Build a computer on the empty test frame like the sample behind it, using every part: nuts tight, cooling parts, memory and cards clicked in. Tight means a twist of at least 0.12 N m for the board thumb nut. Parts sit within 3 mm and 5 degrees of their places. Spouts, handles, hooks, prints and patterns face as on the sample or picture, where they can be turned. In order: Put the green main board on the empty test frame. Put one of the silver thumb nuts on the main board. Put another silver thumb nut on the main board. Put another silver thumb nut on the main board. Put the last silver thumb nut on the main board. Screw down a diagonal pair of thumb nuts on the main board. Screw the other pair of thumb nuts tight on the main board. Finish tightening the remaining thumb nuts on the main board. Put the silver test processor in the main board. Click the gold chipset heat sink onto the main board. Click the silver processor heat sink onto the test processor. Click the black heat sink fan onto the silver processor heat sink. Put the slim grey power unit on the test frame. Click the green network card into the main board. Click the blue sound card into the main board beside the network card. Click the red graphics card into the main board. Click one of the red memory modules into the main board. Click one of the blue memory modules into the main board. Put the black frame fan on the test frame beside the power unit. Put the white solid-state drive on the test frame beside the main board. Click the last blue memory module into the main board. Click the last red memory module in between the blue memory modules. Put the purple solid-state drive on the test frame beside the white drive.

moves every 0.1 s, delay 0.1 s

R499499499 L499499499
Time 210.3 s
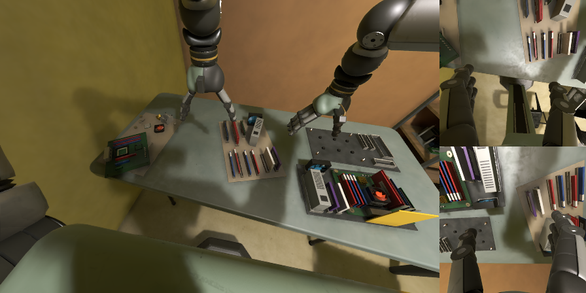C551 R581586343500600501401499516126t500425645i523574647m500574647r477574647e610498275 L491565339500600500599500484126t500576645i523426647m500426647r477426647e424482300

R500497499 L499498499
R500493499e499495502 L499493499e502494501
R499487499e499488502 L500487499e501488502
R499481498e499482502 L500481498e501482502
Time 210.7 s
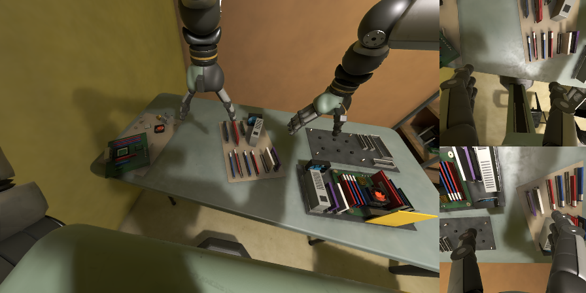C551 R581586343499600501401499516126t500425645i523574647m500574647r477574647e610499275 L491565339500600500599500484126t500576645i523426647m500426647r477426647e424483300

R499476498e498479502 L499477498e502479500
R500473499e497478501 L499473499e502477499
R499476499e498479502 L499475499e502479500
R499478499e498480502 L499478499e502480501
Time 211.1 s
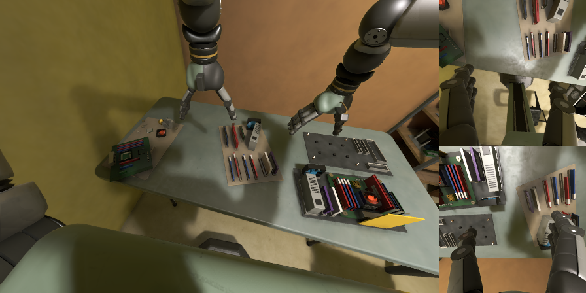C551 R581584343500600501401499516126t500425645i523574647m500574647r477574647e610499275 L491563339500600500599500484126t500576645i523426647m500426647r477426647e424483300

R499479499e498480502 L500480499e502481502
R500478499e498480502 L500479499e502480501
R499480499e499481503 L499480499e502481502
R499480499e499481503 L499480499e501481502
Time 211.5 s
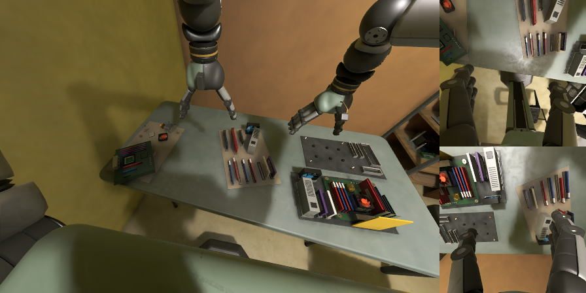C551 R581584343500600500401500516126t500425645i523574647m500574647r477574647e609498274 L491563339500600500599500484126t500576645i523426647m500426647r477426647e425483299

R499479499e499480502 L499479499e502480502
R500477499e499479502 L499477499e502479501
R500478499e499480502 L499479499e502480501
R499479499e499480502 L500479499e502480501
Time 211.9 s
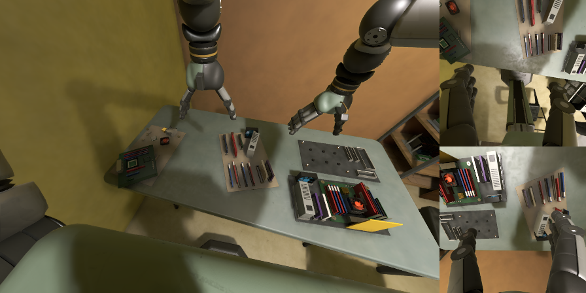C551 R581584343500600501401499516126t500425645i523574647m500574647r477574647e609499275 L491563339500600500599500484126t500576645i523426647m500426647r477426647e424483300

R499479499e498481503 L500479499e502480502
R499478499e498480503 L499478499e502480501
R499481499e499481502 L499481498e501481502
R499485498e500483503 L499486498e500483504
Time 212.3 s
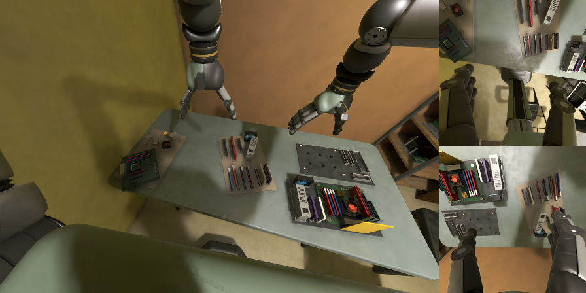C551 R581584343499600501401499516126t500425645i523574647m500574647r477574647e609499275 L491563339500600500599500484126t500576645i523426647m500426647r477426647e424483299

R499492498e500490503 L499492499e501490504
L499497499
hold
hold
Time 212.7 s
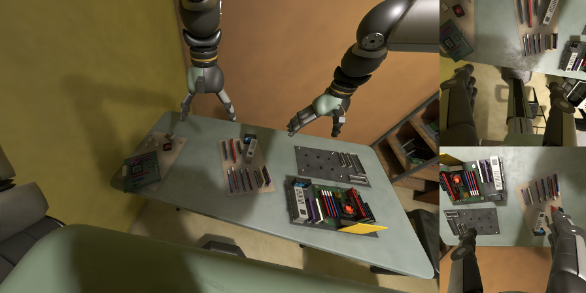C551 R580586343499600500401499516126t500425645i523574647m500574647r477574647e610498275 L491565339500600500599500484126t500576645i523426647m500426647r477426647e424482300

hold
hold
R503503496500493500500t500503500i500497500m500497500r500497500 L492505500500493500500t500496500i500504500m500504500r500504500
R508510494500485500500t500505500i500495500m500495500r500495500 L484513501500485500500t500493500i500507500m500507500r500507500
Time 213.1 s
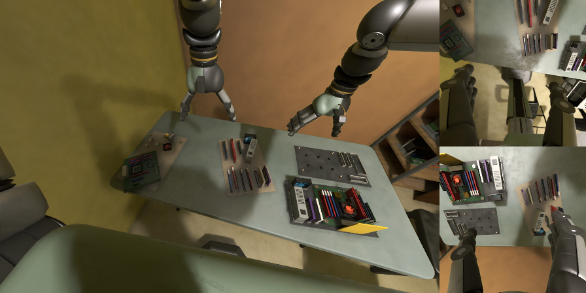C551 R581586343499600501401499515126t500425645i523574647m500574647r477574647e610498275 L491565339500600500599500485126t500576645i523426647m500426647r477426647e424482300

R513517492500476500500 L474521503500477500500t500490500i500509500m500509500r500509500
R515522490500469500500t500504500i500496500m500496500r500496500 L466527505500470500500t500494500i500501500m500501500r500501500
R518526488500464500500t500503500i500496500m500496500r500496500e516515495 L461531505500465500500t500492502i500504501m500504501r500504501
R519526487500462500500t500503500i500496500m500496500r500496500e518518495 L459533505500464500500t500503500i500501500m500501500r500501500
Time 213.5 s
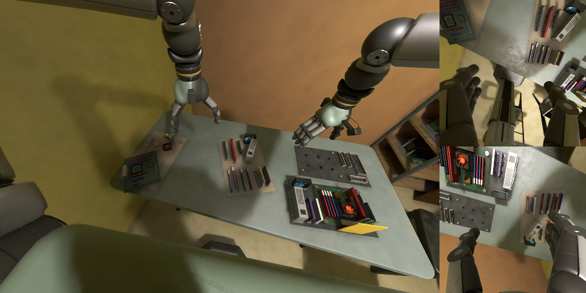C551 R587595339499600500403500476119t500431645i523567647m500567647r477567647e614501273 L479576341500600499597500523115t500566645i523433647m500433647r477433647e415488303

R520526487500462500500t500503500i500496500m500496500r500496500e519521495 L459533505501463500500t500500499i500504499m500504499r500504499
R520527487500462500500t500503500i500496500m500496500r500496500e519524495 L460532505501463500500t500499498i500503499m500503499r500503499
R520527487500462500500t500503499i500496499m500496499r500496499e517523494 L461532505500463500500t500497499
R519526487500462500500t500503499i500496499m500496499r500496499e515522493 L461533505500463500500t500493502i500504501m500504501r500504501
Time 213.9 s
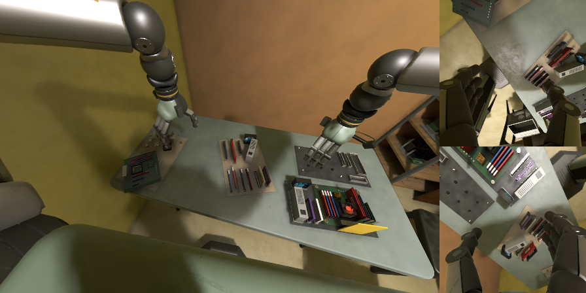C551 R596607334499600500431500427110t500434646i523562647m500562647r477562647e623510270 L461591344501600500571500571109t500565645i523438647m500438647r477438647e400499304

R519526487500462500500t500503500i500496500m500496500r500496500e514521493 L460533505500463500500t500480503i500511502m500511502r500511502
R520527487500462500500t500504500i500495500m500495500r500495500e514522492 L459533505500463500500t500499500i500501500m500501500r500501500
R519526488501463500500t500504500i500494500m500494500r500494500e513522492 L461531506500464500500i500497499m500497499r500497499
R519527488500462500500t500504500i500495500m500495500r500495500e513523491 L461532505500463500500
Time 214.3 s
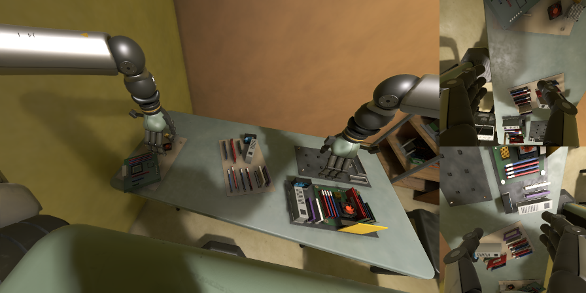C551 R604619329500600500480500402101t500438645i523556647m500556647r477556647e630519266 L444605346501600500523500597095t500556647i523443647m500443647r477443647e388511302

R520527487500461500500t500504500i500495500m500495500r500495500e511520491 L460533506500463501500
R520526487500463500500t500504500i500495500m500495500r500495500e510521491 L461532506500464501500t500502499
R519525488500464500500t500504500i500495500m500495500r500495500e509520491 L460532506500463500500
R517524488500467500500t500505500i500495500m500495500r500495500e507520493 L460533506501463500500
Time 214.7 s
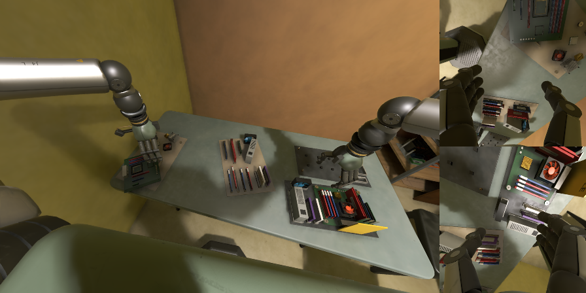C551 R613631325500600500536500407090t500442645i523550646m500550646r477550646e635528261 L426620349500600499468501595105t500562645i523439646m500439646r477439646e379521299

R513517491500475500500t500505500i500495500m500495500r500495500e505514494 L460532506501464500500e485528492
R509511494500483500500t500505500i500495500m500495500r500495500 L460532506500463500500e486531492
R504505497501491500500t500505500i500495500m500495500r500495500 L459533506500462500500e489528493
Rt500505500i500495500m500495500r500495500 L459533506500463500500e493523495
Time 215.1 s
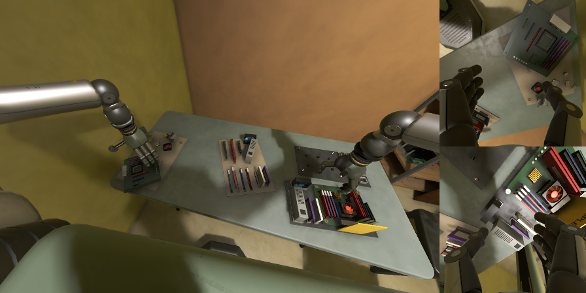C551 R618638322500600500564500424080t500447645i523545646m500545646r477545646e637535258 L408635352501600500422501563106t500563645i523439646m500439646r477439646e372533295

Rt500505500i500495500m500495500r500495500 L460532506501464500500e495521495
Rt500505500i500495500m500495500r500495500 L461533506501464501500e497520498
Rt500505500i500495500m500495500r500495500 L462532506500464500500e499518501
Rt500505500i500495500m500495500r500495500 L462531506500465500500e503513505
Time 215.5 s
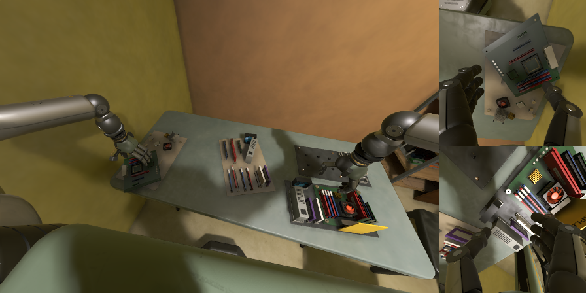C551 R618637322500600500565500424069t500452645i523539646m500539646r477539646e638535257 L391649355500600500401500513106t500563645i523439646m500439646r477439646e369543292

Rt500504500i500495500m500495500r500495500 L465531505500468500500
Rt500505500i500495500m500495500r500495500 L470528504501472500500
Rt500505500i500495500m500495500r500495500 L479523502501480500500
Rt500505500i500495500m500495500r500495500 L488516501500488500500
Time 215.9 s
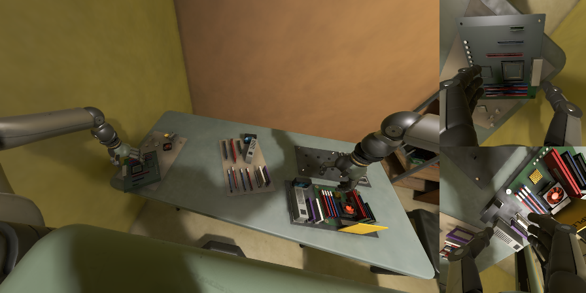C551 R618638322500600500565500424058t500457645i523533646m500533646r477533646e638535257 L377662357500600500405500468106t500563645i523439646m500439646r477439646e370548293

Rt500505500i500495500m500495500r500495500 L495507500500495501500
Rt500505500i500495500m500495500r500495500 L499501500
Rt500505500i500495500m500495500r500495500 L500499499501500500500
Rt500505500i500495500m500495500r500495500
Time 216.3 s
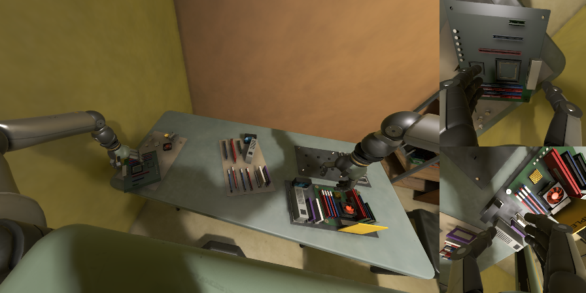C551 R618638322500600500565500424047t500462645i523528646m500528646r477528646e638535257 L375665358500600500408500461106t500563645i523439646m500439646r477439646e371551295

Rt500505500i500495500m500495500r500495500
Rt500505500i500495500m500495500r500495500
Rt500505500i500495500m500495500r500495500
Rt500506500i500495500m500495500r500495500 L501498498
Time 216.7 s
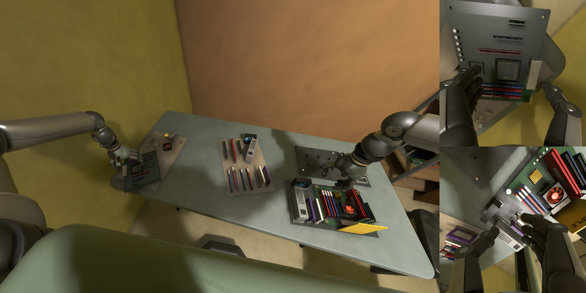C551 R618638322500600500565500424036t500468645i523522646m500522646r477522646e638535257 L374666358500600501408500461106t500563645i523439646m500439646r477439646e371551295

R500499498t500506500i500495500m500495500r500495500
Rt500506500i500495500m500495500r500495500 L501498498
Rt500506500i500495500m500495500r500495500
Rt500506500i500495500m500495500r500495500
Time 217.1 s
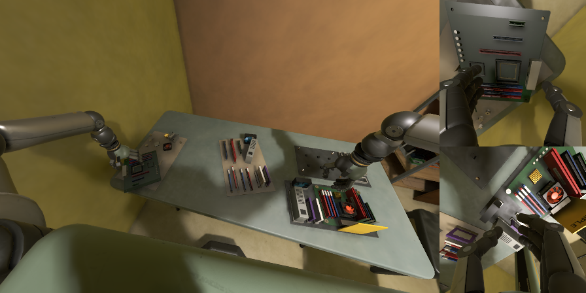C551 R618638322500600500565500424024t500474645i523516647m500516647r477516647e638535257 L375665357500600501408500461106t500563645i523439646m500439646r477439646e371551294

Rt500506500i500495500m500495500r500495500
Rt500506500i500496500m500496500r500496500
Rt500506500
Rt500506500
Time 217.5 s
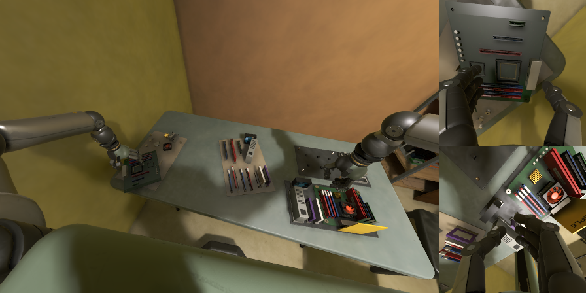C551 R618638322500600500565500424013t500480645i523511647m500511647r477511647e638535257 L375665357500600501408500461106t500563645i523439646m500439646r477439646e371551294

Rt500506500
Rt500502499 L500499499
Rt500506497i500497499m500497499r500497499 L498502499
Rt500503500i500500501m500499500r500499500 L496507498499500501500
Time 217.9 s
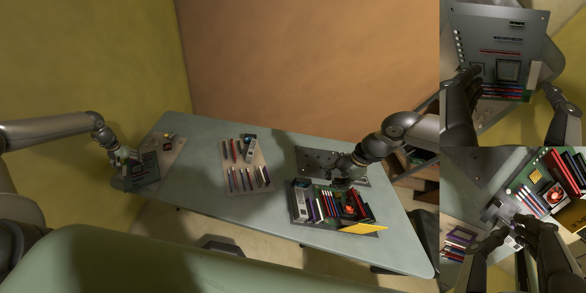C551 R618638322500600500565500424006t500486645i523510647m500510647r477510647e638535257 L375665357500600501408500461106t500563645i523439646m500439646r477439646e371551294

Rt500504499i500498499m500498499r500498499 L496511498
Rt500508497i500496498m500496498r500496498 L498514499500500500500
Rt500500501i500501500m500501501r500501501 L499517499
L500517499
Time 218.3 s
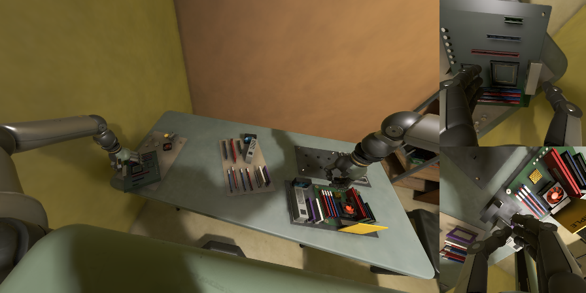C551 R618638322500600500565500424000t500491643i523507645m500507645r477507645e638535257 L373671357500600500408499461106t500563645i523439646m500439646r477439646e372553296

Rr500503501 L500515499
Rm500501500 L500511499
L500506499
hold
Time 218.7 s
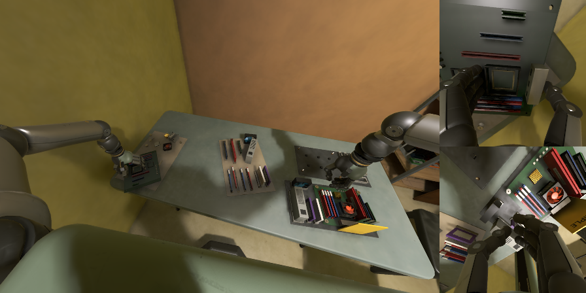C551 R618638322500600500565500424003t500489645i523510647m500509647r477510646e638535257 L373677357500600500408499461106t500563645i523439646m500439646r477439646e374556298

hold
Lt500498500i500502500m500502500r500502500
Lt500495500i500505500m500505500r500505500
Lt500495500i500505500m500505500r500506500
Li500506500m500506500r500506500
Li500506500m500506500r500506500
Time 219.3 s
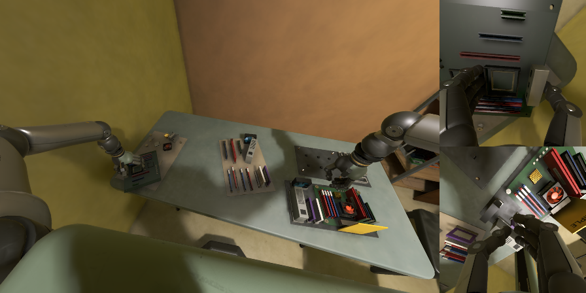C551 R618638322500600500565501424003t500489645i523510647m500510647r477510646e638535257 L373677357500600500408500461097t500559645i523443646m500443646r477444646e375557298

Lt500503500i500506500m500506500r500501500
Lt500496501i500502501m500502501r500503501
Lt500486502i500504501m500504501r500507501
Lt500476501i500508501m500508501r500510501
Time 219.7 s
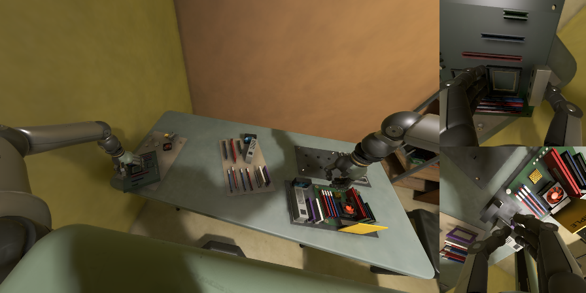C551 R618638322500600500565500424003t500489645i523510647m500510647r477510646e638535257 L373677357499600500408499461096t500560645i523447647m500447647r477446647e375557298

Li500510500m500510500r500511500
Lt500478500i500512500m500512500r500513500
Lr500514500
hold
Lr500513500
L500493499
L500486499
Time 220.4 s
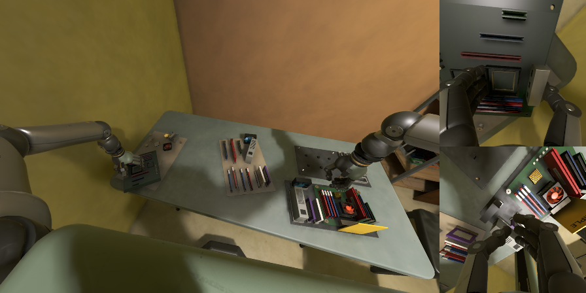C551 R618638322500600500565500424003t500489645i523510647m500510647r477510646e638535257 L373677357499600500408499461093t500558645i523447647m500447647r477447647e375557298

L501475500e496485496
R501499498 L501465499e493483494
L500462499e492485491
L500464498e493488491
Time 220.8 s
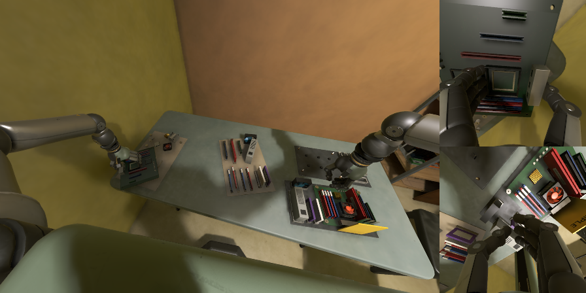C551 R619638321500600500565500424003t500489645i523510647m500510647r477510646e638535257 L373666357499600500408499461093t500558645i523447647m500447647r477447647e372552295

L501471499e496490495
L501480500
L500490499
hold
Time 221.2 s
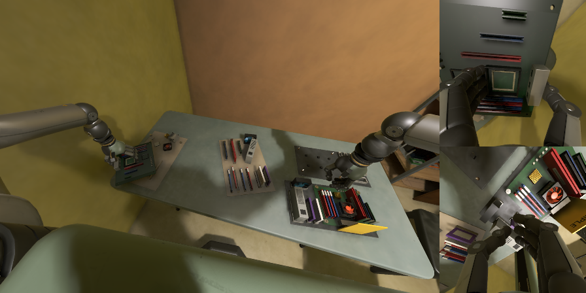C551 R619638322500600500565500424003t500489645i523510647m500510647r477510646e638535257 L373656357500600500408500461093t500558645i523447647m500447647r477447647e369547292

hold
hold
B503497495
B509490485
L502497500 B516481473
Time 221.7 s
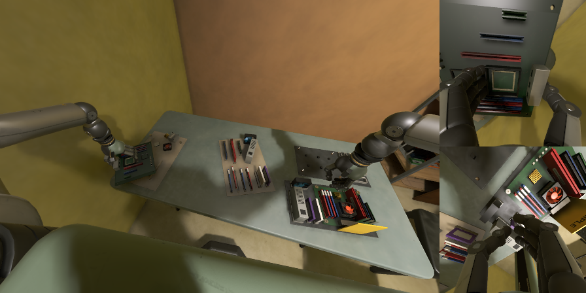C551 R619637322500600501565500424003t500489645i523510647m500510647r477510646e639535257 L373656357500600500408500461093t500558645i523447647m500447647r477447647e370547292

B523472461
B529464450
B535457440
R502500499500500500500 B538453435
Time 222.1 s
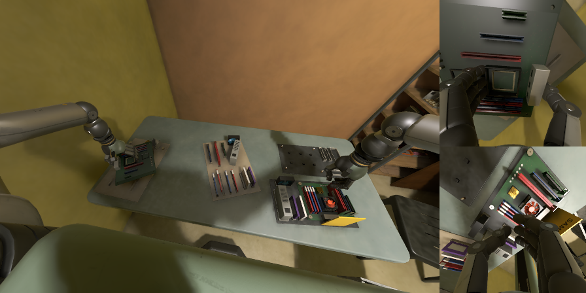C551 R620638322500600500565500424003t500489645i523510647m500510647r477510646e640535258 L374656357500600500408500461093t500558645i523447647m500447647r477447647e371547292

B540449430
B540447427
B540447426
B539449428
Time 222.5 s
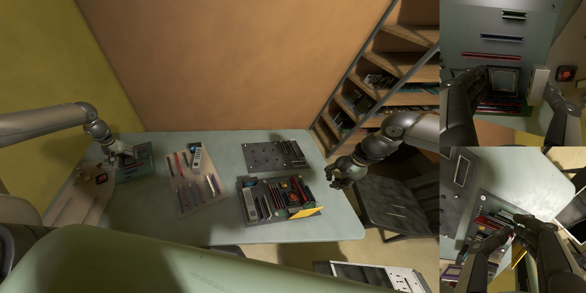C551 R619638321500600500565500424003t500489645i523510647m500510647r477510646e639535256 L373656357500600499408500461093t500558645i523447647m500447647r477447647e370547291

B537452433
B534457440
B530463447
B524471459
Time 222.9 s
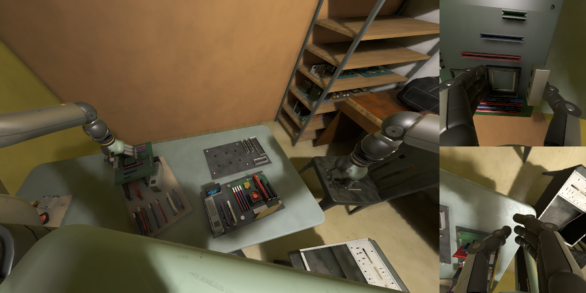C551 R618638321500600500565500424003t500489645i523510647m500510647r477510646e638535256 L373656356499600499408499461093t500558645i523447647m500447647r477447647e368547291

R497497497 B518478469
B510488482
hold
hold
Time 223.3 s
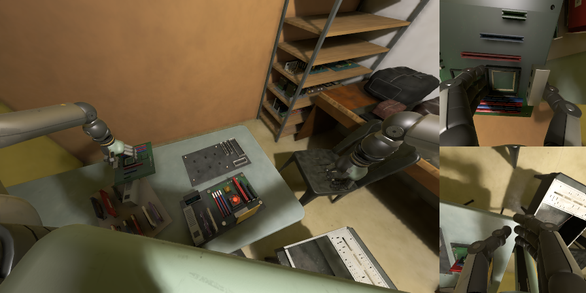C551 R618638321500600500565500424003t500489645i523510647m500510647r477510646e637535256 L372655356499600499408499461093t500558645i523447647m500447647r477447647e367547290

hold
hold
hold
hold
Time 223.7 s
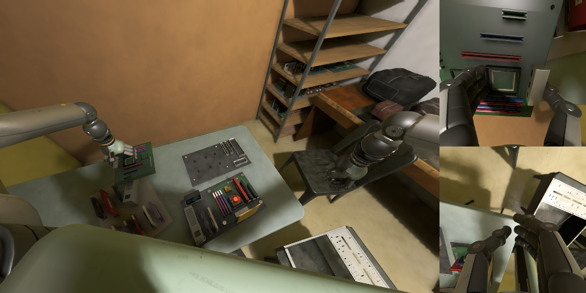C551 R619637322500600500565500424003t500489645i523510647m500510647r477510646e639535257 L373656357500600500408500461093t500558645i523447647m500447647r477447647e370547292

hold
hold
hold
hold
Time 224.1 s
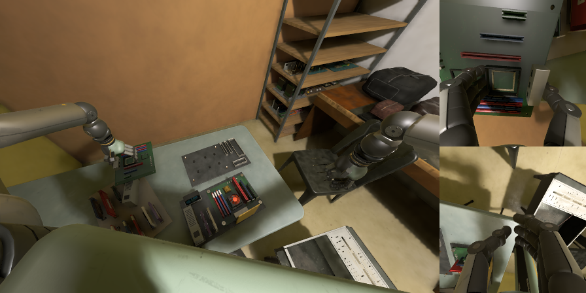C551 R618638321500600500565500424003t500489645i523510647m500510647r477510646e638535257 L373656357499600500408499461093t500558645i523447647m500447647r477447647e369547292

L510496501500504500500
L521494504500508500500
L533494507500513500500
L540496509500517500500
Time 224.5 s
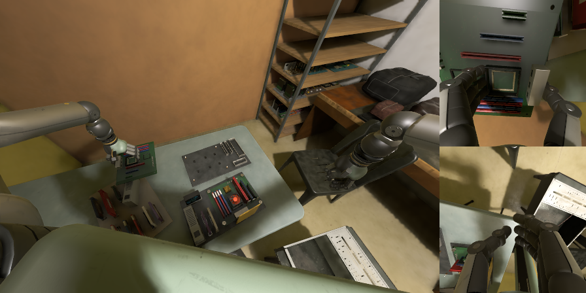C551 R619638322500600500565500424003t500489645i523510647m500510647r477510646e638535257 L377655358499600500406499467093t500558645i523447647m500447647r477447647e370547293

L547498510500521500500
L550499511500522499500
L552500511500522499500e524496527
Re499498502 L552501511500522500500e528496528
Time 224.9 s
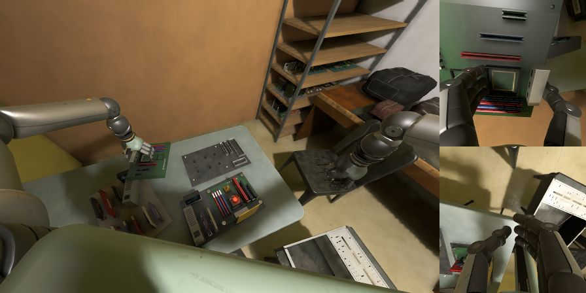C551 R619638321500600500565500424003t500489645i523510647m500510647r477510646e638535257 L397655363499600500400499496093t500558645i523447647m500447647r477447647e376546301

L553500512501523500500e531499527
L552501512500523499500e532500527
L552501512500522499500
L552504512500522499500
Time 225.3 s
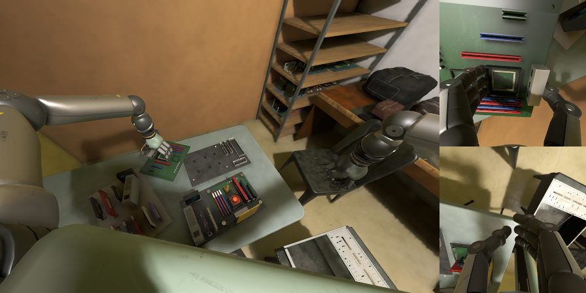C551 R618638321500600500565500424003t500489645i523510647m500510647r477510646e638534257 L419656369499600500404500529093t500558645i523447647m500447647r477447647e388545312

L551507512500522500500
L551508512501522500500
L551510511501522499500
L550511512500522499500e550507519
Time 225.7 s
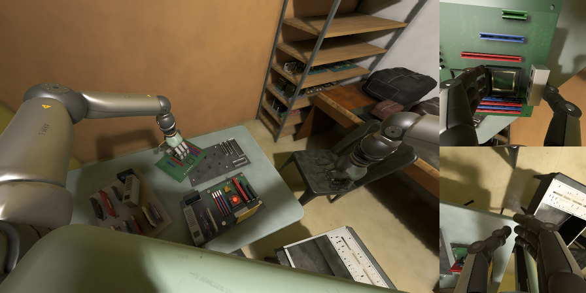C551 R618638321500600500565500424003t500489645i523510647m500510647r477510646e638534257 L441660374499600500419500559093t500558645i523447647m500447647r477447647e405547323

L548512512500522500500
L546512512501521500500
L542514510500518500500e546523506
L537515508500516500500e544523503
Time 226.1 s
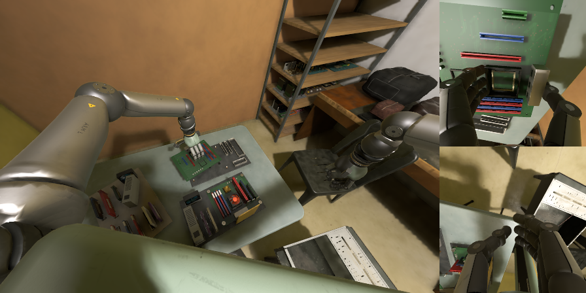C551 R618638321500600500565500424003t500489645i523510647m500510647r477510646e637534257 L463665380500600500442500582093t500558645i523447647m500447647r477447647e425551329

L524515505500511500500
L513513503501506499500
L503507500501502499500
hold
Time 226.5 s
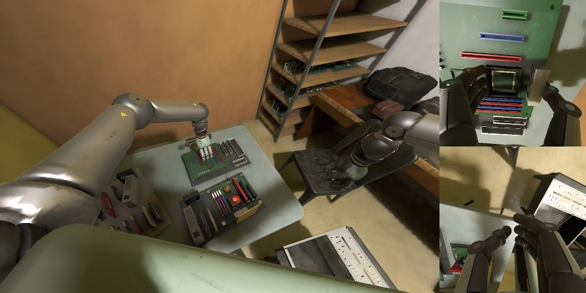C551 R618638321500600500565500424003t500489645i523510647m500510647r477510646e637534257 L475672383500600500457500591093t500558645i523447647m500447647r477447647e438558330

L499498499500500500500
hold
hold
hold
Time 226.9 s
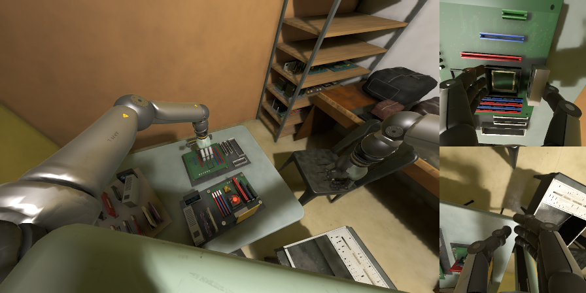C551 R618638321500600500565500424003t500489645i523510647m500510647r477510646e637534257 L475673383500600500458500591093t500558645i523447647m500447647r477447647e439559330

hold
L497498498
hold
hold
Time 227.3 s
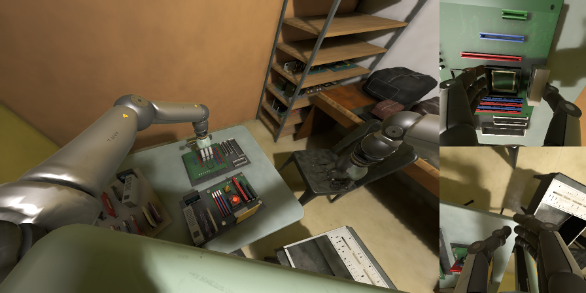C551 R618638321500600500565500424003t500489645i523510647m500510647r477510646e637534257 L475673383500600500458500591093t500558645i523447647m500447647r477447647e439559330

hold
L499501498
L499503498499500501500
L499503498
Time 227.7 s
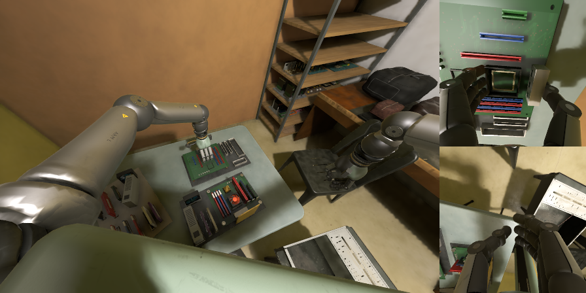C551 R618638321500600500565500424003t500489645i523510647m500510647r477510646e637534257 L475674383500600500458500591093t500558645i523447647m500447647r477447647e439559330

L499502498
hold
hold
L499498499
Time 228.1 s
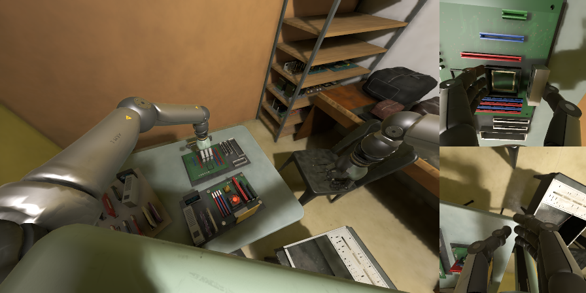C551 R618638321500600500565500424003t500489645i523510647m500510647r477510646e637534257 L475675382499600499458500591093t500558645i523447647m500447647r477447647e440560330

hold
hold
L499499499
L499500499
L499503498
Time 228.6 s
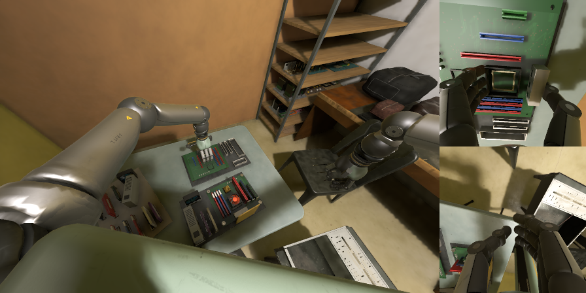C551 R618638321500600500565500424003t500489645i523510647m500510647r477510646e637534257 L475675383499600500458500591093t500558645i523447647m500447647r477447647e441561330

L499504498
L498503498
hold
L499498499
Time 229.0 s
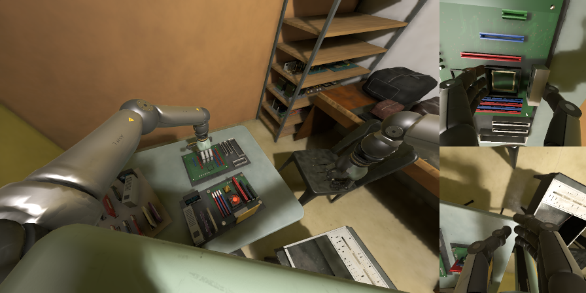C551 R618638321500600500565500424003t500489645i523510647m500510647r477510646e637534257 L475677382499600499458500591093t500558645i523447647m500447647r477447647e441562329

hold
L499498499
L499501499
L499504499501501500500t500484500i500509500m500509500r500510500
Lt500495500i500503500m500503500r500503500
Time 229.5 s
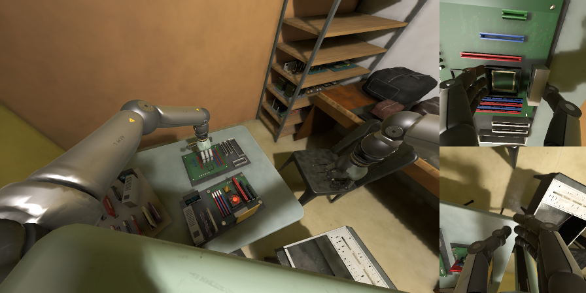C551 R618638321500600500565500424003t500489645i523510647m500510647r477510646e637534257 L475678383499600500458500591093t500558645i523447647m500447647r477447647e442563329

Lt500501500i500499500m500499500r500499500
hold
Li500499500m500499500r500499500
Lt500500501i500499500m500499500r500499500
Lt500502500i500497500m500497500r500497500
Lt500504500i500495500m500495500r500495500
Lt500503500
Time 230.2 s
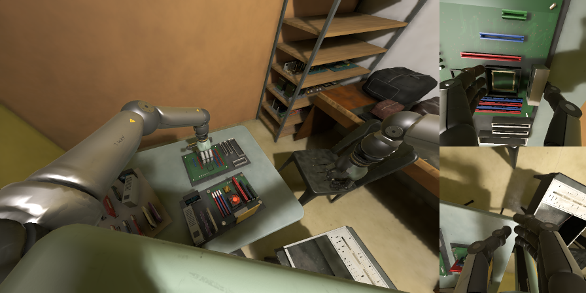C551 R618638321500600500565500424003t500489645i523510647m500510647r477510646e637534257 L475678383499600500459499591099t500561645i523444647m500444647r477444646e442563329

Lt500501500
Lt500499500
hold
L499498499
L499491499
L499482498
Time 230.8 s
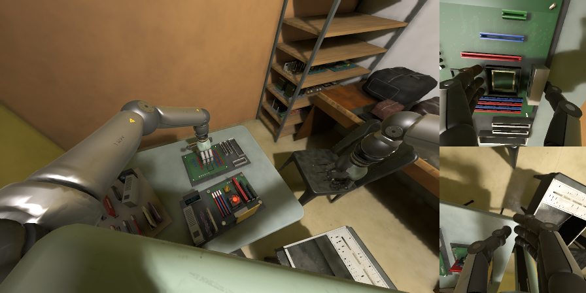C551 R618638321500600500565500424003t500489645i523510647m500510647r477510646e637534257 L475678383499600500459499591103t500562645i523440647m500440647r477440646e442563329

L498476498
L498473498
L499468499
L499466499
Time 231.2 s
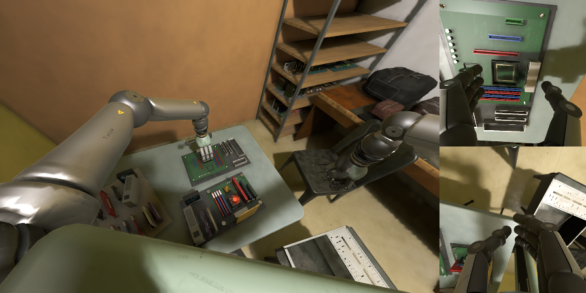C551 R618638321500600500565500424003t500489645i523510647m500510647r477510646e637534257 L475667383499600501459499591103t500562645i523440647m500440647r477440646e438556330

L499471499
L499480498
L499490498
hold
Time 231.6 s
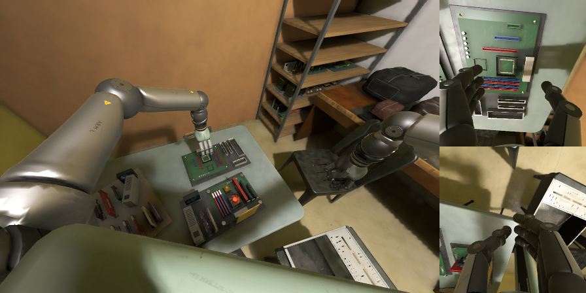C551 R618638321500600500565500424003t500489645i523510647m500510647r477510646e637534257 L475657383499600500459499591103t500562645i523440647m500440647r477440646e434549331

hold
hold
B500501501
B499506509
B498516525
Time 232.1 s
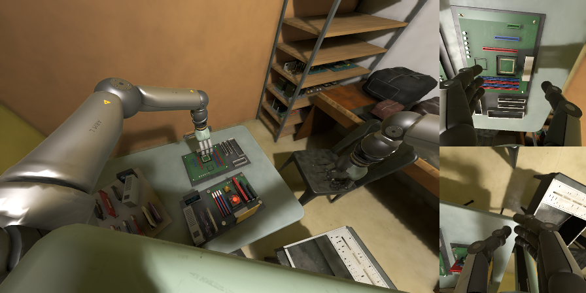C551 R618638321500600500565500424003t500489645i523510647m500510647r477510646e637534257 L475657383499600500459499591103t500562645i523440647m500440647r477440646e434548331

B497528542
L493500500 B495537556
B494542564
B493543565
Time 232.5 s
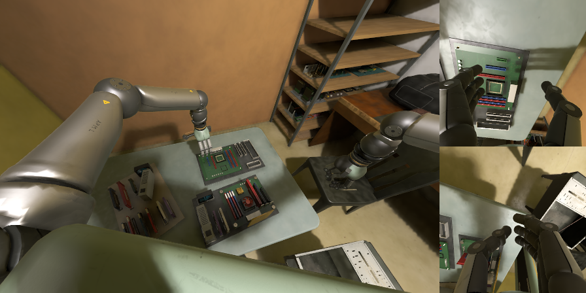C551 R617638322500600500565501424003t500489645i523510647m500510647r477510646e635534257 L473657383498600500459499591103t500562645i523440647m500440647r477440646e431548331

B493542563
L503497497500500500500 B494535554
B496525540
B498514523
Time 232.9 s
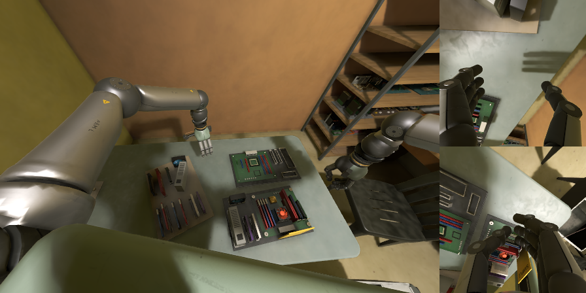C551 R619637321501600500565500424003t500489645i523510647m500510647r477510646e639534256 L475657382500600500459500591103t500562645i523440647m500440647r477440646e435548330

hold
hold
hold
hold
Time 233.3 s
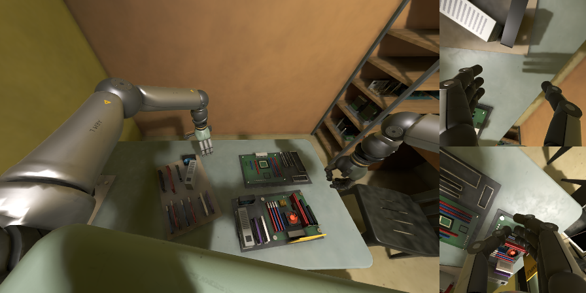C551 R619638321500600500565500424003t500489645i523510647m500510647r477510646e638534257 L475657383499600500459500591103t500562645i523440647m500440647r477440646e435548330

hold
hold
hold
hold
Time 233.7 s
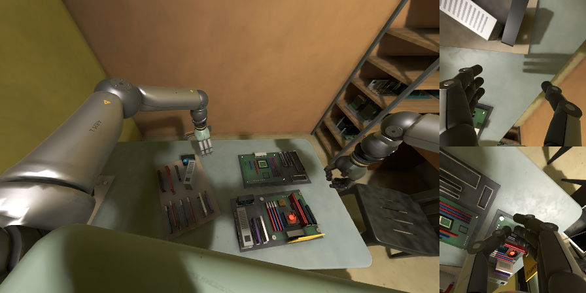C551 R618638321500600500565500424003t500489645i523510647m500510647r477510646e638534257 L475657383499600500459500591103t500562645i523440647m500440647r477440646e434548331

hold
hold
L489497495t500497500i500503500m500503500r500504500
L478494492500501500500t500493500i500507500m500507500r500507500
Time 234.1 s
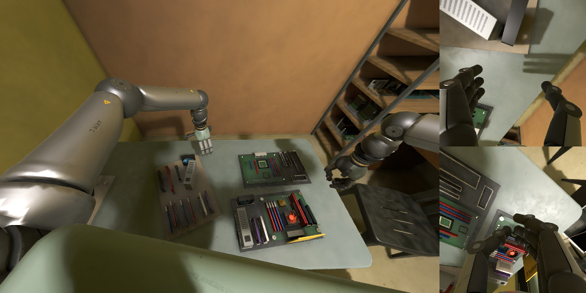C551 R618638321500600500565500424003t500489645i523510647m500510647r477510646e637534257 L475657383499600500459500591103t500562645i523440647m500440647r477440646e434548331

L464495488499501499500t500490500i500510500m500510500r500510500
L455498484499502499500t500490500i500511500m500511500r500511500
L449499483499502499500t500492500i500511500m500511500r500511500
L448500482499502500500t500494500i500511500m500511500r500511500
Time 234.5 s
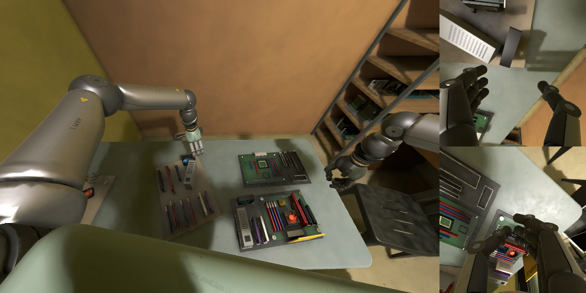C551 R618638321500600500565500424003t500489645i523510647m500510647r477510646e637534257 L461655378499600499460500592086t500553645i523450647m500450646r477450646e420545328

L446501481499502500500t500494500i500512500m500512500r500512500
L447501481499502499500t500493500i500512500m500512500r500512500
L446501481498502499500t500492500i500512500m500512500r500512500
L447501482498502500500t500491500i500512500m500512500r500512500
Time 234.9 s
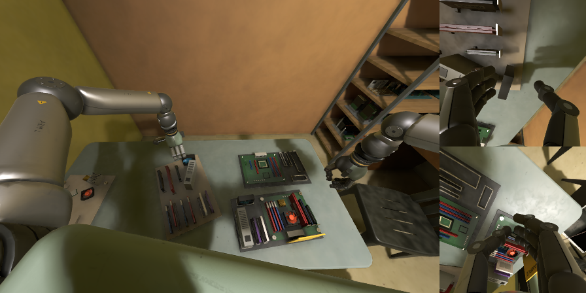C551 R618638321500600500565500424003t500489645i523510647m500510647r477510646e637534257 L438656371500600498463502593065t500547645i523463647m500463647r477464646e400544320

L446500482499502500500t500491500i500512500m500512500r500512500
L446501481499502500500t500489500i500505500m500505500r500505500e466506475
L446501482499502500500t500488500i500505500m500505500r500505500e468510474
L447502482499502500500t500488500
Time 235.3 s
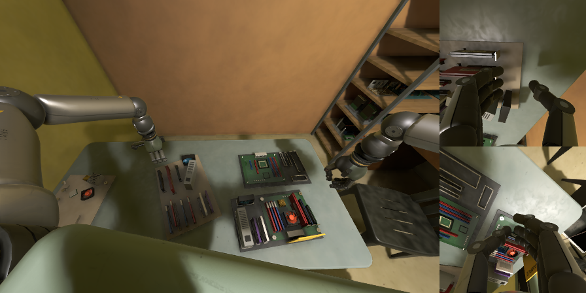C551 R618638321500600500565500424003t500489645i523510647m500510647r477510646e638534257 L415656363501600496466504594043t500537645i523476647m500476647r477477646e385544310

L446503482499502500500t500497499i500501500m500501500r500501500
L447504482499502500500t500494498i500504499m500504499r500504499e480508476
L448505482499502499500t500498500i500501500m500501500r500501500
L447506481499502500500t500495500
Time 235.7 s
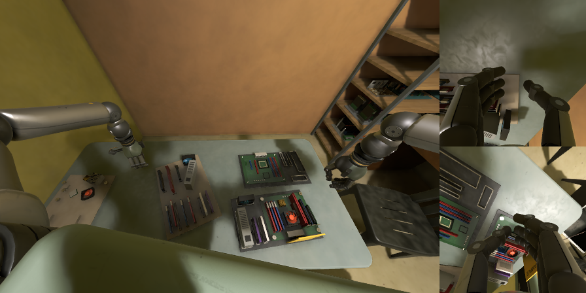C551 R618638322500600500565500424003t500489645i523510647m500510647r477510646e638534257 L392658356501600494469506595031t500528645i523479646m500479646r477479646e373547298

L447506482499502500500
L447506483499502500500t500495499i500503500m500503500r500502500
L447507483499502500500t500489496i500506498m500506498r500506498
L447507482499502500500t500500501i500499500m500499500r500499500
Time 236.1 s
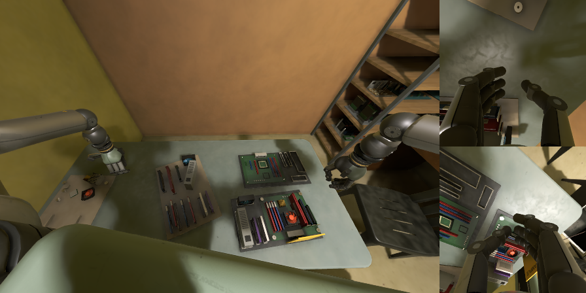C551 R619638322500600500565500424003t500489645i523510647m500510647r477510646e638534258 L369661348502600493472508596026t500524645i523480647m500480646r477480646e368550290

L451508483t500501501
L455511484500502500500e499511499
L463517487t500502501e503516505
L475523491499501500500e509519510
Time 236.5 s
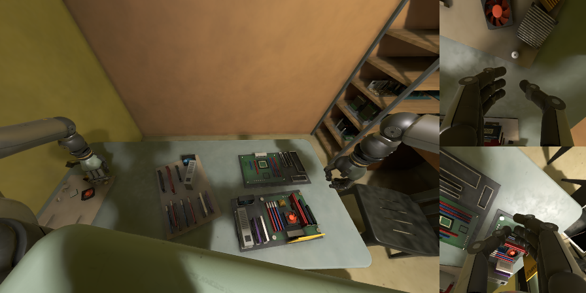C551 R619638322500600500565500424003t500489645i523510647m500510647r477510646e638534258 L348665340502600491475509596024t500521645i523480646m500480646r477480646e366552287

L488523495e510516513
L496520498
L501510500
L501503498
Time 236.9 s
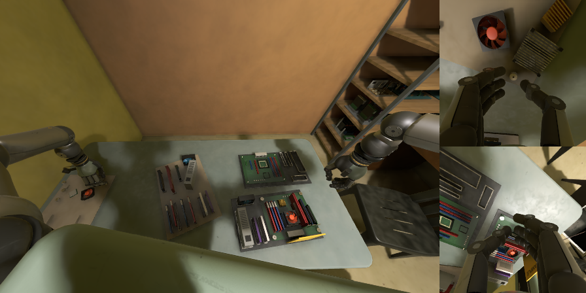C551 R619638322500600500565500424003t500489645i523510647m500510647r477510646e638534257 L341675338502599490476510596025t500522645i523479646m500479646r477479646e369559291

hold
hold
hold
hold
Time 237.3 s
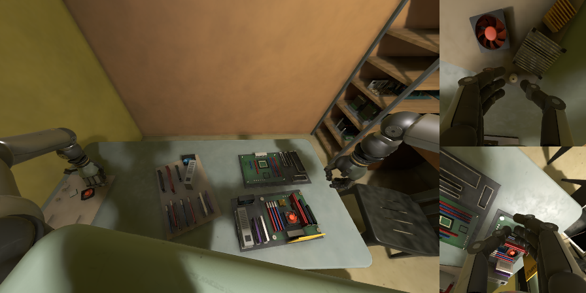C551 R619638322500600500565500424003t500489645i523510647m500510647r477510646e638534258 L341676338502600490476510597025t500522645i523479646m500479646r477479646e370559291

L502499500
hold
hold
hold
L501504498
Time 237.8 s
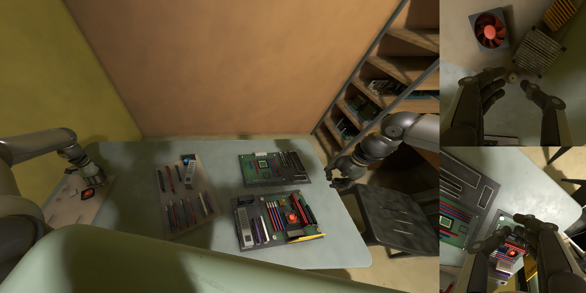C551 R619638322500600500565500424003t500489645i523510647m500510647r477510646e638534258 L341676338502600490476510597025t500522645i523479646m500479646r477479646e370559291

L502510497
L502512497
L501510499501500500500
L500506499
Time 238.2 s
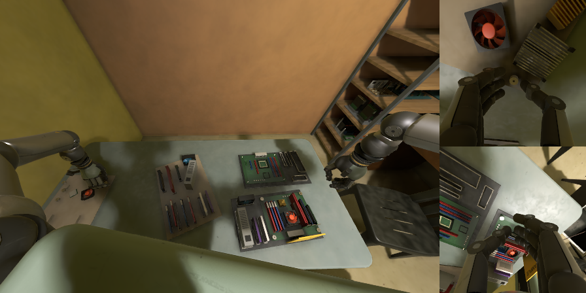C551 R619638322500600500565500424003t500489645i523510647m500510647r477510646e638534258 L341679338502600490476510596025t500522645i523479646m500479646r477479646e371561292

hold
Lt500501500
Lt500499500i500501500m500501500r500501500
Lt500495500i500505500m500504500r500504500
Lt500496500
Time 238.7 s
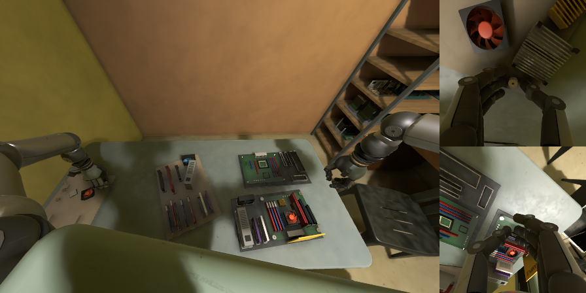C551 R619638322500600500565500424003t500489645i523510647m500510647r477510646e638534258 L341681338502600491476509597024t500522645i523479646m500479646r477479646e371562292

Lt500496500i500505500m500504500r500504500
Lt500496500i500505500m500505500r500504500
Lt500496500i500505500r500504500
Lt500496500i500505500m500505500r500504500
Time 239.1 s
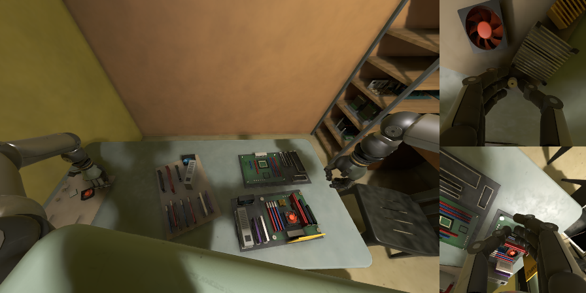C551 R619638322500600500565500424003t500489645i523510647m500510647r477510646e638534258 L341681338502600491476509597015t500517645i523485646m500484646r477484646e371562292

Lt500501500i500505500m500499500r500504500
Li500505500r500504500
Li500505500m500500499r500504500
Li500505500r500504500
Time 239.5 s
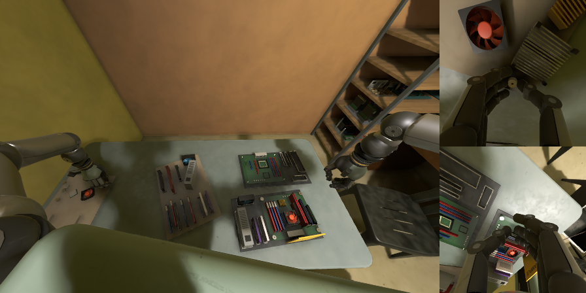C551 R619638322500600500565500424003t500489645i523510647m500510647r477510646e638534258 L341681338502600491476509597015t500516645i523491647m500484647r477489646e371562292

Lr500504500
Lr500505500
Lt500499500r500500499
Lt500496499i500502499m500502499r500500499
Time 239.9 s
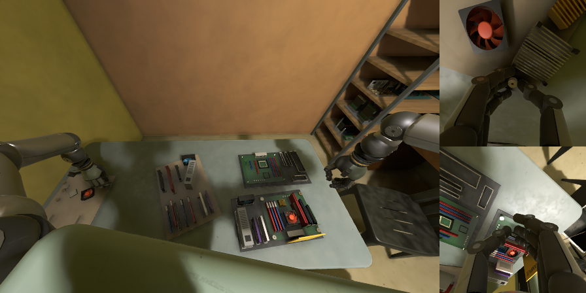C551 R619638322500600500565500424003t500489645i523510647m500510647r477510646e638534258 L341681338502600491476509597015t500517644i523495647m500484646r477493647e371562292

Lt500493498i500503498m500504499r500501499
Lt500493497i500503498r500502499
Lt500494498i500503499m500505499
Lm500506498
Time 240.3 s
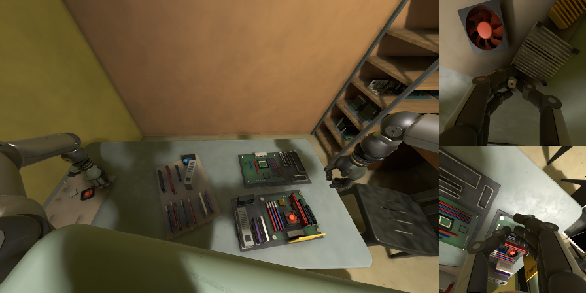C551 R619638322500600500565500424003t500489645i523510647m500510647r477510646e638534258 L341681338502600491476509597012t500514644i523498645m500484647r477494645e371562292

Lm500507498r500501500
hold
L501497499r500501500
L501490499
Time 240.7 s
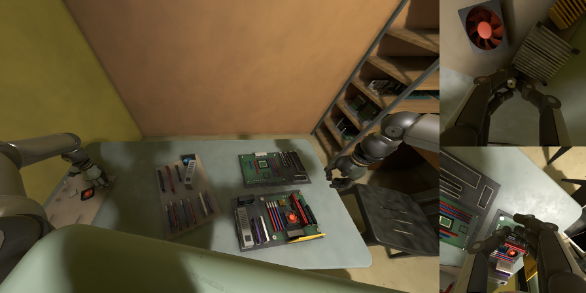C551 R619638322500600500565500424003t500489645i523510647m500510647r477510646e638534258 L341681338502600491476509597012t500513644i523500645m500484647r477495645e371562292

L500481499m500508498r500501500
L500474499
L501472499
L501475499i500501500m500508497
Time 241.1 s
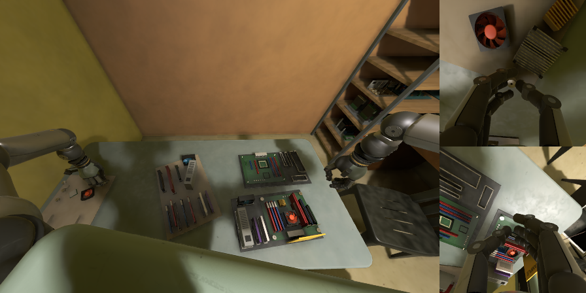C551 R619638322500600500565500424003t500489645i523510647m500510647r477510646e638534257 L341674338502600491476509597012t500513644i523500645m500484647r477496645e368558289

L501479499
L500488499
hold
hold
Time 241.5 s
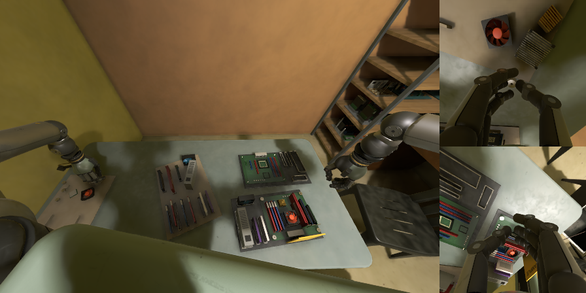C551 R619638322500600500565500424003t500489645i523510647m500510647r477510646e638534258 L341666338502600491476509597011t500514644i523500645m500484647r477497645e366554286

hold
hold
hold
L501498499 B502497496
B508489483
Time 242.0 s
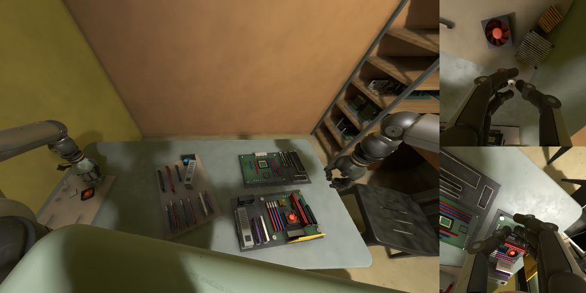C551 R619638322500600500565500424003t500489645i523510647m500510647r477510646e638534258 L341666338502600491475509597011t500514644i523501645m500484647r477497645e366554286

B517478466
B524468450
B529460440
B531456435
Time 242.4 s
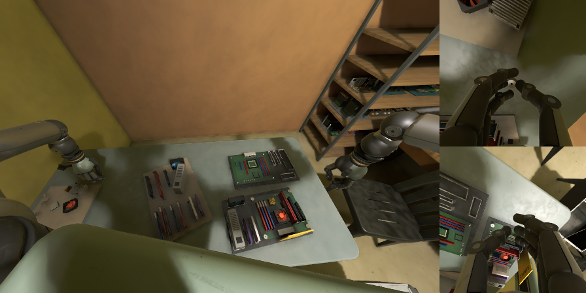C551 R620637322501600500565500424003t500489645i523510647m500510647r477510646e640534259 L343667339503600491476509597011t500514644i523501645m500484647r477497645e368554287

B530458437
L498499495 B526464444
B519473458
B511484474
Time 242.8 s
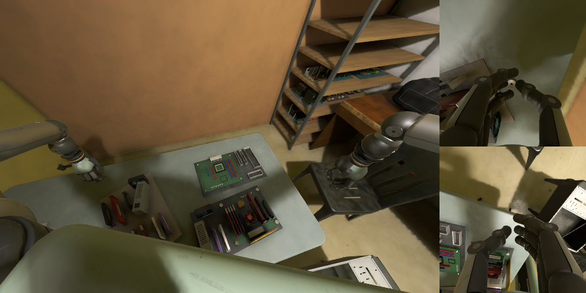C551 R618638321500600500565500424003t500489645i523510647m500510647r477510646e636534256 L340666337501600491476510596011t500514644i523501645m500484647r477497645e364554285

hold
hold
hold
hold
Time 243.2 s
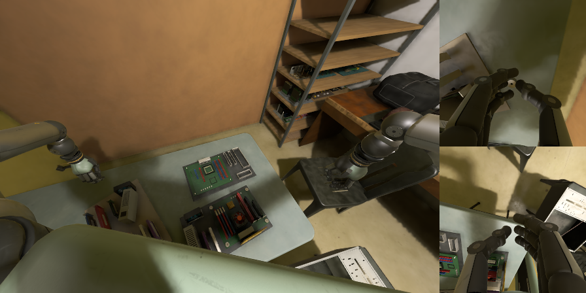C551 R618638321500600501565500424003t500489645i523510647m500510647r477510646e637534257 L340666337502600491475509596011t500514644i523501645m500484647r477497645e365554286

hold
hold
hold
hold
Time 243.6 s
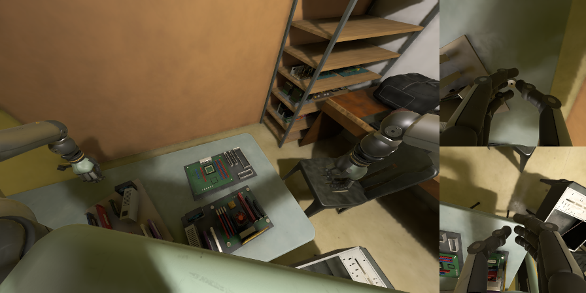C551 R619638322500600500565500424003t500489645i523510647m500510647r477510646e638534258 L341666338502600491476509597011t500514644i523501645m500484647r477497645e366554286

hold
hold
L501490499
L502480500
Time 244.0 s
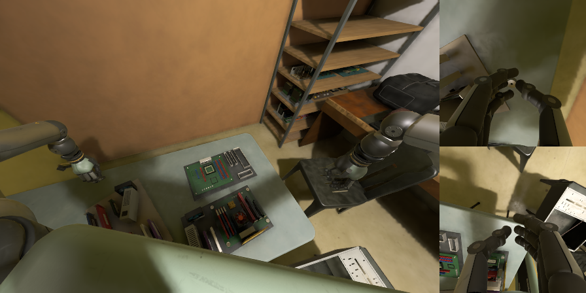C551 R619638322500600500565500424003t500489645i523510647m500510647r477510646e638534258 L341666338502600491475509597011t500514644i523501645m500484647r477497645e366554286

L507475501500498500500
L515477502500495500500
L527483505501492501500
L539490509501488501500t500496499m500509497
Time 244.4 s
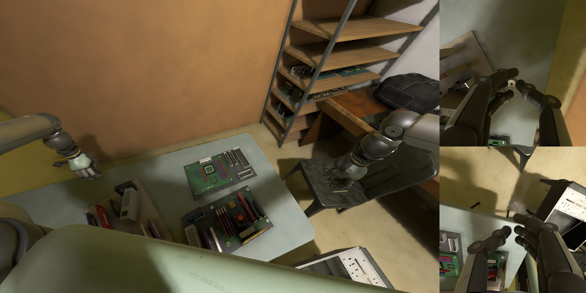C551 R619638322500600500565500424003t500489645i523510647m500510647r477510646e638534258 L344658338502600491472509596011t500514644i523501645m500484647r477497645e364551283

L547496512501485500500
L551499513501484500500
L554500513501484500500
L553500512500483500500
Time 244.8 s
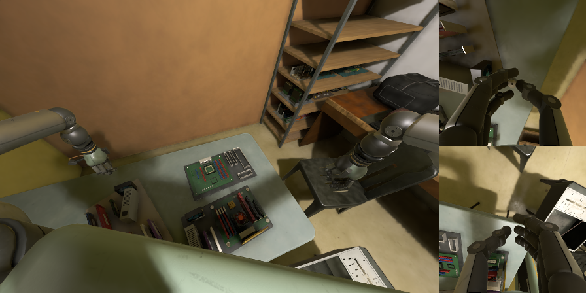C551 R619638322500600500565500424003t500489645i523510647m500510647r477510646e638534258 L363656344503600493453507588011t500514644i523501645m500485647r477497645e364550282

L553501512500483499500
L553501513501483499500e512499521
L552501513501483499500
L553501514501483499500
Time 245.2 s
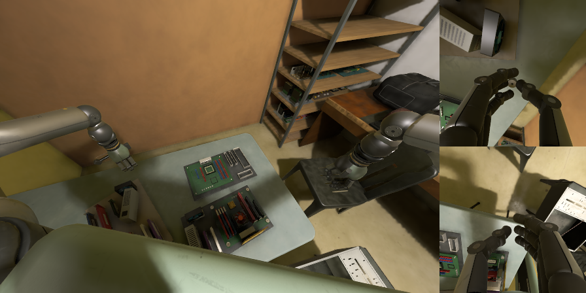C551 R619638322500600500565500424003t500489645i523510647m500510647r477510646e638534258 L386657350504600495433507574011t500515644i523501645m500485647r477497645e367551289

L553502512500483499500
L552502512500483499500
L552502513501483499500
L553503513501483499500
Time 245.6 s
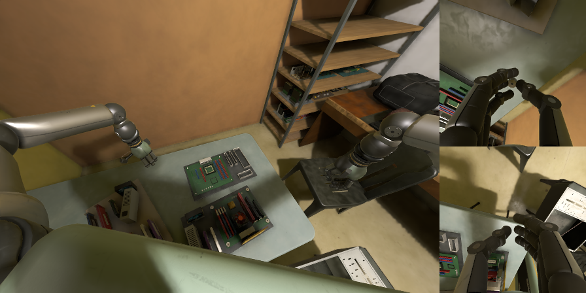C551 R618638322500600500565500424003t500489645i523510647m500510647r477510646e638534258 L409658356506600497417507555011t500515644i523501645m500485647r477497645e374553299

L552503513500483499500
L552503513500483499500e530506527
L552502514500483499500
L553502514501483499500
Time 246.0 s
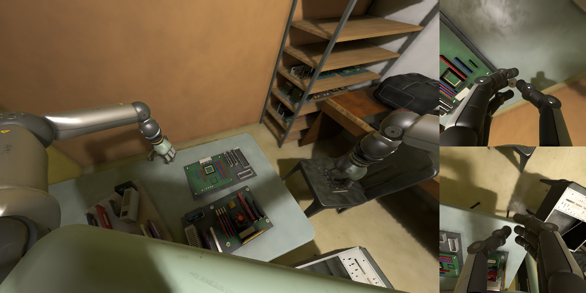C551 R618638322500600500565500424003t500489645i523510647m500510647r477510646e638534257 L432660362508600499406508532011t500515644i523501645m500485647r477497645e385556309

L553503513501483499500
L552503512500483499500
L552502514500483498500
L553503514500483498500
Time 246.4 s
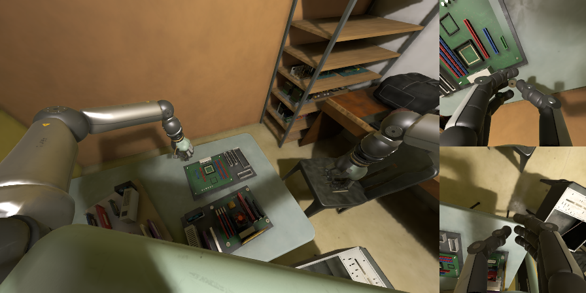C551 R618638321500600500565500424003t500489645i523510647m500510647r477510646e638534257 L454661369509600501401509507011t500515644i523501645m500485647r477497645e400560319

L552503513500483498500
L552503513500483498500e547506514
L549504513500484498500e549506512
L547505513500485499500
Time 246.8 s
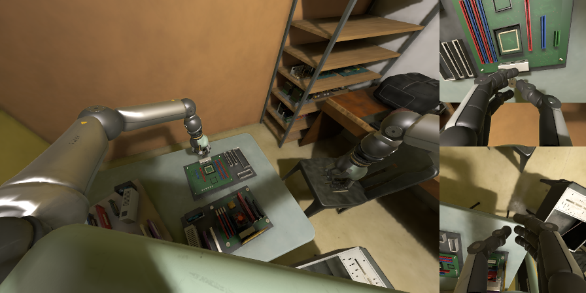C551 R618638321500600500565500424003t500489645i523510647m500510647r477510646e637534257 L477663375511599503402511482011t500515644i523501645m500485647r477497645e418564326

L540510510500487499500
L533514508501489498500
L518516505501494499500
L506517501
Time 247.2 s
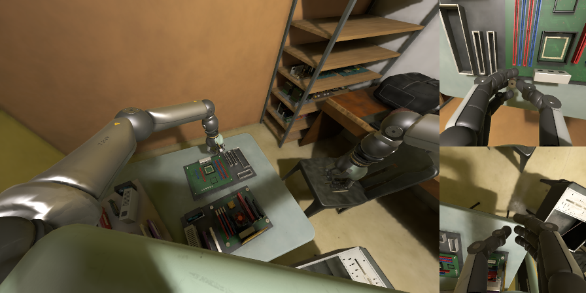C551 R618638321500600500565500424003t500489645i523510647m500510647r477510646e637534257 L495668380512599505408513463011t500515644i523501645m500485647r477497645e437569328

L500510499
L499503499500500499500
hold
hold
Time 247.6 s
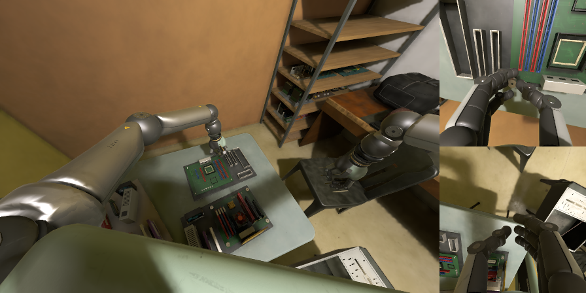C551 R618638321500600500565500424003t500489645i523510647m500510647r477510646e637534257 L497672381512599505409513461011t500515644i523501645m500485647r477497645e441572327

hold
hold
L498499498
hold
hold
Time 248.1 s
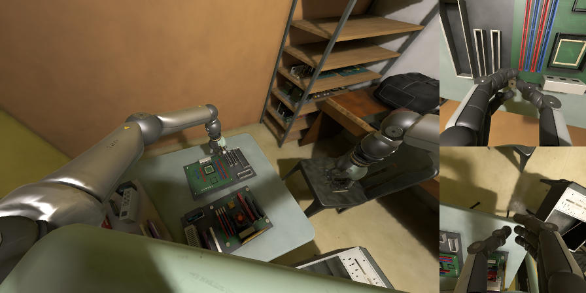C551 R618638321500600500565500424003t500489645i523510647m500510647r477510646e637534257 L497672380512599505409513461011t500515644i523501645m500485647r477497645e441572327

L498499499
hold
hold
L499502500500499501500
L498506501
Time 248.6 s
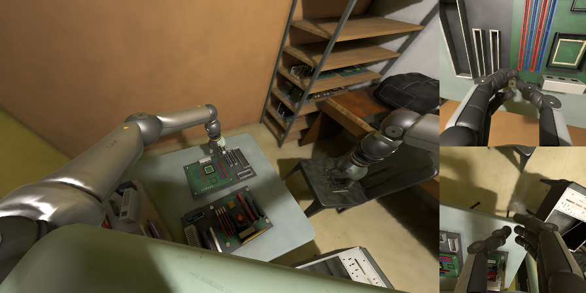C551 R618638321500600500565500424003t500489645i523510647m500510647r477510646e637534257 L497673381512599505409513461011t500515644i523501645m500485647r477497645e441572327

L499507500499500500500
L498506500
L498503500500500500500
hold
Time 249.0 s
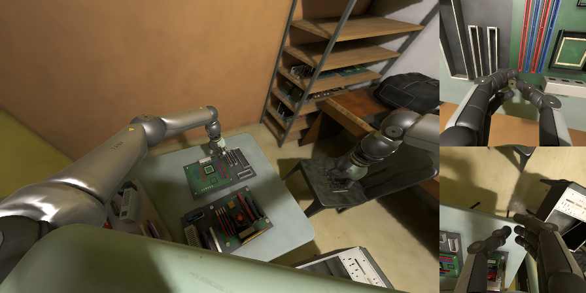C551 R618638321500600500565500424003t500489645i523510647m500510647r477510646e637534257 L497676381511599504409512460011t500515644i523501645m500485647r477497645e444573327

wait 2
L499500498
L499501498499500500500
L499503499
L499504499
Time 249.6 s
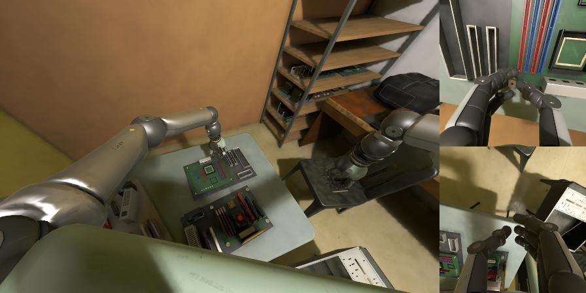C551 R618638321500600500565500424003t500489645i523510647m500510647r477510646e637534257 L497676381511599504409512460011t500515644i523501645m500485647r477497645e445573327

L499503498
hold
L499499499
hold
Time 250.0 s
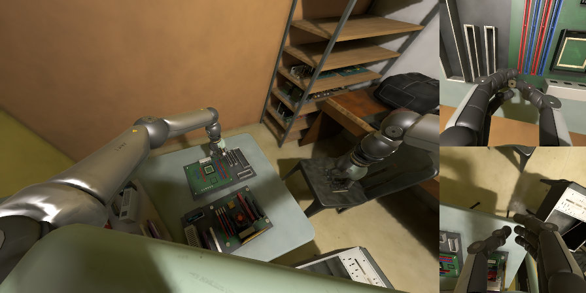C551 R618638321500600500565500424003t500489645i523510647m500510647r477510646e637534257 L497678381511599503409512460011t500515644i523501645m500485647r477497645e446574326

hold
Lt500496499m500507497r500501500
Lt500499500m500502499r500501500
Lt500501500m500499500r500499500
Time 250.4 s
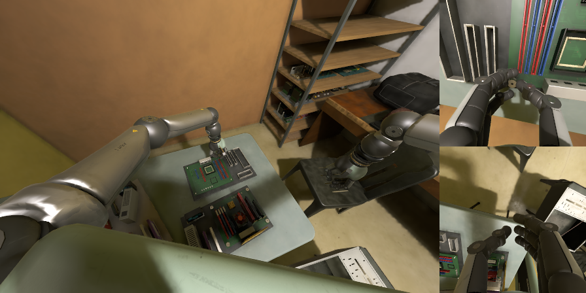C551 R618638321500600500565500424003t500489645i523510647m500510647r477510646e637534257 L497678381511599503409512460012t500515645i523501645m500485647r477497645e446574326

Li500499500
Lt500501500i500498500m500499500r500498500
Lt500501500m500499500r500498500
Lt500503500i500496500m500497500r500496500
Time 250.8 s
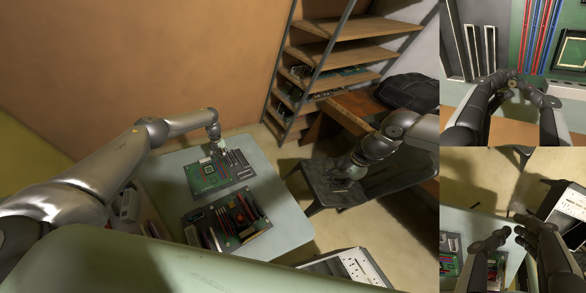C551 R618638321500600500565500424003t500489645i523510647m500510647r477510646e637534257 L497678381511599503409512460015t500516645i523500645m500483647r477496645e446574326

Lt500507500i500490501m500494500r500490501
Lt500507500i500485501m500494500r500486501
Lt500505500i500484502m500497500
Lt500502500r500493501
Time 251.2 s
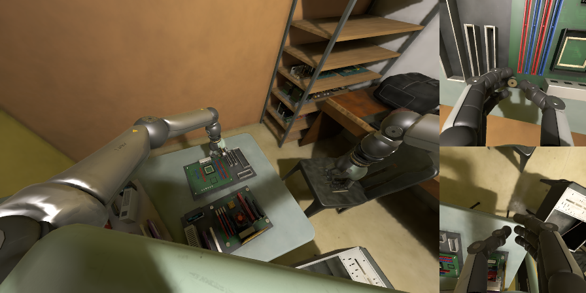C551 R618638321500600500565500424003t500489645i523510647m500510647r477510646e637534257 L497678381511599503409512460026t500522645i523488645m500478647r477485646e446574326

Lt500499500m500502500
L499498498t500499500r500498501
L499491498
L498483499r500499500
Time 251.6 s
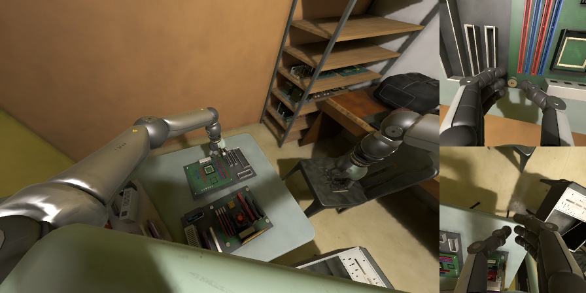C551 R618638321500600500565500424003t500489645i523510647m500510647r477510646e637534257 L497677381511599503409512460025t500522645i523480647m500479647r477480647e446574326

L498477499
L498473498
L499469498
L499467499
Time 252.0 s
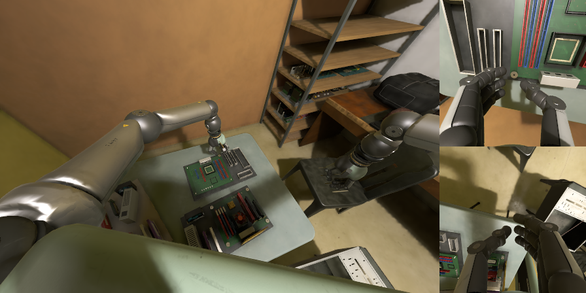C551 R618638321500600500565500424003t500489645i523510647m500510647r477510646e637534257 L497667381511599504409512460025t500522645i523480647m500480647r477480647e441570328

L499472499
L498481498
L499490498
hold
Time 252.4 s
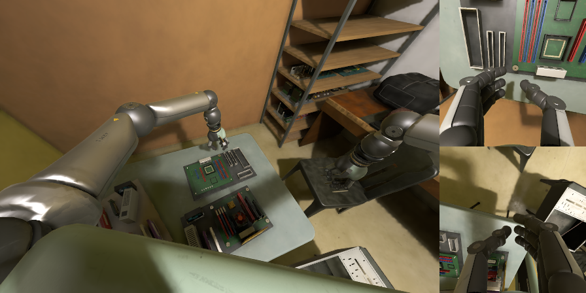C551 R618638321500600500565500424003t500489645i523510647m500510647r477510646e637534257 L497657381511599504409512460025t500522645i523480647m500480647r477480647e438564329

hold
L499499499
hold
B499505505
B496515513
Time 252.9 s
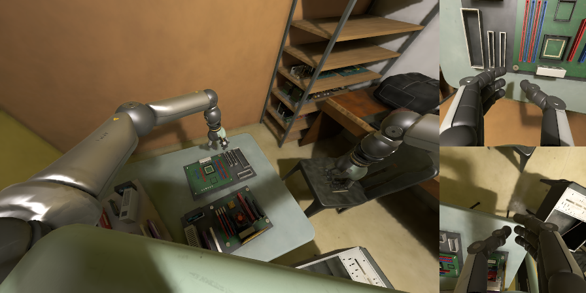C551 R618638321500600500565500424003t500489645i523510647m500510647r477510646e637534257 L497657381511599503409512460025t500522645i523480647m500480647r477480647e438564329

B493526522
B491536531
B489545539
B486552545
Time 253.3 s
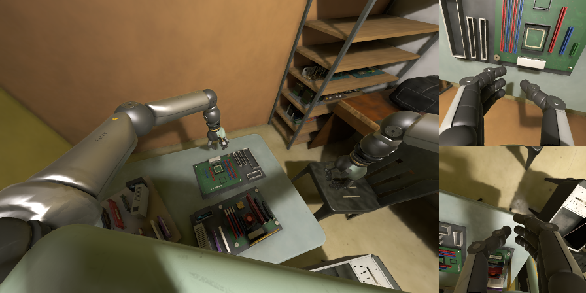C551 R617638321500600500565501424003t500489645i523510647m500510647r477510646e635534257 L495657381511599503409511460025t500522645i523480647m500480647r477480647e435564329

B483558551
B482562555
B482564557
B482563556
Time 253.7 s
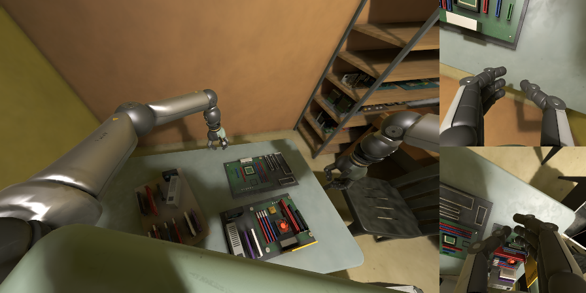C551 R617638321500600500565500424003t500489645i523510647m500510647r477510646e636534256 L496657381511599503409511460025t500522645i523480647m500480647r477480647e436564329

B481564557
B482560554
B485554548
B487549543
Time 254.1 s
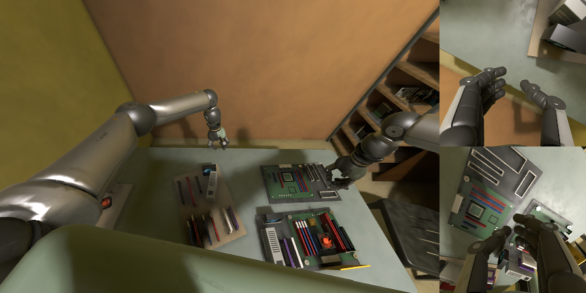C551 R619638321500600500565500424003t500489645i523510647m500510647r477510646e638534256 L497657381512599503409512460025t500522645i523480647m500480647r477480647e439564328

B489541536
B491532529
B495521520
B498510509
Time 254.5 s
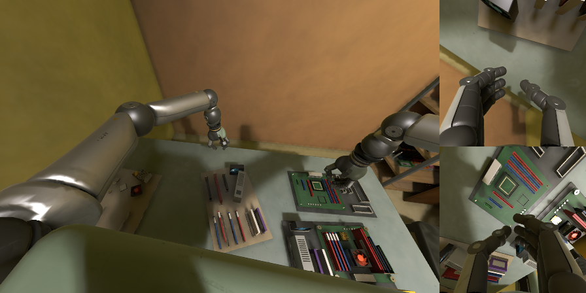C551 R619637321500600500565500424003t500489645i523510647m500510647r477510646e639534257 L497657381512599503409512460025t500522645i523480647m500480647r477480647e439564329

hold
hold
hold
hold
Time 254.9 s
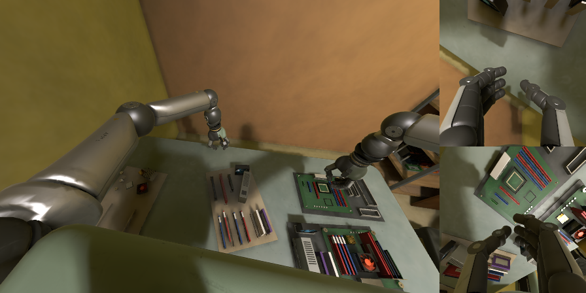C551 R618638321500600500565500424003t500489645i523510647m500510647r477510646e637534257 L497657381511599503409512460025t500522645i523480647m500480647r477480647e438564329

hold
L488500497500499500500i500499500
L479500494500497500500
L465501492500495500500
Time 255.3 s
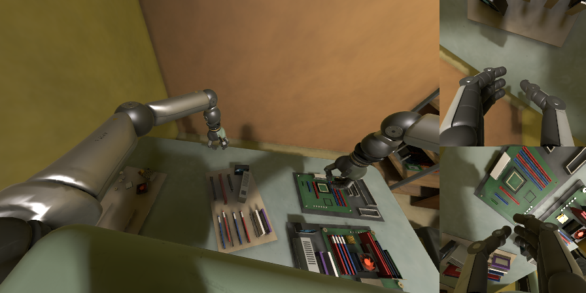C551 R618638321500600500565500424003t500489645i523510647m500510647r477510646e637534257 L496657381511599503409512460025t500522645i523480647m500480647r477480647e437564329

L455502490500494500500
L448503489499493500500
L446502489500493500500
R499499499 L447502488500493500500
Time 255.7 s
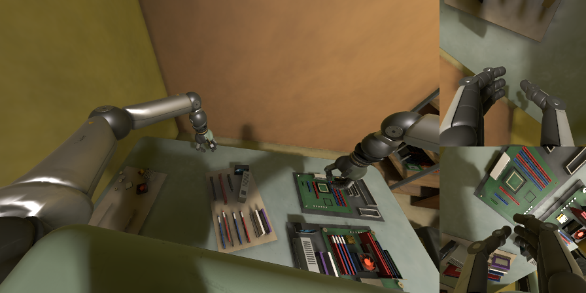C551 R618638321500600500565500424003t500489645i523510647m500510647r477510646e637534257 L478658377510599504413511452025t500522645i523479647m500480647r477480647e418565326

L448502488499493501500
L448502489499492501500e464496483
L448503489500492500500e465495482
L448502489500493500500
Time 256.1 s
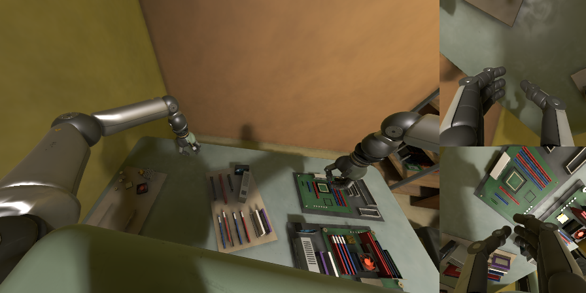C551 R618638321500600500565500424003t500489645i523510647m500510647r477510646e638534257 L455659373509599505419510442025t500522645i523479647m500480647r477480647e400565318

L446502489500493500500
L447502489500493500500
L448502489500493501500
L447503489499493501500
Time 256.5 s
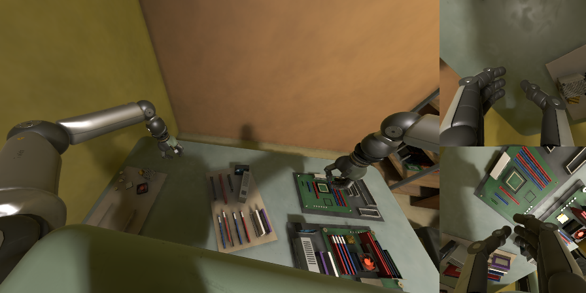C551 R618638321500600500565500424003t500489645i523510647m500510647r477510646e638534257 L433660368509599506426510434025t500522645i523479647m500480647r477480647e385564308

L449503489500492500500
L448502489500492500500
L448502489500493500500
L448502490500493500500
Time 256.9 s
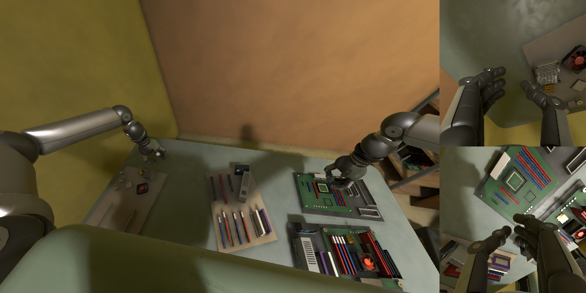C551 R618638321500600500565500424003t500489645i523510647m500510647r477510646e638534257 L410662364507600506434510426025t500522645i523479647m500480647r477480647e374562297

L448503489500493501500
L447502489500492501500
L448502489500492500500
L449502489500493500500e492494487
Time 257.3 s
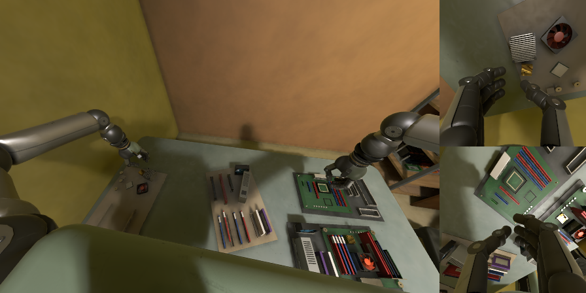C551 R619638322500600500565500424003t500489645i523510647m500510647r477510646e638534257 L387663359506600507442509419025t500522645i523479647m500480647r477480647e368560288

L449503489500493501500e494495490
L451505491501493501500e496498493
L455508491501494500500
L466516493500495500500
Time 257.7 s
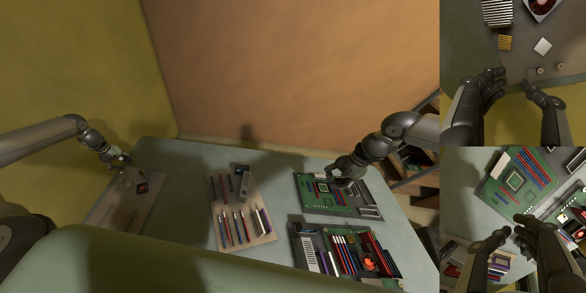C551 R619637322500600500565500424003t500489645i523510647m500510647r477510646e638534258 L365664355505600508451509413025t500522645i523479647m500480647r477480647e365558283

L478523494
L490523497500499500500
L497518499
L501509499
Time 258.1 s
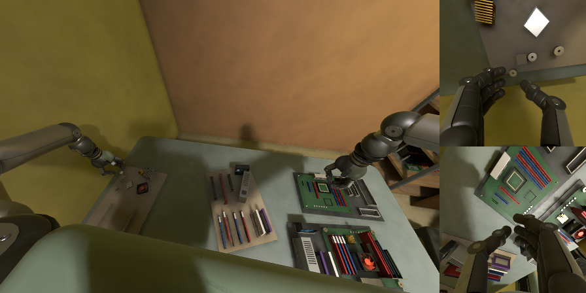C551 R619638322500600500565500424003t500489645i523510647m500510647r477510646e638534258 L354673353505600508455509411025t500522645i523479647m500480647r477480647e367562285

L501502498
hold
hold
hold
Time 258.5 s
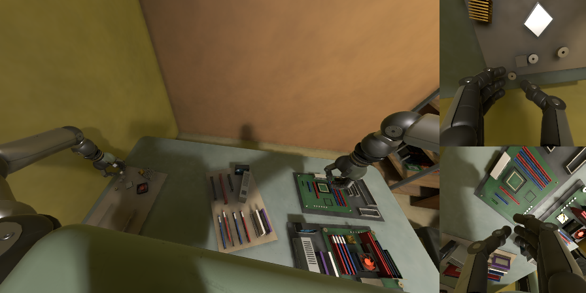C551 R619638322500600500565500424003t500489645i523510647m500510647r477510646e638534258 L354676353505600508455509411025t500522645i523479647m500480647r477480647e367563286

hold
L501499500
L502499500
hold
hold
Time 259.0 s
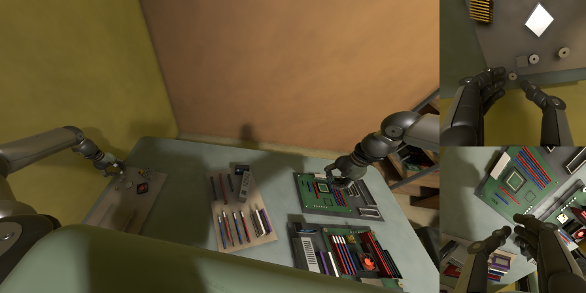C551 R619638322500600500565500424003t500489645i523510647m500510647r477510646e638534258 L354676353505600508455509411025t500522645i523479647m500480647r477480647e367563286

hold
L503504500500499501500
L505510500
L504512500
L501510499
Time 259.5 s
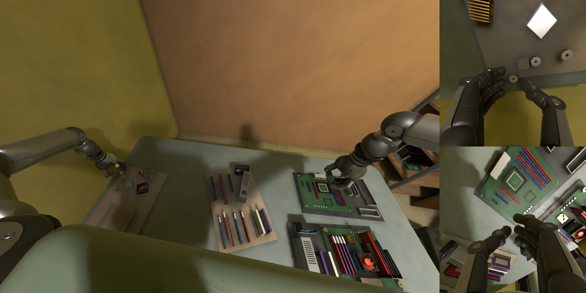C551 R619638322500600500565500424003t500489645i523510647m500510647r477510646e638534258 L355678353504600508456509411025t500522645i523479647m500480647r477480647e368564287

L500506498
hold
Lt500499500i500502500m500502500r500502500
Lt500496500i500505500m500506500r500505500
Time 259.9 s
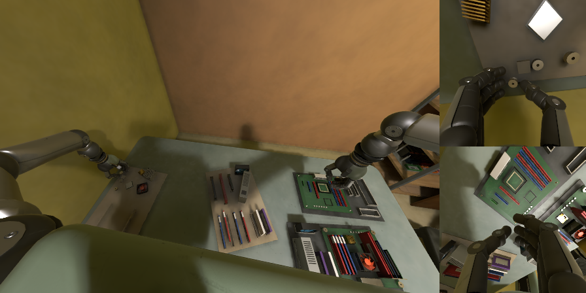C551 R619638322500600500565500424003t500489645i523510647m500510647r477510646e638534258 L355681353504600508456509411024t500522645i523479647m500480647r477480647e369566288

Li500505500
L501500500t500496500i500505500m500506500r500505500
Lt500496500i500505500m500506500r500505500
Lt500496500i500505500m500506500r500505500
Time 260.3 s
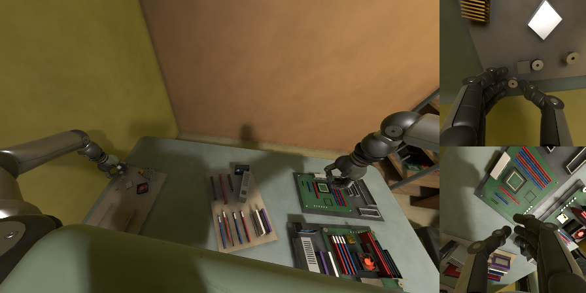C551 R619638322500600500565500424003t500489645i523510647m500510647r477510646e638534258 L355681353503600508456509411015t500519645i523484647m500485647r477484647e369566288

Lt500501500i500506500m500501499r500505500
Li500506500r500505500
Li500506500r500505500
Li500506500r500505500
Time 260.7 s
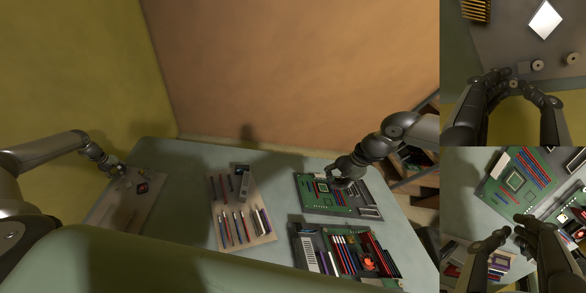C551 R619638322500600500565500424003t500489645i523510647m500510647r477510646e638534258 L355681353503600508456509411014t500518645i523490647m500486647r477490647e369566288

Lt500499500i500501500r500500499
Lt500496499i500501499m500503499r500501499
Lt500492498i500502498m500504499r500502499
Lt500492497m500505498r500502499
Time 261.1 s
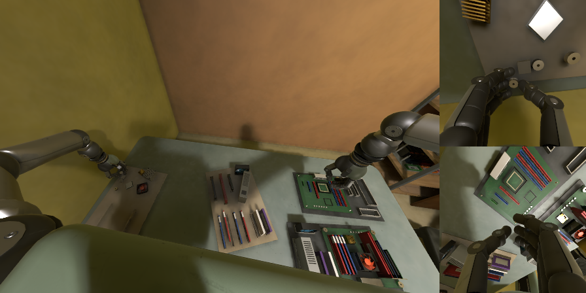C551 R619638322500600500565500424003t500489645i523510647m500510647r477510646e638534258 L355681353503600508456509411014t500518644i523494647m500486647r477493646e369566288

Lt500493498i500502499m500506498r500503499
Li500502499m500508498
hold
hold
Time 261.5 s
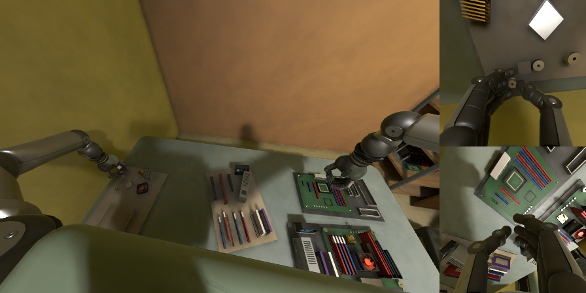C551 R619638322500600500565500424003t500489645i523510647m500510647r477510646e638534257 L356682353504600508456509411011t500515644i523497645m500485647r477496645e369566288

L500490499m500509497
L500481499
L500472499
L501467498
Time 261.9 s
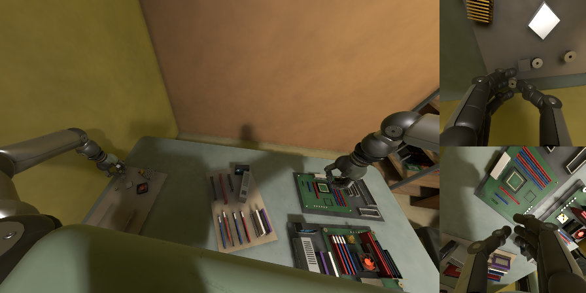C551 R619638322500600500565500424003t500489645i523510647m500510647r477510646e638534257 L356678353504600508456509411011t500515644i523498645m500486647r477497645e368564286

L500461498
L500460499
L500466499
L501478499
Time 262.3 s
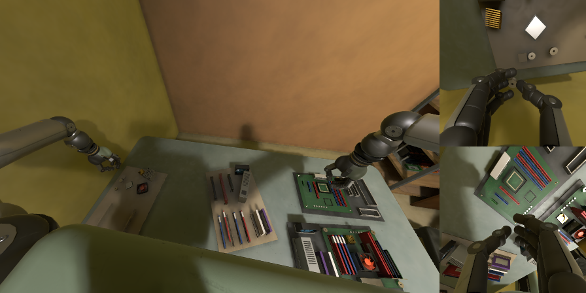C551 R619638322500600500565500424003t500489645i523510647m500510647r477510646e638534258 L355662353504600508456509411011t500515644i523498645m500486647r477497645e364557281

L501489499
hold
hold
hold
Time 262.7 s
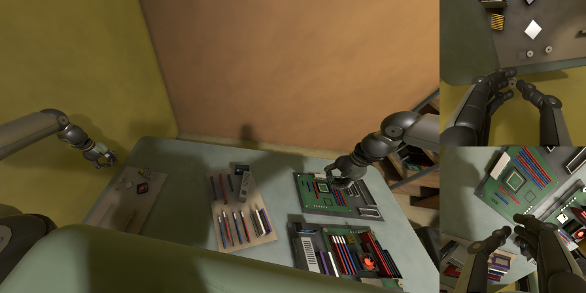C551 R619638322500600500565500424003t500489645i523510647m500510647r477510646e638534258 L356657353504600508456509411011t500515644i523498645m500486647r477497645e363555280

B500499499
B500493494
B499483484
B498471473
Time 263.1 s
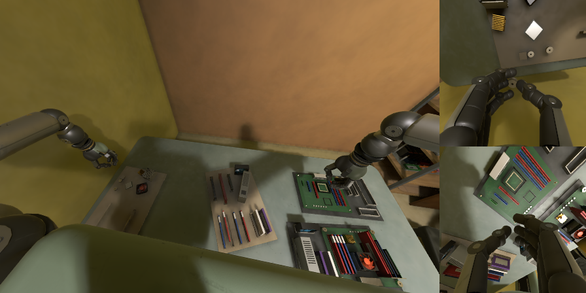C551 R619637322500600500565500424003t500489645i523510647m500510647r477510646e639534257 L356657353504600508456509411011t500515644i523498645m500486647r477497645e364555280

B496460463
B495451453
B494444446
B494438441
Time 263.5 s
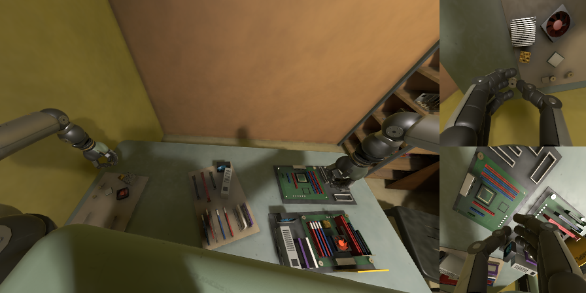C551 R620638321500600500565500424003t500489645i523510647m500510647r477510646e639534257 L357657353504600508456509411011t500515644i523498645m500486647r477497645e364555279

B493436439
B492435437
Lm500510496 B492436438
B493440442
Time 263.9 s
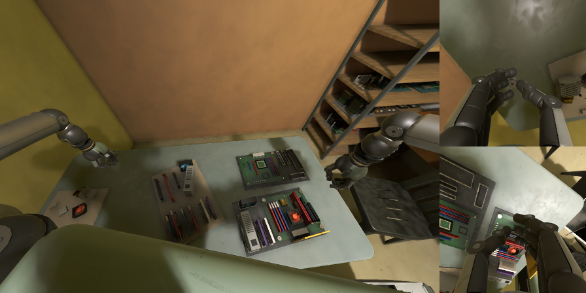C551 R619638321500600500565500424003t500489645i523510647m500510647r477510646e638534257 L356657353504600508456509411011t500515644i523498645m500486647r477497645e363555279

L499499498501500500500 B494446447
B495453454
L498500499 B497463464
B498474475
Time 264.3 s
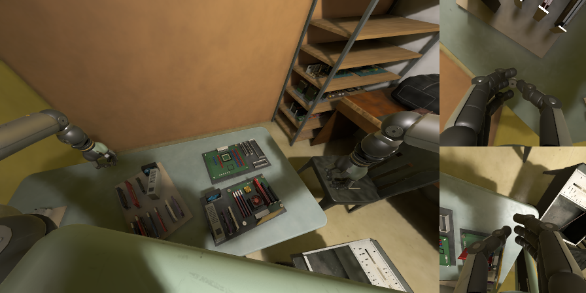C551 R618638322500600500565501424003t500489645i523510647m500510647r477510646e636534257 L355656353503600509456509411011t500515644i523498645m500486647r477497645e361555279

B499486486
hold
hold
hold
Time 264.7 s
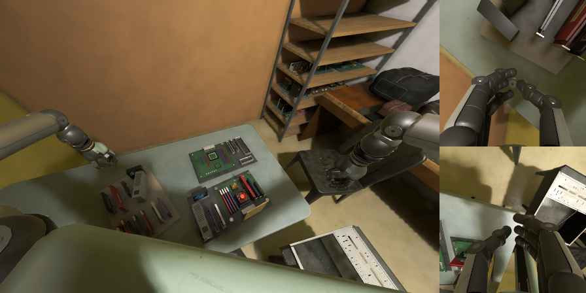C551 R618638322500600500565501424003t500489645i523510647m500510647r477510646e636534258 L355656353503600509456509411011t500515644i523498645m500486647r477497645e361555280

hold
hold
hold
hold
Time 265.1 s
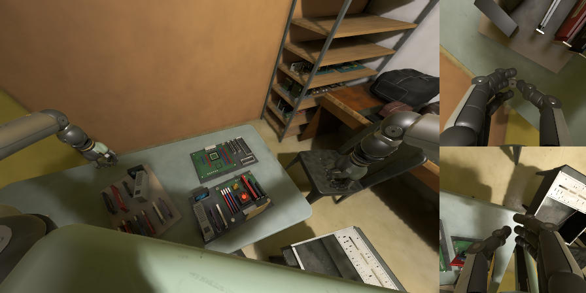C551 R619638322500600500565500424003t500489645i523510647m500510647r477510646e638534257 L356657353504600509456509411011t500515644i523498645m500486647r477497645e363555279

hold
hold
L509497500500501500500
L521494500500502500500
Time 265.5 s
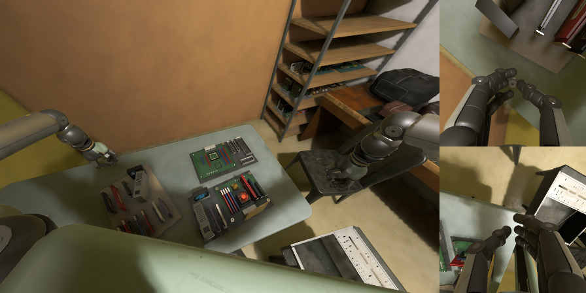C551 R619638322500600500565500424003t500489645i523510647m500510647r477510646e638534258 L356657353504600509456509411011t500515644i523498645m500486647r477497645e363555279

L533495501500504500500
L542497501500505500500
L549499502500506500500
L552500503500507500500
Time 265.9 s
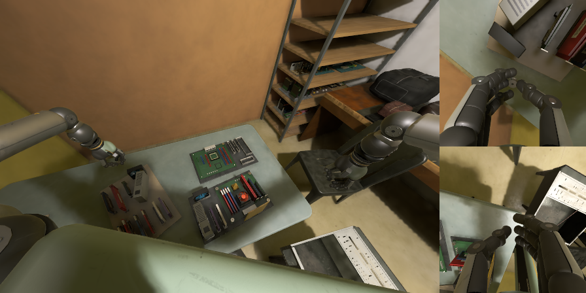C551 R619638322500600500565500424003t500489645i523510647m500510647r477510646e638534258 L368655354504600508451509413011t500515644i523498645m500486647r477497645e363555280

L553501503500507499500
L554501503500506499500
L554501502500506499500
L554501503500507499500t500496499m500510496e514506522
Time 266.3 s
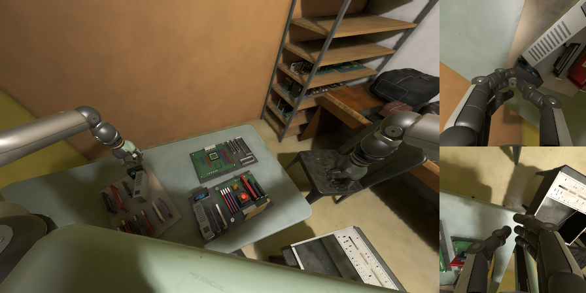C551 R619638322500600500565500424003t500489645i523510647m500510647r477510646e638534258 L391656356506600508443510418011t500515644i523498645m500486647r477497645e366557285

L554502503500507500500e517506525
L554502503500507500500
L554503502500507500500
L554503503501507499500
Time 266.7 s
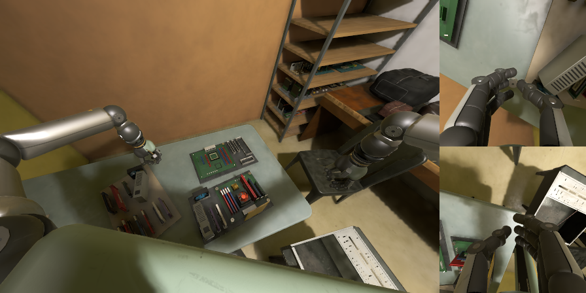C551 R619638322500600500565500424003t500489645i523510647m500510647r477510646e638534258 L414657358507600507435510424011t500516645i523498645m500487647r477497645e372561294

L553504503501506499500
L553505503500506500500
L552505503500506500500e532508528
L554504504500507499500
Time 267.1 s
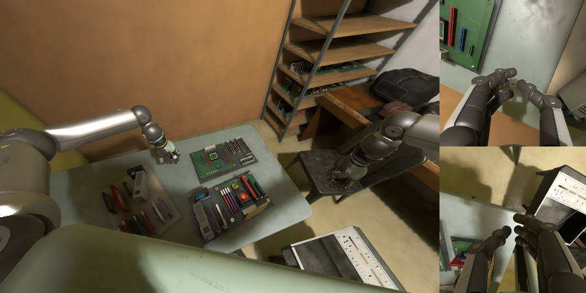C551 R618638322500600500565500424003t500489645i523510647m500510647r477510646e638534257 L437660360508599507428510431011t500516645i523498645m500487647r477497645e382566305

L553504504501507499500
L553504503501507500500
L553505503501506500500
L553505503500506499500
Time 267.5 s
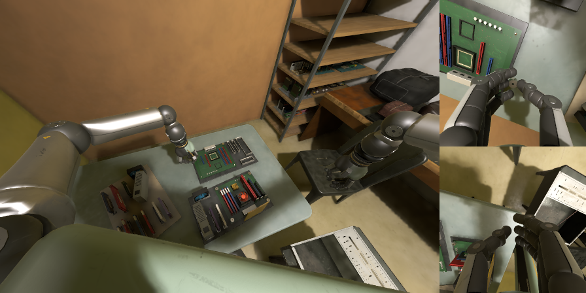C551 R618638321500600500565500424003t500489645i523510647m500510647r477510646e638534257 L461662362509599506422511439011t500516645i523498645m500487647r477497645e397569315

L552505503500507499500
L552504503501507500500e546503516
L553504503501506500500e549502514
L552505503501506499500e550503511
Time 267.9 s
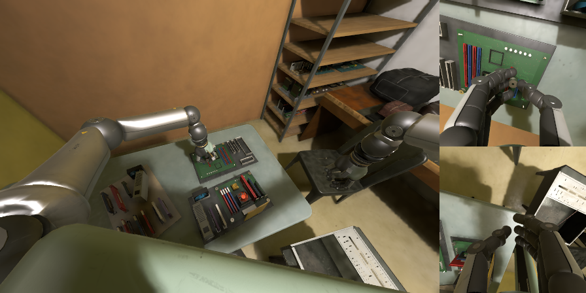C551 R618638321500600500565500424003t500489645i523510647m500510647r477510646e637534257 L484664363510599506416511447011t500516645i523498645m500487647r477497645e416572323

L552505503501507499500
L550505504501507499500
L545507503501506499500
L539510502501505499500
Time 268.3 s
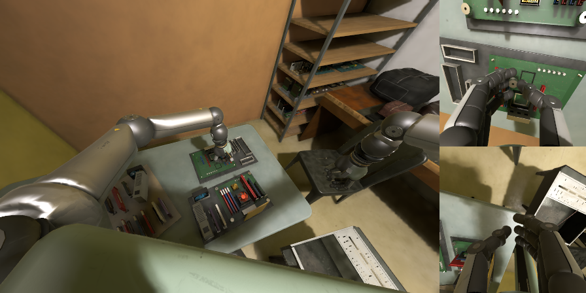C551 R618638321500600500565500424003t500489645i523510647m500510647r477510646e637534257 L506667365511599505411512455011t500516645i523498645m500487647r477497645e437573327

L527511501
L515511500500502500500
L505507500
hold
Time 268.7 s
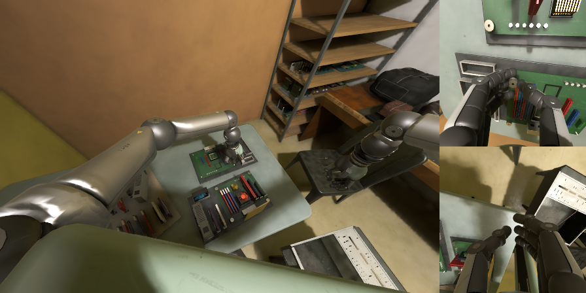C551 R618638321500600500565500424003t500489645i523510647m500510647r477510646e637534257 L519672366512599505409513460011t500516645i523498645m500487647r477497645e451575325

hold
hold
L499499499
hold
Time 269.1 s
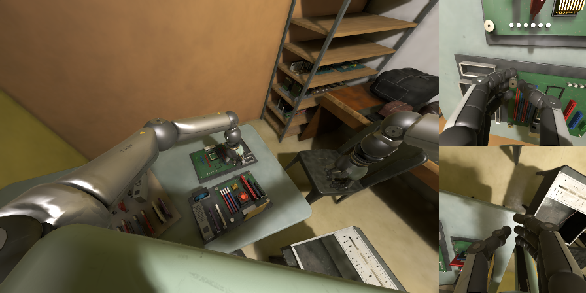C551 R618638321500600500565500424003t500489645i523510647m500510647r477510646e637534257 L520673366512599505409513461011t500516645i523498645m500487647r477497645e453575325

L499501499
L498504499500499501500
L498507500499499502500
L498507500
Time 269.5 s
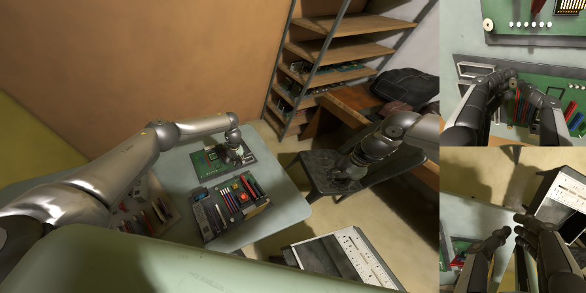C551 R618638321500600500565500424003t500489645i523510647m500510647r477510646e637534257 L520674366511599505409512460011t500516645i523498645m500487647r477497645e453576325

L499504499500500501500
hold
hold
hold
L499499499
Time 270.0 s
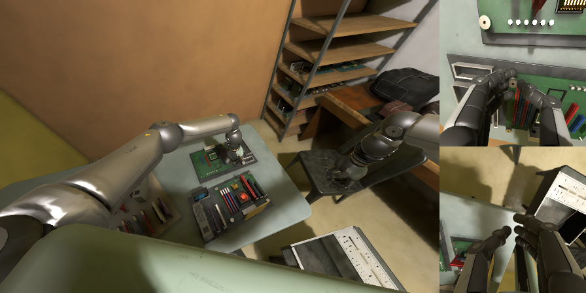C551 R618638321500600500565500424003t500489645i523510647m500510647r477510646e637534257 L519676367509599504409510460011t500516645i523498645m500487647r477497645e456577324

hold
L499500499499500501500
L499501499
L499502499
L498504499
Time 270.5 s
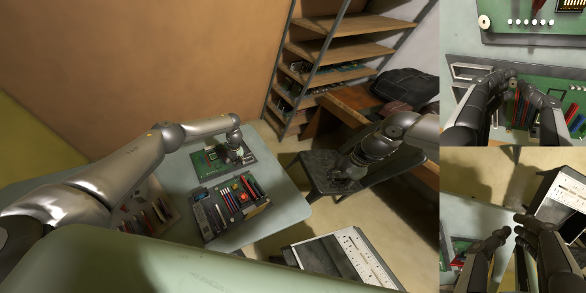C551 R618638321500600500565500424003t500489645i523510647m500510647r477510646e637534257 L520676367508600503409509460011t500516645i523498645m500487647r477497645e458577324

L498503499
Lt500494498i500501500m500509497r500501500
L499499499
hold
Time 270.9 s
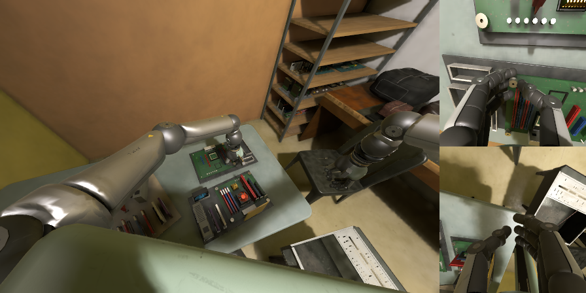C551 R618638321500600500565500424003t500489645i523510647m500510647r477510646e637534257 L519678367508600503409509459011t500516645i523498645m500487647r477497645e458577324

hold
hold
L498499498
L497499498
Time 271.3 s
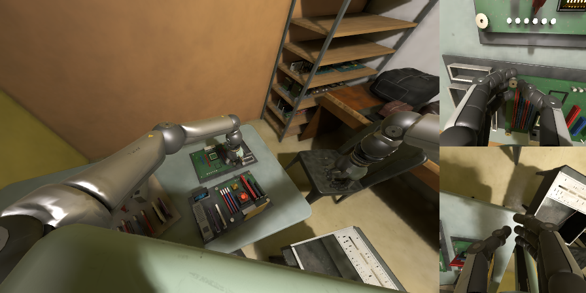C551 R618638321500600500565500424003t500489645i523510647m500510647r477510646e637534257 L519678367508600503409509460011t500516645i523498645m500487647r477497645e458577324

hold
hold
Lt500495498m500508497
Lt500498499m500503499
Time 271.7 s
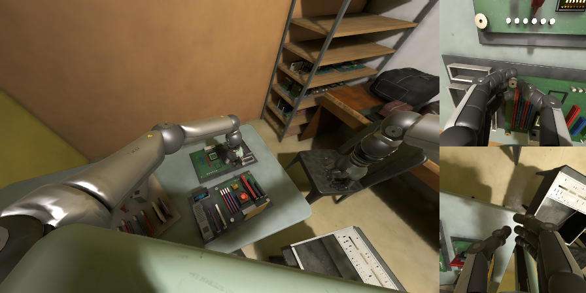C551 R618638321500600500565500424003t500489645i523510647m500510647r477510646e637534257 L519678366508600503409509460011t500516645i523498645m500486647r477497645e458577324

Lt500501500m500499500
Li500499500r500499500
Lt500501500i500498500r500498500
Lt500502500m500500499
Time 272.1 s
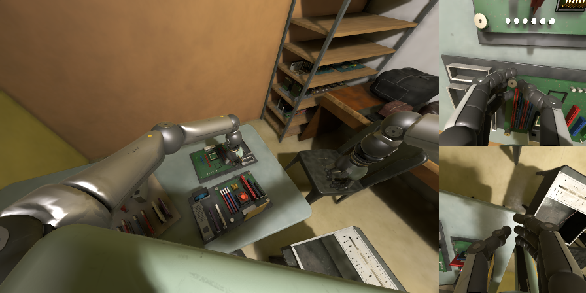C551 R618638321500600500565500424003t500489645i523510647m500510647r477510646e637534257 L519678366508600503409509460015t500517645i523497645m500484647r477496645e458577324

Lt500503500i500496500m500498499r500496500
Lt500507500i500491501m500494499r500491501
Li500486501m500493499r500486501
Li500487501m500496500r500488501
Lt500501500i500491501m500500501r500492501
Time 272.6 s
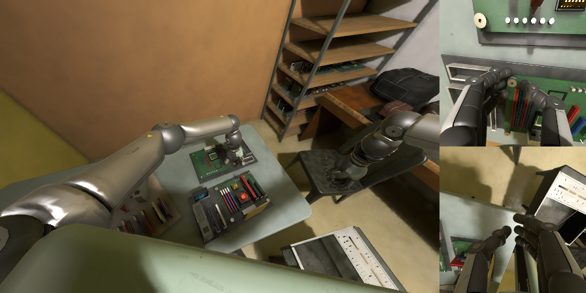C551 R618638321500600500565500424003t500489645i523510647m500510647r477510646e637534257 L519678366508600503409509459026t500522645i523487645m500479646r477486646e458577324

Lt500499500i500495501r500496501
L499498499m500502500
L499492499
L499484499r500499500
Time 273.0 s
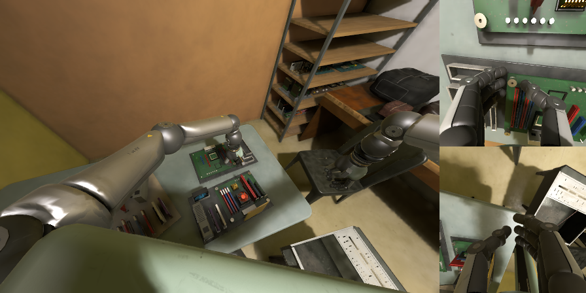C551 R618638321500600500565500424003t500489645i523510647m500510647r477510646e637534257 L519677366508600503409509460025t500522645i523481646m500479647r477481647e458577324

L498477498i500499500
L499472498
L498467499
L499466499
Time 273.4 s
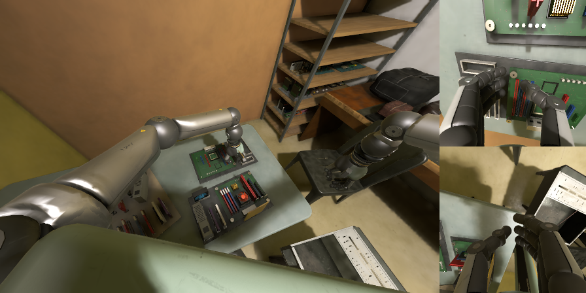C551 R618638321500600500565500424003t500489645i523510647m500510647r477510646e637534257 L519667366508600503409509460024t500522645i523480646m500480647r477480647e454574326

L499472499e499483505
L499480498
L499489499
L499496499
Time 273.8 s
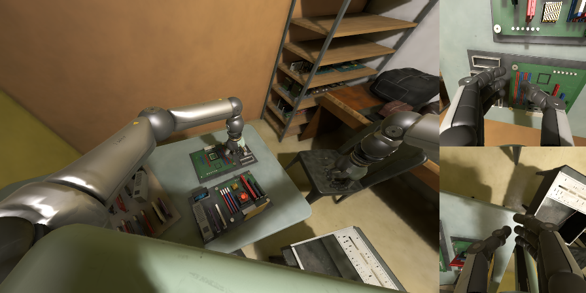C551 R618638321500600500565500424003t500489645i523510647m500510647r477510646e637534257 L519657366508600503409509459024t500522645i523480646m500480647r477480647e452567328

hold
hold
hold
B499505507
B498514519
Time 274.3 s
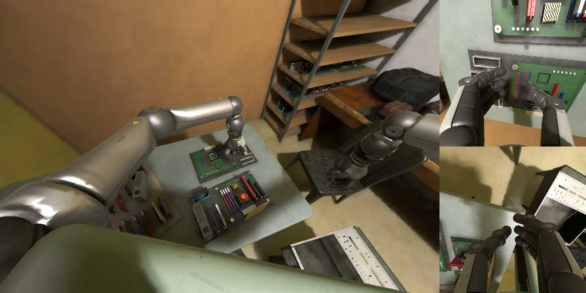C551 R618638321500600500565500424003t500489645i523510647m500510647r477510646e637534257 L519657366508600503409509459024t500522645i523480646m500480647r477480647e452567328

B496526535
B494535548
B492544559
B491549566
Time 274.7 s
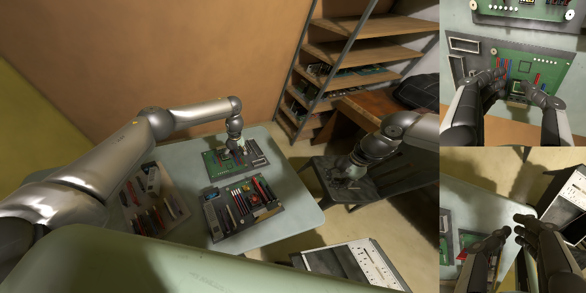C551 R616638322499600500565501424003t500489645i523510647m500510647r477510646e635534258 L517657367508600503409508459024t500522645i523480646m500480647r477480647e449567328

B491553572
B490553574
B490551571
B491546564
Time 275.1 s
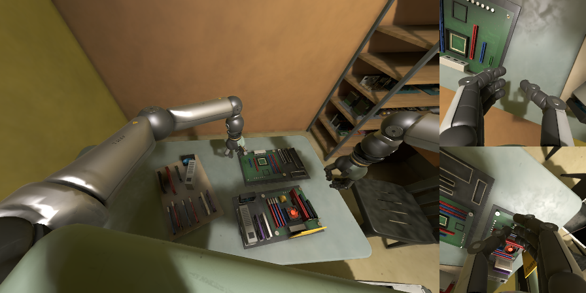C551 R618638321500600500565500424003t500489645i523510647m500510647r477510646e637534256 L519657366508600503409509459024t500522645i523480646m500480647r477480647e451567327

B492540557
B494532546
B496523532
B499512516
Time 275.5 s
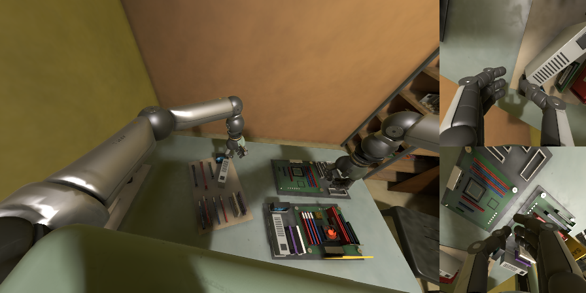C551 R619637321500600500565500424003t500489645i523510647m500510647r477510646e639534257 L520656366509600503409509459024t500522645i523480646m500480647r477480647e453567328

hold
hold
hold
hold
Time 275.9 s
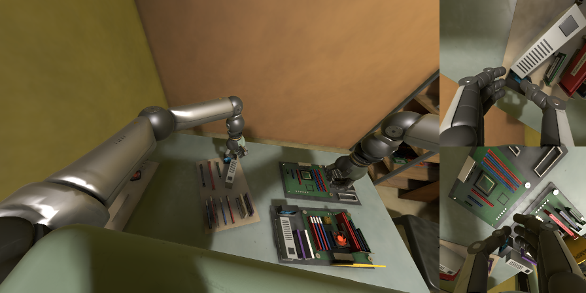C551 R618638321500600500565500424003t500489645i523510647m500510647r477510646e637534257 L519657366509600503409509460024t500522645i523480646m500480647r477480647e452567328

hold
hold
hold
hold
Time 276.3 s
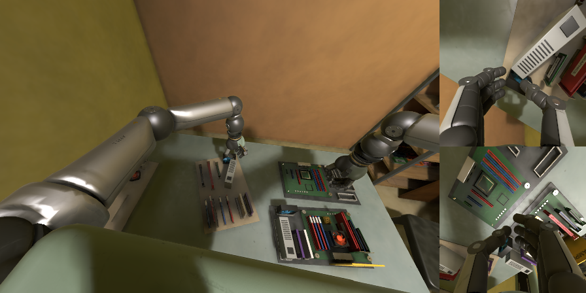C551 R618638321500600500565500424003t500489645i523510647m500510647r477510646e637534257 L519657367508600503409509459024t500522645i523480646m500480647r477480647e452567328

hold
L497498499m500499500r500499500
L488496498e491495502
L477495497500501500500e480491504
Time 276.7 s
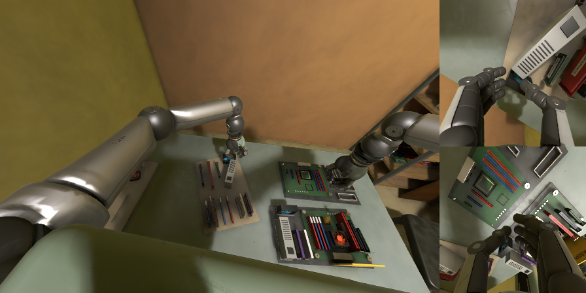C551 R618638321500600500565500424003t500489645i523510647m500510647r477510646e637534257 L519656366508600503409509460024t500522645i523480646m500480647r477480647e451567328

L464496495500502500500e467492504
L453498493500503500500e455490502
L446499493500503500500e450490499
L444500493499503499500e450495495
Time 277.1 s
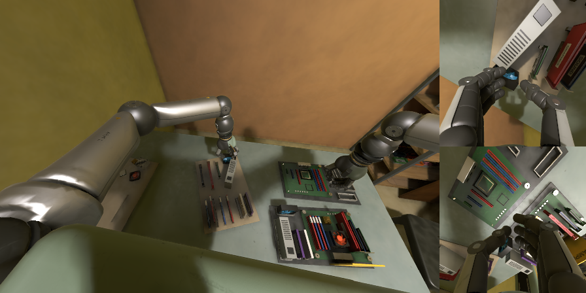C551 R618638321500600500565500424003t500489645i523510647m500510647r477510646e637534257 L505655365508600503408509462025t500522645i523480646m500479647r477479647e437563329

L444501493499503500500e452499491
L443501493500503500500e452498488
L444502493500504500500e454498485
L442502494500504500500e456497483
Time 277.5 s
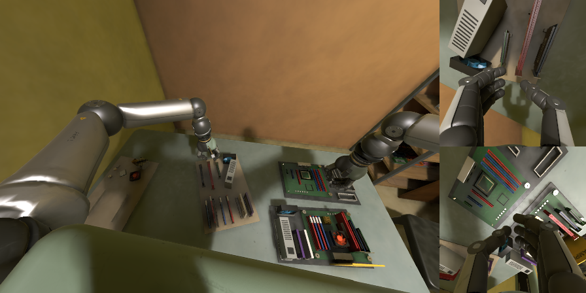C551 R618638321500600500565500424003t500489645i523510647m500510647r477510646e637534257 L482656362509600503406509466025t500522645i523480646m500479647r477479647e415561325

L442502494500503500500e457496480
L443502493500503500500e460494479
L445502493500503500500
L444502494500503500500
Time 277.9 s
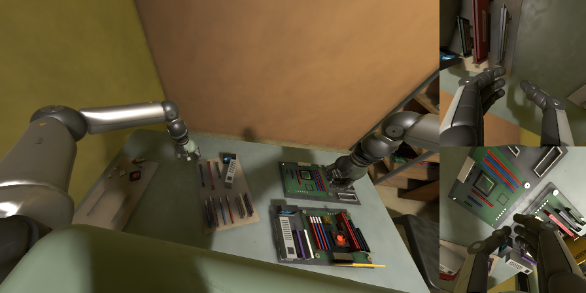C551 R618637321500600500565500424003t500489645i523510647m500510647r477510646e638534257 L457657360509600503405509471025t500522645i523480646m500479647r477479647e395559317

L443503494500503500500
L444503494500504500500
L444503494500504500500
L445503494500503500500
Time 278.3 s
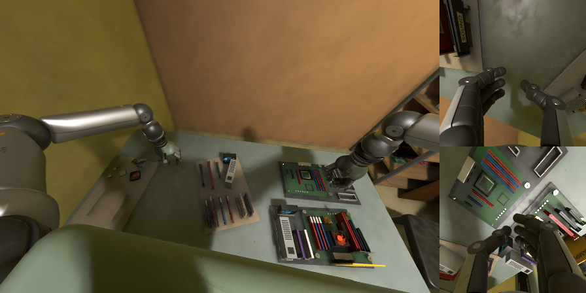C551 R618637321500600500565500424003t500489645i523510647m500510647r477510646e638534257 L433658358509600502403509476025t500522645i523480646m500479647r477479647e380557305

L445504494500503501500
L444504494500503501500
L445503494500503500500
L444503494500503500500
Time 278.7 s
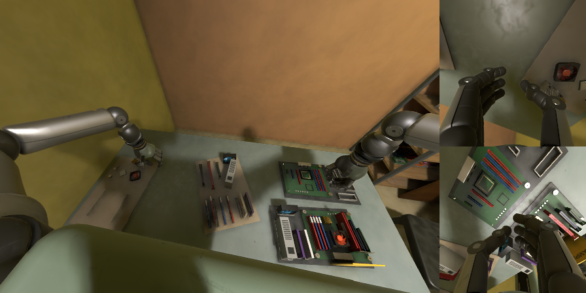C551 R619637322500600500565500424003t500489645i523510647m500510647r477510646e638534257 L409660355509600502402509481025t500522645i523480646m500479647r477479647e371556294

L444503494500503500500
L444503494500503500500
L445503494500503501500
L446503494500503501500
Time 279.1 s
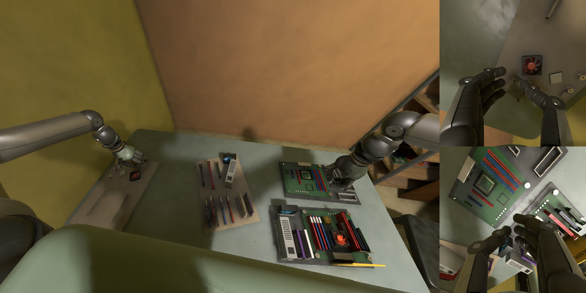C551 R619637322500600500565500424003t500489645i523510647m500510647r477510646e638534257 L384661353510600501402510486025t500522645i523480646m500479647r477479647e366555287

L445503494500503500500
L445504494500503500500e503500503
L447506494501503501500e504502507
L452508495501503501500e507507512
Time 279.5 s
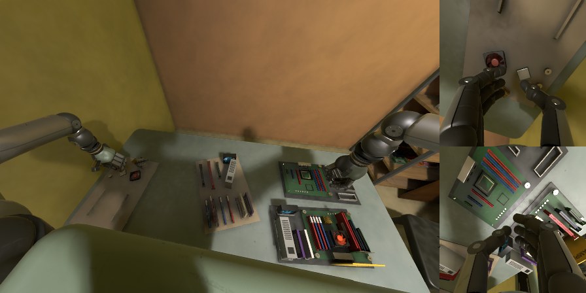C551 R619637322500600500565500424003t500489645i523510647m500510647r477510646e638534258 L360663350510600500401510490025t500522645i523480646m500479647r477479647e366555285

L461516494500502500500
L473522497500502500500
L486523499
L496519499
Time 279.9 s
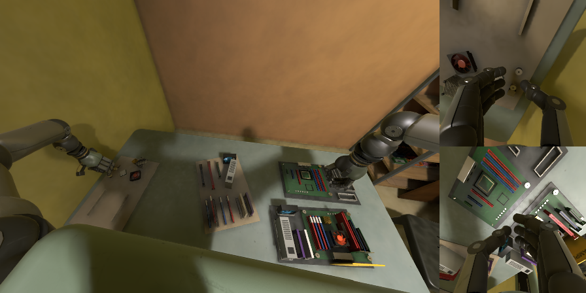C551 R619638322500600500565500424003t500489645i523510647m500510647r477510646e638534258 L343670348510599500401510494025t500522645i523480646m500479647r477479647e370561291

L501511498
hold
hold
hold
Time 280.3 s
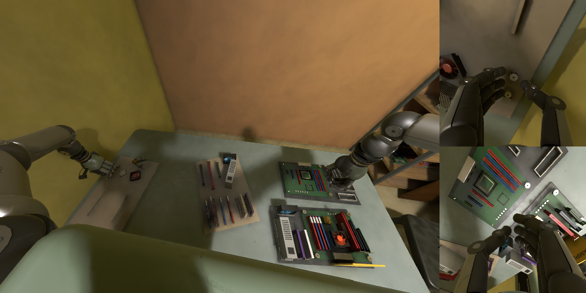C551 R619638322500600500565500424003t500489645i523510647m500510647r477510646e638534257 L342676348509600500401509494025t500522645i523480646m500479647r477479647e372565293

hold
hold
L501499500
L502498500
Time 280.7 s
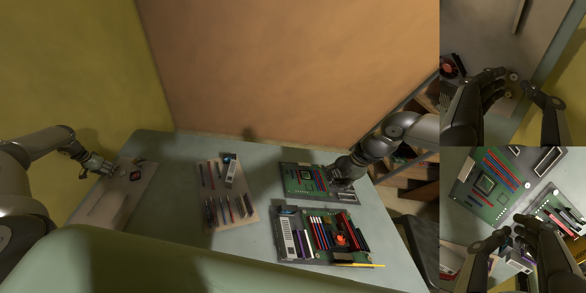C551 R619638322500600500565500424003t500489645i523510647m500510647r477510646e638534257 L342676348509600501401509494025t500522645i523480646m500479647r477479647e372564293

hold
hold
hold
L500505497
L500511495
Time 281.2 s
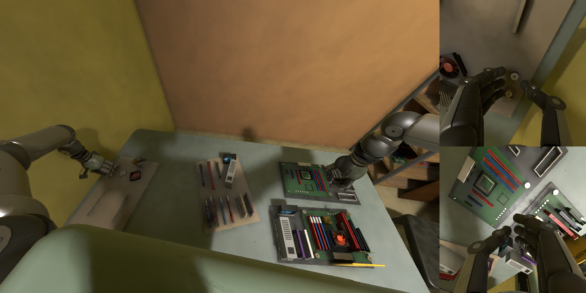C551 R619638322500600500565500424003t500489645i523510647m500510647r477510646e638534257 L342676349509600501401509494025t500522645i523480646m500479647r477479647e373564294

L501513496
L500511498
L501506499
L501501498
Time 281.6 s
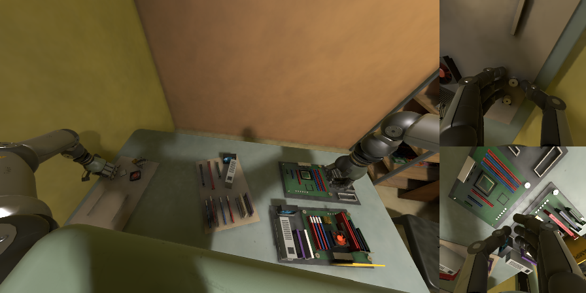C551 R619638322500600500565500424003t500489645i523510647m500510647r477510646e638534258 L342681348509600501401509494025t500522645i523480646m500479647r477479647e374568295

Lt500498500i500503500m500504500r500503500
Lt500496500i500504500m500505500r500505500
Li500504500m500505500r500505500
Lt500496501i500504500m500505500r500505500
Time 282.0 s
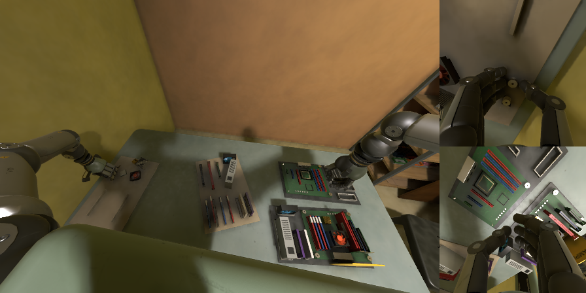C551 R619638322500600500565500424003t500489645i523510647m500510647r477510646e638534258 L342681348509600501401509494021t500520644i523482646m500482647r477481647e374568295

Lt500497501i500504500m500505500r500505500
Lt500496501i500504500m500505500r500505500
Lt500501500i500505500m500501500r500505500
Lt500501500i500505500r500505500
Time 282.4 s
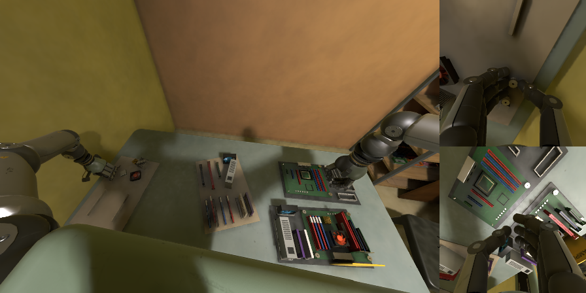C551 R619638322500600500565500424003t500489645i523510647m500510647r477510646e638534258 L342681348509600501401509494013t500517645i523486646m500486647r477487647e374568295

Li500505500r500505500
Li500505500r500505500
Li500505500r500505500
Lt500499500i500500499m500502499r500501500
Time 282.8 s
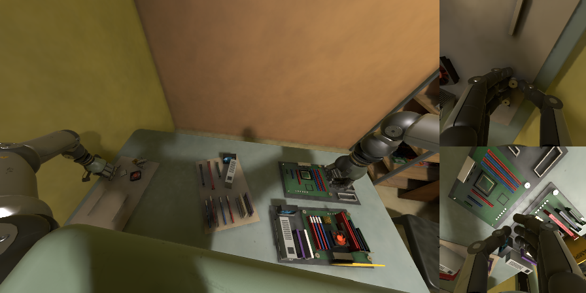C551 R619638322500600500565500424003t500489645i523510647m500510647r477510646e638534258 L342681348509600501401509494014t500518645i523492647m500486647r477493647e374568295

Lt500496499i500500499m500504499r500501499
Lt500493497i500501498m500505498r500502498
Lt500492497i500502499m500506498
Lr500502499
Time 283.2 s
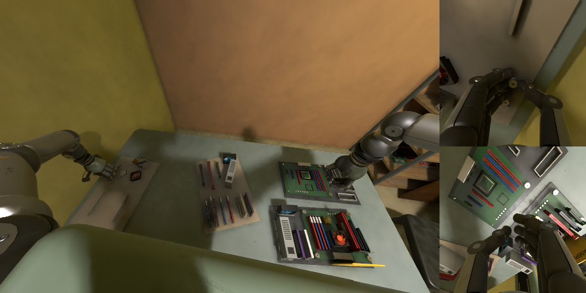C551 R619638322500600500565500424003t500489645i523510647m500510647r477510646e638534258 L342681348509600501401509494012t500516644i523494645m500486647r477495646e374568295

Lm500507498
L501499499i500501500
hold
L500494499m500508497
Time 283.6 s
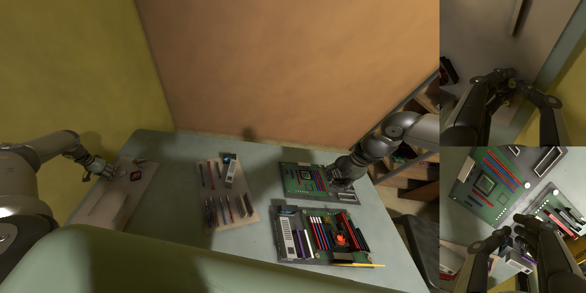C551 R619638322500600500565500424003t500489645i523510647m500510647r477510646e638534258 L342681348509600501401509494011t500515644i523495645m500485647r477497645e374568295

L500486499
L500477499
L501471498
L501471498
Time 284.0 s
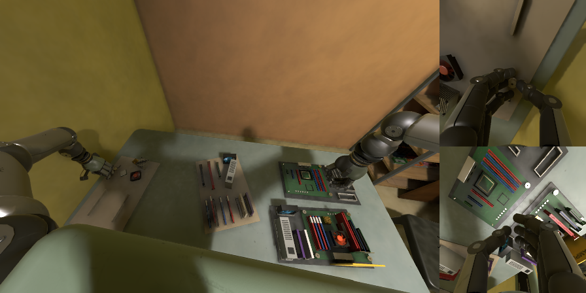C551 R619638322500600500565500424003t500489645i523510647m500510647r477510646e638534257 L342676348509600501401509494011t500515644i523496645m500485647r477497645e372565292

L501476499
L501484499
L501492499
hold
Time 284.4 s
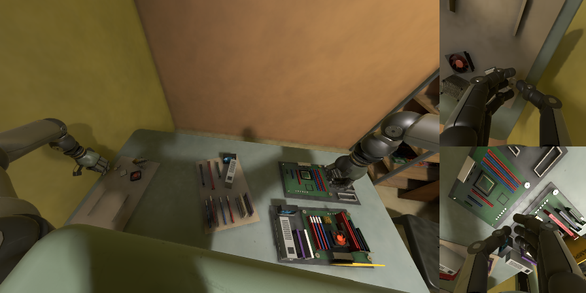C551 R619638322500600500565500424003t500489645i523510647m500510647r477510646e638534258 L342667348509600501401509494011t500515644i523496645m500485647r477497645e368559289

hold
hold
B500497497
B499487489
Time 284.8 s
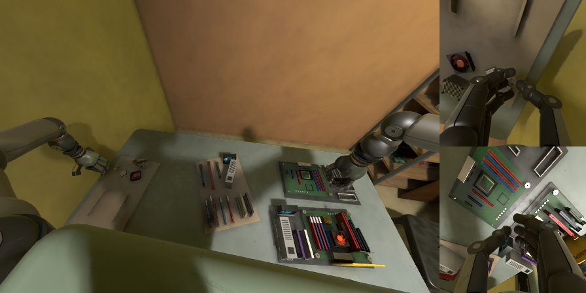C551 R619638322500600500565500424003t500489645i523510647m500510647r477510646e638534258 L342666348509600500401509494011t500515644i523496645m500485647r477497645e368559289

B497473478
B494460467
B493450459
B492442452
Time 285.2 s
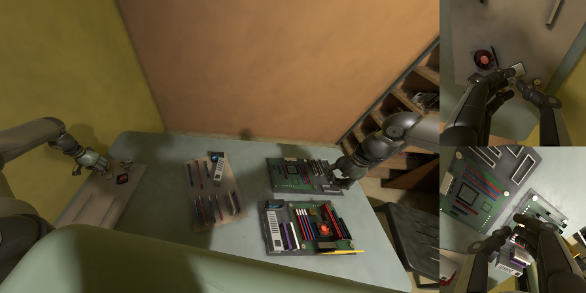C551 R620637321501600500565500424003t500489645i523510647m500510647r477510646e637534259 L344667347510600500401510494011t500515644i523496645m500485647r477497645e366558286

B491439449
B491440449
Lt500496499m500509497 B492445453
B493453460
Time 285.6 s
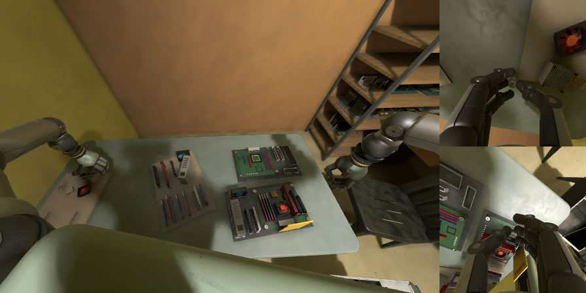C551 R618638321500600500565500424003t500489645i523510647m500510647r477510646e633534260 L342666347509600500401509494011t500515644i523496645m500485647r477497645e363558287

B494462467
B496475478
B498488489
hold
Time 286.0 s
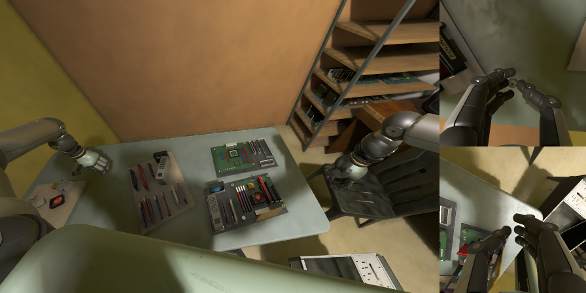C551 R618638322499600501565501424003t500489645i523510647m500510647r477510646e635534259 L341665348509600501401509494011t500515644i523496645m500486647r477497645e365559289

hold
hold
hold
hold
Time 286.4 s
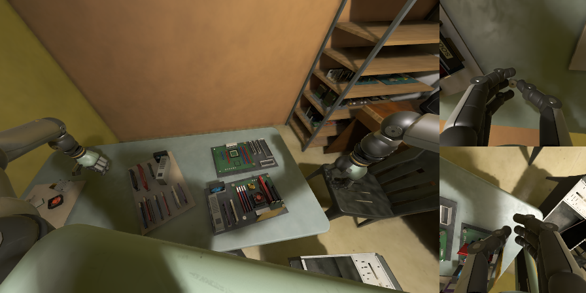C551 R619637322500600500565500424003t500489645i523510647m500510647r477510646e639534257 L343667347510600500401510494011t500515644i523496645m500486647r477497645e369559289

hold
hold
hold
L500491499
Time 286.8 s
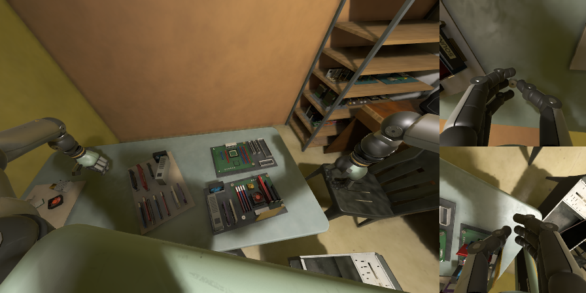C551 R619638322500600500565500424003t500489645i523510647m500510647r477510646e638534258 L342666348509600501401509494011t500515644i523496645m500486647r477497645e368559289

L504481499
L516477499
L530480500500501500500
L542486501
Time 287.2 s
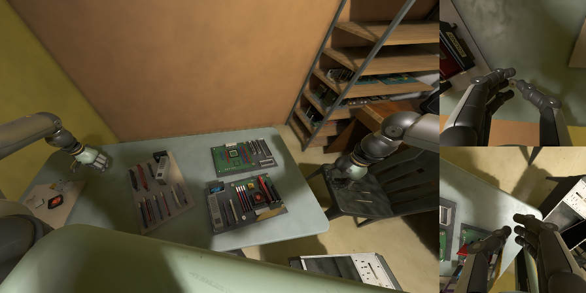C551 R619638322500600500565500424003t500489645i523510647m500510647r477510646e638534257 L347659348509600501401509494011t500515644i523496645m500486647r477497645e366555286

R501500499 L550492501
L553496502500501499500
L554498502
L553498501500501499500
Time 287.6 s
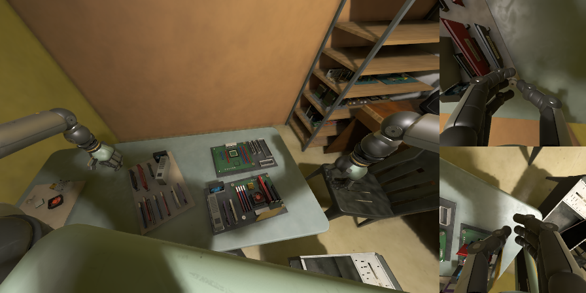C551 R619638322500600500565500424003t500489645i523510647m500510647r477510646e638534258 L368657349510600500401510496011t500515644i523496645m500486647r477497645e364553281

L554498501
L554499501500501499500
L554499502500502499500e509500516
L554499502
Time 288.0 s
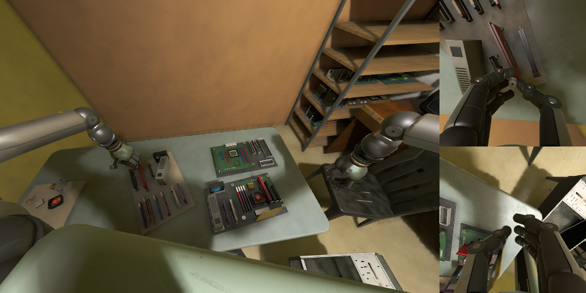C551 R619638322500600500565500424003t500489645i523510647m500510647r477510646e638534258 L391657350511599500401511497011t500515644i523496645m500486647r477497645e365554284

L553498502500501499500
L553499501
L553499502500501499500
L552499501
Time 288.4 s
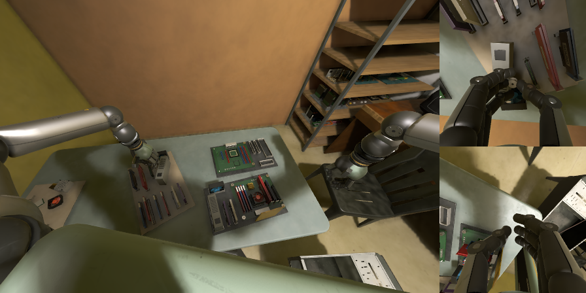C551 R619637322500600500565500424003t500489645i523510647m500510647r477510646e638534257 L414656352511599500401511499011t500515644i523496645m500486647r477497645e370555292

L553499502500501499500
L554500502500502499500e526503529
L553501502e528504528
L551502502e530507527
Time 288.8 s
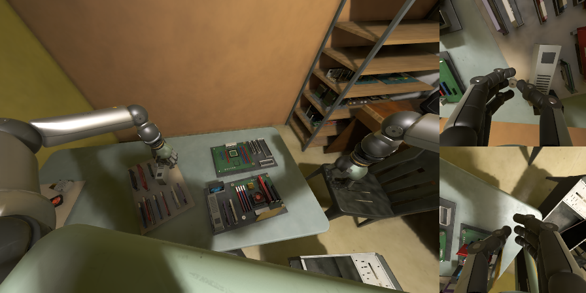C551 R619637322500600500565500424003t500489645i523510647m500510647r477510646e638534257 L437657353512599499401512501011t500515644i523496645m500486647r477497645e379557303

L551505501500501499500
L552507502
L552509502501501499500
L552510502
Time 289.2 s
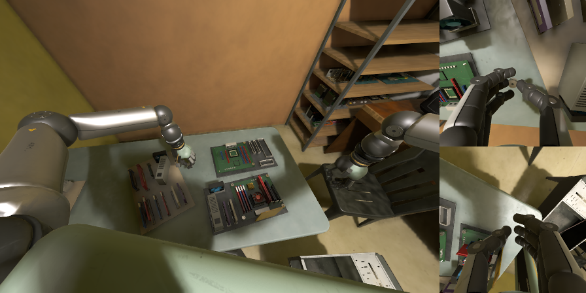C551 R618637321500600500565500424003t500489645i523510647m500510647r477510646e638534257 L460659354513599499401513502011t500515644i523496645m500486647r477497645e392561314

L551510502500501500500
L549510502500501500500
L547511502500501499500e544509515
L544513502e543508512
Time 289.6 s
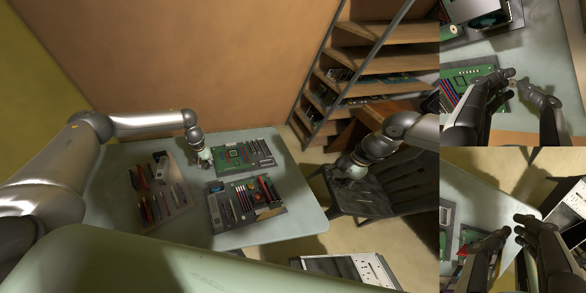C551 R618637321500600500565500424003t500489645i523510647m500510647r477510646e637534257 L482664356513599499401513503011t500515644i523496645m500486647r477497645e409566322

L537513502501501499500
L526514500
L514512500
L505508499
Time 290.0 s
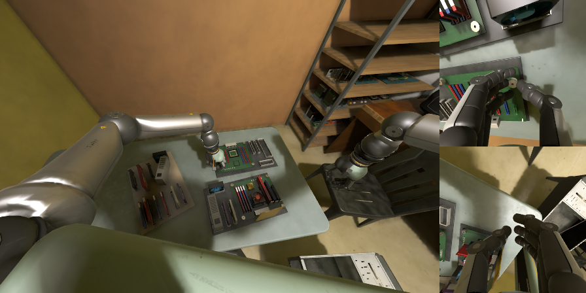C551 R618638321500600500565500424003t500489645i523510647m500510647r477510646e637534257 L496671356514599499401514504011t500515644i523496645m500486647r477497645e424570326

hold
hold
hold
hold
hold
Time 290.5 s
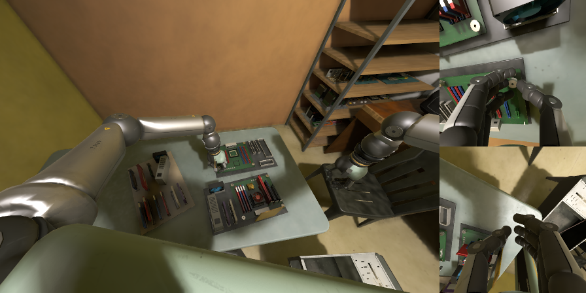C551 R618638321500600500565500424003t500489645i523510647m500510647r477510646e637534257 L497672356514599499401514504011t500515644i523496645m500486647r477497645e426571326

L498499499
hold
L498499499
hold
hold
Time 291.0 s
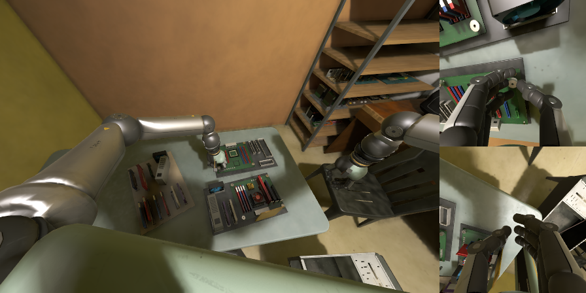C551 R618638321500600500565500424003t500489645i523510647m500510647r477510646e637534257 L497672356514599500401514504011t500515644i523496645m500486647r477497645e426571326

Lm500509496
L499501499
L499505498500500501500
L499508498
L499508498
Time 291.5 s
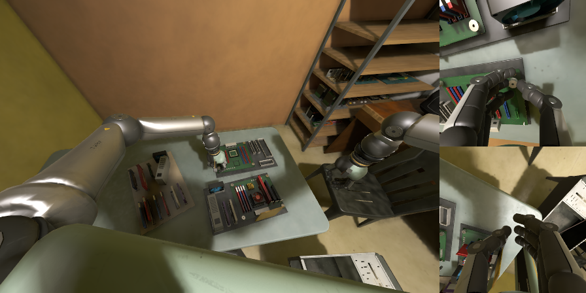C551 R618638321500600500565500424003t500489645i523510647m500510647r477510646e637534257 L497673356513599499401513504011t500516644i523496645m500486647r477497645e426572326

L499506498
hold
hold
hold
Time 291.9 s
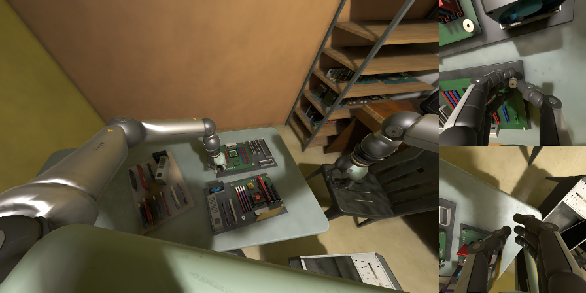C551 R618638321500600500565500424003t500489645i523510647m500510647r477510646e637534257 L497676356513599499401513504011t500516644i523496645m500486647r477497645e427573325

L499500499500500501500
L500501499500500502500
L500503499500500502500
L499504499
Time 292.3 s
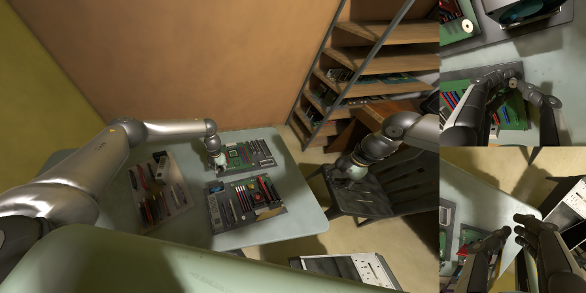C551 R618638321500600500565500424003t500489645i523510647m500510647r477510646e637534257 L497676356511599499401511504011t500516644i523496645m500486647r477497645e428573326

hold
L499500499
hold
hold
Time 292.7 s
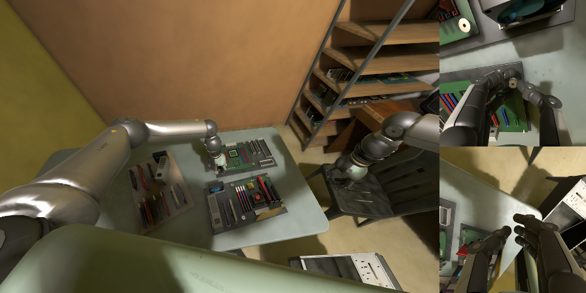C551 R618638321500600500565500424003t500489645i523510647m500510647r477510646e637534257 L497678356510599499401511504011t500516644i523496645m500486647r477497645e429574326

Lt500496499m500506498
Lt500499500m500502499
Lt500501500m500499500
Li500499500r500499500
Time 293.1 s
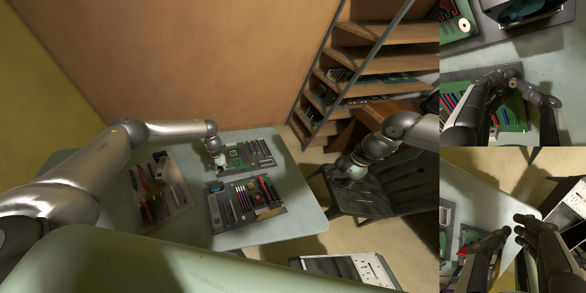C551 R618638321500600500565500424003t500489645i523510647m500510647r477510646e637534257 L497678356510599499401510504013t500516645i523496645m500486647r477497645e429574326

Lt500501500i500498500m500499500r500498500
Lt500501500
Lt500503499i500496500m500497499r500496500
Lt500507500i500490501m500494500r500490501
Lt500506500i500487501m500495500r500486501
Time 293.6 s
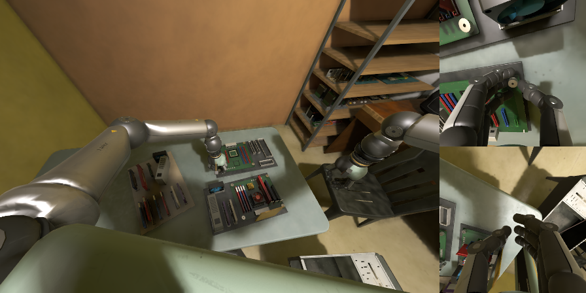C551 R618638321500600500565500424003t500489645i523510647m500510647r477510646e637534257 L497678356510599499401511504016t500518645i523494645m500484647r477495645e429574326

Li500489501m500498500r500488501
Lt500501500r500492501
Lt500499500i500497501
L499498500
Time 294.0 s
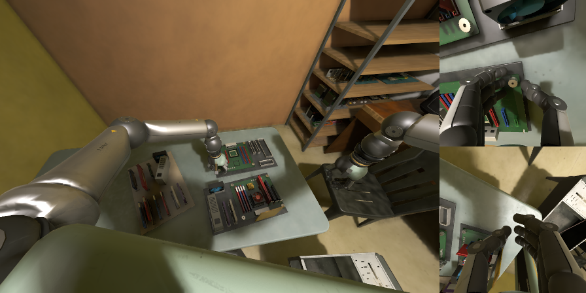C551 R618638321500600500565500424003t500489645i523510647m500510647r477510646e637534257 L497678356510599499401511504025t500523645i523481646m500480646r477482646e429574326

L499490500
L499481499
L499474499
L498472498
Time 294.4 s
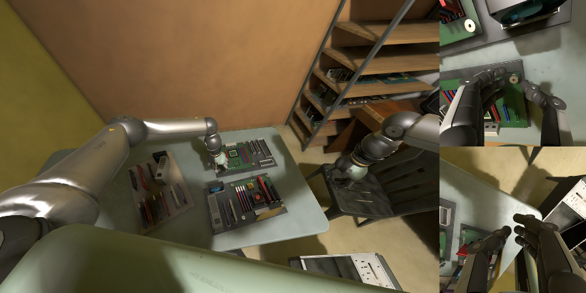C551 R618638321500600500565500424003t500489645i523510647m500510647r477510646e637534257 L497674356511599499401511504024t500522645i523480647m500480646r477480646e428572326

L499470499
L499471499
L499474500
L498480499
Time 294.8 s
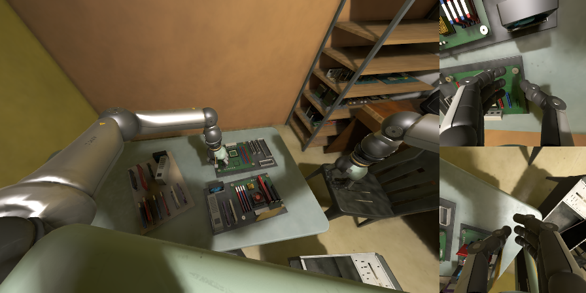C551 R618638321500600500565500424003t500489645i523510647m500510647r477510646e637534257 L497661356511599499401511504024t500522645i523480647m500480646r477480646e425566327

L498489499
L499496499
hold
hold
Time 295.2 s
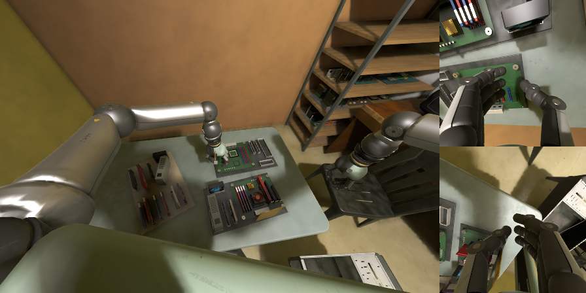C551 R618638321500600500565500424003t500489645i523510647m500510647r477510646e637534257 L497656356511599499401511504024t500522645i523480647m500480646r477480646e425564328

hold
B500507505
B501519514
B502532524
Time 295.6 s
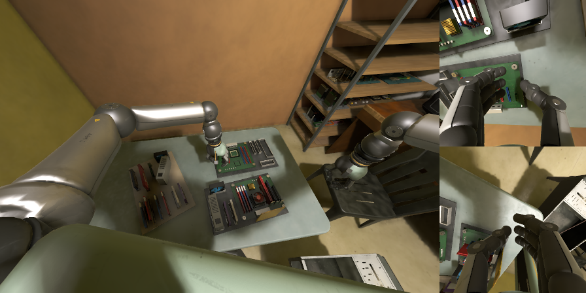C551 R618638322499600500565501424003t500489645i523510647m500510647r477510646e637534257 L496656356510599499401510504024t500522645i523480647m500480646r477480646e424564328

B502544533
B502553540
B502559545
B502563548
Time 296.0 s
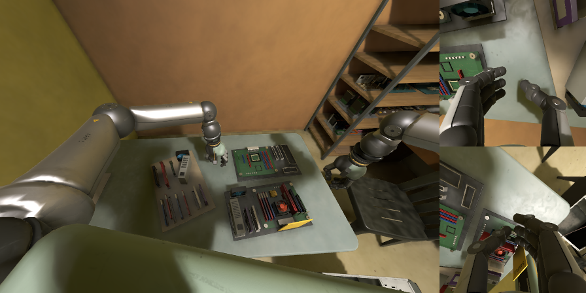C551 R617638321500600500565500424003t500489645i523510647m500510647r477510646e640534254 L496656356511599499401511504024t500522645i523480647m500480646r477480646e429564328

B502563547
B502560545
B502556543
B501547537
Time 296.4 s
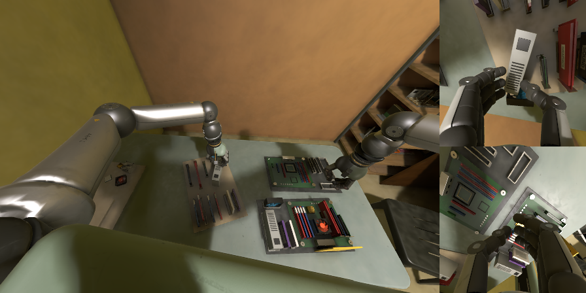C551 R619638321500600500565500424003t500489645i523510647m500510647r477510646e641534254 L497656356511599499401511504024t500522645i523480647m500480646r477480646e430564328

B501537529
B501524519
B501511509
hold
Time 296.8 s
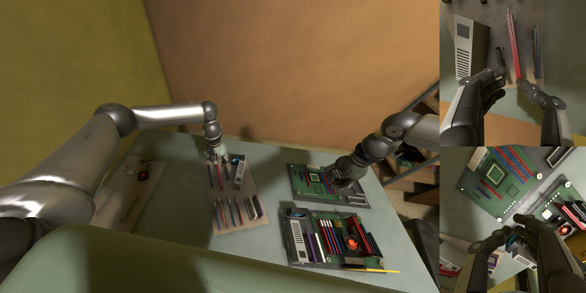C551 R619637321501600500565500424003t500489645i523510647m500510647r477510646e640534256 L498656355511599499401511504024t500522645i523480647m500480646r477480646e428564327

hold
hold
hold
hold
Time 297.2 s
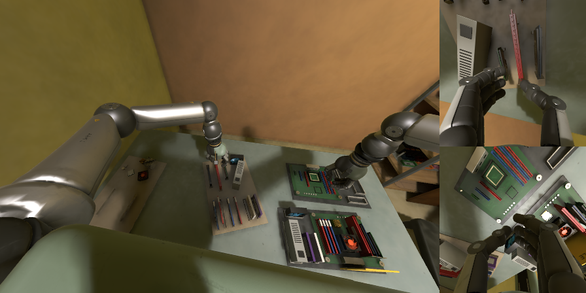C551 R618638321500600500565500424003t500489645i523510647m500510647r477510646e636534257 L497656356510599499401510504024t500522645i523480647m500480646r477480646e424564328

hold
hold
hold
hold
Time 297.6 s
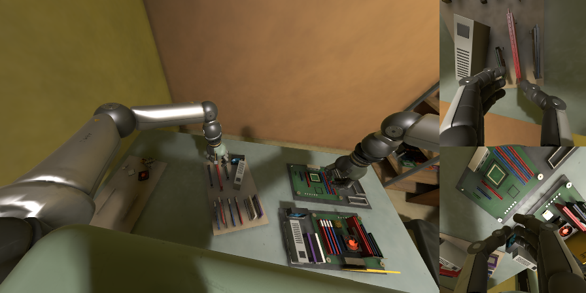C551 R618638321500600500565500424003t500489645i523510647m500510647r477510646e638534257 L497656356511599499401511504024t500522645i523480647m500480646r477480646e425564328

Lr500499500
Lt500505502i500491502m500494502r500491503
Lt500519505i500473505m500479504r500473505
Lt500539504i500445499m500461503r500438495
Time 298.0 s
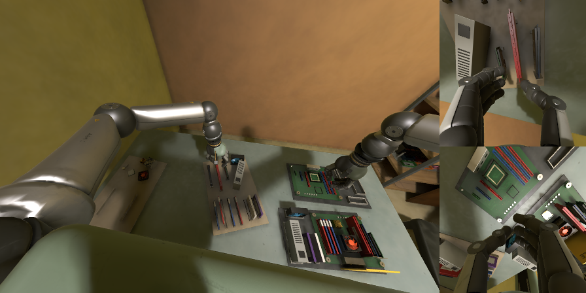C551 R618638321500600500565500424003t500489645i523510647m500510647r477510646e637534257 L497656356511599499401511504030t500524646i523475648m500477648r477475648e425564328

Lt500546499i500430482m500455498r500432484
Li500447479m500466496r500447479
Lt500520496
Lt500512496i500488491r500489491
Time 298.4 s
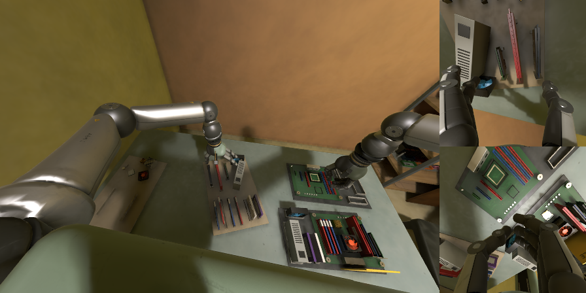C551 R618638321500600500565500424003t500489645i523510647m500510647r477510646e637534257 L497656356511599499401511504119t500568648i523405636m500430648r477404635e425564328

Lr500496496
L498499499t500503498m500500499r500497497
L492498499t500497499m500504499
L485496500t500493500m500507500e489493499
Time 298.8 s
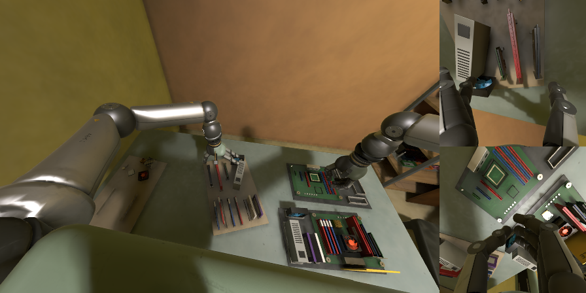C551 R618638321500600500565500424003t500489645i523510647m500510647r477510646e637534257 L497656356511599499401511504126t500574645i523398629m500427647r477401632e425564328

L473496500500501500500t500491500m500509500e481487498
L462498500500502500500t500490500m500510500e473488495
L455500501t500491500m500511500
L452502501500501500500t500493500m500511500
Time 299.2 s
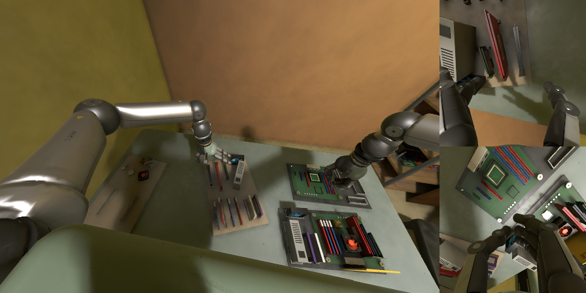C551 R618638321500600500565500424003t500489645i523510647m500510647r477510646e637534257 L484655356510599499401510506106t500564645i523398629m500439647r477401632e416560326

L450503501500502500500t500494500m500511500
L451503501500502500500t500494500m500511500
L450503501500502500500t500493500m500511500
L450503501t500492499m500511500
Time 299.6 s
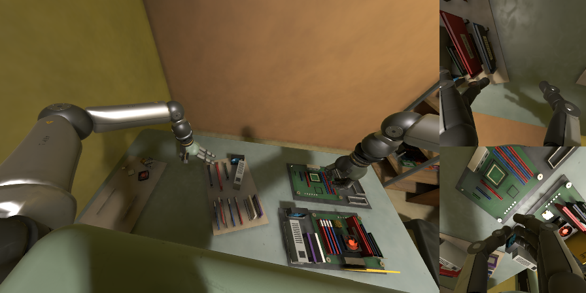C551 R618638321500600500565500424003t500489645i523510647m500510647r477510646e638534257 L463657357511599499401511508086t500556646i523398629m500452647r477401632e400559320

L450503502500502501500t500492499m500511500e475495484
L451503502t500491500m500512500e477494484
L452502502500502500500t500491500m500512500e478496483
L451503501500502500500t500491500m500512500e480496484
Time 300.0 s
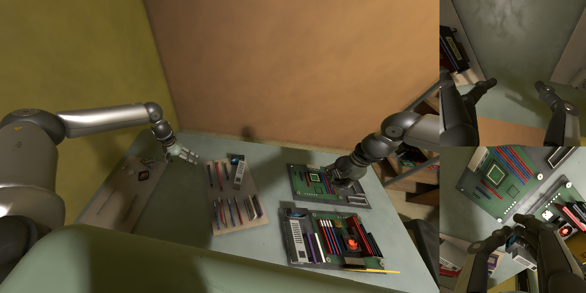C551 R619638321500600500565500424003t500489645i523510647m500510647r477510646e638534257 L442658358510599499401510511064t500548645i523398629m500466647r477401632e388557312

L451503501t500491500m500511500
L452503502500501500500t500491500m500506500
L451503502500502500500t500490500m500505500
L451503501500502501500t500489500
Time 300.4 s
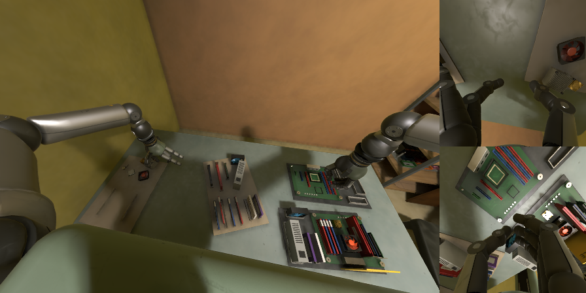C551 R619638321500600500565500424003t500489645i523510647m500510647r477510646e638534257 L421660359510599498401511514043t500538645i523398629m500477647r477401632e379555304

L451503501500502501500t500488500
L451503502t500499499m500503499
L451503502501502500500t500496499i500501501m500507498r500498498
L451503501t500497500i500500499m500499500r500496497
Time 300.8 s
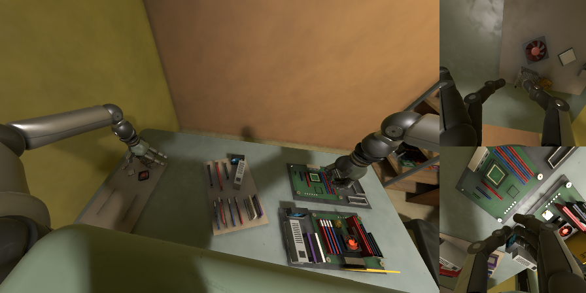C551 R619638321500600500565500424003t500489645i523510647m500510647r477510646e638534257 L399661360510599498402510516031t500529645i523398629m500480646r477401632e374555298

L450503501500502501500t500495500
L451503502t500496500i500499499m500496501
L453503502500502500500t500499500m500501500
L453504502t500497499i500498498m500507498r500502501
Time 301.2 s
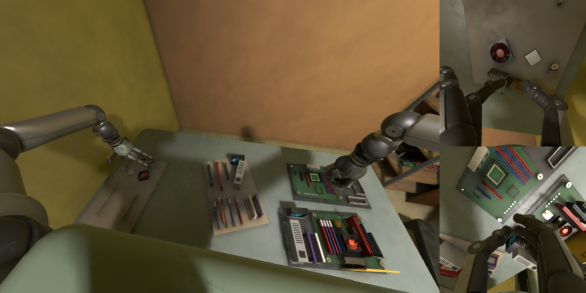C551 R619638322500600500565500424003t500489645i523510647m500510647r477510646e638534257 L378663361510600498402510519027t500525645i523400632m500479647r477398630e373556296

L456506502501501501500t500498500i500497497m500499500r500500499
L458509501500501501500r500499499
L469515501500501501500m500496501
L480522500500501501500
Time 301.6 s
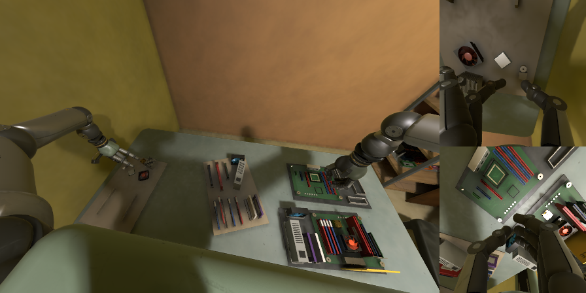C551 R619638322500600500565500424003t500489645i523510647m500510647r477510646e638534257 L359666362510599498403510521025t500523645i523401632m500480646r477398629e376559300

L490522499
L497518499
L500510499
hold
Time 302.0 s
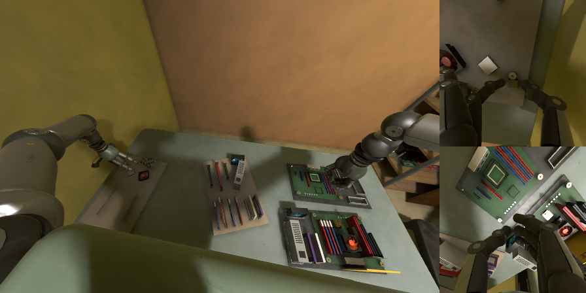C551 R619638321500600500565500424003t500489645i523510647m500510647r477510646e638534257 L355675362509600497403510522026t500523645i523401632m500479647r477397629e384567305

hold
hold
hold
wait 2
L502498498
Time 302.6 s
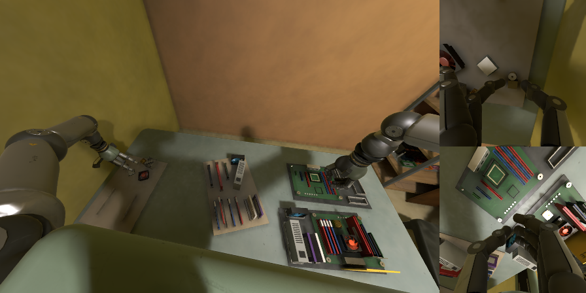C551 R619638321500600500565500424003t500489645i523510647m500510647r477510646e638534257 L355676362509600498403509522026t500523645i523401632m500479647r477397629e384568306

hold
hold
hold
L502505497
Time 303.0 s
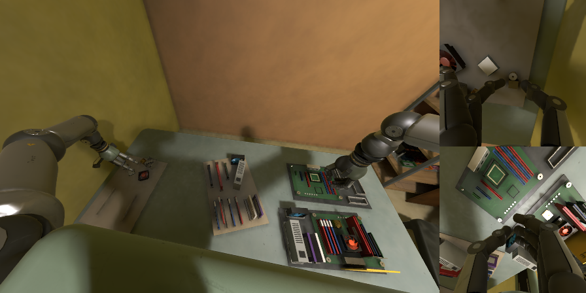C551 R619638321500600500565500424003t500489645i523510647m500510647r477510646e638534257 L356675362509600498403509522026t500523645i523401632m500479647r477397629e384568305

L502510495
L502512496
L501510497
L501507498
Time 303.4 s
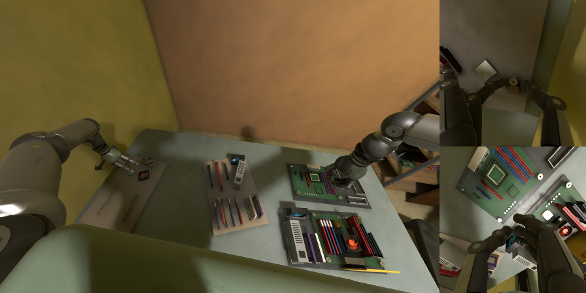C551 R619638321500600500565500424003t500489645i523510647m500510647r477510646e638534257 L356680361509600498403509522026t500523645i523401632m500479647r477397629e385570305

hold
hold
Lt500500501m500502500
Lt500496500m500505500
hold
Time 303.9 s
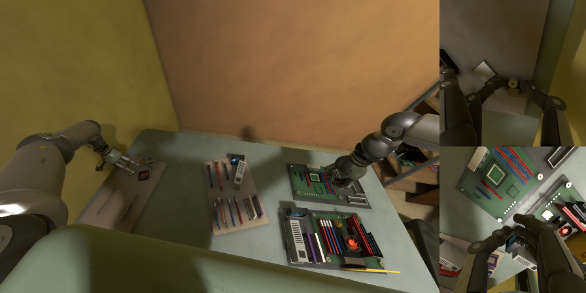C551 R619638322500600500565500424003t500489645i523510647m500510647r477510646e638534257 L356681361509600498403509522024t500522644i523401632m500480647r477397629e386572306

Lt500496500m500505500
Lt500496500m500505500
Lm500505500
Lt500496501m500505500
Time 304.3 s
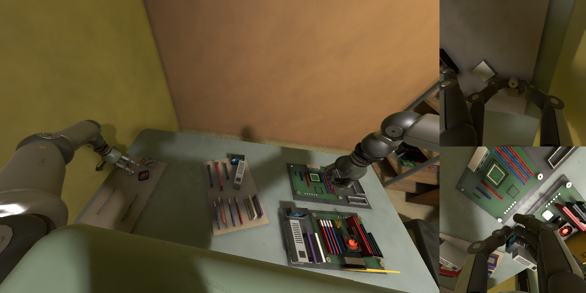C551 R619638322500600500565500424003t500489645i523510647m500510647r477510646e638534257 L356681361509600498403509522015t500518644i523401632m500485647r477397629e386572306

Lt500498499i500497497m500504498r500501501
Lt500495498i500499499m500509496r500505504
Lt500493497i500503503m500513494r500506505
Li500506504m500512495r500506505
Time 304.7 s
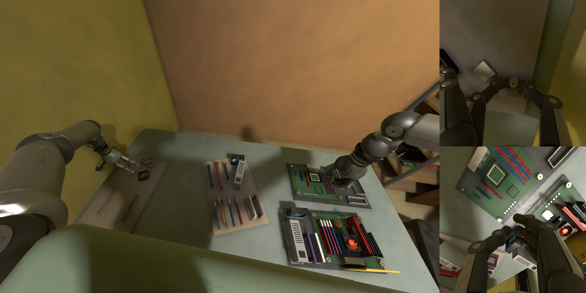C551 R619638322500600500565500424003t500489645i523510647m500510647r477510646e638534257 L356681361509600498403509522012t500518645i523401633m500487647r477399630e386572306

Lt500492497i500506505m500512495r500506505
Li500507505r500506505
Li500507504r500507505
Lr500507504
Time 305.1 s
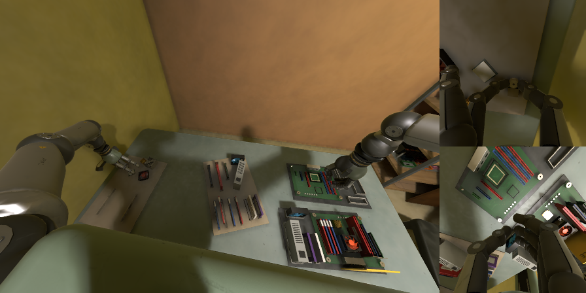C551 R619638322500600500565500424003t500489645i523510647m500510647r477510646e638534257 L356681361509600498403509522011t500517644i523408638m500488646r477406636e386572306

L501498498i500504503r500506504
L501490498i500506503r500507504
L501480498i500505503r500507504
L500473499i500501500r500504502
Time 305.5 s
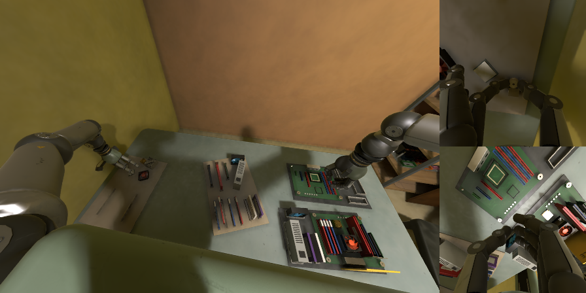C551 R619638321500600500565500424003t500489645i523510647m500510647r477510646e638534257 L356680361509600497403509522011t500517644i523414642m500488646r477414641e385570305

L500471498i500502500r500503501
L501473498
L501479499i500504502r500503501
L501488499
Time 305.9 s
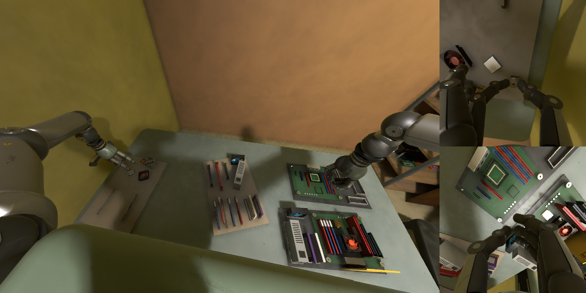C551 R619638321500600500565500424003t500489645i523510647m500510647r477510646e638534257 L356669361509600498403509522011t500517644i523419644m500488646r477419644e378562301

hold
hold
hold
B501497499
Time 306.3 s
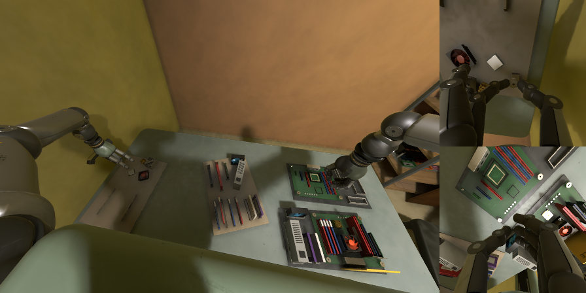C551 R619638321500600500565500424003t500489645i523510647m500510647r477510646e638534257 L356666361509600498403509522011t500517644i523421645m500488646r477421644e377560301

B504489496
B508477490
B512464485
B516453481
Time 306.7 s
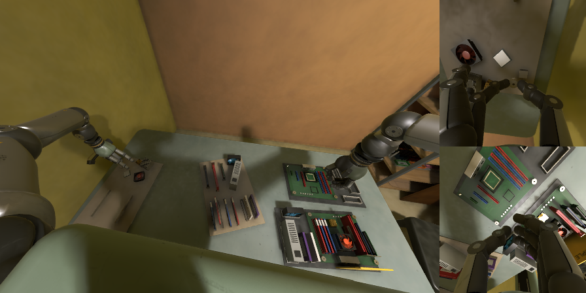C551 R620637322501600500565500424003t500489645i523510647m500510647r477510646e638534258 L358667361510600498403510522011t500517644i523422645m500488646r477421644e377560300

B518445478
B520441476
B520439475
B519442476
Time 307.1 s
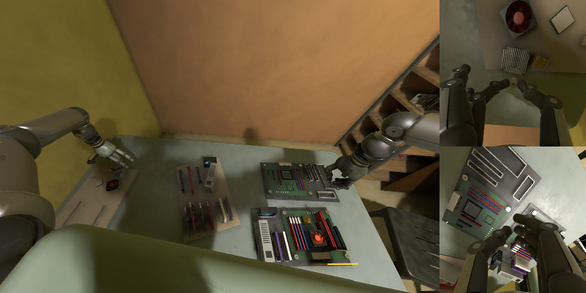C551 R619638321500600500565500424003t500489645i523510647m500510647r477510646e634534258 L356666361509600498403509522011t500517644i523422645m500488646r477421644e373560299

B518445478
B516452480
B513460483
B510471488
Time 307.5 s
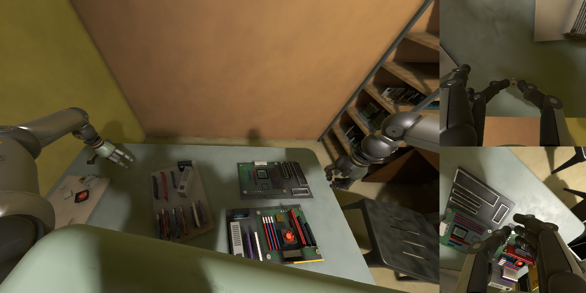C551 R618638321500600500565500424003t500489645i523510647m500510647r477510646e634534257 L356666360509600497403509522011t500517644i523422645m500488646r477421644e373560299

B506483493
hold
hold
hold
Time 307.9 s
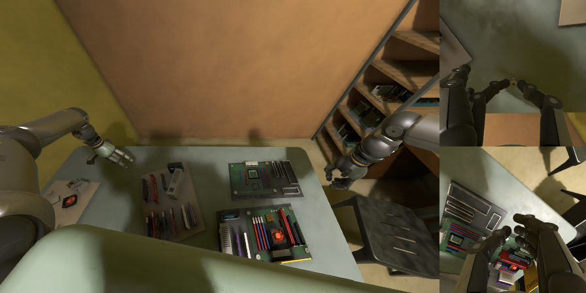C551 R618638321500600500565500424003t500489645i523510647m500510647r477510646e637534257 L355666360509600497403509522011t500517644i523422645m500488646r477421644e376560300

hold
hold
hold
hold
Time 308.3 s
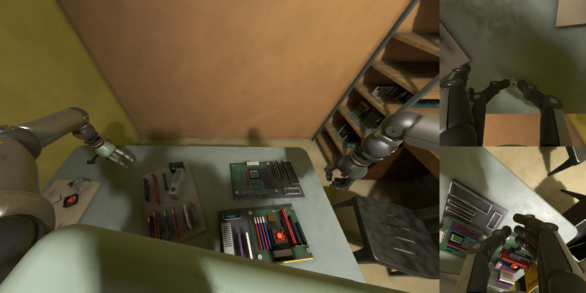C551 R619638322500600500565500424003t500489645i523510647m500510647r477510646e638534257 L356666361509600498403509522011t500517644i523422645m500488646r477421644e377560301

hold
hold
hold
L510496499500501500500
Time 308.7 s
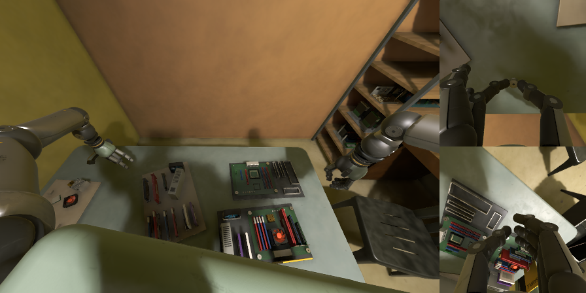C551 R619638321500600500565500424003t500489645i523510647m500510647r477510646e638534257 L356666361509600498403509522011t500517644i523422645m500488646r477421644e377560301

L522492499500503500500
L535488499500505500500
L545485500500506500500
L550484499500507500500
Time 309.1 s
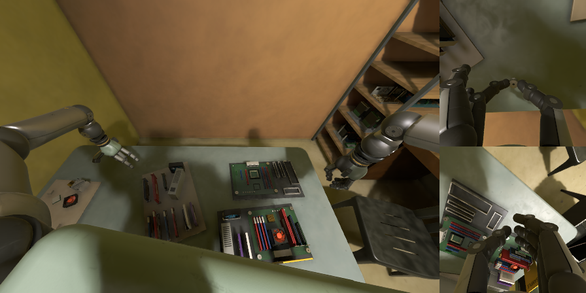C551 R619638321500600500565500424003t500489645i523510647m500510647r477510646e638534257 L367663361509600497404509527011t500517644i523422645m500488646r477421644e375558298

L554485500500507500500
L554488500500507500500
L555490500500508499500
L554493500500508499500
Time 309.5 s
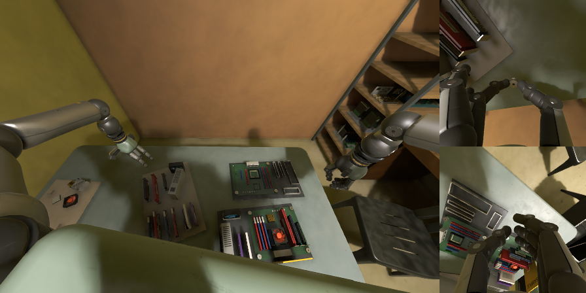C551 R619638322500600500565500424003t500489645i523510647m500510647r477510646e638534257 L390658362508600496407509537011t500517644i523422645m500488646r477421644e373555297

L553496500499507500500e516499519
L555498500499507499500e518500519
L555499500500507499500e519502519
L554500500500508500500
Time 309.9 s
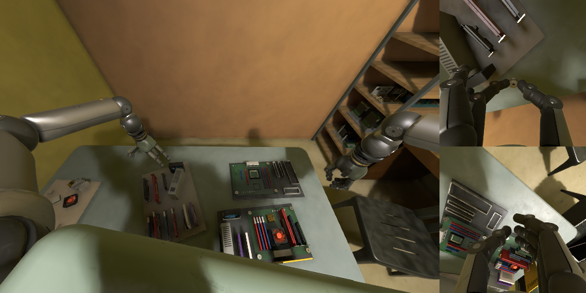C551 R619638321500600500565500424003t500489645i523510647m500510647r477510646e638534257 L413656362508599495412510547011t500517644i523422645m500488646r477421644e378555303

L555499500500508500500
L554499500500507499500
L553499500500507499500
L553499500500508499500
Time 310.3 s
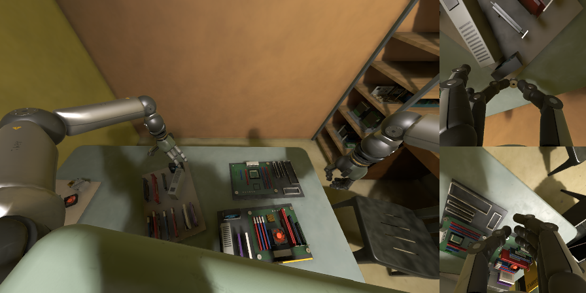C551 R618638321500600500565500424003t500489645i523510647m500510647r477510646e638534257 L437656363508599494418510556011t500517644i523422645m500488646r477421644e388557312

L554500500500508499500e537501524
L555500500500507500500e542494524
L553500500500507500500e544495522
L554501501500508499500e545500519
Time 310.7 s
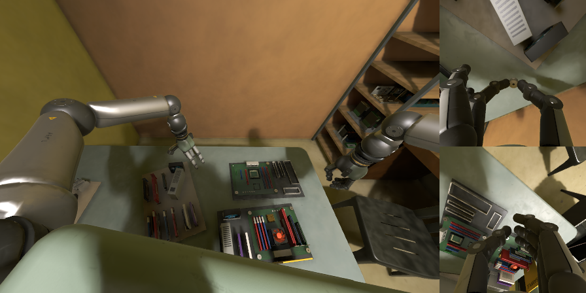C551 R618638321500600500565500424003t500489645i523510647m500510647r477510646e638534257 L461657363508599492425511565011t500517644i523422645m500488646r477421644e403557321

L553503500500508499500t500492497i500501500m500511496r500501501
L553503501500507499500
L552505501500507499500
L553508500500507499500
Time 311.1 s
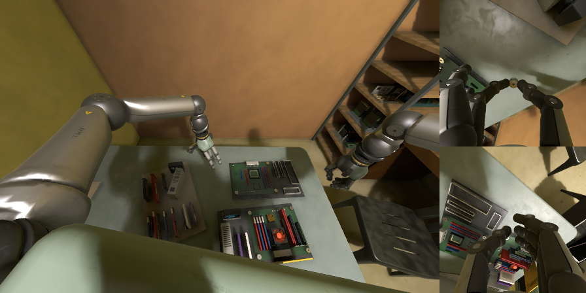C551 R618637321500600500565500424003t500489645i523510647m500510647r477510646e637534257 L484658364508599491433512573011t500517644i523423645m500488646r477422645e421557328

L552509500500507500500
L550509500500507500500
L546510501500507499500
L540513500500506499500
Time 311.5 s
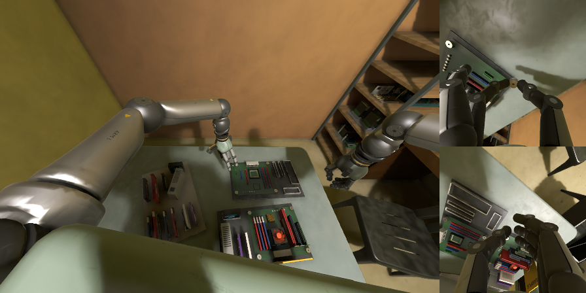C551 R618637321500600500565500424003t500489645i523510647m500510647r477510646e637534257 L506662365507599489441513580011t500517644i523423645m500488646r477422645e445561330

L532517500501504499500
L518518500501502499500
L506517499
L499510499
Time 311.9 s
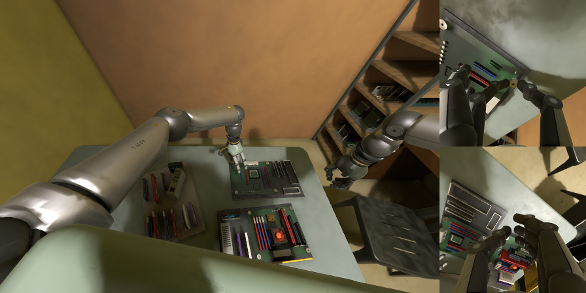C551 R618637321500600500565500424003t500489645i523510647m500510647r477510646e637534257 L518669365507599489446513583011t500517644i523423645m500488646r477422645e463566326

hold
L498499499
hold
L499500498
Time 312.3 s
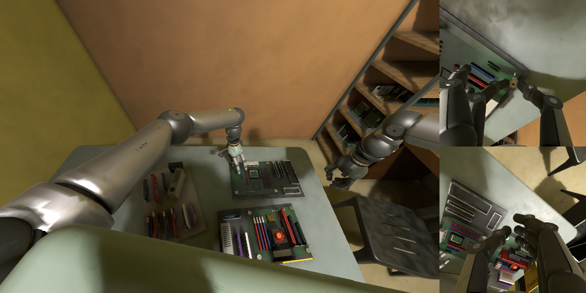C551 R618637321500600500565500424003t500489645i523510647m500510647r477510646e637534257 L518671365508599489446513583011t500517644i523423645m500488646r477422645e465567325

L498503497
L497507497501500501500
L496508497
L497506498
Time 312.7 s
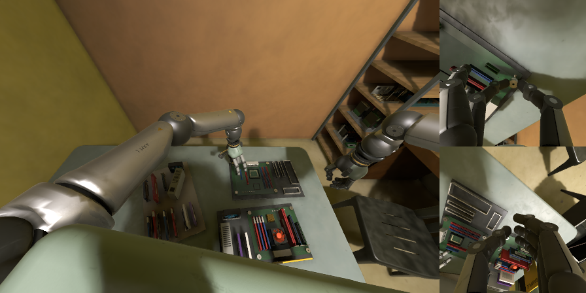C551 R618637321500600500565500424003t500489645i523510647m500510647r477510646e637534257 L518674365507599490446512583011t500517644i523423645m500488646r477422645e466568324

hold
L499500498
hold
hold
hold
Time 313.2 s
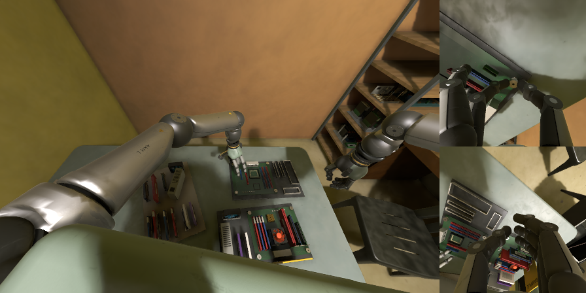C551 R618637321500600500565500424003t500489645i523510647m500510647r477510646e637534257 L518675365506599490445512583011t500517644i523423645m500488646r477422645e466570324

hold
hold
L497499498
hold
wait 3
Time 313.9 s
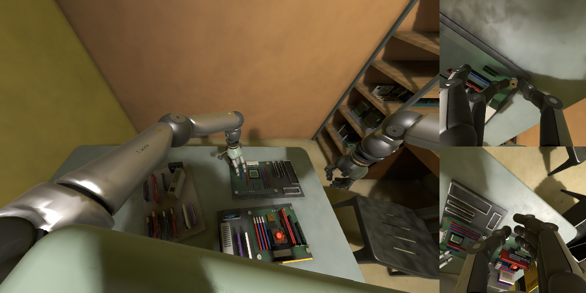C551 R618637321500600500565500424003t500489645i523510647m500510647r477510646e637534257 L517675364507599490445512583011t500517644i523423645m500488646r477422645e465570324

L499500498501500500500
L499502498
L498504498
L498503499
hold
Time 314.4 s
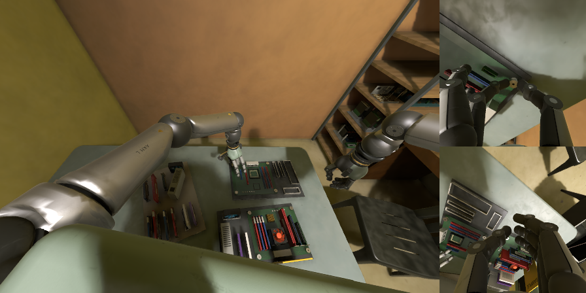C551 R618637321500600500565500424003t500489645i523510647m500510647r477510646e637534257 L517676364506599491445511583011t500517644i523423645m500488646r477422645e465570324

L499499498
hold
Lt500494498m500509497
Lt500498499m500503499
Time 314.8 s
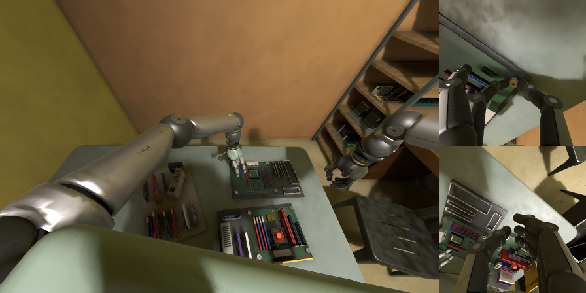C551 R618637321500600500565500424003t500489645i523510647m500510647r477510646e637534257 L517677364506599491445511583011t500517644i523423645m500487646r477422645e466571324

Lt500501500m500499500
hold
Lt500501500
Lt500501500m500499500
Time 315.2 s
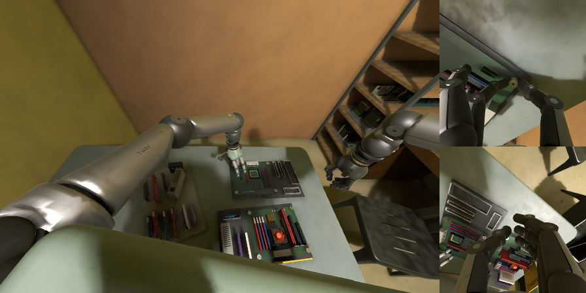C551 R618637321500600500565500424003t500489645i523510647m500510647r477510646e637534257 L517677364506599491445511583014t500518644i523423645m500486647r477422645e466571324

Lt500503500m500497500
Lt500504500m500496500
Lm500497500
Li500488494m500496500r500488493
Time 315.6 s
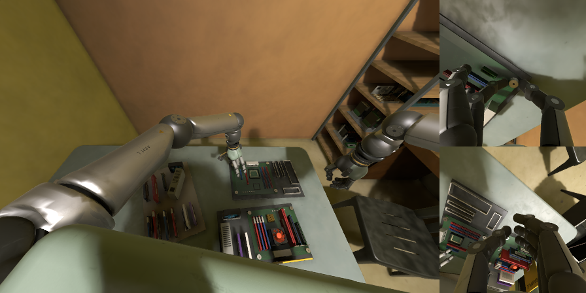C551 R618637321500600500565500424003t500489645i523510647m500510647r477510646e637534257 L517677364506599491445511583019t500520644i523423645m500483647r477422645e466571324

L498497499i500483491r500483490
L498489499t500500501i500482489r500482488
L499480498i500488491r500487491
L499478498i500491493r500491493
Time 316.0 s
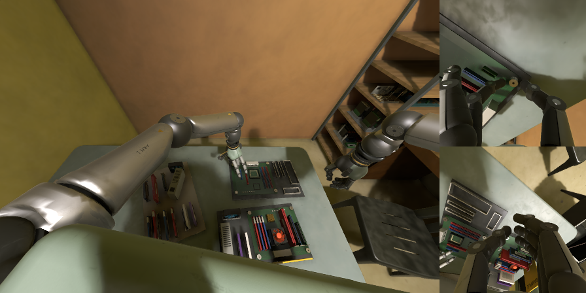C551 R618637321500600500565500424003t500489645i523510647m500510647r477510646e637534257 L517675365506599491445511583024t500522644i523407637m500480647r477407637e465570324

L498480499i500494495
L498488498i500496497
L499495499r500498498
Li500498498r500499499
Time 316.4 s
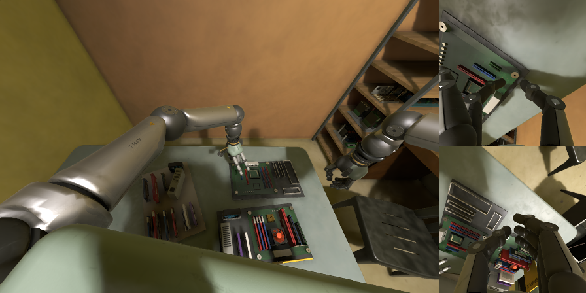C551 R618637321500600500565500424003t500489645i523510647m500510647r477510646e637534257 L517668365506599491445511583025t500522645i523399630m500480647r477399630e461565327

Li500499499
L499499498
Lt500508502i500504503m500492502r500504503
Lt500525505i500513509m500475504r500512509
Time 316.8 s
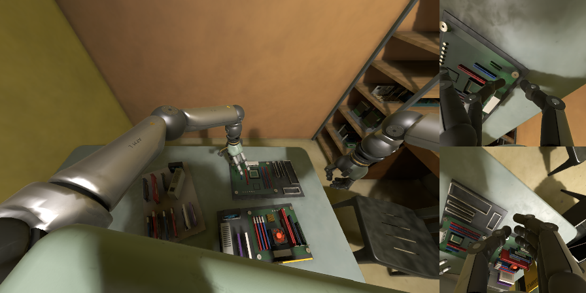C551 R618637321500600500565500424003t500489645i523510647m500510647r477510646e637534257 L518668364506599491445511583025t500522645i523398629m500479647r477398629e461565326

Lt500539503i500522514m500460502r500522514
Lt500543498i500523513m500460498r500523513
Lm500473496r500517509
Lt500518496i500509504m500483496
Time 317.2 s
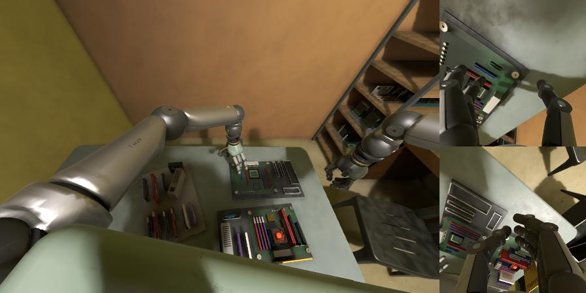C551 R618637321500600500565500424003t500489645i523510647m500510647r477510646e637534257 L518668364506599491445511583104t500560649i523420644m500438650r477420644e461565326

Lt500512497m500491498
Lt500507498
hold
R498500499500499500500 L498498499t500500499i500503500m500502500r500502500
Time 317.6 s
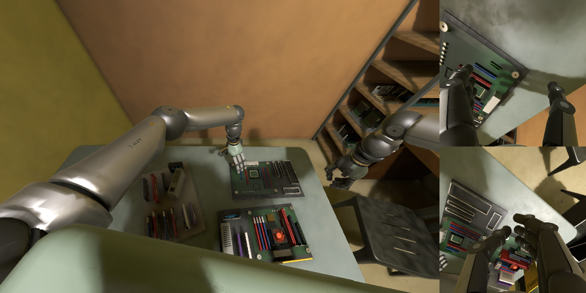C551 R618637321500600500565500424003t500489645i523510647m500510647r477510646e637534257 L518668364506599491445511583126t500574645i523426646m500426647r477426646e461565326

R491504500500493500500 L498493499500497501500t500496500i500506501m500505500r500505500
R483508501500486500500e497508511 L499488499500493501500t500495500i500506500r500505500
R473514502500477500500 L499489499500489501500t500496500i500505500m500504500r500505500
R465520502500470500500e491512522 L498493499500485501500t500497500i500505500m500504500r500505500
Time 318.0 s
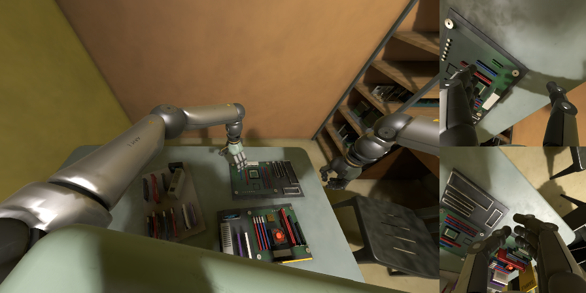C551 R613641322500600500575500434003t500489645i523510647m500510647r477510646e637536259 L518665365506599491440511579122t500571645i523432647m500431647r477431647e461565327

R459523503500465500500e489514525 L498497498500483502500t500497500i500505500m500504500r500505500
R458524504500464500500 L499498499500482502500t500497500i500505500m500504500r500504500
R458524503500463500500 L500499499500481502500t500497500i500505500m500504500r500504500
R458525503500463501500 L499499498500481502500t500497500i500505500m500504500r500504500
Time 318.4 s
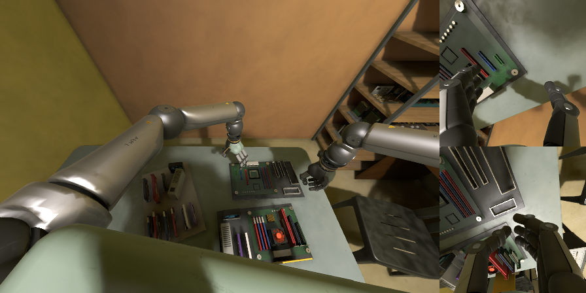C551 R597651324500600500598500481003t500489645i523510647m500510647r477510646e632541269 L518664365505600493421509561113t500567646i523438647m500436647r477437647e460565327

R459524503500464501500 L499498498500481501500t500497500i500505500m500504500r500504500
R460524503501465501500 L499499499500481501500t500497500i500505500m500504500r500504500e504498500
R462525503501467500500 L499499498499481501500t500496499i500505500m500504500r500504500
R467525502500472500500 L499498499500482502500t500496499i500505500m500504500r500504500
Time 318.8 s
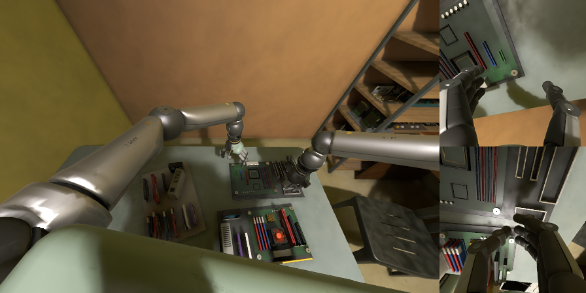C551 R579662325500600500594500534003t500489645i523510647m500510647r477510646e623545282 L518664364505600494407507536104t500564646i523444647m500441647r477442647e460566327

R478522501500481500500 L498499499500481502500t500496500i500505500m500504500r500504500
R488516501501489501500 L499499498500481501500t500496500i500505500m500504500r500504500e504497501
R495508500 L499499498500481501500t500496500i500505500m500504500r500505500
R498502499500499500500 L499498498500482501500t500495500i500505500m500504500r500505500
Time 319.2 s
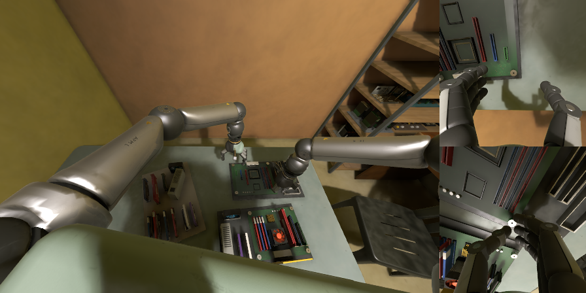C551 R571671326500600500582500557003t500489645i523510647m500510647r477510646e615550289 L518664364504600494400504508095t500559645i523450647m500446647r477446647e460565326

L499500498500481501500t500495500i500505500m500504500r500505500
R499499499 L499499499500481501500t500495500i500505500m500504500r500505500e506499500
L498499499500481501500t500495500i500505500m500504500r500505500
L499498499500481501500t500495500i500505500m500504500r500505500
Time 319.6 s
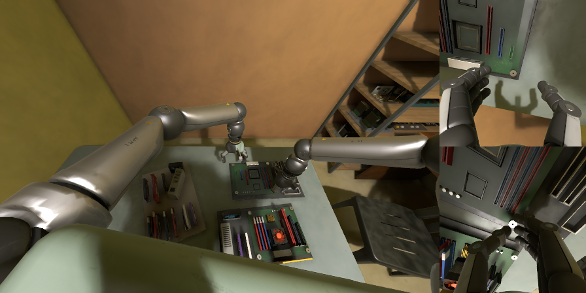C551 R571671326500600500582500557003t500489645i523510647m500510647r477510646e615551290 L518664364503600495402502480086t500554645i523456647m500450647r477452647e460565327

L499500498500481501500t500495500i500505500m500505500r500505500e504501499
L499499499500482501500t500495500i500505500m500505500r500505500
L499499499500481501500t500495500i500505500m500505500r500505500e506496500
L499499498500481501500t500496500i500505500m500505500r500505500
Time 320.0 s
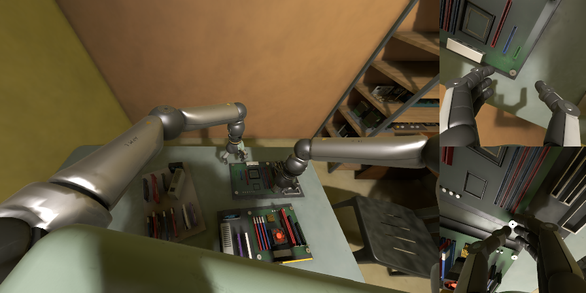C551 R571671326500600500582500557003t500489645i523510647m500510647r477510646e615551290 L518664364503600496412500453075t500549645i523461647m500456647r477458647e460565327

L499498499501481501500t500496500i500505500m500505500r500505500
L498499499501481501500t500496500i500505500m500505500r500505500
L498499499500482501500t500495500i500505500m500505500r500505500
L499499499500481501500t500495500i500505500m500505500r500505500
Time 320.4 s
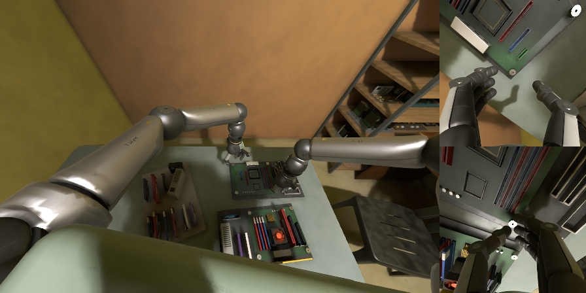C551 R571671326500600500582500557003t500489645i523510647m500510647r477510646e615551290 L518664364502600497429499430065t500545645i523467647m500461647r477464647e460565327

L499499499501481501500t500495500i500505500m500505500r500505500
L499499498501481500500t500495500i500505500m500505500r500505500
L498499498500481500500t500495500i500505500m500505500r500505500
L499499499500481501500t500495500i500505500m500505500r500505500
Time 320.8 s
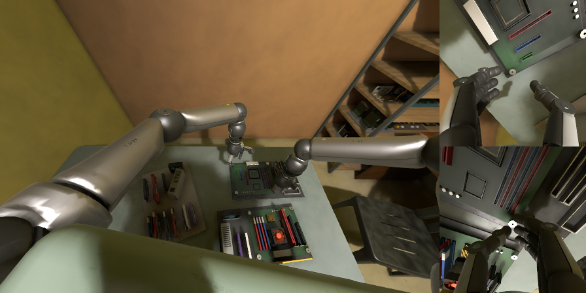C551 R571671326500600500582500557003t500489645i523510647m500510647r477510646e615551290 L518664364501600498452499412055t500539645i523473647m500467647r477469647e460567326

L499499499501481501500t500495500i500505500m500505500r500505500
L499499499501481500500t500495500i500505500m500506500r500505500
L499500499501482500500t500495500i500505500m500506500r500505500
L499501499501482500500t500495500i500505500m500506500r500505500
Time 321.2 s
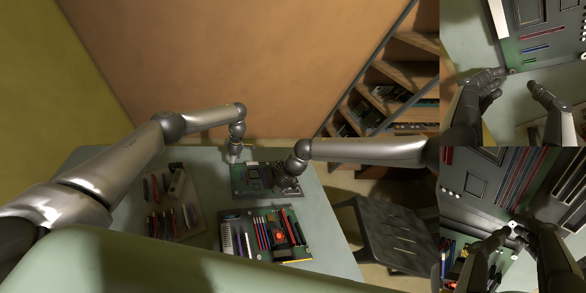C551 R571671326500600500582500557003t500489645i523510647m500510647r477510646e615551290 L518664364501600499478499402043t500534645i523479647m500473647r477475647e459569326

L499506499500483500500t500494500i500505500m500506500r500505500
L499511499500485500500t500494500i500505500m500506500r500505500
L499515498500491500500t500494500i500505500m500506500r500505500
L499516499t500494500i500505500m500506500r500505500
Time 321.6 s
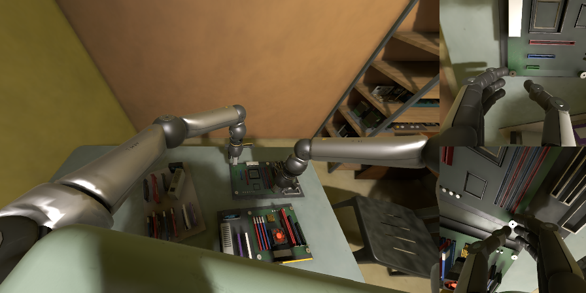C551 R571671326500600500582500557003t500489645i523510647m500510647r477510646e615551290 L518668364500600499502499400030t500528645i523484647m500480647r477481647e461572325

L498510499t500494500i500505500m500506500r500505500
L499503499501500500500t500494500m500506500r500505500
L499499499t500494500m500506500r500505500
Lt500494500r500504500
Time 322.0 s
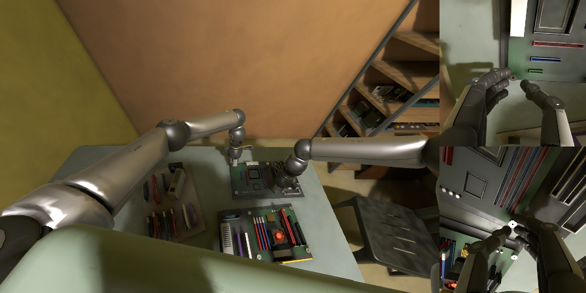C551 R571671326500600500582500557003t500489645i523510647m500510647r477510646e615551290 L518672364500600500503500400017t500522645i523489647m500487647r477487647e462574324

Lt500494500
Lt500494500
Lt500494500
R498498499 Lt500497498i500502499m500502499r500502499
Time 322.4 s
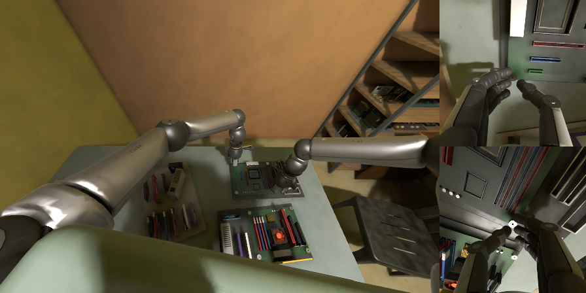C551 R571671326500600500582500557003t500489645i523510647m500510647r477510646e615551290 L518672364500600500503500400007t500515645i523490647m500490647r477490647e462574324

Lt500498500i500501500m500500499r500501500
Lt500498500i500500501
Li500499500m500499500
Lt500499500
R499504500 L498504499
R499512501 L498514499499499500500
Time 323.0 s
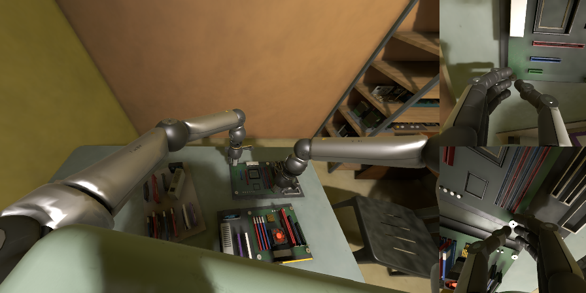C551 R571671326500600500582500557003t500489645i523510647m500510647r477510646e615551290 L518672364500600500503500400003t500512645i523490646m500490646r477490647e462574324

R500513500501512500500 L498517498499511500500
R500506500501533500500e501510498 L499509498500533500500
R499504498500548500500 L499503497500549500500e507491502
R498504498500554500500m500503502 L498504497499554500500m500499502
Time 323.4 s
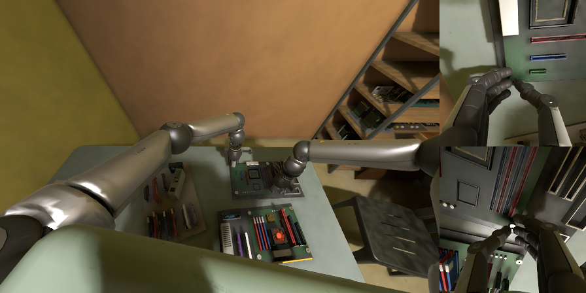C551 R571675327500600501593500537001t500489645i523510647m500508645r477510646e614554290 L518676365500600500482500402003t500512645i523490646m500491645r477491647e465575323

R498504499500554500500 L498504497499554500500
R498504499500555500500m500503503 L498504497500555500500
R498504499500556501500t500499500m500503503 L497504497500555500500
R498504499500555501500 L497504497499555501500m500498502
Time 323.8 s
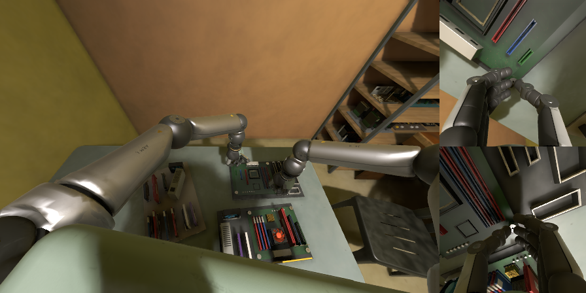C551 R571674327500600501592500460002t500489645i523510647m500509645r477510646e616559288 L518676365500600500417500444003t500512645i523490646m500491646r477490647e465571325

R498504499500554500500m500503503 L497505497499554501500m500498502e510489500
R498504499500556500500e501511496 L497505497499555501500
R498504499500555500500m500504503 L496505497499555501500
R498504499500555500500m500505504 L496505497499555500500m500497503e505496499
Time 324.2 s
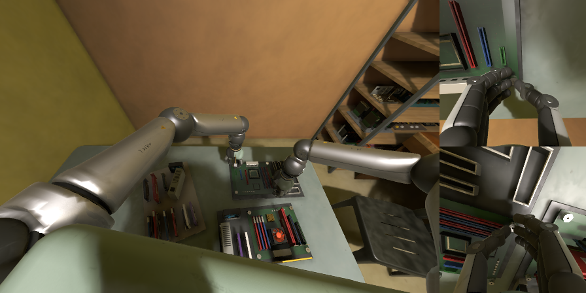C551 R571674327500600500534500406003t500488645i523510647m500508645r477510646e618564286 L518675366500600500402500521002t500512645i523490646m500491646r477490647e468565326

R498504499500555500500 L495505497499555500500e502501499
R498504500501555500500 L496505497499555500500m500496503e501504498
R498504500501556500500m500506504 L496505498500555501500e502505498
R498505500500556500500m500507504 L496505498500555501500m500495503e502506498
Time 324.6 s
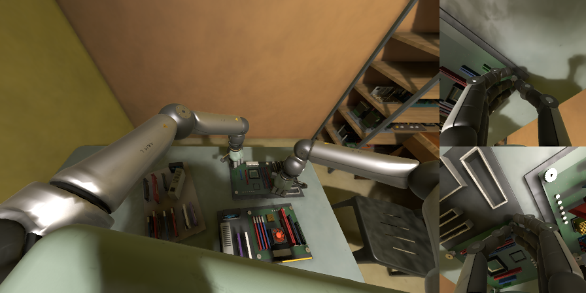C551 R571674327500600500456500410002t500488645i523510647m500508646r477510646e619569283 L518676365501600499448501585002t500512645i523490646m500492646r477490647e468563326

R499505500500555500500 L496505498500555500500e502504499
R499505500500555499500m500509504 L496505498499555500500m500494503e501502498
R499505500500554499500 L497505498499554500500e503505498
R500504500500555500500m500510504 L497505498500555500500m500493503e501506499
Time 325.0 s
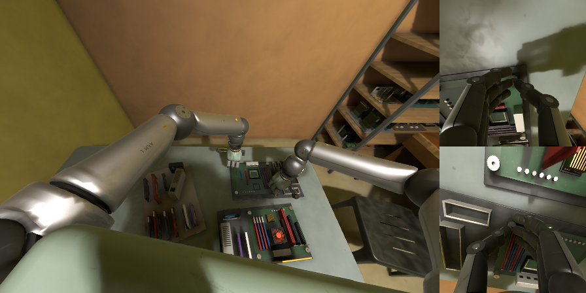C551 R571675327500600500405500470001t500488645i523510647m500507646r477510646e619573281 L518676365500600500526500597002t500512645i523490646m500492646r477491647e468563326

R500504499500556500500t500501500m500511505 L497505498500555500500m500492503e502504499
R500504499500555499500m500512505 L498505498500554500500e503503499
R499504499500555499500e498507499 L498505498500555500500e503504499
R499504498500555499500m500513505e499502501 L498505497499555500500m500492503e503505497
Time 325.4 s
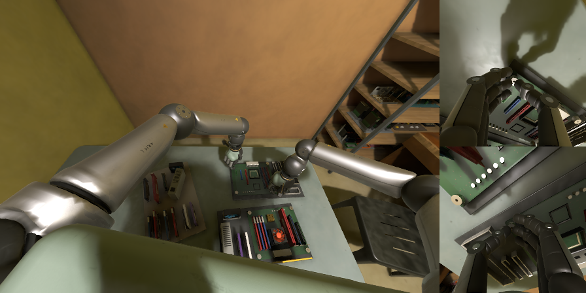C551 R571674327499600501413499549001t500488645i523510647m500507646r477510646e619577279 L518676365500600500587500548002t500512645i523490646m500492646r477491647e468562326

R499504498500554500500m500514505e498504500 L498505497499555500500m500491503e502505498
R499504498500554500500e498502501 L498505497500555500500e501504499
R499504498500554500500m500515505e498501501 L497505497499554500500t500499501m500491504e503500499
R499504499499556500500e497505500 L497505497499555500500e506495499
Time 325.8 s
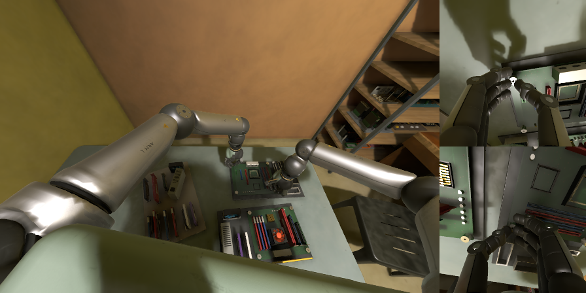C551 R571674327500600501474499597001t500489645i523510647m500508646r477510646e619577279 L518675365500600500595500470003t500512645i523490646m500490646r477491647e469562326

R499502499499544500500m500514505 L497503497499543500500
R499498499500521500500m500514505 L497498497499521500500
R500496500 L497497498
R500497500m500507503 L498497499t500501499m500498501
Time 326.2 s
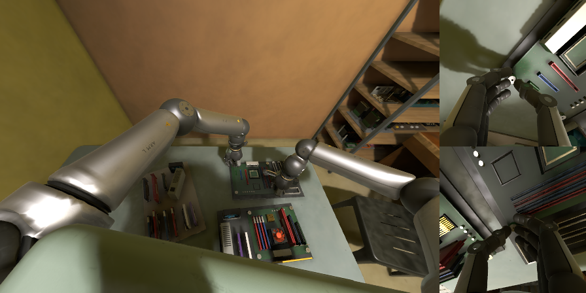C551 R571674327500600501532499595006t500489645i523510647m500513648r477510646e619578278 L518675365499600500563500422007t500511646i523490646m500486648r477491647e470558326

R499497499m500493498 Lm500505498
Rm500489496 Lm500506497
Lm500505498
R499499500500488500500e498494505 L499499499500488500500m500503499
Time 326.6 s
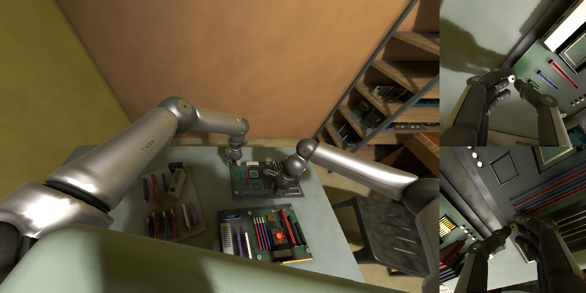C551 R571673326500600501533499595008t500489645i523510647m500515649r477510646e620577277 L518674364499600499562500422006t500511645i523490646m500487648r477491647e469557326

R499499500500467500500m500498499e498487509 L499500499500467500500
R499499499500452500500 L499500499501452500500
R499499499500447500500e498489508 L499500499501447500500
R499499499500446500500 L499498500501446500500
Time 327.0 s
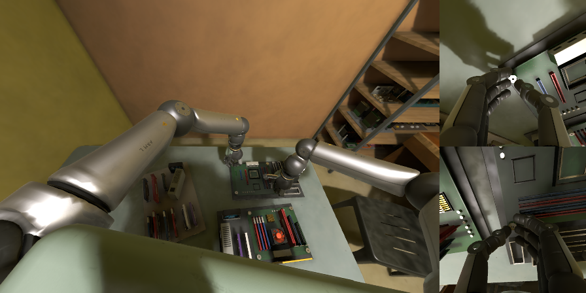C551 R571673326500600501492499600004t500489645i523510647m500510647r477510646e620574279 L518675364499600499589500454004t500512645i523490646m500490647r477491647e468561325

R499499499500446500500 L499499499500446500500
R499500499500445500500 L499499499500446500500
R499499499500446500500e497490507 L499499499500447500500
R499499499500446500500 L499499499501447500500
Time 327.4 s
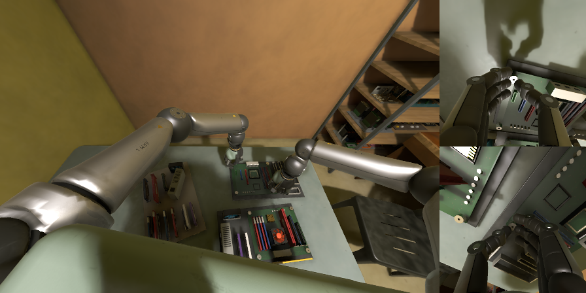C551 R571673326500600501422499562004t500489645i523510647m500510647r477510646e619570281 L518674364500600499595500533004t500512645i523490646m500490647r477491647e465566325

R499499500500445500500 L499499499501445500500
R499500499500446500500 L499499499500445500500
R499499500500446500500 L499499500500446500500
R500499499500445500500 L500499500500446500500
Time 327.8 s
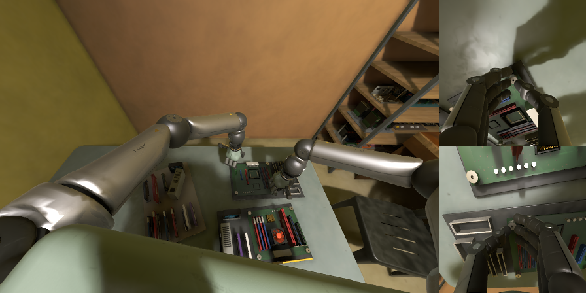C551 R571673327500600501401500488004t500489645i523510647m500510647r477510646e619566283 L517675364500600499542501591004t500512645i523490646m500490647r477491647e464572324

R499499499500446500500 L499499499500447500500
R499499498500447500500 L499499499500447500500
R499499499500446500500e496489507 L499498499501446500500
R499499500500445500500 L499498499501445500500
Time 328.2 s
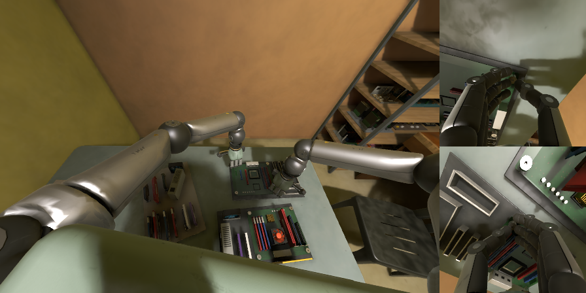C551 R571673326500600500440500420004t500489645i523510647m500510647r477510646e618562285 L517675364500600499465501594004t500512645i523490646m500490647r477491647e464576323

R499499500500445500500 L499499499500446500500
R500499499500446500500 L499499499500446499500
R500499499500447500500e493489508 L499499499501446499500
R499499499500446500500 L498499499500446500500
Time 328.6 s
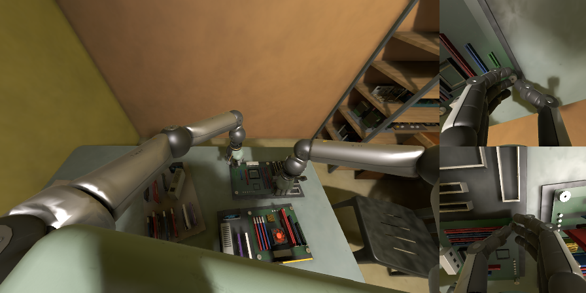C551 R571673326500600500517500401004t500489645i523510647m500510647r477510646e617558287 L518674364500600499408500539004t500512645i523490646m500490647r477491647e464579321

R499499499500445500500e496492505 L498499499500446500500
R499499499500446500500e499502501 L499499499500447500500
R499499499500446500500 L499498499501446499500
R499499499500447500500e499503500 L500497499501446499500
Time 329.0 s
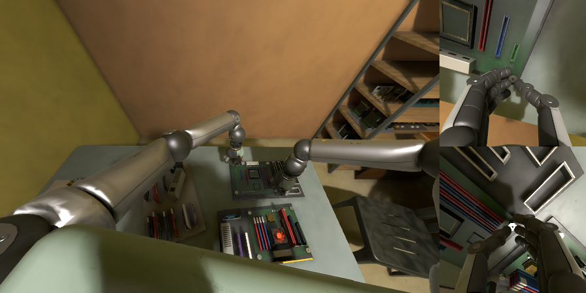C551 R571673326500600501583500444004t500489645i523510647m500510647r477510646e615554289 L517674364499600499408499460004t500512645i523490646m500490647r477491647e464582320

R499499499500445500500 L498499499500445499500
R500499499500445500500 L499499500500445499500
R499499500500445500500 L499500499500446500500
R499501500500458500500 L500500500501459500500
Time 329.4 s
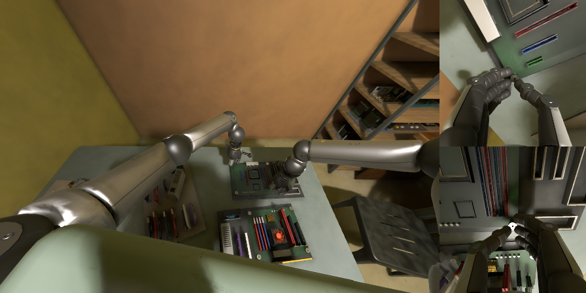C551 R571674326500600501598500521004t500489645i523510647m500510647r477510646e615554290 L517675364500600499465499406004t500512645i523490646m500490647r477491647e463586318

R500505499500479500500 L500504500501478499500
R500506499500506500500 L500505500501505499500
R499503499500533500500 L500502500501533500500
R499502499500550500500 L499502499501550501500
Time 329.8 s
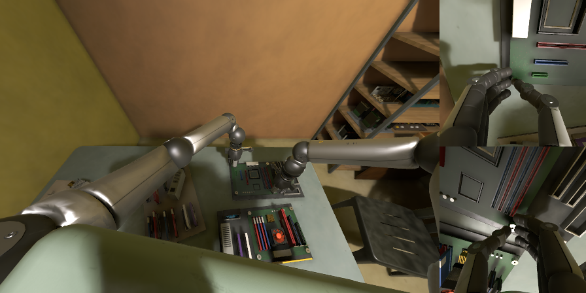C551 R571675327500600501586500551004t500489645i523510647m500510646r477510646e613553291 L518676365500600500497500400004t500512645i523490646m500490647r477491647e464587317

R499502499500555500500t500499500 L498502499500555501500
R499502499500555500500 L498502500500555501500
R499502499500555499500e502513496 L498502500500555501500t500500501
R499502499500555500500 L497502499501555500500
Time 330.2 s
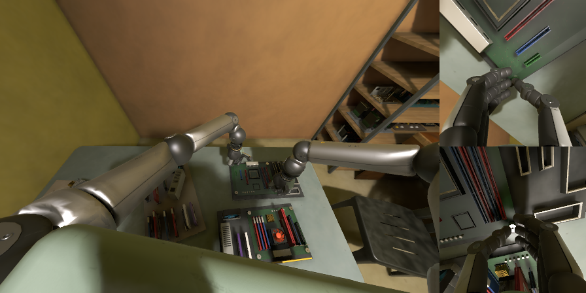C551 R571675327500600501598500478004t500489645i523510647m500510646r477510646e616559288 L519676365500600500429500430004t500512644i523490646m500490647r477491647e465585319

R499502499500555500500 L497502500501555500500
R499501499500555500500m500499501 L497502500500555501500
R499502499500556500500e501512496 L499502499500556501500t500502502
R499502499500556500500 L499502499500556501500
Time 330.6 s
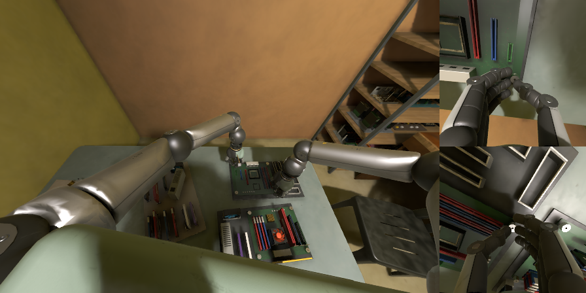C551 R571675327500600501552501415004t500489645i523510647m500511646r477510646e618563286 L518676365500600500400500502001t500509644i523490646m500490647r477491647e465582321

R499502500500555499500 L498502499500555500500t500504502e503490504
R499502500500555499500 L498503499500555500500
R499502500501556500500e500508497 L497503499500556500500t500506503
R499502500501556500500 L497502499500556501500t500507503
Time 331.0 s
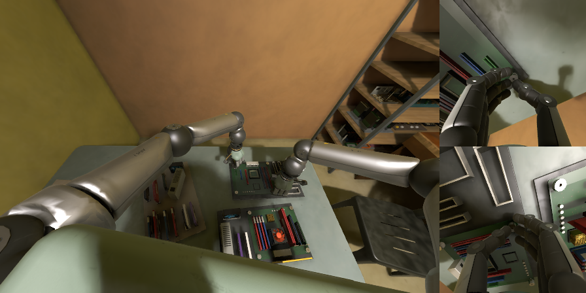C551 R571675327500600500475500403004t500488645i523510647m500510647r477510646e618567284 L519676365500600500432500573000t500508644i523490646m500490647r477491647e465577322

R500502500500556500500 L497502499500556501500t500508504
R500502500500555500500e499511497 L498502499500555500500t500504501
R500502500500556499500 L497502499500556500500t500500499
R500502500500556499500 L496502499501555501500t500498499
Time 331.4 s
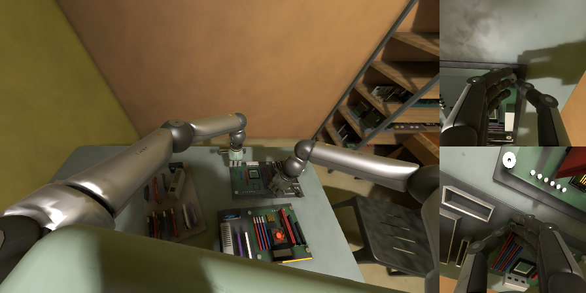C551 R571675327499600500412500452004t500488645i523510647m500510647r477510646e619570282 L519676365500600500507500600007t500514647i523490646m500489647r477491647e466574323

R500502500500555500500 L497502500501555501500t500498499m500501500
R500502499501555500500e500508496 L497502501500555500500
R500502499500556499500 L497502501500555500500m500502500
R500502499500555499500 L497503500501555500500
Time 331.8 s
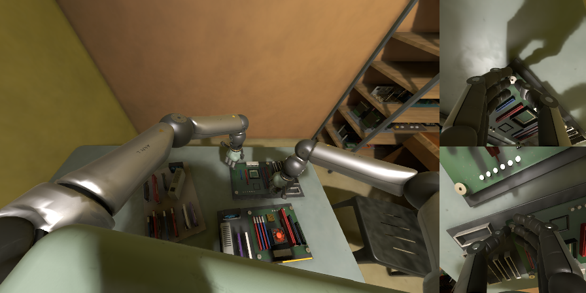C551 R571675327499600501405499530004t500488645i523510647m500510647r477510646e619574280 L519676365500600500577500564006t500512645i523490646m500488646r477491647e467569325

R500502499500556500500 L498503500500556500500m500503500
R500502498500556500500e499503499 L498503499500556500500
R500502498500556500500 L499502499500555500500m500502501
R500502498500556500500e498504500 L499503499500556500500e505494499
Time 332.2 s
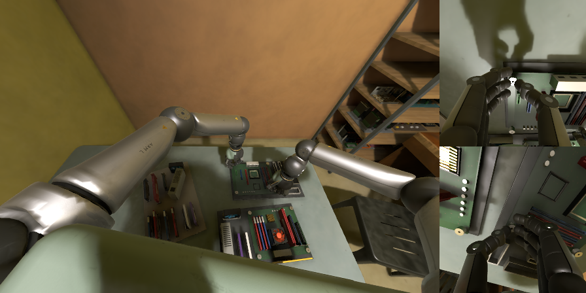C551 R571675327500600501456499590004t500488645i523510647m500509647r477510646e619577279 L518676365500600500599500489004t500512645i523490646m500490646r477491647e468564325

R500502498500555500500m500501500 L499503499500555500500
R500499498499543500500 L499500498500543499500
R500495498499522500500e499498502 L499496498499522499500t500499499
R500493499e500493504 L499494498
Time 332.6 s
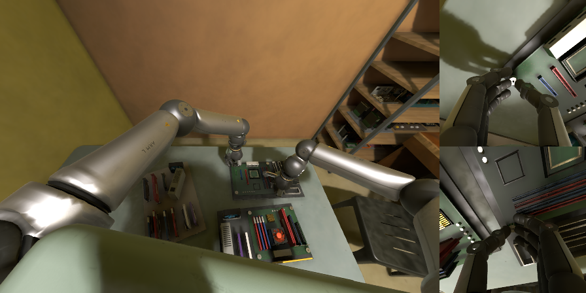C551 R571675327500600501528499596005t500488645i523510647m500511647r477510646e619579277 L518675365500600501566501425004t500512645i523490646m500490647r477491647e470559326

Lm500501500
hold
Lm500499500
hold
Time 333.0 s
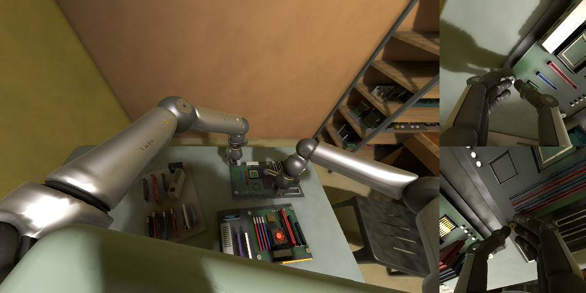C551 R571673326500600500534500594005t500488645i523510647m500511647r477510646e619577278 L518674365500600500562500421002t500511644i523490646m500491647r477491647e469557326

R499499499500488500500 L499500499501488500500
R499499499500467500500e499488507 L499499499501467500500
R499499500500451500500 L499499499500452500500
R499499500500446500500e498486509 L499499500500447500500
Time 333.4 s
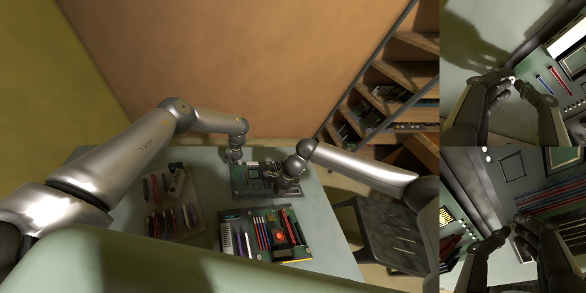C551 R571673326500600500512500599005t500488645i523510647m500511647r477510646e619575278 L518674365500600501578500437003t500511644i523490646m500490647r477491647e468559326

R499499499500445500500 L499499499500446500500
R500498499500446500500 L499499499500446499500
R499499499500446500500 L499499499500446499500
R499499499500446500500e497490507 L499499500500446500500
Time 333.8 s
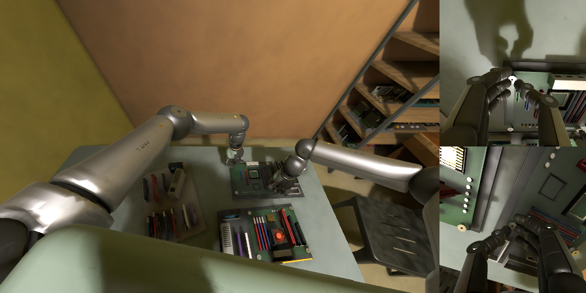C551 R571673326500600501437500577005t500488645i523510647m500511647r477510646e619570281 L518674365500600500599500511003t500511644i523490646m500490647r477491647e465565325

R499499499500446500500 L499499499500446500500
R499499500500446500500 L499499499500446500500
R499500499500445500500 L499499500500445499500
R499499499500446500500 L500499499500446499500
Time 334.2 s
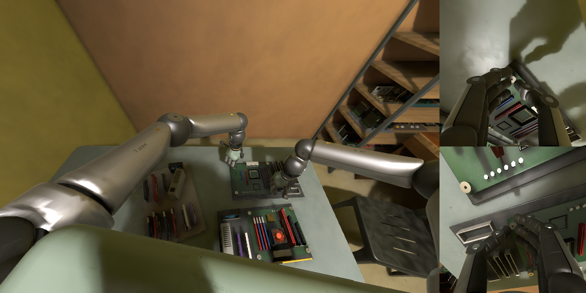C551 R571673326500600501400500508005t500488645i523510647m500511647r477510646e619566283 L518674365500600500560500580003t500511644i523490646m500490647r477491647e464570324

R499499499500445500500 L499498499500446500500
R499499499500445500500 L499498499500446500500
R500499499500446500500 L499499499500446499500
R499499500500446500500 L498499499500445499500
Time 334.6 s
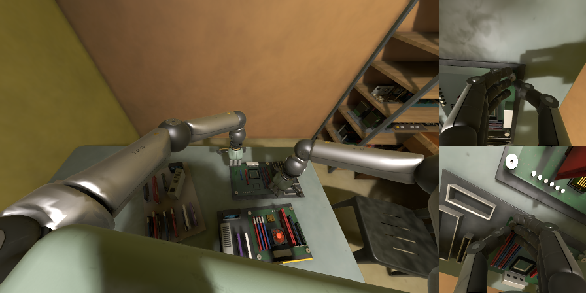C551 R571673326500600501425500433005t500488645i523510647m500511647r477510646e618563284 L518674365500600500485500599003t500511644i523490646m500490647r477491647e464575323

R499499499500446500500e494487509 L499499500500446499500
R499499499500446500500 L499498500500446499500
R500498500500446499500 L499499499500446500500
R499499499500446500500 L499498499500446500500
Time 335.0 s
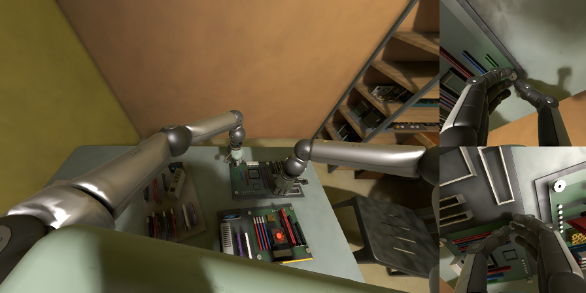C551 R571673326500600501497501400005t500488645i523510647m500511647r477510646e617557287 L518674365501600500417500556003t500511644i523490646m500490647r477491647e463579322

R499499499500446500500 L499499498500447499500
R499499499500446500500e498499502 L498499499500446499500
R499499499500446500500e499501501 L498499499500446499500
R500500499500446500500e499500501 L499498499500446499500
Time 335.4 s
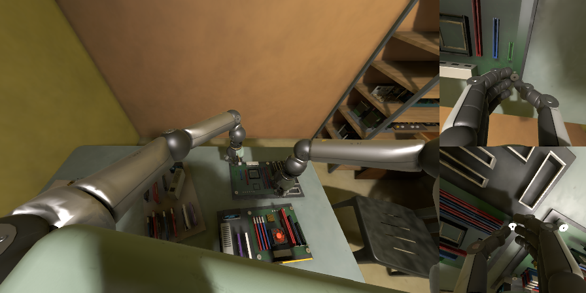C551 R571673327500600501570501429005t500488645i523510647m500511647r477510646e615554289 L518674365500600500402500480003t500511644i523490646m500490647r477491647e463582320

R499498500500446500500e499500501 L500498500500446499500
R499499499500446500500 L499499499500446499500
R499499499500446500500 L499499499500446499500
R499499499500446500500 L499499499500446499500
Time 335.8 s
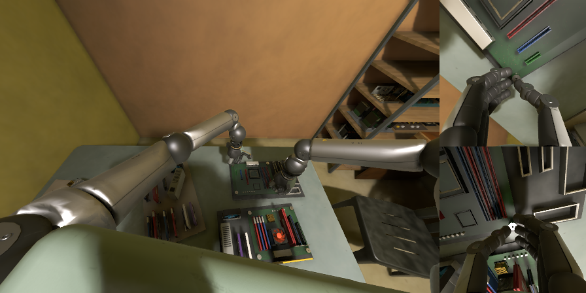C551 R571672326500600501600500501005t500488645i523510647m500511647r477510646e615553289 L518673365500600500447500415003t500511644i523490646m500490647r477491647e463585319

R499501499500457499500 L499501499500458499500
R499507499500479499500 L498506500501479500500
R499507500500507500500 L498507499501506500500
R499504500500533500500 L499504499501533500500e504492503
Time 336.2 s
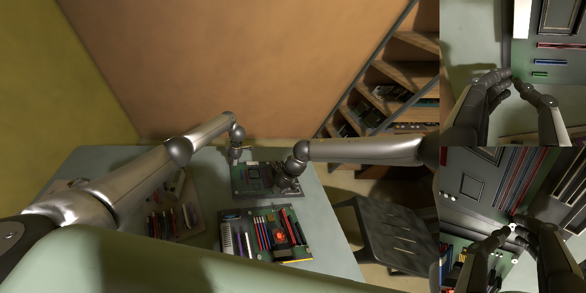C551 R571674326500600501583499556005t500488645i523510647m500511647r477510646e613550292 L518675365500600500503500400003t500511644i523490646m500490647r477491647e464587317

R499502499500549500500 L499502499500549501500t500501501e505488503
R499502499501555500500t500501500m500499500 L498502499500555501500
R499502499501555500500 L497502499500555501500
R499502499500556500500 L496502500501556501500t500502502
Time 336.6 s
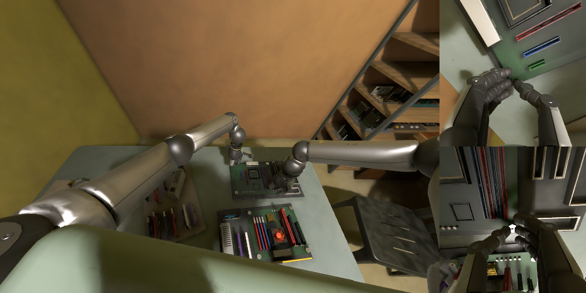C551 R571675327500600501600500499005t500488645i523510647m500510646r477510646e615556290 L519676365500600500445500416002t500510644i523490646m500490647r477491647e465585319

R499502499500556500500m500499501 L496502501501555501500
R499502499500556500500 L497502500500555501500t500503502
R499502499500556500500e501512496 L498502499500556501500t500504502
R499502499500555500500 L498502499500555501500
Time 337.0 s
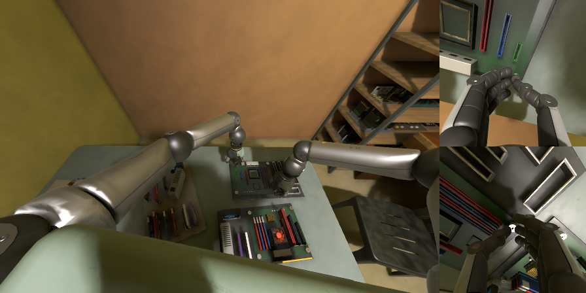C551 R571675327500600501568500427004t500489645i523510647m500511647r477510646e617561287 L519676365500600500402500482001t500509644i523490646m500490647r477491647e465582320

R499502500501556500500 L497502500500556501500t500506503
R499502500501556500500m500498500 L497502500500555501500t500507503
R499502500500555500500 L496502500501555501500t500508503
R499502500500555500500e500509497 L496503499500555500500t500509503
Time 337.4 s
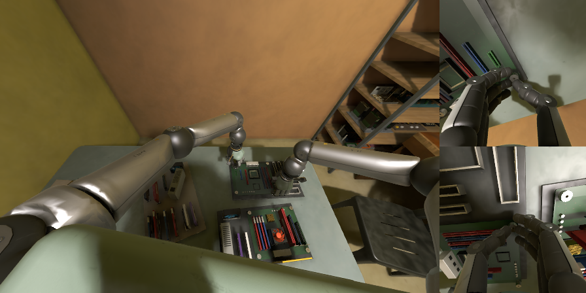C551 R571675327500600501494501400004t500489645i523510647m500511647r477510646e618566284 L519676365500600500419500559000t500508644i523490646m500490647r477491647e466579322

R499502500501555500500e499506499 L496503500500555500500
R499502500501557500500 L497502499500556501500t500501500
R500502500500557500500 L496502499501556501500t500497499m500501500
R500502500500556500500m500498500 L497502499500555501500
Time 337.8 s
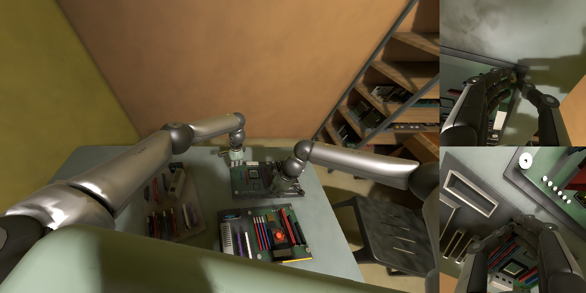C551 R571675327500600501424501435004t500489645i523510647m500510647r477510646e619569283 L519676365501600500486500599009t500515646i523490646m500488647r477491647e466575323

R500502500500556499500e499509497 L496502500500555501500
R500502500500556499500 L497503500501556501500
R500502500500555500500 L496503501501555501500m500503499
R500502499500556500500 L497503501500555500500
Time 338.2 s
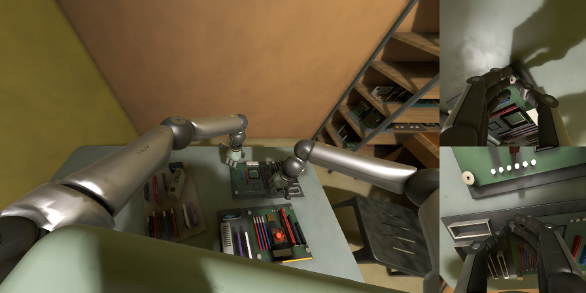C551 R571675327500600501401500510004t500488645i523510647m500510647r477510646e619573281 L519676365500600500562500578006t500513645i523490646m500488647r477491647e466571324

R500502499500556500500 L498503500500556500500m500503500
R500502499500556499500e498509497 L499502499500556500500m500503500e506486502
R500502498500556499500e499504499 L499502498500556500500
R500502498500555500500e499500501 L499502499500554500500t500499499m500503501e506492500
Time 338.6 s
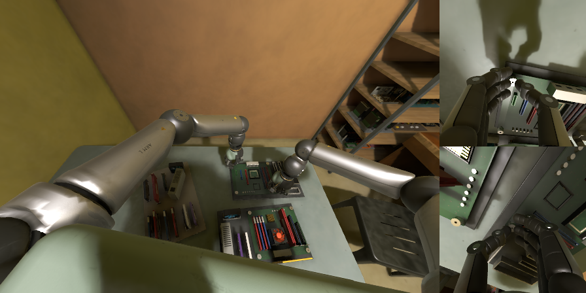C551 R571675327500600501439499579003t500488645i523510647m500509647r477510646e619577279 L518676366500600500600500508005t500512645i523490646m500490646r477491647e468565325

R500502498500555500500 L499502499500554500500
R500502498500555500500 L499503498500555500500m500502501
R499500498500543500500e499504499 L499500498500543500500t500498499
R499495498500522500500 L499496497499522500500m500500501
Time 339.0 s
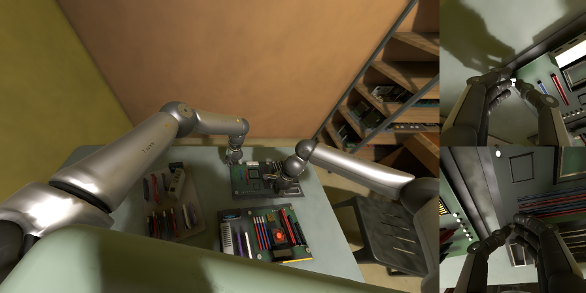C551 R571675327500600501515499599003t500488645i523510647m500510647r477510646e619579278 L518676366500600501575501434003t500513645i523490646m500492646r477491647e470560325

R500493498m500499499 L498495498
R500495499 L499495498
Rm500501500 Lt500500501m500499500
hold
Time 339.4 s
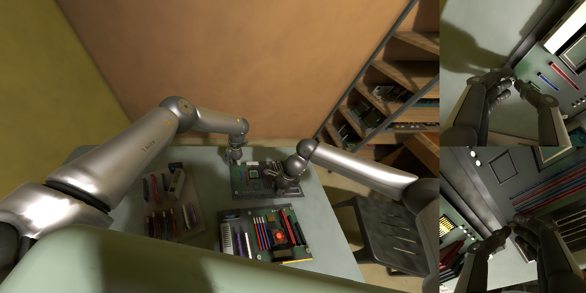C551 R571673326500600501533499594002t500489645i523510647m500509646r477510646e620577277 L518674365500600500561500421002t500511644i523490646m500491647r477491647e470557325

R499499499 L498499499
R499499499500488499500e498495505 L498500499500488500500
R499499499500467499500 L499499499501467500500
R499499500500452500500 L499499500501452500500
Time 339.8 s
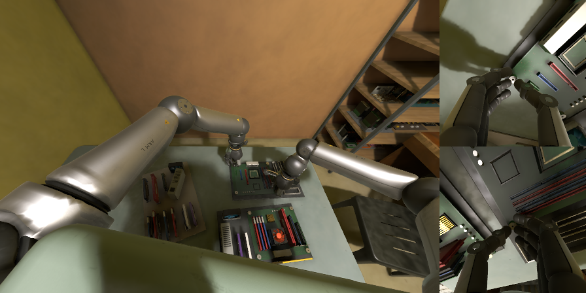C551 R571673326500600501527499596003t500489645i523510647m500509646r477510646e619577278 L518674365500600500567500425003t500511645i523490646m500490647r477491647e469557326

R499499499499447500500 L499499500500447499500
R499499499500446500500 L499499499500446499500
R499499499500446500500e499490506 L499499500500446500500
R500499499500446500500 L500499499500446500500
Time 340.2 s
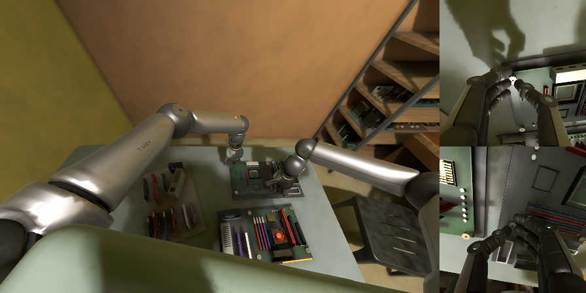C551 R571673326500600501454499589003t500489645i523510647m500509647r477510646e620574279 L518674365500600500600500492003t500511645i523490646m500490647r477491647e466563325

R499499500500446500500 L499499499501447499500
R499500499499445500500 L499499499501446499500
R499499499499446500500e497488508 L499498499500446499500
R499498500500446500500 L499499499500445500500
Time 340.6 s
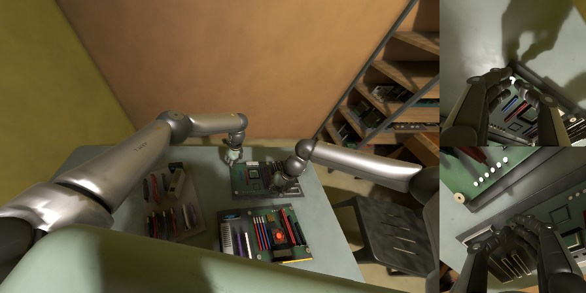C551 R571673326500600501404500528003t500489645i523510647m500509647r477510646e619570281 L518674365500600501575499566003t500511645i523490646m500490647r477491647e464568325

R499499500500446500500 L499499500500446500500
R499500499500446500500 L500499499500447499500
R500499499500446500500 L499499499500446499500
R499498499500446500500e496489507 L499498499500446499500
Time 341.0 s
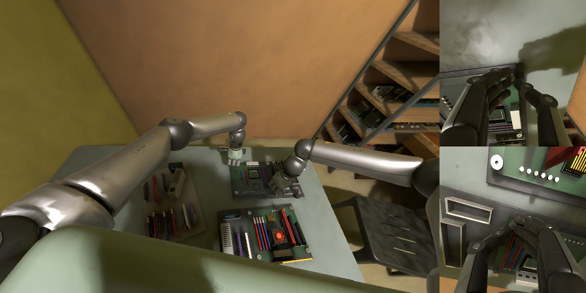C551 R571673327500600501414500450003t500489645i523510647m500509647r477510646e619565283 L518674365500600501504499600003t500511645i523490646m500490647r477491647e464573323

R499499499500445500500 L499498499500446499500
R499499499500446500500 L499499500500446499500
R499499499500447500500 L498499499500447499500
R499499500500446500500e493489509 L499498499500447499500
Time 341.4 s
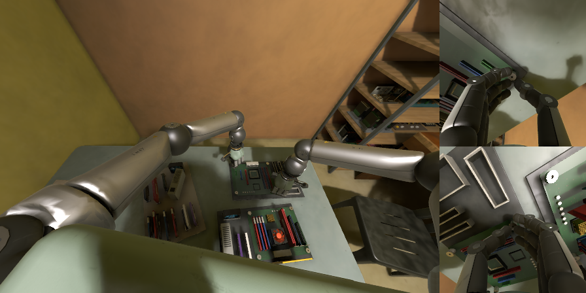C551 R571674326500600501477501403003t500489645i523510647m500509647r477510646e618561286 L518674365500600500430500572003t500511645i523490646m500490647r477491647e464577322

R499499499500445499500 L499499499500446499500
R499498499500446500500 L499499499500446499500
R499499499500446500500 L499499499500445499500
R500499499500446500500e497498503 L499498499500445499500
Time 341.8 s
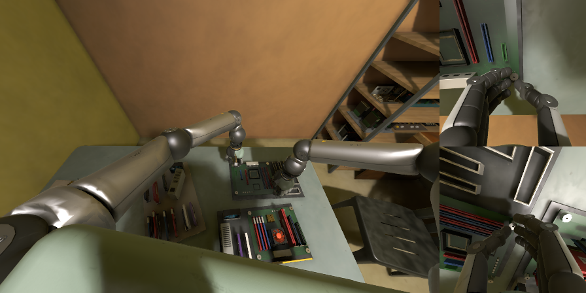C551 R571673326500600501554501416003t500489645i523510647m500509647r477510646e616556288 L518675365500600500400500500003t500511645i523490646m500490647r477491647e464581321

R499499499500446500500e499501501 L499499499500446499500
R500499499500446500500e499501501 L499499499500446499500
R499499499500446500500 L499499499500447499500
R499499499500445500500 L499498500500446499500
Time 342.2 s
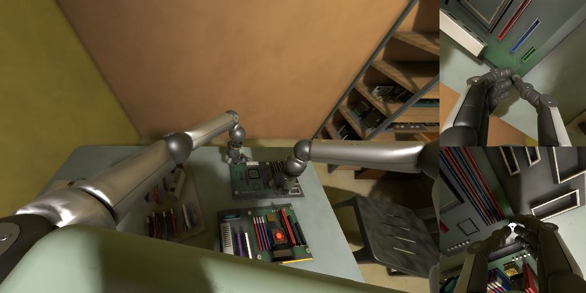C551 R571673326500600501598500481003t500489645i523510647m500509647r477510646e616555289 L518674365500600500431500428003t500511645i523490646m500490647r477491647e464584319

R499499499500446499500 L498498499500446499500
R499502499500457499500 L498501499500457499500
R499506500500479500500 L498506499501479499500
R499507499499507500500 L499508498501506500500
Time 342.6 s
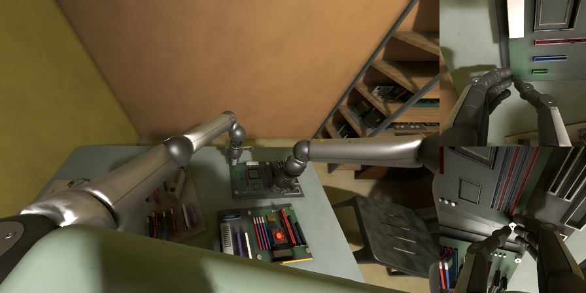C551 R571674326500600501585499553003t500489645i523510647m500509647r477510646e613551291 L518674365500600500498500400003t500511645i523490646m500490647r477491647e464587318

R499504499500534500500 L499504499500533501500
R499503499500549500500t500499500 L498502499500549501500t500501500
R499503499500554500500 L498502500500554501500m500500499
R499502499500555500500 L497503500500555501500
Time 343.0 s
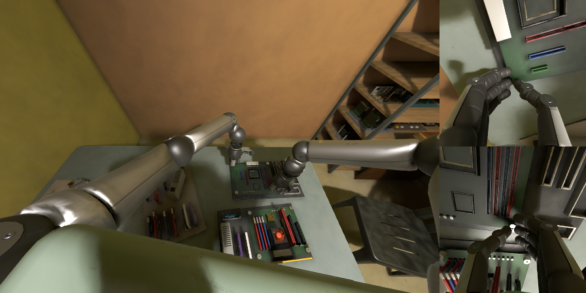C551 R571675327500600501598500519003t500489645i523510647m500510646r477510646e614555291 L519676365500600500463500407003t500511645i523490646m500490647r477491647e465586319

R499502499500555500500 L497502500501555501500
R499502499501556500500t500499501e503512495 L496502500501556501500
R498502499501555500500 L497502500500555501500t500502501
R498502499500556500500m500500501 L497502500500556501500
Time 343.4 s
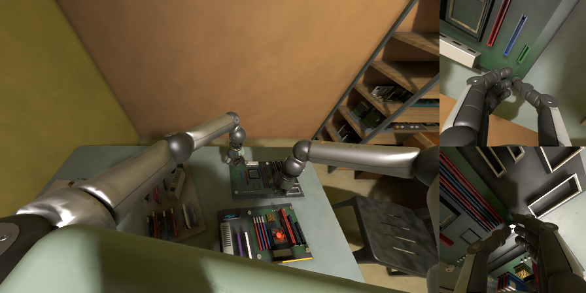C551 R571675327500600501582500442003t500489644i523510647m500510646r477510646e616560288 L518676365500600500407500463002t500510644i523490646m500490646r477491647e465583320

R499502500500556500500t500498501 L497502499500555501500t500504502
R499502500500555500500 L497502499500555501500
R498502500501555500500 L497502499500556500500t500506503
R498503500501556500500e500511496 L497502500501556500500t500507503
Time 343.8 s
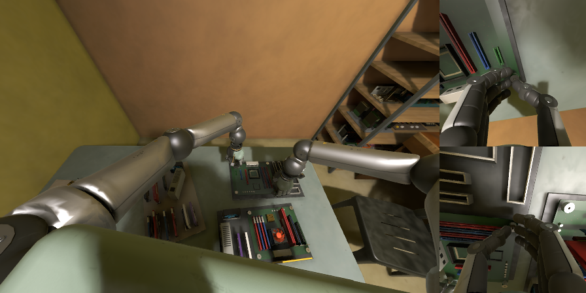C551 R571675327500600500515500401004t500489645i523510647m500510646r477510646e618565285 L518676365500600500409500540000t500508643i523490646m500490646r477491647e465580321

R499503500500555500500 L497502500501555501500t500508503
R499502500500556500500m500500501e499507498 L497502500500555501500t500509504
R499502500501556500500t500499500 L497502500500556501500t500505502
R499502500501556499500 L496501500500556501500t500499500
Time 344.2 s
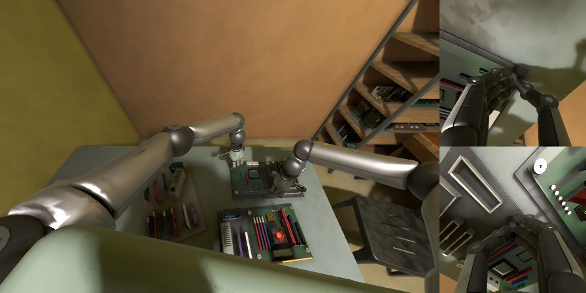C551 R571675327500600500439500421004t500488645i523510647m500510646r477510646e618569283 L519677365500600500466500594006t500513646i523490646m500489646r477491647e466577322

R500502500500556499500 L496502500500555501500t500497499m500502500e503487502
R500502500500556500500 L495502500500555501500e503488502
R500502500501555500500m500501502 L495502501501555501500m500503500e503490502
R500502500501556499500t500501500 L495502501501555501500m500504500
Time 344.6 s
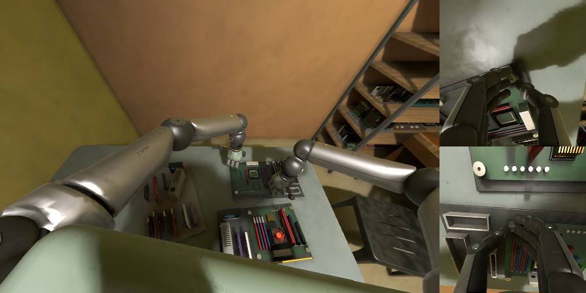C551 R571675327500600500401500490004t500487645i523510647m500509646r477510646e619573281 L519676365501600500545500589007t500513646i523490646m500488646r477491647e466572324

R500502499500556499500e499509497 L496502501501556501500
R501503499500555500500 L497503501500555500500
R501503499500555500500m500503501 L497503502500555500500
R500503499500556500500e498503500 L498503502501555500500m500503501
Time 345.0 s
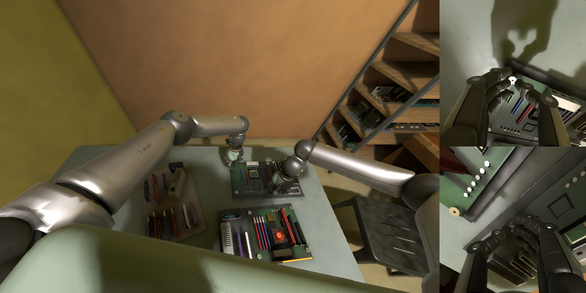C551 R571675327500600501424499565003t500488645i523510647m500508647r477510646e619576279 L518676365500600500596500529005t500512645i523490646m500490646r477491647e467567325

R500503499500556500500 L498503501501555500500
R500502499500556500500t500501500e498504500 L499503501500556500500t500499499e506494499
R500502498500556500500m500503501 L499503500500556500500
R499500499500544500500 L500501499500544500500m500500501
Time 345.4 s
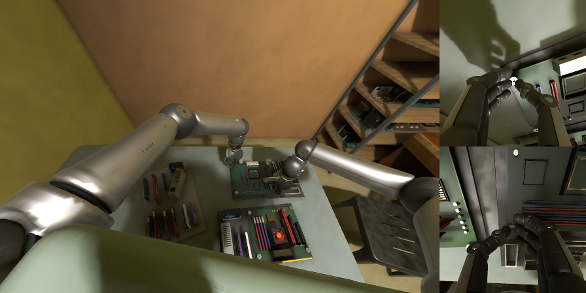C551 R571675328500600501494499600004t500488645i523510647m500509647r477510646e619578279 L518676366500600501587501451002t500512645i523490646m500492646r477491647e469562326

R499495498500522500500e499498502 L500496498499522500500m500499501
R500494499e500493504 L499495498m500499501
R500495499m500501500 L498496499500501499500
Rm500499500 Lm500499499
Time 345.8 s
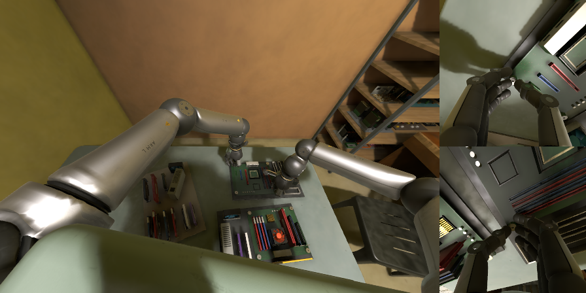C551 R571674327500600501533499594005t500489645i523510647m500511647r477510646e619577277 L518675365500600500562500421002t500511645i523490646m500491647r477491647e470558325

Rm500498499
hold
R499499500499488500500 L499499499500488500500
R499499500499467500500e498488509 L500499499500467500500
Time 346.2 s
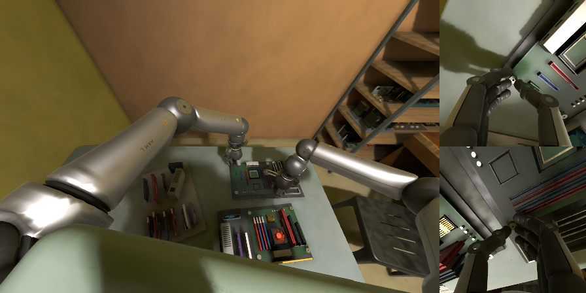C551 R571673326500600501533499594004t500489645i523510647m500510647r477510646e620577277 L518674365500600500562500421003t500511645i523490646m500491646r477491647e469558326

R499499500500452500500 L499499499500452500500
R499499500500446500500e499486508 L498499499500446500500
R499499498500445500500 L499499500501446500500
R499499499500445500500 L500499499500446500500
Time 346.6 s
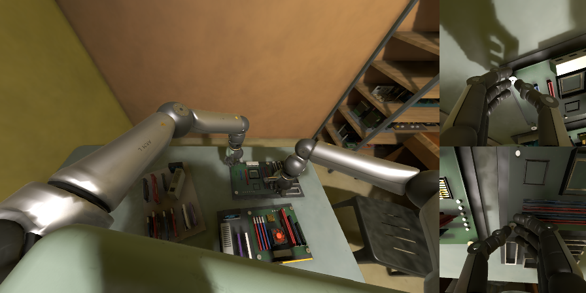C551 R571673327500600500473500596003t500489645i523510647m500510646r477510646e619572280 L518674365500600500596500472003t500511645i523490646m500490646r477491647e467562326

R499499499500446500500e497490507 L499499499500446499500
R500499500500446500500 L499499499500446499500
R499499500500446500500 L498499499500446500500
R499499499499446500500 L499499499500446500500
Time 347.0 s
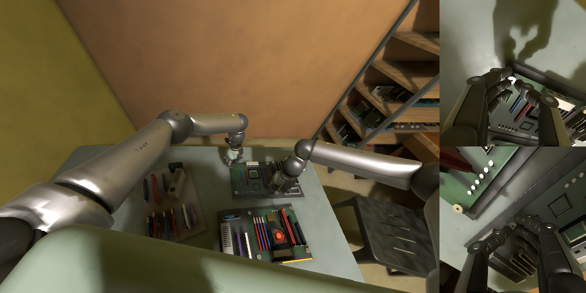C551 R571673327500600501411500546003t500489645i523510647m500510646r477510646e619568282 L518674365500600500587499550003t500511645i523490646m500490646r477491647e465568325

R499499499499445500500 L500498499500446499500
R499499499500446500500 L499499499500446499500
R499499499500446500500 L499499500500446500500
R499499499500445500500 L499499499500446500500
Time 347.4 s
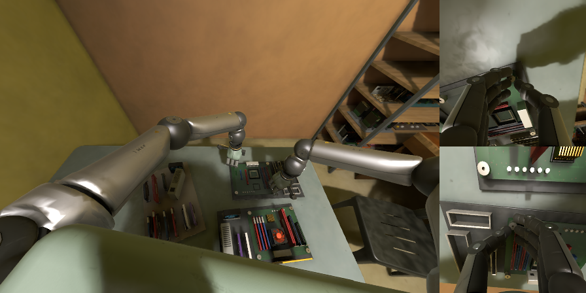C551 R571673327500600500405500468003t500489645i523510647m500510646r477510646e618565284 L518674365500600500524500597003t500511645i523490646m500490646r477491647e464573324

R499499499500445500500 L500499499500446499500
R499499499500447500500e495488508 L499499499501446499500
R499499499500446500500 L498499499500446499500
R499499500500445500500 L498498499500446499500
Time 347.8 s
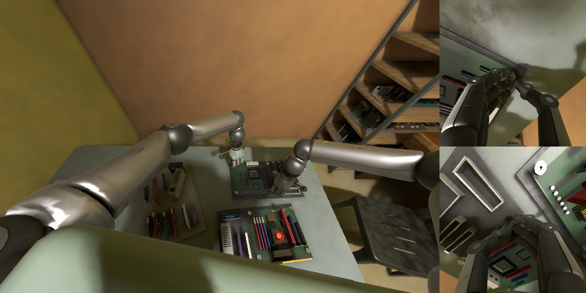C551 R571673326500600501457501410003t500489645i523510647m500510646r477510646e617560286 L518675365500600501447500585003t500511645i523490646m500490646r477491647e464577322

R500499499500446500500 L499498500500446499500
R500499499500447500500 L499498499500446499500
R499499499500446500500 L499499499500446499500
R499499500500446499500e496497504 L499499500500447499500
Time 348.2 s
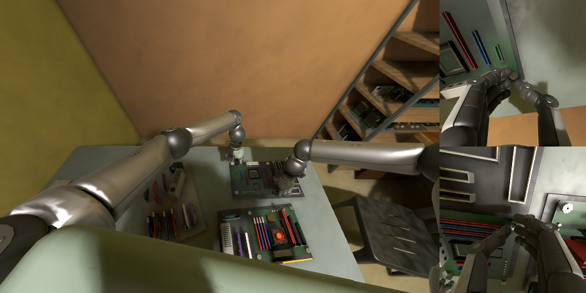C551 R571673326500600501537501407003t500489645i523510647m500510646r477510646e616556288 L518674365500600500402500519003t500511645i523490646m500490646r477491647e463581321

R499499499500445499500e498501502 L499499499500446499500
R499499499499446500500e499504500 L499499499500446499500
R499499499499447500500 L499499499500446499500
R499499499500445500500e499501501 L499498499500445499500
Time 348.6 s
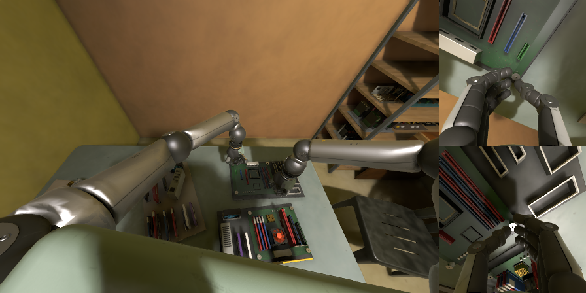C551 R571673326500600501592500461003t500489645i523510647m500510646r477510646e615555289 L518674365500600500417500444003t500511645i523490646m500490646r477491647e464584319

R499499499500445500500 L498499498500445499500
R499499499499446500500 L498498499500446498500
R499501500500457500500 L499500499500457499500
R499506499500479500500 L499506498500479500500
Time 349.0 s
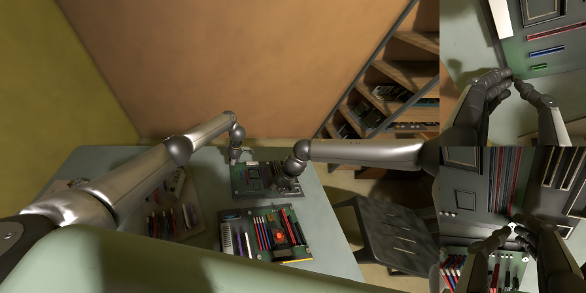C551 R571673326500600500592499540003t500489645i523510647m500510646r477510646e614553290 L518674365500600500484500401003t500511645i523490646m500490646r477491647e463587318

R500506499500506500500 L500507498501506500500
R500504499500533500500 L499503499501533500500
R499502499500550500500 L499501499500549501500
R499502499500555500500t500499500 L498501499500555501500t500501501
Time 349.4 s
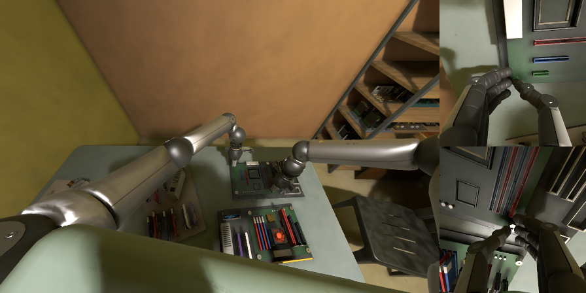C551 R571675327500600501592499538003t500489645i523510647m500510646r477510646e614554290 L518676365500600501482501402003t500511644i523490646m500490646r477491647e464587318

R499502499500556500500m500500501 L498501499500556501500
R499502498500556500500 L497501499500556501500
R498502499500556500500 L497501499500555501500
R498502499500555499500 L497501499501554501500t500503502
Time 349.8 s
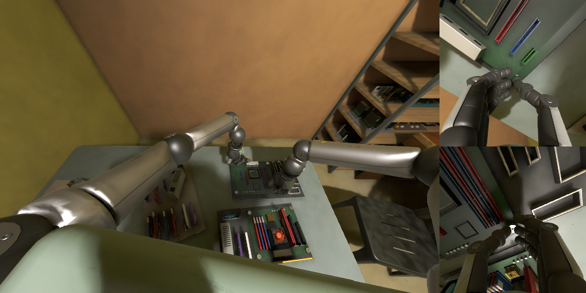C551 R571675327500600500591500459004t500488645i523510647m500510646r477510646e617560287 L519676365500600500416500446001t500510644i523490646m500490646r477491647e465584319

R498502498500556499500m500500501 L497502499501555501500t500504502e502491503
R498502498501555500500 L498502499500554501500
R498502499501556500500 L498502500500555501500t500505502
R498503499500556500500e500511496 L498502499500556501500t500506503
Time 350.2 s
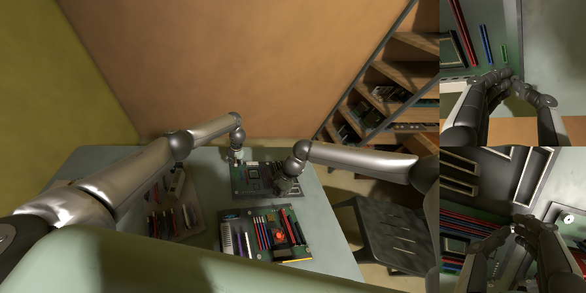C551 R572675327501600501535500406004t500488645i523510647m500510646r477510646e618566285 L518676365500600500402500522001t500509644i523490646m500490646r477491647e465581321

R497502500500555500500e499506499 L498502500500555500500t500507503
R496502500501556500500m500501502 L498502499500555500500t500504502
R496502500501556500500 L497500499500554501500t500501500
R497502501501556500500 L496500498500555501500t500498499
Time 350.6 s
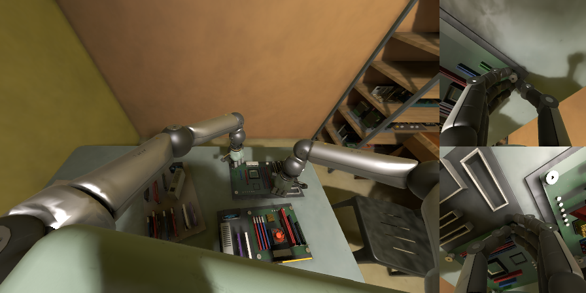C551 R572675327501600500456500410004t500488645i523510647m500510646r477510646e618569283 L519677365500600501449500586006t500514646i523490646m500490646r477491647e465578322

R498503501501555500500 L496501499500554501500
R498503502502556500500e499510496 L496501499500554501500
R499503501501555499500m500502501 L496501500500554501500
R499503502501556499500t500501500 L496502501500555501500
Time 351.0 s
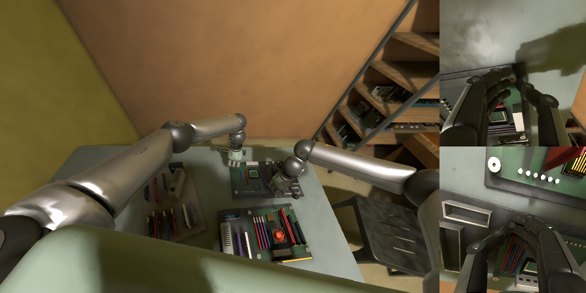C551 R571675327500600500405500469003t500488645i523510647m500509646r477510646e619573281 L519676365500600500527500596006t500513645i523490646m500489646r477491647e466574324

R500503502501556500500m500503502 L496502501501554501500m500502501
R500502501501556500500 L496502501501554500500
R500503500500556499500m500504502e499505499 L496502501500554500500m500503501
R500503500500555499500e499498503 L497503502500554500500
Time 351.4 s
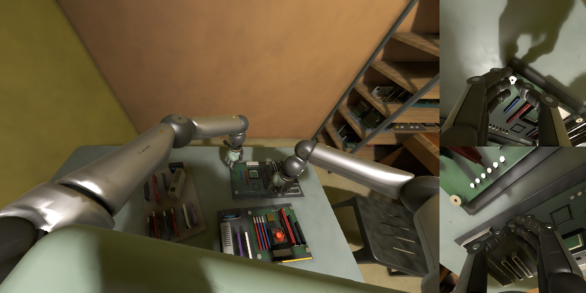C551 R571675327500600501413499548003t500488645i523510647m500509647r477510646e619578279 L519676365500600500589500546005t500512645i523490646m500489647r477491647e467570325

R500502500500556500500 L498503501501555500500
R500502499500556500500e499502500 L499503501501555500500
R499502499500556500500e499500501 L499503500500554500500
R498501499500555500500m500499499 L500503499500554500500t500499499
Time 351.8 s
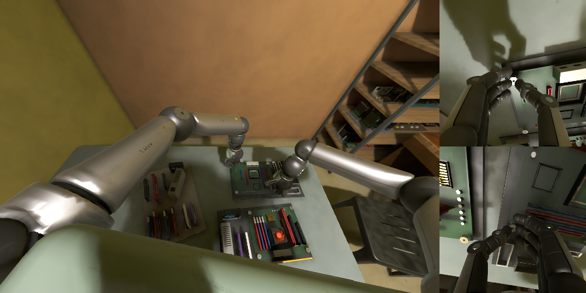C551 R571675327500600500475500597006t500489645i523510647m500513648r477510646e619577279 L518676365500600501595501468003t500512645i523490646m500492646r477491647e468564326

R498499499500543500500t500499500m500498499 L500501498500542500500m500499501e508488499
R499495499501522500500 L500496497499522499500m500498501
R499493499m500497499 L500495498t500499500m500498501
R499494499 L499495499
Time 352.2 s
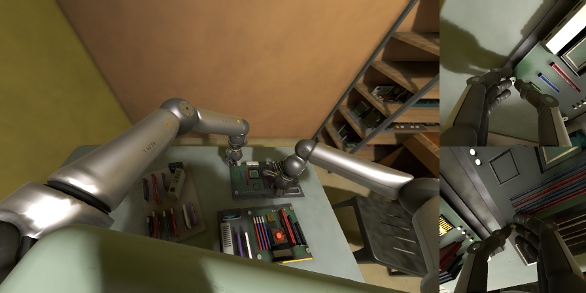C551 R571675327500600500532500595006t500489645i523510647m500512648r477510646e619578278 L518675365500600500562500421003t500512645i523490646m500491647r477491647e470558325

Lt500500501m500499500
Lm500500499
hold
hold
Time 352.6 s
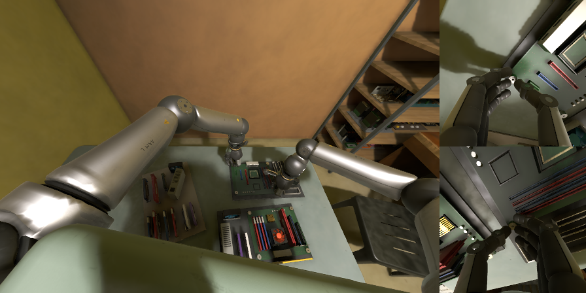C551 R571673327500600501533499594004t500488645i523510647m500510647r477510646e619578277 L518674365500600500561500421003t500512645i523490646m500490646r477491647e469557326

hold
L499500499t500500499
hold
L499500499
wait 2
R499490500500497500500e499490506 L499489499
R500482502500493500500e501479510 L498479498501498500500
R501482505500483500500e500474513 L497474495501489500500
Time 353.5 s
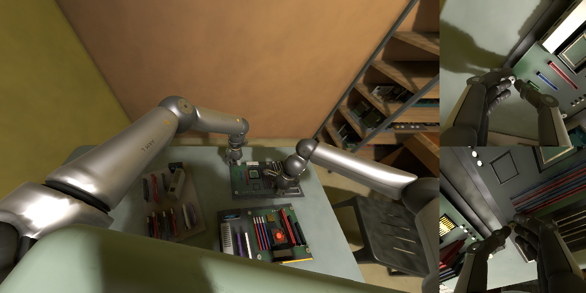C551 R571672326500600501531499595004t500488645i523510647m500510647r477510646e619576278 L518673365500600500561500421003t500511645i523490646m500490646r477491647e469556326

R502488506499473499500e498480511 L497477492500479500500
R502492509500467500500e495488510 L497483491500471500500
R502496509500464500500e495492508 L496491488500465500500
R502498509500463500500e494493509 L496495487500462500500
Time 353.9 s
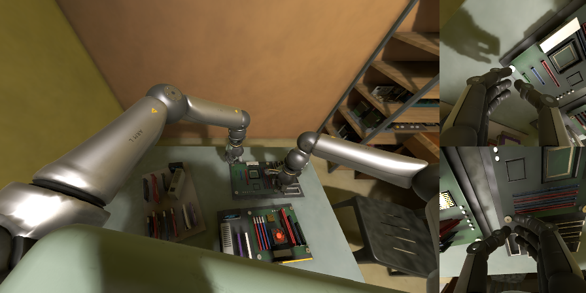C551 R572667330500600501496499600004t500488645i523510647m500510647r477510646e620567282 L518664363500600501581500441003t500511645i523490646m500490646r477491647e463550328

R502499510500462500500 L495496487500461500500
R502499510500462500500 L495496487500461499500
R503498509500462500500 L495496486500461499500
R502498509500462500500 L495497487500461500500
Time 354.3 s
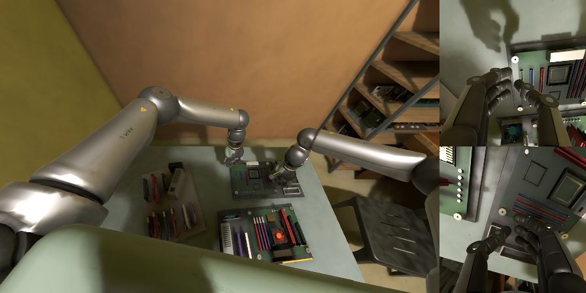C551 R573666334500600501444500583004t500488645i523510647m500510647r477510646e618564284 L516662357500600501600500494003t500511645i523490646m500490646r477491647e456553329

R502498510500461500500e492491510 L496497487500461500500
R502499510500462500500 L496497487500461500500
R503498510500462500500 L495496487500461499500
R502498509500462500500 L496496487500461499500
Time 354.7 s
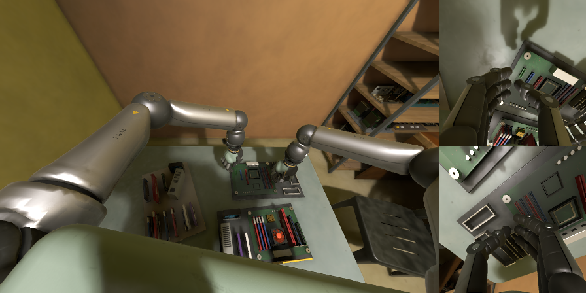C551 R575666339500600501408500539004t500488645i523510647m500510647r477510646e616561287 L514661352500600501587500550003t500511645i523490646m500490646r477491647e451557330

R502498510500462500500 L495496487500461500500
R502499509500463500500 L496497487499461500500e496504500
R502498510500462500500 L496497487499461499500e496498501
R502498509500462500500 L498496487500461500500e500493501
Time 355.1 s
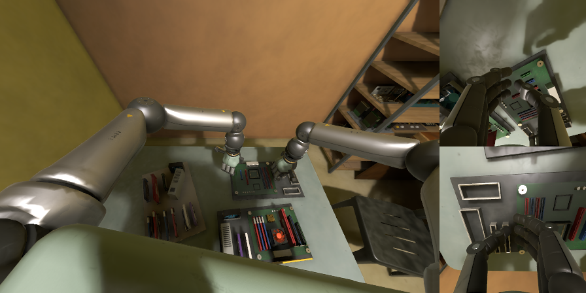C551 R576666343500600501401500484004t500488645i523510647m500510647r477510646e613558290 L513660347500600500545500589003t500511645i523490646m500490646r477491647e447560330

R502498510500462500500 L499496487500461500500e499497500
R501499509500462499500 L501497487500461500500e501497500
R499498510500462500500 L502497487500460500500e503497500
R497498509500462500500 L504496487500460500500e504494500
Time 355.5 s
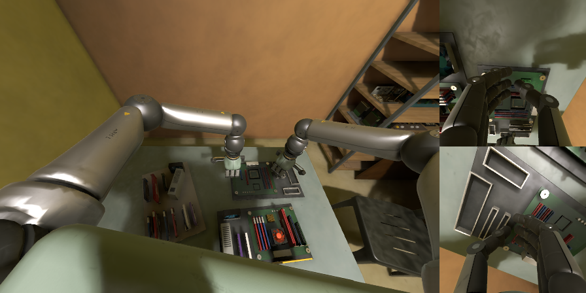C551 R577666348500600500425500434004t500488645i523510647m500510647r477510646e610555294 L513659341500600501489499599003t500511645i523490646m500490646r477491647e446558330

R497498509500462500500 L504496488500461499500e504498500
R495498508500462500500 L504497488500461499500e504499500
R495498509500462500500 L504497487500460500500e506496500
R495498509500462500500 L504496487500461500500e507495500
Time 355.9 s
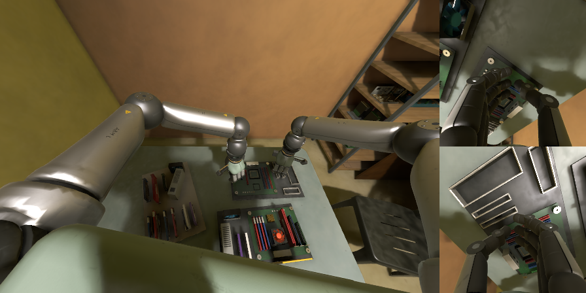C551 R576665352500600500473500404004t500488645i523510647m500510647r477510646e605551297 L515658336500600501436499576003t500511645i523490646m500490646r477491647e447557330

R495498509500462500500 L504496487500461499500e506496500
R495498509500462500500e487502507 L504497487499460499500e506496500
R495499508500463500500e489506505 L503497488499461500500e507496500
R495499509500462500500e490509505 L504496488500460500500e505501499
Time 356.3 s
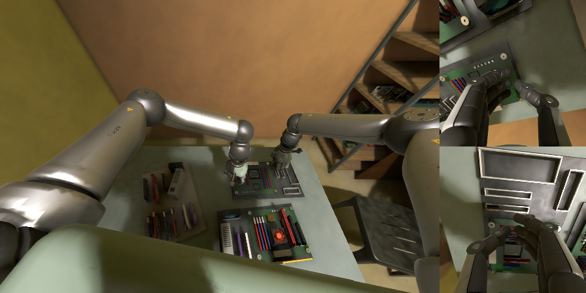C551 R574665356500600500528500404004t500488645i523510647m500510647r477510646e599549301 L517656331500600501404500529003t500511645i523490646m500490646r477491647e450555330

R495498510500462500500e489508505 L504497487500461500500e506498499
R495499508500462500500e489506505 L503499487500462500500e506501499
R495498508500462500500e487503507 L503500489500463500500e506501499
R495498509500462500500e487504507 L503507489500467499500e507502498
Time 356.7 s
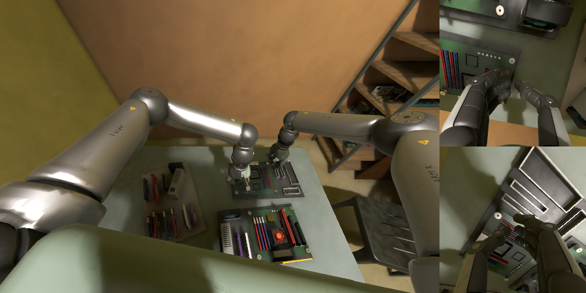C551 R572665360500600500575500434004t500488645i523510647m500510647r477510646e596551302 L519656326499600501404500472003t500511645i523490646m500490646r477491647e452554330

R495498509500462500500e485504506 L503516491500473499500e507509499
R495500508500462500500e486506506 L501526495500484500500e506518497
R495500509500463500500e484503506 L500531498500494500500
R496504508500466500500 L500528499e502523496
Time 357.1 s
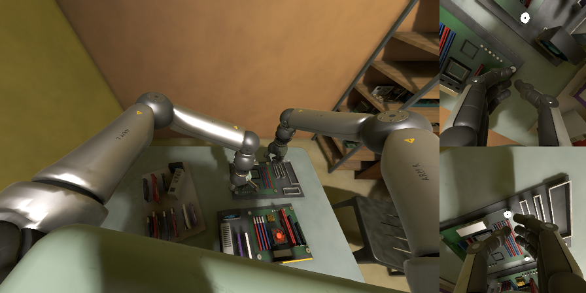C551 R570665365500600500599500485004t500488645i523510647m500510647r477510646e591552305 L520663323499600500422500437003t500511645i523490646m500490646r477491647e455558329

R497507507500470500500 L499521499e500521496
R497512503500481500500 L499510499e499509498
R497514501500490500500
R499510499 L499500499
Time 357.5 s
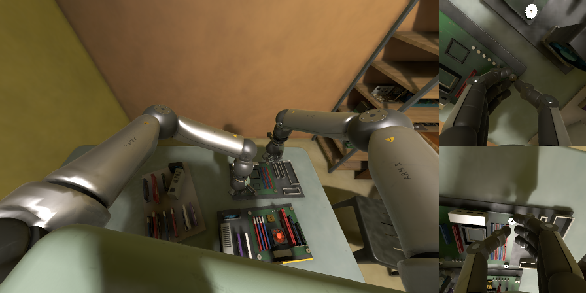C551 R569668368500600500596500527004t500488645i523510647m500510647r477510646e585553307 L521672323500600500423500437003t500511645i523490646m500490646r477491647e456565327

hold
hold
hold
hold
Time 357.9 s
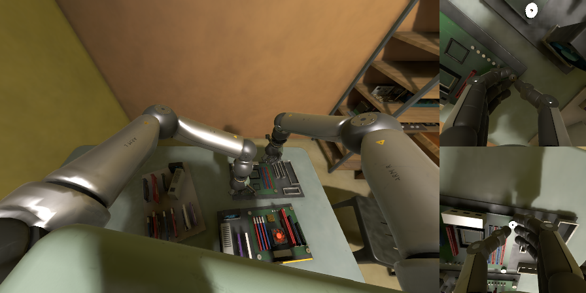C551 R569671368500600500595500530004t500488645i523510647m500510647r477510646e583555307 L520672323500600500423500437003t500511645i523490646m500490646r477491647e456565328

hold
R500507499 L500508500
R500515499500503501500 L500515500500503500500
R499512498501522500500 L500512499500521500500
R499503498501542500500 L499505498500542500500
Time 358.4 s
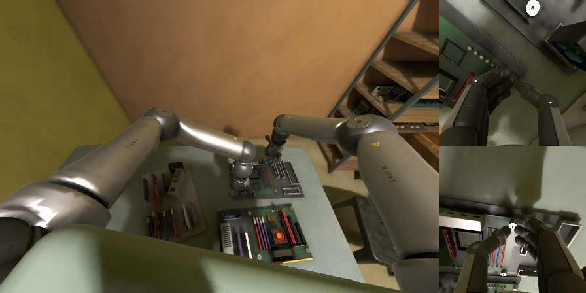C551 R569674368500600500596500528004t500488645i523510647m500510647r477510646e582558307 L521675323500600500422500438002t500511645i523490646m500491645r477491647e457567327

R499503497500552500500 L498504498500553500500m500497502e511486501
R499503498499555500500 L497504498499555501500t500500501m500497503e511482501
R498503498500555500500 L497504498499554501500m500496503e513484500
R498503498500554500500 L497504498500555501500e513485499
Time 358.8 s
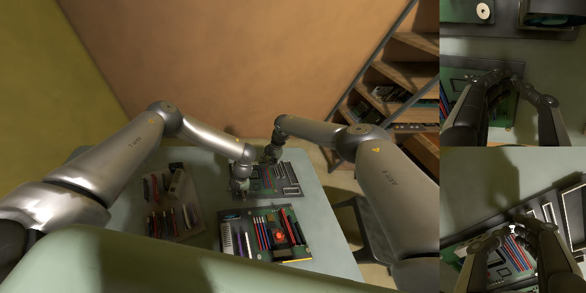C551 R569675369500600500592500460004t500488645i523510647m500510646r477510646e584564306 L521676324500600500400500503001t500512645i523490646m500492645r477491647e460561328

R498503498500555500500 L497504499500555500500m500495504e508493499
R498503498500555500500 L497504499500555500500e503503499
R497502498500554500500 L497505500500554501500m500494504e502503499
R497502499500555500500m500500501 L497505500500555501500e503503499
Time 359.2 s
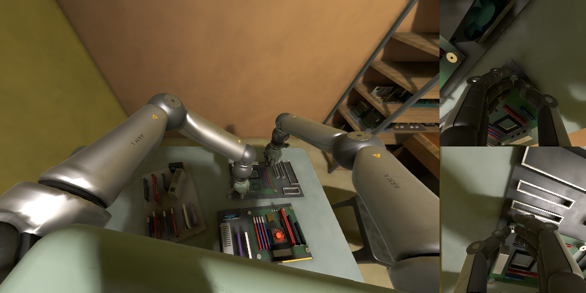C551 R569675369500600500535500406004t500488645i523510647m500510646r477510646e584569305 L521676324500600500432500573001t500511645i523490646m500493645r477491647e463557328

R498503499500555500500 L498505500500555500500m500493504e499504500
R498503499501555500500t500501501 L498505500500555500500m500492504e503502499
R499503499501554500500 L498505501500554500500e503503499
R499503500500555500500 L498505500500555500500t500501500e502505499
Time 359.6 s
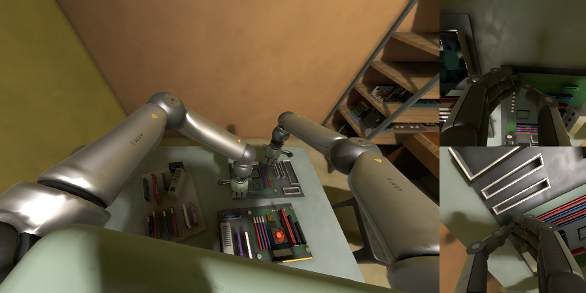C551 R569675369500600500457500410004t500488645i523510647m500510646r477510646e585573304 L521675324500600500506500600001t500511645i523490646m500492646r477491647e463556328

R499503499500555500500m500500501 L498505500500555500500m500492504e499506500
R499503499500555500500 L499505500500556500500e502504499
R499503499500555500500 L499505500501555500500m500491505e502504499
R499503499500556500500 L499505500501555500500e502504499
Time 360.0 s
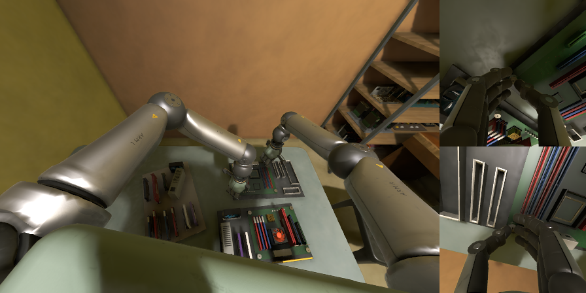C551 R569674369500600501405500468003t500489646i523510647m500510646r477510646e585576302 L521675324500600499576501565002t500512645i523490646m500492646r477491647e464556328

R499503498500555499500t500500499 L499505499500555500500m500491505e501504499
R499503499500555500500m500501501 L499506500500556500500m500491504e501504499
R499503499500554500500 L499506500500554499500t500499500e500504500
R500503498500555500500 L499506499500554499500m500491504e500505500
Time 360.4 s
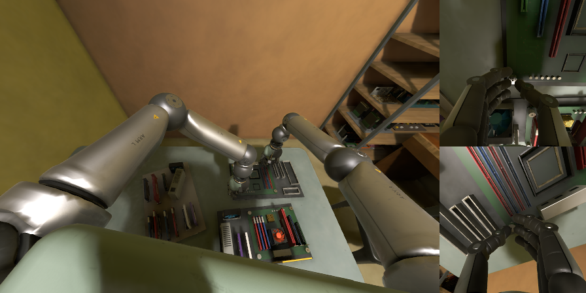C551 R569675369500600501412499547003t500488645i523510647m500509646r477510646e584580301 L521676324499600500599501489004t500512645i523490646m500491647r477491647e464556328

R500503498499555500500 L499506499500555500500m500491504e497507500
R500503497499554500500m500502502 L499506499499555500500e503501499
R499503497500555499500 L498506499499555500500e510492498
R500502497500551499500 L499505498499551500500m500490505e512487497
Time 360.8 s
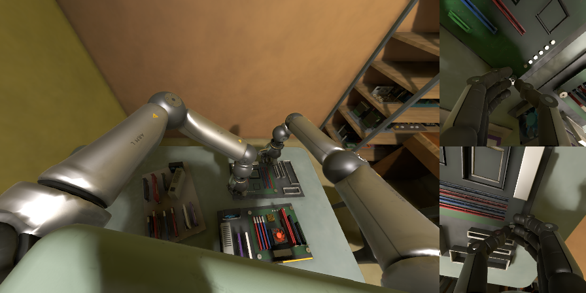C551 R569674369500600500473499596003t500488645i523510647m500509646r477510646e584582300 L521675324500600500561501421003t500511645i523490646m500491646r477491647e464555328

R500498497500532500500m500503501 L499501498499532500500m500489505e507491498
R500495497e500501501 L499497498
R500495498500502500500 L499497499500502500500
Rm500499499 Lm500503498
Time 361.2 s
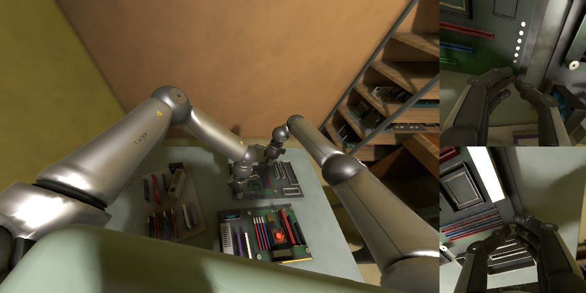C551 R569674368500600501521499598005t500488645i523510647m500511648r477510646e584584299 L521675324500600500517500402009t500511645i523490646m500484650r477491647e467551327

R499496499500501500500 L499497499m500508497
Lm500507497
Lm500504498
Lm500502499
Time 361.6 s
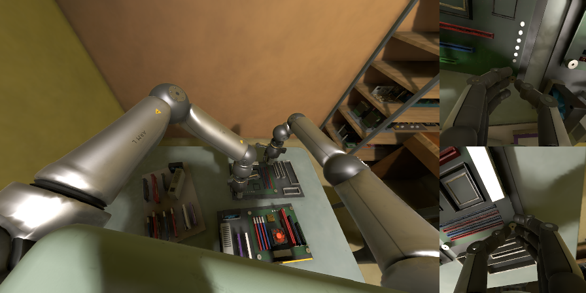C551 R569673368500600500522500598004t500488645i523510647m500511647r477510646e584584299 L521674323499600500517500401005t500511645i523490646m500488648r477491647e466550327

hold
hold
L500500500
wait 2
L499499499
hold
R499499498500488500500 L499499499500488500500
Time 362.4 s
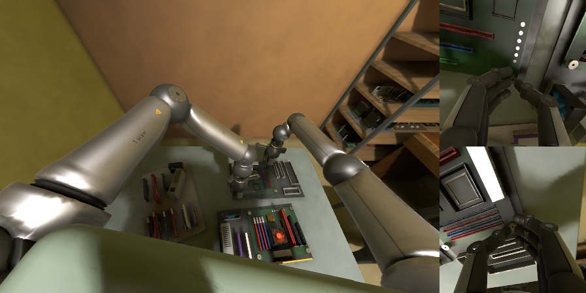C551 R569673368500600500522500598004t500488645i523510647m500511647r477510646e584584298 L521674323499600500517500401004t500511645i523490646m500490647r477491647e467550327

R499499498500466500500 L499499499500467500500
R499499498500451500500 L500500500501452500500
R499498499500447500500 L499500500501447500500
R499498499500447500500 L500499499500447499500
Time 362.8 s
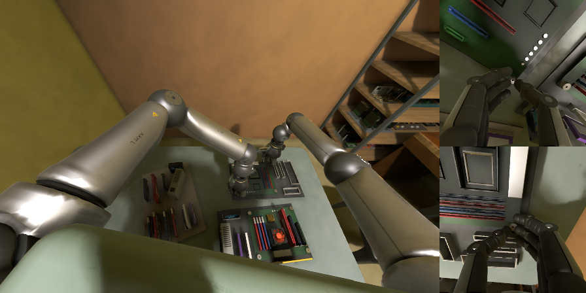C551 R569673368500600500470500595004t500488645i523510647m500511647r477510646e584583299 L521674323499600500564501423004t500511645i523490646m500490647r477491647e464554328

R499499498500446501500 L500499499500446499500
R499499498500446501500 L500500500501446500500
R500499498500446500500 L499500500501447500500
R500498499500445500500 L499499499500446500500
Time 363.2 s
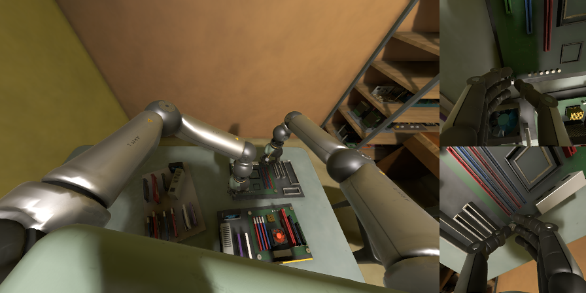C551 R569673368500600500411500545004t500488645i523510647m500511647r477510646e585580300 L521674323500600500600500492004t500511645i523490646m500490647r477491647e459562328

R499498499500446500500 L499499499500446500500
R499499498500447500500 L500499499500446500500
R499499498500446500500 L500499500500445500500
R500498498500446501500 L500499500500446500500
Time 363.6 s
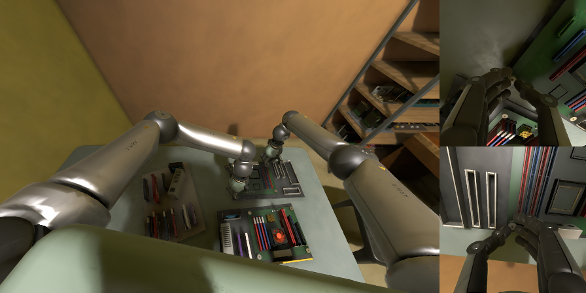C551 R569673368500600500406500466004t500488645i523510647m500511647r477510646e585577301 L521674323500600500575500566004t500511645i523490646m500490647r477491647e455569327

R500498498500446501500 L500500499501447500500e499506498
R500499499500446500500 L500500499501446500500e500502499
R499499499501446500500 L500499499500446499500e501498501
R499498498500446500500e498489505 L499499499500447499500e500500499
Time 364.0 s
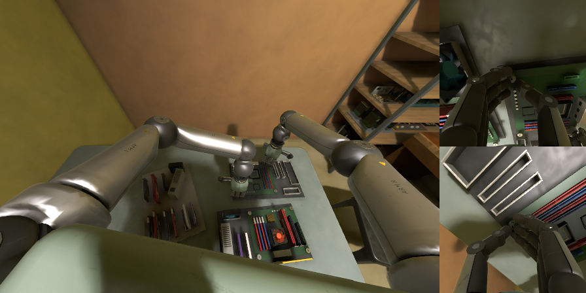C551 R569673368500600500459500409004t500488645i523510647m500511647r477510646e586574302 L521674323500600500505500600004t500511645i523490646m500490647r477491647e454573326

R500499498500445500500 L499499499500446500500e501498500
R499498499500447500500 L499500499500446500500e501502499
R499499498500447500500 L500499499500446500500e501500500
R499499498500446500500 L499499499500446499500e500501500
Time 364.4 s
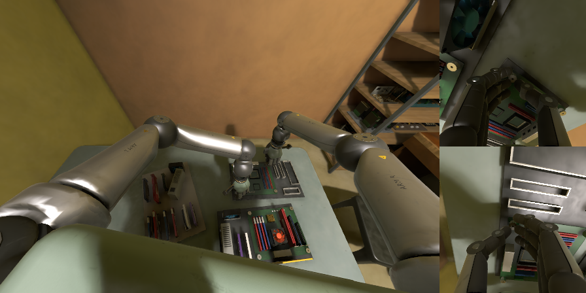C551 R569673368500600500537500407004t500488645i523510647m500511647r477510646e586569304 L521674323499600500432499573004t500511645i523490646m500490647r477491647e454573326

R499498499500446501500 L500499499500446499500e500500500
R500499499500446500500 L499500499500446500500e501499500
R499499499500446500500 L499499499500446500500e501500500
R499498499500446500500 L499499499500446500500e500502499
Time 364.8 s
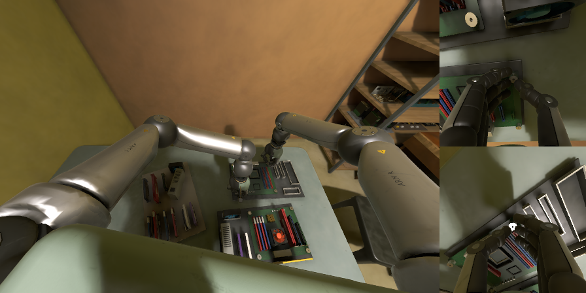C551 R569673368500600500593500463004t500488645i523510647m500511647r477510646e586564305 L521674323500600500400500501004t500511645i523490646m500490647r477491647e454573326

R500498498500446500500 L499499499500446499500e500503499
R500501499500459500500 L500501500500458499500
R500506499500480500500 L500506500500479499500
R500507499501506500500 L499507500500506500500
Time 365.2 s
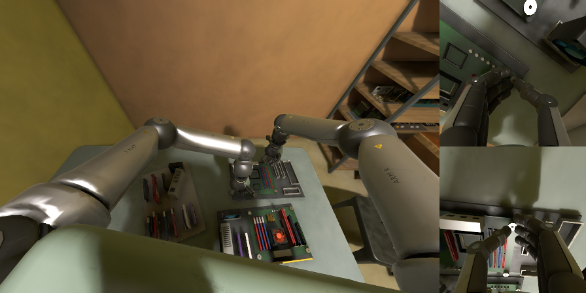C551 R569674368500600500596500528004t500488645i523510647m500511647r477510646e584559306 L521675323500600500421500439004t500511645i523490646m500490647r477491647e453574325

R500504498501533500500 L499504499501533500500e506489503
R500502498500549500500 L499503499501549500500t500501500
R499502498500555500500m500499500 L500503500500554500500
R499502498500555500500 L500503500500555501500t500502501
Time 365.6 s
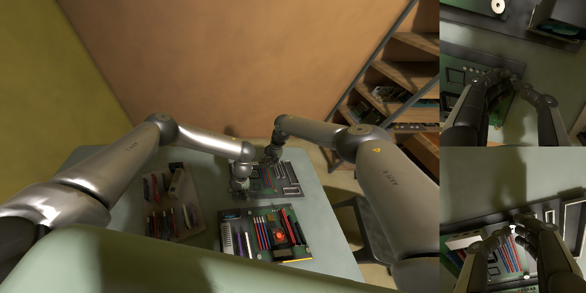C551 R569675369500600501598500479004t500489645i523510647m500511646r477510646e584563306 L521676324500600501401500483002t500510644i523490646m500490647r477491647e455571327

R499502498500555500500t500500501 L499503500500555500500t500502501
R499502498500555500500t500499501 L499503500500555500500
R499502498500556500500 L499503499500556500500t500503502
R499502498500556500500 L498503499500556500500t500504502
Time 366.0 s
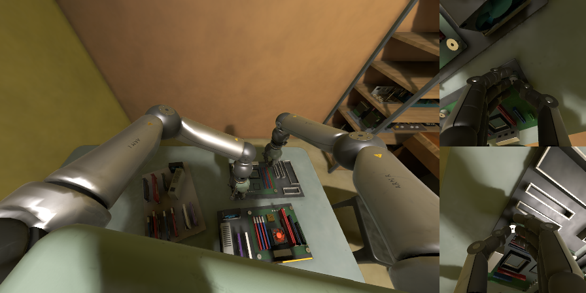C551 R569675369501600501553500415004t500489645i523510647m500511646r477510646e585568305 L521676324500600500419500559002t500510644i523490646m500490647r477491647e458565328

R499502498500556500500m500498500 L498503500500556500500
R499502498501555500500 L498503500500555500500t500505503e512483500
R498502499501555500500 L498503500500555500500t500506503m500501499e512486499
R499502499500556500500m500497500 L499503500500556500500e506494499
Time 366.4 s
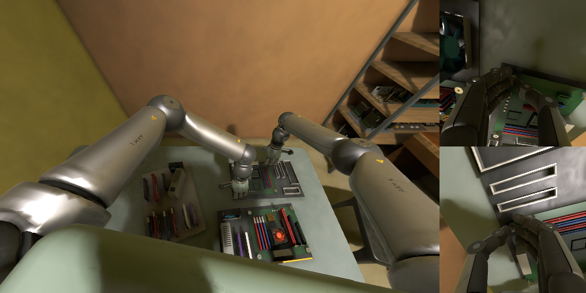C551 R570674369501600501476501403004t500489645i523510647m500511646r477510646e585572303 L521676324500600500487500599002t500509644i523490646m500489647r477491647e462558328

R499502499500555500500 L499503500500555500500t500507503m500502499e502501499
R499502499500555500500 L499503501500555500500e498505500
R499502499501555500500 L499503501500555500500t500508503e500503500
R500502499501556500500 L499503501501556500500m500502500e500502500
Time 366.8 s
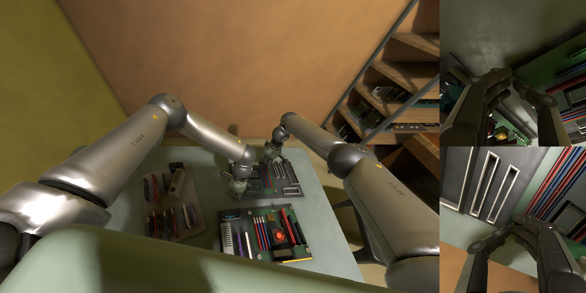C551 R569674369500600500413500450004t500488645i523510647m500510647r477510646e585576303 L521676324500600500562500578002t500509644i523490646m500489646r477491647e463556328

R500502499500556500500 L500503501501556500500t500509504e502503499
R500502499500555500500 L500503501500555500500t500510504e503501499
R500503499500556500500 L500503501500555500500e504501499
R501502498500555500500 L500502500500555500500e502502499
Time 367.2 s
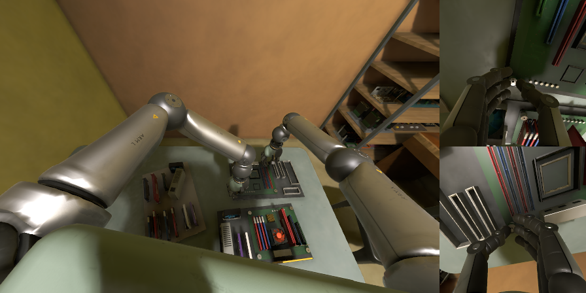C551 R569675369500600501404500529003t500488645i523510647m500509646r477510646e585579301 L521676324500600500600500509008t500516647i523490646m500490646r477491647e464556328

R500502498500555500500 L500502499501555500500t500498499m500502500e499504500
R500502497500555500500t500500499 L501502499501555500500t500495498e499503500
R500502497500555500500m500500501 L501502499500556500500t500494498m500502501e503500499
R500502497500555500500 L500502499499556500500t500494498
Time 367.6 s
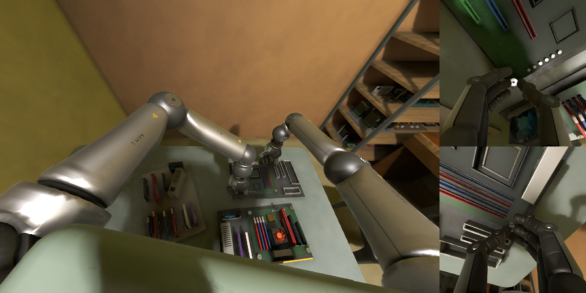C551 R569674369500600501454499589003t500488645i523510647m500509647r477510646e584582300 L521675324500600501575501434008t500516647i523490646m500490646r477491647e463556328

R500502497500556500500t500501500 L499502498500555500500t500495498
R500500497500543500500m500501500 L499500498500543500500t500495498m500501501
R500496497499521500500 L499496498499522500500t500494498
R500494497 L499494498t500495498
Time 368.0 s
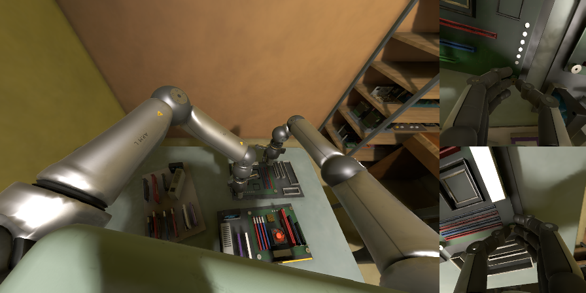C551 R569675369500600501519499598004t500488645i523510647m500510647r477510646e583585298 L521676324500600501518501402004t500512645i523490646m500490647r477491647e467551327

L499495499t500499500
R499497497501501500500 Lt500501500m500499499
hold
R500498498
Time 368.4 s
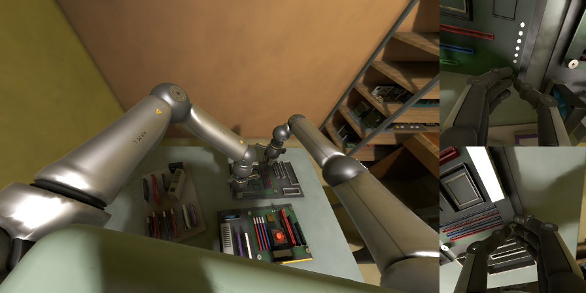C551 R569674368500600501522499598003t500488645i523510647m500510647r477510646e584585298 L521675323500600500516500401001t500510644i523490646m500491647r477491647e467549327

Lt500501500
hold
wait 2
R498499498
hold
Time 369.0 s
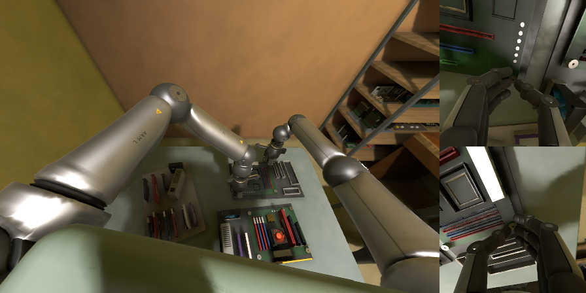C551 R569673368500600501522499598003t500488645i523510647m500510647r477510646e584585298 L521675323500600500516500401003t500511645i523490646m500490646r477491647e467549327

R499499498
hold
R499499498500496500500 L499500499500496500500
R499499498500478500500 L500500499501478500500
R499498499500458500500 L500499500501458500500
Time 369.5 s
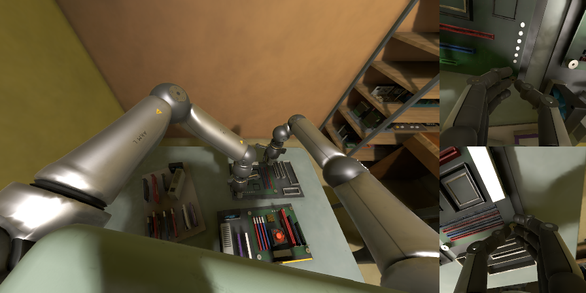C551 R569674368500600501520499598003t500488645i523510647m500510647r477510646e584585298 L521675323500600500518500402003t500511645i523490646m500490646r477491647e467550327

R499498499500448500500 L499499500500448499500
R499498499500445500500 L499499500500446499500
R499499498500446500500 L499499499500446500500
R500498498500446500500 L500499499500446500500
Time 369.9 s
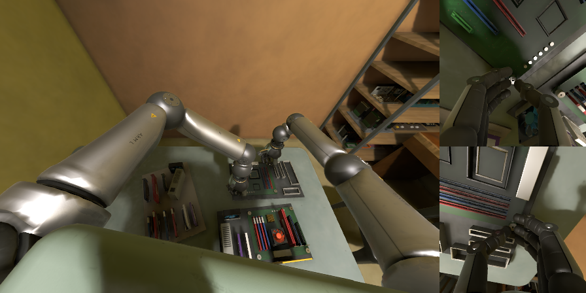C551 R569674368500600501452499587003t500488645i523510647m500510647r477510646e585583299 L521675324500600500577500436003t500511645i523490646m500490646r477491647e462556328

R500499498500446500500 L500500499500446500500
R499499499500447500500 L500499499500447500500
R499499499500446500500 L500499500500446499500
R499498498500446500500 L499499500500446499500
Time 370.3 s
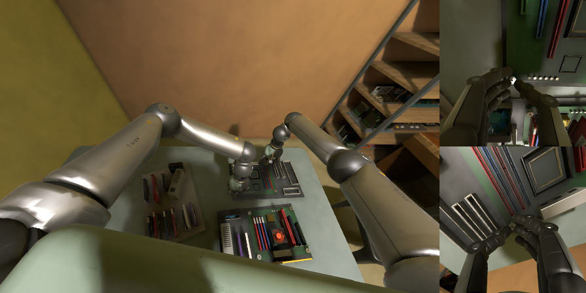C551 R569674368500600501403500526003t500488645i523510647m500510647r477510646e585580300 L521675323500600500599500511003t500511645i523490646m500490646r477491647e457564327

R500498498500446500500 L499500499500446500500
R500499498500447500500 L500499499500447500500
R500499499500446500500 L501499499500446500500
R499498499500446500500 L500499499500446500500e500505499
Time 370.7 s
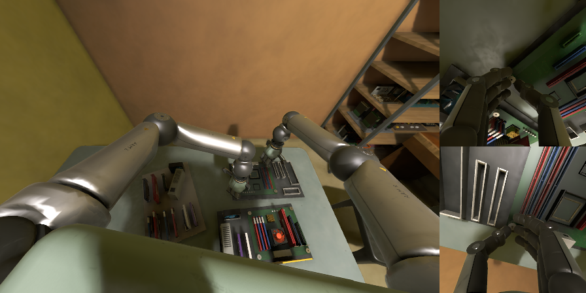C551 R569674368500600501414500449003t500488645i523510647m500510647r477510646e586577301 L521675323500600500561500579003t500511645i523490646m500490646r477491647e454572326

R499498498500445500500 L499500499500445500500e500502500
R500498498500446500500 L499499500500446499500e501498501
R500499498500447500500 L499499499500446499500
R499499499500446500500 L500499499500446500500e501501499
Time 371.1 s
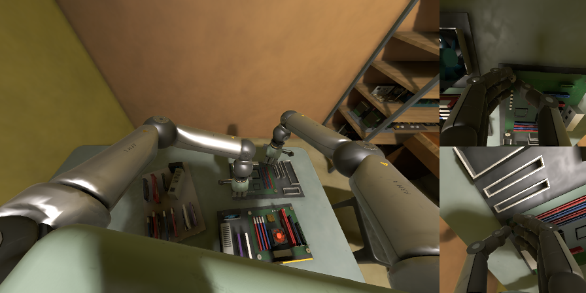C551 R569673368500600500477500403003t500488645i523510647m500510647r477510646e587573302 L521674323500600500485500599003t500511645i523490646m500490646r477491647e453573326

R499499499500446500500 L499500499499446500500e502499500
R499498499500445500500e496487505 L499499500500445500500e502496500
R499499498500445500500 L499499499500445499500e500501500
R500498498500446500500 L500499499500446499500e500500500
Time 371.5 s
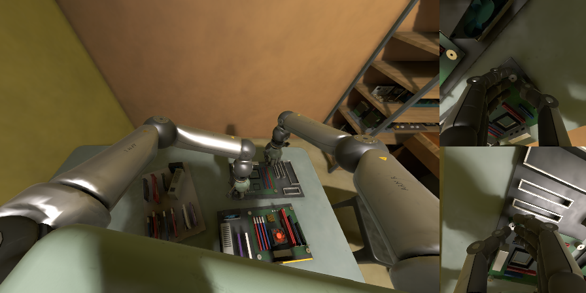C551 R569673368500600500555500417003t500488645i523510647m500510647r477510646e586569303 L521674324500600500418500558003t500511645i523490646m500490646r477491647e453573326

R500499498500446500500 L499500499500446499500e501499500
R499498499500446500500 L500499499500446500500e501499500
R499499499500447500500 L500499499499446500500e501500500
R499500499500449500500 L499500499499449499500e500501500
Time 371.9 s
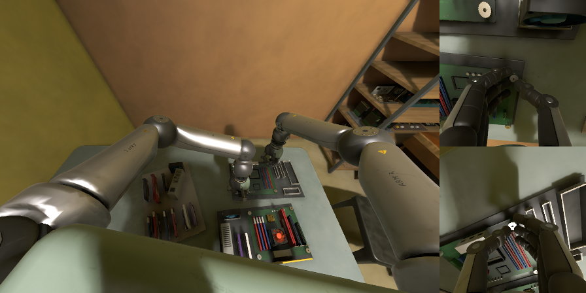C551 R569673368500600500598500481003t500488645i523510647m500510647r477510646e586563305 L521674324500600501402500482003t500511645i523490646m500490646r477491647e453573326

R500503499500468500500 L499504499500467499500
R500506499500492500500 L499508499501492500500
R500505499500520500500 L500506499501520500500
R499502499500543500500 L500503499500542500500t500501501
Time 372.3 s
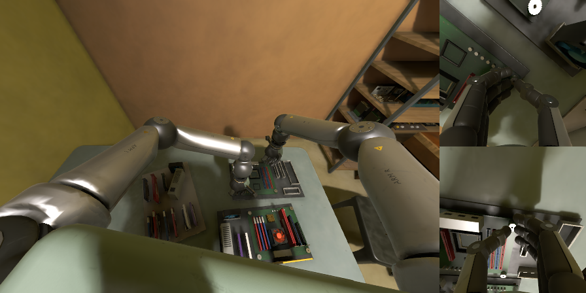C551 R569675368500600501596499528003t500488645i523510647m500510647r477510646e584562306 L521676323500600500421500439003t500511644i523490646m500490646r477491647e454574325

R499502498500553500500 L499503500500552501500e508486503
R499502498500554500500 L499503500500555500500
R499502498500555500500 L499503500500556500500
R499502497500556500500 L499503500500556500500t500502502
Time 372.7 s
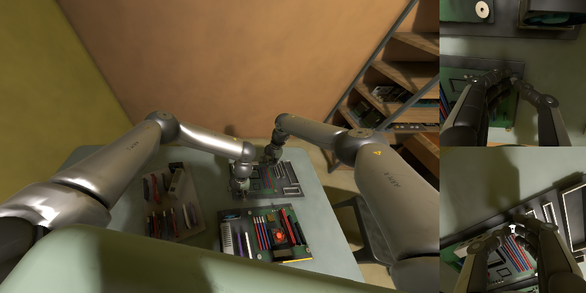C551 R569675369500600501592500461004t500488645i523510647m500510647r477510646e584566305 L521676324500600500400500503003t500511644i523490646m500490646r477491647e456569327

R499502498501556500500 L499503499501555500500
R499502498500556500500 L499503499501556500500t500503502
R498502498500555500500 L499503500500556500500t500504502
R498502498500556500500 L499503500500556501500m500501500e514484499
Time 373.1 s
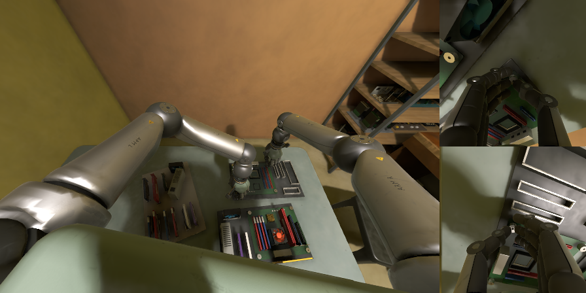C551 R570675369500600501535501406004t500488645i523510647m500511646r477510646e585571304 L521676324500600501433499574002t500509644i523490646m500489646r477491647e459562328

R499502499500555500500 L498503500500555501500t500505502
R499502499501555500500m500499500 L498503500500555500500t500506503e505493500
R499502498501556500500 L498503500500555500500e500503500
R499502499500555500500m500498500 L499503501500555500500m500502500e500502500
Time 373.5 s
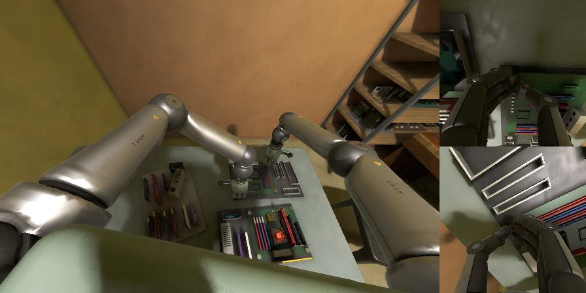C551 R569675369500600501457501410004t500488645i523510647m500511646r477510646e585575303 L521676324500600501508499600002t500509644i523490646m500489647r477491647e463556328

R499502499500556500500 L499503501500556500500t500507503e503501499
R499502499500556499500 L499503501500556500500e502504499
R500502499500555499500 L499503501500555500500t500507503e499506500
R500502498500556500500 L499503501501555500500t500504501m500503500e501502500
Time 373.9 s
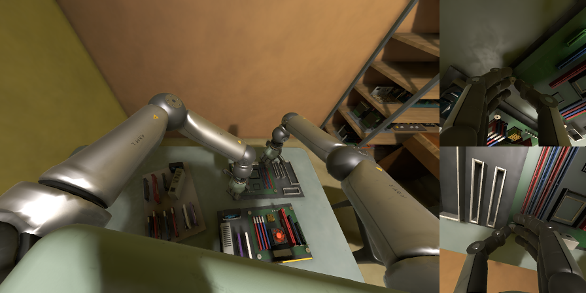C551 R569675369500600501405500469004t500488645i523510647m500510646r477510646e584579302 L521677324500600500577500564006t500513646i523490646m500489647r477491647e463557328

R501502498500556500500 L499502501501555500500t500502500e501501500
R501502498500555500500m500500501 L500502501501556500500t500500499m500503500e503501499
R500502497500556500500 L500502500500556500500t500496498e501504499
R500502497500555499500 L501502500500555500500e502501499
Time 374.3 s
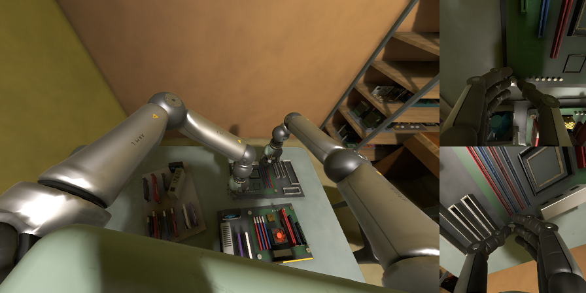C551 R569675369500600501412500547003t500488645i523510647m500509646r477510646e584581300 L521676324500600501599500488009t500517647i523490646m500490647r477491647e464556328

R500502497500555499500 L500502499500555500500t500496499e500501500
R500502497500555500500m500501501 L500502498500555500500t500496499
R500502497500555500500 L500502498500555500500t500495499
R500501497500552500500t500500501 L500502498500552500500t500495498
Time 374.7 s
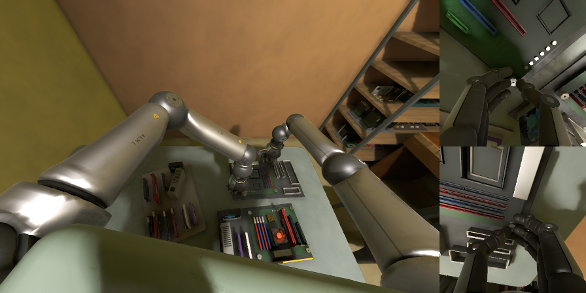C551 R569674369501600501473499596003t500488645i523510647m500509647r477510646e584584299 L521676324500600501561501421006t500514646i523490646m500490646r477491647e465554328

R499498496500533500500m500502501 L499498498500533500500
R499494497500513500500 L498494499
R500494498m500501500 L499494499t500497499
Rt500500499m500500499 L499497499t500500501m500501500
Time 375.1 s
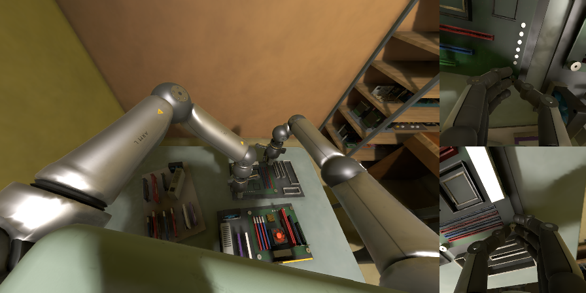C551 R569673368500600501521499598004t500488646i523510647m500510647r477510646e583586298 L521675324500600501516501401002t500511644i523490646m500491647r477491647e468549327

R499498497 L499499498500501500500t500501501m500499500
Lm500498500
Lt500501500
R499499499500497500500 L499500500500496500500
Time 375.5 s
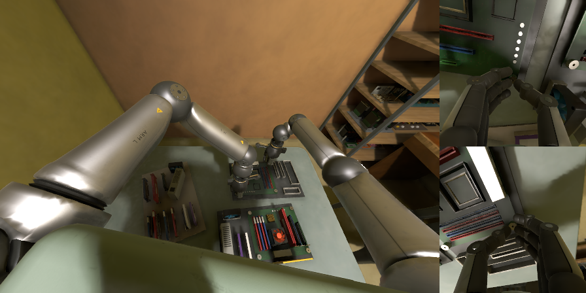C551 R569673368500600501522499598004t500488645i523510647m500510647r477510646e584586298 L521674323500600501515501401002t500511645i523490646m500491647r477491647e468548327

R499499499500478500500 L499499500500478499500
R499498499500457500500 L499499499500458499500
R500498498500448500500 L499500499500448500500
R499498498500446500500 L500500500500446500500
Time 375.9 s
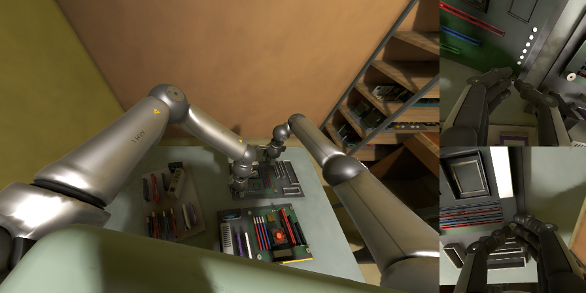C551 R569673368500600501490499599004t500488645i523510647m500510646r477510646e584584298 L521674323500600501546500411003t500511645i523490646m500490647r477491647e465551327

R499499498500446500500 L500499500500446499500
R499499499500446500500 L500499499500446499500
R499499499500447500500 L499499499500447500500
R499499498499447500500 L499499500500447500500
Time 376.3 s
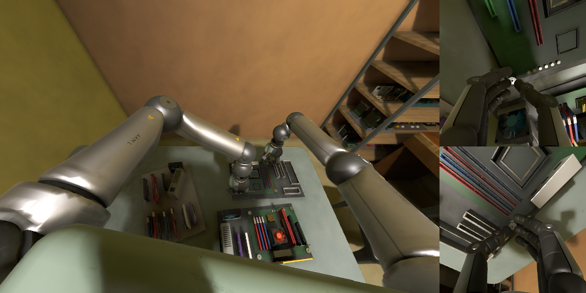C551 R569673368500600501421500561004t500488645i523510647m500510646r477510646e585582299 L521674323501600500596500472003t500511645i523490646m500490647r477491647e459559328

R500498498499446500500 L500499500500446500500
R500498498500446500500 L500500499500446500500
R500499498500446500500 L500500499500446499500
R499499499500446500500 L500499499500446499500
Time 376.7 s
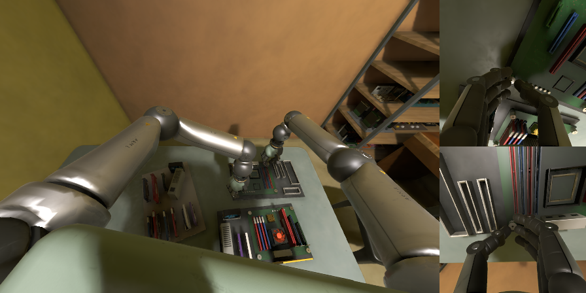C551 R569673368500600500401501487004t500488645i523510647m500510646r477510646e586579300 L521674323500600500587500549003t500511645i523490646m500490647r477491647e456567327

R499498499500446500500 L500499500500446500500
R499498498500445500500 L499499499500445500500e498511496
R500499498500446500500 L499499499500445500500e500504498
R500499499500446500500 L500499499500446499500e501496501
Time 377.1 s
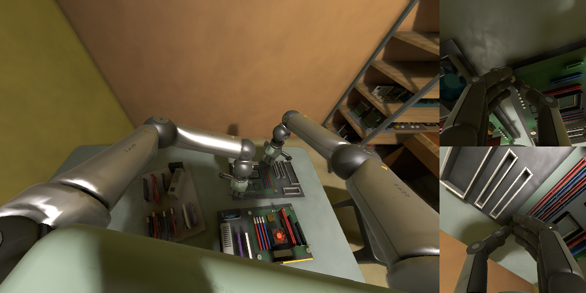C551 R569673368500600501441501419004t500488645i523510647m500510646r477510646e586576301 L521674323500600500525500597003t500511645i523490646m500490647r477491647e453574325

R500499499499445500500 L499500499500446499500e501498501
R499498498499445500500 L499499500500446499500e501500500
R499498498500446500500 L499499499499446500500e501503499
R499499498500446500500 L500499499499445500500e502499500
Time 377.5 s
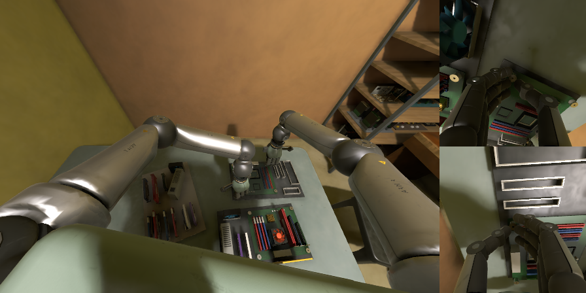C551 R569673368500600500518500402004t500488645i523510647m500510646r477510646e586572303 L521674323500600501448500585003t500511645i523490646m500490647r477491647e453573326

R500499499500447500500e495488505 L500500499500446499500e500502499
R499498499500446500500 L500499499500446499500e500500500
R499498499500446500500 L499499499500446499500e501500500
R499499498500446500500 L499499499500446500500e502499500
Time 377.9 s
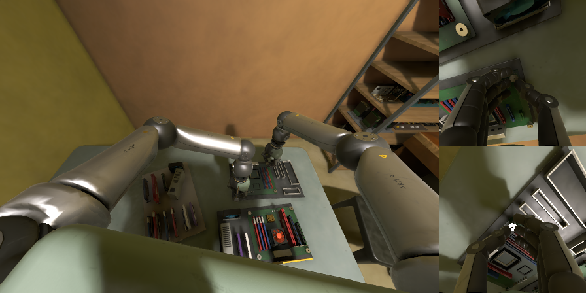C551 R569673368501600501583500445004t500488645i523510647m500510646r477510646e586567304 L521675323500600500402500521003t500511645i523490646m500490647r477491647e453574326

R500499499500446500500 L499499499499445500500e500502499
R500500499499450500500 L499500499500449499500e501500500
R499503499500468500500 L499505499500468499500
R499507499500492500500 L499508500500492500500
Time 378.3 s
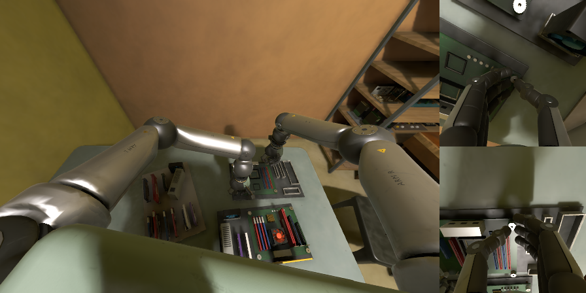C551 R569673368501600500598499520004t500488645i523510647m500510646r477510646e585563305 L521675323500600501416500446003t500511645i523490646m500490647r477491647e453574326

R500506498500521500500 L499506500500520500500
R499502499500543500500 L499504499500542500500e506488503
R500502498500553500500m500499500 L499503500500553500500t500501501
R500502498500555500500t500500501 L499503500500556500500
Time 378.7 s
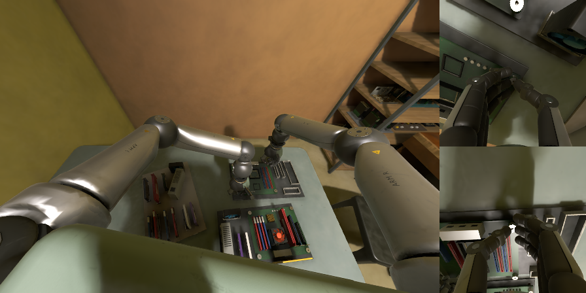C551 R570675369500600501600500499004t500488644i523510647m500511646r477510646e584566306 L521676324500600500407500463002t500510644i523490646m500490647r477491647e455572327

R499501498501556500500 L499503500501556500500
R499501498501555500500 L499503499501555500500t500503502
R499501498500555500500 L499503499500556500500
R499502498500555500500 L499503499500556500500t500504502
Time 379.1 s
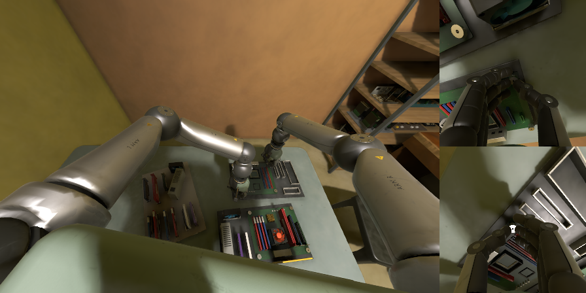C551 R570675369500600501569501427004t500489645i523510647m500511647r477510646e586570304 L521676324500600501409500542002t500510644i523490646m500490647r477491647e458565328

R499502499500555500500m500498500 L498503500500555500500m500501500
R499502498500556500500 L498503500500555500500t500505503e512484500
R499502499500555500500t500499500 L498503500500555500500t500506503e511489499
R499502499500556500500m500497500 L498503500501556500500e507496499
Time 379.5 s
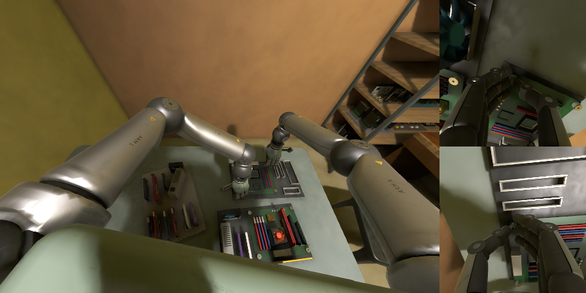C551 R570675369500600501495501400005t500489645i523510647m500511647r477510646e585574303 L521676324501600500467500595002t500509644i523490646m500489647r477491647e462558328

R498502499500556500500 L498503500501556500500t500507503e503502499
R499502499501555500500m500496500 L499503501500555500500e500504500
R499502499501555499500 L499503501500554500500t500508503e500503500
R500502499500555500500 L499503501500554500500m500502499e503502499
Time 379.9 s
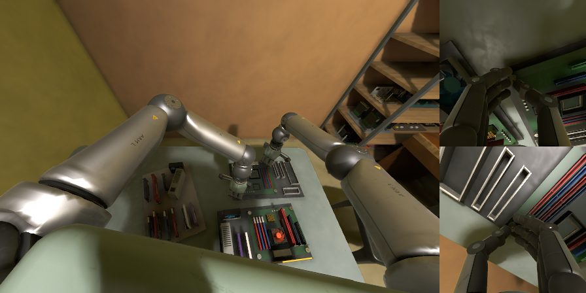C551 R569675369500600501424501435005t500488645i523510647m500510647r477510646e584578302 L521676324501600500547500588002t500509644i523490646m500489647r477491647e463557328

R500502499500556500500 L499503501501556500500t500509503e503502499
R500502499500556500500 L499503501501556500500e503502499
R501502498500555499500m500498499 L500503501501556500500t500507502e500503500
R501502498500554499500 L500503501500555500500t500504501e503500499
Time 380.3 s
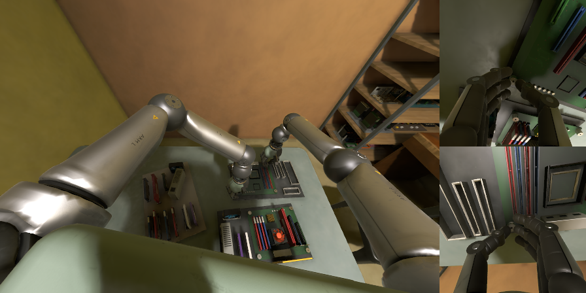C551 R569675369500600501400500510004t500487645i523510647m500509647r477510646e584581301 L521677324500600500596500528007t500515646i523490646m500490646r477491647e463557328

R501502498500556500500t500501500m500499499 L500502500500555500500t500498499m500502501e501502500
R501502498500556500500m500499500 L501502499500555500500t500495498e501504499
R500502497500555500500 L501501498500556500500t500494498e498504500
R499502497500555500500t500501500m500500501 L500502499500555499500t500494498e499502500
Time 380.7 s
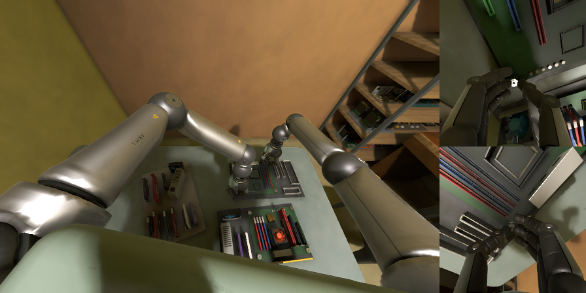C551 R569675369500600501438500578003t500488645i523510647m500509646r477510646e583583300 L521676324500600500587500451008t500517646i523490646m500490646r477491647e463556328

R499502497500555500500 L500502499500555499500t500496499
R499501497500551500500m500501500 L499502499500552500500t500496499
R499497497500533500500 L499498498500534500500m500501501
R499494497 L499494498t500496499
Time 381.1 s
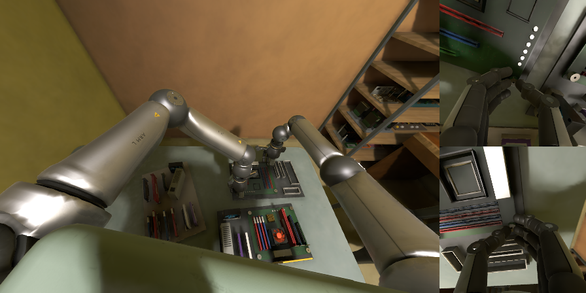C551 R570674369500600501512499599003t500488645i523510647m500509647r477510646e583586298 L521676324500600500526500403005t500514645i523490646m500491646r477491647e466553328

R499494498 L499494499
Lt500499500
Lt500501500m500499499
hold
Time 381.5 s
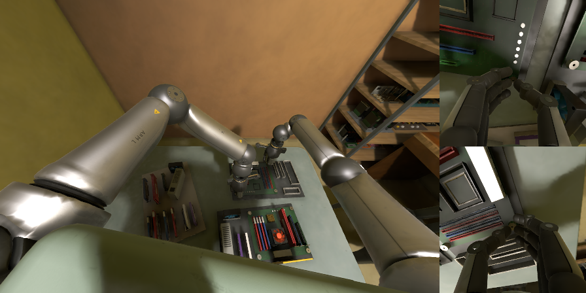C551 R569673368500600501522499598003t500489645i523510647m500510647r477510646e583586297 L521674323501600500516500401001t500510645i523490646m500491647r477491647e466550327

hold
hold
R499499498500478500500 L499500499500478500500
R499498498500456500500 L500500499500456500500
R499498499500448500500 L500499500500448500500
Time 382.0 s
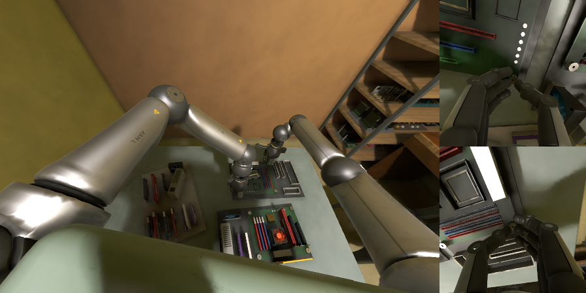C551 R569673368500600500509500600003t500489645i523510647m500510647r477510646e583586298 L521674324500600500528500404003t500511645i523490646m500490646r477491647e464552327

R500498499500446500500 L499499500500446500500
R500499498500446500500 L499499499500446500500
R500499498500445500500 L500500499500446500500
R499498499500446500500 L500499499500446500500
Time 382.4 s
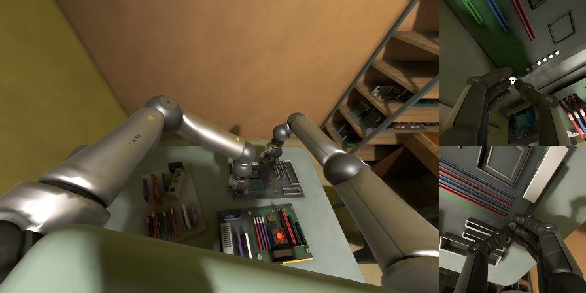C551 R569673368500600500435500576003t500489645i523510647m500510647r477510646e585583299 L521674323500600500588500453003t500512645i523490646m500490646r477491647e459560328

R499498499500447500500 L500499499500446500500
R499499498500447500500 L500499500500447500500
R499499498500446500500 L500500500500447500500
R500499498500445500500 L499500500500445500500
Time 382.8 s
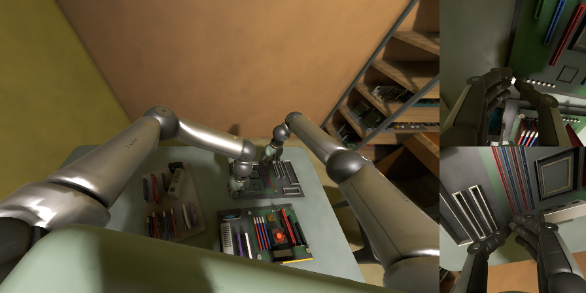C551 R569673368500600501400500507003t500489645i523510647m500510647r477510646e585581300 L521674323500600500595500530003t500512645i523490646m500490646r477491647e456567327

R500499498500446500500 L499499499500446500500
R499498499500447500500 L500499499500447500500e498509497
R499498498499447500500 L500499499500446500500e500504498
R499498499500446500500 L500499499500446499500e500500500
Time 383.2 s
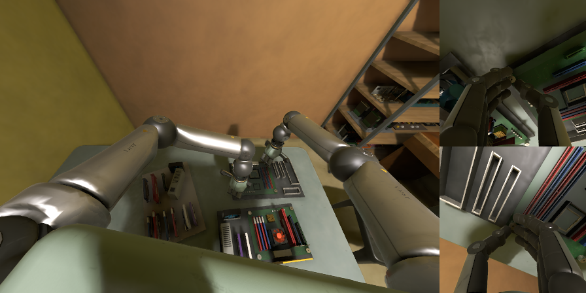C551 R569673368500600501426501433003t500489645i523510647m500510647r477510646e586578300 L521675323500600500544500590003t500512645i523490646m500490646r477491647e453574326

R500499499500445500500 L499500499500446500500e500501500
R500499498500446500500 L499500499500446500500e502499500
R499498499500446500500 L500499499500445500500e500501499
R500499498500446500500 L499499499500445499500e500499500
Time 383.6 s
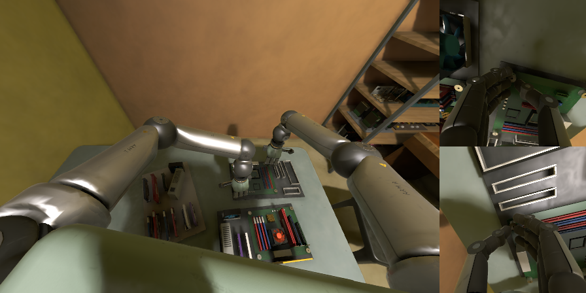C551 R569673368500600501497501400003t500489645i523510647m500510647r477510646e586574302 L521675323500600500466500594003t500512645i523490646m500490646r477491647e453574326

R499499498500446500500 L499499499500446499500e500500500
R499499498500445500500 L499499500499446500500e501500500
R499498499500445500500 L499499499499445500500e501501500
R500498498500446500500 L499499499500446500500e501500500
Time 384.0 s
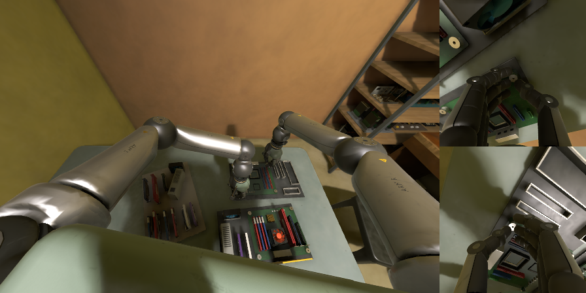C551 R569673368500600501570501429003t500489645i523510647m500510647r477510646e586571303 L521675324500600500409500541003t500512645i523490646m500490646r477491647e453574326

R500498499500447500500 L500499499500447499500e501499500
R500499499500446500500 L500499499500446499500e500500500
R499500498500449500500 L499500499500449500500
R499503498500468500500 L499505500500467500500e498515495
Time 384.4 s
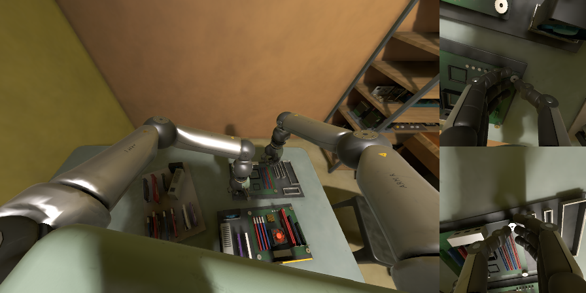C551 R569673368500600501600500501003t500489645i523510647m500510647r477510646e586566304 L521675324500600500407501463003t500512645i523490646m500490646r477491647e453574326

R499507498500493499500 L499509499500491500500
R499506499500521500500 L499506499500520500500
R499502499500543500500 L499504499500543500500
R500502498500553500500t500499500 L499504500500553500500
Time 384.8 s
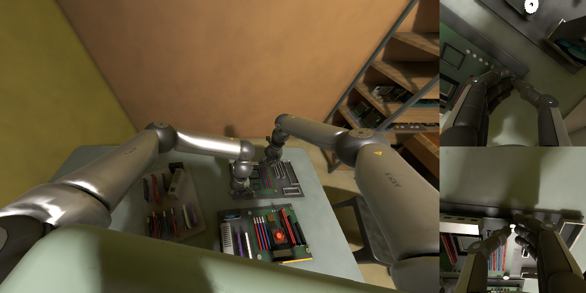C551 R569675369500600501599499517003t500489645i523510647m500510647r477510646e585566305 L521676324500600500415500448003t500511644i523490646m500490646r477491647e453577325

R499502498500555500500 L500503500501555500500t500502502e508485504
R499502498500556500500 L499503499501556500500
R499502498500555500500 L499503499500556500500t500503502
R499502498501555500500 L499504499500556500500t500504502e511485502
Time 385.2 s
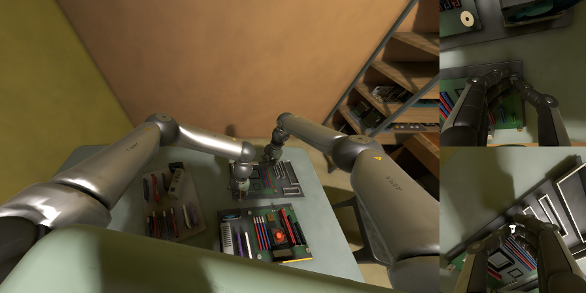C551 R569675369500600501582500442004t500489645i523510647m500511646r477510646e585571304 L521676324500600501403500523002t500510644i523490646m500490646r477491647e455570327

R499502498501555500500 L499504500500555500500e511483502
R499502498500555500500 L499503500500555500500t500505503e512485501
R499502499500555500500t500499501 L498503500500555500500t500506503m500501500
R498502499500556500500m500499501 L498504500500556500500
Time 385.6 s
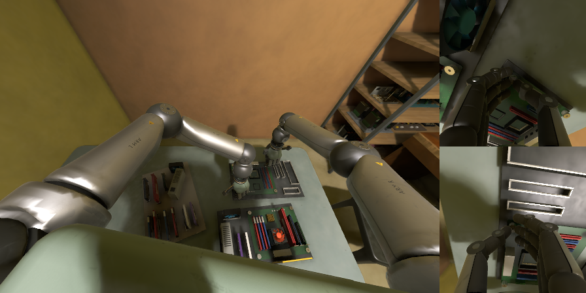C551 R570675369501600501515501401004t500489645i523510647m500511646r477510646e585575303 L521677324500600500449500586002t500509644i523490646m500489646r477491647e459563328

R498502499501556500500t500499501m500498501 L499504500500556500500t500507503
R499502499501556500500 L499504500500556501500t500508504e509492499
R500502499500555500500 L499504500500555501500e504500499
R500502499500555500500 L498503501500555500500t500506502m500502501e499504500
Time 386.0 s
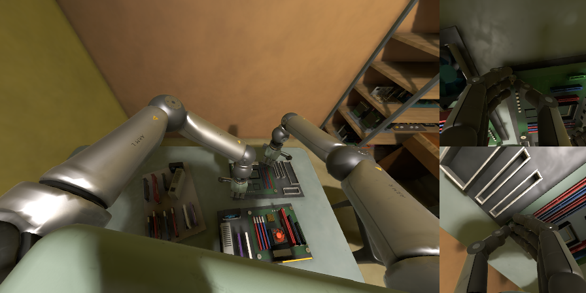C551 R569675369501600501439501421005t500488646i523510647m500510647r477510646e585578302 L521677324500600500528500596004t500512645i523490646m500490646r477491647e463557328

R500503499500556500500m500498500 L497503502500556500500e499501500
R500503498500556500500t500501499 L496503503501556500500t500500499e500501500
R500503499500556499500 L497503504501556500500t500496498e499503500
R500502499500555499500 L498503504501555500500t500495498e503500499
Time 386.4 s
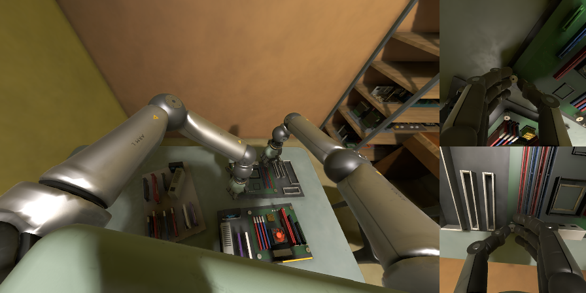C551 R569675369500600501401500489004t500487646i523510647m500509647r477510646e584581301 L521676323500600500589500546008t500517647i523490646m500491646r477491647e463557328

R501502498500555500500 L498503504501554500500e503500499
R500502498501555500500 L500502503501555500500m500500501e502500499
R500502497500555500500m500501500 L501502502501555499500e500504500
R501502498500555500500 L501502503501555499500e501501500
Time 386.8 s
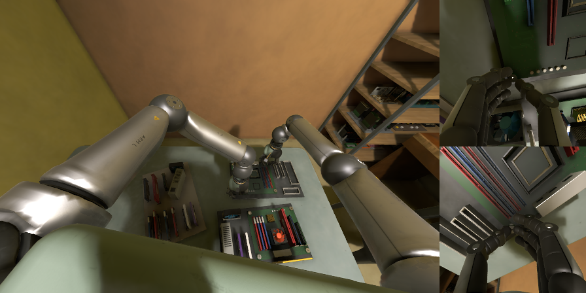C551 R569676369500600501424500564002t500488645i523510647m500508647r477510646e583584299 L521677323499600500595501468004t500513645i523490646m500490647r477491647e464557328

R501502498500555500500m500502500 L502502503500555499500e501501500
R501502498500556500500 L503501502500556499500
R501500497500552500500 L503500501500552499500i500501500m500499501
R501496497500532500500 L504496499500533499500
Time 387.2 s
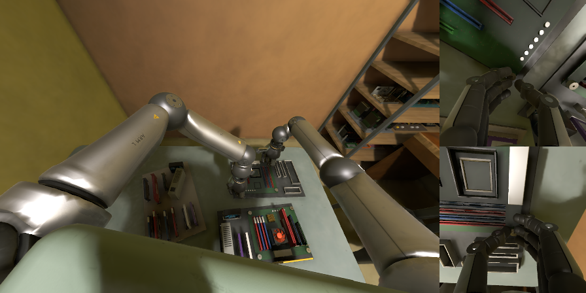C551 R570675369500600501494499600003t500488645i523510647m500510646r477510646e583587298 L520677324499600500543500410002t500512645i523488647m500492646r477491647e465555328

R501492497500513500500 L504492498m500496502
R501493497m500499500 Li500504499m500496501
Li500504499m500496500
L501498499i500502500
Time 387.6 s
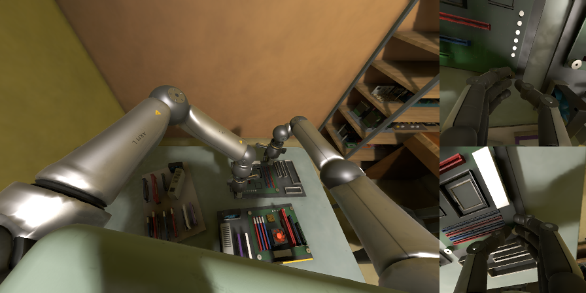C551 R569673368500600501523499597005t500488645i523510647m500511647r477511647e583588296 L520675323500600500516500401004t500512645i523489647m500490648r477491647e466551327

L500498499
R500499499 L499499500i500499500m500501499
R504498501 L503500503
R509498503500496500500 L507500506500496500500m500502500
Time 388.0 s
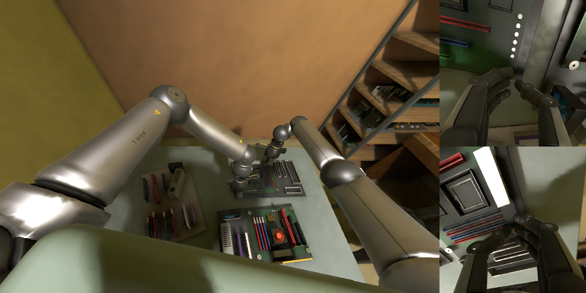C551 R570673368500600501523499597004t500488645i523510647m500510647r477510646e583588297 L521674324500600500516500401006t500512645i523491647m500488647r477491647e466551327

R507499502500477500500 L506499504500477500500m500501500
R502499500500456500500 L503499501501456500500
R499499498500446500500 L500499499501446500500
R499498498500444499500 L499499499500444500500
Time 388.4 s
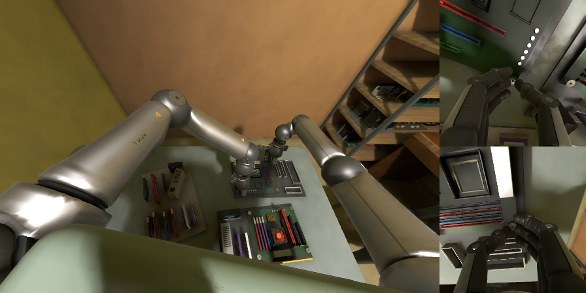C551 R572673370500600501490499599004t500488645i523510647m500510647r477510646e583585298 L523674325500600500547500412004t500512645i523490646m500490647r477491647e465554327

R500498498500445499500 L499499500500445499500
R500498498500444500500 L499500500500444499500
R499499498499444500500 L500500499500445500500
R499499499499445500500 L500499499500445500500
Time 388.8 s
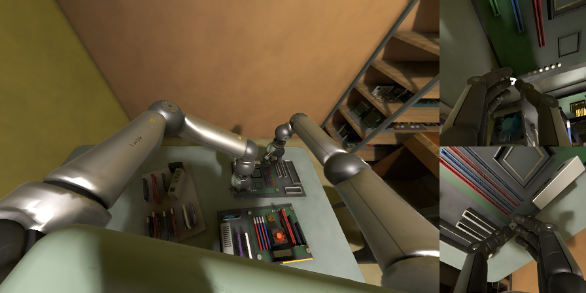C551 R572673369501600501419500559004t500488645i523510647m500510647r477510646e585583299 L523675325501600500597500476004t500512645i523490646m500490647r477491647e460563327

R499498498500445500500 L500499500501445500500
R499498498500444500500 L499499500500444500500
R499499498500445500500 L499499499500445500500
R499499499500444500500 L499499499500444499500
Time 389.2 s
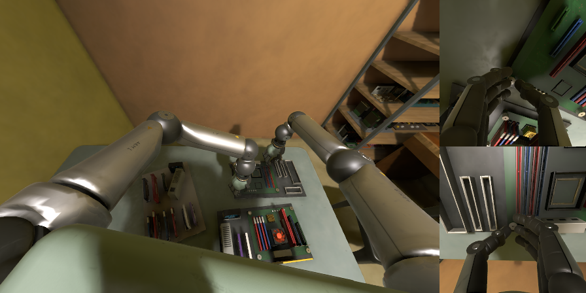C551 R572673369501600501402501480004t500488645i523510647m500510647r477510646e585580300 L523675325500600500584500555004t500512645i523490646m500490647r477491647e457570326

R500498498499444500500 L500500499500444499500e499506498
R499498498499444500500 L499500499500444500500e502500499
R499498499500444500500 L500499499500444500500e502498500
R499499498500445500500 L499499499500445500500e501499500
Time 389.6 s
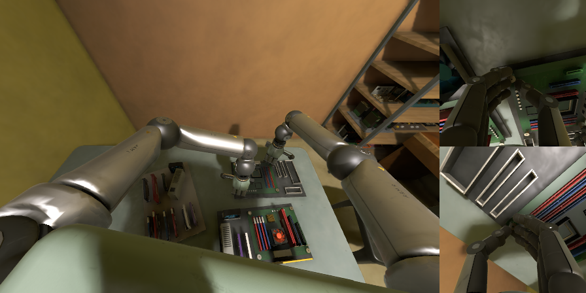C551 R572673369500600500449501414004t500488645i523510647m500510647r477510646e585577301 L523675325500600500515500599004t500512645i523490646m500490647r477491647e456574325

R500499498500444500500 L499499499500444499500e500501500
R499498499500445500500 L500499500500445499500e501499500
R499499498500444500500 L499499499500444499500e501500500
R499498498500444500500 L499499499500444500500e501499500
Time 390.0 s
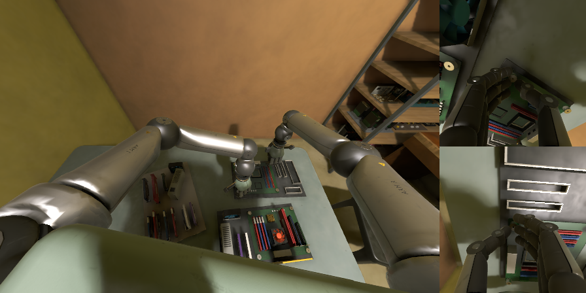C551 R572674370501600501528501404004t500488645i523510647m500510647r477510646e585574302 L523675325500600501438500579004t500512645i523490646m500490647r477491647e455574325

R500499498499445500500e495489504 L499500499499444500500e500502498
R500498499500448500500 L500499500499447499500e501500500
R499498498500467500500 L499499499500467499500
R499499497500488500500 L499499499500488500500
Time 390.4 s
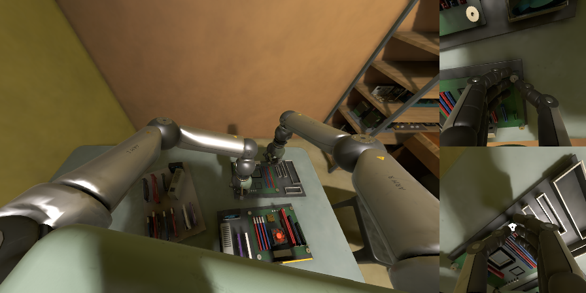C551 R572673370500600501589500455004t500488645i523510647m500510647r477510646e586569304 L523675325500600500400500509004t500512645i523490646m500490647r477491647e456574325

hold
hold
hold
hold
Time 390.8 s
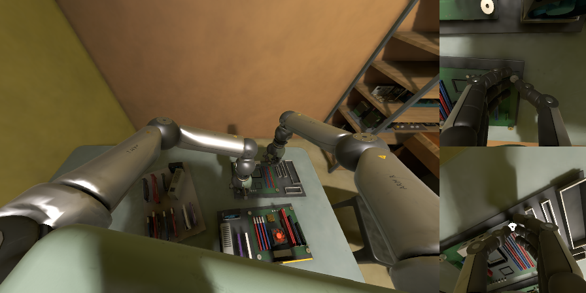C551 R572673369500600501593500464004t500488645i523510647m500510647r477510646e586569304 L523675325500600500400500498004t500512645i523490646m500490647r477491647e456574325

hold
R500499498
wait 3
R499503498 L498504498
R499507498500503500500 L497508497500503500500
R498506498500522500500 L497507497500522500500
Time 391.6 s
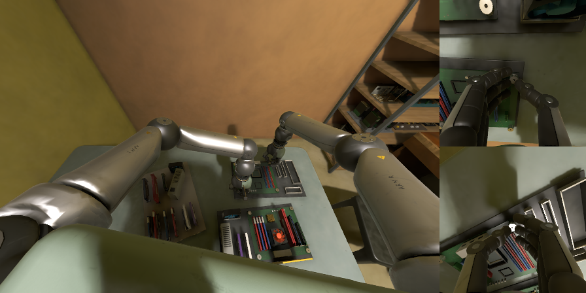C551 R572675369500600501593500464004t500488645i523510647m500510647r477510646e586569304 L523676325500600500400500499004t500512645i523490646m500490647r477491647e456574325

R498502498500544500500 L498503498500543500500
R498502498500555500500m500499500 L498503498500555501500m500501500e509484503
R498502498500556500500t500499501 L499503499500556501500
R498501498500557500500 L499502499500557500500
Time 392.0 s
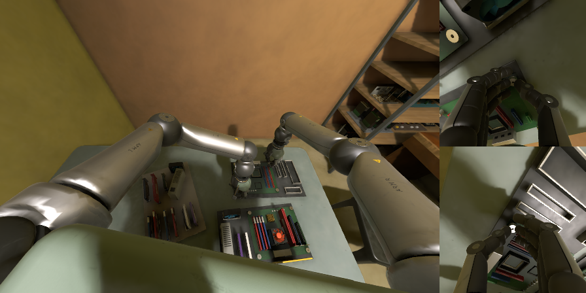C551 R573676370500600501554501416005t500489644i523510647m500511647r477510646e584573304 L523677325500600500418500558004t500511645i523490646m500489647r477491647e457571326

R498501497500556500500m500498499 L498503499499556500500m500502500
R497501498500556500500 L498503499499557500500e513483501
R498502498500557500500 L499503499500557500500
R498502498500557501500m500497500 L500503499500557500500t500501501m500503499
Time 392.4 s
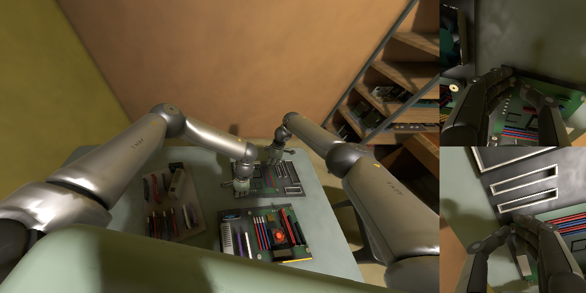C551 R573676370501600500474501403006t500488645i523510647m500511646r477510646e584576303 L523677325500600500487500599005t500511644i523490646m500488647r477491647e461564327

R499502499500557500500t500501500 L499503499499557500500m500504499
R499502499500557500500 L500503498499557500500e507495499
R498502499501557500500 L500503498499558500500m500504499e503502499
R499502499501556499500 L500503498499556500500m500504499e500505500
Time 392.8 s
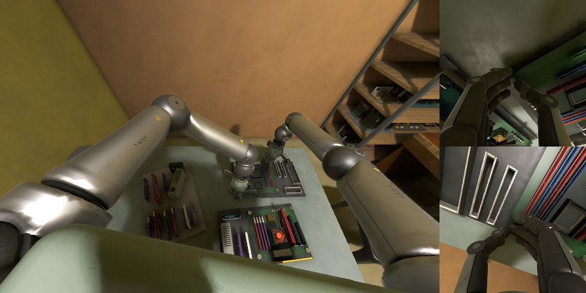C551 R573675370500600500411500455004t500488645i523510647m500510646r477510646e583579302 L523677326500600501565500576004t500511644i523490646m500489647r477491647e465557328

R499502499500556499500 L500503497499556500500e502502499
R500502499500557500500t500501499m500499501 L500503496499558500500t500502502e503501499
R500503498500557500500m500500501 L500504497499557500500e501503499
R500503497500558500500t500501499 L499504496499558500500t500503502e502505499
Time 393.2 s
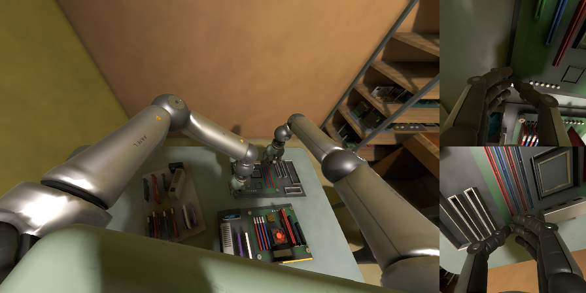C551 R572675370500600501406500534002t500488645i523510647m500508646r477510646e583581301 L523676326500600500600500504001t500510644i523490646m500491647r477491647e465556327

R500502497500554500500t500501500m500501501 L499504496500554500500t500504502e503502499
R500498497500533500500 L499500496500534500500e502498500
R501494497500512500500m500502501 L499496495499513501500t500505502
R501494498 L499496497t500505502
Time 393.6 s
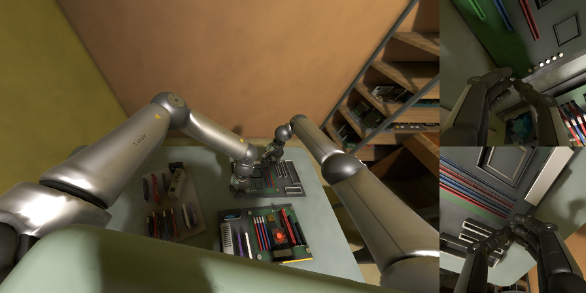C551 R572674370500600501443499582002t500489645i523510647m500509647r477510646e583583299 L523675325500600500584500446001t500510645i523490646m500492646r477491647e465555327

Rt500499500 Lt500503501m500499500
Lt500499499
R498498498 Lm500498500
R498498498 L499497499
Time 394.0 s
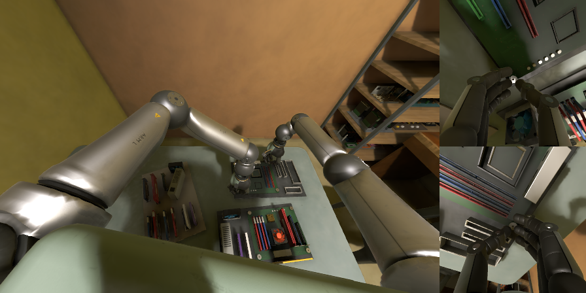C551 R572673369500600501443499582003t500488645i523510647m500510647r477510646e584584299 L523675325499600500583500445004t500513646i523490646m500491646r477491647e465554327

R499493498 L499490499
R499488498 L499480499
R499486499 L499472499
R499487499 L500468499
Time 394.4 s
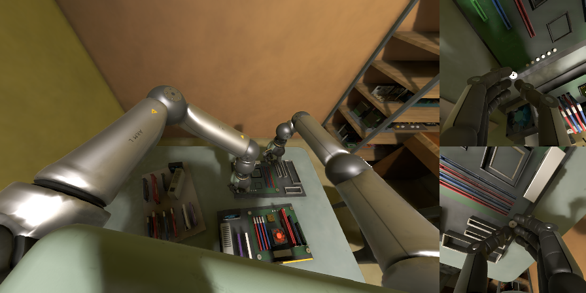C551 R572670369500600501443499582004t500488645i523510647m500510647r477510646e585583298 L522669325499600500583500445004t500512645i523490646m500490646r477491647e464551327

R499492498 L499472499
R499497498 L499479500
L499488500
hold
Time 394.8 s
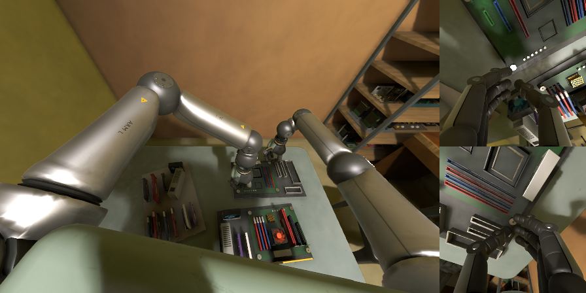C551 R572668369500600501443499582004t500488645i523510647m500510647r477510646e586582299 L523658325500600500583500445004t500512645i523490646m500490646r477491647e462543328

hold
hold
Lt500503501i500495502m500497501r500495502
Lt500516505i500479505m500481505r500472506
Lt500535507i500439501m500466506r500444502
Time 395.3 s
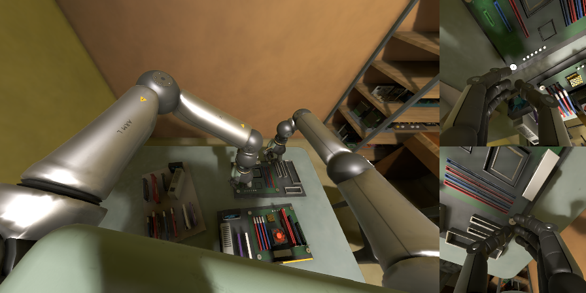C551 R572668369500600501443499582004t500488645i523510647m500510647r477510646e586582299 L523658325499600500583500445007t500513645i523487648m500489647r477488648e462543328

Lt500552502i500420485m500450502r500428489
Lt500548497i500433478m500461498r500441483
Lt500531495m500469494r500466485
Lt500518494i500484488m500483495
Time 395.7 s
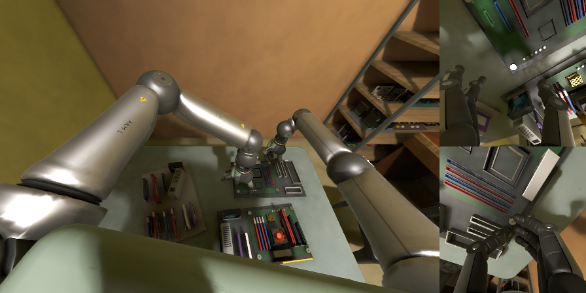C551 R572668369500600501443499582004t500488645i523510647m500510647r477510646e586582299 L523658325499600500583500445104t500562650i523408637m500440651r477413641e462543328

Lt500511496m500490497r500489491
Lt500508497r500490492
Rt500497502i500505502m500503501r500504502 Lt500504498
Rt500482506i500521505m500519505r500520505
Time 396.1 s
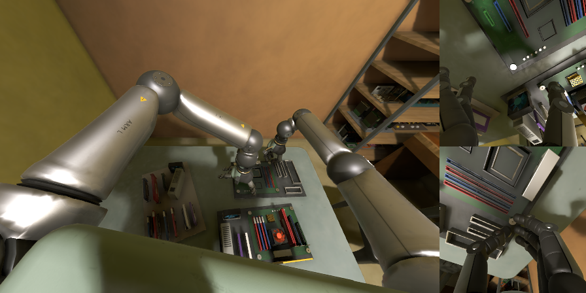C551 R572668369500600501443499582004t500488645i523510647m500510647r477510647e586582299 L523658325499600500583500445126t500575645i523398629m500427647r477400631e462543328

Rt500459506i500561500m500541505r500561501 Li500499500
Rt500448501i500580485m500554500r500581485
Rt500453495i500567479m500546494r500567478
Rt500470494r500537480
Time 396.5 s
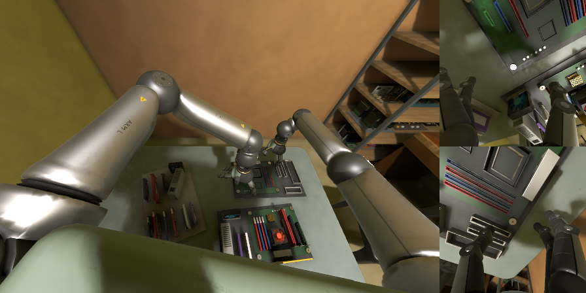C551 R572668369500600501443499582089t500449651i523577646m500555652r477577646e586582299 L523658325499600500583500445126t500576645i523397629m500427647r477398629e462543328

Rt500482495i500516488m500512496r500515489
Rt500491497r500507494
hold
R499496498500498499500t500501499m500496500 L499497499500499500500t500496500m500503499
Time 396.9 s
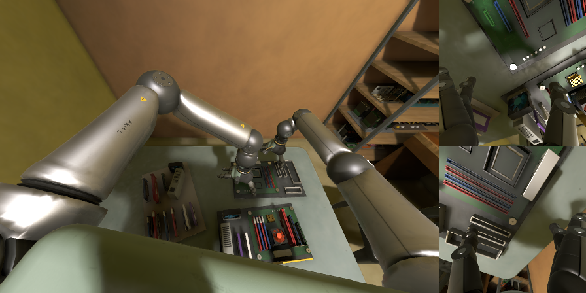C551 R572668369500600501443499582126t500426646i523599632m500574647r477601630e586582299 L523658325499600500583500445126t500576645i523397629m500427647r477398629e462543328

R499491498500493499500t500506499m500492500 L499492499500497500500t500492500m500506499
R499488499500485500500t500509500m500490500 L499490499500494500500t500490500m500509500
R499490498500477500500t500510499m500490499 L499491499500491500500t500489500m500510500
R499494498499472499500t500509500m500490500 L499494499500489500500t500491500m500510500
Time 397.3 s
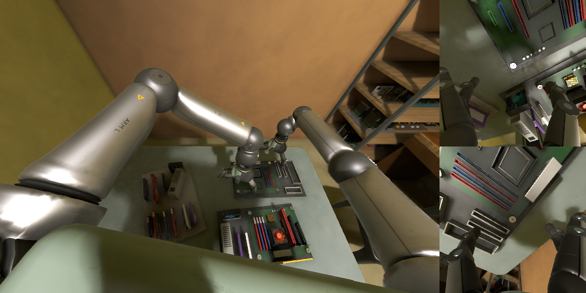C551 R572664369500600501431500572113t500433645i523599633m500564647r477602629e587581299 L523655325499600499587500450114t500567645i523397629m500435647r477398629e461542328

R499497498499468499500t500508500m500490500e495489506 L500497500500487501500t500492500m500511500
R498498499499466499500t500507500m500489500 L499499500500486501500t500494500m500511500
R499498499499466499500t500506500m500489500 L499499499500486500500t500494500m500511500
R499498498499466499500t500507499m500489500 L499499499500486500500t500494500m500511500
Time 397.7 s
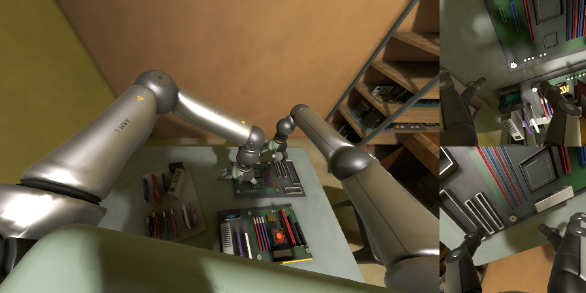C551 R572664369502600500405502532091t500442646i523599633m500551647r477602629e586578300 L523655325498600499595501468092t500558645i523397629m500448647r477398629e461543328

R499498498499466499500t500507499m500489500 L500499499499486501500t500493499m500512500
R499499498499466500500t500508499m500488500 L500499499499486501500t500492499m500512500
R499499498499465500500t500509500m500488500 L499499499500485501500t500491500m500512500
R499499498499466499500t500509500m500488500 L499499500500486501500t500491500m500512500
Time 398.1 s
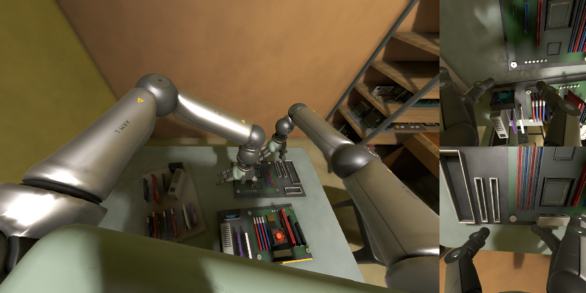C551 R572664369503600500402503480070t500450645i523599633m500538647r477602629e586577301 L523655325498600498599502489071t500550645i523397629m500462647r477398629e460545329

R499499499498466499500t500509500m500488500 L500499500500486501500t500491500m500512500
R499498499498465499500t500509500m500488500 L499499499500486501500t500491500m500512500
R499498498498465500500t500509500m500489500 L499500499500485501500t500491500m500512500
R499499498498465500500t500510500m500495500 L500500499500485501500t500490500m500505500
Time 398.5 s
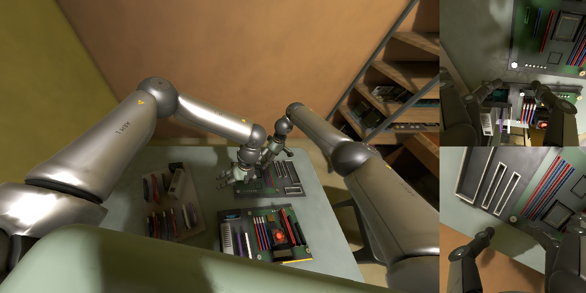C551 R572664369505600499425503434046t500460645i523599633m500524647r477602629e586575302 L523655325497600497599504511047t500541645i523397629m500476647r477398629e460547329

R499499498498466499500t500512500m500496500 L500499499500486501500t500489500m500505500
R499499498498466499500t500512500 L499499500500486501500t500488500m500502500
R498498498498465500500t500512500 L499499500500486501500t500488500
R499498499498465500500t500503499m500494498r500500501 L499499499500486501500t500497499m500505498
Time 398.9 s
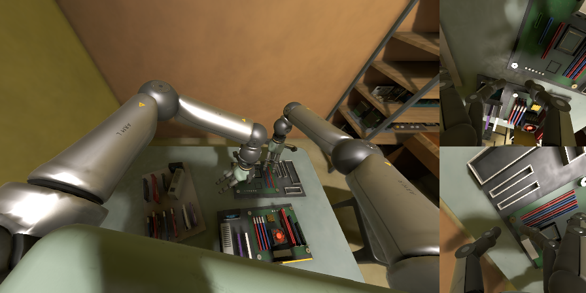C551 R572664369507600499467501406029t500472645i523599633m500519647r477602629e585573302 L523655325496600496594505533030t500529645i523397629m500481647r477398629e460549329

R499499499497466500500t500512496i500502499m500480492r500498502 L500499499500486501500t500488496i500502502m500520492r500504503
R499499498497466499500t500503500i500504496m500501500r500500501 L500500499500485501500t500497500i500501500m500499500r500500499e502500499
R499498498497465499500t500503501 L499500499501485501500t500497501m500494502r500499499e506495500
R499498498497466500500t500501502 L499500499501486501500t500501501i500499499m500493503
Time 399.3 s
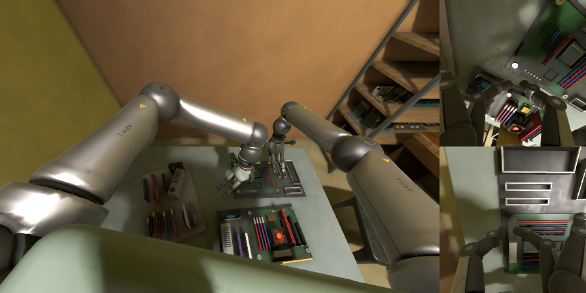C551 R572664369508600499518497402013t500480644i523601631m500510644r477602630e585571303 L523655325495600495585507552014t500521644i523399631m500489644r477400630e460550328

R499499498497465500500 L499501499500487501500t500498501i500498498m500496502
R499499498497465500500t500501500 L499505500500488501500
R499498499497465500500 L499510500500488501500i500496496m500498500
R499499499496467500500 L500516499500491501500t500499500i500496496m500499500
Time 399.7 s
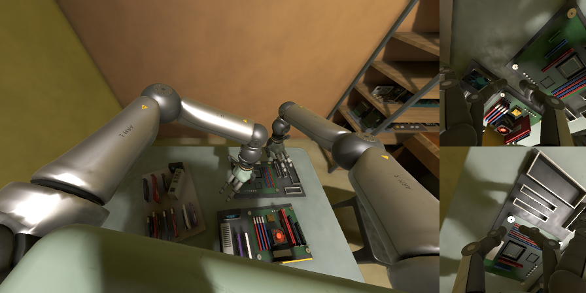C551 R572664369509600498565493424020t500480645i523603629m500518646r477603629e584569304 L523657325494600494573508568019t500520645i523401633m500483647r477397629e461551328

R499501498496468500500 L499523499
R499505498497469500500 L499526499
R499510498497472500500 L499526499e507514496
R499514498498480500500 L500522499e506513497
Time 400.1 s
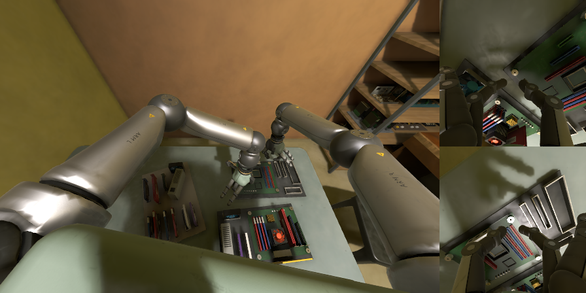C551 R572666369510599498592490463020t500480645i523603629m500518646r477603629e582567305 L523667325494600494569509572019t500520645i523401632m500482647r477397629e463557327

R499515499499491500500 L499517499e503514497
R500512498 L499510499e500512498
hold
R499501497 L499500499
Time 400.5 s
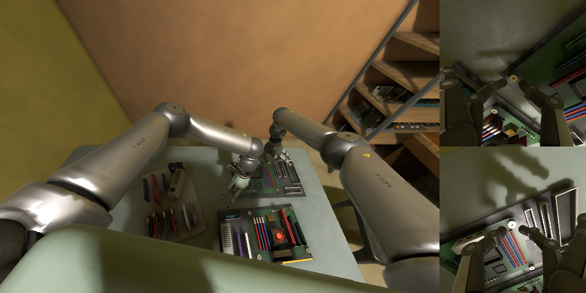C551 R572672369511599497596489475020t500480645i523603629m500518646r477603629e578570306 L523673325494600494569509572019t500520645i523401633m500482647r477397629e464562326

hold
hold
hold
R500501497 L500502499
R501504497501499500500 L500505499
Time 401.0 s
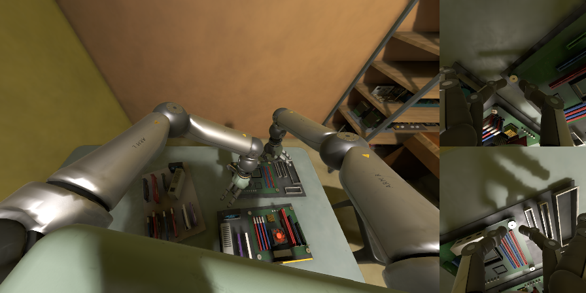C551 R572672369511599497596489475020t500480645i523603629m500518646r477603629e577570306 L523673325494600494569509572019t500520645i523401633m500482647r477397629e464562326

R501506497 L499507499
R500506498 L499506499
R499505499 L499506499
R499504498t500502500m500499500 L499505499t500498500m500502500
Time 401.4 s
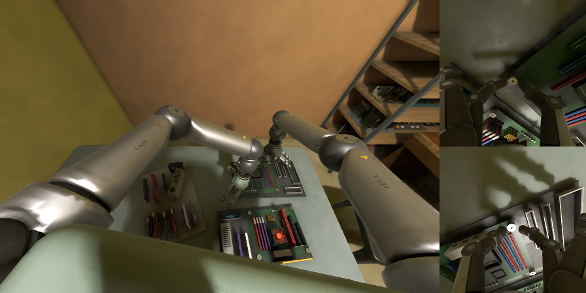C551 R572675369511599498596489476020t500480645i523603629m500518646r477603629e577572305 L523676325494600494569509572019t500520645i523401633m500482647r477397629e465564326

Rt500505500m500496500 L499503499t500495500m500505500
Lt500495500m500505500
Rt500505500m500495500 Lt500495500m500505500
Rt500499500m500495500 Lt500495498i500497497m500508497
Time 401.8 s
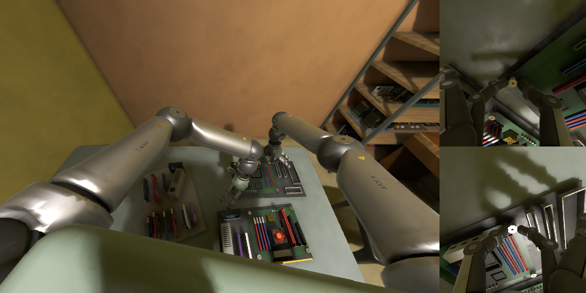C551 R572676369511599498596489476014t500483645i523603629m500515646r477603629e577572305 L523677325494600494569509572013t500517645i523401633m500485647r477397629e465565325

Rm500498500 Lt500483492i500499499m500526486r500504504
Rt500513495i500498502m500483493r500497502 Lt500472484i500502501m500540473r500506505
R499499498t500526488i500496504m500468481r500494505 Lt500469482i500504503m500543469r500506505
R499499498500502500500t500531483i500494505m500462473r500494505 L499501499500501500500t500474485i500505503m500538473r500506505
R499501498500512500500t500524487i500494505m500467478r500494505 L499501499500511500500i500503502r500506505
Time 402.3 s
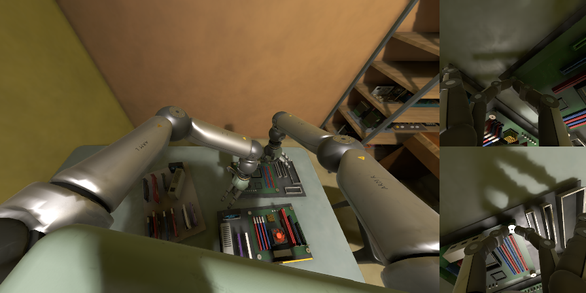C551 R572676370511599498596489476005t500486644i523601630m500509645r477600631e577572306 L523677325494600494569508572000t500508642i523406637m500491645r477403634e465565326

R499501498500523500500i500494505r500494505 L499502499500523500500t500477486m500539471r500507505
R499501498500527500500i500494505m500467477r500493505 L499502499500527500500i500499499
R499502497500527500500t500520488i500493505m500466476r500493504 L499502499500526501500
R499501498500527500500t500521488m500465475r500495503 L499502499500527501500r500505503
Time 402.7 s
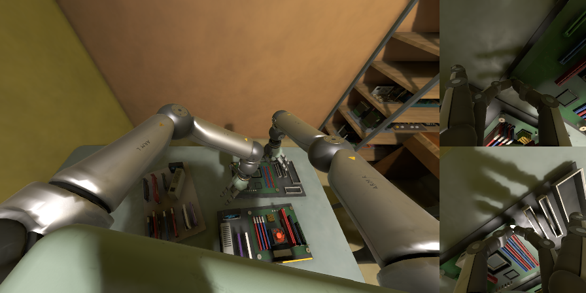C551 R572676370510599495586489451000t500491642i523595636m500509645r477593637e569574307 L523677326493600496585508551000t500508642i523413641m500491645r477410639e467563326

R499501498500528499500t500522487m500464474r500494503e478505500 L499502499500529500500e509492498
R500501499500529499500t500522486i500496502m500463473r500493504 L499502498499530500500i500496498r500505503
R500501498500532500500t500523486i500495503m500462472e496498499 L499502498499530500500
R500501497500534500500i500495503m500461470r500494503e502500500 L499502498500530500500
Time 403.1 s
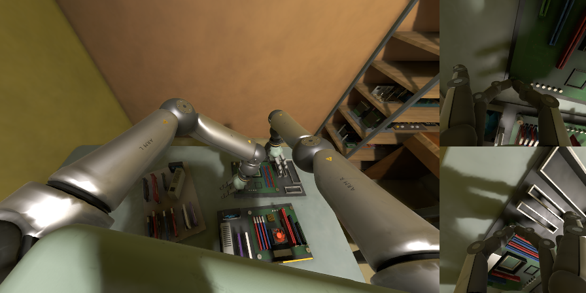C551 R572676370507599492563490423000t500492642i523588640m500509645r477585642e560575307 L523677326491600499599509513000t500508642i523415642m500491645r477414642e471558325

R500501497500532500500i500495503e503500500 L499502498500530500500r500502501e500504499
R500501497500529500500 L499502498500529500500e494512501
R499501497500529500500e503502499 L499502498500530500500i500501500r500502501e496509500
R499501497500530500500e505500500 L499502498500530500500e497506500
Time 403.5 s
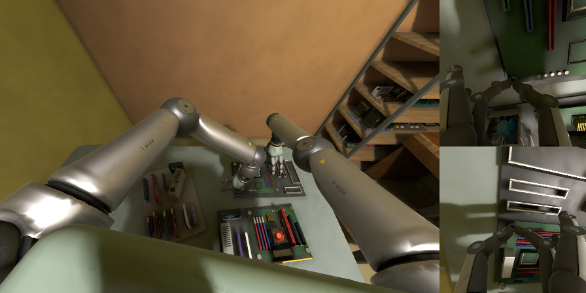C551 R572676370502599490522489403000t500492642i523583643m500509645r477579645e561575307 L523677326492600503595509471000t500508642i523411640m500491645r477417643e471558325

R499501497501530500500e507499500 L499502498500530501500i500502501r500502501
R499501497501530500500e506501499 L499502498500530501500i500505503e500500500
R499501497500530500500e507500499 L499502498499530500500e496504501
R499501497500522500500 L499502497499522500500
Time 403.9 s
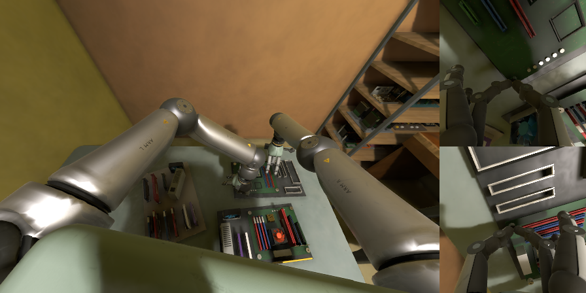C551 R572676370498599490480490403000t500492642i523582644m500509645r477579645e564574307 L523677326493600507575510434000t500508642i523414642m500491645r477418644e470558326

R499501497500510500500 L499502498500511500500
hold
hold
L500502498500508500500
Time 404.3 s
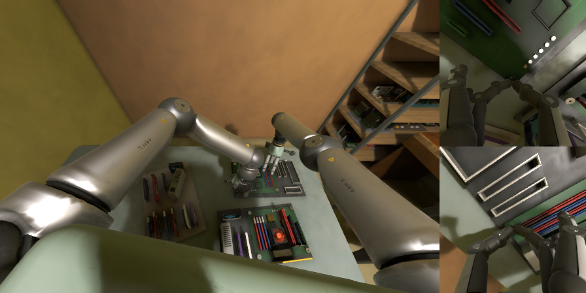C551 R573676370496599490462489408000t500492642i523582644m500509645r477579645e566574307 L523677326495600508561509421000t500508642i523418644m500491645r477419644e469558326

L500502498500516500500
L500502498500520500500
L500503498499519500500
L500503498499512500500
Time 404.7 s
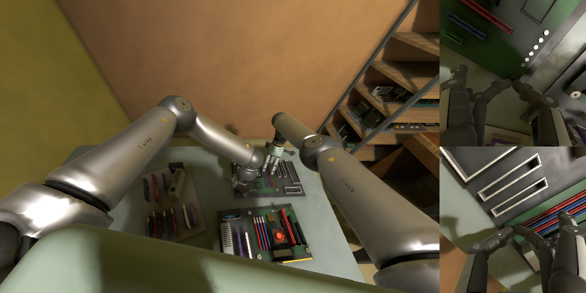C551 R573676370496599490462490408000t500492642i523582644m500509645r477579645e566574307 L523677326496600509545510411000t500508642i523418644m500491645r477419644e470556326

hold
hold
Rm500461471r500499500
Rt500515491i500505497m500470480r500505497 Lt500485492i500495497m500530481r500495497
Rt500500499i500514491m500491494r500516491 Lt500499499i500489493m500509495r500485491
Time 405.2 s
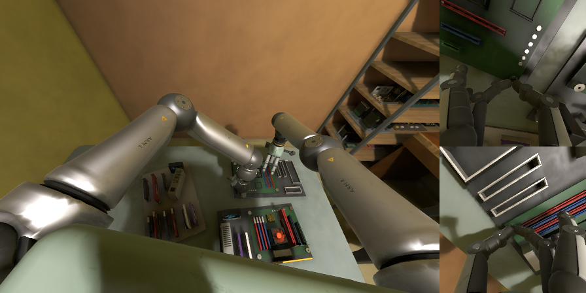C551 R573676370496599490462490408000t500492642i523582644m500509645r477578645e566574307 L523677326497600509537509408000t500508642i523418644m500491645r477419644e470555326

Rt500489503i500515490m500507501r500518489 Lt500510503i500482487m500493501r500484490
Rt500487503i500512491m500510501r500513491 Lt500512504i500485489m500490502r500488492
Rt500485504i500510492m500511502r500511492 Lt500515504i500489492m500489502r500494495
R499501497500501500500t500485505m500506502 Lt500516505r500495496
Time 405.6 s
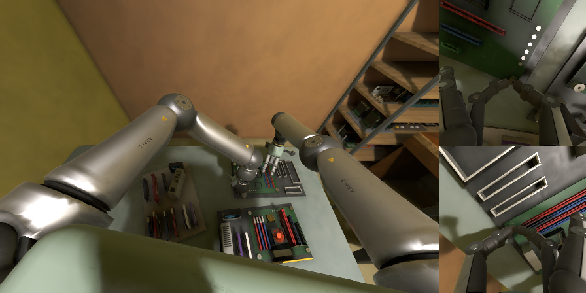C551 R573676370496599490461490408010t500487642i523597634m500515646r477596634e566574307 L523677326497600509536509407006t500509641i523400632m500485646r477403634e470555326

Rt500490503m500502501r500505496 Lt500518505m500498500
R500496497t500499500m500499500r500501499 L499501496t500518505m500501500
R500488497t500503499 L499493496t500519505r500496496
R500479495 L499482498t500510503r500497497
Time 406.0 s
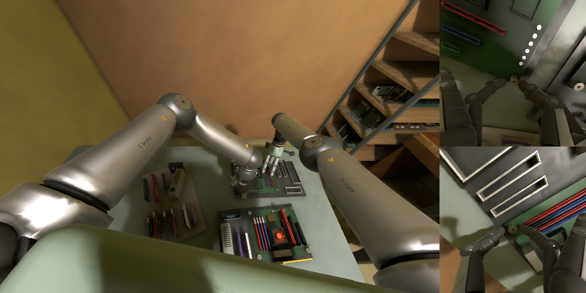C551 R573676370496599490461489409024t500477646i523603629m500519647r477601630e565574307 L523677325497600508536509407023t500522645i523398630m500481646r477400632e470555326

R502474490500501500500r500502498 L500472499t500497500
R504472484e552474495 L500471499t500493499r500496496
R507474478500501500500e555475488 L500471500500499500500t500493498
R509480469500502500500 L499472501500496500500t500495499
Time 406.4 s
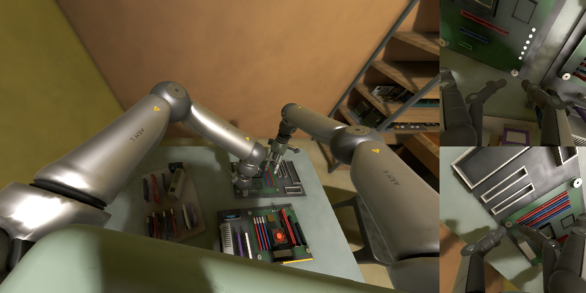C551 R574665366496600491459490409021t500479645i523603629m500518647r477601631e581565306 L523665325497600508536509407024t500523646i523398630m500482646r477400631e468548327

R510485462500503500500 L497474501500493499500
R507485456500503500500e548488474 L496481505500484498500
R503485449500504500500e545484472 L495489510500473497500
R495486445500504500500e539487471 L494496512500466497500
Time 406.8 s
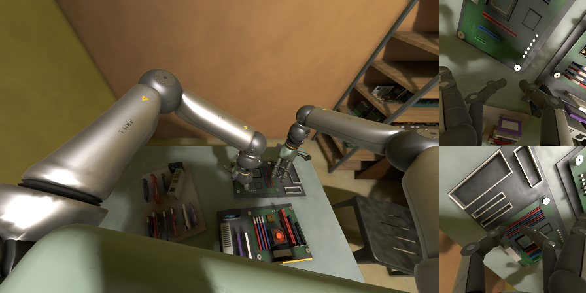C551 R578658350496600492455491411021t500480645i523603629m500518647r477601631e606558296 L522656327498600508552508415020t500520645i523398630m500482646r477400631e463542328

R488488446500504500500e530487474 L493500514499463497500
R486499457500503500500e517494484 L493502515499461496500
R489515468500502500500e508505491 L493504514499461496500
R493528483 L493504515500461497500
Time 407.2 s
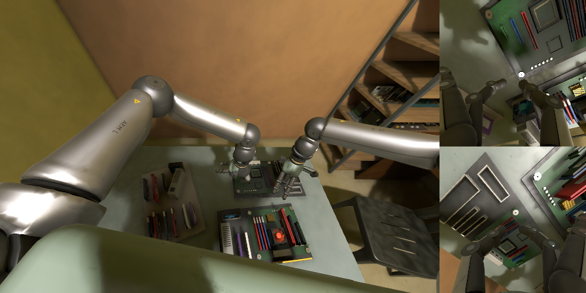C551 R575656330496600494450493414021t500480645i523603629m500518647r477601631e620552286 L520656333499600505590503456020t500520645i523398630m500482646r477400631e457546330

R497534493 L493503515499461497500
R499531498 L493503514499461497500
R499522500 L493502514499461497500
R499513499 L494502513499461497500
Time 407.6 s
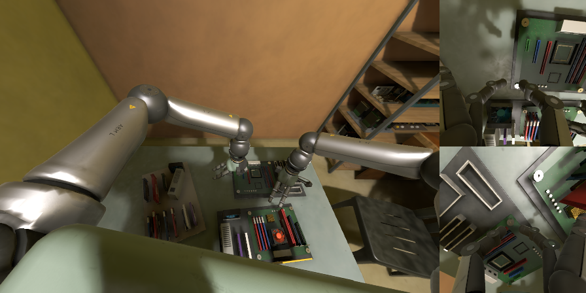C551 R574670327496600493450492414021t500480645i523603629m500518647r477601631e619559285 L517658339500600504599499513020t500520645i523398630m500482646r477400631e451552330

L494502514498461498500
L497503514498461498500
L499503515498461498500
L501503515498462498500
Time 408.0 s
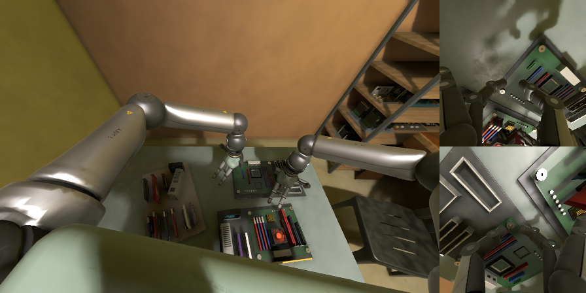C551 R574672327496600493450492414021t500480645i523603629m500518647r477601631e618561285 L515660346502600501575498566020t500520645i523398630m500482646r477400631e448558330

L502503515498461498500
L503502515498461499500
L504502514498461499500
L504502515497461499500
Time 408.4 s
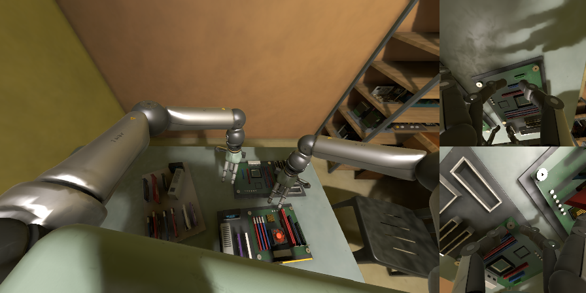C551 R574672327496600494450492414021t500480645i523603629m500518647r477601631e618561285 L517661353504600500526500597020t500520645i523398630m500482646r477400631e449563329

L504503515497461499500
L504502515497461499500
L504503514497461500500
L503503515497461500500
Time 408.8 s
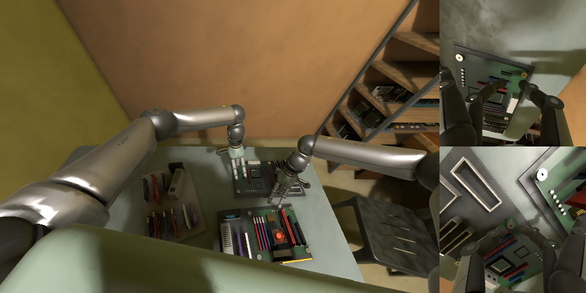C551 R574672327496600494450492414021t500480645i523603629m500518647r477601631e618561285 L519663359505600497468505595020t500520645i523398630m500482646r477400631e453567327

L503504514497463500500
L503510514497466500500
L503516511498471500500
L501520506499481500500
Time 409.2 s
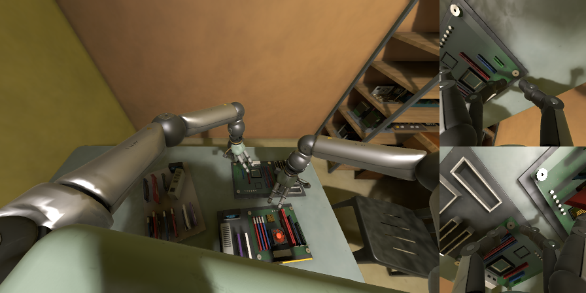C551 R574672327496600494450492414021t500480645i523603629m500518647r477601631e618561285 L520667365507600495425508565020t500520645i523398630m500482646r477400631e460571325

L500519502500492500500
L499512500
L499504499
hold
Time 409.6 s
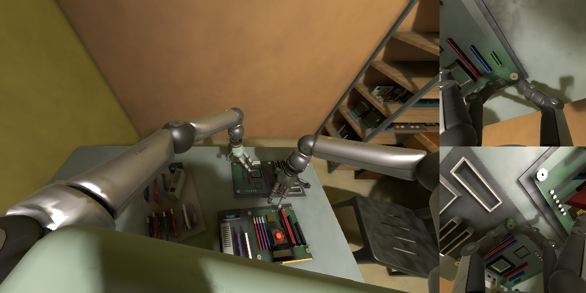C551 R574672327496600494450492414021t500480645i523603629m500518647r477601631e618561285 L521673367507600495417508555020t500520645i523399630m500482646r477400631e467575322

hold
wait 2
L498498498
R499499500 L498497497
hold
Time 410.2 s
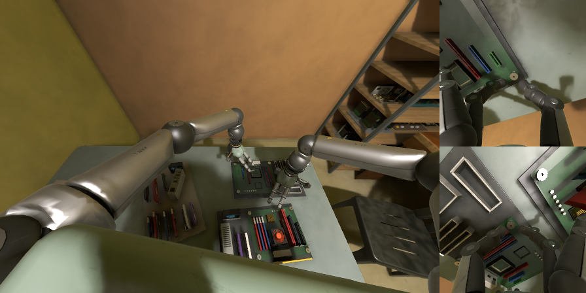C551 R574672327496600494450492414021t500480645i523603629m500518647r477601631e618561285 L521674367507600495417508556020t500520645i523398630m500482646r477400631e466575322

hold
hold
hold
R499502500 L498502497
R499505500500501500500 L497505497499500500500
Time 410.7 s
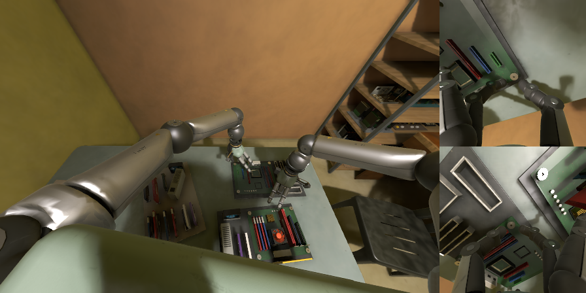C551 R574672327496600494450492414021t500480645i523603629m500518647r477601631e618561285 L521673367507600495417508556020t500520645i523398630m500482646r477400631e466575322

R499506499 L497507497
R499506499 L498507497
R499506499 L499507497
R499505499t500502500m500498500r500502498 L499505498t500498500m500501500r500498498
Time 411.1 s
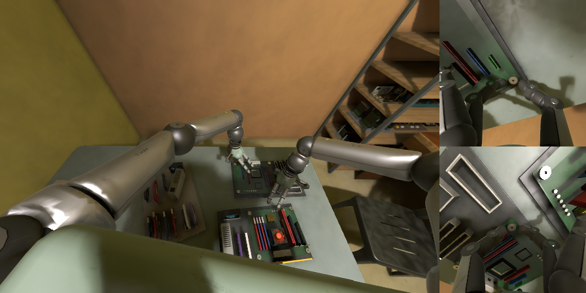C551 R574675328495600493449492414021t500480645i523603629m500518647r477601631e617563285 L520676366507600494417509556020t500520645i523398630m500482646r477400631e467576321

R500502499500500500500t500505500m500495500 L499502498t500495500m500505500
Lt500495500
Rt500505500m500495500 Lt500497500m500505500r500497497
Rt500500499m500495500 Lt500501500m500505500
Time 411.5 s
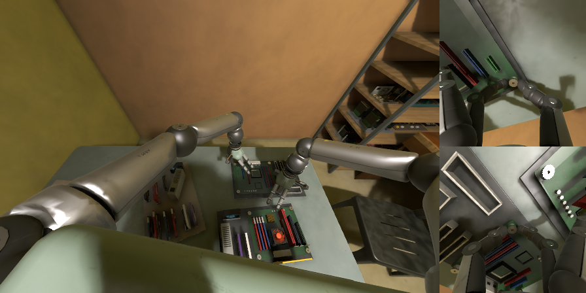C551 R574677328495600493449492414014t500483645i523603629m500515647r477600631e617564286 L520678366507600495417509556014t500517645i523398630m500485647r477401632e469577321

R499499499t500506498m500491497r500502498 Lt500494498m500508497r500497497
Rt500518492i500497503m500474486r500499500 Lt500481492i500502501m500525487r500499499
Rt500529484i500494505m500461472r500497503 Lt500470484i500505504m500538474r500502502
R499499500500502500500t500530482i500492506m500459470r500495504 L498500499500502500500t500468481i500507506m500540471r500505504
R499501500500512500500t500522487i500494505m500465475r500495504 L498502498500512500500t500476486i500505504m500536475r500505504
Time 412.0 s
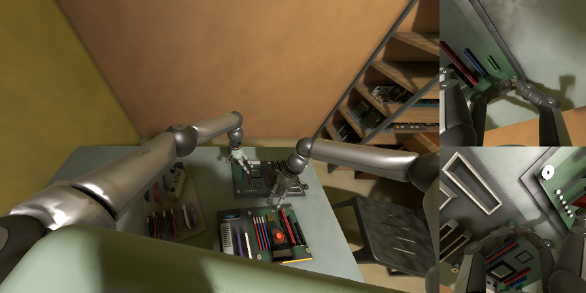C551 R574676328495600493449492414001t500490642i523600631m500508645r477597634e617564286 L521678366507600495417509556001t500511643i523403634m500491645r477403634e469577321

R500501500500523500500t500521488i500494505m500464474r500495504 L498502498500522500500i500504502m500536473r500505504
R500501499500528500500t500522487i500493505m500463473r500496503 L498502498499527500500t500477486i500503502m500537473r500504503
R500501499500529500500i500495504m500462472r500497502 L498503497499529500500t500476485i500503502m500538471r500503502e522496492
R500501499500529500500t500523486i500497502m500462471 L498503497500530500500i500506504r500502502
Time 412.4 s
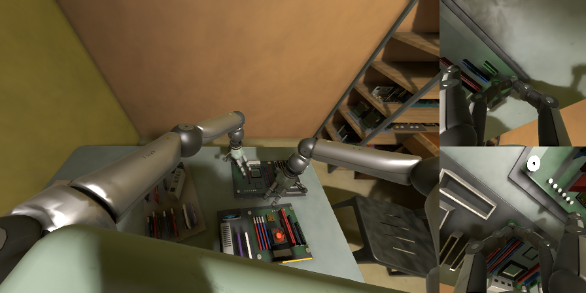C551 R574676328493600495428492431000t500491642i523592638m500508645r477592638e619566284 L521677367505600493435509576000t500509642i523410639m500492645r477408638e475575319

R499501499500529500500i500497502r500498501 L497503496500529500500i500505503e513498495
R499501499500530500500r500498501 L496504496500529500500e512500494
R499501499500530500500r500497502 L496504496499530500500e512500494
R500501499499530500500r500496502 L496504496499530500500i500502501e511500494
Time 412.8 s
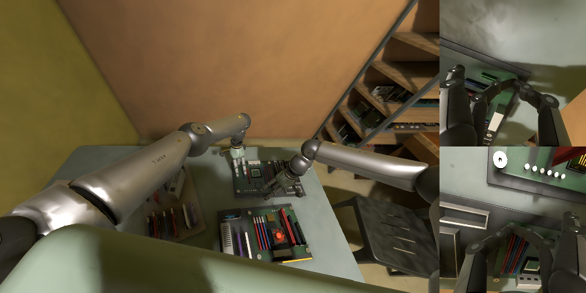C551 R574676328491600498406491468000t500491642i523588640m500508645r477589640e621568280 L521677367503600491472509596000t500509642i523415642m500492645r477411640e479573318

R500501499499530500500 L496504496500529501500
R500501499500530500500 L496504496500530501500
R500501498500530500500r500496502 L495504496499530500500i500503501r500499499
R500501498500530500500 L495504496499530500500
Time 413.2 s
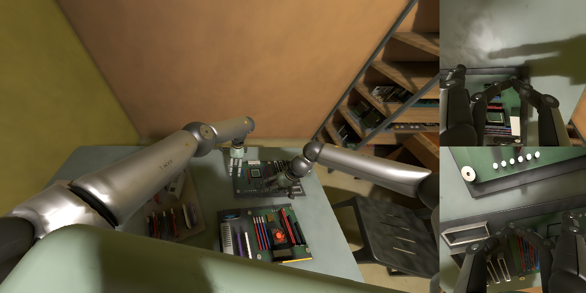C551 R574676328491600502401491510000t500491642i523587641m500508645r477585642e623571278 L521677367499600491515509598000t500509642i523416643m500492645r477412641e483571317

R500501498500530500500 L495505496500530500500e502501499
R500501499500530500500r500497501 L495505496500530500500i500504501
R500501499499529500500 L495505496499528500500
R500502499499518499500 L496505496499518501500
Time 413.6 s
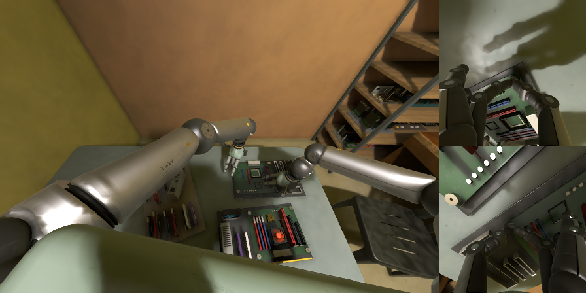C551 R573676328492599506414490550000t500491642i523587641m500508645r477581644e624573275 L521676367496600493555508583000t500509642i523420644m500492645r477415643e483568318

R500502499500507499500r500498501 L496505496
R500502499500502500500
L496505496499502500500
hold
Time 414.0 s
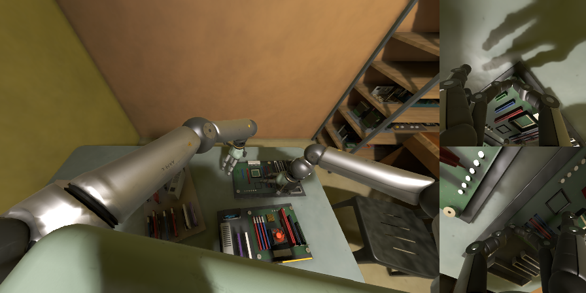C551 R574676328493600507423490563000t500491642i523587641m500508645r477578645e624574274 L521676367494600493566509574000t500509642i523423645m500492645r477415643e484567318

hold
R500502499500512499500e499500501
R500502499500523499500
R500502499500527500500
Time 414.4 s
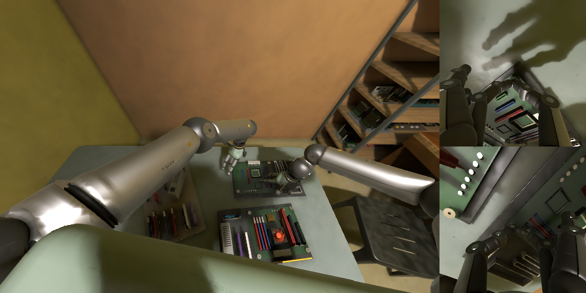C551 R573676328493600507427490567000t500491642i523587641m500508645r477578645e624574274 L521676367494600493567509574000t500509642i523423645m500492645r477415643e483567318

R500502499500527500500
R500502499500527500500
R500502499500527500500
R500502499500527500500
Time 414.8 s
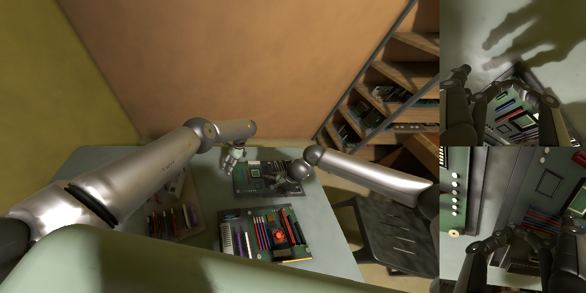C551 R574676329496599509457490590000t500491642i523587641m500508645r477578645e624576274 L521677367494600493567509574000t500509642i523423645m500492645r477415643e484568318

R499502499499525500500
R498502499499516500500
R498502499500507500500
hold
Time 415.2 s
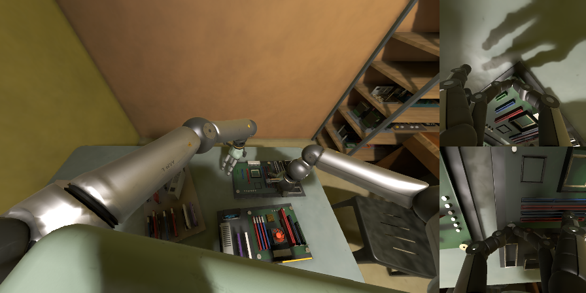C551 R574676329499600509487491599000t500491642i523587641m500508645r477578645e623578273 L521677367494600493567509574000t500509642i523423645m500492645r477415643e483568318

hold
Rm500463472 Lt500476485m500537472
Rt500516491i500503498m500472481r500506497 Lt500483491i500494498m500529482r500492495
Rt500502499i500510492m500492495r500515491 Lt500498499i500482491m500508496r500486490
Rt500491503i500511492m500508502r500518490 Lt500509502i500483490m500492501r500488491
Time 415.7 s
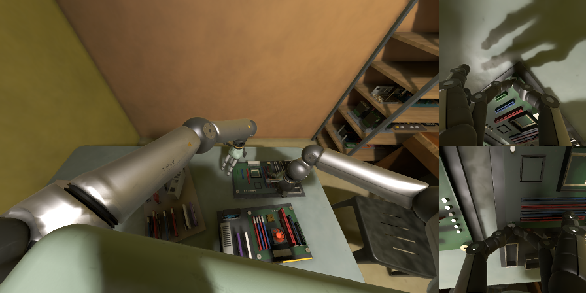C551 R574676328499600510488490599000t500491642i523589640m500508645r477581644e623578273 L521677367494600493567509574000t500509642i523419643m500492645r477412641e483568318

Rt500489503i500509493m500511502r500517489 Lt500511503i500486490m500489502r500488490
Rt500487504i500508493m500512503r500513491 Lt500513503i500490492m500487503r500491492
Rt500487504i500504496m500506501 Lt500514504i500492494m500493502r500491492
Rt500486504 Lt500515505m500498501
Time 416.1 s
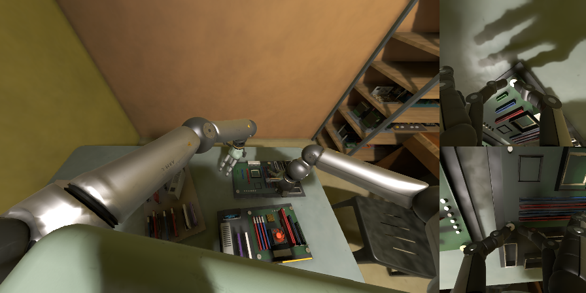C551 R574676329499600510489490599013t500487642i523599633m500518647r477601631e623578273 L521677367494600493567509573012t500512641i523400632m500482646r477402634e483568318

R499502497t500486504i500502498 L498503497t500516505m500501500r500496496
R499492499t500494502e502494502 L498496497500500500500t500517506r500496496
R499480500t500502500 L499488497t500518506e496494504
R499470500t500505499i500503498 L498479498t500509503r500496496e495491505
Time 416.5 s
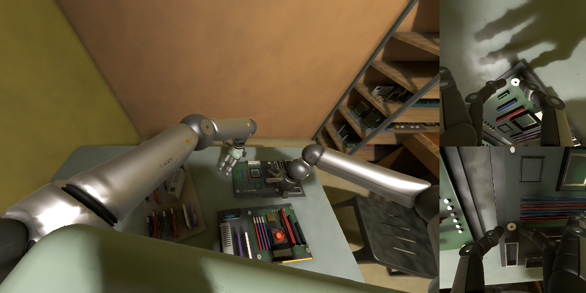C551 R574674328499600510489490599026t500475646i523597634m500518647r477601631e623577273 L520675366494600493567509573024t500524646i523398630m500481647r477401632e482566318

R499464499e505480504 L498472497t500496499e492486507
R499462499500499500500i500504496e505472507 L498467497t500492498e491480508
R501465499500496499500i500504496e504467508 L498466498t500492498e492478506
R506471499499485498500i500503497e504466506 L498471499e495482504
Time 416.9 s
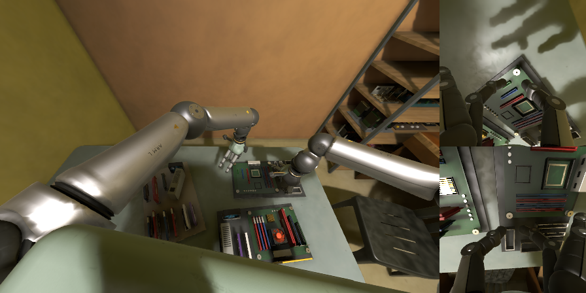C551 R574659328499599510488490599021t500479645i523600631m500518647r477601631e626568274 L520663366494600493567509573024t500524646i523398630m500481647r477401632e477559322

R510480498499474498500e505475500 L498481497
R513487497499467497500e506483496 L498490498
R514491496499465497500 L499496498
R514493497499463497500
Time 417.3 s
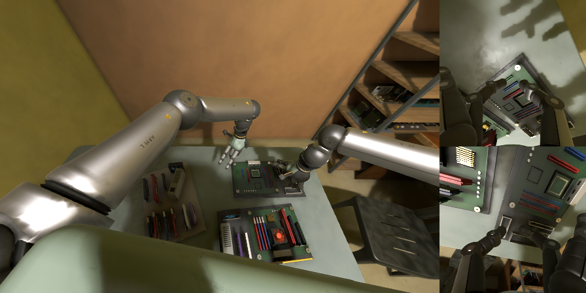C551 R579651327499600509450492586021t500479645i523602629m500518647r477601631e629556274 L520656366494600493567509573021t500521645i523398630m500481647r477401632e474552324

R514494497499462497500
R515495497499462497500
R515494497499462497500
R514494497499462497500
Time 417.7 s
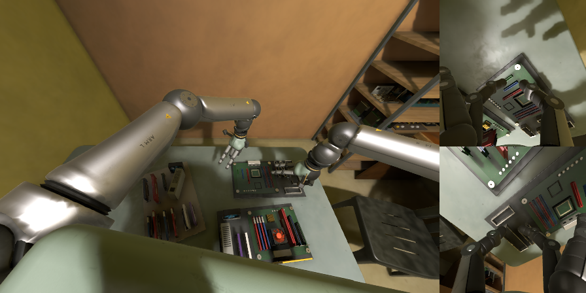C551 R585649326499600507412496547021t500479645i523602629m500518647r477601631e631553270 L520656366494600493567509573021t500520645i523398630m500481647r477401632e474552324

R514494497499462498500e504492494
R515494497499462498500e504489494
R515494497500462498500
R514494497499461498500
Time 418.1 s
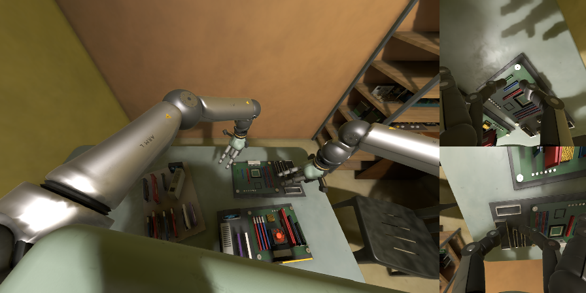C551 R592646325499600505400500492021t500479645i523602629m500518647r477601631e633549267 L520656366494600493567509573021t500520645i523398630m500481647r477401632e474552324

R514494497499462498500
R514494497499462498500
R515494497499462498500
R515495497499462498500
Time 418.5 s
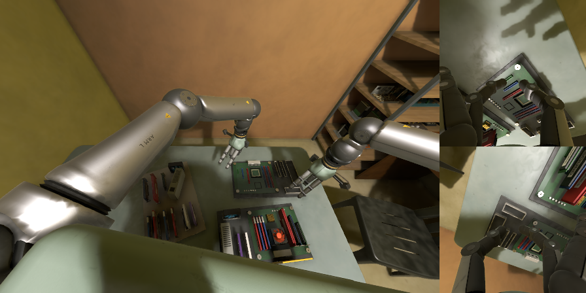C551 R599644324499600504421502439021t500479645i523602629m500518647r477601631e635547264 L520656366494600493567509573021t500520645i523398630m500481647r477401632e474552324

R514494497499461499500e503492496
R515494496499461499500e502491496
R515494497500462499500
R514494497499462499500
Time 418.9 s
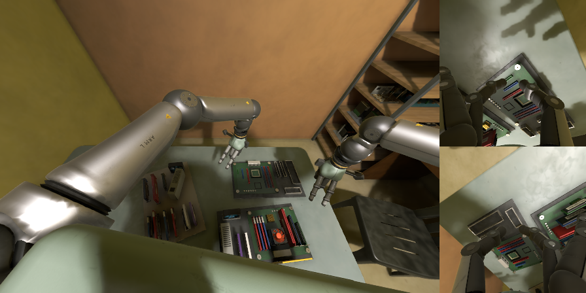C551 R606643323500600502466502406021t500479645i523602629m500518647r477601631e636545261 L520656366494600493567509573021t500520645i523398630m500481647r477401632e474552324

R514494497499462499500
R515494497499461499500
R514494496499462500500
R513494497499464500500
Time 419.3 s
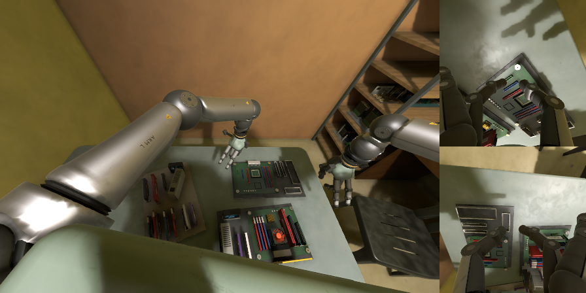C551 R612640322500600501523501403021t500479645i523602629m500518647r477601631e638543258 L520657366494600493567509573021t500520645i523398630m500481647r477401632e474552324

R512494497500467500500e500495498
R509496497500475500500e500494499
R506496498500483500500
R502498499500491499500
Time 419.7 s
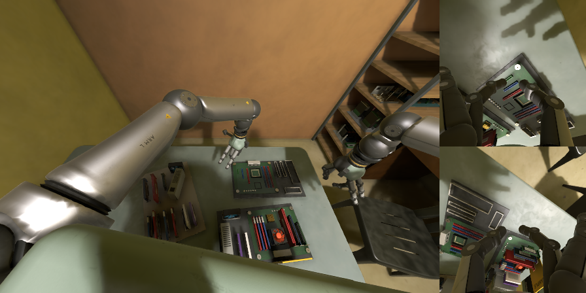C551 R617639321499600500561501421021t500479645i523602629m500518647r477601631e638541256 L520656366494600493567509573021t500520645i523398630m500481647r477401632e474552324

R500499499
hold
hold
B500501500
B498508505
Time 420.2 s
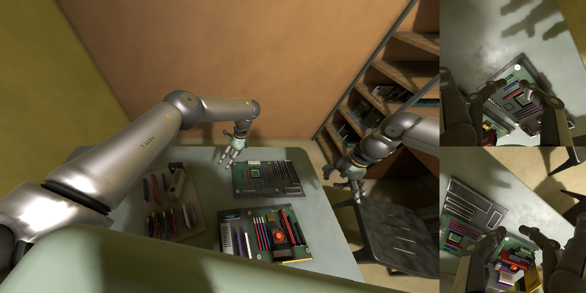C551 R618639321500600500565500424021t500479645i523602629m500518647r477601631e638541256 L520657366494600493567509573021t500520645i523398630m500481647r477401632e474552324

B493521513
R496497500500500500500 B488536522
R492495499 B485548529
B483553532
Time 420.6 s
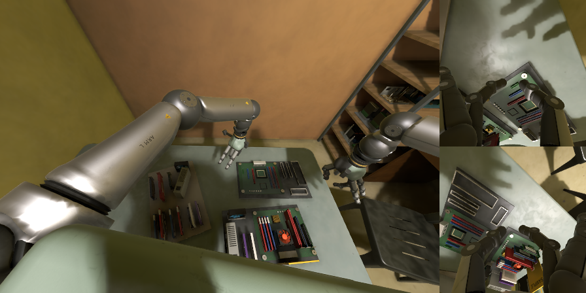C551 R616640321499600500565501424021t500480645i523602629m500518647r477601631e635541256 L518657366493599493567510573021t500520645i523398630m500481647r477401632e470552324

B483554532
B485547529
B488537523
B492523515
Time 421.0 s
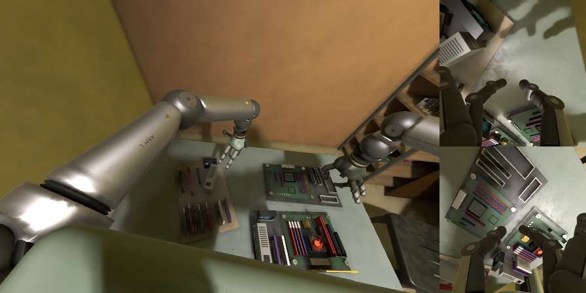C551 R619638321500600500565500424021t500480645i523602629m500518647r477601631e641541255 L521657366495600493567509573021t500520645i523398630m500481647r477401632e476552324

hold
hold
hold
hold
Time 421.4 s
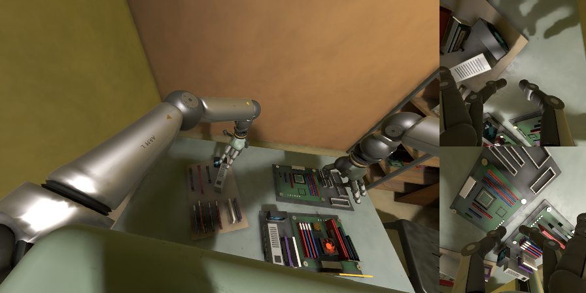C551 R619639321500600500565500424021t500480645i523602629m500518647r477601631e640541256 L521657366494600493567509573021t500520645i523398630m500481647r477401632e476552324

hold
hold
hold
hold
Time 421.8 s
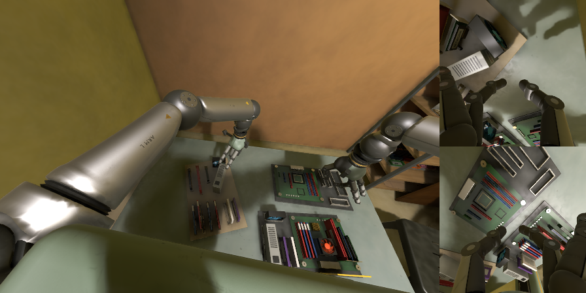C551 R618639321500600500565500424021t500480645i523602629m500518647r477601631e638541256 L520657366494600493567509573021t500520645i523398630m500481647r477401632e474552324

hold
hold
L489496498t500501500m500498500
L477494496500501499500t500505500m500495500
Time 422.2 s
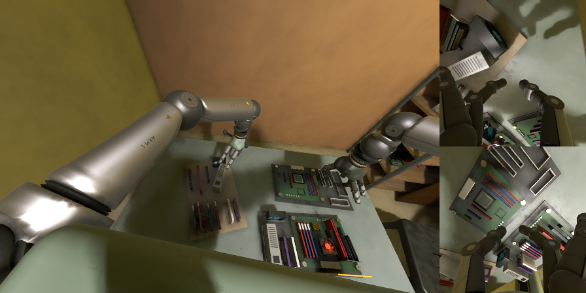C551 R618639321500600500565500424021t500480645i523602629m500518647r477601631e638541256 L520657366494600493567510573021t500520645i523398630m500481647r477401632e474552324

L464494496500502499500t500506500m500494500
L455497494500502499500m500495500
L449498494501502500500
L447500493500502500500
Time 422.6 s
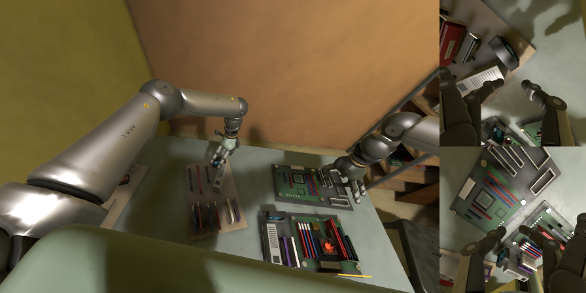C551 R618639321500600500565500424021t500480645i523602629m500518647r477601631e638541256 L507655365494600493569509572031t500525645i523398630m500476647r477401632e457547329

L446500493500503500500
L446500493500503499500
L446501493500503499500
L445501494500502500500
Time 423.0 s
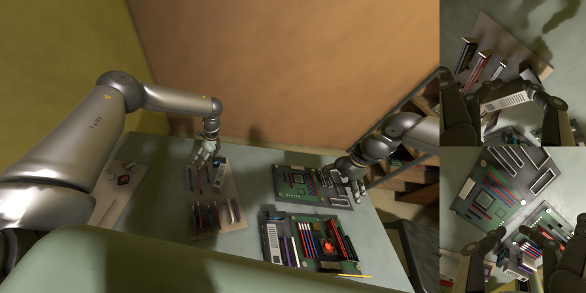C551 R618639321500600500565500424021t500480645i523602629m500518647r477601631e639541256 L484655362495600494572508569033t500526645i523398630m500475647r477401632e434544331

L445500494500502500500
L446500494500503500500e459493489
L445501494500503500500e460498487
L445501494500502500500e457503484
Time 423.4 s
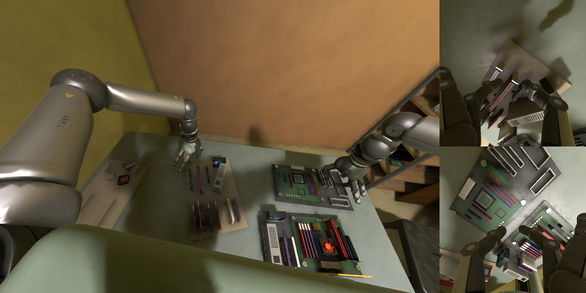C551 R618638321500600500565500424021t500480645i523602629m500518647r477601631e639541256 L461656360495600495575507566033t500526645i523398630m500475647r477401632e415541327

L447501494500502499500e460504482
L445503493500503500500e459508479
L446502495501503500500e461509477
L447503494500502500500
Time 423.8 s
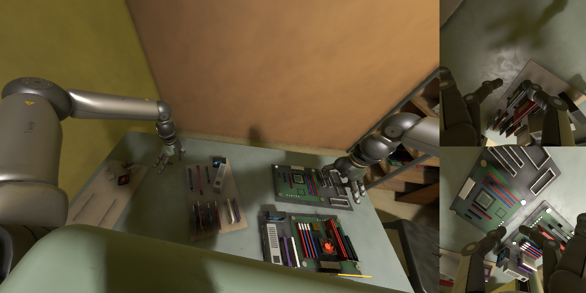C551 R618639321500600500565500424021t500480645i523602629m500518647r477601631e639541256 L437657358495600495577507563033t500526645i523398630m500475647r477401632e396543318

L446502495500502500500e468508477
L446503495501503500500
L446504494501503500500
L447504494501502500500
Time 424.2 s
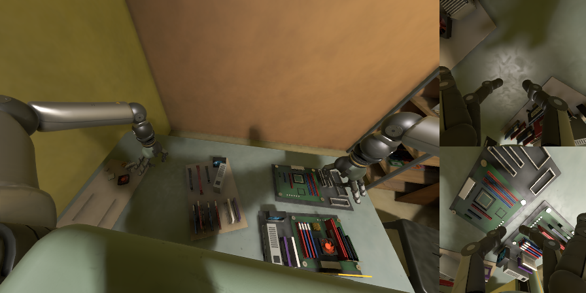C551 R618639321500600500565500424021t500480645i523602629m500518647r477601631e639541256 L414658355495600496580506560033t500526645i523398630m500475647r477401632e381546307

L446504494500502500500e481507479
L447504495500503500500
L446504494500503500500
L447503495501502500500
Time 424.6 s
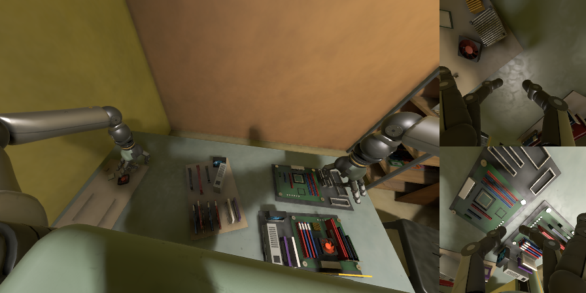C551 R618639321500600500565500424021t500480645i523602629m500518647r477601631e639541256 L390660353495600496582506557033t500526645i523398630m500475647r477401632e372548297

L446504494501502500500
L446504494501503500500
L447504494501503500500
L448505495500502500500
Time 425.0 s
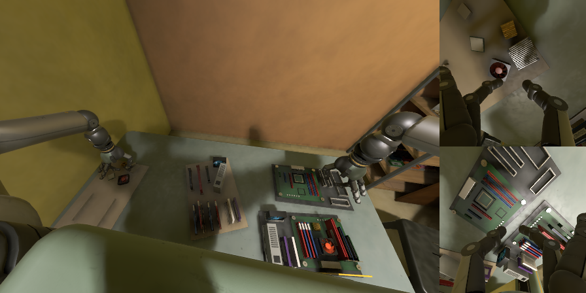C551 R619638322500600500565500424021t500480645i523602629m500518647r477601631e639541256 L367662351496600497584505554033t500526645i523398630m500475647r477401632e368549290

L452508495500502500500
L458512496
L471519496501501501500
L485526498501501501500
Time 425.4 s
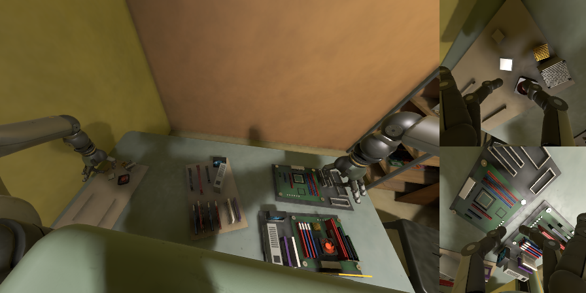C551 R619638322500600500565500424021t500480645i523602629m500518647r477601631e639541256 L346666349497600497586504551033t500526645i523398630m500475647r477401632e368552290

L494525498
L499520499500500500500
L501510499
hold
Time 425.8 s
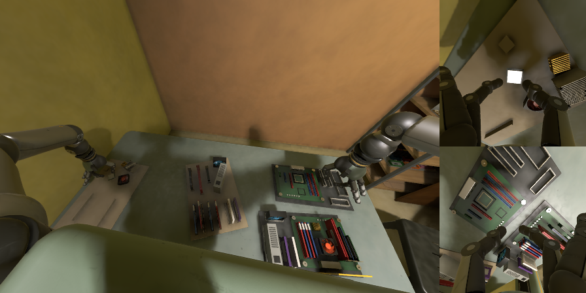C551 R619638322500600500565500424021t500480645i523602629m500518647r477601631e639541256 L342676348496600498586504550033t500526645i523398630m500475647r477401632e372559294

hold
hold
hold
L501499500
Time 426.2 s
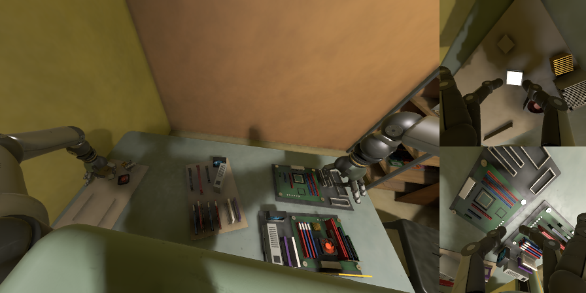C551 R619638322500600500565500424021t500480645i523602629m500518647r477601631e639541256 L342677348496600498586504551033t500526645i523398630m500475647r477401632e372559295

L502499500
hold
hold
hold
L500501499
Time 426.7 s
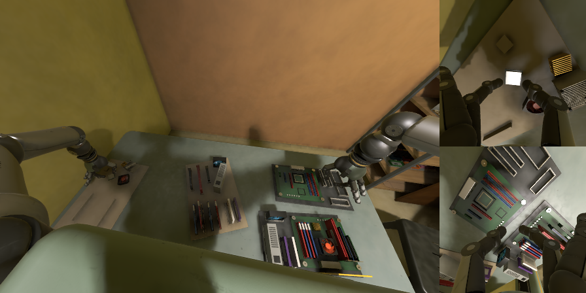C551 R619638322500600500565500424021t500480645i523602629m500518647r477601631e639541256 L342677349496600498586505551033t500526645i523398630m500475647r477401632e372559295

L501504498
L501507498
L500507498
L500504499
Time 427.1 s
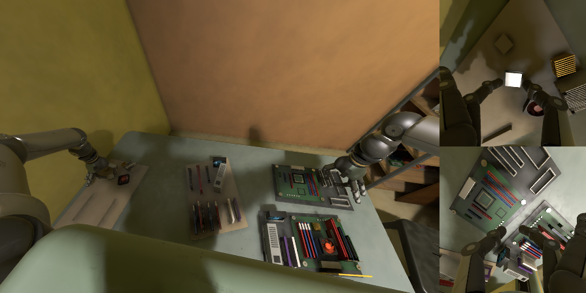C551 R619638322500600500565500424021t500480645i523602629m500518647r477601631e639541256 L342680348496600498586505551033t500526645i523398630m500475647r477401632e373560295

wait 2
Lt500497500m500502500r500497497
Lt500494500m500506500
hold
Lt500494500m500506500
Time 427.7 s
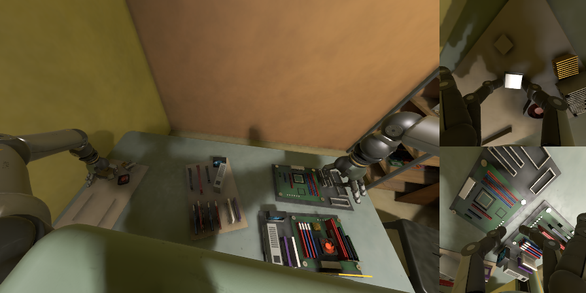C551 R619638322500600500565500424021t500480645i523602629m500518647r477601631e639541256 L342681348496600498586504551029t500524645i523398630m500477647r477401633e373561296

Lt500494500m500506500r500496496
Lt500494500m500506500
Lt500500499m500506499
Lm500507499
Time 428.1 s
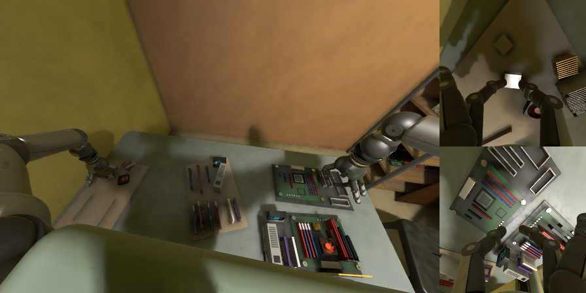C551 R619638322500600500565500424021t500480645i523602629m500518647r477601631e639541256 L342680348496600498586505551018t500519646i523398630m500483647r477402633e373561296

Lt500496499m500505498
Lt500492498i500501501m500509497r500498498
Lt500489497i500505504m500512495r500502501
Li500508507m500512495r500504503
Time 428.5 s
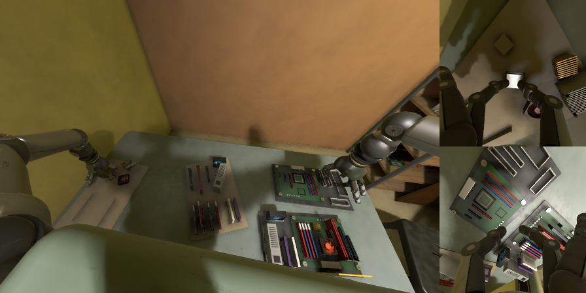C551 R619638322500600500565500424021t500480645i523602629m500518647r477601631e639541256 L342680348496600498586504551013t500517645i523398630m500486647r477402633e373561296

Lr500505503
Li500506505r500503502
Li500507505
Li500505503r500499499
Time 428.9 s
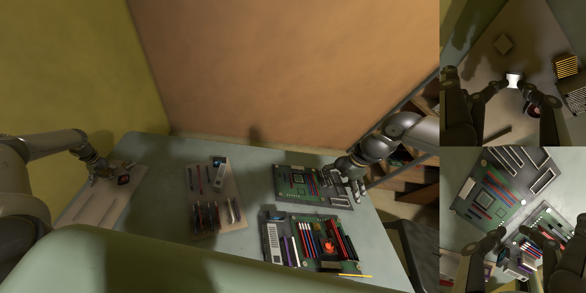C551 R619638322500600500565500424021t500480645i523602629m500518647r477601631e639541256 L342680349496600498586504551013t500516645i523406637m500486647r477412640e373561296

hold
L500498499
L500490499
L500481499
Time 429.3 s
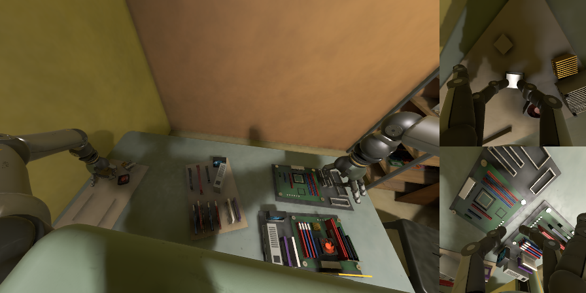C551 R619638322500600500565500424021t500480645i523602629m500518647r477601631e639541256 L342680348496600498586504551013t500517645i523415643m500486647r477415643e373561296

L500474499501501501500
L501471499
L501473499500500500500
L500479499
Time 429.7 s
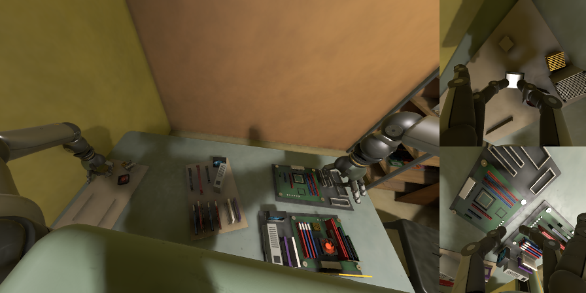C551 R619638321500600500565500424021t500480645i523602629m500518647r477601631e639541256 L342671348495600499587505550013t500517645i523416643m500486647r477416643e369555291

L501488499
hold
hold
hold
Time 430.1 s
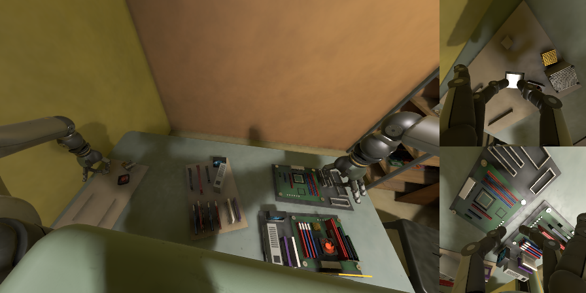C551 R619638322500600500565500424021t500480645i523602629m500518647r477601631e639541256 L343665348496600498586505550013t500517645i523416643m500486647r477416643e368552290

L500499499
hold
B500496493
B500489479
B501480464
B501473452
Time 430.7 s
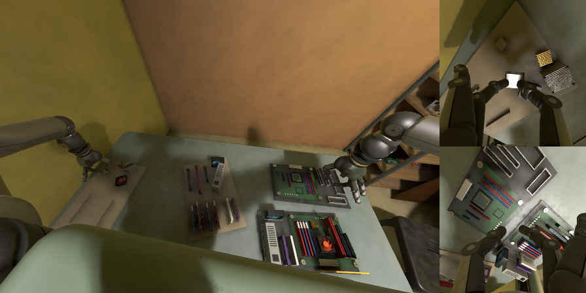C551 R619638321501600500565500424021t500480645i523602629m500518647r477601631e641541256 L343666348496600498586504550013t500517645i523416643m500486647r477416643e370553290

B501467442
B500462433
B500460428
B500459427
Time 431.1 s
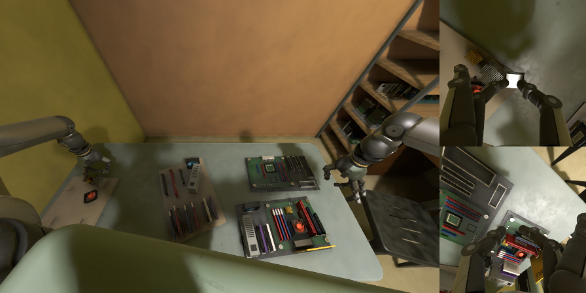C551 R619639321500600500565500424021t500480645i523602629m500518647r477601631e640541255 L343665348496600498586505550013t500517645i523416643m500486647r477416643e368552289

B500461430
B500464435
B500468442
B500474452
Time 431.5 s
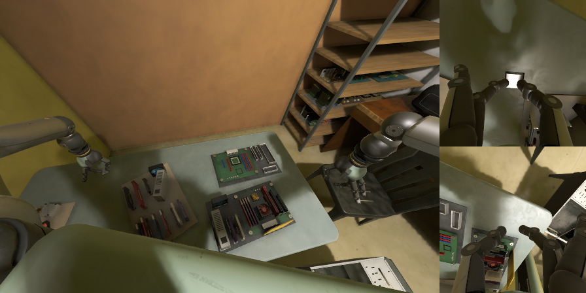C551 R618639321500600500565500424021t500480645i523602629m500518647r477601631e639541256 L342665348495600498586505550013t500517645i523416643m500486647r477416643e367552290

B500482466
B500490481
hold
hold
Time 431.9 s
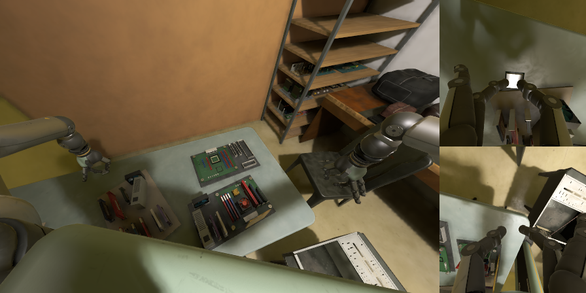C551 R618639322499600500565501424021t500480645i523602629m500518647r477601631e638541256 L342665348495600498586505550013t500517645i523416643m500486647r477416643e367553290

hold
hold
hold
hold
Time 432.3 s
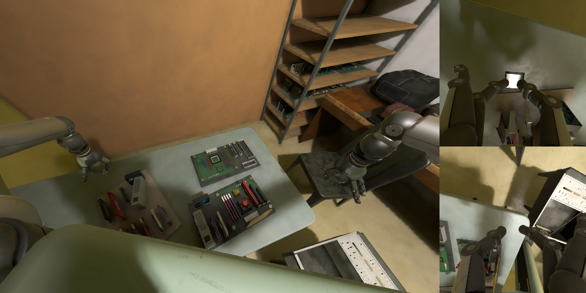C551 R619638322500600500565500424021t500480645i523602629m500518647r477601631e640541256 L343666348496600498586505550013t500517645i523416643m500486647r477416643e369553290

hold
hold
hold
L500490499
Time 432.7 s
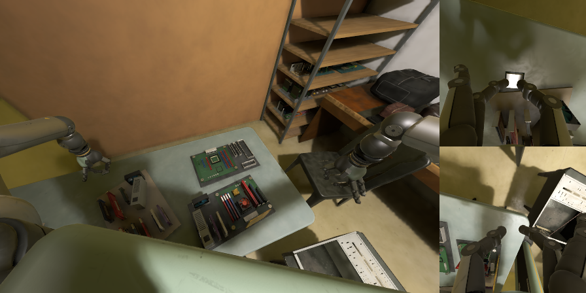C551 R619638322500600500565500424021t500480645i523602629m500518647r477601631e639541256 L342665348496600498586505550013t500517645i523416643m500486647r477416643e368553290

L502481499
L509477500500498500500
L517479502500495500500
L529484505500492500500
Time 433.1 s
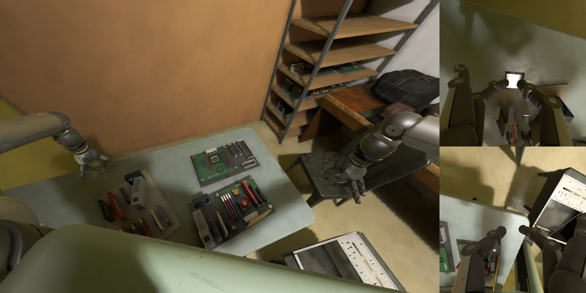C551 R619638322500600500565500424021t500480645i523602629m500518647r477601631e639541256 L344659349496600498586505551013t500517645i523416643m500486647r477416643e367550288

L540490507500490500500
L547496507500487500500
L551498508501486499500
L552500508501486499500
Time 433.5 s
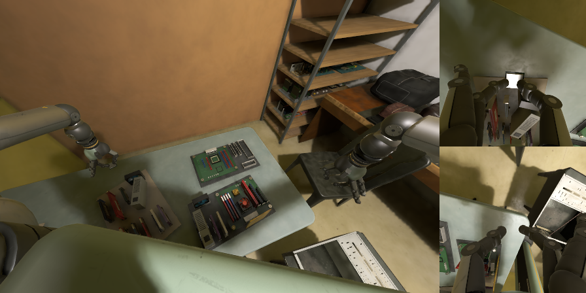C551 R619638322500600500565500424021t500480645i523602629m500518647r477601631e639541256 L359655352496600498577505564013t500517645i523416643m500486647r477416643e366548287

L552500508500486499500
L553500508500485499500e513499521
L553500508500485499500
L552500509500485499500
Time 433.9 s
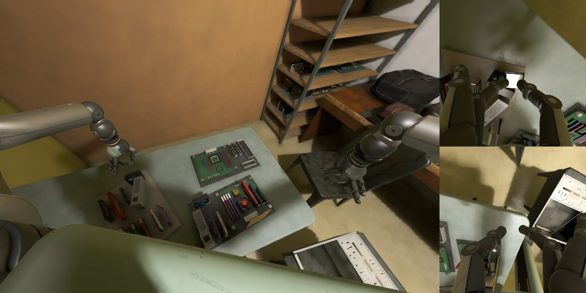C551 R619638322500600500565500424021t500480645i523602629m500518647r477601631e639541256 L382656356497600498562503579013t500517645i523416643m500486647r477416643e370548293

L553500509500485499500
L552501508500486500500
L553501508500486500500
L552501509500485499500
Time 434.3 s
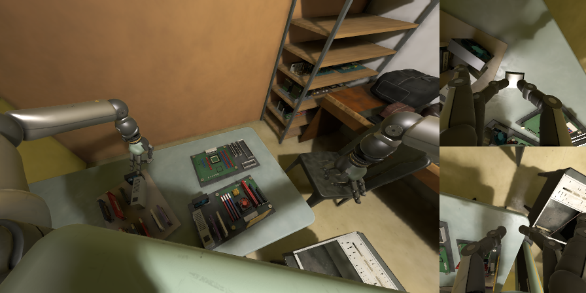C551 R618638321500600500565500424021t500480645i523602629m500518647r477601631e639541256 L405656360498600497543503590013t500517645i523416643m500486647r477416643e377550303

L552502509500485499500
L551503508500486500500e532505526
L551503509500486500500e535505526
L551503509500485499500
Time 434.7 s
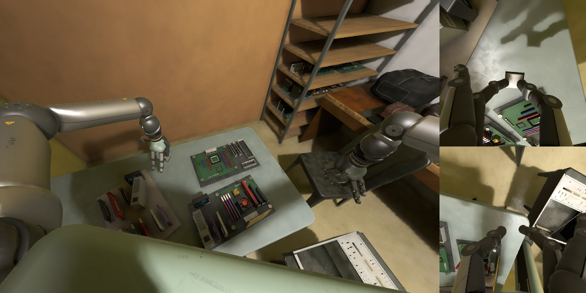C551 R618638321500600500565500424021t500480645i523602629m500518647r477601631e639541256 L427658364499600497523503597013t500517645i523416643m500486647r477416643e389552313

L551504508500485499500
L551503509501485500500
L551503509501486500500
L551503509500486499500
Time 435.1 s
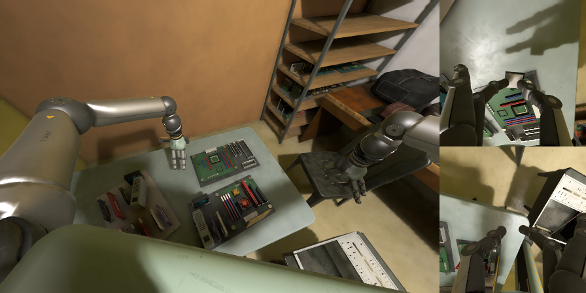C551 R618638321500600500565500424021t500480645i523602629m500518647r477601631e639541256 L450659369500600497500503600013t500517645i523416643m500486647r477416643e404556322

L552504509500485499500
L551504509500486500500
L549505509500487500500
L546507508500487499500
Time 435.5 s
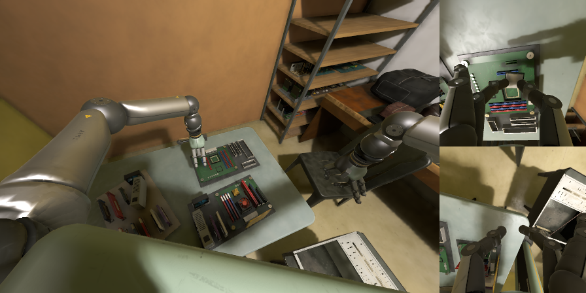C551 R618638321500600500565500424021t500480645i523602629m500518647r477601631e639541255 L472661373501600497479503598013t500517645i523416643m500486647r477416643e422560328

L538511506500489499500
L527516505501492500500
L515521503501495500500
L506521501
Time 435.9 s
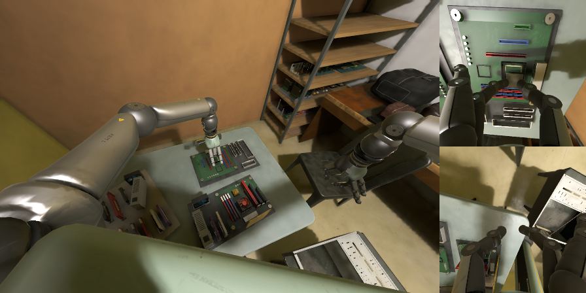C551 R618638321500600500565500424021t500480645i523602629m500518647r477601631e638541255 L489667376502600497464504593013t500517645i523416643m500486647r477416643e441565329

L501518499
L498510499
hold
hold
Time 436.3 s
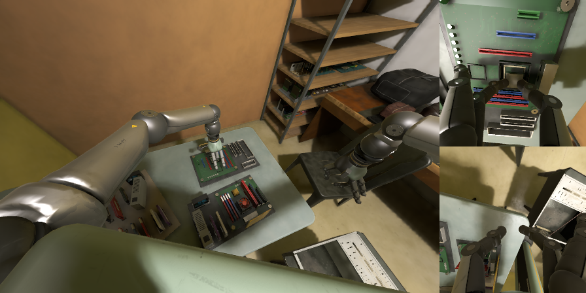C551 R618638321500600500565500424021t500480645i523602629m500518647r477601631e639541255 L491674377502600497462503592013t500517645i523416643m500486647r477416643e446570328

hold
hold
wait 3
L497502497499500501500
L496506496
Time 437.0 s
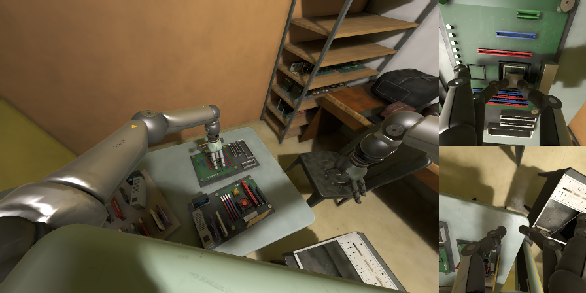C551 R618638321500600500565500424021t500480645i523602629m500518647r477601631e639541255 L491674377502600497462503592013t500517645i523416643m500486647r477416643e446570328

L497506497
L497504499
L498502499
hold
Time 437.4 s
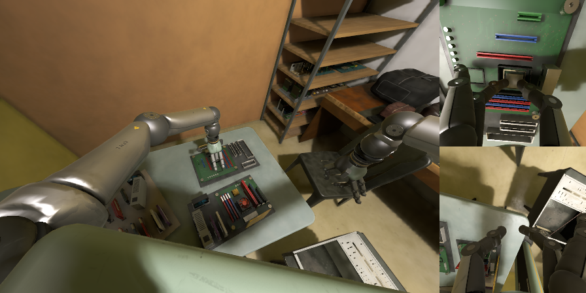C551 R618638321500600500565500424021t500480645i523602629m500518647r477601631e639541255 L490677376501600496462504592013t500516645i523416643m500486647r477416643e447571327

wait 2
Lt500492497i500494496m500511495r500497498
Lt500497498i500493496m500505497r500489492
Lt500502500i500487491m500498500r500483487
L499499498t500504500i500483487m500496500r500485489
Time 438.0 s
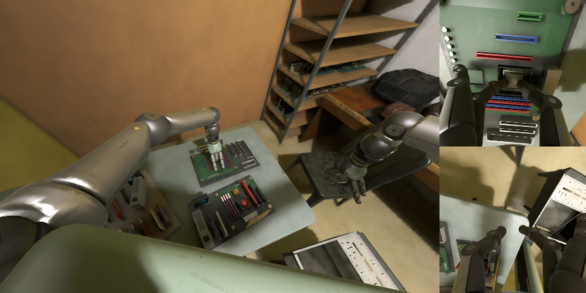C551 R618638321500600500565500424021t500480645i523602629m500518647r477601631e639541255 L490677376501600496462504592013t500516645i523414642m500486646r477415642e447571327

Li500488490
Li500493494
L499495499i500497497
L499487499r500496496
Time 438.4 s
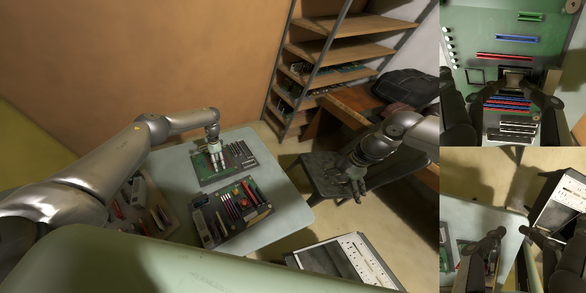C551 R618638321500600500565500424021t500480645i523602629m500518647r477601631e639541255 L490677376501600496462504592019t500520645i523399631m500482646r477402634e447571327

L499479499
L499474498
L498471498r500498498
L498467499r500495495e495478505
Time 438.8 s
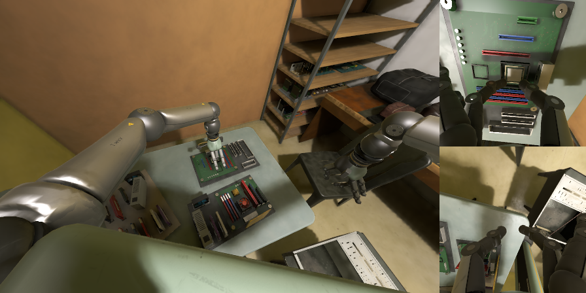C551 R618638321500600500565500424021t500480645i523602629m500518647r477601631e639541255 L490670376501600497462504592020t500520645i523398629m500482646r477403634e444567328

L499469498e497475505
L499475498e500478504
L499485498e502486502
hold
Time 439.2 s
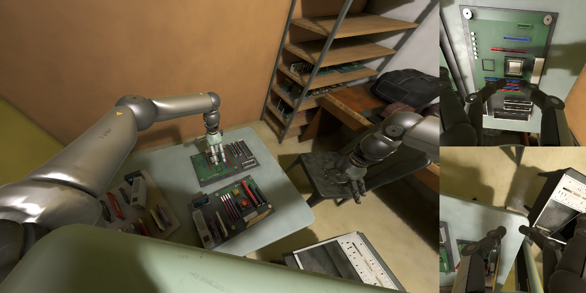C551 R618639321500600500565500424021t500480645i523602629m500518647r477601631e639541256 L490658376501600497462504592020t500520645i523398629m500482646r477402633e440558330

hold
hold
hold
hold
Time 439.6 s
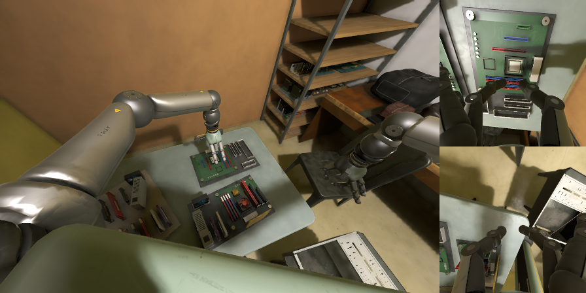C551 R618639321500600500565500424021t500480645i523602629m500518647r477601631e639541255 L490657376501600497462504592020t500520645i523398629m500482646r477402633e440556330

B500501501
B497507507
L498499499 B493519519
B487532533
B482543544
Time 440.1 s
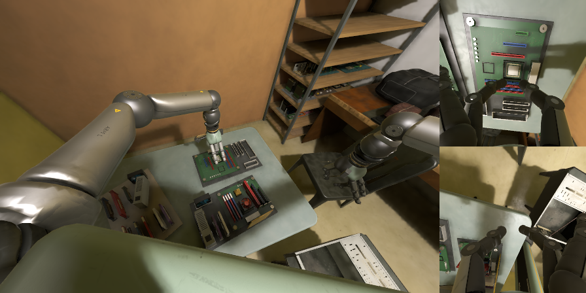C551 R617640321499600500565501424021t500480645i523602629m500518647r477601631e636541255 L489657376501600496462504592020t500520645i523398629m500482646r477402633e437556330

B479551553
B477555557
B477555557
B478552554
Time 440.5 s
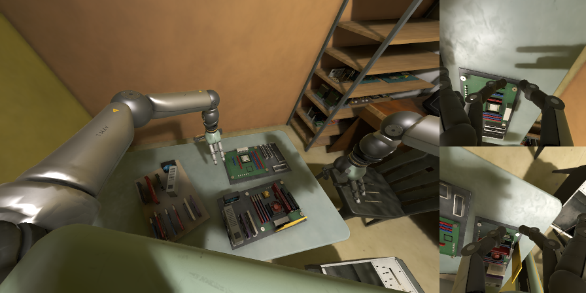C551 R618638321500600500565500424021t500480645i523602629m500518647r477601631e639541255 L489657376502600496462504592020t500520645i523398629m500482646r477402633e439556330

B481545548
B485535539
B490523526
B496510511
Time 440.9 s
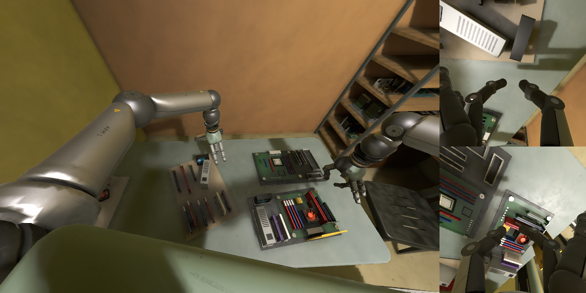C551 R619638321500600500565500424021t500480645i523602629m500518647r477601631e640541256 L491656376502600497462504592020t500520645i523398629m500482646r477402633e441556330

hold
hold
hold
hold
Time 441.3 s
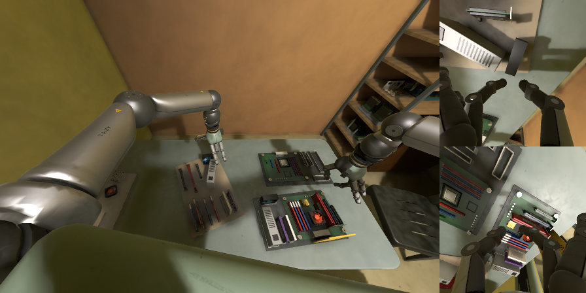C551 R618639321500600500565500424021t500480645i523602629m500518647r477601631e638541256 L490657376501600496462504592020t500520645i523398629m500482646r477402633e440556330

hold
hold
hold
hold
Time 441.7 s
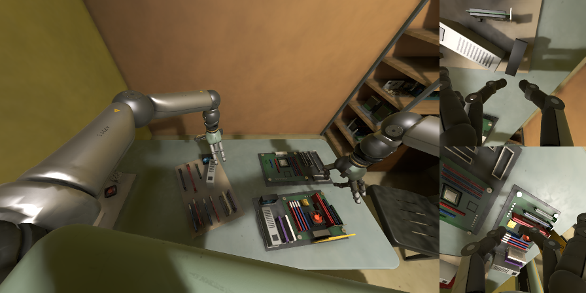C551 R618638321500600500565500424021t500480645i523602629m500518647r477601631e639541256 L490656376502600497462504592020t500520645i523398629m500482646r477402633e440556330

hold
L490496497500501500500t500502500m500498500
L478493495500503500500t500505500m500495500
L464494493500505500500t500508500m500491500
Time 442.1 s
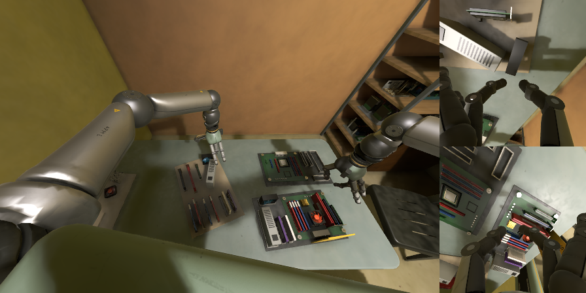C551 R618639321500600500565500424021t500480645i523602629m500518647r477601631e638541255 L489656376501600496462504593021t500520645i523398629m500481646r477402633e438556330

L454497490500507500500t500507500m500493500
L449499489500508499500
L447501489500508500500
L445501489500508500500
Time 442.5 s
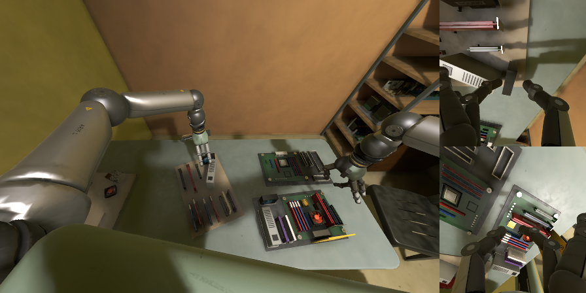C551 R618639321500600500565500424021t500480645i523602629m500518647r477601631e639541255 L471655373501600497471503596036t500528645i523398629m500474647r477402633e420554328

L445501488499508500500
L445502488499508500500
L445502489500508500500e465495483
L446501490500508500500e468492481
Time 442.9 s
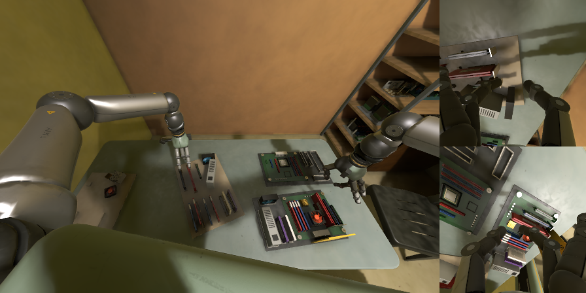C551 R618639321500600500565500424021t500480645i523602629m500518647r477601631e639541256 L447656368501600496483504599037t500529645i523398629m500473647r477402633e401552321

L446502489500508500500
L446503489500508500500
L446503489500508500500
L445503489500508501500
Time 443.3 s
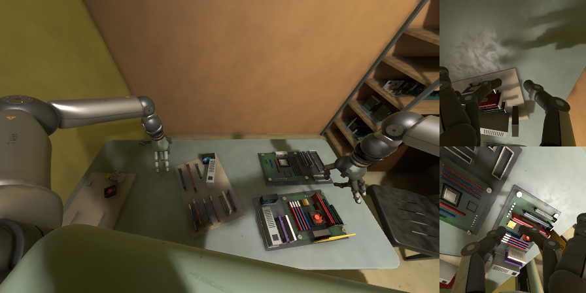C551 R618638321500600500565500424021t500480645i523602629m500518647r477601631e639541256 L424656364500600496496504600037t500529645i523398629m500473647r477402633e387549312

L446504489500508501500
L446505489500508500500
L447504490500508500500
L446504489499508500500e488497485
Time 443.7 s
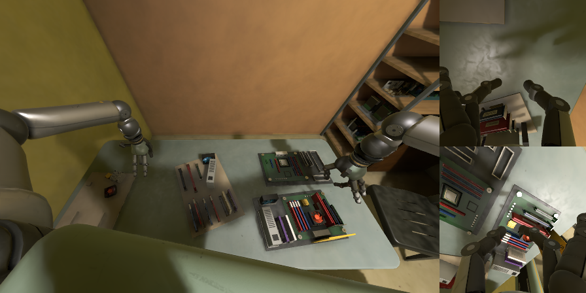C551 R618638321500600500565500424021t500480645i523602629m500518647r477601631e639541256 L400658359500600496508504600037t500529645i523398629m500473647r477402633e377549302

L446504489500508500500
L447504490500508500500
L446505489500508501500
L446505489500508501500
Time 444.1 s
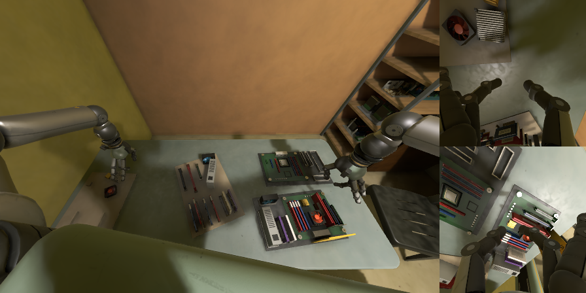C551 R618638322500600500565500424021t500480645i523602629m500518647r477601631e639541256 L377661355499600495520505598037t500529645i523398629m500473647r477402633e371549295

L446505489500508500500
L449506490500508500500
L452508491500507501500
L460514492500506501500
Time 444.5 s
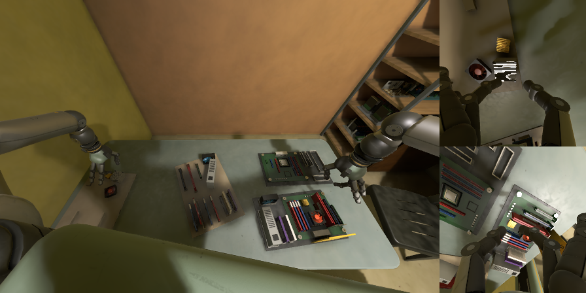C551 R619638322500600500565500424021t500480645i523602629m500518647r477601631e639541256 L354663350499600495532505595037t500529645i523398629m500473647r477402633e369551292

L469519494500505501500e509522510
L483521496
L495520497
L501511499
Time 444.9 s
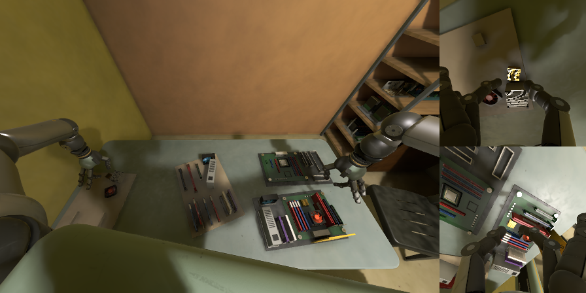C551 R619638322500600500565500424021t500480645i523602629m500518647r477601631e639541256 L340671348498600495538506592038t500529645i523398629m500473647r477402633e372559294

hold
hold
hold
L500499499
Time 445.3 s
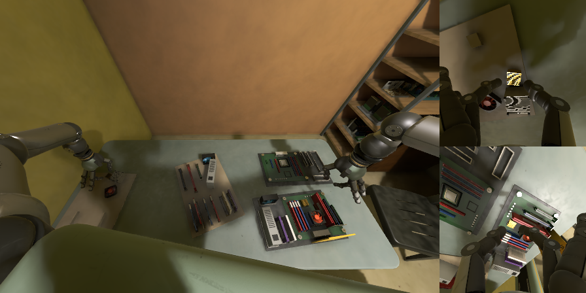C551 R619639321500600500565500424021t500480645i523602629m500518647r477601631e639541256 L340674348497600495538506592038t500529645i523398629m500473647r477402633e373561295

hold
L501502499
L502508499
L502513499
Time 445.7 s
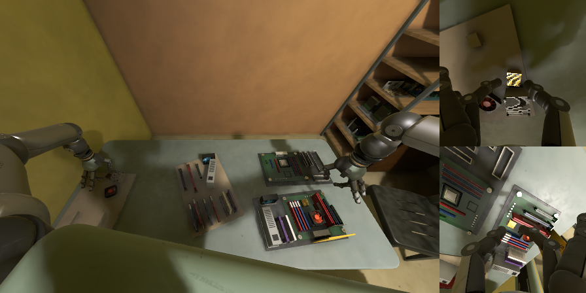C551 R619638322500600500565500424021t500480645i523602629m500518647r477601631e639541256 L340675348497600495538506592038t500529645i523398629m500473647r477402633e373561296

L501513499
L501509499500501500500
hold
hold
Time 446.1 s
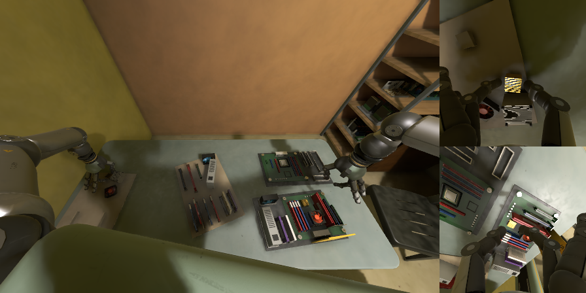C551 R619638321500600500565500424021t500480645i523602629m500518647r477601631e639541256 L341681348498600495539506592038t500529645i523398629m500473647r477402633e376565297

Lt500498500m500502500
Lt500495500m500505500
hold
L500499499t500495500m500505500
Lt500495500m500505500
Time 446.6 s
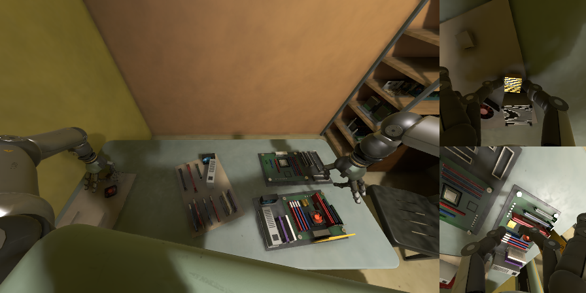C551 R619638322500600500565500424021t500480645i523602629m500518647r477601631e639541256 L341680348497600495539506592031t500525645i523398629m500477647r477402633e376565297

Lt500495500m500505500
Lt500499500m500501500
Lt500492497i500503502m500513495r500497497
Lt500485494i500506505m500525489r500500499
Lt500480491i500506505m500531485r500503502
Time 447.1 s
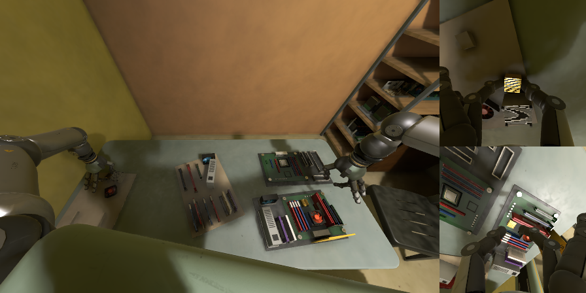C551 R619638322500600500565500424021t500480645i523602629m500518647r477601631e639541256 L341680348497600495539506592024t500522645i523398630m500480647r477402633e376565298

Li500506505r500504503
Lt500480492i500506505m500530486r500503502
Li500507505r500502501
Li500507504
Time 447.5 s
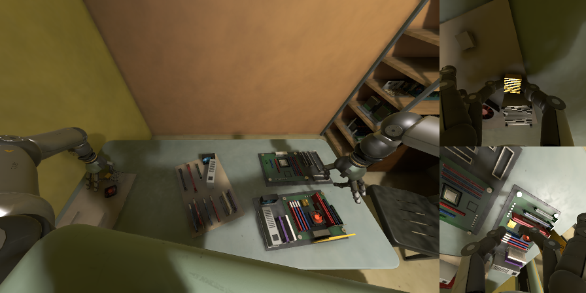C551 R619638322500600500565500424021t500480645i523602629m500518647r477601631e639541256 L341681348497600495539506592022t500521644i523406636m500481646r477410639e376565297

Li500507504r500499499
L501497499i500507504
L501489499i500507504
L500480499i500507504
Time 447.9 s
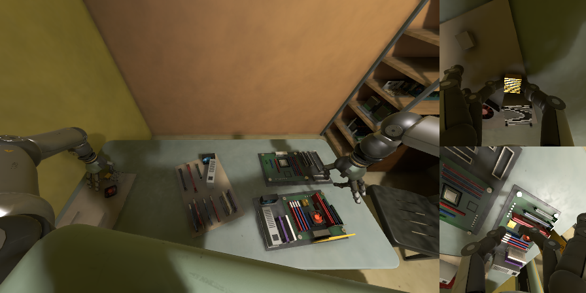C551 R619638322500600500565500424021t500480645i523602629m500518647r477601631e639541256 L341680348497600495539506592022t500521644i523414641m500481646r477416643e376565297

L500473498
L500469498i500504502
L501464499
L501463499
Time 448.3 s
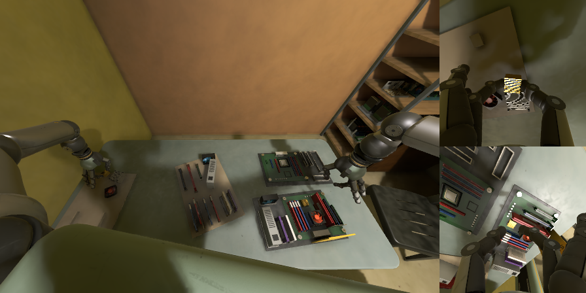C551 R619638321500600500565500424021t500480645i523602629m500518647r477601631e639541256 L340670348497600495539506592022t500521644i523421645m500481646r477416643e371558294

L501469499
L500477499
L500487499
L501495499
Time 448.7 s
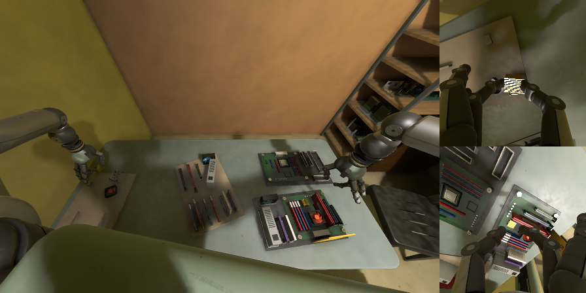C551 R619638322500600500565500424021t500480645i523602629m500518647r477601631e639541256 L340657348497600495539506592022t500521644i523422645m500481646r477416643e368552289

hold
hold
hold
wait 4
B500497497
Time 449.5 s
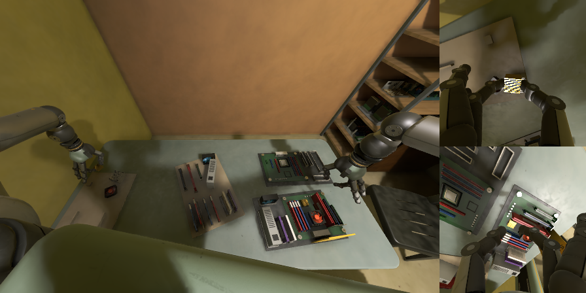C551 R619638322500600500565500424021t500480645i523602629m500518647r477601631e639541256 L341656348498600495539506592022t500521644i523422645m500481646r477416643e368551289

B501487488
B501473476
L506495499 B501459464
B501448454
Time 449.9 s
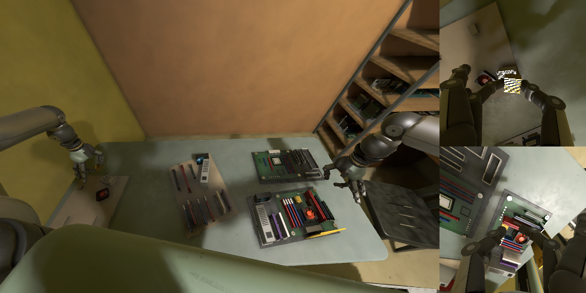C551 R620638321501600500565500424021t500480645i523602629m500518647r477601631e640541258 L342657348498600495539506592022t500521644i523422645m500481646r477416643e367551287

B501441448
B501439445
B501440446
B501447451
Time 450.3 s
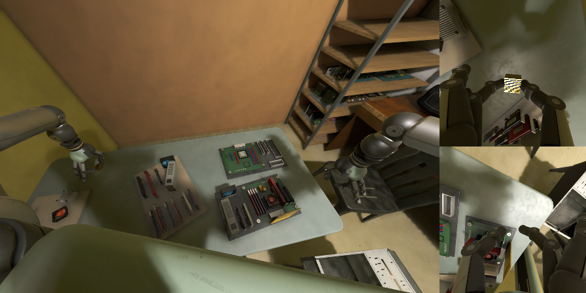C551 R618639321500600500565500424021t500480645i523602629m500518647r477601631e634541258 L341656348497600495539506592022t500521644i523422645m500481646r477416643e362551286

B500454457
B500465467
B501479481
L497502499501500499500
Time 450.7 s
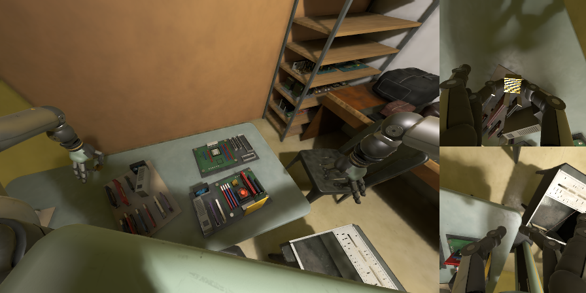C551 R618639321499600500565501424021t500480645i523602629m500518647r477601631e636541257 L340655348497600495539506592022t500521644i523422645m500481646r477416643e364551288

hold
hold
hold
hold
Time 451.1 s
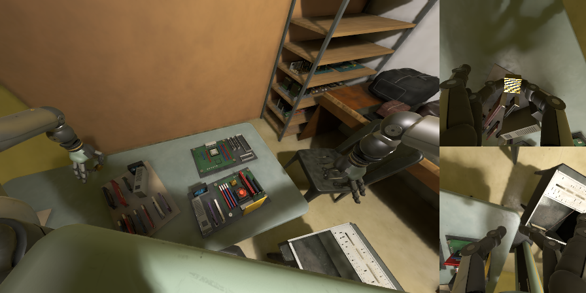C551 R619638322500600500565500424021t500480645i523602629m500518647r477601631e641541256 L341657348498600495539505592022t500521644i523422645m500481646r477416643e369551289

hold
hold
hold
hold
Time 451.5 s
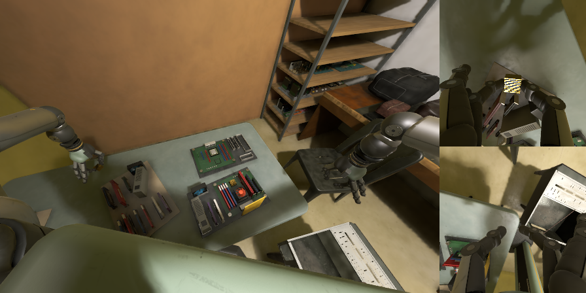C551 R618639322500600500565500424021t500480645i523602629m500518647r477601631e639541256 L341656348498600495539505592022t500521644i523422645m500481646r477416643e367551289

hold
L510496500500499500500
L521493502500497500500
L533494504500495500500
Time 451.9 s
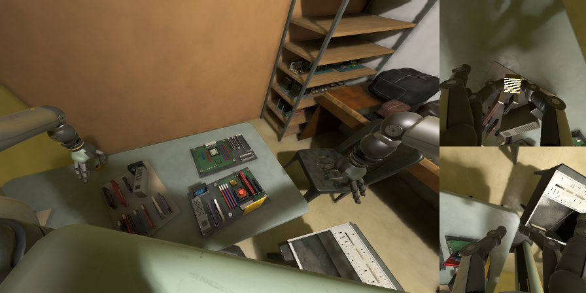C551 R619638322500600500565500424021t500480645i523602629m500518647r477601631e640541256 L344656348498600495538505592022t500521644i523422645m500481646r477416643e367551288

L542496505500494500500
L548498507500494500500
L552500508501493500500
L554500507500492500500
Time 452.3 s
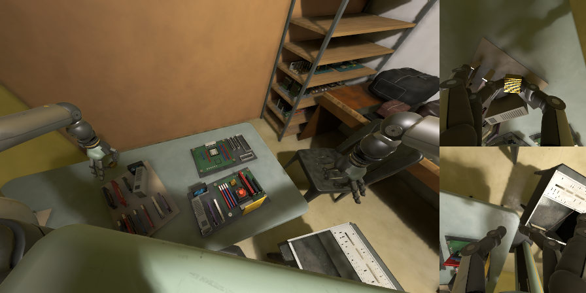C551 R619638322500600500565500424021t500480645i523602629m500518647r477601631e639541256 L362655351498600495529505595022t500521644i523422645m500481646r477416643e367550288

L554500506500492500500
L553500507500492499500
L554501508500492499500e515499521
L554501508500493499500
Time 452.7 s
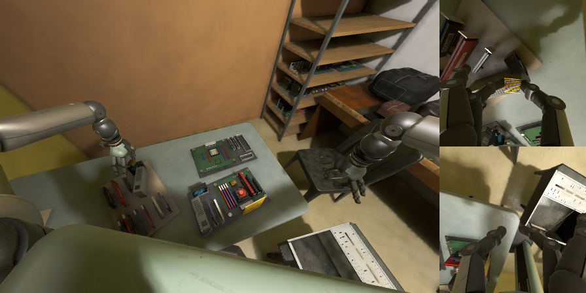C551 R619639322500600500565500424021t500480645i523602629m500518647r477601631e639541256 L385656355499600495517505598022t500521644i523422645m500481646r477416643e370551293

L554500507500493500500
L554501506500492500500
L554500508500492499500
L552501508500492499500
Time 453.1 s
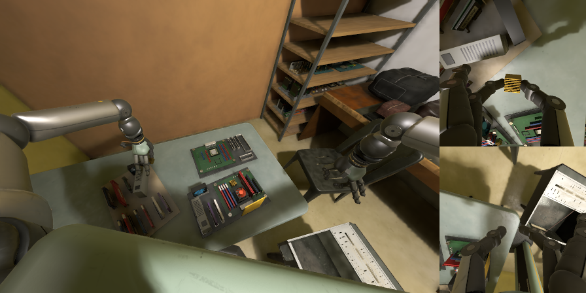C551 R618639321500600500565500424021t500480645i523602629m500518647r477601631e639541256 L408657359500600495506505600022t500521644i523422645m500481646r477416643e377552302

L552502507500492500500
L553503507500493500500
L554503507500493500500
L554503508500492500500e537505524
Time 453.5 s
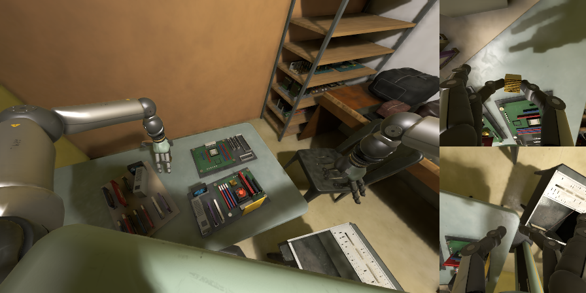C551 R618639321500600500565500424021t500480645i523602629m500518647r477601631e639541256 L431658362500600495495505600022t500521644i523422645m500481646r477416643e388555312

L553504508500492500500e540505524
L552504508500493499500
L552504508500493499500
L552504508501492500500
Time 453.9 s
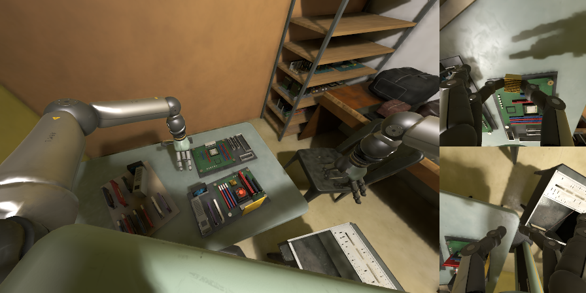C551 R618638321500600500565500424021t500480645i523602629m500518647r477601631e639541256 L455660366501600495483506598022t500521644i523422645m500481646r477416643e404557322

L552505507501492500500
L551505507500493500500
L551506507500493500500
L548507507500493500500
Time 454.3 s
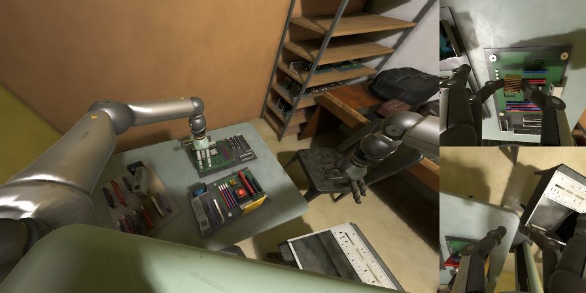C551 R618638321500600500565500424021t500480645i523602629m500518647r477601631e639541256 L477662370501600495472506596022t500521644i523422645m500481646r477416643e423561328

L542509507500494499500
L531516505501495499500
L519521502501497500500
L508521501
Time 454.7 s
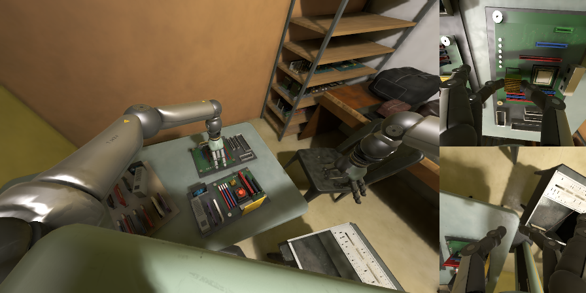C551 R618638321500600500565500424021t500480645i523602629m500518647r477601631e638541255 L493668373502600495464506593022t500521644i523422645m500481646r477416643e442566329

L501518500
L498510499
hold
hold
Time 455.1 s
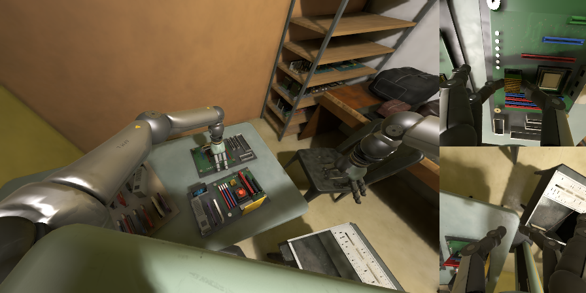C551 R618638321500600500565500424021t500480645i523602629m500518647r477601631e639541255 L495675373502600495464505593022t500521644i523422645m500481646r477416643e449570327

hold
hold
L499502498500499500500
L498506497
L498507497
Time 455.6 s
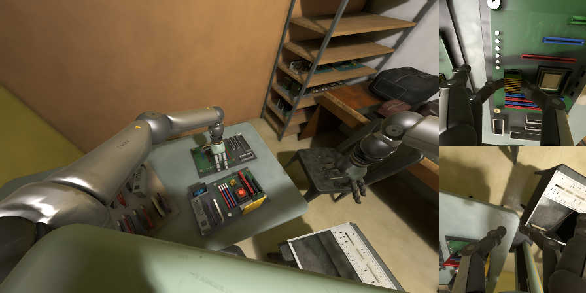C551 R618638321500600500565500424021t500480645i523602629m500518647r477601631e639541256 L495676373502600495463505593022t500521644i523422645m500481646r477416643e448570327

L498504499
L499502499
hold
R499499499
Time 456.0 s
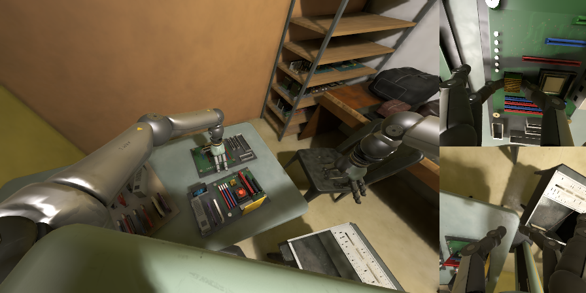C551 R618638321500600500565500424021t500480645i523602629m500518647r477601631e639541256 L495678373502600495463505593022t500521644i523422645m500481646r477416643e449572327

hold
Lt500485494m500524490r500496498
Lt500495499m500509498r500499499
Lt500501500m500500501r500501500
Lm500499500r500501501
hold
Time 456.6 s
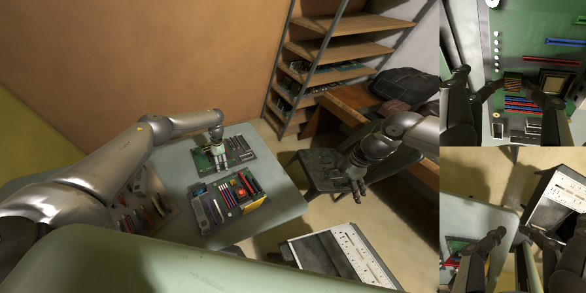C551 R618638321500600500565500424021t500480645i523602629m500518647r477601631e639541256 L495678373502600495463505593024t500522645i523422645m500480647r477416643e449572327

Lt500501500m500500499
Lt500503500i500496498m500497500r500498499
Lt500504500m500497500r500497498
Li500496498
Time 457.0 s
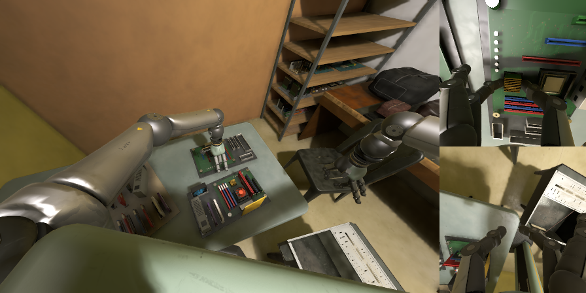C551 R618638321500600500565500424021t500480645i523602629m500518647r477601631e639541256 L495678373502600495463505593028t500523645i523421645m500478646r477415643e449572327

Li500489494r500493495
L499498498i500486492m500499500r500487491
L499494498501500500500i500487491r500489492
L499489499502500501500t500501500i500490493
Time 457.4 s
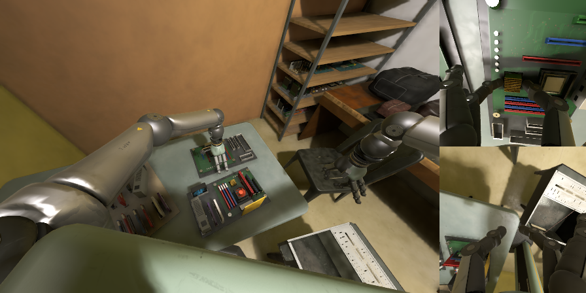C551 R618638321500600500565500424021t500480645i523602629m500518647r477601631e639541255 L495678373502600495463505593033t500526645i523410639m500475647r477410640e449572327

L499487498503499501500i500496497r500496497
L499488498503499501500r500496497
L499493499502500501500i500496497r500496497
L499497499i500496496r500496496
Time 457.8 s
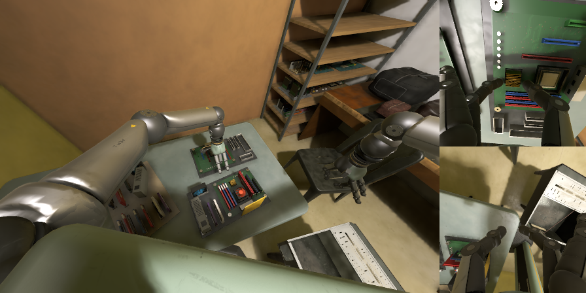C551 R618638321500600500565500424021t500480645i523602629m500518647r477601631e639541256 L495673373500600499462501593034t500527645i523402634m500475647r477404635e445569328

Li500496496r500496496
Lt500499500m500502500r500495495
Lt500495500m500505500
Lt500492500m500508500
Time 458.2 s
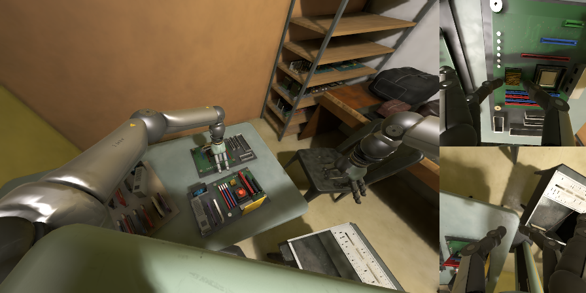C551 R618638321500600500565500424021t500480645i523602629m500518647r477601631e639541255 L495673373500600499463500593033t500527645i523402633m500476647r477403634e445569328

Lt500490500m500510500
Lt500498500m500504499r500495496
Lt500488496i500498498m500520492r500497498
Lt500499500i500496496m500502500r500496496
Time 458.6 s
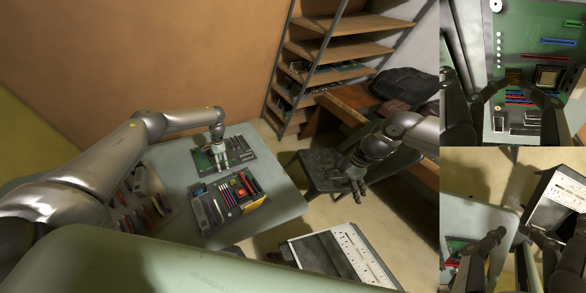C551 R618638321500600500565500424021t500480645i523602629m500518647r477601631e639541256 L495673373500600499463500593017t500519645i523402633m500485646r477401632e445569328

Lt500497501m500500502
Lt500499502
Lt500500501m500501500
Lt500488495i500497498m500520491r500503503
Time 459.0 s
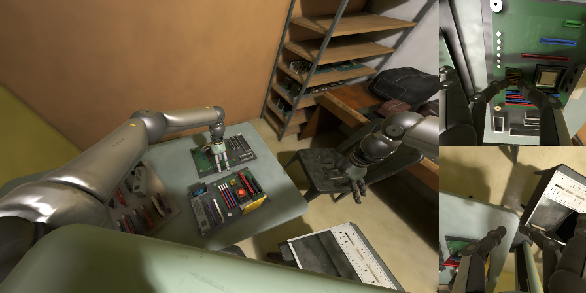C551 R618638321500600500565500424021t500480645i523602629m500518647r477601631e639541256 L495673373500600499463500593009t500515645i523402633m500488646r477398629e445569328

Lt500499500i500495496m500500501r500499500
Lt500500501m500495502
L499502499
L499505499
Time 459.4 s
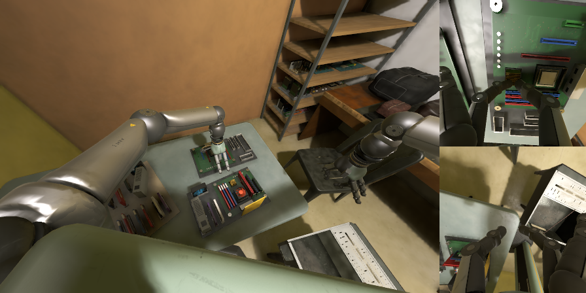C551 R618638321500600500565500424021t500480645i523602629m500518647r477601631e639541255 L495673373500600499463500593004t500513644i523399630m500491646r477398630e445569328

L499506498
L499506499
L499507499
L498509499m500498502
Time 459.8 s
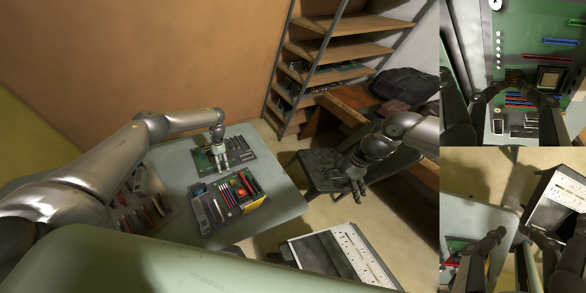C551 R618638322500600500565500424021t500480645i523602629m500518647r477601631e639541256 L495674373500600500463500593006t500514645i523399630m500489645r477399630e446570328

L498512499
L498514499
Lt500499500m500498502
Lt500496498i500500499m500504499r500500499
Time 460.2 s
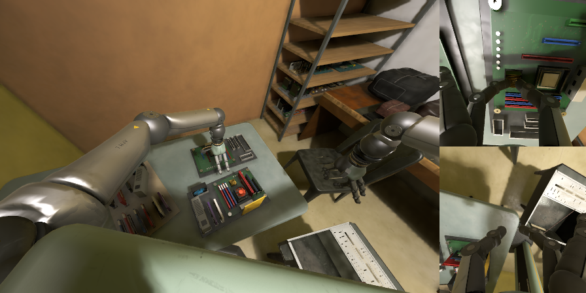C551 R618639322500600501565500424021t500480645i523602629m500518647r477601631e639541257 L495675374500600500463500593007t500513645i523399630m500489645r477399630e447571329

L499508499t500491497i500503502m500511497r500503502
L499501499t500487495i500506505m500519493r500505504
L499496498t500481491i500505504m500526487r500505504
L500491496t500504502i500496497m500492504r500496497
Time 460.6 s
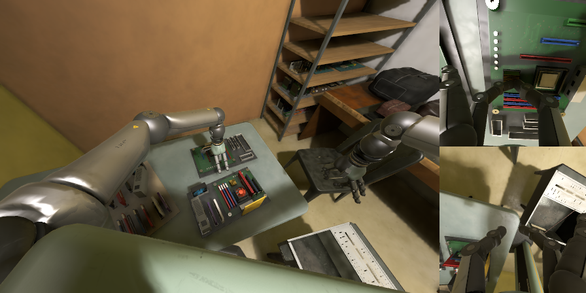C551 R618639322500600500565500424021t500480645i523602629m500518647r477601631e638541256 L495675373499600500463500593000t500510643i523405636m500497642r477406636e447570327

L500490496i500494495r500493494
Lr500494495
Lt500502501r500496497
Lt500501500i500496497r500496497
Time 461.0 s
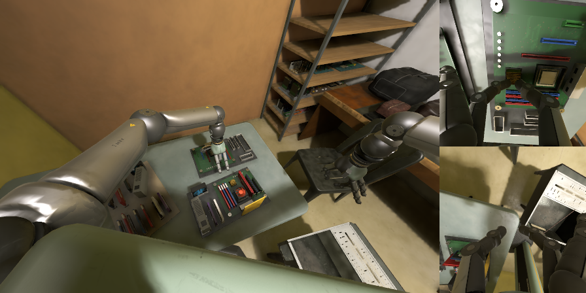C551 R618638321500600500565500424021t500480645i523602629m500518647r477601631e639541256 L495672373500600500463500593006t500513645i523403634m500489646r477403634e445569328

R499499500
L499501499i500496496r500496496
L499504499i500497497
L499507499
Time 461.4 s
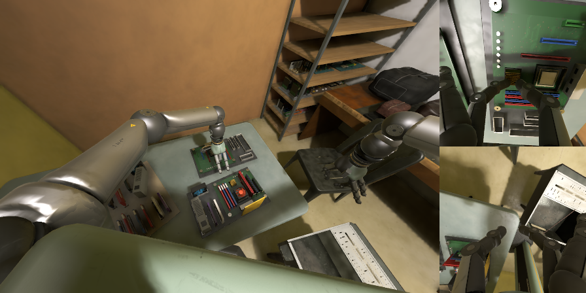C551 R618638321500600500565500424021t500480645i523602629m500518647r477601631e639541255 L495673373500600499463500593007t500514645i523400631m500488646r477400632e445569328

L499508499r500496496
L499508499r500496496
L498511500
L498514500
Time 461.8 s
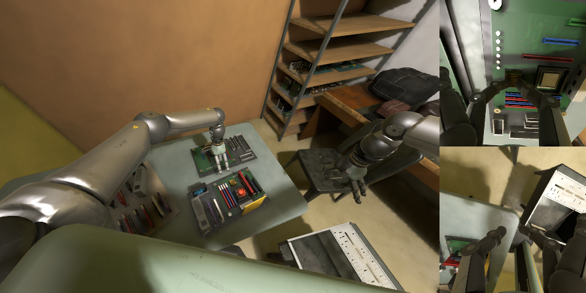C551 R618638322500600500565500424021t500480645i523602629m500518647r477601631e639541256 L495675374500600500463500593007t500514645i523398629m500489645r477401632e447571328

L498516500m500499502
L498517500m500499503
Lm500499504
L498512499
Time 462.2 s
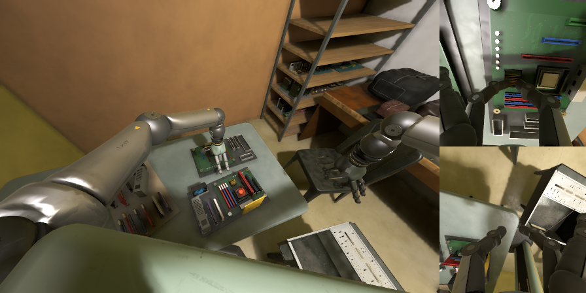C551 R618638322500600501565501424021t500480645i523602629m500518647r477601631e639541258 L495675375500600500463500593007t500513644i523398629m500488644r477401632e448571329

L498506499t500501502
L498500500m500498505
L498495500
L498494499
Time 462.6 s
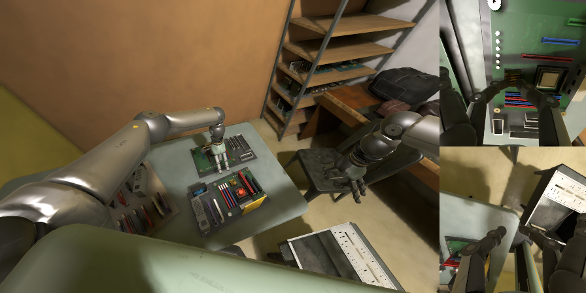C551 R618638322500600500565500424021t500480645i523602629m500518647r477601631e638541256 L495674373500600499463501593008t500514646i523398629m500488647r477401632e447570328

L499496498t500500499
Lm500501498
hold
Lm500501498
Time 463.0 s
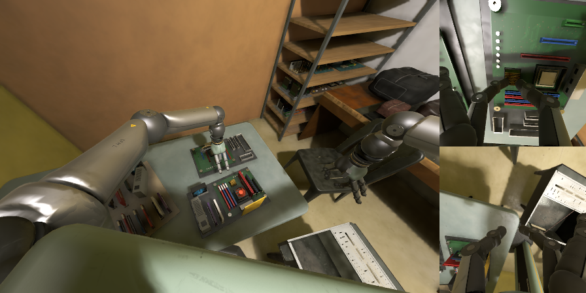C551 R618638321500600500565500424021t500480645i523602629m500518647r477601631e639541255 L495673373500600499463500593008t500514645i523398629m500487648r477401632e446569328

hold
hold
L498500499
hold
hold
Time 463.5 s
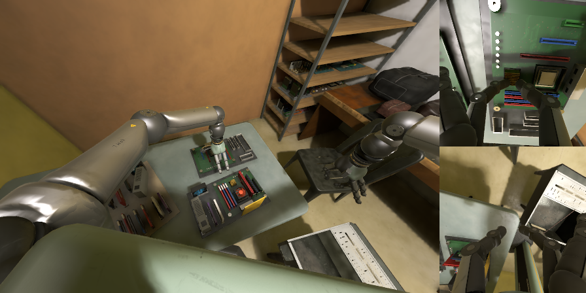C551 R618638321500600500565500424021t500480645i523602629m500518647r477601631e639541255 L495673373500600499463500593008t500514645i523398629m500488647r477401632e446569328

hold
L499490499
L498480499
L498469499
L498465498
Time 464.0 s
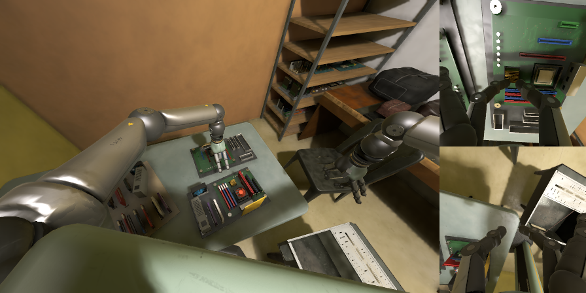C551 R618638321500600500565500424021t500480645i523602629m500518647r477601631e639541255 L495669373500600500463500593008t500514645i523398629m500488647r477401632e444567328

L499470499
L499479499e501486503
L499489499e502490501
hold
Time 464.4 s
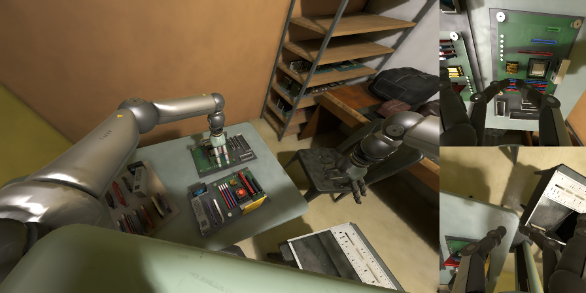C551 R618638321500600500565500424021t500480645i523602629m500518647r477601631e639541255 L495657373500600500463500593008t500514645i523398629m500488647r477401632e441560330

hold
hold
B500501501
B498508509
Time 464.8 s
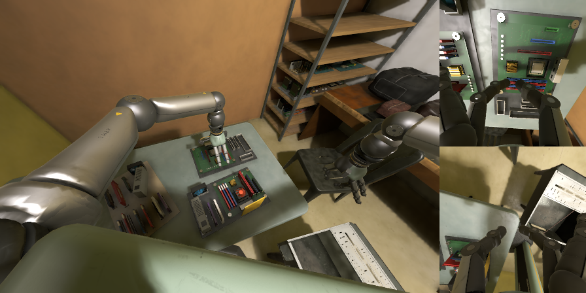C551 R618638321500600500565500424021t500480645i523602629m500518647r477601631e639541255 L495656373500600499463500593008t500514645i523398629m500488647r477401632e440559330

B495521525
B492535542
B489546556
B487553564
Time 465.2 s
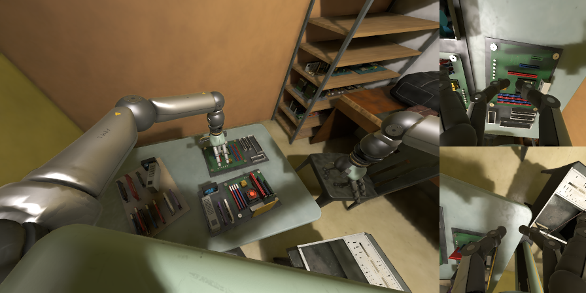C551 R616639321499600500565501424021t500480645i523602629m500518647r477601631e639541253 L493656373499600500463500593008t500514645i523398629m500488647r477401632e442559331

B487556566
B488552561
B489543552
L505498497 B492531540
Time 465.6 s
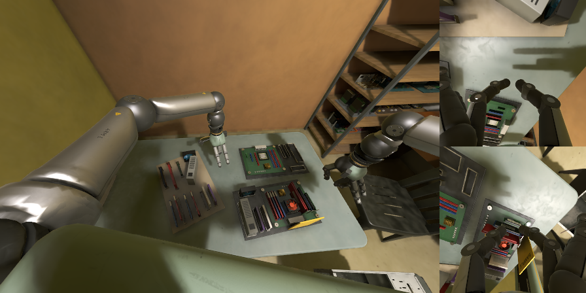C551 R619638321500600500565500424021t500480645i523602629m500518647r477601631e644541252 L495657373500600499463501593008t500514645i523398629m500488647r477401632e447559330

B496516522
hold
hold
hold
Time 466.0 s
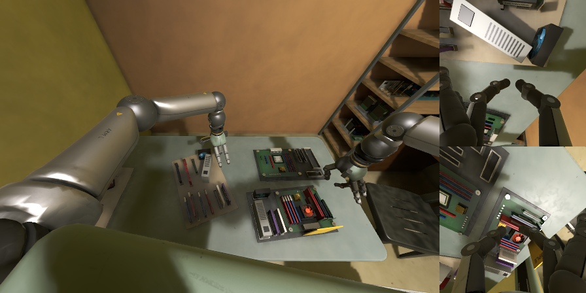C551 R619638321500600500565500424021t500480645i523602629m500518647r477601631e640541256 L496656373500600499463501593008t500514645i523398629m500488647r477401632e442560330

hold
hold
hold
hold
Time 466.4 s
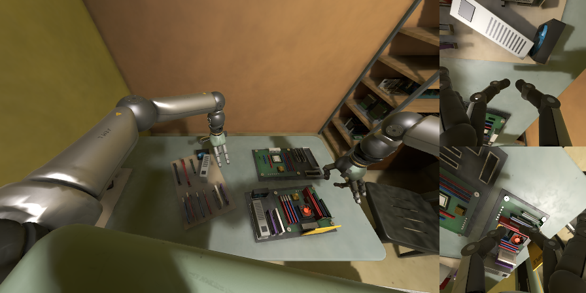C551 R618638321500600500565500424021t500480645i523602629m500518647r477601631e639541255 L494656373500600499463501593008t500514645i523398629m500488647r477401632e441559330

hold
hold
hold
Lt500503502i500501501m500497501r500497498
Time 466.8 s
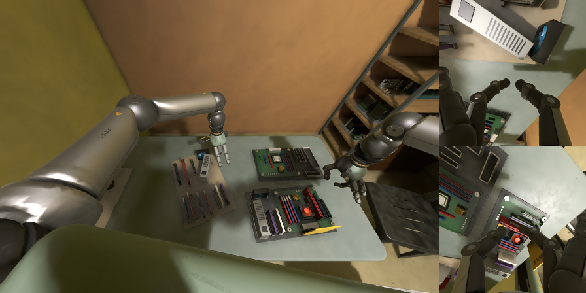C551 R618639321500600500565500424021t500480645i523602629m500518647r477601631e638541255 L495656373500600499463500593008t500514645i523398629m500488647r477401632e440559330

Lt500518505i500507506m500482504r500504503
Lt500539506i500518512m500465504r500512508
Lt500549501i500524515m500450500r500520512
Lt500545496i500521511m500460497r500521511
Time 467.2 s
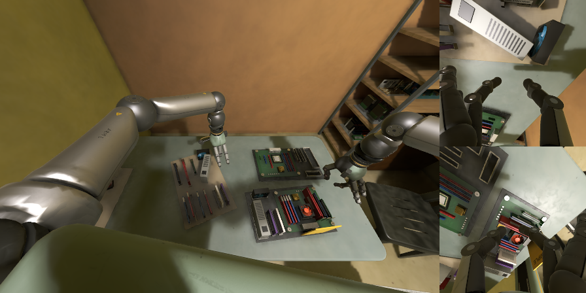C551 R618638321500600500565500424021t500480645i523602629m500518647r477601631e639541255 L495656373500600499463500593054t500536651i523409638m500464652r477408637e441559330

Li500513506m500471495
Lt500518495m500485496
Lt500509497
hold
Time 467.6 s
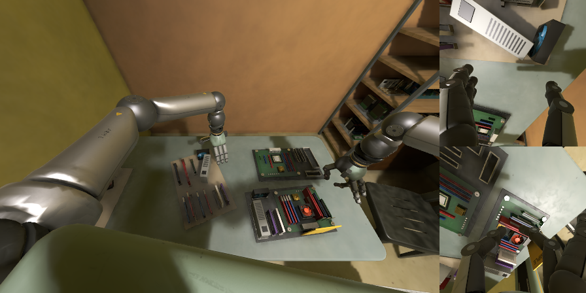C551 R618638321500600500565500424021t500480645i523602629m500518647r477601631e639541255 L495656373500600499463500593126t500572646i523426646m500428647r477425646e441559330

L494498498500499500500t500499499i500505501m500503500r500505501
L484495497500497500500t500494499i500508500m500507500r500508500e488492501
L471494496500495500500t500491499i500510500m500510500r500510500e476485500
L458496493500493500500t500490500i500510500m500510500r500510500e464485498
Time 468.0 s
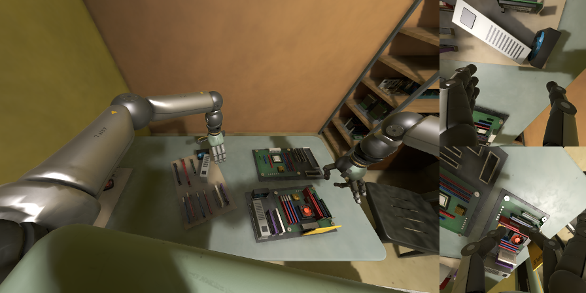C551 R618638321500600500565500424021t500480645i523602629m500518647r477601631e638541255 L490655373500600500460500592120t500570646i523432647m500432647r477432647e437558330

L449499492500491499500t500491500i500510500m500510500r500510500e457492496
L446501492500490499500t500492500i500511500m500510500r500511500
L444500493500489500500t500494500i500511500m500510500r500511500
L443501492499490500500t500494499i500511500m500510499r500511500
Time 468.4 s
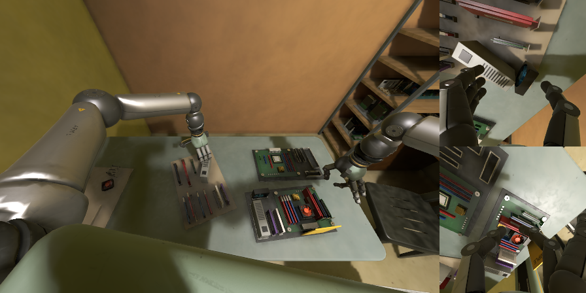C551 R618639321500600500565500424021t500480645i523602629m500518647r477601631e639541255 L469656370500600500448500585097t500560646i523445647m500445647r477445647e419554328

L444501492500490500500t500493499i500511500m500511499r500511500
L444501492500490500500t500492499i500511500m500511500r500511500
L444501492500489500500t500491500i500505500m500505500r500505500
L444501492500489500500t500491500i500504500m500505500r500504500
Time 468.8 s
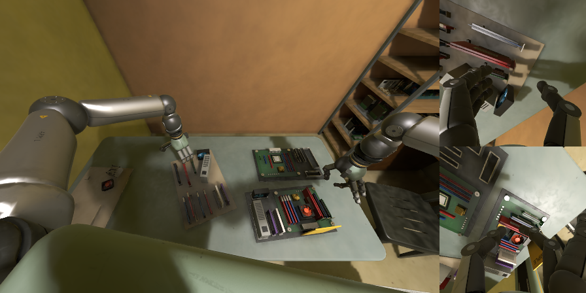C551 R618639321500600500565500424021t500480645i523602629m500518647r477601631e639541255 L445656367500600500435500576077t500552645i523458647m500457646r477458647e400554320

L445501492500490500500t500490500e470496480
L444502493500490500500t500498500i500503500r500503500
L444502493500490500500t500488499i500509499m500509499r500509499
L444504493500489500500t500499500i500501500m500501500r500501500
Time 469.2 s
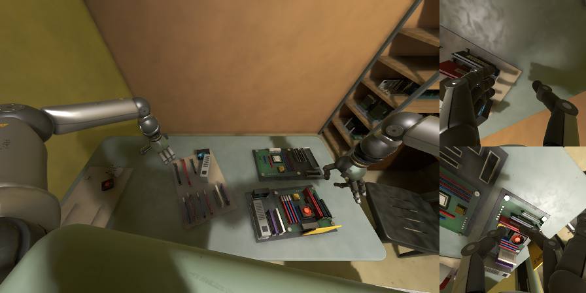C551 R619638321500600500565500424021t500480645i523602629m500518647r477601631e639541256 L421657364500600500424500565066t500545645i523461647m500461646r477461647e385553310

L445504493500489500500t500498500i500499500m500500501r500499500
L444505493500490501500t500501500i500496500m500496500
L446505493500490501500i500498500m500498500r500498500
L445505492500490500500t500499500
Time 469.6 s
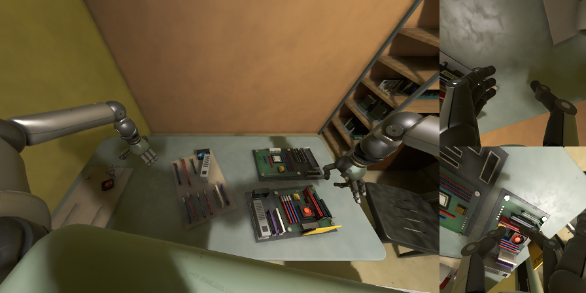C551 R619638321500600500565500424021t500480645i523602629m500518647r477601631e639541256 L397659361500600500415500553062t500541645i523462646m500462646r477462647e375553300

L445505493500490500500
L444505493500489500500
L445506493500489500500
L446506493500490501500
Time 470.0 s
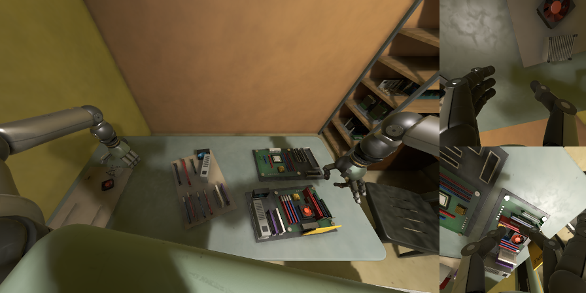C551 R619638321500600500565500424021t500480645i523602629m500518647r477601631e639541256 L373662358500600499408501538061t500541645i523461646m500461646r477461646e370554293

L449507493500491501500
L452509494501491500500
L463512495501493500500
L476514496500496501500
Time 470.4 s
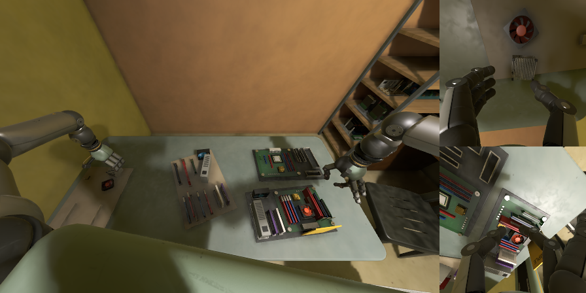C551 R619638321500600500565500424021t500480645i523602629m500518647r477601631e639541256 L351666355500600500403500525061t500541645i523461646m500461646r477461646e370557292

L488511498500498501500
hold
L500499498
hold
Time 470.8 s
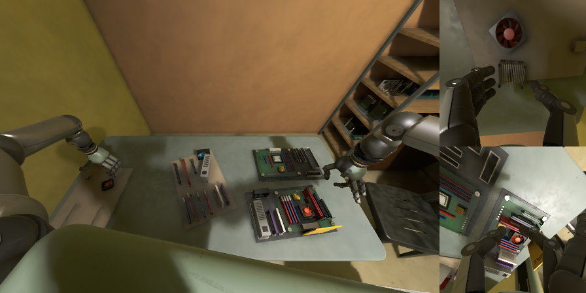C551 R619638321500600500565500424021t500480645i523602629m500518647r477601631e639541256 L346669355500600500403500523061t500541645i523461646m500461646r477461646e372560294

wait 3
L501499499
hold
L501498499
hold
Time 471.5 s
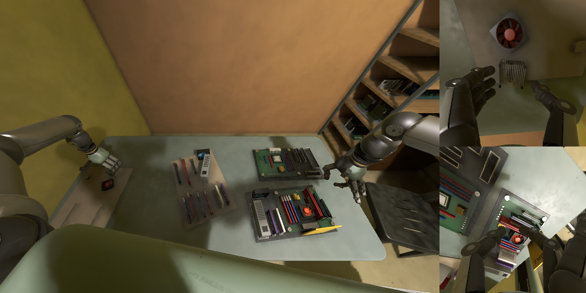C551 R619638321500600500565500424021t500480645i523602629m500518647r477601631e639541256 L347669355500600500403500523061t500541645i523461646m500461646r477461646e372560294

hold
L502504498
L502509498
L502513498
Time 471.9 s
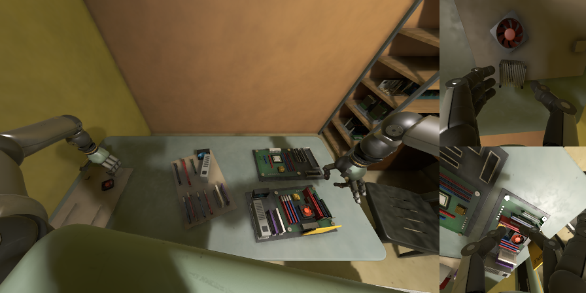C551 R619638321500600500565500424021t500480645i523602629m500518647r477601631e639541256 L347670355500600500403500523061t500541645i523461646m500461646r477461646e372560294

L501514499
L501513499
L500509499500499500500
L501504499
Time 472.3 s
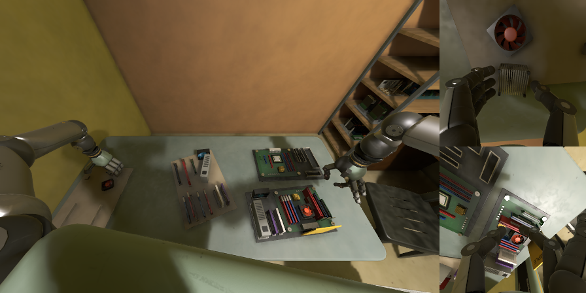C551 R619638321500600500565500424021t500480645i523602629m500518647r477601631e639541256 L347676355500600500403500523061t500541645i523461646m500461646r477461646e374564296

hold
hold
L500499498t500498500i500502500m500502500r500502500
Lt500495500i500505500m500505500r500505500
hold
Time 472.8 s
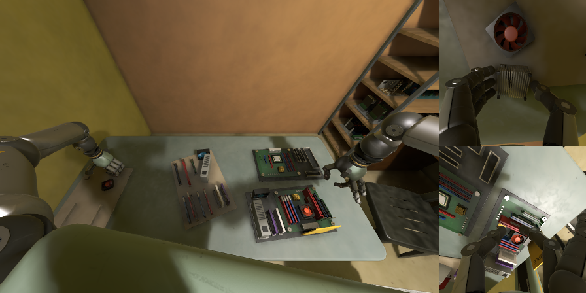C551 R619638321500600500565500424021t500480645i523602629m500518647r477601631e639541256 L347677355500600500402500522061t500540645i523462646m500462646r477461646e375565297

L501499499t500495500i500505500m500505500r500505500
Lt500495500i500505500m500505500r500505500
Lt500495500i500505500m500505500r500505500
Lt500499500i500501500m500500501r500501500
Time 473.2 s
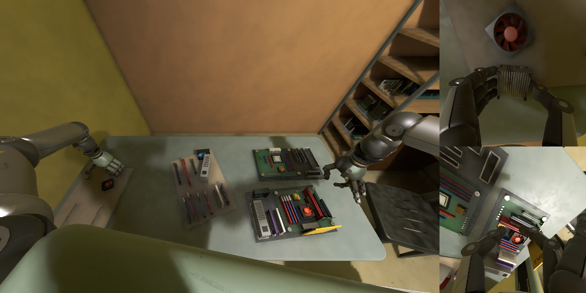C551 R619638321500600500565500424021t500480645i523602629m500518647r477601631e639541256 L347678354500600500402500522050t500536645i523467647m500467647r477467647e375565297

Lt500487497i500506499m500506499r500506499
Lt500474492i500512497m500512497r500512497
Lt500465486i500518495m500518495r500518495
hold
Lt500466487i500519495m500519495r500519495
hold
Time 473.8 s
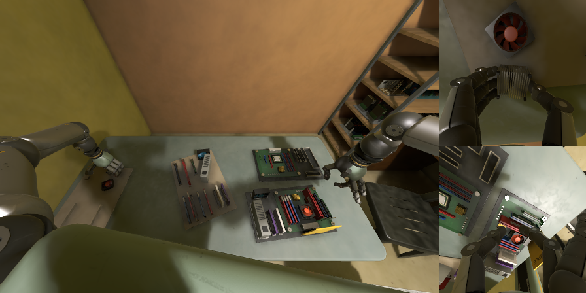C551 R619638321500600500565500424021t500480645i523602629m500518647r477601631e639541256 L347678354500600500402500522046t500533644i523468646m500468646r477468646e375565297

hold
L500489499
L500479499
L500476499
L501478498
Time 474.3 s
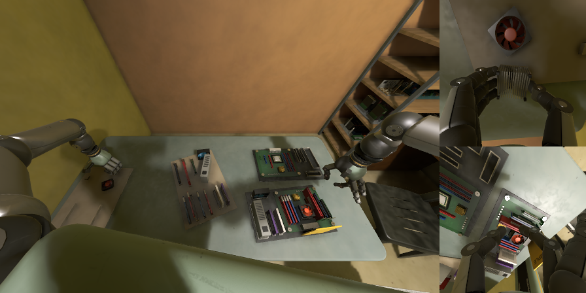C551 R619638321500600500565500424021t500480645i523602629m500518647r477601631e639541256 L347673354500600500402500522046t500533644i523468646m500468646r477468646e373563295

L501486499
L501494499
hold
hold
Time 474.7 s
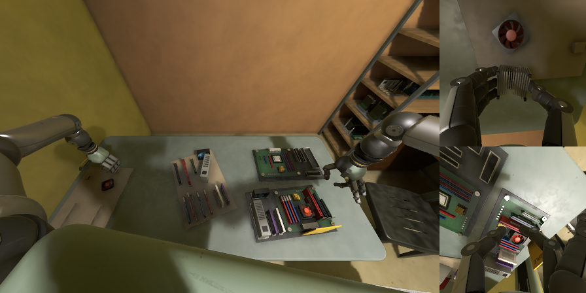C551 R619638321500600500565500424021t500480645i523602629m500518647r477601631e639541256 L347668354500600500402500522046t500533644i523468646m500468646r477468646e371560294

B500499499
B503493491
B507480475
B511466458
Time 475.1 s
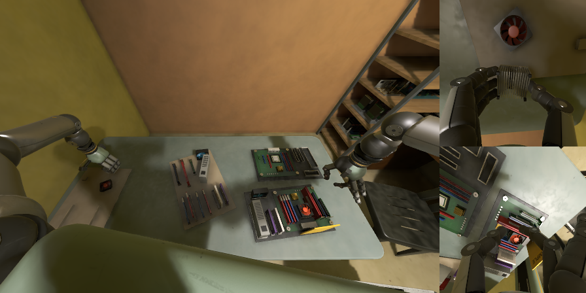C551 R619638322501600500565500424021t500480645i523602629m500518647r477601631e640541257 L348669355500600500402500522046t500533644i523468646m500468646r477468646e372560292

B514454445
B516448437
B516445434
B515449438
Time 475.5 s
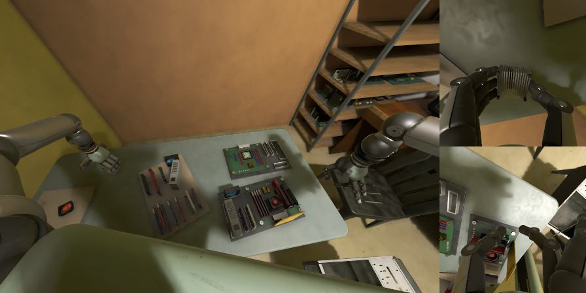C551 R620639321500600500565500424021t500480645i523602629m500518647r477601631e635541258 L348668354500600499402500522046t500533644i523468646m500468646r477468646e366559289

B513457448
B510468460
B505483477
hold
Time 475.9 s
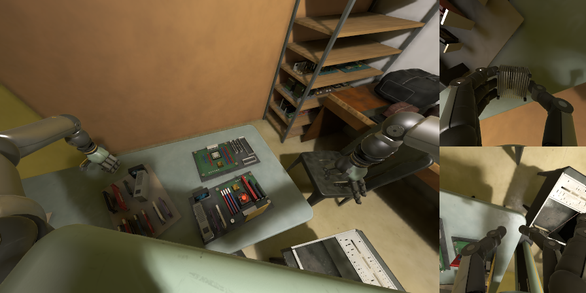C551 R618639321499600500565501424021t500480645i523602629m500518647r477601631e636541256 L346667354499600499402499522046t500533644i523468646m500468646r477468646e367559292

hold
hold
hold
hold
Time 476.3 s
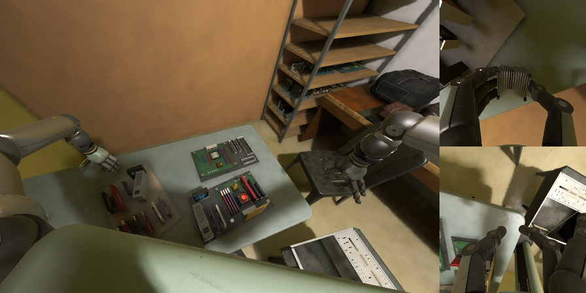C551 R619638321500600500565500424021t500480645i523602629m500518647r477601631e641541256 L348669354500600499402500522046t500533644i523468646m500468646r477468646e373560294

hold
hold
hold
hold
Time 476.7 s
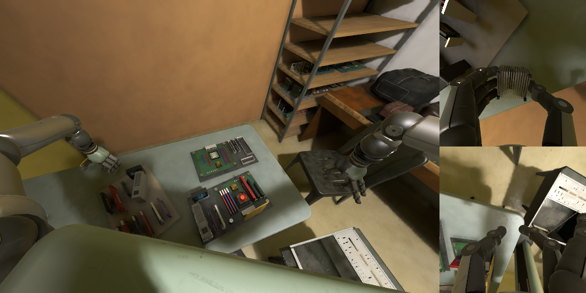C551 R618638321500600500565500424021t500480645i523602629m500518647r477601631e639541256 L347668354500600499402500522046t500533644i523468646m500468646r477468646e371559293

hold
L501489499
L502479499
L501473499
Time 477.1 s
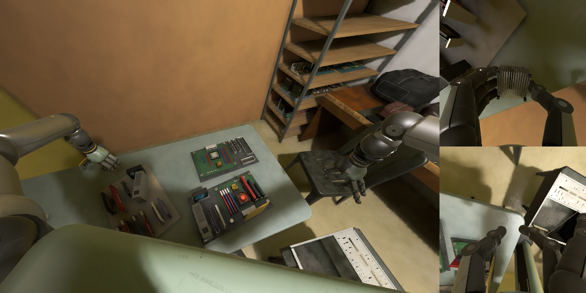C551 R619638321500600500565500424021t500480645i523602629m500518647r477601631e640541256 L347666354500600499402500522046t500533644i523468646m500468646r477468646e371559293

L501472498
L507473500500499500500
L515476502500498500500
L528483505500497500500
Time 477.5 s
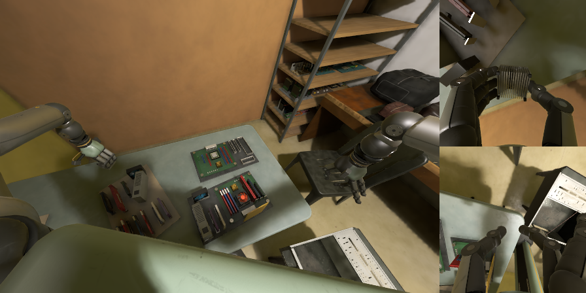C551 R619638321500600500565500424021t500480645i523602629m500518647r477601631e639541256 L349655355500600500402500521046t500533644i523468646m500468646r477468646e368554290

L538490507500496500500
L546495508500495500500
L551498509500494500500
L554500509500493500500
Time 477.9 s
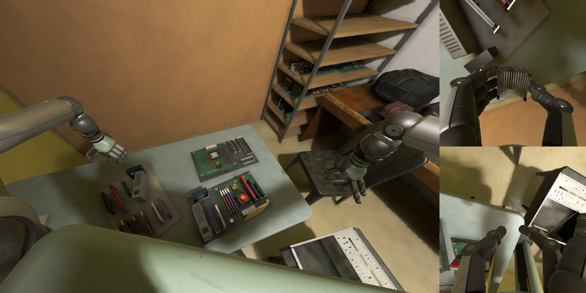C551 R619638321500600500565500424021t500480645i523602629m500518647r477601631e639541256 L366652358500600500401500514046t500533644i523468646m500468646r477468646e368552289

L555500509500493499500
L554500509500494499500e514501519
L554500510500494499500e517501522
L554501510500494500500e520503524
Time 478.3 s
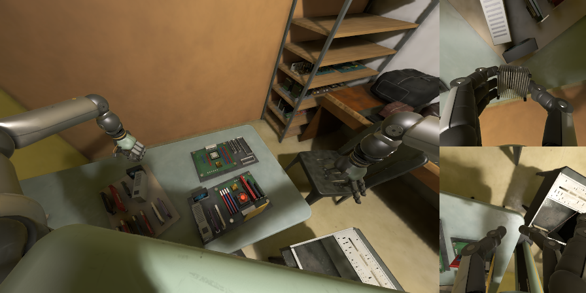C551 R619638321500600500565500424021t500480645i523602629m500518647r477601631e639541256 L389653363500600500400500505046t500533644i523468646m500468646r477468646e372554295

L554502509500493500500
L554501510501493499500
L553502510501494499500t500467488m500520494
L553503509500494500500
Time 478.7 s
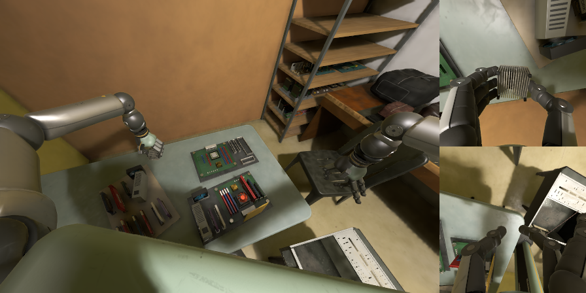C551 R619638321500600500565500424021t500480645i523602629m500518647r477601631e639541256 L412654368501600500400501494046t500533644i523468646m500468646r477468646e380556305

L552503509500494500500
L553502510500493499500
L553503510500493499500e538504525
L553503510501494500500e540505523
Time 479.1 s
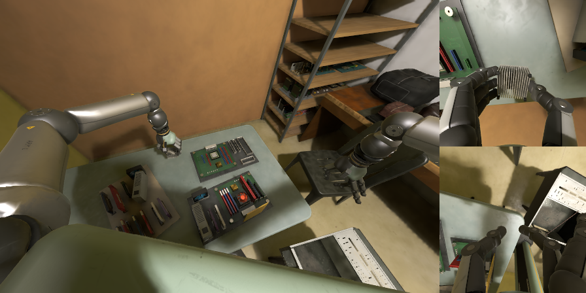C551 R619638321500600500565500424021t500480645i523602629m500518647r477601631e639541255 L435656372501600499401501485046t500533644i523468646m500468646r477468646e393559315

L553502510501494500500e543506522
L552503509500494500500
L552503510500494500500
L552503510500494499500
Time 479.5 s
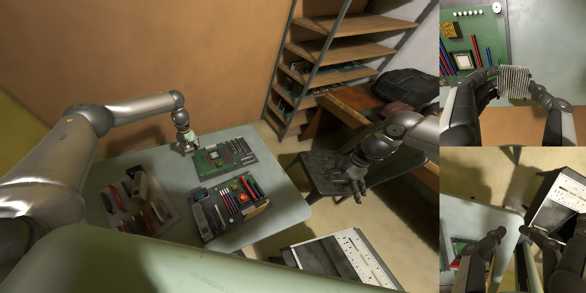C551 R618638321500600500565500424021t500480645i523602629m500518647r477601631e639541255 L458658377500600500403500476046t500533644i523468646m500468646r477468646e410561324

L552503510501493499500
L548505509501494500500
L545507508501495500500
L537512507500496500500
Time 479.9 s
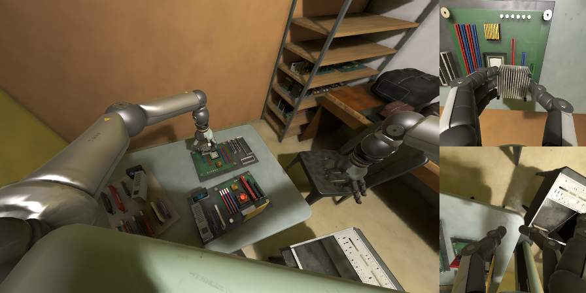C551 R618638321500600500565500424021t500480645i523602629m500518647r477601631e639541255 L480660382501600500406501467046t500533644i523468646m500468646r477468646e431564328

L527516505500496499500
L514518502
L503516500
L498510499501500500500
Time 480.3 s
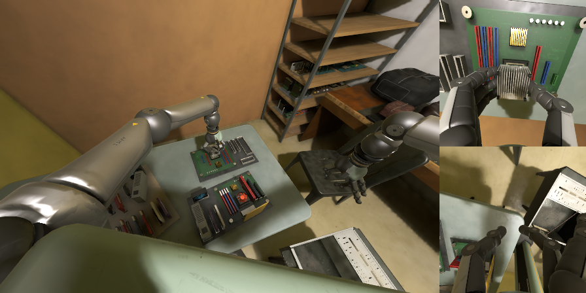C551 R618638321500600500565500424021t500480645i523602629m500518647r477601631e638541255 L490668384501600500407501462046t500533644i523468646m500468646r477468646e449568328

hold
hold
hold
hold
hold
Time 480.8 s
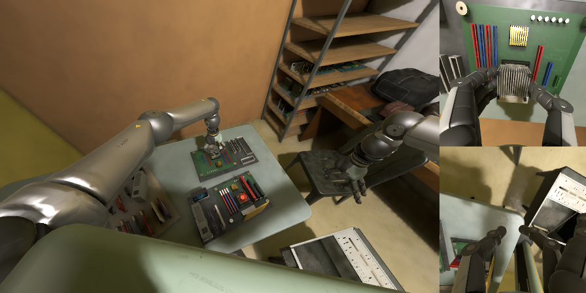C551 R618638321500600500565500424021t500480645i523602629m500518647r477601631e639541255 L490670384501600500407501463046t500533644i523468646m500468646r477468646e451570327

L498498498
hold
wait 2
L497501496
L497504495499500500500
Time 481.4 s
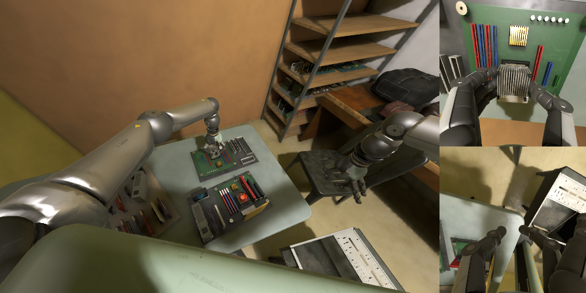C551 R618638321500600500565500424021t500480645i523602629m500518647r477601631e639541255 L490670384501600500407501463046t500533644i523468646m500468646r477468646e450570327

L497505496
L499504498
L498504499
L499503498
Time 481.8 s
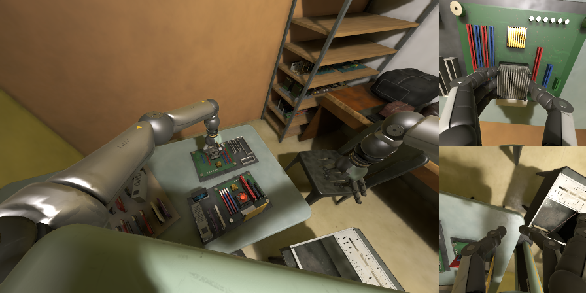C551 R618638321500600500565500424021t500480645i523602629m500518647r477601631e639541255 L489672383501600499407501463046t500533644i523468646m500468646r477468646e451571327

hold
hold
hold
L498502498
L498505498
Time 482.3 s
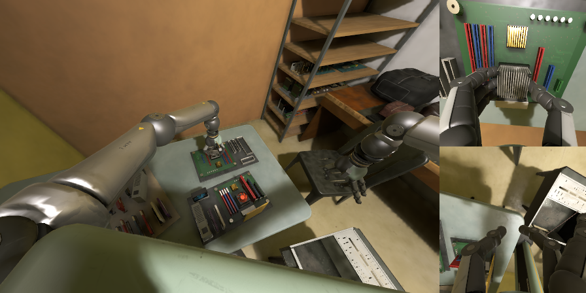C551 R618638321500600500565500424021t500480645i523602629m500518647r477601631e639541255 L489673383501600499407501463046t500533644i523468646m500468646r477468646e452571326

L498507498
L498510498
L498513498
L498515497t500466487i500518496m500518496r500518496
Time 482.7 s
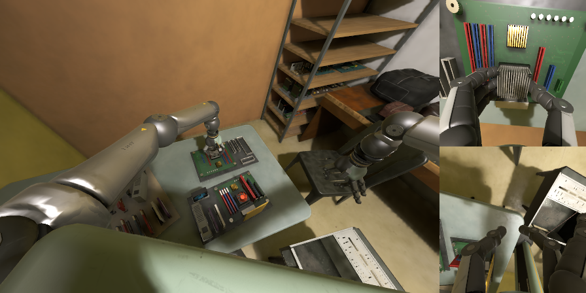C551 R618638322500600500565500424021t500480645i523602629m500518647r477601631e639541257 L489674385501600500407501462046t500533644i523469646m500469646r477469646e454572327

L498515497
hold
hold
L498510497
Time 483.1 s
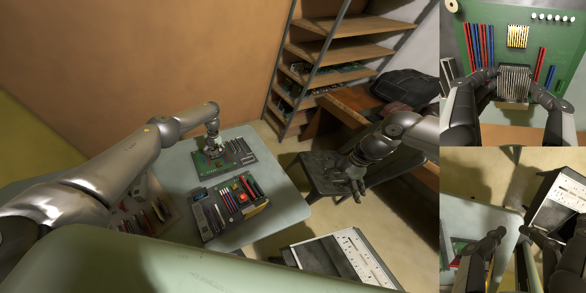C551 R618638322500600501565500424021t500480645i523602629m500518647r477601631e638541258 L489674385501600500407501462046t500533644i523469646m500469646r477469646e456573327

L498505497
L498500497
L499497497
L499496497
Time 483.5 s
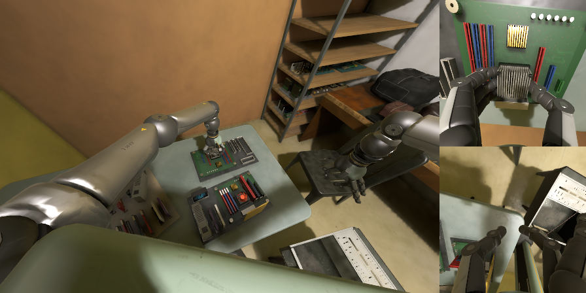C551 R618638322500600500565500424021t500480645i523602629m500518647r477601631e638541256 L489674384501600499407501463046t500533644i523469646m500469646r477469646e453572327

hold
hold
hold
L499498498
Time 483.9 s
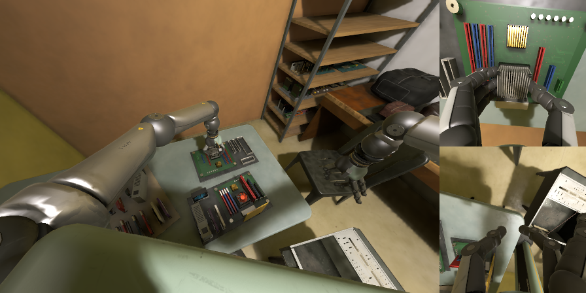C551 R618638321500600500565500424021t500480645i523602629m500518647r477601631e639541255 L489673383501600500407501462047t500533644i523469646m500469646r477469646e452572326

L499499498t500474492i500514497m500514497r500514497
Lt500491498i500505499m500505499r500505499
Lt500501500i500499500m500499500r500499500
L499499498500500501500
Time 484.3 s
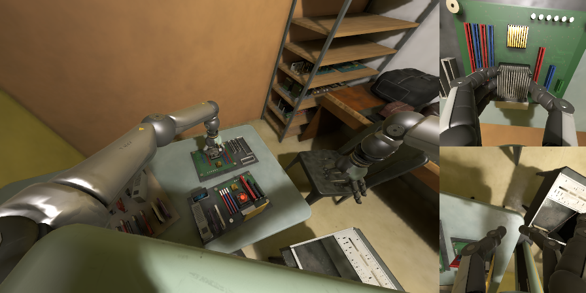C551 R618638321500600500565500424021t500480645i523602629m500518647r477601631e639541255 L489674384501600500407501462047t500534644i523469646m500469646r477468646e452572326

Li500499500m500499500r500499500
L498500497t500499500i500499500m500499500r500499500
Lt500502500i500497500m500497500r500497500
Li500497500m500497500r500497500
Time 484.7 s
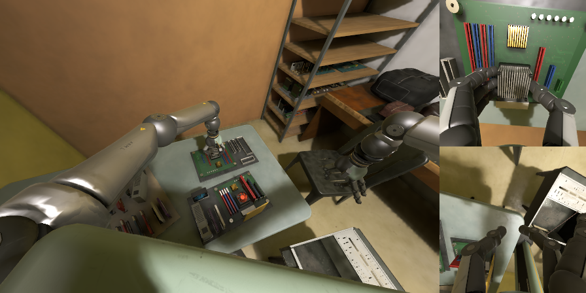C551 R618638321500600500565500424021t500480645i523602629m500518647r477601631e639541255 L489674384500600500407500463051t500536644i523467646m500467646r477467646e453572326

Lt500503500
Lt500501500i500498500m500498500r500498500
L498497498i500498500m500498500r500498500
L498491498t500501501
L498485498
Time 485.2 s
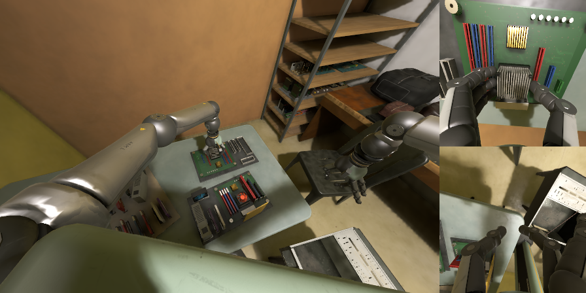C551 R618638321500600500565500424021t500480645i523602629m500518647r477601631e639541255 L489674383500600499407500463056t500538644i523464646m500464646r477464646e453572326

L499480498
L499476498
L498473498
L498474498
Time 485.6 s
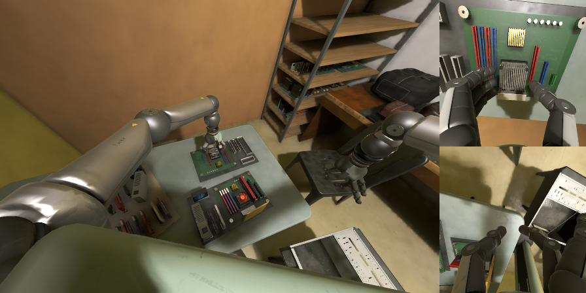C551 R618638321500600500565500424021t500480645i523602629m500518647r477601631e639541255 L489666383500600500407500462058t500539645i523463646m500463646r477463646e448568328

L499478499e498485502
L499484498e500489501
L499491498
L499497498
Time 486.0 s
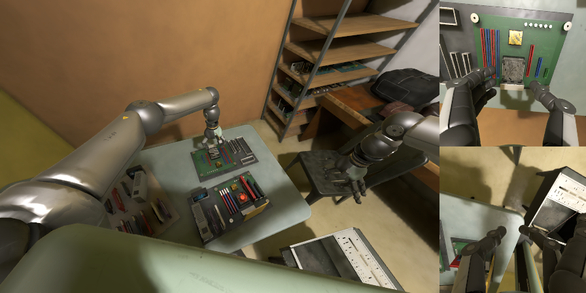C551 R618638321500600500565500424021t500480645i523602629m500518647r477601631e639541255 L489657384501600500407500462058t500539645i523463646m500463646r477463646e445563329

hold
hold
hold
hold
B499502504
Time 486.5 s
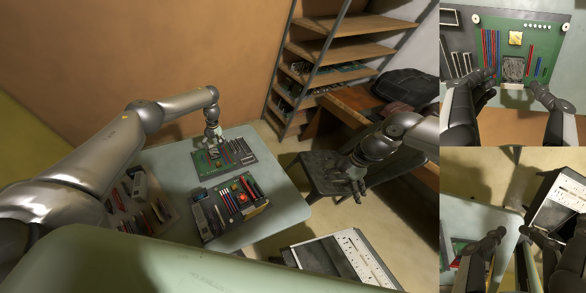C551 R618638321500600500565500424021t500480645i523602629m500518647r477601631e639541255 L489656383500600499407500462058t500539645i523463646m500463646r477463646e445562329

B496510517
B492520534
B488530549
B485536560
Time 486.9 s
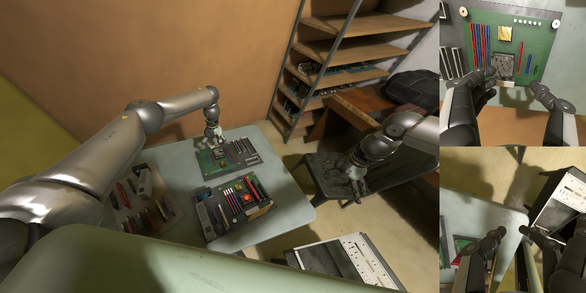C551 R617639321499600500565501424021t500480645i523602629m500518647r477601631e636541255 L488656383500600499407499463058t500539645i523463646m500463646r477463646e441562329

B483539566
B483538565
B485534558
B488527547
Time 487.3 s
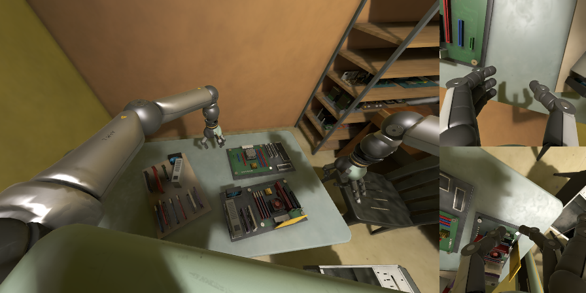C551 R618638321500600500565500424021t500480645i523602629m500518647r477601631e640541255 L490657383501600499407501462058t500539645i523463646m500463646r477463646e445562329

B493517530
B497507514
hold
hold
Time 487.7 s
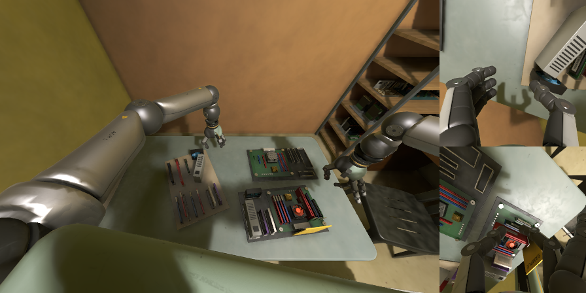C551 R619638321501600500565500424021t500480645i523602629m500518647r477601631e641541256 L491656384501600499407501462058t500539645i523463646m500463646r477463646e447562330

hold
hold
hold
hold
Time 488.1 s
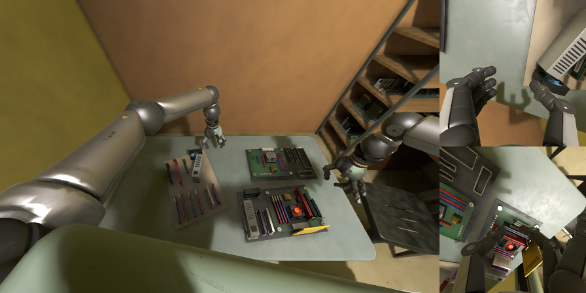C551 R618639321500600500565500424021t500480645i523602629m500518647r477601631e638541255 L489656383500600499407500463058t500539645i523463646m500463646r477463646e444562329

hold
hold
hold
L490496496t500501500i500498500m500498500r500498500
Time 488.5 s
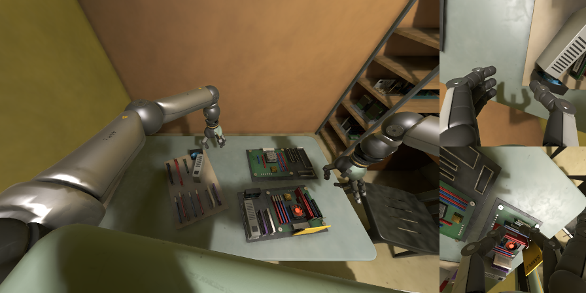C551 R618638321500600500565500424021t500480645i523602629m500518647r477601631e639541255 L490656383501600499407500462058t500539645i523463646m500463646r477463646e445562329

L479494492e477492502
L466495489e463485501
L457498485500499500500t500501500e457482499
L452500483e454488495
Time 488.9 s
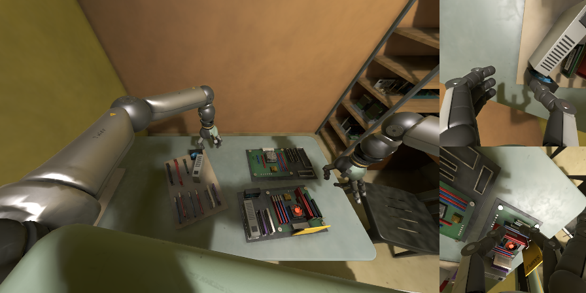C551 R618638321500600500565500424021t500480645i523602629m500518647r477601631e638541255 L482655381500600500407500463060t500540645i523462646m500462646r477462646e434559330

L450500483e453495491
L449501483499499499500e453499487
L448501483e456498485
L449500483500499500500
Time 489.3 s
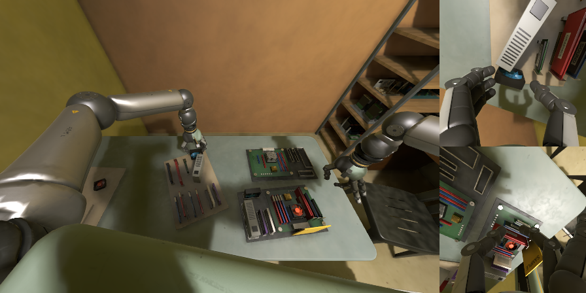C551 R618638321500600500565500424021t500480645i523602629m500518647r477601631e639541255 L461655374501600500408500461061t500540645i523462646m500461646r477461646e412555325

L449500483
L448501483500499500500
L450501484
L450501484499499501500
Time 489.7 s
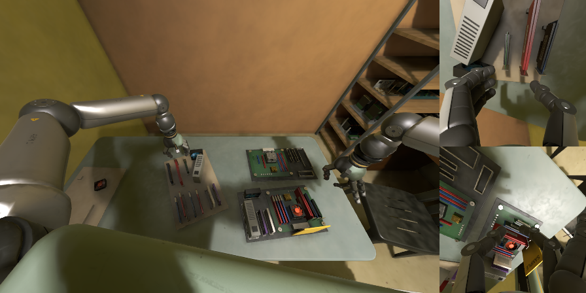C551 R618639321500600500565500424021t500480645i523602629m500518647r477601631e639541256 L439656367501600500408501460061t500540645i523462646m500461646r477461646e394555316

L450501484
L449502484500499500500
L449503484e474497475
L449505484500499500500
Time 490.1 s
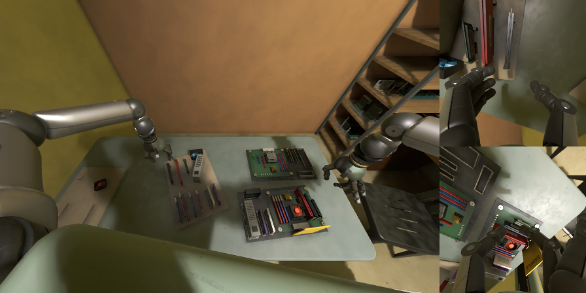C551 R619639321500600500565500424021t500480645i523602629m500518647r477601631e639541256 L417657361500600499409500459061t500540645i523462646m500461646r477461646e380554305

L450506484
L450507484500499500500
L450508484
L450508484500499501500
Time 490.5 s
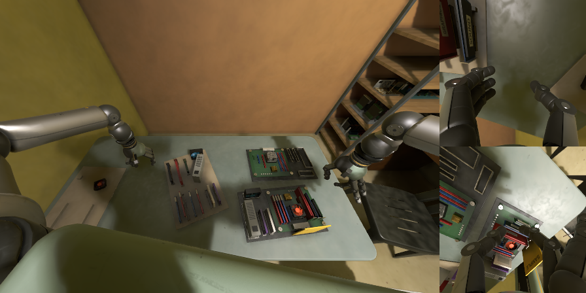C551 R619638321500600500565500424021t500480645i523602629m500518647r477601631e639541256 L395659354500600499409500458061t500540645i523462646m500461646r477461646e370553293

L450508484
L450508484500499500500
L451508485
L451508484500499500500
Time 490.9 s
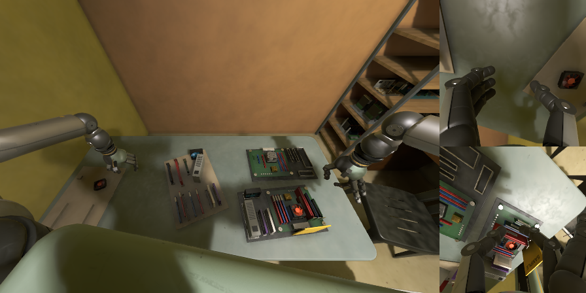C551 R619638321500600500565500424021t500480645i523602629m500518647r477601631e639541256 L373663347500600499410500457061t500540645i523462646m500461646r477461646e365553284

L451508484
L451508484501499501500
L452509485501499501500
L456511485500499500500
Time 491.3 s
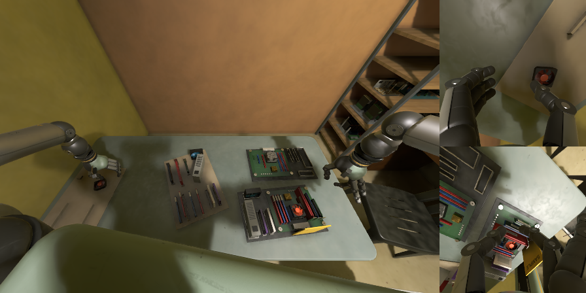C551 R619638322500600500565500424021t500480645i523602629m500518647r477601631e639541256 L352667341500600499410500456061t500540645i523462646m500461646r477461646e362554279

L462513488500499500500
L473514491
L486512495
L494507497
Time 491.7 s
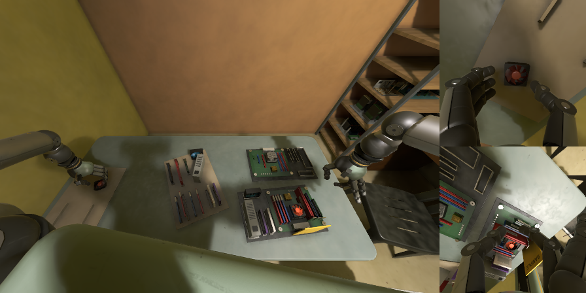C551 R619638322500600500565500424021t500480645i523602629m500518647r477601631e639541256 L336672336500600499411500455061t500540645i523462646m500461646r477461646e364557280

hold
hold
L501498499
hold
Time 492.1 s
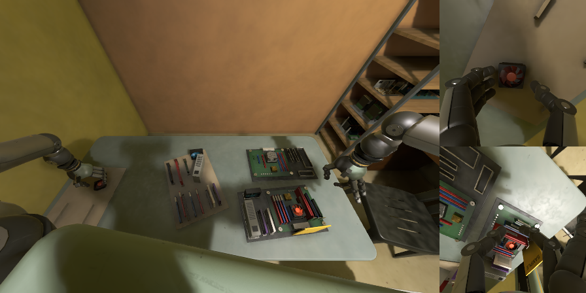C551 R619638322500600500565500424021t500480645i523602629m500518647r477601631e639541256 L334675335500600499411500455061t500540645i523462646m500461646r477461646e364558281

hold
L501499500
L502499500
hold
hold
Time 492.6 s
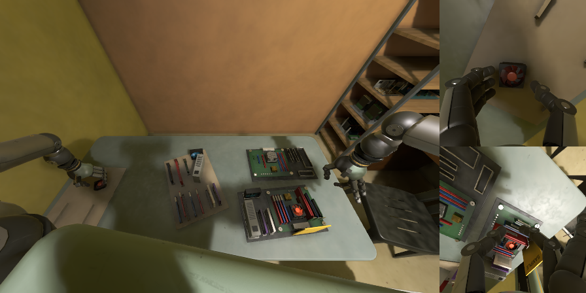C551 R619638322500600500565500424021t500480645i523602629m500518647r477601631e639541256 L334674335500600500411500455061t500540645i523462646m500461646r477461646e364558281

hold
L501505498e503500506
L502512498
L502514499
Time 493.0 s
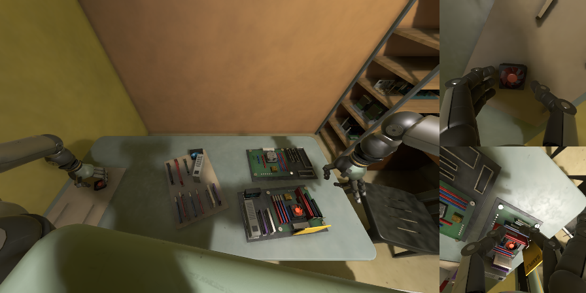C551 R619638322500600500565500424021t500480645i523602629m500518647r477601631e639541256 L334677335500600499411499455061t500540645i523462646m500461646r477461646e364558282

L501512498
L500506499
L500501498
hold
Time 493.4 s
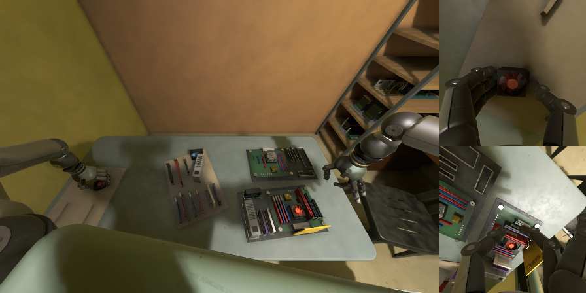C551 R619638321500600500565500424021t500480645i523602629m500518647r477601631e639541256 L334681335500600499411499455061t500540645i523462646m500461646r477461646e366561284

Lt500498500i500502500m500502500r500502500
Lt500495500i500505500m500505500r500505500
hold
Lt500495500i500505500m500505500r500505500
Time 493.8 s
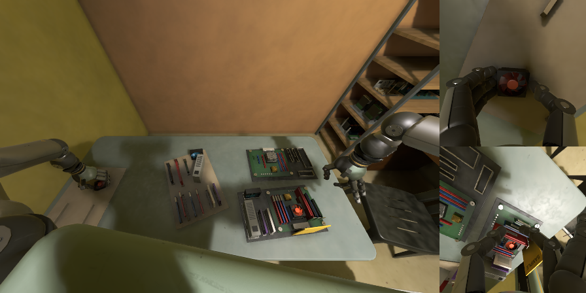C551 R619638322500600500565500424021t500480645i523602629m500518647r477601631e639541256 L334681335500600500411499455056t500538645i523464646m500464646r477464646e366561284

Lt500495500i500504500m500504500r500504500
Lt500495500i500504500m500504500r500504500
Lt500499500i500500501m500500501r500500501
Lt500487497i500506499m500506499r500506499
Lt500474492i500513497m500513497r500513497
Lt500466487i500518496m500518496r500518496
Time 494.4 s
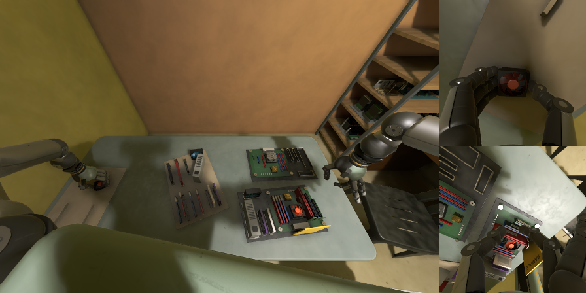C551 R619638322500600500565500424021t500480645i523602629m500518647r477601631e639541256 L334681335500600500411499455050t500535645i523467647m500467647r477467647e366561284

Lr500518496
Lt500467488i500519496m500519496r500519496
hold
hold
L501493500
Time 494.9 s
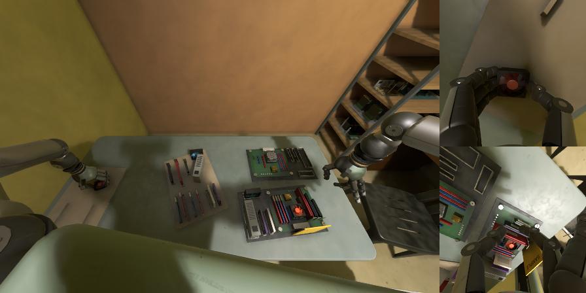C551 R619638322500600500565500424021t500480645i523602629m500518647r477601631e639541256 L334681335500600500411500455047t500532644i523468646m500468646r477468646e366561284

L500487500
L500485499
L501487498
L501492498
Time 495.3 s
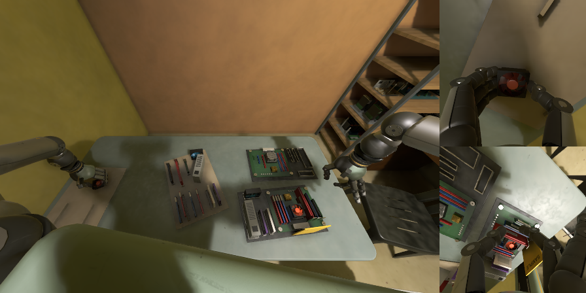C551 R619638322500600500565500424021t500480645i523602629m500518647r477601631e639541256 L334677335500600500411500455047t500532644i523468646m500468646r477468646e365559282

hold
hold
L501499500
hold
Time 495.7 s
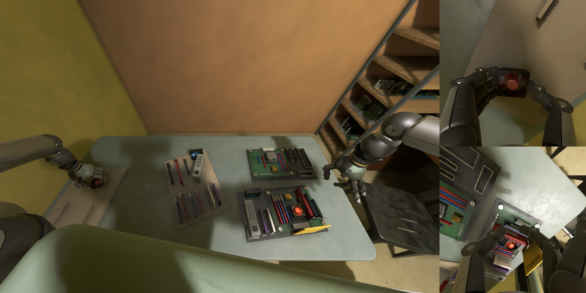C551 R619638322500600500565500424021t500480645i523602629m500518647r477601631e639541256 L334675335500600500411500455047t500532644i523468646m500468646r477468646e364558281

B506493494
B516482484
B526470473
B532463467
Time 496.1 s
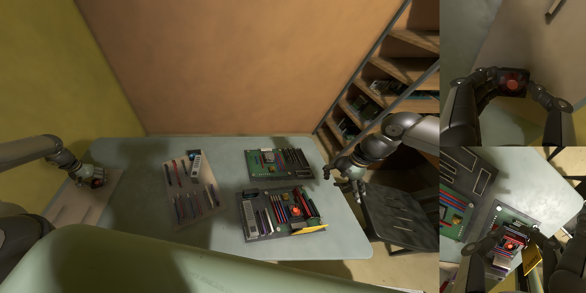C551 R620637322501600501565500424021t500480645i523602629m500518647r477601631e642541258 L336676336500600500411500455047t500532644i523468646m500468646r477468646e367558283

B535459464
B534460465
B528468471
B518479480
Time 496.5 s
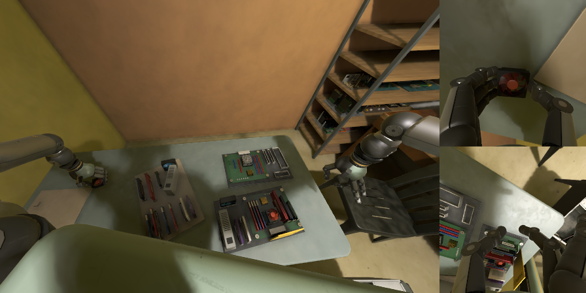C551 R619639321500600500565500424021t500480645i523602629m500518647r477601631e638541255 L334675335499600499411499455047t500532644i523468646m500468646r477468646e363558280

B507492492
hold
hold
hold
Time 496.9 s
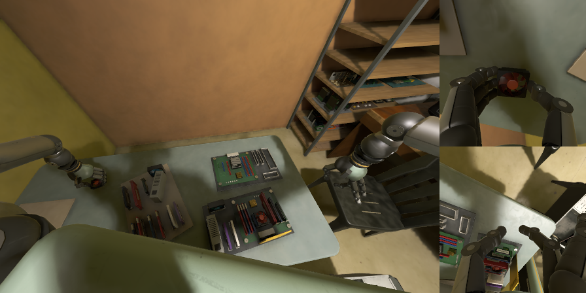C551 R618638321500600500565501424021t500480645i523602629m500518647r477601631e638541255 L333675334499600499411499454047t500532644i523468646m500468646r477468646e363558281

hold
hold
hold
hold
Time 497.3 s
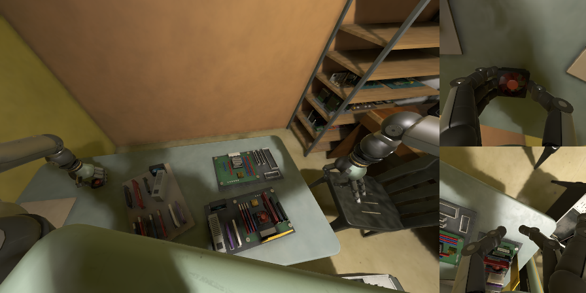C551 R619639322500600500565500424021t500480645i523602629m500518647r477601631e639541256 L335675335500600499411499455047t500532644i523468646m500468646r477468646e364558282

hold
hold
L505490500
L511481501
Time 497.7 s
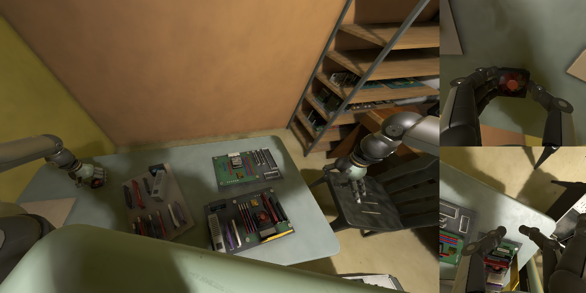C551 R619638322500600500565500424021t500480645i523602629m500518647r477601631e640541256 L334675335500600500411500455047t500532644i523468646m500468646r477468646e364558282

L521476503500501500500
L530475503500502500500
L540475506
L545478506500502500500
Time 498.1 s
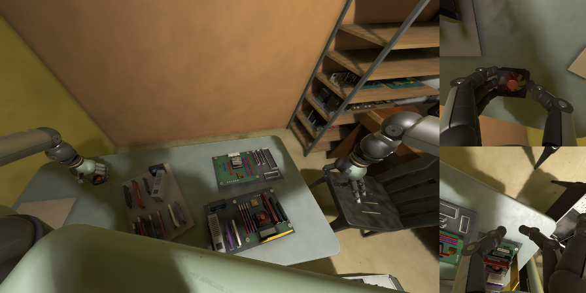C551 R619638322500600500565500424021t500480645i523602629m500518647r477601631e639541256 L343667337500600500410500456047t500532644i523468646m500468646r477468646e361554276

L549479507500502500500
L550481507500502500500
L552486508500502499500
L551493507500502499500
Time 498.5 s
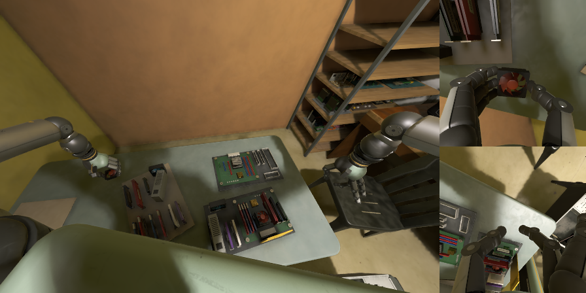C551 R619638322500600500565500424021t500480645i523602629m500518647r477601631e639541256 L363658340499600500409499458047t500532644i523468646m500468646r477468646e360551274

L553496508500502499500
L554498508500502500500e511501525
L553499507500502500500e513500527
L552499508500502499500
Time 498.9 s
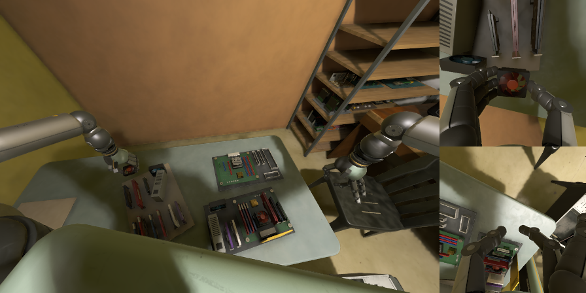C551 R619638322500600500565500424021t500480645i523602629m500518647r477601631e639541256 L386656344500600500408500461047t500532644i523468646m500468646r477468646e363552282

L553499507500502499500
L553499507500502499500
L552499508500503499500t500468489i500520495m500520495r500520495
L552499508
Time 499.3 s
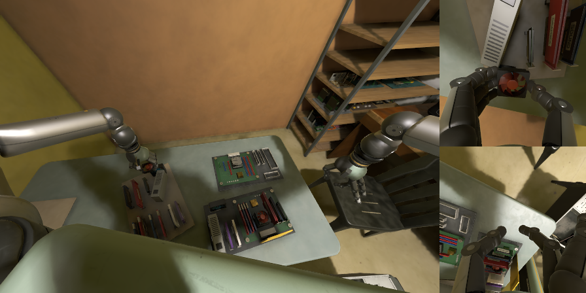C551 R619638321500600500565500424021t500480645i523602629m500518647r477601631e639541256 L408656348500600500407500464047t500532644i523468646m500468646r477468646e370553293

L553500508500502500500e529504533
L553500508500502500500e533503534
L552499508500502500500e534502532
L551499508500502500500
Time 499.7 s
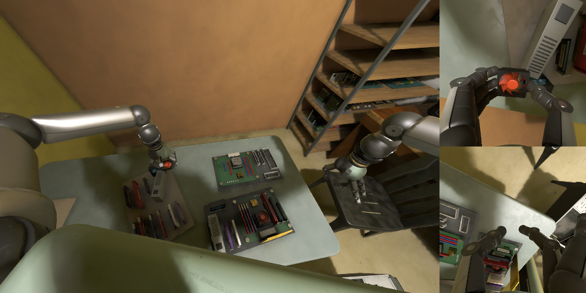C551 R619639321500600500565500424021t500480645i523602629m500518647r477601631e639541256 L432657352501600500406500467047t500533644i523468646m500468646r477468646e382555306

L552499508501503500500
L552500508501503499500
L553501508
L553501508500502500500
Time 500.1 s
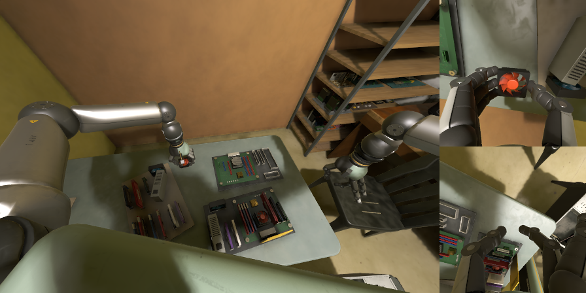C551 R618638321500600500565500424021t500480645i523602629m500518647r477601631e639541255 L454656356501600500404501470047t500533644i523468646m500468646r477468646e397556318

L552501508500502500500
L551501508501502499500e548501517
L551501508501502499500e550502514
L552501508500502500500e555505511
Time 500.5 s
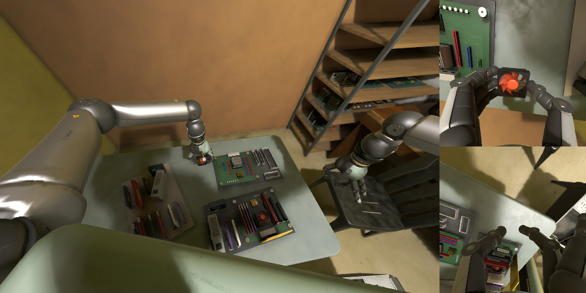C551 R618638321500600500565500424021t500480645i523602629m500518647r477601631e639541255 L477658360501600500404501473047t500533644i523468646m500468646r477468646e416558326

L552502508500503500500e555505507
L552501509e557504504
L550501508501502499500e557503501
L549502507501502499500
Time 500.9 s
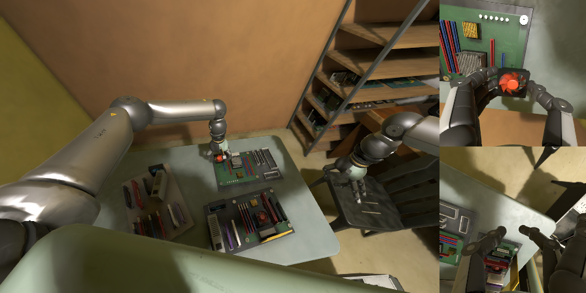C551 R618639321500600500565500424021t500480645i523602629m500518647r477601631e639541255 L500659364501600500403501476047t500533644i523468646m500468646r477468646e439560330

L544505507501502500500
L537509506500502500500
L525512504
L512513502
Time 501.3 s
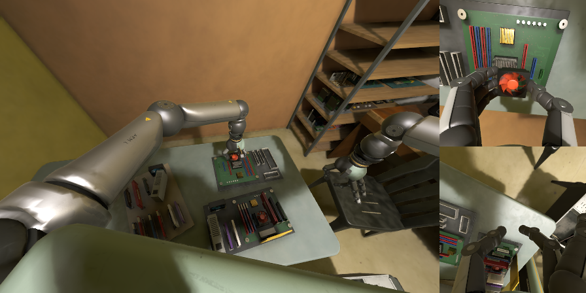C551 R618639321500600500565500424021t500480645i523602629m500518647r477601631e638541255 L519661367501600500402501479047t500533644i523468646m500468646r477468646e463562327

L503508500
hold
hold
L498498499501500500500
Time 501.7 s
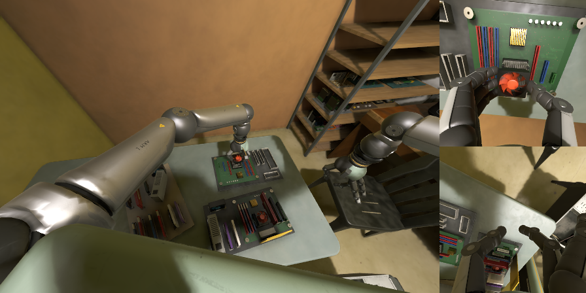C551 R618638321500600500565500424021t500480645i523602629m500518647r477601631e638541256 L523665368501600500402501479047t500533644i523468646m500468646r477468646e469565324

hold
hold
hold
hold
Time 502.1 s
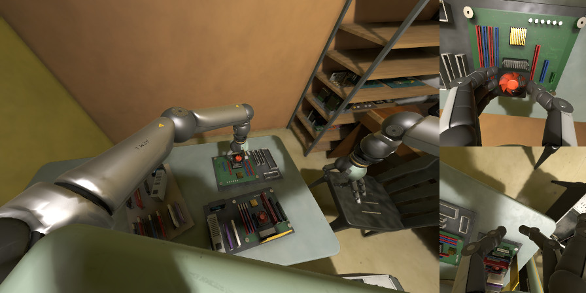C551 R618639321500600500565500424021t500480645i523602629m500518647r477601631e638541256 L523665368501600500402501479047t500533644i523468646m500468646r477468646e469565324

L497500498
hold
hold
hold
L498501498500500499500
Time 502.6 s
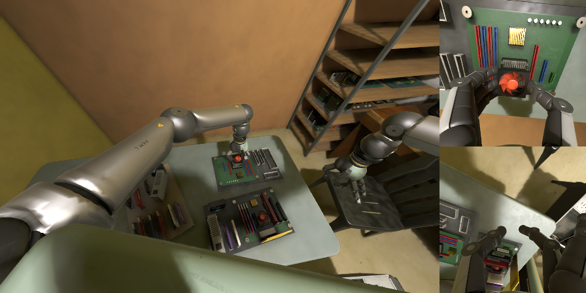C551 R618639321500600500565500424021t500480645i523602629m500518647r477601631e638541255 L523665368501600500402501479047t500533644i523468646m500468646r477468646e468565325

L497502497499501499500
L497503498
L499502498
L499501498
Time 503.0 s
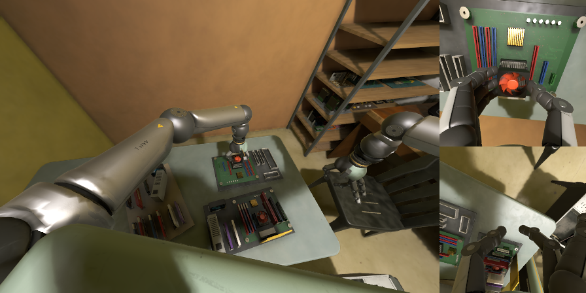C551 R618638321500600500565500424021t500480645i523602629m500518647r477601631e638541255 L522667368502600499402502480047t500533644i523468646m500468646r477468646e468566325

hold
hold
L498500499
L499501499501499500500
L499502499
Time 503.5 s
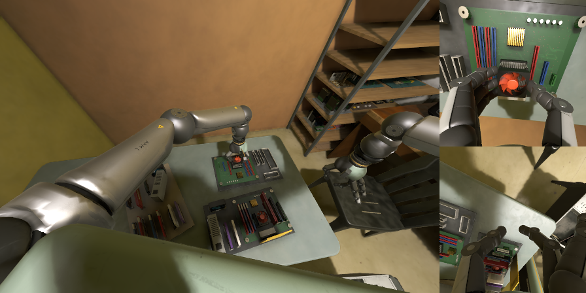C551 R618638321500600500565500424021t500480645i523602629m500518647r477601631e638541256 L522667368502600500402502480047t500533644i523468646m500468646r477468646e468566324

L499503498
L498502498
hold
hold
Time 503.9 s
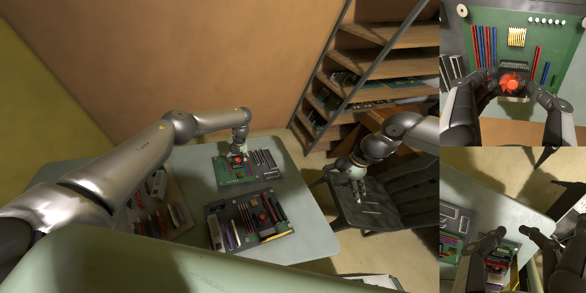C551 R618639321500600500565500424021t500480645i523602629m500518647r477601631e638541256 L522669368502600500402502479047t500533644i523468646m500468646r477468646e468567324

hold
L498502499
L499505499
L499508499
L498511499499500500500
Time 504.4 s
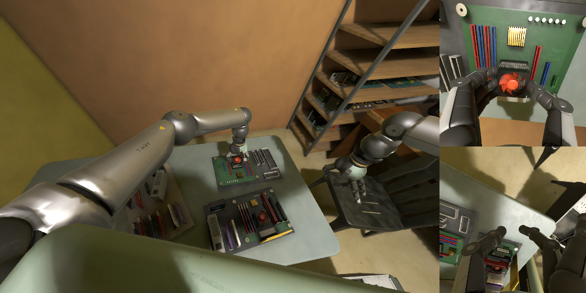C551 R618638321500600500565500424021t500480645i523602629m500518647r477601631e638541256 L522669368502600500402502479046t500533644i523468646m500468646r477468646e469567324

L498514499t500466487i500518496m500518496r500518496
L498516498
L498516498
hold
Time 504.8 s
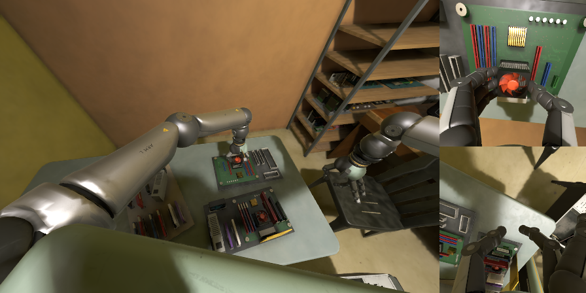C551 R618639322500600501565500424021t500480645i523602629m500518647r477601631e639541258 L523670369502600500402502479046t500533644i523469646m500469646r477469646e471568324

hold
L498510499
L498505499
L498501499
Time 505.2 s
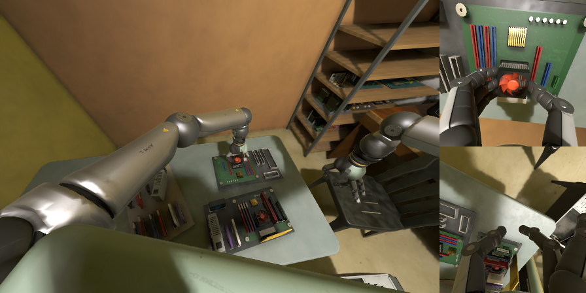C551 R618639322500600500565500424021t500480645i523602629m500518647r477601631e638541258 L523670369502600500402502479046t500533644i523469646m500469646r477469646e471568324

L498497499
hold
hold
hold
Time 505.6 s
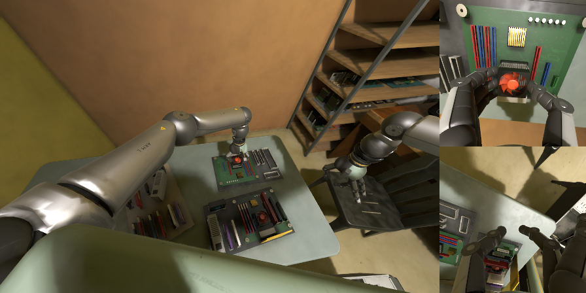C551 R618638321500600500565500424021t500480645i523602629m500518647r477601631e638541256 L522669367502600499402502479047t500533644i523468646m500468646r477468646e469567324

L499500499t500474492i500514497m500514497r500514497
Lt500491498i500505499m500505499r500505499
Lt500501500i500499500m500499500r500499500
L498500499
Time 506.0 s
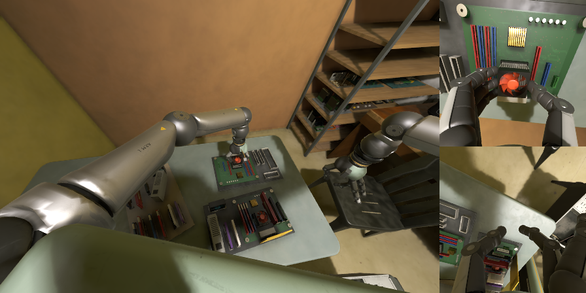C551 R618638321500600500565500424021t500480645i523602629m500518647r477601631e639541256 L523669368502600499402502479048t500534644i523468646m500468646r477468646e469567324

Li500499500m500499500r500499500
Lt500500499i500499500m500499500r500499500
L498500498500500499500t500502500i500497500m500497500r500497500
Lt500503500i500496500m500496500r500496500
Lt500503500i500497500m500497500r500497500
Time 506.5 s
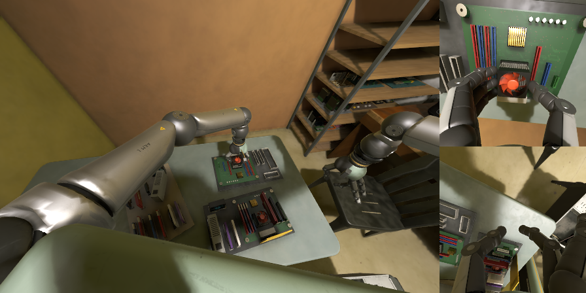C551 R618639321500600500565500424021t500480645i523602629m500518647r477601631e638541256 L522669368503600499402503479053t500536644i523465646m500465646r477465646e469567324

hold
L499497499t500501501
L499488499t500501501
L497478498500502500500
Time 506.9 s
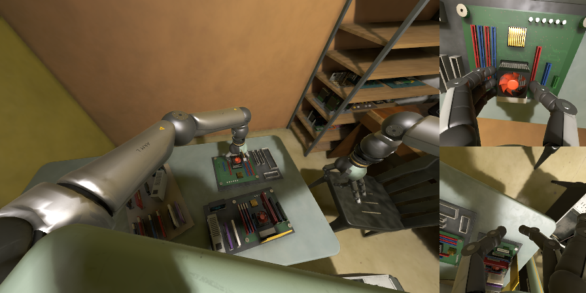C551 R618638321500600500565500424021t500480645i523602629m500518647r477601631e638541255 L522669368503600499402503479057t500539644i523463646m500463646r477463646e468567324

L488473497501508500500
L478472496501515500500
L466477494500524500500e463478512
L456482493500532500500
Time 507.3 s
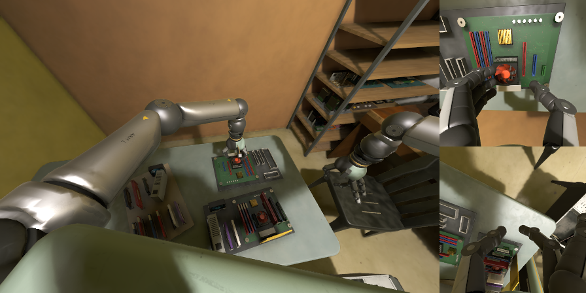C551 R618639321500600500565500424021t500480645i523602629m500518647r477601631e638541255 L516658367503600500400503496058t500539645i523463646m500463646r477463646e459561328

L450487493500536500500
L448490493501537501500
L448490493501539501500
L448490493500539500500
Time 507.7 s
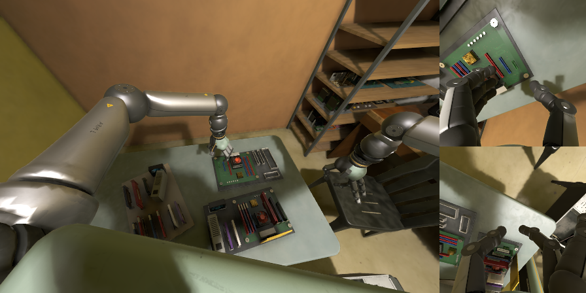C551 R618639321500600500565500424021t500480645i523602629m500518647r477601631e639541255 L496653364502600500412502547058t500539645i523463646m500463646r477463646e437552331

L448490493500539500500e457480494
L448491492500539500500
L449491492500539501500
L448491493501539501500
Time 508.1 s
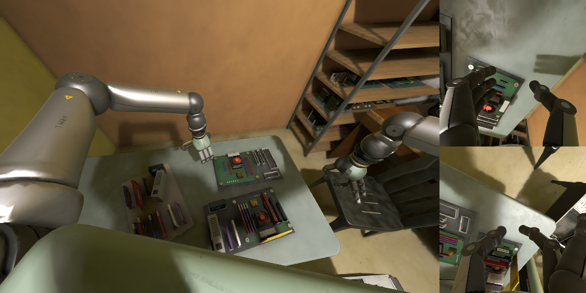C551 R618639321500600500565500424021t500480645i523602629m500518647r477601631e639541255 L474649362502600500453501588058t500539645i523463646m500463646r477463646e418544328

L448490494501539500500
L448490493500539500500e465484482
L448491493500540501500
L449491493501540501500e465495478
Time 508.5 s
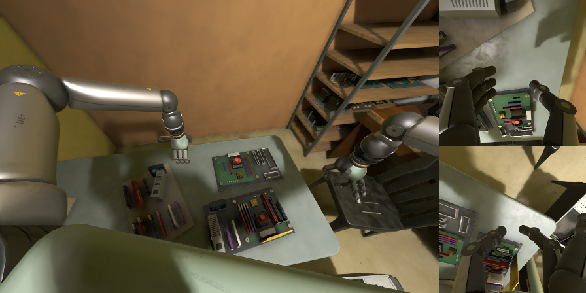C551 R619638321500600500565500424021t500480645i523602629m500518647r477601631e639541256 L451645359501600500509500600058t500539645i523463646m500463646r477463646e401537320

L449491493501540500500e465501476
L449491494500539500500e467504475
L451491494500537501500e470503475
L455491495501534501500e477499478
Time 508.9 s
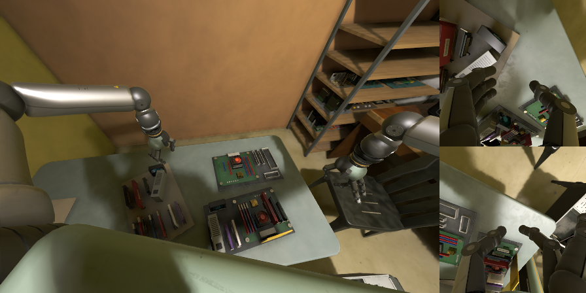C551 R619638321500600500565500424021t500480645i523602629m500518647r477601631e639541256 L429641357501600500563500578058t500539645i523463646m500463646r477463646e385536309

L466493496500527501500
L477495497500518500500
L490498498500509500500
hold
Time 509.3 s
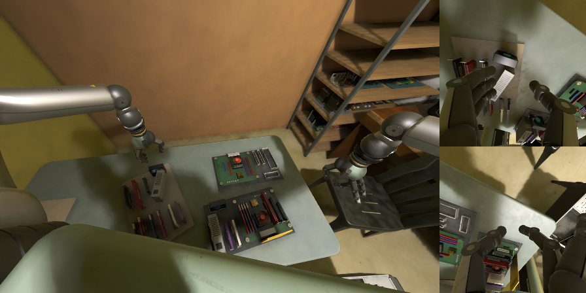C551 R619638321500600500565500424021t500480645i523602629m500518647r477601631e639541256 L416639355501600500585499552058t500539645i523463646m500463646r477463646e377535301

hold
L500499499
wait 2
L501499499
hold
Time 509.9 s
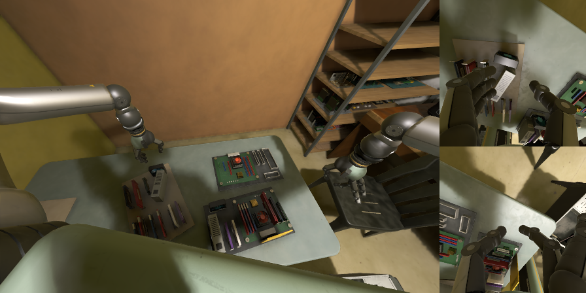C551 R619638321500600500565500424021t500480645i523602629m500518647r477601631e639541256 L416639355500600500586500551058t500539645i523463646m500463646r477463646e376535300

hold
hold
B500502503
B499509513
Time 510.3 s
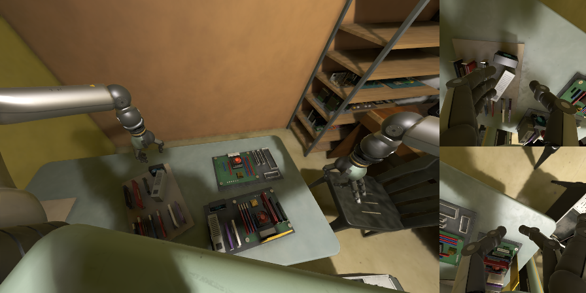C551 R619638321500600500565500424021t500480645i523602629m500518647r477601631e639541256 L416638355500600500586500551058t500539645i523463646m500463646r477463646e376535301

B498519528
B497530543
B496538555
B494545564
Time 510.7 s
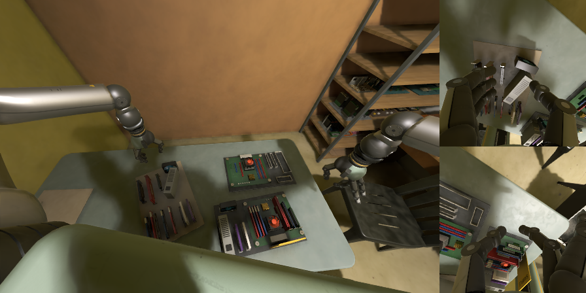C551 R617639322499600500565501424021t500480645i523602629m500518647r477601631e640541253 L415638355500600500586500551058t500539645i523463646m500463646r477463646e378535303

B493549570
B492551574
B493549572
B493546569
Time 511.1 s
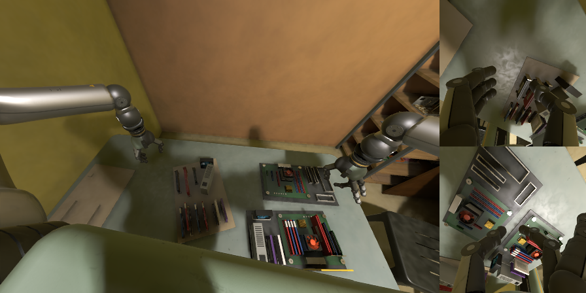C551 R619638321500600500565500424021t500480645i523602629m500518647r477601631e643541251 L416639355501600500586500551058t500539645i523463646m500463646r477463646e382535303

B494541562
B495535552
B497527540
B498516524
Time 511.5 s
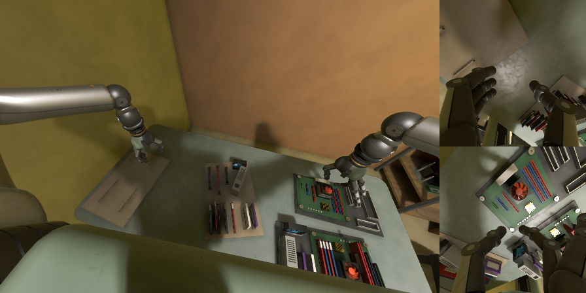C551 R619638321500600500565500424021t500480645i523602629m500518647r477601631e642541253 L417639355501600500586499551058t500539645i523463646m500463646r477463646e380535302

B499507511
hold
hold
hold
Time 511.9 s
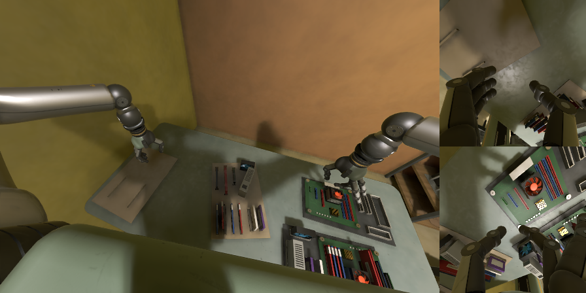C551 R619639321500600500565500424021t500480645i523602629m500518647r477601631e639541256 L417638355501600500586500551058t500539645i523463646m500463646r477463646e377535301

hold
hold
hold
hold
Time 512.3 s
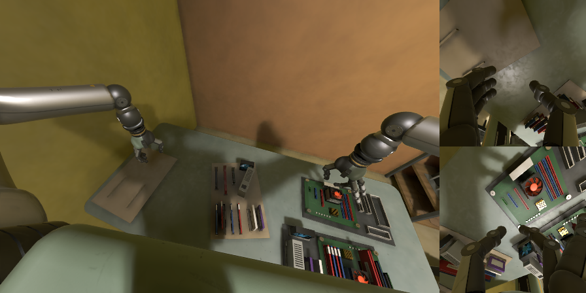C551 R619638321500600500565500424021t500480645i523602629m500518647r477601631e639541256 L416639355501600500586500551058t500539645i523463646m500463646r477463646e377535300

hold
hold
Rt500493503i500496504m500508503r500498502
Rt500478505i500487510m500526505r500490508
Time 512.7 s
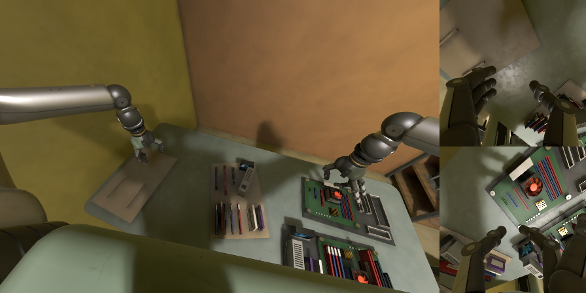C551 R619639321500600500565500424021t500479645i523602629m500519647r477601631e639541256 L416638355500600500586500551058t500539645i523463646m500463646r477463646e376535301

Rt500457503i500478515m500539503r500483512
Rt500451497i500478513m500546497r500477513
Ri500483509r500482509
Rt500478494
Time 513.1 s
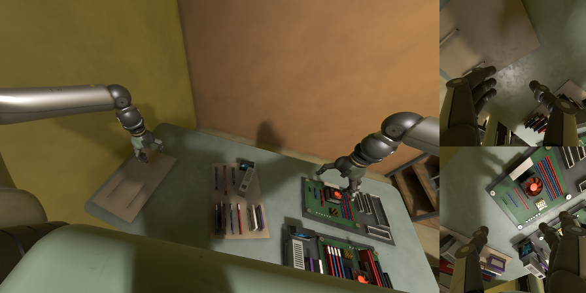C551 R619638321500600500565500424107t500438649i523581644m500563650r477581644e639541256 L416639355500600500586500551058t500539645i523463646m500463646r477463646e376535301

Ri500495502r500495502
Rt500496499r500498501
R498499499t500500499i500497500m500500499r500497500
R493500500500499500500t500505500i500495500m500496500r500494500
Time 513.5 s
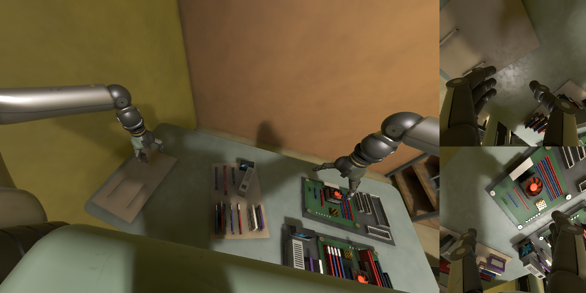C551 R619638321500600500565500424126t500424645i523574647m500573647r477574647e639541256 L416638355500600500586500551058t500539645i523463646m500463646r477463646e376535301

R487502502500498500500t500508500i500492500m500492500r500492500
R478503503500497500500t500510500i500491500m500490500r500491500
R470505504500496500500t500510500i500490500m500490500r500490500
R464506505500495500500t500508499i500490499m500490499r500489499
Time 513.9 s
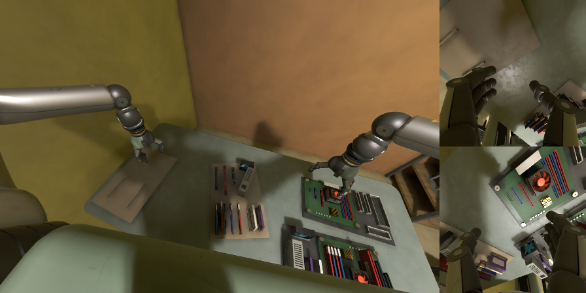C551 R611640323500600500567500426111t500434645i523564647m500563647r477564647e638541259 L416638355500600500586500551058t500539645i523463646m500463646r477463646e376535301

R462506506500495500500t500507499i500490499m500490499r500489499
R461507507500494500500t500506500i500490500m500489500r500489500
R460507507500494500500t500506500i500490500m500489500r500490500e483500529
R459507506500495500500t500507500i500489500m500489500r500489500
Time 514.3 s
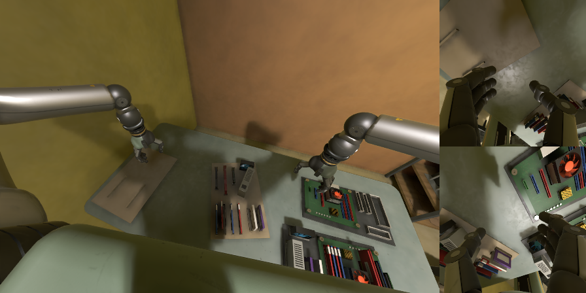C551 R595643326500600500573500432091t500442645i523551647m500551647r477550646e633542268 L416639355500600500586500551058t500539645i523463646m500463646r477463646e376535301

R460506506500495500500t500509500i500488500m500489500r500489500
R460507506500494500500t500510500i500488500m500489500r500488500
R460506507500494500500t500510500i500490500m500494500r500495500
R460507506500495500500t500510500i500495500m500495500r500495500
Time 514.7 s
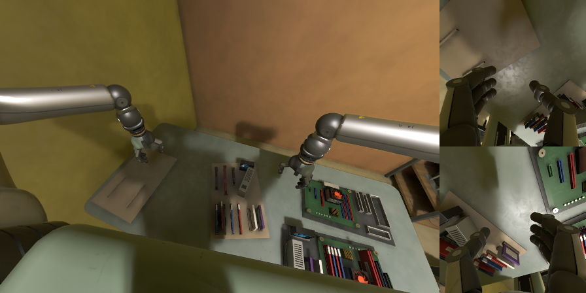C551 R578646329501600500579499438069t500451645i523537647m500538647r477537646e625544280 L416639355500600500586500551058t500539645i523463646m500463646r477463646e377535300

R461507507500495500500t500510500i500496500m500496500r500496500
R460507506500494500500t500510500i500498500m500496500
R460506506501494500500t500502500i500497500m500498500r500498500
R461506507501494500500t500513498i500492499m500491499r500492499e469503523
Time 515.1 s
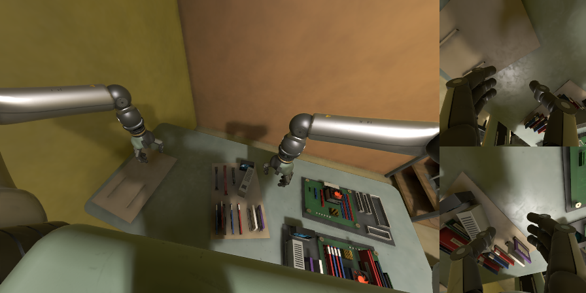C551 R560650332501600499584498445054t500461645i523533647m500533647r477533646e614546291 L416639355500600500586500551058t500539645i523463646m500463646r477463646e377535300

R462507506500495500500t500502500i500499500m500499500r500499500
R464508506500495500500t500505499i500499500m500499500r500498500
R465509505500495501500t500499500i500504500m500503500r500503500
R470509505500496501500r500502500
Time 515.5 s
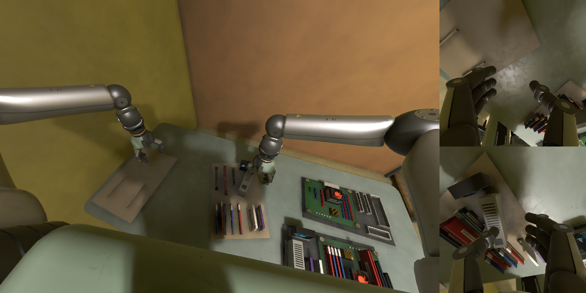C551 R544653335502600499588498452046t500467645i523530646m500530646r477530646e601548301 L417639355501600500586500551058t500539645i523463646m500463646r477463646e377535300

R475510503500496500500
R483510502i500501500
R492509500
R498505499
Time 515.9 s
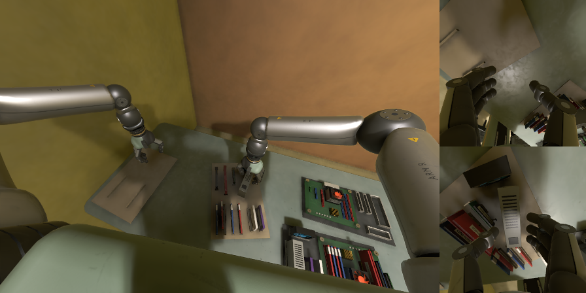C551 R534658337502600499590498456048t500466645i523532646m500532646r477532646e591552305 L417639355501600500586500551058t500539645i523463646m500463646r477463646e377535300

hold
hold
R500499499
R500500499
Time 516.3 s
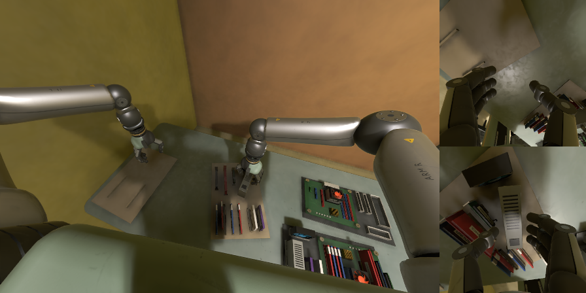C551 R534658337501600499590498456048t500466645i523532646m500532646r477532646e590553305 L417639355501600500586500551058t500539645i523463646m500463646r477463646e377535300

R501504499501499500500
R502509498
R502513498
R501513498
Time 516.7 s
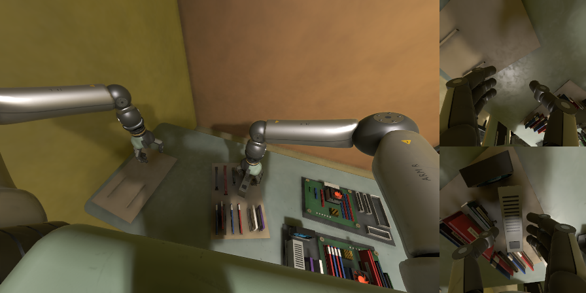C551 R534661337502600500590499457048t500466645i523532646m500532646r477532646e590554305 L417639355501600500586500551058t500539645i523463646m500463646r477463646e377535300

R500512498
R500509499
R501505499
hold
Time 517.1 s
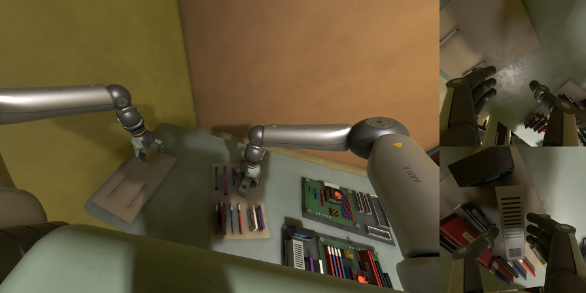C551 R534666336502600500590499457048t500466645i523532646m500532646r477532646e588558305 L417639355501600500586500551058t500539645i523463646m500463646r477463646e377535300

hold
Rt500501500i500499500m500499500r500499500
Rt500505500i500495500m500495500r500496500
hold
Ri500495500m500495500r500496500
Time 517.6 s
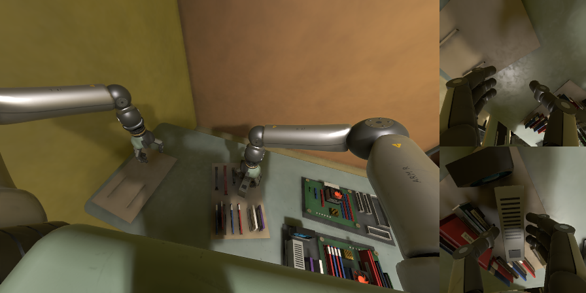C551 R534666336502600500590499457044t500468645i523530646m500530646r477530646e588558305 L417639355501600500586500551058t500539645i523463646m500463646r477463646e377535300

Rt500505500i500495500m500496500r500496500
Rt500505500i500495500m500496500r500496500
Ri500495500m500495500r500496500
Rt500499500i500501500m500501500r500496500
Rt500512497i500495499m500495499r500495499
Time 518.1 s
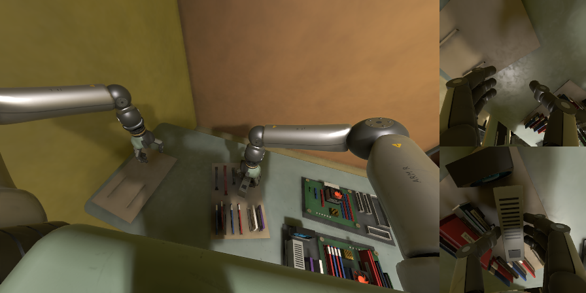C551 R534666336502600500590499457035t500472645i523525647m500525647r477526646e588558305 L417639355501600500586500551058t500539645i523463646m500463646r477463646e377535300

Rt500525491i500488497m500488497r500490497
Rt500534484i500482494m500482494r500484495
Rt500532485
Rt500532485i500481494m500481494r500482494
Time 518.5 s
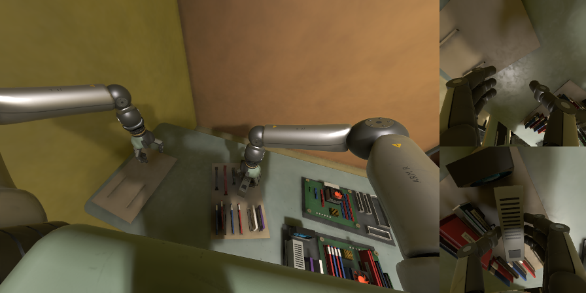C551 R534666336502600500590499457032t500475644i523524647m500524646r477525646e588558305 L417639355501600500586500551058t500539645i523463646m500463646r477463646e377535300

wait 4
R502499498
hold
R501499499
hold
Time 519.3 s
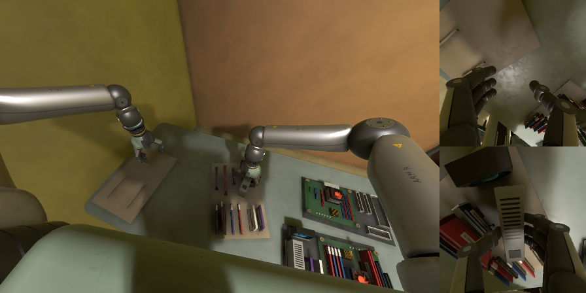C551 R534666336502600500590499457031t500475644i523524646m500524646r477525646e589558305 L417639355501600500586500551058t500539645i523463646m500463646r477463646e377535300

hold
R501490499
R501480499
R501473499
R500471499
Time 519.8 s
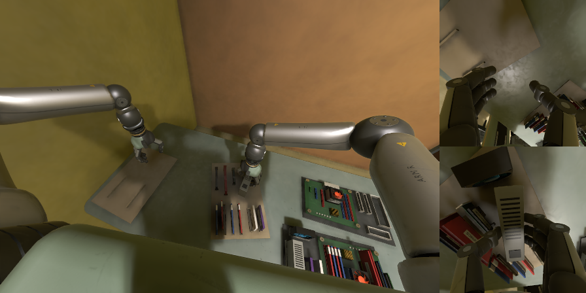C551 R534663336502600500590499457031t500475644i523524646m500524646r477525646e590556305 L417639355501600500586500551058t500539645i523463646m500463646r477463646e377535300

R500470499
R501471499
R503472499500501500500e502477499
R507473497500504500500e503472498
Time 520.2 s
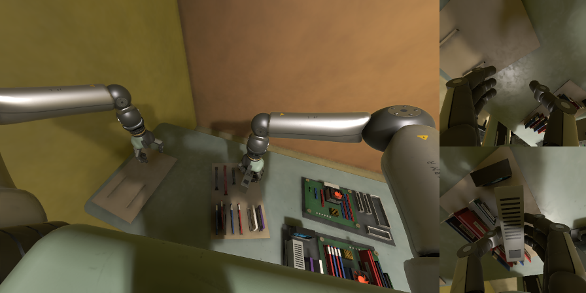C551 R534651336501600500590499457031t500475644i523524646m500524646r477525646e592549305 L417639355501600500586500551058t500539645i523463646m500463646r477463646e377535300

R520479495500511500500e516480492
R534486492500518500500e530491485
R545493490501523501500e537498479
R551497489501526500500
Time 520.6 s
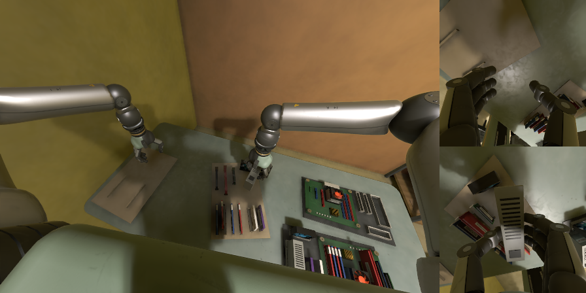C551 R542642334501600500582499443031t500475644i523524646m500524646r477525646e599540301 L417638355501600500586500551058t500539645i523463646m500463646r477463646e377535300

R554500487500529500500
R554501487500529500500
R556502487500530500500
R555501487501530500500
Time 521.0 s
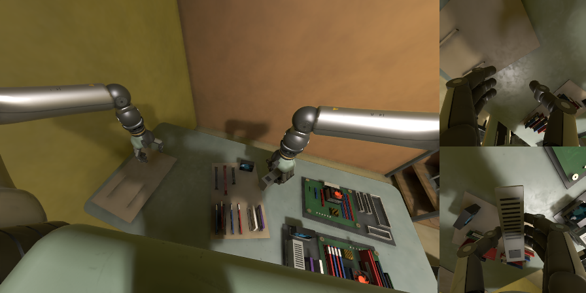C551 R564641330501600500552500415031t500475644i523524646m500524646r477525646e617541289 L416638355501600500586500551058t500539645i523463646m500463646r477463646e376535300

R555501487501529500500e529502465
R554501487500529500500e527500465
R555500488500530501500
R555501487500529500500
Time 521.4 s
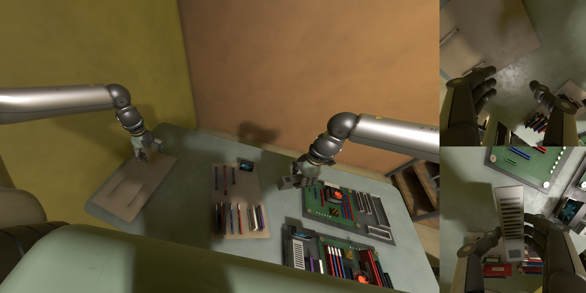C551 R588643325500600501510501401031t500475644i523524646m500524646r477525646e630542273 L416638355501600500586500551058t500539645i523463646m500463646r477463646e376535300

R555502487501529500500
R555501488501530500500
R554500488500530500500
R554500488500529500500
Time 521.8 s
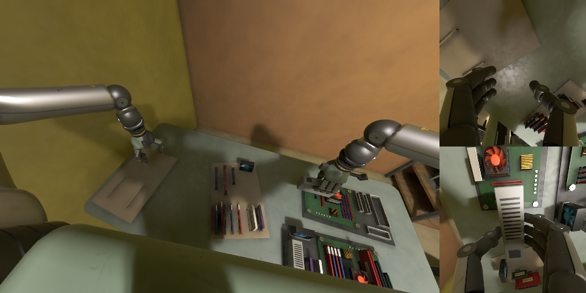C551 R612644320499600502466501406031t500475644i523524646m500524646r477525646e639545257 L416639355500600500586500551058t500539645i523463646m500463646r477463646e376535300

R554501488500529500500
R554501487500529500500e504501482
R555501487500530500500e504499487
R554500488500530500500
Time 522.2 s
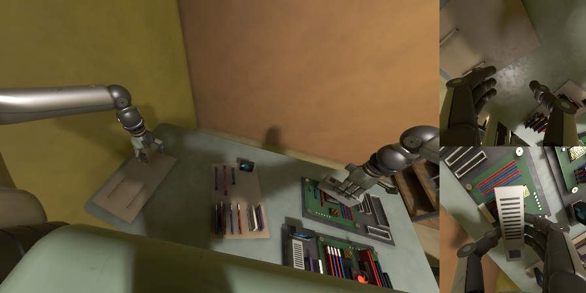C551 R635645316499600501429500429031t500475644i523524646m500524646r477525646e642546247 L416639355500600500586500551058t500539645i523463646m500463646r477463646e376535301

R553501488500529500500
R553502488500529500500
R553504488500529500500t500531486i500480493
R553506488500529500500
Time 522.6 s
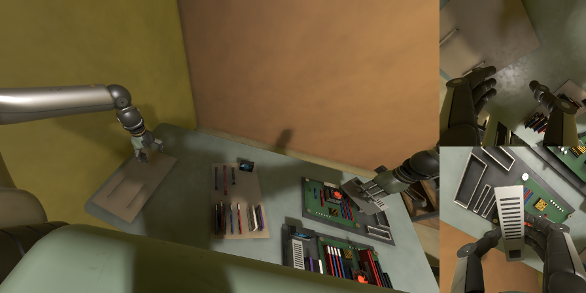C551 R659646311498600502406499467031t500475644i523524646m500524646r477525646e643547243 L416638355500600500586500551058t500539645i523463646m500463646r477463646e376535301

R551509488500528500500
R551512489500528500500
R545516490500525500500
R537519491500521500500e482522541
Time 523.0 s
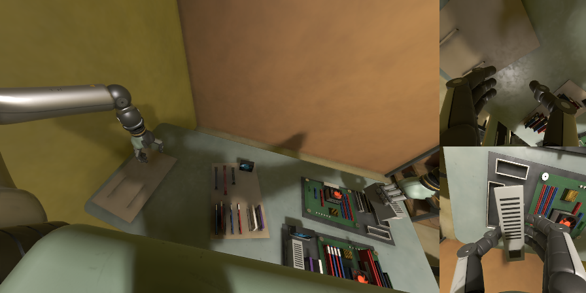C551 R682651306497600502400497509031t500475644i523524646m500524646r477525646e641552251 L416638355500600500586500551058t500539645i523463646m500463646r477463646e376535301

R523518494500513499500
R511514498500505498500
R502508498
hold
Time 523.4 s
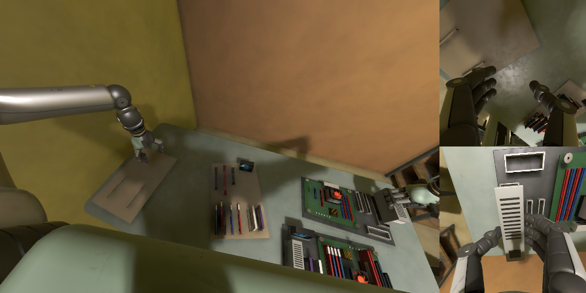C551 R693660304497600502405497530031t500475644i523524646m500524646r477525646e634561263 L416639355500600500586500551058t500539645i523463646m500463646r477463646e376535300

R499498499501500500500
R499498499
hold
hold
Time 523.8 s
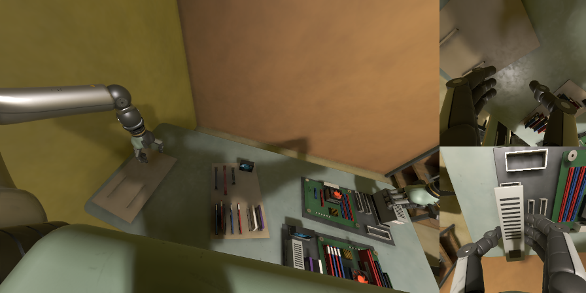C551 R693661304497600503405497530031t500475644i523524646m500524646r477525646e634562264 L416639355500600500586500551058t500539645i523463646m500463646r477463646e376535301

hold
R497497498
R496497498
hold
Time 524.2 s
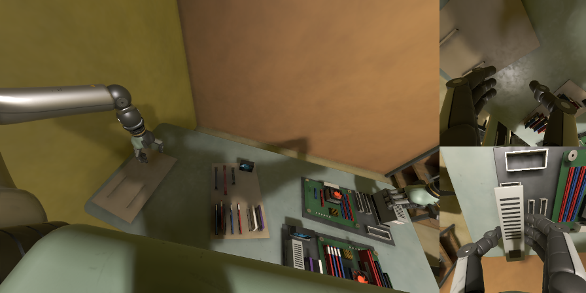C551 R693661304498600503405497530031t500475644i523524646m500524646r477525646e634561263 L416639355500600500586500551058t500539645i523463646m500463646r477463646e376535300

hold
hold
R498501499500501501500
R497503498501501502500
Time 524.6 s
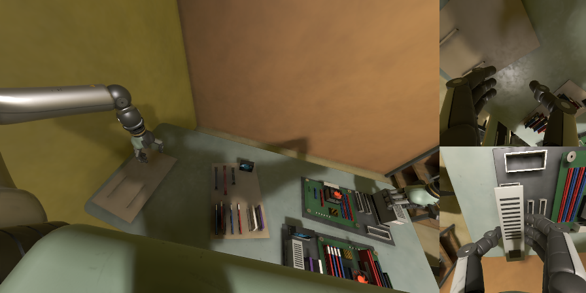C551 R693661304498600503405497530031t500475644i523524646m500524646r477525646e635561263 L416639355500600500586500551058t500539645i523463646m500463646r477463646e376535301

R498504498
R499503498
R498503499
R498503499
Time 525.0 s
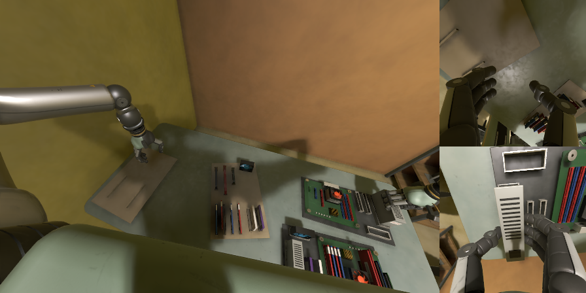C551 R693663304496600504405495531031t500475644i523524646m500524646r477525646e633564265 L416639355500600500586500551058t500539645i523463646m500463646r477463646e376535301

hold
hold
hold
R498500498
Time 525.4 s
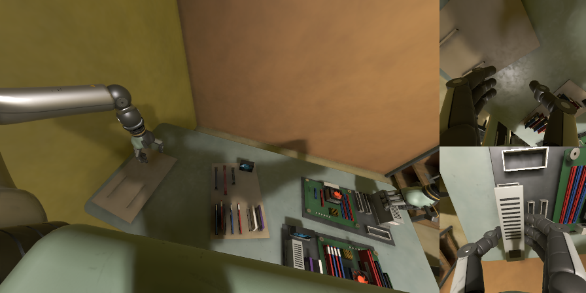C551 R693664304496600504405495530031t500475644i523524646m500524646r477525646e632565265 L416639355500600500586500551058t500539645i523463646m500463646r477463646e376535300

R498503498
R498504499501500501500
R498504499t500524491i500485495m500486496r500486495
R498502499t500508498i500495499m500495499r500495499
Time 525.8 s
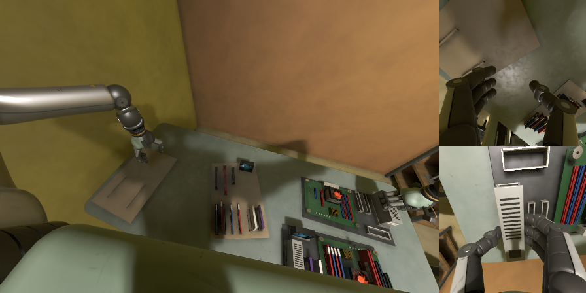C551 R693666304495600504405494530031t500475644i523524646m500524646r477525646e632567266 L416639355500600500586500551058t500539645i523463646m500463646r477463646e376535301

R498500499500500500500t500499500i500501500m500501500r500501500
hold
Ri500501500m500501500r500501500
Rt500499500
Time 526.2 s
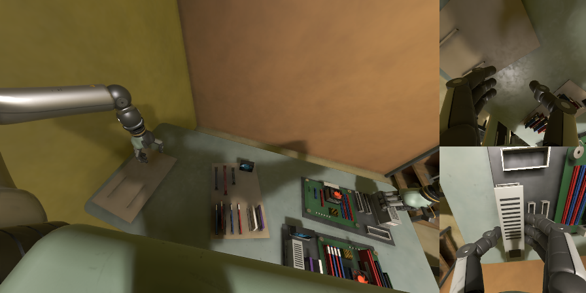C551 R693667304495600504405494530036t500473644i523526647m500527647r477527647e631568267 L416639355500600500586500551058t500539645i523463646m500463646r477463646e376535301

Rt500497500i500503500m500503500r500503500
Rt500496500i500504500m500504500r500504500
Ri500503500r500503500
hold
R499496498
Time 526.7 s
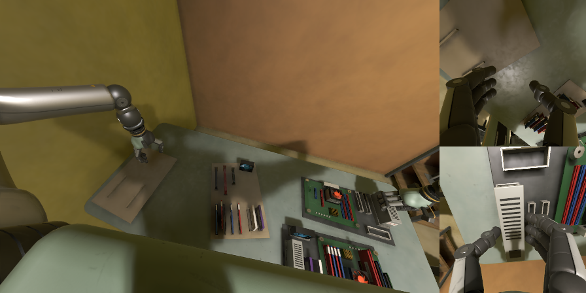C551 R693667304495600504405494530043t500469644i523530647m500530647r477530647e631568267 L416639355500600500586500551058t500539645i523463646m500463646r477463646e376535301

R499488498
R497479499t500501501i500498500m500498500r500498500
R488474501t500504501i500495500m500494500r500495500
R477474503500499501500t500508501i500491500m500491500r500491500
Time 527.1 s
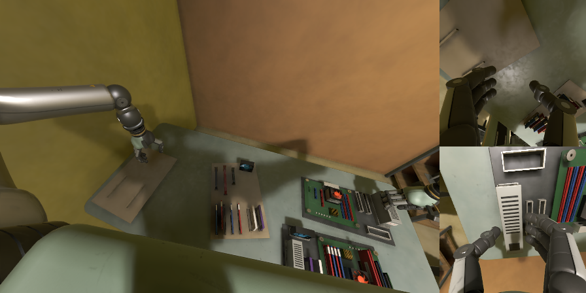C551 R692661304495600504405494531042t500469645i523529647m500530647r477529647e633564265 L416639355500600500586500551058t500539645i523463646m500463646r477463646e376535300

R465480507500498502500t500511500i500490500m500489500r500490500
R454489510499497502500t500509498i500496499m500496499r500496499
R447495513499496502500t500501500i500499500m500499500r500499500
R445497514500497503500t500502500i500497500m500498500r500498500
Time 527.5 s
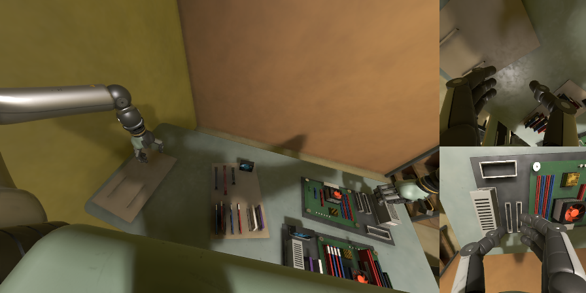C551 R676655308493600504404492528024t500479645i523520646m500520646r477521646e640555251 L416639355500600500586500551058t500539645i523463646m500463646r477463646e376535301

R444499513500497503500t500509497i500495499m500495499r500495499
R444500512500497503500t500520492i500490497m500489497r500489497
R445499513500497503500t500500501i500499500m500499500r500499500
R446499513500497503500i500502501
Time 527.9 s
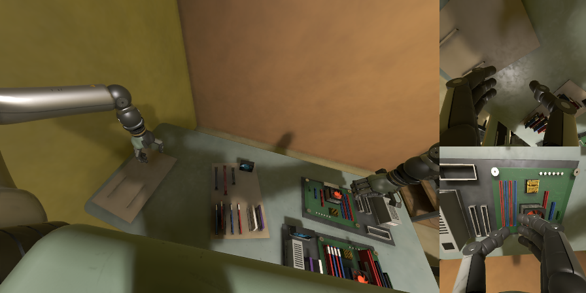C551 R653654314490599503403489523007t500489641i523514645m500514645r477514645e642554246 L416639355500600500586500551058t500539645i523463646m500463646r477463646e376535301

R445500513500497503500t500491504e497499512
R445499514500497503500
R445498514500497502500
R445499513500497502500
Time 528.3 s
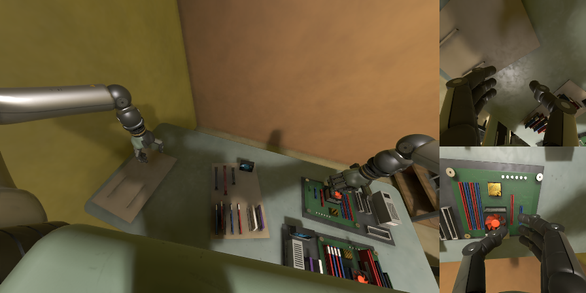C551 R629654320486599502403486519018t500482645i523517646m500517646r477518646e641553250 L416639355500600500586500551058t500539645i523463646m500463646r477463646e376535301

R446500513501497503500
R445500513501496503500
R445499513500497503500
R446499513500497502500e486503530
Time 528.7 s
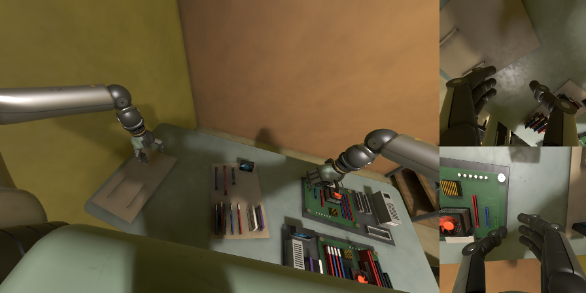C551 R605654326483598502403483514018t500481645i523517646m500518646r477518646e638556257 L416639355500600500586500551058t500539645i523463646m500463646r477463646e376535301

R445499514501497502500
R445499514501497503500
R446499512500497503500
R447499513500497502500
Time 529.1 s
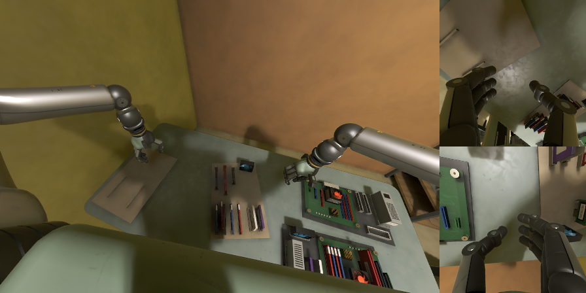C551 R582654332479598501403479510018t500481645i523517646m500518646r477518646e632558269 L416639355500600500586500551058t500539645i523463646m500463646r477463646e377535300

R446499513501497502500
R446499513501497503500e474505531
R447499513501497503500
R447499513501497502500
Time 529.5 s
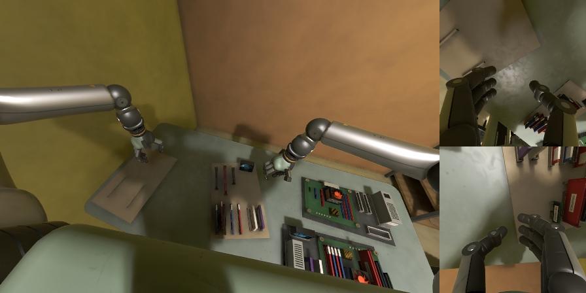C551 R558654338476597501403476505019t500481645i523517646m500518646r477518646e622561282 L416638355500600500586500551058t500539645i523463646m500463646r477463646e377535300

R446499513500497502500
R446499513500497503500
R448501512501497503500
R451504511501497502500e462506522
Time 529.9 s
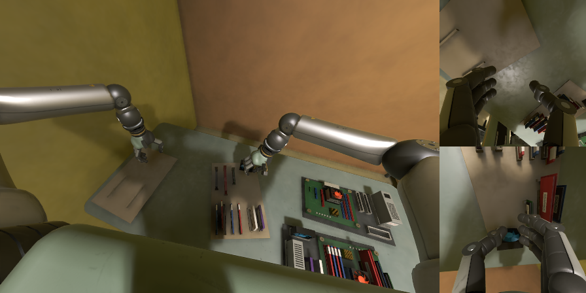C551 R535654344473596500404473501019t500481645i523517646m500518646r477518646e608564294 L417638355501600500586500551058t500539645i523463646m500463646r477463646e377535300

R458510510501498502500e465506518
R467516508501499502500
R482520503501499501500
R495518500
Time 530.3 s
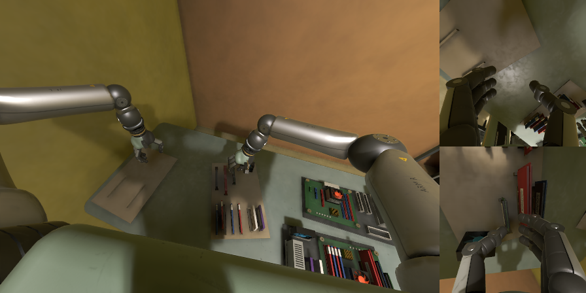C551 R518660348470595499405470498019t500481645i523517646m500518646r477518646e594567301 L417639355501600500586500551058t500539645i523463646m500463646r477463646e377535300

R502511499
hold
hold
hold
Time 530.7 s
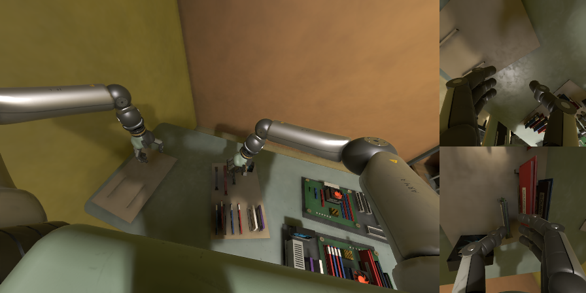C551 R518664348470595500405470497019t500481645i523517646m500518646r477518646e591570302 L417638355500600500586500551058t500539645i523463646m500463646r477463646e377535300

hold
hold
R502499499
R503499499
hold
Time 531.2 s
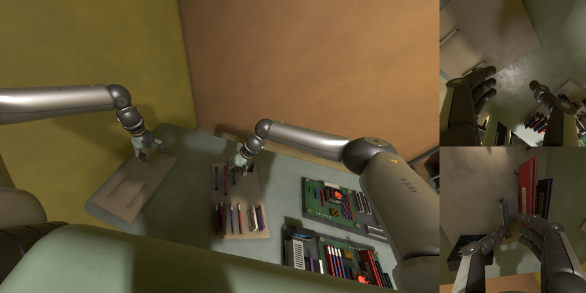C551 R518664348470595500405470497019t500481645i523517646m500518646r477518646e591570301 L417639355501600500586500551058t500539645i523463646m500463646r477463646e377535300

hold
hold
R501505498
R501511498
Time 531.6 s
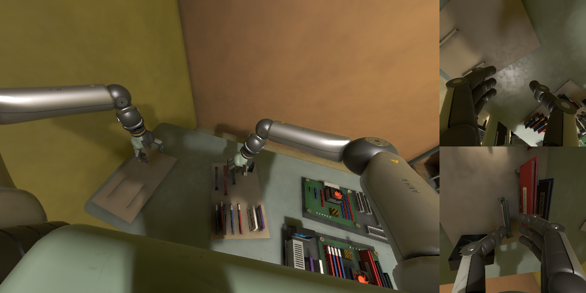C551 R518664348470595500405470497019t500481645i523517646m500518646r477518646e592570301 L417639355501600500586500551058t500539645i523463646m500463646r477463646e377535300

R501516498
R500517499500500500500
R500515499
R501511499
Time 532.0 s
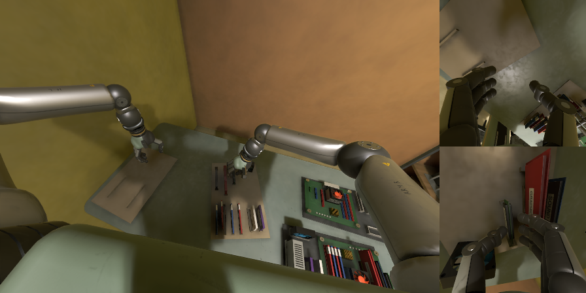C551 R518671348470596500405470497019t500481645i523517646m500518646r477518646e590573301 L417639355501600500586500551058t500539645i523463646m500463646r477463646e377535300

R501506498
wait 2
R501499499t500502500i500499500m500499500r500499500
Rt500505500i500496500m500496500r500496500
Rt500505500
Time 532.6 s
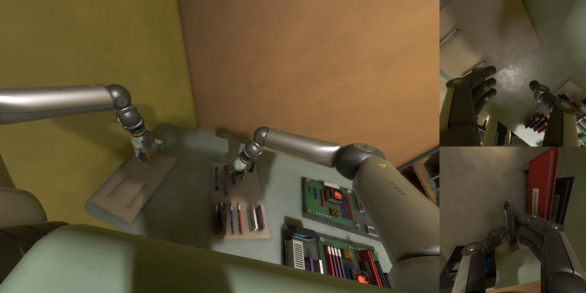C551 R518673348470596500405470497018t500481645i523517646m500518646r477518646e589575301 L417639355501600500586500551058t500539645i523463646m500463646r477463646e377535300

Rt500505500i500496500m500496500r500496500
Rt500505500i500496500m500496500r500496500
Rt500500499i500496500m500495500r500496500
Rt500502499i500499500m500499500r500501500
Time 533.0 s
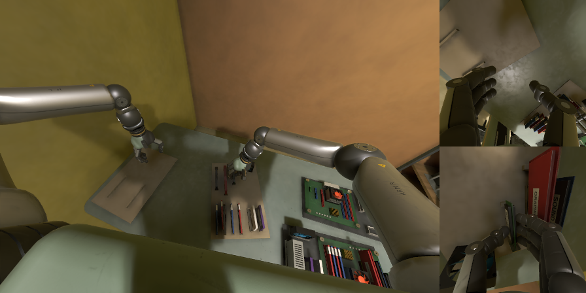C551 R518673348470596500404470497010t500486645i523514647m500514647r477514646e589575301 L417639355501600500586500551058t500539645i523463646m500463646r477463646e377535300

Rt500514494i500495498m500495498r500495498
Rt500526486i500489495m500489495r500489495
Rt500532480i500484492m500484492r500484492
Rt500530482r500484493
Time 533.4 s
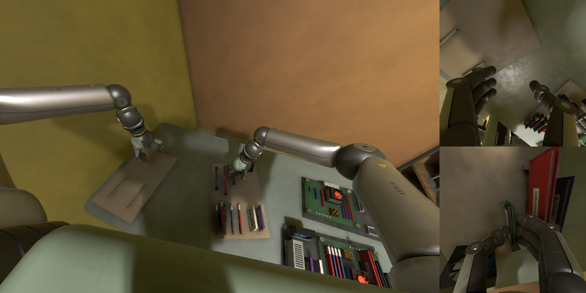C551 R518673348471596500404471498007t500488644i523512646m500512646r477512646e589575301 L417639355501600500586500551058t500539645i523463646m500463646r477463646e377535300

R500499499i500484493m500484493
hold
hold
R500490499500500500500
R500481499
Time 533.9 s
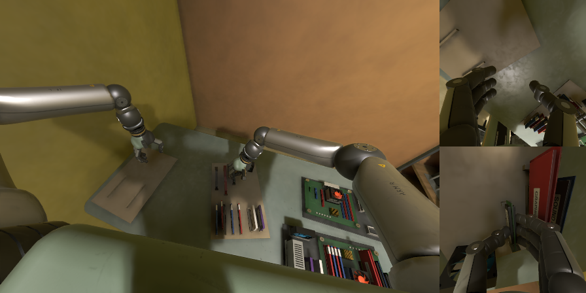C551 R518673348471596500404471498005t500488644i523512646m500512646r477512646e589575301 L417639355501600500586500551058t500539645i523463646m500463646r477463646e377535300

R500475499
R501474498
R501473499
R502473499
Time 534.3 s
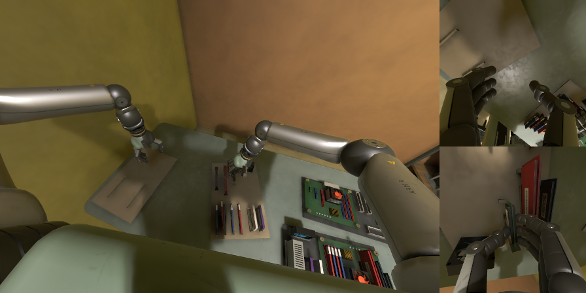C551 R518664348471596500404471497005t500488644i523512646m500512646r477512646e591571301 L417639355501600500586500551058t500539645i523463646m500463646r477463646e377535300

R501473500e503483503
R503474499
R514478496500501500500
R526483493500503500500
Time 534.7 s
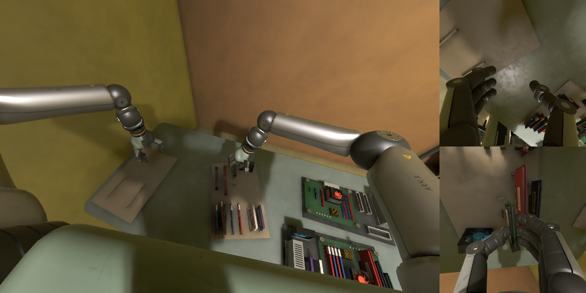C551 R519653348471596500404471497005t500488644i523512646m500512646r477512646e594564302 L417639355501600500586500551058t500539645i523463646m500463646r477463646e377535300

R538490491500504500500
R545495490499504499500
R549499489499504499500
R551500489500505499500
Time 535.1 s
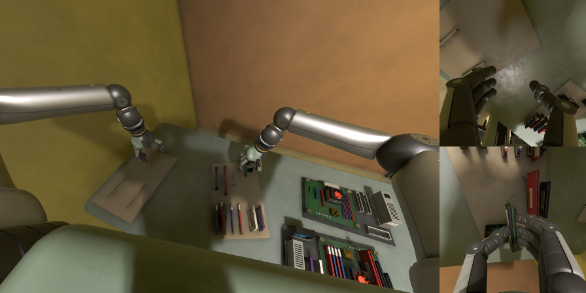C551 R533648345471596501404471503005t500488644i523512646m500512646r477512646e606562296 L417638355501600500586500551058t500539645i523463646m500463646r477463646e377535300

R552501488500505500500
R552501488500505500500e529494474
R552501488500505499500
R552501489500505499500
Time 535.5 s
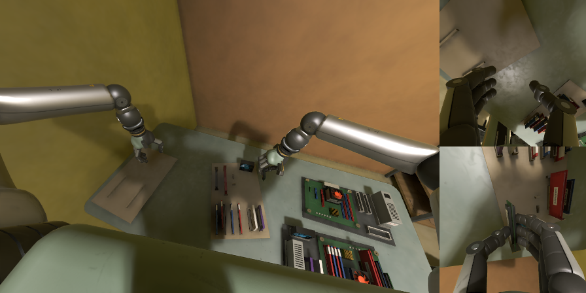C551 R555649341472596503404472510005t500488644i523512646m500512646r477512646e621560284 L416638355501600500586500551058t500539645i523463646m500463646r477463646e376535300

R553501489499505499500
R552501489499505500500
R552501488500505500500
R552501488500505499500
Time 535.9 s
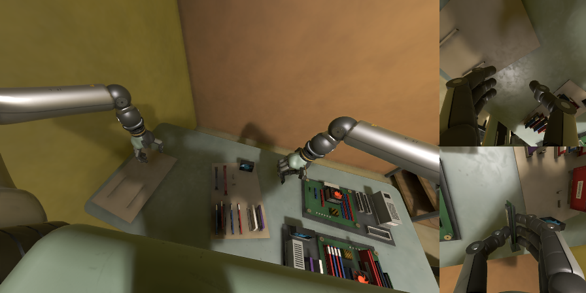C551 R578650337473596505405473517005t500488644i523512646m500512646r477512646e631558271 L416639355501600500586500551058t500539645i523463646m500463646r477463646e376535300

R552501489500505499500
R550501489500505499500e510494481
R548502489500505499500e508494483
R545504490500505499500e506497485
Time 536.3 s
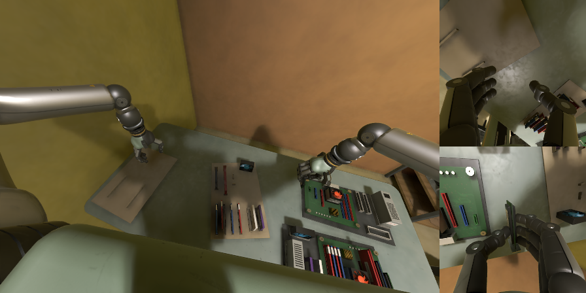C551 R600651332475596506407474524005t500488644i523512646m500512646r477512646e637557260 L416639355501600500586500551058t500539645i523463646m500463646r477463646e376535300

R538511491500504500500e504501491
R530515493500503500500i500483492m500483492e501505494
R516520496e498508500
R505524498
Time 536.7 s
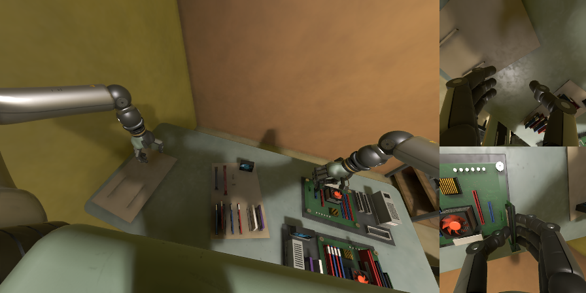C551 R617655329475596508408474530005t500488644i523512646m500512646r477512646e639557255 L416639355500600500586500551058t500539645i523463646m500463646r477463646e376535301

R500524499500500499500
R499517499
R499509499
hold
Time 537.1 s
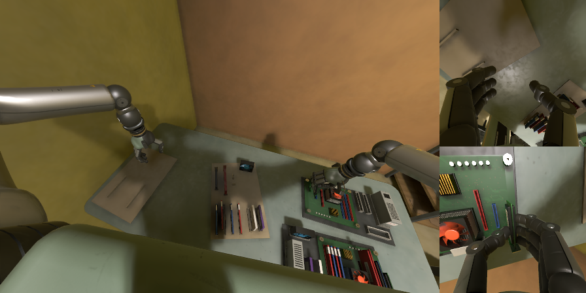C551 R619665328476597508408474530005t500488644i523511646m500511646r477512646e638561256 L416639355500600500586500551058t500539645i523463646m500463646r477463646e376535300

R500499499
hold
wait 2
R499499500
R498499500
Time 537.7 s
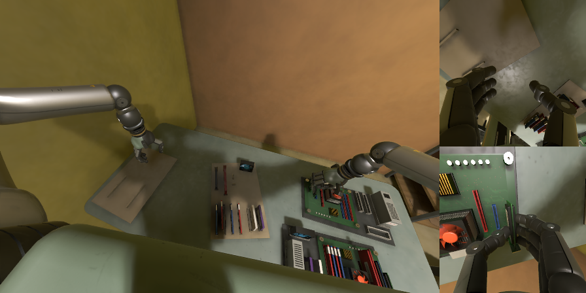C551 R619666328476597508408475530005t500488644i523511646m500511646r477512646e638561257 L416639355500600500586500551058t500539645i523463646m500463646r477463646e376535300

hold
hold
hold
R500502498
R500505498501500500500
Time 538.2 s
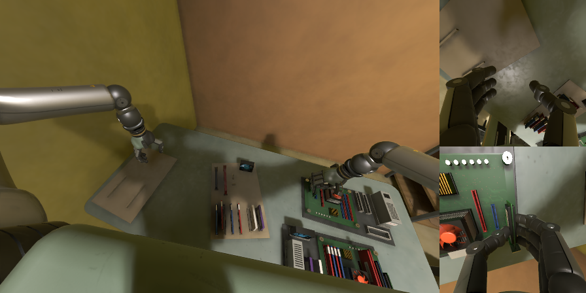C551 R618666329476597508408475530005t500488644i523511646m500511646r477512646e637561257 L416639355500600500586500551058t500539645i523463646m500463646r477463646e376535301

R500505499t500528483
R500504499
R499504499
R500503499
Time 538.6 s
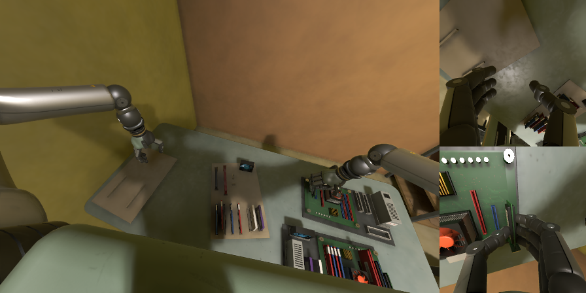C551 R618669329476597509408474530005t500488644i523511646m500511646r477512646e637562257 L416639355500600500586500551058t500539645i523463646m500463646r477463646e376535301

R500503499
hold
hold
R500505498
R500507498
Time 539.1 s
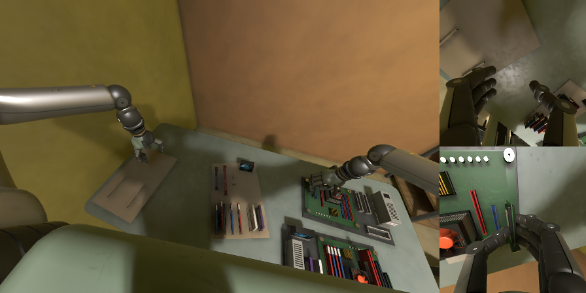C551 R619669329476597509408474530005t500488644i523511645m500511646r477512646e637563257 L416639355501600500586500551058t500539645i523463646m500463646r477463646e377535301

R501509498501501500500
R501511498
R501512497
R501514497t500529482i500485494m500484493
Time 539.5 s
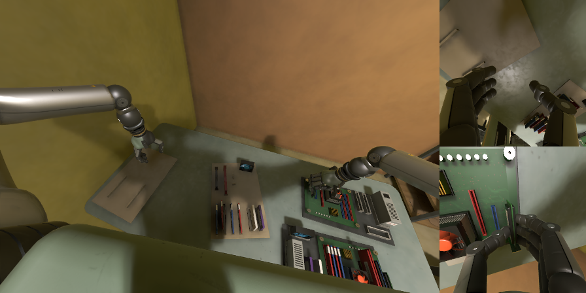C551 R619670329476596510408474530005t500489644i523511645m500512646r477512646e638564257 L417639356501600500586500551058t500539645i523463646m500463646r477463646e377536301

hold
hold
hold
R500507498500500499500
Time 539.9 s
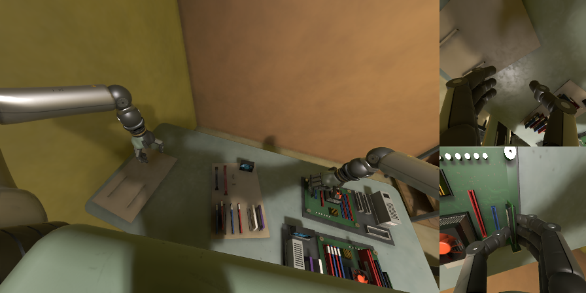C551 R619671329476596511408473530005t500489643i523512645m500512645r477513646e638564258 L417639356501600500586500551058t500539645i523463646m500463646r477463646e377536302

R500504498501500499500
R500501498501501500500
R499499498501501500500t500522488i500488496m500488495r500488495
Rt500508497i500496499m500496499r500496499
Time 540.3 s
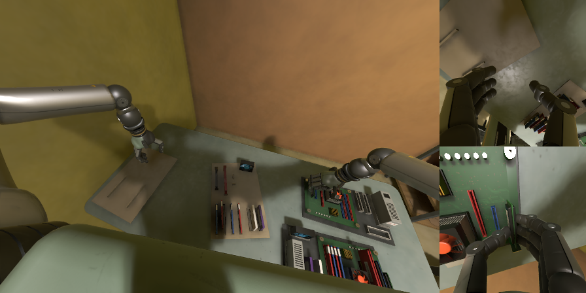C551 R619671329476596512409473531005t500489643i523512645m500512646r477513646e638564256 L416639356500600500586500551058t500539645i523463646m500463646r477463646e377535301

Rt500500499i500501500m500501500r500500499
Rt500500499r500501500
Rt500500499i500501500
Rm500501500r500501500
Rt500498500i500503500m500503500r500502500
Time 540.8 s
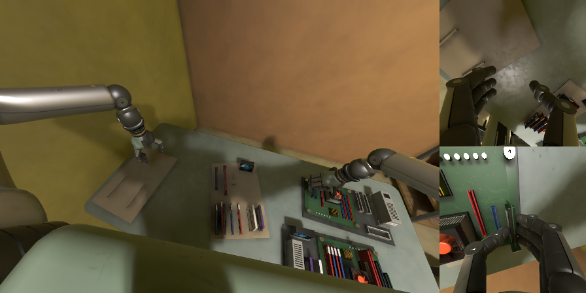C551 R618671329476596512409474531009t500487644i523514646m500514646r477515646e638564255 L416639355500600500586500551058t500539645i523463646m500463646r477463646e376535301

Ri500502500r500502500
Rm500501500
hold
R500497500t500498500
R500489500t500497500i500501500m500501500r500501500
R499480499t500497501i500502501
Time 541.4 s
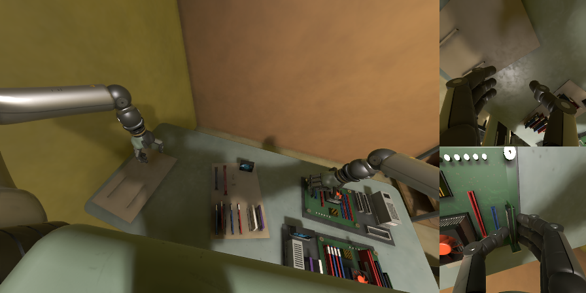C551 R618671328476596512409474531014t500485644i523515646m500516646r477517646e638563255 L416639355500600500586500551058t500539645i523463646m500463646r477463646e376535301

R494473499m500501501
R487471501500499499500t500498501
R473478503500498498500
R461487505500497497500e495497516
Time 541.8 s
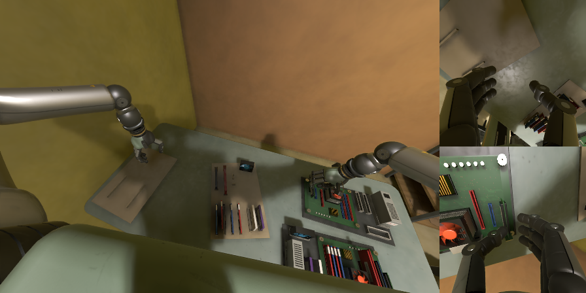C551 R616661329477596512408474530018t500482644i523517646m500517647r477517646e639560253 L416639355500600500586500551058t500539645i523463646m500463646r477463646e376535301

R451493506499496497500e492498521
R448495506499496497500
R447497505499496497500
R446497506499495496500
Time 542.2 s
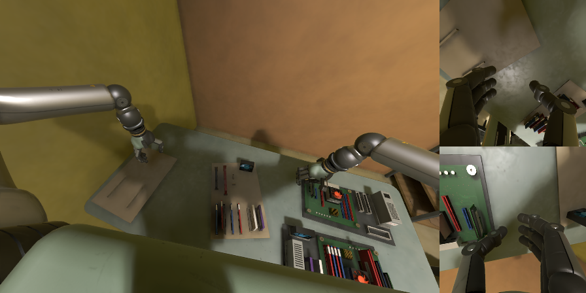C551 R597657331481598510406479526018t500481645i523517646m500517647r477517646e637559260 L416639355500600500586500551058t500539645i523463646m500463646r477463646e376535300

R447498506500495496500
R446498506500496497500e475505537
R447498506499496497500e472503538
R447498506499495497500e467502540
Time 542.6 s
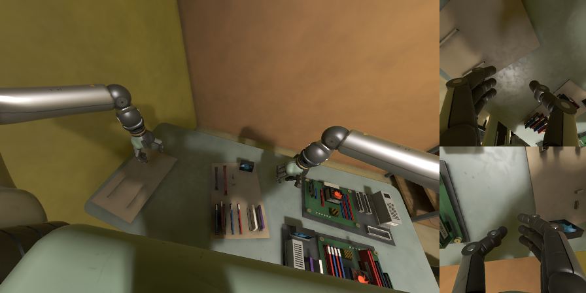C551 R574656334485599508403484520018t500481645i523517647m500517647r477517646e628561274 L416638355500600500586500551058t500539645i523463646m500463646r477463646e377535300

R447498506499496496500
R446498506499496497500
R447498506499496497500
R447498505499495497500e452494535
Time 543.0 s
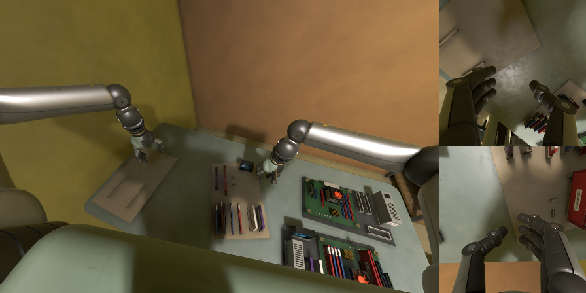C551 R551655337490599506401489513018t500481645i523517647m500517647r477517646e613562290 L416638355501600500586500551058t500539645i523463646m500463646r477463646e377535300

R448497506499495497500e449489533
R447497506499496497500e444489530
R446498505499496497500e441488526
R448497506500496497500
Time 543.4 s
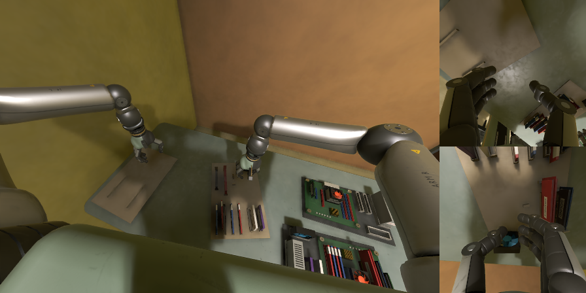C551 R527655339495600503400494507018t500481645i523517647m500517647r477517646e591559304 L416639355500600500586500551058t500539645i523463646m500463646r477463646e377535300

R450499505499496497500
R451501505499496497500e439493510
R455505505499496497500e440493505
R461509505500497498500e446502501
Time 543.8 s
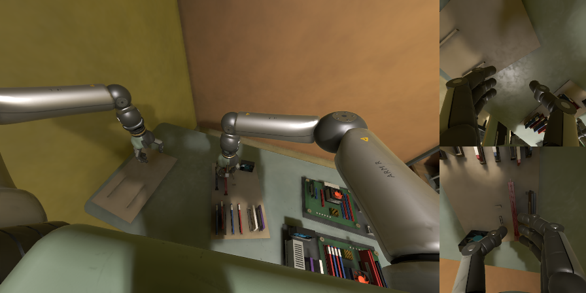C551 R505655342500600501400500501018t500481645i523517647m500517647r477517646e566556311 L417639355500600500586500551058t500539645i523463646m500463646r477463646e377535300

R476514501500498499500
R492515500
R501510499
hold
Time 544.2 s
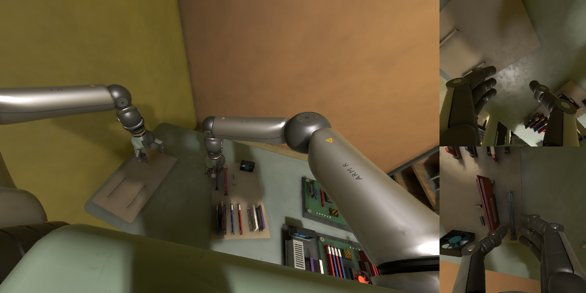C551 R494661343502600500400502497018t500481645i523517647m500517647r477517646e551559310 L417639355501600500586500551058t500539645i523463646m500463646r477463646e378535300

hold
hold
hold
hold
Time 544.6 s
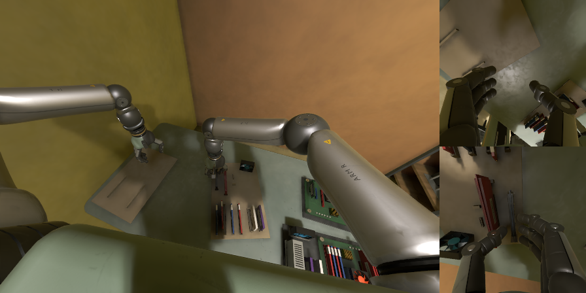C551 R494662343502600501400502497018t500481645i523517647m500517647r477517646e551559310 L417639355501600500586500551058t500539645i523463646m500463646r477463646e377535300

hold
R502499498
hold
hold
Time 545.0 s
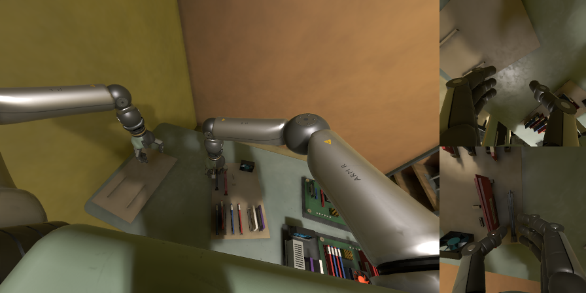C551 R494662343502600501400502497018t500481645i523517647m500517647r477517646e551559310 L417639355501600500586500551058t500539645i523463646m500463646r477463646e377535300

hold
R501505499
R501511499
R501515499
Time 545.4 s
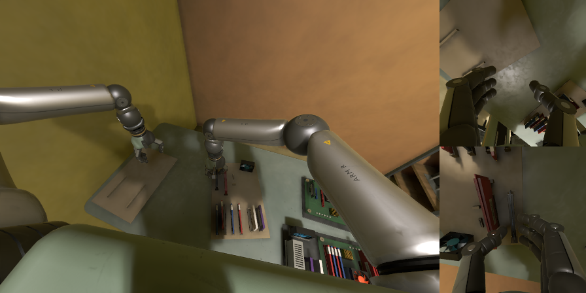C551 R494663343502600501400502498018t500481645i523517647m500517647r477517646e551560310 L417639355501600500586500551058t500539645i523463646m500463646r477463646e377535300

R501516499
R501515499
R500511498
R501506499
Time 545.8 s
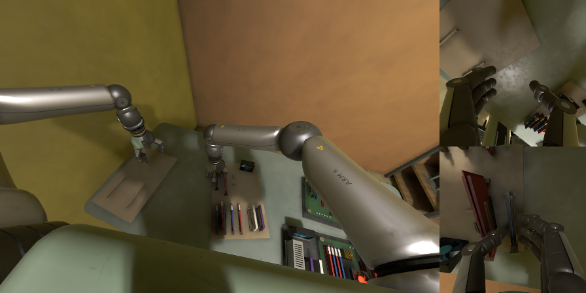C551 R494670344502600501400502498018t500481645i523517647m500517647r477517646e549564309 L417639355501600500586500551058t500539645i523463646m500463646r477463646e377535300

hold
hold
Rt500501500i500498500m500498500r500499500
Rt500504500i500495500m500494500r500496500
hold
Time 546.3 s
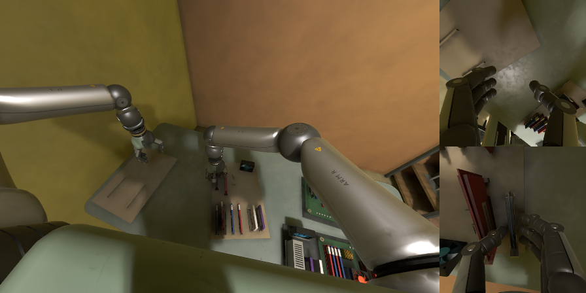C551 R494671344502600501400502498017t500482645i523516647m500516647r477517646e549565309 L417639355501600500586500551058t500539645i523463646m500463646r477463646e377535300

Rt500504500i500495500m500494500r500496500
Rt500504500i500495500m500494500r500496500
Rt500499500i500495500m500499499r500496500
Rt500499500i500499500r500496500
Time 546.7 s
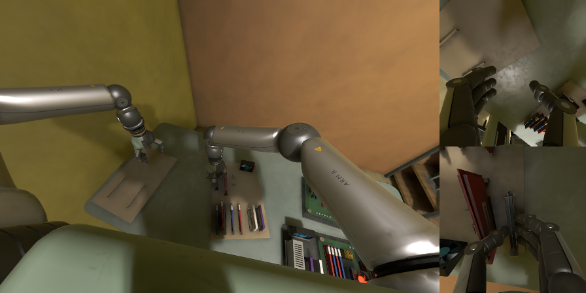C551 R494671344502600501400502498008t500485645i523511647m500511648r477512646e549565309 L417639355501600500586500551058t500539645i523463646m500463646r477463646e377535300

Rm500500499r500495500
Rr500495500
Rt500507497i500495498m500497499r500498499
Rt500520491i500489495m500490496r500492495
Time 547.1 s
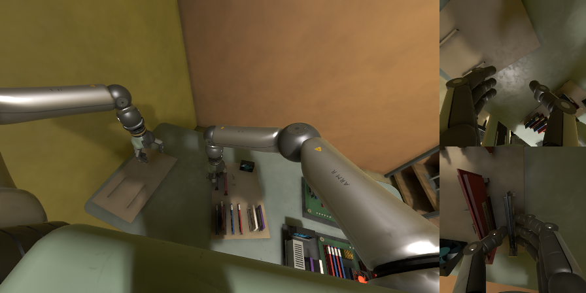C551 R494671344502600501400502498010t500483645i523511647m500511646r477509647e549565309 L417639355501600500586500551058t500539645i523463646m500463646r477463646e377535300

Rt500530483i500484492m500485493r500486492
Rt500531482i500483492m500484493r500484492
Rt500529483
Ri500482492m500484493r500483492
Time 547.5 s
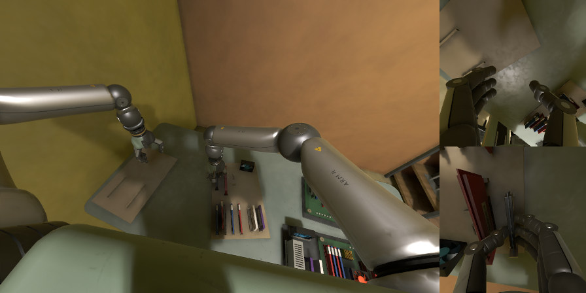C551 R494671344502600501400502498005t500486644i523509646m500509646r477509646e549565309 L417639355501600500586500551058t500539645i523463646m500463646r477463646e377535300

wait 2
R501489499
R501480499
R501474499
R501473498
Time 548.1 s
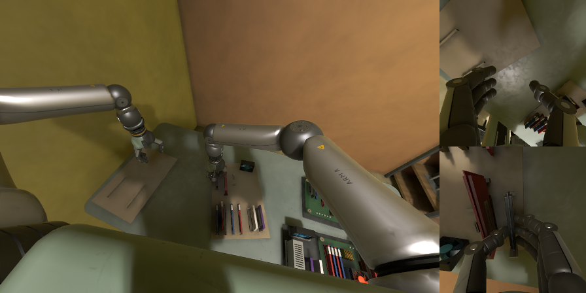C551 R494667344502600501400502497005t500486644i523509646m500509646r477509646e550563309 L417639355501600500586500551058t500539645i523463646m500463646r477463646e377535300

R501472498
R500471499e500477503
R501472499e500474502
R505473498e504478502
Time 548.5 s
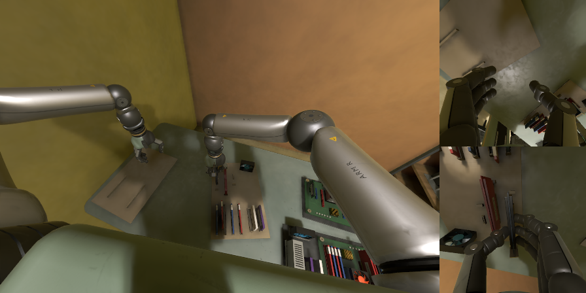C551 R494656343502600501400502498005t500487644i523509646m500509646r477509646e552555311 L417639355501600500586500551058t500539645i523463646m500463646r477463646e377535300

R517478496499501500500e518490501
R531484495500503501500e533494501
R542491493500503501500
R549495491500503501500
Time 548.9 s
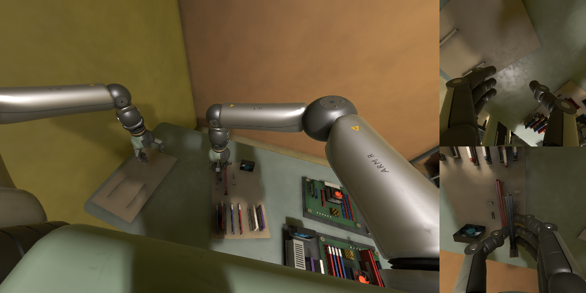C551 R501646342501600501400501499005t500487644i523509646m500509646r477509646e562548311 L417639355501600500586500551058t500539645i523463646m500463646r477463646e378535300

R552500489500504500500
R553499490500504500500
R554500490500504500500
R556500490500504501500e547496482 Le503500502
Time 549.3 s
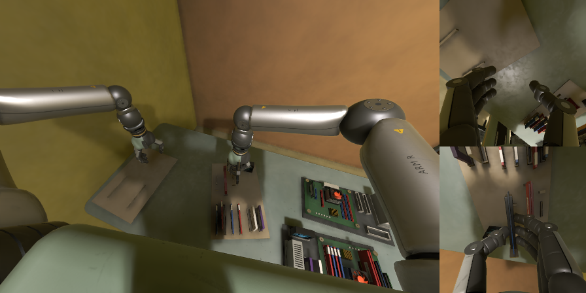C551 R522647339501600501400500505005t500487644i523509646m500509646r477509646e582548308 L417639355501600500586500551058t500539645i523463646m500463646r477463646e377536300

R555501490500504501500
R555500490500504501500
R555500490499504500500
R554500490499504500500t500527484m500483492
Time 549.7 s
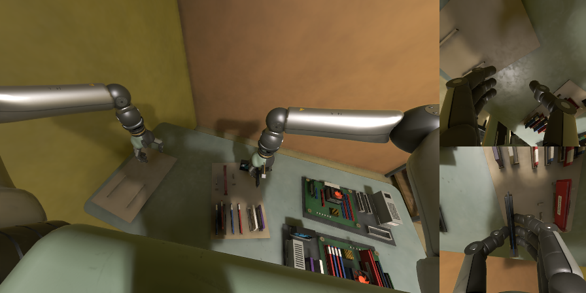C551 R546646335499600502401499511005t500487644i523509646m500509646r477509646e604546299 L417638355501600500586500551058t500539645i523463646m500463646r477463646e377534300

R555500490500504500500e537496472
R554501490500504501500e533496470 Le501503502
R554501490500504501500e531497469
R555501490500504500500
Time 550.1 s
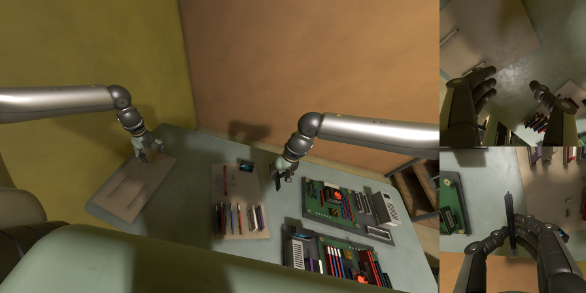C551 R569647332498600501401498517005t500487644i523509646m500509646r477509646e620545286 L416639355501600500586500551058t500539645i523463646m500463646r477463646e377535300

R554499491500504500500
R555501490500504500500
R554501490500504500500
R554501490500504500500
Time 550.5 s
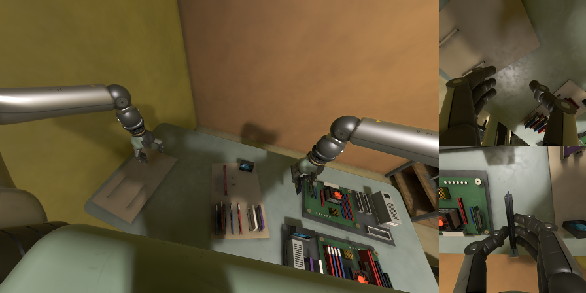C551 R592648328498600501403498522005t500487644i523509646m500509646r477509646e631545272 L416639355500600500586500551058t500539645i523463646m500463646r477463646e376535300

R550501491500504501500e512498477
R547504492500504501500
R540509493501503500500
R530516494500503500500
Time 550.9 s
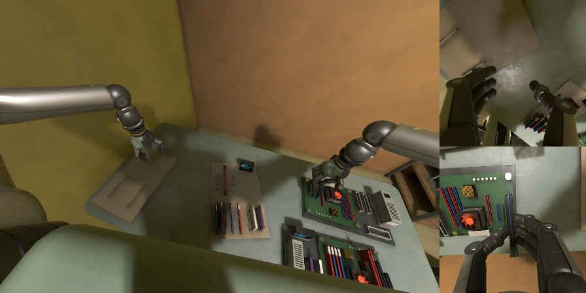C551 R615649325496600501404496528005t500487644i523509646m500509646r477509646e637545261 L416638355500600500586500551058t500539645i523463646m500463646r477463646e376535300

R516522496
R505525498t500527485i500481491
R500523499
R499518499
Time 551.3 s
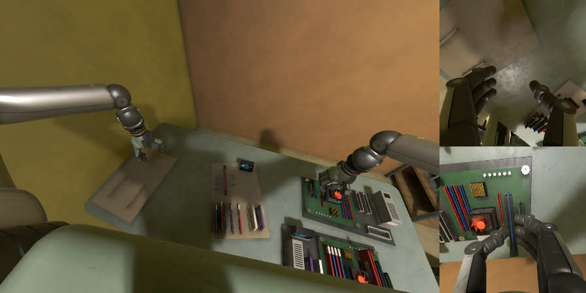C551 R623658323496600501405496531005t500487644i523509646m500509646r477509646e638549259 L416638355500600500586500551058t500539645i523463646m500463646r477463646e376535300

R499510499
hold
hold
hold
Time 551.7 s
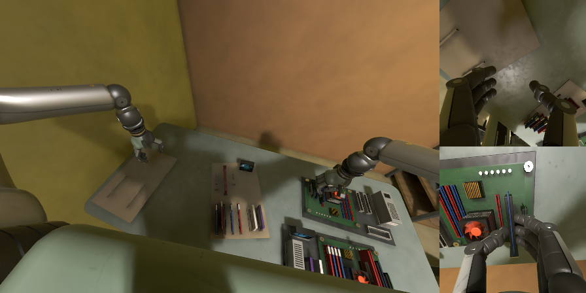C551 R623663323496600501405496531005t500487644i523509646m500509646r477509646e637551261 L416638355500600500586500551058t500539645i523463646m500463646r477463646e376535300

hold
hold
R498498500
hold
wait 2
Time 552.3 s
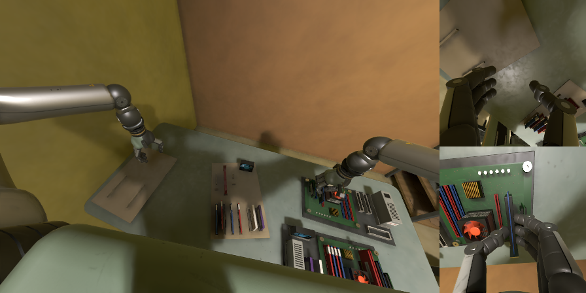C551 R623663324496600501405496531005t500487644i523509646m500509646r477509646e637551261 L416638355500600500586500551058t500539645i523463646m500463646r477463646e376535300

R500502498
R500505498
R500506498
R500505499
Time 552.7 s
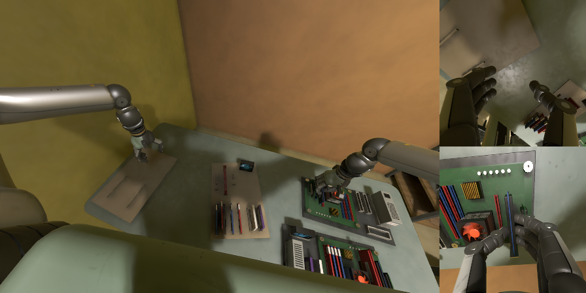C551 R623665323496600501405496531005t500487644i523509646m500509646r477509646e637552261 L416638355500600500586500551058t500539645i523463646m500463646r477463646e376535300

R500504499
R500503499
R500503499t500526486i500481490m500482491
hold
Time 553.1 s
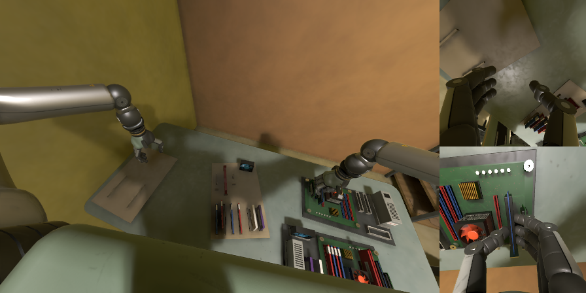C551 R623666324496600502405496531005t500487644i523509646m500509646r477509646e637553262 L416638355501600500586500551058t500539645i523463646m500463646r477463646e377535301

hold
R500505498
R501508498e497500506
R501509498e497502506
R501511498501500500500
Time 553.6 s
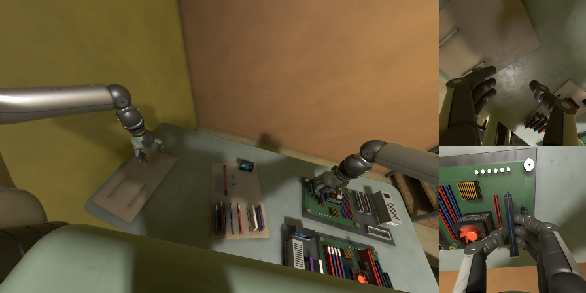C551 R623667324496600502405496531005t500486644i523509646m500509646r477509646e636553263 L416639355501600500586500551058t500539645i523463646m500463646r477463646e377535301

R502513497
R502514496t500529483i500484493m500485493r500484493
hold
R502511498
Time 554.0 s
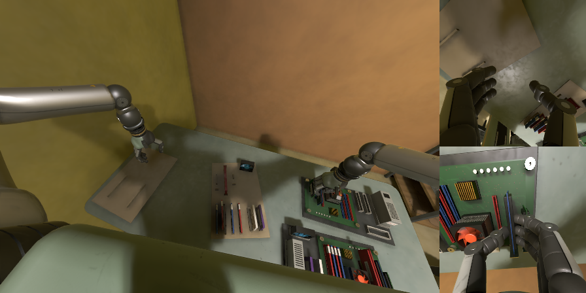C551 R623669324496600503405496531005t500487643i523509645m500509645r477509646e637554263 L417639356501600500586499551058t500539645i523463646m500463646r477463646e377535301

hold
hold
R502507498
R501504498500500500500
R500502499
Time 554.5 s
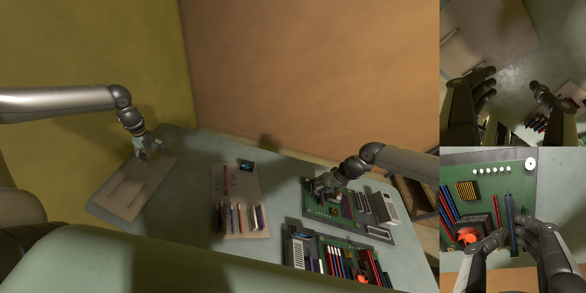C551 R623668324496600503405496531005t500487643i523509646m500510646r477510646e637554263 L417639356501600500586500551058t500539645i523463646m500463646r477463646e377535302

R500500499501501500500t500522489i500487495m500488495r500487495
Rt500508497i500495499m500496499r500496499
R500500499t500499500i500500499m500500499r500500499
Ri500501500m500501500r500500499
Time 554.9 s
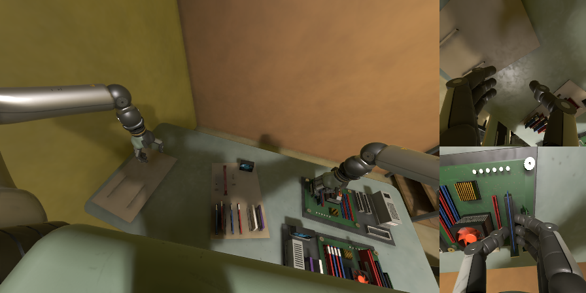C551 R623668324496600504405495532006t500486644i523510646m500510646r477511647e637553261 L416638355500600500586500551058t500539645i523463646m500463646r477463646e377535301

Rr500500499
Rt500500499i500501500m500501500r500501500
Rt500498500i500503500m500503500r500502500
Ri500504500r500502500
Rt500498500i500504500m500503500r500502500
Rt500499500r500502500
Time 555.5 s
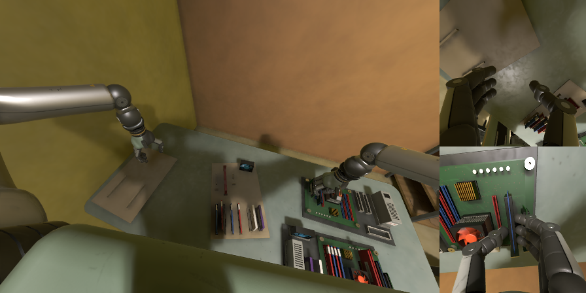C551 R623668323496600504405495532011t500484644i523511646m500513646r477513646e637553261 L416638355500600500586500551058t500539645i523463646m500463646r477463646e376535301

R499498499t500501500i500504501
R499490499t500502499m500502500
R499480500
R494473500500499500500t500501500i500503500m500502500r500502500
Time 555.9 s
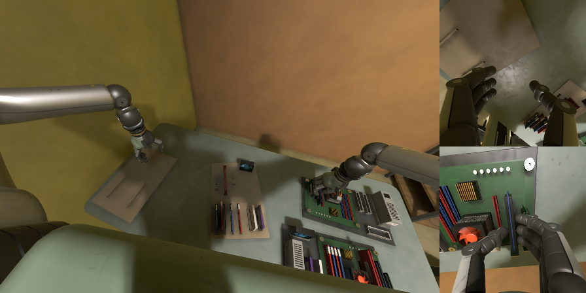C551 R623667323496600504405495532013t500483643i523514646m500514646r477515646e637553260 L416638355500600500586500551058t500539645i523463646m500463646r477463646e376535300

R486471501t500498501i500502500m500502501
R473479503500498500500m500502501r500502500
R461488506499497500500t500497502e492495519
R451494507499495501500t500498501e488496526
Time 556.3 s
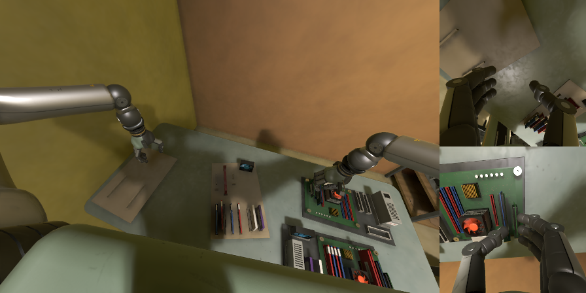C551 R617656324496600504405495530016t500483644i523517646m500517646r477516646e638549259 L416638355500600500586500551058t500539645i523463646m500463646r477463646e376535301

R448497507500495501500
R447498507500496501500
R448500507500496500500
R446499507500495501500
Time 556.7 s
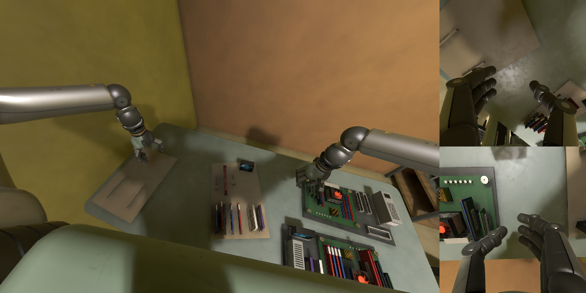C551 R595655327495600503403495524018t500481645i523517646m500517646r477517646e633548269 L416638355500600500586500551058t500539645i523463646m500463646r477463646e377535300

R447499507500495501500e476501532
R447499507500495501500
R448499507500496501500
R447499506500496501500
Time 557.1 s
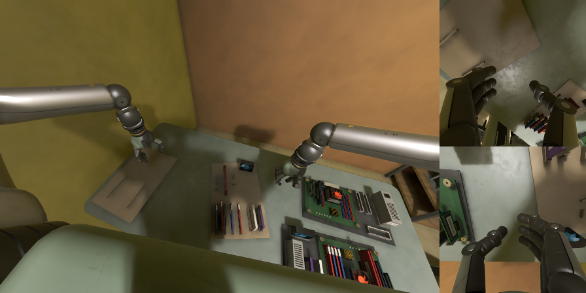C551 R572654331494600502402494517018t500481645i523517646m500517646r477517646e623549283 L416638355500600500586500551058t500539645i523463646m500463646r477463646e377535300

R446499507500495501500
R447499507500495501500e462503530
R447499507500496501500e460502528
R447499507500496501500e459504525
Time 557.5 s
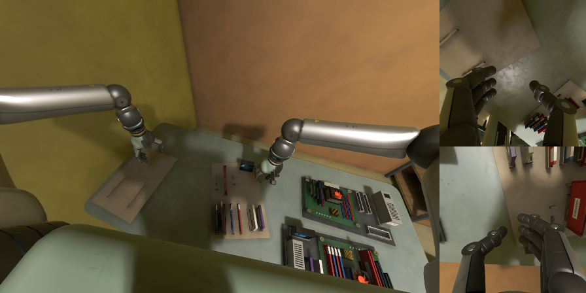C551 R549655334493600501401493510018t500481645i523517646m500517646r477517646e609552295 L416639355500600500586500551058t500539645i523463646m500463646r477463646e377535300

R448500507500495501500e457505523
R449499507501495501500
R450499507501496501500
R452501506501496501500
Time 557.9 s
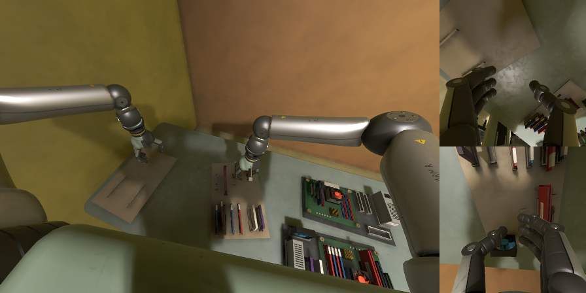C551 R526654337492600501400492503018t500481645i523517646m500517646r477517646e591553305 L417638355501600500586500551058t500539645i523463646m500463646r477463646e377535300

R457505505500496501500
R470508503
R482508502501499500500
R494505500501499500500
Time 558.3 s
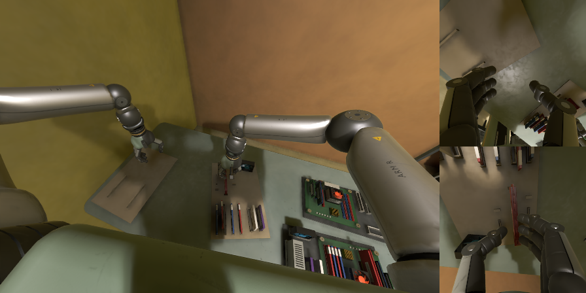C551 R508657340491600500400491498018t500481645i523517646m500517646r477517646e575556309 L417638355501600500586500551058t500539645i523463646m500463646r477463646e377535300

R499502499
hold
hold
hold
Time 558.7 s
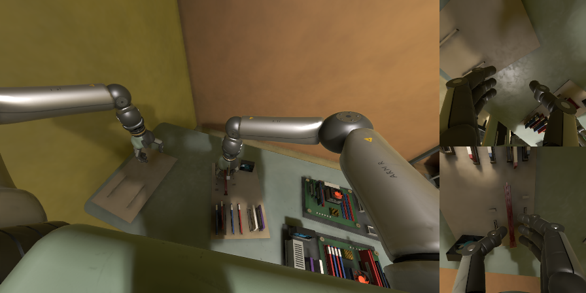C551 R506658340492600500400492497018t500481645i523517646m500517646r477517646e572557310 L417638355501600500586500551058t500539645i523463646m500463646r477463646e377535300

hold
R502499498
hold
hold
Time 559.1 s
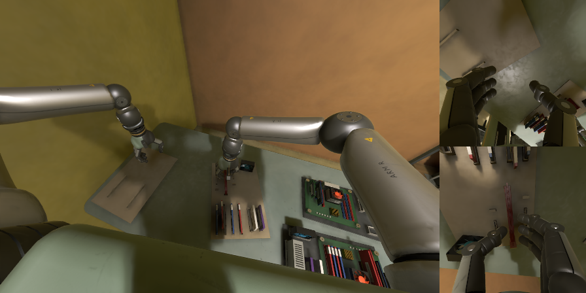C551 R506658340492600500400492497018t500481645i523517646m500517646r477517646e573557310 L417638355501600500586500551058t500539645i523463646m500463646r477463646e377535300

hold
R501505500
R501510500
R501514499
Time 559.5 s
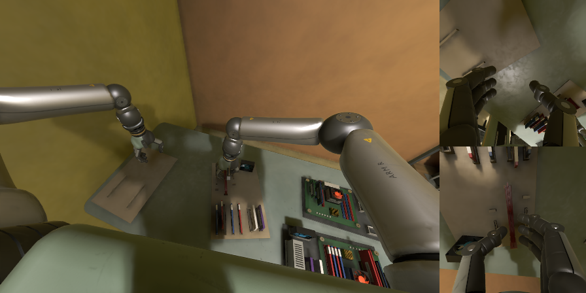C551 R506660340492600500400492497018t500481645i523517646m500517646r477517646e573558310 L417638355501600500586500551058t500539645i523463646m500463646r477463646e377535300

R501515499
R501513499
R501510499
R501505499
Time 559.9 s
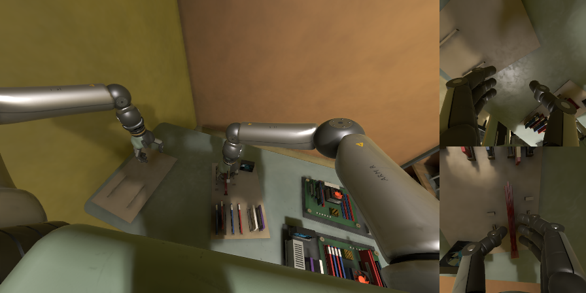C551 R506666340492600500400492497018t500481645i523517646m500517646r477517646e571562309 L417638355501600500586500551058t500539645i523463646m500463646r477463646e377535300

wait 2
Rt500501500i500499500m500499500r500499500
Rt500504500i500496500m500496500r500496500
hold
Rt500504500i500496500m500495500r500496500
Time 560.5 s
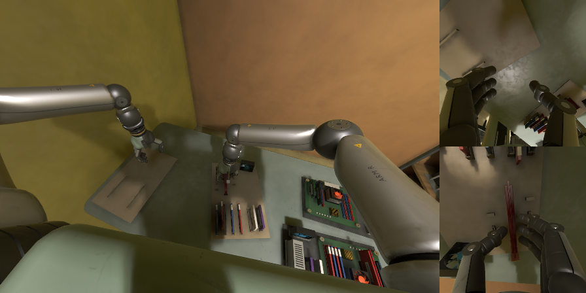C551 R506667340492600500400492497016t500482645i523516646m500516646r477516646e571562309 L417638355501600500586500551058t500539645i523463646m500463646r477463646e377535300

Rt500504500i500496500m500495500r500496500
Rt500504500i500496500m500495500r500496500
Rt500499500i500496500m500501500r500495500
Rt500506498i500498499m500497499r500498499
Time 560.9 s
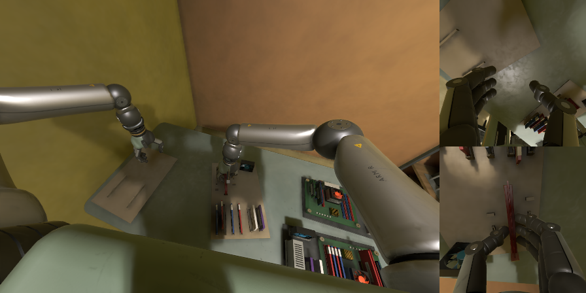C551 R506667340492600500400492497008t500485645i523512646m500512647r477512647e571562309 L417638355501600500586500551058t500539645i523463646m500463646r477463646e377535300

Rt500519491i500492496m500490496r500492496
Rt500530483i500487494m500484493r500487493
Rt500531481i500485493m500483492r500484493
Ri500484493m500482492r500484493
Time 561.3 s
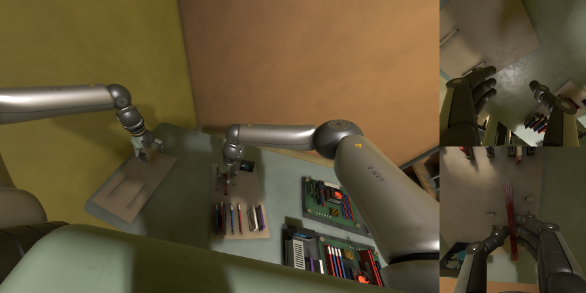C551 R506667340492600500400492497005t500487644i523511646m500511646r477511646e571563309 L417638355501600500586500551058t500539645i523463646m500463646r477463646e377535300

Rt500529482
hold
hold
R501490499e500491501
R501480499
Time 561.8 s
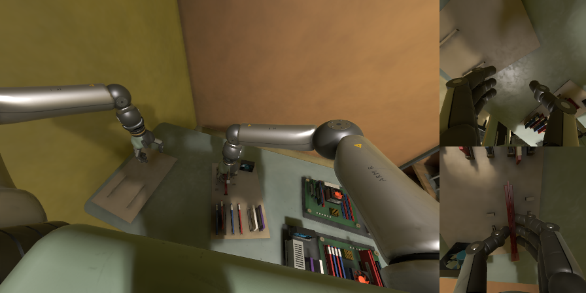C551 R506667340491600500400492497005t500488644i523511646m500511646r477511646e571563309 L417638355501600500586500551058t500539645i523463646m500463646r477463646e377535300

R501474499
R500473498
R501471499
R501471499
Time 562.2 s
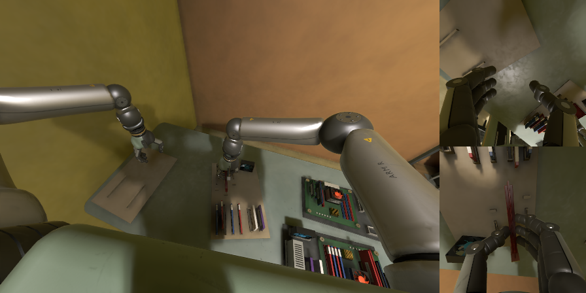C551 R506658340491600501400491497005t500488644i523511646m500511646r477511646e573557310 L417638355501600500586500551058t500539645i523463646m500463646r477463646e377535300

R502472499
R505474498
R517478496500502500500
R530484494500503500500e528489493 Le501500502
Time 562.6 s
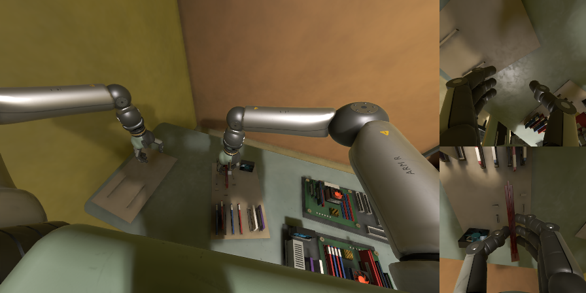C551 R507646340492600501400492497005t500488644i523511646m500511646r477511646e576550310 L417639355501600500586500551058t500539645i523463646m500463646r477463646e377535300

R542490491500503500500e537491490
R548495490500503500500e541495487
R552497489500504500500e544497482
R553498489500504500500e544498479
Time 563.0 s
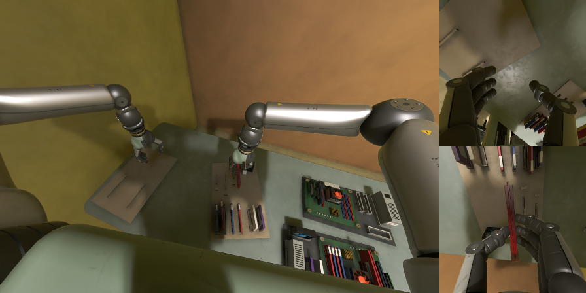C551 R523642337492600501400492502005t500488644i523511646m500511646r477511646e591546305 L417638355501600500586500551058t500539645i523463646m500463646r477463646e377535300

R553500488499504500500e542499477
R554499489499504500500e540498474
R554498489500504500500e538497471
R554499488500504500500e535499469
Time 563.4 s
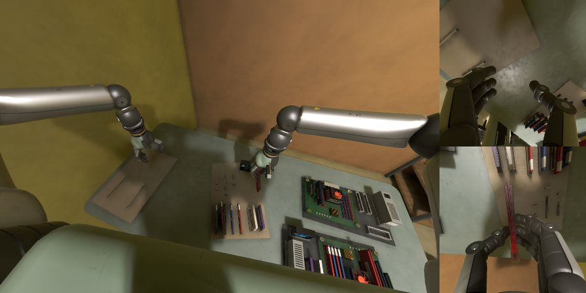C551 R546642333491600502401491508005t500488644i523511646m500511646r477511646e610546294 L417639355501600500586500551058t500539645i523463646m500463646r477463646e377536300

R554499488500505500500e534498467
R554499489500505500500e529497468 Le503498503
R554499488500504499500
R553498489500504499500
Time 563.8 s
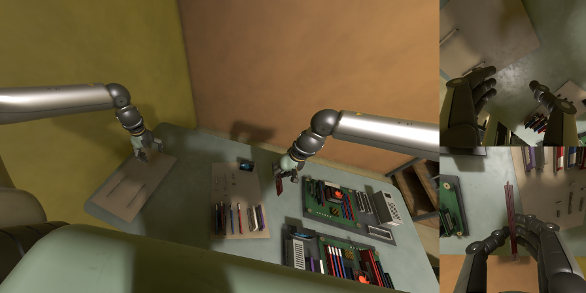C551 R569641329491600502402491515005t500488644i523511646m500511646r477511646e625544280 L416638355501600500586500551058t500539645i523463646m500463646r477463646e376535300

R553500488499504500500
R554499489500504500500
R553499489500504499500
R553499489500505499500e513499472
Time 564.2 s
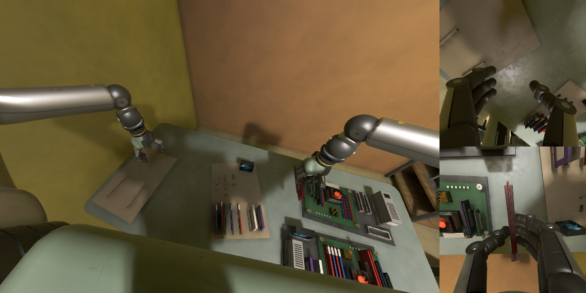C551 R592642324491600503403491521005t500488644i523511646m500511646r477511646e635545264 L416639355501600500586500551058t500539645i523463646m500463646r477463646e376535300

R552499489500504500500e511497474
R550500490500504500500
R546502491500504500500
R541507491500504500500t500528483i500483492m500482491r500483492
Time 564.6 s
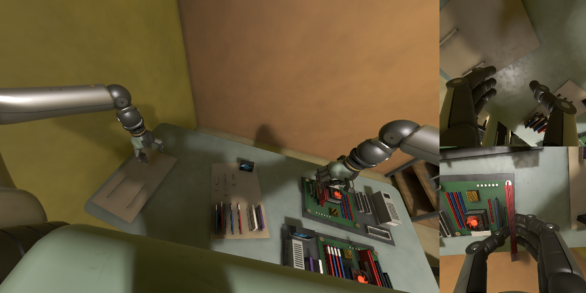C551 R615642320492600503404491527005t500488644i523511646m500511646r477511646e640545252 L416639355501600500586500551058t500539645i523463646m500463646r477463646e376535301

R531513493
R518520495500501499500
R508525497
R501526499
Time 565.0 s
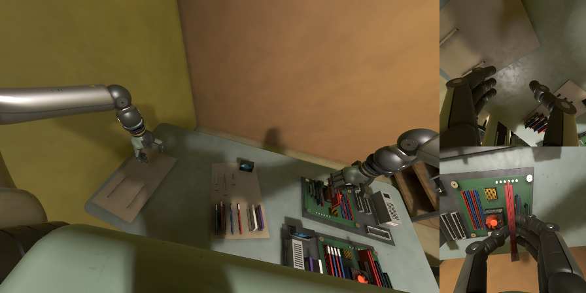C551 R628649318492600503405491530005t500488644i523511646m500511646r477511646e642547248 L416639355500600500586500551058t500539645i523463646m500463646r477463646e376535301

R499523499
R499518499
R499509499
hold
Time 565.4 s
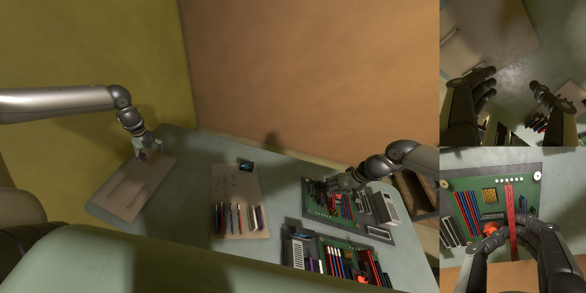C551 R629659318492600503405492530005t500488644i523511646m500511646r477511646e641551251 L416639355500600500586500551058t500539645i523463646m500463646r477463646e376535300

hold
hold
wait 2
R499498500
hold
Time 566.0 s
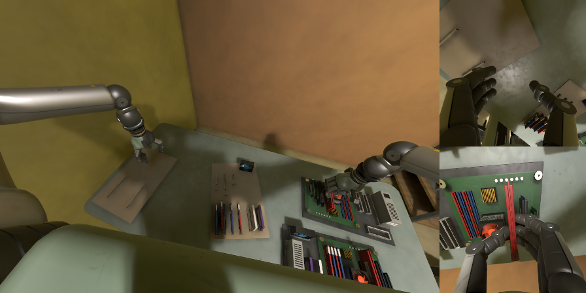C551 R629660318492600503405492530005t500488644i523511646m500511646r477511646e641551251 L416639355500600500586500551058t500539645i523463646m500463646r477463646e376535301

hold
R499498499
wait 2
R500502498501500501500
R499506498
R499507498e498499505
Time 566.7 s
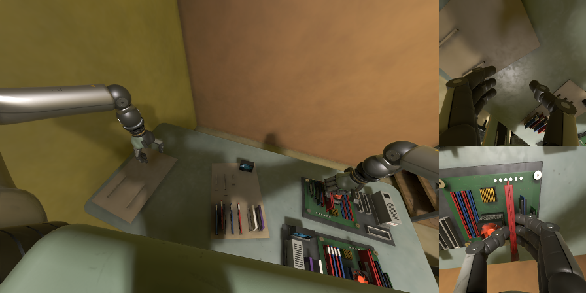C551 R629660318492600504405491530005t500488644i523511646m500511646r477511646e641551251 L416639355500600500586500551058t500539645i523463646m500463646r477463646e376535301

R499505499e498499505
R500503499
hold
hold
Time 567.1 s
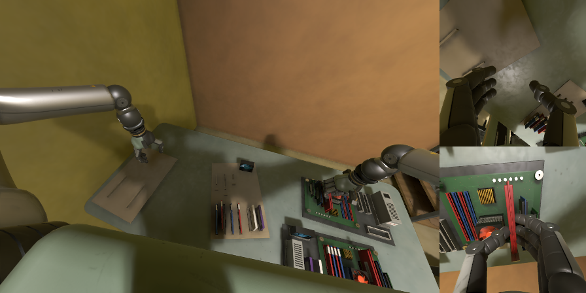C551 R629662318491600504405490530005t500488644i523511646m500510646r477511646e641551252 L416639355500600500586500551058t500539645i523463646m500463646r477463646e377535301

hold
R500504499
R501507498501500501500
R501508498
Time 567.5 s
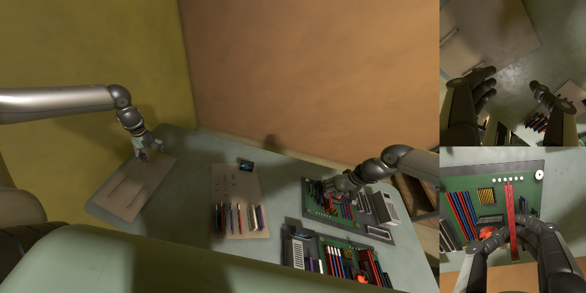C551 R629663318491600505405490530005t500488644i523511646m500511646r477511646e641552252 L416639355501600500586500551058t500539645i523463646m500463646r477463646e377535301

R502510498
R502512497t500527484
R502513497500500501500t500529483i500484494m500483493
hold
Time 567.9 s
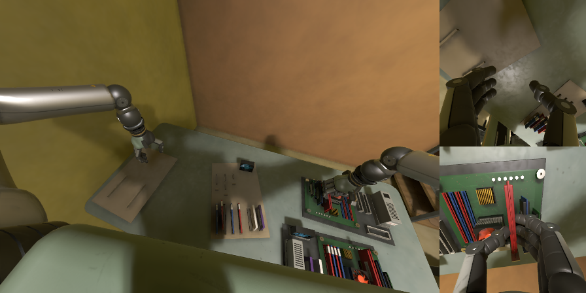C551 R629665318490599505405489530004t500488643i523511645m500511646r477511646e641553252 L417639356501600500586500551058t500539645i523463646m500463646r477463646e377535301

R502510498
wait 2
R501507498
R501503499
R500501499501501500500
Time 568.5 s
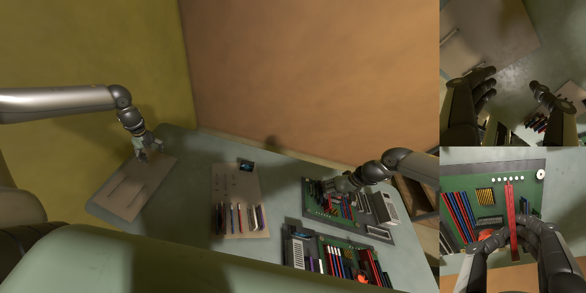C551 R630665318489599506405488530005t500488643i523511646m500511646r477511646e641553252 L417639356501600500586500551058t500539645i523463646m500463646r477463646e377535302

R500499499501501501500t500522488i500488495m500486495r500487495
Rt500508497i500496499m500495499r500495499
R499499499t500499500i500501500m500500499r500500499
Rm500500499r500500499
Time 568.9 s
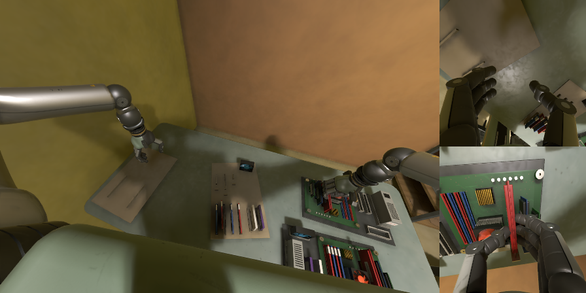C551 R629664318488599506406487531006t500488644i523511646m500511647r477512647e641552251 L416638355500600500586500551058t500539645i523463646m500463646r477463646e376535301

Rt500500499m500501499r500501499
Rt500500499i500501500m500501500
Rt500498500i500503500m500503500r500502500
Rt500498500r500502500
hold
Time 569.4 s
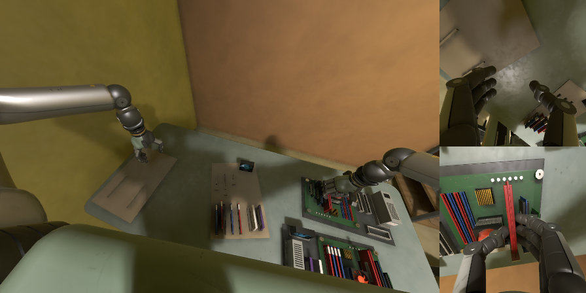C551 R629664318488599506406487531011t500485644i523514646m500514646r477514646e641553250 L416638355500600500586500551058t500539645i523463646m500463646r477463646e376535301

hold
R500498499i500501500m500501500r500501500
R500493499t500499500i500501500m500501500r500502500
R500486499t500498500i500502500m500501500
R500480499t500498501m500501500
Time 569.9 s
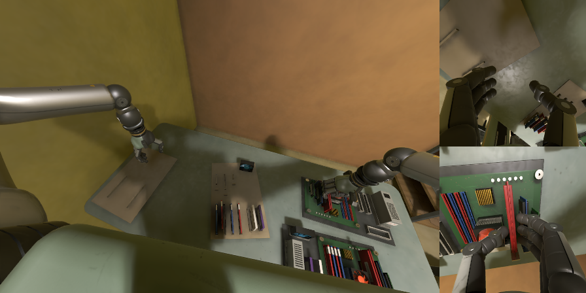C551 R629663318488599506406487531014t500484644i523516646m500516646r477516646e641552250 L416639355500600500586500551058t500539645i523463646m500463646r477463646e376535301

R500478500
R500481499
R500486499
R499492499
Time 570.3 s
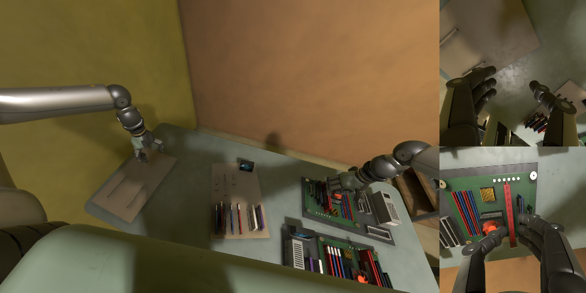C551 R629655318489599507406487531017t500482645i523517646m500517646r477517646e642550247 L416639355500600500586500551058t500539645i523463646m500463646r477463646e376535301

hold
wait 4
R500500499
hold
hold
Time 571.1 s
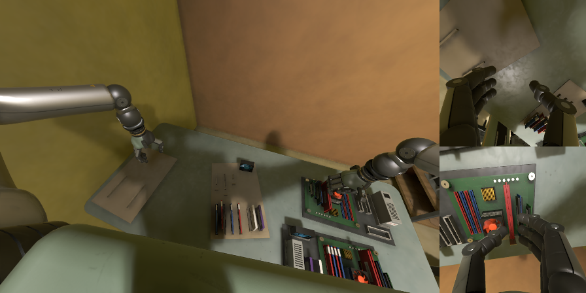C551 R629653318488599506406487531017t500481645i523517646m500517646r477517646e642549247 L416639355500600500586500551058t500539645i523463646m500463646r477463646e376535301

hold
B497497501
B489488502
B481477504
B478473504
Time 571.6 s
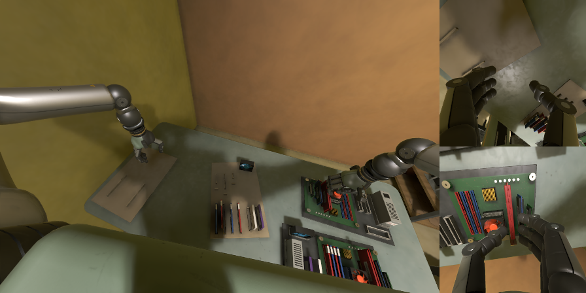C551 R629653317489599506406488531017t500481645i523517646m500517646r477517646e643549245 L417639355501600499586500551058t500539645i523463646m500463646r477463646e377535299

B483480503
hold
hold
hold
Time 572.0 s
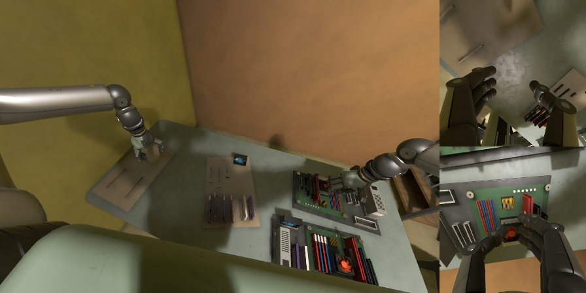C550 R628654319488599507406486531017t500481645i523517646m500517646r477517646e639549250 L415637357500600501586500551058t500539645i523463646m500463646r477463646e374536304

hold
hold
R503499493501500500500
hold
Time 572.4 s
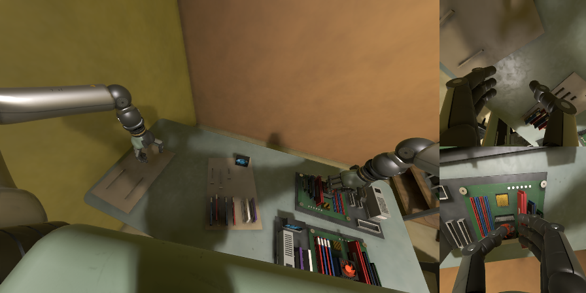C551 R629653317489599506406487531017t500481645i523517646m500517646r477517646e643549245 L417639355501600499586500551058t500539645i523463646m500463646r477463646e377535299

hold
hold
hold
Rt500499501i500502501m500501501r500502501
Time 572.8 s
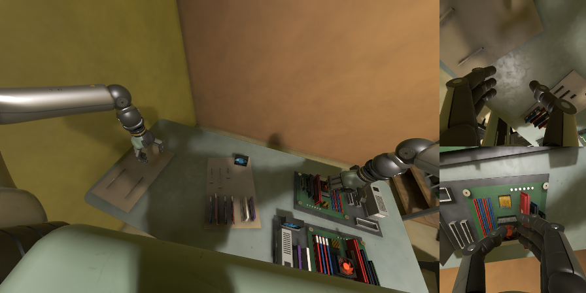C551 R629653318489599507406487531017t500481645i523517646m500517646r477517646e642549247 L416638356500600500586500551058t500539645i523463646m500463646r477463646e376535301

Rt500489504i500517504m500511504r500517504
Rt500473506i500542504m500531505r500542504
Rt500453502i500567492m500547501r500567492
Rt500453497i500566480m500545496r500566480
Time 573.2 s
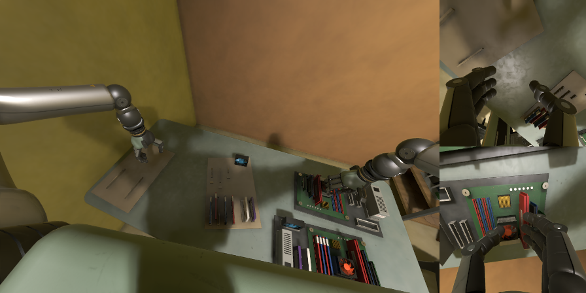C551 R629653318489599507406487531039t500472648i523534651m500529651r477534651e642549247 L416638355500600500586500551058t500539645i523463646m500463646r477463646e376535301

Rr500544480
Rt500481494m500514496
Ri500509493r500509493
Rt500496498
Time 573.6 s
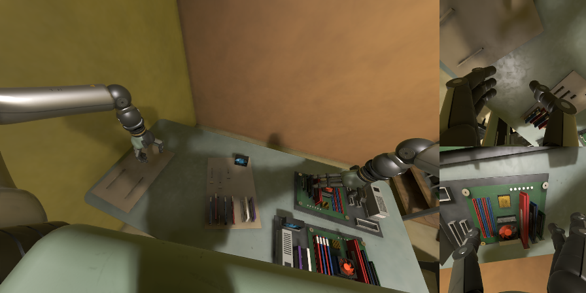C551 R629653318489599507406487531126t500428647i523598633m500572647r477598633e642549246 L416639355500600500586500551058t500539645i523463646m500463646r477463646e376535301

R497498498500499500500
R488496498501495499500
R476494497501489499500
R463496495501482498500
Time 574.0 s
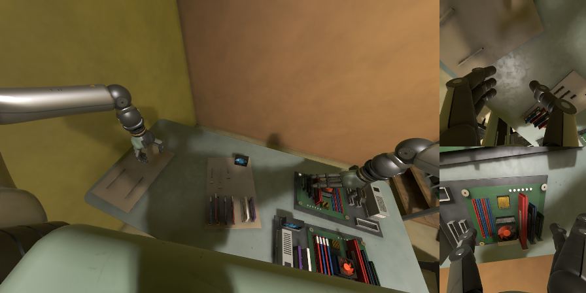C551 R627653317489599507405488528126t500425645i523603629m500574647r477602629e642549246 L416639355500600500586500551058t500539645i523463646m500463646r477463646e376535301

R453499494502478498500
R447501493502476498500
R444501493502474498500e493499524
R443502492501473498500
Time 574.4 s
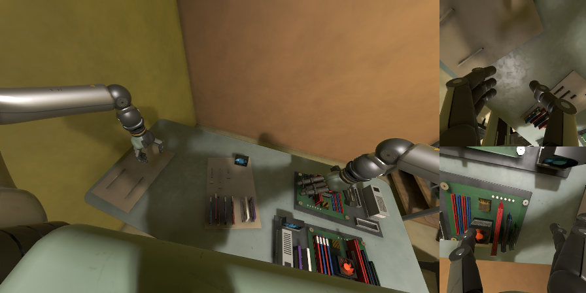C551 R608652315490599506400491497126t500424645i523603629m500574647r477602629e641549250 L416639355500600500586500551058t500539645i523463646m500463646r477463646e376535301

R444502493501473498500
R443502492501473498500
R445502493501474498500
R445502493501474498500e476502542
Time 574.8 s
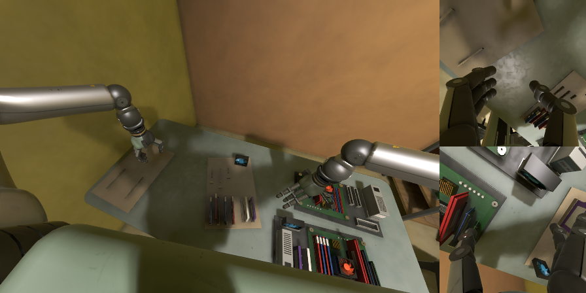C551 R584653312492600504409495458126t500424645i523603629m500574647r477602629e636550263 L416639355500600500586500551058t500539645i523463646m500463646r477463646e377535301

R445502493501474498500e470501545
R444502493501474499500e467502544
R443502492501473499500
R444502493501473499500
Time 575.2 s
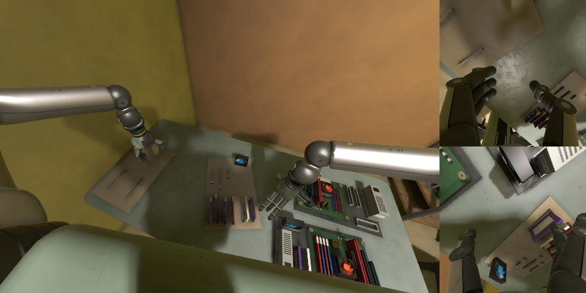C551 R560655309494600503432498426126t500424645i523603629m500574647r477602629e624551281 L416639355500600500586500551058t500539645i523463646m500463646r477463646e377535301

R445502493501474498500
R445502492500474498500
R445503492500474499500e445503533
R449506493500476499500
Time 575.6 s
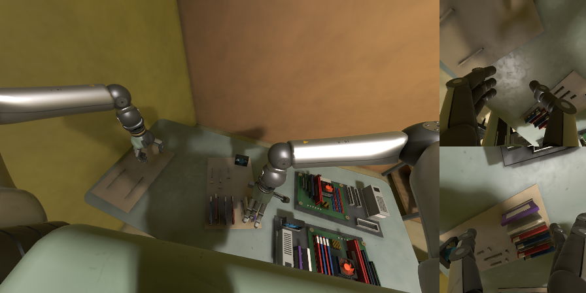C551 R535656306496600502467500406126t500424645i523603629m500574647r477602629e604553299 L416638355500600500586500551058t500539645i523463646m500463646r477463646e377535300

R457510494500479499500
R470519495500484500500
R482526496500490500500
R493525498
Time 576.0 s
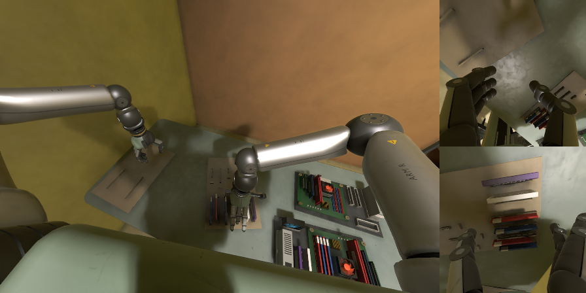C551 R517661304498600500498500400126t500424645i523603629m500574647r477602629e584557307 L417639355501600500586500551058t500539645i523463646m500463646r477463646e377535300

R499519499
R501510499
hold
hold
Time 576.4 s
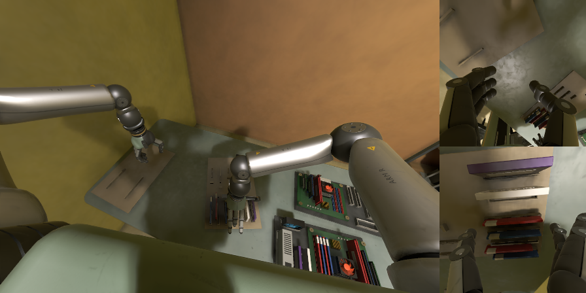C551 R515670303498600500501500400126t500424645i523603629m500574647r477602629e580563307 L417639355500600500586500551058t500539645i523463646m500463646r477463646e377535300

hold
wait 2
R502499499
hold
hold
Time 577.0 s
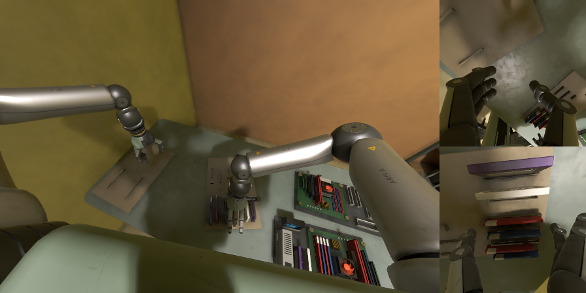C551 R515670303498600500501500400126t500424645i523603629m500574647r477602629e581563307 L417639355501600500586500551058t500539645i523463646m500463646r477463646e377535300

hold
R501504499
R502508499
R502511498
R502512499
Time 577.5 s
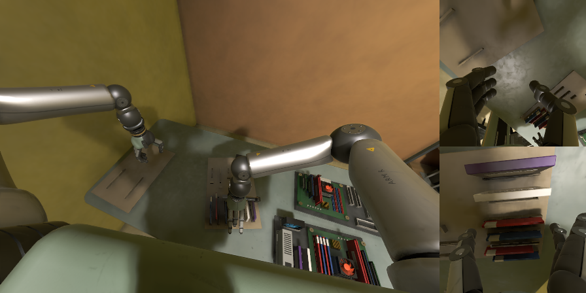C551 R515671303498600500501500400126t500424645i523603629m500574647r477602629e581564307 L417639355501600500586500551058t500539645i523463646m500463646r477463646e377535300

R501511499
R500509499
hold
hold
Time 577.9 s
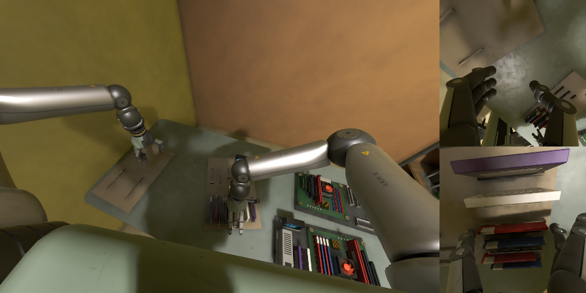C551 R515676303498600500501500400126t500424645i523603629m500574647r477602629e580567306 L417639355501600500586500551058t500539645i523463646m500463646r477463646e377535300

R501499499
Rt500504500m500497500
Rt500506500m500495500
hold
Rt500499500
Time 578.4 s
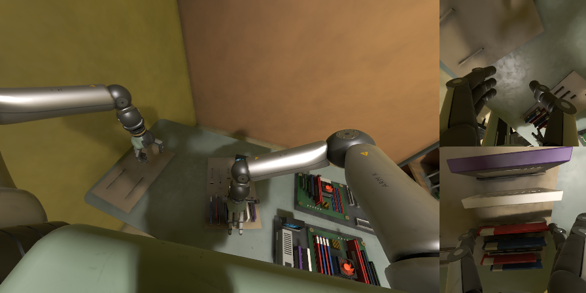C551 R515677303498600500501500400125t500428645i523603629m500570647r477602629e580568306 L417639355501600500586500551058t500539645i523463646m500463646r477463646e377535300

Rt500503502m500495502r500499501
Rt500507503i500497503m500489504r500496504
Rt500511503i500493506m500486504r500494505
Rt500510503i500492506r500494505
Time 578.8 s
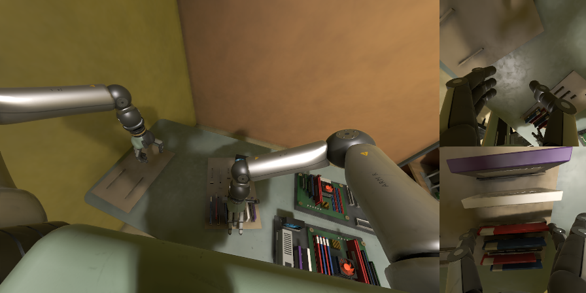C551 R515677303498600500501500400123t500428645i523601631m500569647r477601631e580568306 L417639355501600500586500551058t500539645i523463646m500463646r477463646e377535300

Rt500510503i500493506r500494505
Ri500494505m500486503r500494505
Ri500493504r500493505
Ri500495503
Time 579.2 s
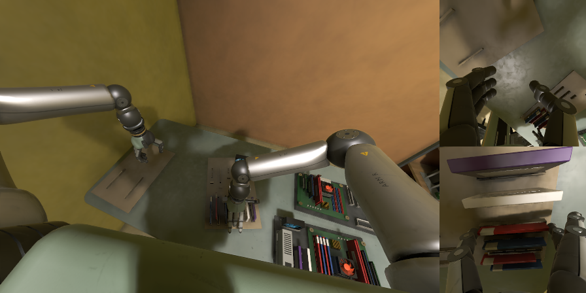C551 R515677303498600500501500400122t500429645i523593637m500569647r477593637e580568306 L417639355501600500586500551058t500539645i523463646m500463646r477463646e377535300

hold
R501495499m500487503r500497502
R501486499r500496502
R501478499
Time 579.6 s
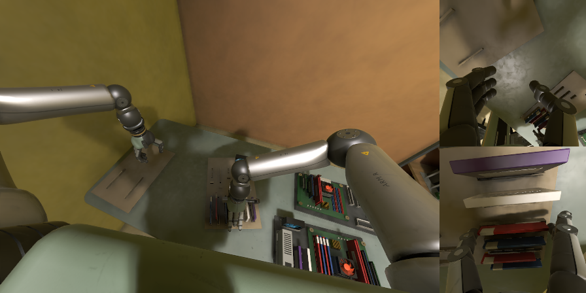C551 R515675303498600500501500400122t500429645i523584643m500568647r477588641e580567306 L417639355501600500586500551058t500539645i523463646m500463646r477463646e377535300

R500474499e503480504
R501473499r500496502
R500472499
R503473499500502500500
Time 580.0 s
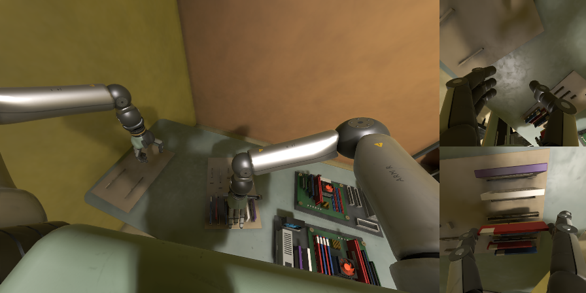C551 R515664303498600501501501400122t500429645i523584643m500569647r477583643e582560307 L417638355501600500586500551058t500539645i523463646m500463646r477463646e377535300

R508474500500505500500r500497501
R518478501500512500500
R529485501500520500500r500497501
R538491502499527500500
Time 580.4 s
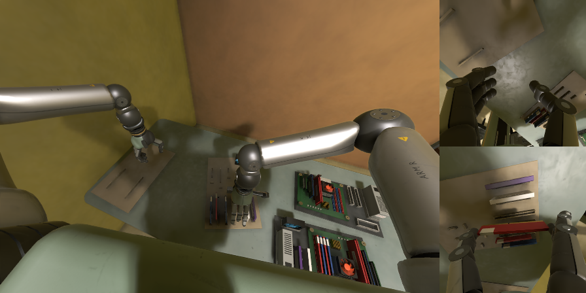C551 R521654304498600501488501401122t500429645i523584643m500569647r477580644e587553307 L417638355501600500586500551058t500539645i523463646m500463646r477463646e377535300

R543496502499530500500
R545498502500532500500
R546498502500534500500e541497474
R546498503499534500500e538497472
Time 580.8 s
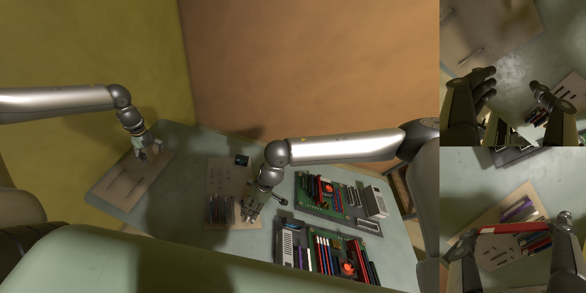C551 R539652305498600501445500417122t500429646i523584643m500569647r477579645e604552298 L417638355501600500586500551058t500539645i523463646m500463646r477463646e377535300

R547498503499534500500e538496469
R547499503500534500500
R546498503500533500500
R547498503499533500500
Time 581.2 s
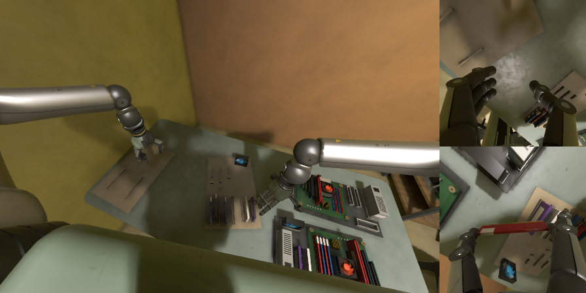C551 R559652307498600501411499455122t500429646i523584643m500569647r477578645e621551285 L416639355501600500586500551058t500539645i523463646m500463646r477463646e377535300

R547498502499533500500
R547498502500534499500
R547498503500534499500
R546498503500534500500e516496471
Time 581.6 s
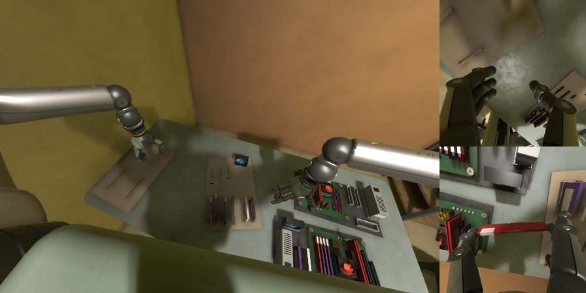C551 R579651309498600501400498504122t500429646i523584643m500569647r477578645e632550270 L416639355501600500586500551058t500539645i523463646m500463646r477463646e377535301

R546498503500534500500e514496472
R546498504500533500500e511498475
R546498503499533500500
R547498503500534500500
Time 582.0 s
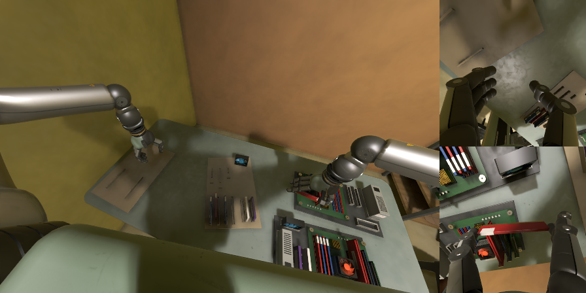C551 R599650311498600502414498552122t500429646i523584643m500569647r477578645e639549257 L416638355501600500586500551058t500539645i523463646m500463646r477463646e376535301

R546498503500534499500
R546498503500534499500
R545498503500533500500
R546498503500534500500
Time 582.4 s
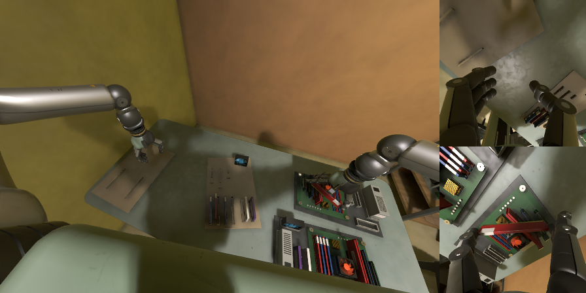C551 R619650313499600502451498587122t500429646i523584643m500569647r477578645e642549249 L416639355500600500586500551058t500539645i523463646m500463646r477463646e376535301

R546498503500534500500
R545498503500533500500e501498501
R542500502500531500500
R538503503500528499500
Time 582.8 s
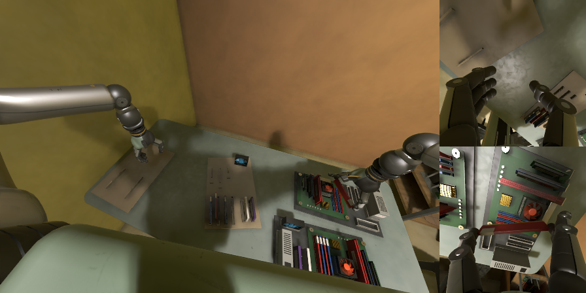C551 R639649315498600502499498600122t500429646i523584643m500569647r477578645e642549246 L416638355500600500586500551058t500539645i523463646m500463646r477463646e376535301

R535509502500525500500
R524516501500518500500
R511523500500509499500
R502527500
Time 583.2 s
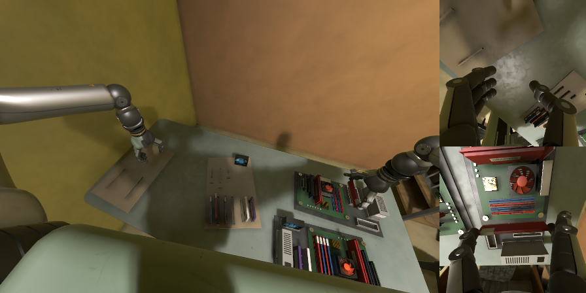C551 R651655316499600502531499595122t500429646i523584643m500569647r477578645e642551248 L416638355500600500586500551058t500539645i523463646m500463646r477463646e376535301

R499528498
R498526498t500509502i500505497m500485503
R499522499
R499515499
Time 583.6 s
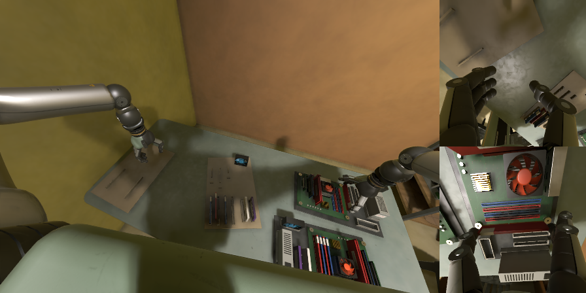C551 R652667316499600502532499595122t500429645i523585642m500569647r477578645e640556251 L416638355500600500586500551058t500539645i523463646m500463646r477463646e376535300

R499506499
hold
hold
hold
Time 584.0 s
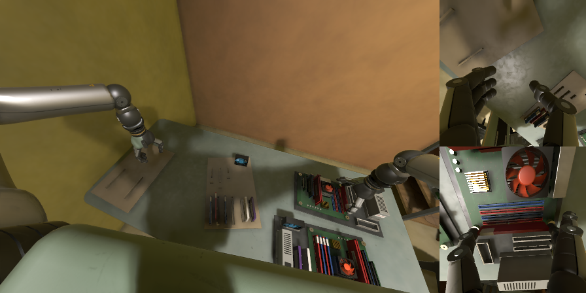C551 R652670316499600502532499595122t500429645i523589640m500568647r477578645e639558253 L416638355500600500586500551058t500539645i523463646m500463646r477463646e376535300

hold
hold
R499499499
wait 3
R499502499
R498505499500500498500
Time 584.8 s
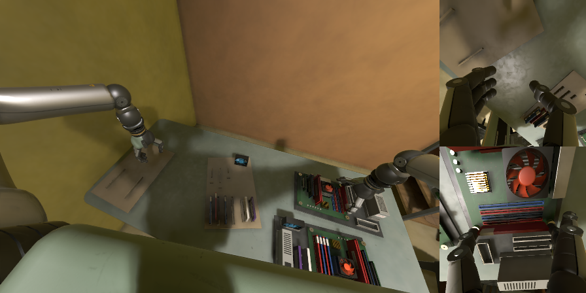C551 R651670316499600502532498595122t500429645i523589640m500568647r477578645e640558253 L416638355500600500586500551058t500539645i523463646m500463646r477463646e376535301

R498506499
R499505499
R500502499
hold
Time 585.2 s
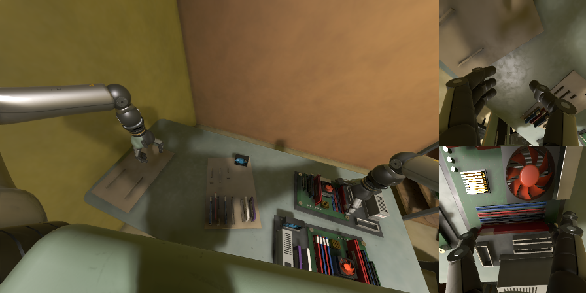C551 R651673316501600502532498595122t500429645i523589640m500568647r477578645e639559253 L416638355500600500586500551058t500539645i523463646m500463646r477463646e376535300

hold
Rt500513503i500501499m500480504r500501500
R499500499t500525505i500503498m500460504r500504498
R499502499t500539504i500502498m500439498r500503499
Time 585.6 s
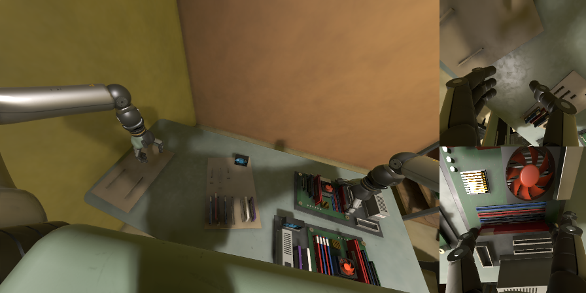C551 R651673316501600502532498595121t500429645i523588641m500568647r477579645e639559253 L416638355500600500586500551058t500539645i523463646m500463646r477463646e376535300

R500505499t500539504i500502499m500439497r500500499e497500506
R500508499500500501500t500540503r500498501
R500510499i500496502m500439497r500497501
R500513499500500501500i500497502
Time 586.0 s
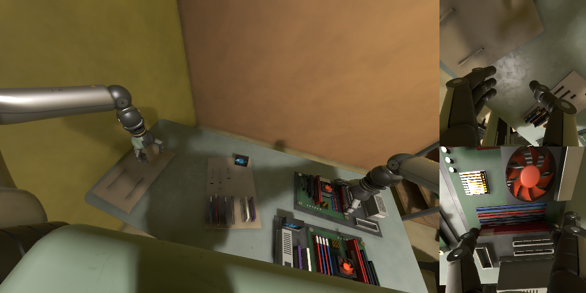C551 R652674316500600502532498595119t500430645i523590639m500567647r477580644e639560255 L417639356501600500586500551058t500539645i523463646m500463646r477463646e377536301

R501515499
R501514498i500497502
Ri500499501
hold
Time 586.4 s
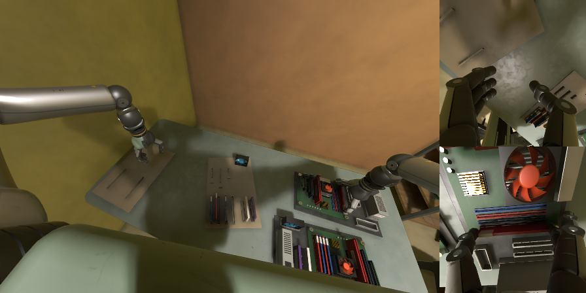C551 R652675317500600502532498595119t500429645i523586642m500567647r477578645e639560256 L417639356501600500586499551058t500539645i523463646m500463646r477463646e378536302

hold
R500508498500500501500i500502498
R500503498501500502500
R500500499501500503500
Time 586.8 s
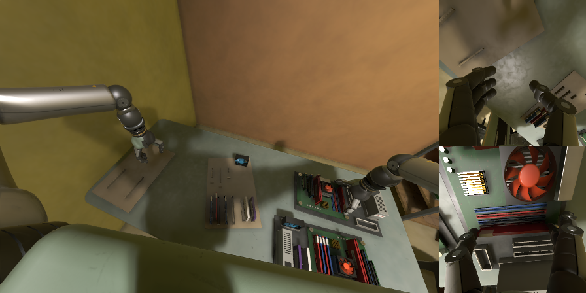C551 R652675317500600503532497595119t500429645i523587641m500567647r477578645e639560256 L417639356501600500586500551058t500539645i523463646m500463646r477463646e378536302

R500497499501500503500i500496502
R499496499i500494503
hold
Ri500495502
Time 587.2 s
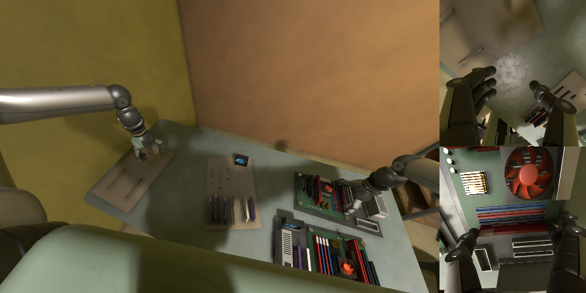C551 R651674316496600504532497595119t500429645i523583643m500567648r477578645e639559253 L416639355500600500586500551058t500539645i523463646m500463646r477463646e376535301

Ri500495502
hold
R499498500
R499499500t500531504m500454501
Rt500510503i500501500m500485503
Rt500499500m500501500
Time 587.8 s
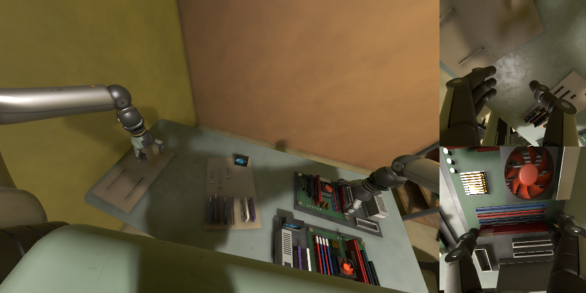C551 R651674316496600504532497595120t500429645i523578645m500567647r477578645e639560253 L416639355500600500586500551058t500539645i523463646m500463646r477463646e376535301

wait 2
Rt500500501m500500501
Rt500498501m500502501
Rt500497501m500502501
Rt500498500
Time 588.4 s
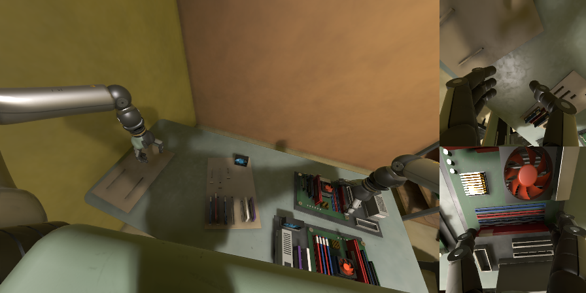C551 R651674316496600504532497595126t500424644i523579645m500571648r477578645e639560253 L416639355500600500586500551058t500539645i523463646m500463646r477463646e376535301

Ri500501499r500502499
R500498498i500510494m500501499r500511494
R499490498
R499479499i500512493r500514492
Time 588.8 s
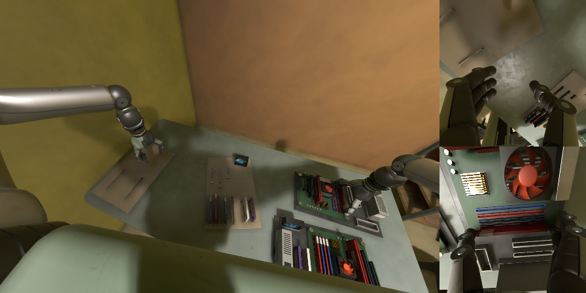C551 R651673316496600504532498595126t500423645i523584642m500572648r477584642e639560253 L416639355500600500586500551058t500539645i523463646m500463646r477463646e376535301

R500470499t500501500i500510493m500502499r500513492
R500466499i500509494r500511492
R496466499500498500500i500508494r500507494
R490468499500494500500i500506496r500504496
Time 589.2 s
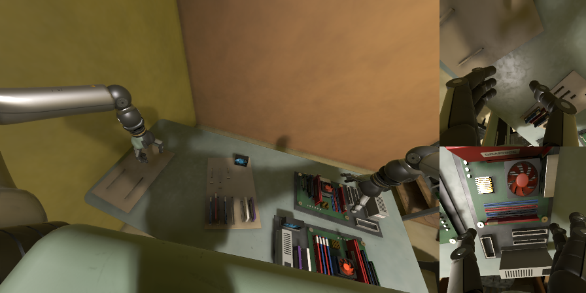C551 R651661316497600504532497595126t500424644i523596634m500573647r477598633e641555249 L416639355500600500586500551058t500539645i523463646m500463646r477463646e376535301

R477477497500485500500i500505496r500503497
R462486496501477499500e502492495
R452494495501472499500
R448498496500469499500i500502498
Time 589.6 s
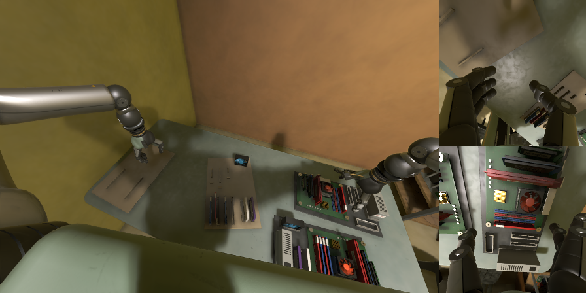C551 R639652315497600505507495600126t500425645i523601631m500573647r477602629e642551244 L416639355500600500586500551058t500539645i523463646m500463646r477463646e376535301

R446501495500467499500r500501500
R446501496501467499500
R446501495501467499500e496499516
R445501495500467499500e493498524
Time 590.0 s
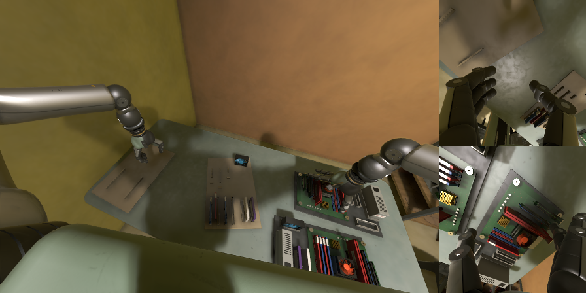C551 R616653313497600504459495591126t500425645i523600631m500573647r477603628e642551247 L416639355500600500586500551058t500539645i523463646m500463646r477463646e376535301

R446500495500467499500i500503497
R446501496500467500500
R446502495500467500500
R446501495501468500500
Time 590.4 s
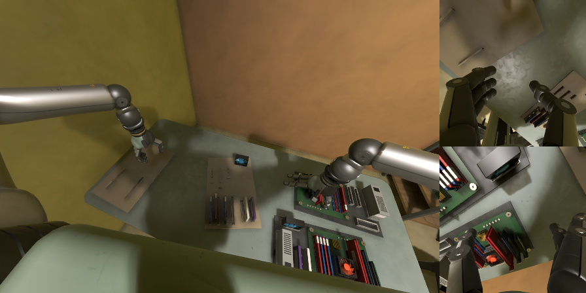C551 R593653311497600503420496560126t500425645i523600631m500573647r477603629e639550257 L416638355500600500586500551058t500539645i523463646m500463646r477463646e377535301

R446501495501467499500e480502538
R446501495501467499500e476500541
R446500496501467500500
R446501495500468500500
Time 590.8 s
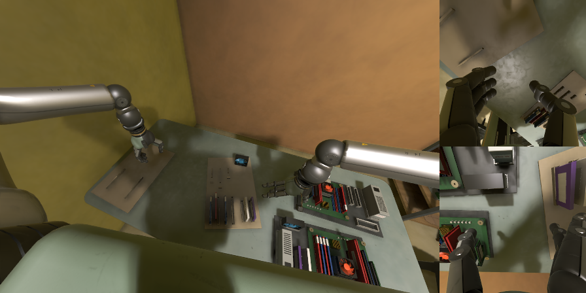C551 R569654309498600503401497515126t500425645i523600631m500573647r477603629e630551273 L416639355500600500586500551058t500539645i523463646m500463646r477463646e377535301

R446501495500467500500
R447501495500467499500
R447501495500468499500e454502539
R446501496501468500500e452501535
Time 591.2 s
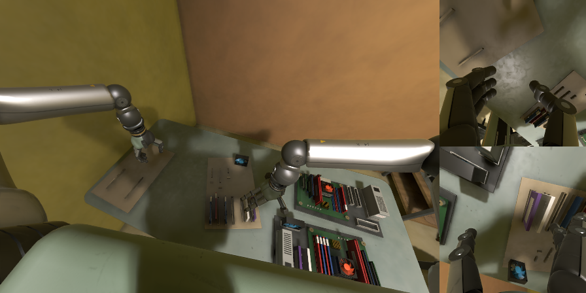C551 R546655307498600502406499466126t500425645i523600631m500573647r477603629e615554290 L416639355500600500586500551058t500539645i523463646m500463646r477463646e377535300

R447501496501467500500e452503530
R447501495500467500500e449502527
R447501495500468500500
R447501495500467500500
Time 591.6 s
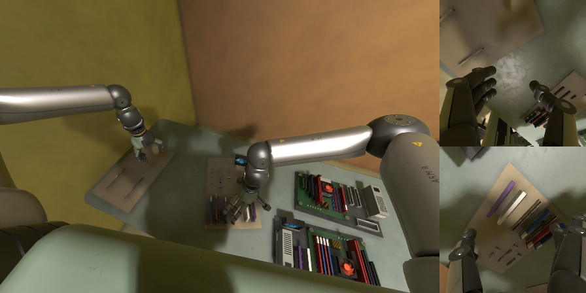C551 R523655306498600501434500425126t500425645i523600631m500573647r477603629e594554304 L417639355500600500586500551058t500539645i523463646m500463646r477463646e377535300

R448501494500468500500
R448502494501468500500
R452505496501470500500
R456509496500473500500
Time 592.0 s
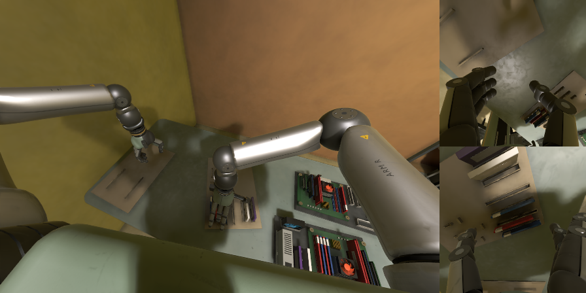C551 R500656304499600501476501403126t500425645i523600631m500573647r477603629e570555310 L417639355501600500586500551058t500539645i523463646m500463646r477463646e377535300

R469517497500481501500
R482524498501488501500e477512498
R494525498
R499519499
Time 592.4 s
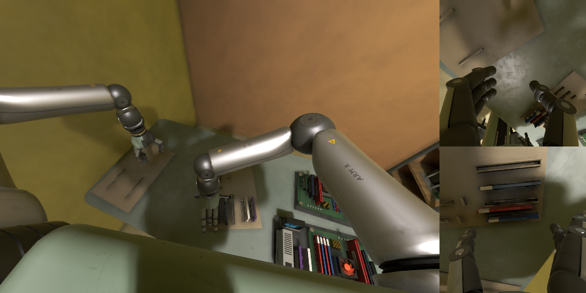C551 R488665303499600501502501400126t500425645i523600631m500573647r477603629e554559311 L417639355501600500586500551058t500539645i523463646m500463646r477463646e377535300

R501511499
R501503499500500500500
hold
hold
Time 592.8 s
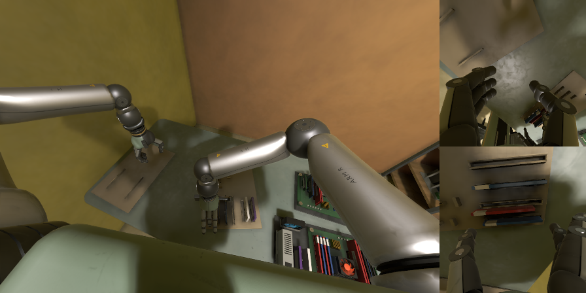C551 R488669303499600501502501400126t500425645i523600631m500573647r477603629e553562310 L417639355501600500586500551058t500539645i523463646m500463646r477463646e377535300

hold
hold
R502499499
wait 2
R501500499
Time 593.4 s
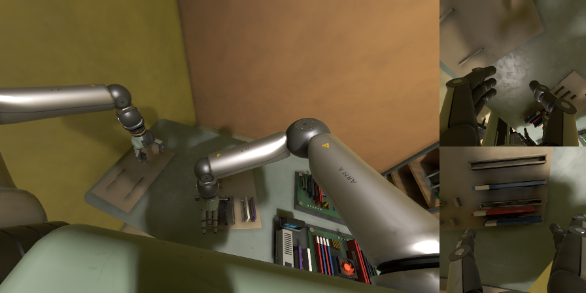C551 R488669303499600501502501400126t500425645i523600631m500573647r477603629e553562310 L417639355501600500586500551058t500539645i523463646m500463646r477463646e377535300

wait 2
R501503499
R501508500
R501512499
R501513499
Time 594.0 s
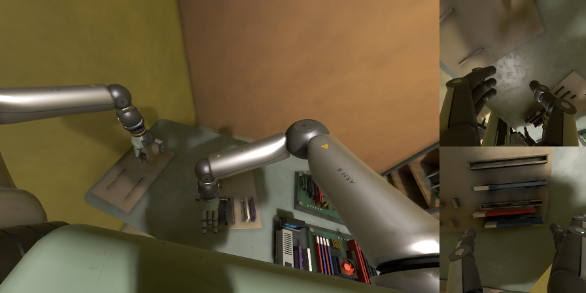C551 R488671303499600501502501400126t500425645i523600631m500573647r477603629e553563310 L417639355501600500586500551058t500539645i523463646m500463646r477463646e377535300

R501511499
R501509499
hold
hold
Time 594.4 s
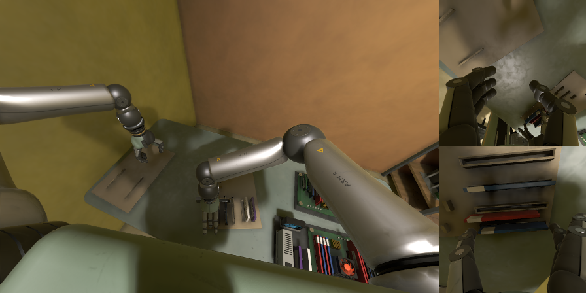C551 R488676303499600501501501400126t500425645i523600631m500573647r477603629e552567309 L417639355501600500586500551058t500539645i523463646m500463646r477463646e377535300

R500499499
Rt500504500i500502498m500497500
Rt500506500m500495500
Rm500495500
Rt500502500m500499500
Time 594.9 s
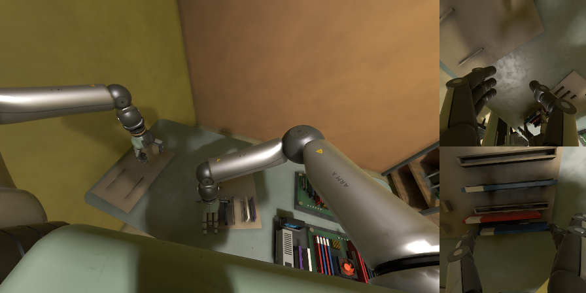C551 R488677303499600501501501400124t500428645i523600632m500571646r477603629e552567309 L417639355501600500586500551058t500539645i523463646m500463646r477463646e377535300

Rt500503502i500502498m500494503r500499501
Rt500507503i500499500m500488504r500496503
Rt500509503i500496503m500484504r500492506
Rt500509503i500494504m500486503r500494505
Rt500510503i500496503m500486503r500494505
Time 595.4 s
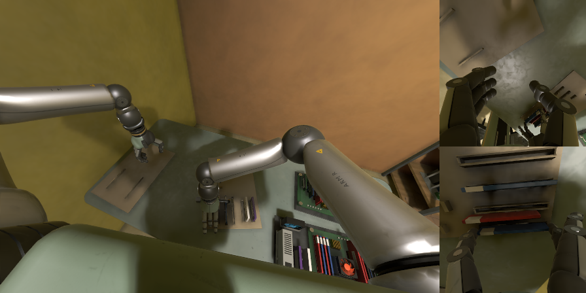C551 R488677303499600501502501400122t500429645i523594637m500569647r477597634e552567309 L417639355501600500586500551058t500539645i523463646m500463646r477463646e377535300

Ri500498501r500493505
hold
Ri500501500r500493504
Rr500493504
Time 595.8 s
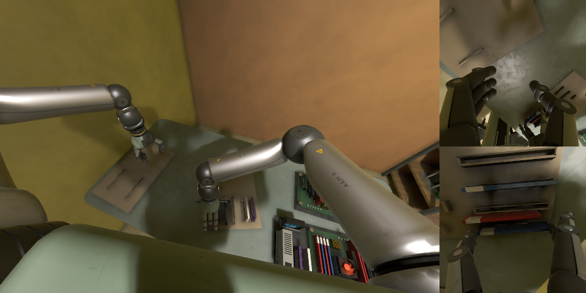C551 R488676303499600501501501400122t500429645i523586642m500569647r477590639e552567309 L417639355501600500586500551058t500539645i523463646m500463646r477463646e377535300

R501494499r500493504
R501486499i500500499r500493504
R501478499i500497501
R501474498i500496502r500496502
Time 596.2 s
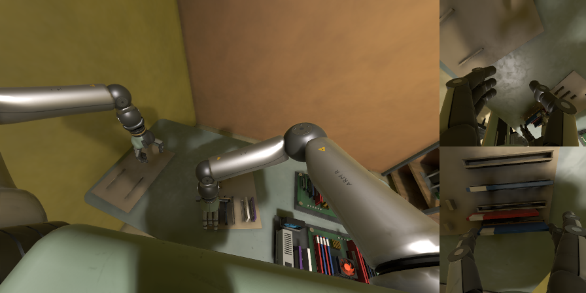C551 R488673303498600501501501400122t500429645i523587640m500569647r477582643e553565309 L417639355501600500586500551058t500539645i523463646m500463646r477463646e377535300

R502472499i500493504
R503471499500501500500
R512474500500507500500
R527479501500517500500e527487501
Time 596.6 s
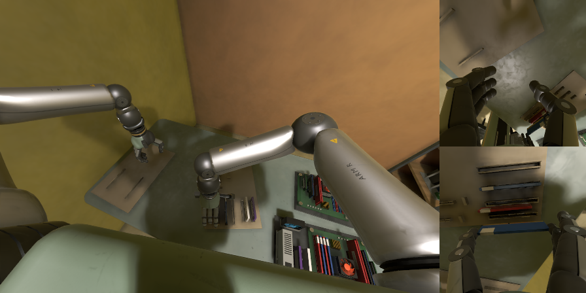C551 R489661303498600501500501400122t500429645i523581644m500569647r477579645e555558311 L417639355501600500586500551058t500539645i523463646m500463646r477463646e377535300

R542485503499526500500e543490499
R552491504499531500500
R556495503499533500500
R556495503500535500500
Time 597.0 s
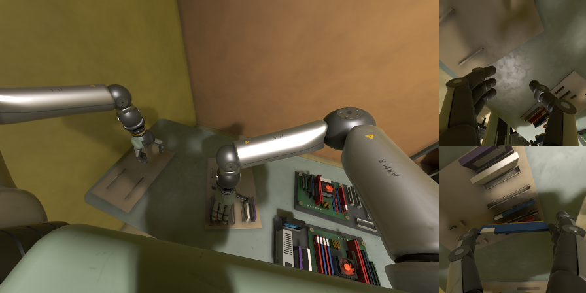C551 R508655305498600501461500408122t500429646i523580645m500569647r477579645e572555310 L417639355501600500586500551058t500539645i523463646m500463646r477463646e377535300

R555497503500535500500
R556497503500534500500
R556497503499534500500e552496474
R557497503499535500500e548493471
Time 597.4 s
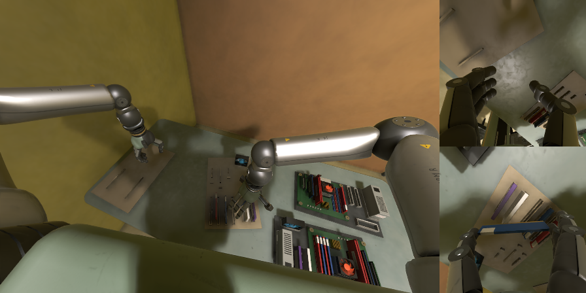C551 R531654307498600501421499439122t500430646i523580645m500569647r477579645e597555302 L417639355501600500586500551058t500539645i523463646m500463646r477463646e377535300

R557497503500535499500
R556497503500534499500
R556497503500534500500
R556497504500534500500
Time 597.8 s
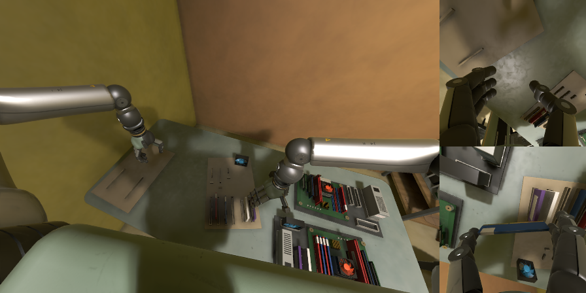C551 R555653309499600501401499487122t500430646i523580645m500569647r477579645e617552288 L416639355501600500586500551058t500539645i523463646m500463646r477463646e377535300

R555497504500534500500
R557497504499535500500
R556497503499534500500e522495465
R555497503500534499500e518494468
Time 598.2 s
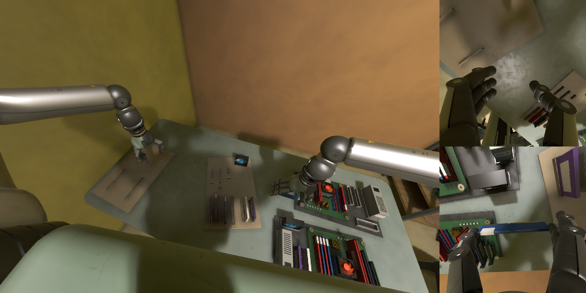C551 R580652311498600501408498538122t500430646i523580645m500569647r477579645e632552271 L416639355501600500586500551058t500539645i523463646m500463646r477463646e376535301

R555497503500534499500e515495470
R555496504500534500500
R556497504500534500500
R556497503500535499500
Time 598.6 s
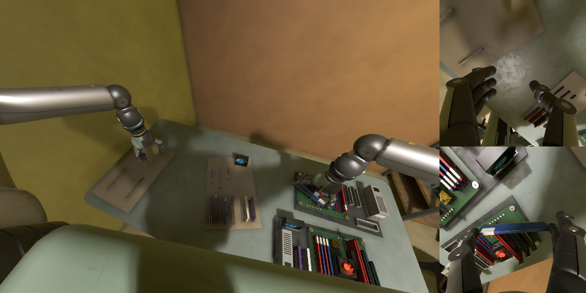C551 R604651313499600501438498579122t500430646i523580645m500569647r477579645e639549257 L416639355501600500586500551058t500539645i523463646m500463646r477463646e377535301

R554497503500534499500
R554497504500534500500
R553498503500533500500
R553499503500533499500
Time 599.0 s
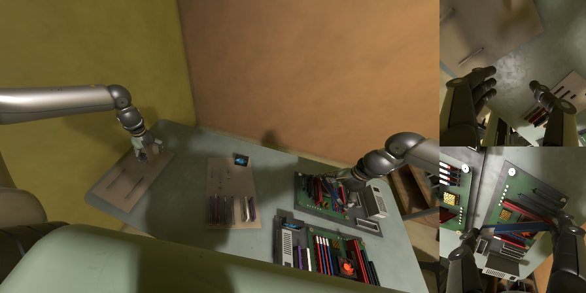C551 R627650315499600501485499599122t500430646i523580645m500569647r477579645e642550249 L416639355500600500586500551058t500539645i523463646m500463646r477463646e376535301

R547503503500530499500e499500504
R540508503501525499500
R528515502501517499500
R513523499500509500500
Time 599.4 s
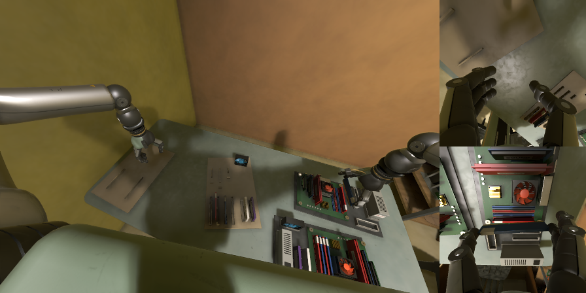C551 R647653317500600502527498596122t500430646i523580645m500569647r477579645e642550248 L416639355500600500586500551058t500539645i523463646m500463646r477463646e376535301

R503528499
R499529499
R499527499t500508502i500499500m500485503r500499500
R499522499
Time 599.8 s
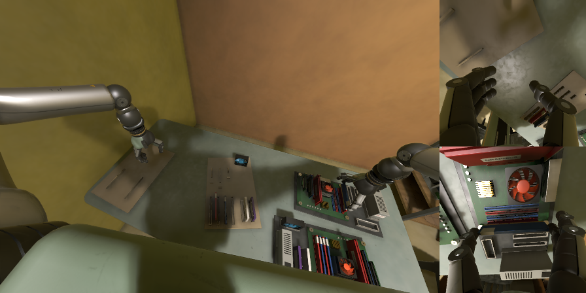C551 R649665317499600501532499595122t500430646i523580645m500569647r477579645e640555252 L416639355500600500586500551058t500539645i523463646m500463646r477463646e376535301

R499515499
Rt500509502i500499500
R499500499
hold
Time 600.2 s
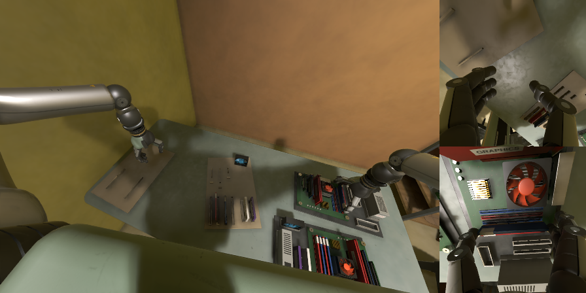C551 R649670317499600501531499595122t500429645i523578645m500568647r477578645e639558254 L416639355500600500586500551058t500539645i523463646m500463646r477463646e376535300

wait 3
R499499499
R498499499
hold
hold
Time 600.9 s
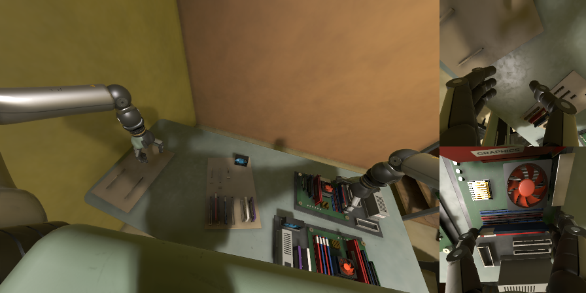C551 R648670317499600502531499595122t500429645i523578645m500568647r477578645e639558254 L416639355500600500586500551058t500539645i523463646m500463646r477463646e376535301

hold
R500502499
R499505499500500499500
R499506499
R499505499500500499500
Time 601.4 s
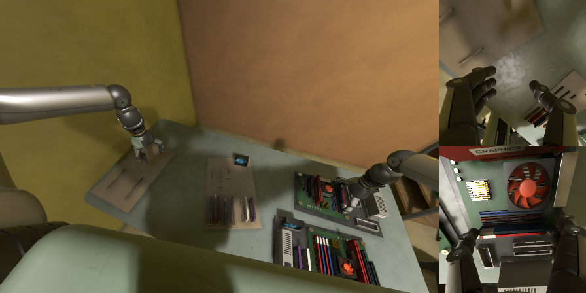C551 R648672317500600501531499595122t500429645i523578645m500568647r477578645e639559254 L416639355500600500586500551058t500539645i523463646m500463646r477463646e376535301

hold
hold
hold
R500499499t500519504i500504499m500471504r500503499
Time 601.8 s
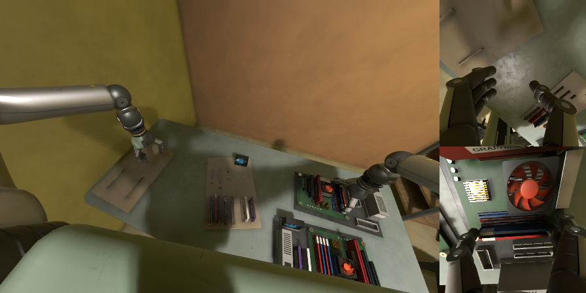C551 R648673317501600501531499595122t500429645i523578645m500568647r477578645e639560255 L416639355500600500586500551058t500539645i523463646m500463646r477463646e376535301

Rt500533505i500504498m500450502r500504498
R500502499t500540504i500502499m500439498r500502499
R500505499t500541503i500499500m500439496r500499500
R499508499i500498501r500498501
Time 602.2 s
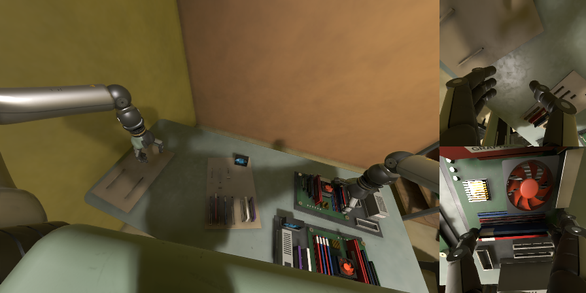C551 R648673317501600501531498595119t500430645i523581644m500567647r477581644e639560255 L416639355500600500586500551058t500539645i523463646m500463646r477463646e376535301

R500511499500500501500i500498501r500498501
R500513499t500540503i500498501r500498501e496503507
R500515499
R500514499
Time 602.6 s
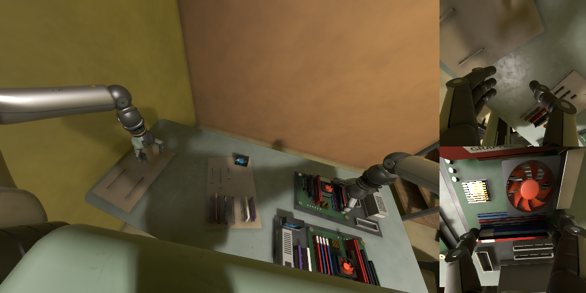C551 R649675318500600502532498595119t500430645i523579645m500567647r477579645e639560257 L417639356501600500586499551058t500539645i523463646m500463646r477463646e378536302

R500513498
hold
hold
R500508499
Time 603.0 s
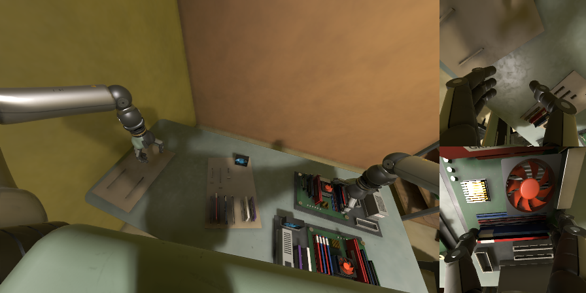C551 R649675318500600502532498595119t500430645i523579645m500567647r477578645e639560257 L417639356501600500586499551058t500539645i523463646m500463646r477463646e378536302

R499503499500500500500
R499500499
R499497499500500500500
R499496499
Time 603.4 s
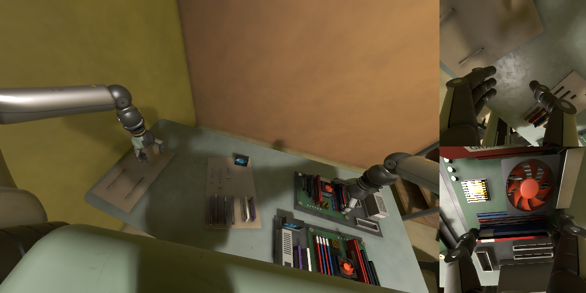C551 R648674317500600502532498595119t500429645i523579645m500567647r477578645e638560255 L416639356500600500586500551058t500539645i523463646m500463646r477463646e377535301

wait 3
R499498500
R499499500t500531504m500454501
Rt500510503m500484503
Rt500499500m500501500
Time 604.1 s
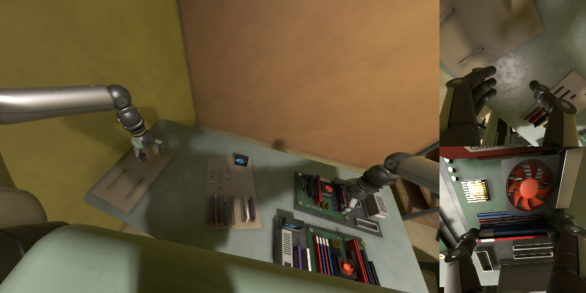C551 R648674317501600502532498595120t500429645i523579645m500567647r477578645e638559255 L416639355500600500586500551058t500539645i523463646m500463646r477463646e376535301

hold
hold
Rt500500501m500500501
Rt500498501m500502501
Rt500496500i500508496m500504500r500508496
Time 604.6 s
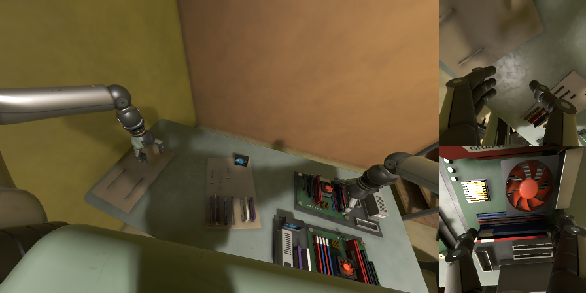C551 R648674317500600502532498595125t500426644i523579645m500570647r477578645e638559255 L416639355500600500586500551058t500539645i523463646m500463646r477463646e376535301

Rt500497500i500515491r500514492
Rt500499500i500516490r500514492
R500498498t500501501i500515490r500513491
R500490498i500511492r500511492
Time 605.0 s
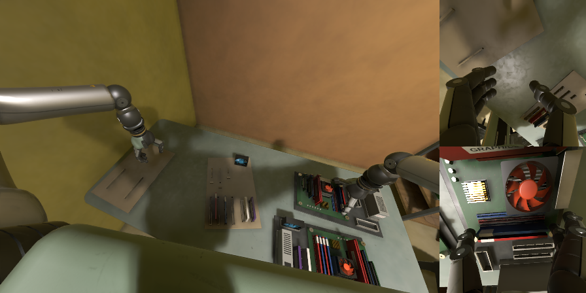C551 R648674317500600502532498595126t500423644i523591638m500573647r477590639e639559255 L416639355500600500586500551058t500539645i523463646m500463646r477463646e376535301

R500480499r500509494
R499472499i500503497r500506496
R499466500t500503500i500502498m500499500r500503498
R497465500500499500500t500506500m500495500
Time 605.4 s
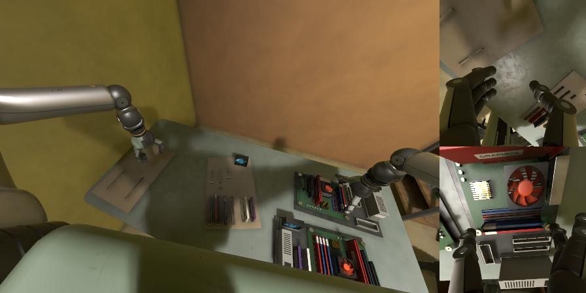C551 R648667317501600502532498595126t500424645i523601630m500573647r477602630e640556252 L416639355500600500586500551058t500539645i523463646m500463646r477463646e376535301

R492468502500497500500t500509500m500492500
R480476509500492500500t500510500m500490500
R468486515499487500500t500510499m500490499e495494517
R460493518499484500500t500508499m500490499e492495522
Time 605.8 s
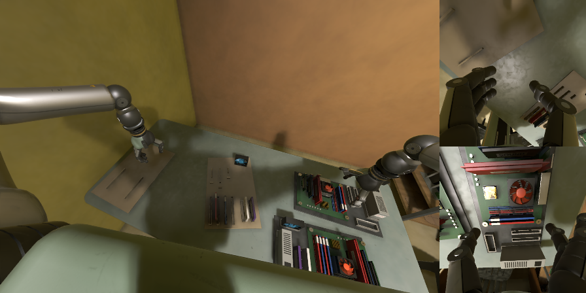C551 R644654319501600503526497597114t500433646i523602629m500565647r477601631e641552250 L416639355500600500586500551058t500539645i523463646m500463646r477463646e376535301

R457497520500483500500t500507499m500490499e491498525
R455500519500482500500t500506500m500495500
R454501519500481500500t500506500m500496500
R454500520500481500500t500499501m500492501
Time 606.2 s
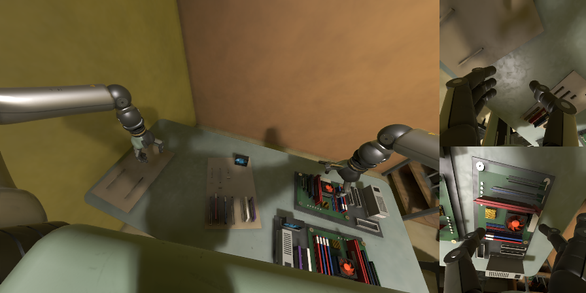C551 R626652327500600502501498600094t500442645i523602629m500553646r477601631e638550259 L416639355500600500586500551058t500539645i523463646m500463646r477463646e376535300

R454501520499482500500t500511502i500497503m500475499r500499501
R455500520500482500500t500500499i500501500m500500501r500502498
R454500521500482500500t500503499m500507500r500502498e477499535
R454500521500482500500t500503499m500509500
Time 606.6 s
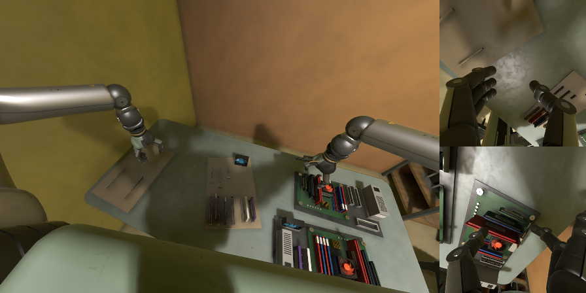C551 R607652336500600502474499596074t500447646i523602630m500539647r477601631e631551272 L416638355500600500586500551058t500539645i523463646m500463646r477463646e376535300

R455500521500482500500t500501499m500505499r500503497
R454501519500481500500r500503497
R455501520500482501500
R456500520500482501500
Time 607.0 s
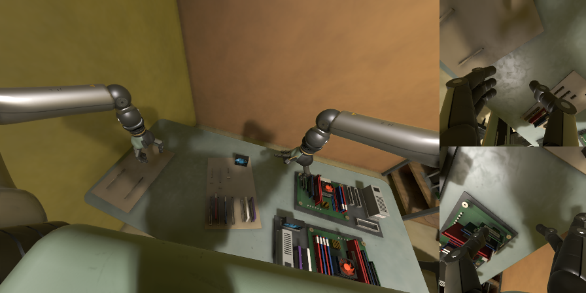C551 R587653345500600501448499585084t500448645i523601630m500550647r477601631e620552286 L416639355500600500586500551058t500539645i523463646m500463646r477463646e377535300

R455500520500482500500e463499529
R455500520501482500500e462498527
R455500520501481500500e459501527
R456501519500482500500e457503523
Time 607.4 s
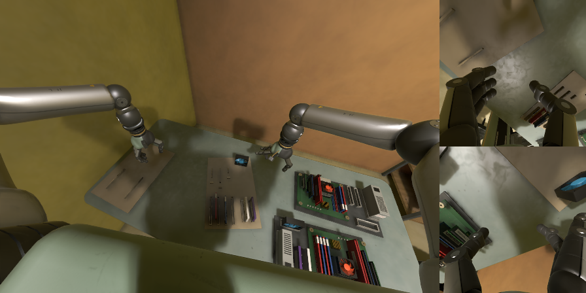C551 R567653354500600501427499568085t500447645i523601630m500550647r477601631e605551298 L416639355500600500586500551058t500539645i523463646m500463646r477463646e376535300

R456501519500482500500e454502521
R456501519500482501500e452501519
R457501519500482501500
R459502518501483500500
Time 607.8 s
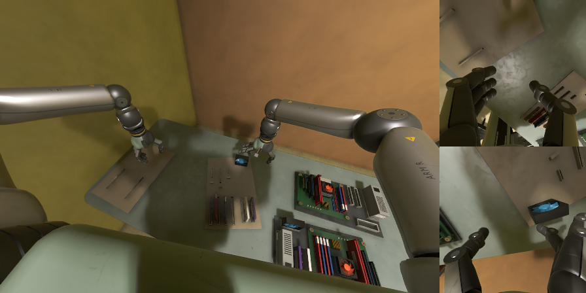C551 R548654363499600500411499546085t500447645i523601630m500550647r477601631e586552307 L416639355501600500586500551058t500539645i523463646m500463646r477463646e377535300

R463504516501485500500
R474508511501489500500
R486509506500494500500
R495506502
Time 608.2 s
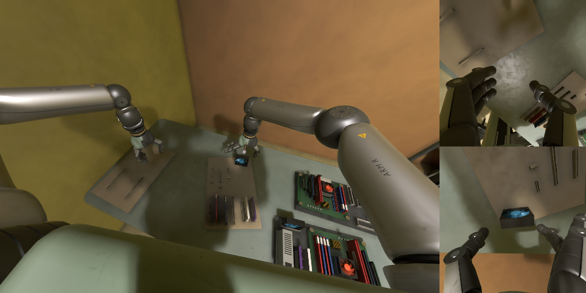C551 R532656370500600501403499525085t500447645i523601630m500550647r477601631e568554310 L417639355501600500586500551058t500539645i523463646m500463646r477463646e377535300

hold
R501499498501500500500
hold
hold
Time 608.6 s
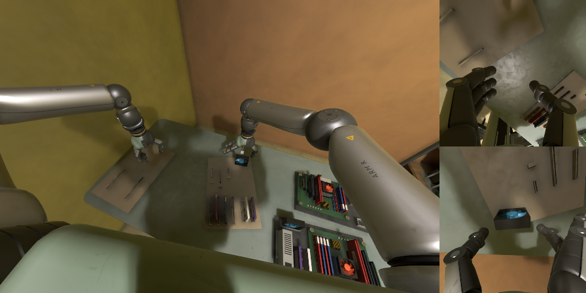C551 R531658371500600500403500523085t500447645i523601630m500550647r477601631e564556311 L417638355501600500586500551058t500539645i523463646m500463646r477463646e377535300

hold
hold
R502499498
R503499498
hold
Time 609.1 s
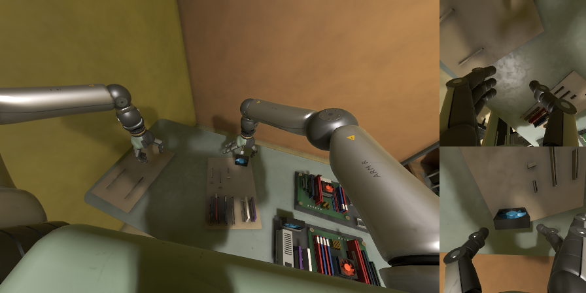C551 R531658371500600501403500523085t500447645i523601630m500550647r477601631e564556311 L417638355501600500586500551058t500539645i523463646m500463646r477463646e377535300

hold
hold
R500504498
R500509498
R500512497
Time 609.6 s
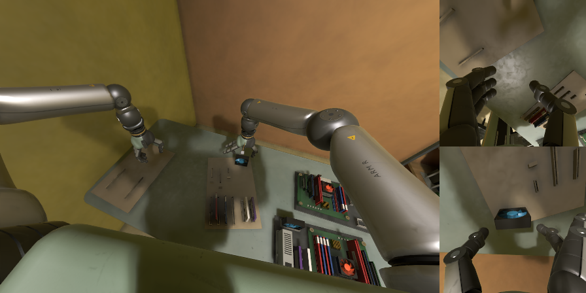C551 R531659371500600501403499523085t500447645i523601630m500550647r477601631e564556311 L417638355501600500586500551058t500539645i523463646m500463646r477463646e377535300

R501512498
R501512498
R501509498
R501505498
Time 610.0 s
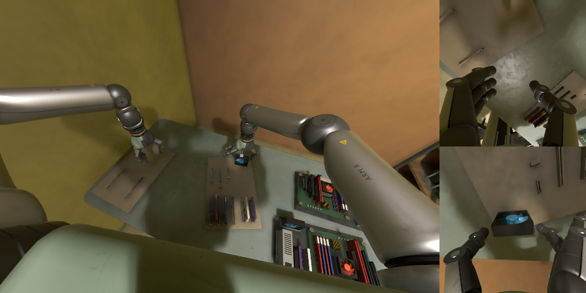C551 R531664371500600500403500523085t500447645i523601630m500550647r477601631e562560310 L417638355501600500586500551058t500539645i523463646m500463646r477463646e377535300

hold
hold
Rt500503500m500498500r500502498
Rt500506500m500495500
Rm500495500
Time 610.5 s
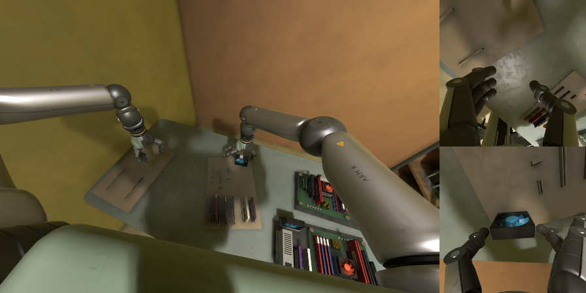C551 R531666371500600501403500523083t500448645i523601630m500550646r477600631e562561310 L417638355501600500586500551058t500539645i523463646m500463646r477463646e377535300

Rm500495500
Rm500495500
Rt500502500m500495500
Rt500498500m500499500
Rt500506500i500500499m500488499r500502499
Rt500516499i500497502m500475496r500499501
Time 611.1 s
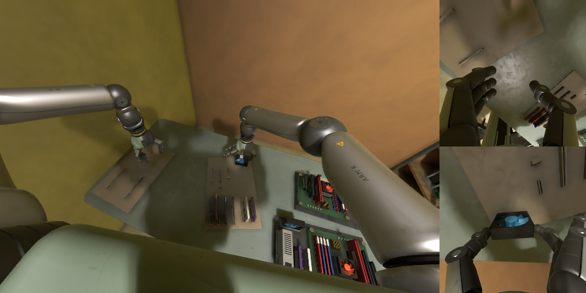C551 R531666371500600501403500523074t500452645i523601630m500544647r477600632e562561310 L417638355501600500586500551058t500539645i523463646m500463646r477463646e377535300

Rt500524498i500494505m500467493r500495504
Ri500494504r500494505
Rt500526496i500496503m500466491r500494505
Ri500497502r500494505
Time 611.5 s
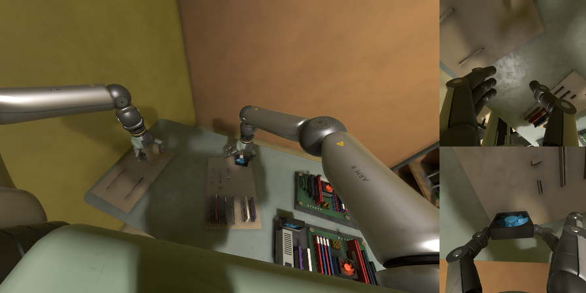C551 R531666371500600501403500523070t500453645i523593637m500541646r477597634e562561310 L417638355501600500586500551058t500539645i523463646m500463646r477463646e377535300

Rr500494504
hold
R501497498t500524497i500501499r500497502
R501489498m500465492r500496503
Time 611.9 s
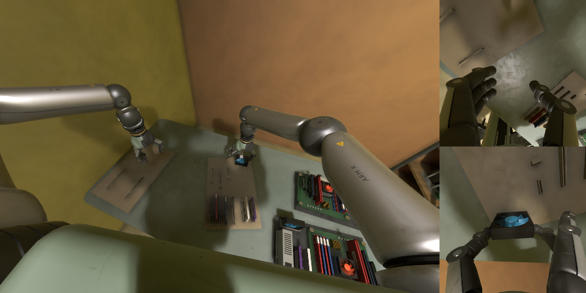C551 R531666371500600501403500523069t500454645i523587641m500541646r477589640e562561310 L417638355501600500586500551058t500539645i523463646m500463646r477463646e377535300

R504481497
R513478491r500499501
R524479484m500465491r500502499
R535482478500501501500e546483494
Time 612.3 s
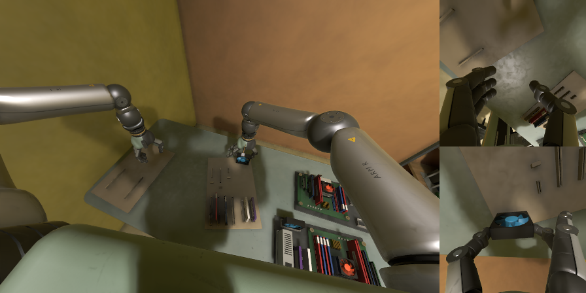C551 R533660369500600501403500523069t500454645i523585643m500541646r477587642e568556310 L417639355501600500586500551058t500539645i523463646m500463646r477463646e377535300

R541485474e550484490
R545488472499501500500e548487485
R546490470e547492481
R547488471500501500500e547490478 Le502501502
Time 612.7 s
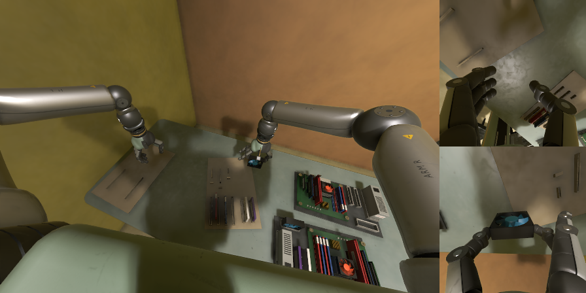C551 R549654359499600501403499524069t500454645i523584643m500541646r477589640e590550305 L417639355500600500586500551058t500539645i523463646m500463646r477463646e377535300

R548489470e544490475 Le503500503
R548489470500501500500e540490473
R548490470 Le502500502
R547490471500501500500e535493468
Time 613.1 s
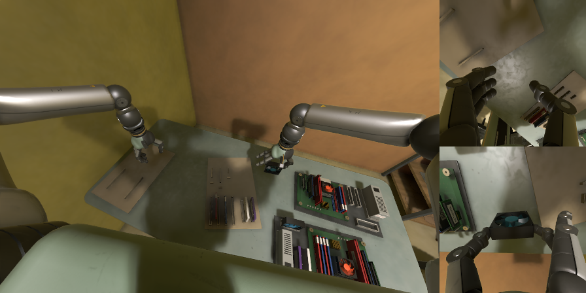C551 R570650347500600501403499525069t500454645i523584643m500541646r477589640e611546294 L416640355501600500586500551058t500539645i523463646m500463646r477463646e377536300

R548491469e533492466
R546487472500501500500e530490465
R548489470
R548491469499501500500
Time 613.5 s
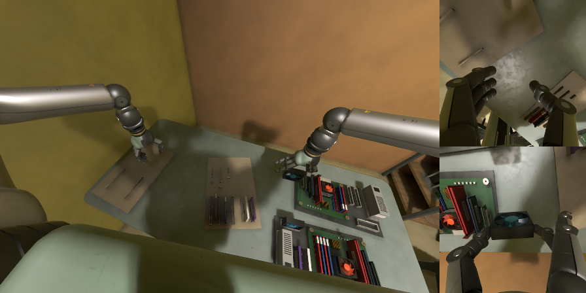C551 R590645335499600502404499527069t500454645i523584643m500541646r477589640e627541278 L416638355501600500586500551058t500539645i523463646m500463646r477463646e376535300

R548491470
R548493470499501499500
R547495470500501499500
R546497471500501500500e515501461
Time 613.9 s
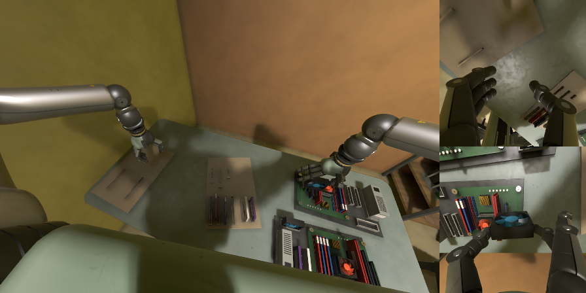C551 R611641322500600501404500528069t500454645i523584643m500541646r477589640e637541260 L416638355501600500586500551058t500539645i523463646m500463646r477463646e376535300

R548498470500501500500e510501465
R548499470
R547499470500501499500
R547499470
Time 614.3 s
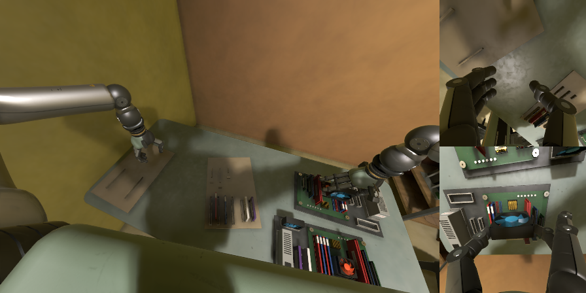C551 R631641310500600501404499529069t500454645i523584643m500541646r477589640e643542242 L416638355500600500586500551058t500539645i523463646m500463646r477463646e376535301

R547499470500501499500
R546499471
R545501472500501500500
R540504475
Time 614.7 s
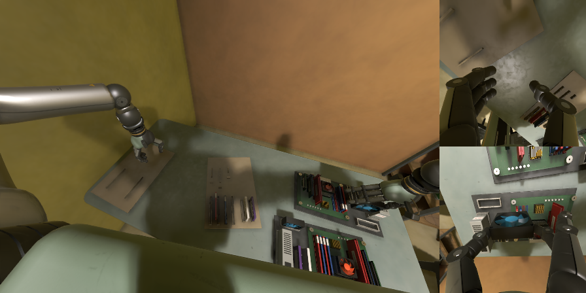C551 R652641298500600501405500530069t500454645i523584643m500541646r477589640e645545228 L416638355500600500586500551058t500539645i523463646m500463646r477463646e376535301

R535508477499501499500
R523516485
R511524492
R503527497
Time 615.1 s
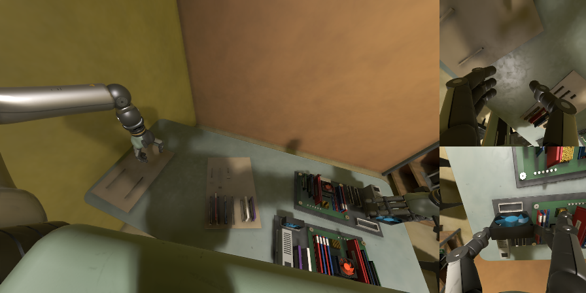C551 R667645289500600501405500531069t500454645i523584643m500541646r477589640e645547224 L416638356500600500586500551058t500539645i523463646m500463646r477463646e376535301

R499527498
R498524499
R499519499501500500500
R499510499
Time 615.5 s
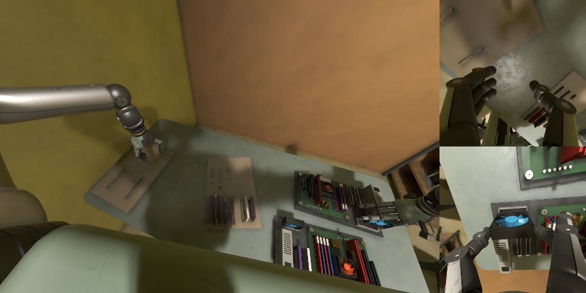C551 R668657288500600500405500531069t500454645i523584643m500541646r477589640e645549227 L416638355500600500586500551058t500539645i523463646m500463646r477463646e376535301

hold
hold
hold
hold
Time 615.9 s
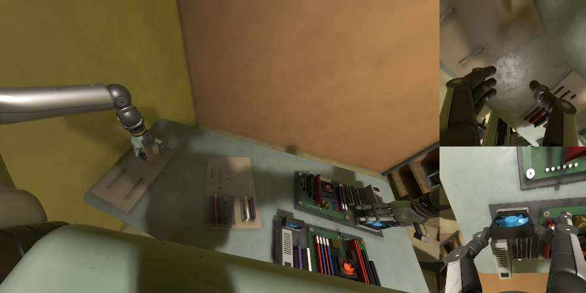C551 R668660288500600501405500531069t500454645i523584643m500541646r477589640e645549228 L416638355500600500586500551058t500539645i523463646m500463646r477463646e376535301

hold
R498498500
hold
hold
hold
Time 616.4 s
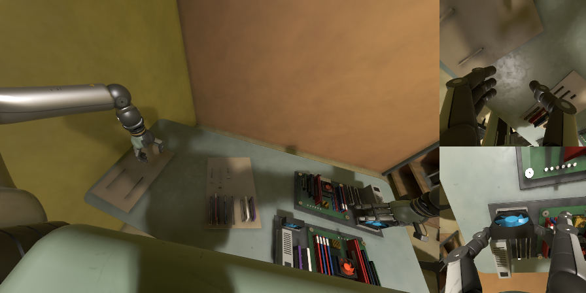C551 R667660288500600501405500531069t500454645i523584643m500541646r477589640e645549228 L416638355500600500586500551058t500539645i523463646m500463646r477463646e376535301

R500502499
R500504498
R500505498
R499504499
R499503499
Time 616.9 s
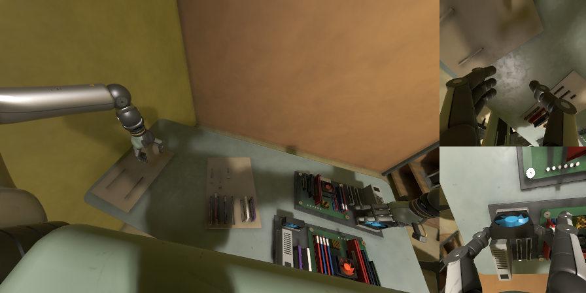C551 R668662288500600501405500531069t500454645i523584643m500541646r477589640e645550229 L416638355500600500586500551058t500539645i523463646m500463646r477463646e376535301

R499502499
R499501499
hold
hold
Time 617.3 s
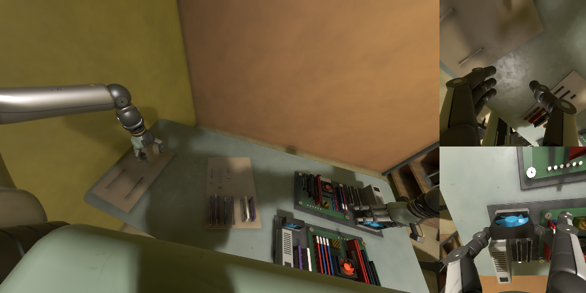C551 R667663288500600501405500531069t500454645i523584643m500541646r477589640e645550229 L416638355500600500586500551058t500539645i523463646m500463646r477463646e376535301

hold
R499502499
R499504499
R500505499
R500504500501500500500t500519498i500503498m500473495
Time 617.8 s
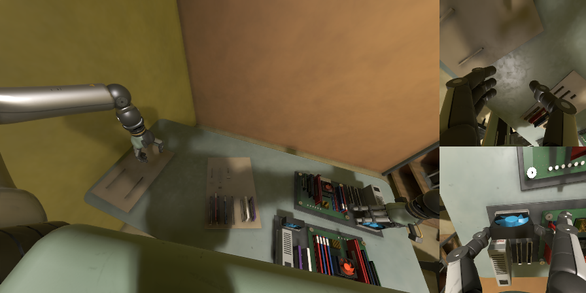C551 R667665288500600501405500531069t500454645i523584643m500541646r477589640e645550230 L416638355500600500586500551058t500539645i523463646m500463646r477463646e376535301

R499502499t500506500i500501499m500491500
R499500499t500499500i500501500m500500501
Rm500501500
Rt500499500i500502499
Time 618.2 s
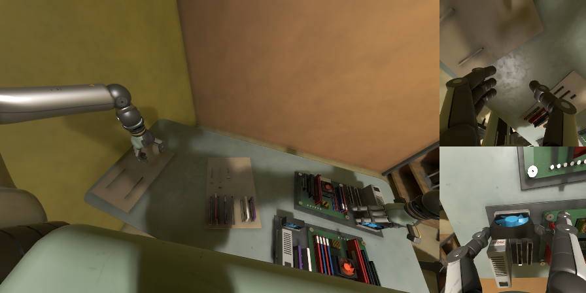C551 R667666288500600502405500531073t500453645i523583644m500543647r477589640e645551230 L416638355500600500586500551058t500539645i523463646m500463646r477463646e376535301

Rt500499500
Rt500497500i500504498m500503500r500502498
Rt500493500i500508495m500508500r500506496
Rt500492500i500506496m500510500r500509494
Rt500495500i500511492m500506500r500510492
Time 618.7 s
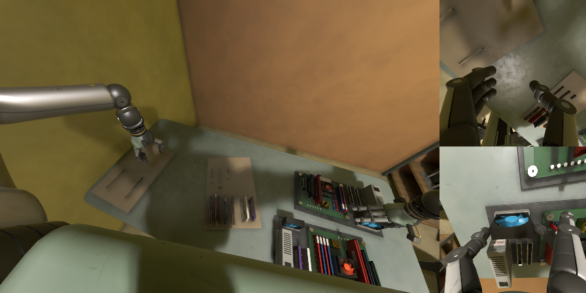C551 R667666288500600502405500531079t500450645i523587642m500547647r477590639e645551230 L416638355500600500586500551058t500539645i523463646m500463646r477463646e376535301

Rt500498500i500507495
Ri500511491
R499497499
R499489499
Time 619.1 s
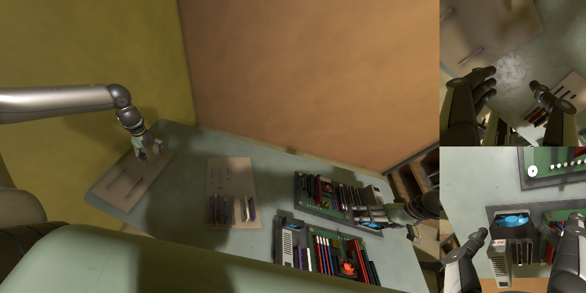C551 R667666288500600502405500531089t500445645i523596635m500553647r477597634e645551230 L416638355500600500586500551058t500539645i523463646m500463646r477463646e376535301

R498479499t500498500m500502500
R493472500500497500500t500495500i500504497m500505500
R485471501500494500500t500493500m500507500
R473478502500490500500i500502498
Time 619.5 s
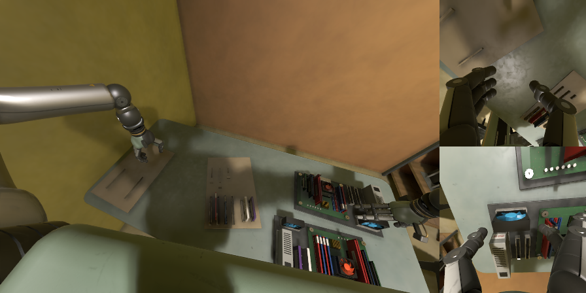C551 R666659288500600502404500530093t500444645i523601631m500554647r477597634e645549226 L416638355500600500586500551058t500539645i523463646m500463646r477463646e376535301

R462489503499485500500
R455496505499482500500
R452498506500481500500
R451499505500481501500
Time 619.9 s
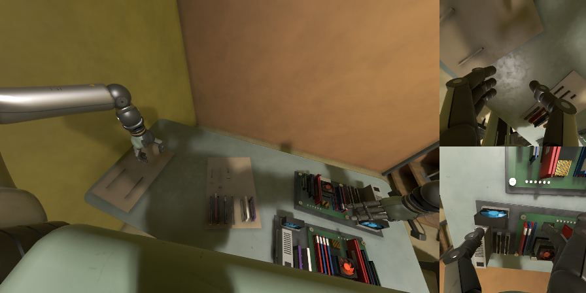C551 R652653290501600501400500510103t500439645i523602629m500559647r477597634e645549223 L416638356500600500586500551058t500539645i523463646m500463646r477463646e376535301

R451500504500481501500
R451500504500481500500
R451500505500481500500
R451500505500481501500e499497525
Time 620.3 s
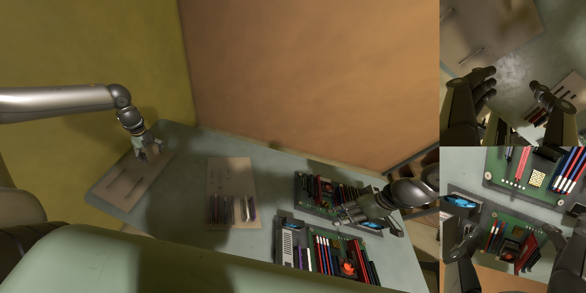C551 R631653292500600501402501481103t500439645i523602629m500559647r477597634e645549227 L416638355500600500586500551058t500539645i523463646m500463646r477463646e376535301

R452500505500481501500e498496528
R452499505500481500500
R453500504500481500500
R451500504500481501500
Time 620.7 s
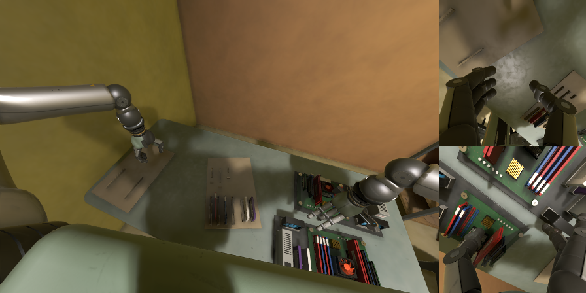C551 R610653295500600501411501454103t500439645i523602629m500559647r477597634e644548238 L416638355500600500586500551058t500539645i523463646m500463646r477463646e376535301

R452500505500481501500
R451500504500481500500e487498545
R451500505500481500500
R451499505500481500500
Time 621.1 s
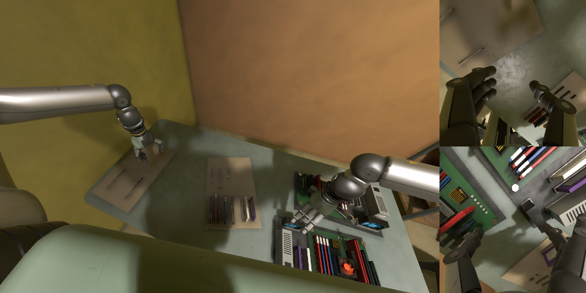C551 R589654297500600501428501431103t500439645i523602629m500559647r477597634e640548255 L416638355500600500586500551058t500539645i523463646m500463646r477463646e376535301

R452500505500481501500
R453500505500481501500
R451500505500480500500e467502547
R452500504500481500500e463500545
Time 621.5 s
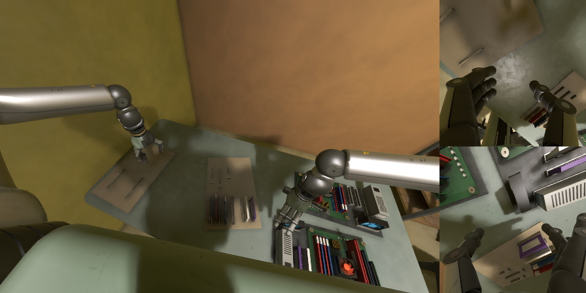C551 R568654299500600501451500413103t500439645i523602629m500559647r477597634e629550275 L416639355500600500586500551058t500539645i523463646m500463646r477463646e377535301

R452500504500481500500
R452500505500481501500
R454501505501482501500
R457506504501483500500
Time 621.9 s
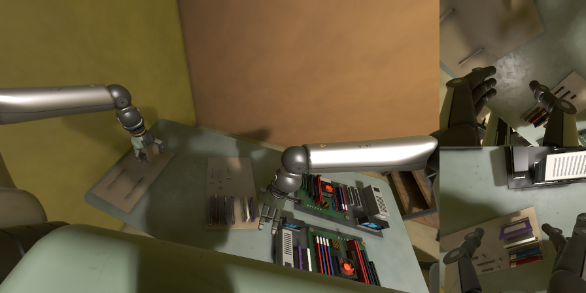C551 R547654301500600500478500402103t500439645i523602629m500559647r477597634e612551293 L417639355501600500586500551058t500539645i523463646m500463646r477463646e377535300

R462510503500485500500
R475514501500490501500
R489515500500495501500
R498510499
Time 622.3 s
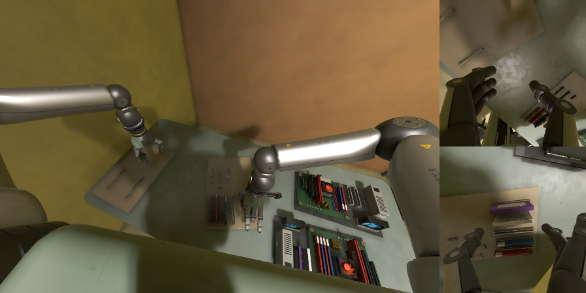C551 R531658303500600500499500400103t500439645i523602629m500559647r477597634e597555302 L417639355501600500586500551058t500539645i523463646m500463646r477463646e377535300

hold
hold
hold
hold
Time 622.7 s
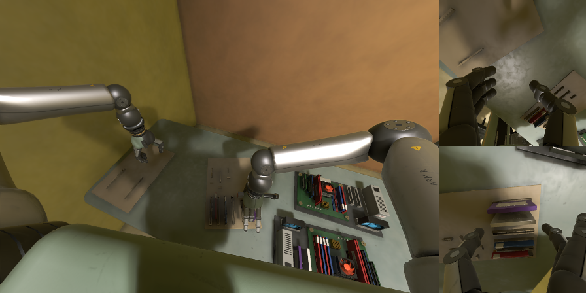C551 R530661303499600500501500400103t500439645i523602629m500559647r477597634e596557302 L417639355500600500586500551058t500539645i523463646m500463646r477463646e377535300

hold
R501500499
R502500499
hold
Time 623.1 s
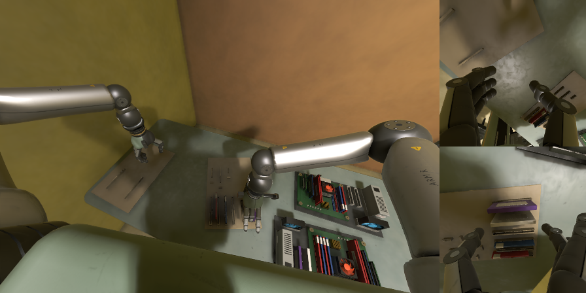C551 R530661303499600500501500400103t500439645i523602629m500559647r477597634e596557302 L417639355501600500586500551058t500539645i523463646m500463646r477463646e377535300

hold
hold
R500504498e497501501
R501509498501499500500e496503501
R501512498
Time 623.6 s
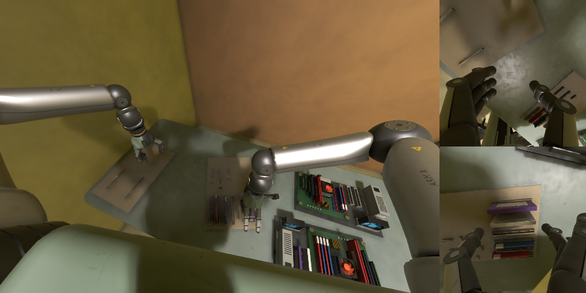C551 R530662303499600500501500400103t500439645i523602629m500559647r477597634e596557302 L417639355501600500586500551058t500539645i523463646m500463646r477463646e377535300

R501513499
R501512499
R501509499
R500504499
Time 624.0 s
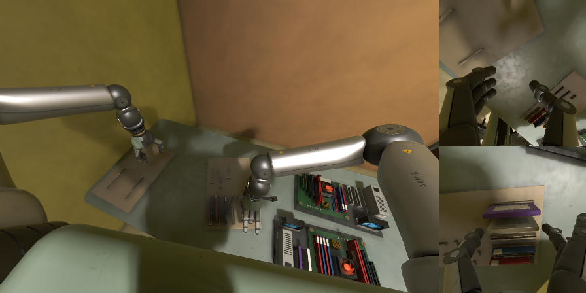C551 R530667303499600501502501400103t500439645i523602629m500559647r477597634e595560302 L417639355501600500586500551058t500539645i523463646m500463646r477463646e377535300

R500501499
hold
Rt500504500m500499500r500506495
Rt500507500m500496500
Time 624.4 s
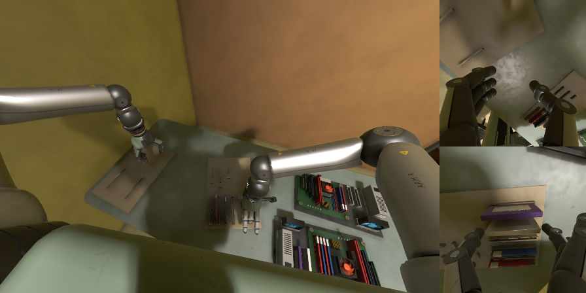C551 R530669303499600501502501400103t500439645i523602629m500559647r477597634e595561302 L417639355501600500586500551058t500539645i523463646m500463646r477463646e377535300

hold
Rt500503500m500496500
Rm500496500
Rt500501500m500496500
Rt500499500m500501500
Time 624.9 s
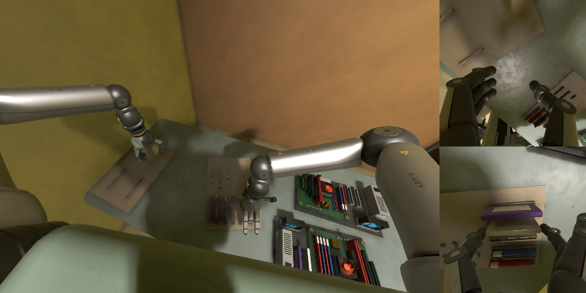C551 R530669303499600501502501400093t500444645i523602629m500555647r477602629e595561302 L417639355501600500586500551058t500539645i523463646m500463646r477463646e377535300

Rt500505501i500498502m500491501r500499501
Rt500512501i500494505m500480500r500496503
Rt500517501m500473499r500493506
Rt500517500i500494505r500494505
Rt500519500i500494505m500473498r500494505
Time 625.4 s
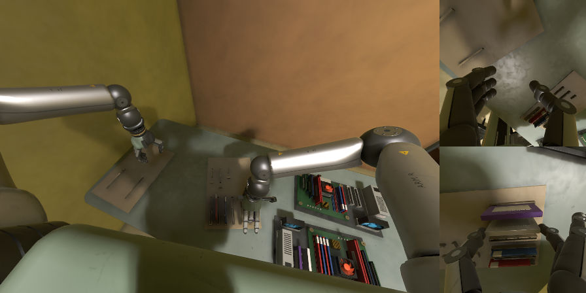C551 R530669303499600501502501400089t500445646i523597634m500552647r477598633e595561302 L417639355501600500586500551058t500539645i523463646m500463646r477463646e377535300

Ri500493505r500494505
Ri500493505r500494504
hold
R501498499i500495503r500496502
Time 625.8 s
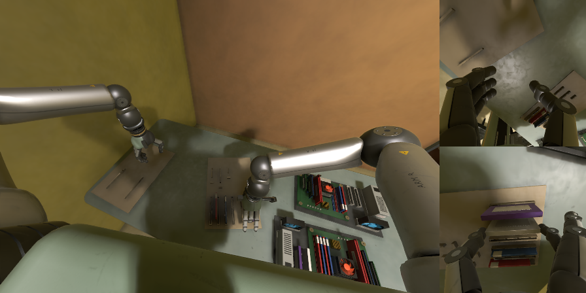C551 R530669303499600501502501400089t500445645i523590639m500552647r477590639e595561302 L417639355501600500586500551058t500539645i523463646m500463646r477463646e377535300

R501490499i500497502r500495503
R501482499i500497501r500494503
R501476499i500498501r500494503
R501473499
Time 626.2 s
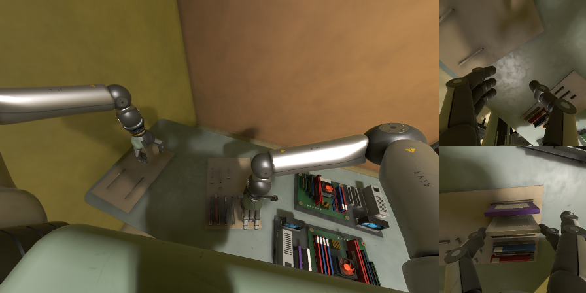C551 R530664302499600501502501400089t500445645i523585642m500552647r477584642e596559302 L417639355501600500586500551058t500539645i523463646m500463646r477463646e377535300

R500472499i500496502r500495502
R501473499
R506474500500501500500
R512476501i500497501r500498501
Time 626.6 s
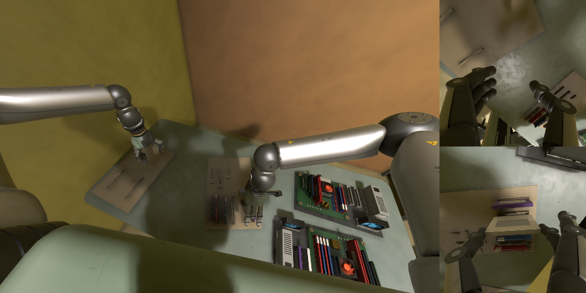C551 R531652303499600501502501400089t500445645i523582643m500552647r477579644e597552302 L417639355501600500586500551058t500539645i523463646m500463646r477463646e377535300

R525481502500502500500
R537487503500503500500i500497501e533486479
R547493505500503500500e539489472
R552496506500503499500e540493468
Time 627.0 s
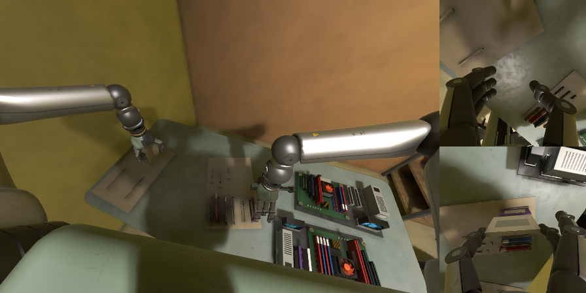C551 R543645304499600501498501400089t500445645i523579645m500552647r477578645e607545296 L417639355501600500586500551058t500539645i523463646m500463646r477463646e377535300

R554497506500503499500e540494464
R554498506500504500500
R554498507500504500500
R555498507500504500500
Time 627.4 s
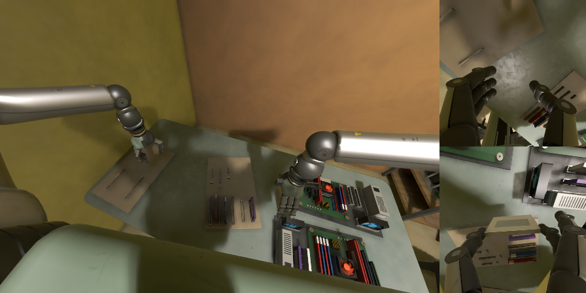C551 R566644308499600501493501400089t500445645i523578645m500552647r477578645e624542281 L416639355501600500586500551058t500539645i523463646m500463646r477463646e377535300

R555498506500504499500
R554498506500504499500
R554497507500504500500e514498471
R555497507500504500500e512496473 L500499499
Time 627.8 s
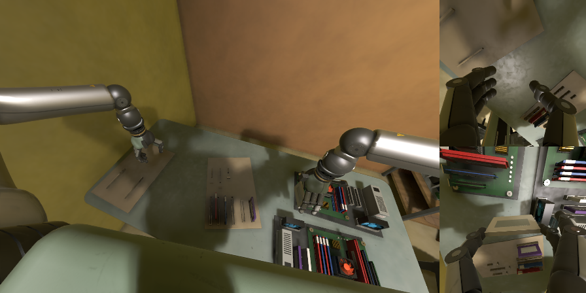C551 R589643311500600501487501401089t500445645i523578645m500552647r477578645e635543265 L416639355501600500586500551058t500539645i523463646m500463646r477463646e376535301

R554498506500503499500
R553499506500503499500
R553499506500504499500
R554499507501504500500
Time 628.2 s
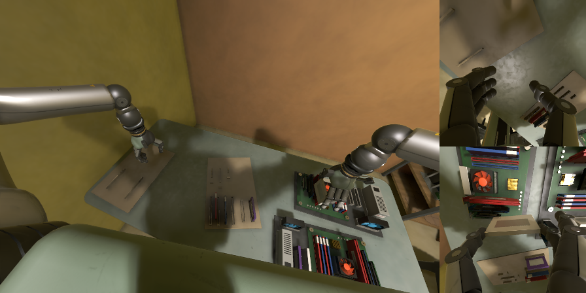C551 R612643315500600501482501402089t500445645i523578645m500552647r477578645e640542254 L416638355501600500586500551058t500539645i523463646m500463646r477463646e376535301

R554499507501504500500
R554499506500504499500
R553498507500504499500e499497504
R553498507500504499500e498497508
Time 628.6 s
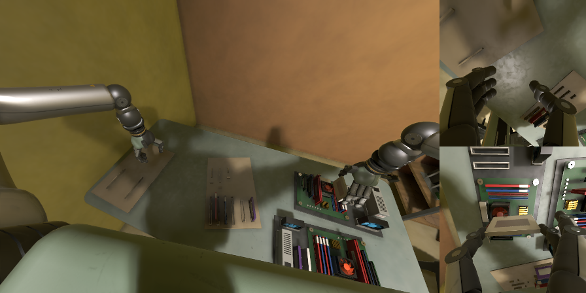C551 R636643318500600501476501403089t500445645i523578645m500552647r477578645e641543249 L416638355500600500586500551058t500539645i523463646m500463646r477463646e376535301

R552499507500503499500e497499512
R550501506500503499500e494501518
R545504506501503499500
R538509505501503499500
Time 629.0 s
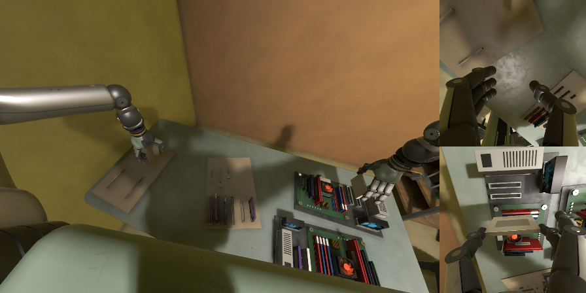C551 R658643321500600501471501404089t500445645i523578645m500552647r477578645e640543254 L416638355500600500586500551058t500539645i523463646m500463646r477463646e376535301

R524517503
R511524500500501500500
R503527499
R500527499
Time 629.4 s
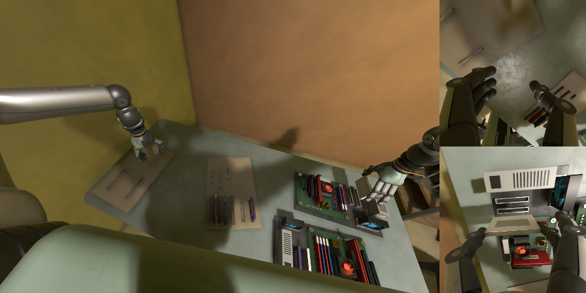C551 R668652322500600501469501405089t500445645i523578645m500552647r477578645e637547261 L416638355500600500586500551058t500539645i523463646m500463646r477463646e376535300

R498523499
R499518499
R499510499
hold
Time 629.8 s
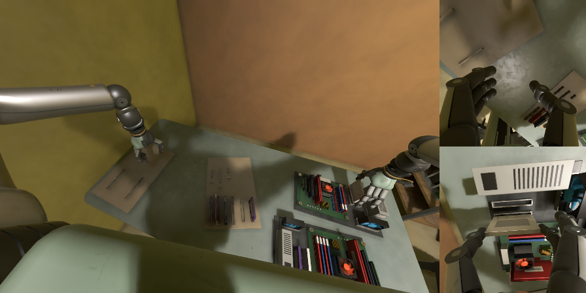C551 R668662323500600501469501405089t500445645i523578645m500552647r477578645e635553264 L416638355500600500586500551058t500539645i523463646m500463646r477463646e376535300

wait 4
R499498499
hold
hold
hold
R498502498
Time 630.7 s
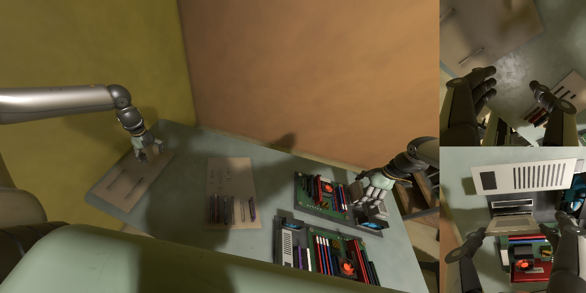C551 R667662323500600501469501405089t500445645i523578645m500552647r477578645e635553264 L416638355500600500586500551058t500539645i523463646m500463646r477463646e376535300

R498505498
R499506498
R499504499
R499504499
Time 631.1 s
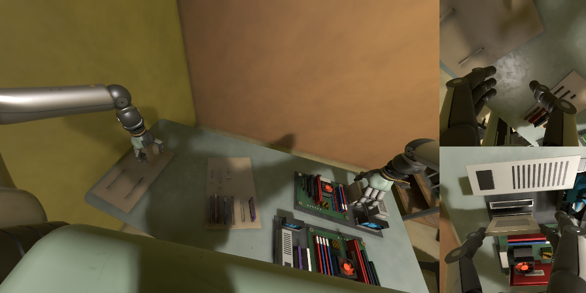C551 R667664322500600501469501405089t500445645i523578645m500552647r477578645e635554264 L416638355500600500586500551058t500539645i523463646m500463646r477463646e376535300

R499503499
hold
hold
hold
hold
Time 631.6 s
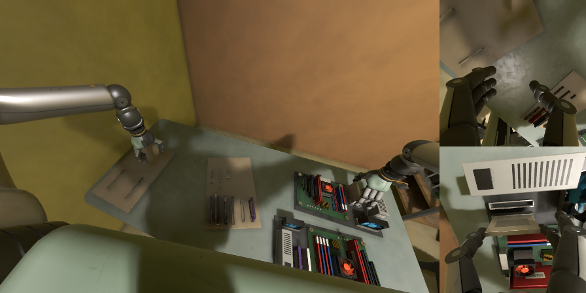C551 R667666322500600501469501405089t500445645i523578645m500552647r477578645e635555265 L416638355500600500586500551058t500539645i523463646m500463646r477463646e376535300

hold
hold
R499502499
R499505499
R499505499
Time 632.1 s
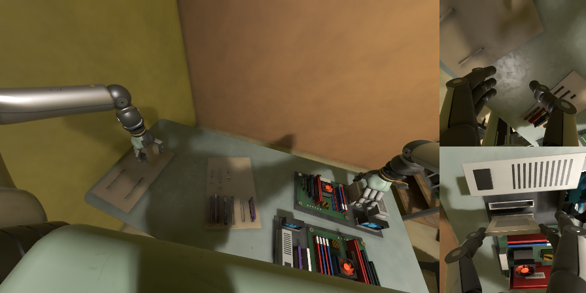C551 R667666322500600501469501405089t500445645i523578645m500552647r477578645e635555265 L416638355500600500586500551058t500539645i523463646m500463646r477463646e376535300

R500504499t500514500m500480499
R500502499t500505500m500493500
Rt500499500m500501500
hold
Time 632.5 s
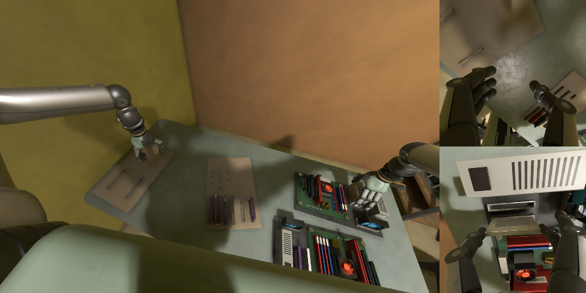C551 R667668322500600501469501405090t500445645i523578645m500553647r477578645e634557266 L416638355500600500586500551058t500539645i523463646m500463646r477463646e376535300

Rt500499500
R499499499t500499500m500500501
Rt500497501m500502501
Rt500496501m500503500
R499497499i500504498m500503500r500505498
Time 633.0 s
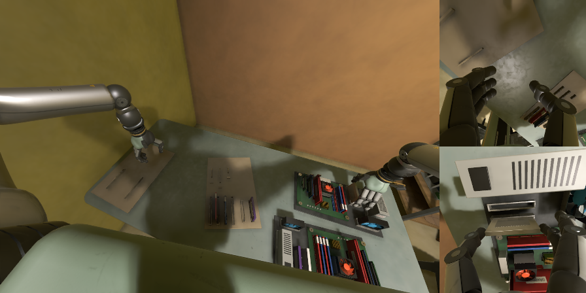C551 R667668322500600501469501405095t500442645i523578645m500555648r477578645e634557266 L416638355500600500586500551058t500539645i523463646m500463646r477463646e376535300

R499489499t500497500i500513493m500505499r500513493
R499479499t500495499i500514492m500506499r500514492
R500470499t500491499i500513492m500509499r500513491
R496466498500498500500t500488500i500512492m500510500r500512491
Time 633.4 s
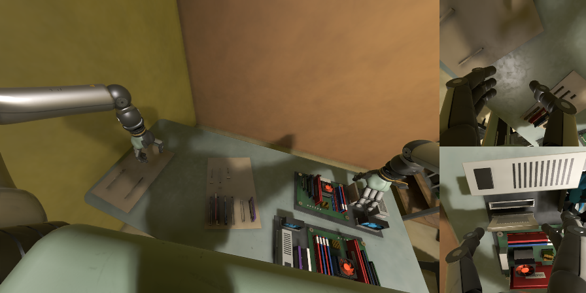C551 R667664322500600501469501405104t500438646i523588640m500560647r477588640e635554264 L416639355500600500586500551058t500539645i523463646m500463646r477463646e376535300

R482472497500490500500t500489500i500509493m500511500r500509493
R467480495499481500500i500507495r500508494
R457490493499474500500r500503498
R452496494500470500500i500503497r500502498
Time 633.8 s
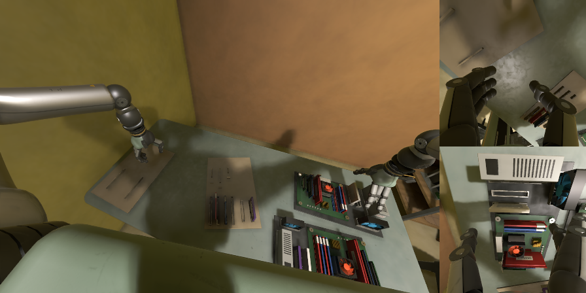C551 R660653322500600501484501401126t500425645i523599632m500573647r477600631e638547257 L416638355500600500586500551058t500539645i523463646m500463646r477463646e376535301

R447500493500467500500
R445500493500467500500r500501499
R445501492499467500500
R445501493500466500500
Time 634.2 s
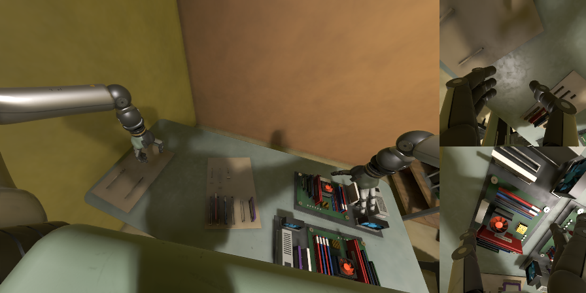C551 R638652319501600501530501405126t500424645i523602629m500574647r477602629e640545253 L416638355500600500586500551058t500539645i523463646m500463646r477463646e376535301

R445502494500466501500
R446502493499467501500
R446501493499467500500
R446501493500467500500
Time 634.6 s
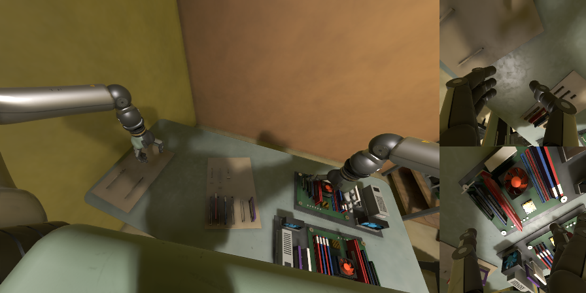C551 R614653316501600501573500432126t500424645i523602629m500574647r477602629e639545257 L416639355500600500586500551058t500539645i523463646m500463646r477463646e376535301

R446501493500467501500e487496527
R445502493500467501500
R446501494500467500500
R445502493500466500500
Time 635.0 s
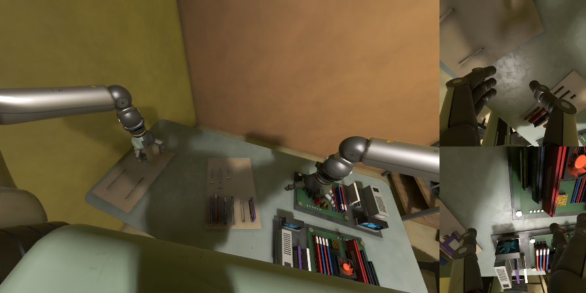C551 R591655314501600501597500475126t500424645i523602629m500574647r477602629e634544267 L416639355501600500586500551058t500539645i523463646m500463646r477463646e377536301

R446501494500467500500
R446501493500467500500
R446501493500467500500e464500539
R446501493499467501500e462499537
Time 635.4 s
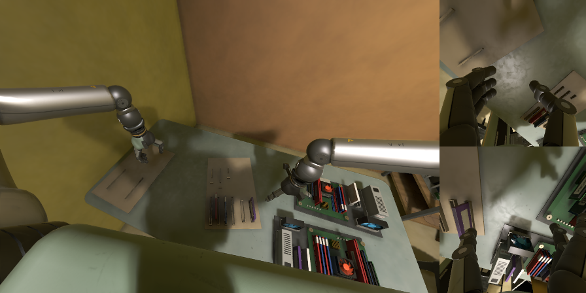C551 R568656311501600501597499525126t500424645i523602629m500574647r477602629e623545282 L416639355500600500586500551058t500539645i523463646m500463646r477463646e377536301

R446501493499467500500e459502535
R446501493500467500500e454504534
R446502492500466500500e451504531
R446501494500467501500e449502527
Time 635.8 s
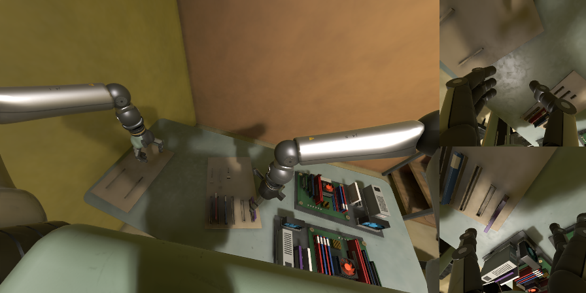C551 R544656308501600501573499569126t500424645i523602629m500574647r477602629e605545298 L416638355501600500586500551058t500539645i523463646m500463646r477463646e377535300

R448503493500468501500
R448502494500468500500
R451505493500469500500
R456508494500473500500
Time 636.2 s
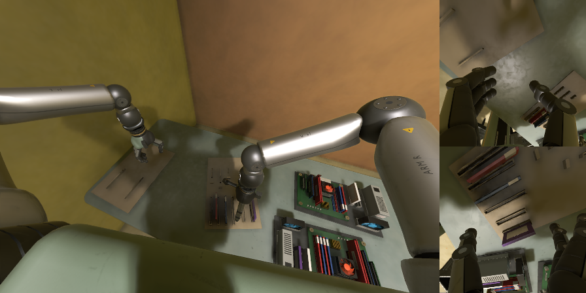C551 R521657305501600501531499595126t500424645i523602629m500574647r477602629e582546308 L417639355501600500586500551058t500539645i523463646m500463646r477463646e377535300

R468517495500480501500
R481525496500488501500e468503504
R494525498500495500500e473496502
R500519500e483498501
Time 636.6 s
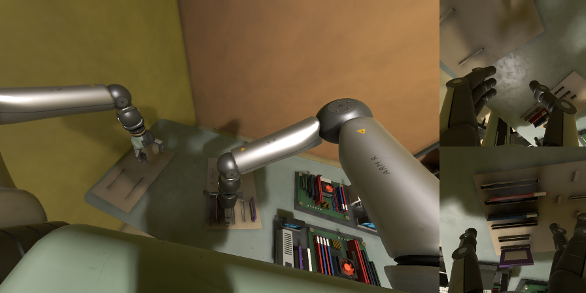C551 R506664303500600501500499600126t500424645i523602629m500574647r477602629e565548311 L417638355501600500586500551058t500539645i523463646m500463646r477463646e377535300

R501510500e493502500
Re499502500
hold
hold
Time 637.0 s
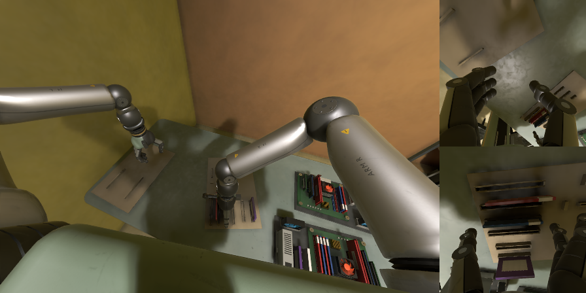C551 R506670303501600501499499600126t500424645i523602629m500574647r477602629e560549312 L417639355501600500586500551058t500539645i523463646m500463646r477463646e377535300

hold
hold
R501500499
R502500498
R502500498
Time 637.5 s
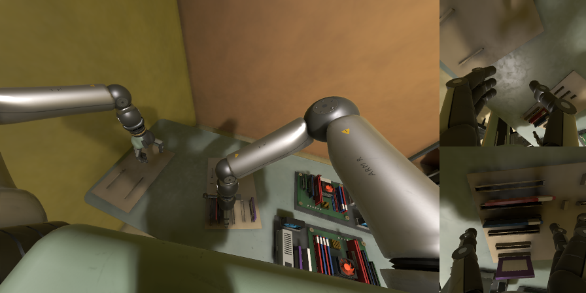C551 R506670303501600501499499600126t500424645i523602629m500574647r477602629e560549312 L417639355501600500586500551058t500539645i523463646m500463646r477463646e377535300

hold
hold
R500504499500499501500e496499500
R500508500e491498500
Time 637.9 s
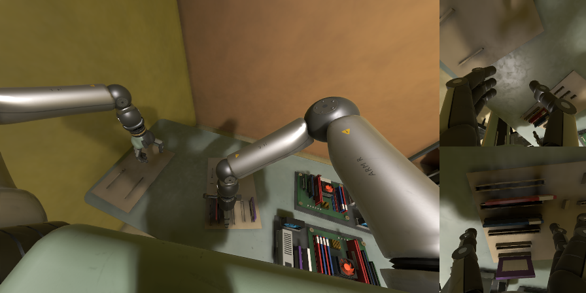C551 R506670303501600501499499600126t500424645i523602629m500574647r477602629e560549312 L417639355501600500586500551058t500539645i523463646m500463646r477463646e377535300

R501510500e492500500
R501511499e492502500
R501510499e493502500
R501508499e495503500
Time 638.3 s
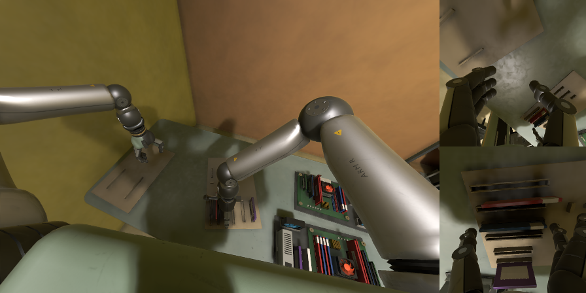C551 R506675303500600500498500600126t500424645i523602629m500574647r477602629e557548312 L417639355501600500586500551058t500539645i523463646m500463646r477463646e377535300

R500504499
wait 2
Rt500502500m500498500
Rt500505500m500495500
hold
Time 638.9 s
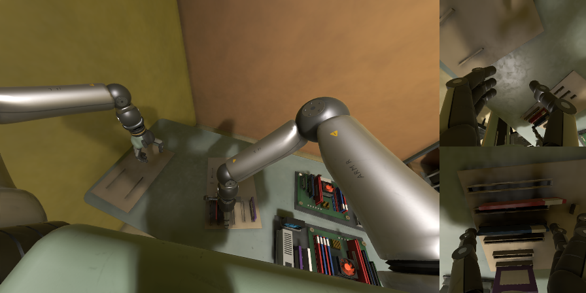C551 R506676303500600501498499600126t500425645i523602629m500573647r477602629e555549311 L417638355501600500586500551058t500539645i523463646m500463646r477463646e377535300

Rt500500499m500498500
Rt500501501i500499501m500495502r500499501
Rt500505503i500495504m500489504r500497503
Rt500509504i500494505m500486504r500494505
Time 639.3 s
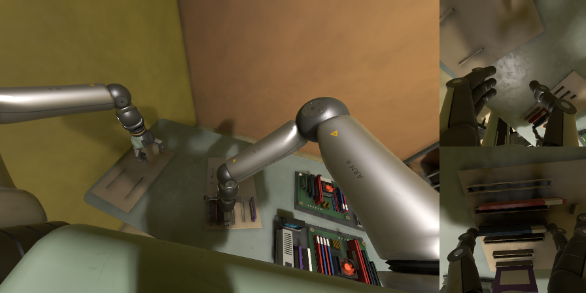C551 R506676303500600501498499600125t500427645i523602630m500570647r477602629e555549311 L417638355501600500586500551058t500539645i523463646m500463646r477463646e377535300

Ri500494505r500494505
Rt500510503i500494505r500494505
Ri500493505m500487503r500494505
Rt500509502i500493505r500493505
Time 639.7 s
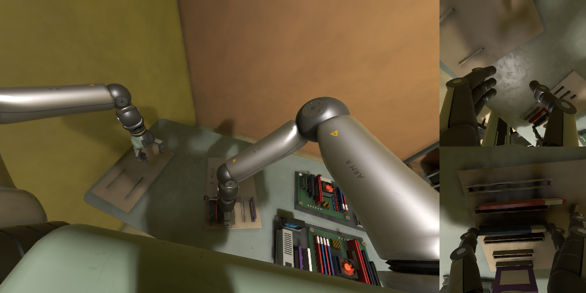C551 R506676303500600501498499600123t500428646i523595636m500569647r477596635e555549312 L417638355501600500586500551058t500539645i523463646m500463646r477463646e377535300

R501498499i500493504r500493504
R501490499i500493504r500493504
R501481499i500493504r500493504
R501475499i500493504r500493504
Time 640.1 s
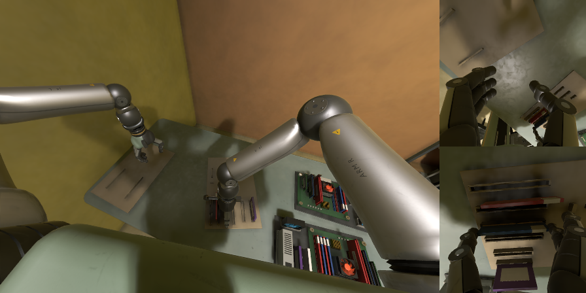C551 R506674303500600501498499600122t500429646i523586641m500569647r477587640e556548311 L417638355501600500586500551058t500539645i523463646m500463646r477463646e377535300

R500473498i500494503r500493504
R500473499
R502473500500501500500
R506474500500504500500i500498501
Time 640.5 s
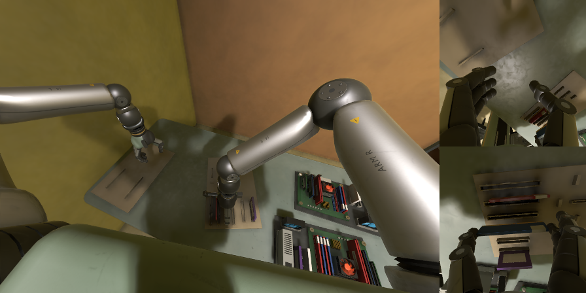C551 R506662303500600501498499600122t500428645i523580644m500569647r477580645e558539311 L417638355501600500586500551058t500539645i523463646m500463646r477463646e377535300

R513476500500509500500
R525482502500517500500
R535488503500525500500
R541494503500530500500
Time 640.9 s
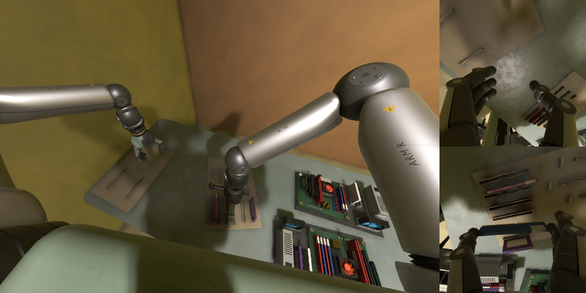C551 R514654304500600501518499598122t500429646i523578645m500569647r477579645e566532310 L417638355501600500586500551058t500539645i523463646m500463646r477463646e377535300

R544497503500532500500
R546498503500533500500
R547498504500533500500e553509483
R547498504500534500500e557518478
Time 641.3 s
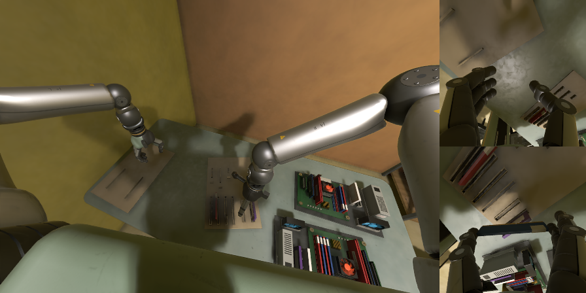C551 R532652306500600501561500579122t500429646i523578645m500569647r477579645e585531306 L417638355501600500586500551058t500539645i523463646m500463646r477463646e377535300

R547498503500533499500e553517475
R547498503500533499500
R546498504500534500500e542509470
R546498504500534500500e542514466
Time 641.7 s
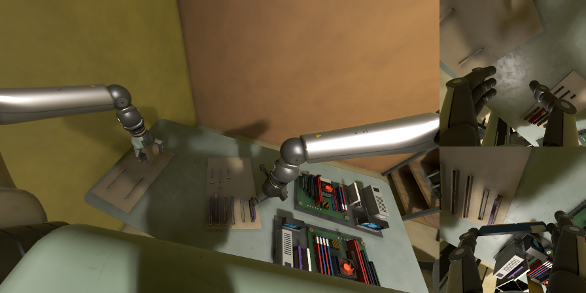C551 R552652309500600500592500539122t500429646i523578645m500569647r477579645e608538295 L416639355501600500586500551058t500539645i523463646m500463646r477463646e377535300

R546498503500533499500e536511467
R548499503500534499500e529504469
R547498504501534499500e525499470
R546498504501533499500
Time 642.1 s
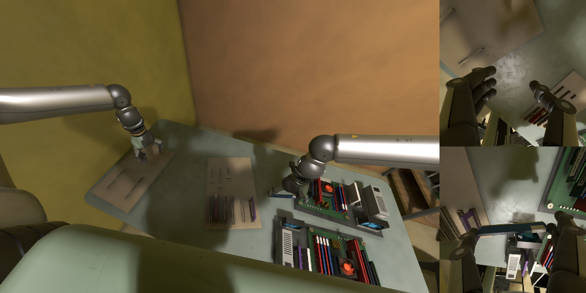C551 R572651311500600500599500489122t500429646i523578645m500569647r477579645e625541281 L416638355501600500586500551058t500539645i523463646m500463646r477463646e376535300

R547498504500534500500
R547498504500534500500
R547498504500534499500
R546498504500534499500
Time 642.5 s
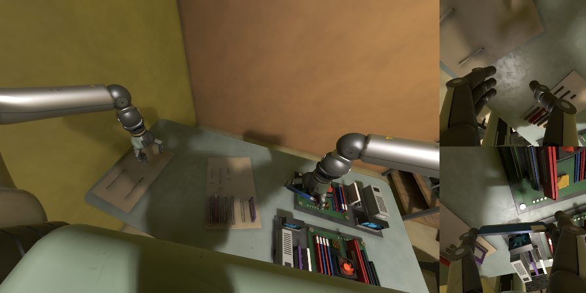C551 R593651313500600500581500441122t500429646i523578645m500569647r477579645e634542267 L416639355501600500586500551058t500539645i523463646m500463646r477463646e376535301

R545498504501533499500
R546498504501534499500
R546498504500534499500e505500488
R547498504500534499500e503498492
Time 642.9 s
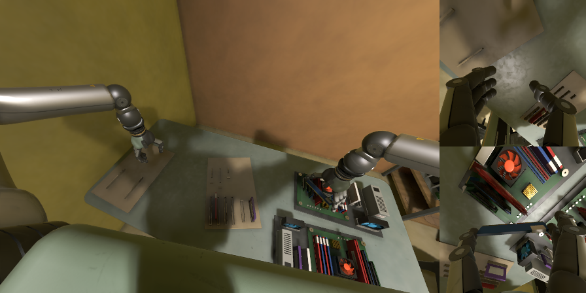C551 R612650315501600500542500409122t500429646i523578645m500569647r477579645e639543257 L416639355501600500586500551058t500539645i523463646m500463646r477463646e376535301

R546498504501533499500e502502493
R544499504501532499500e502503495
R541501504500530499500
R536506503500527499500
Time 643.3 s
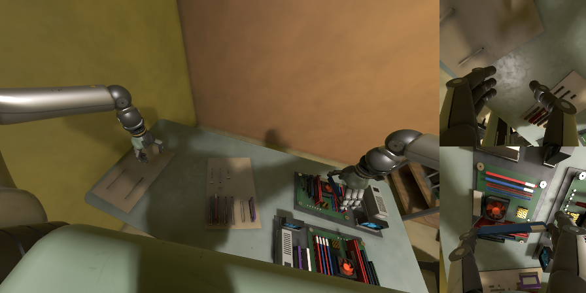C551 R632651318501600500495500400122t500429646i523578645m500569647r477579645e640544253 L416639355500600500586500551058t500539645i523463646m500463646r477463646e376536301

R530513502501523499500
R517520501501513499500
R507526500
R500528499
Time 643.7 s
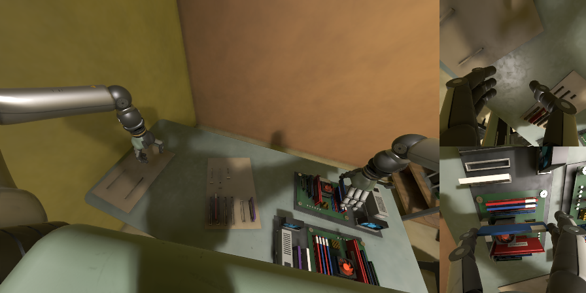C551 R643658319501600500467500405122t500429646i523578645m500569647r477579645e640548255 L416639355500600500586500551058t500539645i523463646m500463646r477463646e376536301

R499527499500500500500
R499524499
R499518499
R499510499
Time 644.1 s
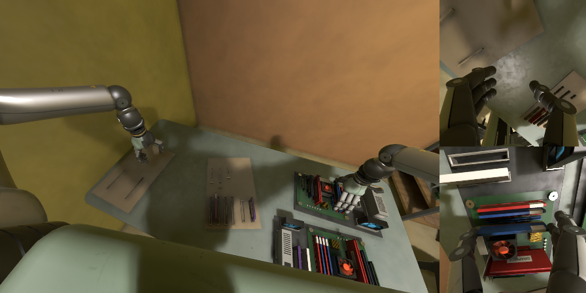C551 R643670319501600499467500405122t500429646i523578645m500569647r477579645e638553259 L416639355500600500586500551058t500539645i523463646m500463646r477463646e376536301

hold
hold
R500498499
hold
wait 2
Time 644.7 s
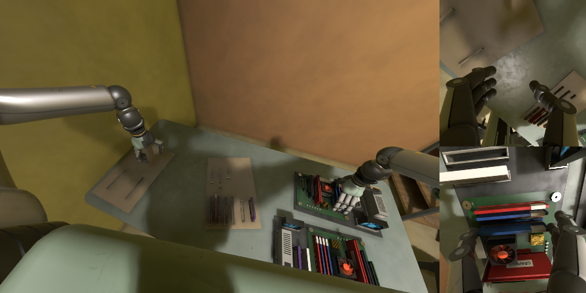C551 R643671319501600499468500405122t500429646i523578645m500569647r477579645e637554259 L416639355500600500586500551058t500539645i523463646m500463646r477463646e376536301

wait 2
R499502499501500501500
R499505498501499502500
R499506498501499502500t500509503m500488503r500499500
R499505499
R499503499
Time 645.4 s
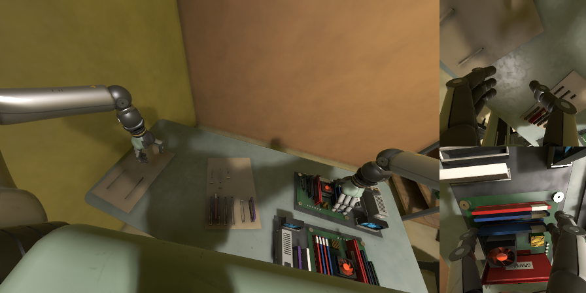C551 R642673318499600500468500405122t500429646i523578645m500569647r477579645e637555259 L416639355500600500586500551058t500539645i523463646m500463646r477463646e376536301

hold
hold
hold
Rt500519505i500503498m500473504r500503498
Rt500532505i500504498m500452502r500504498
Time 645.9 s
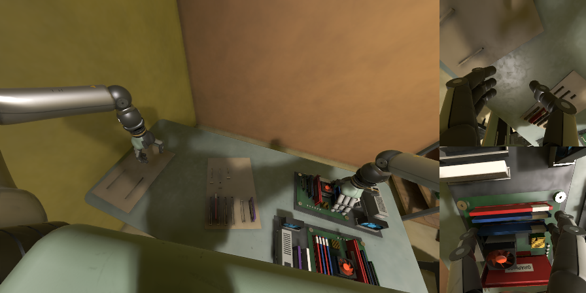C551 R642674318499600501468500405122t500429646i523578645m500569647r477578645e637556259 L416639355500600500586500551058t500539645i523463646m500463646r477463646e376536301

R500502499t500540504i500502499m500441498r500502499
R500505499t500540504i500499500m500440498r500499501
R499508499i500498501m500439497
R499510498500500501500i500498501r500498501
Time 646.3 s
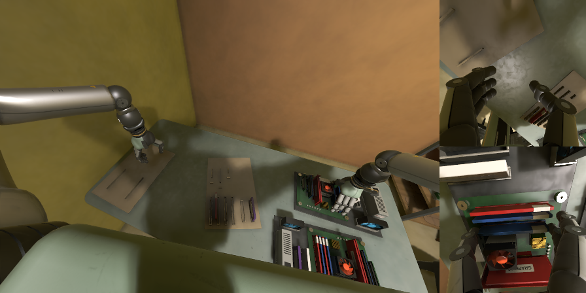C551 R643675319499600501468501405120t500431646i523580644m500569647r477580644e637556260 L416639355501600500586500551058t500539645i523463646m500463646r477463646e377536301

R500513498r500498501
R500515497
R500515497
hold
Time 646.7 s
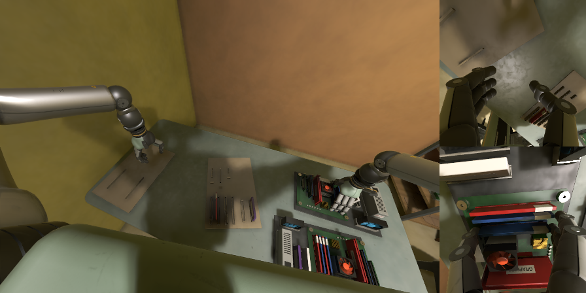C551 R643676320499600502468501405120t500432647i523578645m500570646r477578645e638557261 L417640356501600500586499551058t500539645i523463646m500463646r477463646e378536302

hold
hold
R500508497500500501500
R500503497
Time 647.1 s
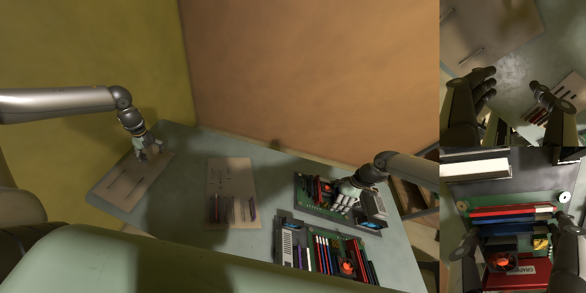C551 R643676320498600501468501405120t500433647i523578645m500570646r477578645e637557261 L417640356501600500586500551058t500539645i523463646m500463646r477463646e378536302

R500500498501500502500
R499497499
R499496499
hold
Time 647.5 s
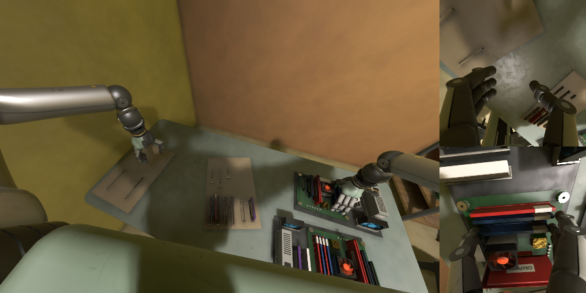C551 R643675319496600502468500405120t500432647i523578645m500570646r477578645e637556259 L416639355500600500586500551058t500539645i523463646m500463646r477463646e376536301

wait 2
R499498500
R499499500t500528504m500452503
Rt500509502m500484504
Rt500499500m500500501
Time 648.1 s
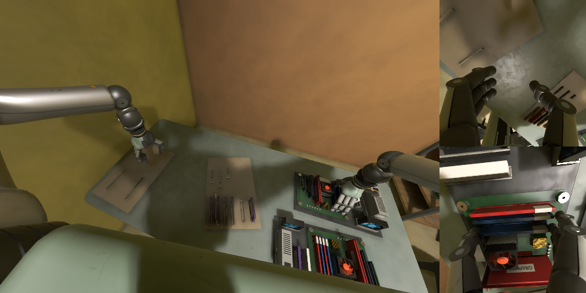C551 R643675319496600502468501405120t500432647i523578645m500570646r477578645e637557259 L416639355500600500586500551058t500539645i523463646m500463646r477463646e376536301

Rm500500501
Rt500499500m500500501
hold
Rt500498501m500500501
Rt500497501
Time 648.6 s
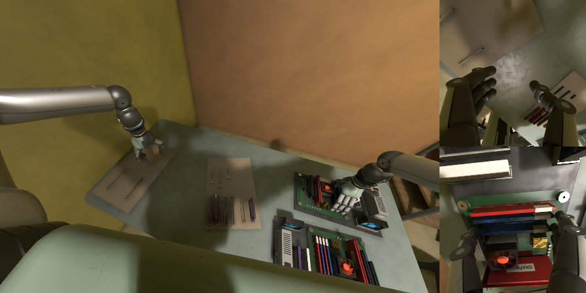C551 R643675319496600502468501405126t500429646i523578645m500574646r477578645e637557259 L416639355500600500586500551058t500539645i523463646m500463646r477463646e376536301

R499498499
R500489499
R500478499e503487497
R500469499t500501500
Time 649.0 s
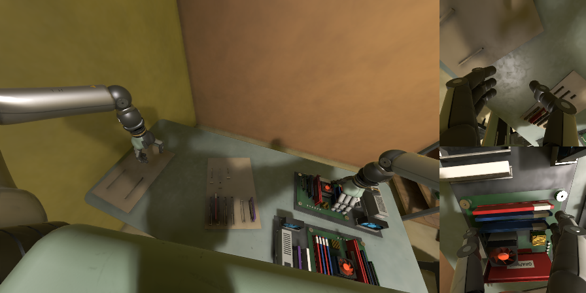C551 R643672319496600502468501405126t500426647i523578645m500574647r477578645e638556258 L416639355500600500586500551058t500539645i523463646m500463646r477463646e376535301

R499464499500499500500t500500499i500509495r500509495
R495464499500496500500t500498499i500516491r500514492
R488467498500492500500t500497498i500517490r500516490
R473478497500482500500i500515490r500513491
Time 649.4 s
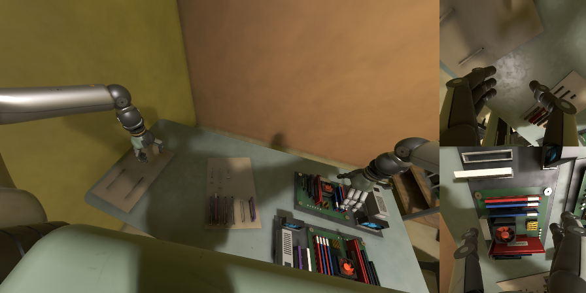C551 R641656319496600503472502404126t500426646i523589639m500574647r477588640e640548253 L416638355500600500586500551058t500539645i523463646m500463646r477463646e376535301

R458489496501473499500i500509493r500510493
R449496496501466499500i500506495r500507495
R446499495501464499500r500505496
R444501495501463499500i500503497e493496518
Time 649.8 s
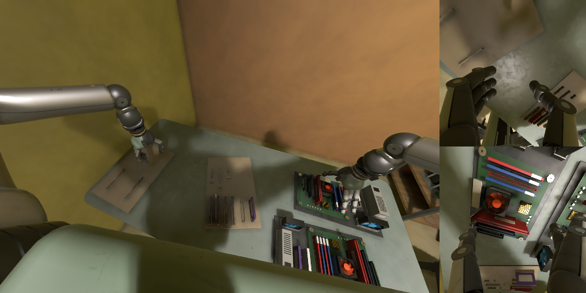C551 R623652318497600502514503401126t500425645i523600632m500574647r477600631e641545252 L416638355500600500586500551058t500539645i523463646m500463646r477463646e376535301

R443501495501462500500r500502498e490493524
R444501496500462500500e489496527
R443502495500462499500i500503497e486498531
R443502494501462499500e483498533
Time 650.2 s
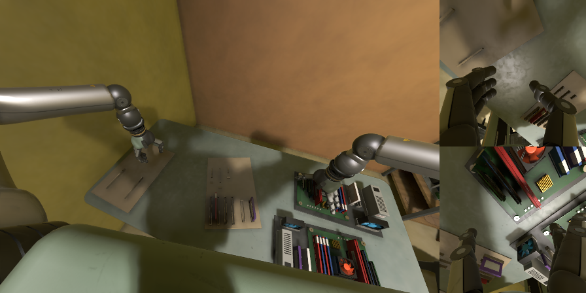C551 R599653316498600502565503424126t500425645i523600632m500574647r477602629e637543261 L416639355500600500586500551058t500539645i523463646m500463646r477463646e376535301

R444501495501463500500
R444502495500463500500
R444501495500462500500
R444501495501462500500
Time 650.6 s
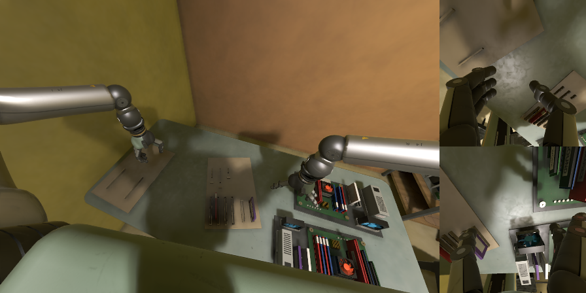C551 R574654314498600501596502472126t500425645i523600632m500574647r477602629e629543276 L416639355500600500586500551058t500539645i523463646m500463646r477463646e377535301

R444501495501463500500e463499539
R444502495500463500500e456498540
R444501495500463499500
R444501495501462500500
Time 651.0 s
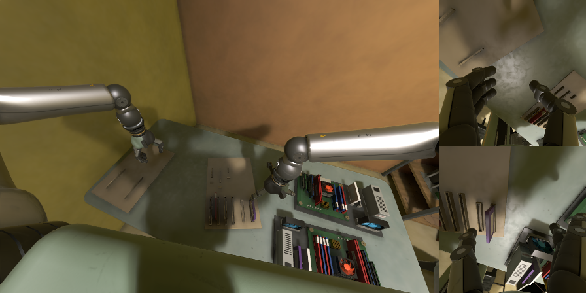C551 R550655312499600501596501528126t500425645i523600632m500574647r477602629e613542292 L416638355500600500586500551058t500539645i523463646m500463646r477463646e377535300

R444501495501462500500
R445502495500462500500
R445502495500463500500
R445501495500463500500
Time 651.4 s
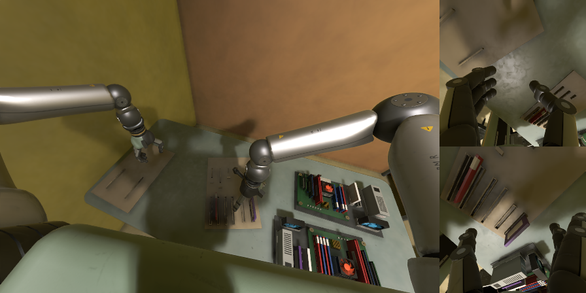C551 R525656310499600501565500576126t500425645i523600632m500574647r477602629e590543305 L417638355501600500586500551058t500539645i523463646m500463646r477463646e377535300

R446502495500464500500
R448504495500465500500
R453508495500468500500
R466517496500476500500
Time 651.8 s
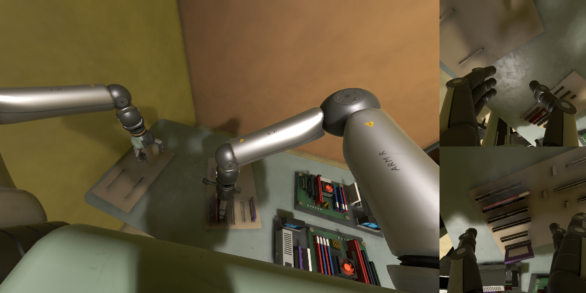C551 R502657308500600500517500598126t500425645i523600632m500574647r477602629e566544311 L417638355501600500586500551058t500539645i523463646m500463646r477463646e377535300

R479525498501485500500e468511500 Le502499502
R491526499501493501500e478509499
R498520499e486504499
R501511499
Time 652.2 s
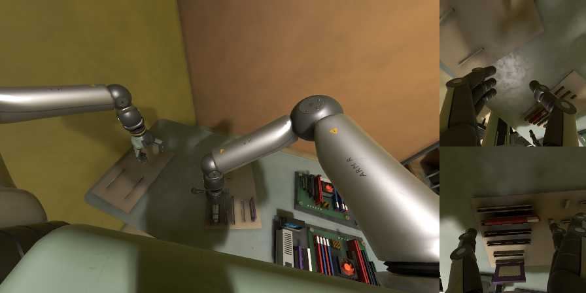C551 R494668307500600501498499600126t500425645i523600632m500574647r477602629e552548311 L417639355501600500586500551058t500539645i523463646m500463646r477463646e378535300

hold
R501499498500500500500
R501499498
R501500499
R501504499
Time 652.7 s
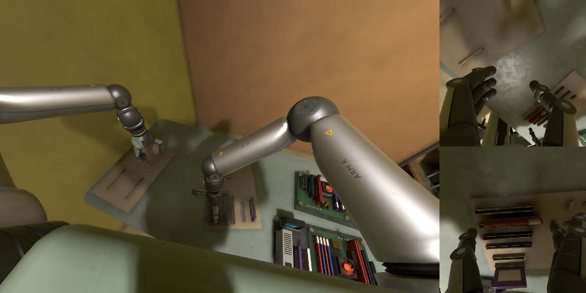C551 R494670307500600501498499600126t500425645i523600632m500574647r477602629e550548311 L417639355501600500586500551058t500539645i523463646m500463646r477463646e377535301

R502508499e495504500
R502510498e494502499
R501511499e494504499
R500510499e494505499
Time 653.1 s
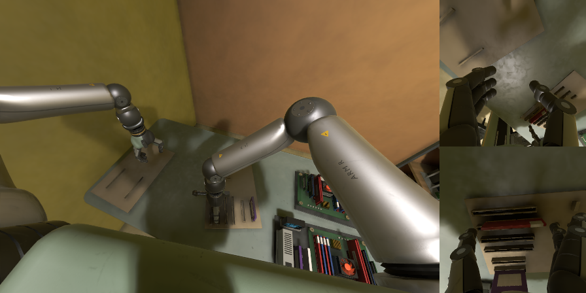C551 R495673307500600501498499600126t500425645i523600632m500574647r477602629e548550311 L417638355501600500586500551058t500539645i523463646m500463646r477463646e377535300

R501510498e494505499
hold
R501501499
hold
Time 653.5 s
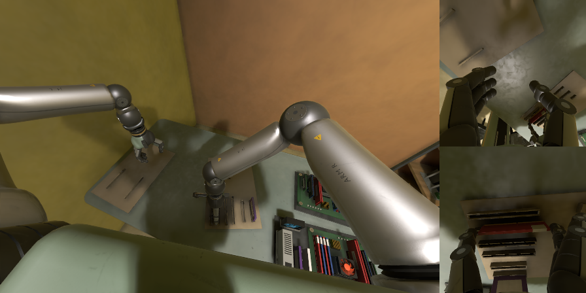C551 R495677307500600501498499600126t500425645i523600632m500574647r477602629e546551311 L417639355501600500586500551058t500539645i523463646m500463646r477463646e377535300

Rt500503500i500503497m500497500
Rt500505500m500495500
hold
Rt500501500m500500501
Rt500503502i500502498m500494503r500498502
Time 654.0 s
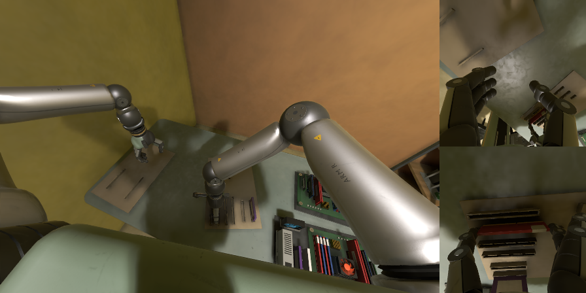C551 R494677307500600501498499600125t500428645i523600632m500571647r477602629e546551311 L417639355501600500586500551058t500539645i523463646m500463646r477463646e377535301

Rt500506503i500499501m500487504r500495504
Rt500508503i500495504m500485504r500494505
Ri500494505m500487503r500494505
Rt500509503i500494505r500494505
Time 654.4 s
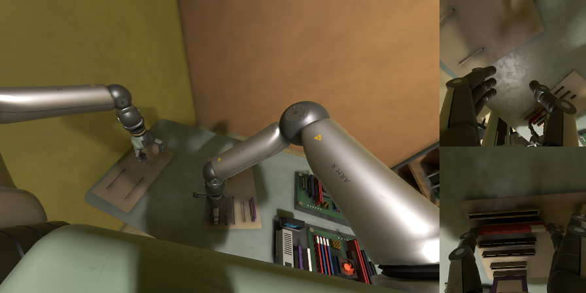C551 R494677307500600501498499600123t500428646i523596635m500569648r477598633e546551311 L417639355501600500586500551058t500539645i523463646m500463646r477463646e377535301

Ri500495504r500493505
Ri500496503r500493505
Rr500493504
Ri500498501r500493504
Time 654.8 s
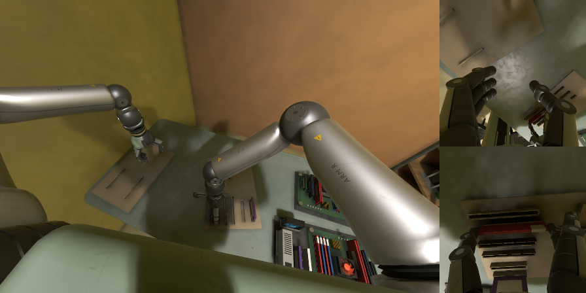C551 R494677307500600500498500600123t500428646i523590639m500569648r477590639e546551311 L417639355501600500586500551058t500539645i523463646m500463646r477463646e377535301

Rr500493504
Rr500493504
R502500499i500497502r500494503
hold
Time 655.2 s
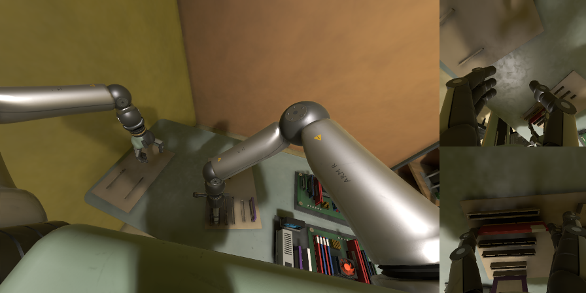C551 R495677307500600501498499600122t500429646i523588640m500569648r477582644e546551311 L417639355501600500586500551058t500539645i523463646m500463646r477463646e377535301

hold
Ri500499500r500498501
hold
R501498499
R501490499i500497502
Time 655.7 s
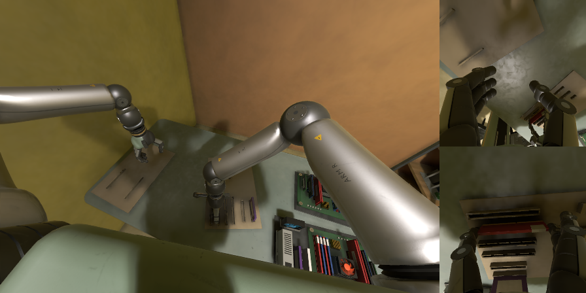C551 R495677307500600501498499600122t500429646i523585642m500569648r477578645e546551311 L417639355501600500586500551058t500539645i523463646m500463646r477463646e377535301

R500481500t500508502i500495502
R500475499
R501473499
R502471499500501500500i500497501m500487503
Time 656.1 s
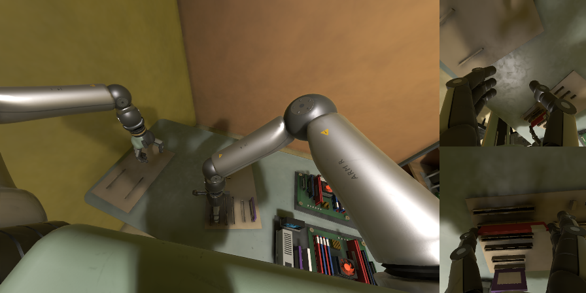C551 R495670307500600501498499600122t500429646i523581644m500569648r477578645e548546311 L417639355501600500586500551058t500539645i523463646m500463646r477463646e377535300

R506472499500503500500
R519477500500512500500
R534482501500522500500
R547488502500529501500
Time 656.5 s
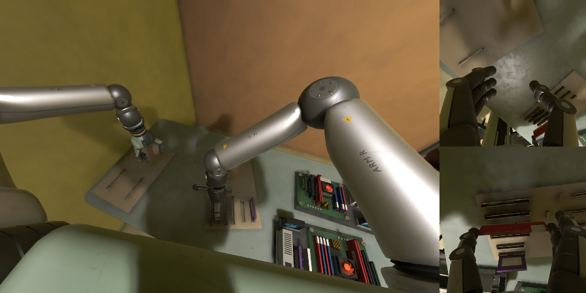C551 R498659307500600501506499600122t500429646i523578645m500569648r477578645e554537311 L417639355501600500586500551058t500539645i523463646m500463646r477463646e378535301

R551493502500533501500
R553496502500534500500
R553497502500535500500
R552497502500535500500
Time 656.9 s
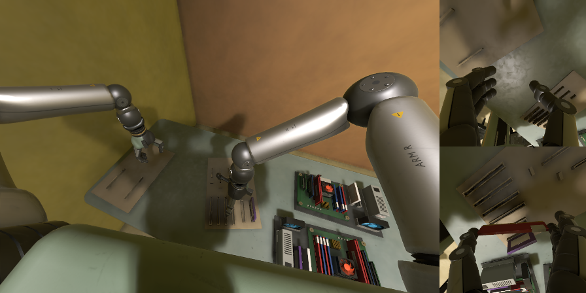C551 R519655309499600501550500586122t500429646i523578645m500569648r477578645e576535309 L417639355501600500586500551058t500539645i523463646m500463646r477463646e377535300

R553497502499535501500e559508478
R553497502499534501500e557511474
R554497502500534500500e557511469
R552496502500534500500e551512466
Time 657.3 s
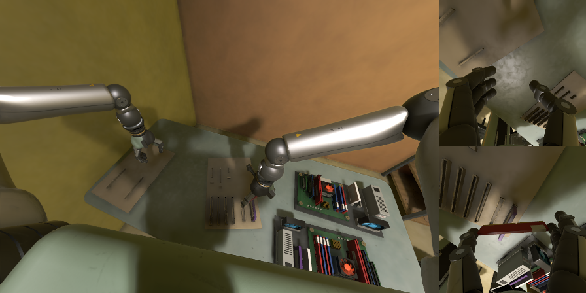C551 R541654310498600501587501549122t500429646i523578645m500569648r477578645e601538300 L417638355501600500586500551058t500539645i523463646m500463646r477463646e377535300

R552497502500534500500
R552497502500534500500
R552497502499534500500
R553497502499534500500e532505462
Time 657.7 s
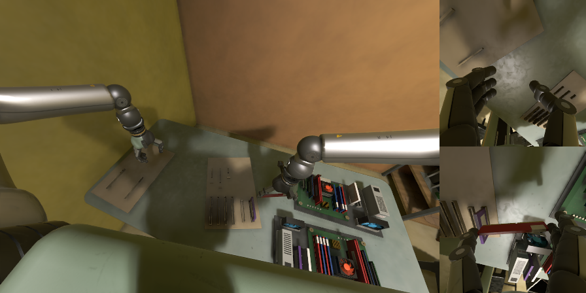C551 R563653312498600502600502500122t500429646i523578645m500569648r477578645e621541285 L416639355501600500586500551058t500539645i523463646m500463646r477463646e377535300

R552497503500533500500e528510462
R553497502500534500500e524508463
R552497502499534500500e519502468
R552496503500535500500
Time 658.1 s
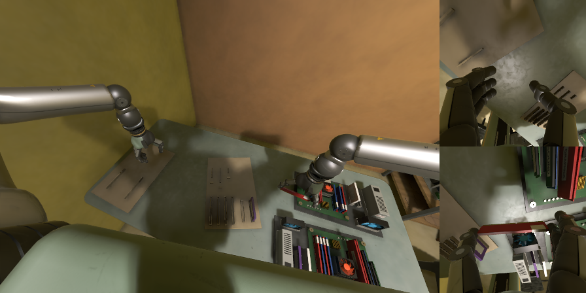C551 R586652313498600501587503451122t500429646i523578645m500569648r477578645e634544267 L416639355501600500586500551058t500539645i523463646m500463646r477463646e377535301

R551497502500534500500
R551497502499534500500
R552497502499534500500
R551497503500534500500
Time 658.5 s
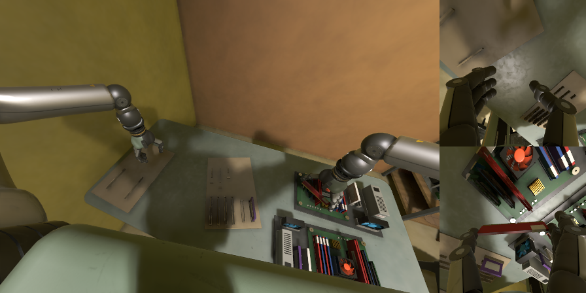C551 R609651315497600501551503414122t500429646i523578645m500569648r477578645e640545255 L416638355501600500586500551058t500539645i523463646m500463646r477463646e377535301

R551497502500534500500
R550498502499533500500e501499496
R547500503499531500500
R542505503500528500500
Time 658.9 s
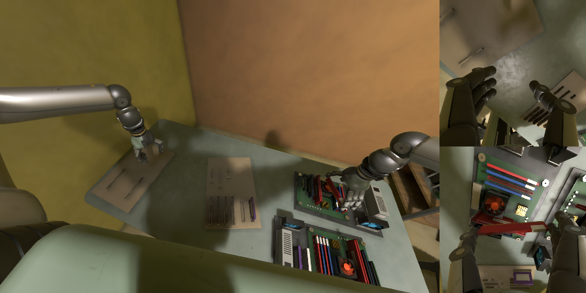C551 R631650316497600502502502400122t500429646i523578645m500569648r477578645e641546250 L416638355500600500586500551058t500539645i523463646m500463646r477463646e376535301

R534512501500523500500
R520519500500514500500
R507526499
R500529499
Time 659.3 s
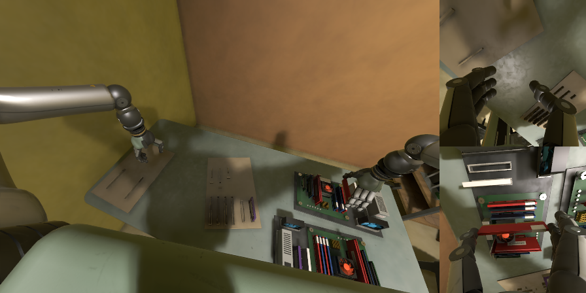C551 R646655318496600502469501405122t500429646i523578645m500569648r477578645e641548251 L416639355500600500586500551058t500539645i523463646m500463646r477463646e376535301

R499528499
R499524499
R499519498
R500510499
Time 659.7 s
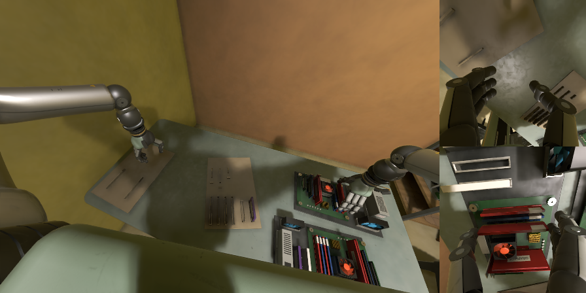C551 R646668318497600502469501405122t500429646i523578645m500569648r477578645e639553255 L416639355500600500586500551058t500539645i523463646m500463646r477463646e376535301

R500503499
hold
hold
hold
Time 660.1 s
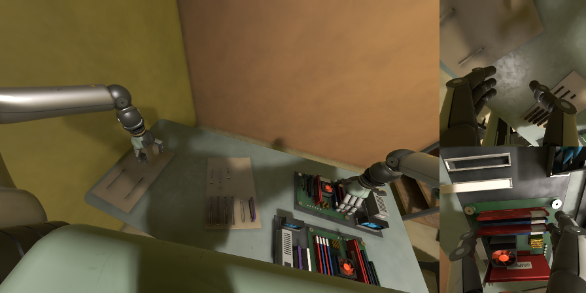C551 R646671318497600502469501405122t500429646i523578645m500569648r477578645e639555256 L416639355500600500586500551058t500539645i523463646m500463646r477463646e376535301

hold
R499498499
hold
R499498499
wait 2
R499499499
R499500499
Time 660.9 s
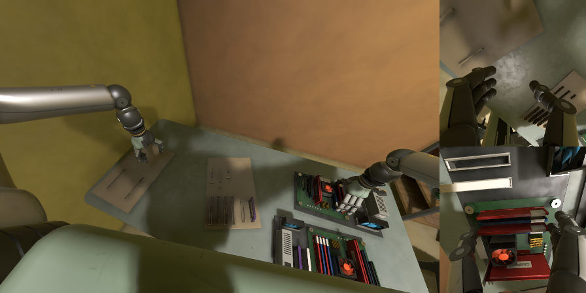C551 R646670318497600502469501405122t500429646i523578645m500569648r477578645e639555256 L416639355500600500586500551058t500539645i523463646m500463646r477463646e376535301

R499502499499500498500
R499503499499500497500
R498503499499500497500
R499503499
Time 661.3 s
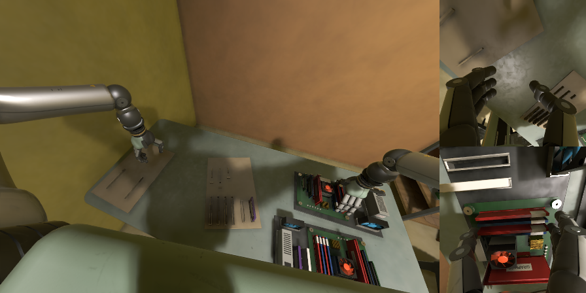C551 R646672317500600501469501405122t500429646i523578645m500569648r477578645e638555257 L416639355500600500586500551058t500539645i523463646m500463646r477463646e376535301

R499504499
R500503499
hold
hold
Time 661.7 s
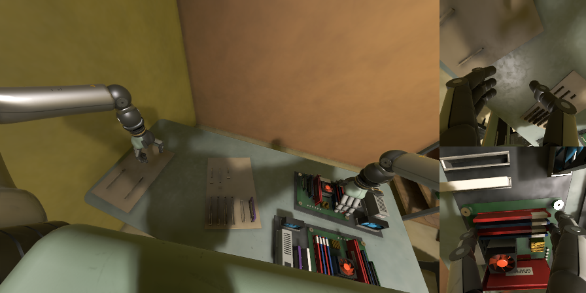C551 R645673318500600501469501405122t500429646i523578645m500569648r477578645e638556258 L416639355500600500586500551058t500539645i523463646m500463646r477463646e376535301

hold
Rt500518504i500503499m500472504r500504498
R499500499t500532505i500504498m500451502
R499502499t500539504i500502499m500440498r500502499
R500505499t500540504i500499500m500440498r500499500
R500508498t500539503i500498501r500498501
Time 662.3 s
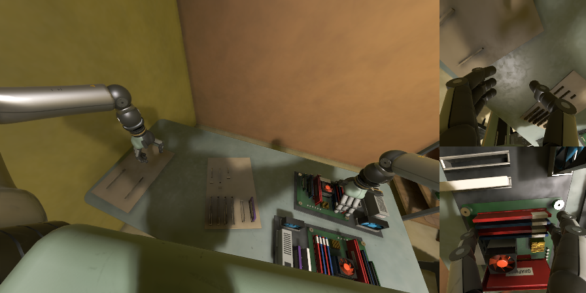C551 R645673318501600501469501405120t500430646i523581643m500568648r477581644e638556258 L416639355500600500586500551058t500539645i523463646m500463646r477463646e377535301

R500511498i500498501m500439497r500498501
R500513498
R500515497
hold
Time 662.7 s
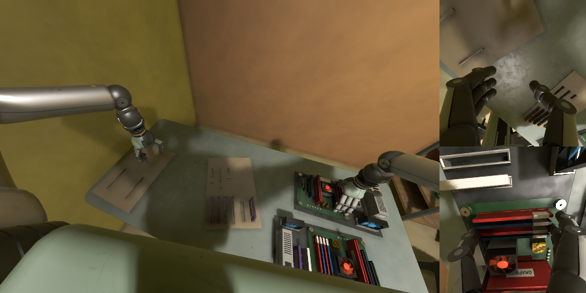C551 R646674319501600501468501405120t500431646i523579644m500569647r477579645e638557259 L417639356501600500586499551058t500539645i523463646m500463646r477463646e378535302

R500513497
hold
R500513497500500500500
hold
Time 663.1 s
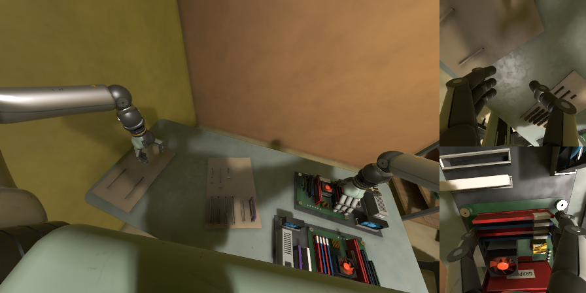C551 R646675319501600501468501405120t500432646i523579644m500569647r477578645e638557260 L417639356501600500586499551058t500539645i523463646m500463646r477463646e378535302

hold
R499508497
R499504497e499497502
R499500498e500497503
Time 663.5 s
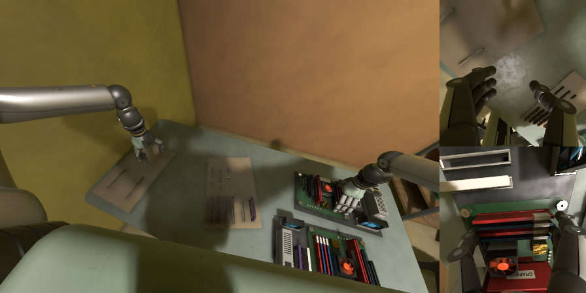C551 R646675319501600501468501405120t500432646i523579644m500569647r477578645e638557260 L417639356501600500586500551058t500539645i523463646m500463646r477463646e378535302

R499497499
R499497499
R499497499
hold
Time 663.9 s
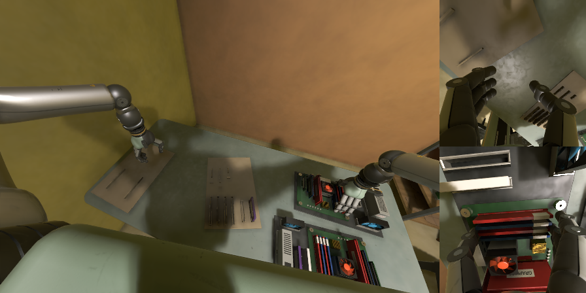C551 R645674318501600501468501405120t500432646i523579645m500569647r477578645e637556258 L416638355500600500586500551058t500539645i523463646m500463646r477463646e376535300

hold
R499498500
R499499500t500529504m500453503
Rt500509503m500484504
Rt500499500m500500501
hold
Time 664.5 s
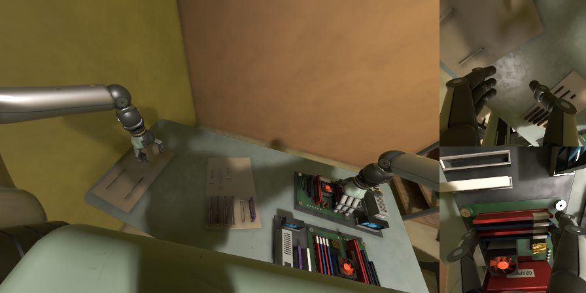C551 R645674318501600501468501405121t500431646i523579645m500570647r477578645e637556259 L416638355500600500586500551058t500539645i523463646m500463646r477463646e376535301

Rm500500501
Rt500500501
Rt500497500m500500501
Rt500496500
R500498499
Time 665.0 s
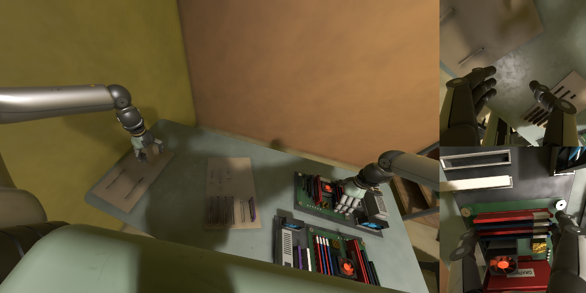C551 R645674318501600501468501405126t500428646i523579644m500574647r477578645e637556259 L416638355500600500586500551058t500539645i523463646m500463646r477463646e376535301

R500489499t500499500
R500479499t500501500
R500469499
R499465498t500500499i500524485m500499499r500524484
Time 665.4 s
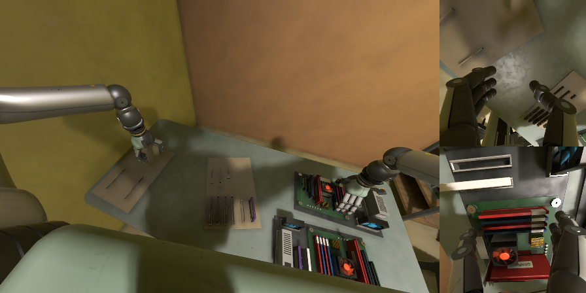C551 R646668318501600501468501405126t500426646i523579645m500573647r477578645e638554257 L416639355500600500586500551058t500539645i523463646m500463646r477463646e376535300

R494464498t500503499m500496499
R487468498499499500500t500506499m500493499
R473477496499497500500t500509500m500491500
R459488494500496500500t500506501m500495501
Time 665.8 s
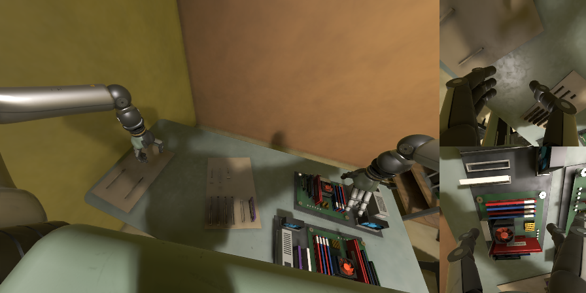C551 R642654318501600501469501405118t500431645i523601630m500567647r477601630e641548252 L416638355500600500586500551058t500539645i523463646m500463646r477463646e376535301

R450496492500496500500t500513503i500499501m500478503r500498502e500497502
R446499492500495501500t500497500i500501499m500499500r500501500e498496508
R444500492500495501500t500499499m500501499
R444501491499495501500t500499498m500507498
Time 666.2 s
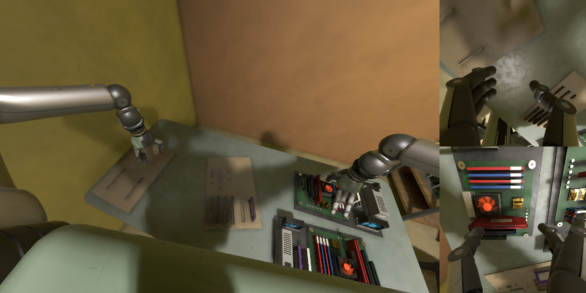C551 R620652315500600501476501403101t500437647i523601630m500556649r477602630e641546251 L416638355500600500586500551058t500539645i523463646m500463646r477463646e377535301

R444502491499495501500t500503499m500500499
R443501492500495501500t500516502i500499501m500476501r500497502
R444501492500495501500t500501499i500501499m500501499r500500499
R445501491500495501500t500498499i500502498r500501499e485502531
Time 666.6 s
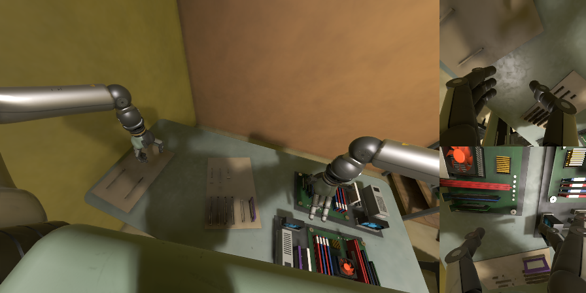C551 R596653311500600501483501401088t500443646i523601631m500549648r477601631e638547259 L416638355500600500586500551058t500539645i523463646m500463646r477463646e377535301

R444501491500495500500i500502498e482501535
R445501492500495500500e478504537
R444501492500495501500i500503498e474506538
R444501492500495501500e471507538
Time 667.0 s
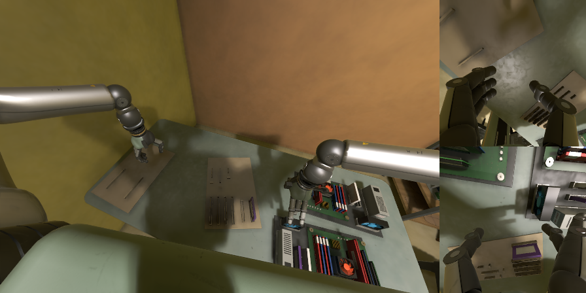C551 R572654308500600500491500400104t500438645i523601631m500560646r477603629e630549273 L416639355500600500586500551058t500539645i523463646m500463646r477463646e377535301

R445502491500495501500i500502498e467507538
R446503491500495501500i500501499
R451506492500496501500
R458509494500496501500
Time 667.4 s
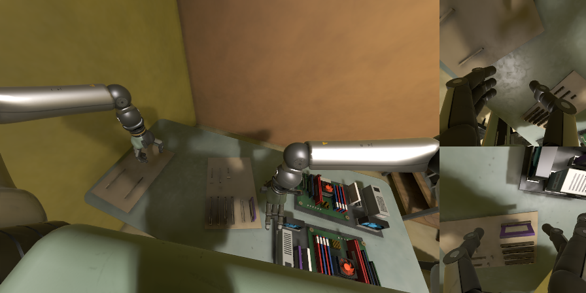C551 R548655304499600500498500400104t500438645i523603629m500560646r477603629e616552290 L416638355500600500586500551058t500539645i523463646m500463646r477463646e377535300

R472514495
R487516497
R497511498
hold
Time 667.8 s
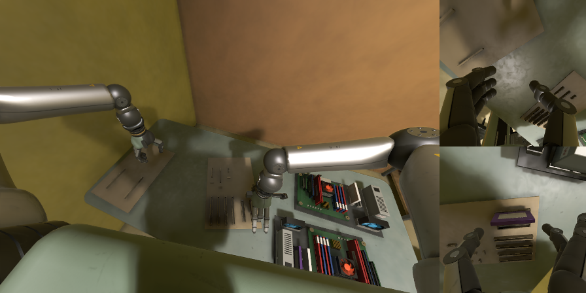C551 R538661302498600500501500400104t500438645i523603629m500560646r477603629e605558297 L417638355501600500586500551058t500539645i523463646m500463646r477463646e377535300

hold
hold
hold
hold
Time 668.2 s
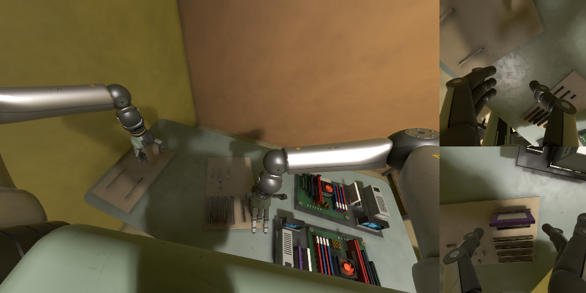C551 R537661303498600500501500400104t500438645i523603629m500560646r477603629e605558297 L417638355501600500586500551058t500539645i523463646m500463646r477463646e377535300

R502499499
R502500499
hold
hold
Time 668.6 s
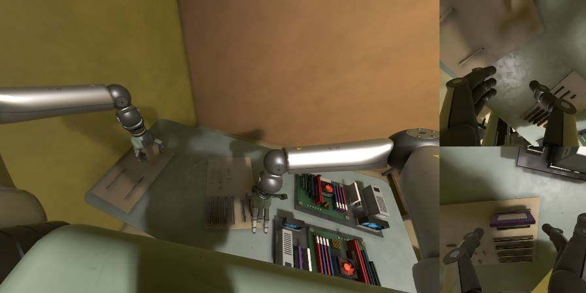C551 R538661303498600500501500400104t500438645i523603629m500560646r477603629e605558297 L417638355501600500586500551058t500539645i523463646m500463646r477463646e377535300

hold
R501504500501499500500
R501508500
R501511499
R501513498
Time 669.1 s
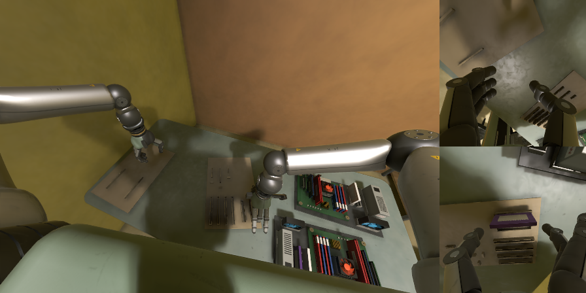C551 R538663303498600501502501400104t500438645i523603629m500560646r477603629e605559297 L417638355501600500586500551058t500539645i523463646m500463646r477463646e377535300

R501512498
R500508499
R500504499
hold
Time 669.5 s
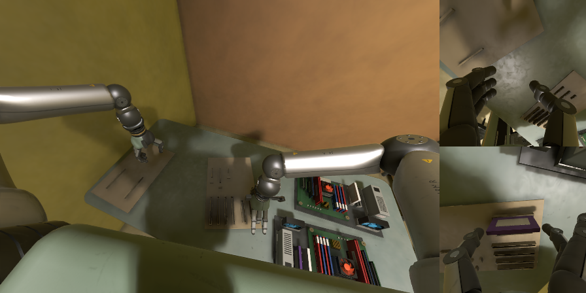C551 R538668303498600501502501400104t500438645i523603629m500560646r477603629e604563297 L417638355501600500586500551058t500539645i523463646m500463646r477463646e377535300

R501500499
Rt500502500m500498500
Rt500505500m500494500
hold
Rt500504500m500494500
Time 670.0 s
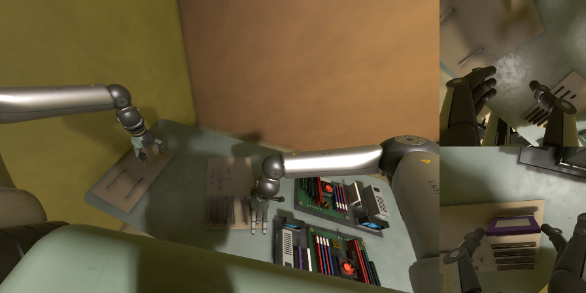C551 R538668303498600501502501400098t500441645i523603629m500557646r477603629e604563297 L417638355501600500586500551058t500539645i523463646m500463646r477463646e377535300

Rm500494500
Rt500502500m500499500
Rt500503500
Ri500499501m500492501r500499501
Rt500509501i500495505m500481500r500495505
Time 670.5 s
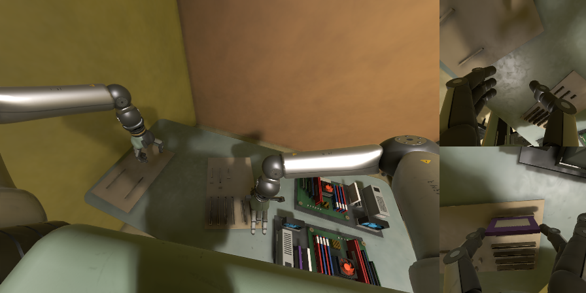C551 R538668303498600501502501400093t500444645i523603629m500554646r477603629e604563297 L417638355501600500586500551058t500539645i523463646m500463646r477463646e377535300

Rt500515501i500494505m500471498r500494505
Rt500516501i500494505m500471498r500494505
Rt500519500i500494505m500470497r500494505
Ri500494505r500494505
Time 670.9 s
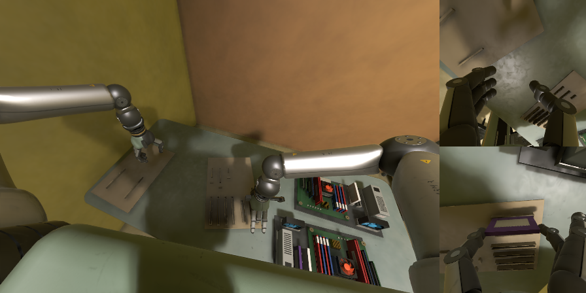C551 R538668303498600501502501400089t500444645i523597634m500551646r477597634e604563297 L417638355501600500586500551058t500539645i523463646m500463646r477463646e377535301

Ri500493505r500493505
Rt500518500
R501498499
R501490499i500496502r500496502
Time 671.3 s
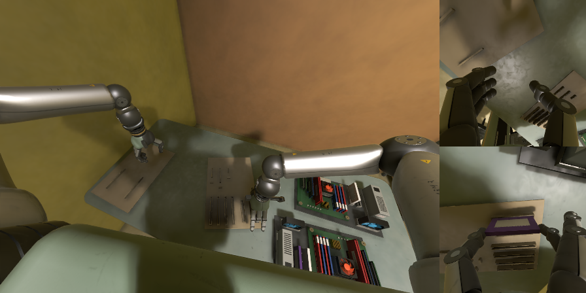C551 R538668303498600501502501400089t500445645i523589640m500551646r477589640e604563297 L417638355501600500586500551058t500539645i523463646m500463646r477463646e377535301

R501481499i500496503r500496502
R501475499500501500500i500495503r500495503e502482502
R503473500500503500500r500495503
R513471501500509500500i500500499
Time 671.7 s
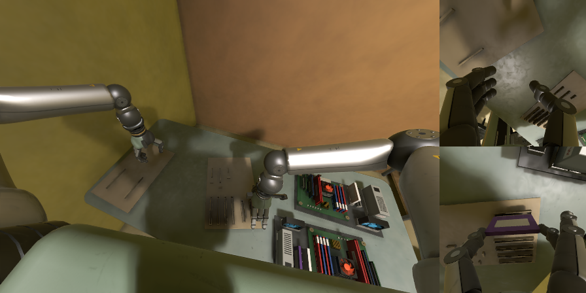C551 R538660303498600501501501400089t500445645i523585642m500551646r477585642e605559297 L417638355501600500586500551058t500539645i523463646m500463646r477463646e377535300

R525472502500517500500i500500499r500498501
R537475503499525500500i500498501
R544479503499531500500i500495502
R546484504500533499500e533485469
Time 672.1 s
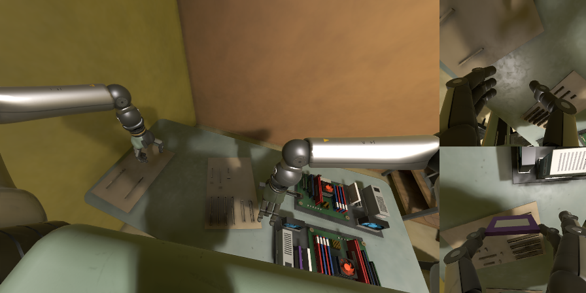C551 R550649304498600501472500404089t500444645i523583643m500551646r477582644e615551290 L417638355501600500586500551058t500539645i523463646m500463646r477463646e377535300

R548487505500534499500e528479470 Le502499502
R548491505499535499500i500498501r500499500e525482469
R547493505499534499500
R547496505500534499500
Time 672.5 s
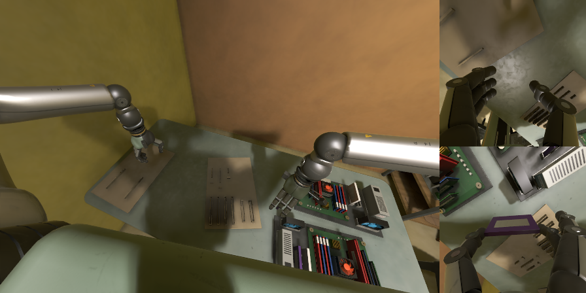C551 R570644307499600500428500431089t500444645i523579645m500551646r477581644e628544276 L416638355501600500586500551058t500539645i523463646m500463646r477463646e377535301

R548497505500534499500r500497501
R548497505500534499500
R547497505500534499500
R547498505500534499500
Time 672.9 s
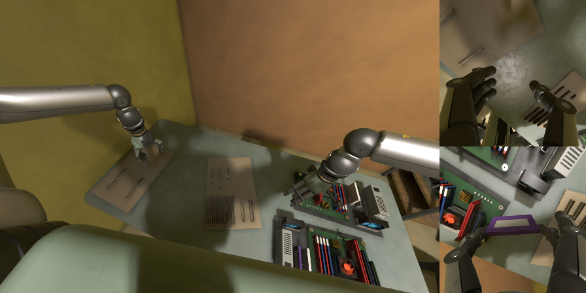C551 R591643310500600500403500475089t500444645i523578645m500551646r477578645e636544262 L416638355501600500586500551058t500539645i523463646m500463646r477463646e377535301

R546498505500534499500e508498481
R547498505500534498500 Le501502502
R547499505501534498500
R547500504501534499500
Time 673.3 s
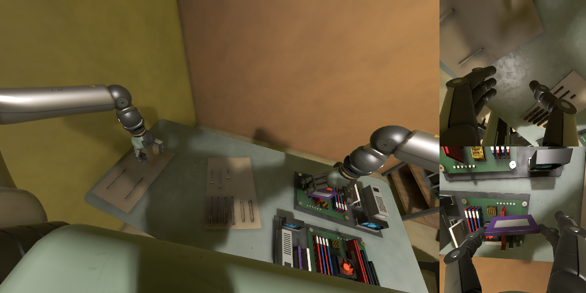C551 R611643312501600500403501526089t500444645i523578645m500551646r477578645e640544253 L416639355500600500586500551058t500539645i523463646m500463646r477463646e377535301

R547498505501534499500
R546498505500533499500
R547499505501534498500
R547499505501535498500
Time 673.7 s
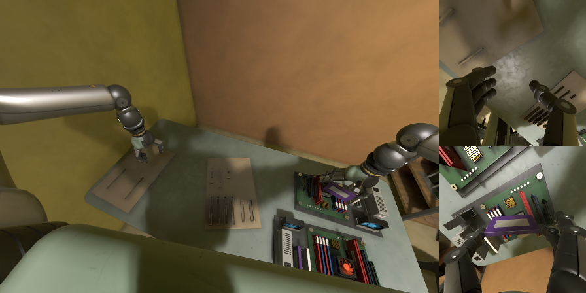C551 R632643315502600500429501570089t500444645i523578645m500551646r477578645e642546248 L416639355500600500586500551058t500539645i523463646m500463646r477463646e376536301

R547499505501535499500
R546498505501534499500e497499511 Le502501502
R545499505501533498500
R545499506501533498500
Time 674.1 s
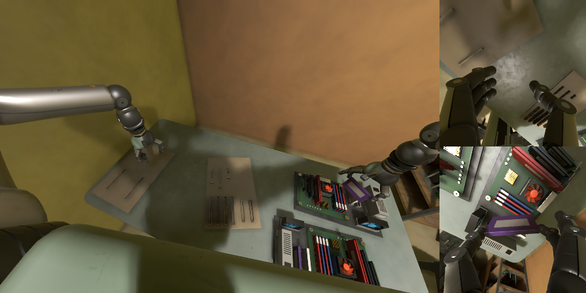C551 R652643318502600499473501596089t500444645i523578645m500551646r477578645e641546249 L416639355500600500586500551058t500539645i523463646m500463646r477463646e376536301

R543501505501532498500
R540504504501529498500
R536508503501526498500
R523516502501517499500
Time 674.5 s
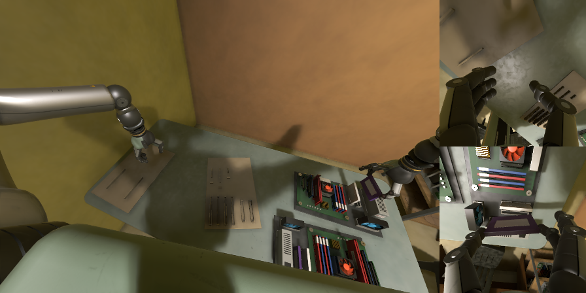C551 R671645320503600499519500598089t500444645i523578645m500551646r477578645e639548257 L416639355500600500586500551058t500539645i523463646m500463646r477463646e376536301

R510524501501508499500
R503528499
R500528499
R499523499
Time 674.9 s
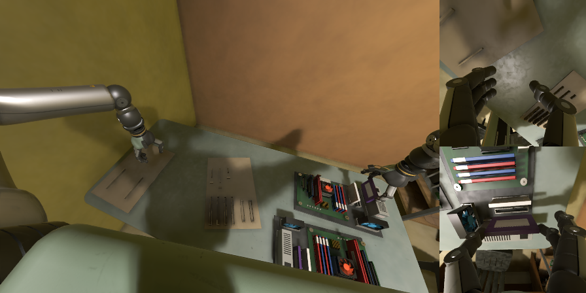C551 R675655321504600499531500595089t500444645i523578645m500551646r477578645e635554263 L416639355500600500586500551058t500539645i523463646m500463646r477463646e376536300

R498519499
R499510498
hold
hold
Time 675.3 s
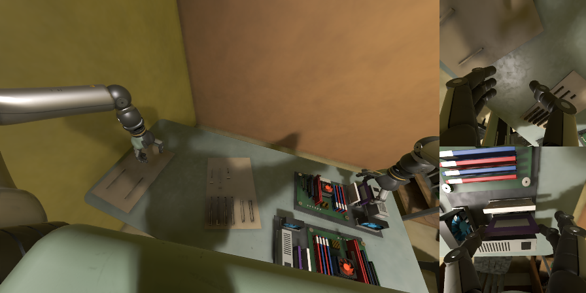C551 R675663321504600499531499595089t500444645i523578645m500551646r477578645e633559266 L416639355500600500586500551058t500539645i523463646m500463646r477463646e376536300

hold
hold
hold
R498499499
R497498499
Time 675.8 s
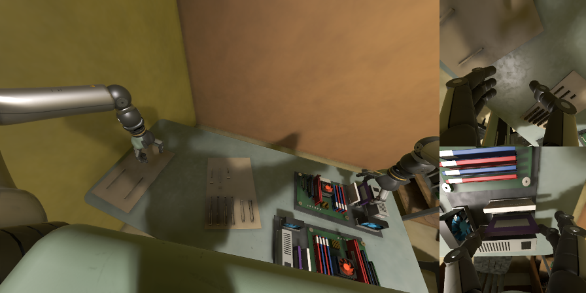C551 R675662321504600499531499595089t500444645i523578645m500551646r477578645e634559266 L416639355500600500586500551058t500539645i523463646m500463646r477463646e376536300

hold
hold
hold
R500502498501500501500
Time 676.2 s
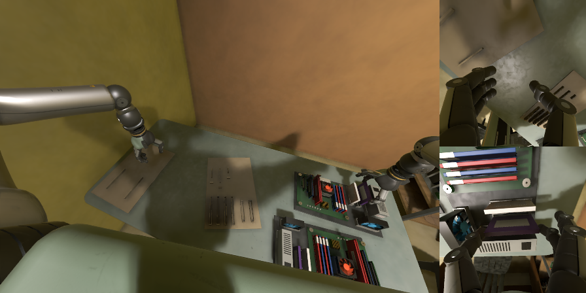C551 R675662321504600499531499595089t500444645i523578645m500551646r477578645e634559265 L416639355500600500586500551058t500539645i523463646m500463646r477463646e376536300

R500505497501500502500
R500506497
R499504499
R498503499
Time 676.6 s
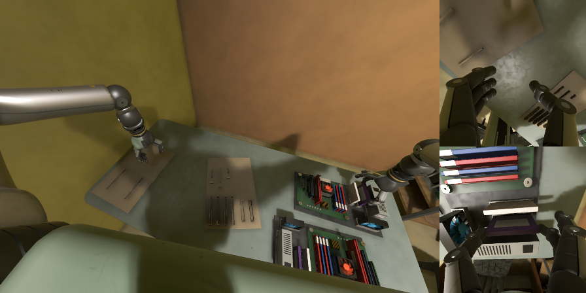C551 R675665320502600500531499595089t500444645i523578645m500551646r477578645e633561266 L416639355500600500586500551058t500539645i523463646m500463646r477463646e376536300

R498503499
hold
hold
hold
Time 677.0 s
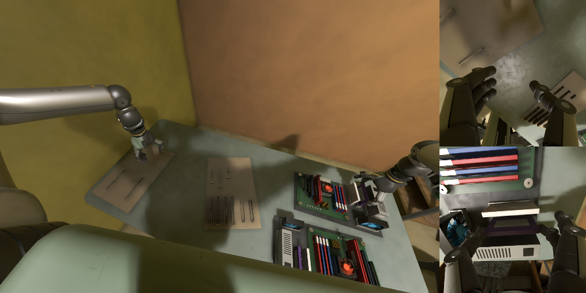C551 R675666320502600500531499595089t500444645i523578645m500551646r477578645e633562266 L416639355500600500586500551058t500539645i523463646m500463646r477463646e376536300

R499501499
R499504499
R499505499
R500505499t500514501m500478499
Rt500505500m500493500
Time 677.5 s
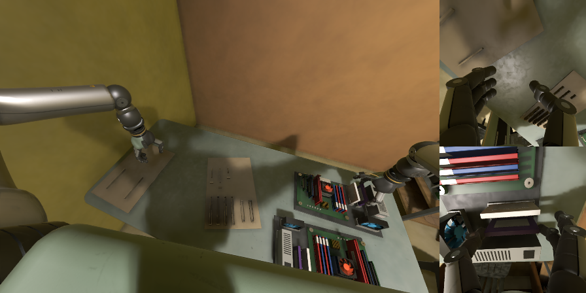C551 R675668320503600500531499595089t500444645i523578645m500551646r477578645e632563267 L416639355500600500586500551058t500539645i523463646m500463646r477463646e376536300

Rt500499500m500501500
hold
Rt500499500
Rt500499500m500500501
Rt500497501m500502500
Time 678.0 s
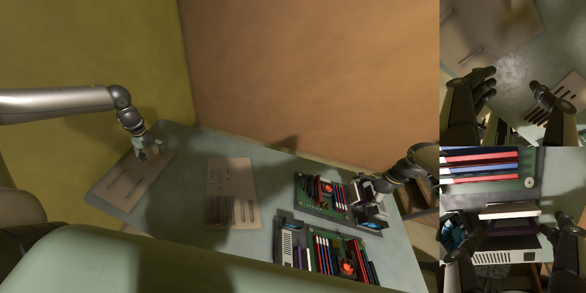C551 R675669320502600500531499595093t500442645i523578645m500553646r477578645e631564268 L416639355500600500586500551058t500539645i523463646m500463646r477463646e376536300

Rt500493501i500508496m500506500r500508496
Rt500493500i500514492m500508500r500516491
Ri500514492r500517490
R499497499t500498500i500513491m500503500r500515490
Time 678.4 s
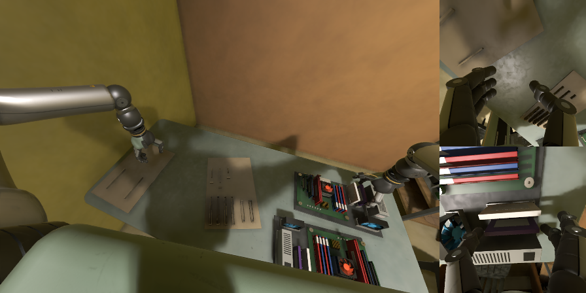C551 R675669321502600500531499595104t500436645i523584642m500558647r477585641e632564268 L416639355500600500586500551058t500539645i523463646m500463646r477463646e376536300

R499489499t500500499i500511492r500510492
R498479499t500501500i500509493r500506495
R497471498500496501500t500502500r500504497
R494468498500490501500t500502500i500503497
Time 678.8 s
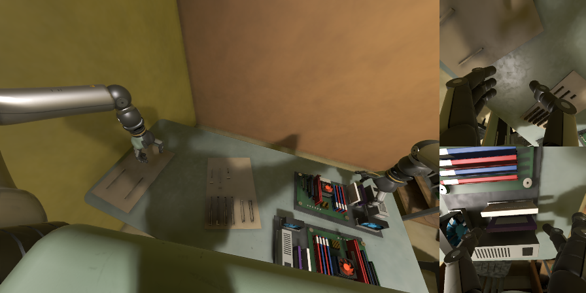C551 R675664321503600500531499595108t500435645i523599632m500561647r477600631e633561266 L416639355500600500586500551058t500539645i523463646m500463646r477463646e376536300

R490474499500480500500
R485483499499471500500
R483490499499465500500e504487495
R482492500499463501500
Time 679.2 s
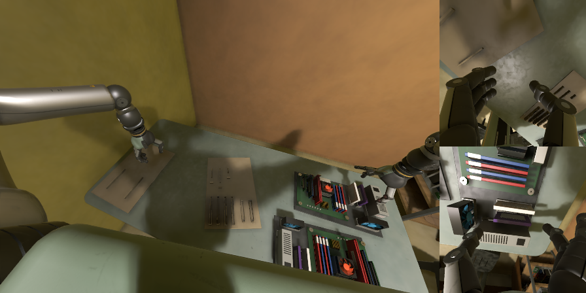C551 R671654321502600500503500600106t500437645i523602629m500561647r477603629e637554260 L416639355500600500586500551058t500539645i523463646m500463646r477463646e376536301

R481493499499462501500
R481494499499462501500
R481494499499462501500
R481494500500462500500
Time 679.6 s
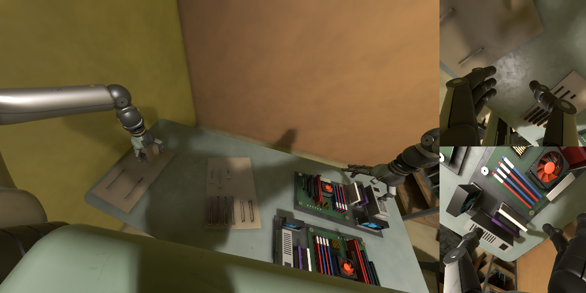C551 R663651321502600500449501586106t500437645i523602629m500561647r477602629e639549257 L416638355500600500586500551058t500539645i523463646m500463646r477463646e376536300

R482494499500462500500
R481494499499461501500e499492501
R481494500499461501500e500490503
R481494500499461501500
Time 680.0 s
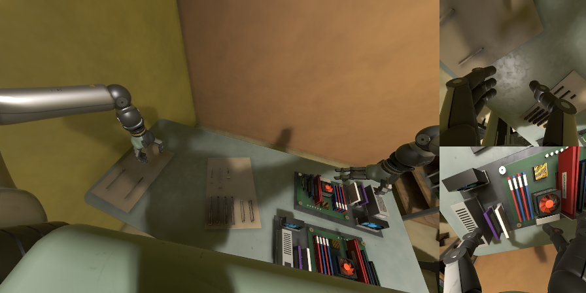C551 R656649321501600500410501544106t500437645i523602629m500561647r477602629e639546255 L416638355500600500586500551058t500539645i523463646m500463646r477463646e376536301

R481494500499461500500
R481494500500461500500
R482494499500462501500
R482494499500462501500
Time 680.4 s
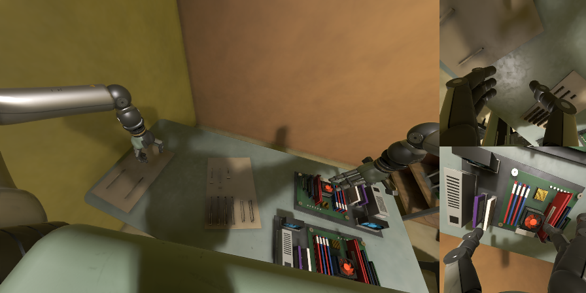C551 R648647321502600500401502487106t500437645i523602629m500561647r477602629e640543254 L416639355500600500586500551058t500539645i523463646m500463646r477463646e376536300

R481494499499462501500
R481494500499462501500
R481494500500462500500
R482494500500462500500
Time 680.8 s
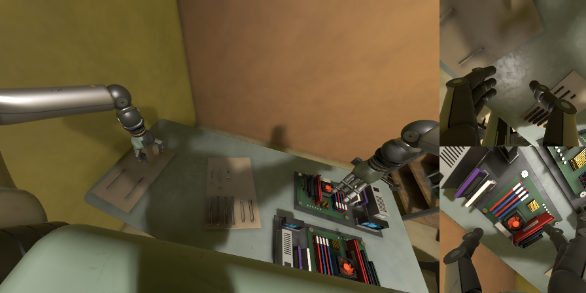C551 R640645321501600500424500435106t500437645i523602629m500561647r477602629e640541254 L416639355500600500586500551058t500539645i523463646m500463646r477463646e376536301

R482494500500461501500
R482494499500462501500
R482494499500462501500
R481494500500461500500
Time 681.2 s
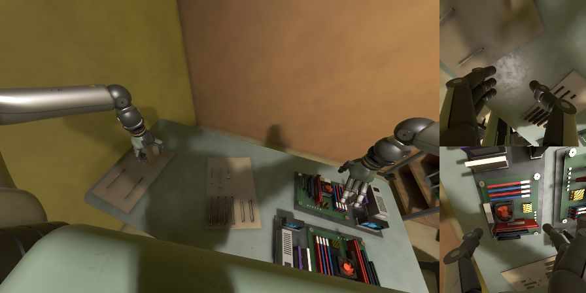C551 R632642321500600500471500404106t500437645i523602629m500561647r477602629e639539255 L416639355500600500586500551058t500539645i523463646m500463646r477463646e376536300

R481494500500462500500
R481494499499462501500
R483494499499464501500
R484495500500466501500
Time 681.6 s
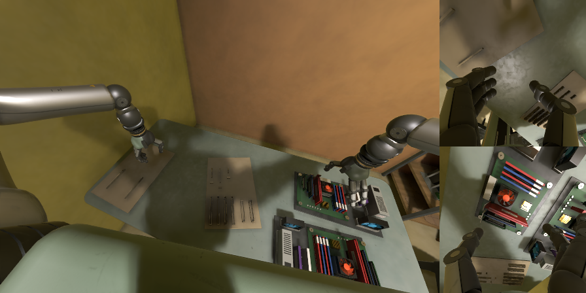C551 R624640322500600500529500404106t500437645i523602629m500561647r477602629e639537256 L416639355500600500586500551058t500539645i523463646m500463646r477463646e376536300

R488496500500474500500
R492497499500483500500
R496498499500491500500
hold
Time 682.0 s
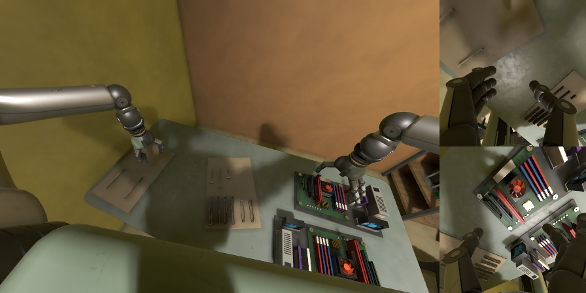C551 R619639322500600500563500423106t500437645i523602629m500561647r477602629e638536258 L416639355500600500586500551058t500539645i523463646m500463646r477463646e376536300

hold
hold
hold
hold
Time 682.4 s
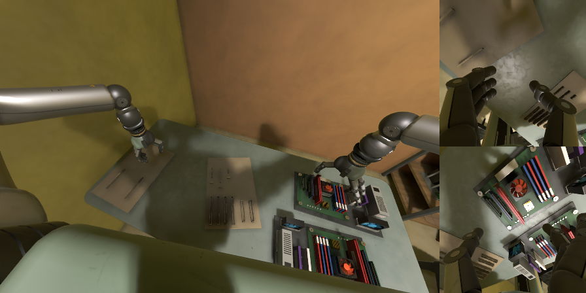C551 R618639322500600500565500424106t500437645i523602629m500561647r477602629e638536258 L416639355500600500586500551058t500539645i523463646m500463646r477463646e376536300

hold
hold
hold
hold
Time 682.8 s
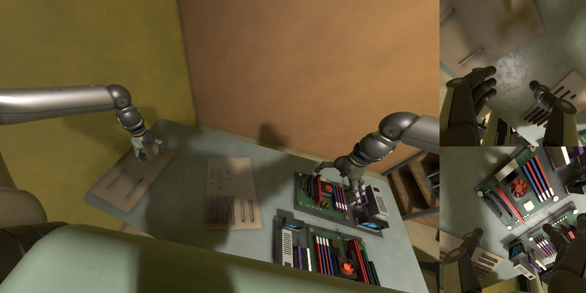C551 R618639322500600500565500424106t500437645i523602629m500561647r477602629e638536258 L416639355500600500586500551058t500539645i523463646m500463646r477463646e376536300

done
